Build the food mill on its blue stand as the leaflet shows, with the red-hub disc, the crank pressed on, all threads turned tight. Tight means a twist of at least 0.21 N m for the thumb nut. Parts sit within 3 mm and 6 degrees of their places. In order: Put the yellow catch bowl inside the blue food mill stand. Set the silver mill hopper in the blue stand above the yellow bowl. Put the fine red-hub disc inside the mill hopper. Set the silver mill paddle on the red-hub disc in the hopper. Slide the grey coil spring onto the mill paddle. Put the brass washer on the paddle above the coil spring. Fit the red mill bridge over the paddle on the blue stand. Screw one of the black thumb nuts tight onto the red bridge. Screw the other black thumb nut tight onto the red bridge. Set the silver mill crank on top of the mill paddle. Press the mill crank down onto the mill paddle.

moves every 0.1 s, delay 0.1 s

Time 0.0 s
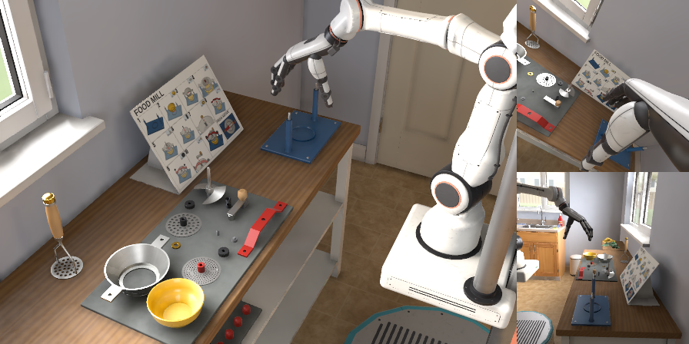C537 R530722639499600500411499546136t521485675i530648677m506649678r482650673l460647646e633655553

hold
B504498500
B515492500
B529484500
B540477499
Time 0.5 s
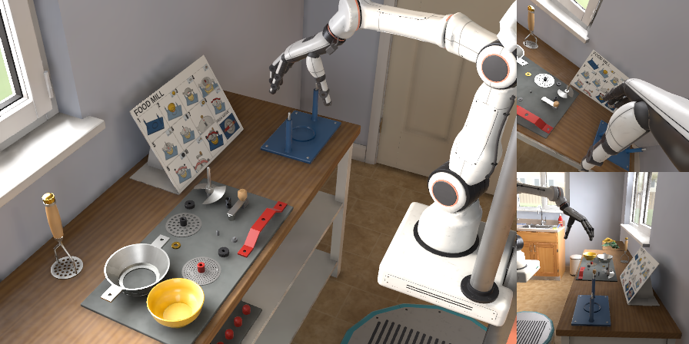C537 R527721642499600501411499546136t521484675i530648677m506649678r482650673l460647646e631655555

B545475499
R500500501 B546474500
B542477500
B534481499
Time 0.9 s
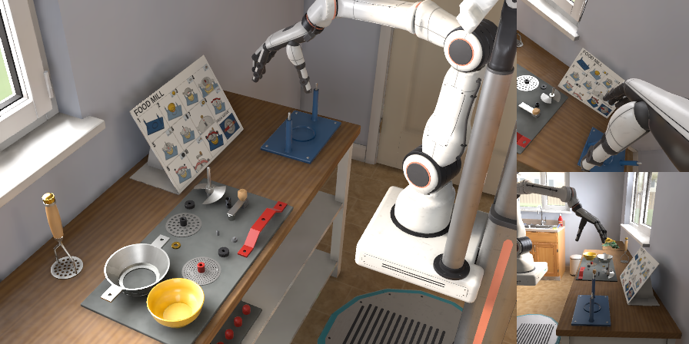C537 R515722662500600500411499547136t521484675i530648677m506649678r482650673l460647646e619655574

B521488499
hold
hold
hold
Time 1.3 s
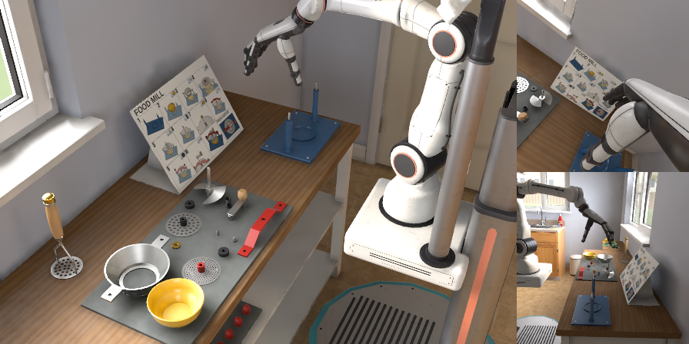C537 R510722670500600500412500547136t521484675i530648677m506649678r482650673l460647646e613655584

hold
hold
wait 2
Ri500501500
Rt500493498i500509496m500504498r500501499
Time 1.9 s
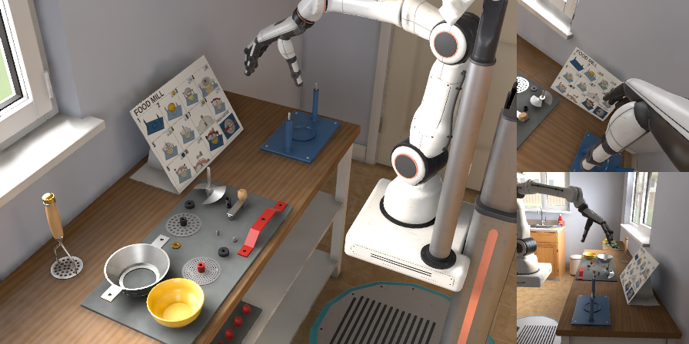C537 R510722669499600500412499547136t521484675i530649677m506649678r482650673l460647646e613655583

Rt498481491i500521488m500515491r500510494l500505497
Rt499472482i500530479m500522484r500520487l499513491
Rt504473480i500523479m500527478r500528479l497523481
Rt503482484i500515485m500517484r500527477l497523478
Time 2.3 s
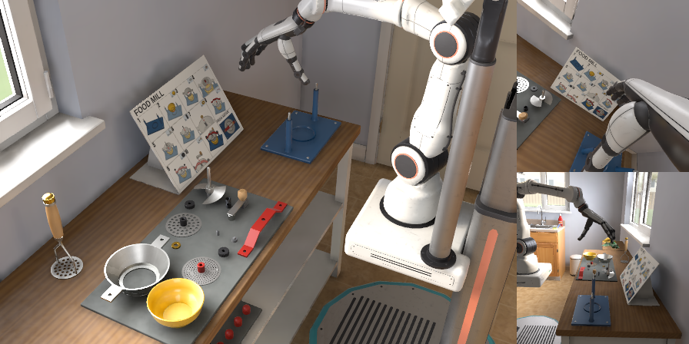C537 R510722669499600500412499547136t520460662i530673661m506668665r482665663l459657639e613655583

Rt500491491i500509489m500511488r500515485
Rt496497496i500505494m500506494r500506493
Rt498499498m500504496r500501498l499505493
R499500498t500504502i500494506m500496505r500495505l502494506
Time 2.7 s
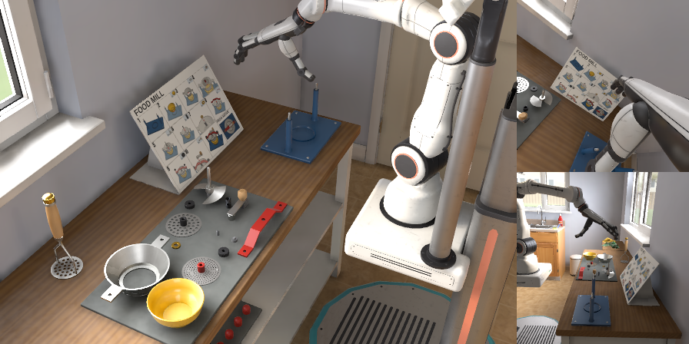C537 R510722669499600500412499547136t521447650i530685648m505684649r482686644l458674623e613655583

R494502491500498500500t501510507i500488512m500489511r500489511l503489512
R489503482500496500500t500512511i500487512m500488512r500488512l502488512
R483505472500494500500t500512510i500487511m500488511r500488511
R478507464500493500500t500510507i500488510m500488510r500488510
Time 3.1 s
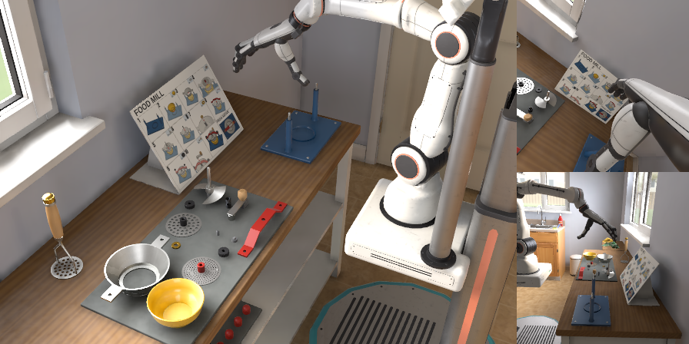C537 R507723664500600501410499543136t521458658i530672660m505673661r482674655l460661636e614655583

R475509459500492500500t500510506i500496504m500495504r500495504
R474509457500492501500t500507505i500496504m500495504r500495504
R475510456499492501500t500504503i500499500m500499500
R475511455499492501500t500501500i500491504m500495502
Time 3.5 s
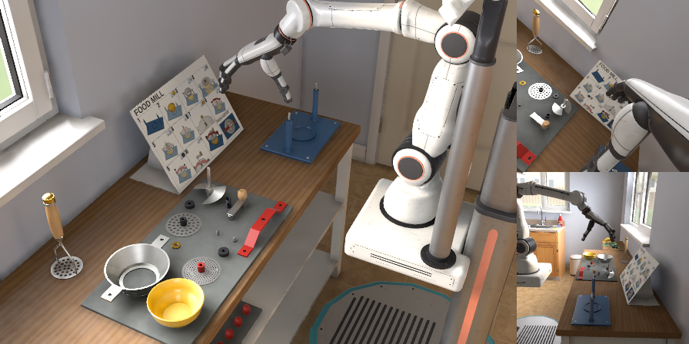C537 R495727645500600501405500532136t521470667i530664668m506664669r482665663l460660637e615655585

R476511456499492501500t500497498i500499501m500499501
R476512454499492501500t500501500i500502499m500501500
R477513455499492501500t500515505i500496502m500497501
R478513455499492501500t500501501i500501500m500500501
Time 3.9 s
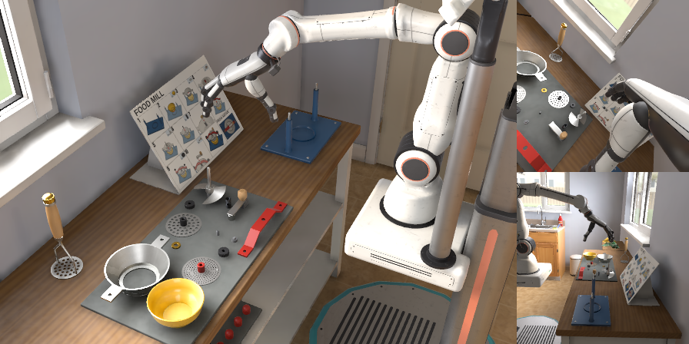C537 R484733625501600501402500520136t521471667i530662669m506663669r482663664l460660637e614654588

R479514455499492501500m500500501
R479514454498492501500
R480515453498492501500m500501499
R481515454499492501500
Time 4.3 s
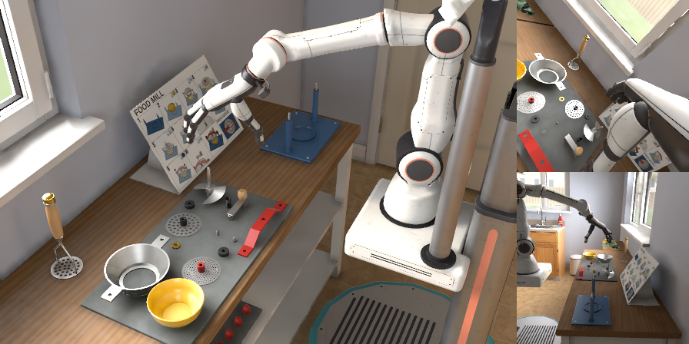C537 R475739605501600501400501508136t521471668i530662669m506662670r482663664l460660637e609654591

R481515453499492501500
R482516454498492501500
R483517453498493501500
R484516454499493501500
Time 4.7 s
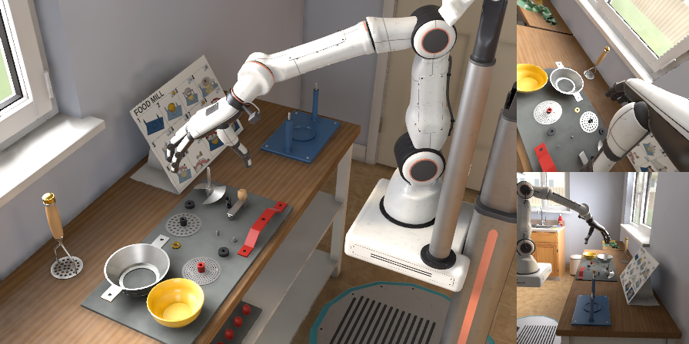C537 R467746584501600501400501496136t521471667i530662669m506663669r482663664l460660637e599654591

R484516453499492502500
R485518453499492502500
R486518454498493501500
R487518455498493501500
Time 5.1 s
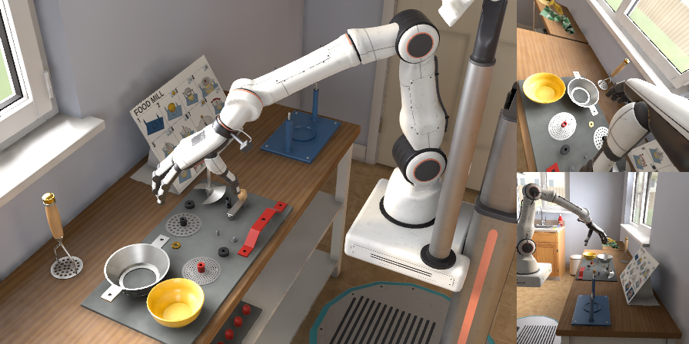C537 R459754563501600501401501484136t521471667i530662669m506663669r482663664l460660637e589656589

R487519454499493501500
R488519454499493501500
R489520453498493501500
R490520454498493501500
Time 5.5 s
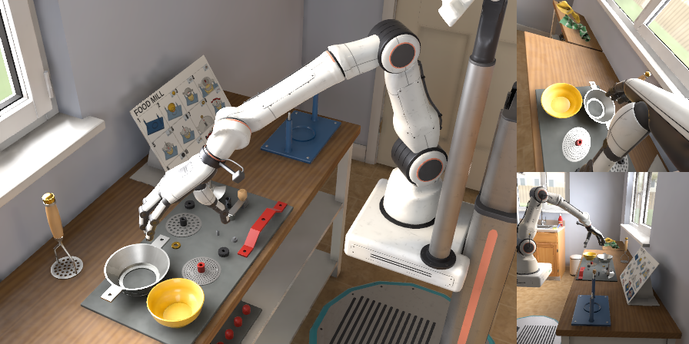C537 R454763542501600501404501474136t521471667i530662669m506663669r482663664l460660637e577659583

R491521454499493501500
R491521454499493501500
R492520458499494501500
R494518464498495501500
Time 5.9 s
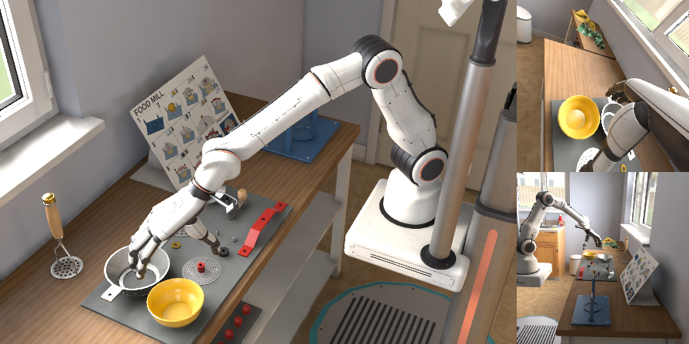C537 R449772522501600501407502463136t521471667i530662669m506663669r482663664l460660637e566665575

R496515474498496501500
R498511483499497502500
R499505492
hold
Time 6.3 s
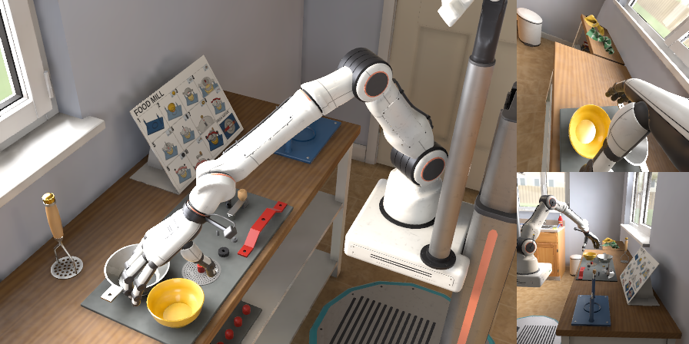C537 R448779511500600501409501458136t521471667i530662669m506663669r482663664l460660637e560670570

hold
R501499501499500500500
hold
hold
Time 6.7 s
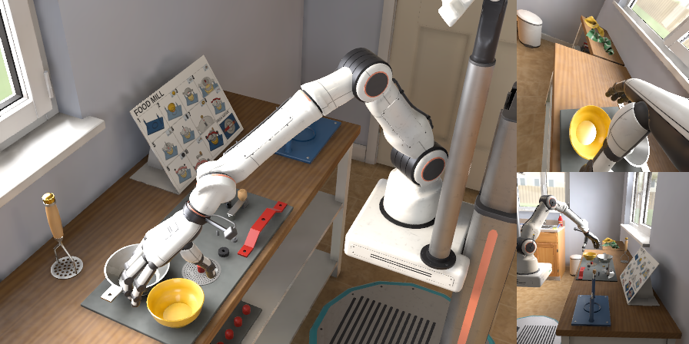C537 R448779511500600500409500458136t521471667i530662669m506663669r482663664l460660637e560670569

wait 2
R501497501
hold
R501498501
hold
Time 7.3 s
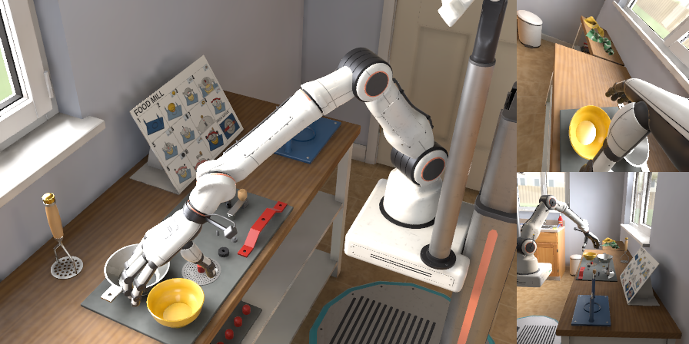C537 R448778511500600500409500458136t521471667i530662669m506663669r482663664l460660637e560670570

hold
R502507501
R503515502500501500500
R503519502
R503519501
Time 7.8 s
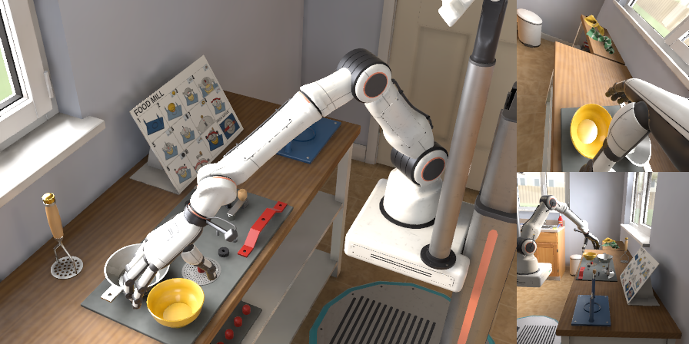C537 R448782511500600500409500459136t521471667i530662669m506663669r482663664l460660637e559670569

R502520501
R501517500
R501508500
R502502501
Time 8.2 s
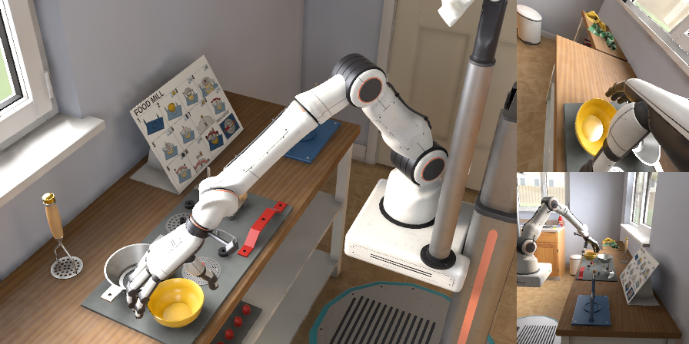C537 R448791511500600500409500459136t521471667i530662669m506663669r482663664l460660637e556673568

hold
hold
Rt500503502i500495503m500497502r500497502l500497502
Rt500509505i500490506m500492505r500491506l500492506
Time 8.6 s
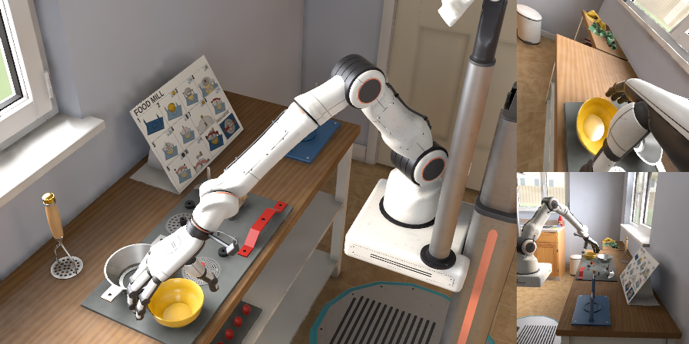C537 R449791511500600500409500459136t521471667i530662669m506663669r482663664l460660637e556673568

Rt500512507i500486508m500488508r500488507l500489508
Ri500487506m500488506r500487506l500489507
Rt500509504i500487503m500488503r500488503l500490506
Rt500512503i500495501m500488501r500489501l500492505
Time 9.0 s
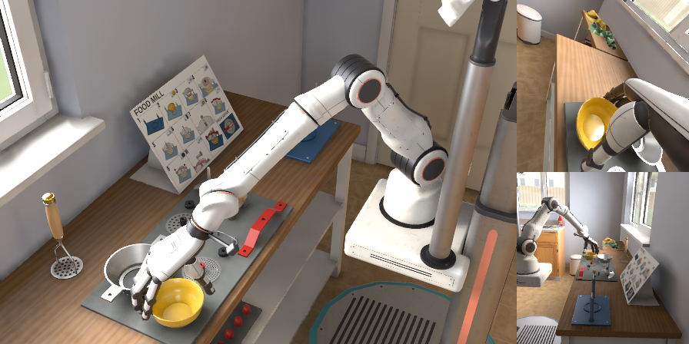C537 R448791511500600500409500459136t521482675i530647677m506649677r482649672l460646646e556673568

Rt500509502i500505499m500488501r500488500
Rt501498500m500488500r500489500l501494503
Rt500508502i500487501m500494500r500495500l500496502
Rt500520505i500480503m500494500r500499500
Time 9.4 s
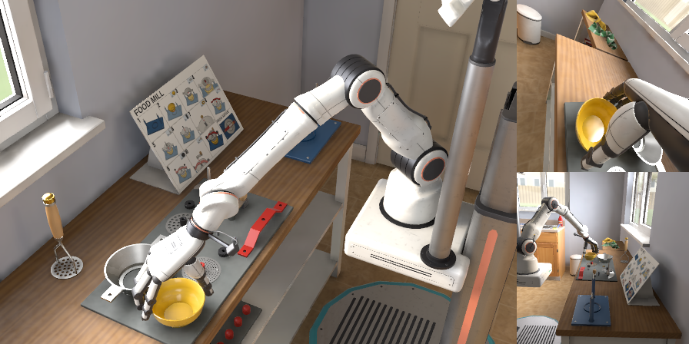C537 R449792511500600500409500459136t522483675i530648677m505639678r482634673l461637651e556673568

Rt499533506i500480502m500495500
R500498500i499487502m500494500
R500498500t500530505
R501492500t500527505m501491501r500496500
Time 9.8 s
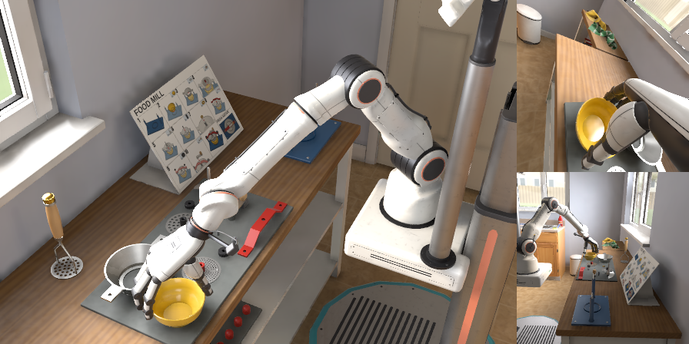C537 R448791511501600500409501459132t521487676i530641677m505640677r482635673l460636652e556673568

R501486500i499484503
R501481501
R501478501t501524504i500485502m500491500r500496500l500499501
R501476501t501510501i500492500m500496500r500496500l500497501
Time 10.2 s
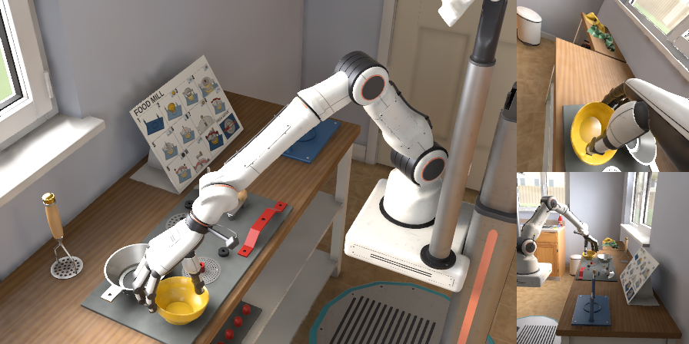C537 R449785511500600500409500459097t521511681i529627680m506632678r482631673l460635652e558671569

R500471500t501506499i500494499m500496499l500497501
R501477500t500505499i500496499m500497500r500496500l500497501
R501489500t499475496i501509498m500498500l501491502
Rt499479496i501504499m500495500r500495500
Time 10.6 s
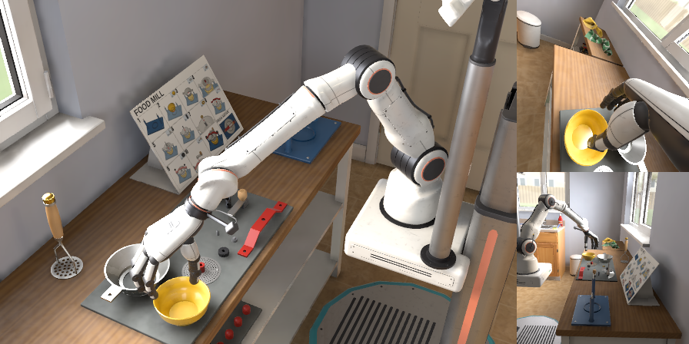C537 R449776511500600500409500459084t522519680i529620679m506627678r482626673l461631653e561669570

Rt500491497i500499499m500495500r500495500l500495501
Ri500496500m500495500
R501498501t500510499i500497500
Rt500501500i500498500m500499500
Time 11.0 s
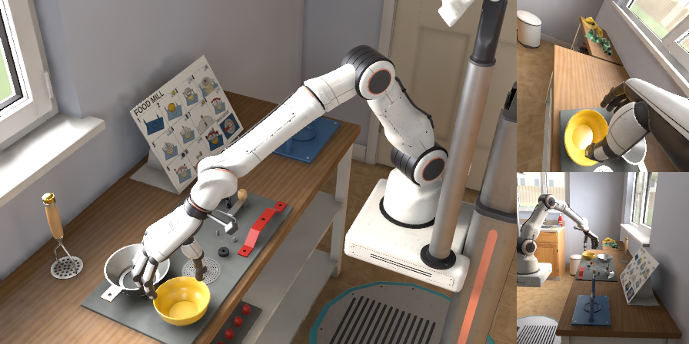C537 R448776511500600500409500459096t521504677i530622678m506622678r482621673l461624655e561669570

Rt500510501i500492500m500496500
Rt500501500i500503500m500503500r500503500l500501500
R501502500t500496500i500511500m500509500r500509500l501505499
R501505500t500486499i500517500m500515500r500514500l501509498
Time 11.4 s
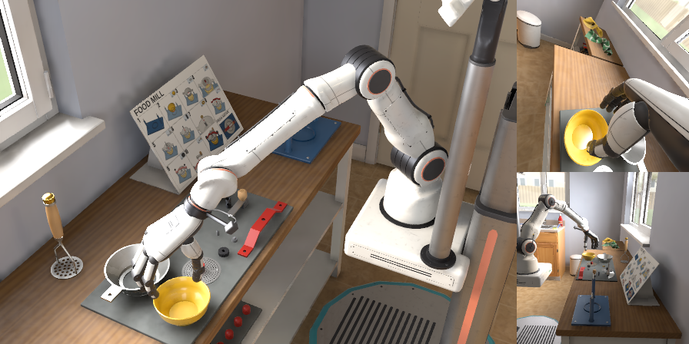C537 R448776511500600500409500459089t521511677i530621678m506622678r482623673l461625655e561669570

R502507501t500484500i500516500m500516500r500516500l500512496
R502508501t500483499i500514500m500517500r500513500l499514494
R501506501t500484497i500516497m500517498r500514499l499515492
Rt500484494i500516494m500517495r500517495l500512493
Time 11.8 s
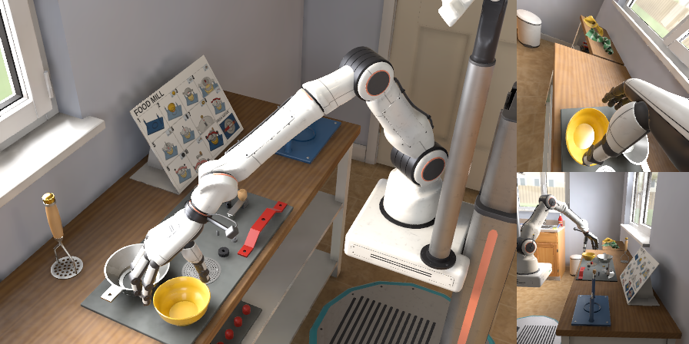C537 R449779511500600500409500459133t521489676i530643678m506644678r482642673l461640649e560669570

Rt500483492i500517491m500516492r500515494l500514491
Rt500487493i500511493r500513493
Rt500495496r500507496
Rl499506495
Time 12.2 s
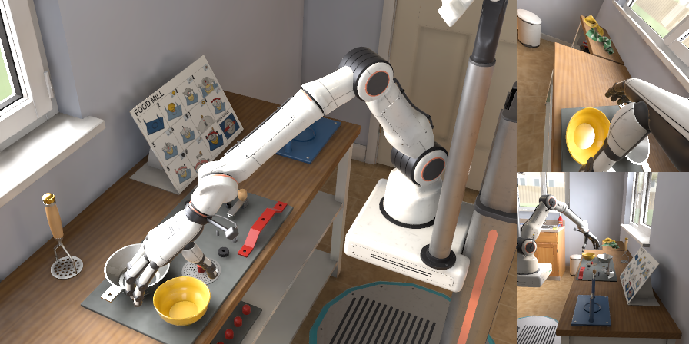C537 R448779511500600500409500459136t521471668i530661669m506662670r482662665l461655640e560669570

R504503502
R509510503
R510516504
R508519503
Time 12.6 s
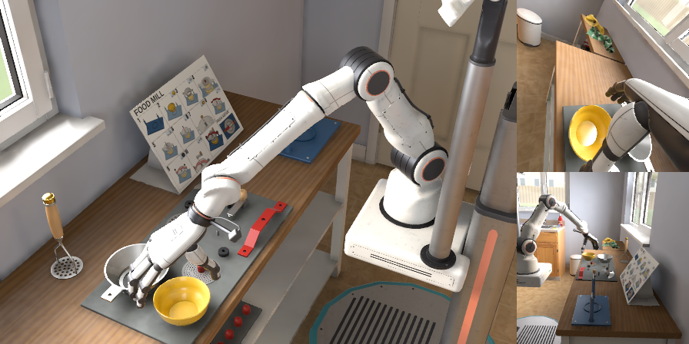C537 R451783512500600500409500459136t521471667i530662668m506663670r482663664l461656640e561669570

R505519502
R502518501
R501512501
R501505501
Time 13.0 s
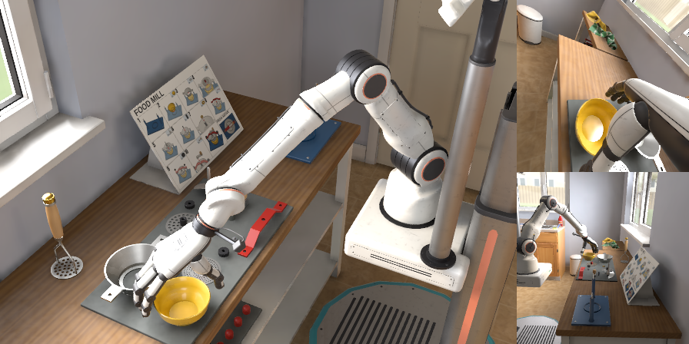C537 R452791513500600500409500459136t521471667i530662668m506663670r482663664l461656640e559671569

hold
hold
Rt500504502i500497502m500496502r500496502l499489507
R501499500t500509506i500492506m500491506r500491506l499485509
Rt500512507i500489507m500488507r500488507l500487508
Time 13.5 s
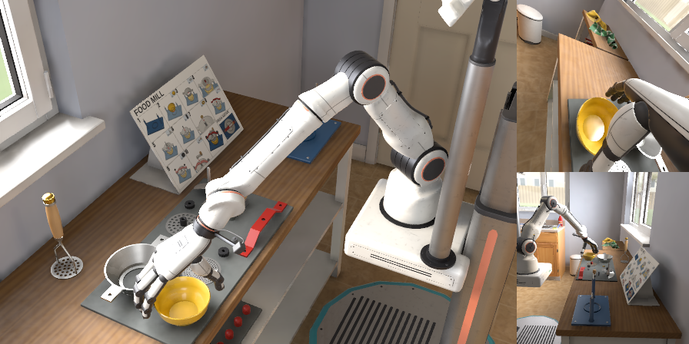C537 R452792513500600500409500459136t521472668i530661669m506662670r482662665l461652643e558671569

Rt500510506i500487507m500488506r500488506l500493504
Rt500511504i500486504m500488503r500488503l500492503
Rt500511502i500488502m500489501r500490501l500491504
Rt500504501i500504499m500489500r500488500l500493502
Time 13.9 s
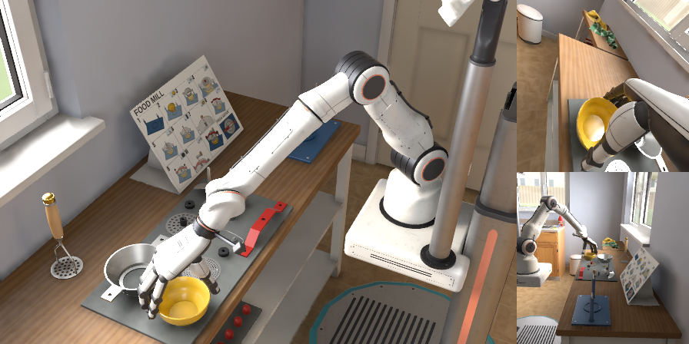C537 R452792513500600500409500459136t521485675i530646677m506646678r482647673l461633653e558671569

Rt500496499m500489500r500489500l499496501
Rt500501501i499491502m500501500r500497500l499510496
Rt500516503i499483503m500501500
Rt500529505i500481503m500499500
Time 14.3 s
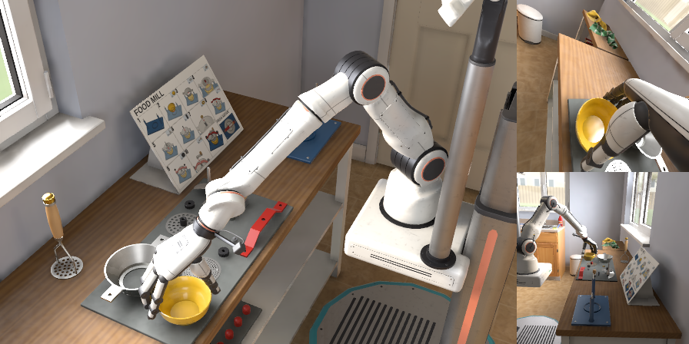C537 R452792513500600500409500459136t521482675i530646678m506638678r482634673l461628654e558671569

Ri500487502m500494500
Rt501527505i499481502m500489500r500498500l500499501
Ri499480502r500495500l501497502
R501497501
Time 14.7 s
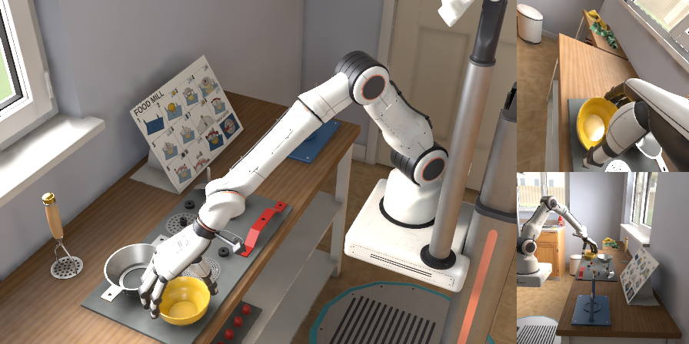C537 R452792513500600500409500459131t521488676i530642678m506640678r482636673l460637651e558671569

R501492501i499484502r500497500
R501485500
R501480500
R501477500
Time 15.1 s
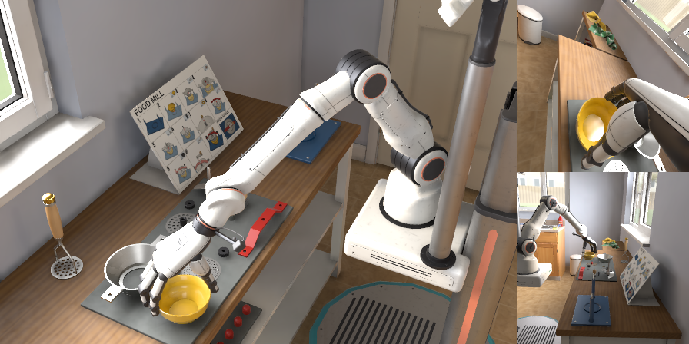C537 R452789513500600500409500459131t521487676i530639678m506638678r482634673l461632653e559670569

R500473501
R500470501
R501472501
R502480500
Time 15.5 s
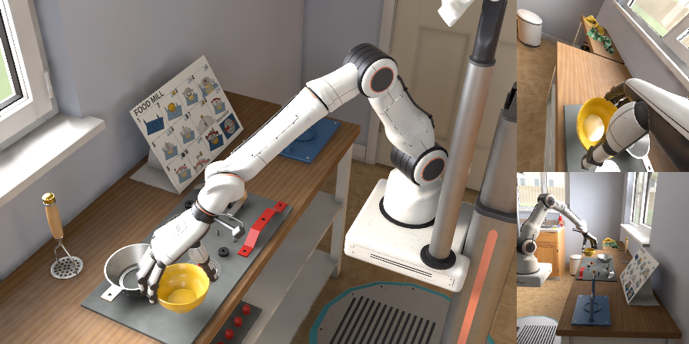C537 R452778513500600500409500459131t521487676i530639677m506639678r482634673l461632653e563667571

R501488500
hold
hold
hold
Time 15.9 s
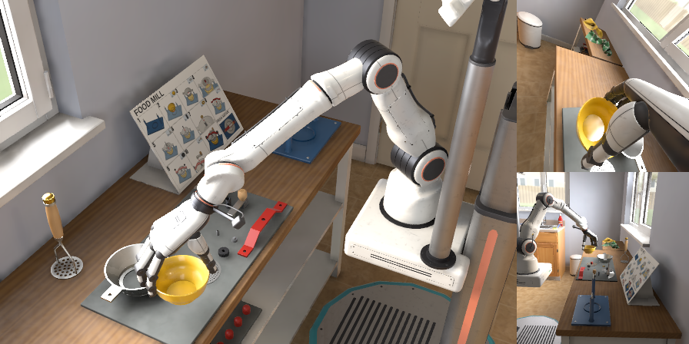C537 R452773513500600500409500459131t521487676i530639677m506638678r482634673l461632653e565666572

R502495510500501500500
R503492521500502500500
R505488534500503500500
R507487542500504500500
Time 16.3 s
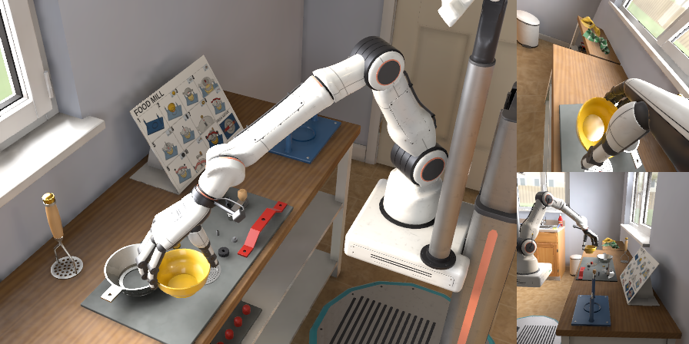C537 R453771519500600500408500461131t522487676i530639677m506639678r482634673l461632653e567665574

R508486548500505500500t499528505m500492500
R509487551500506500500
R510487554501506499500
R511487554501505499500
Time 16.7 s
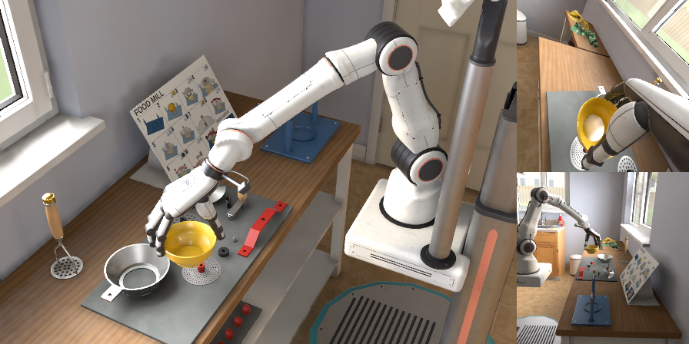C537 R456766540499600499405499469131t521487676i530639677m506639678r482634673l461632653e575660582

R511488552501505499500
R513488554501506499500
R514489554501506499500
R514489554502506499500
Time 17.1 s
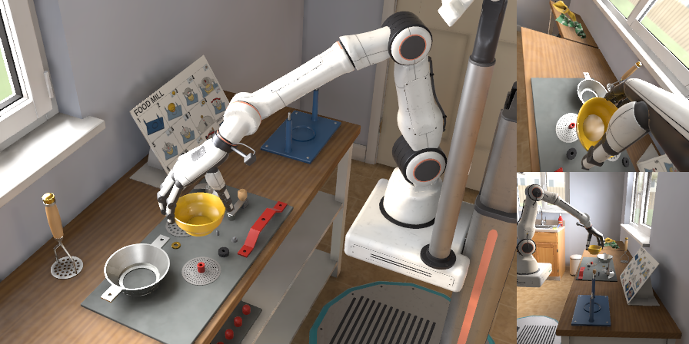C537 R461761564500600499403499477131t521487676i530639677m506639678r482634673l461632653e585656588

R515490553502505499500
R516490553501505499500
R517491552501506499500
R518491553501506499500
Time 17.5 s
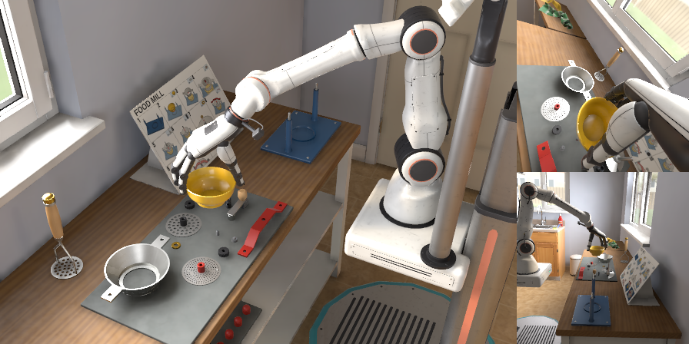C537 R467757587500600499401500485131t521487676i530639677m506639678r482634673l461632653e594655592

R519492552501505499500
R519492552502505499500
R520493552502506499500
R521494552501506499500
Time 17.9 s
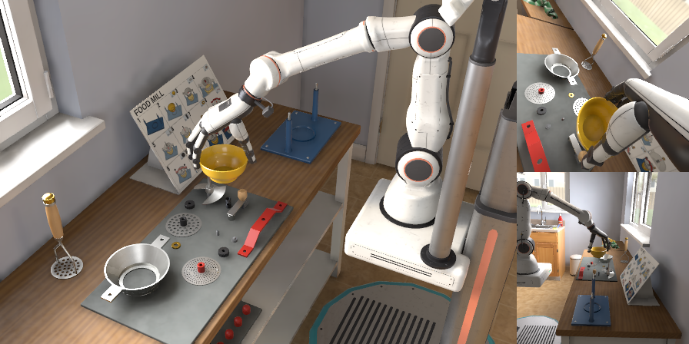C537 R475754610500600500400500493131t521487676i530639677m506639678r482634673l461632653e600654592

R522494552501506499500
R522494551501506499500
R523495550501505499500
R524495550502505499500
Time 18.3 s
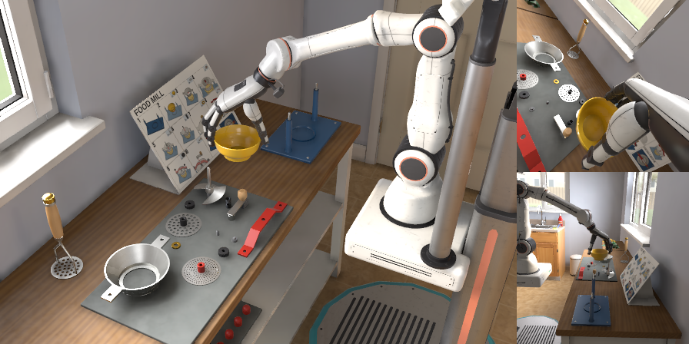C537 R484752632500600500400500503131t521487676i530639677m506639678r482634673l461632653e604654592

R525493550502506499500
R525492550501506499500
R526492549501506498500
R527493549501506498500
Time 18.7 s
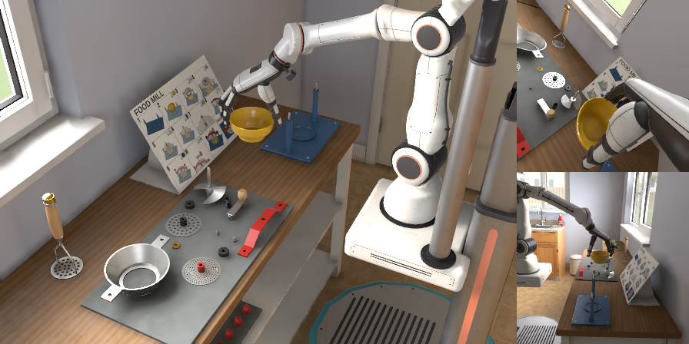C537 R495750654500600500401500511131t521487676i530639677m506639678r482634673l461632653e604654593

R527493548501506499500
R528495549501506499500
R529496548501506499500
R530499547501506499500
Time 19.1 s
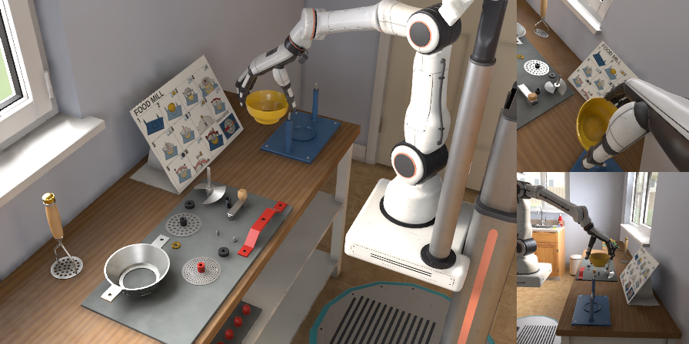C537 R507748675501600500402501520131t521487676i530639677m506639678r482634673l461632653e602654596

R530500546501506499500
R530501546501506498500
R531501545501506498500
R532501545501506499500
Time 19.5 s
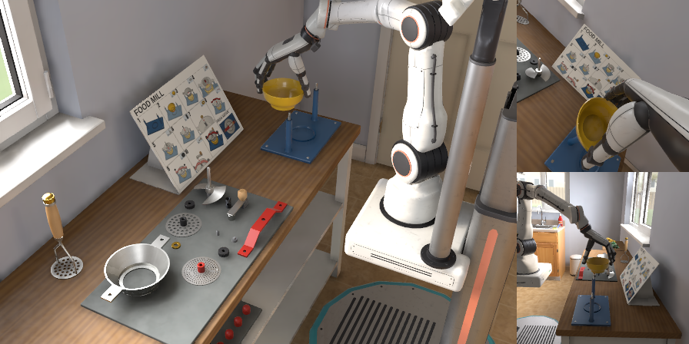C537 R520748696502600500404502529131t521487676i530639677m506639678r482634673l461632653e599655603

R531503541501506499500
R528507536501506499500
R521510526501504499500
R514510517501503499500
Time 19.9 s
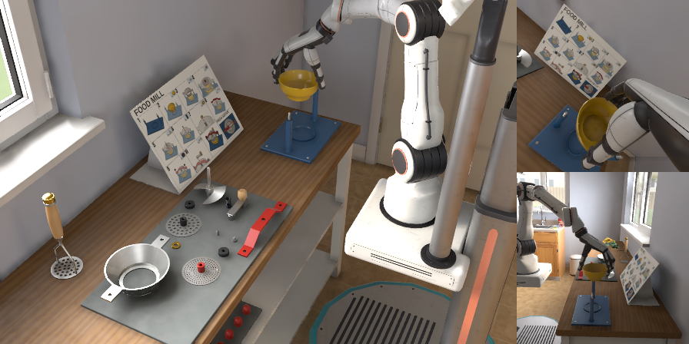C537 R533751713502600500407502537131t521487676i530639677m506639678r482634673l461632653e598657612

R507506508
hold
hold
hold
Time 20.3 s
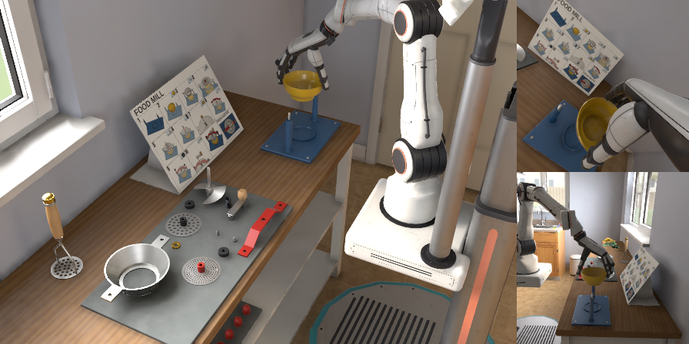C537 R536753717503600500408502539131t521487676i530639677m506639678r482634673l461632653e598658615

R500498499501500500500
hold
R500503499
R501511499
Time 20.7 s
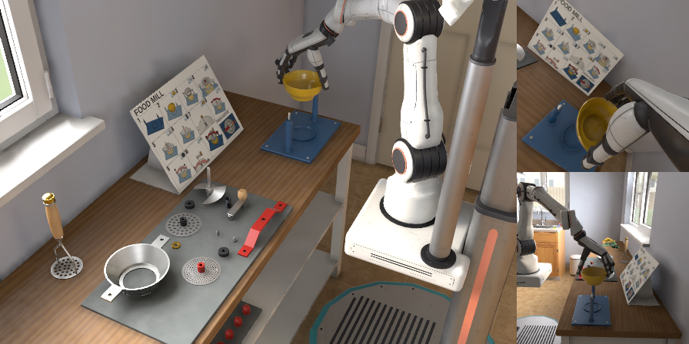C537 R536753717503600501408502539131t521487676i530639677m506639678r482634673l461632653e598657615

R501521498499500499500
R501529498
R501535498
R501537499
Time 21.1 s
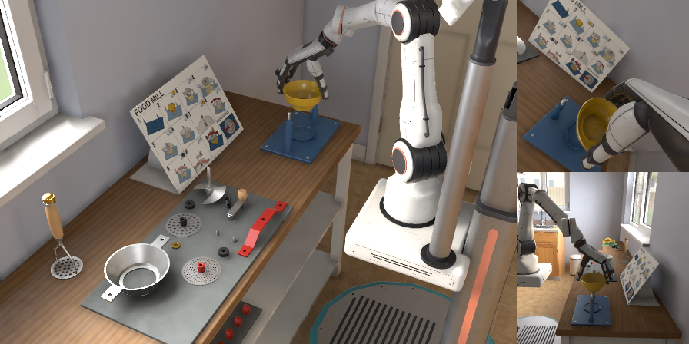C537 R536764716504600500408504539131t521487676i530639677m506639678r482634673l461632653e597658618

R501538499
R501537499
R500531499
R500524499
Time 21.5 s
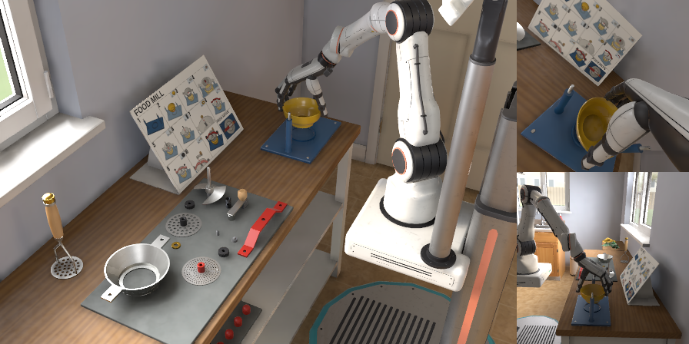C537 R536781717504600500408504539131t521487676i530639677m506639678r482634673l461632653e594661625

R500515499
hold
R501498499
hold
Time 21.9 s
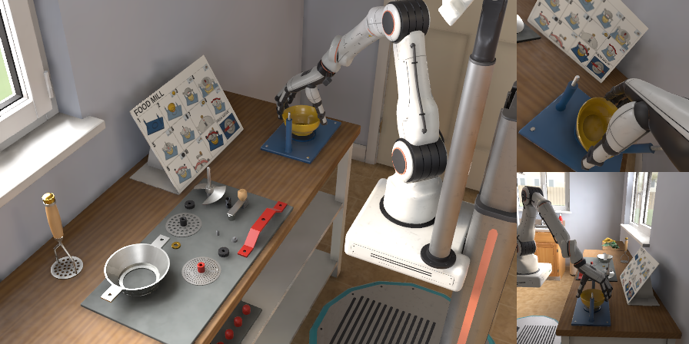C537 R536787717504600500408504539131t521487676i530639677m506639678r482634673l461632653e593663628

Rt500527505i499484502r501498500
hold
hold
R500499498
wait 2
R500498499
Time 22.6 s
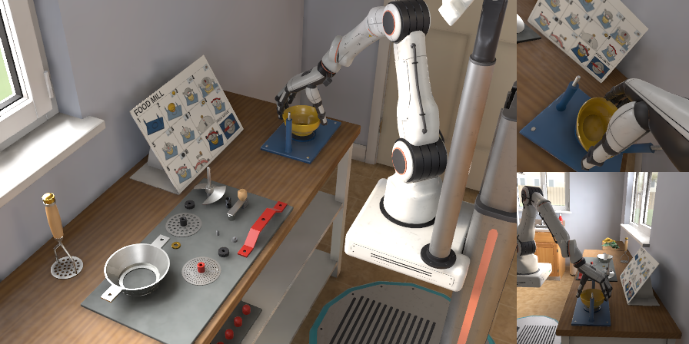C537 R536787716504600500408503539131t521486676i530639677m506638678r482634673l461632653e593663628

hold
R500499499
R500503500500500499500
R501508500
R501510499
R501509499
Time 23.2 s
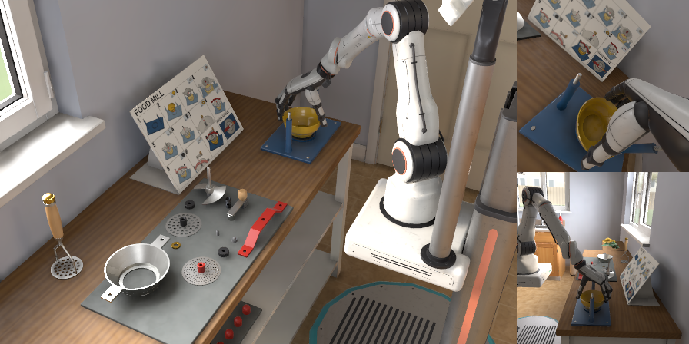C537 R536790716505600500408504539131t521486676i530639677m506638678r482634673l461632653e593663629

R501505499
R500501499
hold
hold
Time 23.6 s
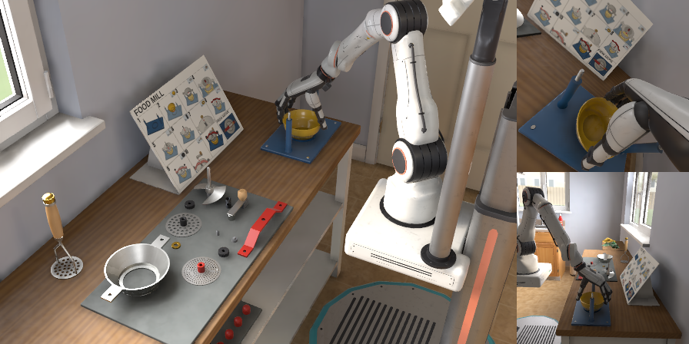C537 R536792716505600500408504539131t521486676i530638677m506638678r482633673l461632653e592664630

Rt500513503i500492501m500496500r500499500l500501500
Rt500499500i500499500m500499500r500499500l500501500
Ri500501500m500501500r500501500
R501500499t500499499i500502500m500502500r500502500l500501500
Rt500498498i500502500m500503500r500503500l500503499
Ri500502500m500503500r500504500l500504498
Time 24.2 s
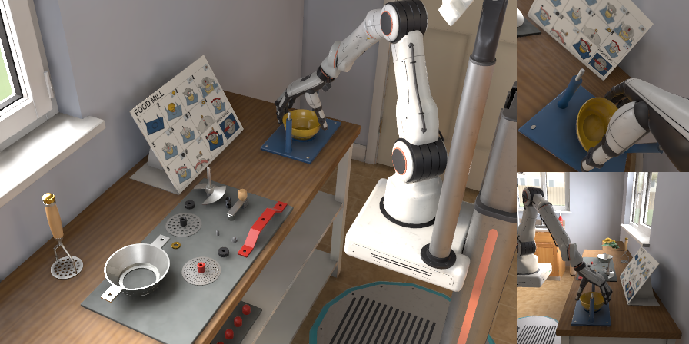C537 R536792716505600500408504539136t521484675i530641677m505640677r482635673l461633653e592664630

Rt500491495i500506500m500512499r500511500l499510495
Rt500488493i500517494m500517495r500521495l499517491
Rt500491495i500514494r500519495l499517491
Rt500497498i500508496r500511496l500510494
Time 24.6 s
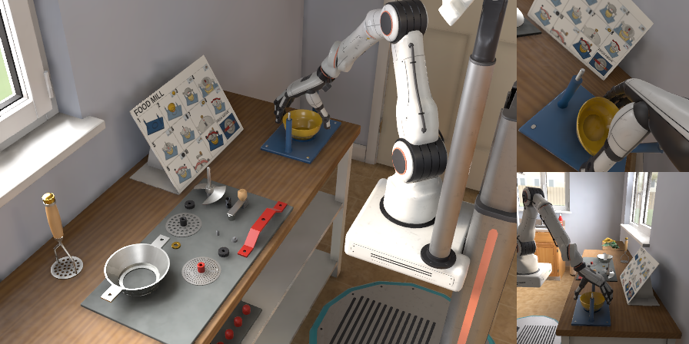C537 R536792716505600500408504539136t521473668i530654674m505655674r482652670l461645647e592664630

Rt500502501l500506496
Rt500504502l499506496
R500496500t500503502l499505496
R500490500l499503498
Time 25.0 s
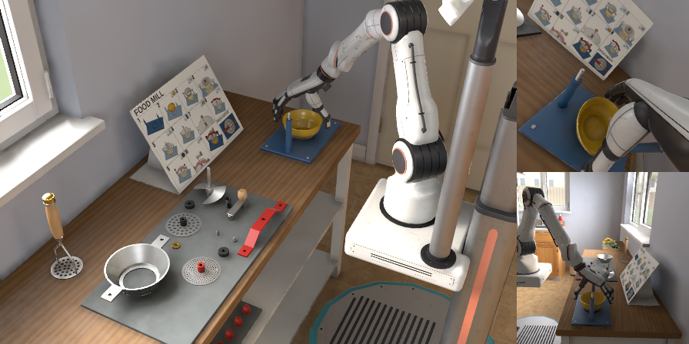C537 R536792716505600500408504539136t521474669i530658672m505658673r482659668l461654641e592664630

R500484499
R500481499
R500478499
R501474500
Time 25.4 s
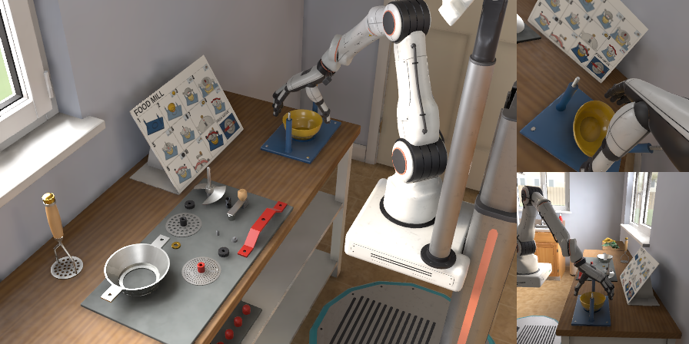C537 R536785716505600500408504539136t521475670i530658672m505658673r482659668l460656640e593663628

R501474500
R500479500
R500486499
hold
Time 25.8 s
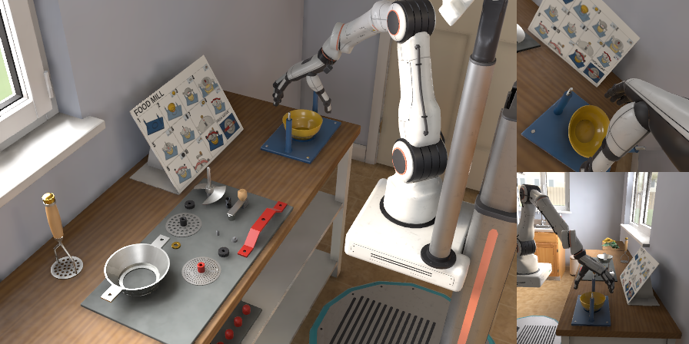C537 R536775716505600501408504539136t521475670i530658672m505658673r482659668l460655640e595660623

hold
hold
hold
R495498491t500495497i500505496m500506496r500506496l500506495
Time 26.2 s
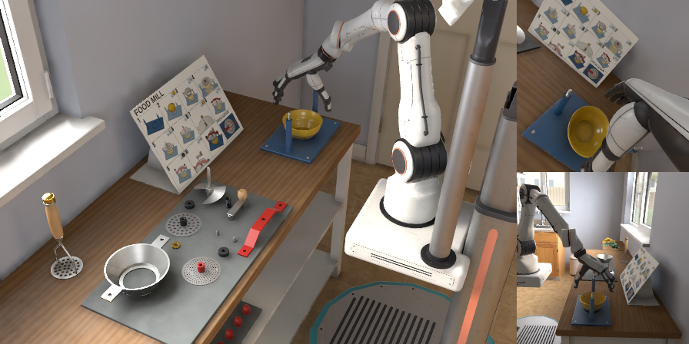C537 R536775716505600500408504539136t521475670i530658672m505658673r482659668l460655640e595660622

R489496481t500489494i500511491m500511491r500509493l500511491
R482494471500499500500t501484491i500514488m500512489r500512489l498515486
R477494464t498483486i500514487m500516485r500514487l496516483
R473494458t500487488i500513488m500512489r501510490
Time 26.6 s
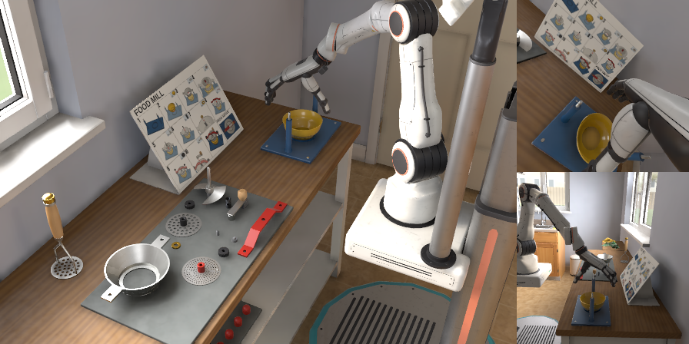C537 R530773707505600500408504538136t522460662i530670661m505670662r482670658l459667630e595658617

R472493455t500494492m500509492r500510491l498508491
R471493453t501498497l499505494
R472494454l499504495
R471495454
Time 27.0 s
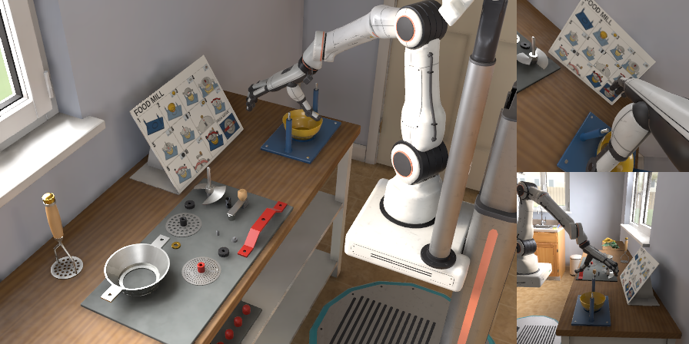C537 R517771687505600501408504538136t521451651i530681651m505682652r482682647l457676620e597655605

R471496455
R471496454
R472496455
R472497454499499501500
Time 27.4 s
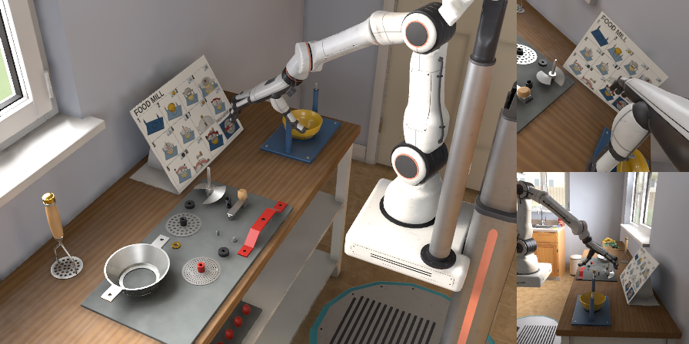C537 R504769667505600501408504538136t521450651i530681651m505682652r482683647l457677619e599654597

R471498454
R471498454
R470499454
R470500454
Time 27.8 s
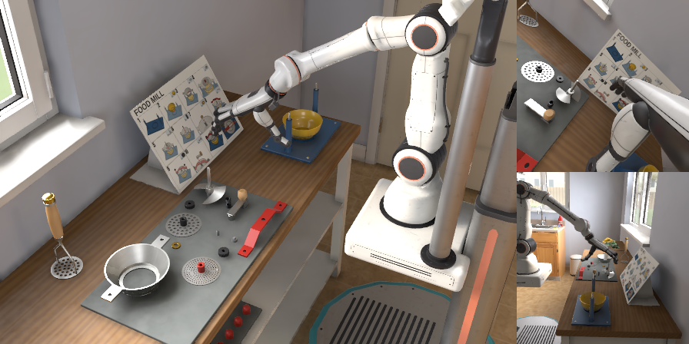C537 R491768646505600501407504538136t521450651i530681651m505682652r482683647l457677619e600654594

R471500455
R471500455
R471501454499499501500
R471502454
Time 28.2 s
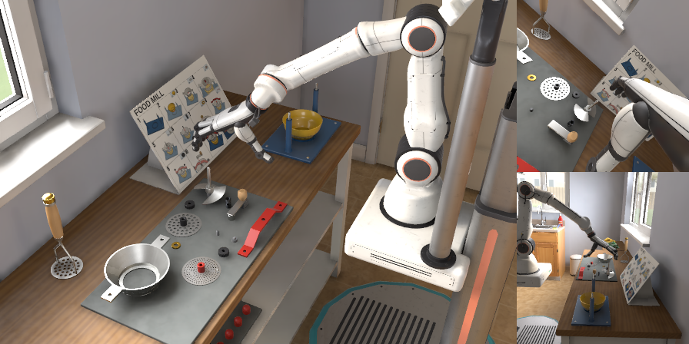C537 R478769626505600500407504537136t521450651i530681651m505682652r482683647l457677619e596654594

R472502455
R471503454
R471504454
R472504456
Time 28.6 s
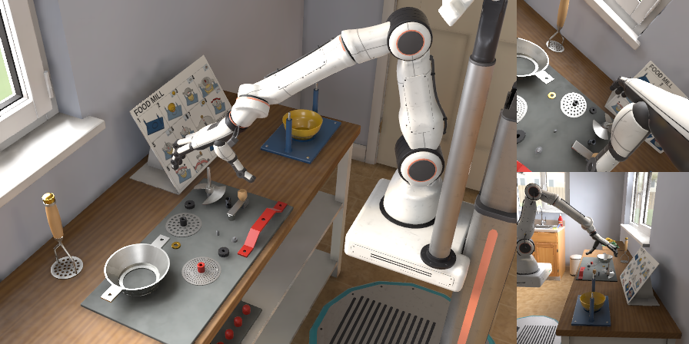C537 R465770605505600500407504537136t521450651i530681651m505682652r482683647l457677619e587656593

R472504456
R471505455
R471506455
R472506455499499502500
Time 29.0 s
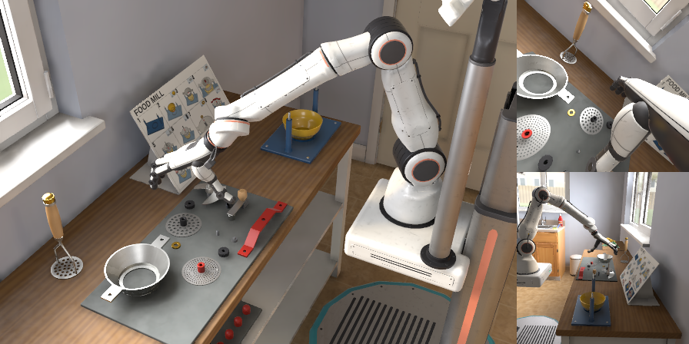C537 R452773585505600500407505537136t521450651i530681651m505682652r482683647l457677619e575660589

R472506455
R472506456
R472507456
R472508455
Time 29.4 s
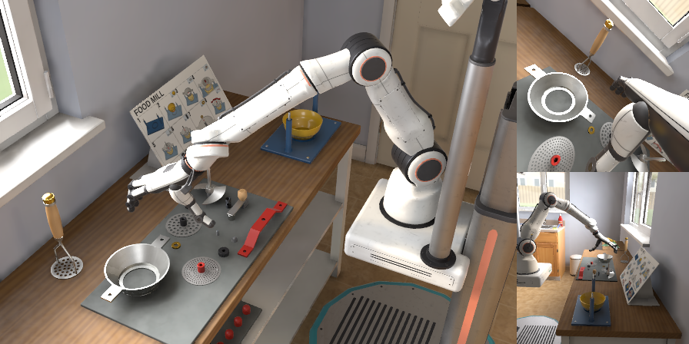C537 R439776565504600500407504536136t521450651i530681651m505682652r482683647l457677619e562666581

R472508457
R474508460
R477509464
R482508471499499502500
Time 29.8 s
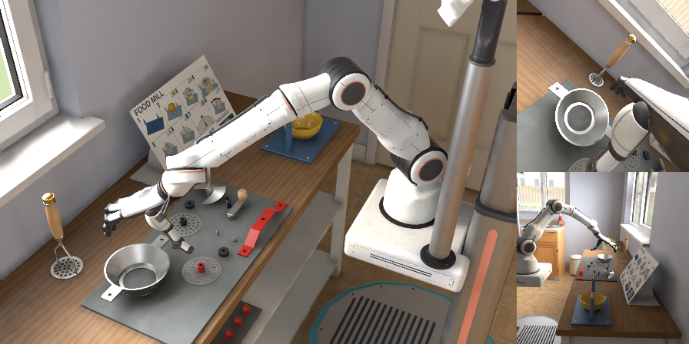C537 R426780546505600500407504536136t521450651i530681651m505682652r482683647l457677619e549677572

R488506481
R494503491
R499500498
hold
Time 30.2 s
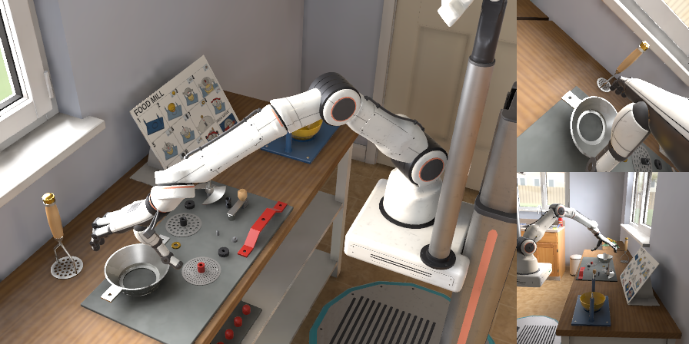C537 R421783538504600499407504536136t521450651i530681651m505682652r482683647l457677619e543684567

hold
hold
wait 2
R502498502
hold
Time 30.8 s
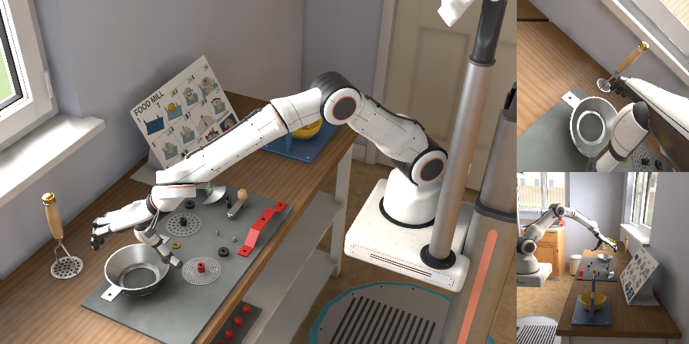C537 R422783538503600499407503535136t521450651i530681651m505682652r482683647l457677619e544684568

hold
hold
R503506499
R504513498
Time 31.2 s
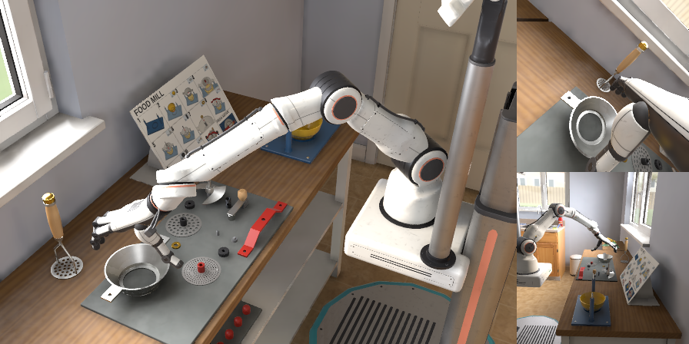C537 R422783539503600499407503536136t521450651i530681651m505682652r482683647l457677619e544683568

R504518498
R503519499
R502518500
R501514501500500500500
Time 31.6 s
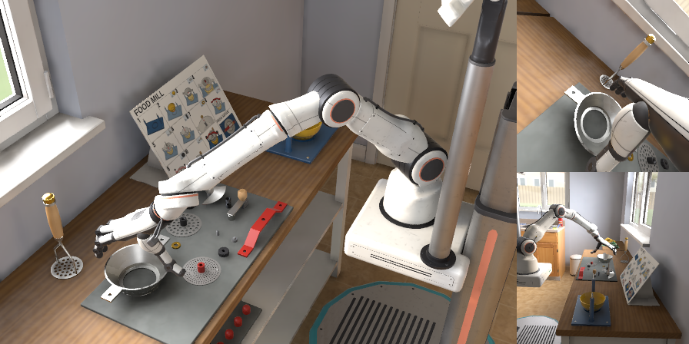C537 R423791538503600499407503535136t521450651i530681651m505682652r482683647l457677619e542685567

R501508501
hold
hold
hold
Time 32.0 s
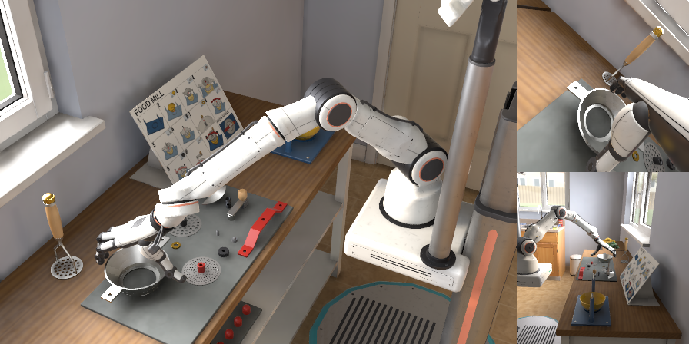C537 R423795538504600499407504535136t521450651i530681651m505682652r482683647l457677619e541687566

Rt500503502i500497503m500497503r500497503l501498503
Rt500507507i500492508m500492508r500492508l502493508
Rt500512511i500488511m500488511r500488512l503489512
Rt500511509i500488511m500488511r500488511l502488512
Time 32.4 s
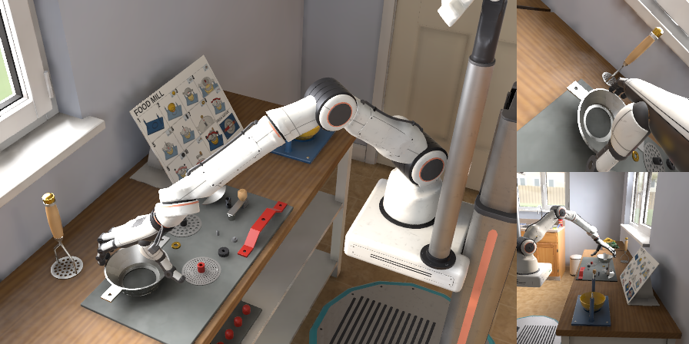C537 R423795538503600499407504535136t521455656i530676657m505677657r482677652l459671627e541687566

Rt500511507i500499501m500498502r500488510l501488510
Rt500508505i500504496m500505496r500487509l500487510
Rr500488508l500488508
Rt500503502r500501498l499490506
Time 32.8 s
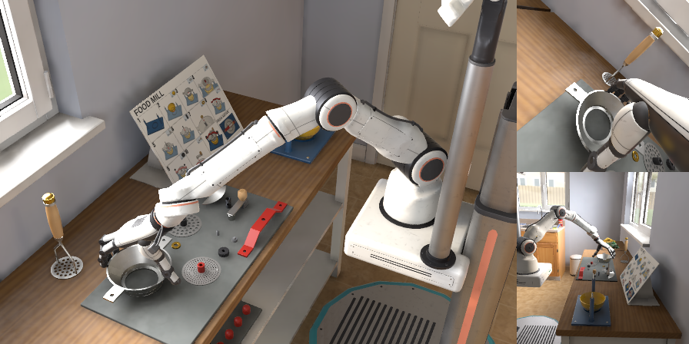C537 R423795538503600499407504535136t521469666i530673659m505674660r482662666l461650644e541687566

Rt500502501l500491505
Rt500503502l500491504
Rt500506504l500489505
Rt500508505r501501500l500492504
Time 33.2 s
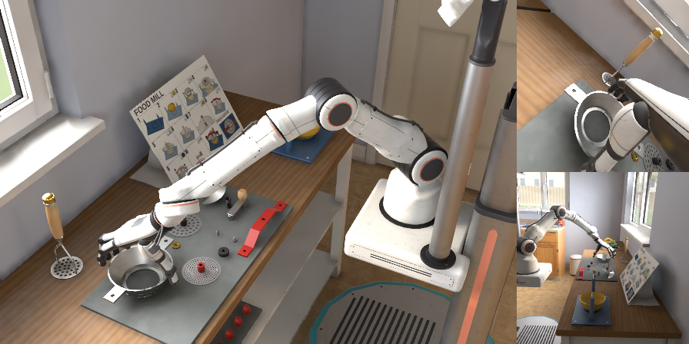C537 R423795538503600499406503535136t521473669i530675658m505676659r482665662l461638651e541687566

Rt500508505l500493503
Rt500506503r500501500l500490503
Rt501516503i499493504m500495502r500504497l498534478
Rt501534505i499485507m500491503
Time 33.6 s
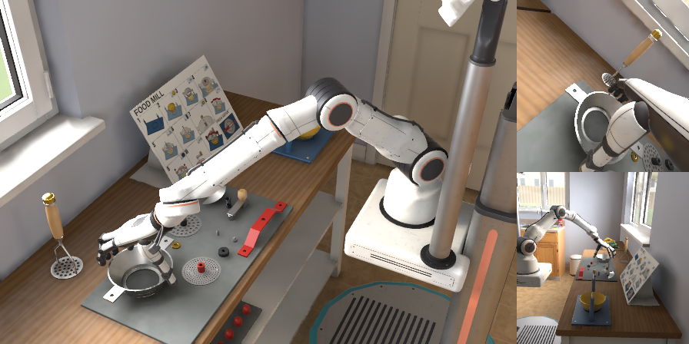C537 R423794538503600500406503535136t521479673i530675658m505675659r482666662l461631653e541687566

Rt501546504i499480508m500488504
Ri499481507r500497501
R501498501m500490502r500493503
R501492501t500534503i499480508m501490503
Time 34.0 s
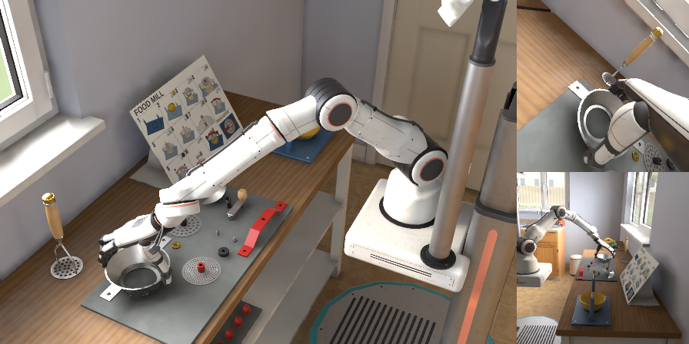C537 R423795538503600499407503535136t522493675i530671660m505672661r482670659l460665632e541687566

R501486501t501534503r500494502
R501480500r501496502
R501477500
R501472500
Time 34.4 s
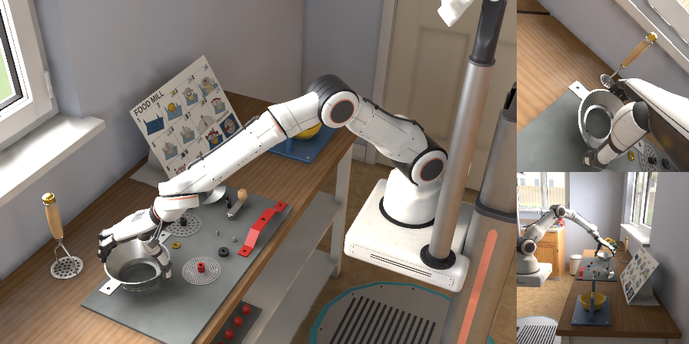C537 R423790538503600499407504536136t521492673i530671660m505672661r482669660l460665631e542685567

R501469500
R501471500i499480507r500496501
R501477500
R501488500
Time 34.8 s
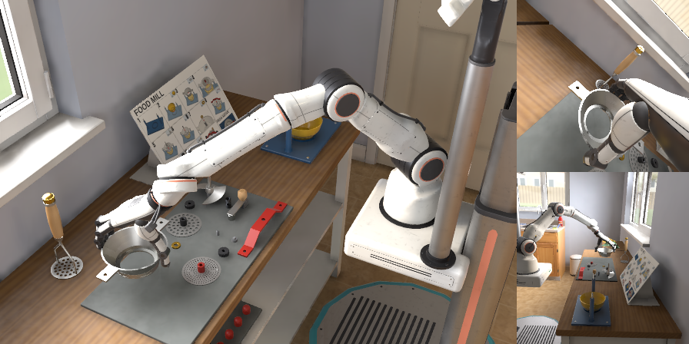C537 R423778538503600499407503535136t521492673i530671660m506672661r482669660l460665631e545682568

R501495500t502535504r501494503
hold
hold
R506495508m500490502r500497501
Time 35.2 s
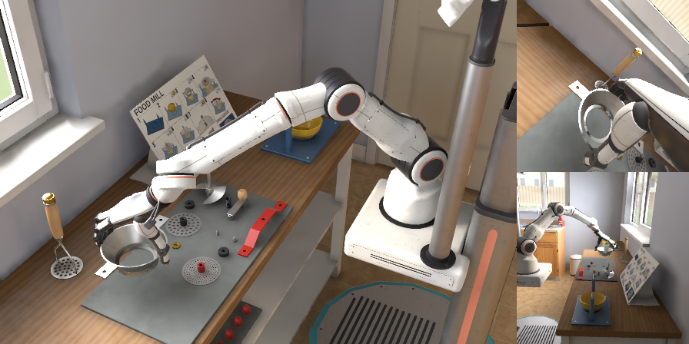C537 R423776538504600499407504535136t521492673i530670660m506671661r482669660l460665631e546681568

R512492517
R519488527
R524487532t502535504r501495502
R527485538
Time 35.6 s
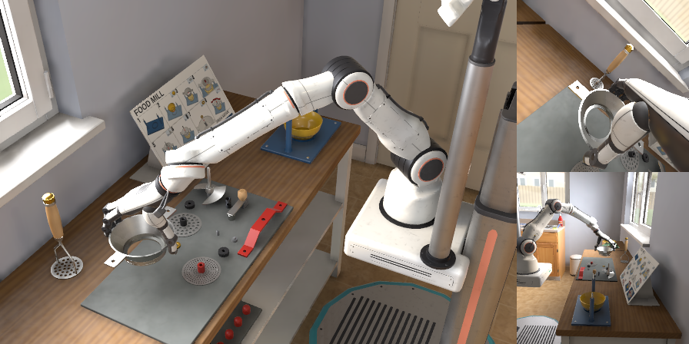C537 R428773546503600499407503535136t521492673i530671660m505671660r482669660l460665631e550676572

R529484542
R529485543501500499500
R529485543
R530486543
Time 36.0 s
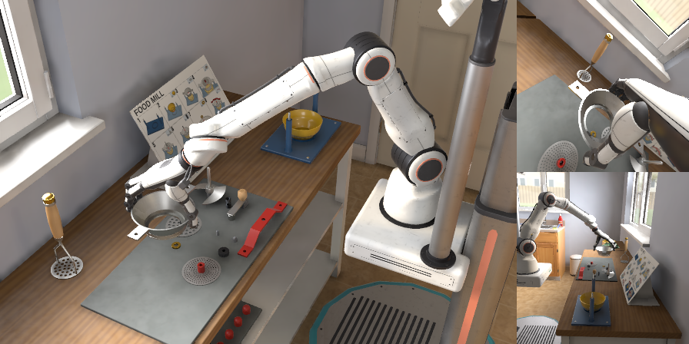C537 R441768565503600499406503535136t521492673i530671660m505671660r482669660l460665631e563665580

R530486542
R530487543
R529487542
R530488543501500498500t503536504m500491502
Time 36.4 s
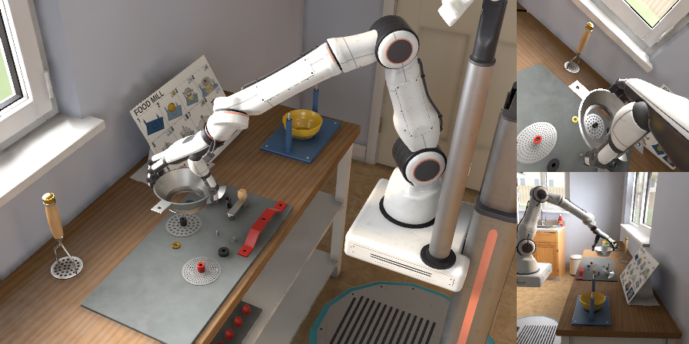C537 R453763583503600499406503535136t521492673i530671660m505671660r482669660l460665631e578658588

R530488543
R529489543
R529489544
R530489543
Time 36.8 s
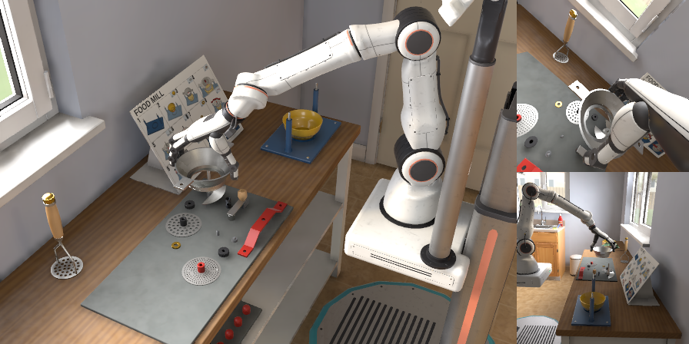C537 R466758603504600499406504535136t522492673i530671660m505672660r482669660l460665631e591655592

R531490543
R530491543
R529491544501499499500
R529492543
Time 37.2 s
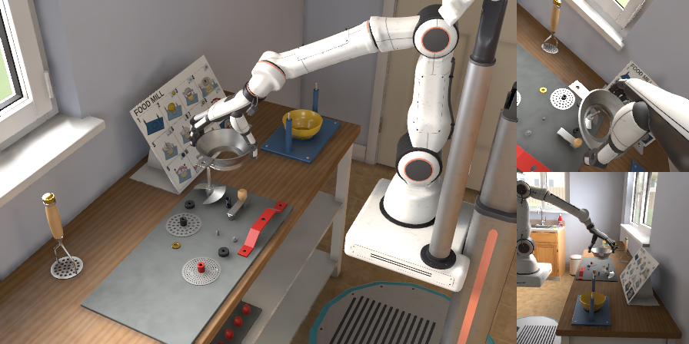C537 R479755622504600499406504535136t522492673i530671660m505671660r482669660l460665631e602654592

R530493544
R530493543
R529493543
R530494544
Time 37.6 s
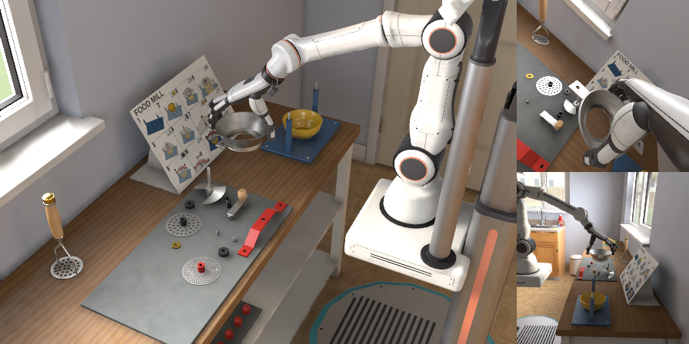C537 R492752641504600500406504534136t522492673i530671660m505672660r482669660l460665631e609654590

R530494544
R530494544
R529494543501500499500
R530496544
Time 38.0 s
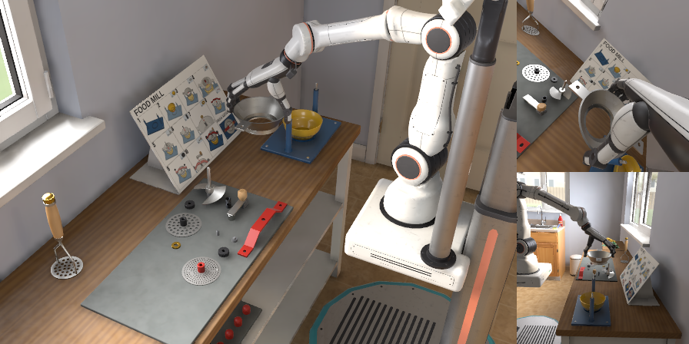C537 R505750660504600500406504534136t522492673i530671660m505672660r482669660l460665631e609654588

R529497544
R529499543501500499500
R529500543t502537504i498481507r501496501
R530501543501500499500
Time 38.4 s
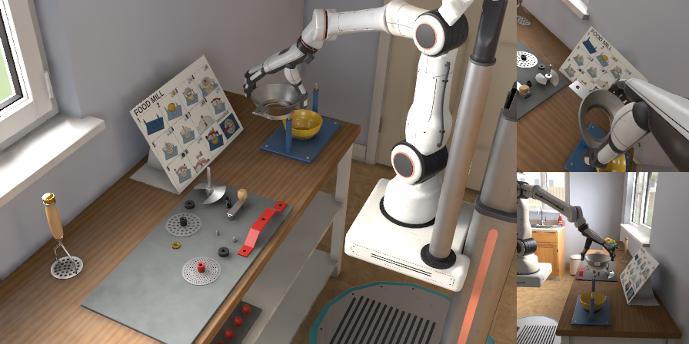C537 R518749680504600501406503533136t522492673i530671660m505672660r482669660l460665631e605654592

R530500544
R529500543
R529502542501500499500
R529507541
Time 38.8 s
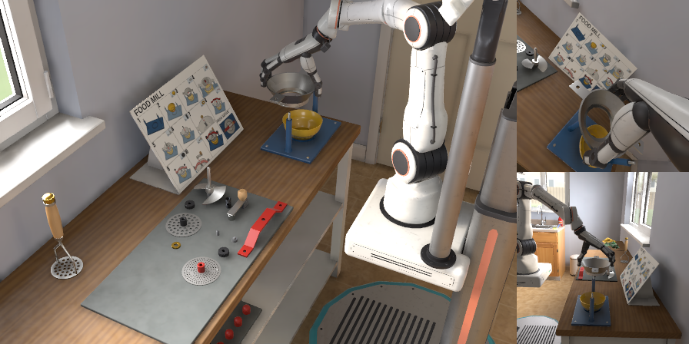C537 R531750700504600501406504533136t522493673i530671659m505672660r482670659l460665631e601655601

R525514536
R517524524
R507531510
R502529501
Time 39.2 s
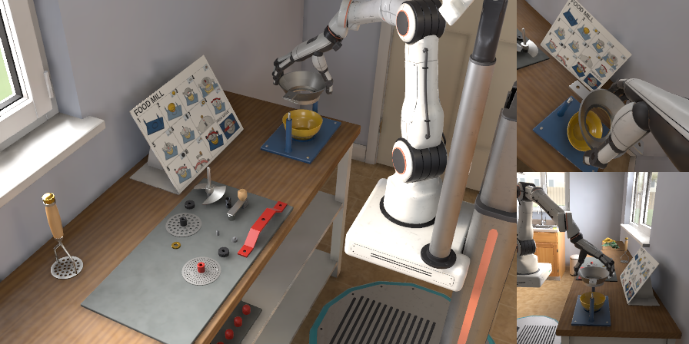C537 R540759713505600500406504533136t522493673i530671659m505672660r482670659l460665631e599657614

R500522498
R500511498t501536504i499480508
hold
hold
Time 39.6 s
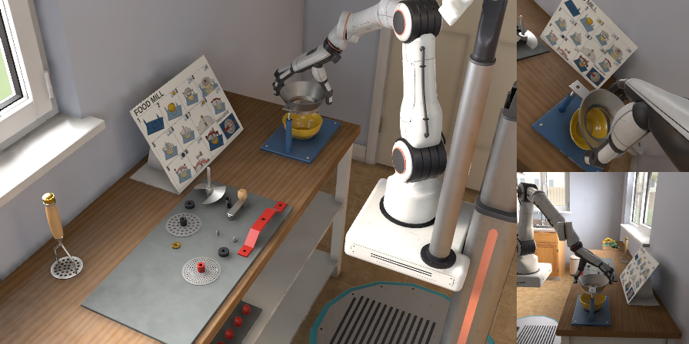C537 R540767714505600501406505533136t522493673i530671659m505672660r482670659l460665631e598658618

hold
hold
R499499499
R499499498
hold
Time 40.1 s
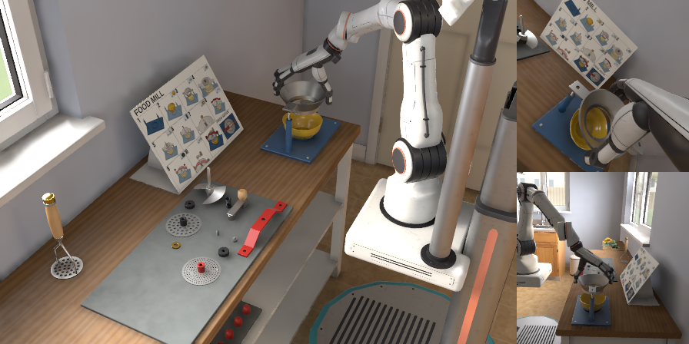C537 R540767713505600501406504533136t521493673i530671659m505672660r482670659l460665631e598658617

hold
hold
R501503499501500501500
R501507498
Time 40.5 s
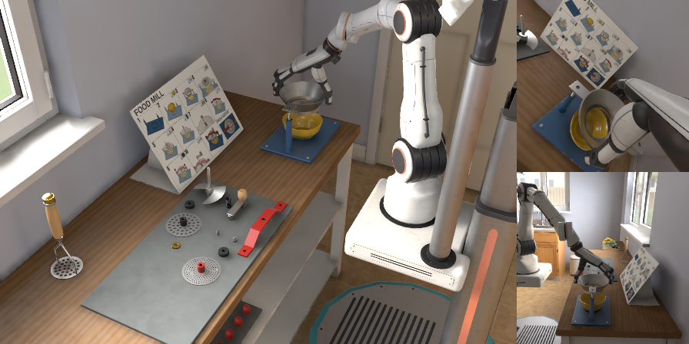C537 R540767713505600501406504533136t521493673i530671659m505672660r482670659l460665631e598658617

R501509498501499500500
R501508499
hold
hold
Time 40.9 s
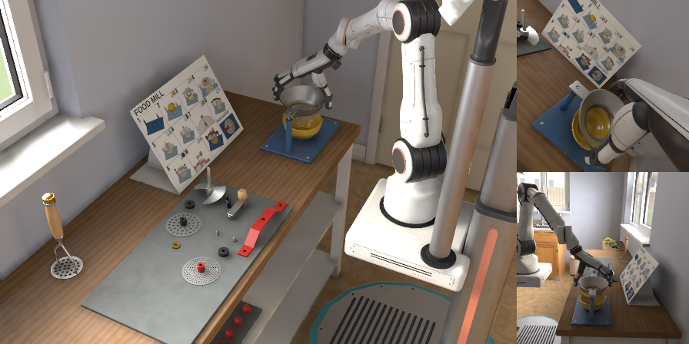C537 R540772713505600502405504532136t521493673i530671659m505672660r482670659l460665631e597658618

R500498499
hold
R500499499
R500504499
R500510499
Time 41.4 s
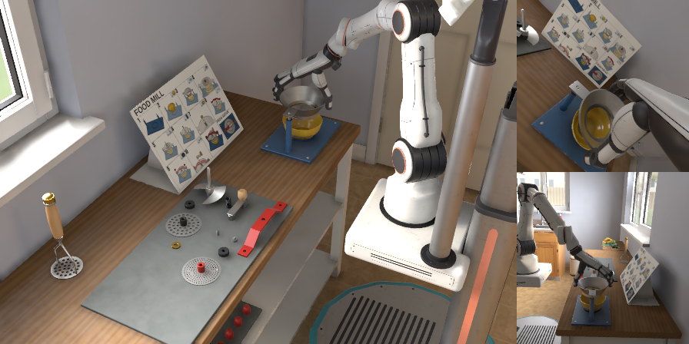C537 R540772713505600502405504532136t521493673i530671659m505672660r482670659l460665631e597659618

R501512499t501537504m500492502r502495502
R501509499
R500504499
R500500499
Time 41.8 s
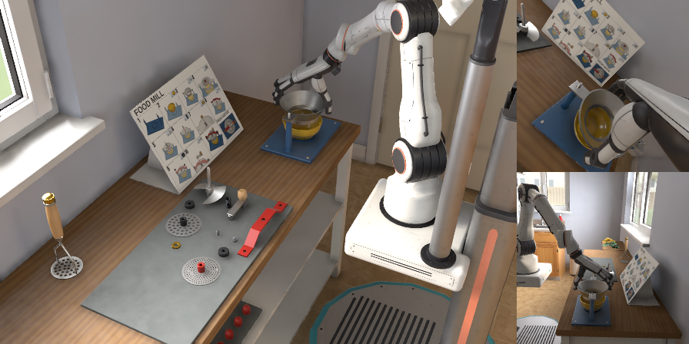C537 R540777713505600502405504532136t521493673i530671659m505672660r482670659l460665631e597659621

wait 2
R500501499t504522504i499490504m500496501r501497501
Rt501500500i500500501m500500501r500500501
Rt500499499i500501499m500501499r500501499l500501499
Rt498498499i500501499m500501498r500501498l499502498
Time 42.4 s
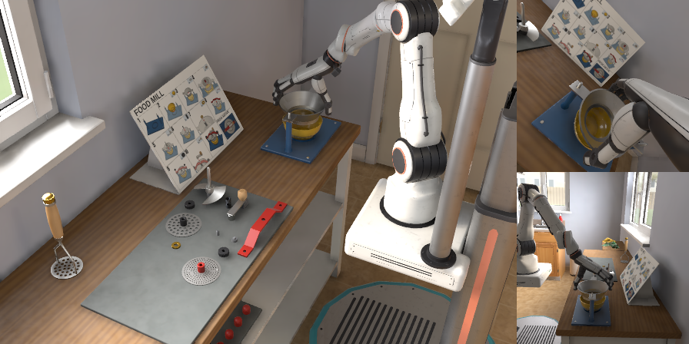C537 R540777713505600503405503532136t521491673i530673659m505674660r482671659l460665631e597659621

Rt499498500i500501498m500502497r500502497l499503497
Rt500497500i500502497m500503497r500503497l499503497
Rt500483492i500509490m500508492r500508492l498508492
Rt500471484i500509492m500507494l499506494
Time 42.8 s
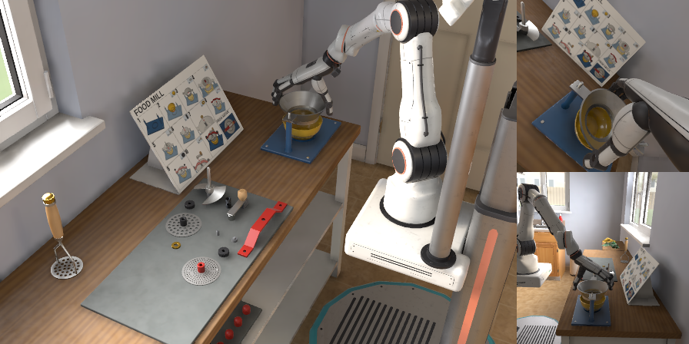C537 R540777713505600503405504532136t520487672i530675655m505677656r482674655l458669628e596659621

Rt500473485i500505497m501503498l499504496
Rt501485488i500499502m501499502
Rt501494494i500497504m500498503l500501499
Ri500497503
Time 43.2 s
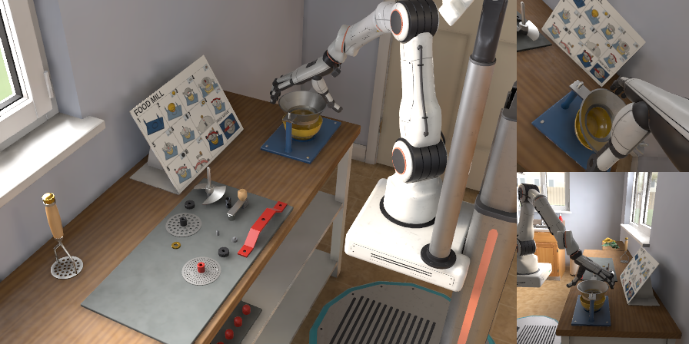C537 R540777713505600503405504532136t520457655i530681651m506681653r482680649l457675622e596659621

Rt501497498m500499501
hold
R501495500
R501488500
R500481499
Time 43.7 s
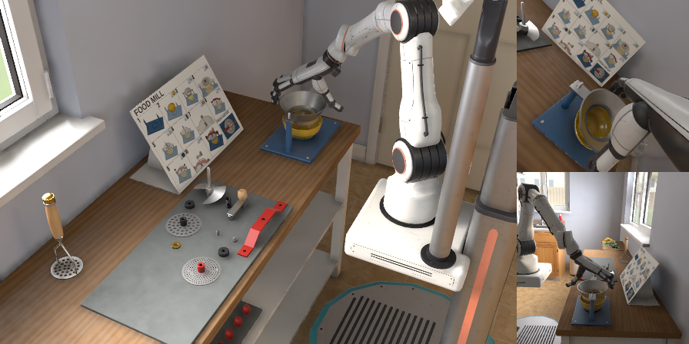C537 R540777713505600503405504532136t521453653i530679653m506680654r482680649l457675621e597659621

R500477499
R500475500
R500477499
R501484499
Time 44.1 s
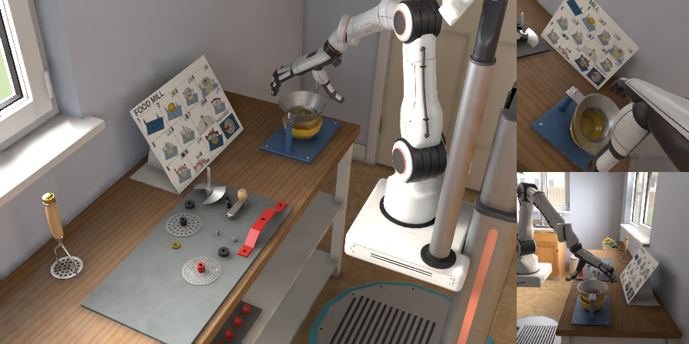C537 R540767713505600503405503532136t521453653i530679653m506680654r482680649l457675621e598658616

hold
R500498500
hold
hold
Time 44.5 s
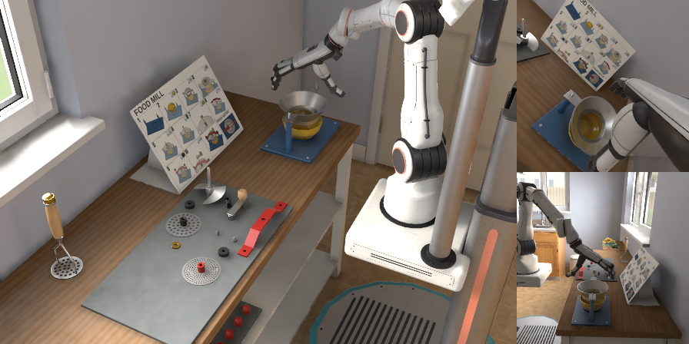C537 R540763713505600503405504532136t521453653i530679653m506680654r482680649l457675621e598657615

Rt500500501i499499502m500498501
Rt500506507i497492509m500479507r500488506l500498502
Rt502515514i494479518m500421500r500444512l501475520
Rt500524518i493474519m502397473r502394483l508417524
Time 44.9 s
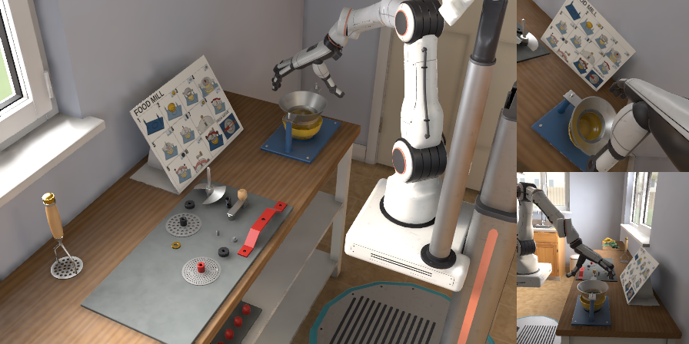C537 R540763713505600503405504532136t521457658i528675659m506663660r482671653l457673624e598657615

Rt501522513i495477513m503419448r503400443l512389482
Rt503515508i498487506m503463455r502444439l510417442
Rt500507503r502486468l504469447
Rm501497492r501499494l500497475
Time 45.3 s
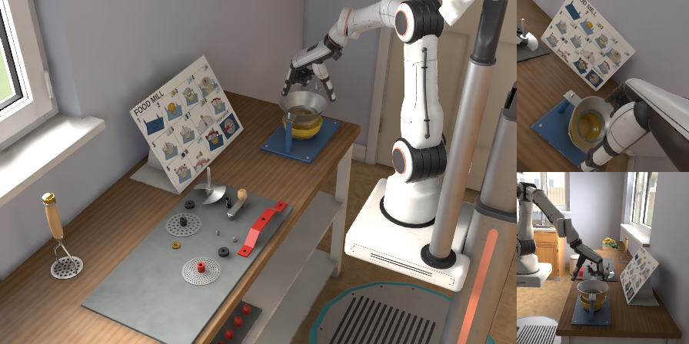C537 R540763713505600503405504532101t524482675i522646677m508563610r485558600l469555599e598657615

Rr501500497l501500494
R498498495t499506502i500494502r500500495l501501496
R495494488500498500500t500511502i500488502
R490489478500495500500t500513501i500488501
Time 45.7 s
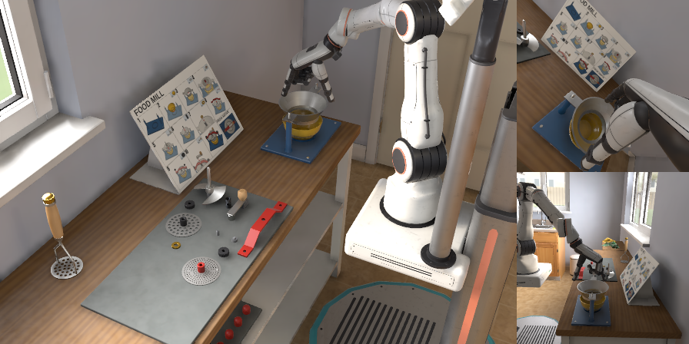C537 R539763712505600503405504532094t522488676i522644678m509562605r486557595l470555585e598657615

R485486469500493500500t500511500i500490500
R481487461499492500500t499509499i499491499
R478490456499491500500t499511500i499489500
R477495454499491501500t500511500i500489500
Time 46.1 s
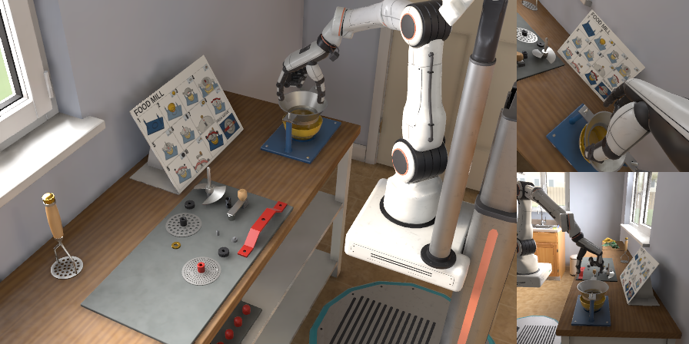C537 R532757697505600503402504521070t521503677i521628678m509562605r486557594l470556585e600655606

R477499453499490501500t500512500i500488500
R477503452499490501500t500510500i500489500
R476507452499490501500t500510500i500489500
R477509453498490501500t500510500i500488500
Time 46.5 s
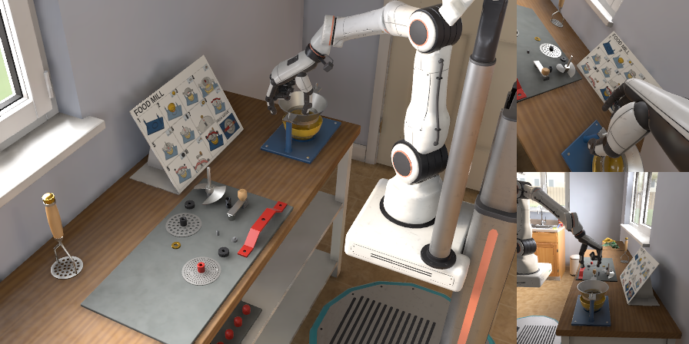C537 R521758676503600504400503507049t521517677i521613678m509562605r486557594l470556585e603654596

R477509454498490501500t500509500i500487500
R477509454498490501500t500509500i500494500
R477510454498490501500t500510500i500495500
R477510454499491501500t501509499i502488498m500500499r500500498l500500499
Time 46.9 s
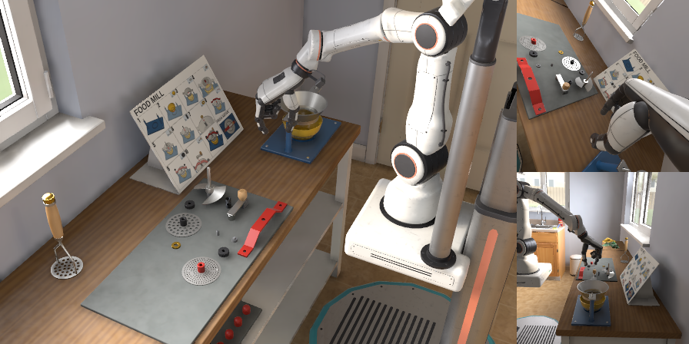C537 R511762656503600503400503491031t521529677i521601678m509561605r486557594l470556585e604654593

R477510454499491501500t500501500i500498500m499500500r501500500l501500500
R477510454498490501500t500502500i500498500
R477509454498490502500t499500500i499505500r500500501
R477508454498490502500t500501500i499502500
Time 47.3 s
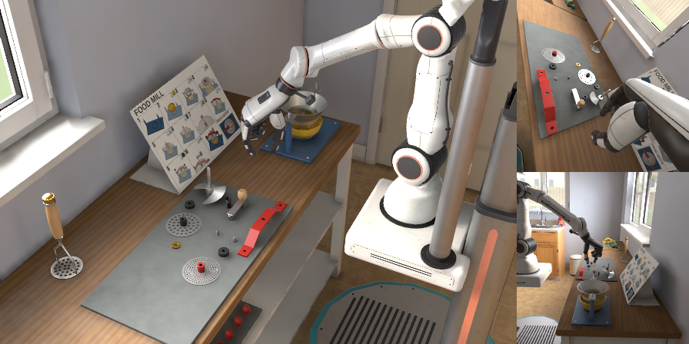C537 R501767635503600503403504477023t521534677i522595678m509561605r486557594l470556584e604654592

R477508452499490501500
R477509454499491501500
R476509454498490502500
R477510454498490502500
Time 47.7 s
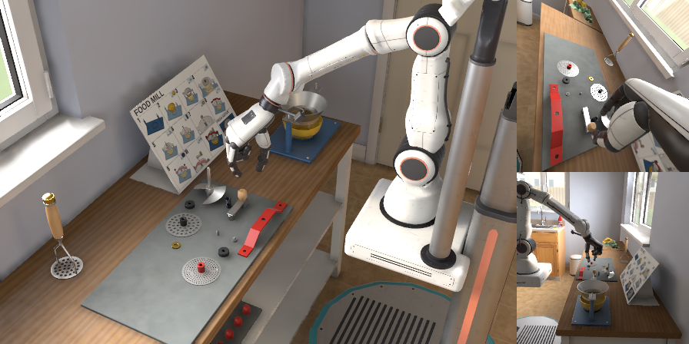C537 R490771615502600503407503462023t521535677i521598678m509562605r486557594l470556584e600654594

R477510454498491502500
R477510454498491501500
R476511455498490501500
R476512454498490502500
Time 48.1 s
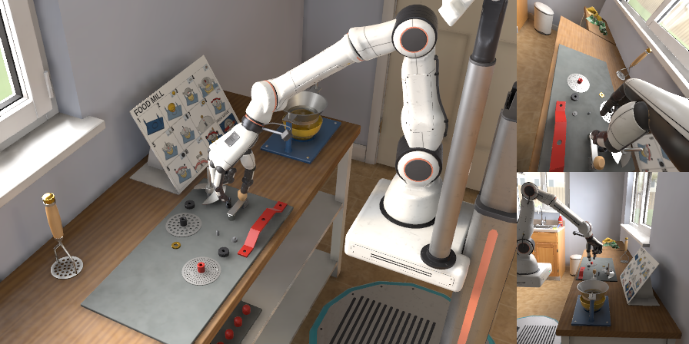C537 R480776594502600503414503449023t521535677i521598678m509562605r486557594l470556584e591655595

R477512455498491502500
R478512455498491501500
R477513456498491501500
R478514458498491502500
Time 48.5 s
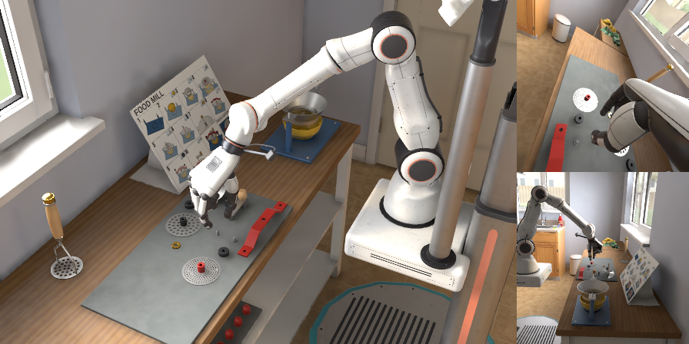C537 R470782574502600502423503437023t521535677i521598678m509562605r486557594l470556584e578658593

R480514461498492502500i500501500
R483513467498493502500
R488510476498495501500
R493507486498497501500
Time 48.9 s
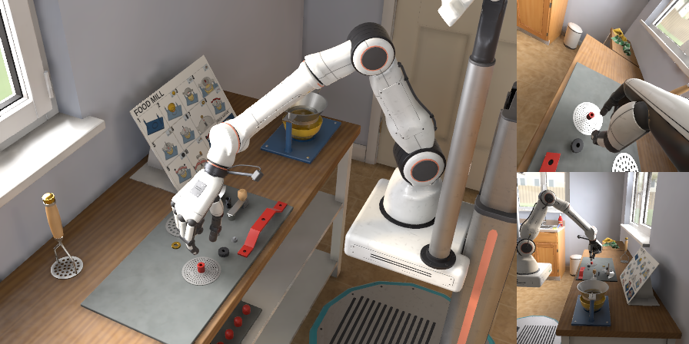C537 R461788557501600501431502428024t521535677i522598678m508562605r486557594l470556584e565664589

R497502495
hold
hold
hold
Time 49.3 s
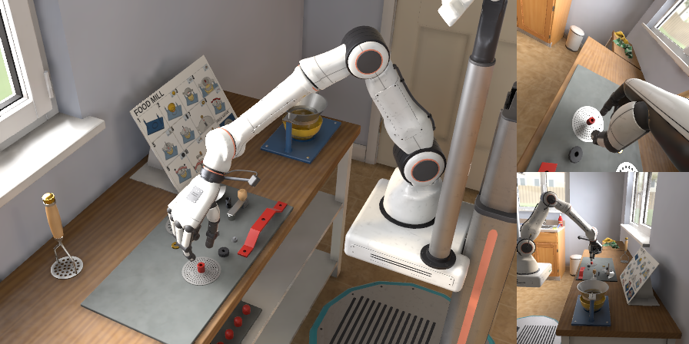C537 R460789555500600500432500426024t521535677i522598678m508562605r486557594l470556584e562665588

hold
hold
R502499502
hold
hold
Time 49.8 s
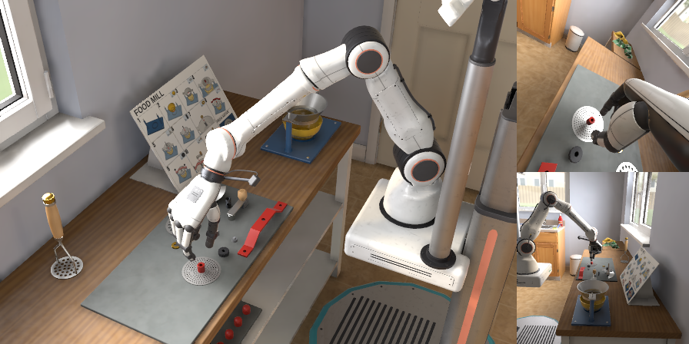C537 R460789555500600500432500427024t521535677i522598678m508562605r486557594l470556584e562665589

hold
R500504496
R500510491
R501514490
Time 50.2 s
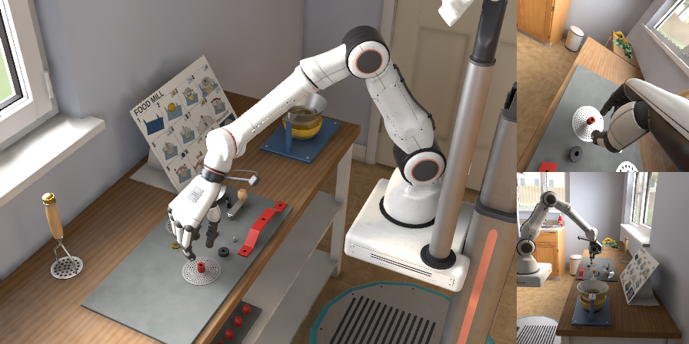C537 R460790554500600500432500427024t521535677i522598678m508562605r486557594l470556584e562665588

R501516491
R501516495
R501514498
R501507500
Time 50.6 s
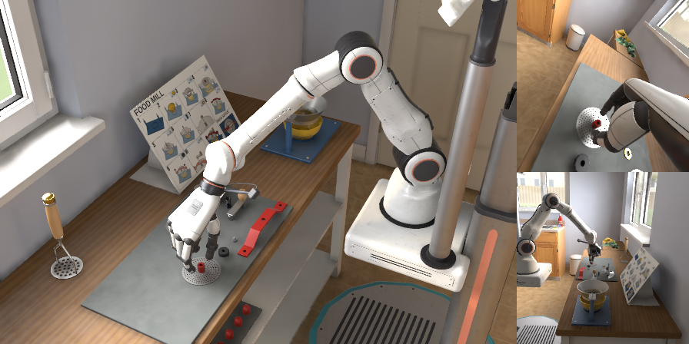C537 R460797551501600500432500427024t521535677i522598678m508562605r486557594l470556584e558668587

hold
hold
hold
Rt500503500i500497500
Rt500505500i500495500
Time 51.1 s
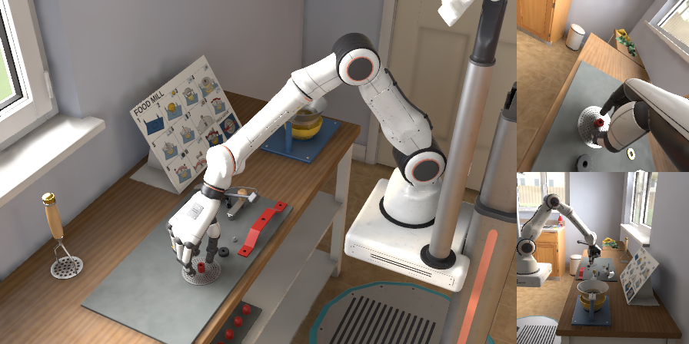C537 R460799551500600500432500427024t521535677i522598678m508562605r486557594l470556584e557669587

hold
Rt500504500i500495500
Rt500504500i500495500
Rt500504500i500495500
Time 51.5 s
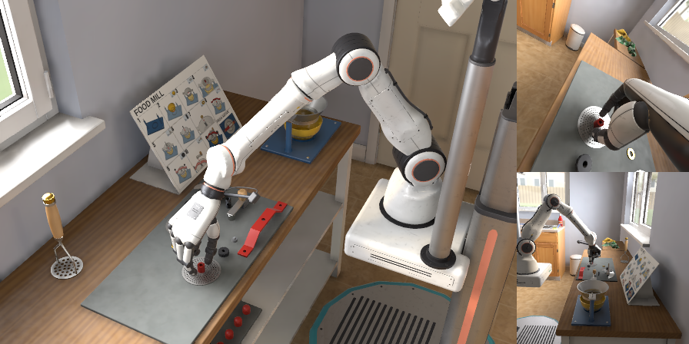C537 R460799551500600500432500427015t522541677i522593678m508561605r486557594l470556584e557669587

Rt500504500i500494500
Rt500504500i500494500
Rt500504500i500494500
Rt499504500i500494500
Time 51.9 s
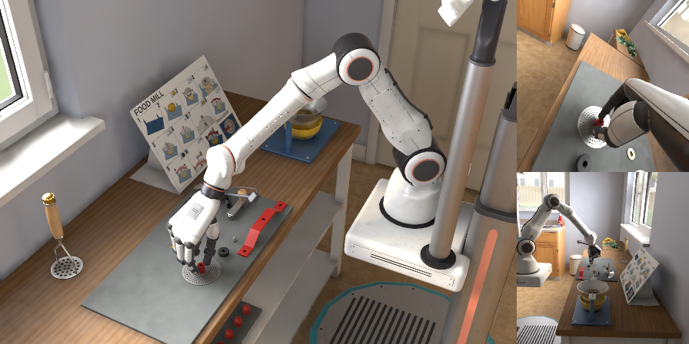C537 R460799551500600500432500427006t522546677i523586679m508561605r486557594l470556584e557669587

Rt499500500i500498500
Rt500504499i501494498m500500499r500500499l500500499
Rt501509497i502490496m501500496r500500496l500500496
Rt501513496i502488495m501500495
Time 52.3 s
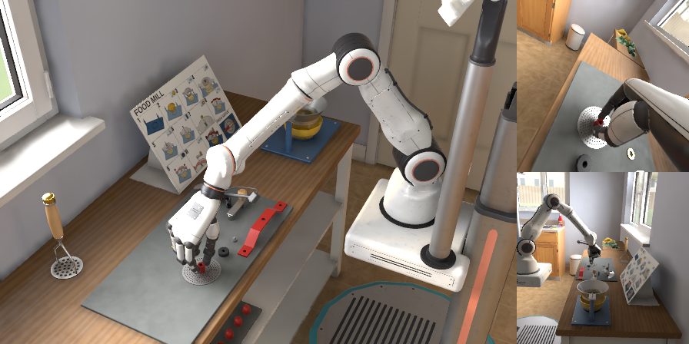C537 R460799551500600500432500427005t521546677i523583678m508562604r486557593l470556584e557669587

Rm500500495r500500496l501501496
Rt501513497i501488497m500500495r500500496l501501496
Rm500500496r500500496
R501494500m500500496r500501496l500501497
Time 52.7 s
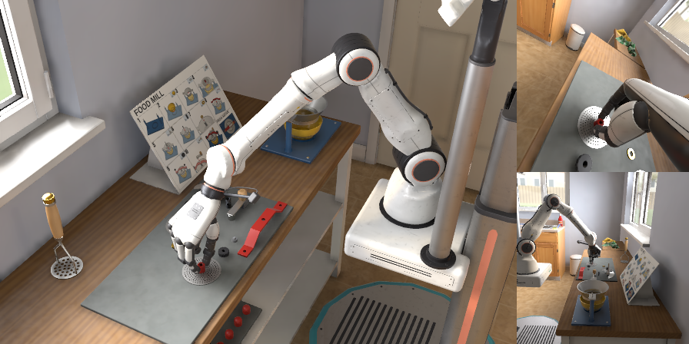C537 R460799551500600500432500427003t521548676i522583678m509562598r486557588l470557578e557669587

R501489501i502488496m500500496r500501496l500501497
R501484500
R501482500501500500500t502512496m500500496r499501496l500501497
R501480500
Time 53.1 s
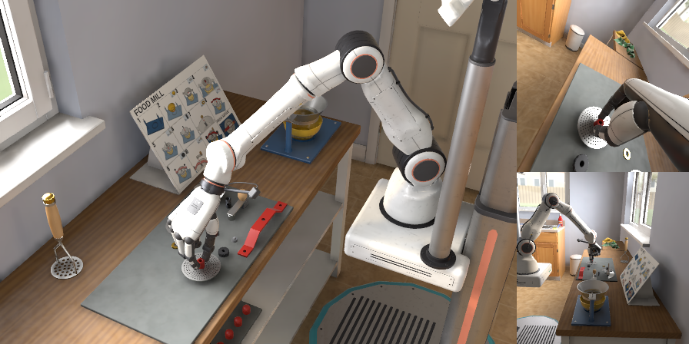C537 R460795551500600500432500427004t521547677i522582678m509562593r486558583l470558575e559667587

R501477500m500501497r499502497l500501498
R501478501
R501482501
R501490500m500501499r500502499
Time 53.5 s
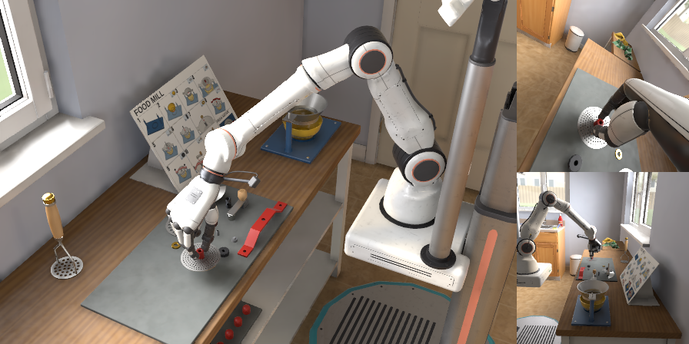C537 R460786551500600500432500427004t521547676i523582678m509563590r485560580l469559572e563665587

R501496500
hold
hold
R505496509500503500500
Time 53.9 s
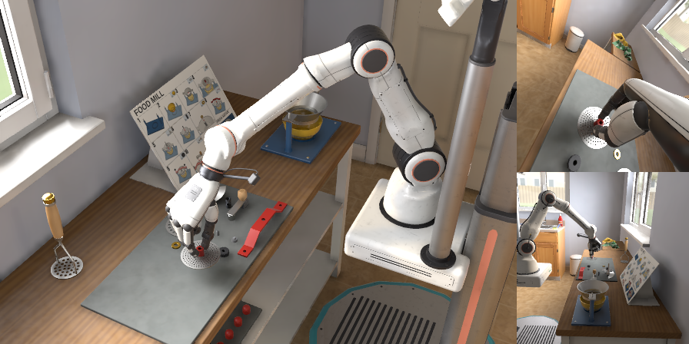C537 R460784551500600500432501427005t521547676i523582678m509564589r486561579l469559572e565664587

R510492519500506500500
R515488530500509501500
R518487537500512501500
R521486542500513500500
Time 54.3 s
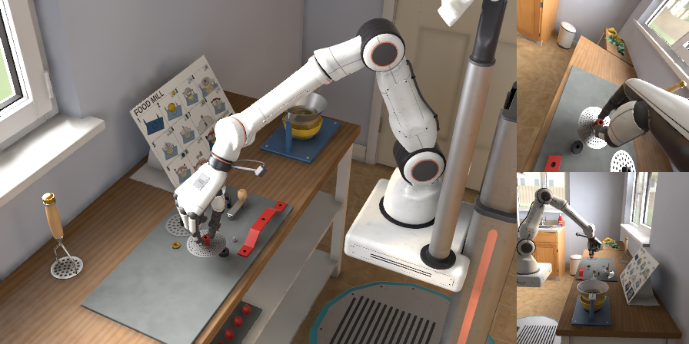C537 R464781560499600500424500435005t521547676i523582678m509564589r486561579l469559572e571661589

R523485547500514499500
R523485548500515499500
R523487548501515499500
R524487549502515499500
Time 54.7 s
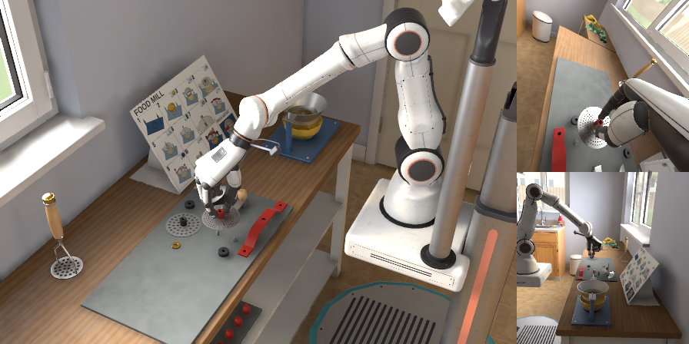C537 R473775581499600499412498453005t521547676i523582678m509564589r486561579l469559572e586656593

R524487549501515499500
R523488549501515499500
R523489549501515499500
R524489549502515499500
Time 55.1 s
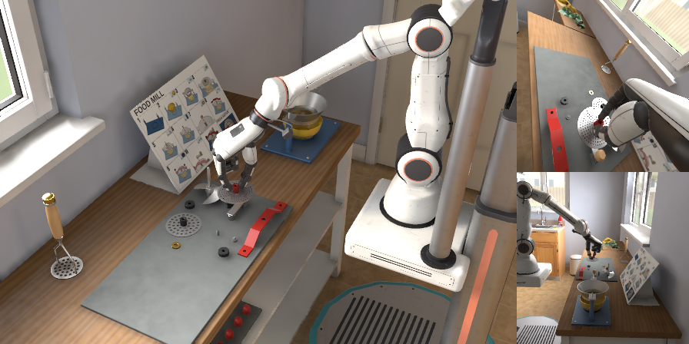C537 R483770602498600499403498475005t521547676i523582678m509564589r486561579l469559572e599654593

R524490549502515498500
R523489549501515498500
R523489549501515499500
R523488549502515499500
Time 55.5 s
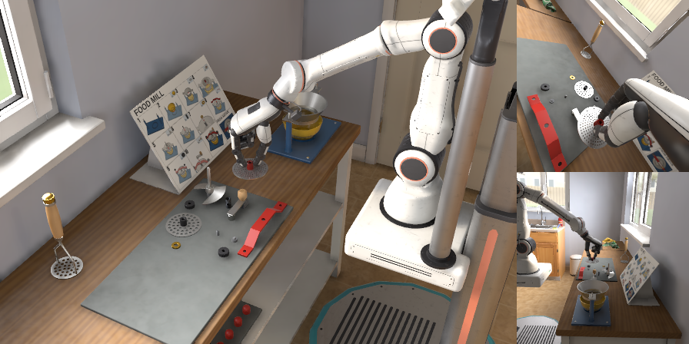C537 R493765623498600498400498498005t521547676i523582678m509564589r486561579l469559572e608654590

R523488549502515499500
R523488550502516498500
R524488550501516498500t503513497
R523489549501515499500
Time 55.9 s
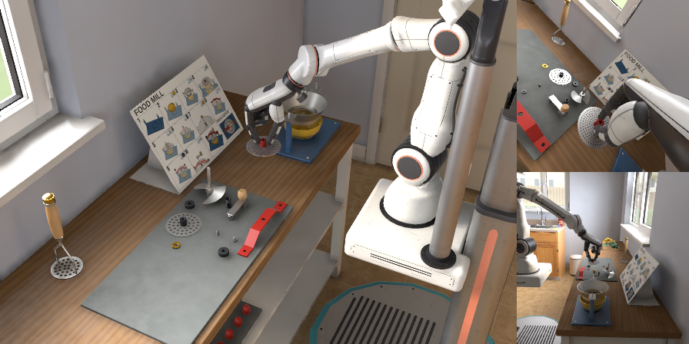C537 R503760645498600499402498522005t521547676i523582678m509564589r486561579l469559572e612654586

R523490549502515499500
R522490549502515498500
R522490549501515498500
R523493550501516499500
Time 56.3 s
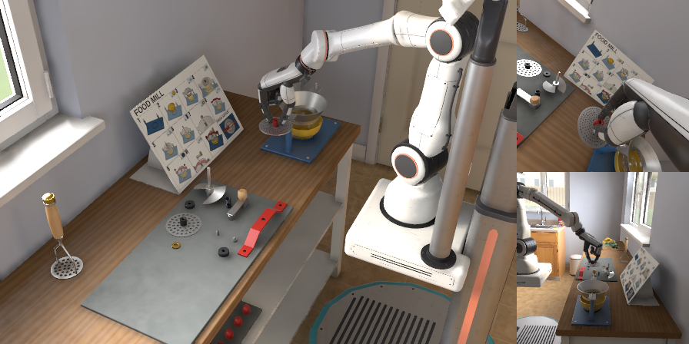C537 R513755666498600499410499543005t522547677i523582678m509564589r486561579l469559572e611654585

R524496549502515499500
R524499551502516499500
R523501550502516499500
R523502549502515499500
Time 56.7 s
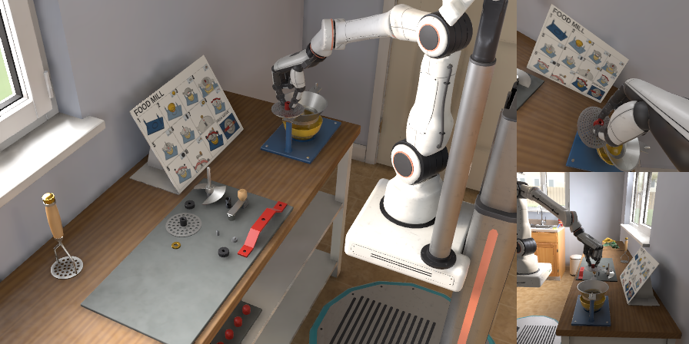C537 R523754688498600499423499563005t522547677i523582678m509564589r486561579l469559572e607654590

R523502550502516499500
R523508549501516499500
R521516545502514499500
R516526533502510499500
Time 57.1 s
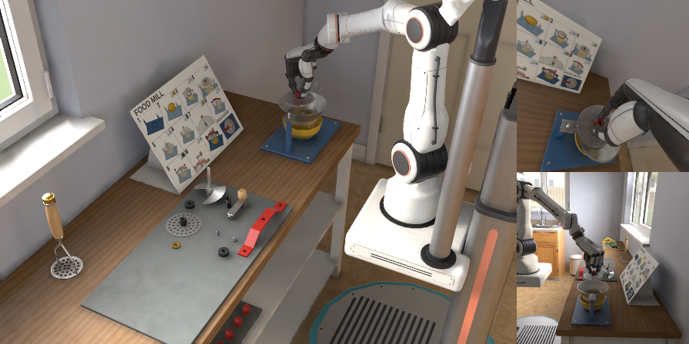C537 R533757710498600500439499580005t522547677i523582678m509564589r486561579l469559572e602654599

R509531520502506499500
R505530510502504499500
R502523503
R501513500
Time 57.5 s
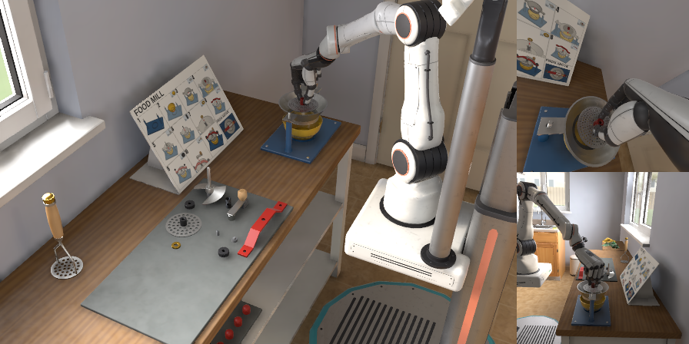C537 R537770718499600500447499585005t522547677i522582678m509564589r486561579l469559572e597656609

hold
R500499499
hold
hold
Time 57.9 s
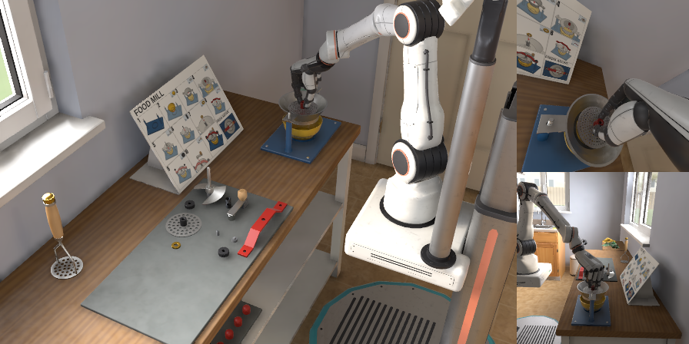C537 R537772718499600501447498585005t522547677i522582678m509564589r486561579l469559572e597656611

hold
R500499499
hold
R500499499
R500499499t501513496
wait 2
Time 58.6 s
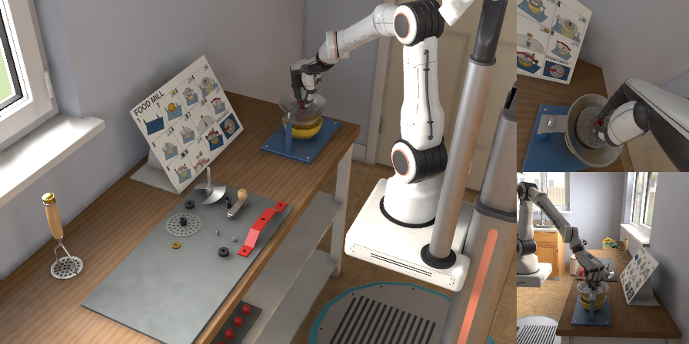C537 R537772718499600502447498585004t522548677i522582678m509564589r486561579l469559572e597656611

R500504500
R500509500
R501511500499500501500
R501510500
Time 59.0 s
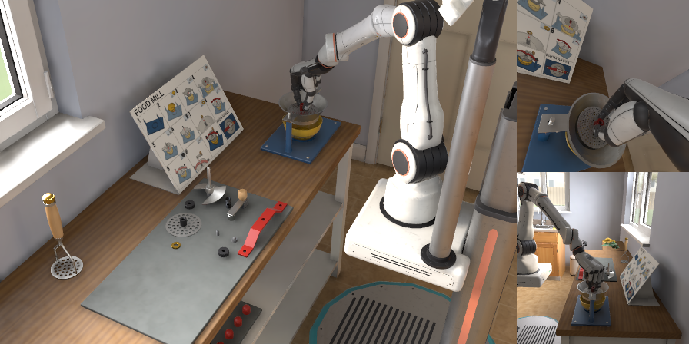C537 R537775718499600501447499585004t522548676i522583678m509564589r486561579l469559572e596657612

R501509499
R501509498
R501506499
hold
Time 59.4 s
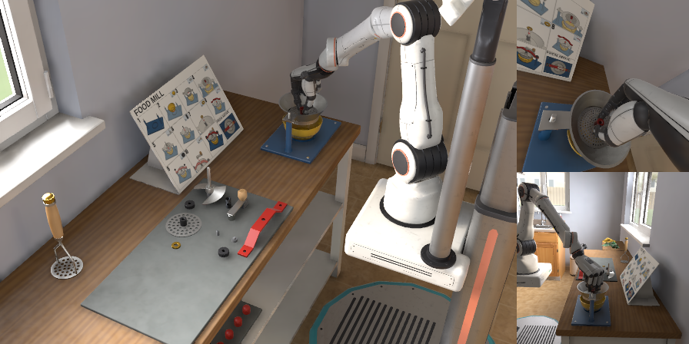C537 R537778718498600501447498585004t522547676i523582678m509564589r486561579l469559572e595657614

hold
R500501498
R500499498
R500501498
R500501499
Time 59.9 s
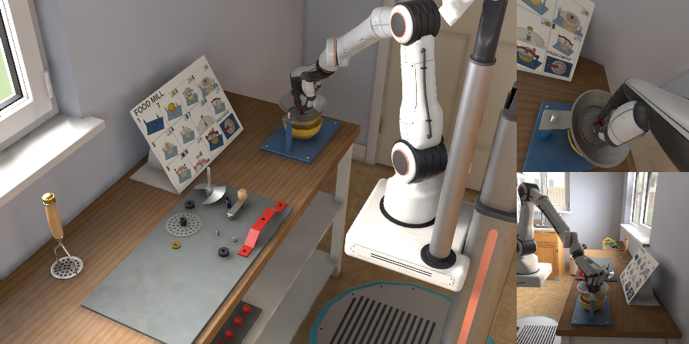C537 R537779717499600501447499585004t522548676i523582678m509564589r486561579l469559572e595657614

R500501500
hold
R500499499
hold
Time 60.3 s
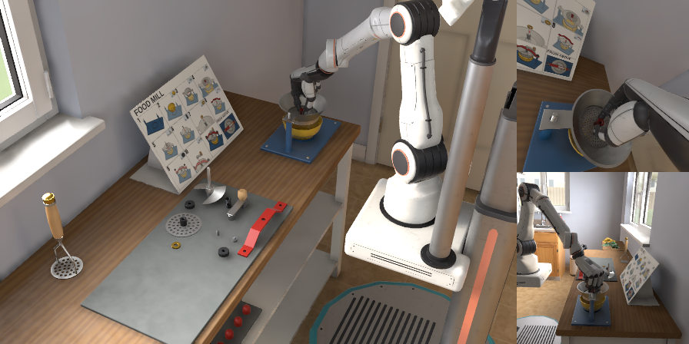C537 R537780718499600501447499585004t522547676i523582678m509564589r486561579l469559572e595658614

hold
hold
Rt500506498i501494498
Rt501500500i500499500
Rt500499500i500501500
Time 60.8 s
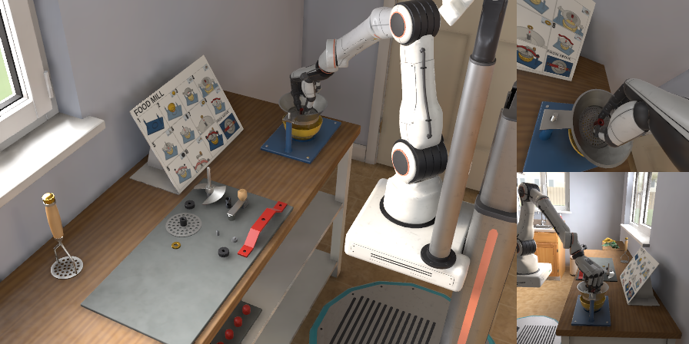C537 R537779717499600501447499585005t522547676i522583678m509564589r486561579l469559572e595658614

Rt500499500i500501500
Rt500498500i500502500
Rt500497500i499502500
Rt500492500i499510499m500497504r500498505l501498504
Rt500490500i499513499m500499505l500498504
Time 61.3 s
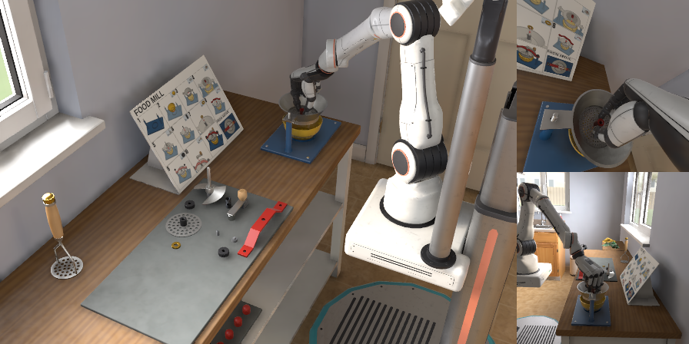C537 R536779717499600501447499585009t522544677i522586679m509564589r486561579l469559572e595658614

Rt500493500m499499511r500498509l501498508
Ri500504500r500498507l501499506
Rm500501506r500500505l500500504
Rm500500503r500500503l500500502
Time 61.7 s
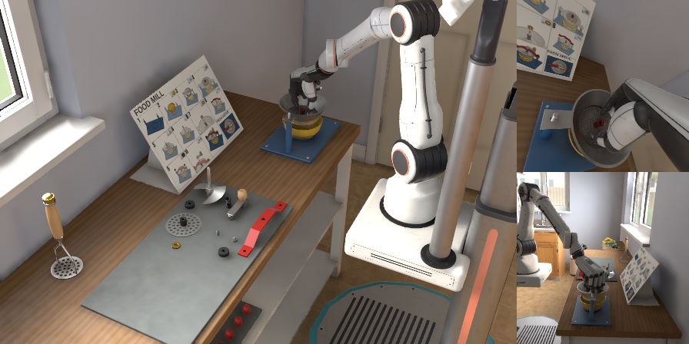C537 R536779717499600501447499585024t522535677i522599678m509562600r486558589l470556580e595658614

Rm500500503r500500503l500500502
Rm500500503
R501496500m500500503r500499502l501499502
R501490500
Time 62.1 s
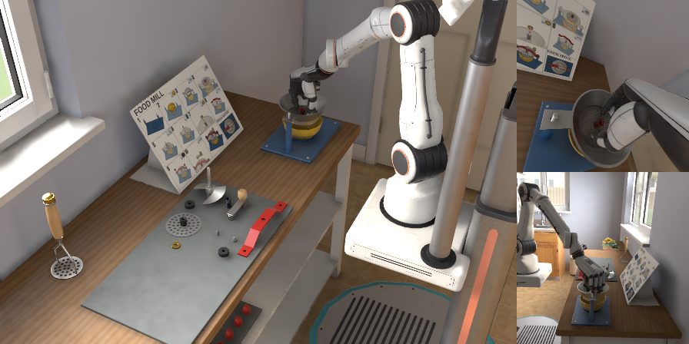C537 R536779717499600501447499585024t522535677i522598678m509562603r486558593l469556583e595658614

R500484500
R500482499
R500479499
R501474499
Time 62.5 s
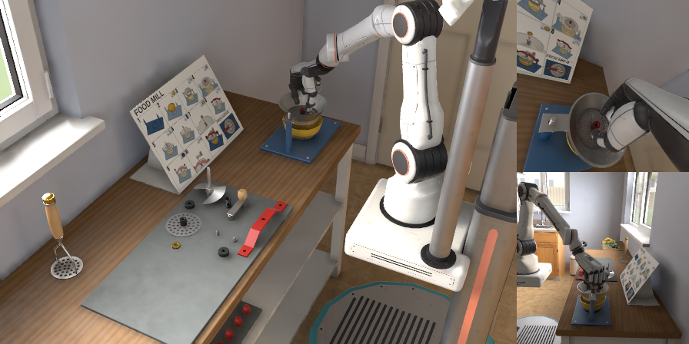C537 R536774717498600501447498585024t522535677i522598678m509562605r486557594l470555584e596657611

R501474500
R500478500
R500487500
R500494500
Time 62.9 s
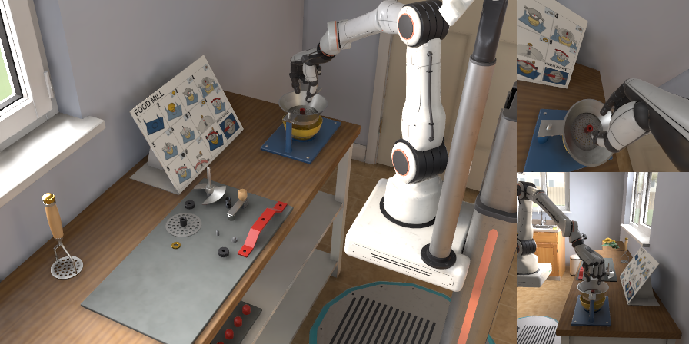C537 R537763717498600501447498585024t522535677i522598678m509562605r486557594l470555584e599656607

hold
hold
hold
hold
R495496492500499500500
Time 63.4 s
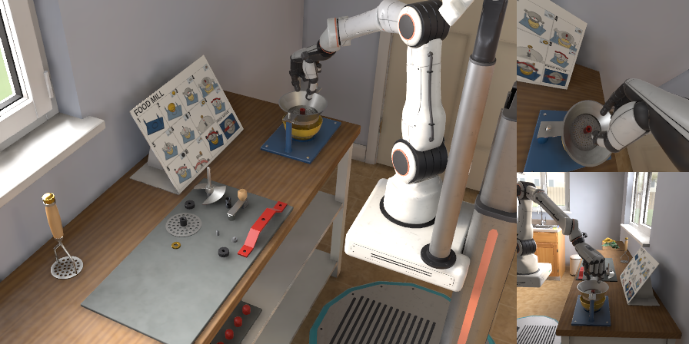C537 R537762717498600501447499585024t522535677i522598678m509562605r486557594l470555584e599655606

R488492484500498500500
R480488475500497499500
R474487468500496499500
R470490462500495500500
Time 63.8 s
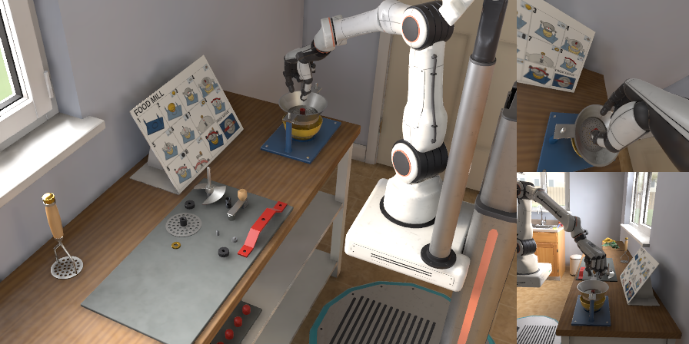C537 R530758709499600501444499583024t522535677i522598678m509562605r486557594l470555584e600655602

R467493459500495500500
R465496458499495500500
R465499458499494500500
R465502458499494500500
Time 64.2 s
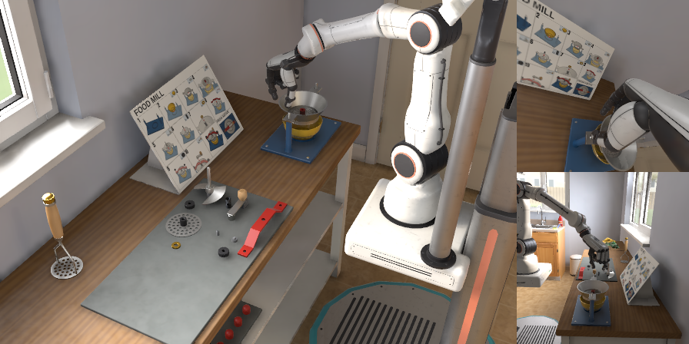C537 R515756691500600501438499578024t522535677i522598678m509562605r486557594l470555584e602654595

R466505459499494501500
R466506458499494501500
R466506458499495501500
R466506458498495501500
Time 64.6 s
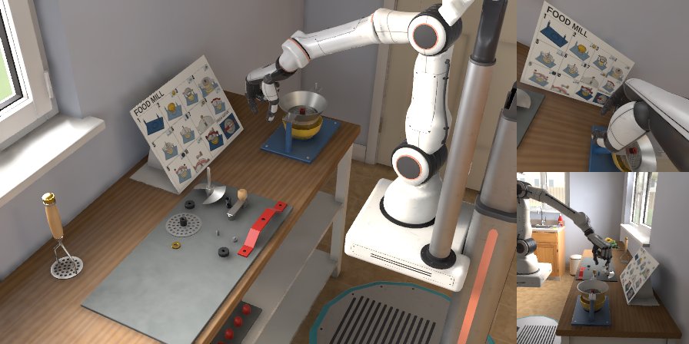C537 R500758673500600502431499572024t522535677i522598678m509562605r486557594l470555584e602654594

R465506458498494500500
R465506458499494500500
R466507458499494501500
R466509458499494501500
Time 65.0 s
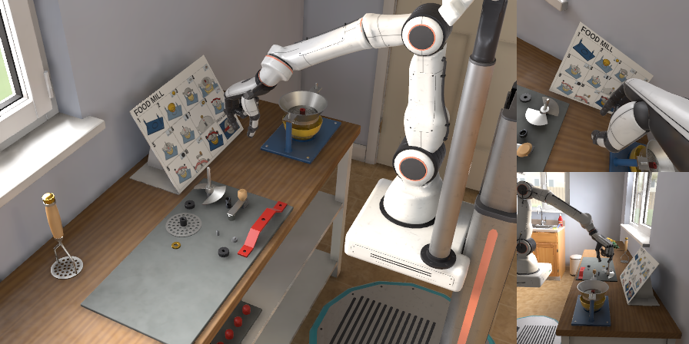C537 R485761654501600501425500566024t522535677i522598678m509562605r486557594l470555584e598654595

R467510460499495501500
R469510463499495501500
R472511466499495501500
R478510473499496501500
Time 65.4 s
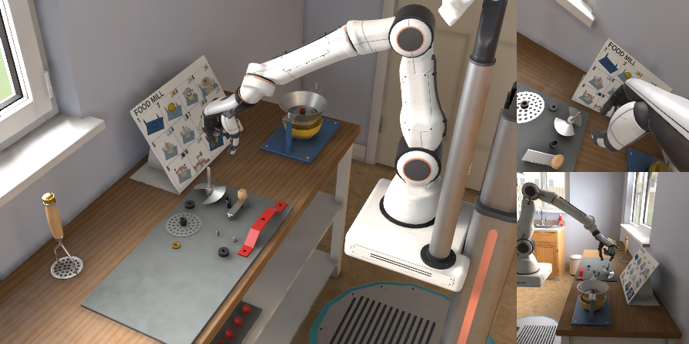C537 R470765637501600501420500560024t522535677i522598678m509562605r486557594l470555584e590655596

R485509482
R493505491499499501500
R499501498
hold
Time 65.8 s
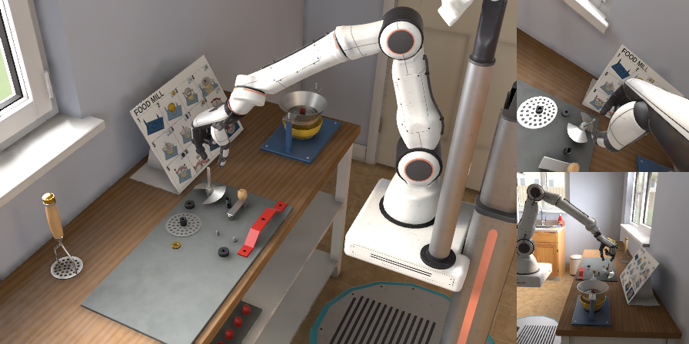C537 R464769630501600501419500558024t522535677i522598678m509562605r486557594l470555584e584657596

hold
hold
hold
R502499501
hold
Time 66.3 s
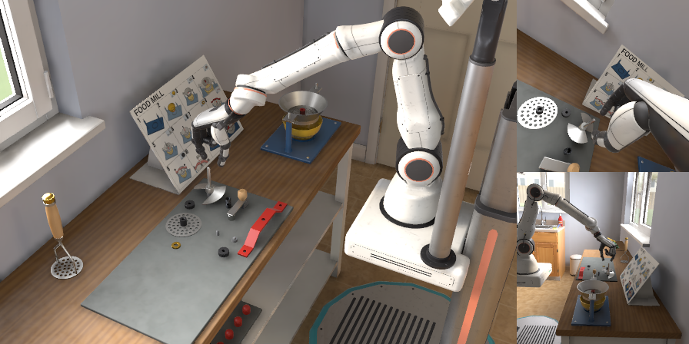C537 R464769630500600500419500558024t522535677i522598678m509562605r486557594l470555584e584657596

R502499501
hold
hold
hold
R496505501
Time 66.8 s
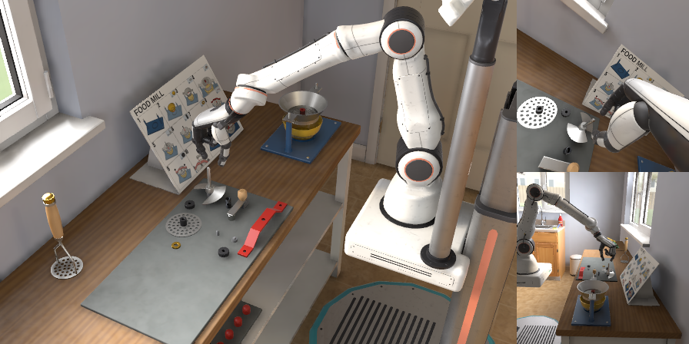C537 R465769630500600500419500558024t522535677i522598678m509562605r486557594l470555584e584657596

R492511501
R491515501
R493516501
R497518501
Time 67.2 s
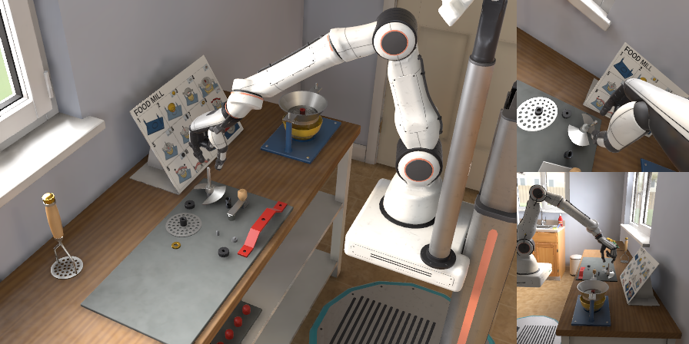C537 R462773630501600500419500558024t522535677i522598678m509562605r486557594l470555584e579658597

R500518500
R501517500
R501514500
R501507500
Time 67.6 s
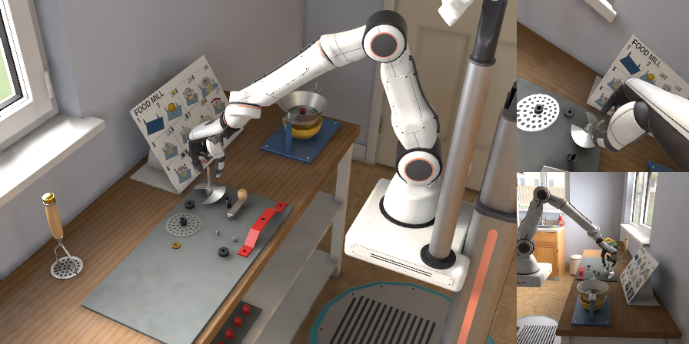C537 R461781631501600500419500558024t522535677i522598678m509562605r486557594l470555584e574660598

hold
hold
hold
hold
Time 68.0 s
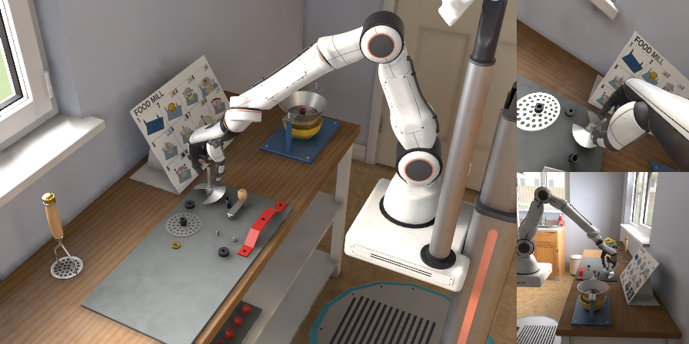C537 R460783631500600500419500558024t522535677i522598678m509562605r486557594l470555584e573660598

Rt500505500i500496500
hold
Rt500505500
Rt499504500i499496500
Rt499504500
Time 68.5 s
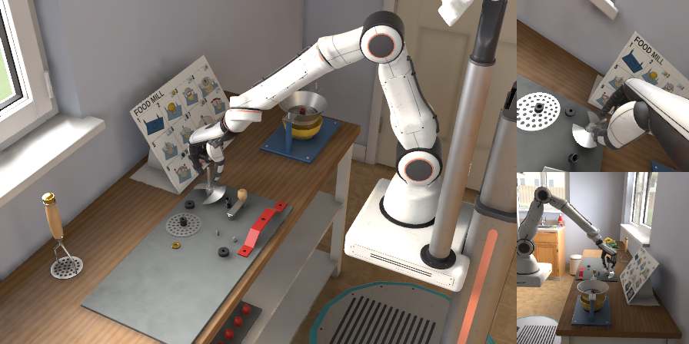C537 R460783631500600500419500558017t522540677i522595678m509562605r486557594l470555584e573660598

Rt500504500i500496500
Rt500504500i500495500
Rt500504500i500495500
Rt500504500i500495500
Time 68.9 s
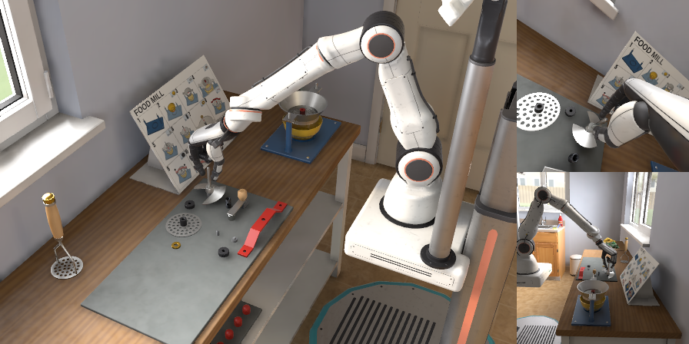C537 R460783631500600500419500558009t521545677i522589678m509562605r486557594l470555584e573660598

Rt500504500i501495500
Rt500504500i501495500
Rt500504500i501495500
Rt500504500i500495500
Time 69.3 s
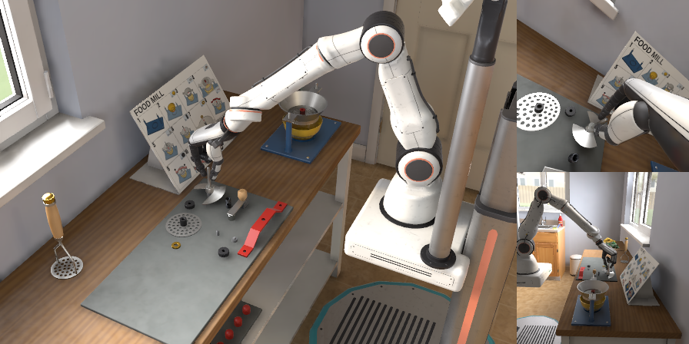C537 R460783631500600500419500558001t521550677i523583678m509562605r486557594l470555584e573660598

Rt500505500i500495500
Rt500501500i500499500
Rt500506498i501494498m500500499r500500499l500500499
Rt501513495i502487495m500499495r500500496l501500496
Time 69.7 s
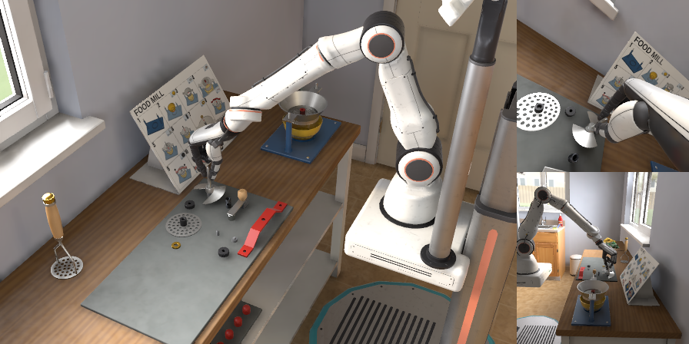C537 R461783630500600500419500558000t521552677i523580679m509562605r486557594l470555584e573660598

Rt502518493i503483493
Rt502517494m500500495r500500496l501501496
Ri503484494m500500495r500500496l501501496
R501496500r500500496
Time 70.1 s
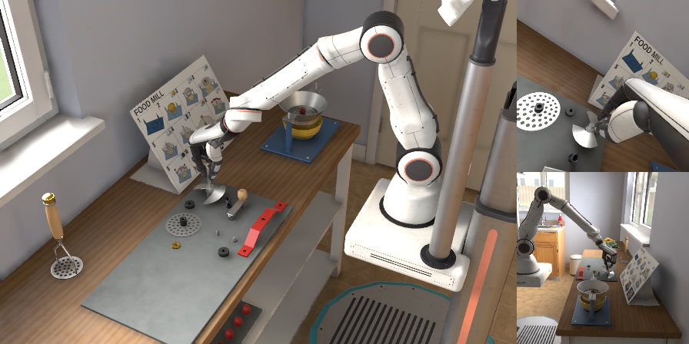C537 R461784631500600500419500558000t521554676i523579678m509562599r486557589l470556580e573660598

R501491500m500500496r500501496l500501497
R501486500m500500496r500501496l500501497
R501483500
R501480500m500500496r499501496l500501497
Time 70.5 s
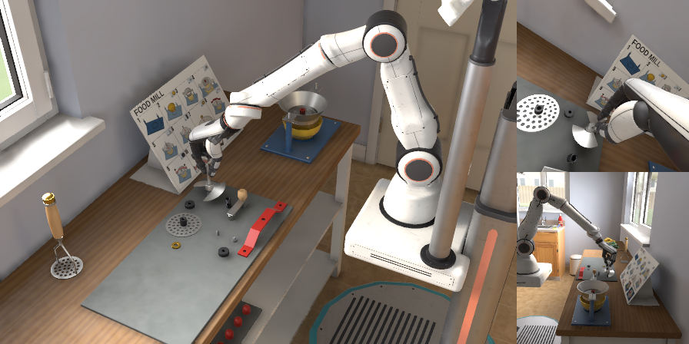C537 R461780631500600500419500558000t521554676i523579678m509562594r486557584l470557575e575660598

R501477500
R501478500m500501497r499502498l500501498
R501480501
R501486500m500502498r500502499l500501499
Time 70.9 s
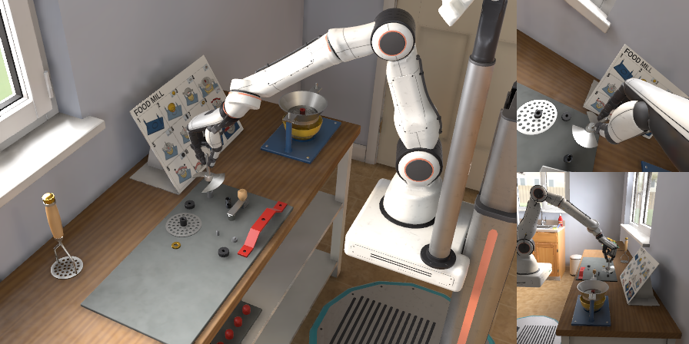C537 R461771630500600500419500558000t521554676i523579678m509562590r486559580l469559573e579658597

hold
R501498500
hold
hold
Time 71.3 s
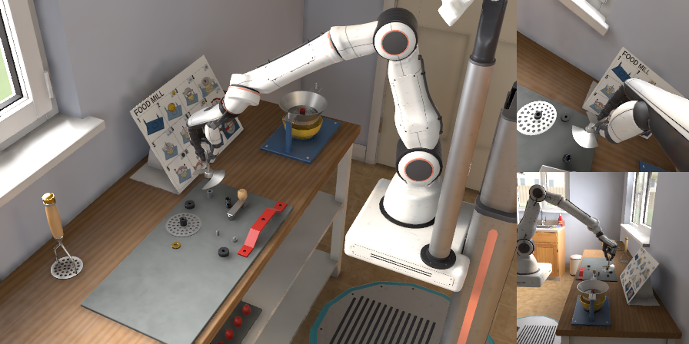C537 R460769630500600500419500558000t521554676i524579678m509564589r486560580l469559572e581658597

R506495507
R511490515
R517485524
R522482530
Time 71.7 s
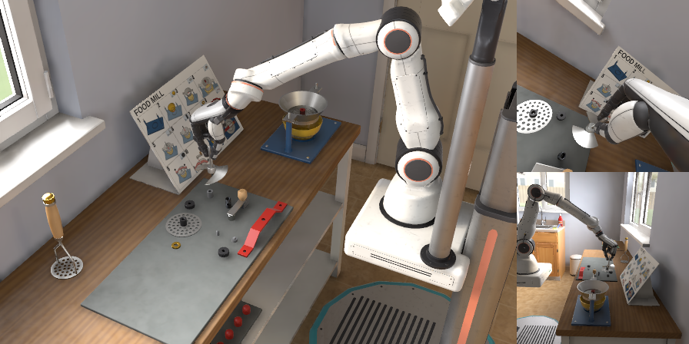C537 R463766635500600500419500558000t521554676i524579678m509564589r486560580l469559572e583657597

R526480535499501500500
R528479537
R529477538500501500500
R530477538
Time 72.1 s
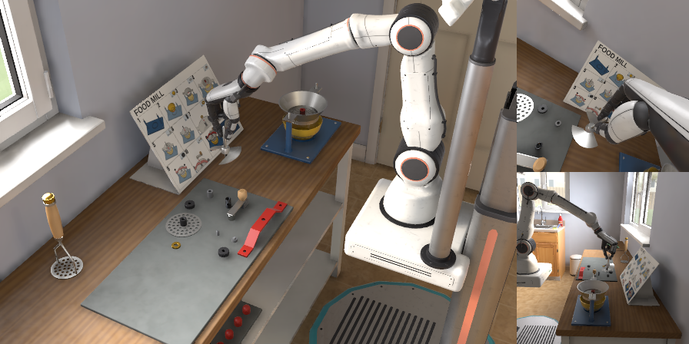C537 R474758650499600499419500559000t521554676i524579678m509564589r486560580l469559572e591655597

R530478538500501500500
R531479538t503517494r499501499
R531479537
R531480536
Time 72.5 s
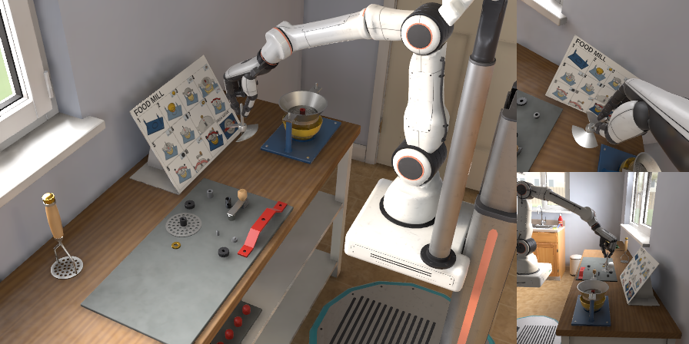C537 R488748667498600499420499560000t522554676i523579678m509564589r485561579l469559572e598654596

R533480536500501500500
R533481536500502500500
R534484537
R535489537
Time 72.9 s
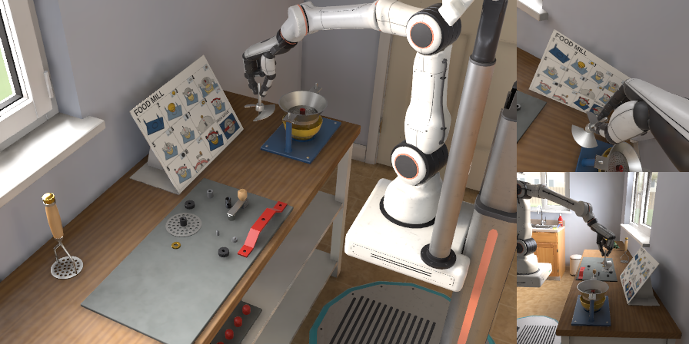C537 R502740683498600499421499561000t522554676i523579678m509564589r485561579l469560572e602654595

R536494537
R537499536500501500500
R538501536
R538503535501501499500
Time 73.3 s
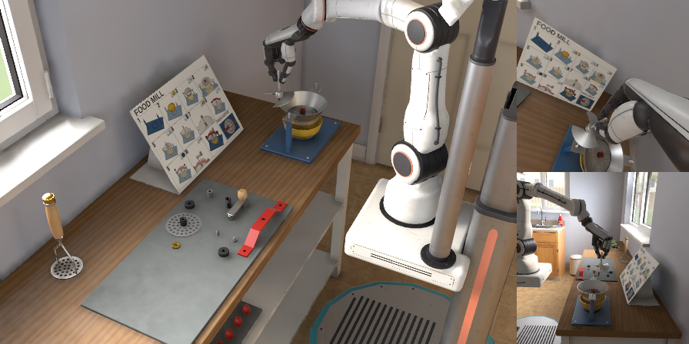C537 R517739700497600499421499561000t522554676i523579678m509564589r485561579l469560572e601654598

R537508533501502499500
R535514531
R528522524500501500500
R518527515
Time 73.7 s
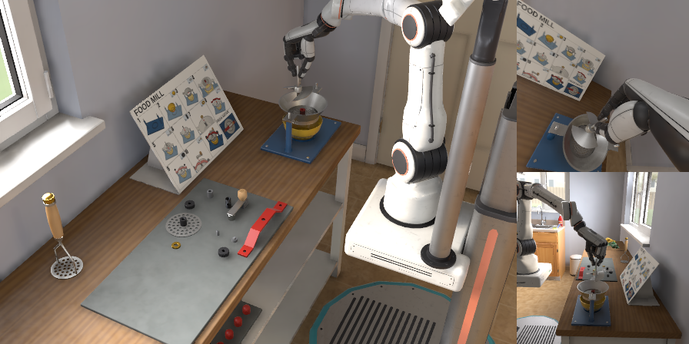C537 R533744715498600499422499563000t522554676i523579678m509564589r485561579l469560572e600655604

R509526507
R504521502
R502511499
R501503498
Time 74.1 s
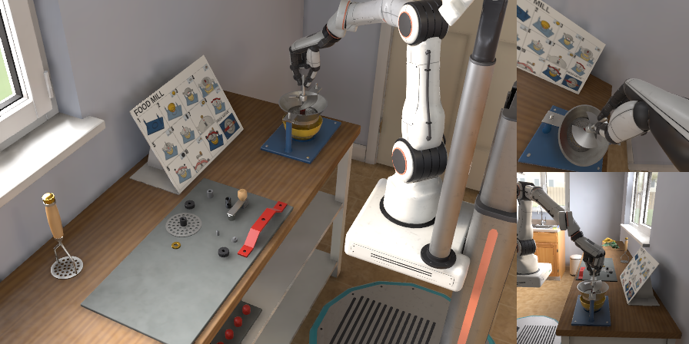C537 R537754718497600499422499563000t522554676i523579678m509564589r485561579l469560572e599656610

hold
hold
hold
hold
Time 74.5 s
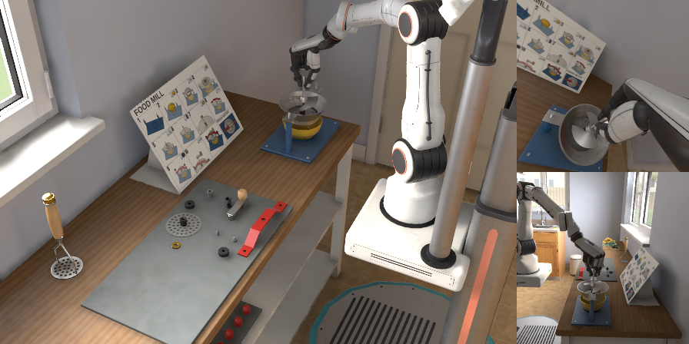C537 R537755718498600499422499563000t522554676i523579678m509564589r485561579l469560572e599656610

R499499499
R499499498
hold
hold
hold
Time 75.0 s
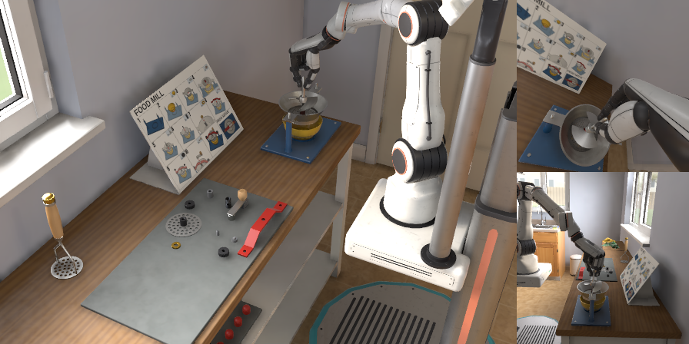C537 R537755717498600499422499563000t522554676i523579678m509564589r485561579l469560572e599656610

R500501498503500500500
R500505497505500500500t503516495r500501500
R501507496504500500500
R501507498503500500500
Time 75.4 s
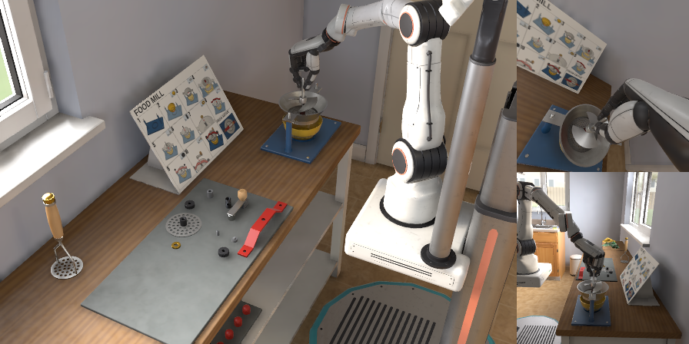C537 R536756717498600503422497563000t522554676i523579678m509564589r485561579l469560572e600656608

R501508499
R501509499
R501510499
R501509500
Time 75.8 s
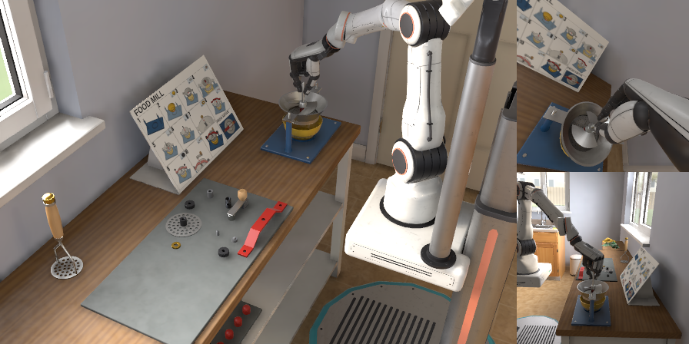C537 R537760717498600505422495563000t522554676i524579678m509564589r485561580l469560572e600656608

R501506500
hold
R501499499
hold
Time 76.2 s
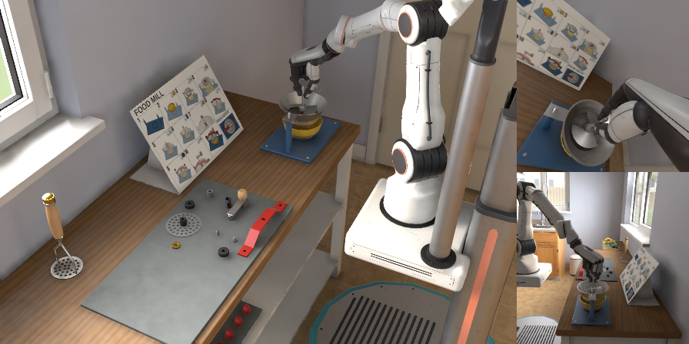C537 R537763717498600505422495563000t522554676i524579678m509564589r485561580l469560572e599656609

Rt503513496i502487496
Rt501504499i501496499
Rt500499500i500501500
Rt500499500
Rt500498500i500501500
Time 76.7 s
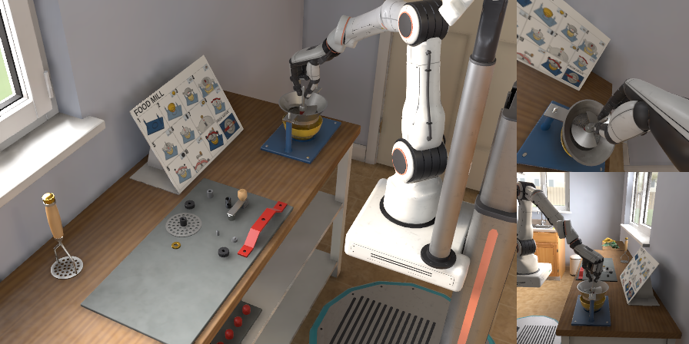C537 R537763717498600505422495563000t522552676i524581678m509564589r485561580l469560572e599656609

Rt500498500i500502500
Rt500495500i499506500m500499502r500499502l500499502
Rt500489500i498512499m500500503r500500505
Rt500486500i498515500m500498510r500497508l501497507
Rm500499506r500499505l501499504
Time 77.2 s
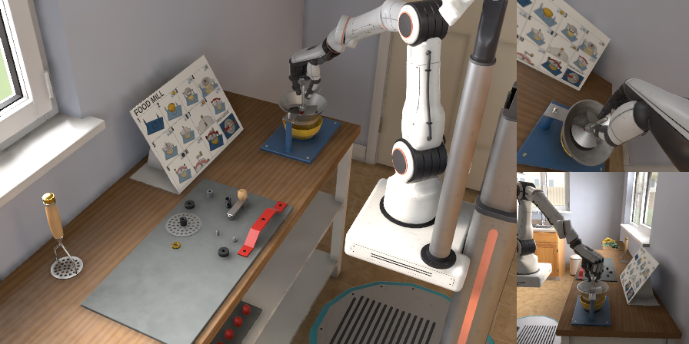C537 R537763717498600505422495563008t522546676i523587678m509563591r486560582l468559573e599656609

Rm499499509r500496506l501498507
Rm499500508r500497505l501499506
hold
Rr500500503
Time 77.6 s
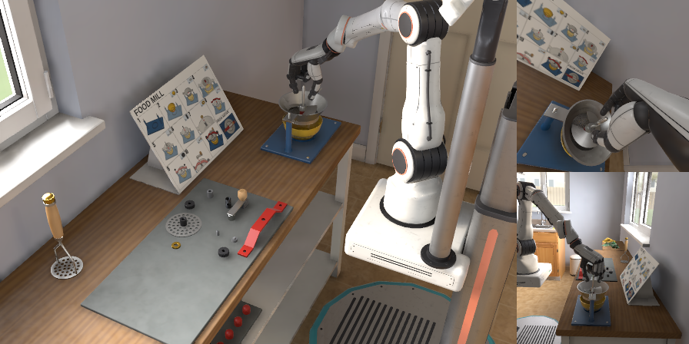C537 R537763717498600505422495563023t522536676i522598678m509562602r486556590l469556582e599656609

Rt500499500r500501502l501500501
Rm500500501
R500498499
R500492500
R500484500
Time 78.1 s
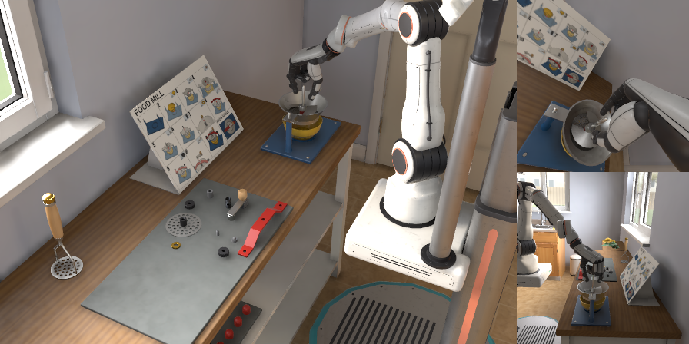C537 R537762717498600505422495563024t522535676i522599678m509561605r486557594l470556584e599656609

R501476500
R501473499
R500474499
R500478500
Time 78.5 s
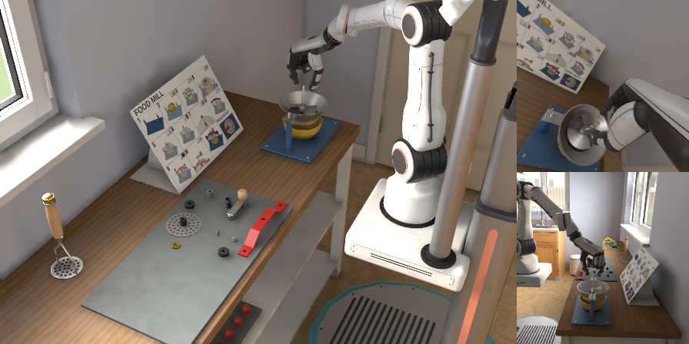C537 R537752717498600506422495563024t522535676i522599678m509561605r486557594l470556584e600655606

R500488500
R501496500
hold
hold
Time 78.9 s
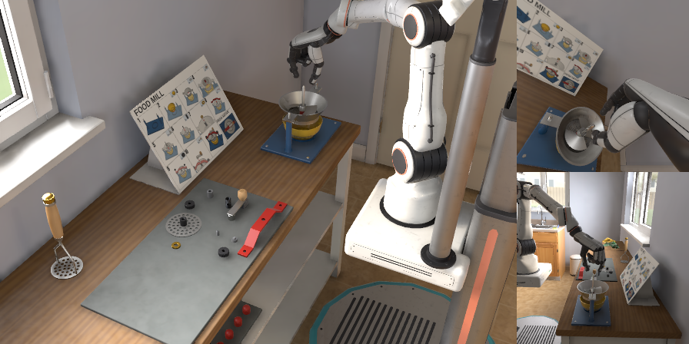C537 R537748717498600505422495563024t522535676i522599678m509561605r486557594l470556584e601655604

R495498492500496500500
R489497483500491500500
R484498475500487500500
R482501471499484500500
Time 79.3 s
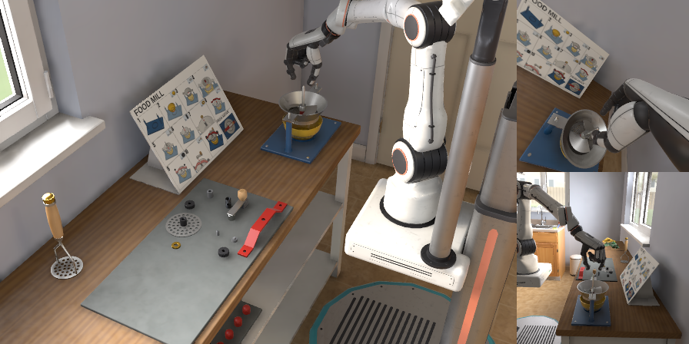C537 R534747712498600505417495555024t522535676i522599678m509561605r486557594l470556584e601655603

R480504469499482500500
R480506468499481500500
R480507468498482500500
R480507469498482500500
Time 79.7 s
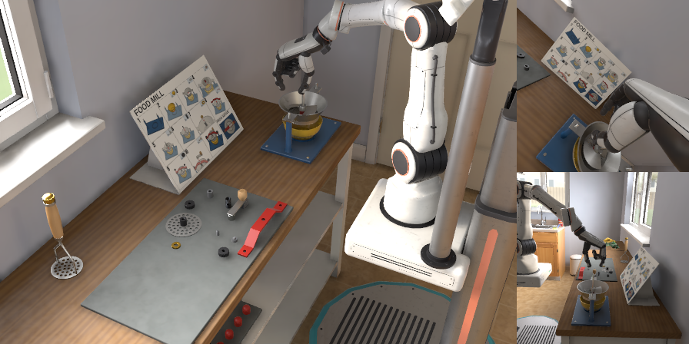C537 R525749698497600505405496531024t522535676i522599678m509561605r486557594l470556584e601655601

R479508468498482500500
R479508468498482501500
R479508468498482501500
R480508468499482500500
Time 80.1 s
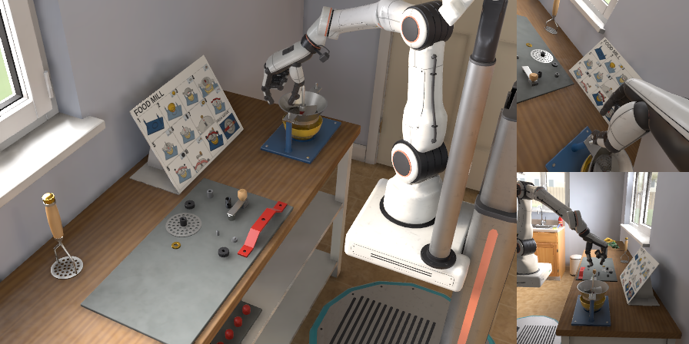C537 R516753684497600503400497504024t522535676i522599678m509561605r486557594l470556584e599655602

R480510467499482500500
R480510468498482500500
R480511469498482500500
R480511469499482500500
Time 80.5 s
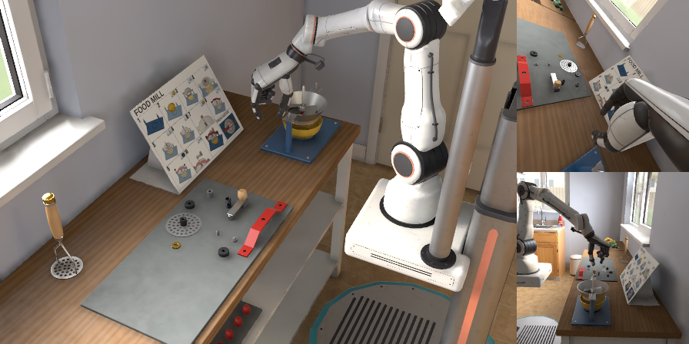C537 R507757670498600501403498476024t522535676i522599678m509561605r486557594l470556584e596655605

R480512468499482500500
R480512468499482500500
R480513469499482500500
R480513469499482500500
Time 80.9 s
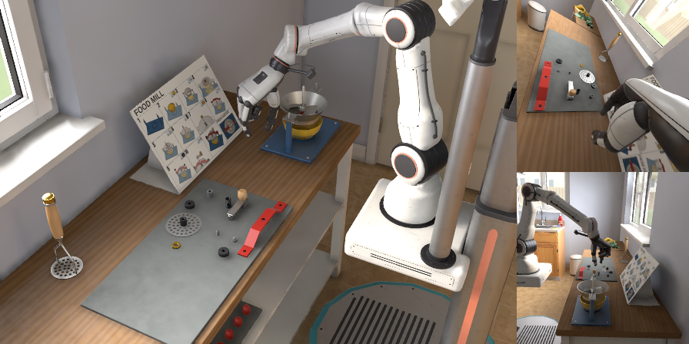C537 R498763656498600501413499450024t522535676i522599678m509561605r486557594l470556584e590657608

R480514469499482500500
R480515468499482500500
R480515468499483500500
R480516468499483500500
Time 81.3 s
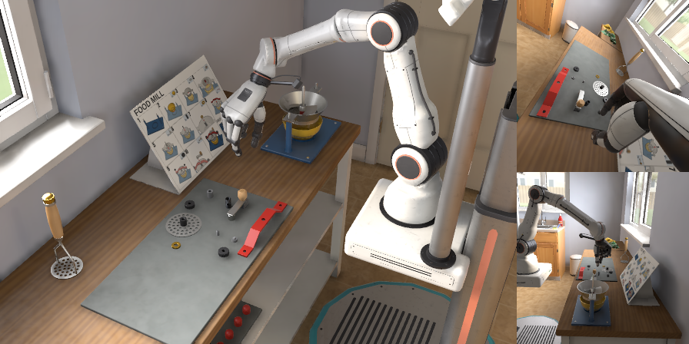C537 R488770642500600500431500428024t522535676i522599678m509561605r486557594l470556584e581660611

R480517468499482500500
R480517469500482500500
R482520471500483501500
R484522474499486501500
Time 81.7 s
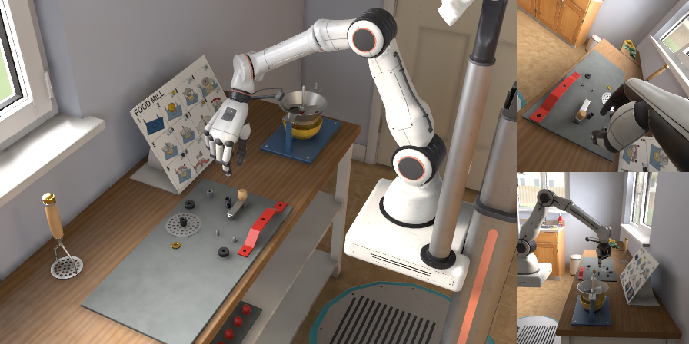C537 R479777628500600501453501412024t522535676i522599678m509561605r486557594l470556584e570664613

R490522482499490500500
R495518490499495500500
R498510496499498501500
hold
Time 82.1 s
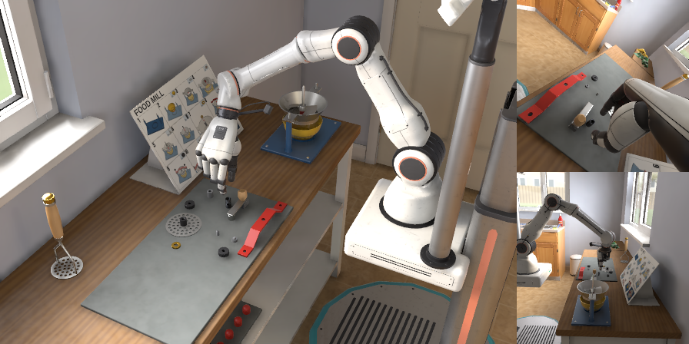C537 R475787621501600500465500406024t522535676i522599678m509561605r486557594l470556584e561670614

hold
hold
hold
hold
R502499501
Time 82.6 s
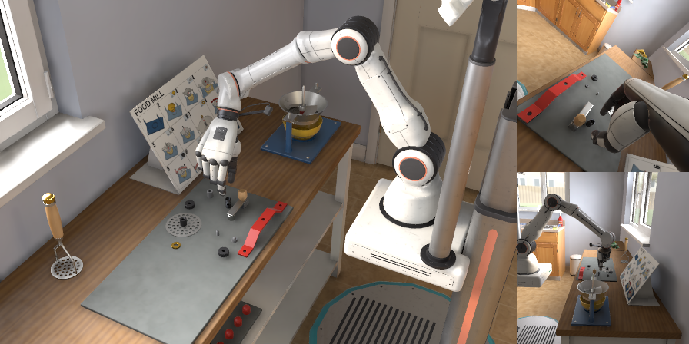C537 R475787621500600500465500406024t522535676i522599678m509561605r486557594l470556584e560670614

hold
hold
hold
R502503494
R503508489
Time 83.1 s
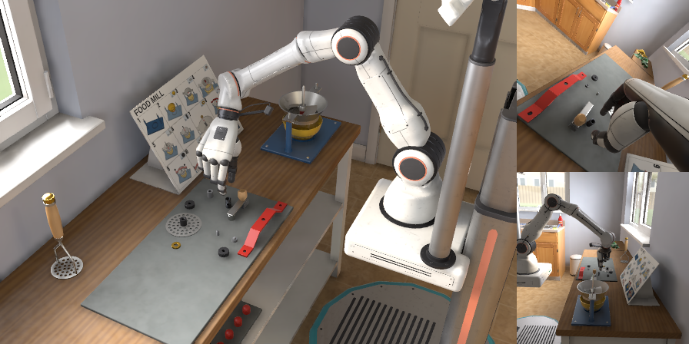C537 R475787622500600500465500406024t522535676i522599678m509561605r486557594l470556584e560670615

R502514491
R501517495
R501518498
R501515499
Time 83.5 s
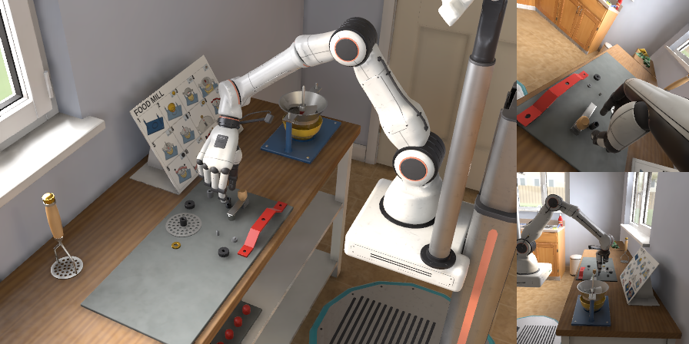C537 R475793618501600500465500406024t522535676i522599678m509561605r486557594l470556584e559671614

R502508500501500501500
hold
hold
hold
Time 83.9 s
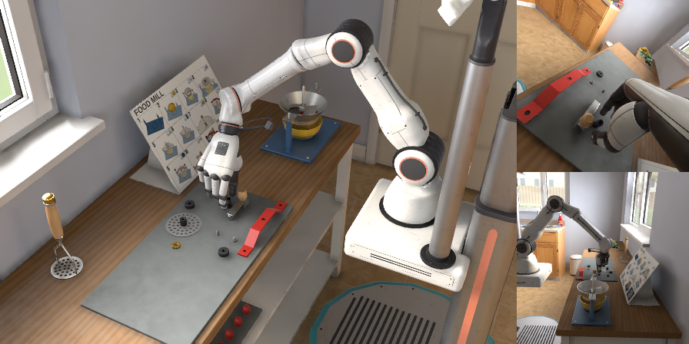C537 R476797618500600501465501406024t522535676i522599678m509561605r486557594l470556584e557672615

Rt500502500i500497500
Rt500504500i500494500
Rt500504500
Rt500504500i500494499
Rt500503500i500494499
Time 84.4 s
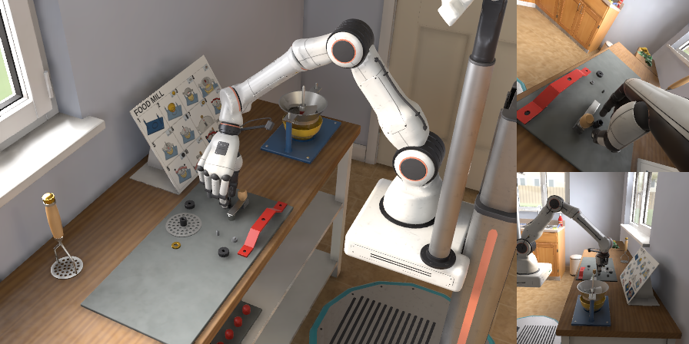C537 R476797618500600501465501406018t522538676i522594678m509562605r486557594l470556584e557672615

Rt500503500i500495500
Rt500504500
Ri500496500
Rt499504500i500495500
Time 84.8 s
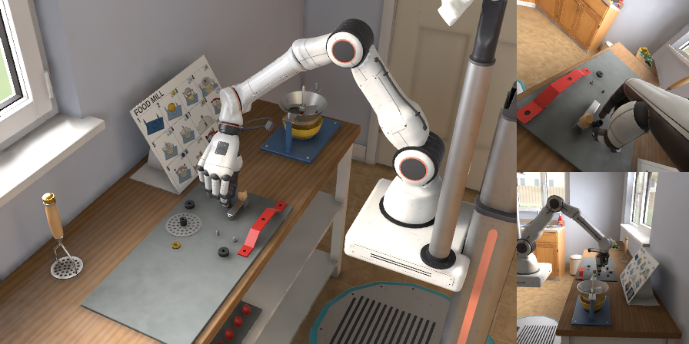C537 R476797618500600501465500406012t522542676i522588678m509562605r486557594l470556584e557672615

Rt499504500i500495500
Rt499504500i500495500
Rt500504500i500495500
Rt500501500i500498500
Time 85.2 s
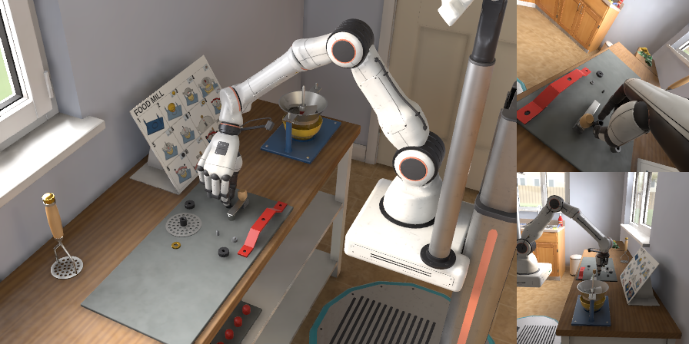C537 R476797618500600501465500406004t521547677i522583678m509562605r486557594l470556584e557672615

Rt501504499i501495498m500500498r500501499l500500499
Rt501508497i501491496m500499495r500500496l500500496
Rt501510497i502491497r500500496l501501496
Rt501511497i502491497m500500495r500500496l501501496
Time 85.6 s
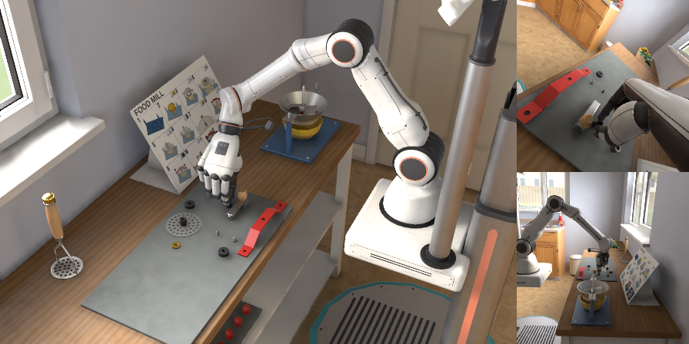C537 R476797618500600501465501406003t521547677i523581678m509562603r486557592l470556583e557672615

Rm500500495r500500496l501501497
R501498500m500500496r500501496l501501497
R501494500t501509498m500500496r500501496l500501497
R501489500m500500496r500501496l500501497
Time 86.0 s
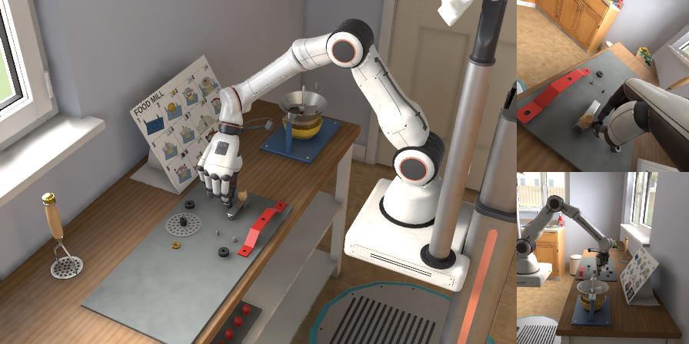C537 R476797618500600501465500406002t521548676i523581678m509561597r486557586l470557578e557672615

R501485500m500500496r500501496l500501497
R501483500t501510497i501491497m500500496r500501496l500501497
R500480500
R500478500m500501497r499502498l500501498
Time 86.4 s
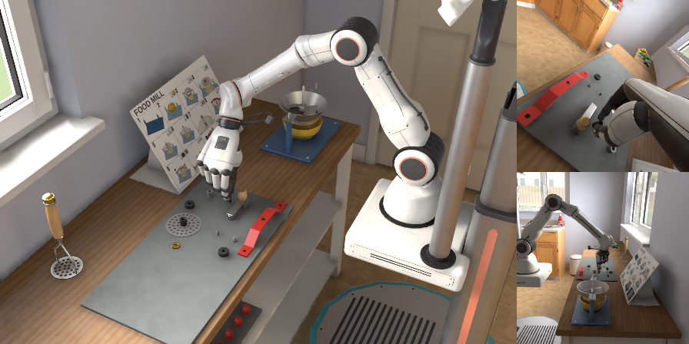C537 R476791618500600501465500406002t521548676i523581678m509562592r486558581l469559574e560670613

R501479501
R501483501m500502498r499502499
R501490500
hold
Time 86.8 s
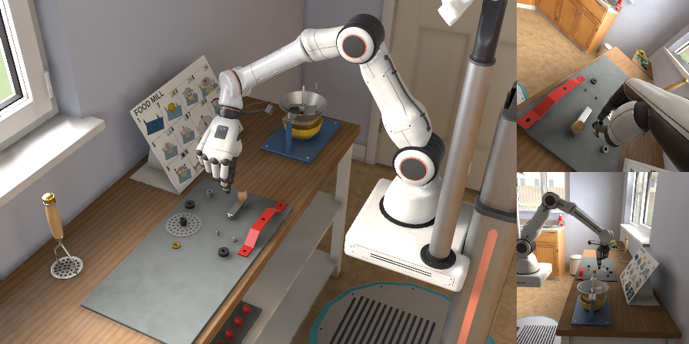C537 R475783618499600501465500406003t522548676i523581678m509563589r486560580l469560572e563667612

hold
hold
hold
R503491504500502500500
R506483509500506500500
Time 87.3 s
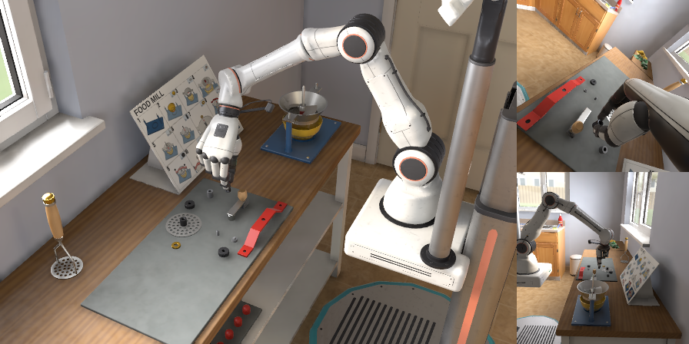C537 R476782618500600501465500406003t522548676i523581678m509564589r486560579l469560572e563667612

R511478517500511500500
R515478523500515500500
R518480527500517500500
R518483527500517500500
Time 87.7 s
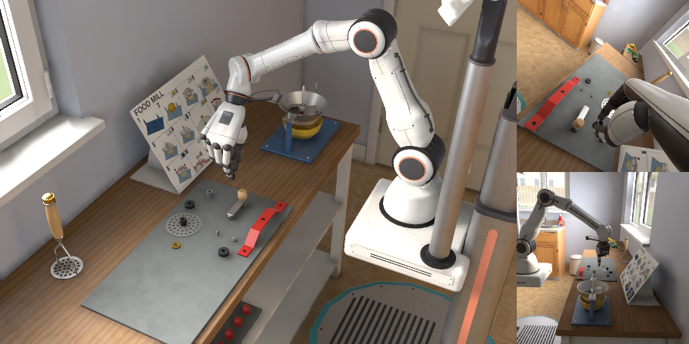C537 R480774625500600500451500413003t522548676i523581678m509564589r486560579l469560572e572663611

R518484528500518500500
R519484528501518499500
R519485528501518499500
R518486528501518500500
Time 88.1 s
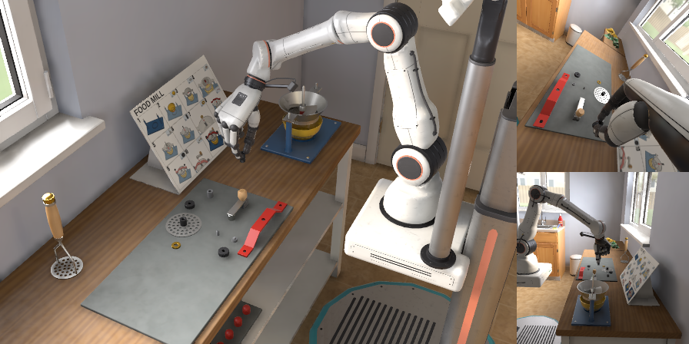C537 R487767637500600500429500430003t522548676i523581678m509564589r486560579l469560572e582659609

R518486528501518500500
R518486527501517499500
R518487528501517499500
R518488528501518499500
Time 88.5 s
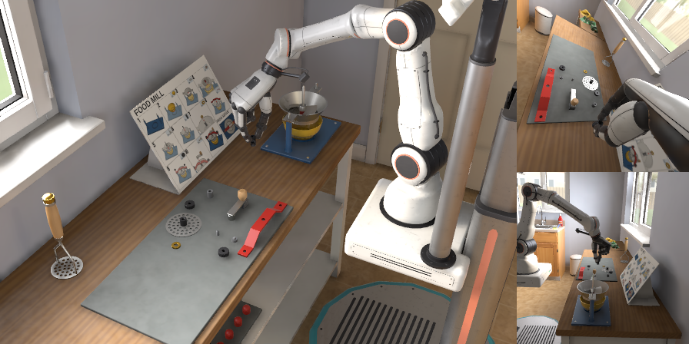C537 R495761650500600500412500452003t522548676i523581678m509564589r486560579l469560572e591656605

R518488527501518499500
R518488528501518500500
R518489528501518500500
R517490528501518499500
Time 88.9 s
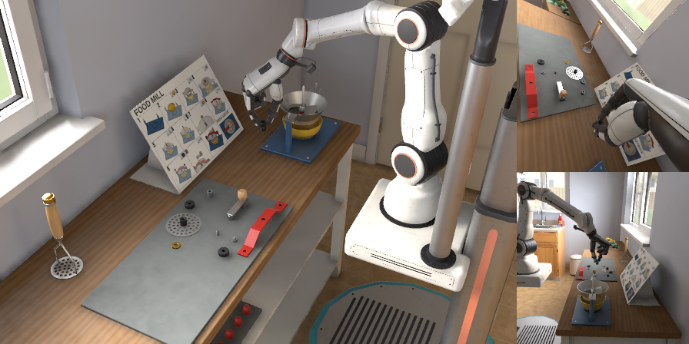C537 R503756663500600500402500479003t522548676i523581678m509564589r485560579l469560572e597655602

R517490528501518499500
R517490527501517499500
R518490528501517499500
R518491528502518499500
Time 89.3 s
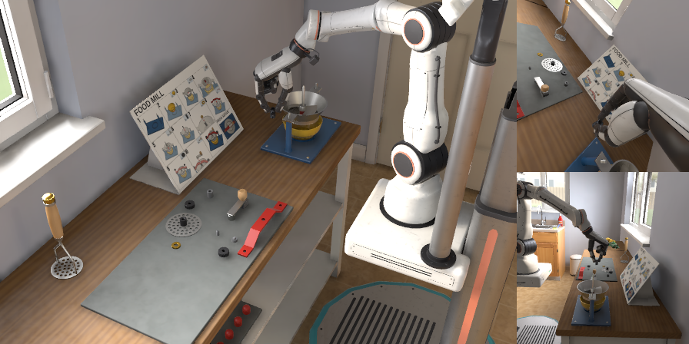C537 R511751675500600499400500506003t522548676i523581678m509564589r485560579l469560572e600654599

R518491528502518499500
R517492527501518499500
R517492528501518499500
R518493529501518499500
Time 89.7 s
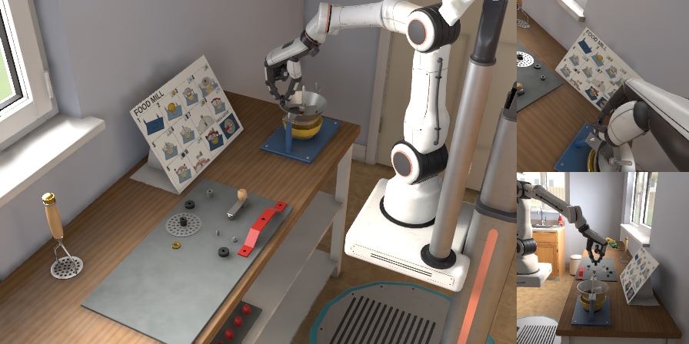C537 R518748688500600499406501534003t522548676i523581678m509564589r485560579l469560572e602654597

R518493528501518499500
R517493528502518499500
R517493529502518499500
R517494528501517498500
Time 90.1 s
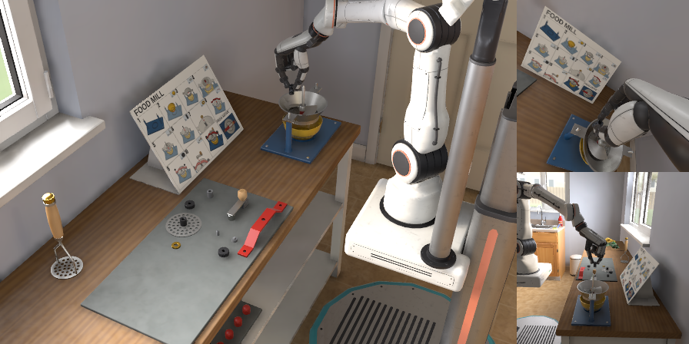C537 R526745700500600499419501559003t522548676i523581678m509564589r485560579l469560572e602654598

R518496528501518498500
R517498527501518499500
R514502522501515499500
R510505517501511499500
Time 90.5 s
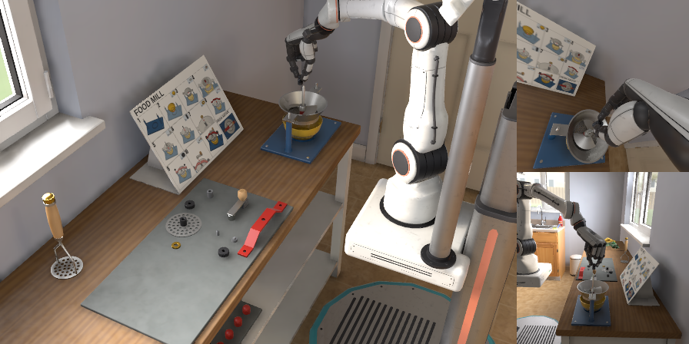C537 R534743713500600498438502579003t522548676i523581678m509564589r485560579l469560572e601654601

R506505510
R502501503502501499500
R500499499
hold
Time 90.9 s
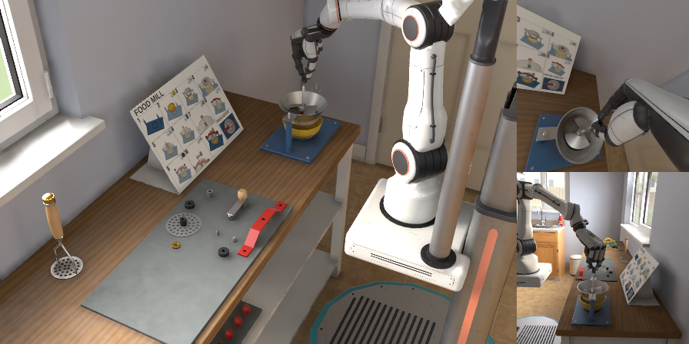C537 R537745718501600499447501585003t522548676i523581678m509564589r485560579l469560572e600655603

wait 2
R500500499
hold
R500500499
hold
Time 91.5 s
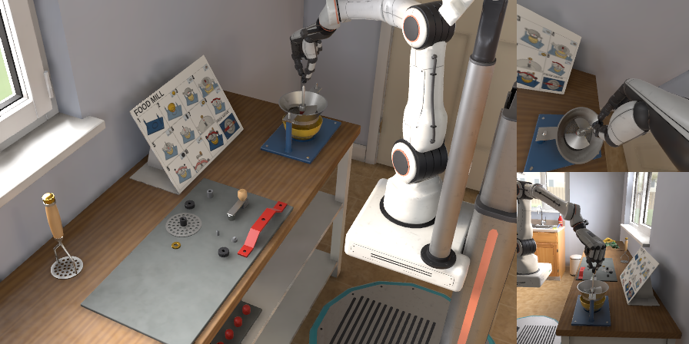C537 R537745718501600500447501584003t522548676i523581678m509564589r485560579l469560572e600655602

hold
R500504499
R500509498499501500500
R500511498
R500511500
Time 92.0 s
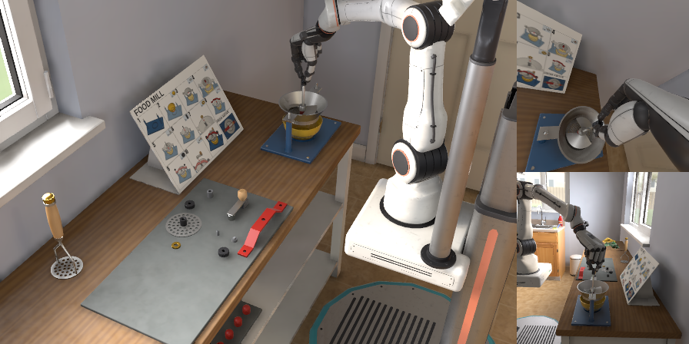C537 R536748717501600499447502585003t522548676i523581678m509564589r485560579l469560572e600655603

R501513500
R501516499t502509497
R501520499
R500522500
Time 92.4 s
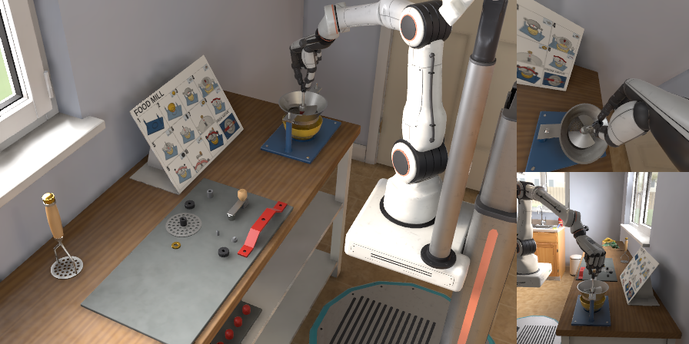C537 R537754717501600498447502585003t522548676i523581678m509564589r485560579l469560572e599655605

R501523500
R501521500
R501517499
R501513499
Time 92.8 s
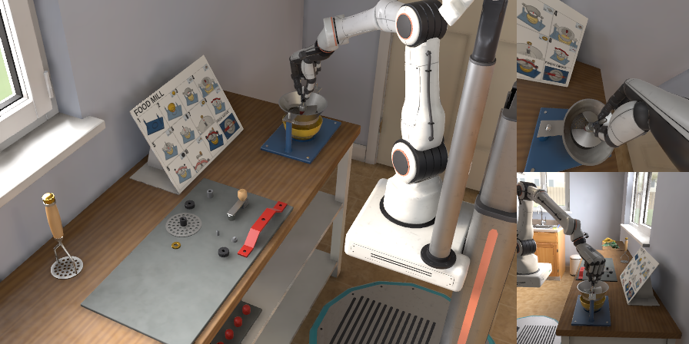C537 R537764718501600498447502585003t523548676i523581678m509564589r485560579l469560572e598656608

hold
hold
R500500499
hold
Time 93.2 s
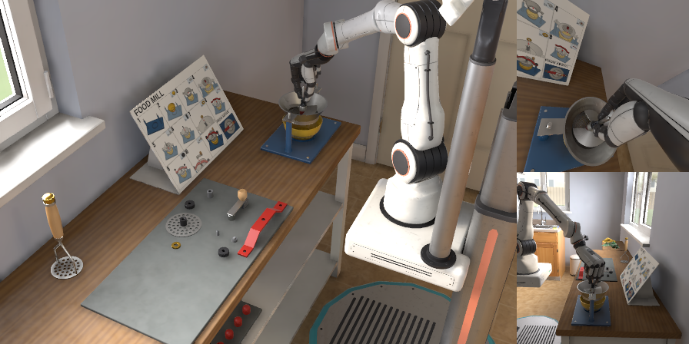C537 R537767718501600499447502585003t523548676i523581678m509564589r485560579l469560572e597656609

Rt501507498i501493498
Rt500502499i500498499
Rt500499500i500501500
Rt500499500i500501500
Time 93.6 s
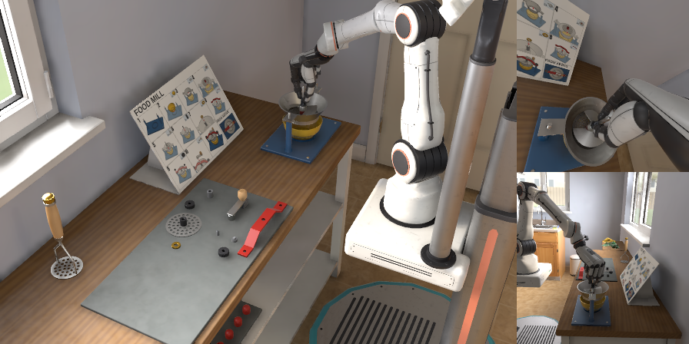C537 R537767718501600499447502585005t522547676i523581678m509564589r485560579l469560572e597656609

Rt500499500i500502500
Rt500498500i499503500
Rt500494500i499508500m500499502r500499502l500499502
Rt500489500i499513500m500500503r501496504
Ri499512500m500498510r500498508l501497507
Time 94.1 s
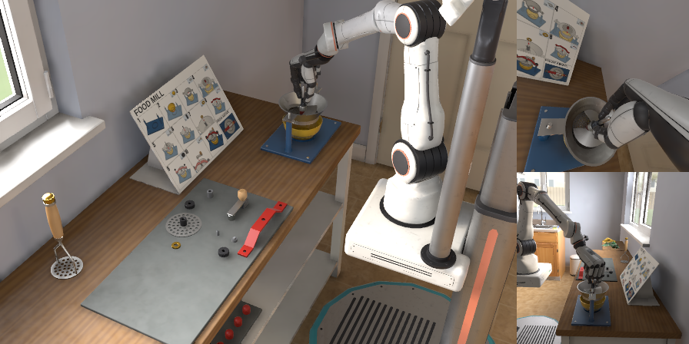C537 R537767718501600499447502585010t522543676i523586678m509564589r486560580l469559572e597656609

Rt499495500m500499506r500499506l502496506
Rm500499509r500500504l501498507
Rm500500508r500500503l501499505
Rr500500503l500501504
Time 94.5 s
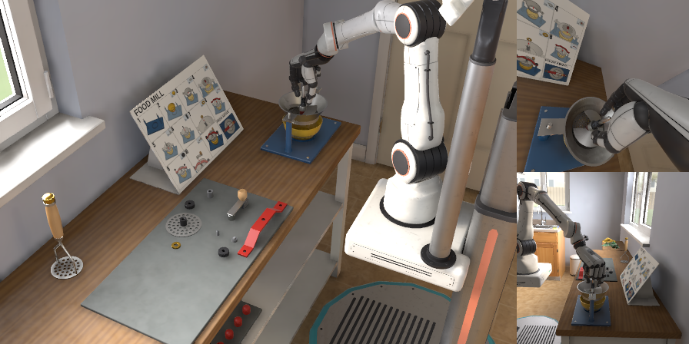C537 R537767718501600499447502585024t522535676i522598678m509562598r486557588l470555580e597656609

Rr500500503l500500503
R501498499r500500503
R501492499m499500501r500500503l501500501
R500486500
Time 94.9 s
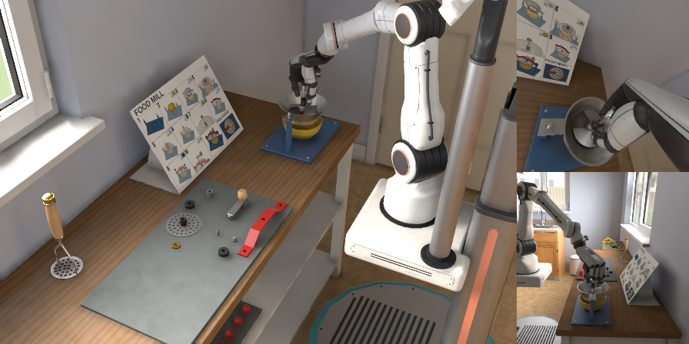C537 R537767718501600499447502585024t521534676i522598678m509562604r486557592l469555585e597656609

R500481500
R500478500
R500472500
R501470499
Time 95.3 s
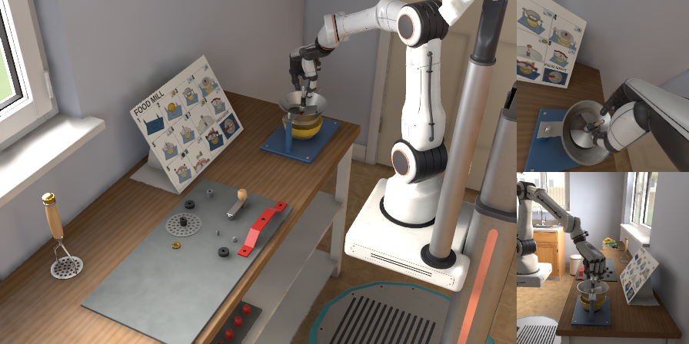C537 R537759718501600499447502585024t521534676i522598678m508562605r486557594l470556585e599655606

R501473499
R500480500
R500489500
hold
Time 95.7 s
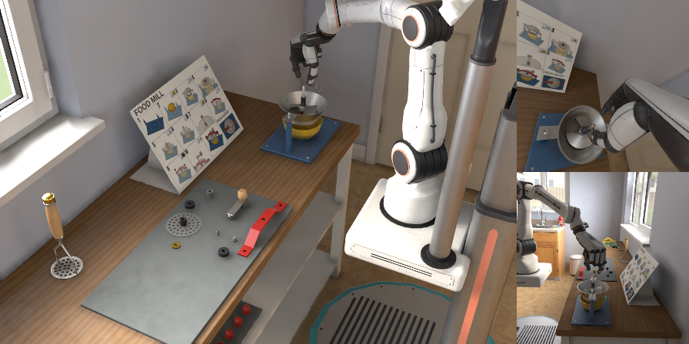C537 R537748718501600499447501585024t521535676i522598678m508562605r486557594l470556585e600655603

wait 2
Rt500495502i499507502
Rt500480503i499524503
Rt500463502i500534501
Rt501463499i501539496
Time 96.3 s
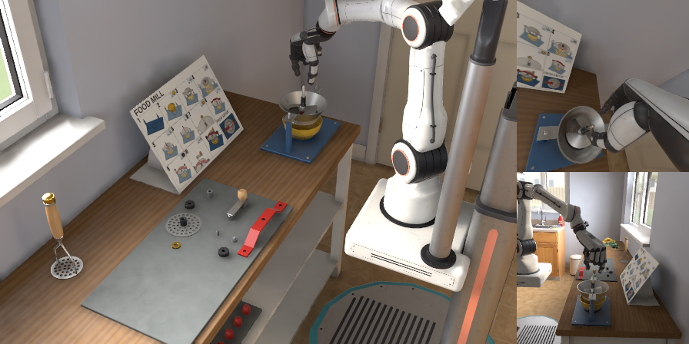C537 R537747717501600499447502585037t521527678i521609680m508562605r486557594l470556585e600655603

Rt500472495
hold
Ri500503499
hold
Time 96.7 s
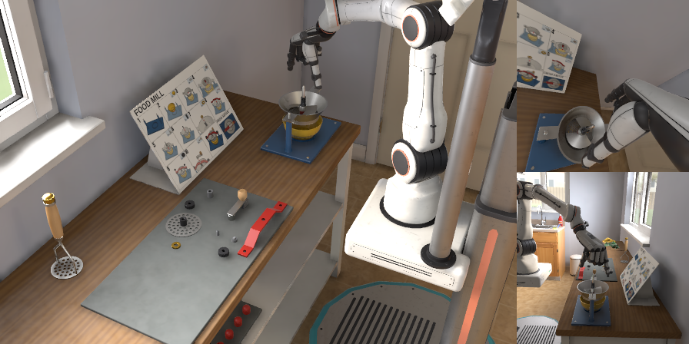C537 R537747717501600499447502585097t521487676i522647677m508562605r486557594l470556585e600655603

hold
hold
hold
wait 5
R495500492500499500500t500512502i499495502
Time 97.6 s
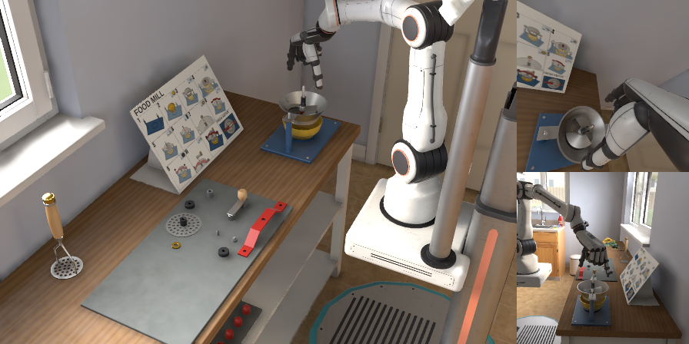C537 R537747717501600499447502585099t521485675i522648676m508562605r486557594l470556585e600655603

R488502482500498500500t500518502i499490502
R482503472501497500500t500516501i499490501
R477505464500496500500t500512500i500489500
R473506458500495500500t500512500i500489500
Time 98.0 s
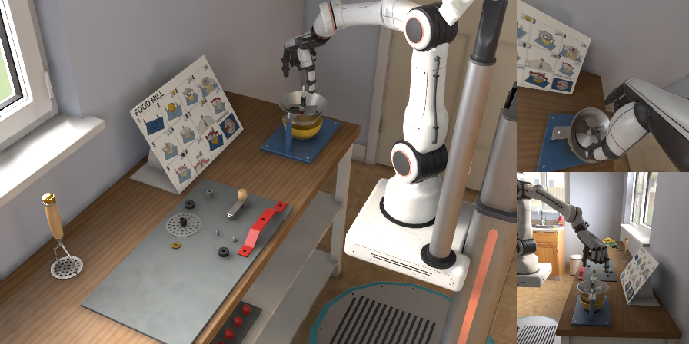C537 R531748708501600499444501583075t521503677i521637678m508562605r486557594l470556585e601654599

R471507456500495500500t500514500i500489500
R471508455499495500500t500513498i500488500
R471509455499495501500t500510495i500489500
R471510455499495501500t500508490i500489497
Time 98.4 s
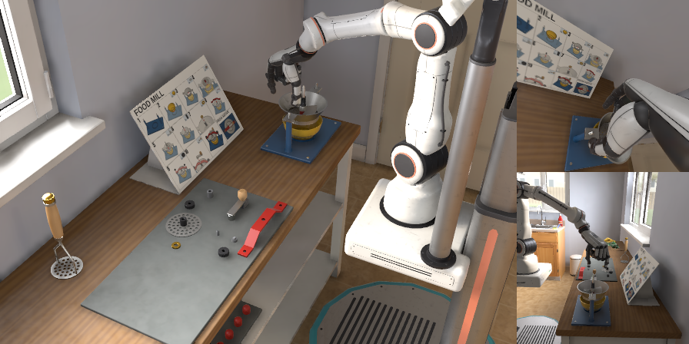C537 R518752689502600500438501579050t521520675i521621678m508562605r486557594l470556585e604654593

R471510456499495501500t501508484i500488490
R470511455499495501500t501504491i502488482
R471512456499495500500t501504490i502489483
R471513456499495501500t502508494i502491490
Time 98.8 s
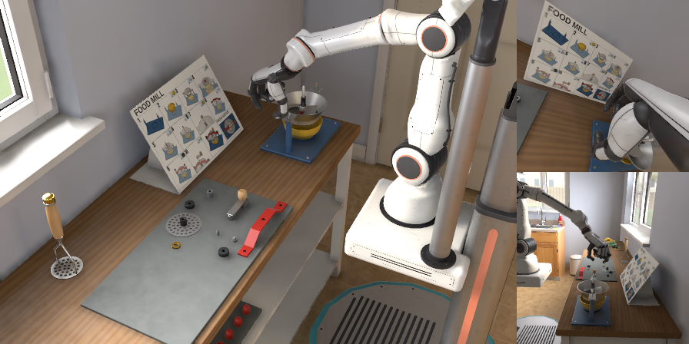C537 R505757669502600500433501574032t522529661i523603663m508562605r486557594l470556585e606654591

R471514456499495501500t502514492i500497502m500500499r500500499l500500498
R471514456499495501500t500500498i500501499m501500500r500499500l500499500
R471514456499495501500t499498500i500500498
R471515456499495501500i500500497m500500501r500500501l500500501
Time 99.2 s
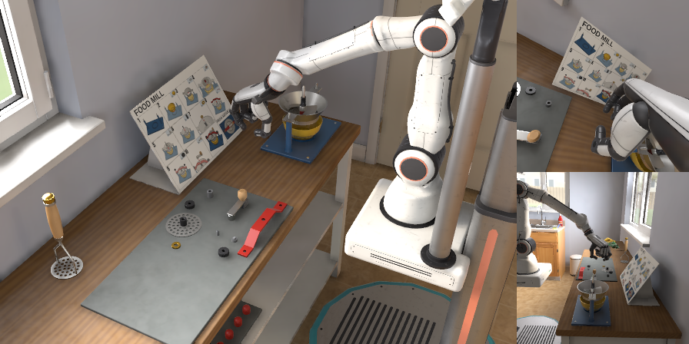C537 R492763650501600501427501569023t524536654i523599658m509562605r486557593l470555584e604654592

R471516456499495501500t500502500i500497499
R472517458499495501500t501510497i501490496m500500498r500501498l500501498
R472517457499495501500t501502500i500498500m500501500r499500500l501500500
R473517458499496501500t501505499i501496499m500500499r500500499l501500499
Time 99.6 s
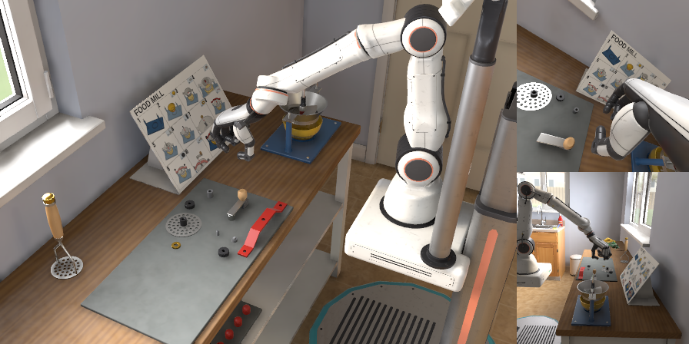C537 R479770630501600501422500563015t524541653i525592655m509562604r486557593l469556584e596654594

R472518458499496501500t500496502i499503502m500500501r500500501l500500501
R472519458499495501500t500497501
R472519458499495501500m500500501
R473519459499495501500i500501500
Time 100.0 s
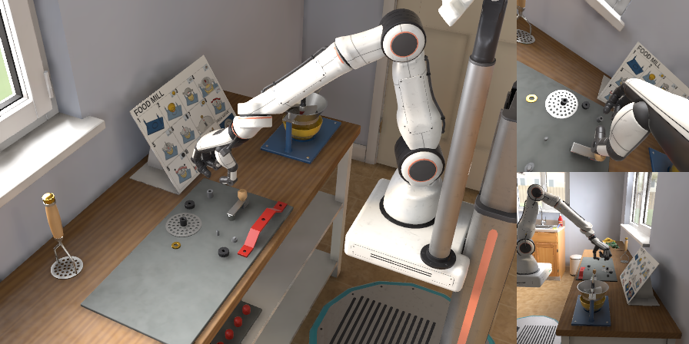C537 R466778611501600501418501558019t524538655i524595657m509562605r486557594l469556585e583657593

R472520459499495501500
R473521459499495501500
R474521460499496502500
R475520463499496502500
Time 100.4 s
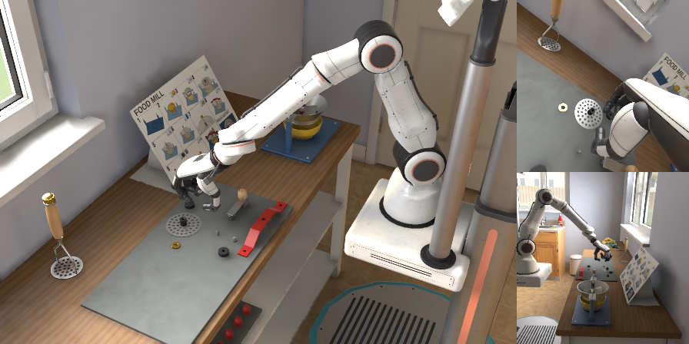C537 R454788592501600501414501552020t524537655i524596656m509562605r486557594l469556585e569662588

R478519467499496501500
R483516475499497501500
R489512483
R495505492
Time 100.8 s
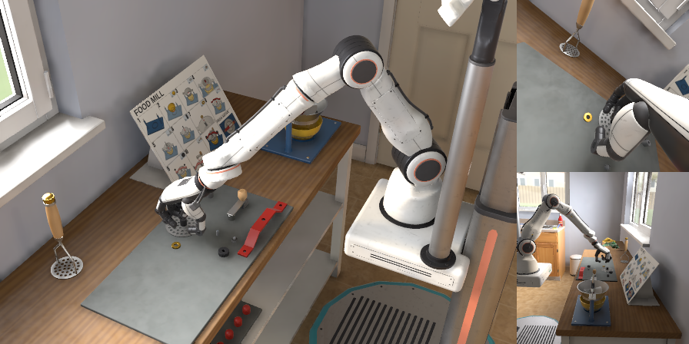C537 R445796579501600500412501547020t524537655i524596656m509562605r486557594l469556585e558668583

R499500499500499501500
hold
R501499502
hold
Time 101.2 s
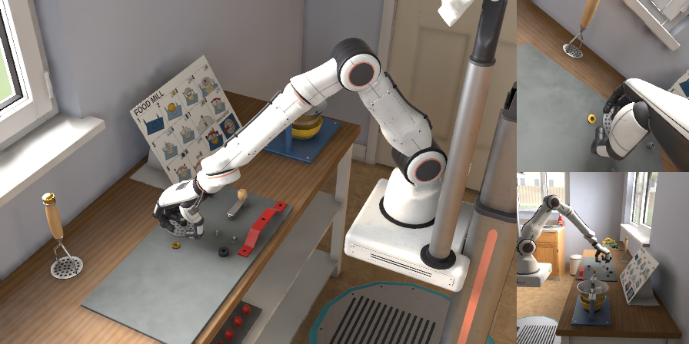C537 R444797577501600501411500547020t524537655i524596656m509562605r486557594l469556585e556670582

hold
hold
R501498502
hold
hold
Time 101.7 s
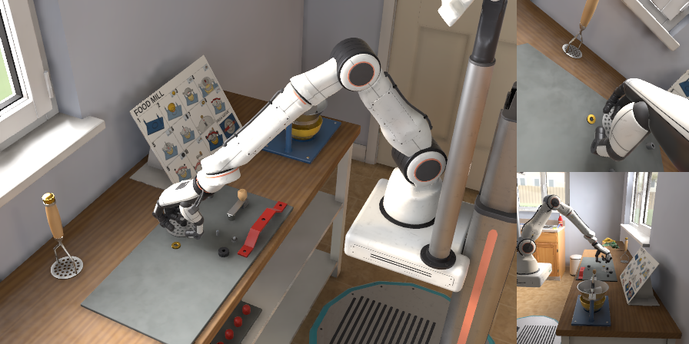C537 R444797578500600500412500547020t524537655i524596656m509562605r486557594l469556585e556670582

hold
R496506497
R492513495499500501500
R492516495
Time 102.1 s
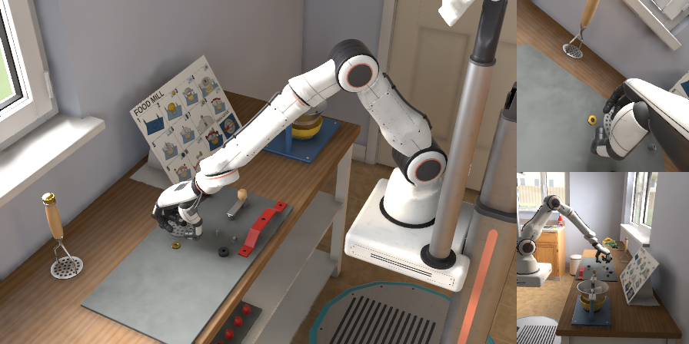C537 R442799577500600500412500547020t524537655i524596656m509562605r486557594l469556585e555670582

R494514497
R498512498
R501511500
R501506500
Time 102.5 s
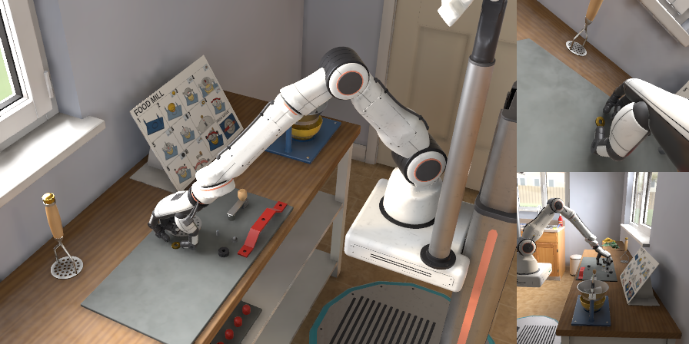C537 R440806576500600500411500547020t524537655i524596656m509562605r486557594l469556585e550674580

hold
R501499500
hold
Rt500504500i500498501
Rt500506500i500495501
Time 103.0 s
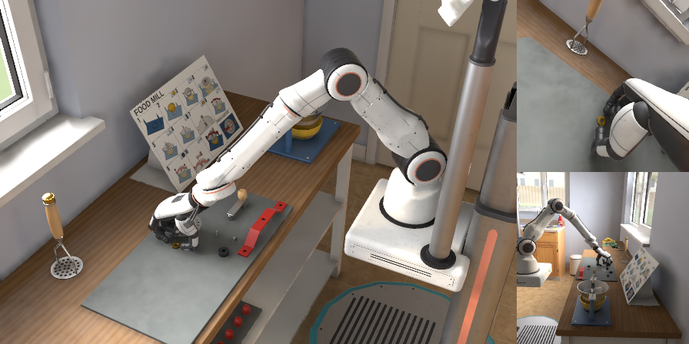C537 R440807576500600500412500547020t524537655i524595656m509562605r486557594l469556585e549675580

Ri500495500
Ri501494500
Ri501494500
Rt500501500i501495500
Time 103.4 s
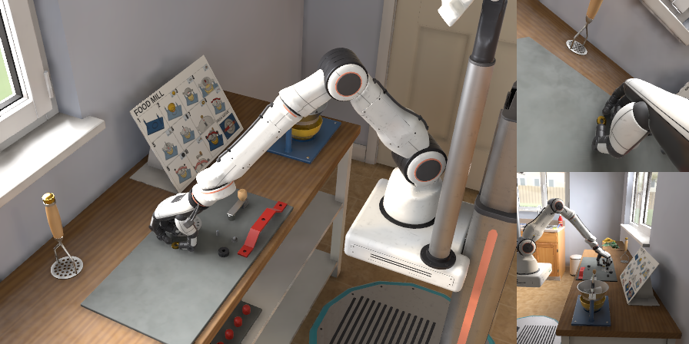C537 R440807576500600500412500547012t524543655i525591657m509562605r486557594l469556585e549675580

Rt500502500i500495500
Rt500503500i500495500
Rt500504500i500495500
Rt500501499i500498499
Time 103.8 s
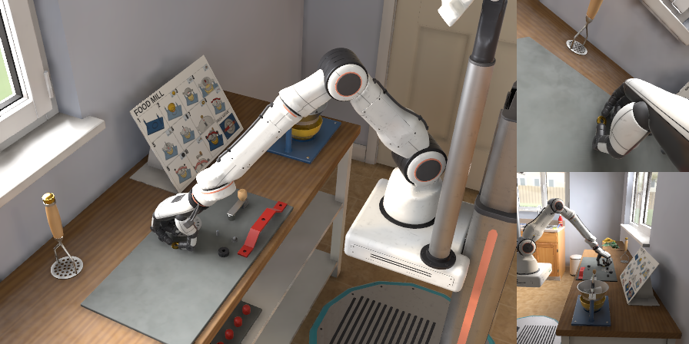C537 R440807576500600499412500547008t524544655i525585657m509562605r486557594l469556585e549675580

Rt501503498i501497498m500500497r500500497l501500497
Rm500499495r500500496l501501496
Rr500500496
Rt500504498i500497498m500500495r500500496l501501496
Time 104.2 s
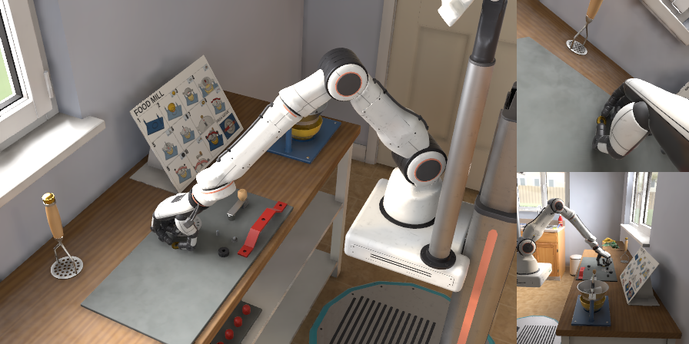C537 R440807576500600500412500547007t524544655i526584656m509562602r486557591l470556582e549675580

Ri500496498m500500495r500500496
R501495500m500500496r500501496l501501497
R501491501m500500496r500501496l500501497
R501486501m500500496r500501496l500501497
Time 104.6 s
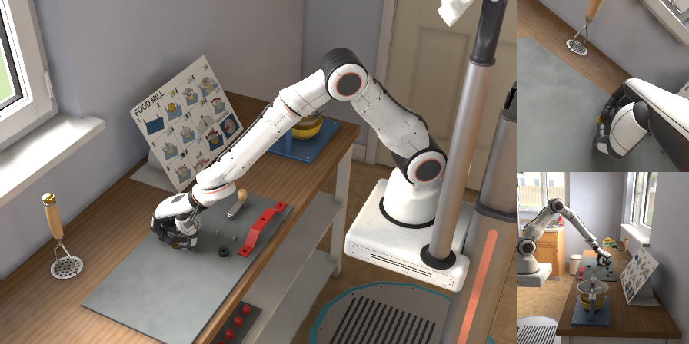C537 R440806576500600499412500547007t524544655i525584656m509561596r486557586l470557578e549675580

R501484501
R501481500m500501497r499501497l500501497
R501479500
R501477500m500502498r499502498l500501498
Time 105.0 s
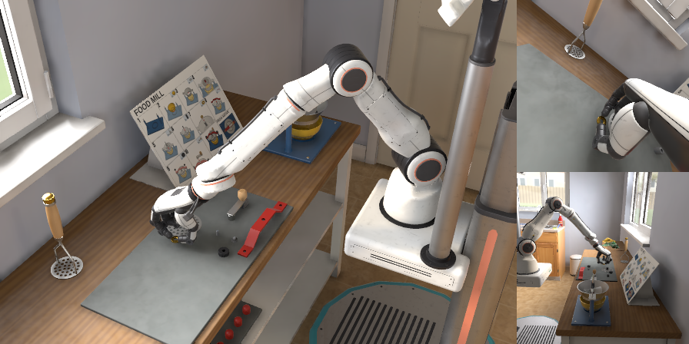C537 R440800576500600500412500547007t524544655i525584656m509562592r486558582l470559574e552672581

R501478500
R501487500
R501495500m500501499r500502499
hold
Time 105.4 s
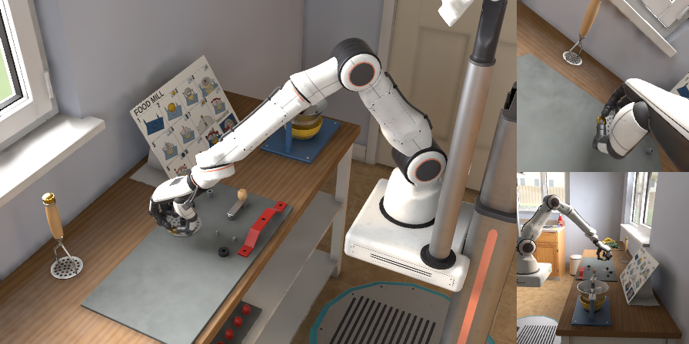C537 R440792576499600500411500547008t524544655i525584656m509563590r486560580l469560573e556670582

hold
R506495508500501500500
R512491517500503500500
R519486527500504500500
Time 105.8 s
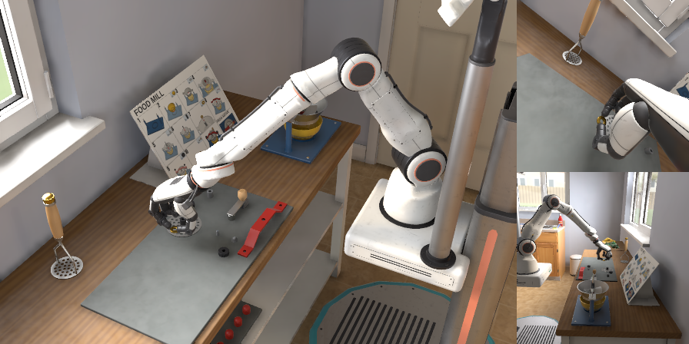C537 R441791577500600500412500547009t524544655i525584656m509564589r486561580l469560572e557669582

R524483534500504500500
R528480539500505500500
R530480542500506499500
R531480542501506499500
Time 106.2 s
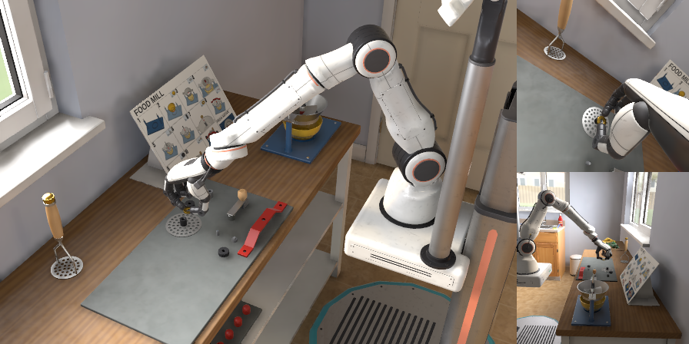C537 R450784591499600499415499553009t524544655i525584656m509564589r486561580l469560572e567663587

R531481543501506499500
R530482542501505499500
R530482543501505499500
R531483543501506499500
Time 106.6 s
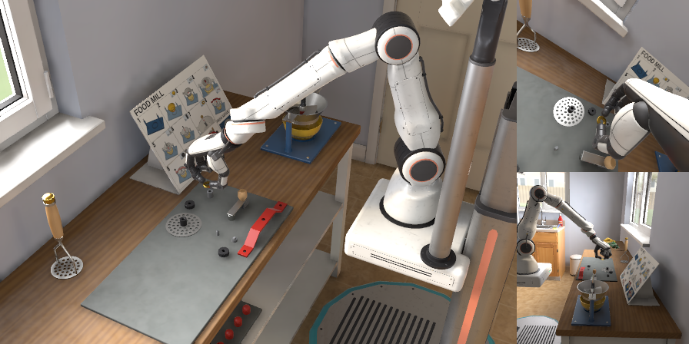C537 R464776610499600500420499560009t524544655i525584656m509564589r486561580l469560572e581657592

R531483544501506499500
R531484544500506499500
R531484545500506499500
R531485545501506499500
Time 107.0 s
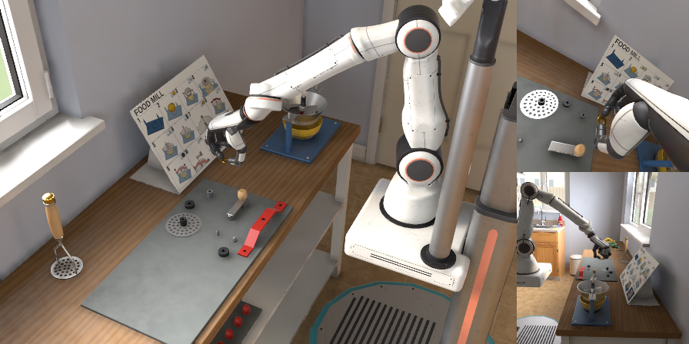C537 R477769629499600500426499567009t524544655i525584656m509564589r486561580l469560572e594655594

R531486543501506499500
R531487544501506499500
R531487545501506499500
R531488545501506499500
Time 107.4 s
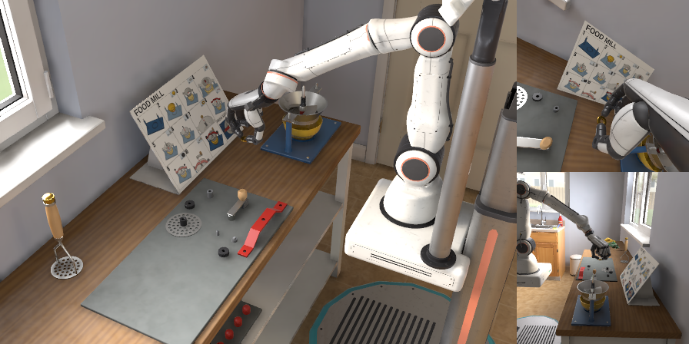C537 R490763649499600500432499573009t524544655i525584656m509564589r486561580l469560572e603654592

R532489545502507499500
R531489545502506499500
R531490544501506499500
R531490546501506499500
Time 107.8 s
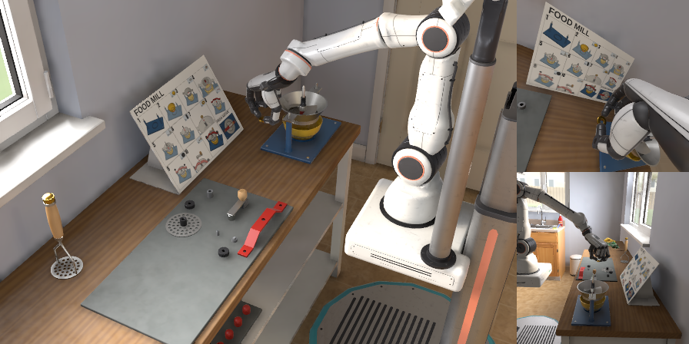C537 R504758668499600500439499579009t524544655i525584656m509564589r486561580l469560572e606654591

R531491545501506499500
R532492546501506499500
R531493545502506499500
R531493545502507499500
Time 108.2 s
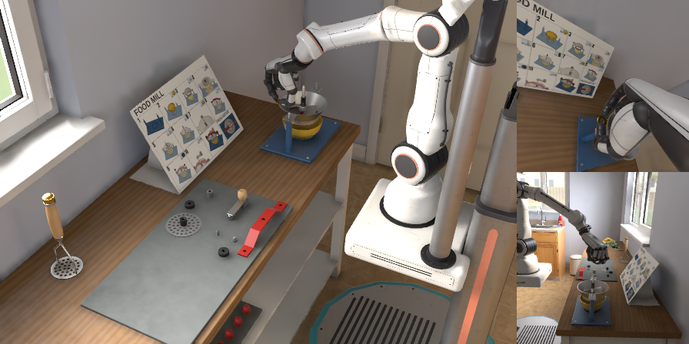C537 R517755688499600500446500584009t524544655i525584656m509564589r486561580l469560572e605654592

R531494545501507499500
R529496542501506499500
R526498537502505500500
R521502529502504500500
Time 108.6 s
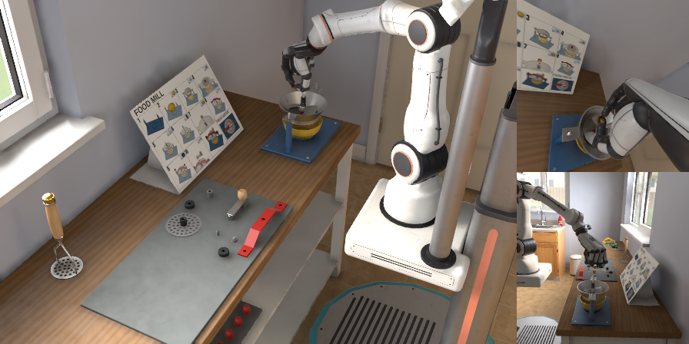C537 R531752708500600500454500589009t524544655i525584656m509564589r486561580l469560572e602654598

R515506521501503499500
R507505511
hold
hold
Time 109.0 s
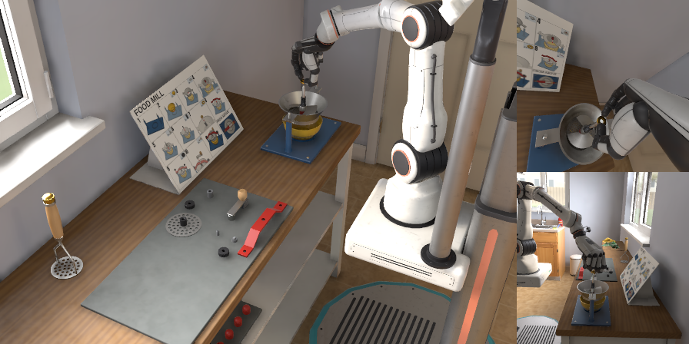C537 R537754718500600501458499591009t524544655i525584656m509564589r486561580l469560572e600655603

hold
R500500499501500500500
hold
R500502500501500500500
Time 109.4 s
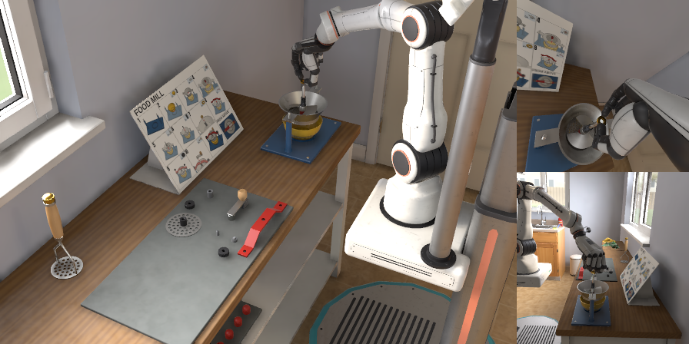C537 R537754718501600502458499591009t524544655i525584656m509564589r486561580l469560572e600655603

R499506500502500499500
R499511499
R500512499
R501515500
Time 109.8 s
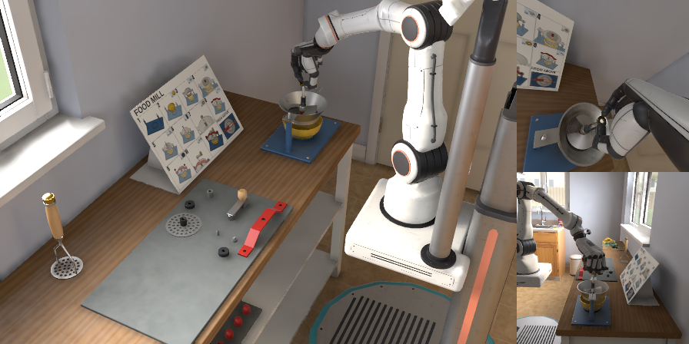C537 R537757718501600504458497591009t524544655i525584656m509564589r486561580l469560572e599655603

R501518500
R501519500
R501516500
R501511499
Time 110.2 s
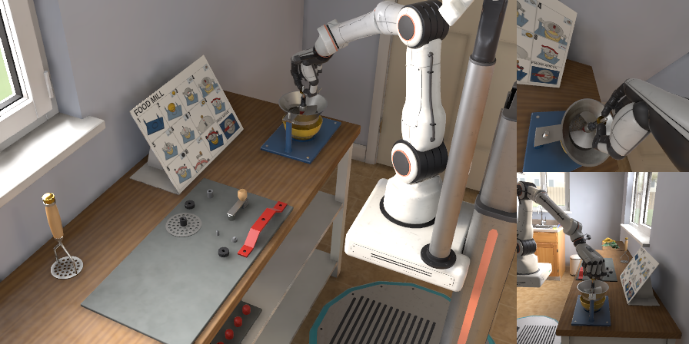C537 R537765718501600504458497591009t524544655i525584656m509564589r486561580l469560572e598655606

hold
hold
R500499500
hold
Rt500502499i500498499
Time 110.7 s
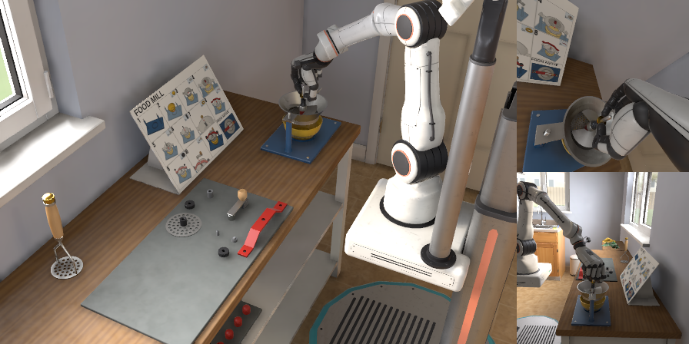C537 R537768718501600504458497591009t524544655i525584656m509564589r486561580l469560572e597656607

Rt500501500i500499500
Rt500499500i500501500
Rt500498500i500502500
Rt500497500i500503500
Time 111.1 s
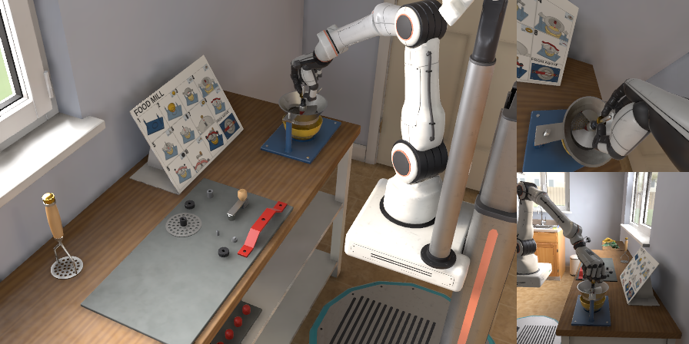C537 R537768718501600504458497591009t524544655i525584656m509564589r486561580l469560572e597656607

Rt500494500i499508500m500499505r500499502l500499502
Ri499508500m500499508r500500505l501497507
Rt500498500m500499508r500498506l500498505
Rm500500508r500495506l501498507
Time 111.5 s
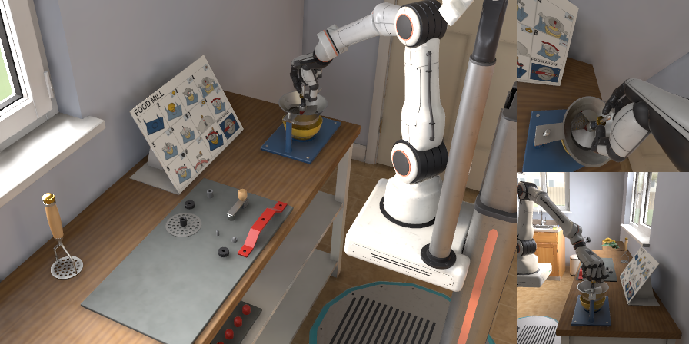C537 R537768718501600504458497591018t524539655i525592656m509563594r486561582l469558575e597656607

Rm500499507r500497506l501499506
Rm500499506r500498505l501498504
Rl501500502
Rr500500503l501500501
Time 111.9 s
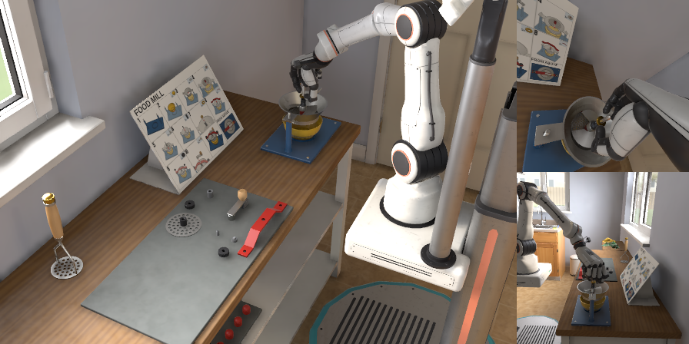C537 R537768718501600504458497591018t524539655i524594656m509562603r486557590l470555583e597656607

Rm500500501
R501496499r500501502l500500501
R501490499
R500484500
R500481500
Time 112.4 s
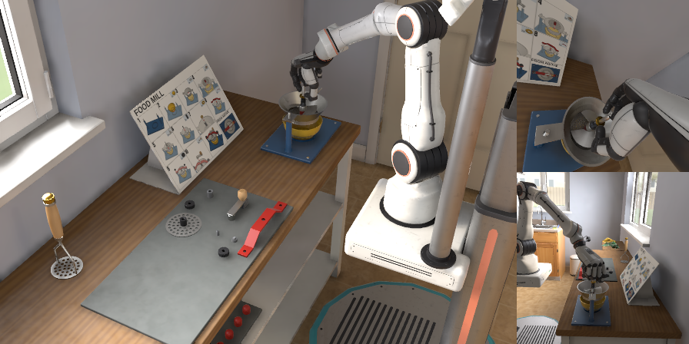C537 R537766718501600504458497591018t524539655i524594656m509562605r486557594l470556585e598656606

R500478499
R500473499
R500473500
R500479500
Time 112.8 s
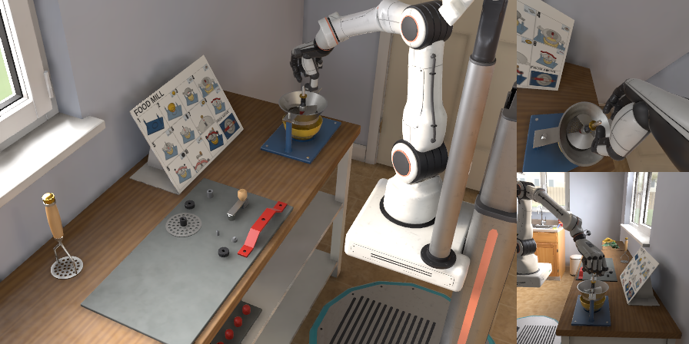C537 R537756718501600504458497591018t524539655i524594656m509562605r486557594l470556585e600655603

R500486500
hold
hold
hold
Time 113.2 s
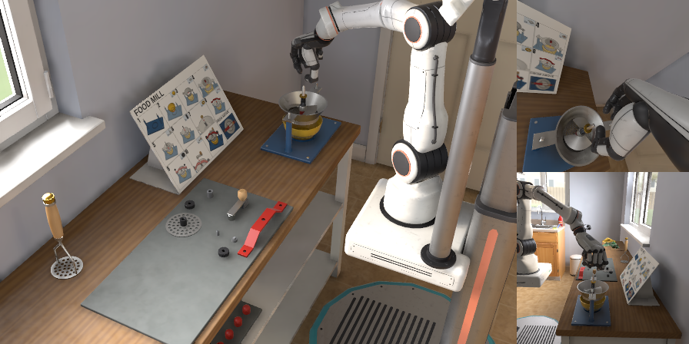C537 R537750718501600504458497591018t524539655i524594656m509562605r486557594l470556585e601655601

R501499500
B500498500
B500492500
B500484500
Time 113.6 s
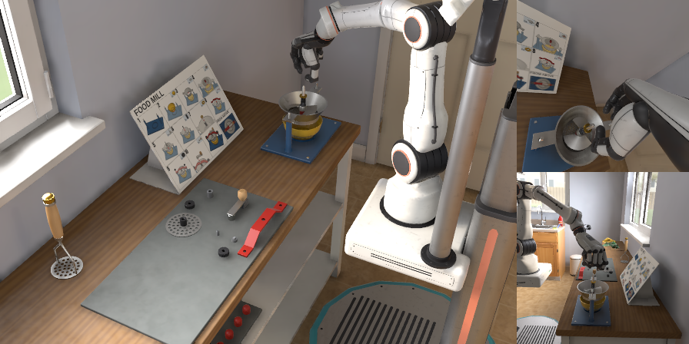C537 R537750719501600504458497591018t524539655i524594656m509562605r486557594l470556585e601655601

B500476500
B500467500
B500460500
B501453500
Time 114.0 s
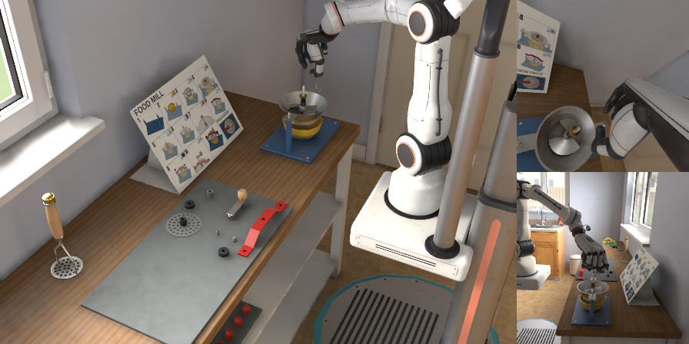C537 R543750729502600504458497591018t524539655i524594656m509562605r486557594l470556585e605655610

B501448500
B500442500
B500438500
B500433500
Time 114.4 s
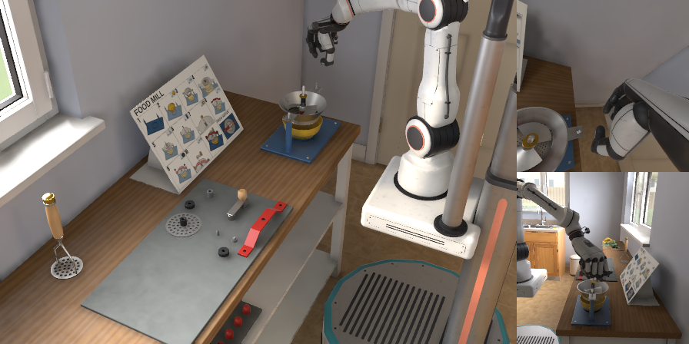C537 R554750750502600504458497591018t524539655i524594656m509562605r486557594l470556585e616655630

B501432500
B501431500
B501430500
B500432500
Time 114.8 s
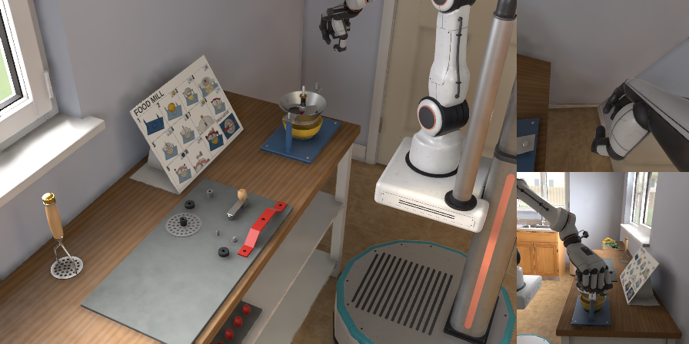C537 R568750778501600504458497591018t524539655i524594656m509562605r486557594l470556585e630655657

B500435500
B500437499
B501440499
B501446500
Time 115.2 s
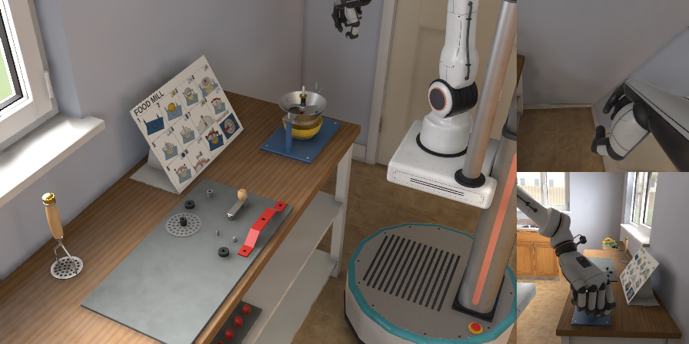C537 R582750804501600504458497591018t524539655i524594656m509562605r486557594l470556585e643655683

R499499498 B500451500
B500459500
B500465500
B500473500
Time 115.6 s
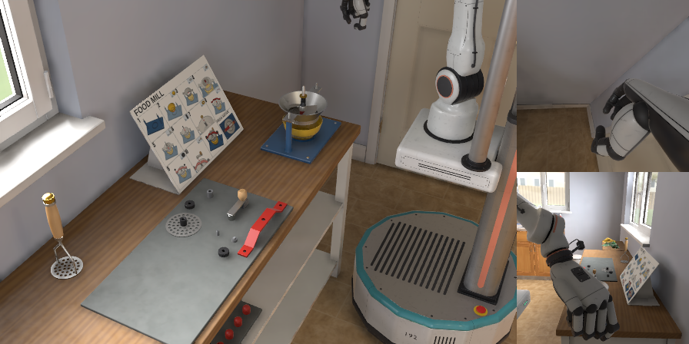C537 R591750822501600504458497591018t524539655i524594656m509562605r486557594l470556585e653655703

B500481500
B500490500
hold
hold
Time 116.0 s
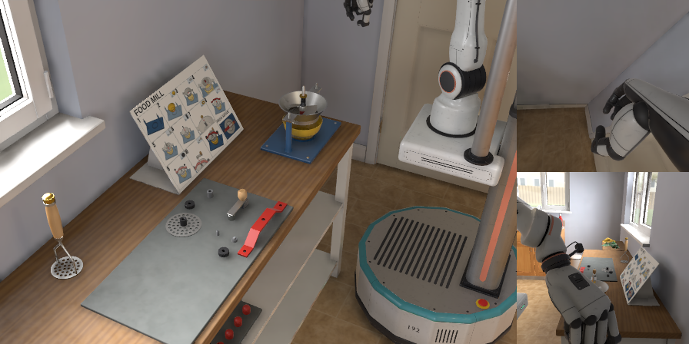C537 R594750828501600503458497591018t524539655i524594656m509562605r486557594l470556585e657655710

hold
hold
hold
Rt500497505i499505507m499500505
Rt500484516i499520518m498504527
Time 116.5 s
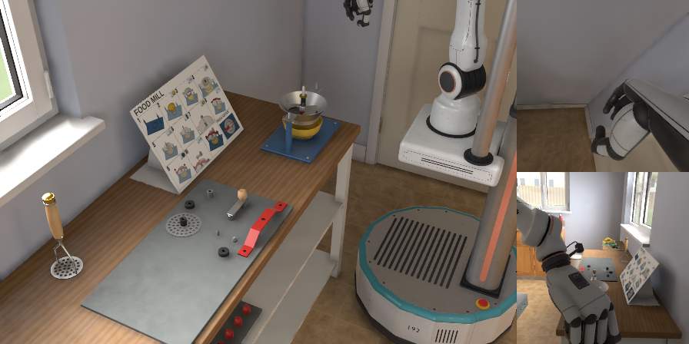C537 R594750827501600504458497591018t524539655i524595657m509562606r486557594l470556585e657655710

Rt500465521i502537520m498533558
Rt499457515i508543511m498568563
Rt499466504i508525503m501578539
Rt498483498i507509499m502547510
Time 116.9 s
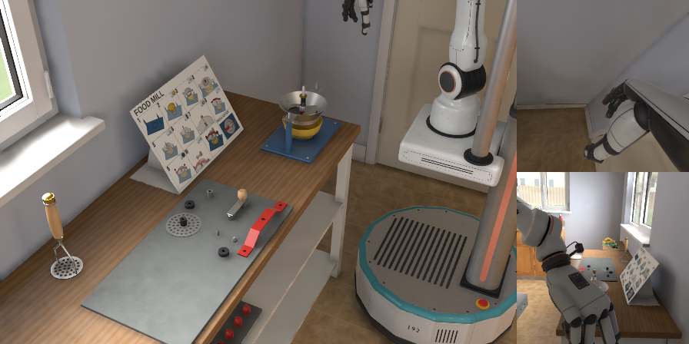C537 R594750827501600504458497591109t523496678i529642679m506612675r486557594l470556585e657655710

Rt498492498i503504499m502523499
hold
hold
hold
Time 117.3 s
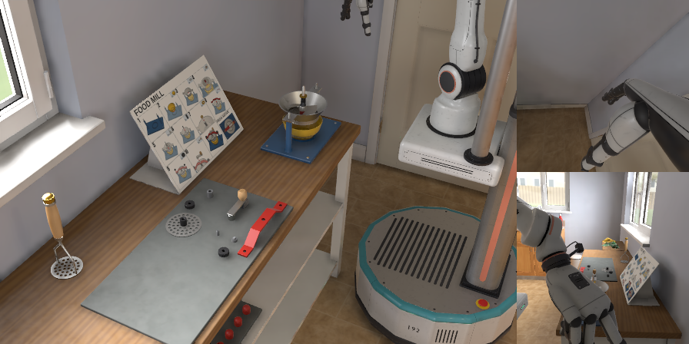C537 R594750827501600504458497591136t521484675i533647677m509649678r486557594l470556585e657655710

R494499492500499500500t500502501i500498501m500497501
R487498482500498500500t500507502i500492501m500491501
R480497473500498500500t500512501i500488500m500488500
R475496465500497500500t500513501i501489500m500489500
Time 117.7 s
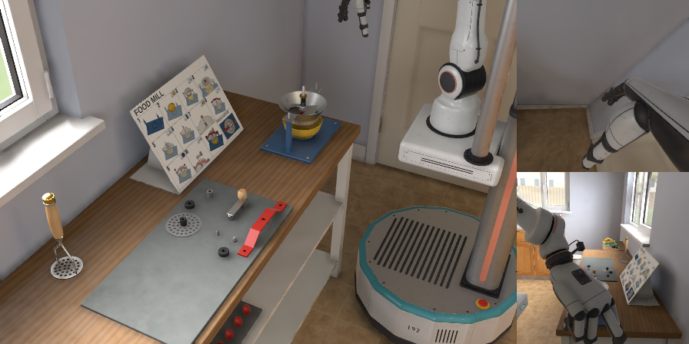C537 R590749822501600504457497590132t521489676i533641679m508642678r486557594l470556585e658654708

R471496460500496500500i501490500m501489500
R470496456499495500500i500488500m501488500
R470497455498495500500i500489500m500488500
R470497455499496501500t500502498i500489500m500488500
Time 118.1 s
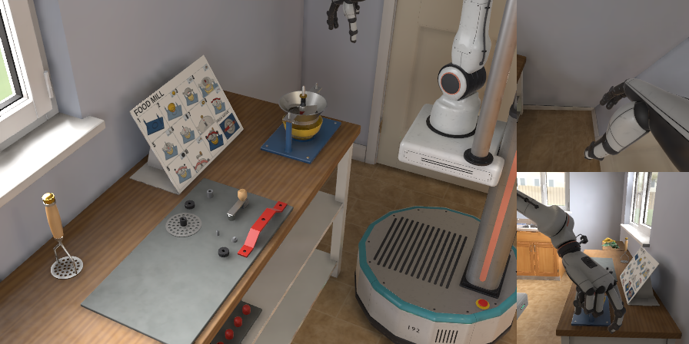C537 R577748804502600504451497587104t521501678i534625678m509627678r486557594l470556585e661654702

R470497454499496501500t500508499i500488500m500488500
R471497454498495500500t500510500i500489500m500488500
R471498454498495500500t500511500i500488500m500488500
R472498453498496501500t500512500i500488500m500488500
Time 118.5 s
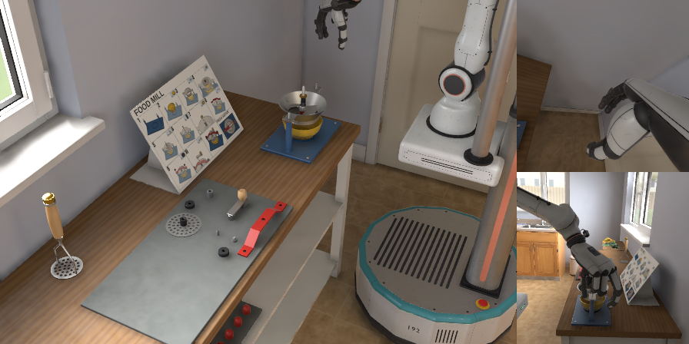C537 R564747784501600504445497584080t521509677i534611678m509611678r486557594l470556585e665654698

R473497452498496501500t500511500i500494500m500494500
R473497452498496500500t500511500i500496500m500496500
R474498452498496500500t500511500
R474498451498495500500t500500499
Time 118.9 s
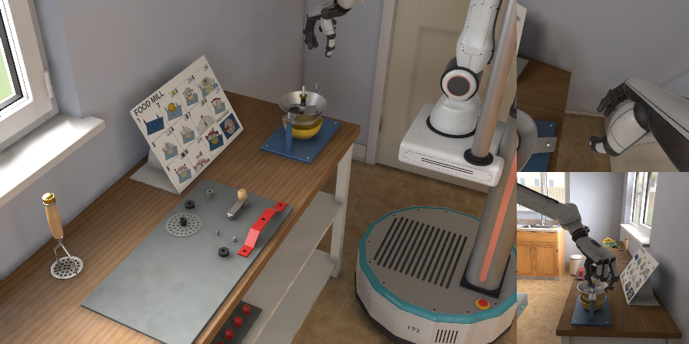C537 R552746763501600504441497581057t521524677i534602678m509602678r486557594l470556585e667654698

R476498452498495500500t501510498i499494499m500494498r500500498l501500498
R476498451498496500500t500502500i500500499m500500499r499500500l501500500
R477498450498496501500t500504501i500502500m500501500r500500501
R478499450498495500500t500503500i501500500m500499500r500500501
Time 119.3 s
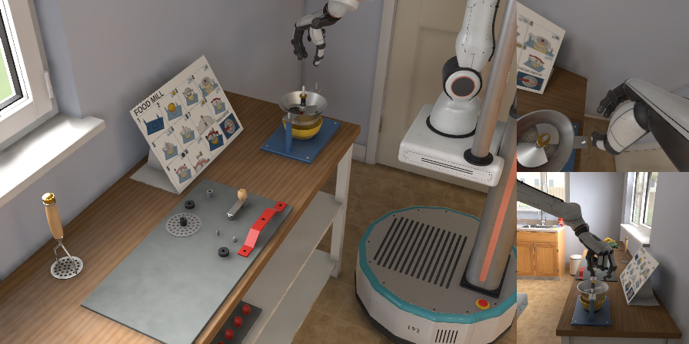C537 R541745741500600504436497577047t522530676i533599677m509599677r486557593l470556584e665654700

R479499451498495500500t501517497i499492499m500492498r500501496l500501497
R479501451498496500500t500501500i500501500m500501500r500501500l499500500
R480505450499496500500r500500501l500500501
R481509450499496500500
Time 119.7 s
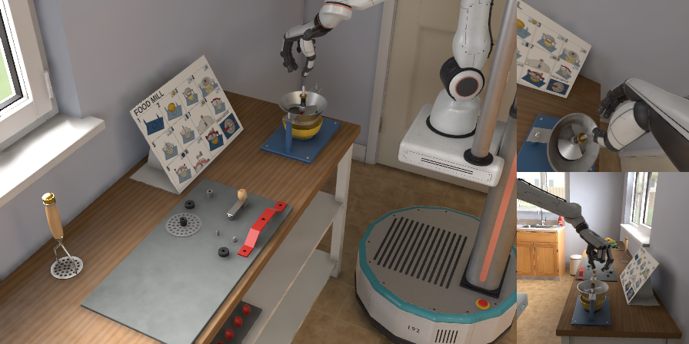C537 R532745719500600503431498573039t522537676i533598677m509598677r486558592l469556584e659654700

R482512451498496500500m500502501
R483514451498496501500
R484515450498496501500
R485515451498496500500
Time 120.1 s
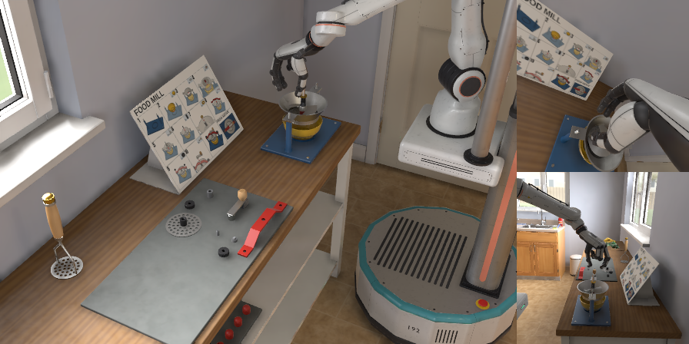C537 R524751696500600503427498569047t522532676i534601678m509601678r486557594l470556585e648655698

R486516451498496500500
R486516451499496500500
R487515450499496501500
R488515450498496501500
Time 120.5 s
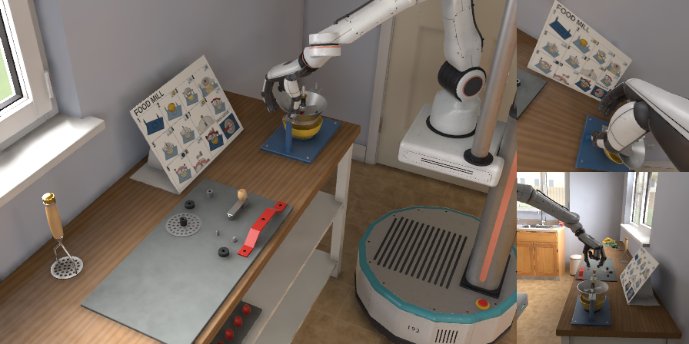C537 R517758674500600503424499564047t522532676i534601678m509601678r486557594l470556585e637658691

R489515451498496500500
R489516449499496500500
R490516450499496501500
R491515451498496501500
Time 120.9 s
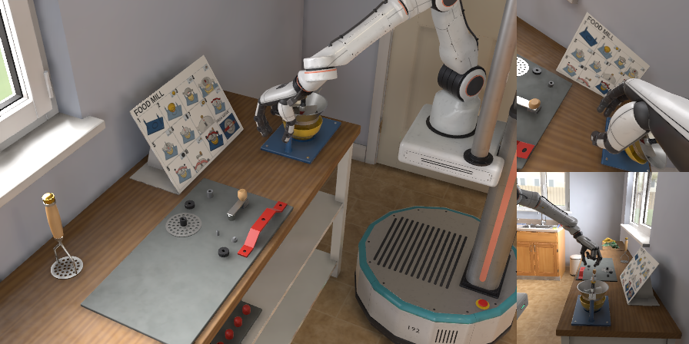C537 R512765651501600502420499560047t522532676i534601678m509601678r486557594l470556585e627663682

R492515451498496501500
R493515450499496500500
R494515450499496500500
R494516449499495501500
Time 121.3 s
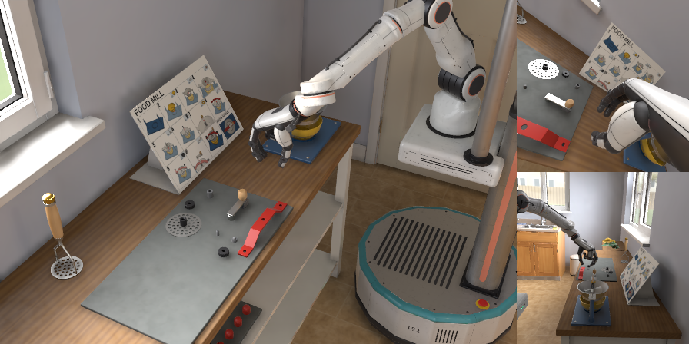C537 R508772628501600502417500555047t522532676i534601678m509601678r486557594l470556585e619671671

R495516450498496501500
R496516450498496501500
R497515453499496500500
R497515458499496500500
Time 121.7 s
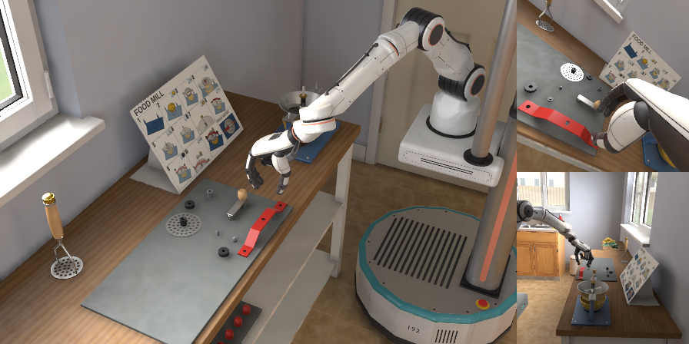C537 R506779606500600501413500550047t522532676i534601678m509601678r486557594l470556585e613682659

R498513467
R499510479498498501500
R500505489
hold
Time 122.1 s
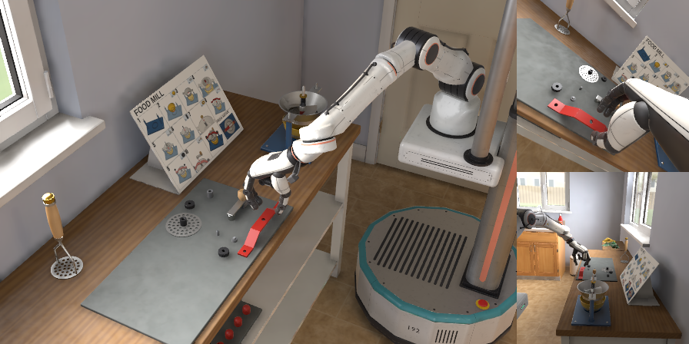C537 R505785593501600501412500547047t522532676i534601678m509601678r486557594l470556585e609692650

hold
hold
R497504501
R494511501500501500500
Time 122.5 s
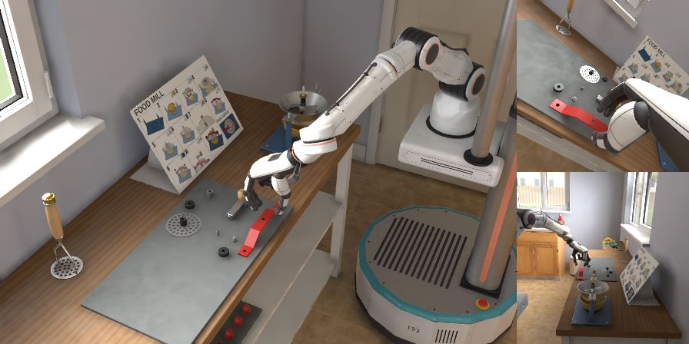C537 R505785592500600500412500547047t522532676i534601678m509601678r486557594l470556585e609692650

R493516501
R494517501
R496516501
R499514501
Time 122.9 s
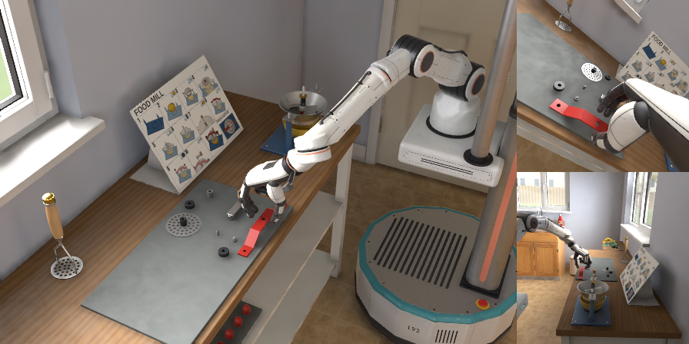C537 R502793592501600500412500548047t522532676i534601678m509601678r486557594l470556585e606697649

R501508501
hold
hold
hold
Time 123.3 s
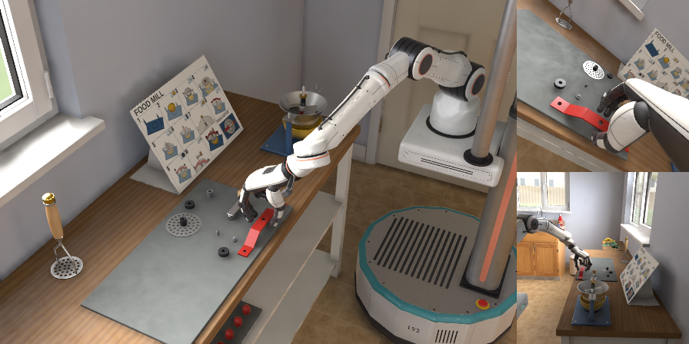C537 R502796592500600500412500548047t522532676i534601678m509601678r486557594l470556585e605699648

hold
Rt500505500i500496500m500495500
hold
Rt500505500i500496500m500495500
Rt500504500i500496500m500495500
Ri500496500m500495500
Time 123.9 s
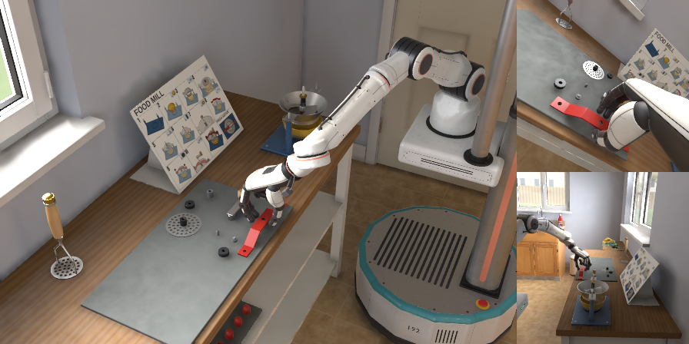C537 R502796592500600500412500548038t522537676i534597678m509596678r486557594l470556585e606699648

Rt500503500i500496500m500495500
Rt499504500i500496500m500495500
Ri500496500m500495500
Rt500499500i500496500m500499499
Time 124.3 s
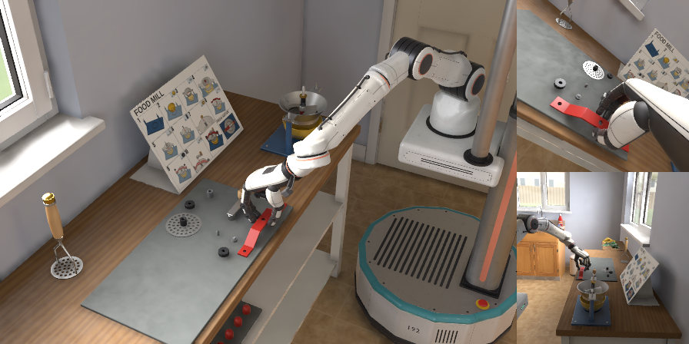C537 R502796592500600500412500548029t522541677i534592678m509590678r486557594l470556585e606699648

Ri500496500m500500499
Rt500503499i500501500m500497499
Rt500509498i500500499m500495499r500500498l500500498
Rt501513497i499497499m500494498r500500496l501500496
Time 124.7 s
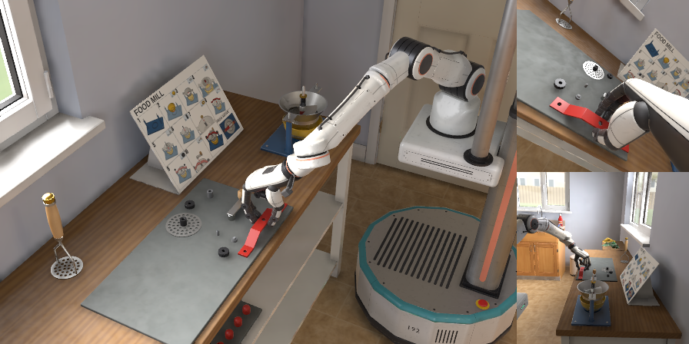C537 R502796592500600500412500548028t521540677i534589678m509589678r486557594l470556585e605699648

Rt501513497i499495499m499494498r500500496l501501496
Rm499493498r500500496l501501496
Rr500500496l501501497
R501496501r500501496l501501497
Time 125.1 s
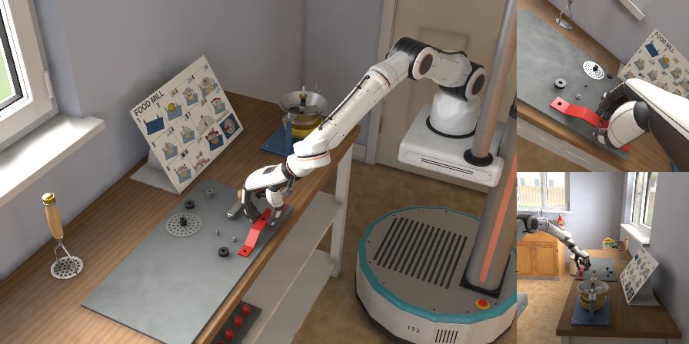C537 R502796592500600500412500547025t521542676i533589678m509588678r486557588l470557579e606699648

R501492501r500501496l500501497
R501486500
R501483500r499501496l500501497
R501480500
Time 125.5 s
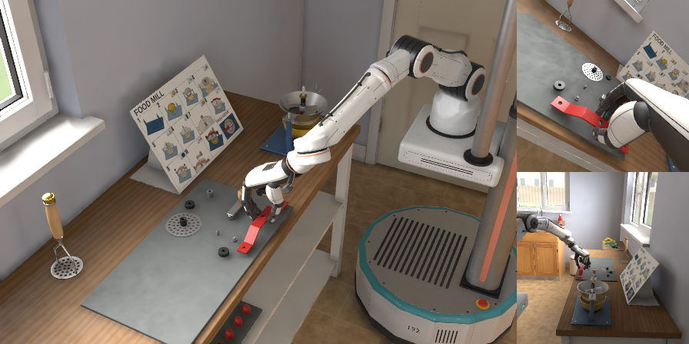C537 R502792592500600500412500547025t522542676i533589678m509588678r486558584l470558576e606698649

R501478501r499501497l500501497
R500477501
R501480501t500511498r500502498
R501486500
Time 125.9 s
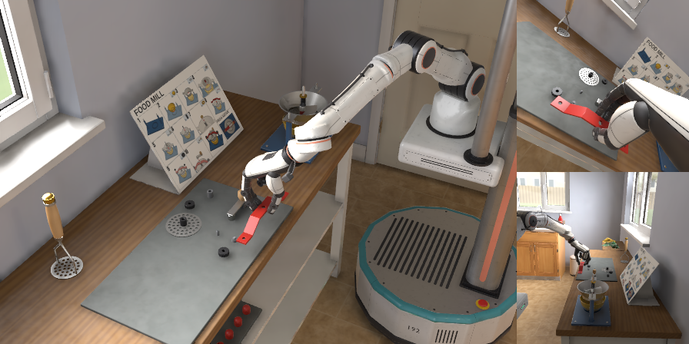C537 R502783592500600500412500547025t522542676i533589678m509588678r486559580l469559573e607695650

R501493500
hold
hold
R503494509
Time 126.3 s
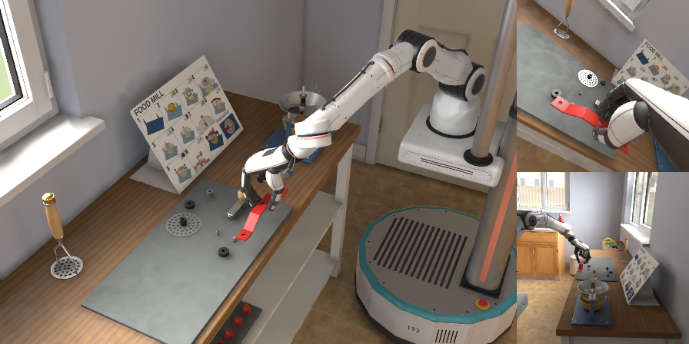C537 R502781592500600500412500548026t522542677i533589678m509588678r486560580l469559572e608694650

R506490518
R508484528
R511481535
R512477542
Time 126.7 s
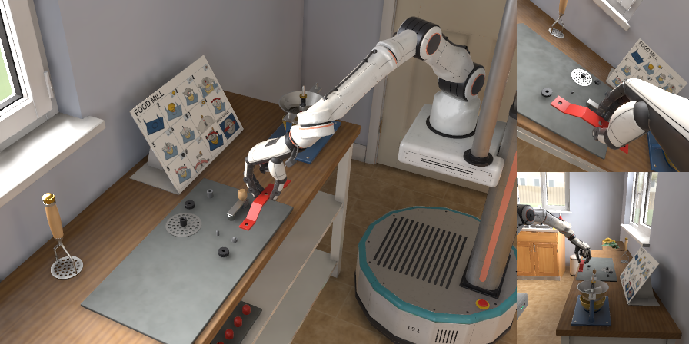C537 R504776601500600500412500547025t522542677i533589678m509588678r486560580l469559572e610687655

R513476544
R514476546
R514477546501500499500
R514477546
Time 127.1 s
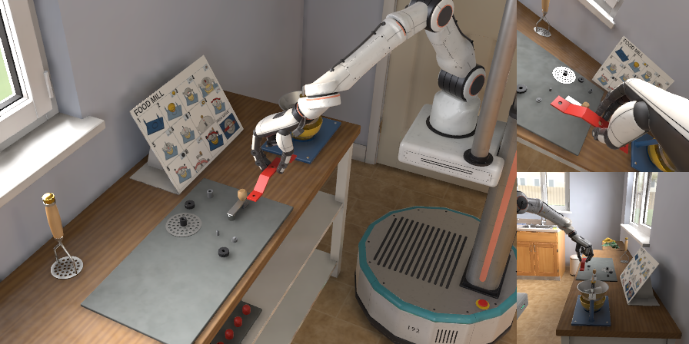C537 R510767621500600499412500547025t522542677i533589678m509588678r486560580l469559572e619672668

R514477546
R514477546
R513477546501500499500
R514477546
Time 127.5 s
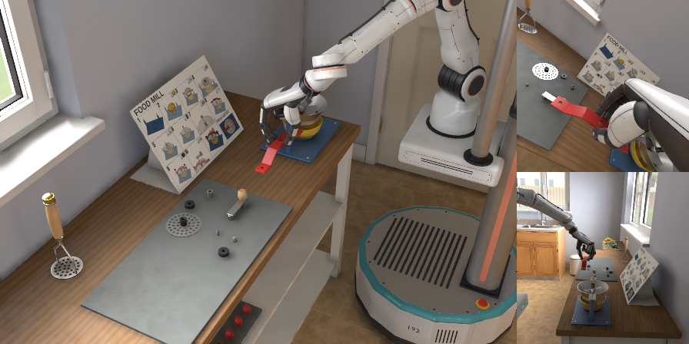C537 R515757641500600500412500547025t522542677i533589678m509588678r486560580l469559572e630662680

R514478546
R513478545
R513478546501499499500
R514478546t499511497i500496499m500493497r500501499
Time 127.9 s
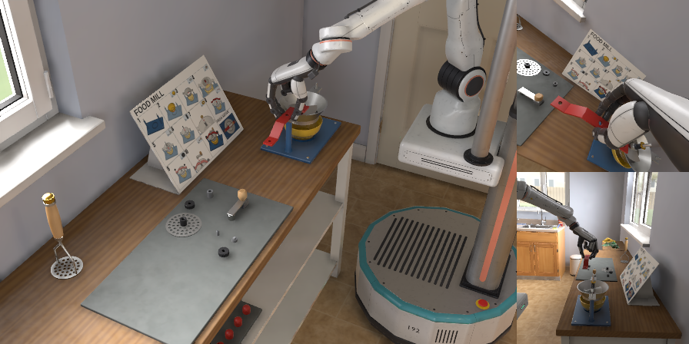C537 R521748661500600500411500547025t522542677i533589678m509588678r486560580l469559572e642657691

R514479548
R514483548
R514488549
R515494549
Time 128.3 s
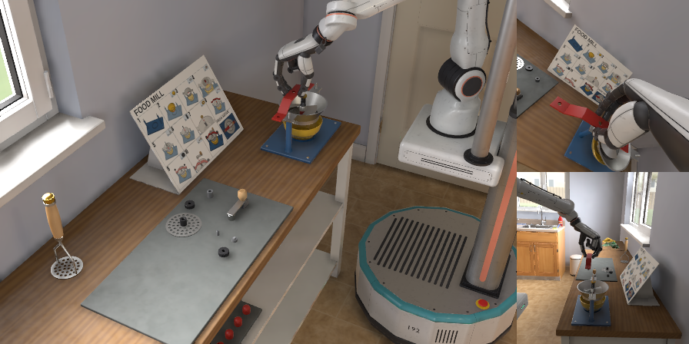C537 R527740682500600500411500546025t521542677i534589678m509588678r486561579l469559572e655654698

R515499550
R515503551502500500500
R514507548
R512515539501500500500
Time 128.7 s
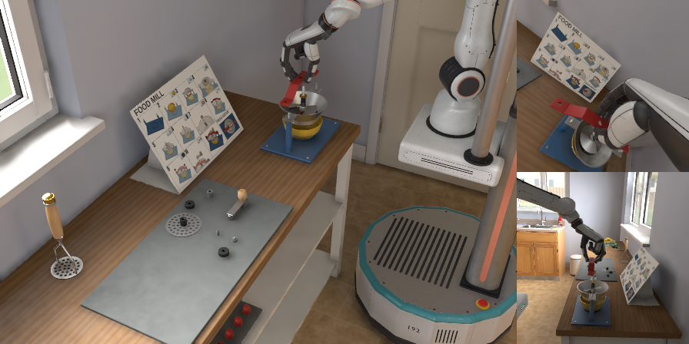C537 R533741704501600501411500545025t521542677i534589678m509588678r486561579l469559572e664654701

R510521531
R507522520
R504518511501500500500
R502510504
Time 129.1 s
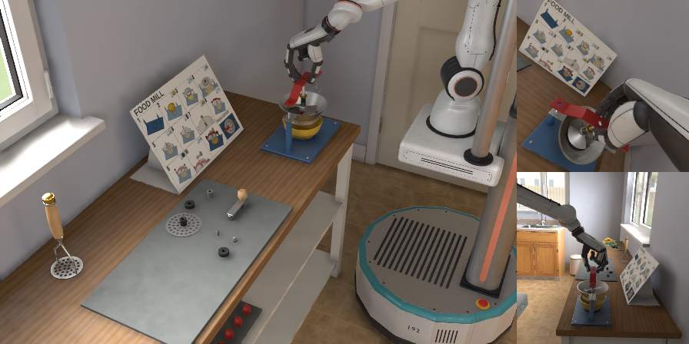C537 R537750716501600501411500545025t521542677i534589678m509588678r486561579l469559572e666654700

hold
hold
R500503500501501500500
R500507499500502500500
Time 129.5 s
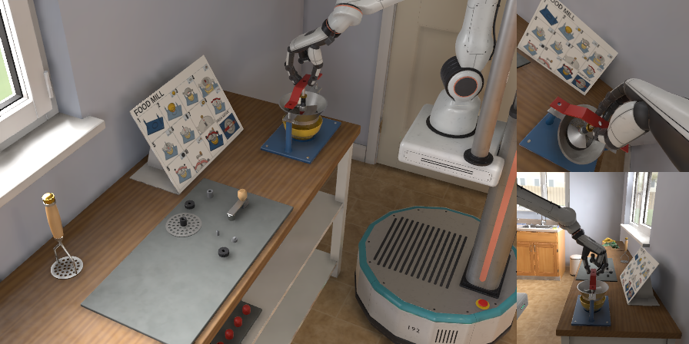C537 R537751717501600501411500545025t521542677i534589678m509588678r486561579l469559572e666654700

R500508499500502500500
R501507500
R501507500500500500500
R501507500
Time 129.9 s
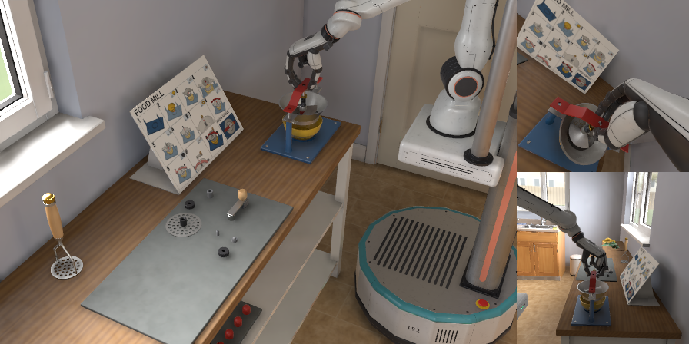C537 R536755716501600502412500547025t521542677i534589678m509588678r486561579l469559572e664654700

R501507501
R501507501
hold
hold
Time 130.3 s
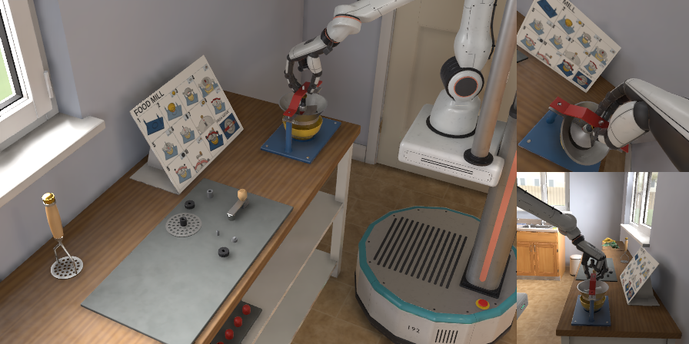C537 R536759716501600502412500547025t521542677i534589678m509588678r486561579l469559572e662654701

hold
R501504500
R501508500
R501509500
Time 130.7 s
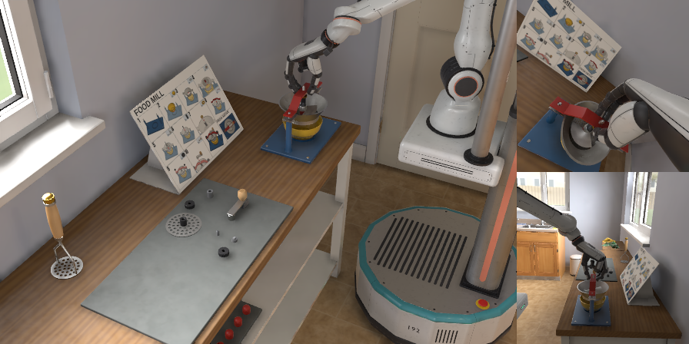C537 R536760716501600502412500547025t521542677i534589678m509588678r486561579l469559572e662654701

R501507501t501511497m499492496
hold
hold
R501499500
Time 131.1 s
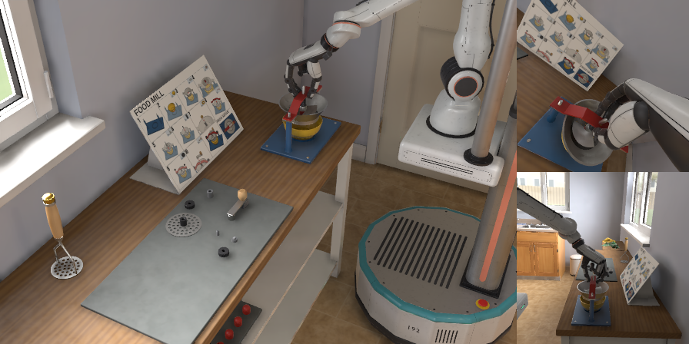C537 R536763716501600501412500547025t521541677i534588678m509588678r486561579l469559572e660654701

hold
Rt501508498i499498499m500494498
Rt500503500i500499500m500498500
Rt500499500i500501500m500501500
Rt500499500i500501500m500501500
Rt500498500i500502500m500502500
Rt500498500i500503500m500502500
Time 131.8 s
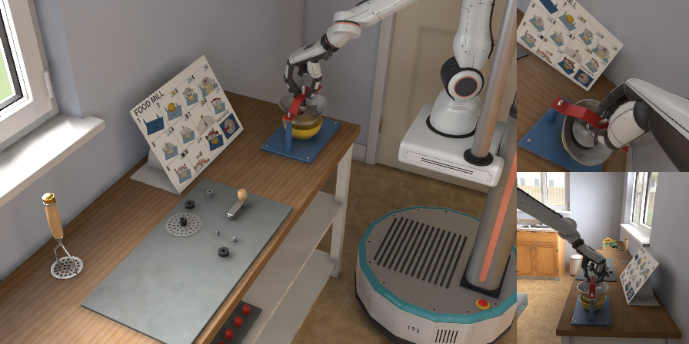C537 R536763716501600502412500547029t521539677i534590678m509590678r486561579l469559572e660654701

Rt500495500i500506500m500507500r500499502l500499502
Ri500507500m500508500
Rr500497509l501497507
Rr500498506l501499504
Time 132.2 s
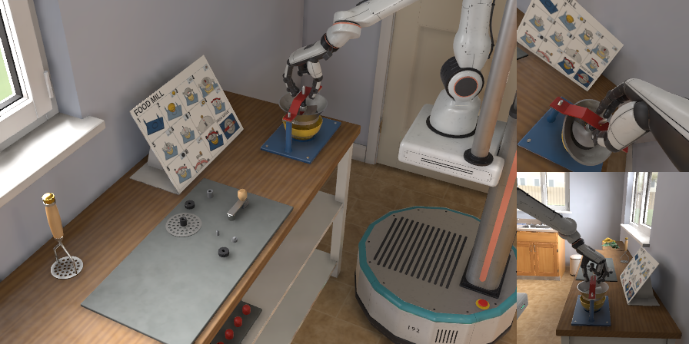C537 R536763716501600502412500547041t521535677i534597678m509597678r486560581l469558574e660654701

Ri500501500l501498508
Rr500500503l501499506
Rl501498504
Rr500500503l500500502
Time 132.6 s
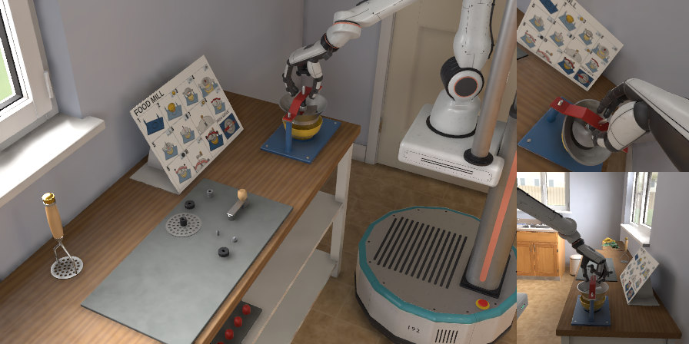C537 R536763716501600502412500547043t521534677i534598678m509599678r486558589l470555583e660654701

R501498501r500500503l500500501
R501493501
R501486500r500500503
R500481500
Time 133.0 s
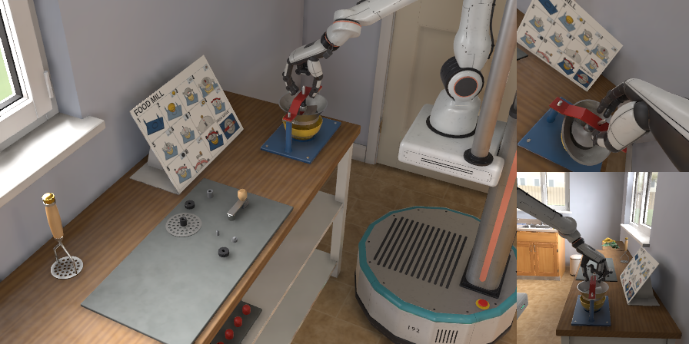C537 R536761716501600502412500547043t521534677i534598678m509599678r486558592l469555584e661654701

R500479500
R501475501
R501472501
R500475500
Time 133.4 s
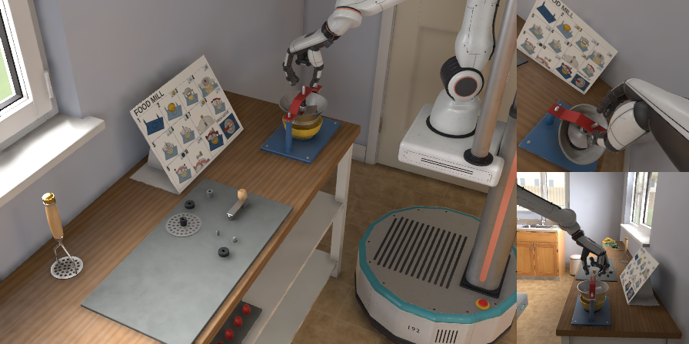C537 R536751716501600502412500547043t521534677i534598678m509599678r486558594l469555584e665654700

R500482500
R501490500
hold
hold
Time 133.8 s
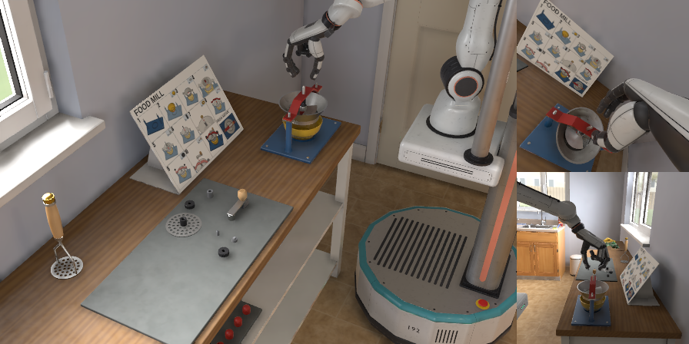C537 R537744716501600502412500547043t521534677i534598678m509599678r486558594l469555584e667654700

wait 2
B500501500
B500508500
B500521500
B500537500
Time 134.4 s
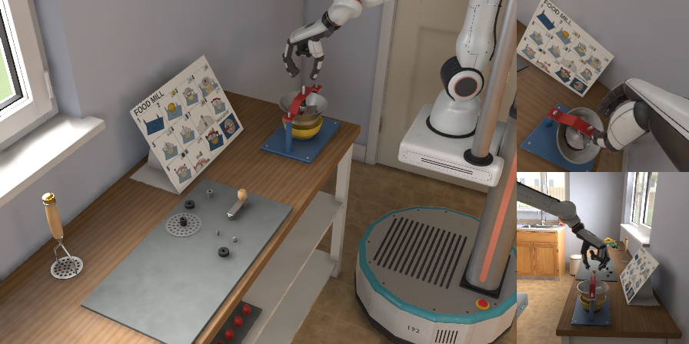C537 R536744716501600501412500547043t521534677i534598678m509599678r486558594l469555584e667654699

R499500498 B499548500
B499555500
B499558501
B500555501
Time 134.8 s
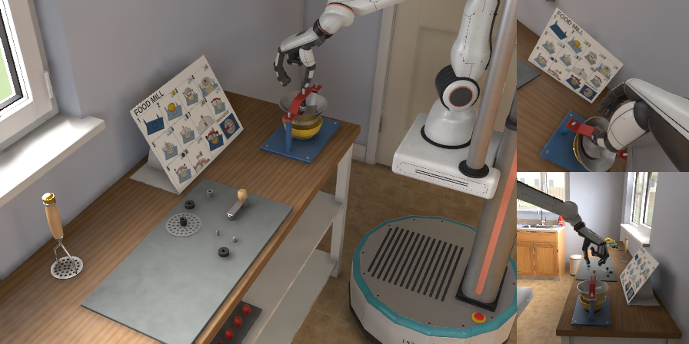C537 R527745698501600501412500547043t521534677i534598678m509599678r486558594l469555584e658654682

B500548500
B500537500
B499524500
hold
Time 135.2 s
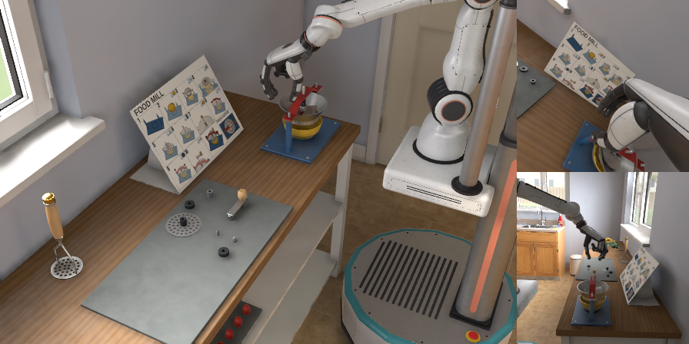C537 R517745679501600502412500547043t521534677i534598678m509599678r486558594l469555584e648654663

hold
hold
hold
hold
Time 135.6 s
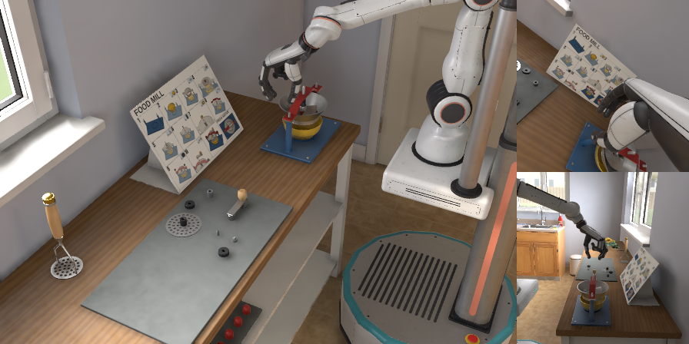C537 R517744677501600502412500547043t521534677i534598678m509599678r486558594l469555584e647654661

hold
hold
R498501492500498500500t500499500i500501500m500501500
R494504482500495500500
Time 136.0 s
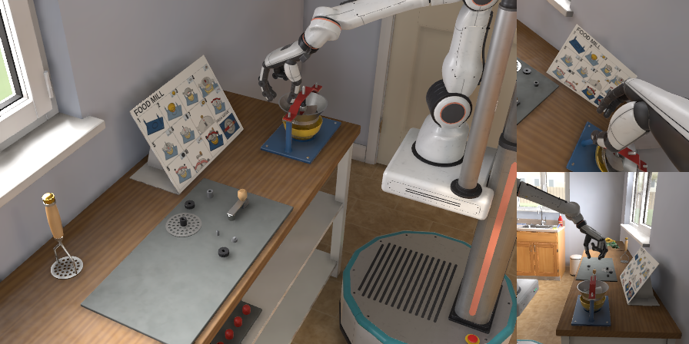C537 R516745677501600502412500547043t521534677i534598678m509599678r486558594l469555584e647654661

R489506471500492500500
R486508463499489500500
R485511458499487500500
R483512455499487501500
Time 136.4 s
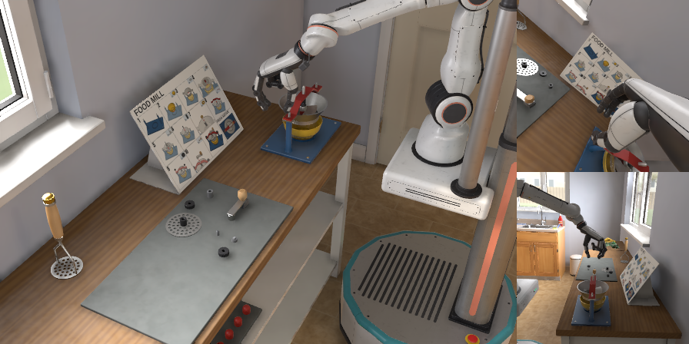C537 R512747665502600502407501536045t521533677i534599678m509600678r486558594l469555584e642654661

R483513453499487501500
R483515452499486501500
R483516453498486501500
R483517453498486501500
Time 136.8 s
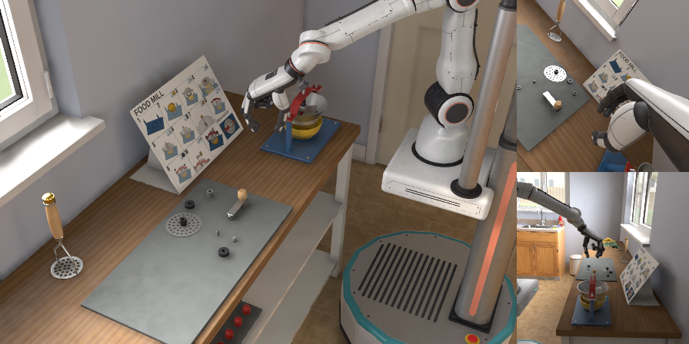C537 R504753644501600503401500517045t521533677i534599678m509600678r486558594l469555584e633654659

R483517454498486501500
R483518455498487501500
R483519455498487501500
R484520455498487501500
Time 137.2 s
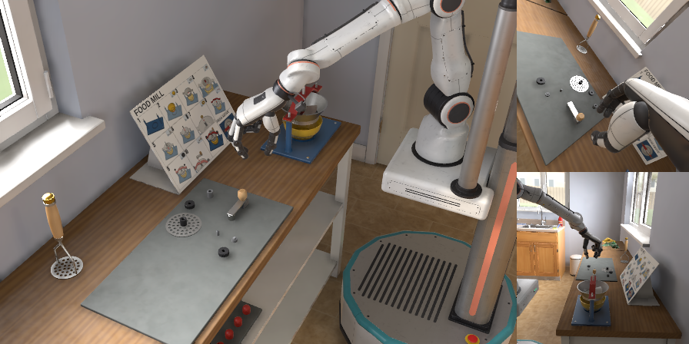C537 R496761623501600502400501496045t521533677i534599678m509600678r486558594l469555584e620657655

R484520456498487501500
R484521456498487501500
R484522457498488501500
R484523456498488501500
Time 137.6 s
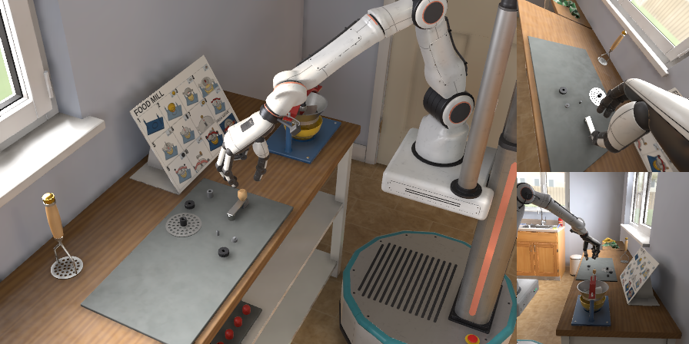C537 R489770603501600502403501476045t521533677i534599678m509600678r486558594l469555584e607662648

R484523457498488501500
R484523458498488501500
R485523461498489501500
R487523466498490501500
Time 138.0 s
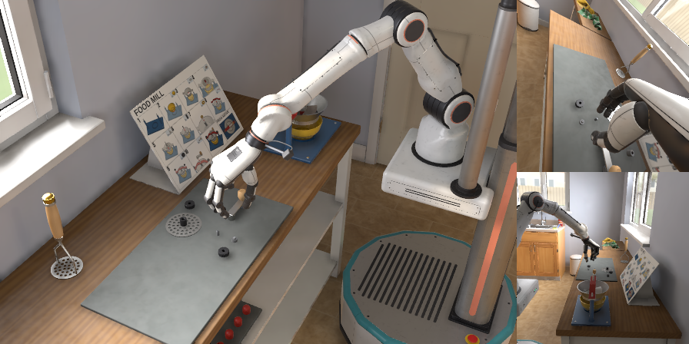C537 R481781584501600502409502458045t521533677i534599678m509600678r486558594l469555584e594672640

R491519474498492501500
R494513483498495502500
R497506491498497502500
R500501498498499501500
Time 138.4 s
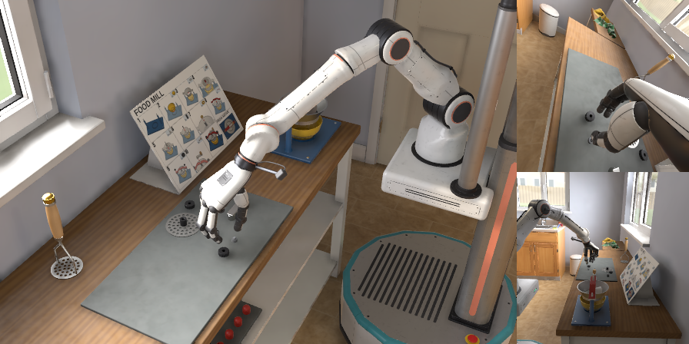C537 R476790572501600502415501447045t521533677i534599678m509600678r486558594l469555584e585680634

hold
hold
R499504495
R498510490
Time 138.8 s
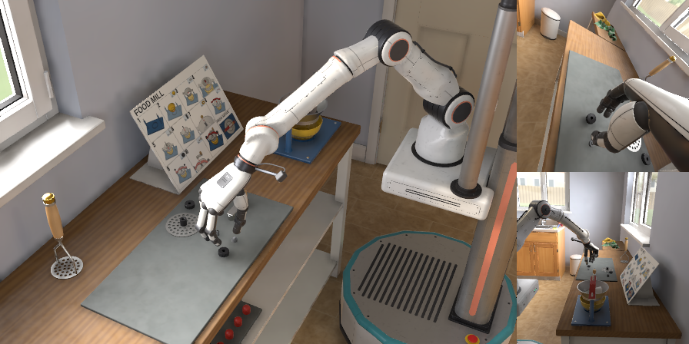C537 R476790571500600500415500447045t521533677i534599678m509600678r486558594l469555584e585680634

R497514488
R497515489
R499515494
R501514499
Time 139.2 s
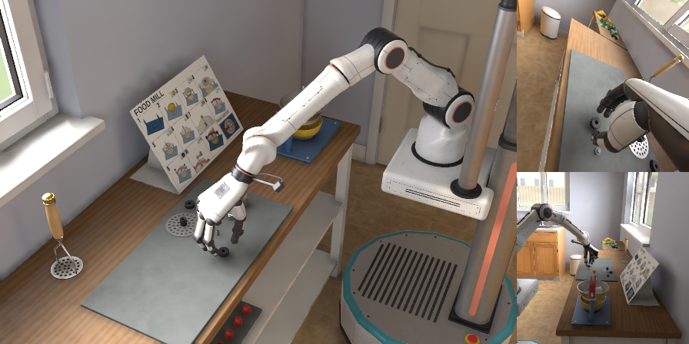C537 R474796566500600500415500447045t521533677i534599678m509600678r486558594l469555584e582685630

R501507501
R501502501
hold
hold
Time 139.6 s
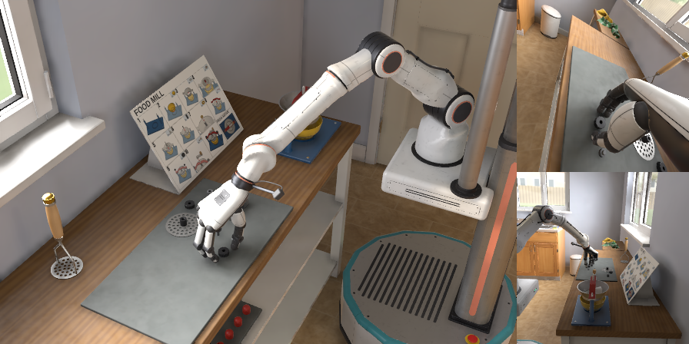C537 R474800566500600500415500447045t521533677i534599678m509600678r486558594l469555584e581687630

Rt501506500i500496500m500494500
hold
Rt500506500i500496500m500494500
Rt500505500i500495500m500494499
Rt500505500m500494500
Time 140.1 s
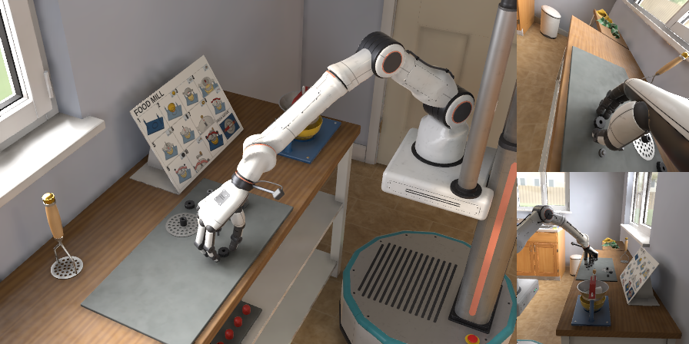C537 R474800566500600500415500447034t522539677i534595678m509594678r486558594l469555584e581687630

Rt500505500i500495500m500494500
Rt500505500i500495500m500495500
Rt500500499i500495500m500499499
Ri500495500m500500499
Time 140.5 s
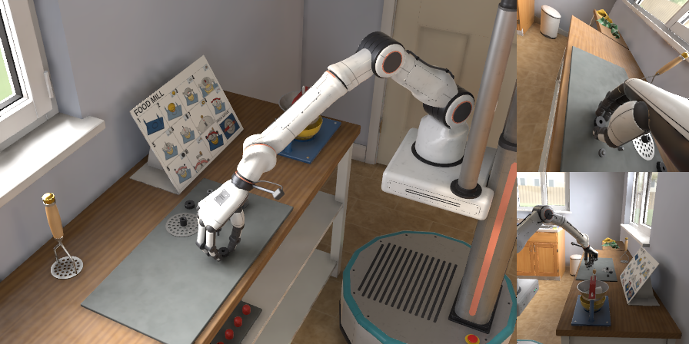C537 R474800566500600500415500447023t522544677i534589678m509587679r486558594l469555584e581687630

Ri500495500
Rt500508499i499499499m500496499r500500499l501500499
Rt501514497i499498498m500494498r500500496l501501496
hold
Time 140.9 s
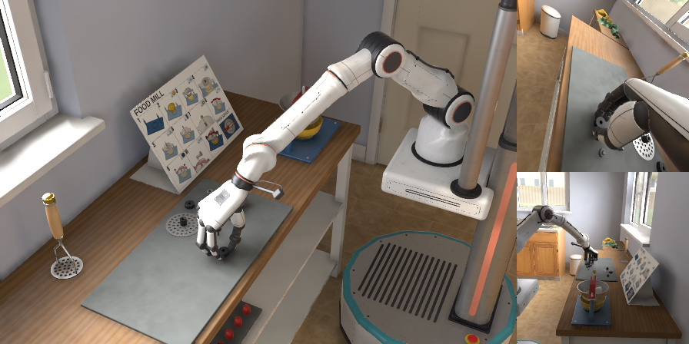C537 R474800566500600500415500447022t522543676i534585678m509587678r486558594l470555584e581687630

Rt501512497i499495499m500494498r499500496l501501496
R501496500i499494499m500493498r499500496l501501496
R501491500t500512497r500500496
R501486500i499494498m499493497r500501496l500501497
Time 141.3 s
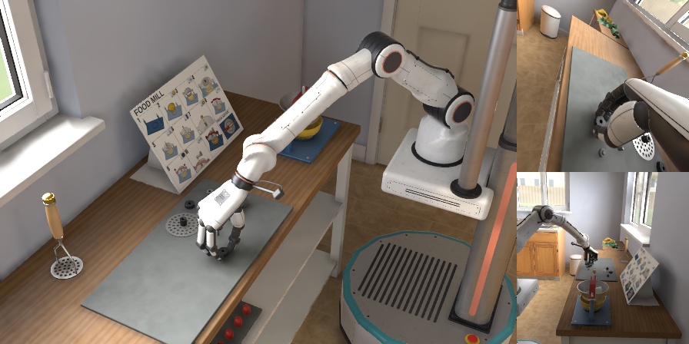C537 R474800566500600500415500447020t523546676i534587678m509587678r486557588l470557579e581687630

R501484501r500501496l500501497
R501481501t500513497m500493497r500501496l500501497
R501478501r500501496l500501497
R501478500t500514496m500493497
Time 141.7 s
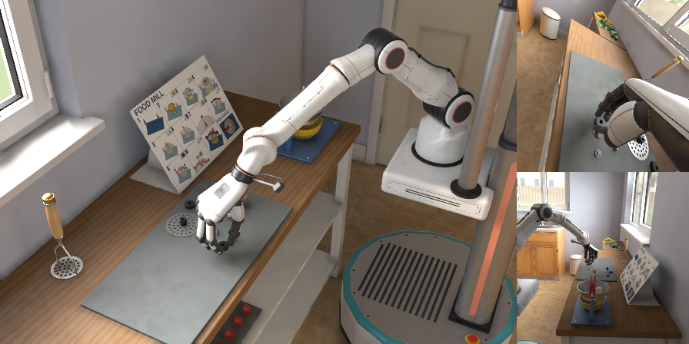C537 R474794566500600500415500447019t522546676i533586678m508586678r486558583l470558575e583684631

R501480500r499502498l500501498
R501485500i499494498
Rt499515496m500492497r499502499
hold
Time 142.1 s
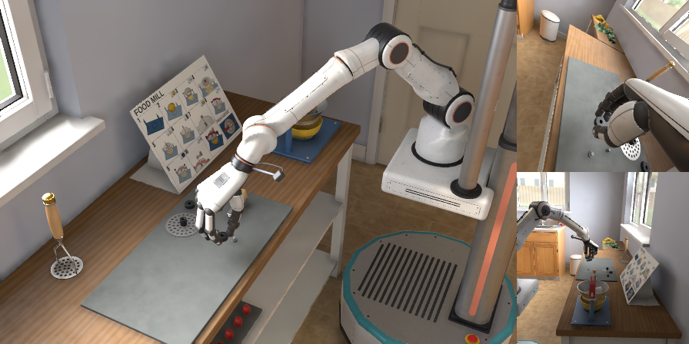C537 R474785566499600500415499447019t522546676i534586678m509586678r486560580l469559572e585682632

hold
Rt500516495
R503497506i499493498m499491496
R506494514500499500500
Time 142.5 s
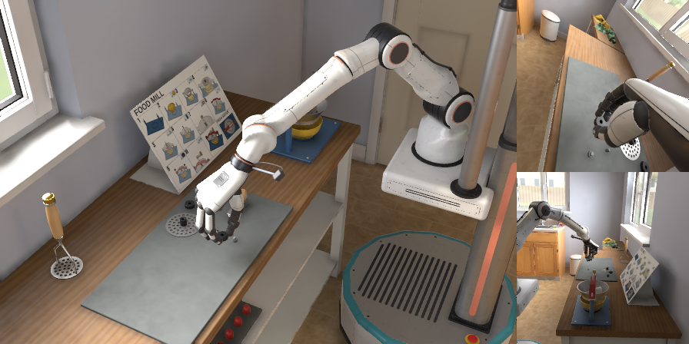C537 R474786566500600500415500447019t522546677i534586678m509587678r485561579l469559572e585682632

R511489524500498500500
R516486534500497500500
R519484541499495500500
R521483547500495499500
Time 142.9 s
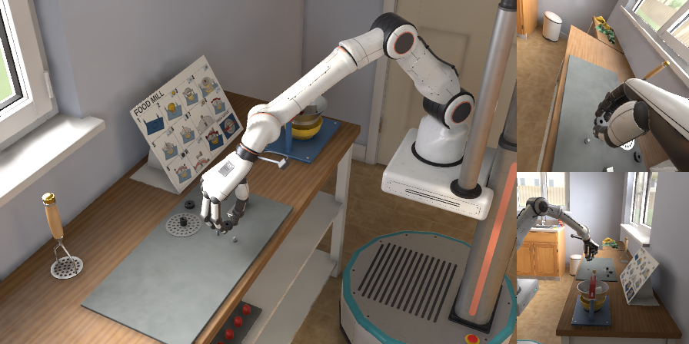C537 R479782575499600500417499444018t522547676i534585678m508586678r485561579l469559572e590675637

R522483549500495499500
R523483549500494499500
R522484548500494498500
R522485549501495498500
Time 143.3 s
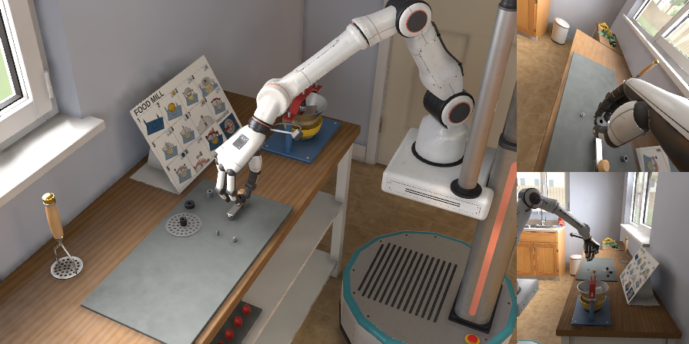C537 R488775596498600499422498438018t522547676i534585677m508587678r485561579l469559572e600666649

R523486550501495498500
R523486550501495498500
R522486550500494499500
R523486549500494499500
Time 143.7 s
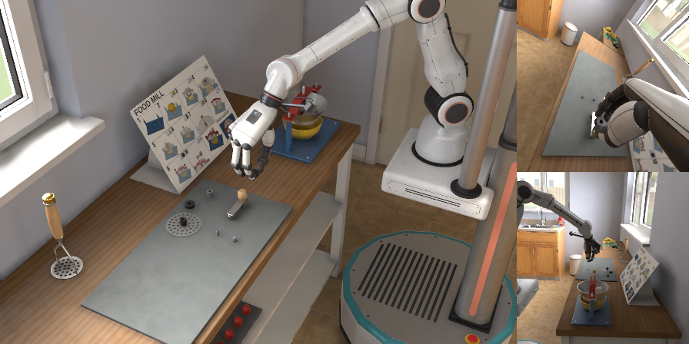C537 R497769618499600499426499432018t522546676i534585678m508586678r485561579l469559572e611660657

R523485550501495498500
R523485550501495498500
R522485550501494498500
R522486550501494498500
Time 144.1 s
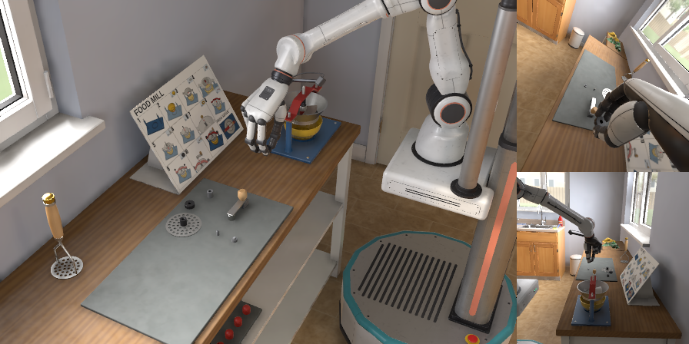C537 R506763639498600499432498427018t522546676i534585678m508586678r485561579l469559572e620657663

R522486550501495498500t499515495
R523486550501495498500
R522486550501495498500
R521486550501495498500
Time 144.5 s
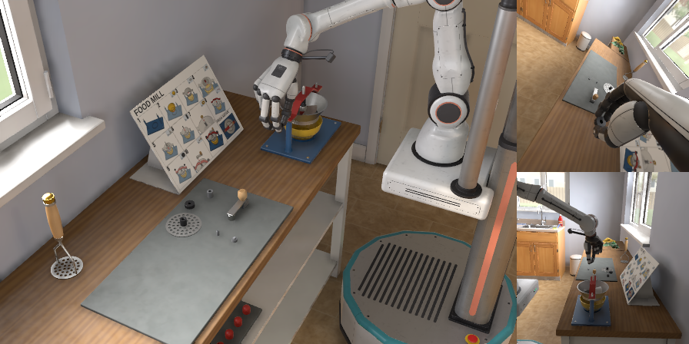C537 R516757661498600499438498421018t522546676i534585678m508586678r485561579l469559572e626655666

R522486551500494498500
R522486549500494498500
R522487551501495498500
R522488549501495497500
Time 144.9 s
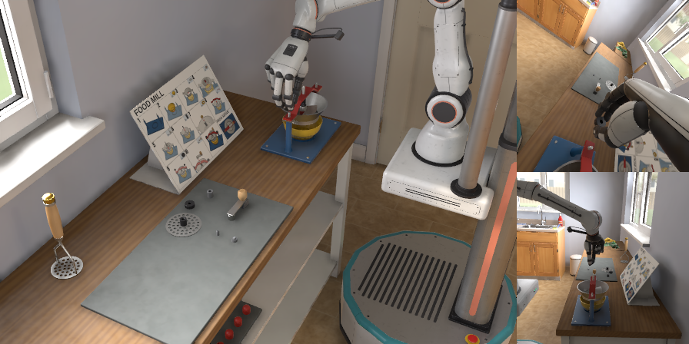C537 R525750683497600499445497416018t522546676i534585678m508586678r485561579l469559572e628655669

R522489550501495497500
R522490550501495498500
R523494551501494498500
R523499552501494498500
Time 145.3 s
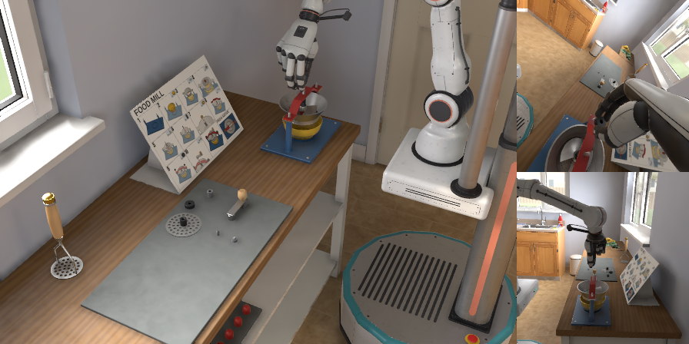C537 R535746704498600499452498413018t522546676i534585678m508586678r485561579l469559572e626656675

R522505551500495498500
R522511550500495498500
R521517546501495498500
R518521539501496498500
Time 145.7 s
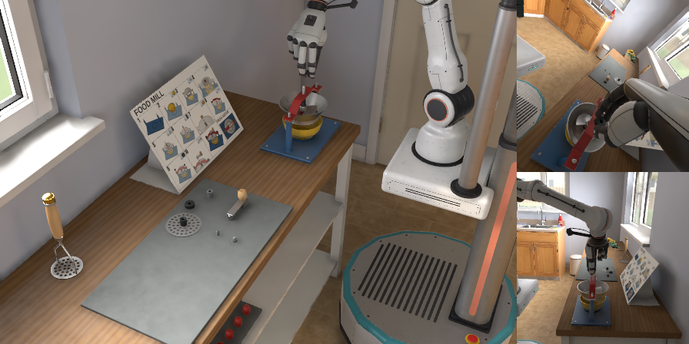C537 R544747727498600498459498409018t522546676i534585678m508586678r485561579l469559572e621660685

R514521530501497499500
R510521520501498499500t499515496m500490496
R505515510
R502507503502499499500
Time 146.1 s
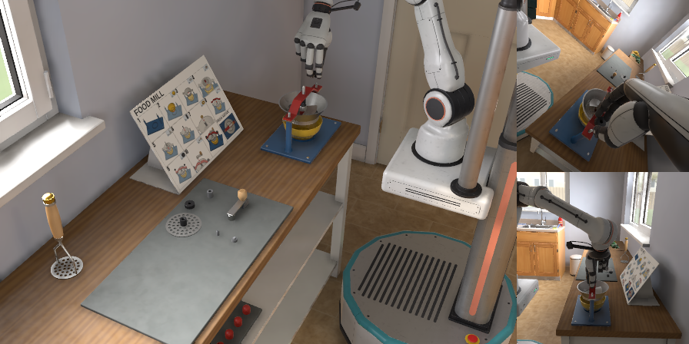C537 R550757740499600498463498407018t522546676i534585678m508586678r485561579l469559572e617664695

hold
hold
hold
hold
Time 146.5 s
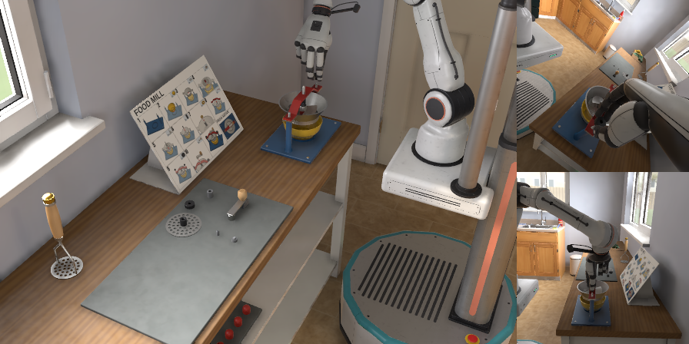C537 R551759741500600500464500407018t521546676i534585678m508586678r485561579l469559572e617665695

hold
R501499498
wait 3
R501503501
R501507503
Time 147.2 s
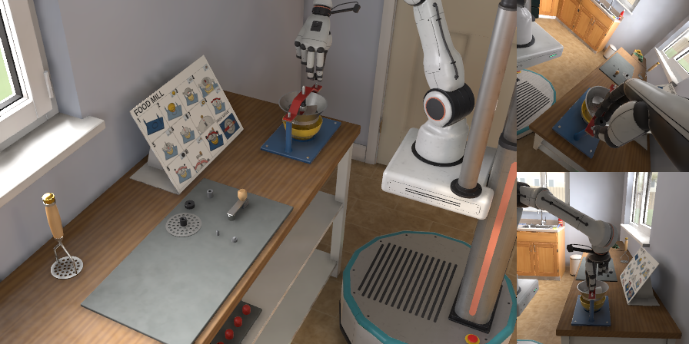C537 R551759741500600500464500407018t521546676i534585678m508586678r485561579l469559572e617665695

R501509503
R501508502
R501507500
R501506499
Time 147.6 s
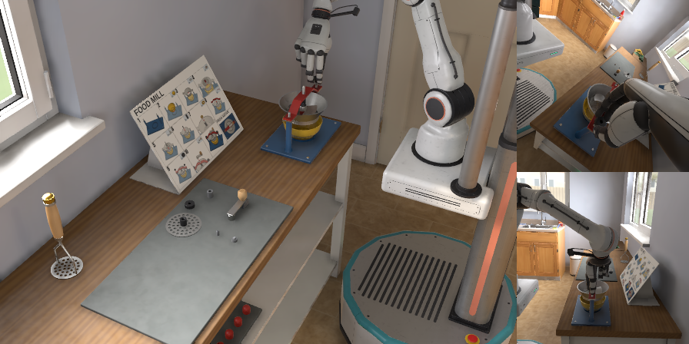C537 R551762742500600500464500407018t521546676i534585678m508586678r485561579l469559572e616666697

R501503499500500501500
R501501500
hold
hold
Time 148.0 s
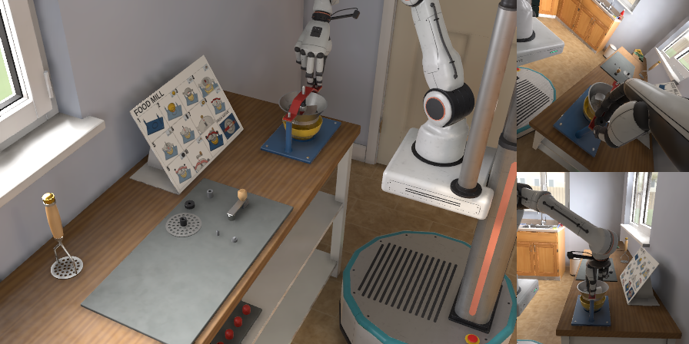C537 R551764742499600499464499407018t521546676i534585677m508586678r485561579l469559572e616666697

R501502499
R501505499
R501504499
hold
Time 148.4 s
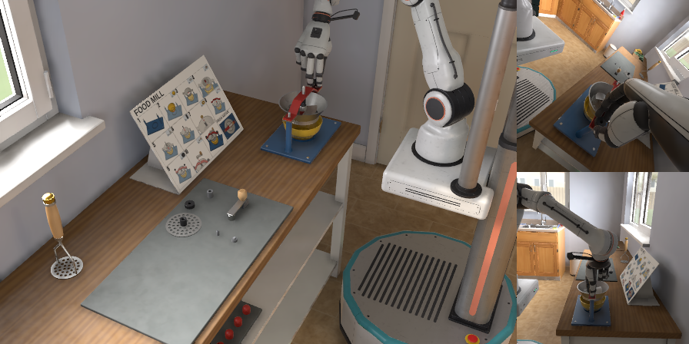C537 R551765742499600500464499407018t521546676i534585677m508586678r485561579l469559572e616666698

hold
R501499499500513499500
R501500498500528499500
R501499497501540500500
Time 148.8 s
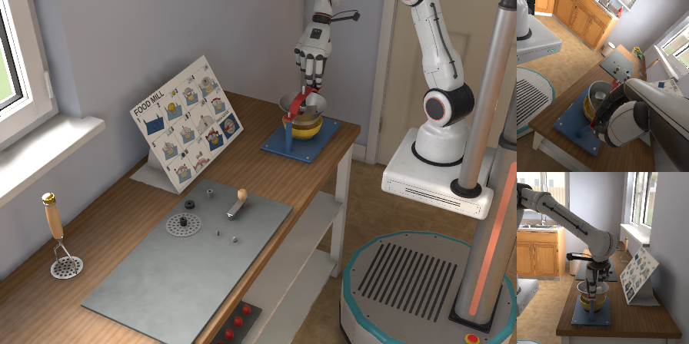C537 R551766742500600499457499410018t521546676i534585677m508586678r485561579l469559572e617665697

R501499497501549500500
R501499497501551500500
R501499497502549501500
R501499498502543501500t502516495i499495498m500490495
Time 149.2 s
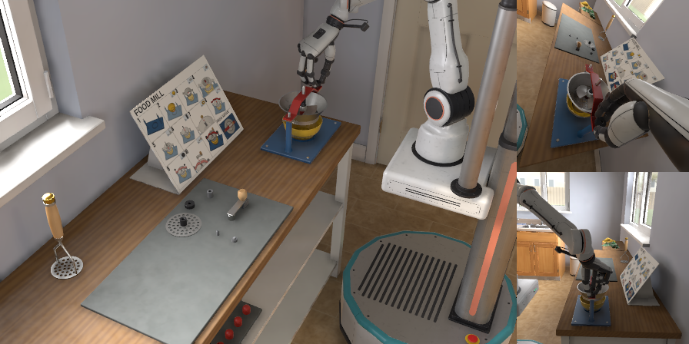C537 R551766742502600499409501458018t520546676i534584677m508586677r485561579l469559572e628658683

R501499498502536501500
R501499498502532501500
R501499497502529500500
R501499497501522500500
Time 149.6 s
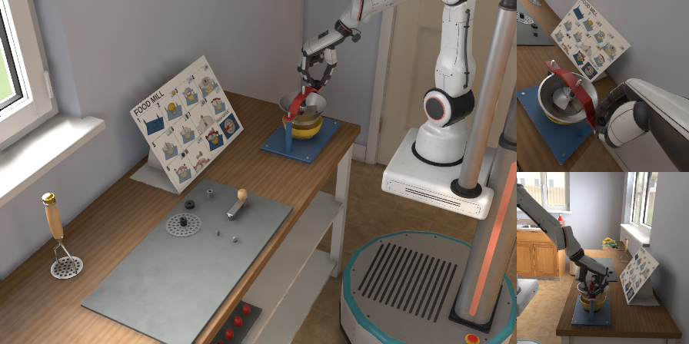C537 R550766741500600499401501516018t520546676i534585677m508587677r485561579l469559572e637654668

R501499498501517500500
R501499498501515500500
R501499498501515500500
R501499498501515499500
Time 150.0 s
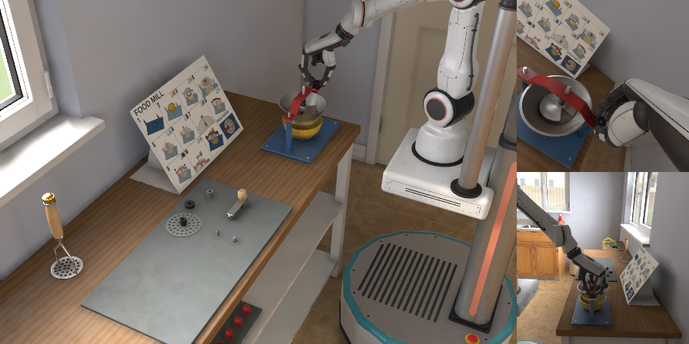C537 R550766741500600499410500544018t520547676i534585677m508587677r485561579l469559572e641654662

R501499498501515499500t502514496m500488495
R501499498500515500500
R501499498500515500500
R501499498501515499500
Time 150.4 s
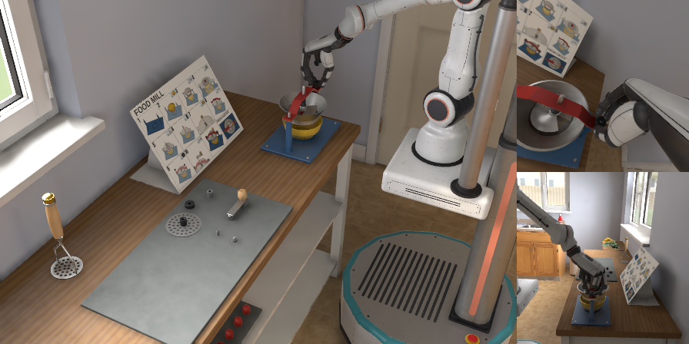C537 R550766741500600499423500564018t521547676i534586677m508587677r485561579l469559572e644654660

R501499498501515499500
R501499498500515499500
R501499498500514499500
R501499498500514499500
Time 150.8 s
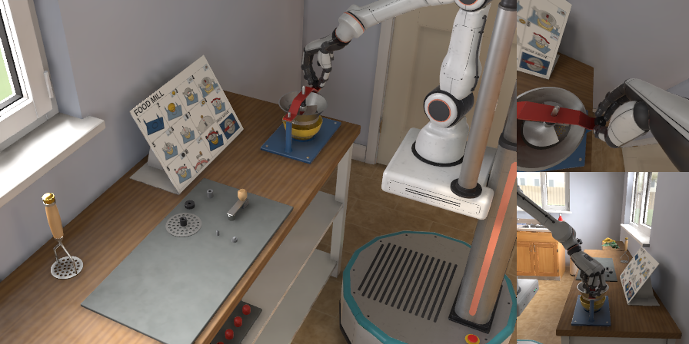C537 R550766741499600500439500579018t521547676i534586677m508587677r485561579l469559572e645654659

R501499498500517499500
R501499499500523499500
R501499499501527499500
R501498499501529499500
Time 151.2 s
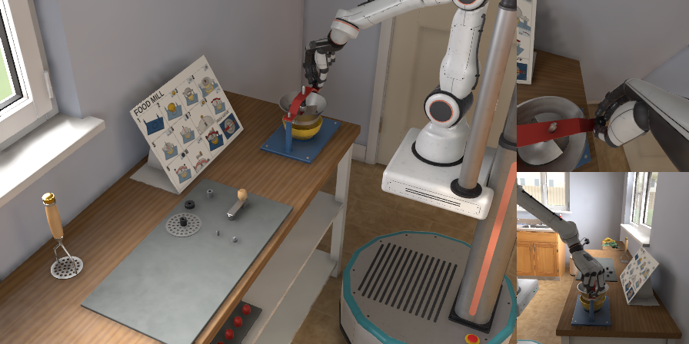C537 R550766741500600499463501593018t522547676i534586677m509587677r485561579l469559572e643654661

R500498499501535499500i498492497
R500499499500543499500
R500498500500549499500
R500498500500552499500
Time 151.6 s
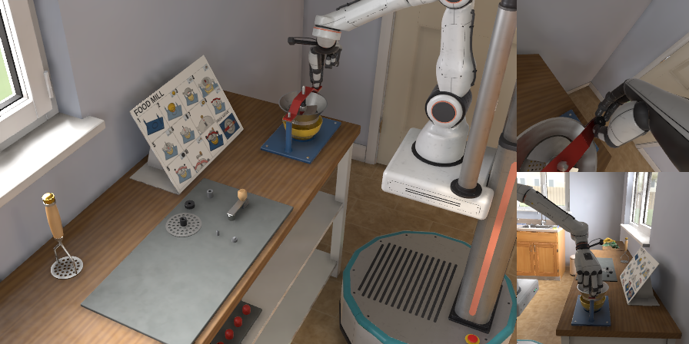C537 R550766741499600500516500599018t523547676i534586677m509587677r485561579l469559572e632655666

R500498500500553498500
R501498500499554498500
R501499500499554499500
R501499500499553500500
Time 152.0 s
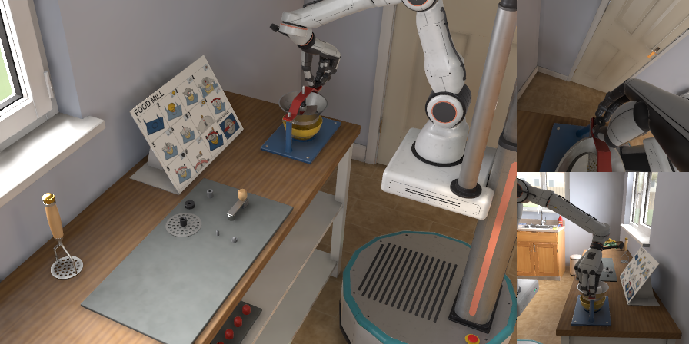C537 R550766742500600501583500556018t523546676i534586677m509586677r485561579l469559572e611661677

R501498500499553500500
R502499500499553500500
R502499500499553500500
R502498500499553500500
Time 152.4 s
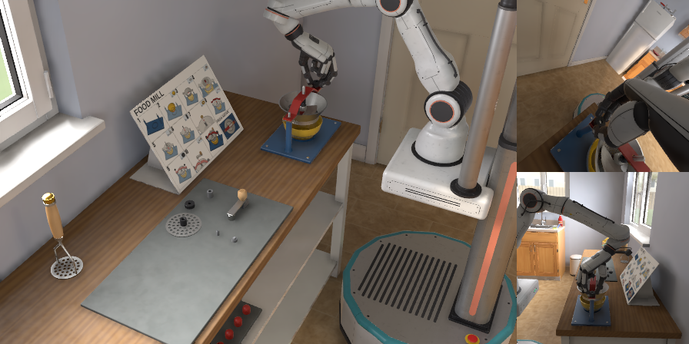C537 R550766742500600501597500477018t523546676i534586677m509586677r485561579l469559572e599671690

R502499499499548500500t498515496i498494499m500490496
R502498499499539501500
R502498499499527501500
R502499499499513502500
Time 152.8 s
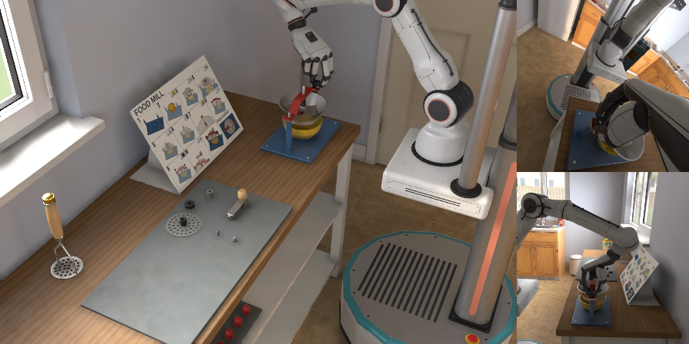C537 R550766742501600501558500418019t522545676i533585677m509586677r485561579l469559572e600675699

hold
R501498499500499501500
hold
hold
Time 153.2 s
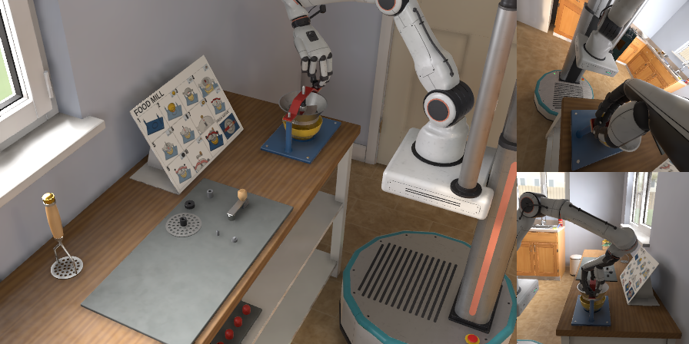C537 R550766742500600500548500412019t521545677i533585677m509586677r485561579l469559572e601674700

Rt500509498i500497499m500495498
R501499499t500501500i500499500m500499500
Rt500499500i500501500m500501500
Rt500499500i499502500m500502500
Rt500498500i500503500m500502500
Rt500498500i500503500m500503500
Rt500496499i500505500m500505500r500499502l500499502
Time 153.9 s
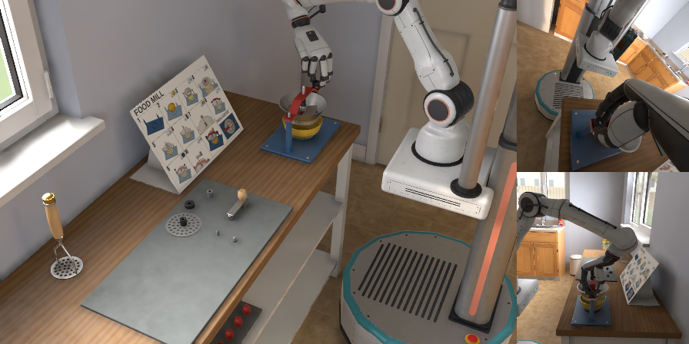C537 R550766742500600500548500412024t522542677i533587678m509588678r485561579l469559572e602674700

Ri500505500r500497509l501497508
Rt500498500m500503500r500499507l501498505
Rr500499503l502497505
R501496500500498500500r500500503l501498504
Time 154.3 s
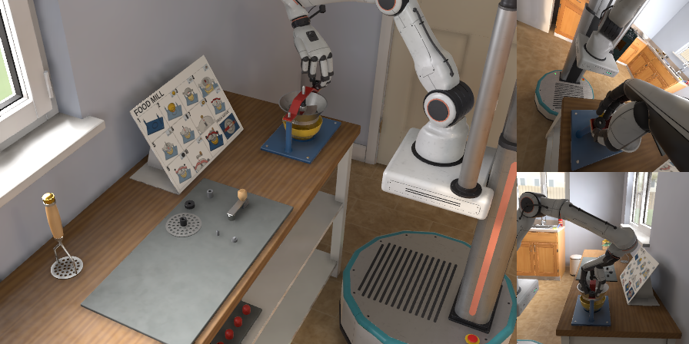C537 R550766742500600500548500412033t521539676i533593678m509593678r486559587l469557578e601674700

R501490500500494500500l501498504
R501487500500483500500r500500503
R500488500500466500500r500500503l501500502
R499491499500454500500r500500503
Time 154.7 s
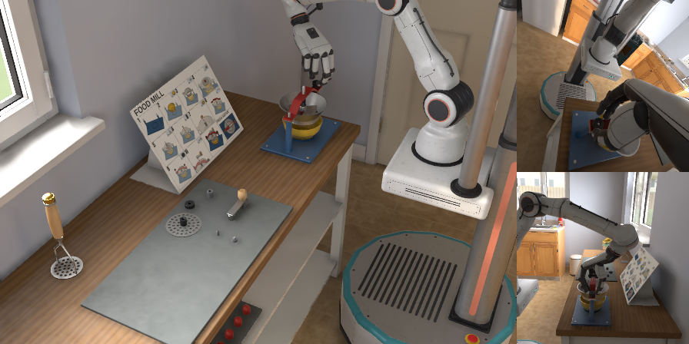C537 R551763742500600500559500420033t521539677i533593678m509594678r486558590l470554582e601674699

R499495499500449499500l500501502
R500498499501448499500r500499502
R500499498501447499500
R500498498501447499500
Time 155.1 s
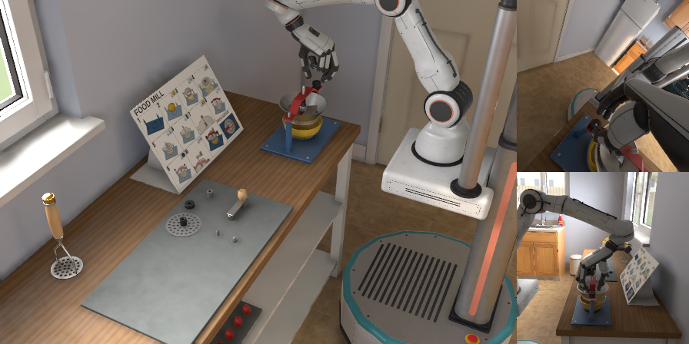C537 R550761742499600499598501481034t521539677i533593678m509594678r486558593l470555584e600670689

R500498499501448500500
R500499498501447500500
R501499498501447500500
R501498498500448500500
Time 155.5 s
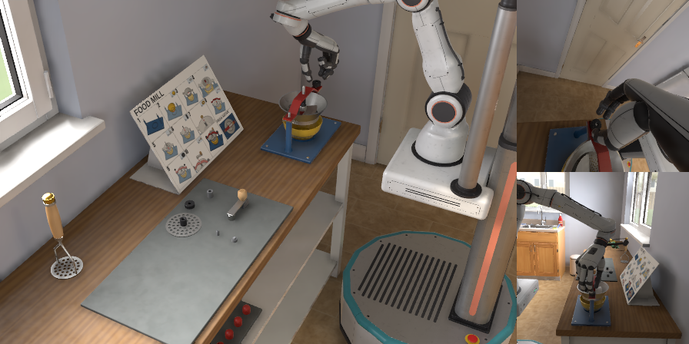C537 R550761742500600499581501558034t521539677i533593678m509594678r486557594l470555585e612660676

R502498498500448501500
R502498498501450502500
R502499498500452502500
R502499498500454501500
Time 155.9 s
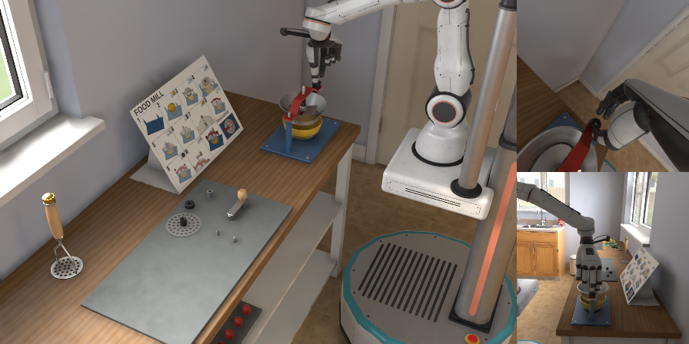C537 R550760741501600499516501599034t521539677i533593678m509594678r486557594l470555585e633654666

R502499499501464502500
R501499499500475502500
R501499499500480502500
R501499500500481502500
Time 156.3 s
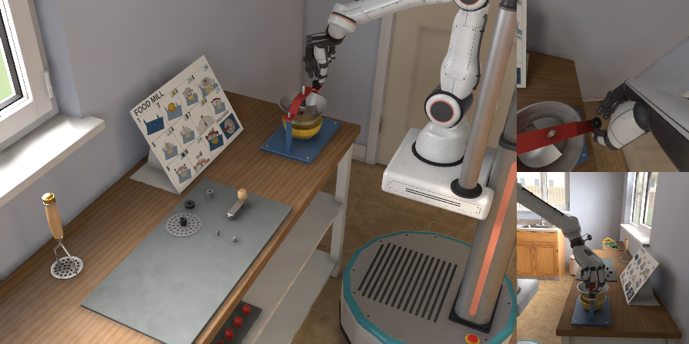C537 R550761741502600499461501592034t521539677i533593678m509594678r486557594l470555585e645654660

R502499500500481501500
R501499500500482501500
R501500500499483501500
R501500501499484501500
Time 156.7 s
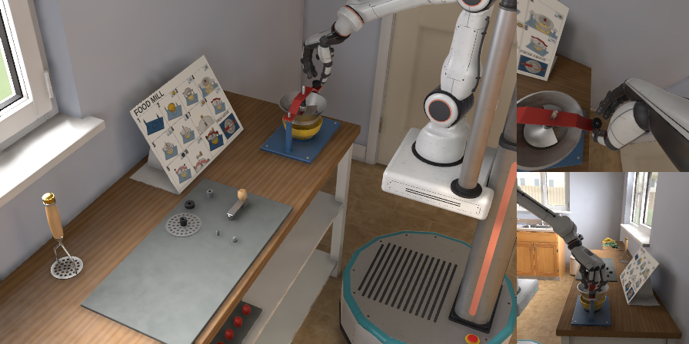C537 R550760741501600500436501577034t521539677i533593678m509594678r486557594l470555585e647654658

R501499501499484502500
R501499500499484502500
R501500500500484501500
R500500500500483501500
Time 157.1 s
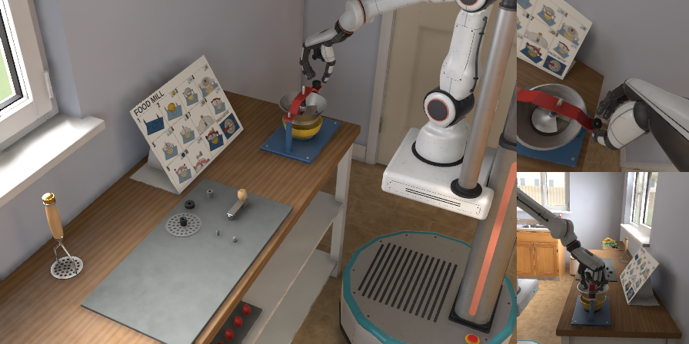C537 R551760741501600500419501558034t521539677i533593678m509594678r486557594l470555585e645654658

R500499501499481501500
R501500501499479501500
R501500501499479501500
R500500500499479501500
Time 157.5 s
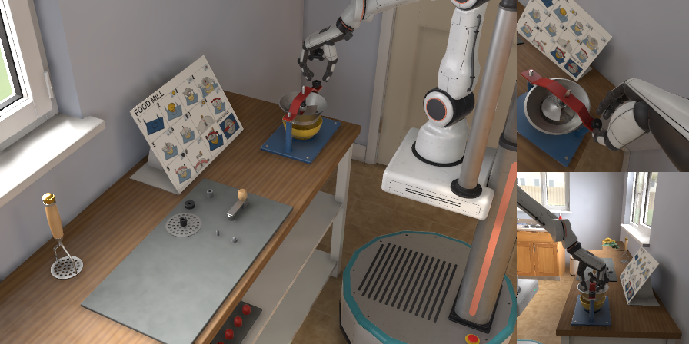C537 R551760741500600501405500532034t521539677i533593678m509594678r486557594l470555585e642654661

R500499500499474500500
R501500500498467500500
R501500501498463500500
R501501502498459500500
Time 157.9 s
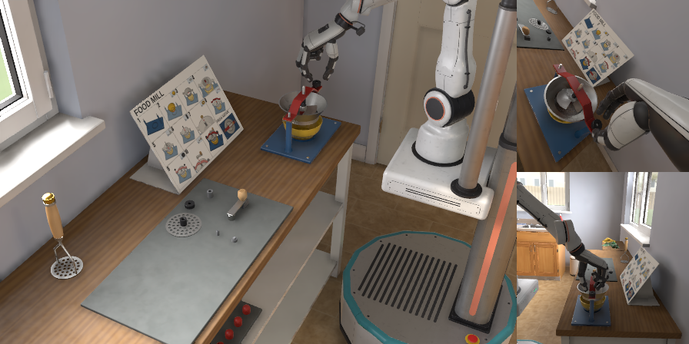C537 R551760741500600501400500491033t521539677i533593678m509594678r486557594l470555585e636655671

R501501501498453500500
R501504502498450499500
R501508502498449499500
R500512501498461499500
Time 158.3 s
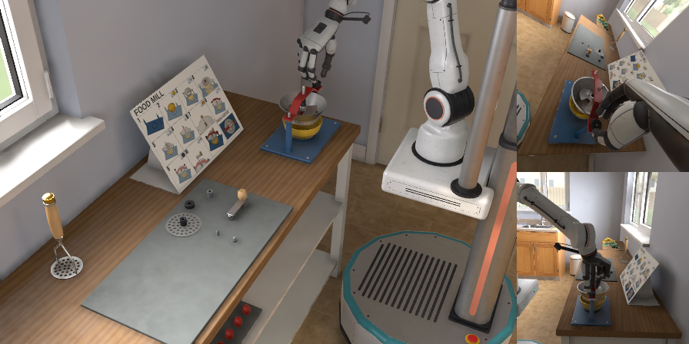C537 R551761742499600502430500429033t521539677i533593678m509594678r486557594l470555585e625660688

R500514500498479498500t500502500
R501510499499491498500t500506500i500496500m500496500
hold
R501500499500500499500t500505500i500496500m500496500
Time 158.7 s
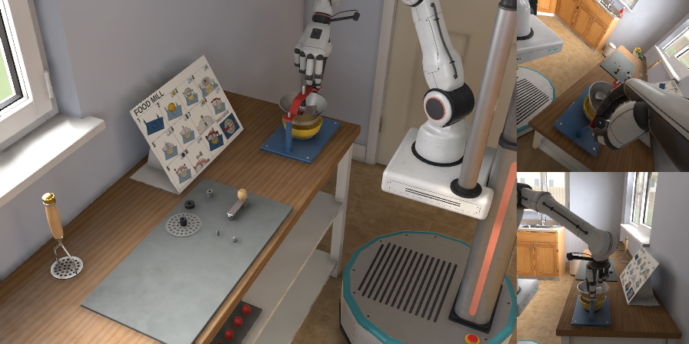C537 R551766742499600500463500407030t521541677i533592678m509592677r486557594l470555585e616666697

Rt500505500i500496500m500496500
Rt500500499i500496500m500496500
Rt500499499i500496500m500501500
Rt500502499i501500500m500499500
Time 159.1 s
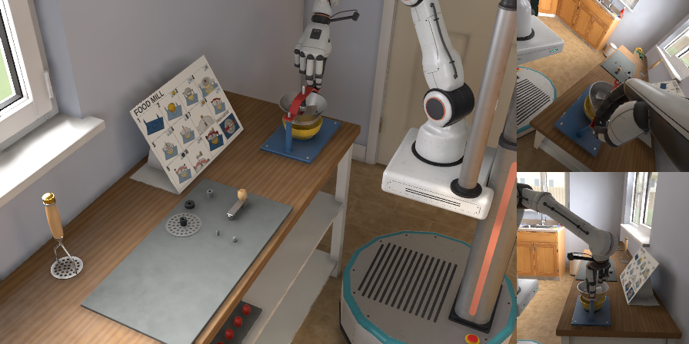C537 R551766742500600500463500407022t521544677i533587678m509588678r486557594l470555585e616666697

Rt501510498i500498499m500497499r500500498l501501499
Rt501516497i499496499m500493498r500500496l501501496
Rt501512498m500495498r500500496
Rt500512497i499496499m500494498r500500496l501501496
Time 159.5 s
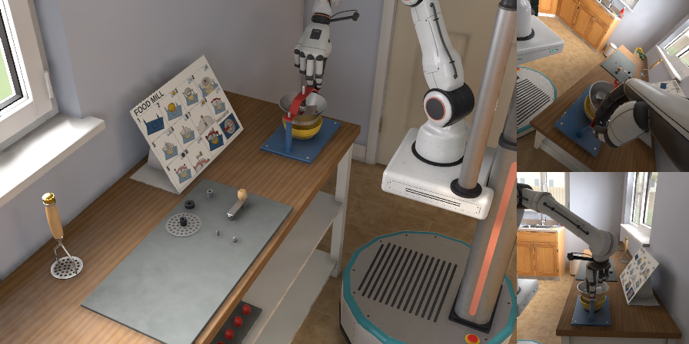C537 R551766742500600500463500407020t522546677i534586678m509588678r486557591l470556582e616666697

Rt501514496i499495498m499493497r500500496l501501496
R501499499500509500500t500512496r500501496
R501499498500522500500t500513496r500501496l500501497
R501499498500536500500r500501496l500501497
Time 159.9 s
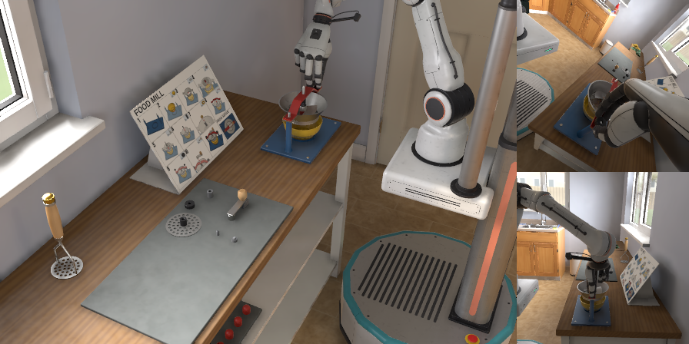C537 R551766742501600500454500411020t521546676i533585677m508588678r486558586l470557578e617665697

R501499498501547500500t501515496r500501496l500501497
R501499498501551501500t502516495i499495498m500492497r500501496l500501497
R500499498502550501500t502517495i499494498
R500499498502545501500m500491497r499502498l500501498
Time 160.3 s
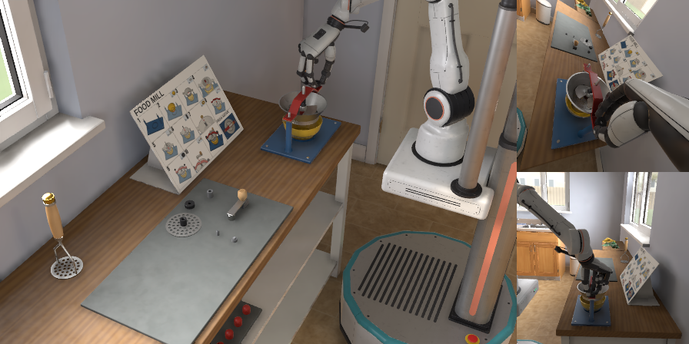C537 R551766741502600498408501462019t521546676i533585677m508588678r486559581l469559573e627658684

R501499498502538501500
R501499498502534501500r499502499
R501499499502530501500
R501499499502523500500
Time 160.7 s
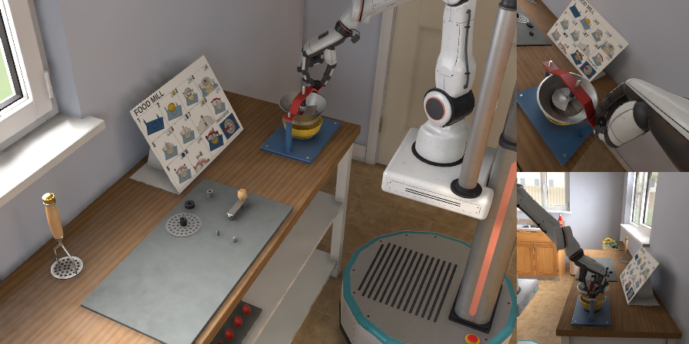C537 R550766741500600499402501519019t521547676i533585677m509588678r485561579l469560572e637654669

R501499499502518500500
R501499499501516500500
R501499499501515499500
R501499499501515499500
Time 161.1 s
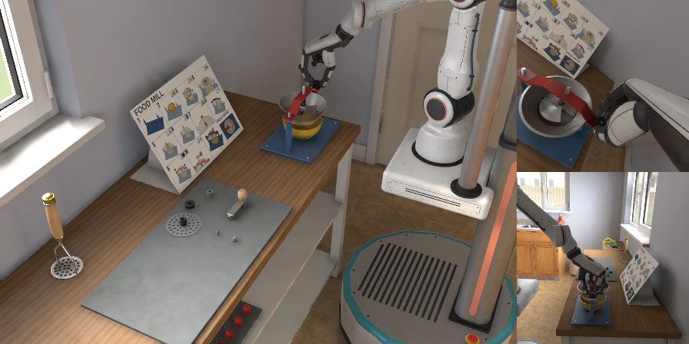C537 R550766741500600499411500546019t522547676i534586677m509589678r485561579l469560572e641654662

R501499499501515500500
R501499499501515500500
R501499499500515499500
R501499499500515499500t500515496i499493498m500489496
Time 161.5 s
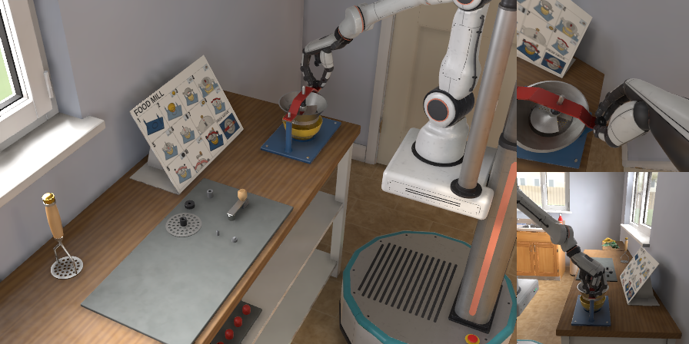C537 R550766741499600500424500565019t522547676i534586677m509589678r485561579l469560572e644654660

R501499499501515499500
R502499499501515499500
R502499499500514499500
R501499500500515499500
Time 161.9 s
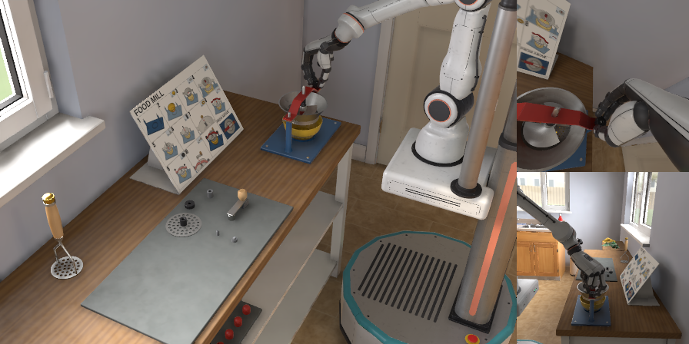C537 R550766741499600500440500580019t521548676i534586678m509589679r485561579l469560572e645654659

R501499500500516499500
R502499500501520499500
R501499500501526499500
R501499500501530499500
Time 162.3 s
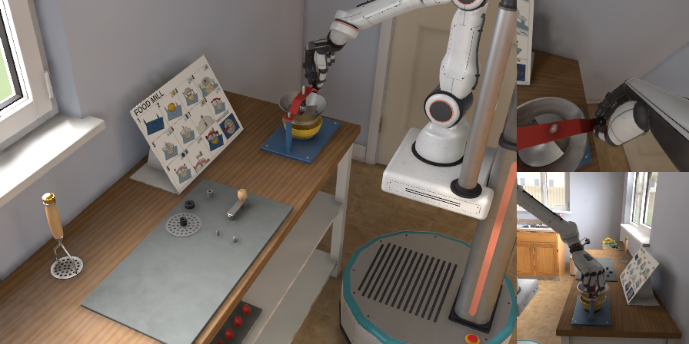C537 R550766741499600500465500594019t522548676i534586678m509589679r485561579l469560572e643654661

R501499500500533499500
R501499500500540499500
R501499501500546499500m499488495
R501499501500551498500
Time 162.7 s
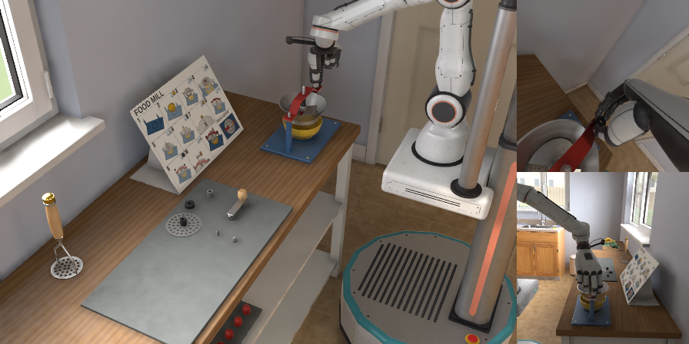C537 R549766741498600500522500598019t522547677i534586678m509589678r485561579l469560572e633654666

R502499501499552498500
R502499501499553499500
R502499500499553499500
R503499500499552499500
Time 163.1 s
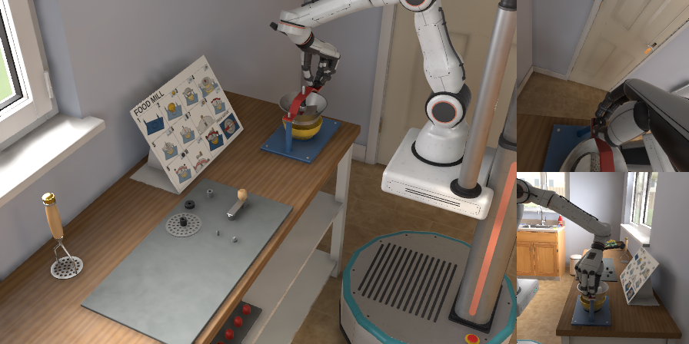C537 R549766742499600501586501552019t522547677i534585678m509588678r485561579l469560572e612661676

R503499500499553499500
R503499500498553499500
R503499500498553500500
R503499499499553500500
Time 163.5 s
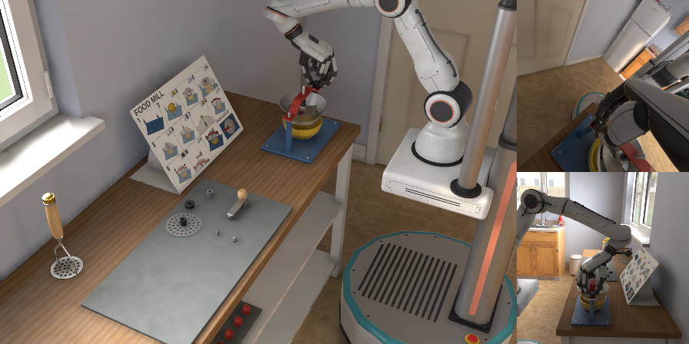C537 R550766743500600501596500473019t522546677i534585677m509588678r485561579l469560572e599671689

R503499499499551500500
R502499499499542501500
R502499499499530502500
R502499498499516502500
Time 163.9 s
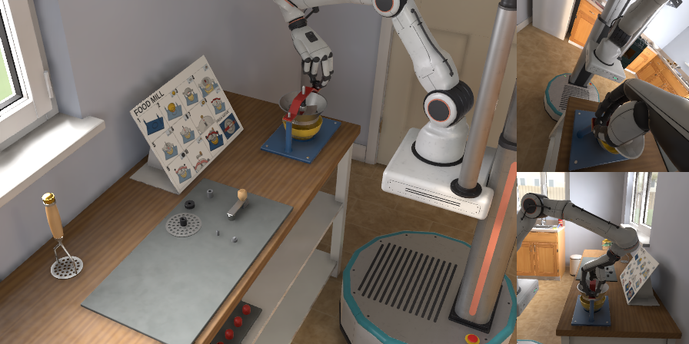C537 R550766743501600500555500417019t522546677i534585677m509588678r485561579l469560572e599675700

hold
R501499499500500501500
hold
hold
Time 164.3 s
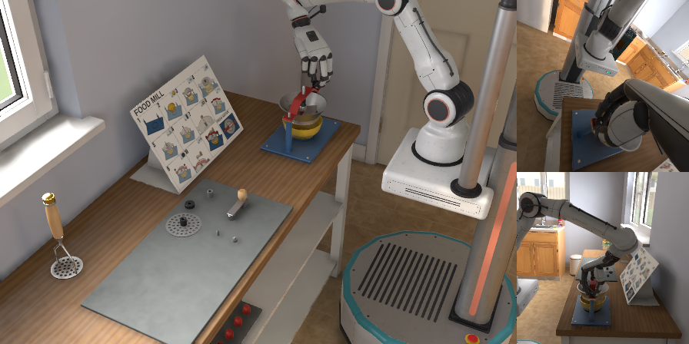C537 R550766743500600500547500412019t522546677i534585677m509588678r485561579l469560572e601674701

Rt499509497i499498499m500493497
Rt500503499i500499500m500498499
Rt500499500i500501500m500501500
Rt500499500i500501500m500501500
R500499499t500499500i500502500m500502500
Rt500498500i500502500m500502500
Rt500494500i500506500m500505500r500499502l500499502
Ri500506500m500503500r500498506l501498505
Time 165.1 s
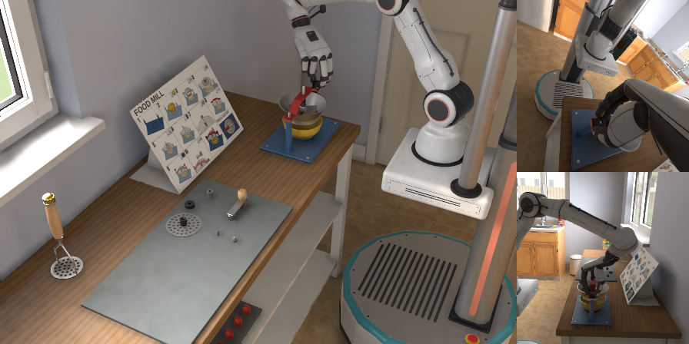C537 R550766742500600500548500412025t522543677i534588678m509591678r485561579l469560572e601674700

Rt500497500r500498504l502496506
Rr500498509l500499505
R501498500500499500500t500501500l500500505
R501492500500495500500r500499506l500500504
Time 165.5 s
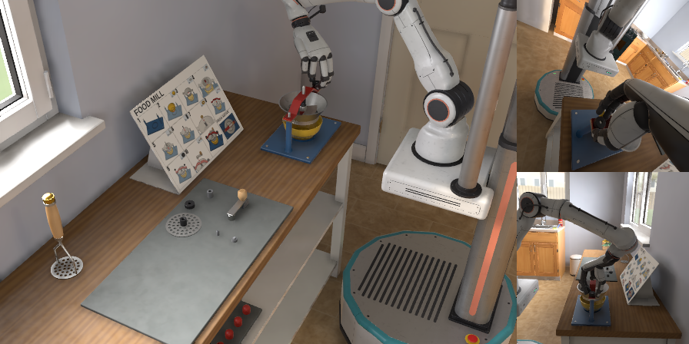C537 R550766742500600500548500412034t522538677i534593678m509594678r486558586l469556578e601674700

R501487499500488500500r500500503
R501487499500472500500r500500502l501500502
R500490500500457500500r500500502l501500502
R498494499500449499500
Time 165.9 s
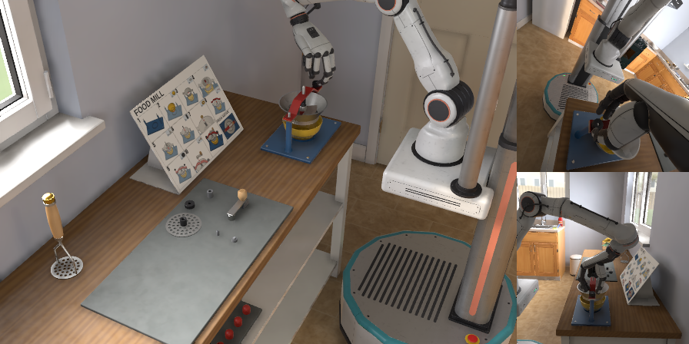C537 R551762742499600500567500425033t522539677i534594678m509594678r486557593l469556583e600673698

R499497498501447499500l501499501
R500499498501448499500
R500499498501448499500
R500499499501447499500
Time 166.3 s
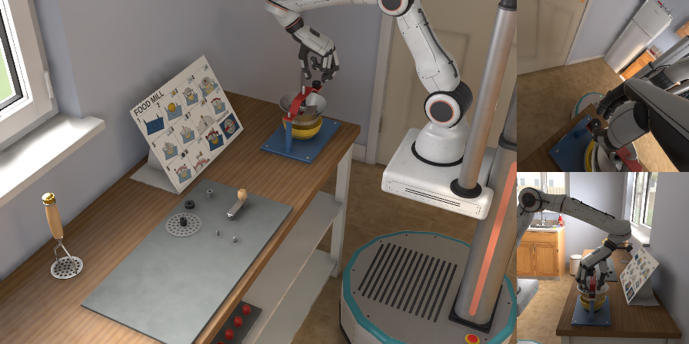C537 R550761742499600499600501495033t522539677i534594678m509594678r486557594l470556584e601668687

R501498499501447500500
R501498498500447500500
R501498498500447500500
R501498498501449501500
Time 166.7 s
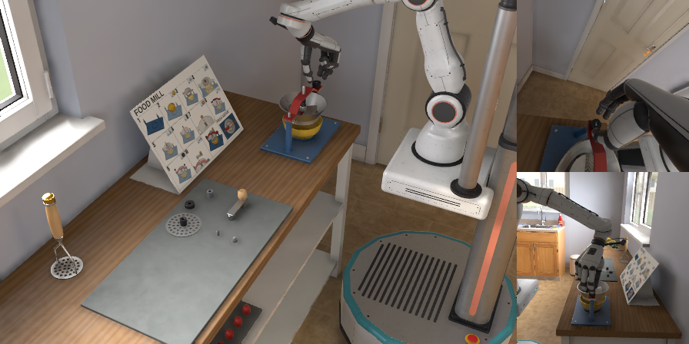C537 R550761742500600499572500569033t522539677i534594678m509594678r486557594l470555584e615659674

R502498498501450502500
R502499498500451502500
R502499498500452501500
R502499498500461501500
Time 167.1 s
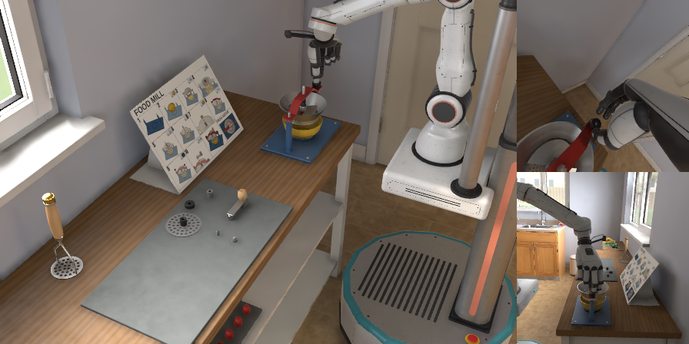C537 R550761741501600499503501600033t522539677i534594678m509594678r486557594l470555584e636654664

R502498499500473502500
R501499500500479502500
R501499500500481502500
R501500500500481502500
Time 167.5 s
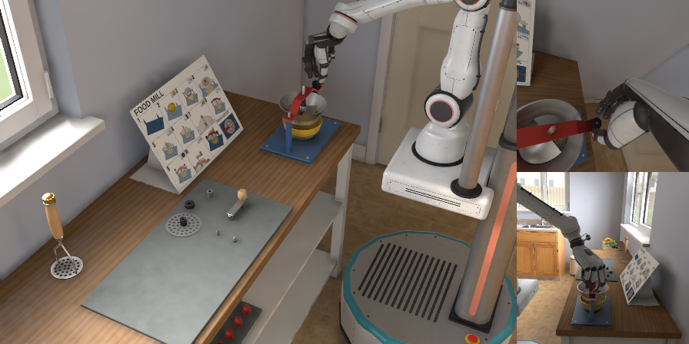C537 R550761741502600499456501590033t522539677i534594678m509594678r486557594l470555584e645654659

R501499500500481502500
R501499500500482501500
R501499501499483501500
R501499501499484501500
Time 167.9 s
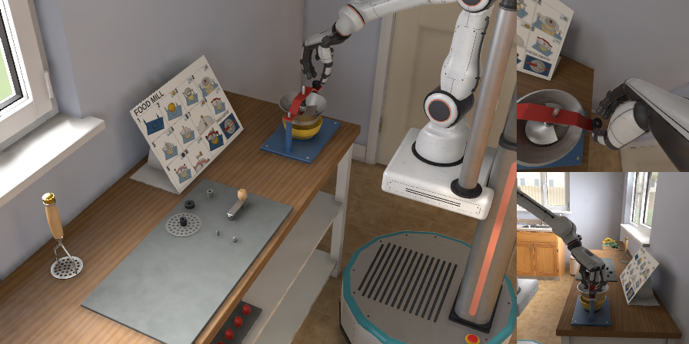C537 R550761741501600500432501574033t522539677i534594678m509594678r486557594l470555584e646654658

R501499501500484501500
R501500500500484501500
R501500500499484501500
R500499501499482501500
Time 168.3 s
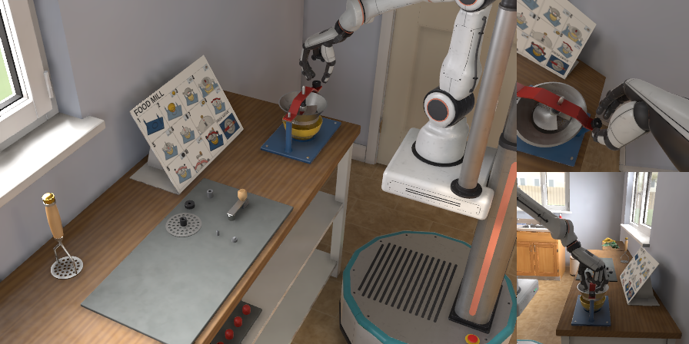C537 R551761741501600501416501555033t522539677i534594678m509594678r486557594l470555584e645654658

R500499501499479501500
R501500501499478501500
R501500501499478502500
R500499501499476501500
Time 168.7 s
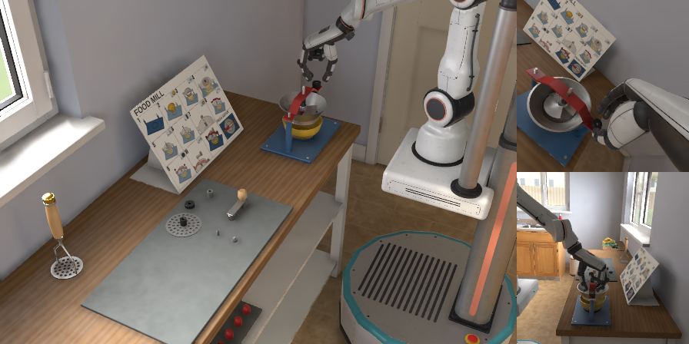C537 R551761741501600501404501527033t522539677i534594678m509594678r486557594l470555584e641654663

R501500500498470500500
R501500501498465500500
R501500502499460500500
R501500501499454500500
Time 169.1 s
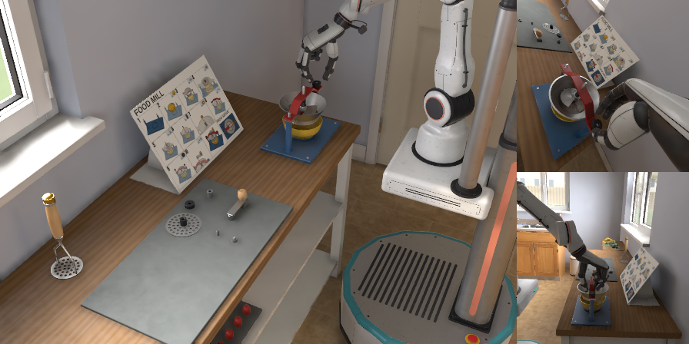C537 R551761741500600501402500481033t522539677i534594678m509594678r486557594l470555584e634655673

R501503501498450500500
R500507502497449499500
R500511501498456498500
R500513501498473498500
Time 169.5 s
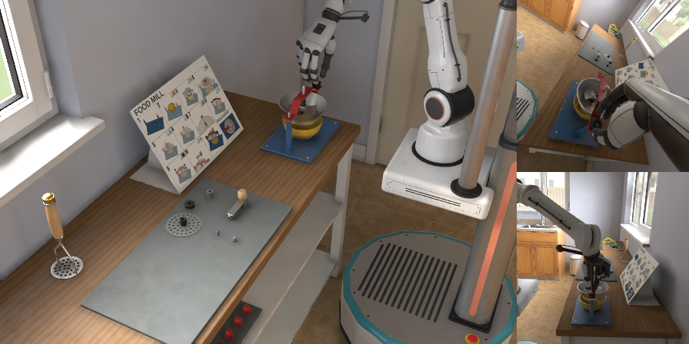C537 R551762742499600502441500420033t522539677i534594678m509594678r486557594l470555584e622662691

R501511500498487499500t499506500i500496501m500494500
R501506500499496499500
Rt500506500i500495500m500494500
Rt500505499i500493499m500499499
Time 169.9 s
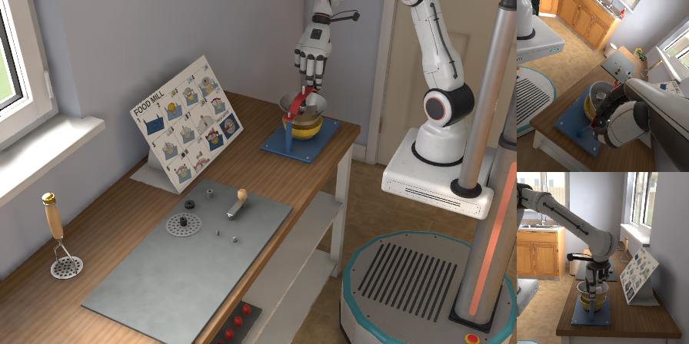C537 R551766742499600500464500407025t521544677i534591679m509590679r486557594l470555584e616666697

R501500499t500500499i500493499
hold
Rt501504499i499500500m500497499
Rt501512498i499498499m500495499r500500497l500500498
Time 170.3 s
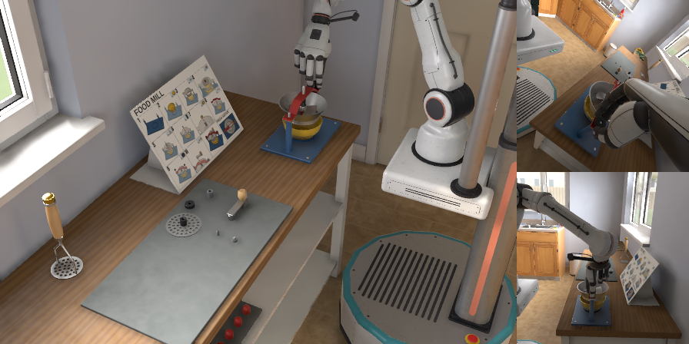C537 R551766742500600500464500407022t521544676i534584678m509589678r486557594l470555584e615666698

Rt502518496i498495498m500492498r500500496l501500496
Rt502519495i499493498m500492497r500500496
Ri499492498m499491497r500500496l501501496
Rr500500496l501501496
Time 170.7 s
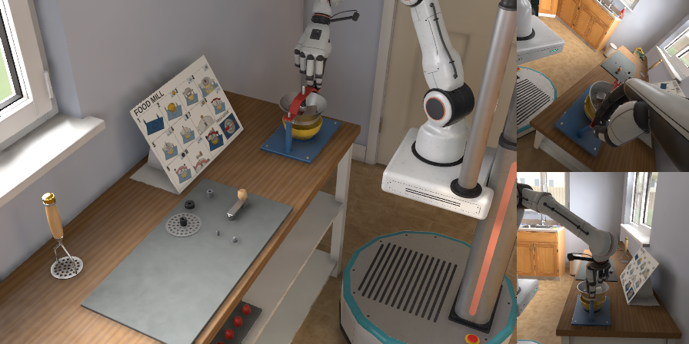C537 R551766742500600500464500407019t521546677i534585678m509588678r486557590l470556580e615666698

R501499499500506500500r500501496
R501499499500518500500r500501496l500501497
R501499498500532500500
R501500498501545500500r500501496l500501497
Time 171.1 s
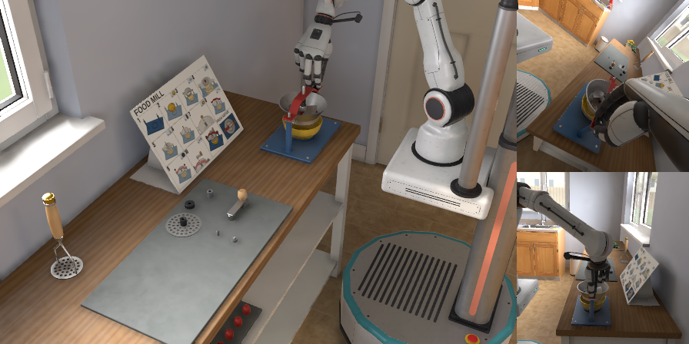C537 R551766742501600499447500415018t521546677i534584678m508587678r486557585l470557576e618665696

R501499497501551500500
R501499497501551501500r499501497l500501498
R501499498502548501500
R501499498502540501500r499502498l500501499
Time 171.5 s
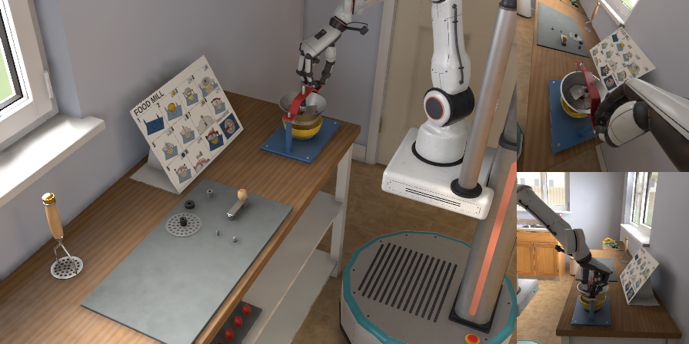C537 R551766741501600498403501474018t520546677i534584678m508588678r486558581l469558573e629657681

R501499498502534501500
R501499498502531500500
R501500498502525500500m500491496r500502499
R501500498502519500500
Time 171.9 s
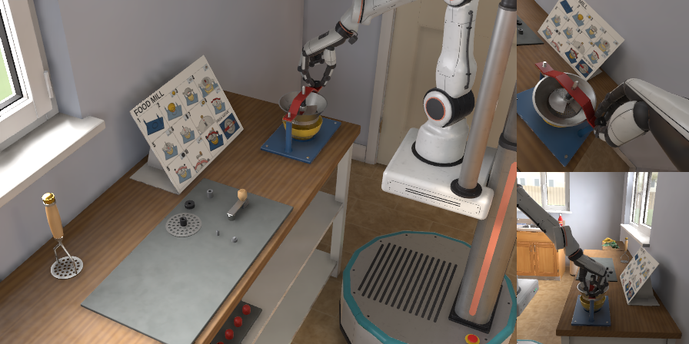C537 R550766741500600499403501525018t520547676i534584678m508588678r485560580l469559572e638654667

R501500499501516500500
R501500499501515500500
R501500499501515499500
R501499499501515499500
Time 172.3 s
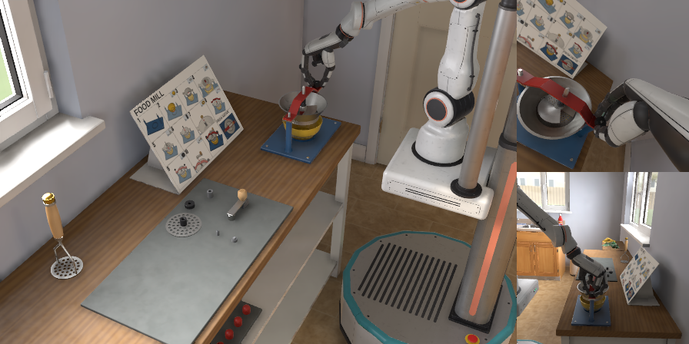C537 R550766741500600499413500549018t520547676i534585678m508589678r486561579l469559572e642654662

R501500499501515499500
R501500499501515499500
R501499499501515499500
R501499499500514500500
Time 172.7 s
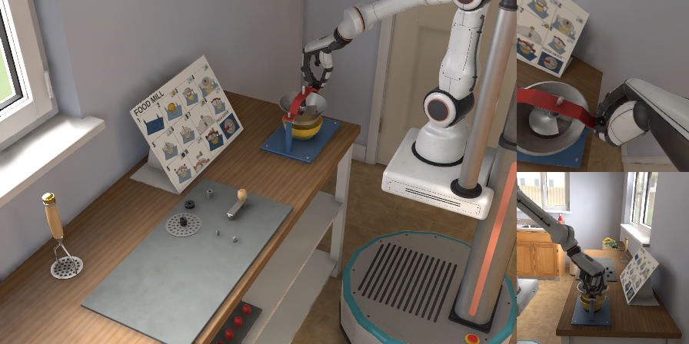C537 R550766741500600500426500568018t520548676i534585678m508589678r486561579l469559572e644654660

R501500499500514500500t504516495i498491497
R501499499501515499500
R501499499501515499500
R501499499500515499500
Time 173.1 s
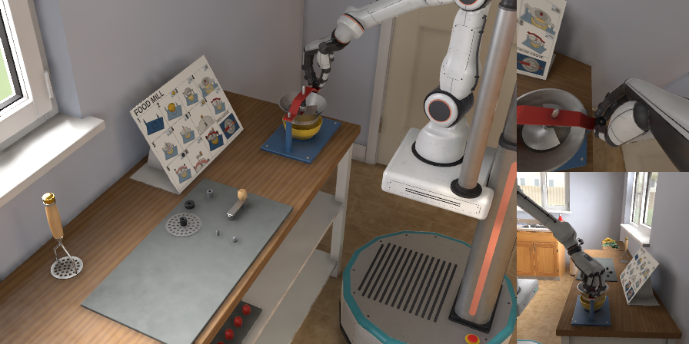C537 R550766741499600500443500582018t521548676i534585678m508589678r486561579l469559572e644654659

R501499499500518499500
R501499500500524499500
R501499500501529499500
R501499500501531499500
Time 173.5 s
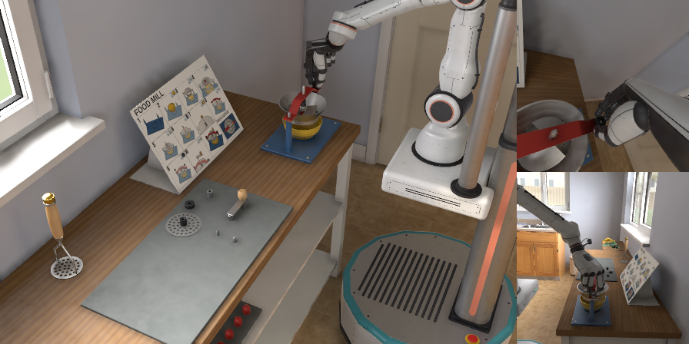C537 R550766741499600499472501596018t522548676i534586678m508588678r486561579l469559572e642654661

R501499500500537499500
R500499501500544498500
R500499501500549498500t500516495i497489496
R501499501500552499500
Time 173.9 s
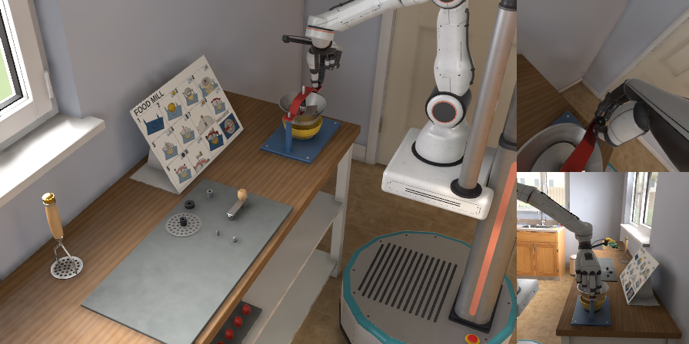C537 R549766741499600500533500595018t523547676i534585678m508587678r486561579l469559572e630655667

R501499501499552499500
R501499501499553499500
R502499501499553499500
R502499501499552499500
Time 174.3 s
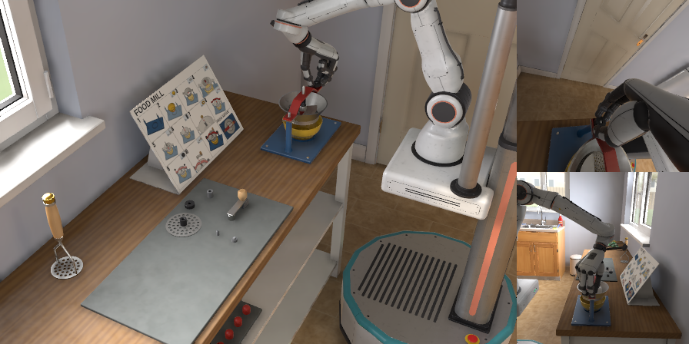C537 R549766742499600501591500541018t521547676i534585678m508587678r486561579l469559572e609662678

R503499501498553499500
R503499500498553500500
R503499500499554500500
R503499500499552501500i498491497m500493497
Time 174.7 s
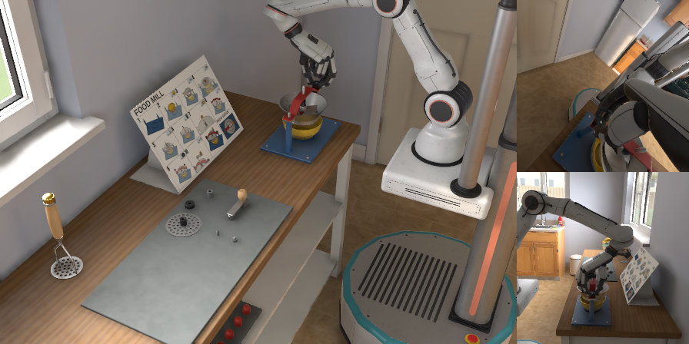C537 R550767742501600501592500461018t521547676i534585678m508587678r486561579l469559572e598672691

R503499499499545501500
R502499499499537501500
R502499499499523501500
hold
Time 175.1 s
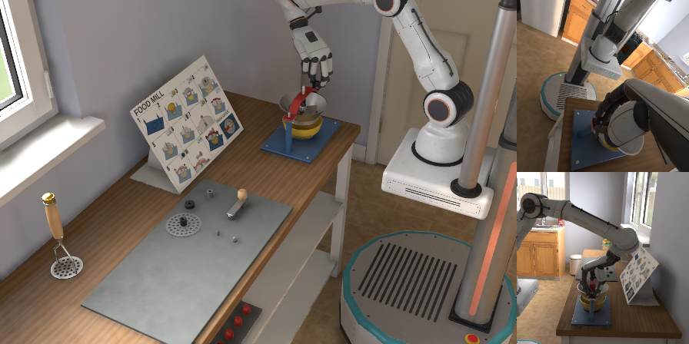C537 R550767743501600500551499414018t521547676i534584678m508587678r486561579l469559572e600675700

hold
Rt502515496i499492498
Rt501507498i499497499m500497499
Rt500499500i500501500m500501500
hold
Rt500499500i500502500m500502500
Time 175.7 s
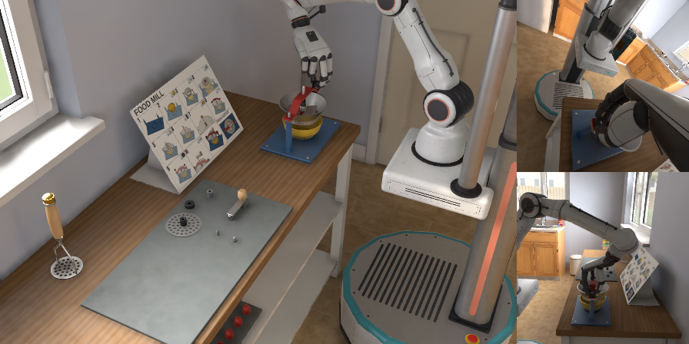C537 R550767742500600499548499412021t521545677i534585678m508588678r486561579l469559572e601675701

Rt500499500i500502500m500502500
Rt500497500i500504500m500504500
Rt500495500i500506500m500504500r500497504l501498505
Rt501496500r500495506l500498504
Ri500503500r500499507l501498508
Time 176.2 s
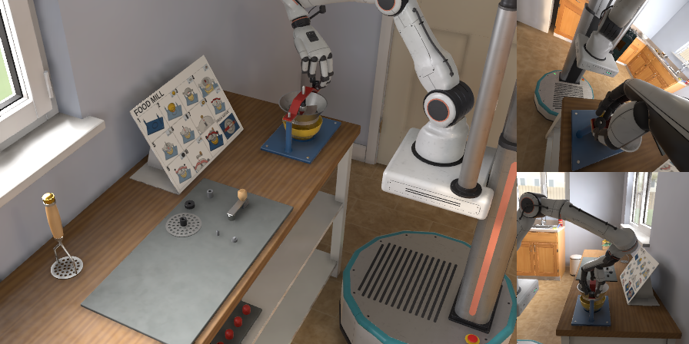C537 R550767742500600499548499412031t520540677i534591678m508593678r486559582l469558575e601674701

Rm501500500r500499505l500499505
R501495500500497500500i500501500l500500504
R500489500500492500500r500500503l500500502
R500487499500478500500r500500503l501500502
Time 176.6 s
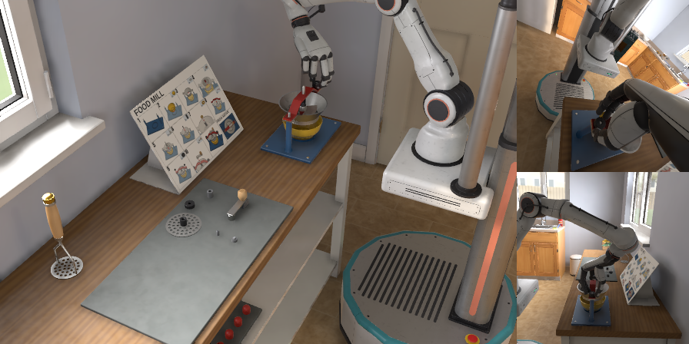C537 R550765742500600499551499414033t521539677i534593678m509593678r486557589l469557581e601674700

R500489499501462500500r500500503l501500502
R499493499501452500500r500500503
R499496499500448500500l501499501
R500498499500447499500r500500502
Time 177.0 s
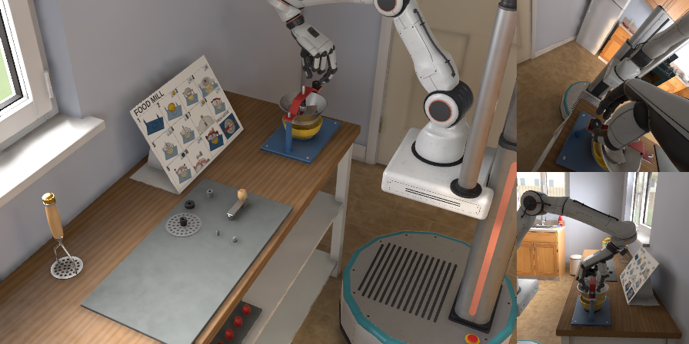C537 R550761742499600500591501458033t521539677i534594678m509593678r486557593l470556584e599672694

R500498498501447499500l500499501
R500498498501448499500
R501499498501447499500
R501499498501447500500
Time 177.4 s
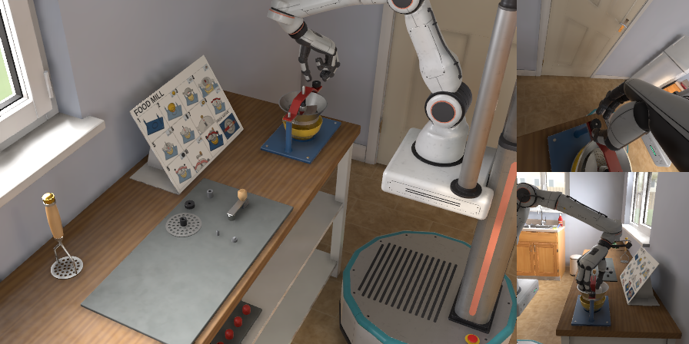C537 R550761742500600499593500537033t521539677i534594678m509593678r486557594l469555585e605665682

R501498498501448501500
R501498498501449501500
R501498498500449501500
R502498498500450501500
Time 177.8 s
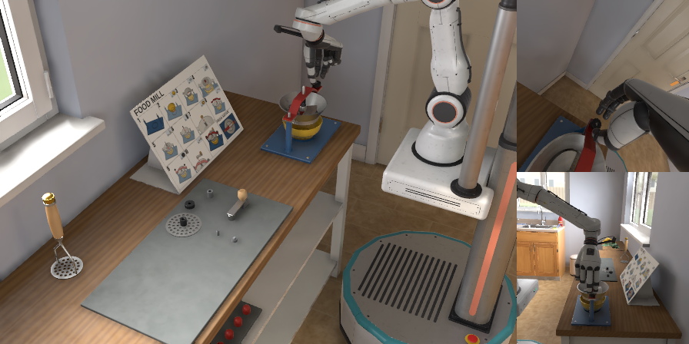C537 R549761741501600499538501593033t521539677i534594678m509593678r486557594l469555585e624656670

R502499498500452502500
R502499498500457502500
R502498499501469502500
R502499500501478502500
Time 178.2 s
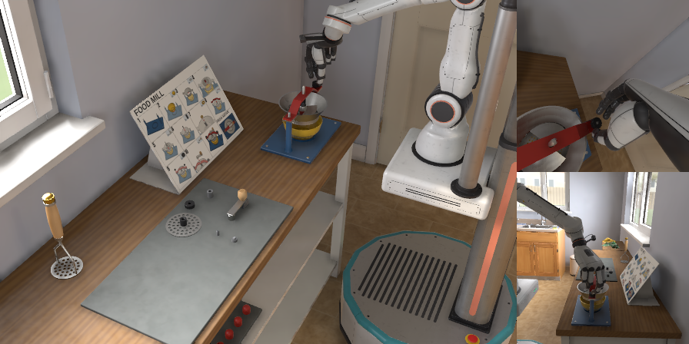C537 R550761741502600499471501596033t521539677i534594678m509593678r486557594l469555585e642654662

R501499500500481502500
R501499500499481502500
R501499500500481501500
R501499501500482501500
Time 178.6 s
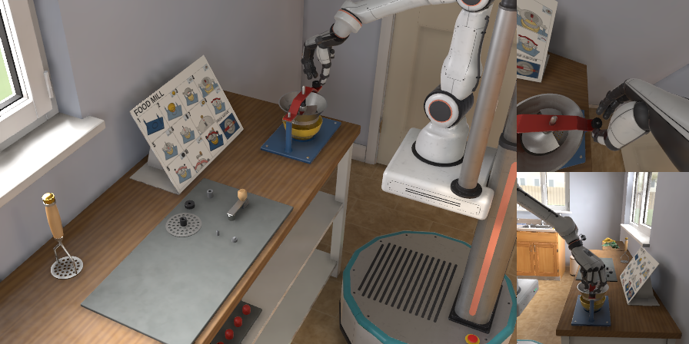C537 R550761741501600500443501582033t521539677i534594678m509593678r486557594l469555585e646654658

R501500500499483501500
R501500501499484501500
R501500501500484502500
R501499501500485502500
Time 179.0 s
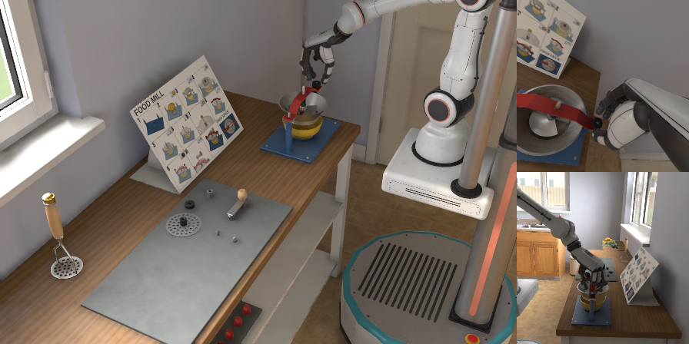C537 R550761741501600500424501565033t521539677i534594678m509593678r486557594l469555585e646654658

R501499500499485501500
R500499500499483501500
R500499501499480501500
R501500501499479501500
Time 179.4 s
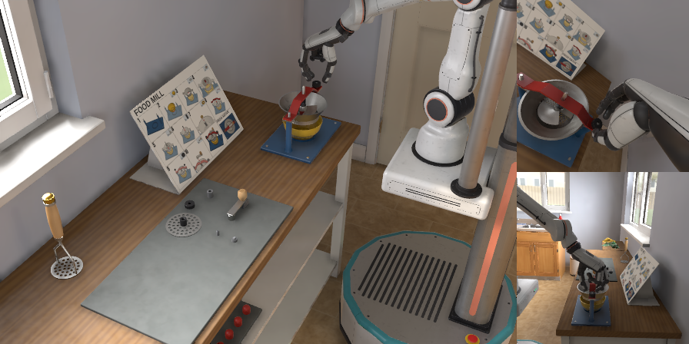C537 R550761741501600500410500543033t521539677i534594678m509593678r486557594l469555585e644654659

R500500501499479501500
R500500500499478501500
R501499501499474501500
R501500501499467500500
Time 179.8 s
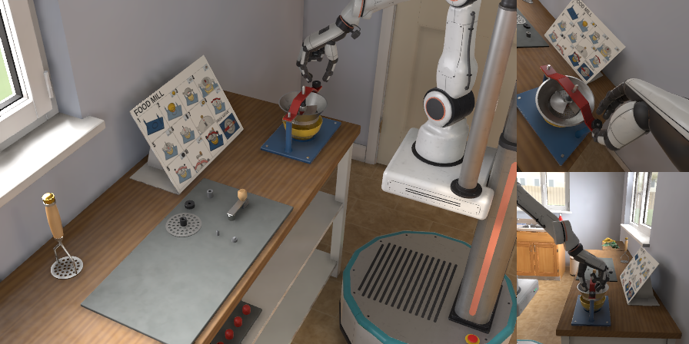C537 R550761741500600501400500510033t521539677i534594678m509593678r486557594l469555585e639654665

R501500501499462500500
R501500501498458500500
R502501501498453500500
R501505502498450499500
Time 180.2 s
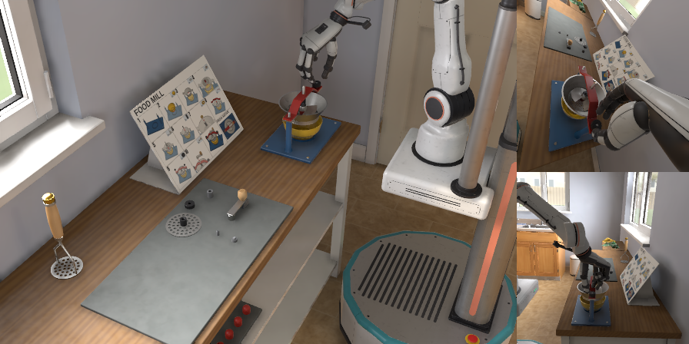C537 R551761741499600502413500451033t521539677i534594678m509593678r486557594l469555585e631656679

R501508502498449498500
R500512501498463498500
R500514500498480498500t500502500i500499500m500498500
R501510500499492498500t500506500i500495500m500495500
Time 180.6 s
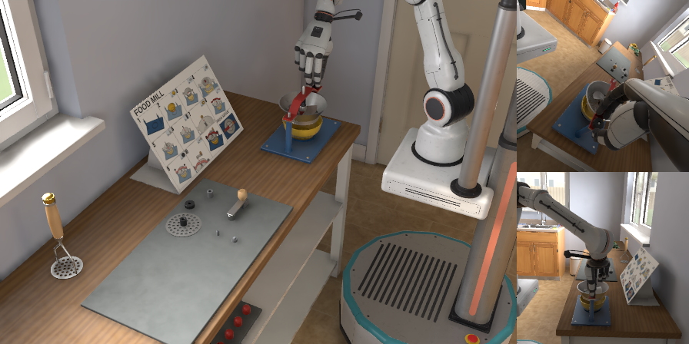C537 R551765742499600501460500408033t521539677i534594678m509593678r486557594l469555585e618664695

Rm500495500
Rt500505500i500495500m500496500
Rt500500499i500495500m500501500
R501500499500500500500i500495500
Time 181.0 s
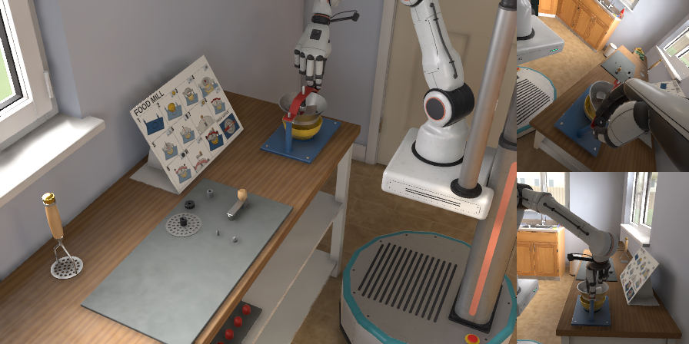C537 R551767742500600500463500407023t521544677i534588678m509588678r486557594l469555585e615666698

Ri500495500
Rt501513497i499495498m499495498r500500499l501500499
Rt503530491i497488495m499487495r500500496l501501496
Rt504538486i497484493m499482492
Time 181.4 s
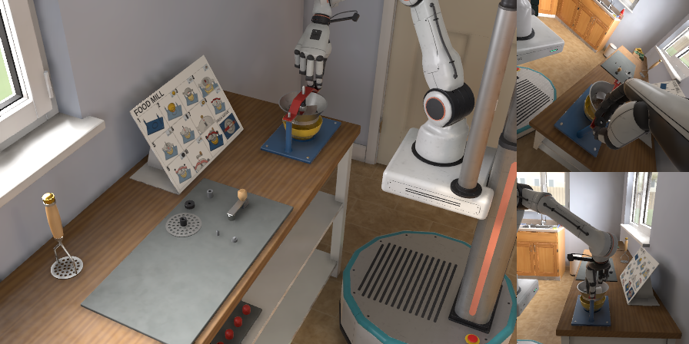C537 R551767742500600500464500407020t522545676i534584678m509588677r486557593l470555584e615666698

Rt503533488i497486495m499484494r500500496l501501496
Rt503536486i497484494m499482493r500500496l501501496
R500499499500501500500t504540483i496482493m499480491r500500496
R500499499500511500500t504542481i496481492m500479490r500501496l500501497
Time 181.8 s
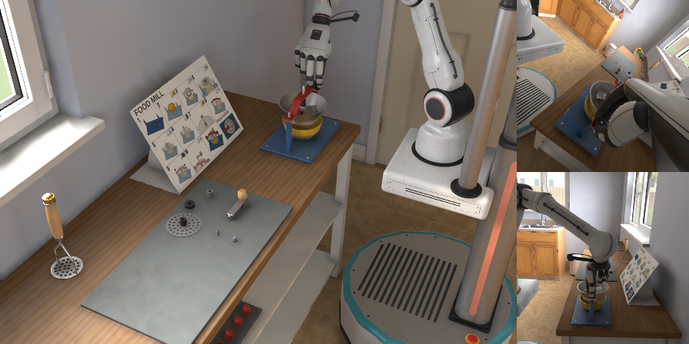C537 R551767742500600500463500407017t522547676i534583677m508587677r486557587l470557578e615666698

R500499498500524500500r500501496l500501497
R500499498501537500500t504541482i497481492m499479490r500501496l500501497
R500499498501548500500
R500499498501552501500r499501497l500501497
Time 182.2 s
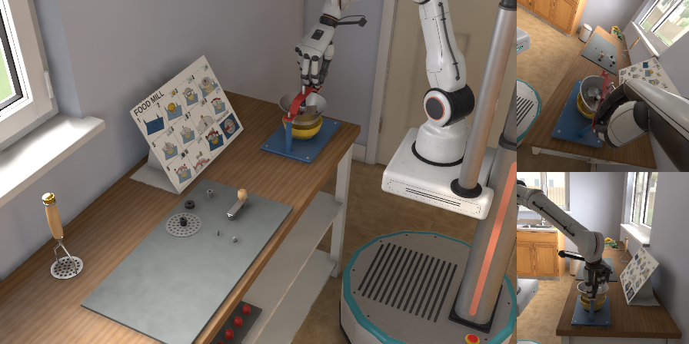C537 R551767742501600499428500431016t523547676i534582677m508587677r486558583l470558575e621662692

R500499498502550501500
R500499498502545501500
R500499499502536501500t502541481i496483493r500502499
R500499499502532500500
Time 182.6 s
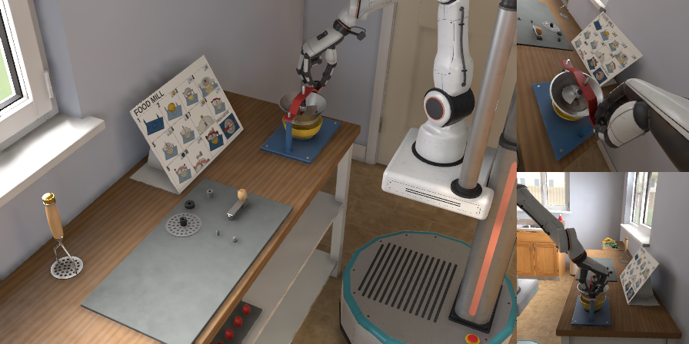C537 R551767741500600499400500496015t523548676i534582677m508587677r486559580l469559572e633655675

R501499499502529500500
R501499500501523500500
R501499500501518500500
R501499500501515499500t502539483m500478490r499501499
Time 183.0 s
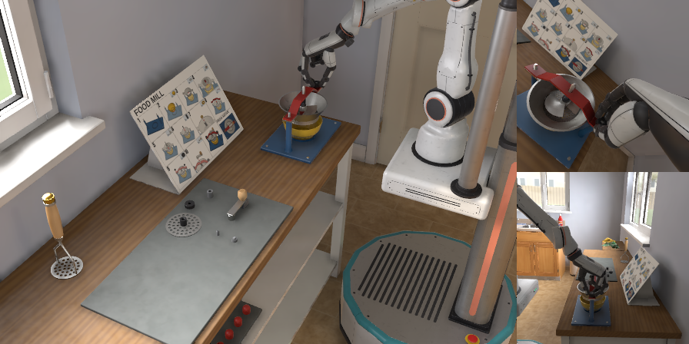C537 R550767741500600499406500535015t522549675i533582677m508588677r486560580l469559572e640654665

R501499500501515499500
R502499500501515499500
R502499500501515499500
R502499500501515499500
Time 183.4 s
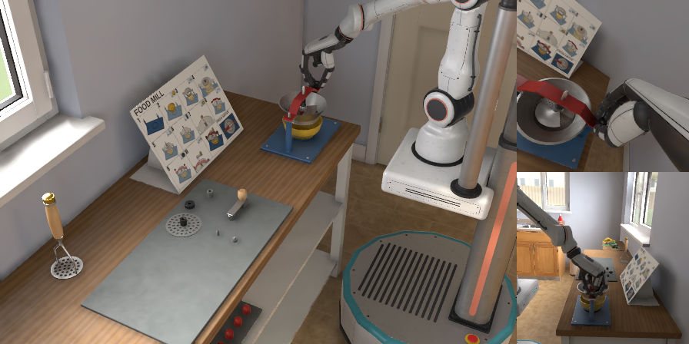C537 R550767741500600499417500556015t522549675i533582677m508588677r485561579l469559572e642654661

R502499500501515499500
R502499500500514499500
R502499500500514499500
R503499500500515499500
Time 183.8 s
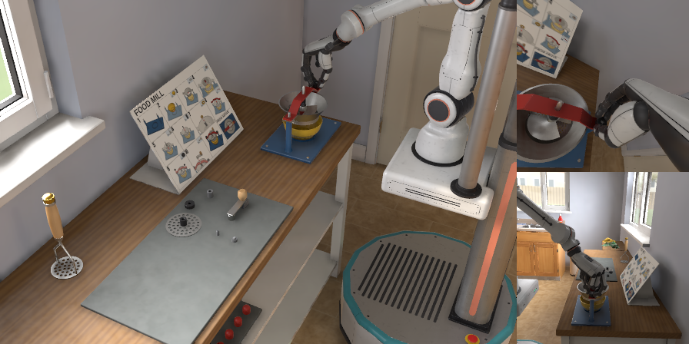C537 R550767741499600499431500573015t522549675i533582677m508588677r485561579l469559572e644654660

R503499500500515499500
R503499500500515499500t501539483m499477489
R503499500500515499500
R503499500500519498500
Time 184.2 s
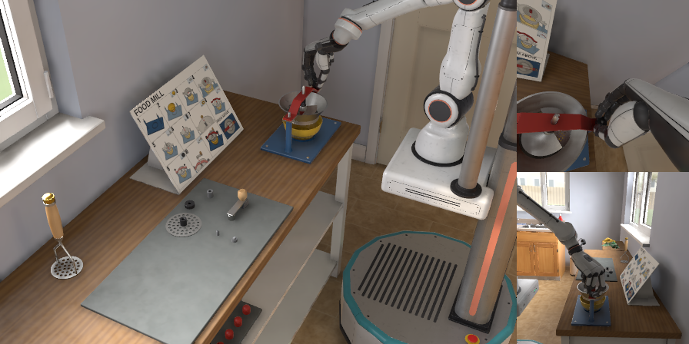C537 R549767741499600499449500586015t522549675i533583677m508588677r485561579l469559572e644654660

R503498501501526498500
R503498501501530499500
R503498501500533499500
R503498501500540498500
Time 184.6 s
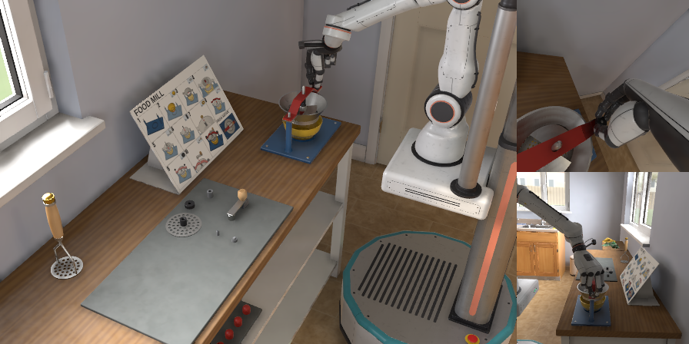C537 R549767741498600500487500599015t522549675i533583677m508588677r485561579l469559572e640654663

R503498501500547498500
R504498501500551498500
R504498501499553498500
R504498500499554499500t500539483m500477489
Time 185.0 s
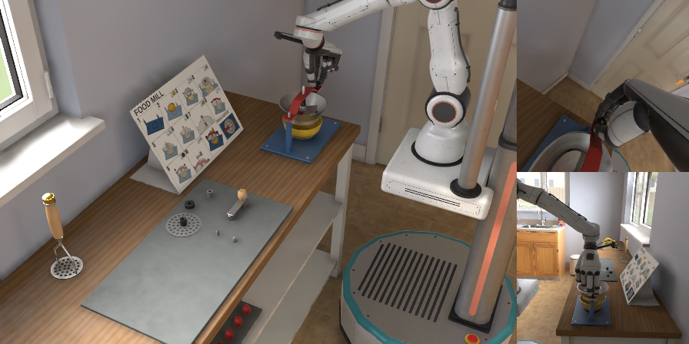C537 R549767742499600501555500584016t522548675i533583677m508588677r485561579l469559572e623657670

R504498500499554499500
R504498499499554499500
R504499498499554499500
R504499498498555499500t503540482i497485494
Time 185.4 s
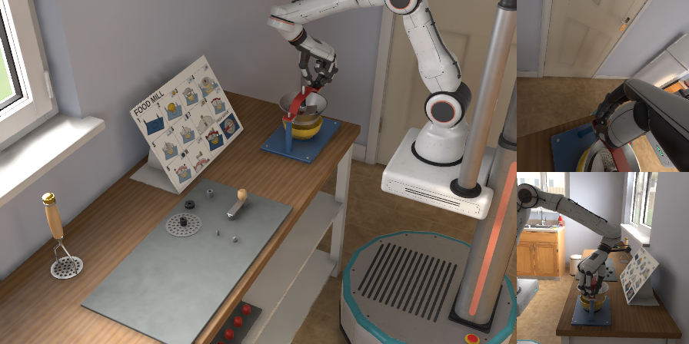C537 R549767743499600502599500517016t519548676i533581676m510589677r485561579l469559572e604665682

R503499497498555500500
R502499496498554501500
R502498495499553501500t511541483i498490496m497474488
R500498494499545501500t515540483
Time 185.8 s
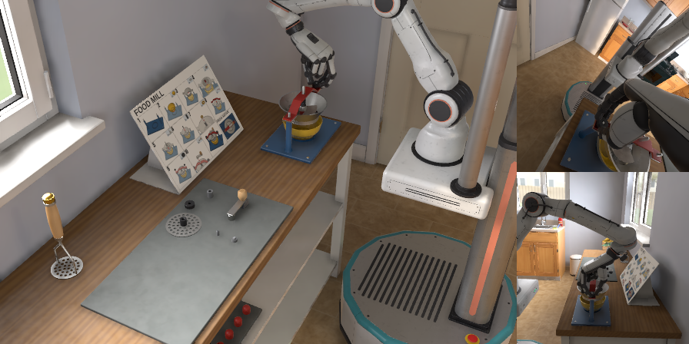C537 R551767744501600501580500440014t509549674i533576675m511591678r485561579l469559572e598674695

R499497494498535501500t520540484m497473487
R499497495498520501500
Rt523540484m499473487
hold
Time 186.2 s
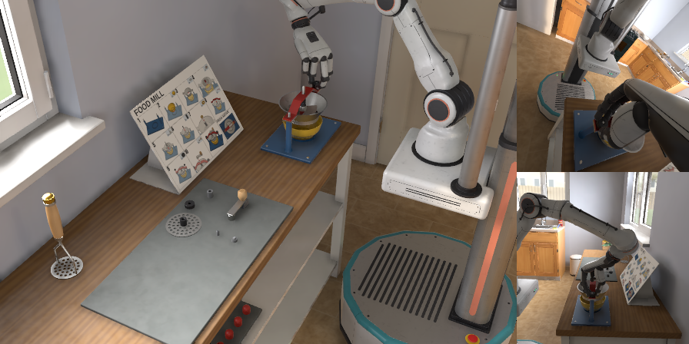C537 R551767743502600500549499413012t507549674i533576675m507590678r485561579l469559572e601675701

Rt524540483i497491496
Rt519531490i497493497m499479491
Rt506511498i499497499m499493498
Rt499500500i500499500m499500500
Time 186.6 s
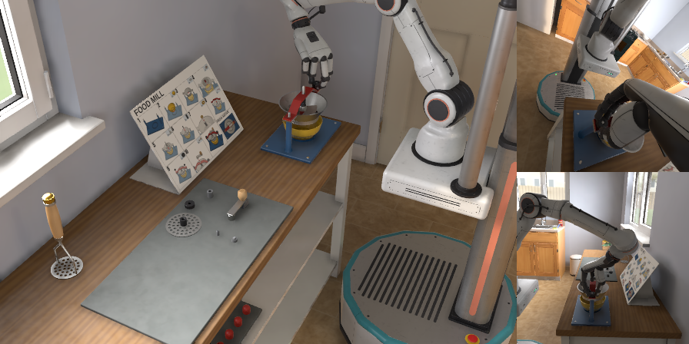C537 R551767743501600500549499413014t507549674i533578676m508590678r485561579l469559572e601675701

Rt500499500i500501500m500501500
R498498496500501501500t501499500i500502500m500502500
R498498497t501499499i500502499m500502499
Rt503494500i500508500m500505500r500499502l500499502
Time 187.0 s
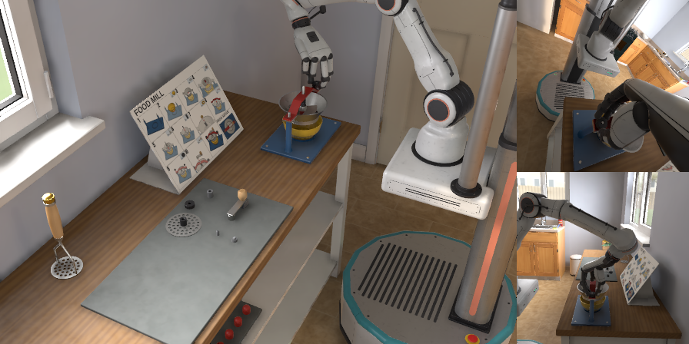C537 R551767743501600500548500413019t507546674i534580676m508592678r485561579l469559572e601674701

Rt509492501i500512501m501505500
Rt511494502i500513502m501502500r500498508l501497507
Rt509498502i499508502r500498506l501498505
Rt505500501i499502501r500499504l502497505
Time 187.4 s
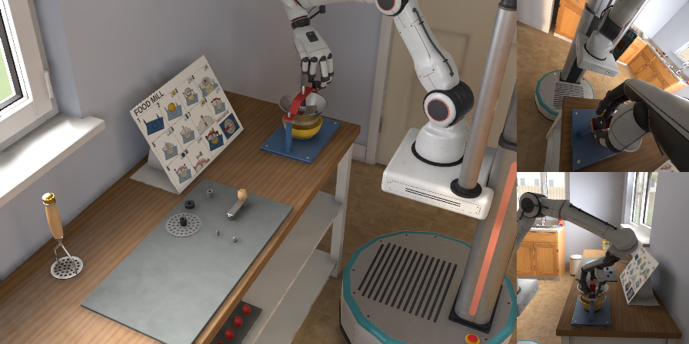C537 R550767742500600500548500412035t517538676i535594677m509595677r486558585l469556577e601674701

Rr500498505l501498504
R501498499t502501500
R501492499r500500503l501500502
R501484500m500499500r500500503l501501502
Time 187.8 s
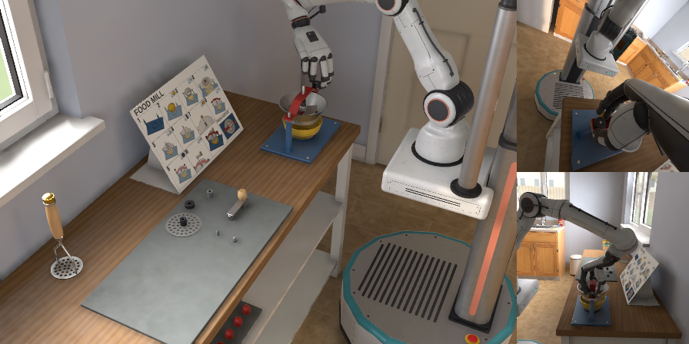C537 R550766742500600500548500412034t521539676i534594678m509595678r486556591l470554582e601674701

R500477500m500498500r500501502
R500473500r500500502l500501502
R500474500
R501479499
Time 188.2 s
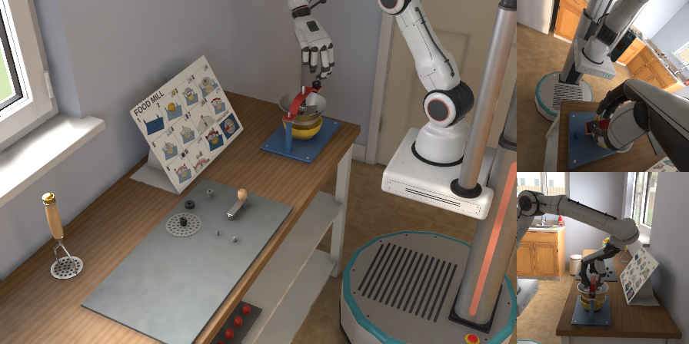C537 R550756742500600500548500412033t521540676i534594678m509594678r486557593l470555584e603673699

R501488500
hold
hold
R501500499
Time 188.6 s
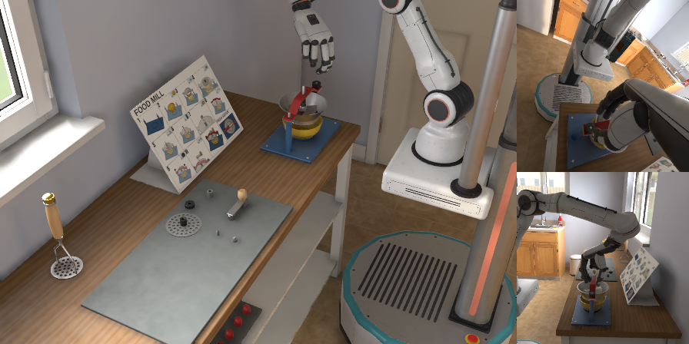C537 R550752743500600500548500412033t521540676i534594678m509594678r486557594l470555585e603672699

R501499498t500496500i500503500m500504500
R498497493500495500500t500494500i500505500m500506500
R495495486500490500500i500505500
R492494480500486500500
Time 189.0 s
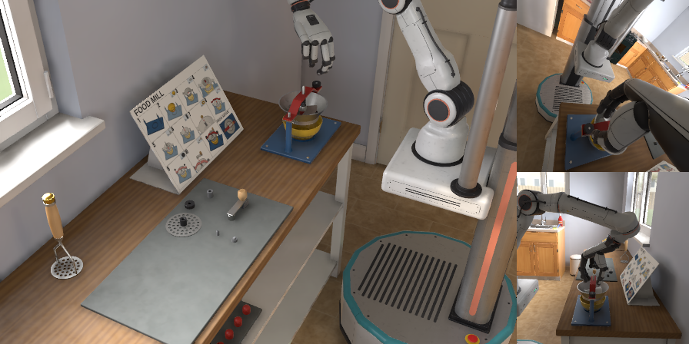C537 R550751741500600500553500415042t521535676i534598678m509598678r486557594l470555585e603672698

R491493476500482500500
R490493474500481500500
R490493475500481500500
R490493476500481500500
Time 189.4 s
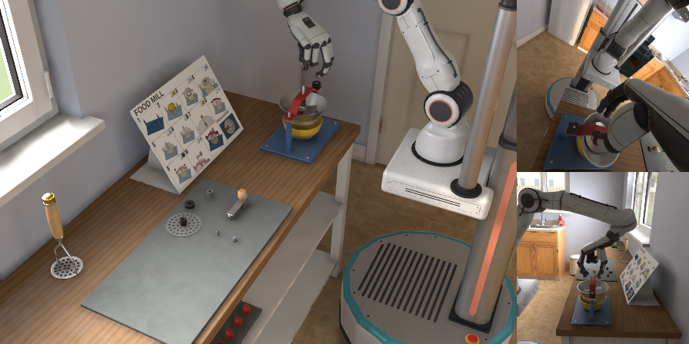C537 R545748730500600500573500432045t521534676i534600678m509599678r486557594l470555585e601670691

R490494476499482499500
R490496476499482499500
R490497477500481500500
R490497478500481500500
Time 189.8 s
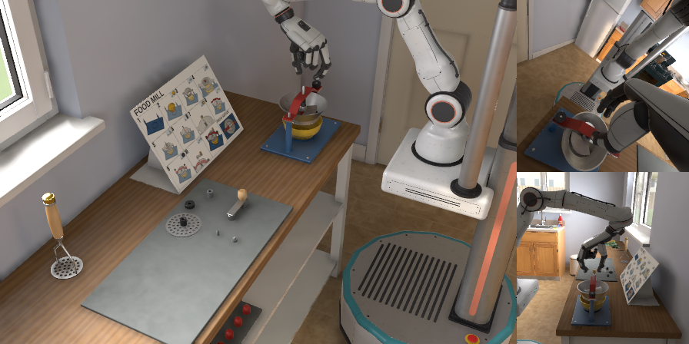C537 R540746720500600500590500456045t521534676i534600678m509599678r486557594l470555585e599669684

R490498478500482500500
R489500478500482500500
R489500479500481500500
R489500479500481500500
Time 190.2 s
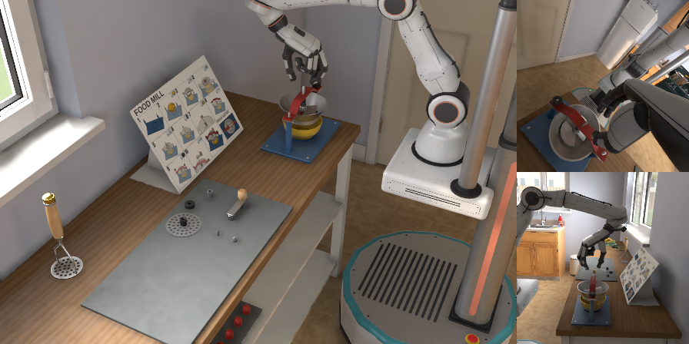C537 R535746710500600500599500484045t521534676i534600678m509599678r486557594l470555585e598667678

R489501479500481500500
R489503479499481500500
R489504480500482501500
R489505480500482501500
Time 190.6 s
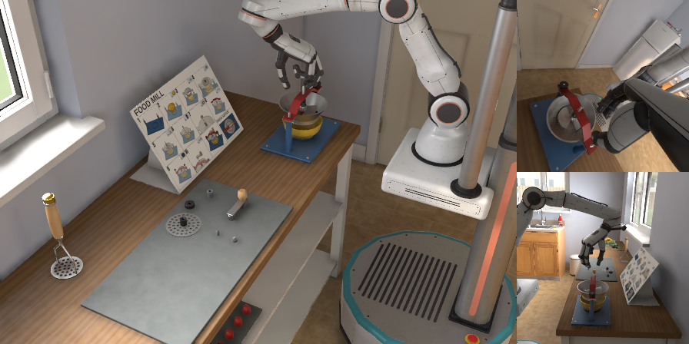C537 R530747701501600500599499514045t521534676i534600678m509599678r486557594l470555585e597667671

R489505481500482500500
R487505481500481500500
R487506481499481501500
R487506481499481501500
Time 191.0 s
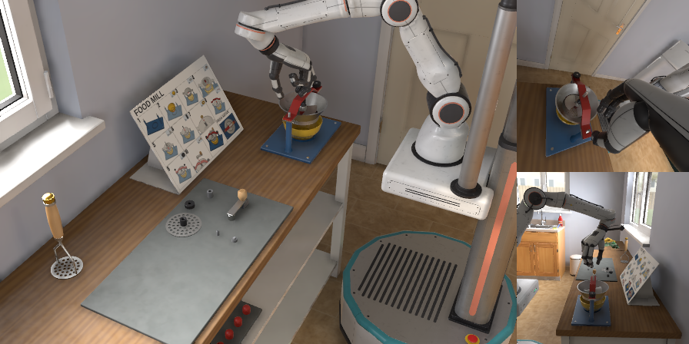C537 R524750692501600500591499541045t521534676i534600678m509599678r486557594l470555585e596667666

R488505482500481501500
R487505481500482501500
R487506481500481501500
R486507482500481501500
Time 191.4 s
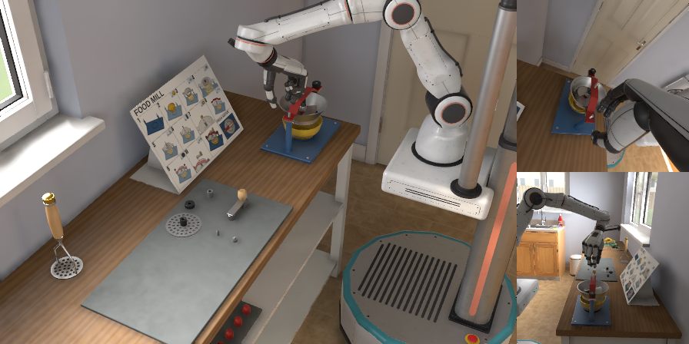C537 R517753684501600500576499566045t521534676i534600678m509599678r486557594l470555585e596667661

R486507482499481501500
R485508482499481501500
R485508482500481501500
R485508483500481501500
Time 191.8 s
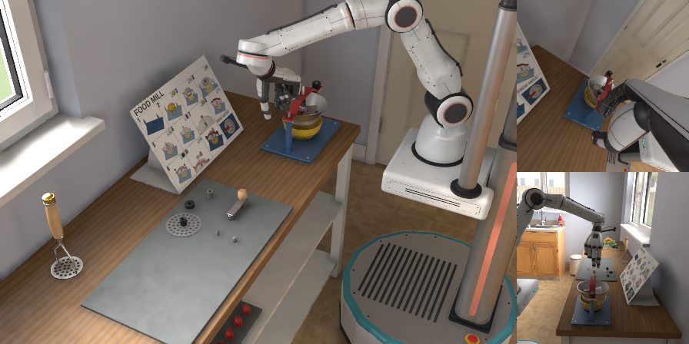C537 R510757675501600500553500585045t521534676i534600678m509599678r486557594l470555585e596667656

R485509483500481501500
R485510483499482501500
R484510482499482501500
R483510482499481501500
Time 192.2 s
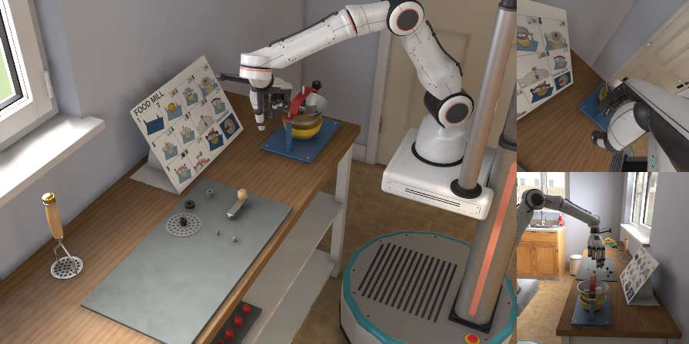C537 R503762667501600500527500596045t521534676i534600678m509599678r486557594l470555585e595668653

R483510483500481501500
R483509483500481501500
R482509483499481502500
R482509483499481502500
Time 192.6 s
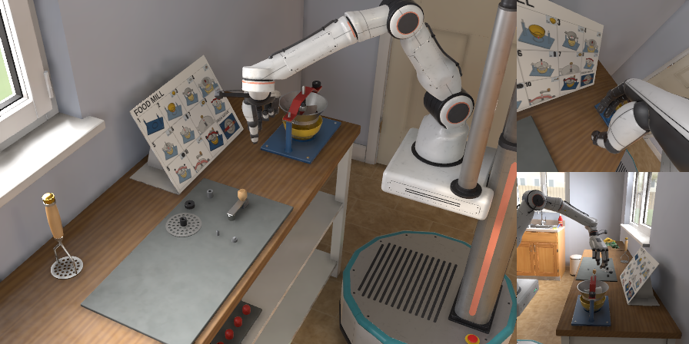C537 R495767659502600501498499600045t521534676i534600678m509599678r486557594l470555585e595669650

R482510483499481501500
R482510483499482501500
R481510482499481501500
R480510482499481502500
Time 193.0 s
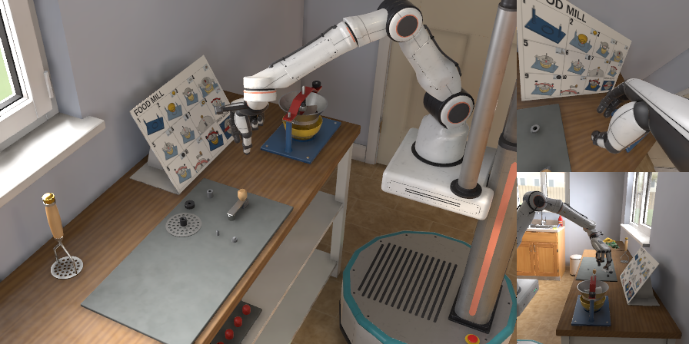C537 R486772651501600500469500595045t521534676i534600678m509599678r486557594l470555585e593670648

R480510483499481502500
R480510483499481501500
R479510482499482501500
R479510482499482502500
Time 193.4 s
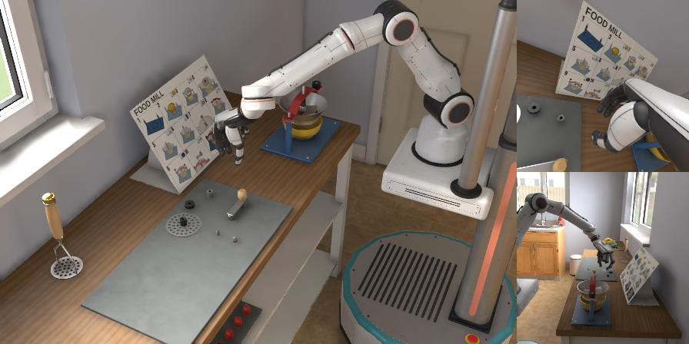C537 R477777642502600500442501582045t521534676i534600678m509599678r486557594l470555585e591672646

R479510482499481502500
R479510482499481501500
R478510482499481501500
R478510482499482502500
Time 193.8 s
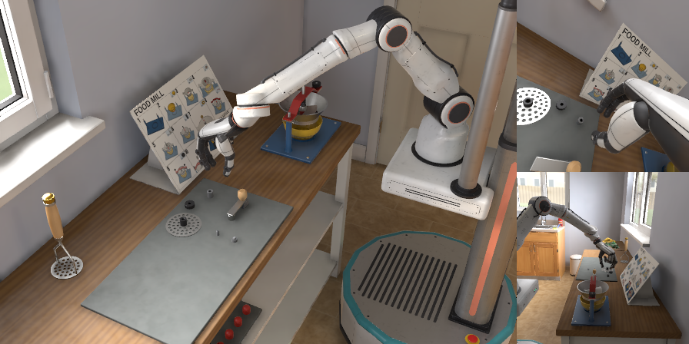C537 R467782634502600501421501562045t521534676i534600678m509599678r486557594l470555585e587675644

R477510481499481502500
R477511481499481501500
R477511482498482501500
R481511485498485502500
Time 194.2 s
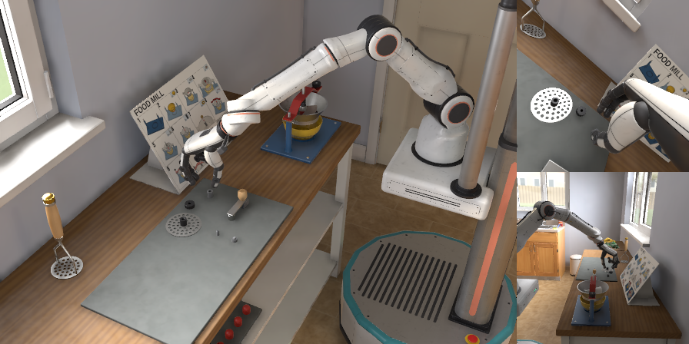C537 R456787624502600501407501536045t521534676i534600678m509599678r486557594l470555585e581681643

R485509488499488502500
R492505494499494501500
hold
hold
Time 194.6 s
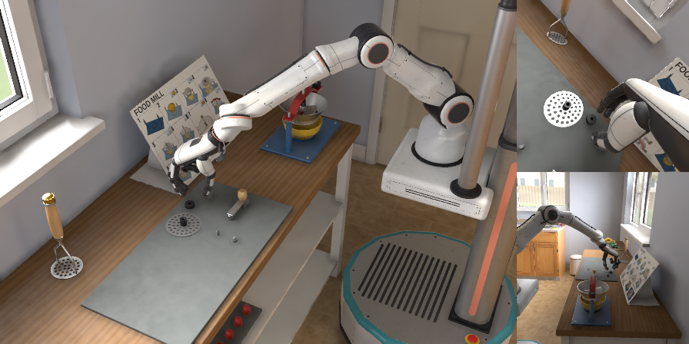C537 R451791619501600501402501522045t521534676i534600678m509599678r486557594l470555585e576687643

hold
hold
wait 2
R502499502
hold
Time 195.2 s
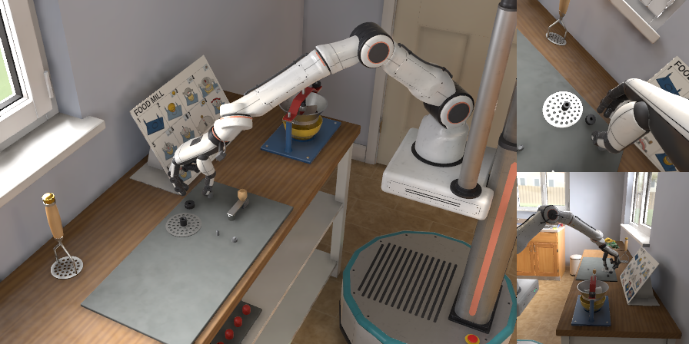C537 R451791620500600500403500523045t521534676i534600678m509599678r486557594l470555585e576686643

hold
hold
R497503497500503500500
R493508494500507500500
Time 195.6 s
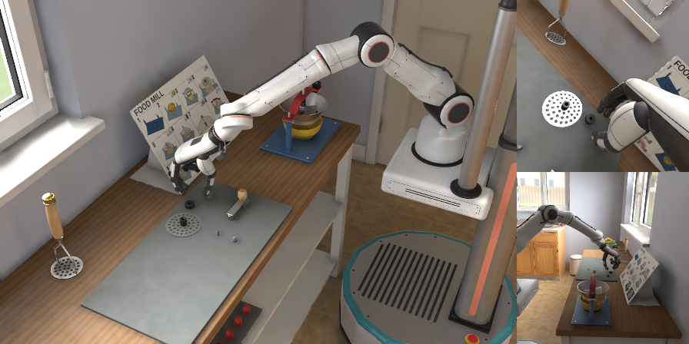C537 R451791620500600500403500523045t521534676i534600678m509599678r486557594l470555585e576686643

R491513492500508501500
R492514493500508501500
R496515497
R499514499
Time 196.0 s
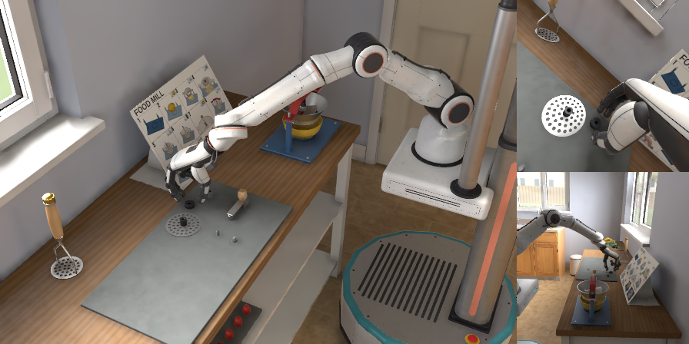C537 R447796617500600500406500534045t521534676i534600678m509599678r486557594l470555585e572693640

R501508500500500501500
hold
hold
hold
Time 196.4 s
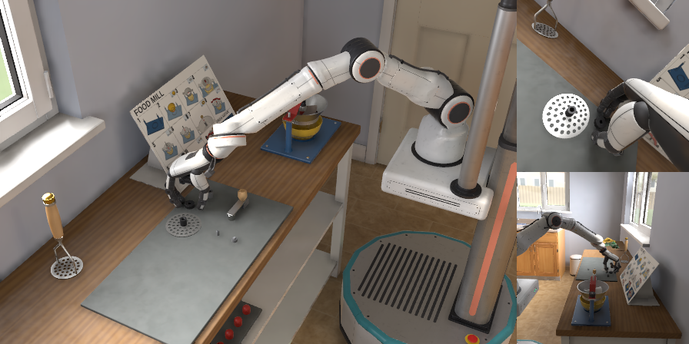C537 R447801617500600500406500535045t521534676i534600678m509599678r486557594l470555585e570695639

Rt500503500i500497500m500498500
Rt500506500i500495500m500496500
Ri500495500m500496500
Rt500504500i500495500m500496500
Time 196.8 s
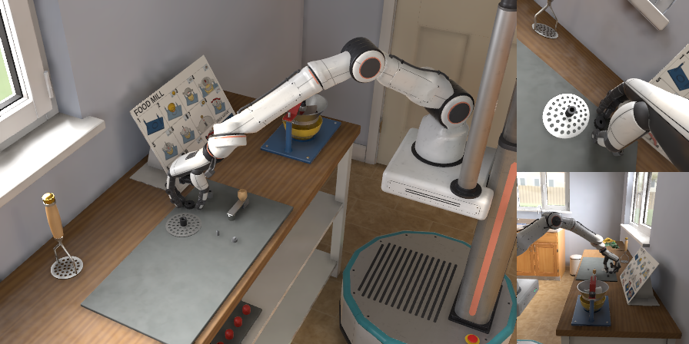C537 R447800617500600500406500535037t521538676i534596678m509597678r486557594l470555585e570695639

Rt500503500i500495500m500496500
Rt500503500i500495500m500496500
Rt500504500i500495500m500496500
Rt500504500i500495500m500496500
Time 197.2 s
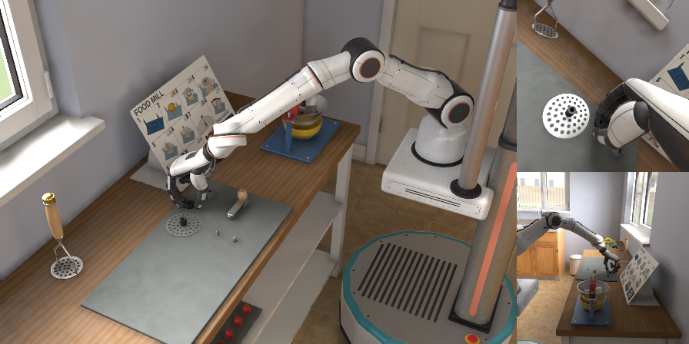C537 R447800617500600500406500534028t521542676i534590678m509592678r486557594l470555585e570695639

Rt500504500i500495500m500496500
Rt500499500i500499500m500496500
Rt500502499i500498499m500499499
Rt501510497i499496498m500497498r500501497l500500498
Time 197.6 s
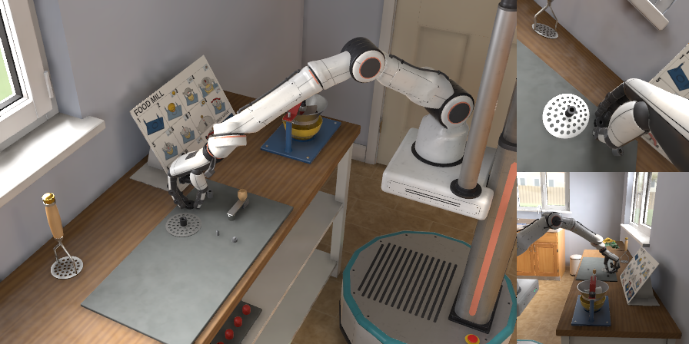C537 R447800617500600500406500534023t521543677i534586678m509588678r486557594l470555585e570695639

Rt502517496i499493498m500495498r500500496l501500496
Rt501512497i499495499m500496499r500500496l501501496
Ri499494498r500500496l501501496
Rm500495498r500500496l501501496
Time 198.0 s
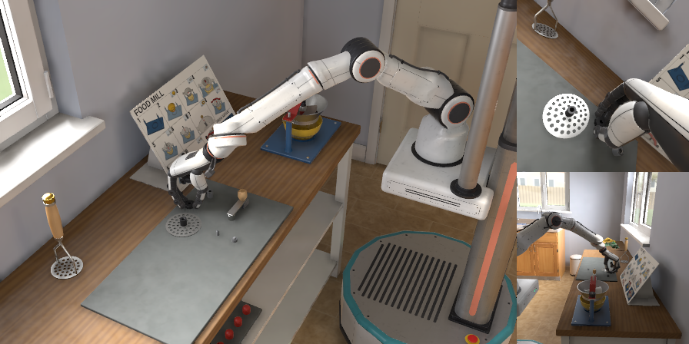C537 R447800617500600500406500534020t521546676i534586678m509589678r486557589l470556581e570695639

R501498501r500501496
R501493501m500494498r500501496l500501497
R501488500r500501496l500501497
R501484500
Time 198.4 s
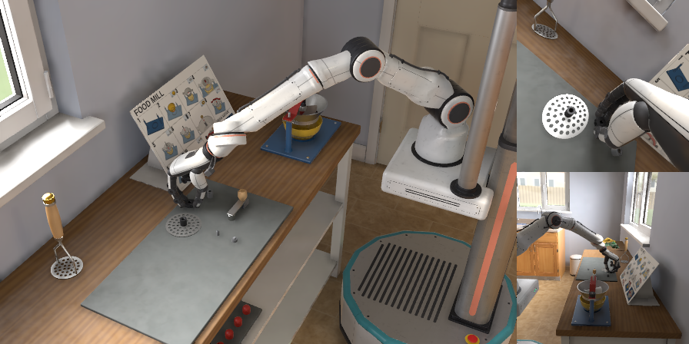C537 R446799617500600500406500534020t521545676i534585678m509588678r486558584l470557576e571695639

R501483500r499501497l500501497
R501479500
R501477500t502511498r499502498l500501498
R501478501
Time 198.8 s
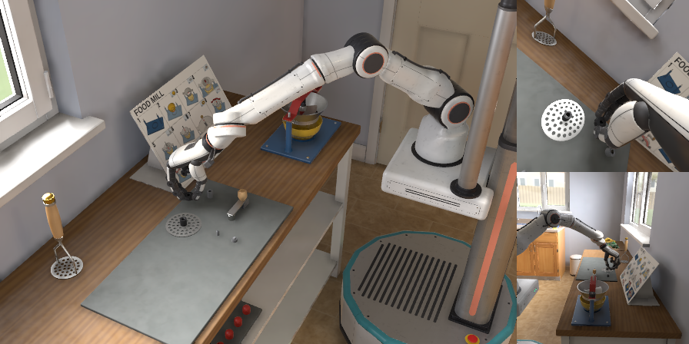C537 R446791617500600500406500535020t521545676i534585678m509588678r486558581l469559573e572692640

R501482501
R502490500t502511497i499495499r500502499
hold
hold
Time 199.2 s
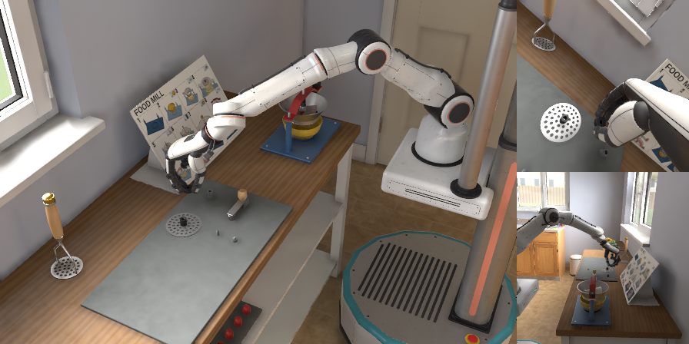C537 R447785617500600500406500535020t521545677i534586678m509588678r486561580l469559572e574690640

R501498501
R502498502
R507494507500496500500
R514490513500491500500
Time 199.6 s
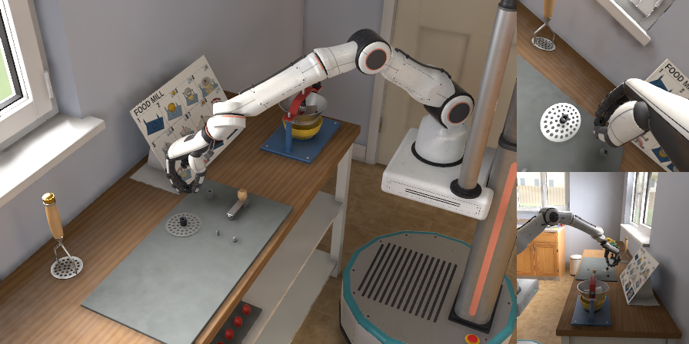C537 R447785617500600500406500534020t522546676i534586678m509588678r486561579l469559572e574690640

R521485519500486500500t501512497i499493498
R524484523500483500500t502513496m499493497
R526482525499482500500t502515495i498492497
R527483525499481499500
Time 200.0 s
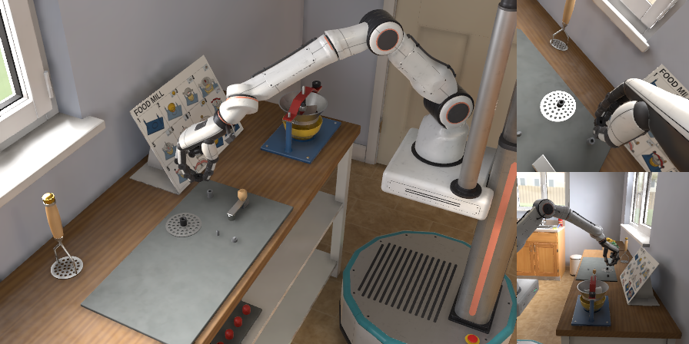C537 R456779626499600501401499512020t522546676i534586678m509588678r486561579l469559572e582679647

R525485523499483499500t502517495i498490497m500491496
R523487522499484499500m500491497
R522487522499484499500
R522487522499484499500
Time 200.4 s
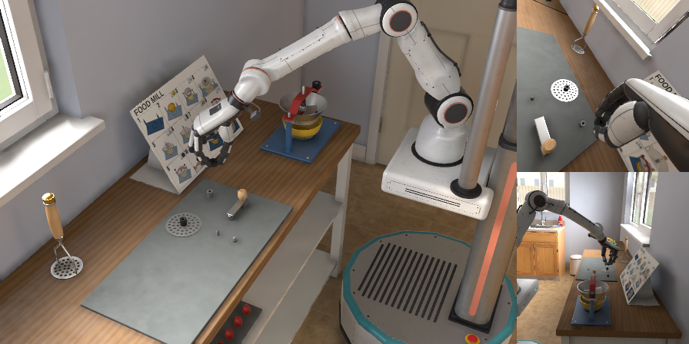C537 R466773636499600501401499485019t522546676i534585678m509587677r486561579l469559572e592669655

R523487522499484499500
R525487522499483498500
R525487523499482498500
R525487524498482499500
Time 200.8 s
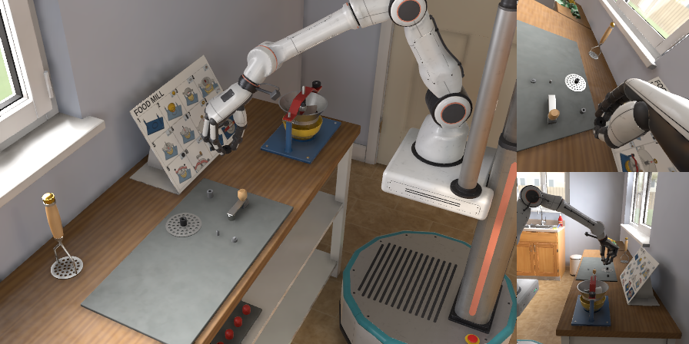C537 R476768646499600501408500461019t522546676i534585678m509587678r486561579l469559572e600665661

R526487524498482499500
R527488525499481499500
R526489525499481499500
R526490525499482498500
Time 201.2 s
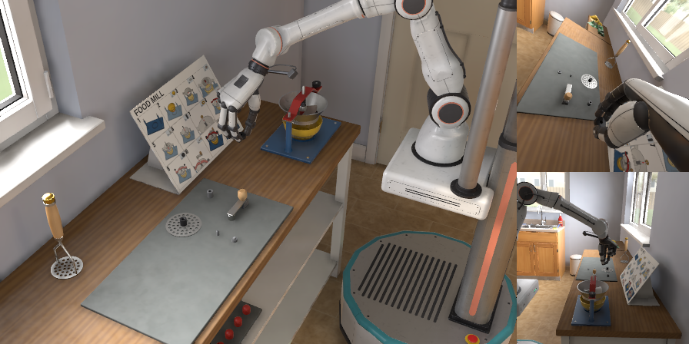C537 R487763656498600500423499437019t522546676i534585678m509587678r486561579l469559572e605662666

R527490525499481498500
R527490525499481498500
R526491526500481498500
R526492525500481498500
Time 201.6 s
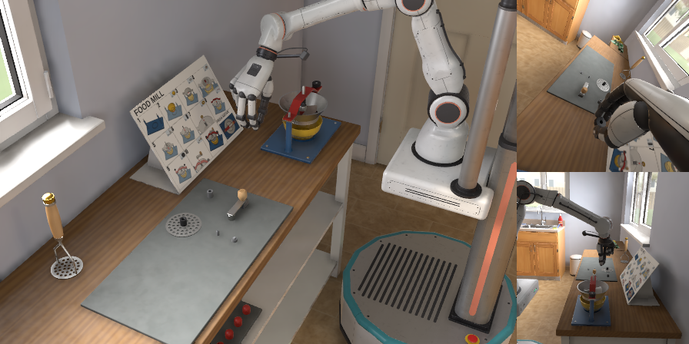C537 R498759667498600500443499418019t522546676i534585678m509587678r486561579l469559572e607661671

R526493525500481498500
R526493526500481498500t501516495i499491497
R526493525499482497500
R526494525499482497500
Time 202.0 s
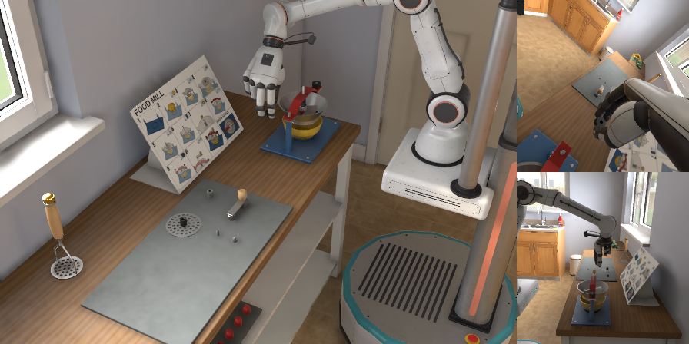C537 R509757678498600500469499405019t521546676i534585678m509587678r486561579l469559572e608662675

R527496525500481498500
R526498524500481498500
R524501522500483497500
R518507518500487497500
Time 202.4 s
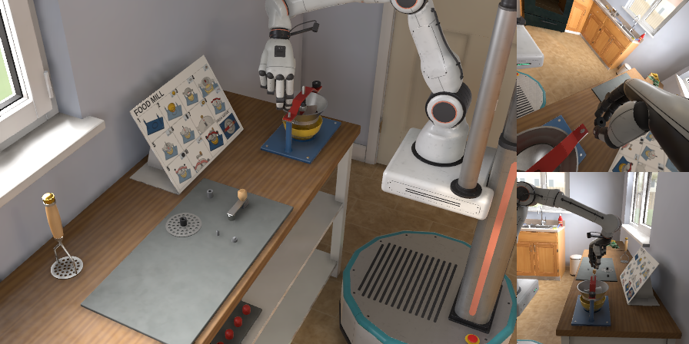C537 R520755689498600499497499400019t521546676i534585678m509587678r486561579l469559572e607663679

R512511512501491498500
R507507506
Rt502513497i498493498m500493497
R501499500500500499500t501511497i498494498m500494497
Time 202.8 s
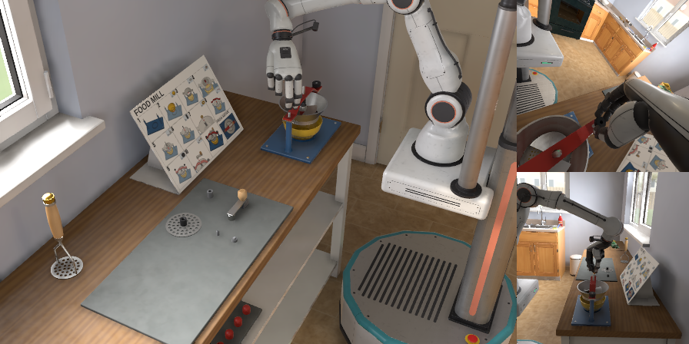C537 R525759693499600500508500400019t521546676i534585678m509587678r486561579l469559572e605665681

hold
R501501499500500499500i499494499
R501504498t502512497m500494498
R501507498
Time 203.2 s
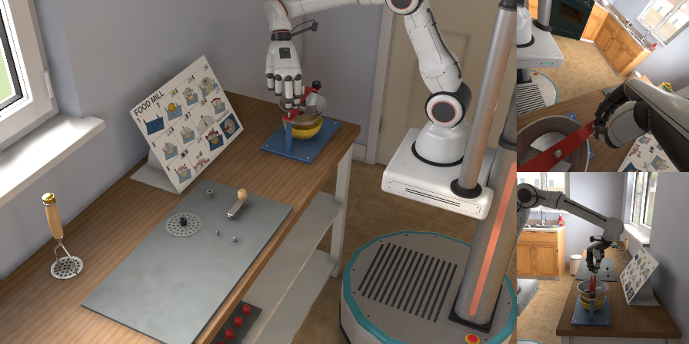C537 R525759693500600499508499400020t521545676i534585678m509587677r486561579l469559572e604665681

R501507499
R501506500
R501506500
R501505500
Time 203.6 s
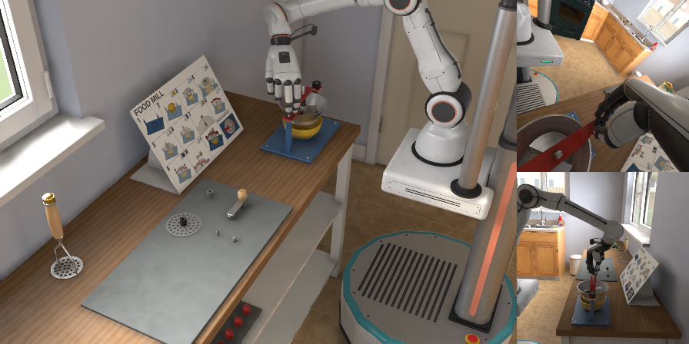C537 R525763693501600499508499400020t521545676i534585679m509587677r486561579l469559572e603665681

R501503500
hold
hold
R502502500
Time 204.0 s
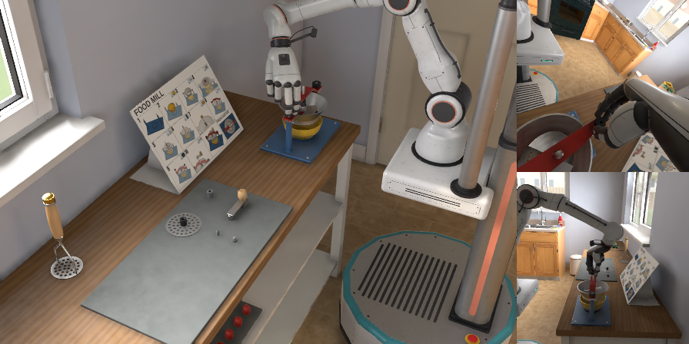C537 R524764693501600499508499400020t521545676i534585679m509587677r486561579l469559572e603666682

R502505500
R501504500
hold
Rt502514496i498493497m500493497
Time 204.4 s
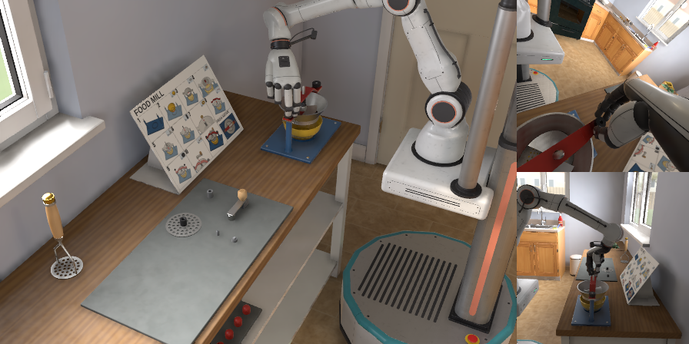C537 R524766692501600499508499400020t521545676i534585679m509588678r486561579l469559572e602666682

Rt502512497
R502499501500502501500i499494498
R502499501500513501500
R502499500501526500500t502513497
R502499500501540500500t503514497i498492498m499492497
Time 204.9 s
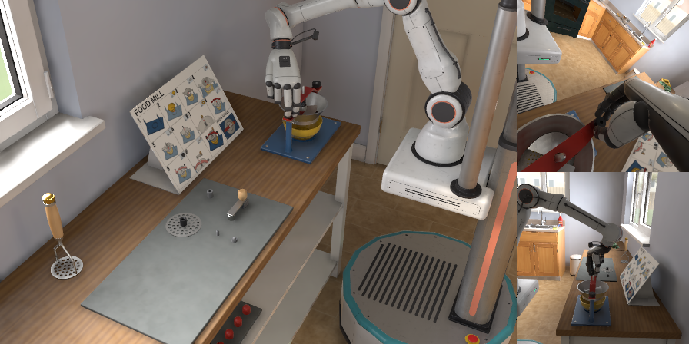C537 R524766692500600499500499400019t521546676i534585678m509588678r486561579l469559572e604665681

R502499499501549501500t503516496m499491497
R502499499501551501500t503517495i498491497
R502499499501549501500
R502499500501543502500
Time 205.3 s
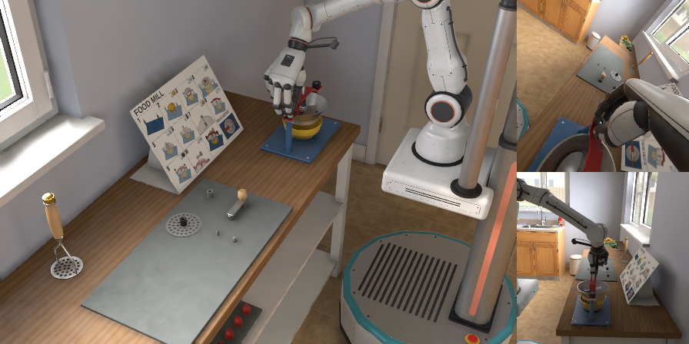C537 R524766692502600500437501422019t521546676i534584678m509588678r486561579l469559572e620658674

R502499500501537502500
R502499500501533502500
R502500500502529501500
R502500500502521501500
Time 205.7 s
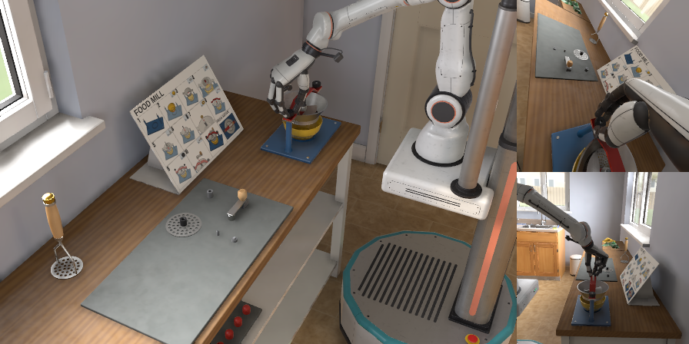C537 R524766692501600499404500471019t521546676i534585678m509588678r486561579l469559572e635654665

R502500500501517500500
R501500500501516500500
R502500500501515500500
R502500500501515500500
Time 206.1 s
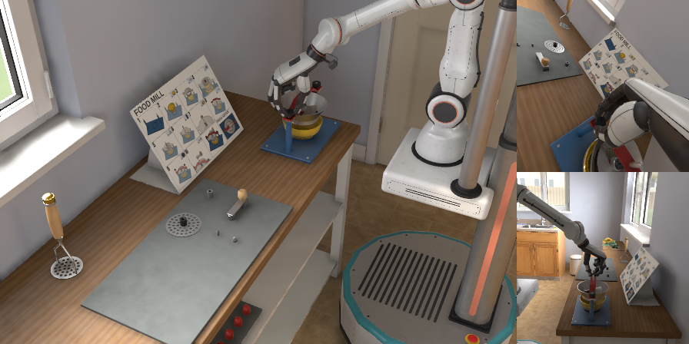C537 R524766692500600499400500500019t521546676i534585678m509588678r486561579l469559572e641654662

R502500500501516500500
R502500500501515500500
R501500500501514499500t504515496m500490496
R501500500501515499500
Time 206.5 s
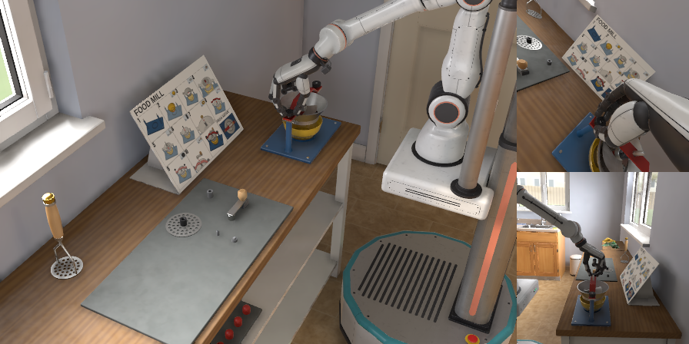C537 R524766692500600499403500523019t521547676i534585678m509588678r486561579l469559572e645654660

R502500501501515500500
R502499500501515500500
R501499500501515499500
R501499500500515499500
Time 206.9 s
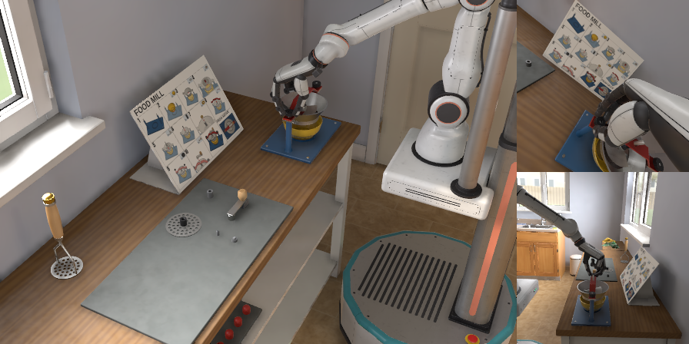C537 R524766692499600500410500545019t522547676i534585678m509587678r486561579l469559572e646654660

R501499500500516500500
R501499500501522500500
R501499500501528499500
R501499500501530499500
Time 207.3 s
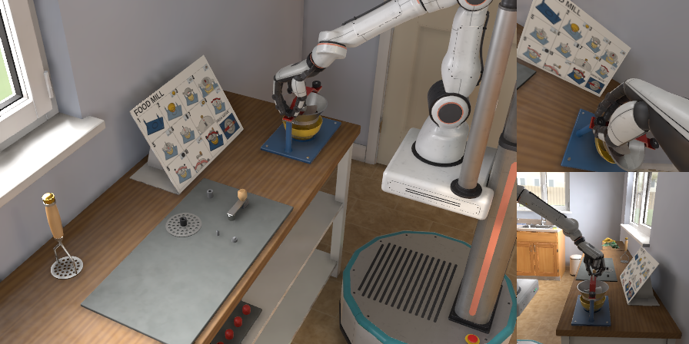C537 R524766692499600499426500567019t522546676i534585678m509587678r486561579l469559572e643654661

R501499500501534499500
R500499501501542499500
R500498501501548499500t501516495i497489496m499492496
R500498501500551499500
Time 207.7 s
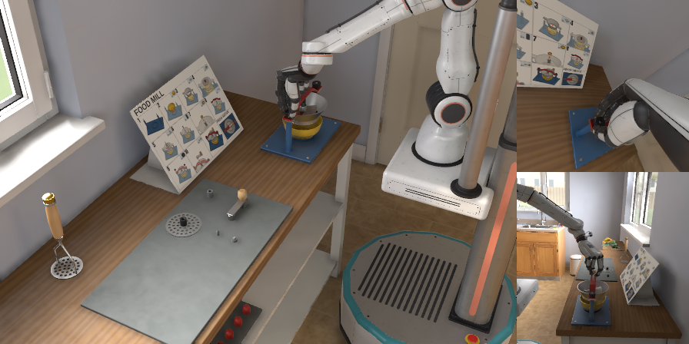C537 R524766692499600500472500596019t523546677i534585678m509586677r486561579l469559572e631655661

R500499501500552499500
R501499501500554498500
R501499502499554498500i498491497m500494497
R501499502499553499500
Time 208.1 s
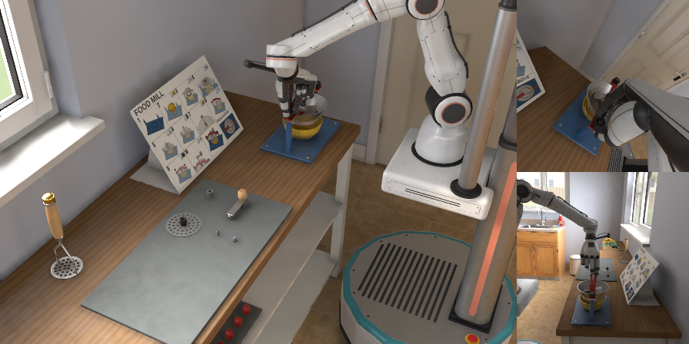C537 R524766692499600501550500587019t522545677i534585678m508586677r486561579l469559572e607661661

R502499502499552500500
R502499502499553500500
R502499502498553500500
R502499502498553500500
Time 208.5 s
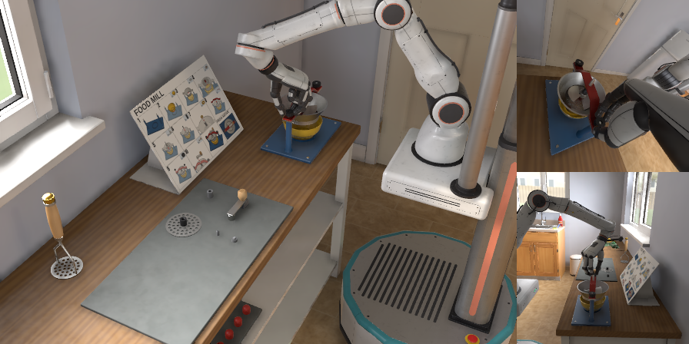C537 R524766692499600502598500522019t521545677i533584678m508586677r486561579l469559572e591671667

R503499502498549500500
R503499502499540500500
R502499502499527501500
R502499502498512501500
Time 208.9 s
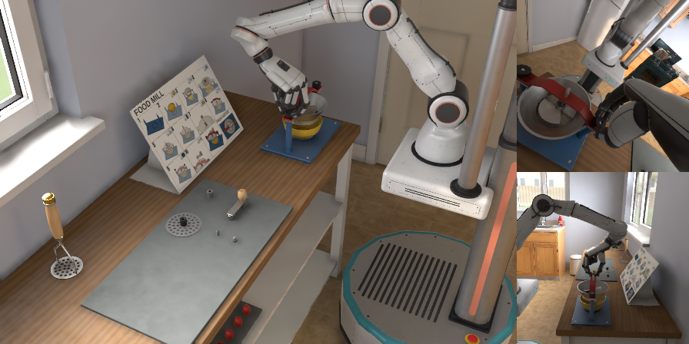C537 R524766693501600501588500452018t520545676i533584678m508586677r486561579l469559572e588674677

hold
R502499501499500502500
hold
hold
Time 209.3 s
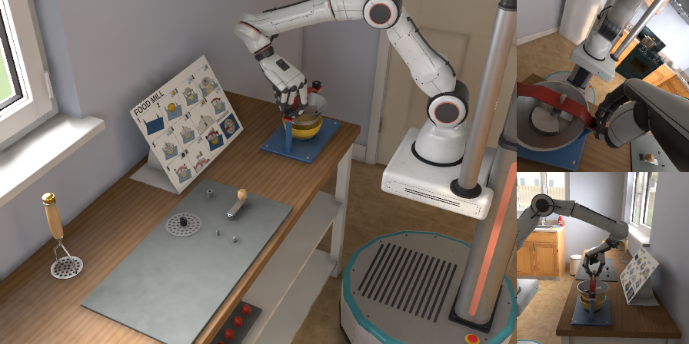C537 R524766693501600500581500442018t520545676i533584678m508586677r486561579l469559572e589674678

Rt502510498i499496499m500496499
Rt500501500i500499500m500499500
Rt500499500i500501500m500501500
Rt500499500i500502500m500502500
Rt501499500i500502500m500503500
Rt501498500i500503500m500503500
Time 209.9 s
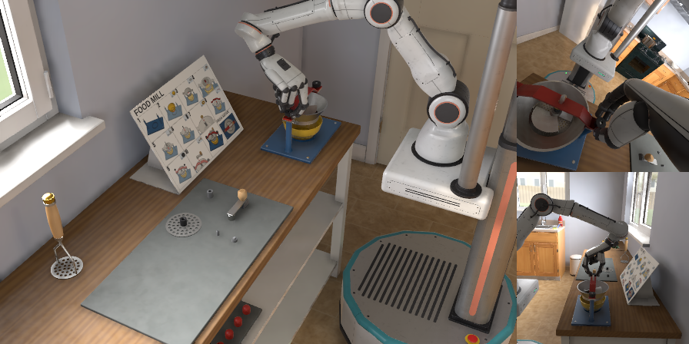C537 R524766693500600500582500442023t519543677i533586678m508588677r486561579l469559572e589674678

Rt501495500i500507500m500506500r500499502l500499502
Rt501497500r500497509l501497508
Rm501502501r500498506l500499506
Rr500496506l500499503
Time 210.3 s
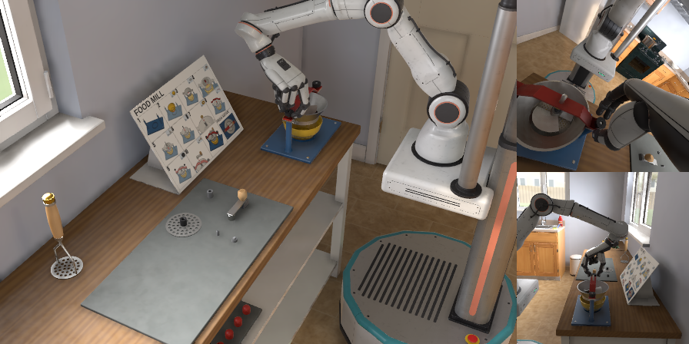C537 R524766693500600500582500442033t520539677i533592678m508594677r486559585l469557577e589674678

R501496500500498500500t501500500i500501500r500498505l501498504
R501490500500494500500r500498504
R500487500500483500500r500500503l501499504
R500488499500466500500r500501502
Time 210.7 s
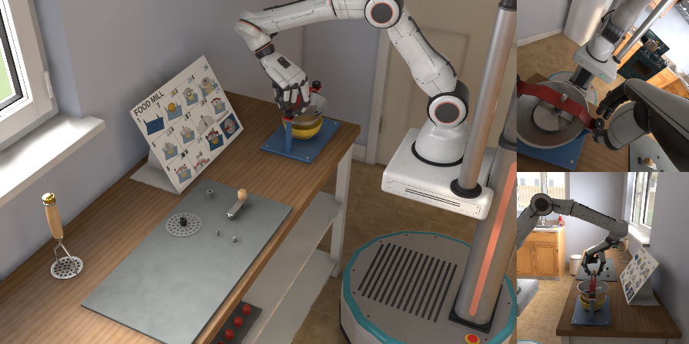C537 R524763693500600500586500449033t521539677i533594678m509594678r486556591l470555582e589673678

R500492499500454500500r500501502l500501502
R500495499501448500500
R501498499501447499500
R501499499501448499500
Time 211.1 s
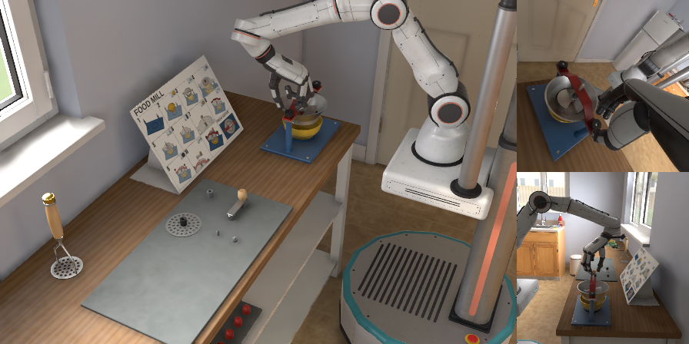C537 R524760692499600499599501516033t521539677i533594678m509594678r486557593l469555584e591671670

R501499499501447500500
R501498499501448500500
R501498499501447500500
R502498499501448501500
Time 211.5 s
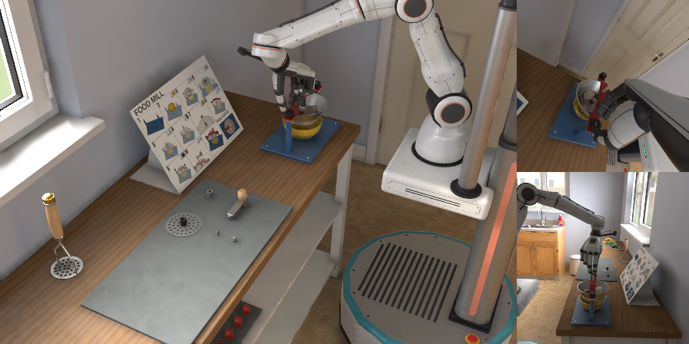C537 R524760692500600499556501583033t521539677i533594678m509594678r486557593l469556584e604663662

R502498499500448501500
R502499499500448501500
R502499499500449501500
R503499499500451502500
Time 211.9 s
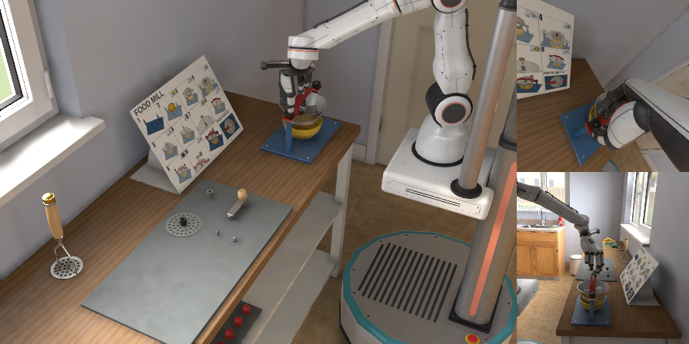C537 R524760692502600499481501598033t521539677i533594678m509594678r486557593l469556584e626655661

R503499500499453502500
R503499500499464502500
R502499501500475502500
R501500501499480501500
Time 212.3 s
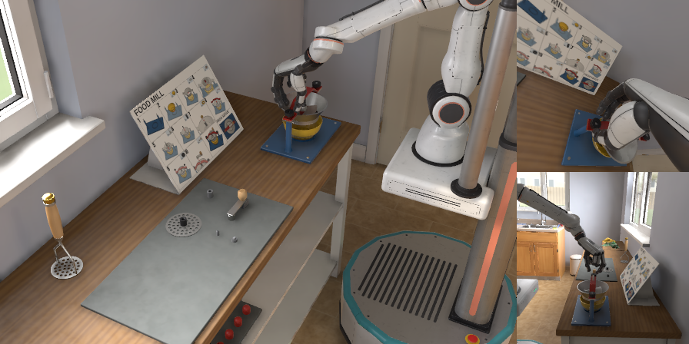C537 R524760691501600500427501568033t521539677i533594678m509594678r486557593l469556584e644654661

R501500501499481501500
R501499501499481502500
R501499500499482501500
R501499501499483501500
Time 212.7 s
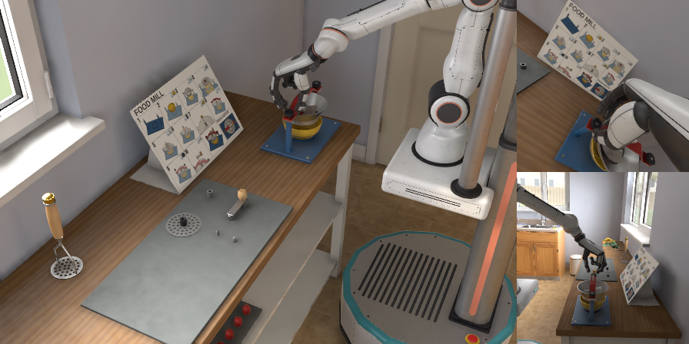C537 R524760691501600500410501543033t521539677i533594678m509594678r486557593l469556584e648654660

R501500501499484501500
R501500501499484501500
R501500501499484501500
R501499501499484501500
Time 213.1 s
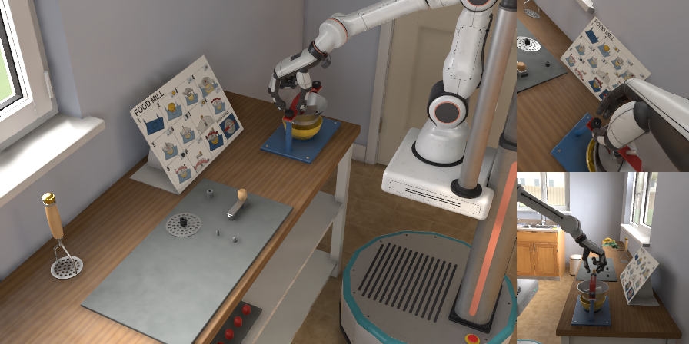C537 R525760692501600501402500519033t521539677i533594678m509594678r486557593l469556584e647654660

R500499501499483500500
R500499501499481500500
R501500501498479500500
R500500501498479501500
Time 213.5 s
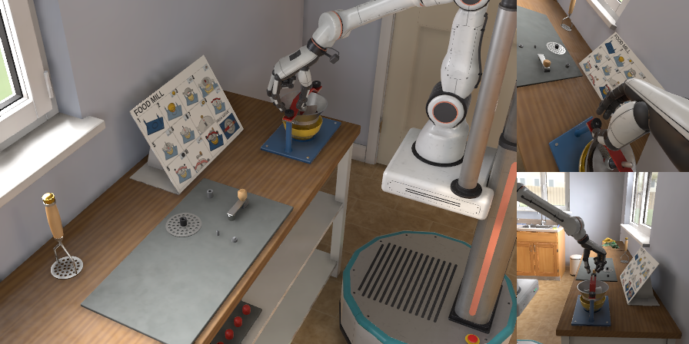C537 R525760692501600501400501491033t521539677i533594678m509594678r486557593l469556584e644654661

R500500500499479501500
R500499500499474500500
R501500501498468500500
R501500502498463500500
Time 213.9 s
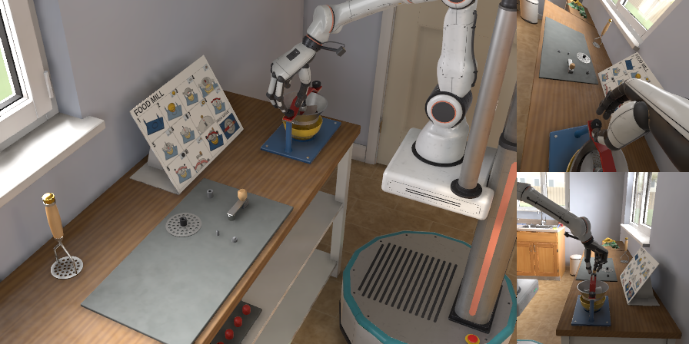C537 R525760692500600501411500454033t521539677i533594678m509594678r486557593l469556584e636654665

R501500502499458499500
R500500502499453499500
R500504502499450498500
R500508502499450498500
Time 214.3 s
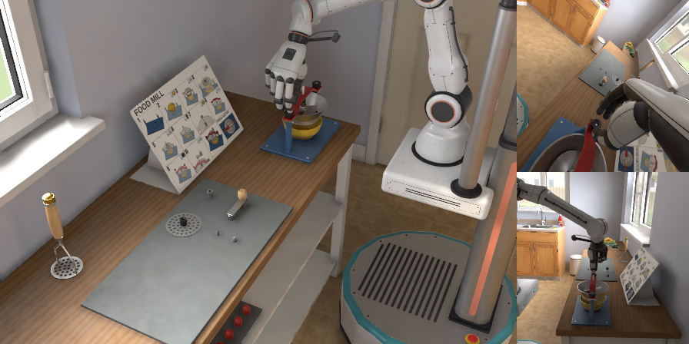C537 R525760692498600501460500408033t521539677i533594678m509594678r486557593l469556584e620658674

R500512501498462498500
R501514501499477497500t500502500i500499500m500498500
R501510500500491498500t500506500i500495500m500495500
R501504499m500495500
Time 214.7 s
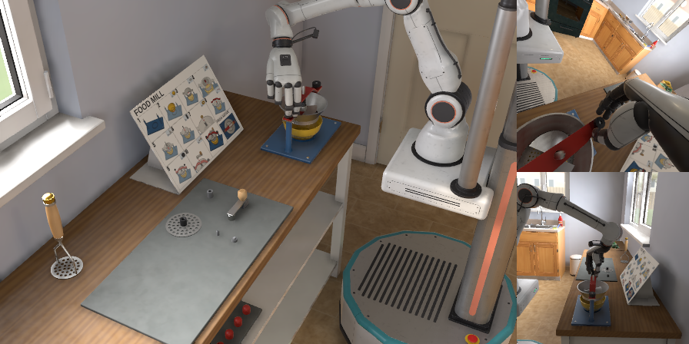C537 R525765693499600500508500400030t521541677i533593678m509592678r486557593l469556584e604665681

R501501500500500499500t500504500i500495500m500494500
Rt500499500i500495500m500498500
Ri500495500m500500499
R502500501i500495500
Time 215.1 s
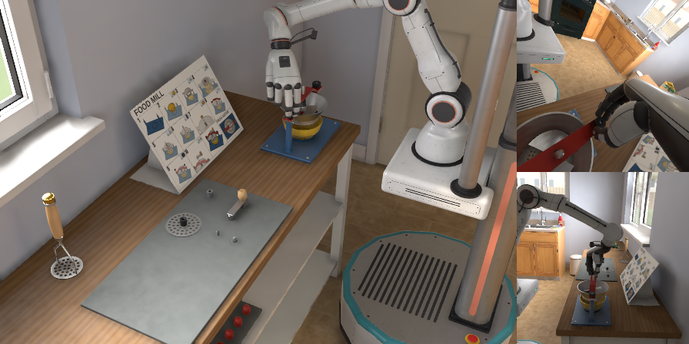C537 R524766692500600500509500400022t521544677i534586678m509589679r486557593l469556584e603666681

Rt501505499i500498499m500496499
Rt502511497i499496498m499493498r500501497l501500497
Rt502517495i499493497m499490497r500500496l501501496
Rt502514496i499494498m500492497r500500496
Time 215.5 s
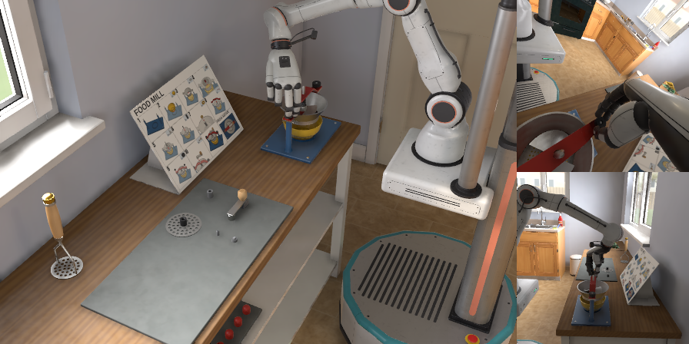C537 R525766693500600500509500400020t521545676i534585678m509588678r486557592l470556583e603666682

Rt501511497i499495498r500500496l501501496
Rr500500496
R501499500500509500500t501512497r500501496l501501497
R502499500500522500500t502513497i499494499m499492497r500501496l500501497
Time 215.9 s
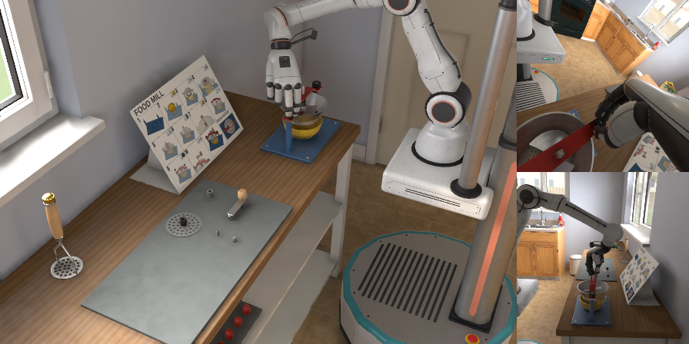C537 R524766693500600500507500400019t521546676i534585677m509588678r486557586l470557578e602666682

R502499499500536500500t502515496i499493498m499491497r500501496l500501497
R502500499500548501500t502516496m499490497r499501496l500501497
R502500499501552501500l500501497
R501499499501550501500i498493498r499502498
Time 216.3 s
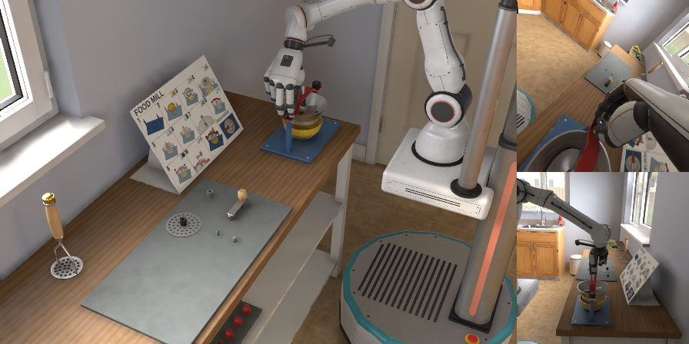C537 R525766692502600500449500414018t521546676i534584678m508588678r486558582l470559574e614660678

R501500499501545502500t502516495l500501499
R502500499501538502500
R502500500501533502500t501516495r500502499
R501500500502530501500
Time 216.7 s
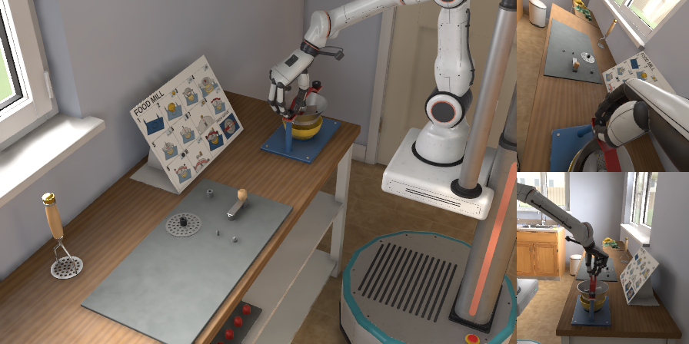C537 R525766692501600499408500461018t522546676i534585678m508587678r485560580l469560572e631655667

R501500500502524500500
R501500500501518500500
R501500500501516501500
R501500500501516500500
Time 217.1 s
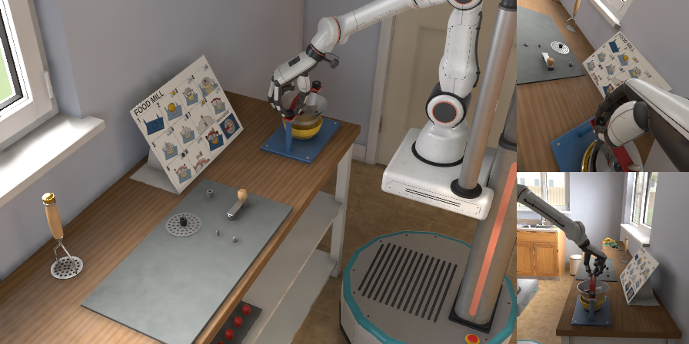C537 R524766692501600499400501495018t522546676i534585678m508587678r486561580l469560572e640654662

R502500500501515500500
R502500500501515500500
R502500500501515500500t499515495m500491496
R501500501501515499500
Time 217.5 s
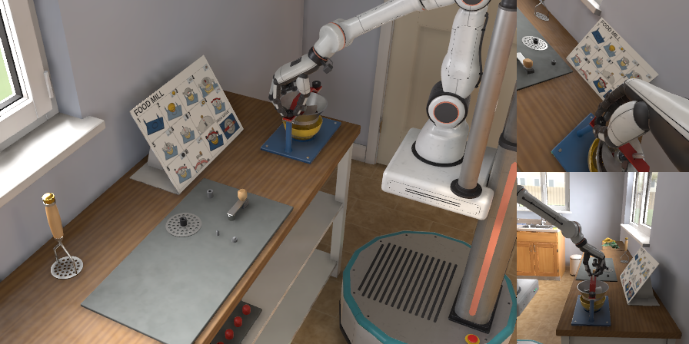C537 R524766692500600499402500519018t522547676i534585678m508588678r486561580l469560572e644654661

R501500501501515499500
R502500501501514500500
R502500501501515500500
R501500501500515499500
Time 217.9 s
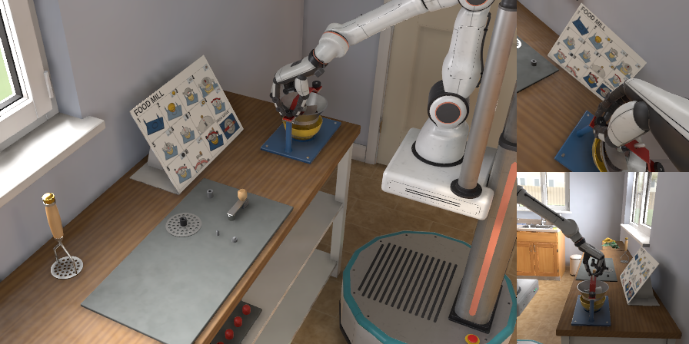C537 R524766691499600499408500540018t522547676i534585678m509588678r486561580l469560572e645654660

R501500501500515499500
R502500501501515499500
R502499501501520499500
R501499501501526499500
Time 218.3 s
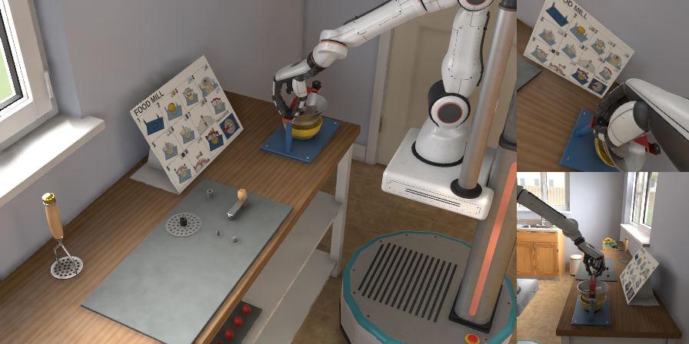C537 R524766691500600499421500561018t522547676i534585678m509588678r486561580l469560572e644654661

R501499501501529499500
R501499501501533499500
R501499501501541499500
R501499501500546499500t498515496i498491497
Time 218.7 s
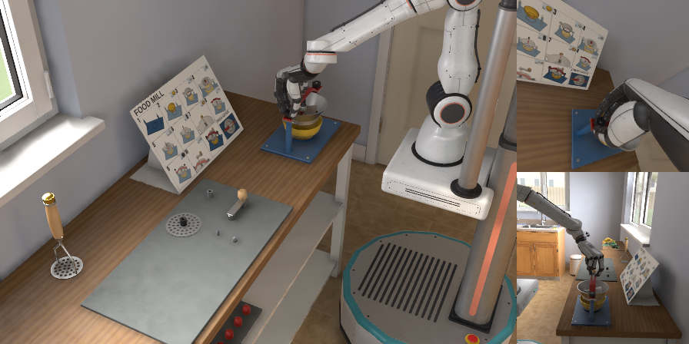C537 R524766691499600500458500591019t522546676i534585678m509587678r486561580l469560572e636654661

R501499501500550499500
R502499501500553499500
R502499501500553498500
R502499501499554498500
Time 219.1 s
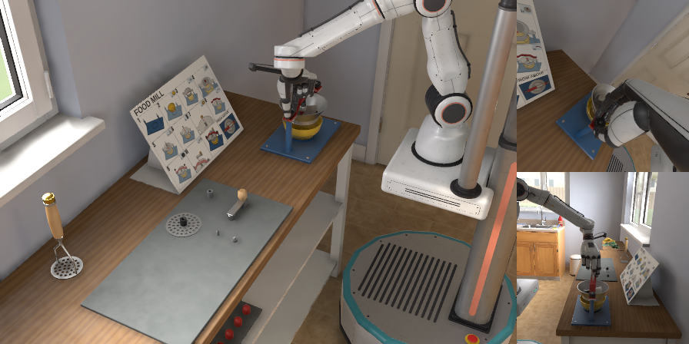C537 R523766692498600500535500594019t521545676i534584678m509587678r486561580l469560572e615658661

R502499501499553499500
R503499501499552499500
R503500501499553499500
R503500501499553499500
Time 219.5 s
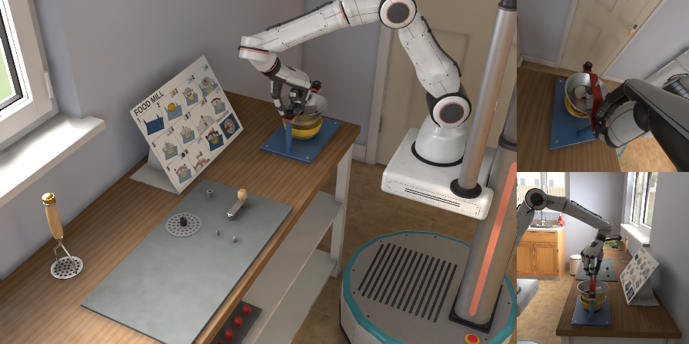C537 R524766693499600501593500538019t520545676i533584678m509587678r486561580l469560572e595668665

R503500501499552500500
R503500501498551500500
R503499501498542500500
R502499500498531501500
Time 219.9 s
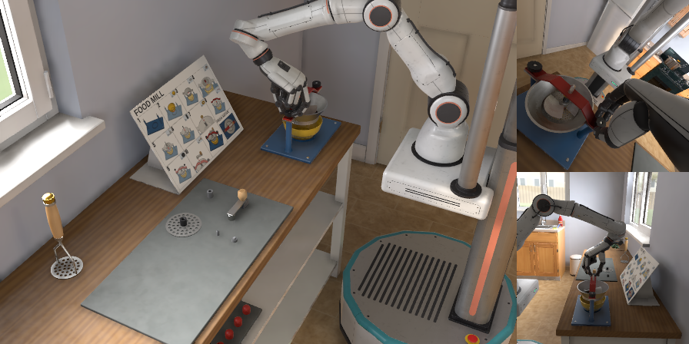C537 R524766693501600501592500461019t519545676i533583678m509587678r486561580l469560572e587674674

R502499500499516501500
R502499500499505501500
Rt502517495i499494498
Rt502511497i499496499m500494498
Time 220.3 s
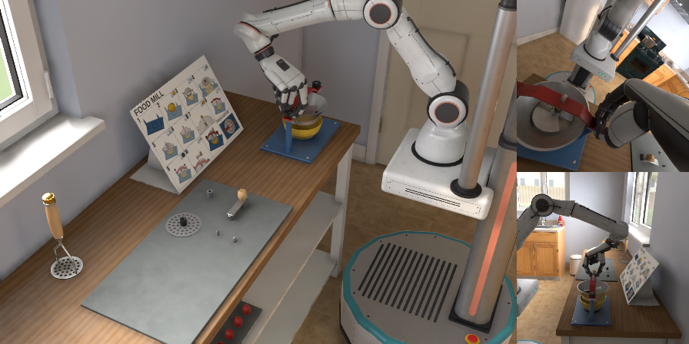C537 R524766693501600500582500442019t519545676i533583678m509587678r486561580l469560572e588674678

Rt501509498i499497499m500496499
Rt500503500i500499500m500499500
Rt499500500i500500499m500501500
Rt500499500i500501500
Rt500498500i500502500m500502500
Rt500498499i500503500m500502499
Rt500495500i500508500m500505500r500499502l500499502
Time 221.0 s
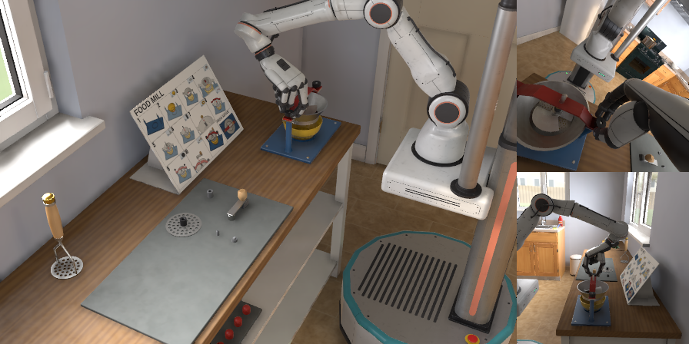C537 R524766693500600500582500443023t519543677i534585678m509589678r486561580l469560572e589674678

Rt501496500m500504500r500496505l501497504
Rt502498500r500496506l501497508
Rr500498508l500499505
R501498500500499500500l500499503
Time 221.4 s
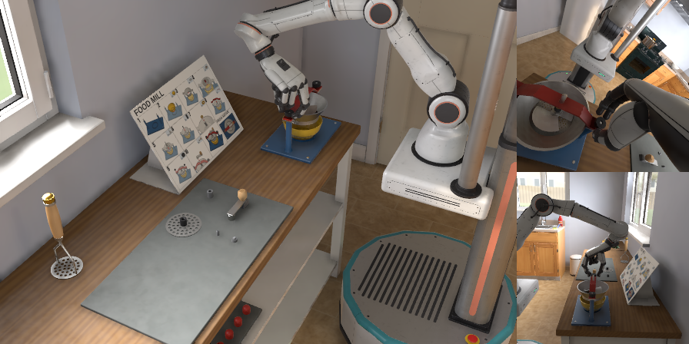C537 R524766693500600500582500443033t520539677i534593678m509594678r486557585l469557577e589674678

R501492500500495500500r500500503l501500502
R501487500500487501500r500500503l501500502
R501487499500471501500r500500503l501500502
R500490499500457500500r500500503l500500502
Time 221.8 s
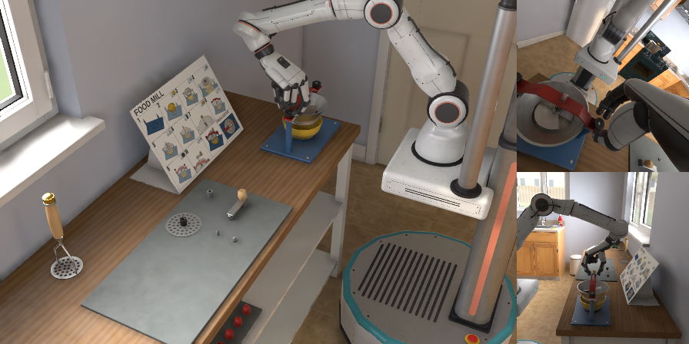C537 R524763693500600500587500451033t521539676i534593678m509594678r486557591l469556581e589673677

R500494499501450499500l500500502
R500497499501447499500l500499502
R501499499501448499500l501499501
R501499499501448499500
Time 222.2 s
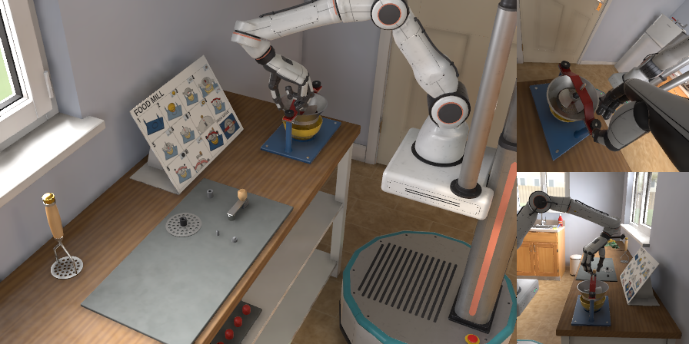C537 R524761692499600499598501521033t521539676i534593678m509594678r486557594l469556584e592670668

R501498499501447500500
R502498499501448501500
R502498499500447501500
R502498499500447500500
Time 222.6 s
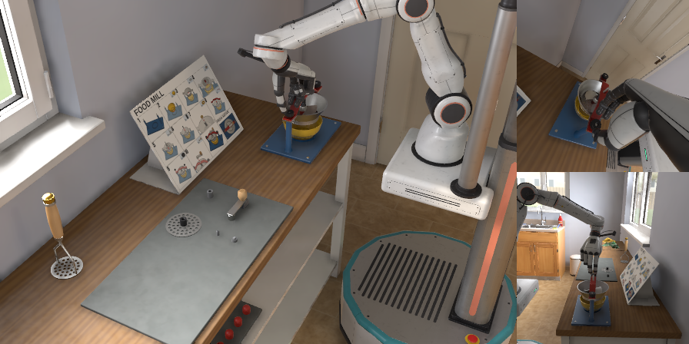C537 R524761692500600499553501585033t521539676i534593678m509594678r486557594l470555584e607661661

R502498499501449501500
R502499499500449501500
R503499500499451501500
R503499500499453502500
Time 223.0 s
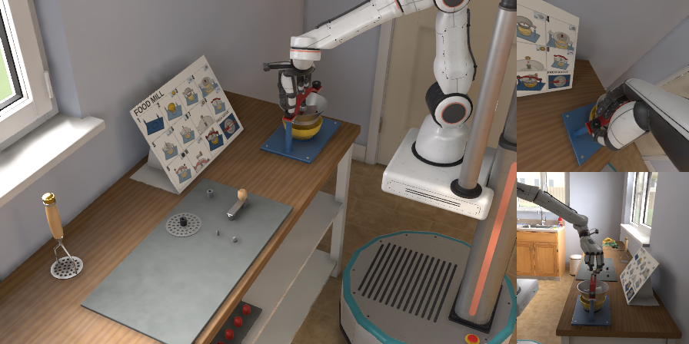C537 R524761691502600500476501597033t521539676i534593678m509594678r486557594l470555584e630655661

R503499500500461502500
R502499501500473502500
R501499501499479502500
R501499501499481502500
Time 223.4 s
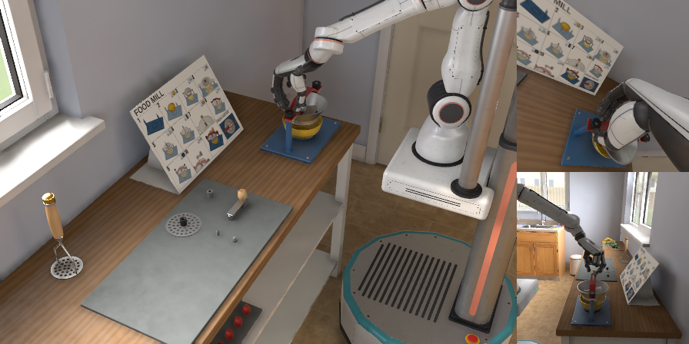C537 R524761691502600500426501567033t521539676i534593678m509594678r486557594l470555584e644654661

R502499500499481501500
R502499500499481501500
R501499501499483501500
R501500501499484501500
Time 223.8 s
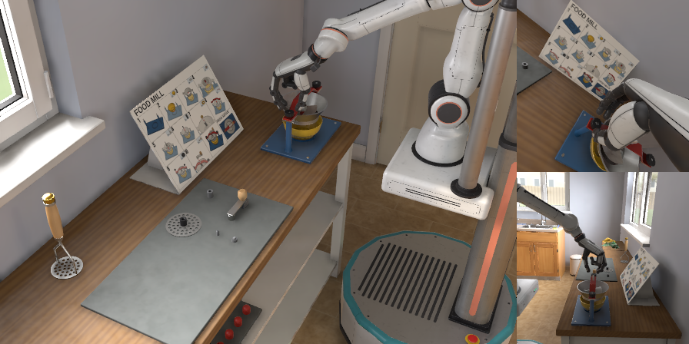C537 R525760691501600500409501542033t521539676i534593678m509594678r486557594l470555584e648654660

R501500501499484501500
R501500501499484501500
R501500501499484501500
R501500501499484500500
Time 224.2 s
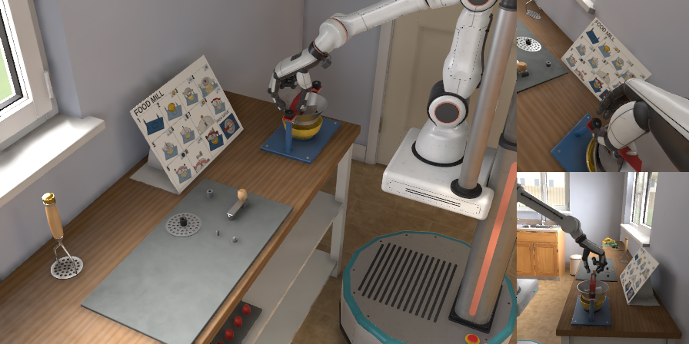C537 R525761692500600501402500519033t521539676i534593678m509594678r486557594l470555584e647654660

R500499501499482500500
R500499501498479500500
R501500501498478500500
R501499501499479501500
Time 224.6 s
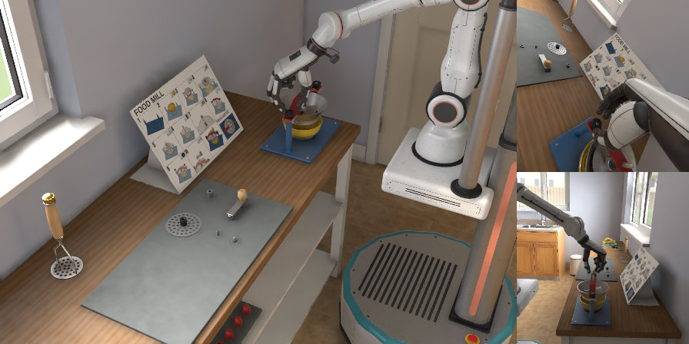C537 R525761692501600501401501490033t521539676i534593678m509594678r486557594l470555584e642654661

R501499501499477501500
R501500501499470500500
R500500501499464499500
R500500501498460499500
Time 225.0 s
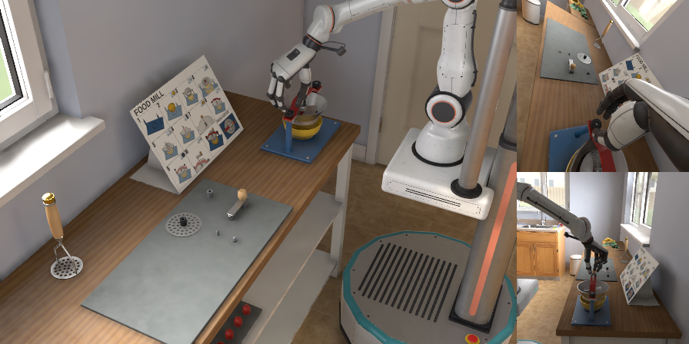C537 R525760692499600501412500452033t521539676i534593678m509594678r486557594l470555584e634654666

R501500501498455499500
R501503502499452499500
R501507502499449498500
R500510502499454497500
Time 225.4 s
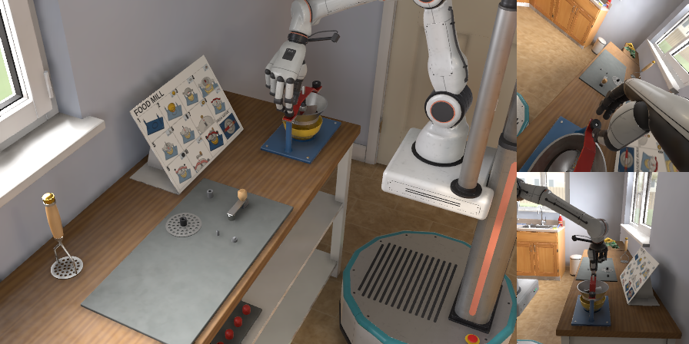C537 R525761692498600501461500408033t521539676i534593678m509594678r486557594l470555584e617659676

R500513501499471497500
R501513500499486498500t500504500i500496500m500495500
R502507500
Rt501503500i500496500m500495499
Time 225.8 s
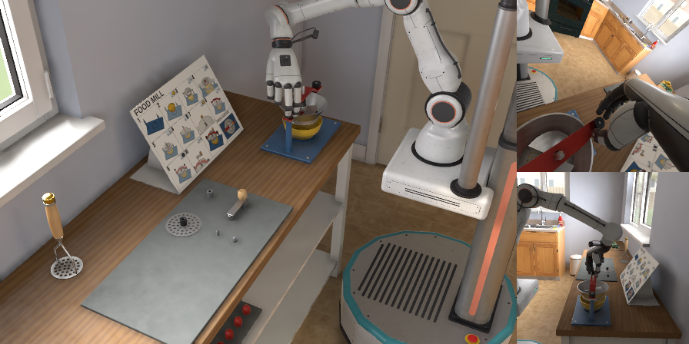C537 R524766693499600500508500400030t521541676i534592678m509593678r486557594l470555584e603665681

Rt501502500i500496500m500494499
Rt501503500i500496500m500499499
Rt501498501i500496500
Ri500495500
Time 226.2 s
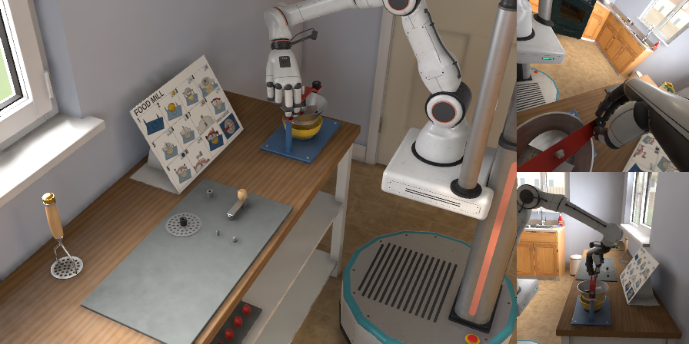C537 R525766693500600500509500400022t521544676i534587678m509589678r486557594l470555584e603666682

Rt501504499i500498499m500496499r500500499
Rt502511497i499496498m500493498r500500496l500501497
Rt502517495i498493497m500491497l501500496
Rr500500496l501501496
Rt502514496r500500496l501501496
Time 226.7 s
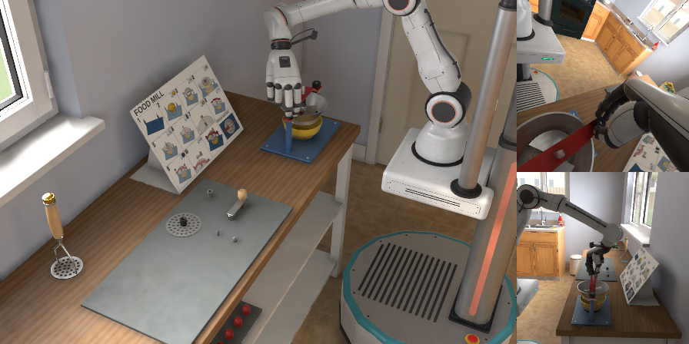C537 R525766693500600500509500400020t521546676i534585678m509588678r486557590l470556581e602666682

R501500500500505500500t501509498i499495499m500493498r500500496
R501500500500517500500r500501496l500501497
R502499500501530500500t501512497r500501496l500501497
R502500499501543500500t502514496i499494498m499492497r500501496l500501497
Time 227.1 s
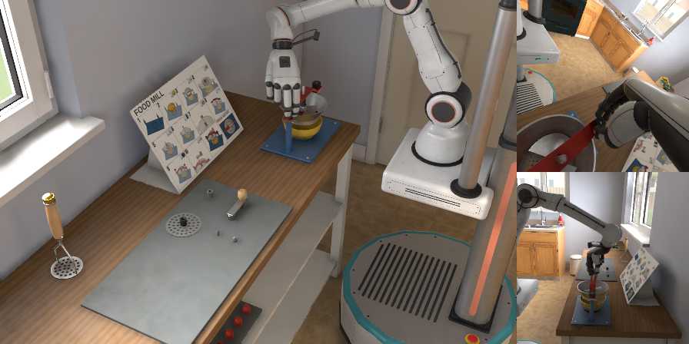C537 R525766693500600499497499400020t521546676i533585678m509588678r486557586l470557577e605665681

R502500499501550501500t503515496i499493498m499491497r499501496l500501497
R502500499501552501500r499501497
R501500500501548502500t502515496r499502498l500501498
R502500500501541502500r500502499
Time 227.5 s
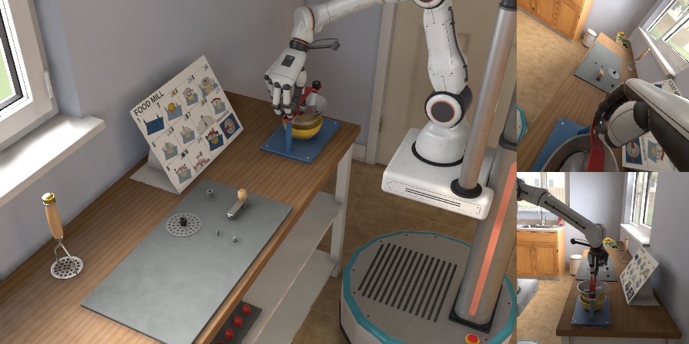C537 R525766692502600500433501426019t521546676i534585678m508588678r486558581l469559573e622657673

R502500500501535502500
R501500500502532501500i498493497r500502499
R501500500502527501500
R501500500501520501500
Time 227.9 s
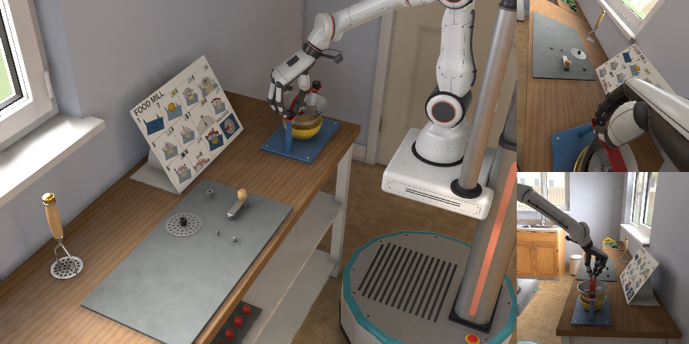C537 R524766692501600499403501474019t522547676i534585678m508588678r486560580l469559572e636654664

R502500500501516500500
R502500500501515500500
R501500500501515500500
R502500501501515500500
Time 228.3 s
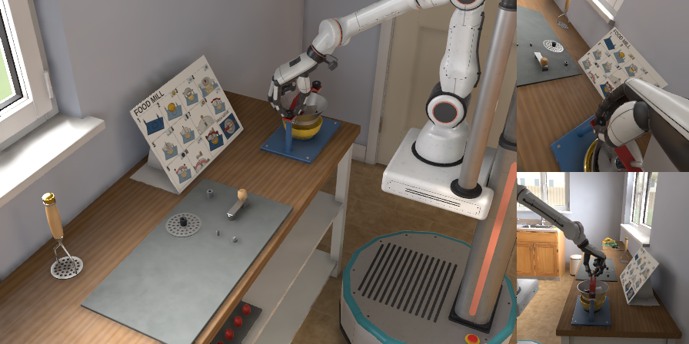C537 R524766692500600499400500502019t522547676i533586678m508588678r486561579l469559572e642654661

R502500501501515500500t500514496i499492498
R501500500501516499500
R501500501501515499500
R502500501501514500500
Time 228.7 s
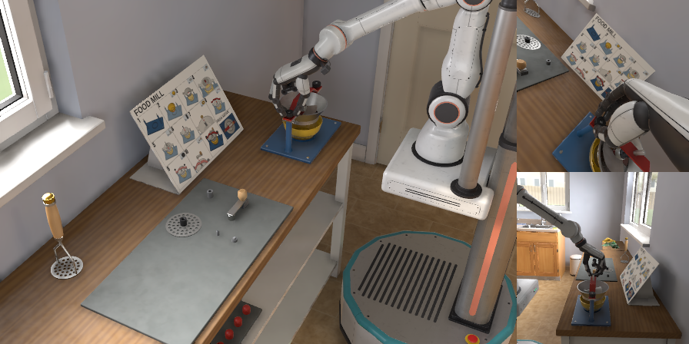C537 R524766692500600499403500525019t522547676i534586678m508588678r486561579l469559572e645654660

R502500501501514500500
R502500501501515499500
R501500501501515499500
R501500501500515499500
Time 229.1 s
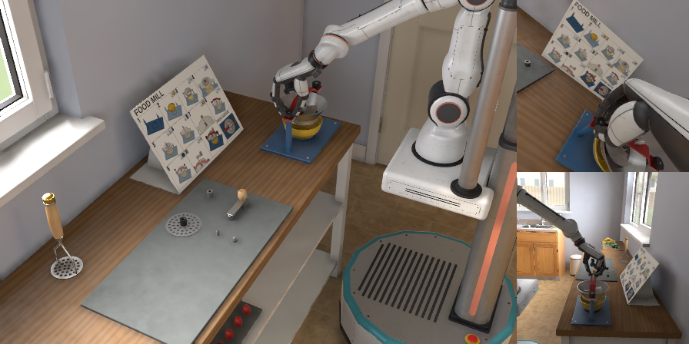C537 R524766691500600500411500546019t522547676i534586678m508588678r486561579l469559572e645654660

R502500501500519499500
R502500501501525499500
R501499501501529500500t499514495
R501499501501531500500
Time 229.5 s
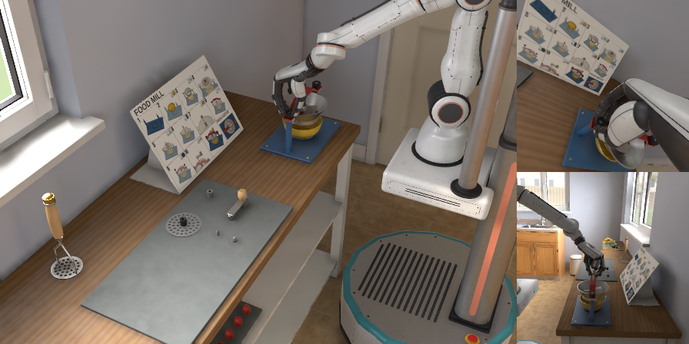C537 R524766691500600499429500570019t522547676i534586678m508588678r486561579l469559572e642654661

R501499501501537499500
R501499501501545498500
R501499501500550499500
R501499501500552499500
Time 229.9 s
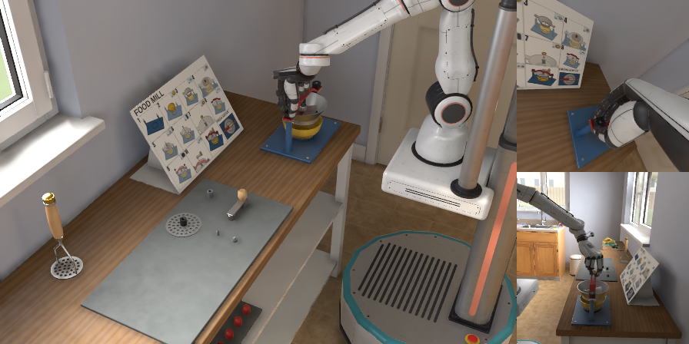C537 R524766691499600500479500598019t521546676i534585678m508587678r486561579l469559572e628655661

R501499501500553498500
R501500501499554498500
R502500502499554499500
R502500502499552499500
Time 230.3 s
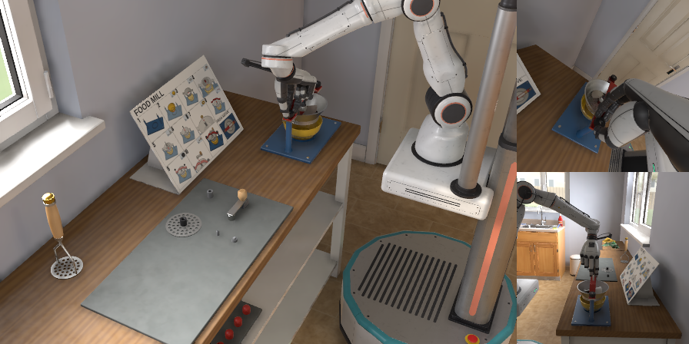C537 R523766692499600501557500582018t520546676i534585678m508587678r486561579l469559572e605662661

R502500501499552499500
R502500501498553500500
R502500501498553500500
R502500501498552500500
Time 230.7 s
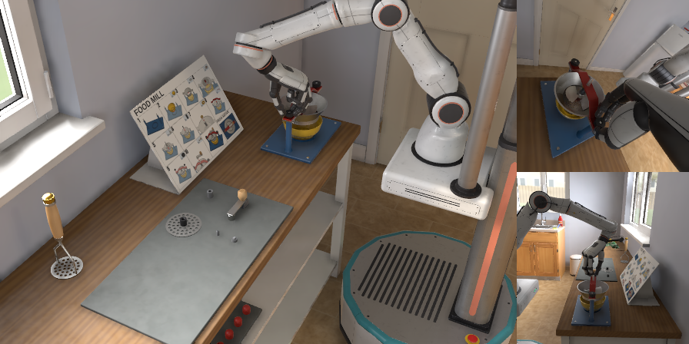C537 R524766692500600502599500515018t519545676i534584678m508586678r486561579l469559572e590671668

R502500501498546501500t503516496m500494497
R503500501498535501500
R502499501498520501500
hold
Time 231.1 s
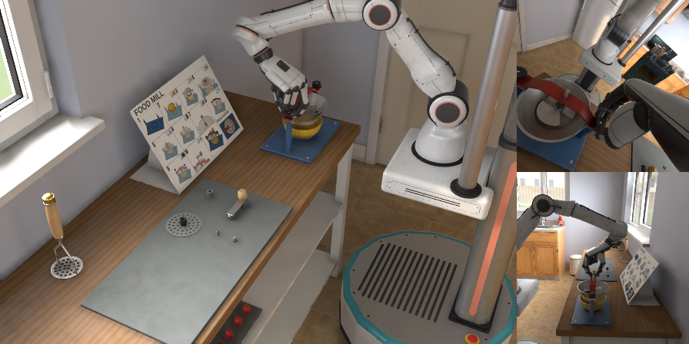C537 R524766693501600501586499448018t519545676i534583677m508586677r486561579l469559572e588674677

R502500501499501502500
hold
hold
Rt504514496i499496498m500495498
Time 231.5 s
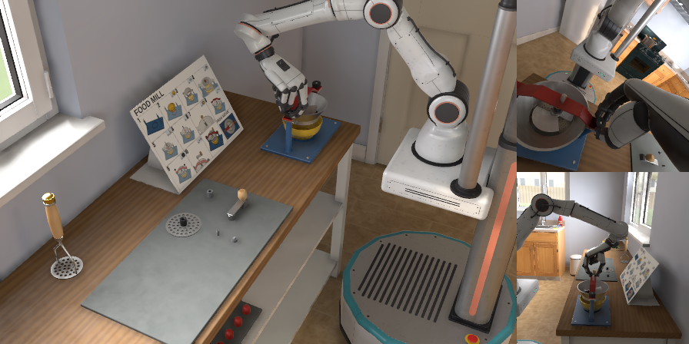C537 R524766693500600500582500442018t518545676i534583677m508586677r486561579l469559572e589674678

Rt502506498i499498499m500498499
R501499500t500499500i500501500m500501500
Rt500499500m500501500
Rt500499500i500502500m500502500
Rt500498500i500502500m500502500
Rt500496500i500505500m500505500r500500501l500500501
Rt502496500i500507500r500499502l500499502
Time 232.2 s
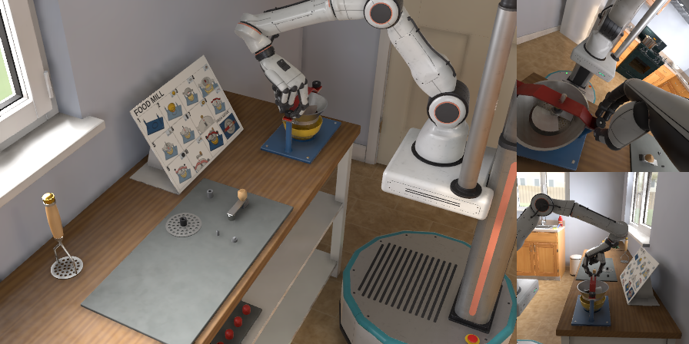C537 R524766693500600500582500443025t518542676i534586677m508589677r486561579l469559572e589674678

Rt503498501i500506501r500497509l501497507
Rr500498506l501498505
Rr500496506l501498507
R501495501500496500500r500498505l501499506
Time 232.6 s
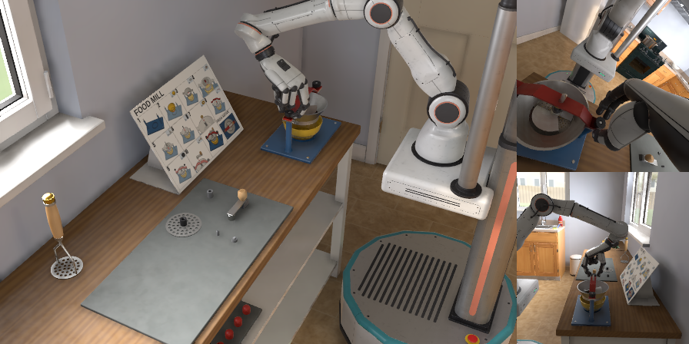C537 R524766693500600500582500443033t521539677i534593678m508593677r486558587l469557578e589674678

R501489501500491500500l501499505
R501487499500476500500m501501501r500500503
R500489499500460500500r500501502l500500501
R500493499500451500500r500501502
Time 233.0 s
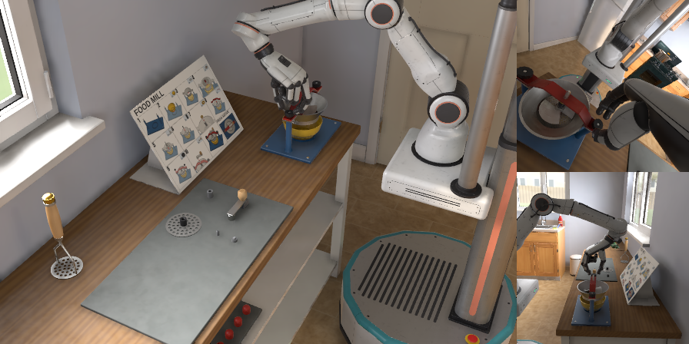C537 R524762693499600499595500467033t521539677i534593678m509594678r486556592l470555584e589673676

R500497499501449500500
R501499498501447499500
R501499499501447499500
R501498499501447500500
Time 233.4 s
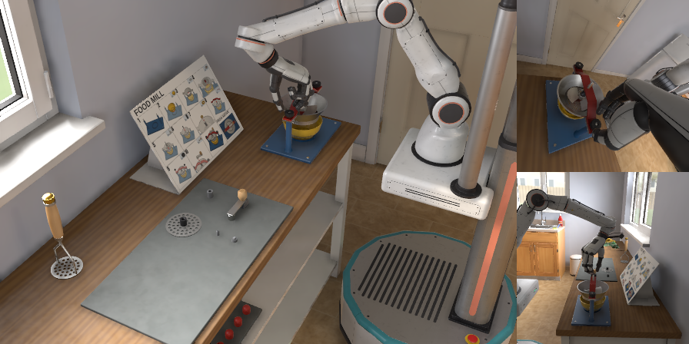C537 R524761692500600499590501544033t521539677i534593678m509594678r486557593l470556584e593669666

R501498499501448500500
R502498499501447501500
R502498499501447501500
R502498499500448501500
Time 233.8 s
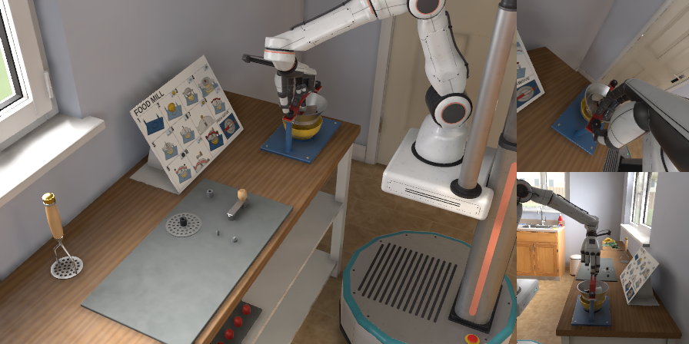C537 R524761692501600499531501595033t521539677i534593678m509594678r486557594l470556584e611659661

R502499499500449501500
R503499500500452501500
R503499500499451501500
R502499500499458502500
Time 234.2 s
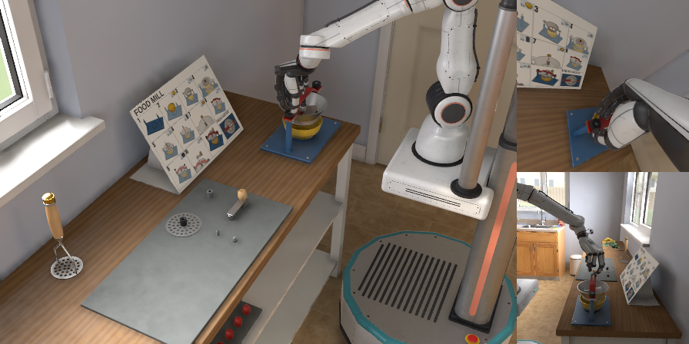C537 R524761691502600500455501589033t521539677i534593678m509594678r486557594l470556584e634654661

R502499500499470503500
R502499500499478502500
R501499501499481501500
R501500501499480501500
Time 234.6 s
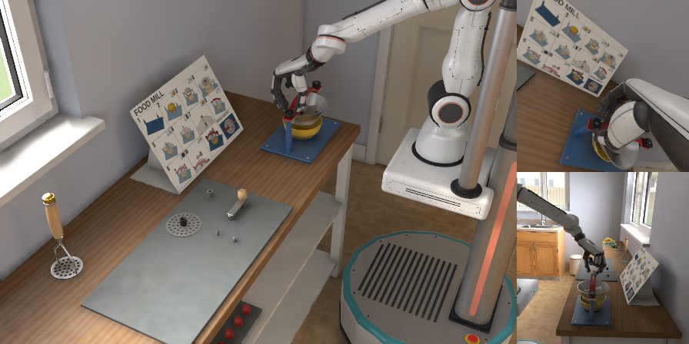C537 R524761691501600500420501560033t521539677i534593678m509594678r486557594l470556584e645654661

R501499501499481502500
R501499501499483502500
R501499501499484501500
R501500501500484500500
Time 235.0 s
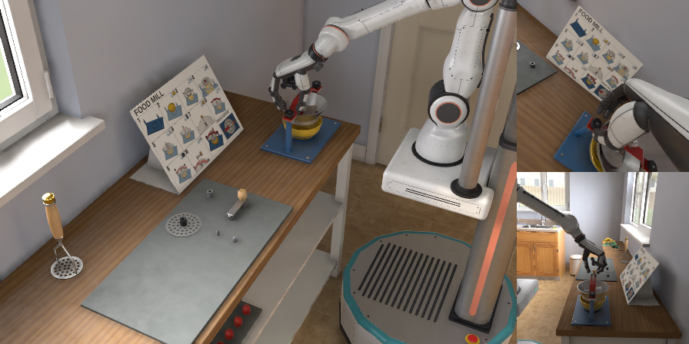C537 R524761691501600500407501536033t521539677i534593678m509594678r486557594l470556584e648654660

R501500501499484501500
R501500501499484501500
R501499501499484501500
R501499500499483500500
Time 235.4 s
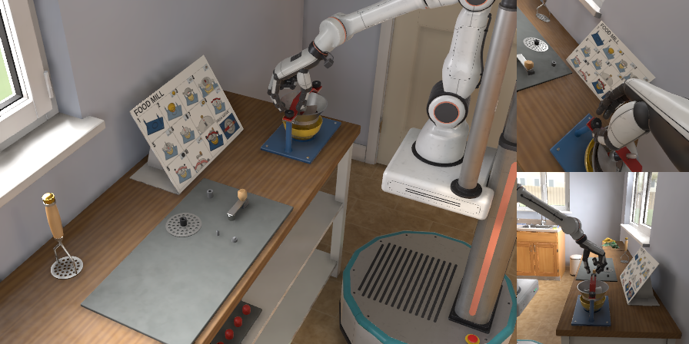C537 R525761692501600501401500512033t521539677i534593678m509594678r486557594l470556584e646654660

R500499501499481500500
R500500501499479500500
R500499501498478501500
R501500501498478501500
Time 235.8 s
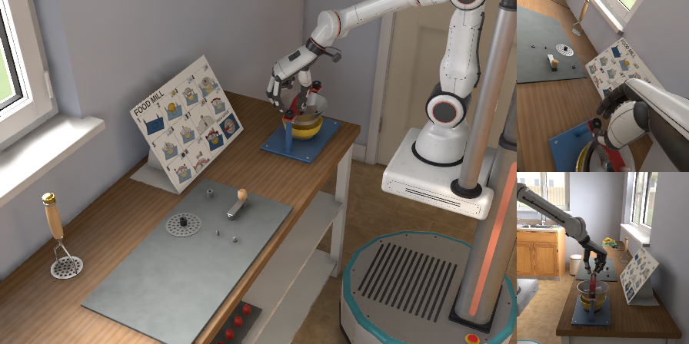C537 R525761692501600501402501481033t521539677i534593678m509594678r486557594l470556584e641654662

R501500501499473500500
R501500501499467499500
R501500502499462499500
R501500502498457499500
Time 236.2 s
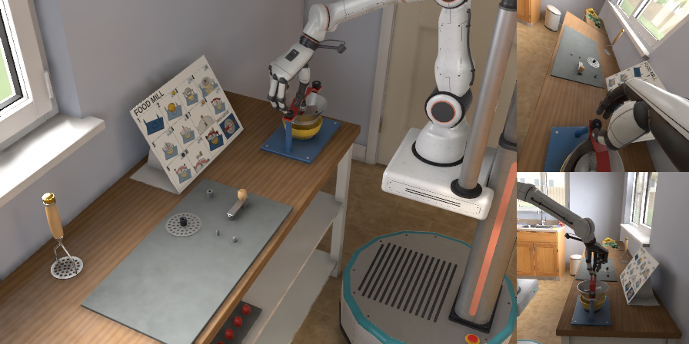C537 R525761692499600501421500439033t521539677i534593678m509594678r486557594l470556584e632655667

R501501502498452499500
R500504502499449499500
R500509502499451498500
R500513501499465497500
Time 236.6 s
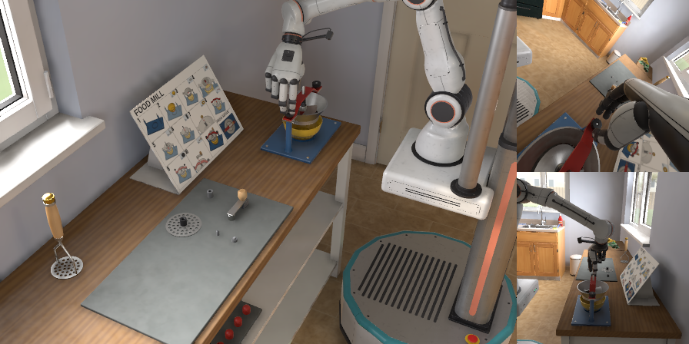C537 R525762693497600501483500402033t521539677i534593678m509594678r486557594l470556584e614660678

R501514500499482497500t501503500i500497500m500497500
R502509500500492498500t501506500i500494500m500494500
Ri500494500m500494500
Rt501498500i500494499m500494499
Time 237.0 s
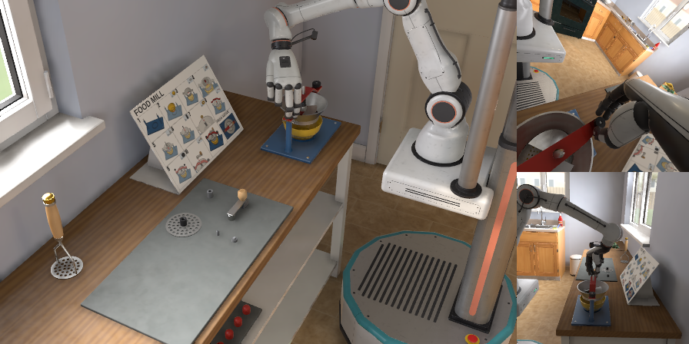C537 R524766693499600500510500400024t520544677i534589678m509590678r486557594l470556584e603666681

Ri500494500m500499499
Rt501505499i499497499m499496498
Rt503523493i498491496m499489495r500501497l501500498
Rt505539485i497483493m499481492r500500496l501501496
Rt506545481i497479492m499478490r500500496
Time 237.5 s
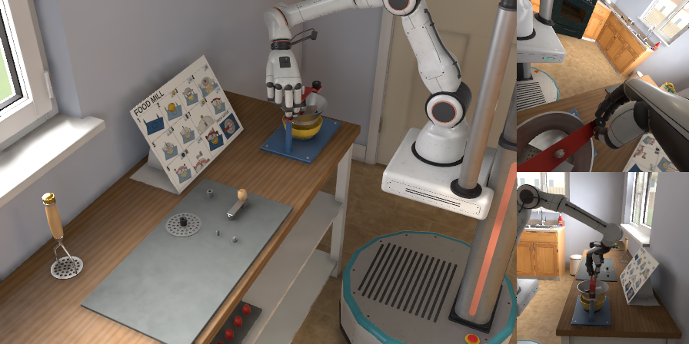C537 R524766693500600500510500400020t520545676i533585678m509588678r486557593l470556584e602666682

Rt506543481r500500496l501501496
R502500500500502500500i496481493r500500496l501501497
R502500499500512500500r500501496l500501497
R502500499500525499500r499501496l500501497
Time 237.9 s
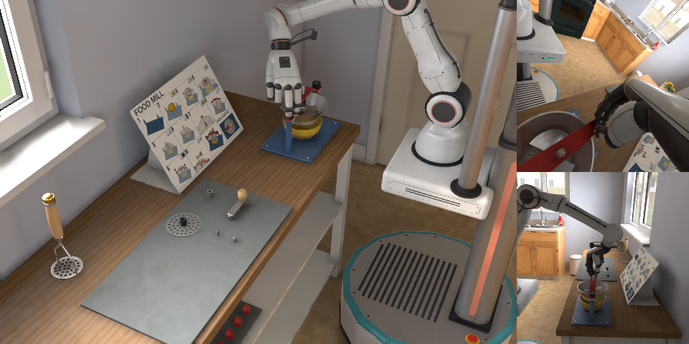C537 R524766693500600500508500400017t521548675i535583677m509588678r486557587l470557579e603666682

R502500498500539500500
R502501498500549500500i495481492r500501496l500501497
R502501498501552501500
R501501498501550501500r500501497l500501497
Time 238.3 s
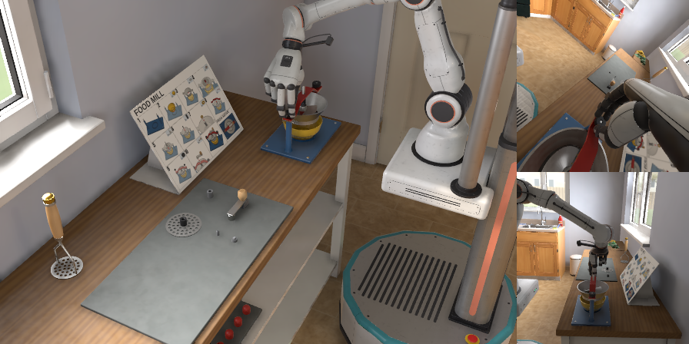C537 R525766693501600500456500410017t521548675i534584677m509588678r486558583l469558575e615660678

R501501499501545502500r499502498
R501501499501538502500
R501501499501534501500
R501501499501530500500
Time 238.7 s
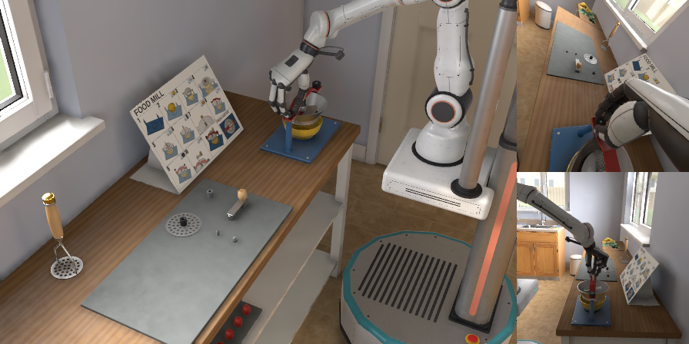C537 R525766692501600499409500458017t521548676i533584677m509587677r486560580l469560572e632655667

R501501500502522500500
R501501500502517501500
R501501500501515501500t504541482r500501499
R501501500501516500500
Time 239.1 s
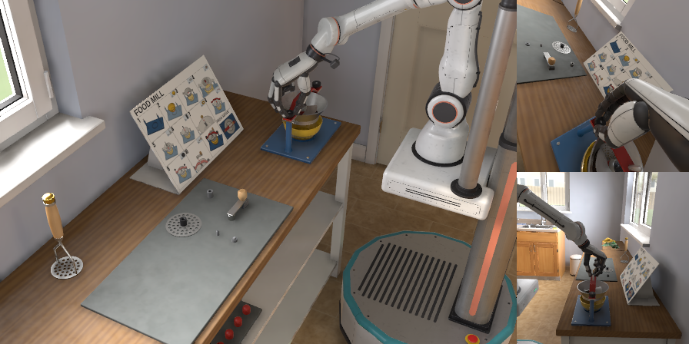C537 R525766692500600499400500493017t522548675i533584677m509587678r486560580l469560572e640654662

R501501500501516500500
R501501500501515500500
R501501501501515500500
R501501501500515500500
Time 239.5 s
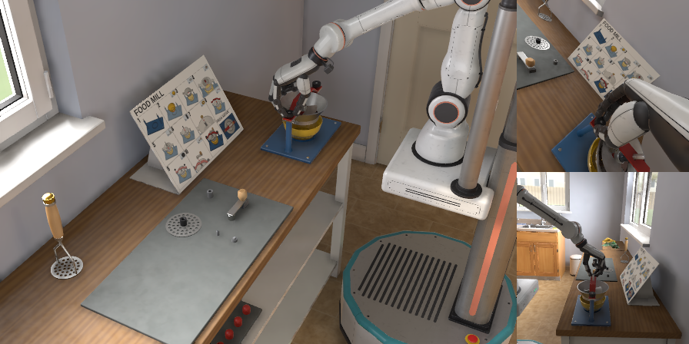C537 R524766692500600500401500516017t521548675i533585678m509587678r486561579l469560572e644654661

R501501501500515500500
R501501501501515499500
R501501501501515499500
R501501501501515500500
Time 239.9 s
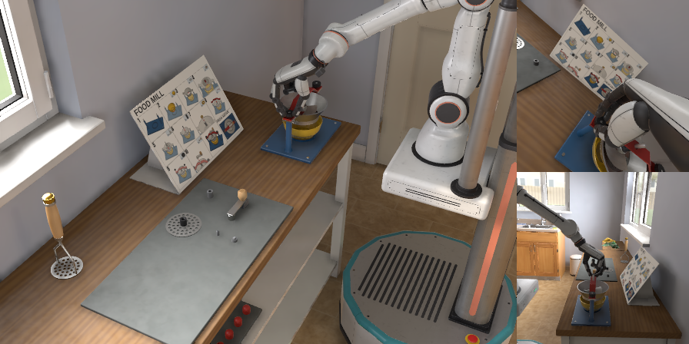C537 R524766691500600499408500538017t522548675i534585678m509587678r486561579l469560572e645654660

R501501501501514500500
R501500501501515499500
R501500501500521499500t502541482i496479492
R501500502500527500500
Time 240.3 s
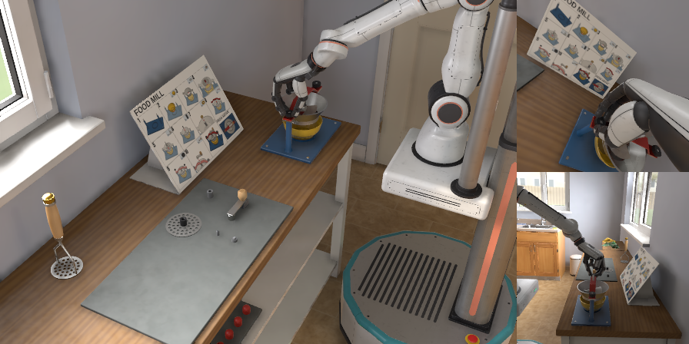C537 R524766691500600500418500558017t522548675i534585678m509587678r486561579l469560572e644654661

R501500502501530500500
R501500501501534499500
R501500501501541499500
R501499502501547499500
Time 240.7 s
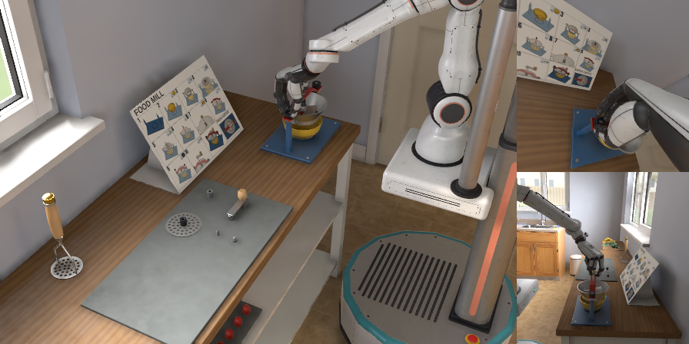C537 R524766691499600499453501588017t522548675i533585678m509587678r486561579l469560572e636654661

R501499502501550499500
R501500502500552499500
R502500502500554499500
R502500502500554498500
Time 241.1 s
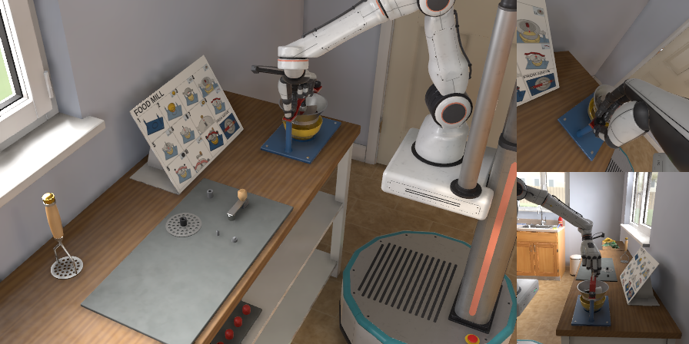C537 R523766691498600500526500597017t521548676i533585678m509587678r486561579l469560572e614658661

R502500502499554498500
R503500502499553499500
R504500501499553499500
R504500500499554499500
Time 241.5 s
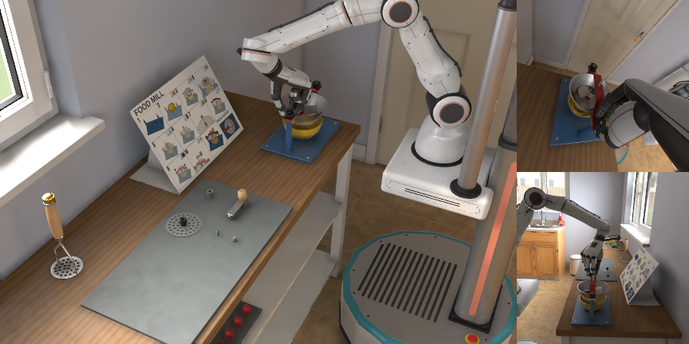C537 R523766693499600501588500547017t518547676i533583677m509588678r486561579l469560572e594668665

R504500499499554500500i497483493
R504500498498551500500t511542482i497485493m498475488
R503500497498543500500
R502500496498531501500t517541483i497489495
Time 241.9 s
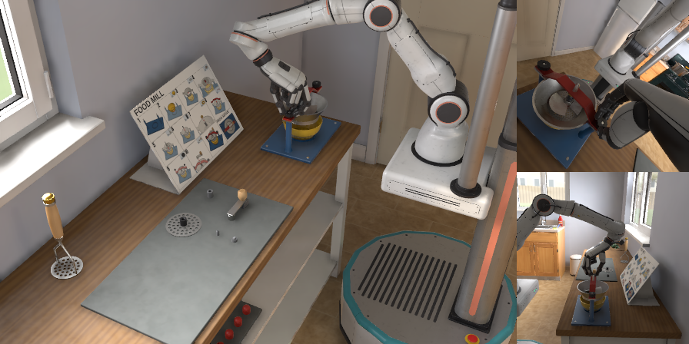C537 R524766694500600502595500468014t510549674i533578676m510590678r486561579l469560572e587674675

R501499496498516501500t521540483m499473487
hold
Rt523540483
hold
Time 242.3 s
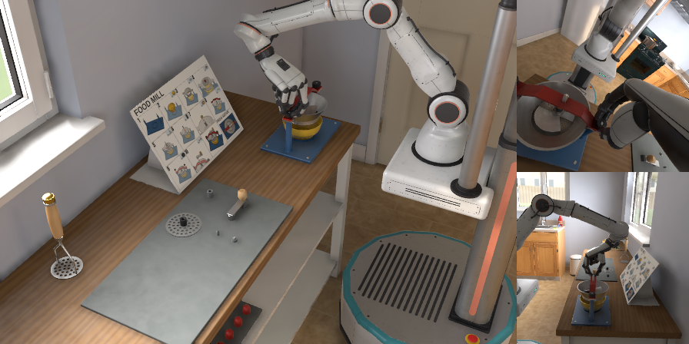C537 R524766694501600501582499443013t508550674i533578675m511589678r486561579l469560572e588674678

Rt516527491i498492497m497482492
Rt497499501i500499500m499498500
Rt493492501i500501500m500504501
Rt493491501i500502500m501505501
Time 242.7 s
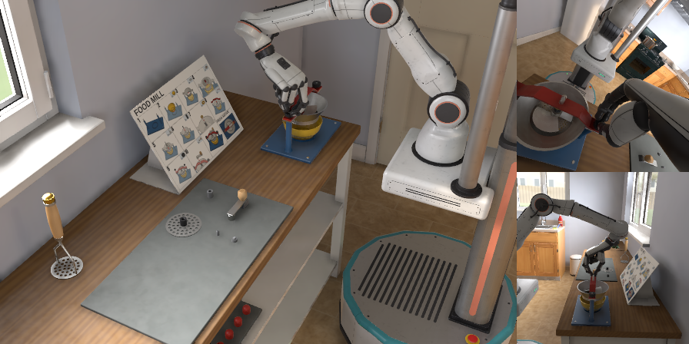C537 R524765693500600500582500443003t515557672i533578675m511586677r486561579l469560572e589674678

R500506499t494490501i500503500m501505500
Rt495489502i501504500m501504500
Rt498482503i501510501m500506500r500499502l500499502
Rt503479505i501513502m498503500r500495505l501496504
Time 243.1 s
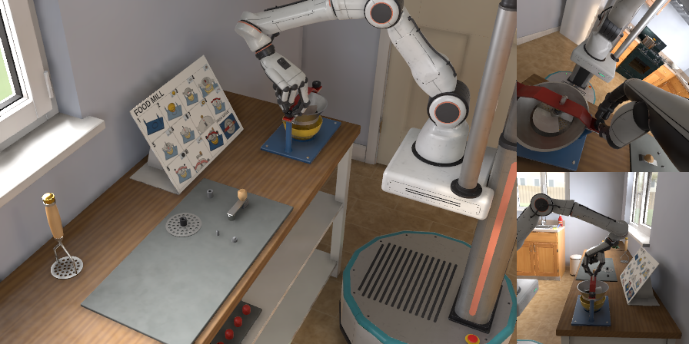C537 R525765693500600500582500442009t513556671i533580675m512592678r486561579l469560572e589674678

Rt506476506i500509502m498500500r500497509l500498506
Rt508474507i500504502m498499500r500499505l501499504
Rt509473507i500501501m499499500r500500503l500501505
R500505502500500500500t506485503r500500503l500501504
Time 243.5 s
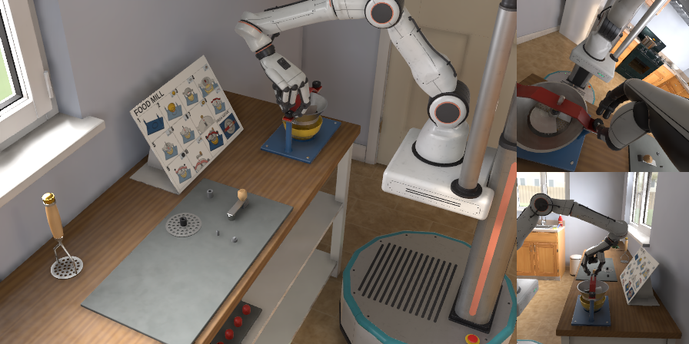C537 R524765692500600500582500443031t518541675i534593678m510594678r486557587l469557578e589674678

R501497500t500506499i500501500l500500504
R502489500t498512498r500500503
R501482500r500500503
R501475500r500500503l501499501
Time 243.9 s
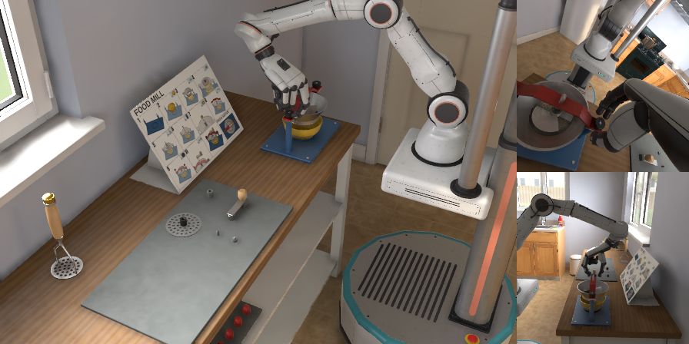C537 R524765693500600500582500443038t522534677i534594678m509594678r486557590l469557583e589674678

R501473500t499502500
R501475501l501499501
R501481501r500500501
R501490500
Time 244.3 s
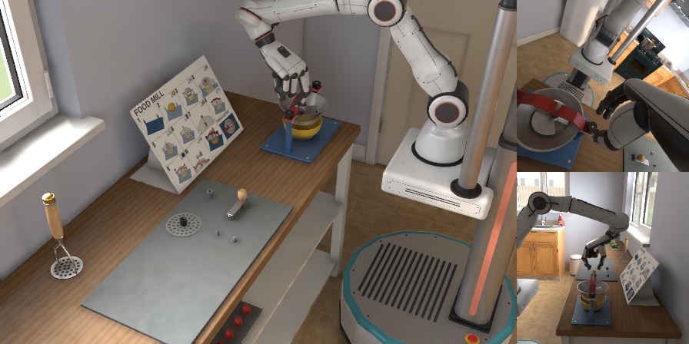C537 R524754693500600500582500443034t521539677i534594678m509594678r486557593l470556584e591672677

hold
R501500500
hold
R501499499500498500500t500497500i500503500m500503500
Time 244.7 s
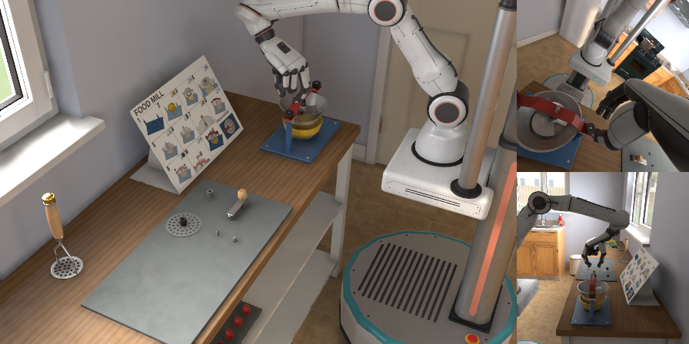C537 R524752693500600500582500443034t521539677i534594678m509594678r486557594l470556584e591672677

R499499495500494500500
R497500491500490500500
R496501487500486500500
R495501486500483500500
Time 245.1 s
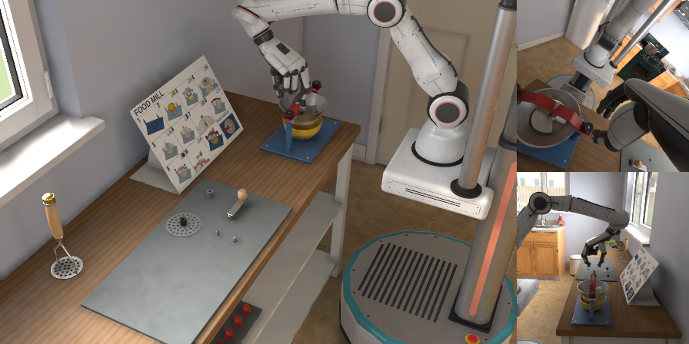C537 R523752691500600500587500450039t521536677i534597678m509597678r486557594l470556584e590672676

R495501484500481500500
R495502484500481500500
R495502484500482500500
R495501485500482500500
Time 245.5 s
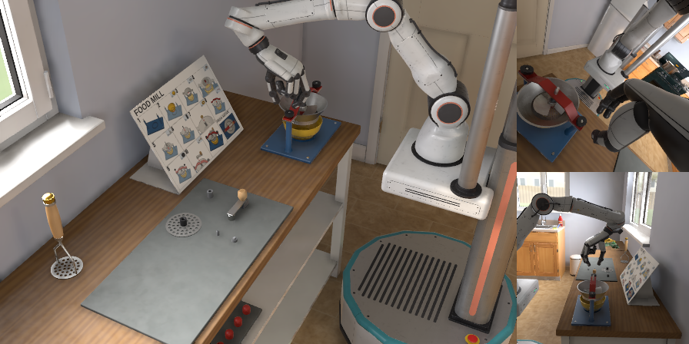C537 R521753684500600499597500476039t521536677i534597678m509597678r486557594l470556584e588673670

R495501485500482500500
R495502485500482500500
R495502485501482500500
R495502484501482501500
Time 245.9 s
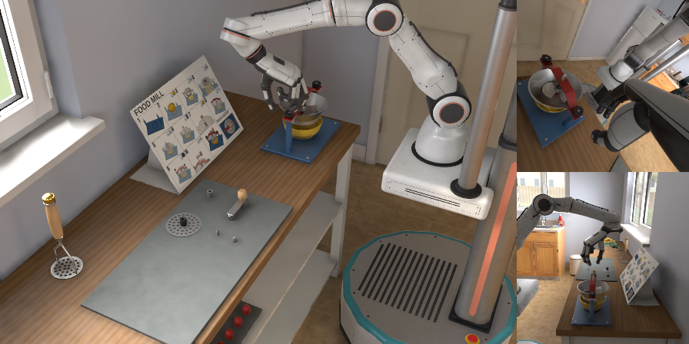C537 R518754677501600499600500504039t521536677i534597678m509597678r486557594l470556584e586674665

R495502484500482501500
R495502485500481500500
R495503485500482500500
R496503484499482500500
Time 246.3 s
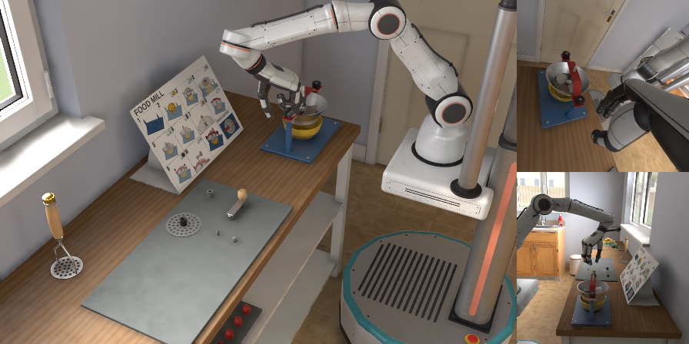C537 R515755670500600500595500532039t521536677i534597678m509597678r486557594l470556584e587673659

R496502485500482501500
R495503485500482501500
R495504485500482500500
R495504485500481500500
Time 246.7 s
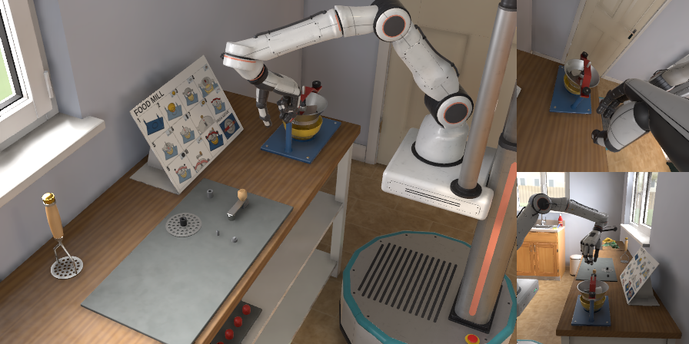C537 R512757663500600500582500557039t521536677i534597678m509597678r486557594l470556584e588673654

R495504484500481501500
R495503484500482501500
R496503485500482501500
R495504485500482501500
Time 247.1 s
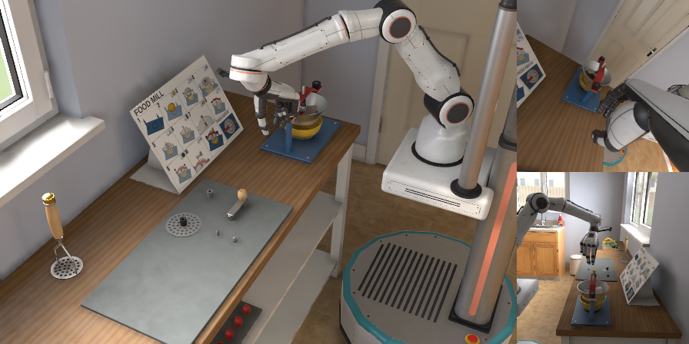C537 R510759656501600500562499578039t521536677i534597678m509597678r486557594l470556584e590672649

R495505485499482501500
R495505485499482500500
R496504485500482500500
R495504484500482501500
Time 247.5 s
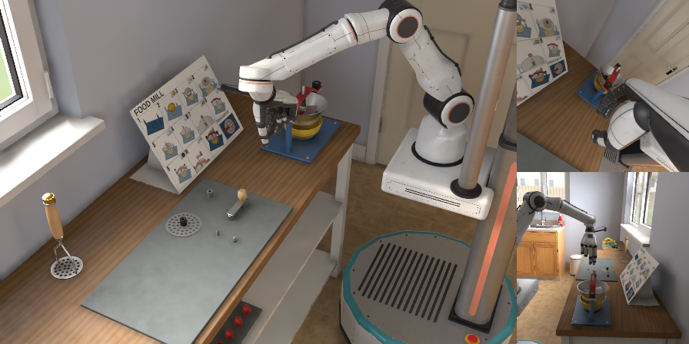C537 R507762649501600500537500593039t521536677i534597678m509597678r486557594l470556584e594670646

R495505485500482501500
R495506485499482501500
R495506485499481501500
R495505485500481501500
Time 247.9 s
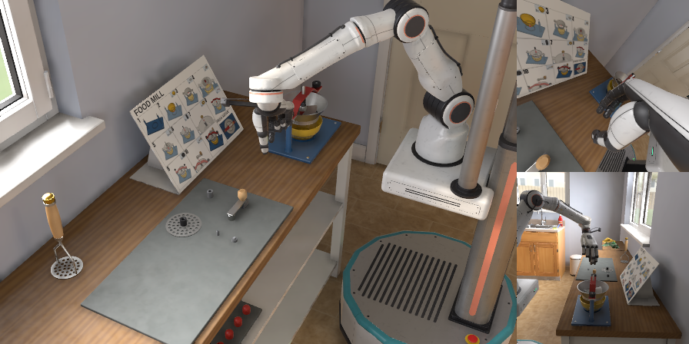C537 R504765642501600500510500599039t521536677i534597678m509597678r486557594l470556584e597668644

R495506485500482501500
R495507485499482501500
R495506486499482501500
R495506485499482501500
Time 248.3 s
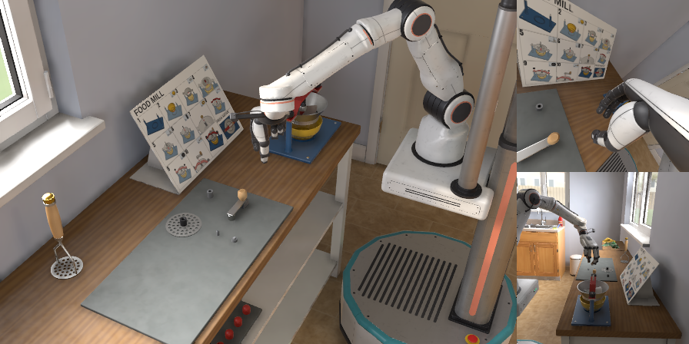C537 R501768635501600500482500598039t521536677i534597678m509597678r486557594l470556584e600667642

R495507485500482500500
R495508485500482500500
R495507485499482501500
R495507485499481501500
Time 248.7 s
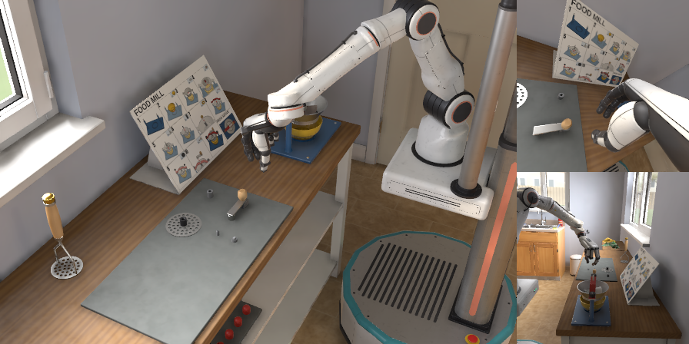C537 R498772628501600501455500589039t521536677i534597678m509597678r486557594l470556584e602666642

R495507486499482501500
R495508486499482501500
R495509485499482501500
R495510485499482501500
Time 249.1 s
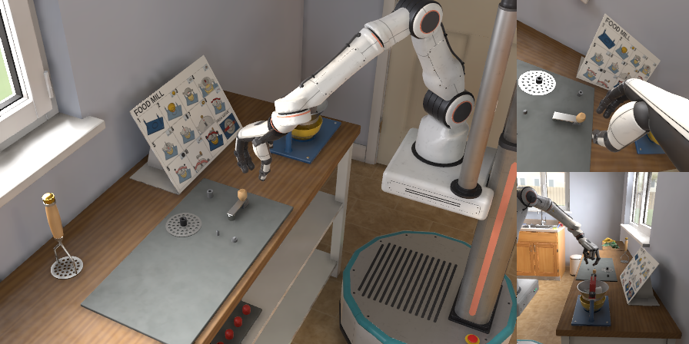C537 R496775621501600501431500573039t521536677i534597678m509597678r486557594l470556584e604665642

R495511486499482501500
R495512487499483500500
R495512489499485500500
R497511493499490501500
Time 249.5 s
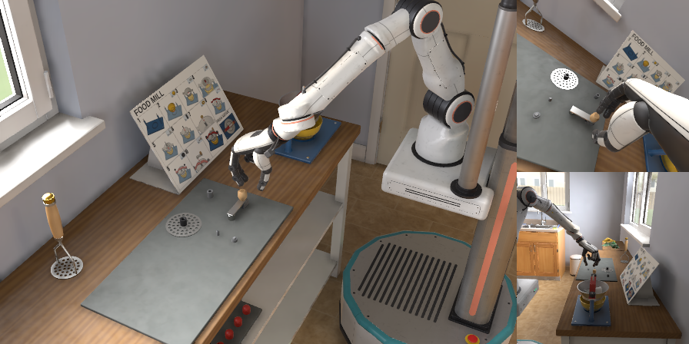C537 R493781614501600501414500551039t521536677i534597678m509597678r486557594l470556584e604665642

R499505498499495501500
hold
R501498501
hold
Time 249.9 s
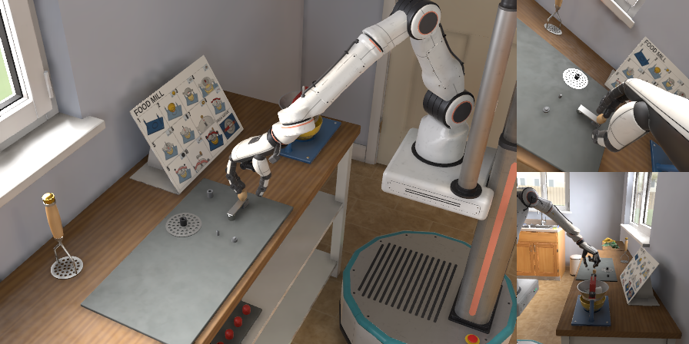C537 R492784611500600500409500542039t521536677i534597678m509597678r486557594l470556584e603665642

R499500500
R493503497500501500500
R486506494500502500500
R481509490500503500500
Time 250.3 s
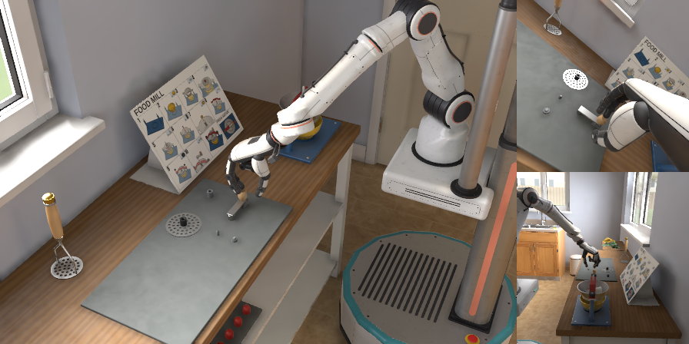C537 R491784611500600500410500543039t521536677i534597678m509597678r486557594l470556584e602666641

R479510489499503501500
R480511490499503501500
R484512493500503501500
R490515495
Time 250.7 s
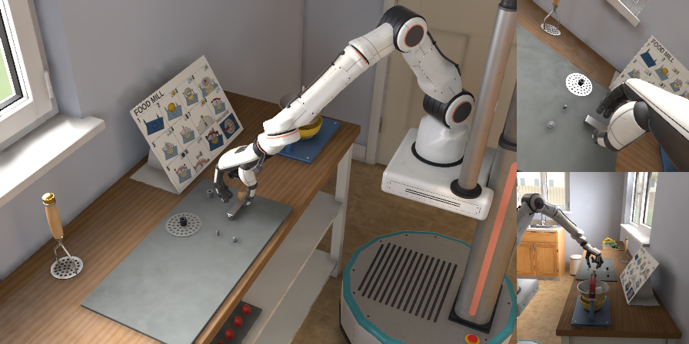C537 R482789606501600500412501547039t521536677i534597678m509597678r486557594l470556584e593673636

R497518498
R500517500
R501514501
hold
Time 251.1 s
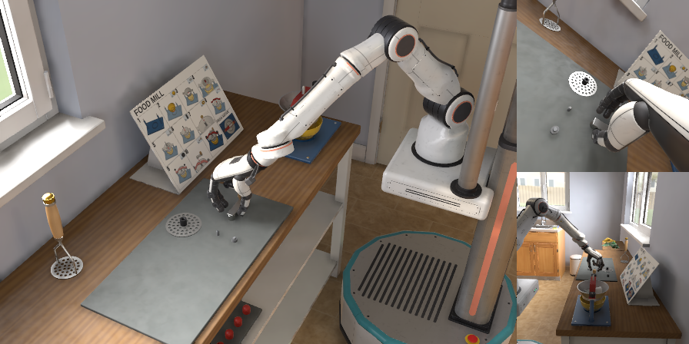C537 R479797605500600500412500548039t521536677i534597678m509597678r486557594l470556584e588678634

hold
R501498500
hold
Rt500505500i500496500m500496500
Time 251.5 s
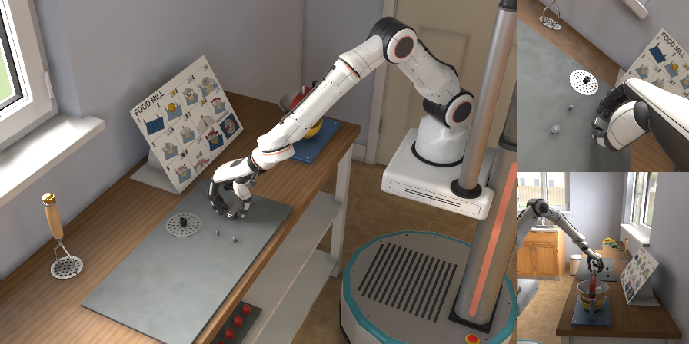C537 R479799605500600500412500548039t521536677i534597678m509597678r486557594l470556584e588678633

Rt500506500i500495500m500495500
Rt500506500i500495500m500495500
Rt500505500i500495500m500495500
Rt500504500i500495500m500495500
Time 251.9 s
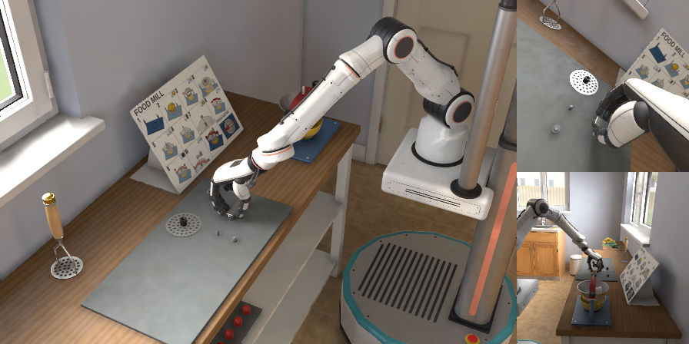C537 R479799605500600500412500548028t521542677i534591678m509592678r486557594l470556584e588678633

Rt500504500i500495500m500495500
Rt500504500i500495500m500495500
Rt500499500i500494500m500498500
Rt501506498i499497499m500497499r500500499
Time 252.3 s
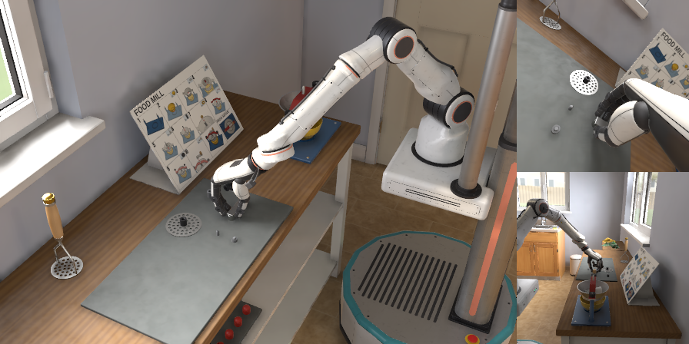C537 R479799605500600500412500548019t521545677i534586679m509586678r486557594l470556584e588678633

Rt502516495i498494497m499494497r500501496l500501497
Rt503526492i498491496m499490495r500500496l501501496
Rt502525492i498489496m499489495r500500496
Rr500500496l501501497
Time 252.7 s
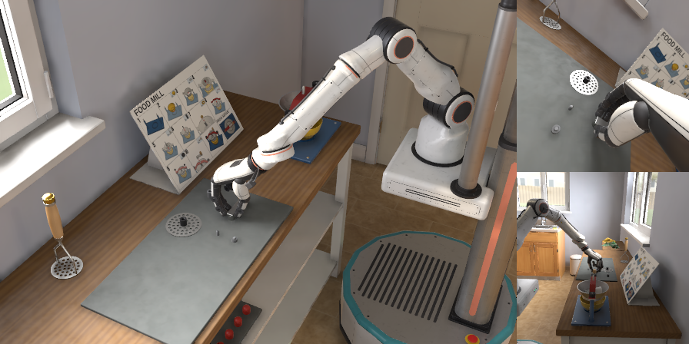C537 R479799605500600500412500548016t522548676i533585678m509586678r486557590l470557581e588678633

Ri498488496r500500496l501501497
R501497501r500501496l500501497
R501493501r500501496l500501497
R501488501
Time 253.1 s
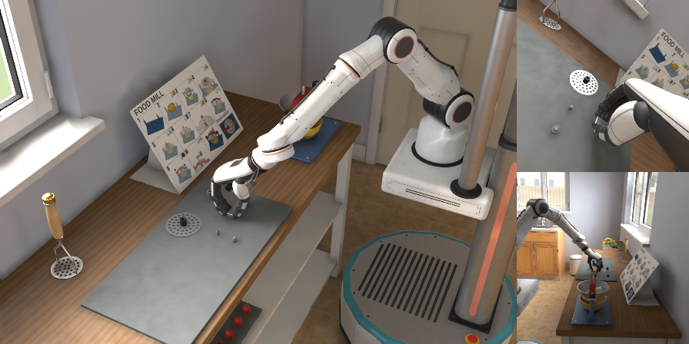C537 R479798605500600500412500548016t521548676i533585678m509586678r486557585l470558577e588678633

R501484500r499501496l500501497
R501481500
R501477500r499501497l500501497
R501476500r500502498
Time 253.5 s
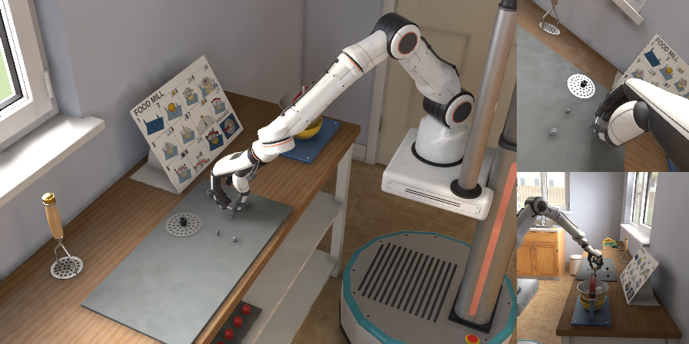C537 R479791605500600500412500548016t521548676i533585678m509586678r486558581l469559574e590676634

R501478500
R501483501
R501491501
hold
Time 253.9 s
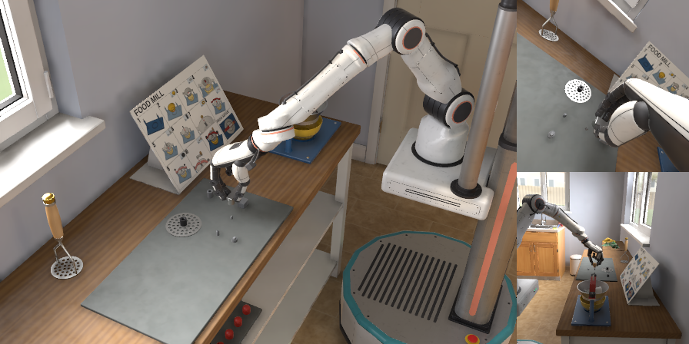C537 R479783605500600500412500548016t521548676i533585678m509586678r486560579l469560572e593673636

hold
hold
B500501500
B500509500
B500521500
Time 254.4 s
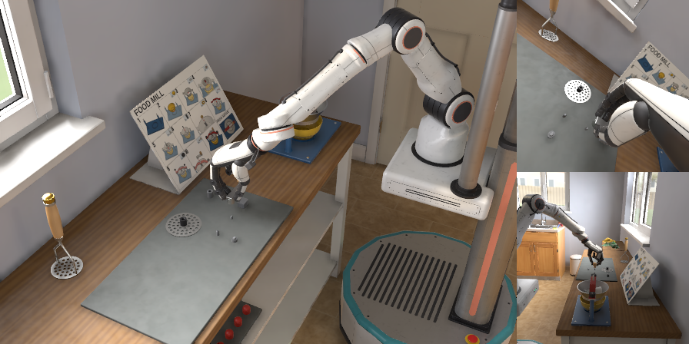C537 R479783605500600500412500548016t521548676i533585678m509586678r486560579l469560572e593673636

B500534500
B500545501
B500554501
B500559501
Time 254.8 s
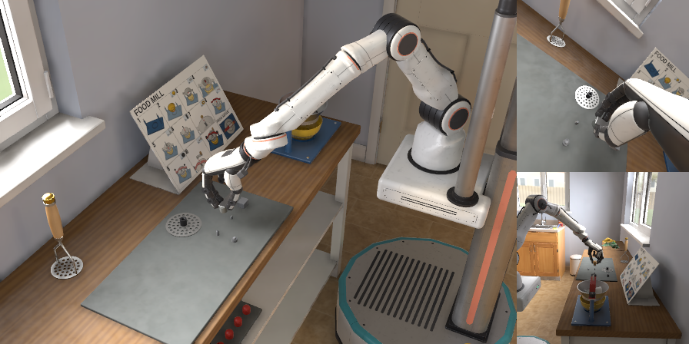C537 R473783593500600499412500548016t521548676i533585678m509586678r486560579l469560572e587673624

B500562501
B500560501
B500559500
B500552500
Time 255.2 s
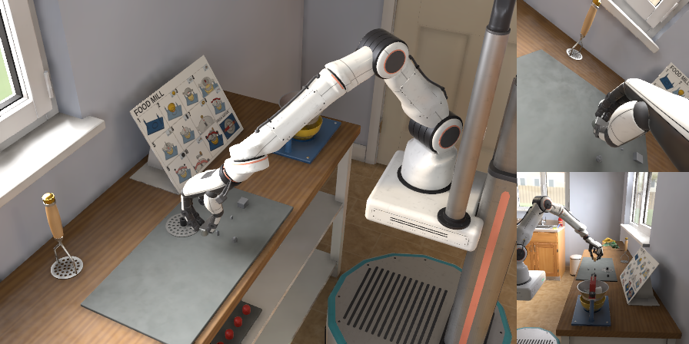C537 R460783568500600500412500547016t521548676i533585678m509586678r486560579l469560572e574673600

B500543500
B500533501
B500521501
hold
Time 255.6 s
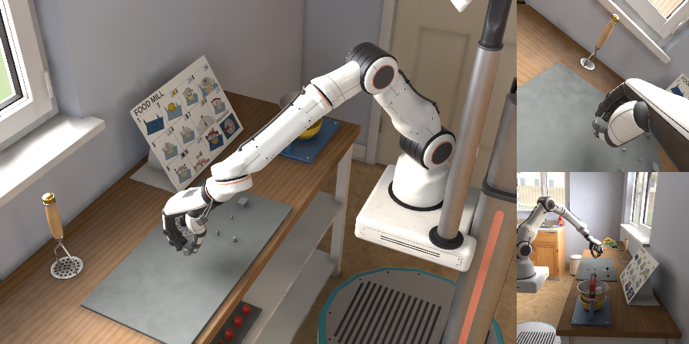C537 R451783551500600500412500547016t521548676i533585678m509586678r486560579l469560572e565673583

hold
R502498502 B500500500
R505496507
R509493515
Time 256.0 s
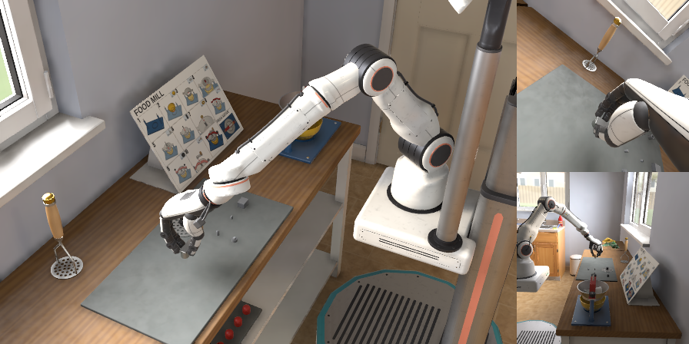C537 R451783549500600500412500547016t521548676i533585678m509586678r486560579l469560572e565673581

R515487528
R519483535
R522482540
R523482543t501523492i499489496r499502500
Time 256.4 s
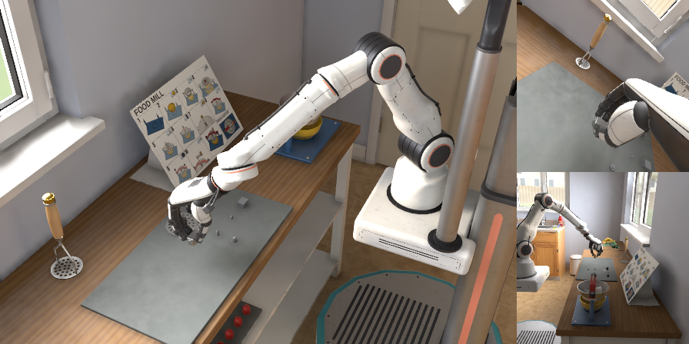C537 R456779560499600500412500547016t521548676i533585678m509586678r486560579l469560572e572667587

R524481546
R525481546
R525482546
R524484545
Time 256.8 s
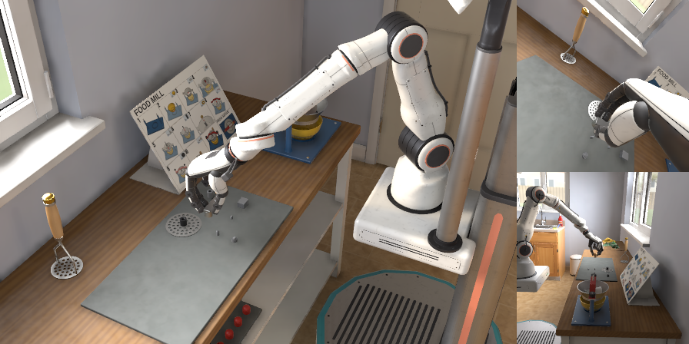C537 R466771580499600499412499547016t520548676i534585677m509586678r485561580l469560572e586659597

R524484546
R525484546
R525484547
R524485546
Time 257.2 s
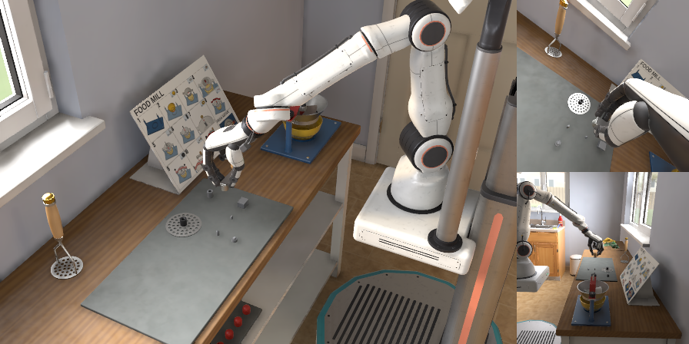C537 R477764600499600499412499547016t520548676i534585677m509586678r485561580l469560572e601655604

R524486546
R525487546
R525487546
R525487547
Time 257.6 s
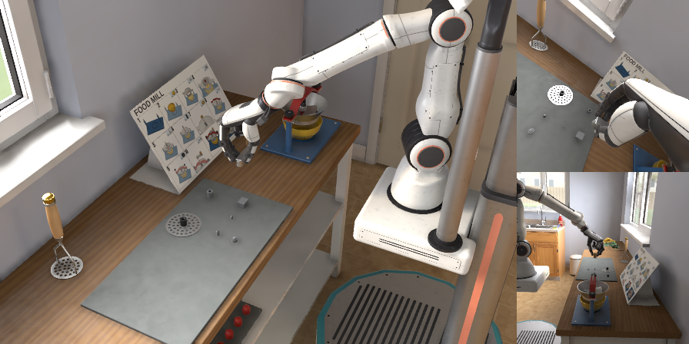C537 R487758620499600499412499547016t520548676i534585677m509586678r485561580l469560572e614654606

R524488546
R525488547
R525490547500500499500
R525490547
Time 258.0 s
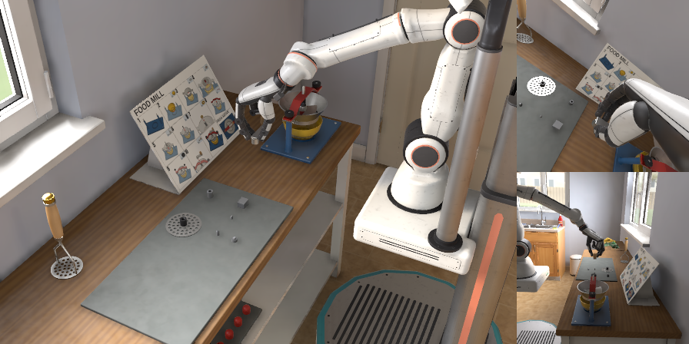C537 R498753641499600499412499547016t520548676i534585677m509586678r485561580l469560572e623654603

R525490548
R525491547
R525492547t503523493m499488495
R525493547
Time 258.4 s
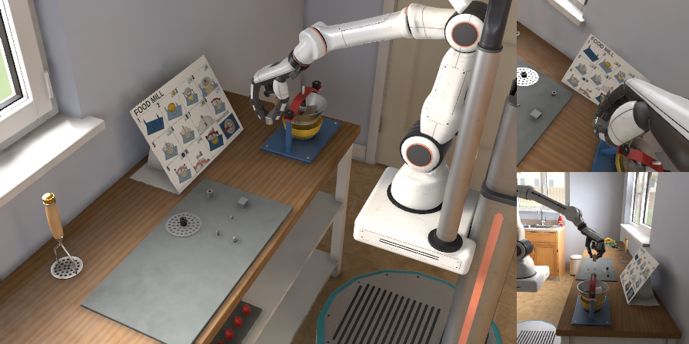C537 R509749662499600499412500547016t520548676i534585677m509586678r485561580l469560572e624655599

R525493549
R525494548
R525494548
R525495547
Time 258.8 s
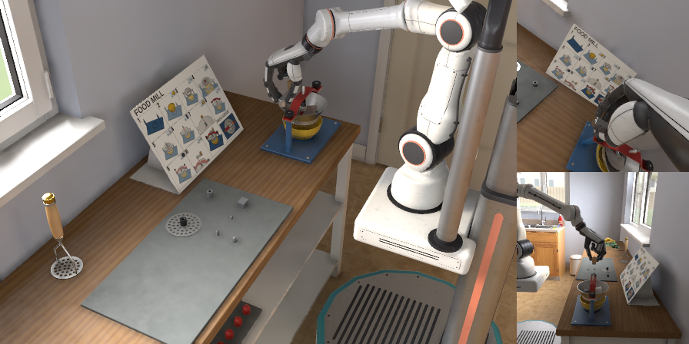C537 R519746683499600499412500547016t521548676i534585677m508586678r485561580l469560572e619654600

R525496547
R525497547
R522498543
R520500538
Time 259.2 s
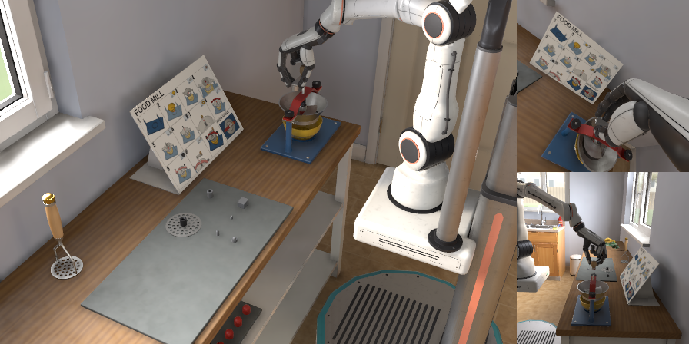C537 R530744704499600499412500547016t521548676i534585677m508586678r485561580l469560572e613654608

R516504530
R511506521
R506504510
hold
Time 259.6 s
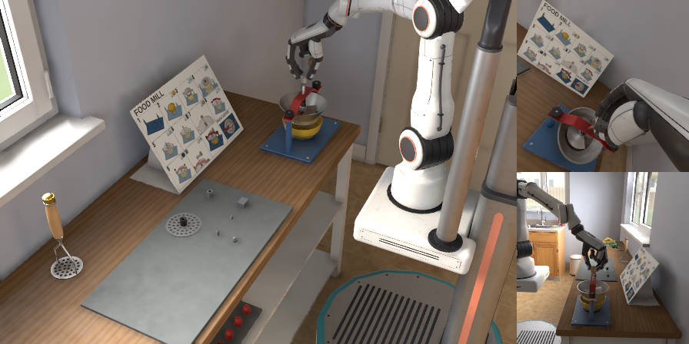C537 R537746718500600499412500547016t521548676i534585677m508586678r485561580l469560572e609655616

hold
hold
hold
hold
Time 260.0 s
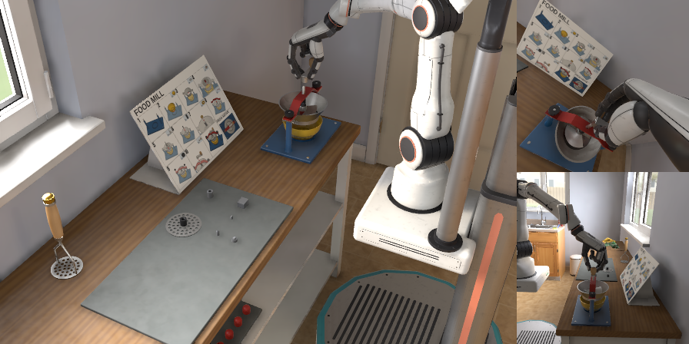C537 R538746719500600500412500547016t521548676i534585677m508586678r485561580l469560572e609655617

R500499499
R499499498
hold
hold
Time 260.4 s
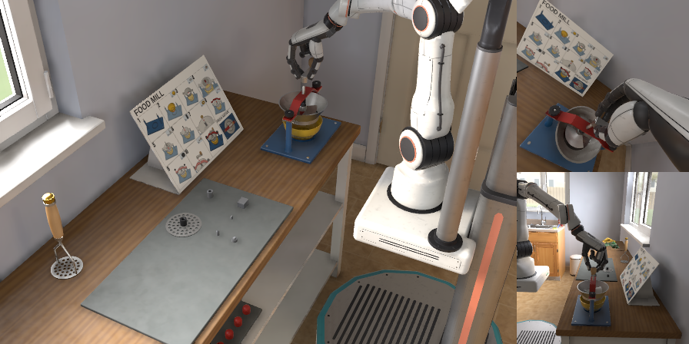C537 R537746718500600500412500547016t521548676i534585677m508586678r485561580l469560572e609655616

hold
R500505499
R499510498500501500500
R499511497
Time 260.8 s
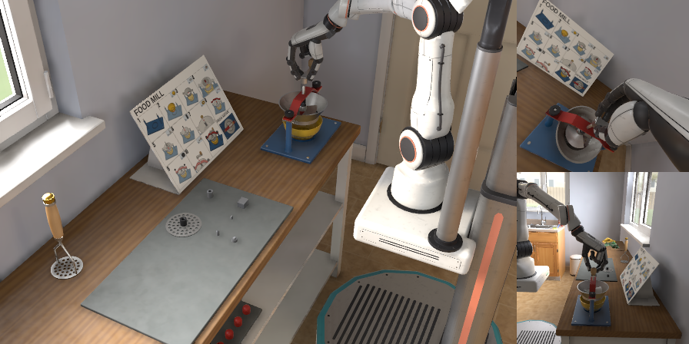C537 R537748718500600500412500547016t521548676i534585677m508586678r485561580l469560572e609655616

R500510499
R500511499
R500510499
R500505499
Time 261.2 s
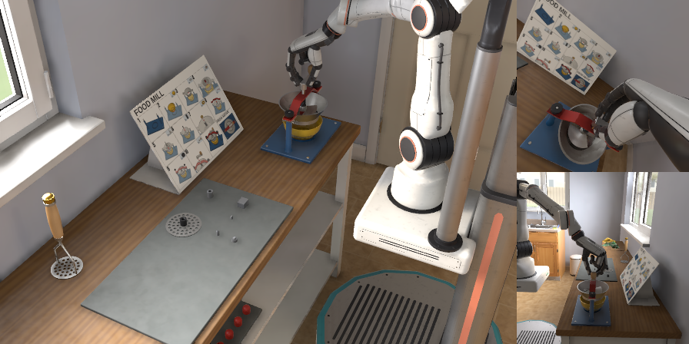C537 R537753718500600500412500548016t521548676i534585677m508586678r485561580l469560572e608655618

hold
hold
Rt502518495i498492498m500491496
Rt501506498i499497499m500497498
Rt500499500i500501500m500501500
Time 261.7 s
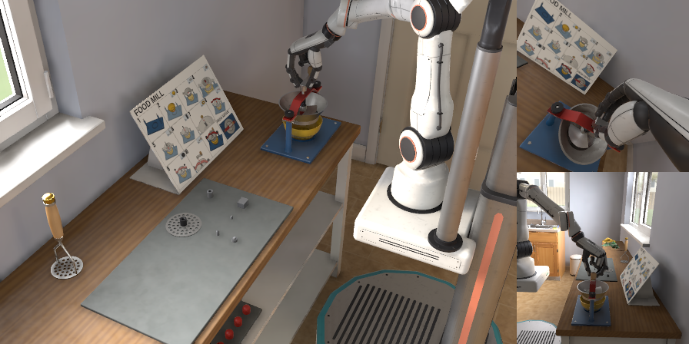C537 R537754718500600500412500548017t521547677i534585678m509586678r485561580l469560572e608655618

Rt500499500m500501500
Rt500499500i500502500m500502500
hold
Ri500501500
R501496500
R501492500t501503500i500498500m500498500r500496514l501496513
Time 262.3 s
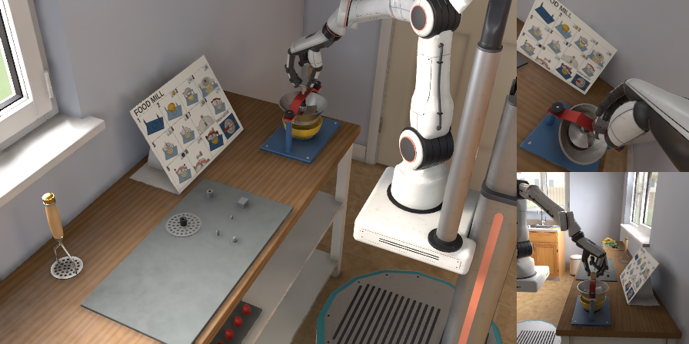C537 R537754717500600500412500548022t521545677i534588678m509588678r485561580l469560572e608655618

R500492500t501505500i500496500m500496500
R500495499t501505500i500496500m500496500
R500501499t500501500i500501500m501500500
R500506500t500505498i499498499m500499499r500500499l501500499
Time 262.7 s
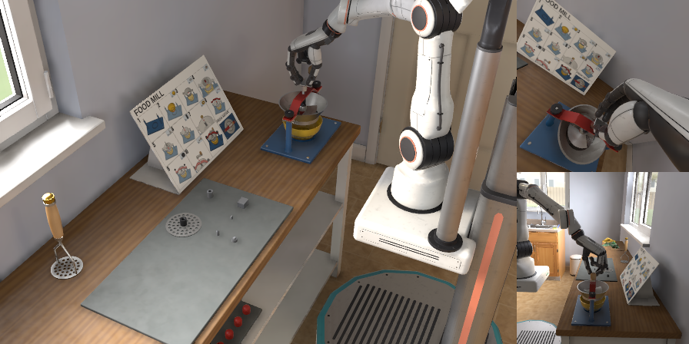C537 R537752718500600500412500548014t521549677i534584678m508585678r485557593l469556585e608655617

R500509500t500506498i499497499m500498499r500500498l501500498
R501511499r500500497l501500497
R501514499
R501517499
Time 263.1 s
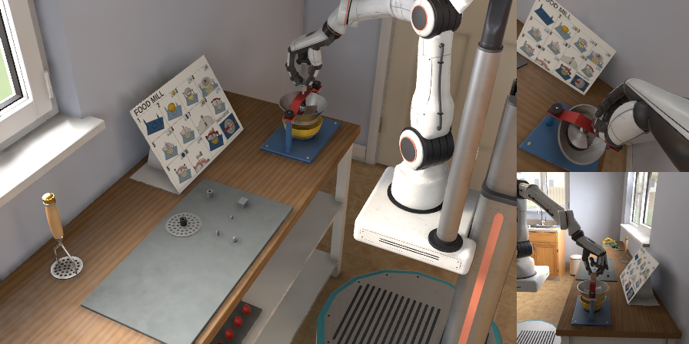C537 R537753718500600500412500548014t521549676i533585678m509585677r486557591l470556583e608655618

R500517500
R500509500
R500496500t501510498m500496499r500500499l500501499
R500490500t501511497i500497499
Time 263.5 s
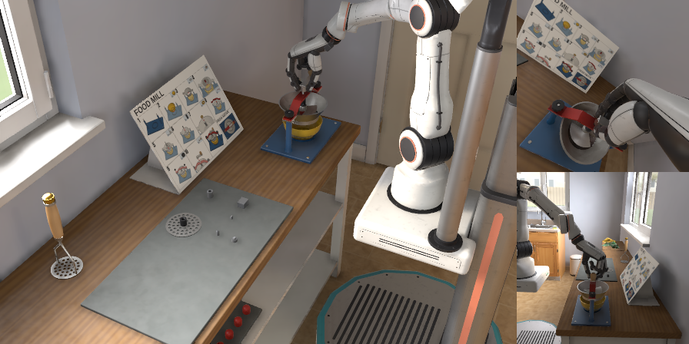C537 R537757718500600500412501548014t521548677i533583677m509584677r486557590l470556582e608655619

R500486500t501511497i500496499m500496499r500501498l500501498
R499484500t501508498i500496499m500496498l500500499
R499485500t500503499i499497499m500497498r500500501l500499500
Rt500501500i499499500m500499499l500500501
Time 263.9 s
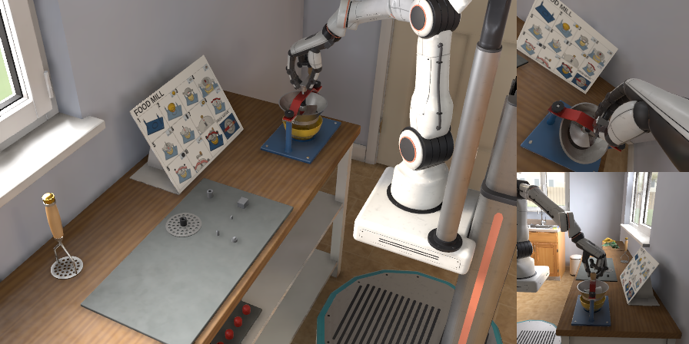C537 R537754718500600500412501548018t521547677i534586678m509586679r486558588l469557580e608655618

Rt500499500i499501500m500501500
Rt500496500i500503500m500503500
Rt500496500i500504500m500503500
R501500500t500497500i500502500m500503500
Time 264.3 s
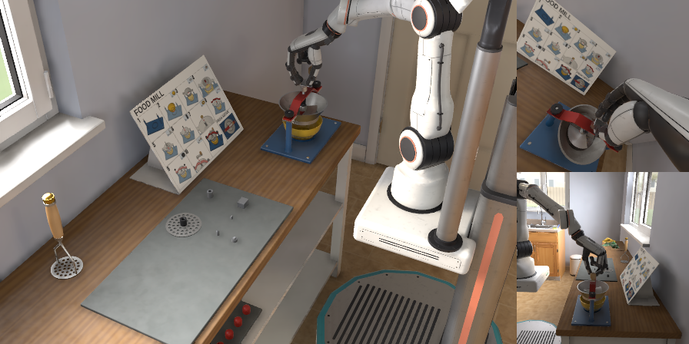C537 R537752718500600500412500548017t521547677i533585678m509585678r486558590l469557581e608655617

Ri500501500r500500502l501499501
Ri501501500l501500502
R500502499r500500503l501500502
R500505499l500500502
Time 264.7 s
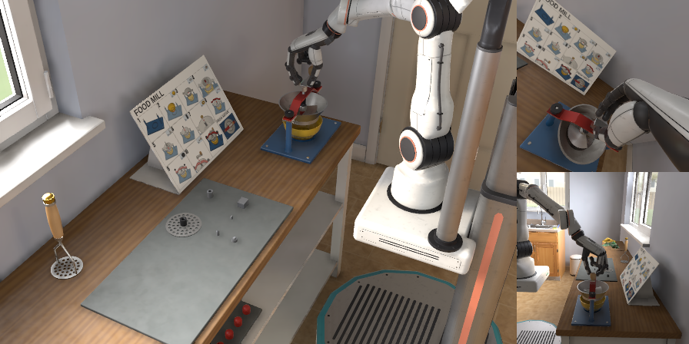C537 R537752718500600500412500548022t521545677i533588678m509588678r486558591l470556582e608655617

R500506499
R501505500t501500500
hold
hold
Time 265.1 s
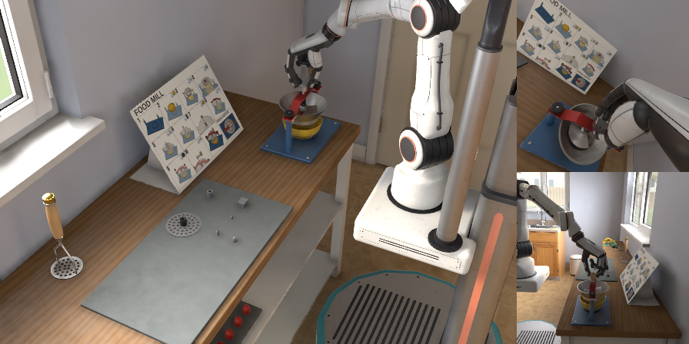C537 R537754718500600500412500548023t521544677i534588678m509588678r486558593l469556584e608655618

R500500499
Rt500505500i500495500m500496500
hold
Rt500501500i500495500m500495500
Rt501509497i499497498m499497498
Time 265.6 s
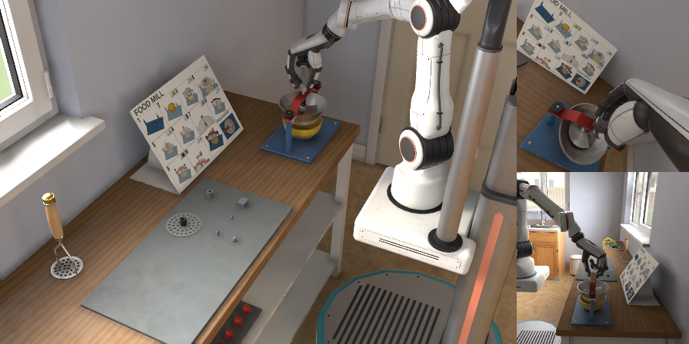C537 R537755718500600500412500548019t521546677i534586678m509586678r486558593l469556584e608655618

Rt503527491i497489496m499490495r500500497l501500497
Rt505543482i496482493m499483491r500500496l501501496
R501497500t505545479i496478491m499480490r500500496
R500495500t505544480m498479490r500500496l501501496
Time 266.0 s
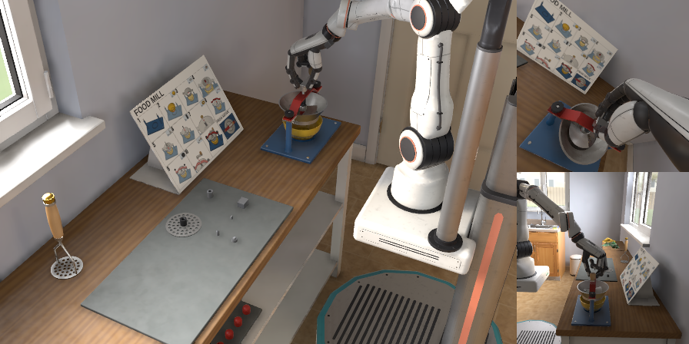C537 R537755718500600500412500548016t522548676i533585678m509585677r486558591l470556582e608655618

R500494500i497477491r500501496
Rr500501496l501501497
Rr500501496l500501497
hold
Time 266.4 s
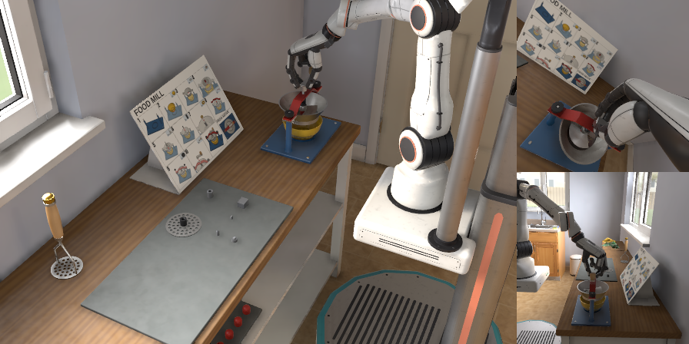C537 R537755717500600500412500548015t521548676i534585678m508585677r486558586l470558577e608655618

Rt505544480r500501496l500501497
Rt502523492i497489496m500490495r500500499l500500499
Rt500499500i499500500m501500500r500500502l500500502
Ri500501500m500501500
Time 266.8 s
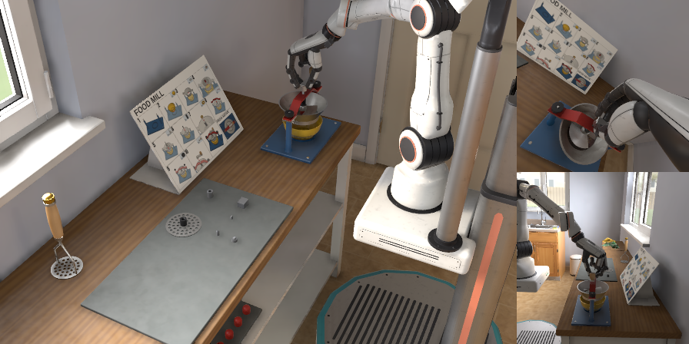C537 R537755717500600500412500548015t521548676i535585678m507585677r486559582l469559574e608655618

Rt500499500i500501500m500502500
Rt500500499i500502500m499502500
Rt500499500i500502500m500503500
Rt500491500i500508500m500508500r500500503l501498503
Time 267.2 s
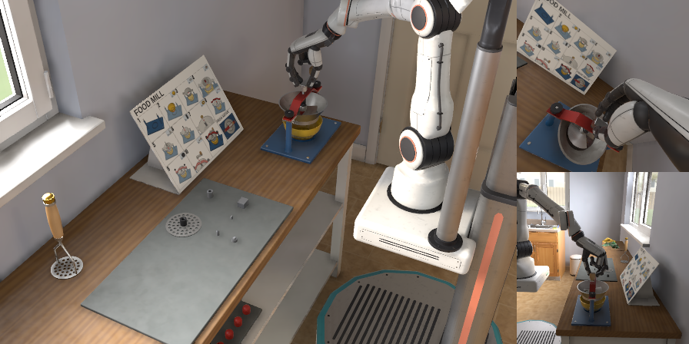C537 R537753718500600500412500548021t521545677i535587678m508587678r486559585l469559577e608655618

Rt500491500m501508500r500498504l501497504
Rt500494500i499506500r500497505l501498504
Rr500498504l500499504
Rr500500503
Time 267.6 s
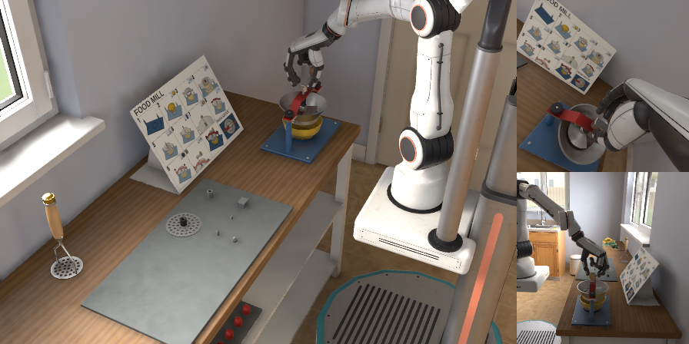C537 R537753718500600500412500548037t521537676i534595678m508595678r486557589l470556580e608655618

Rr500501502l500500503
R500495499r500501502
R500488499
R501481500
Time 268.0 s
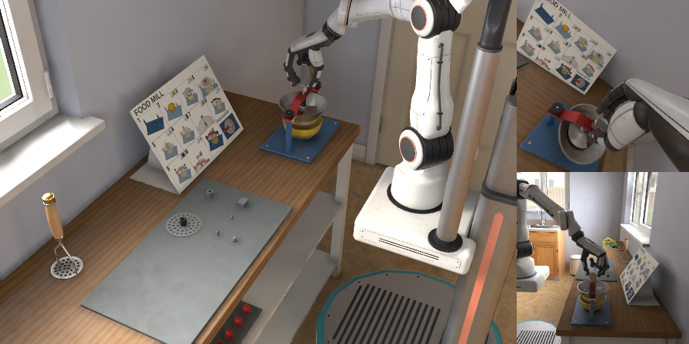C537 R537753718500600500412500548038t521537677i534596678m508596678r486557593l470556584e608655618

R501477500
R501473499
R500466500
R500462500
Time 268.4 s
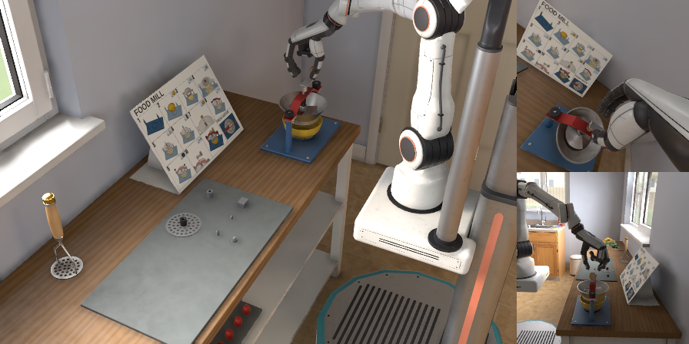C537 R537743718500600500412500548038t521537677i534596678m508596678r486557593l470556585e610654615

R500463500
R500468500
R500475500
R500484500
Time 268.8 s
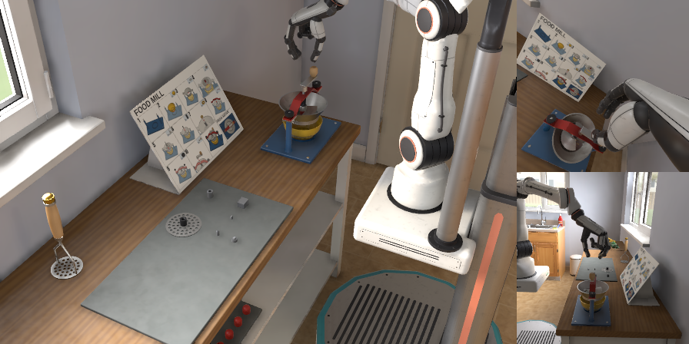C537 R537727718500600500412500548038t521537677i534596678m508596678r486557593l470556585e611654613

R500492500
hold
hold
hold
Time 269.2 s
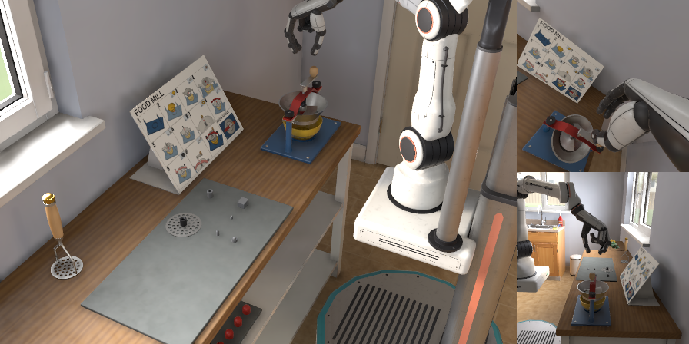C537 R537723718500600500412500548038t521537677i534596678m508596678r486557593l470556585e611654612

hold
hold
hold
hold
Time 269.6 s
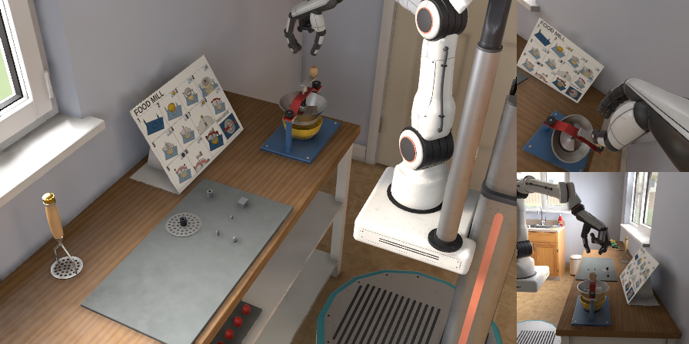C537 R537723718500600500412500548038t521537677i534596678m508596678r486557593l470556585e611654613

hold
hold
hold
hold
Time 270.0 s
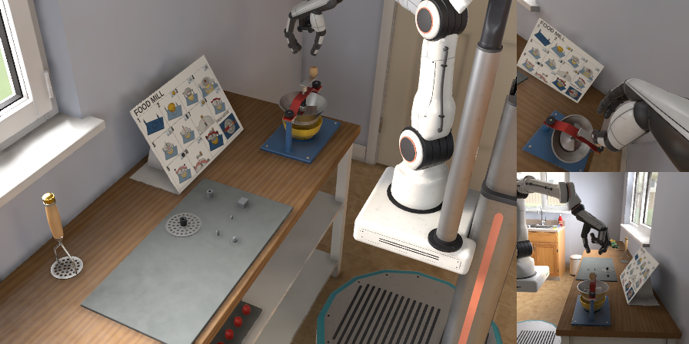C537 R537723718500600500412500548038t521537677i534596678m508596678r486557593l470556585e611654613

done
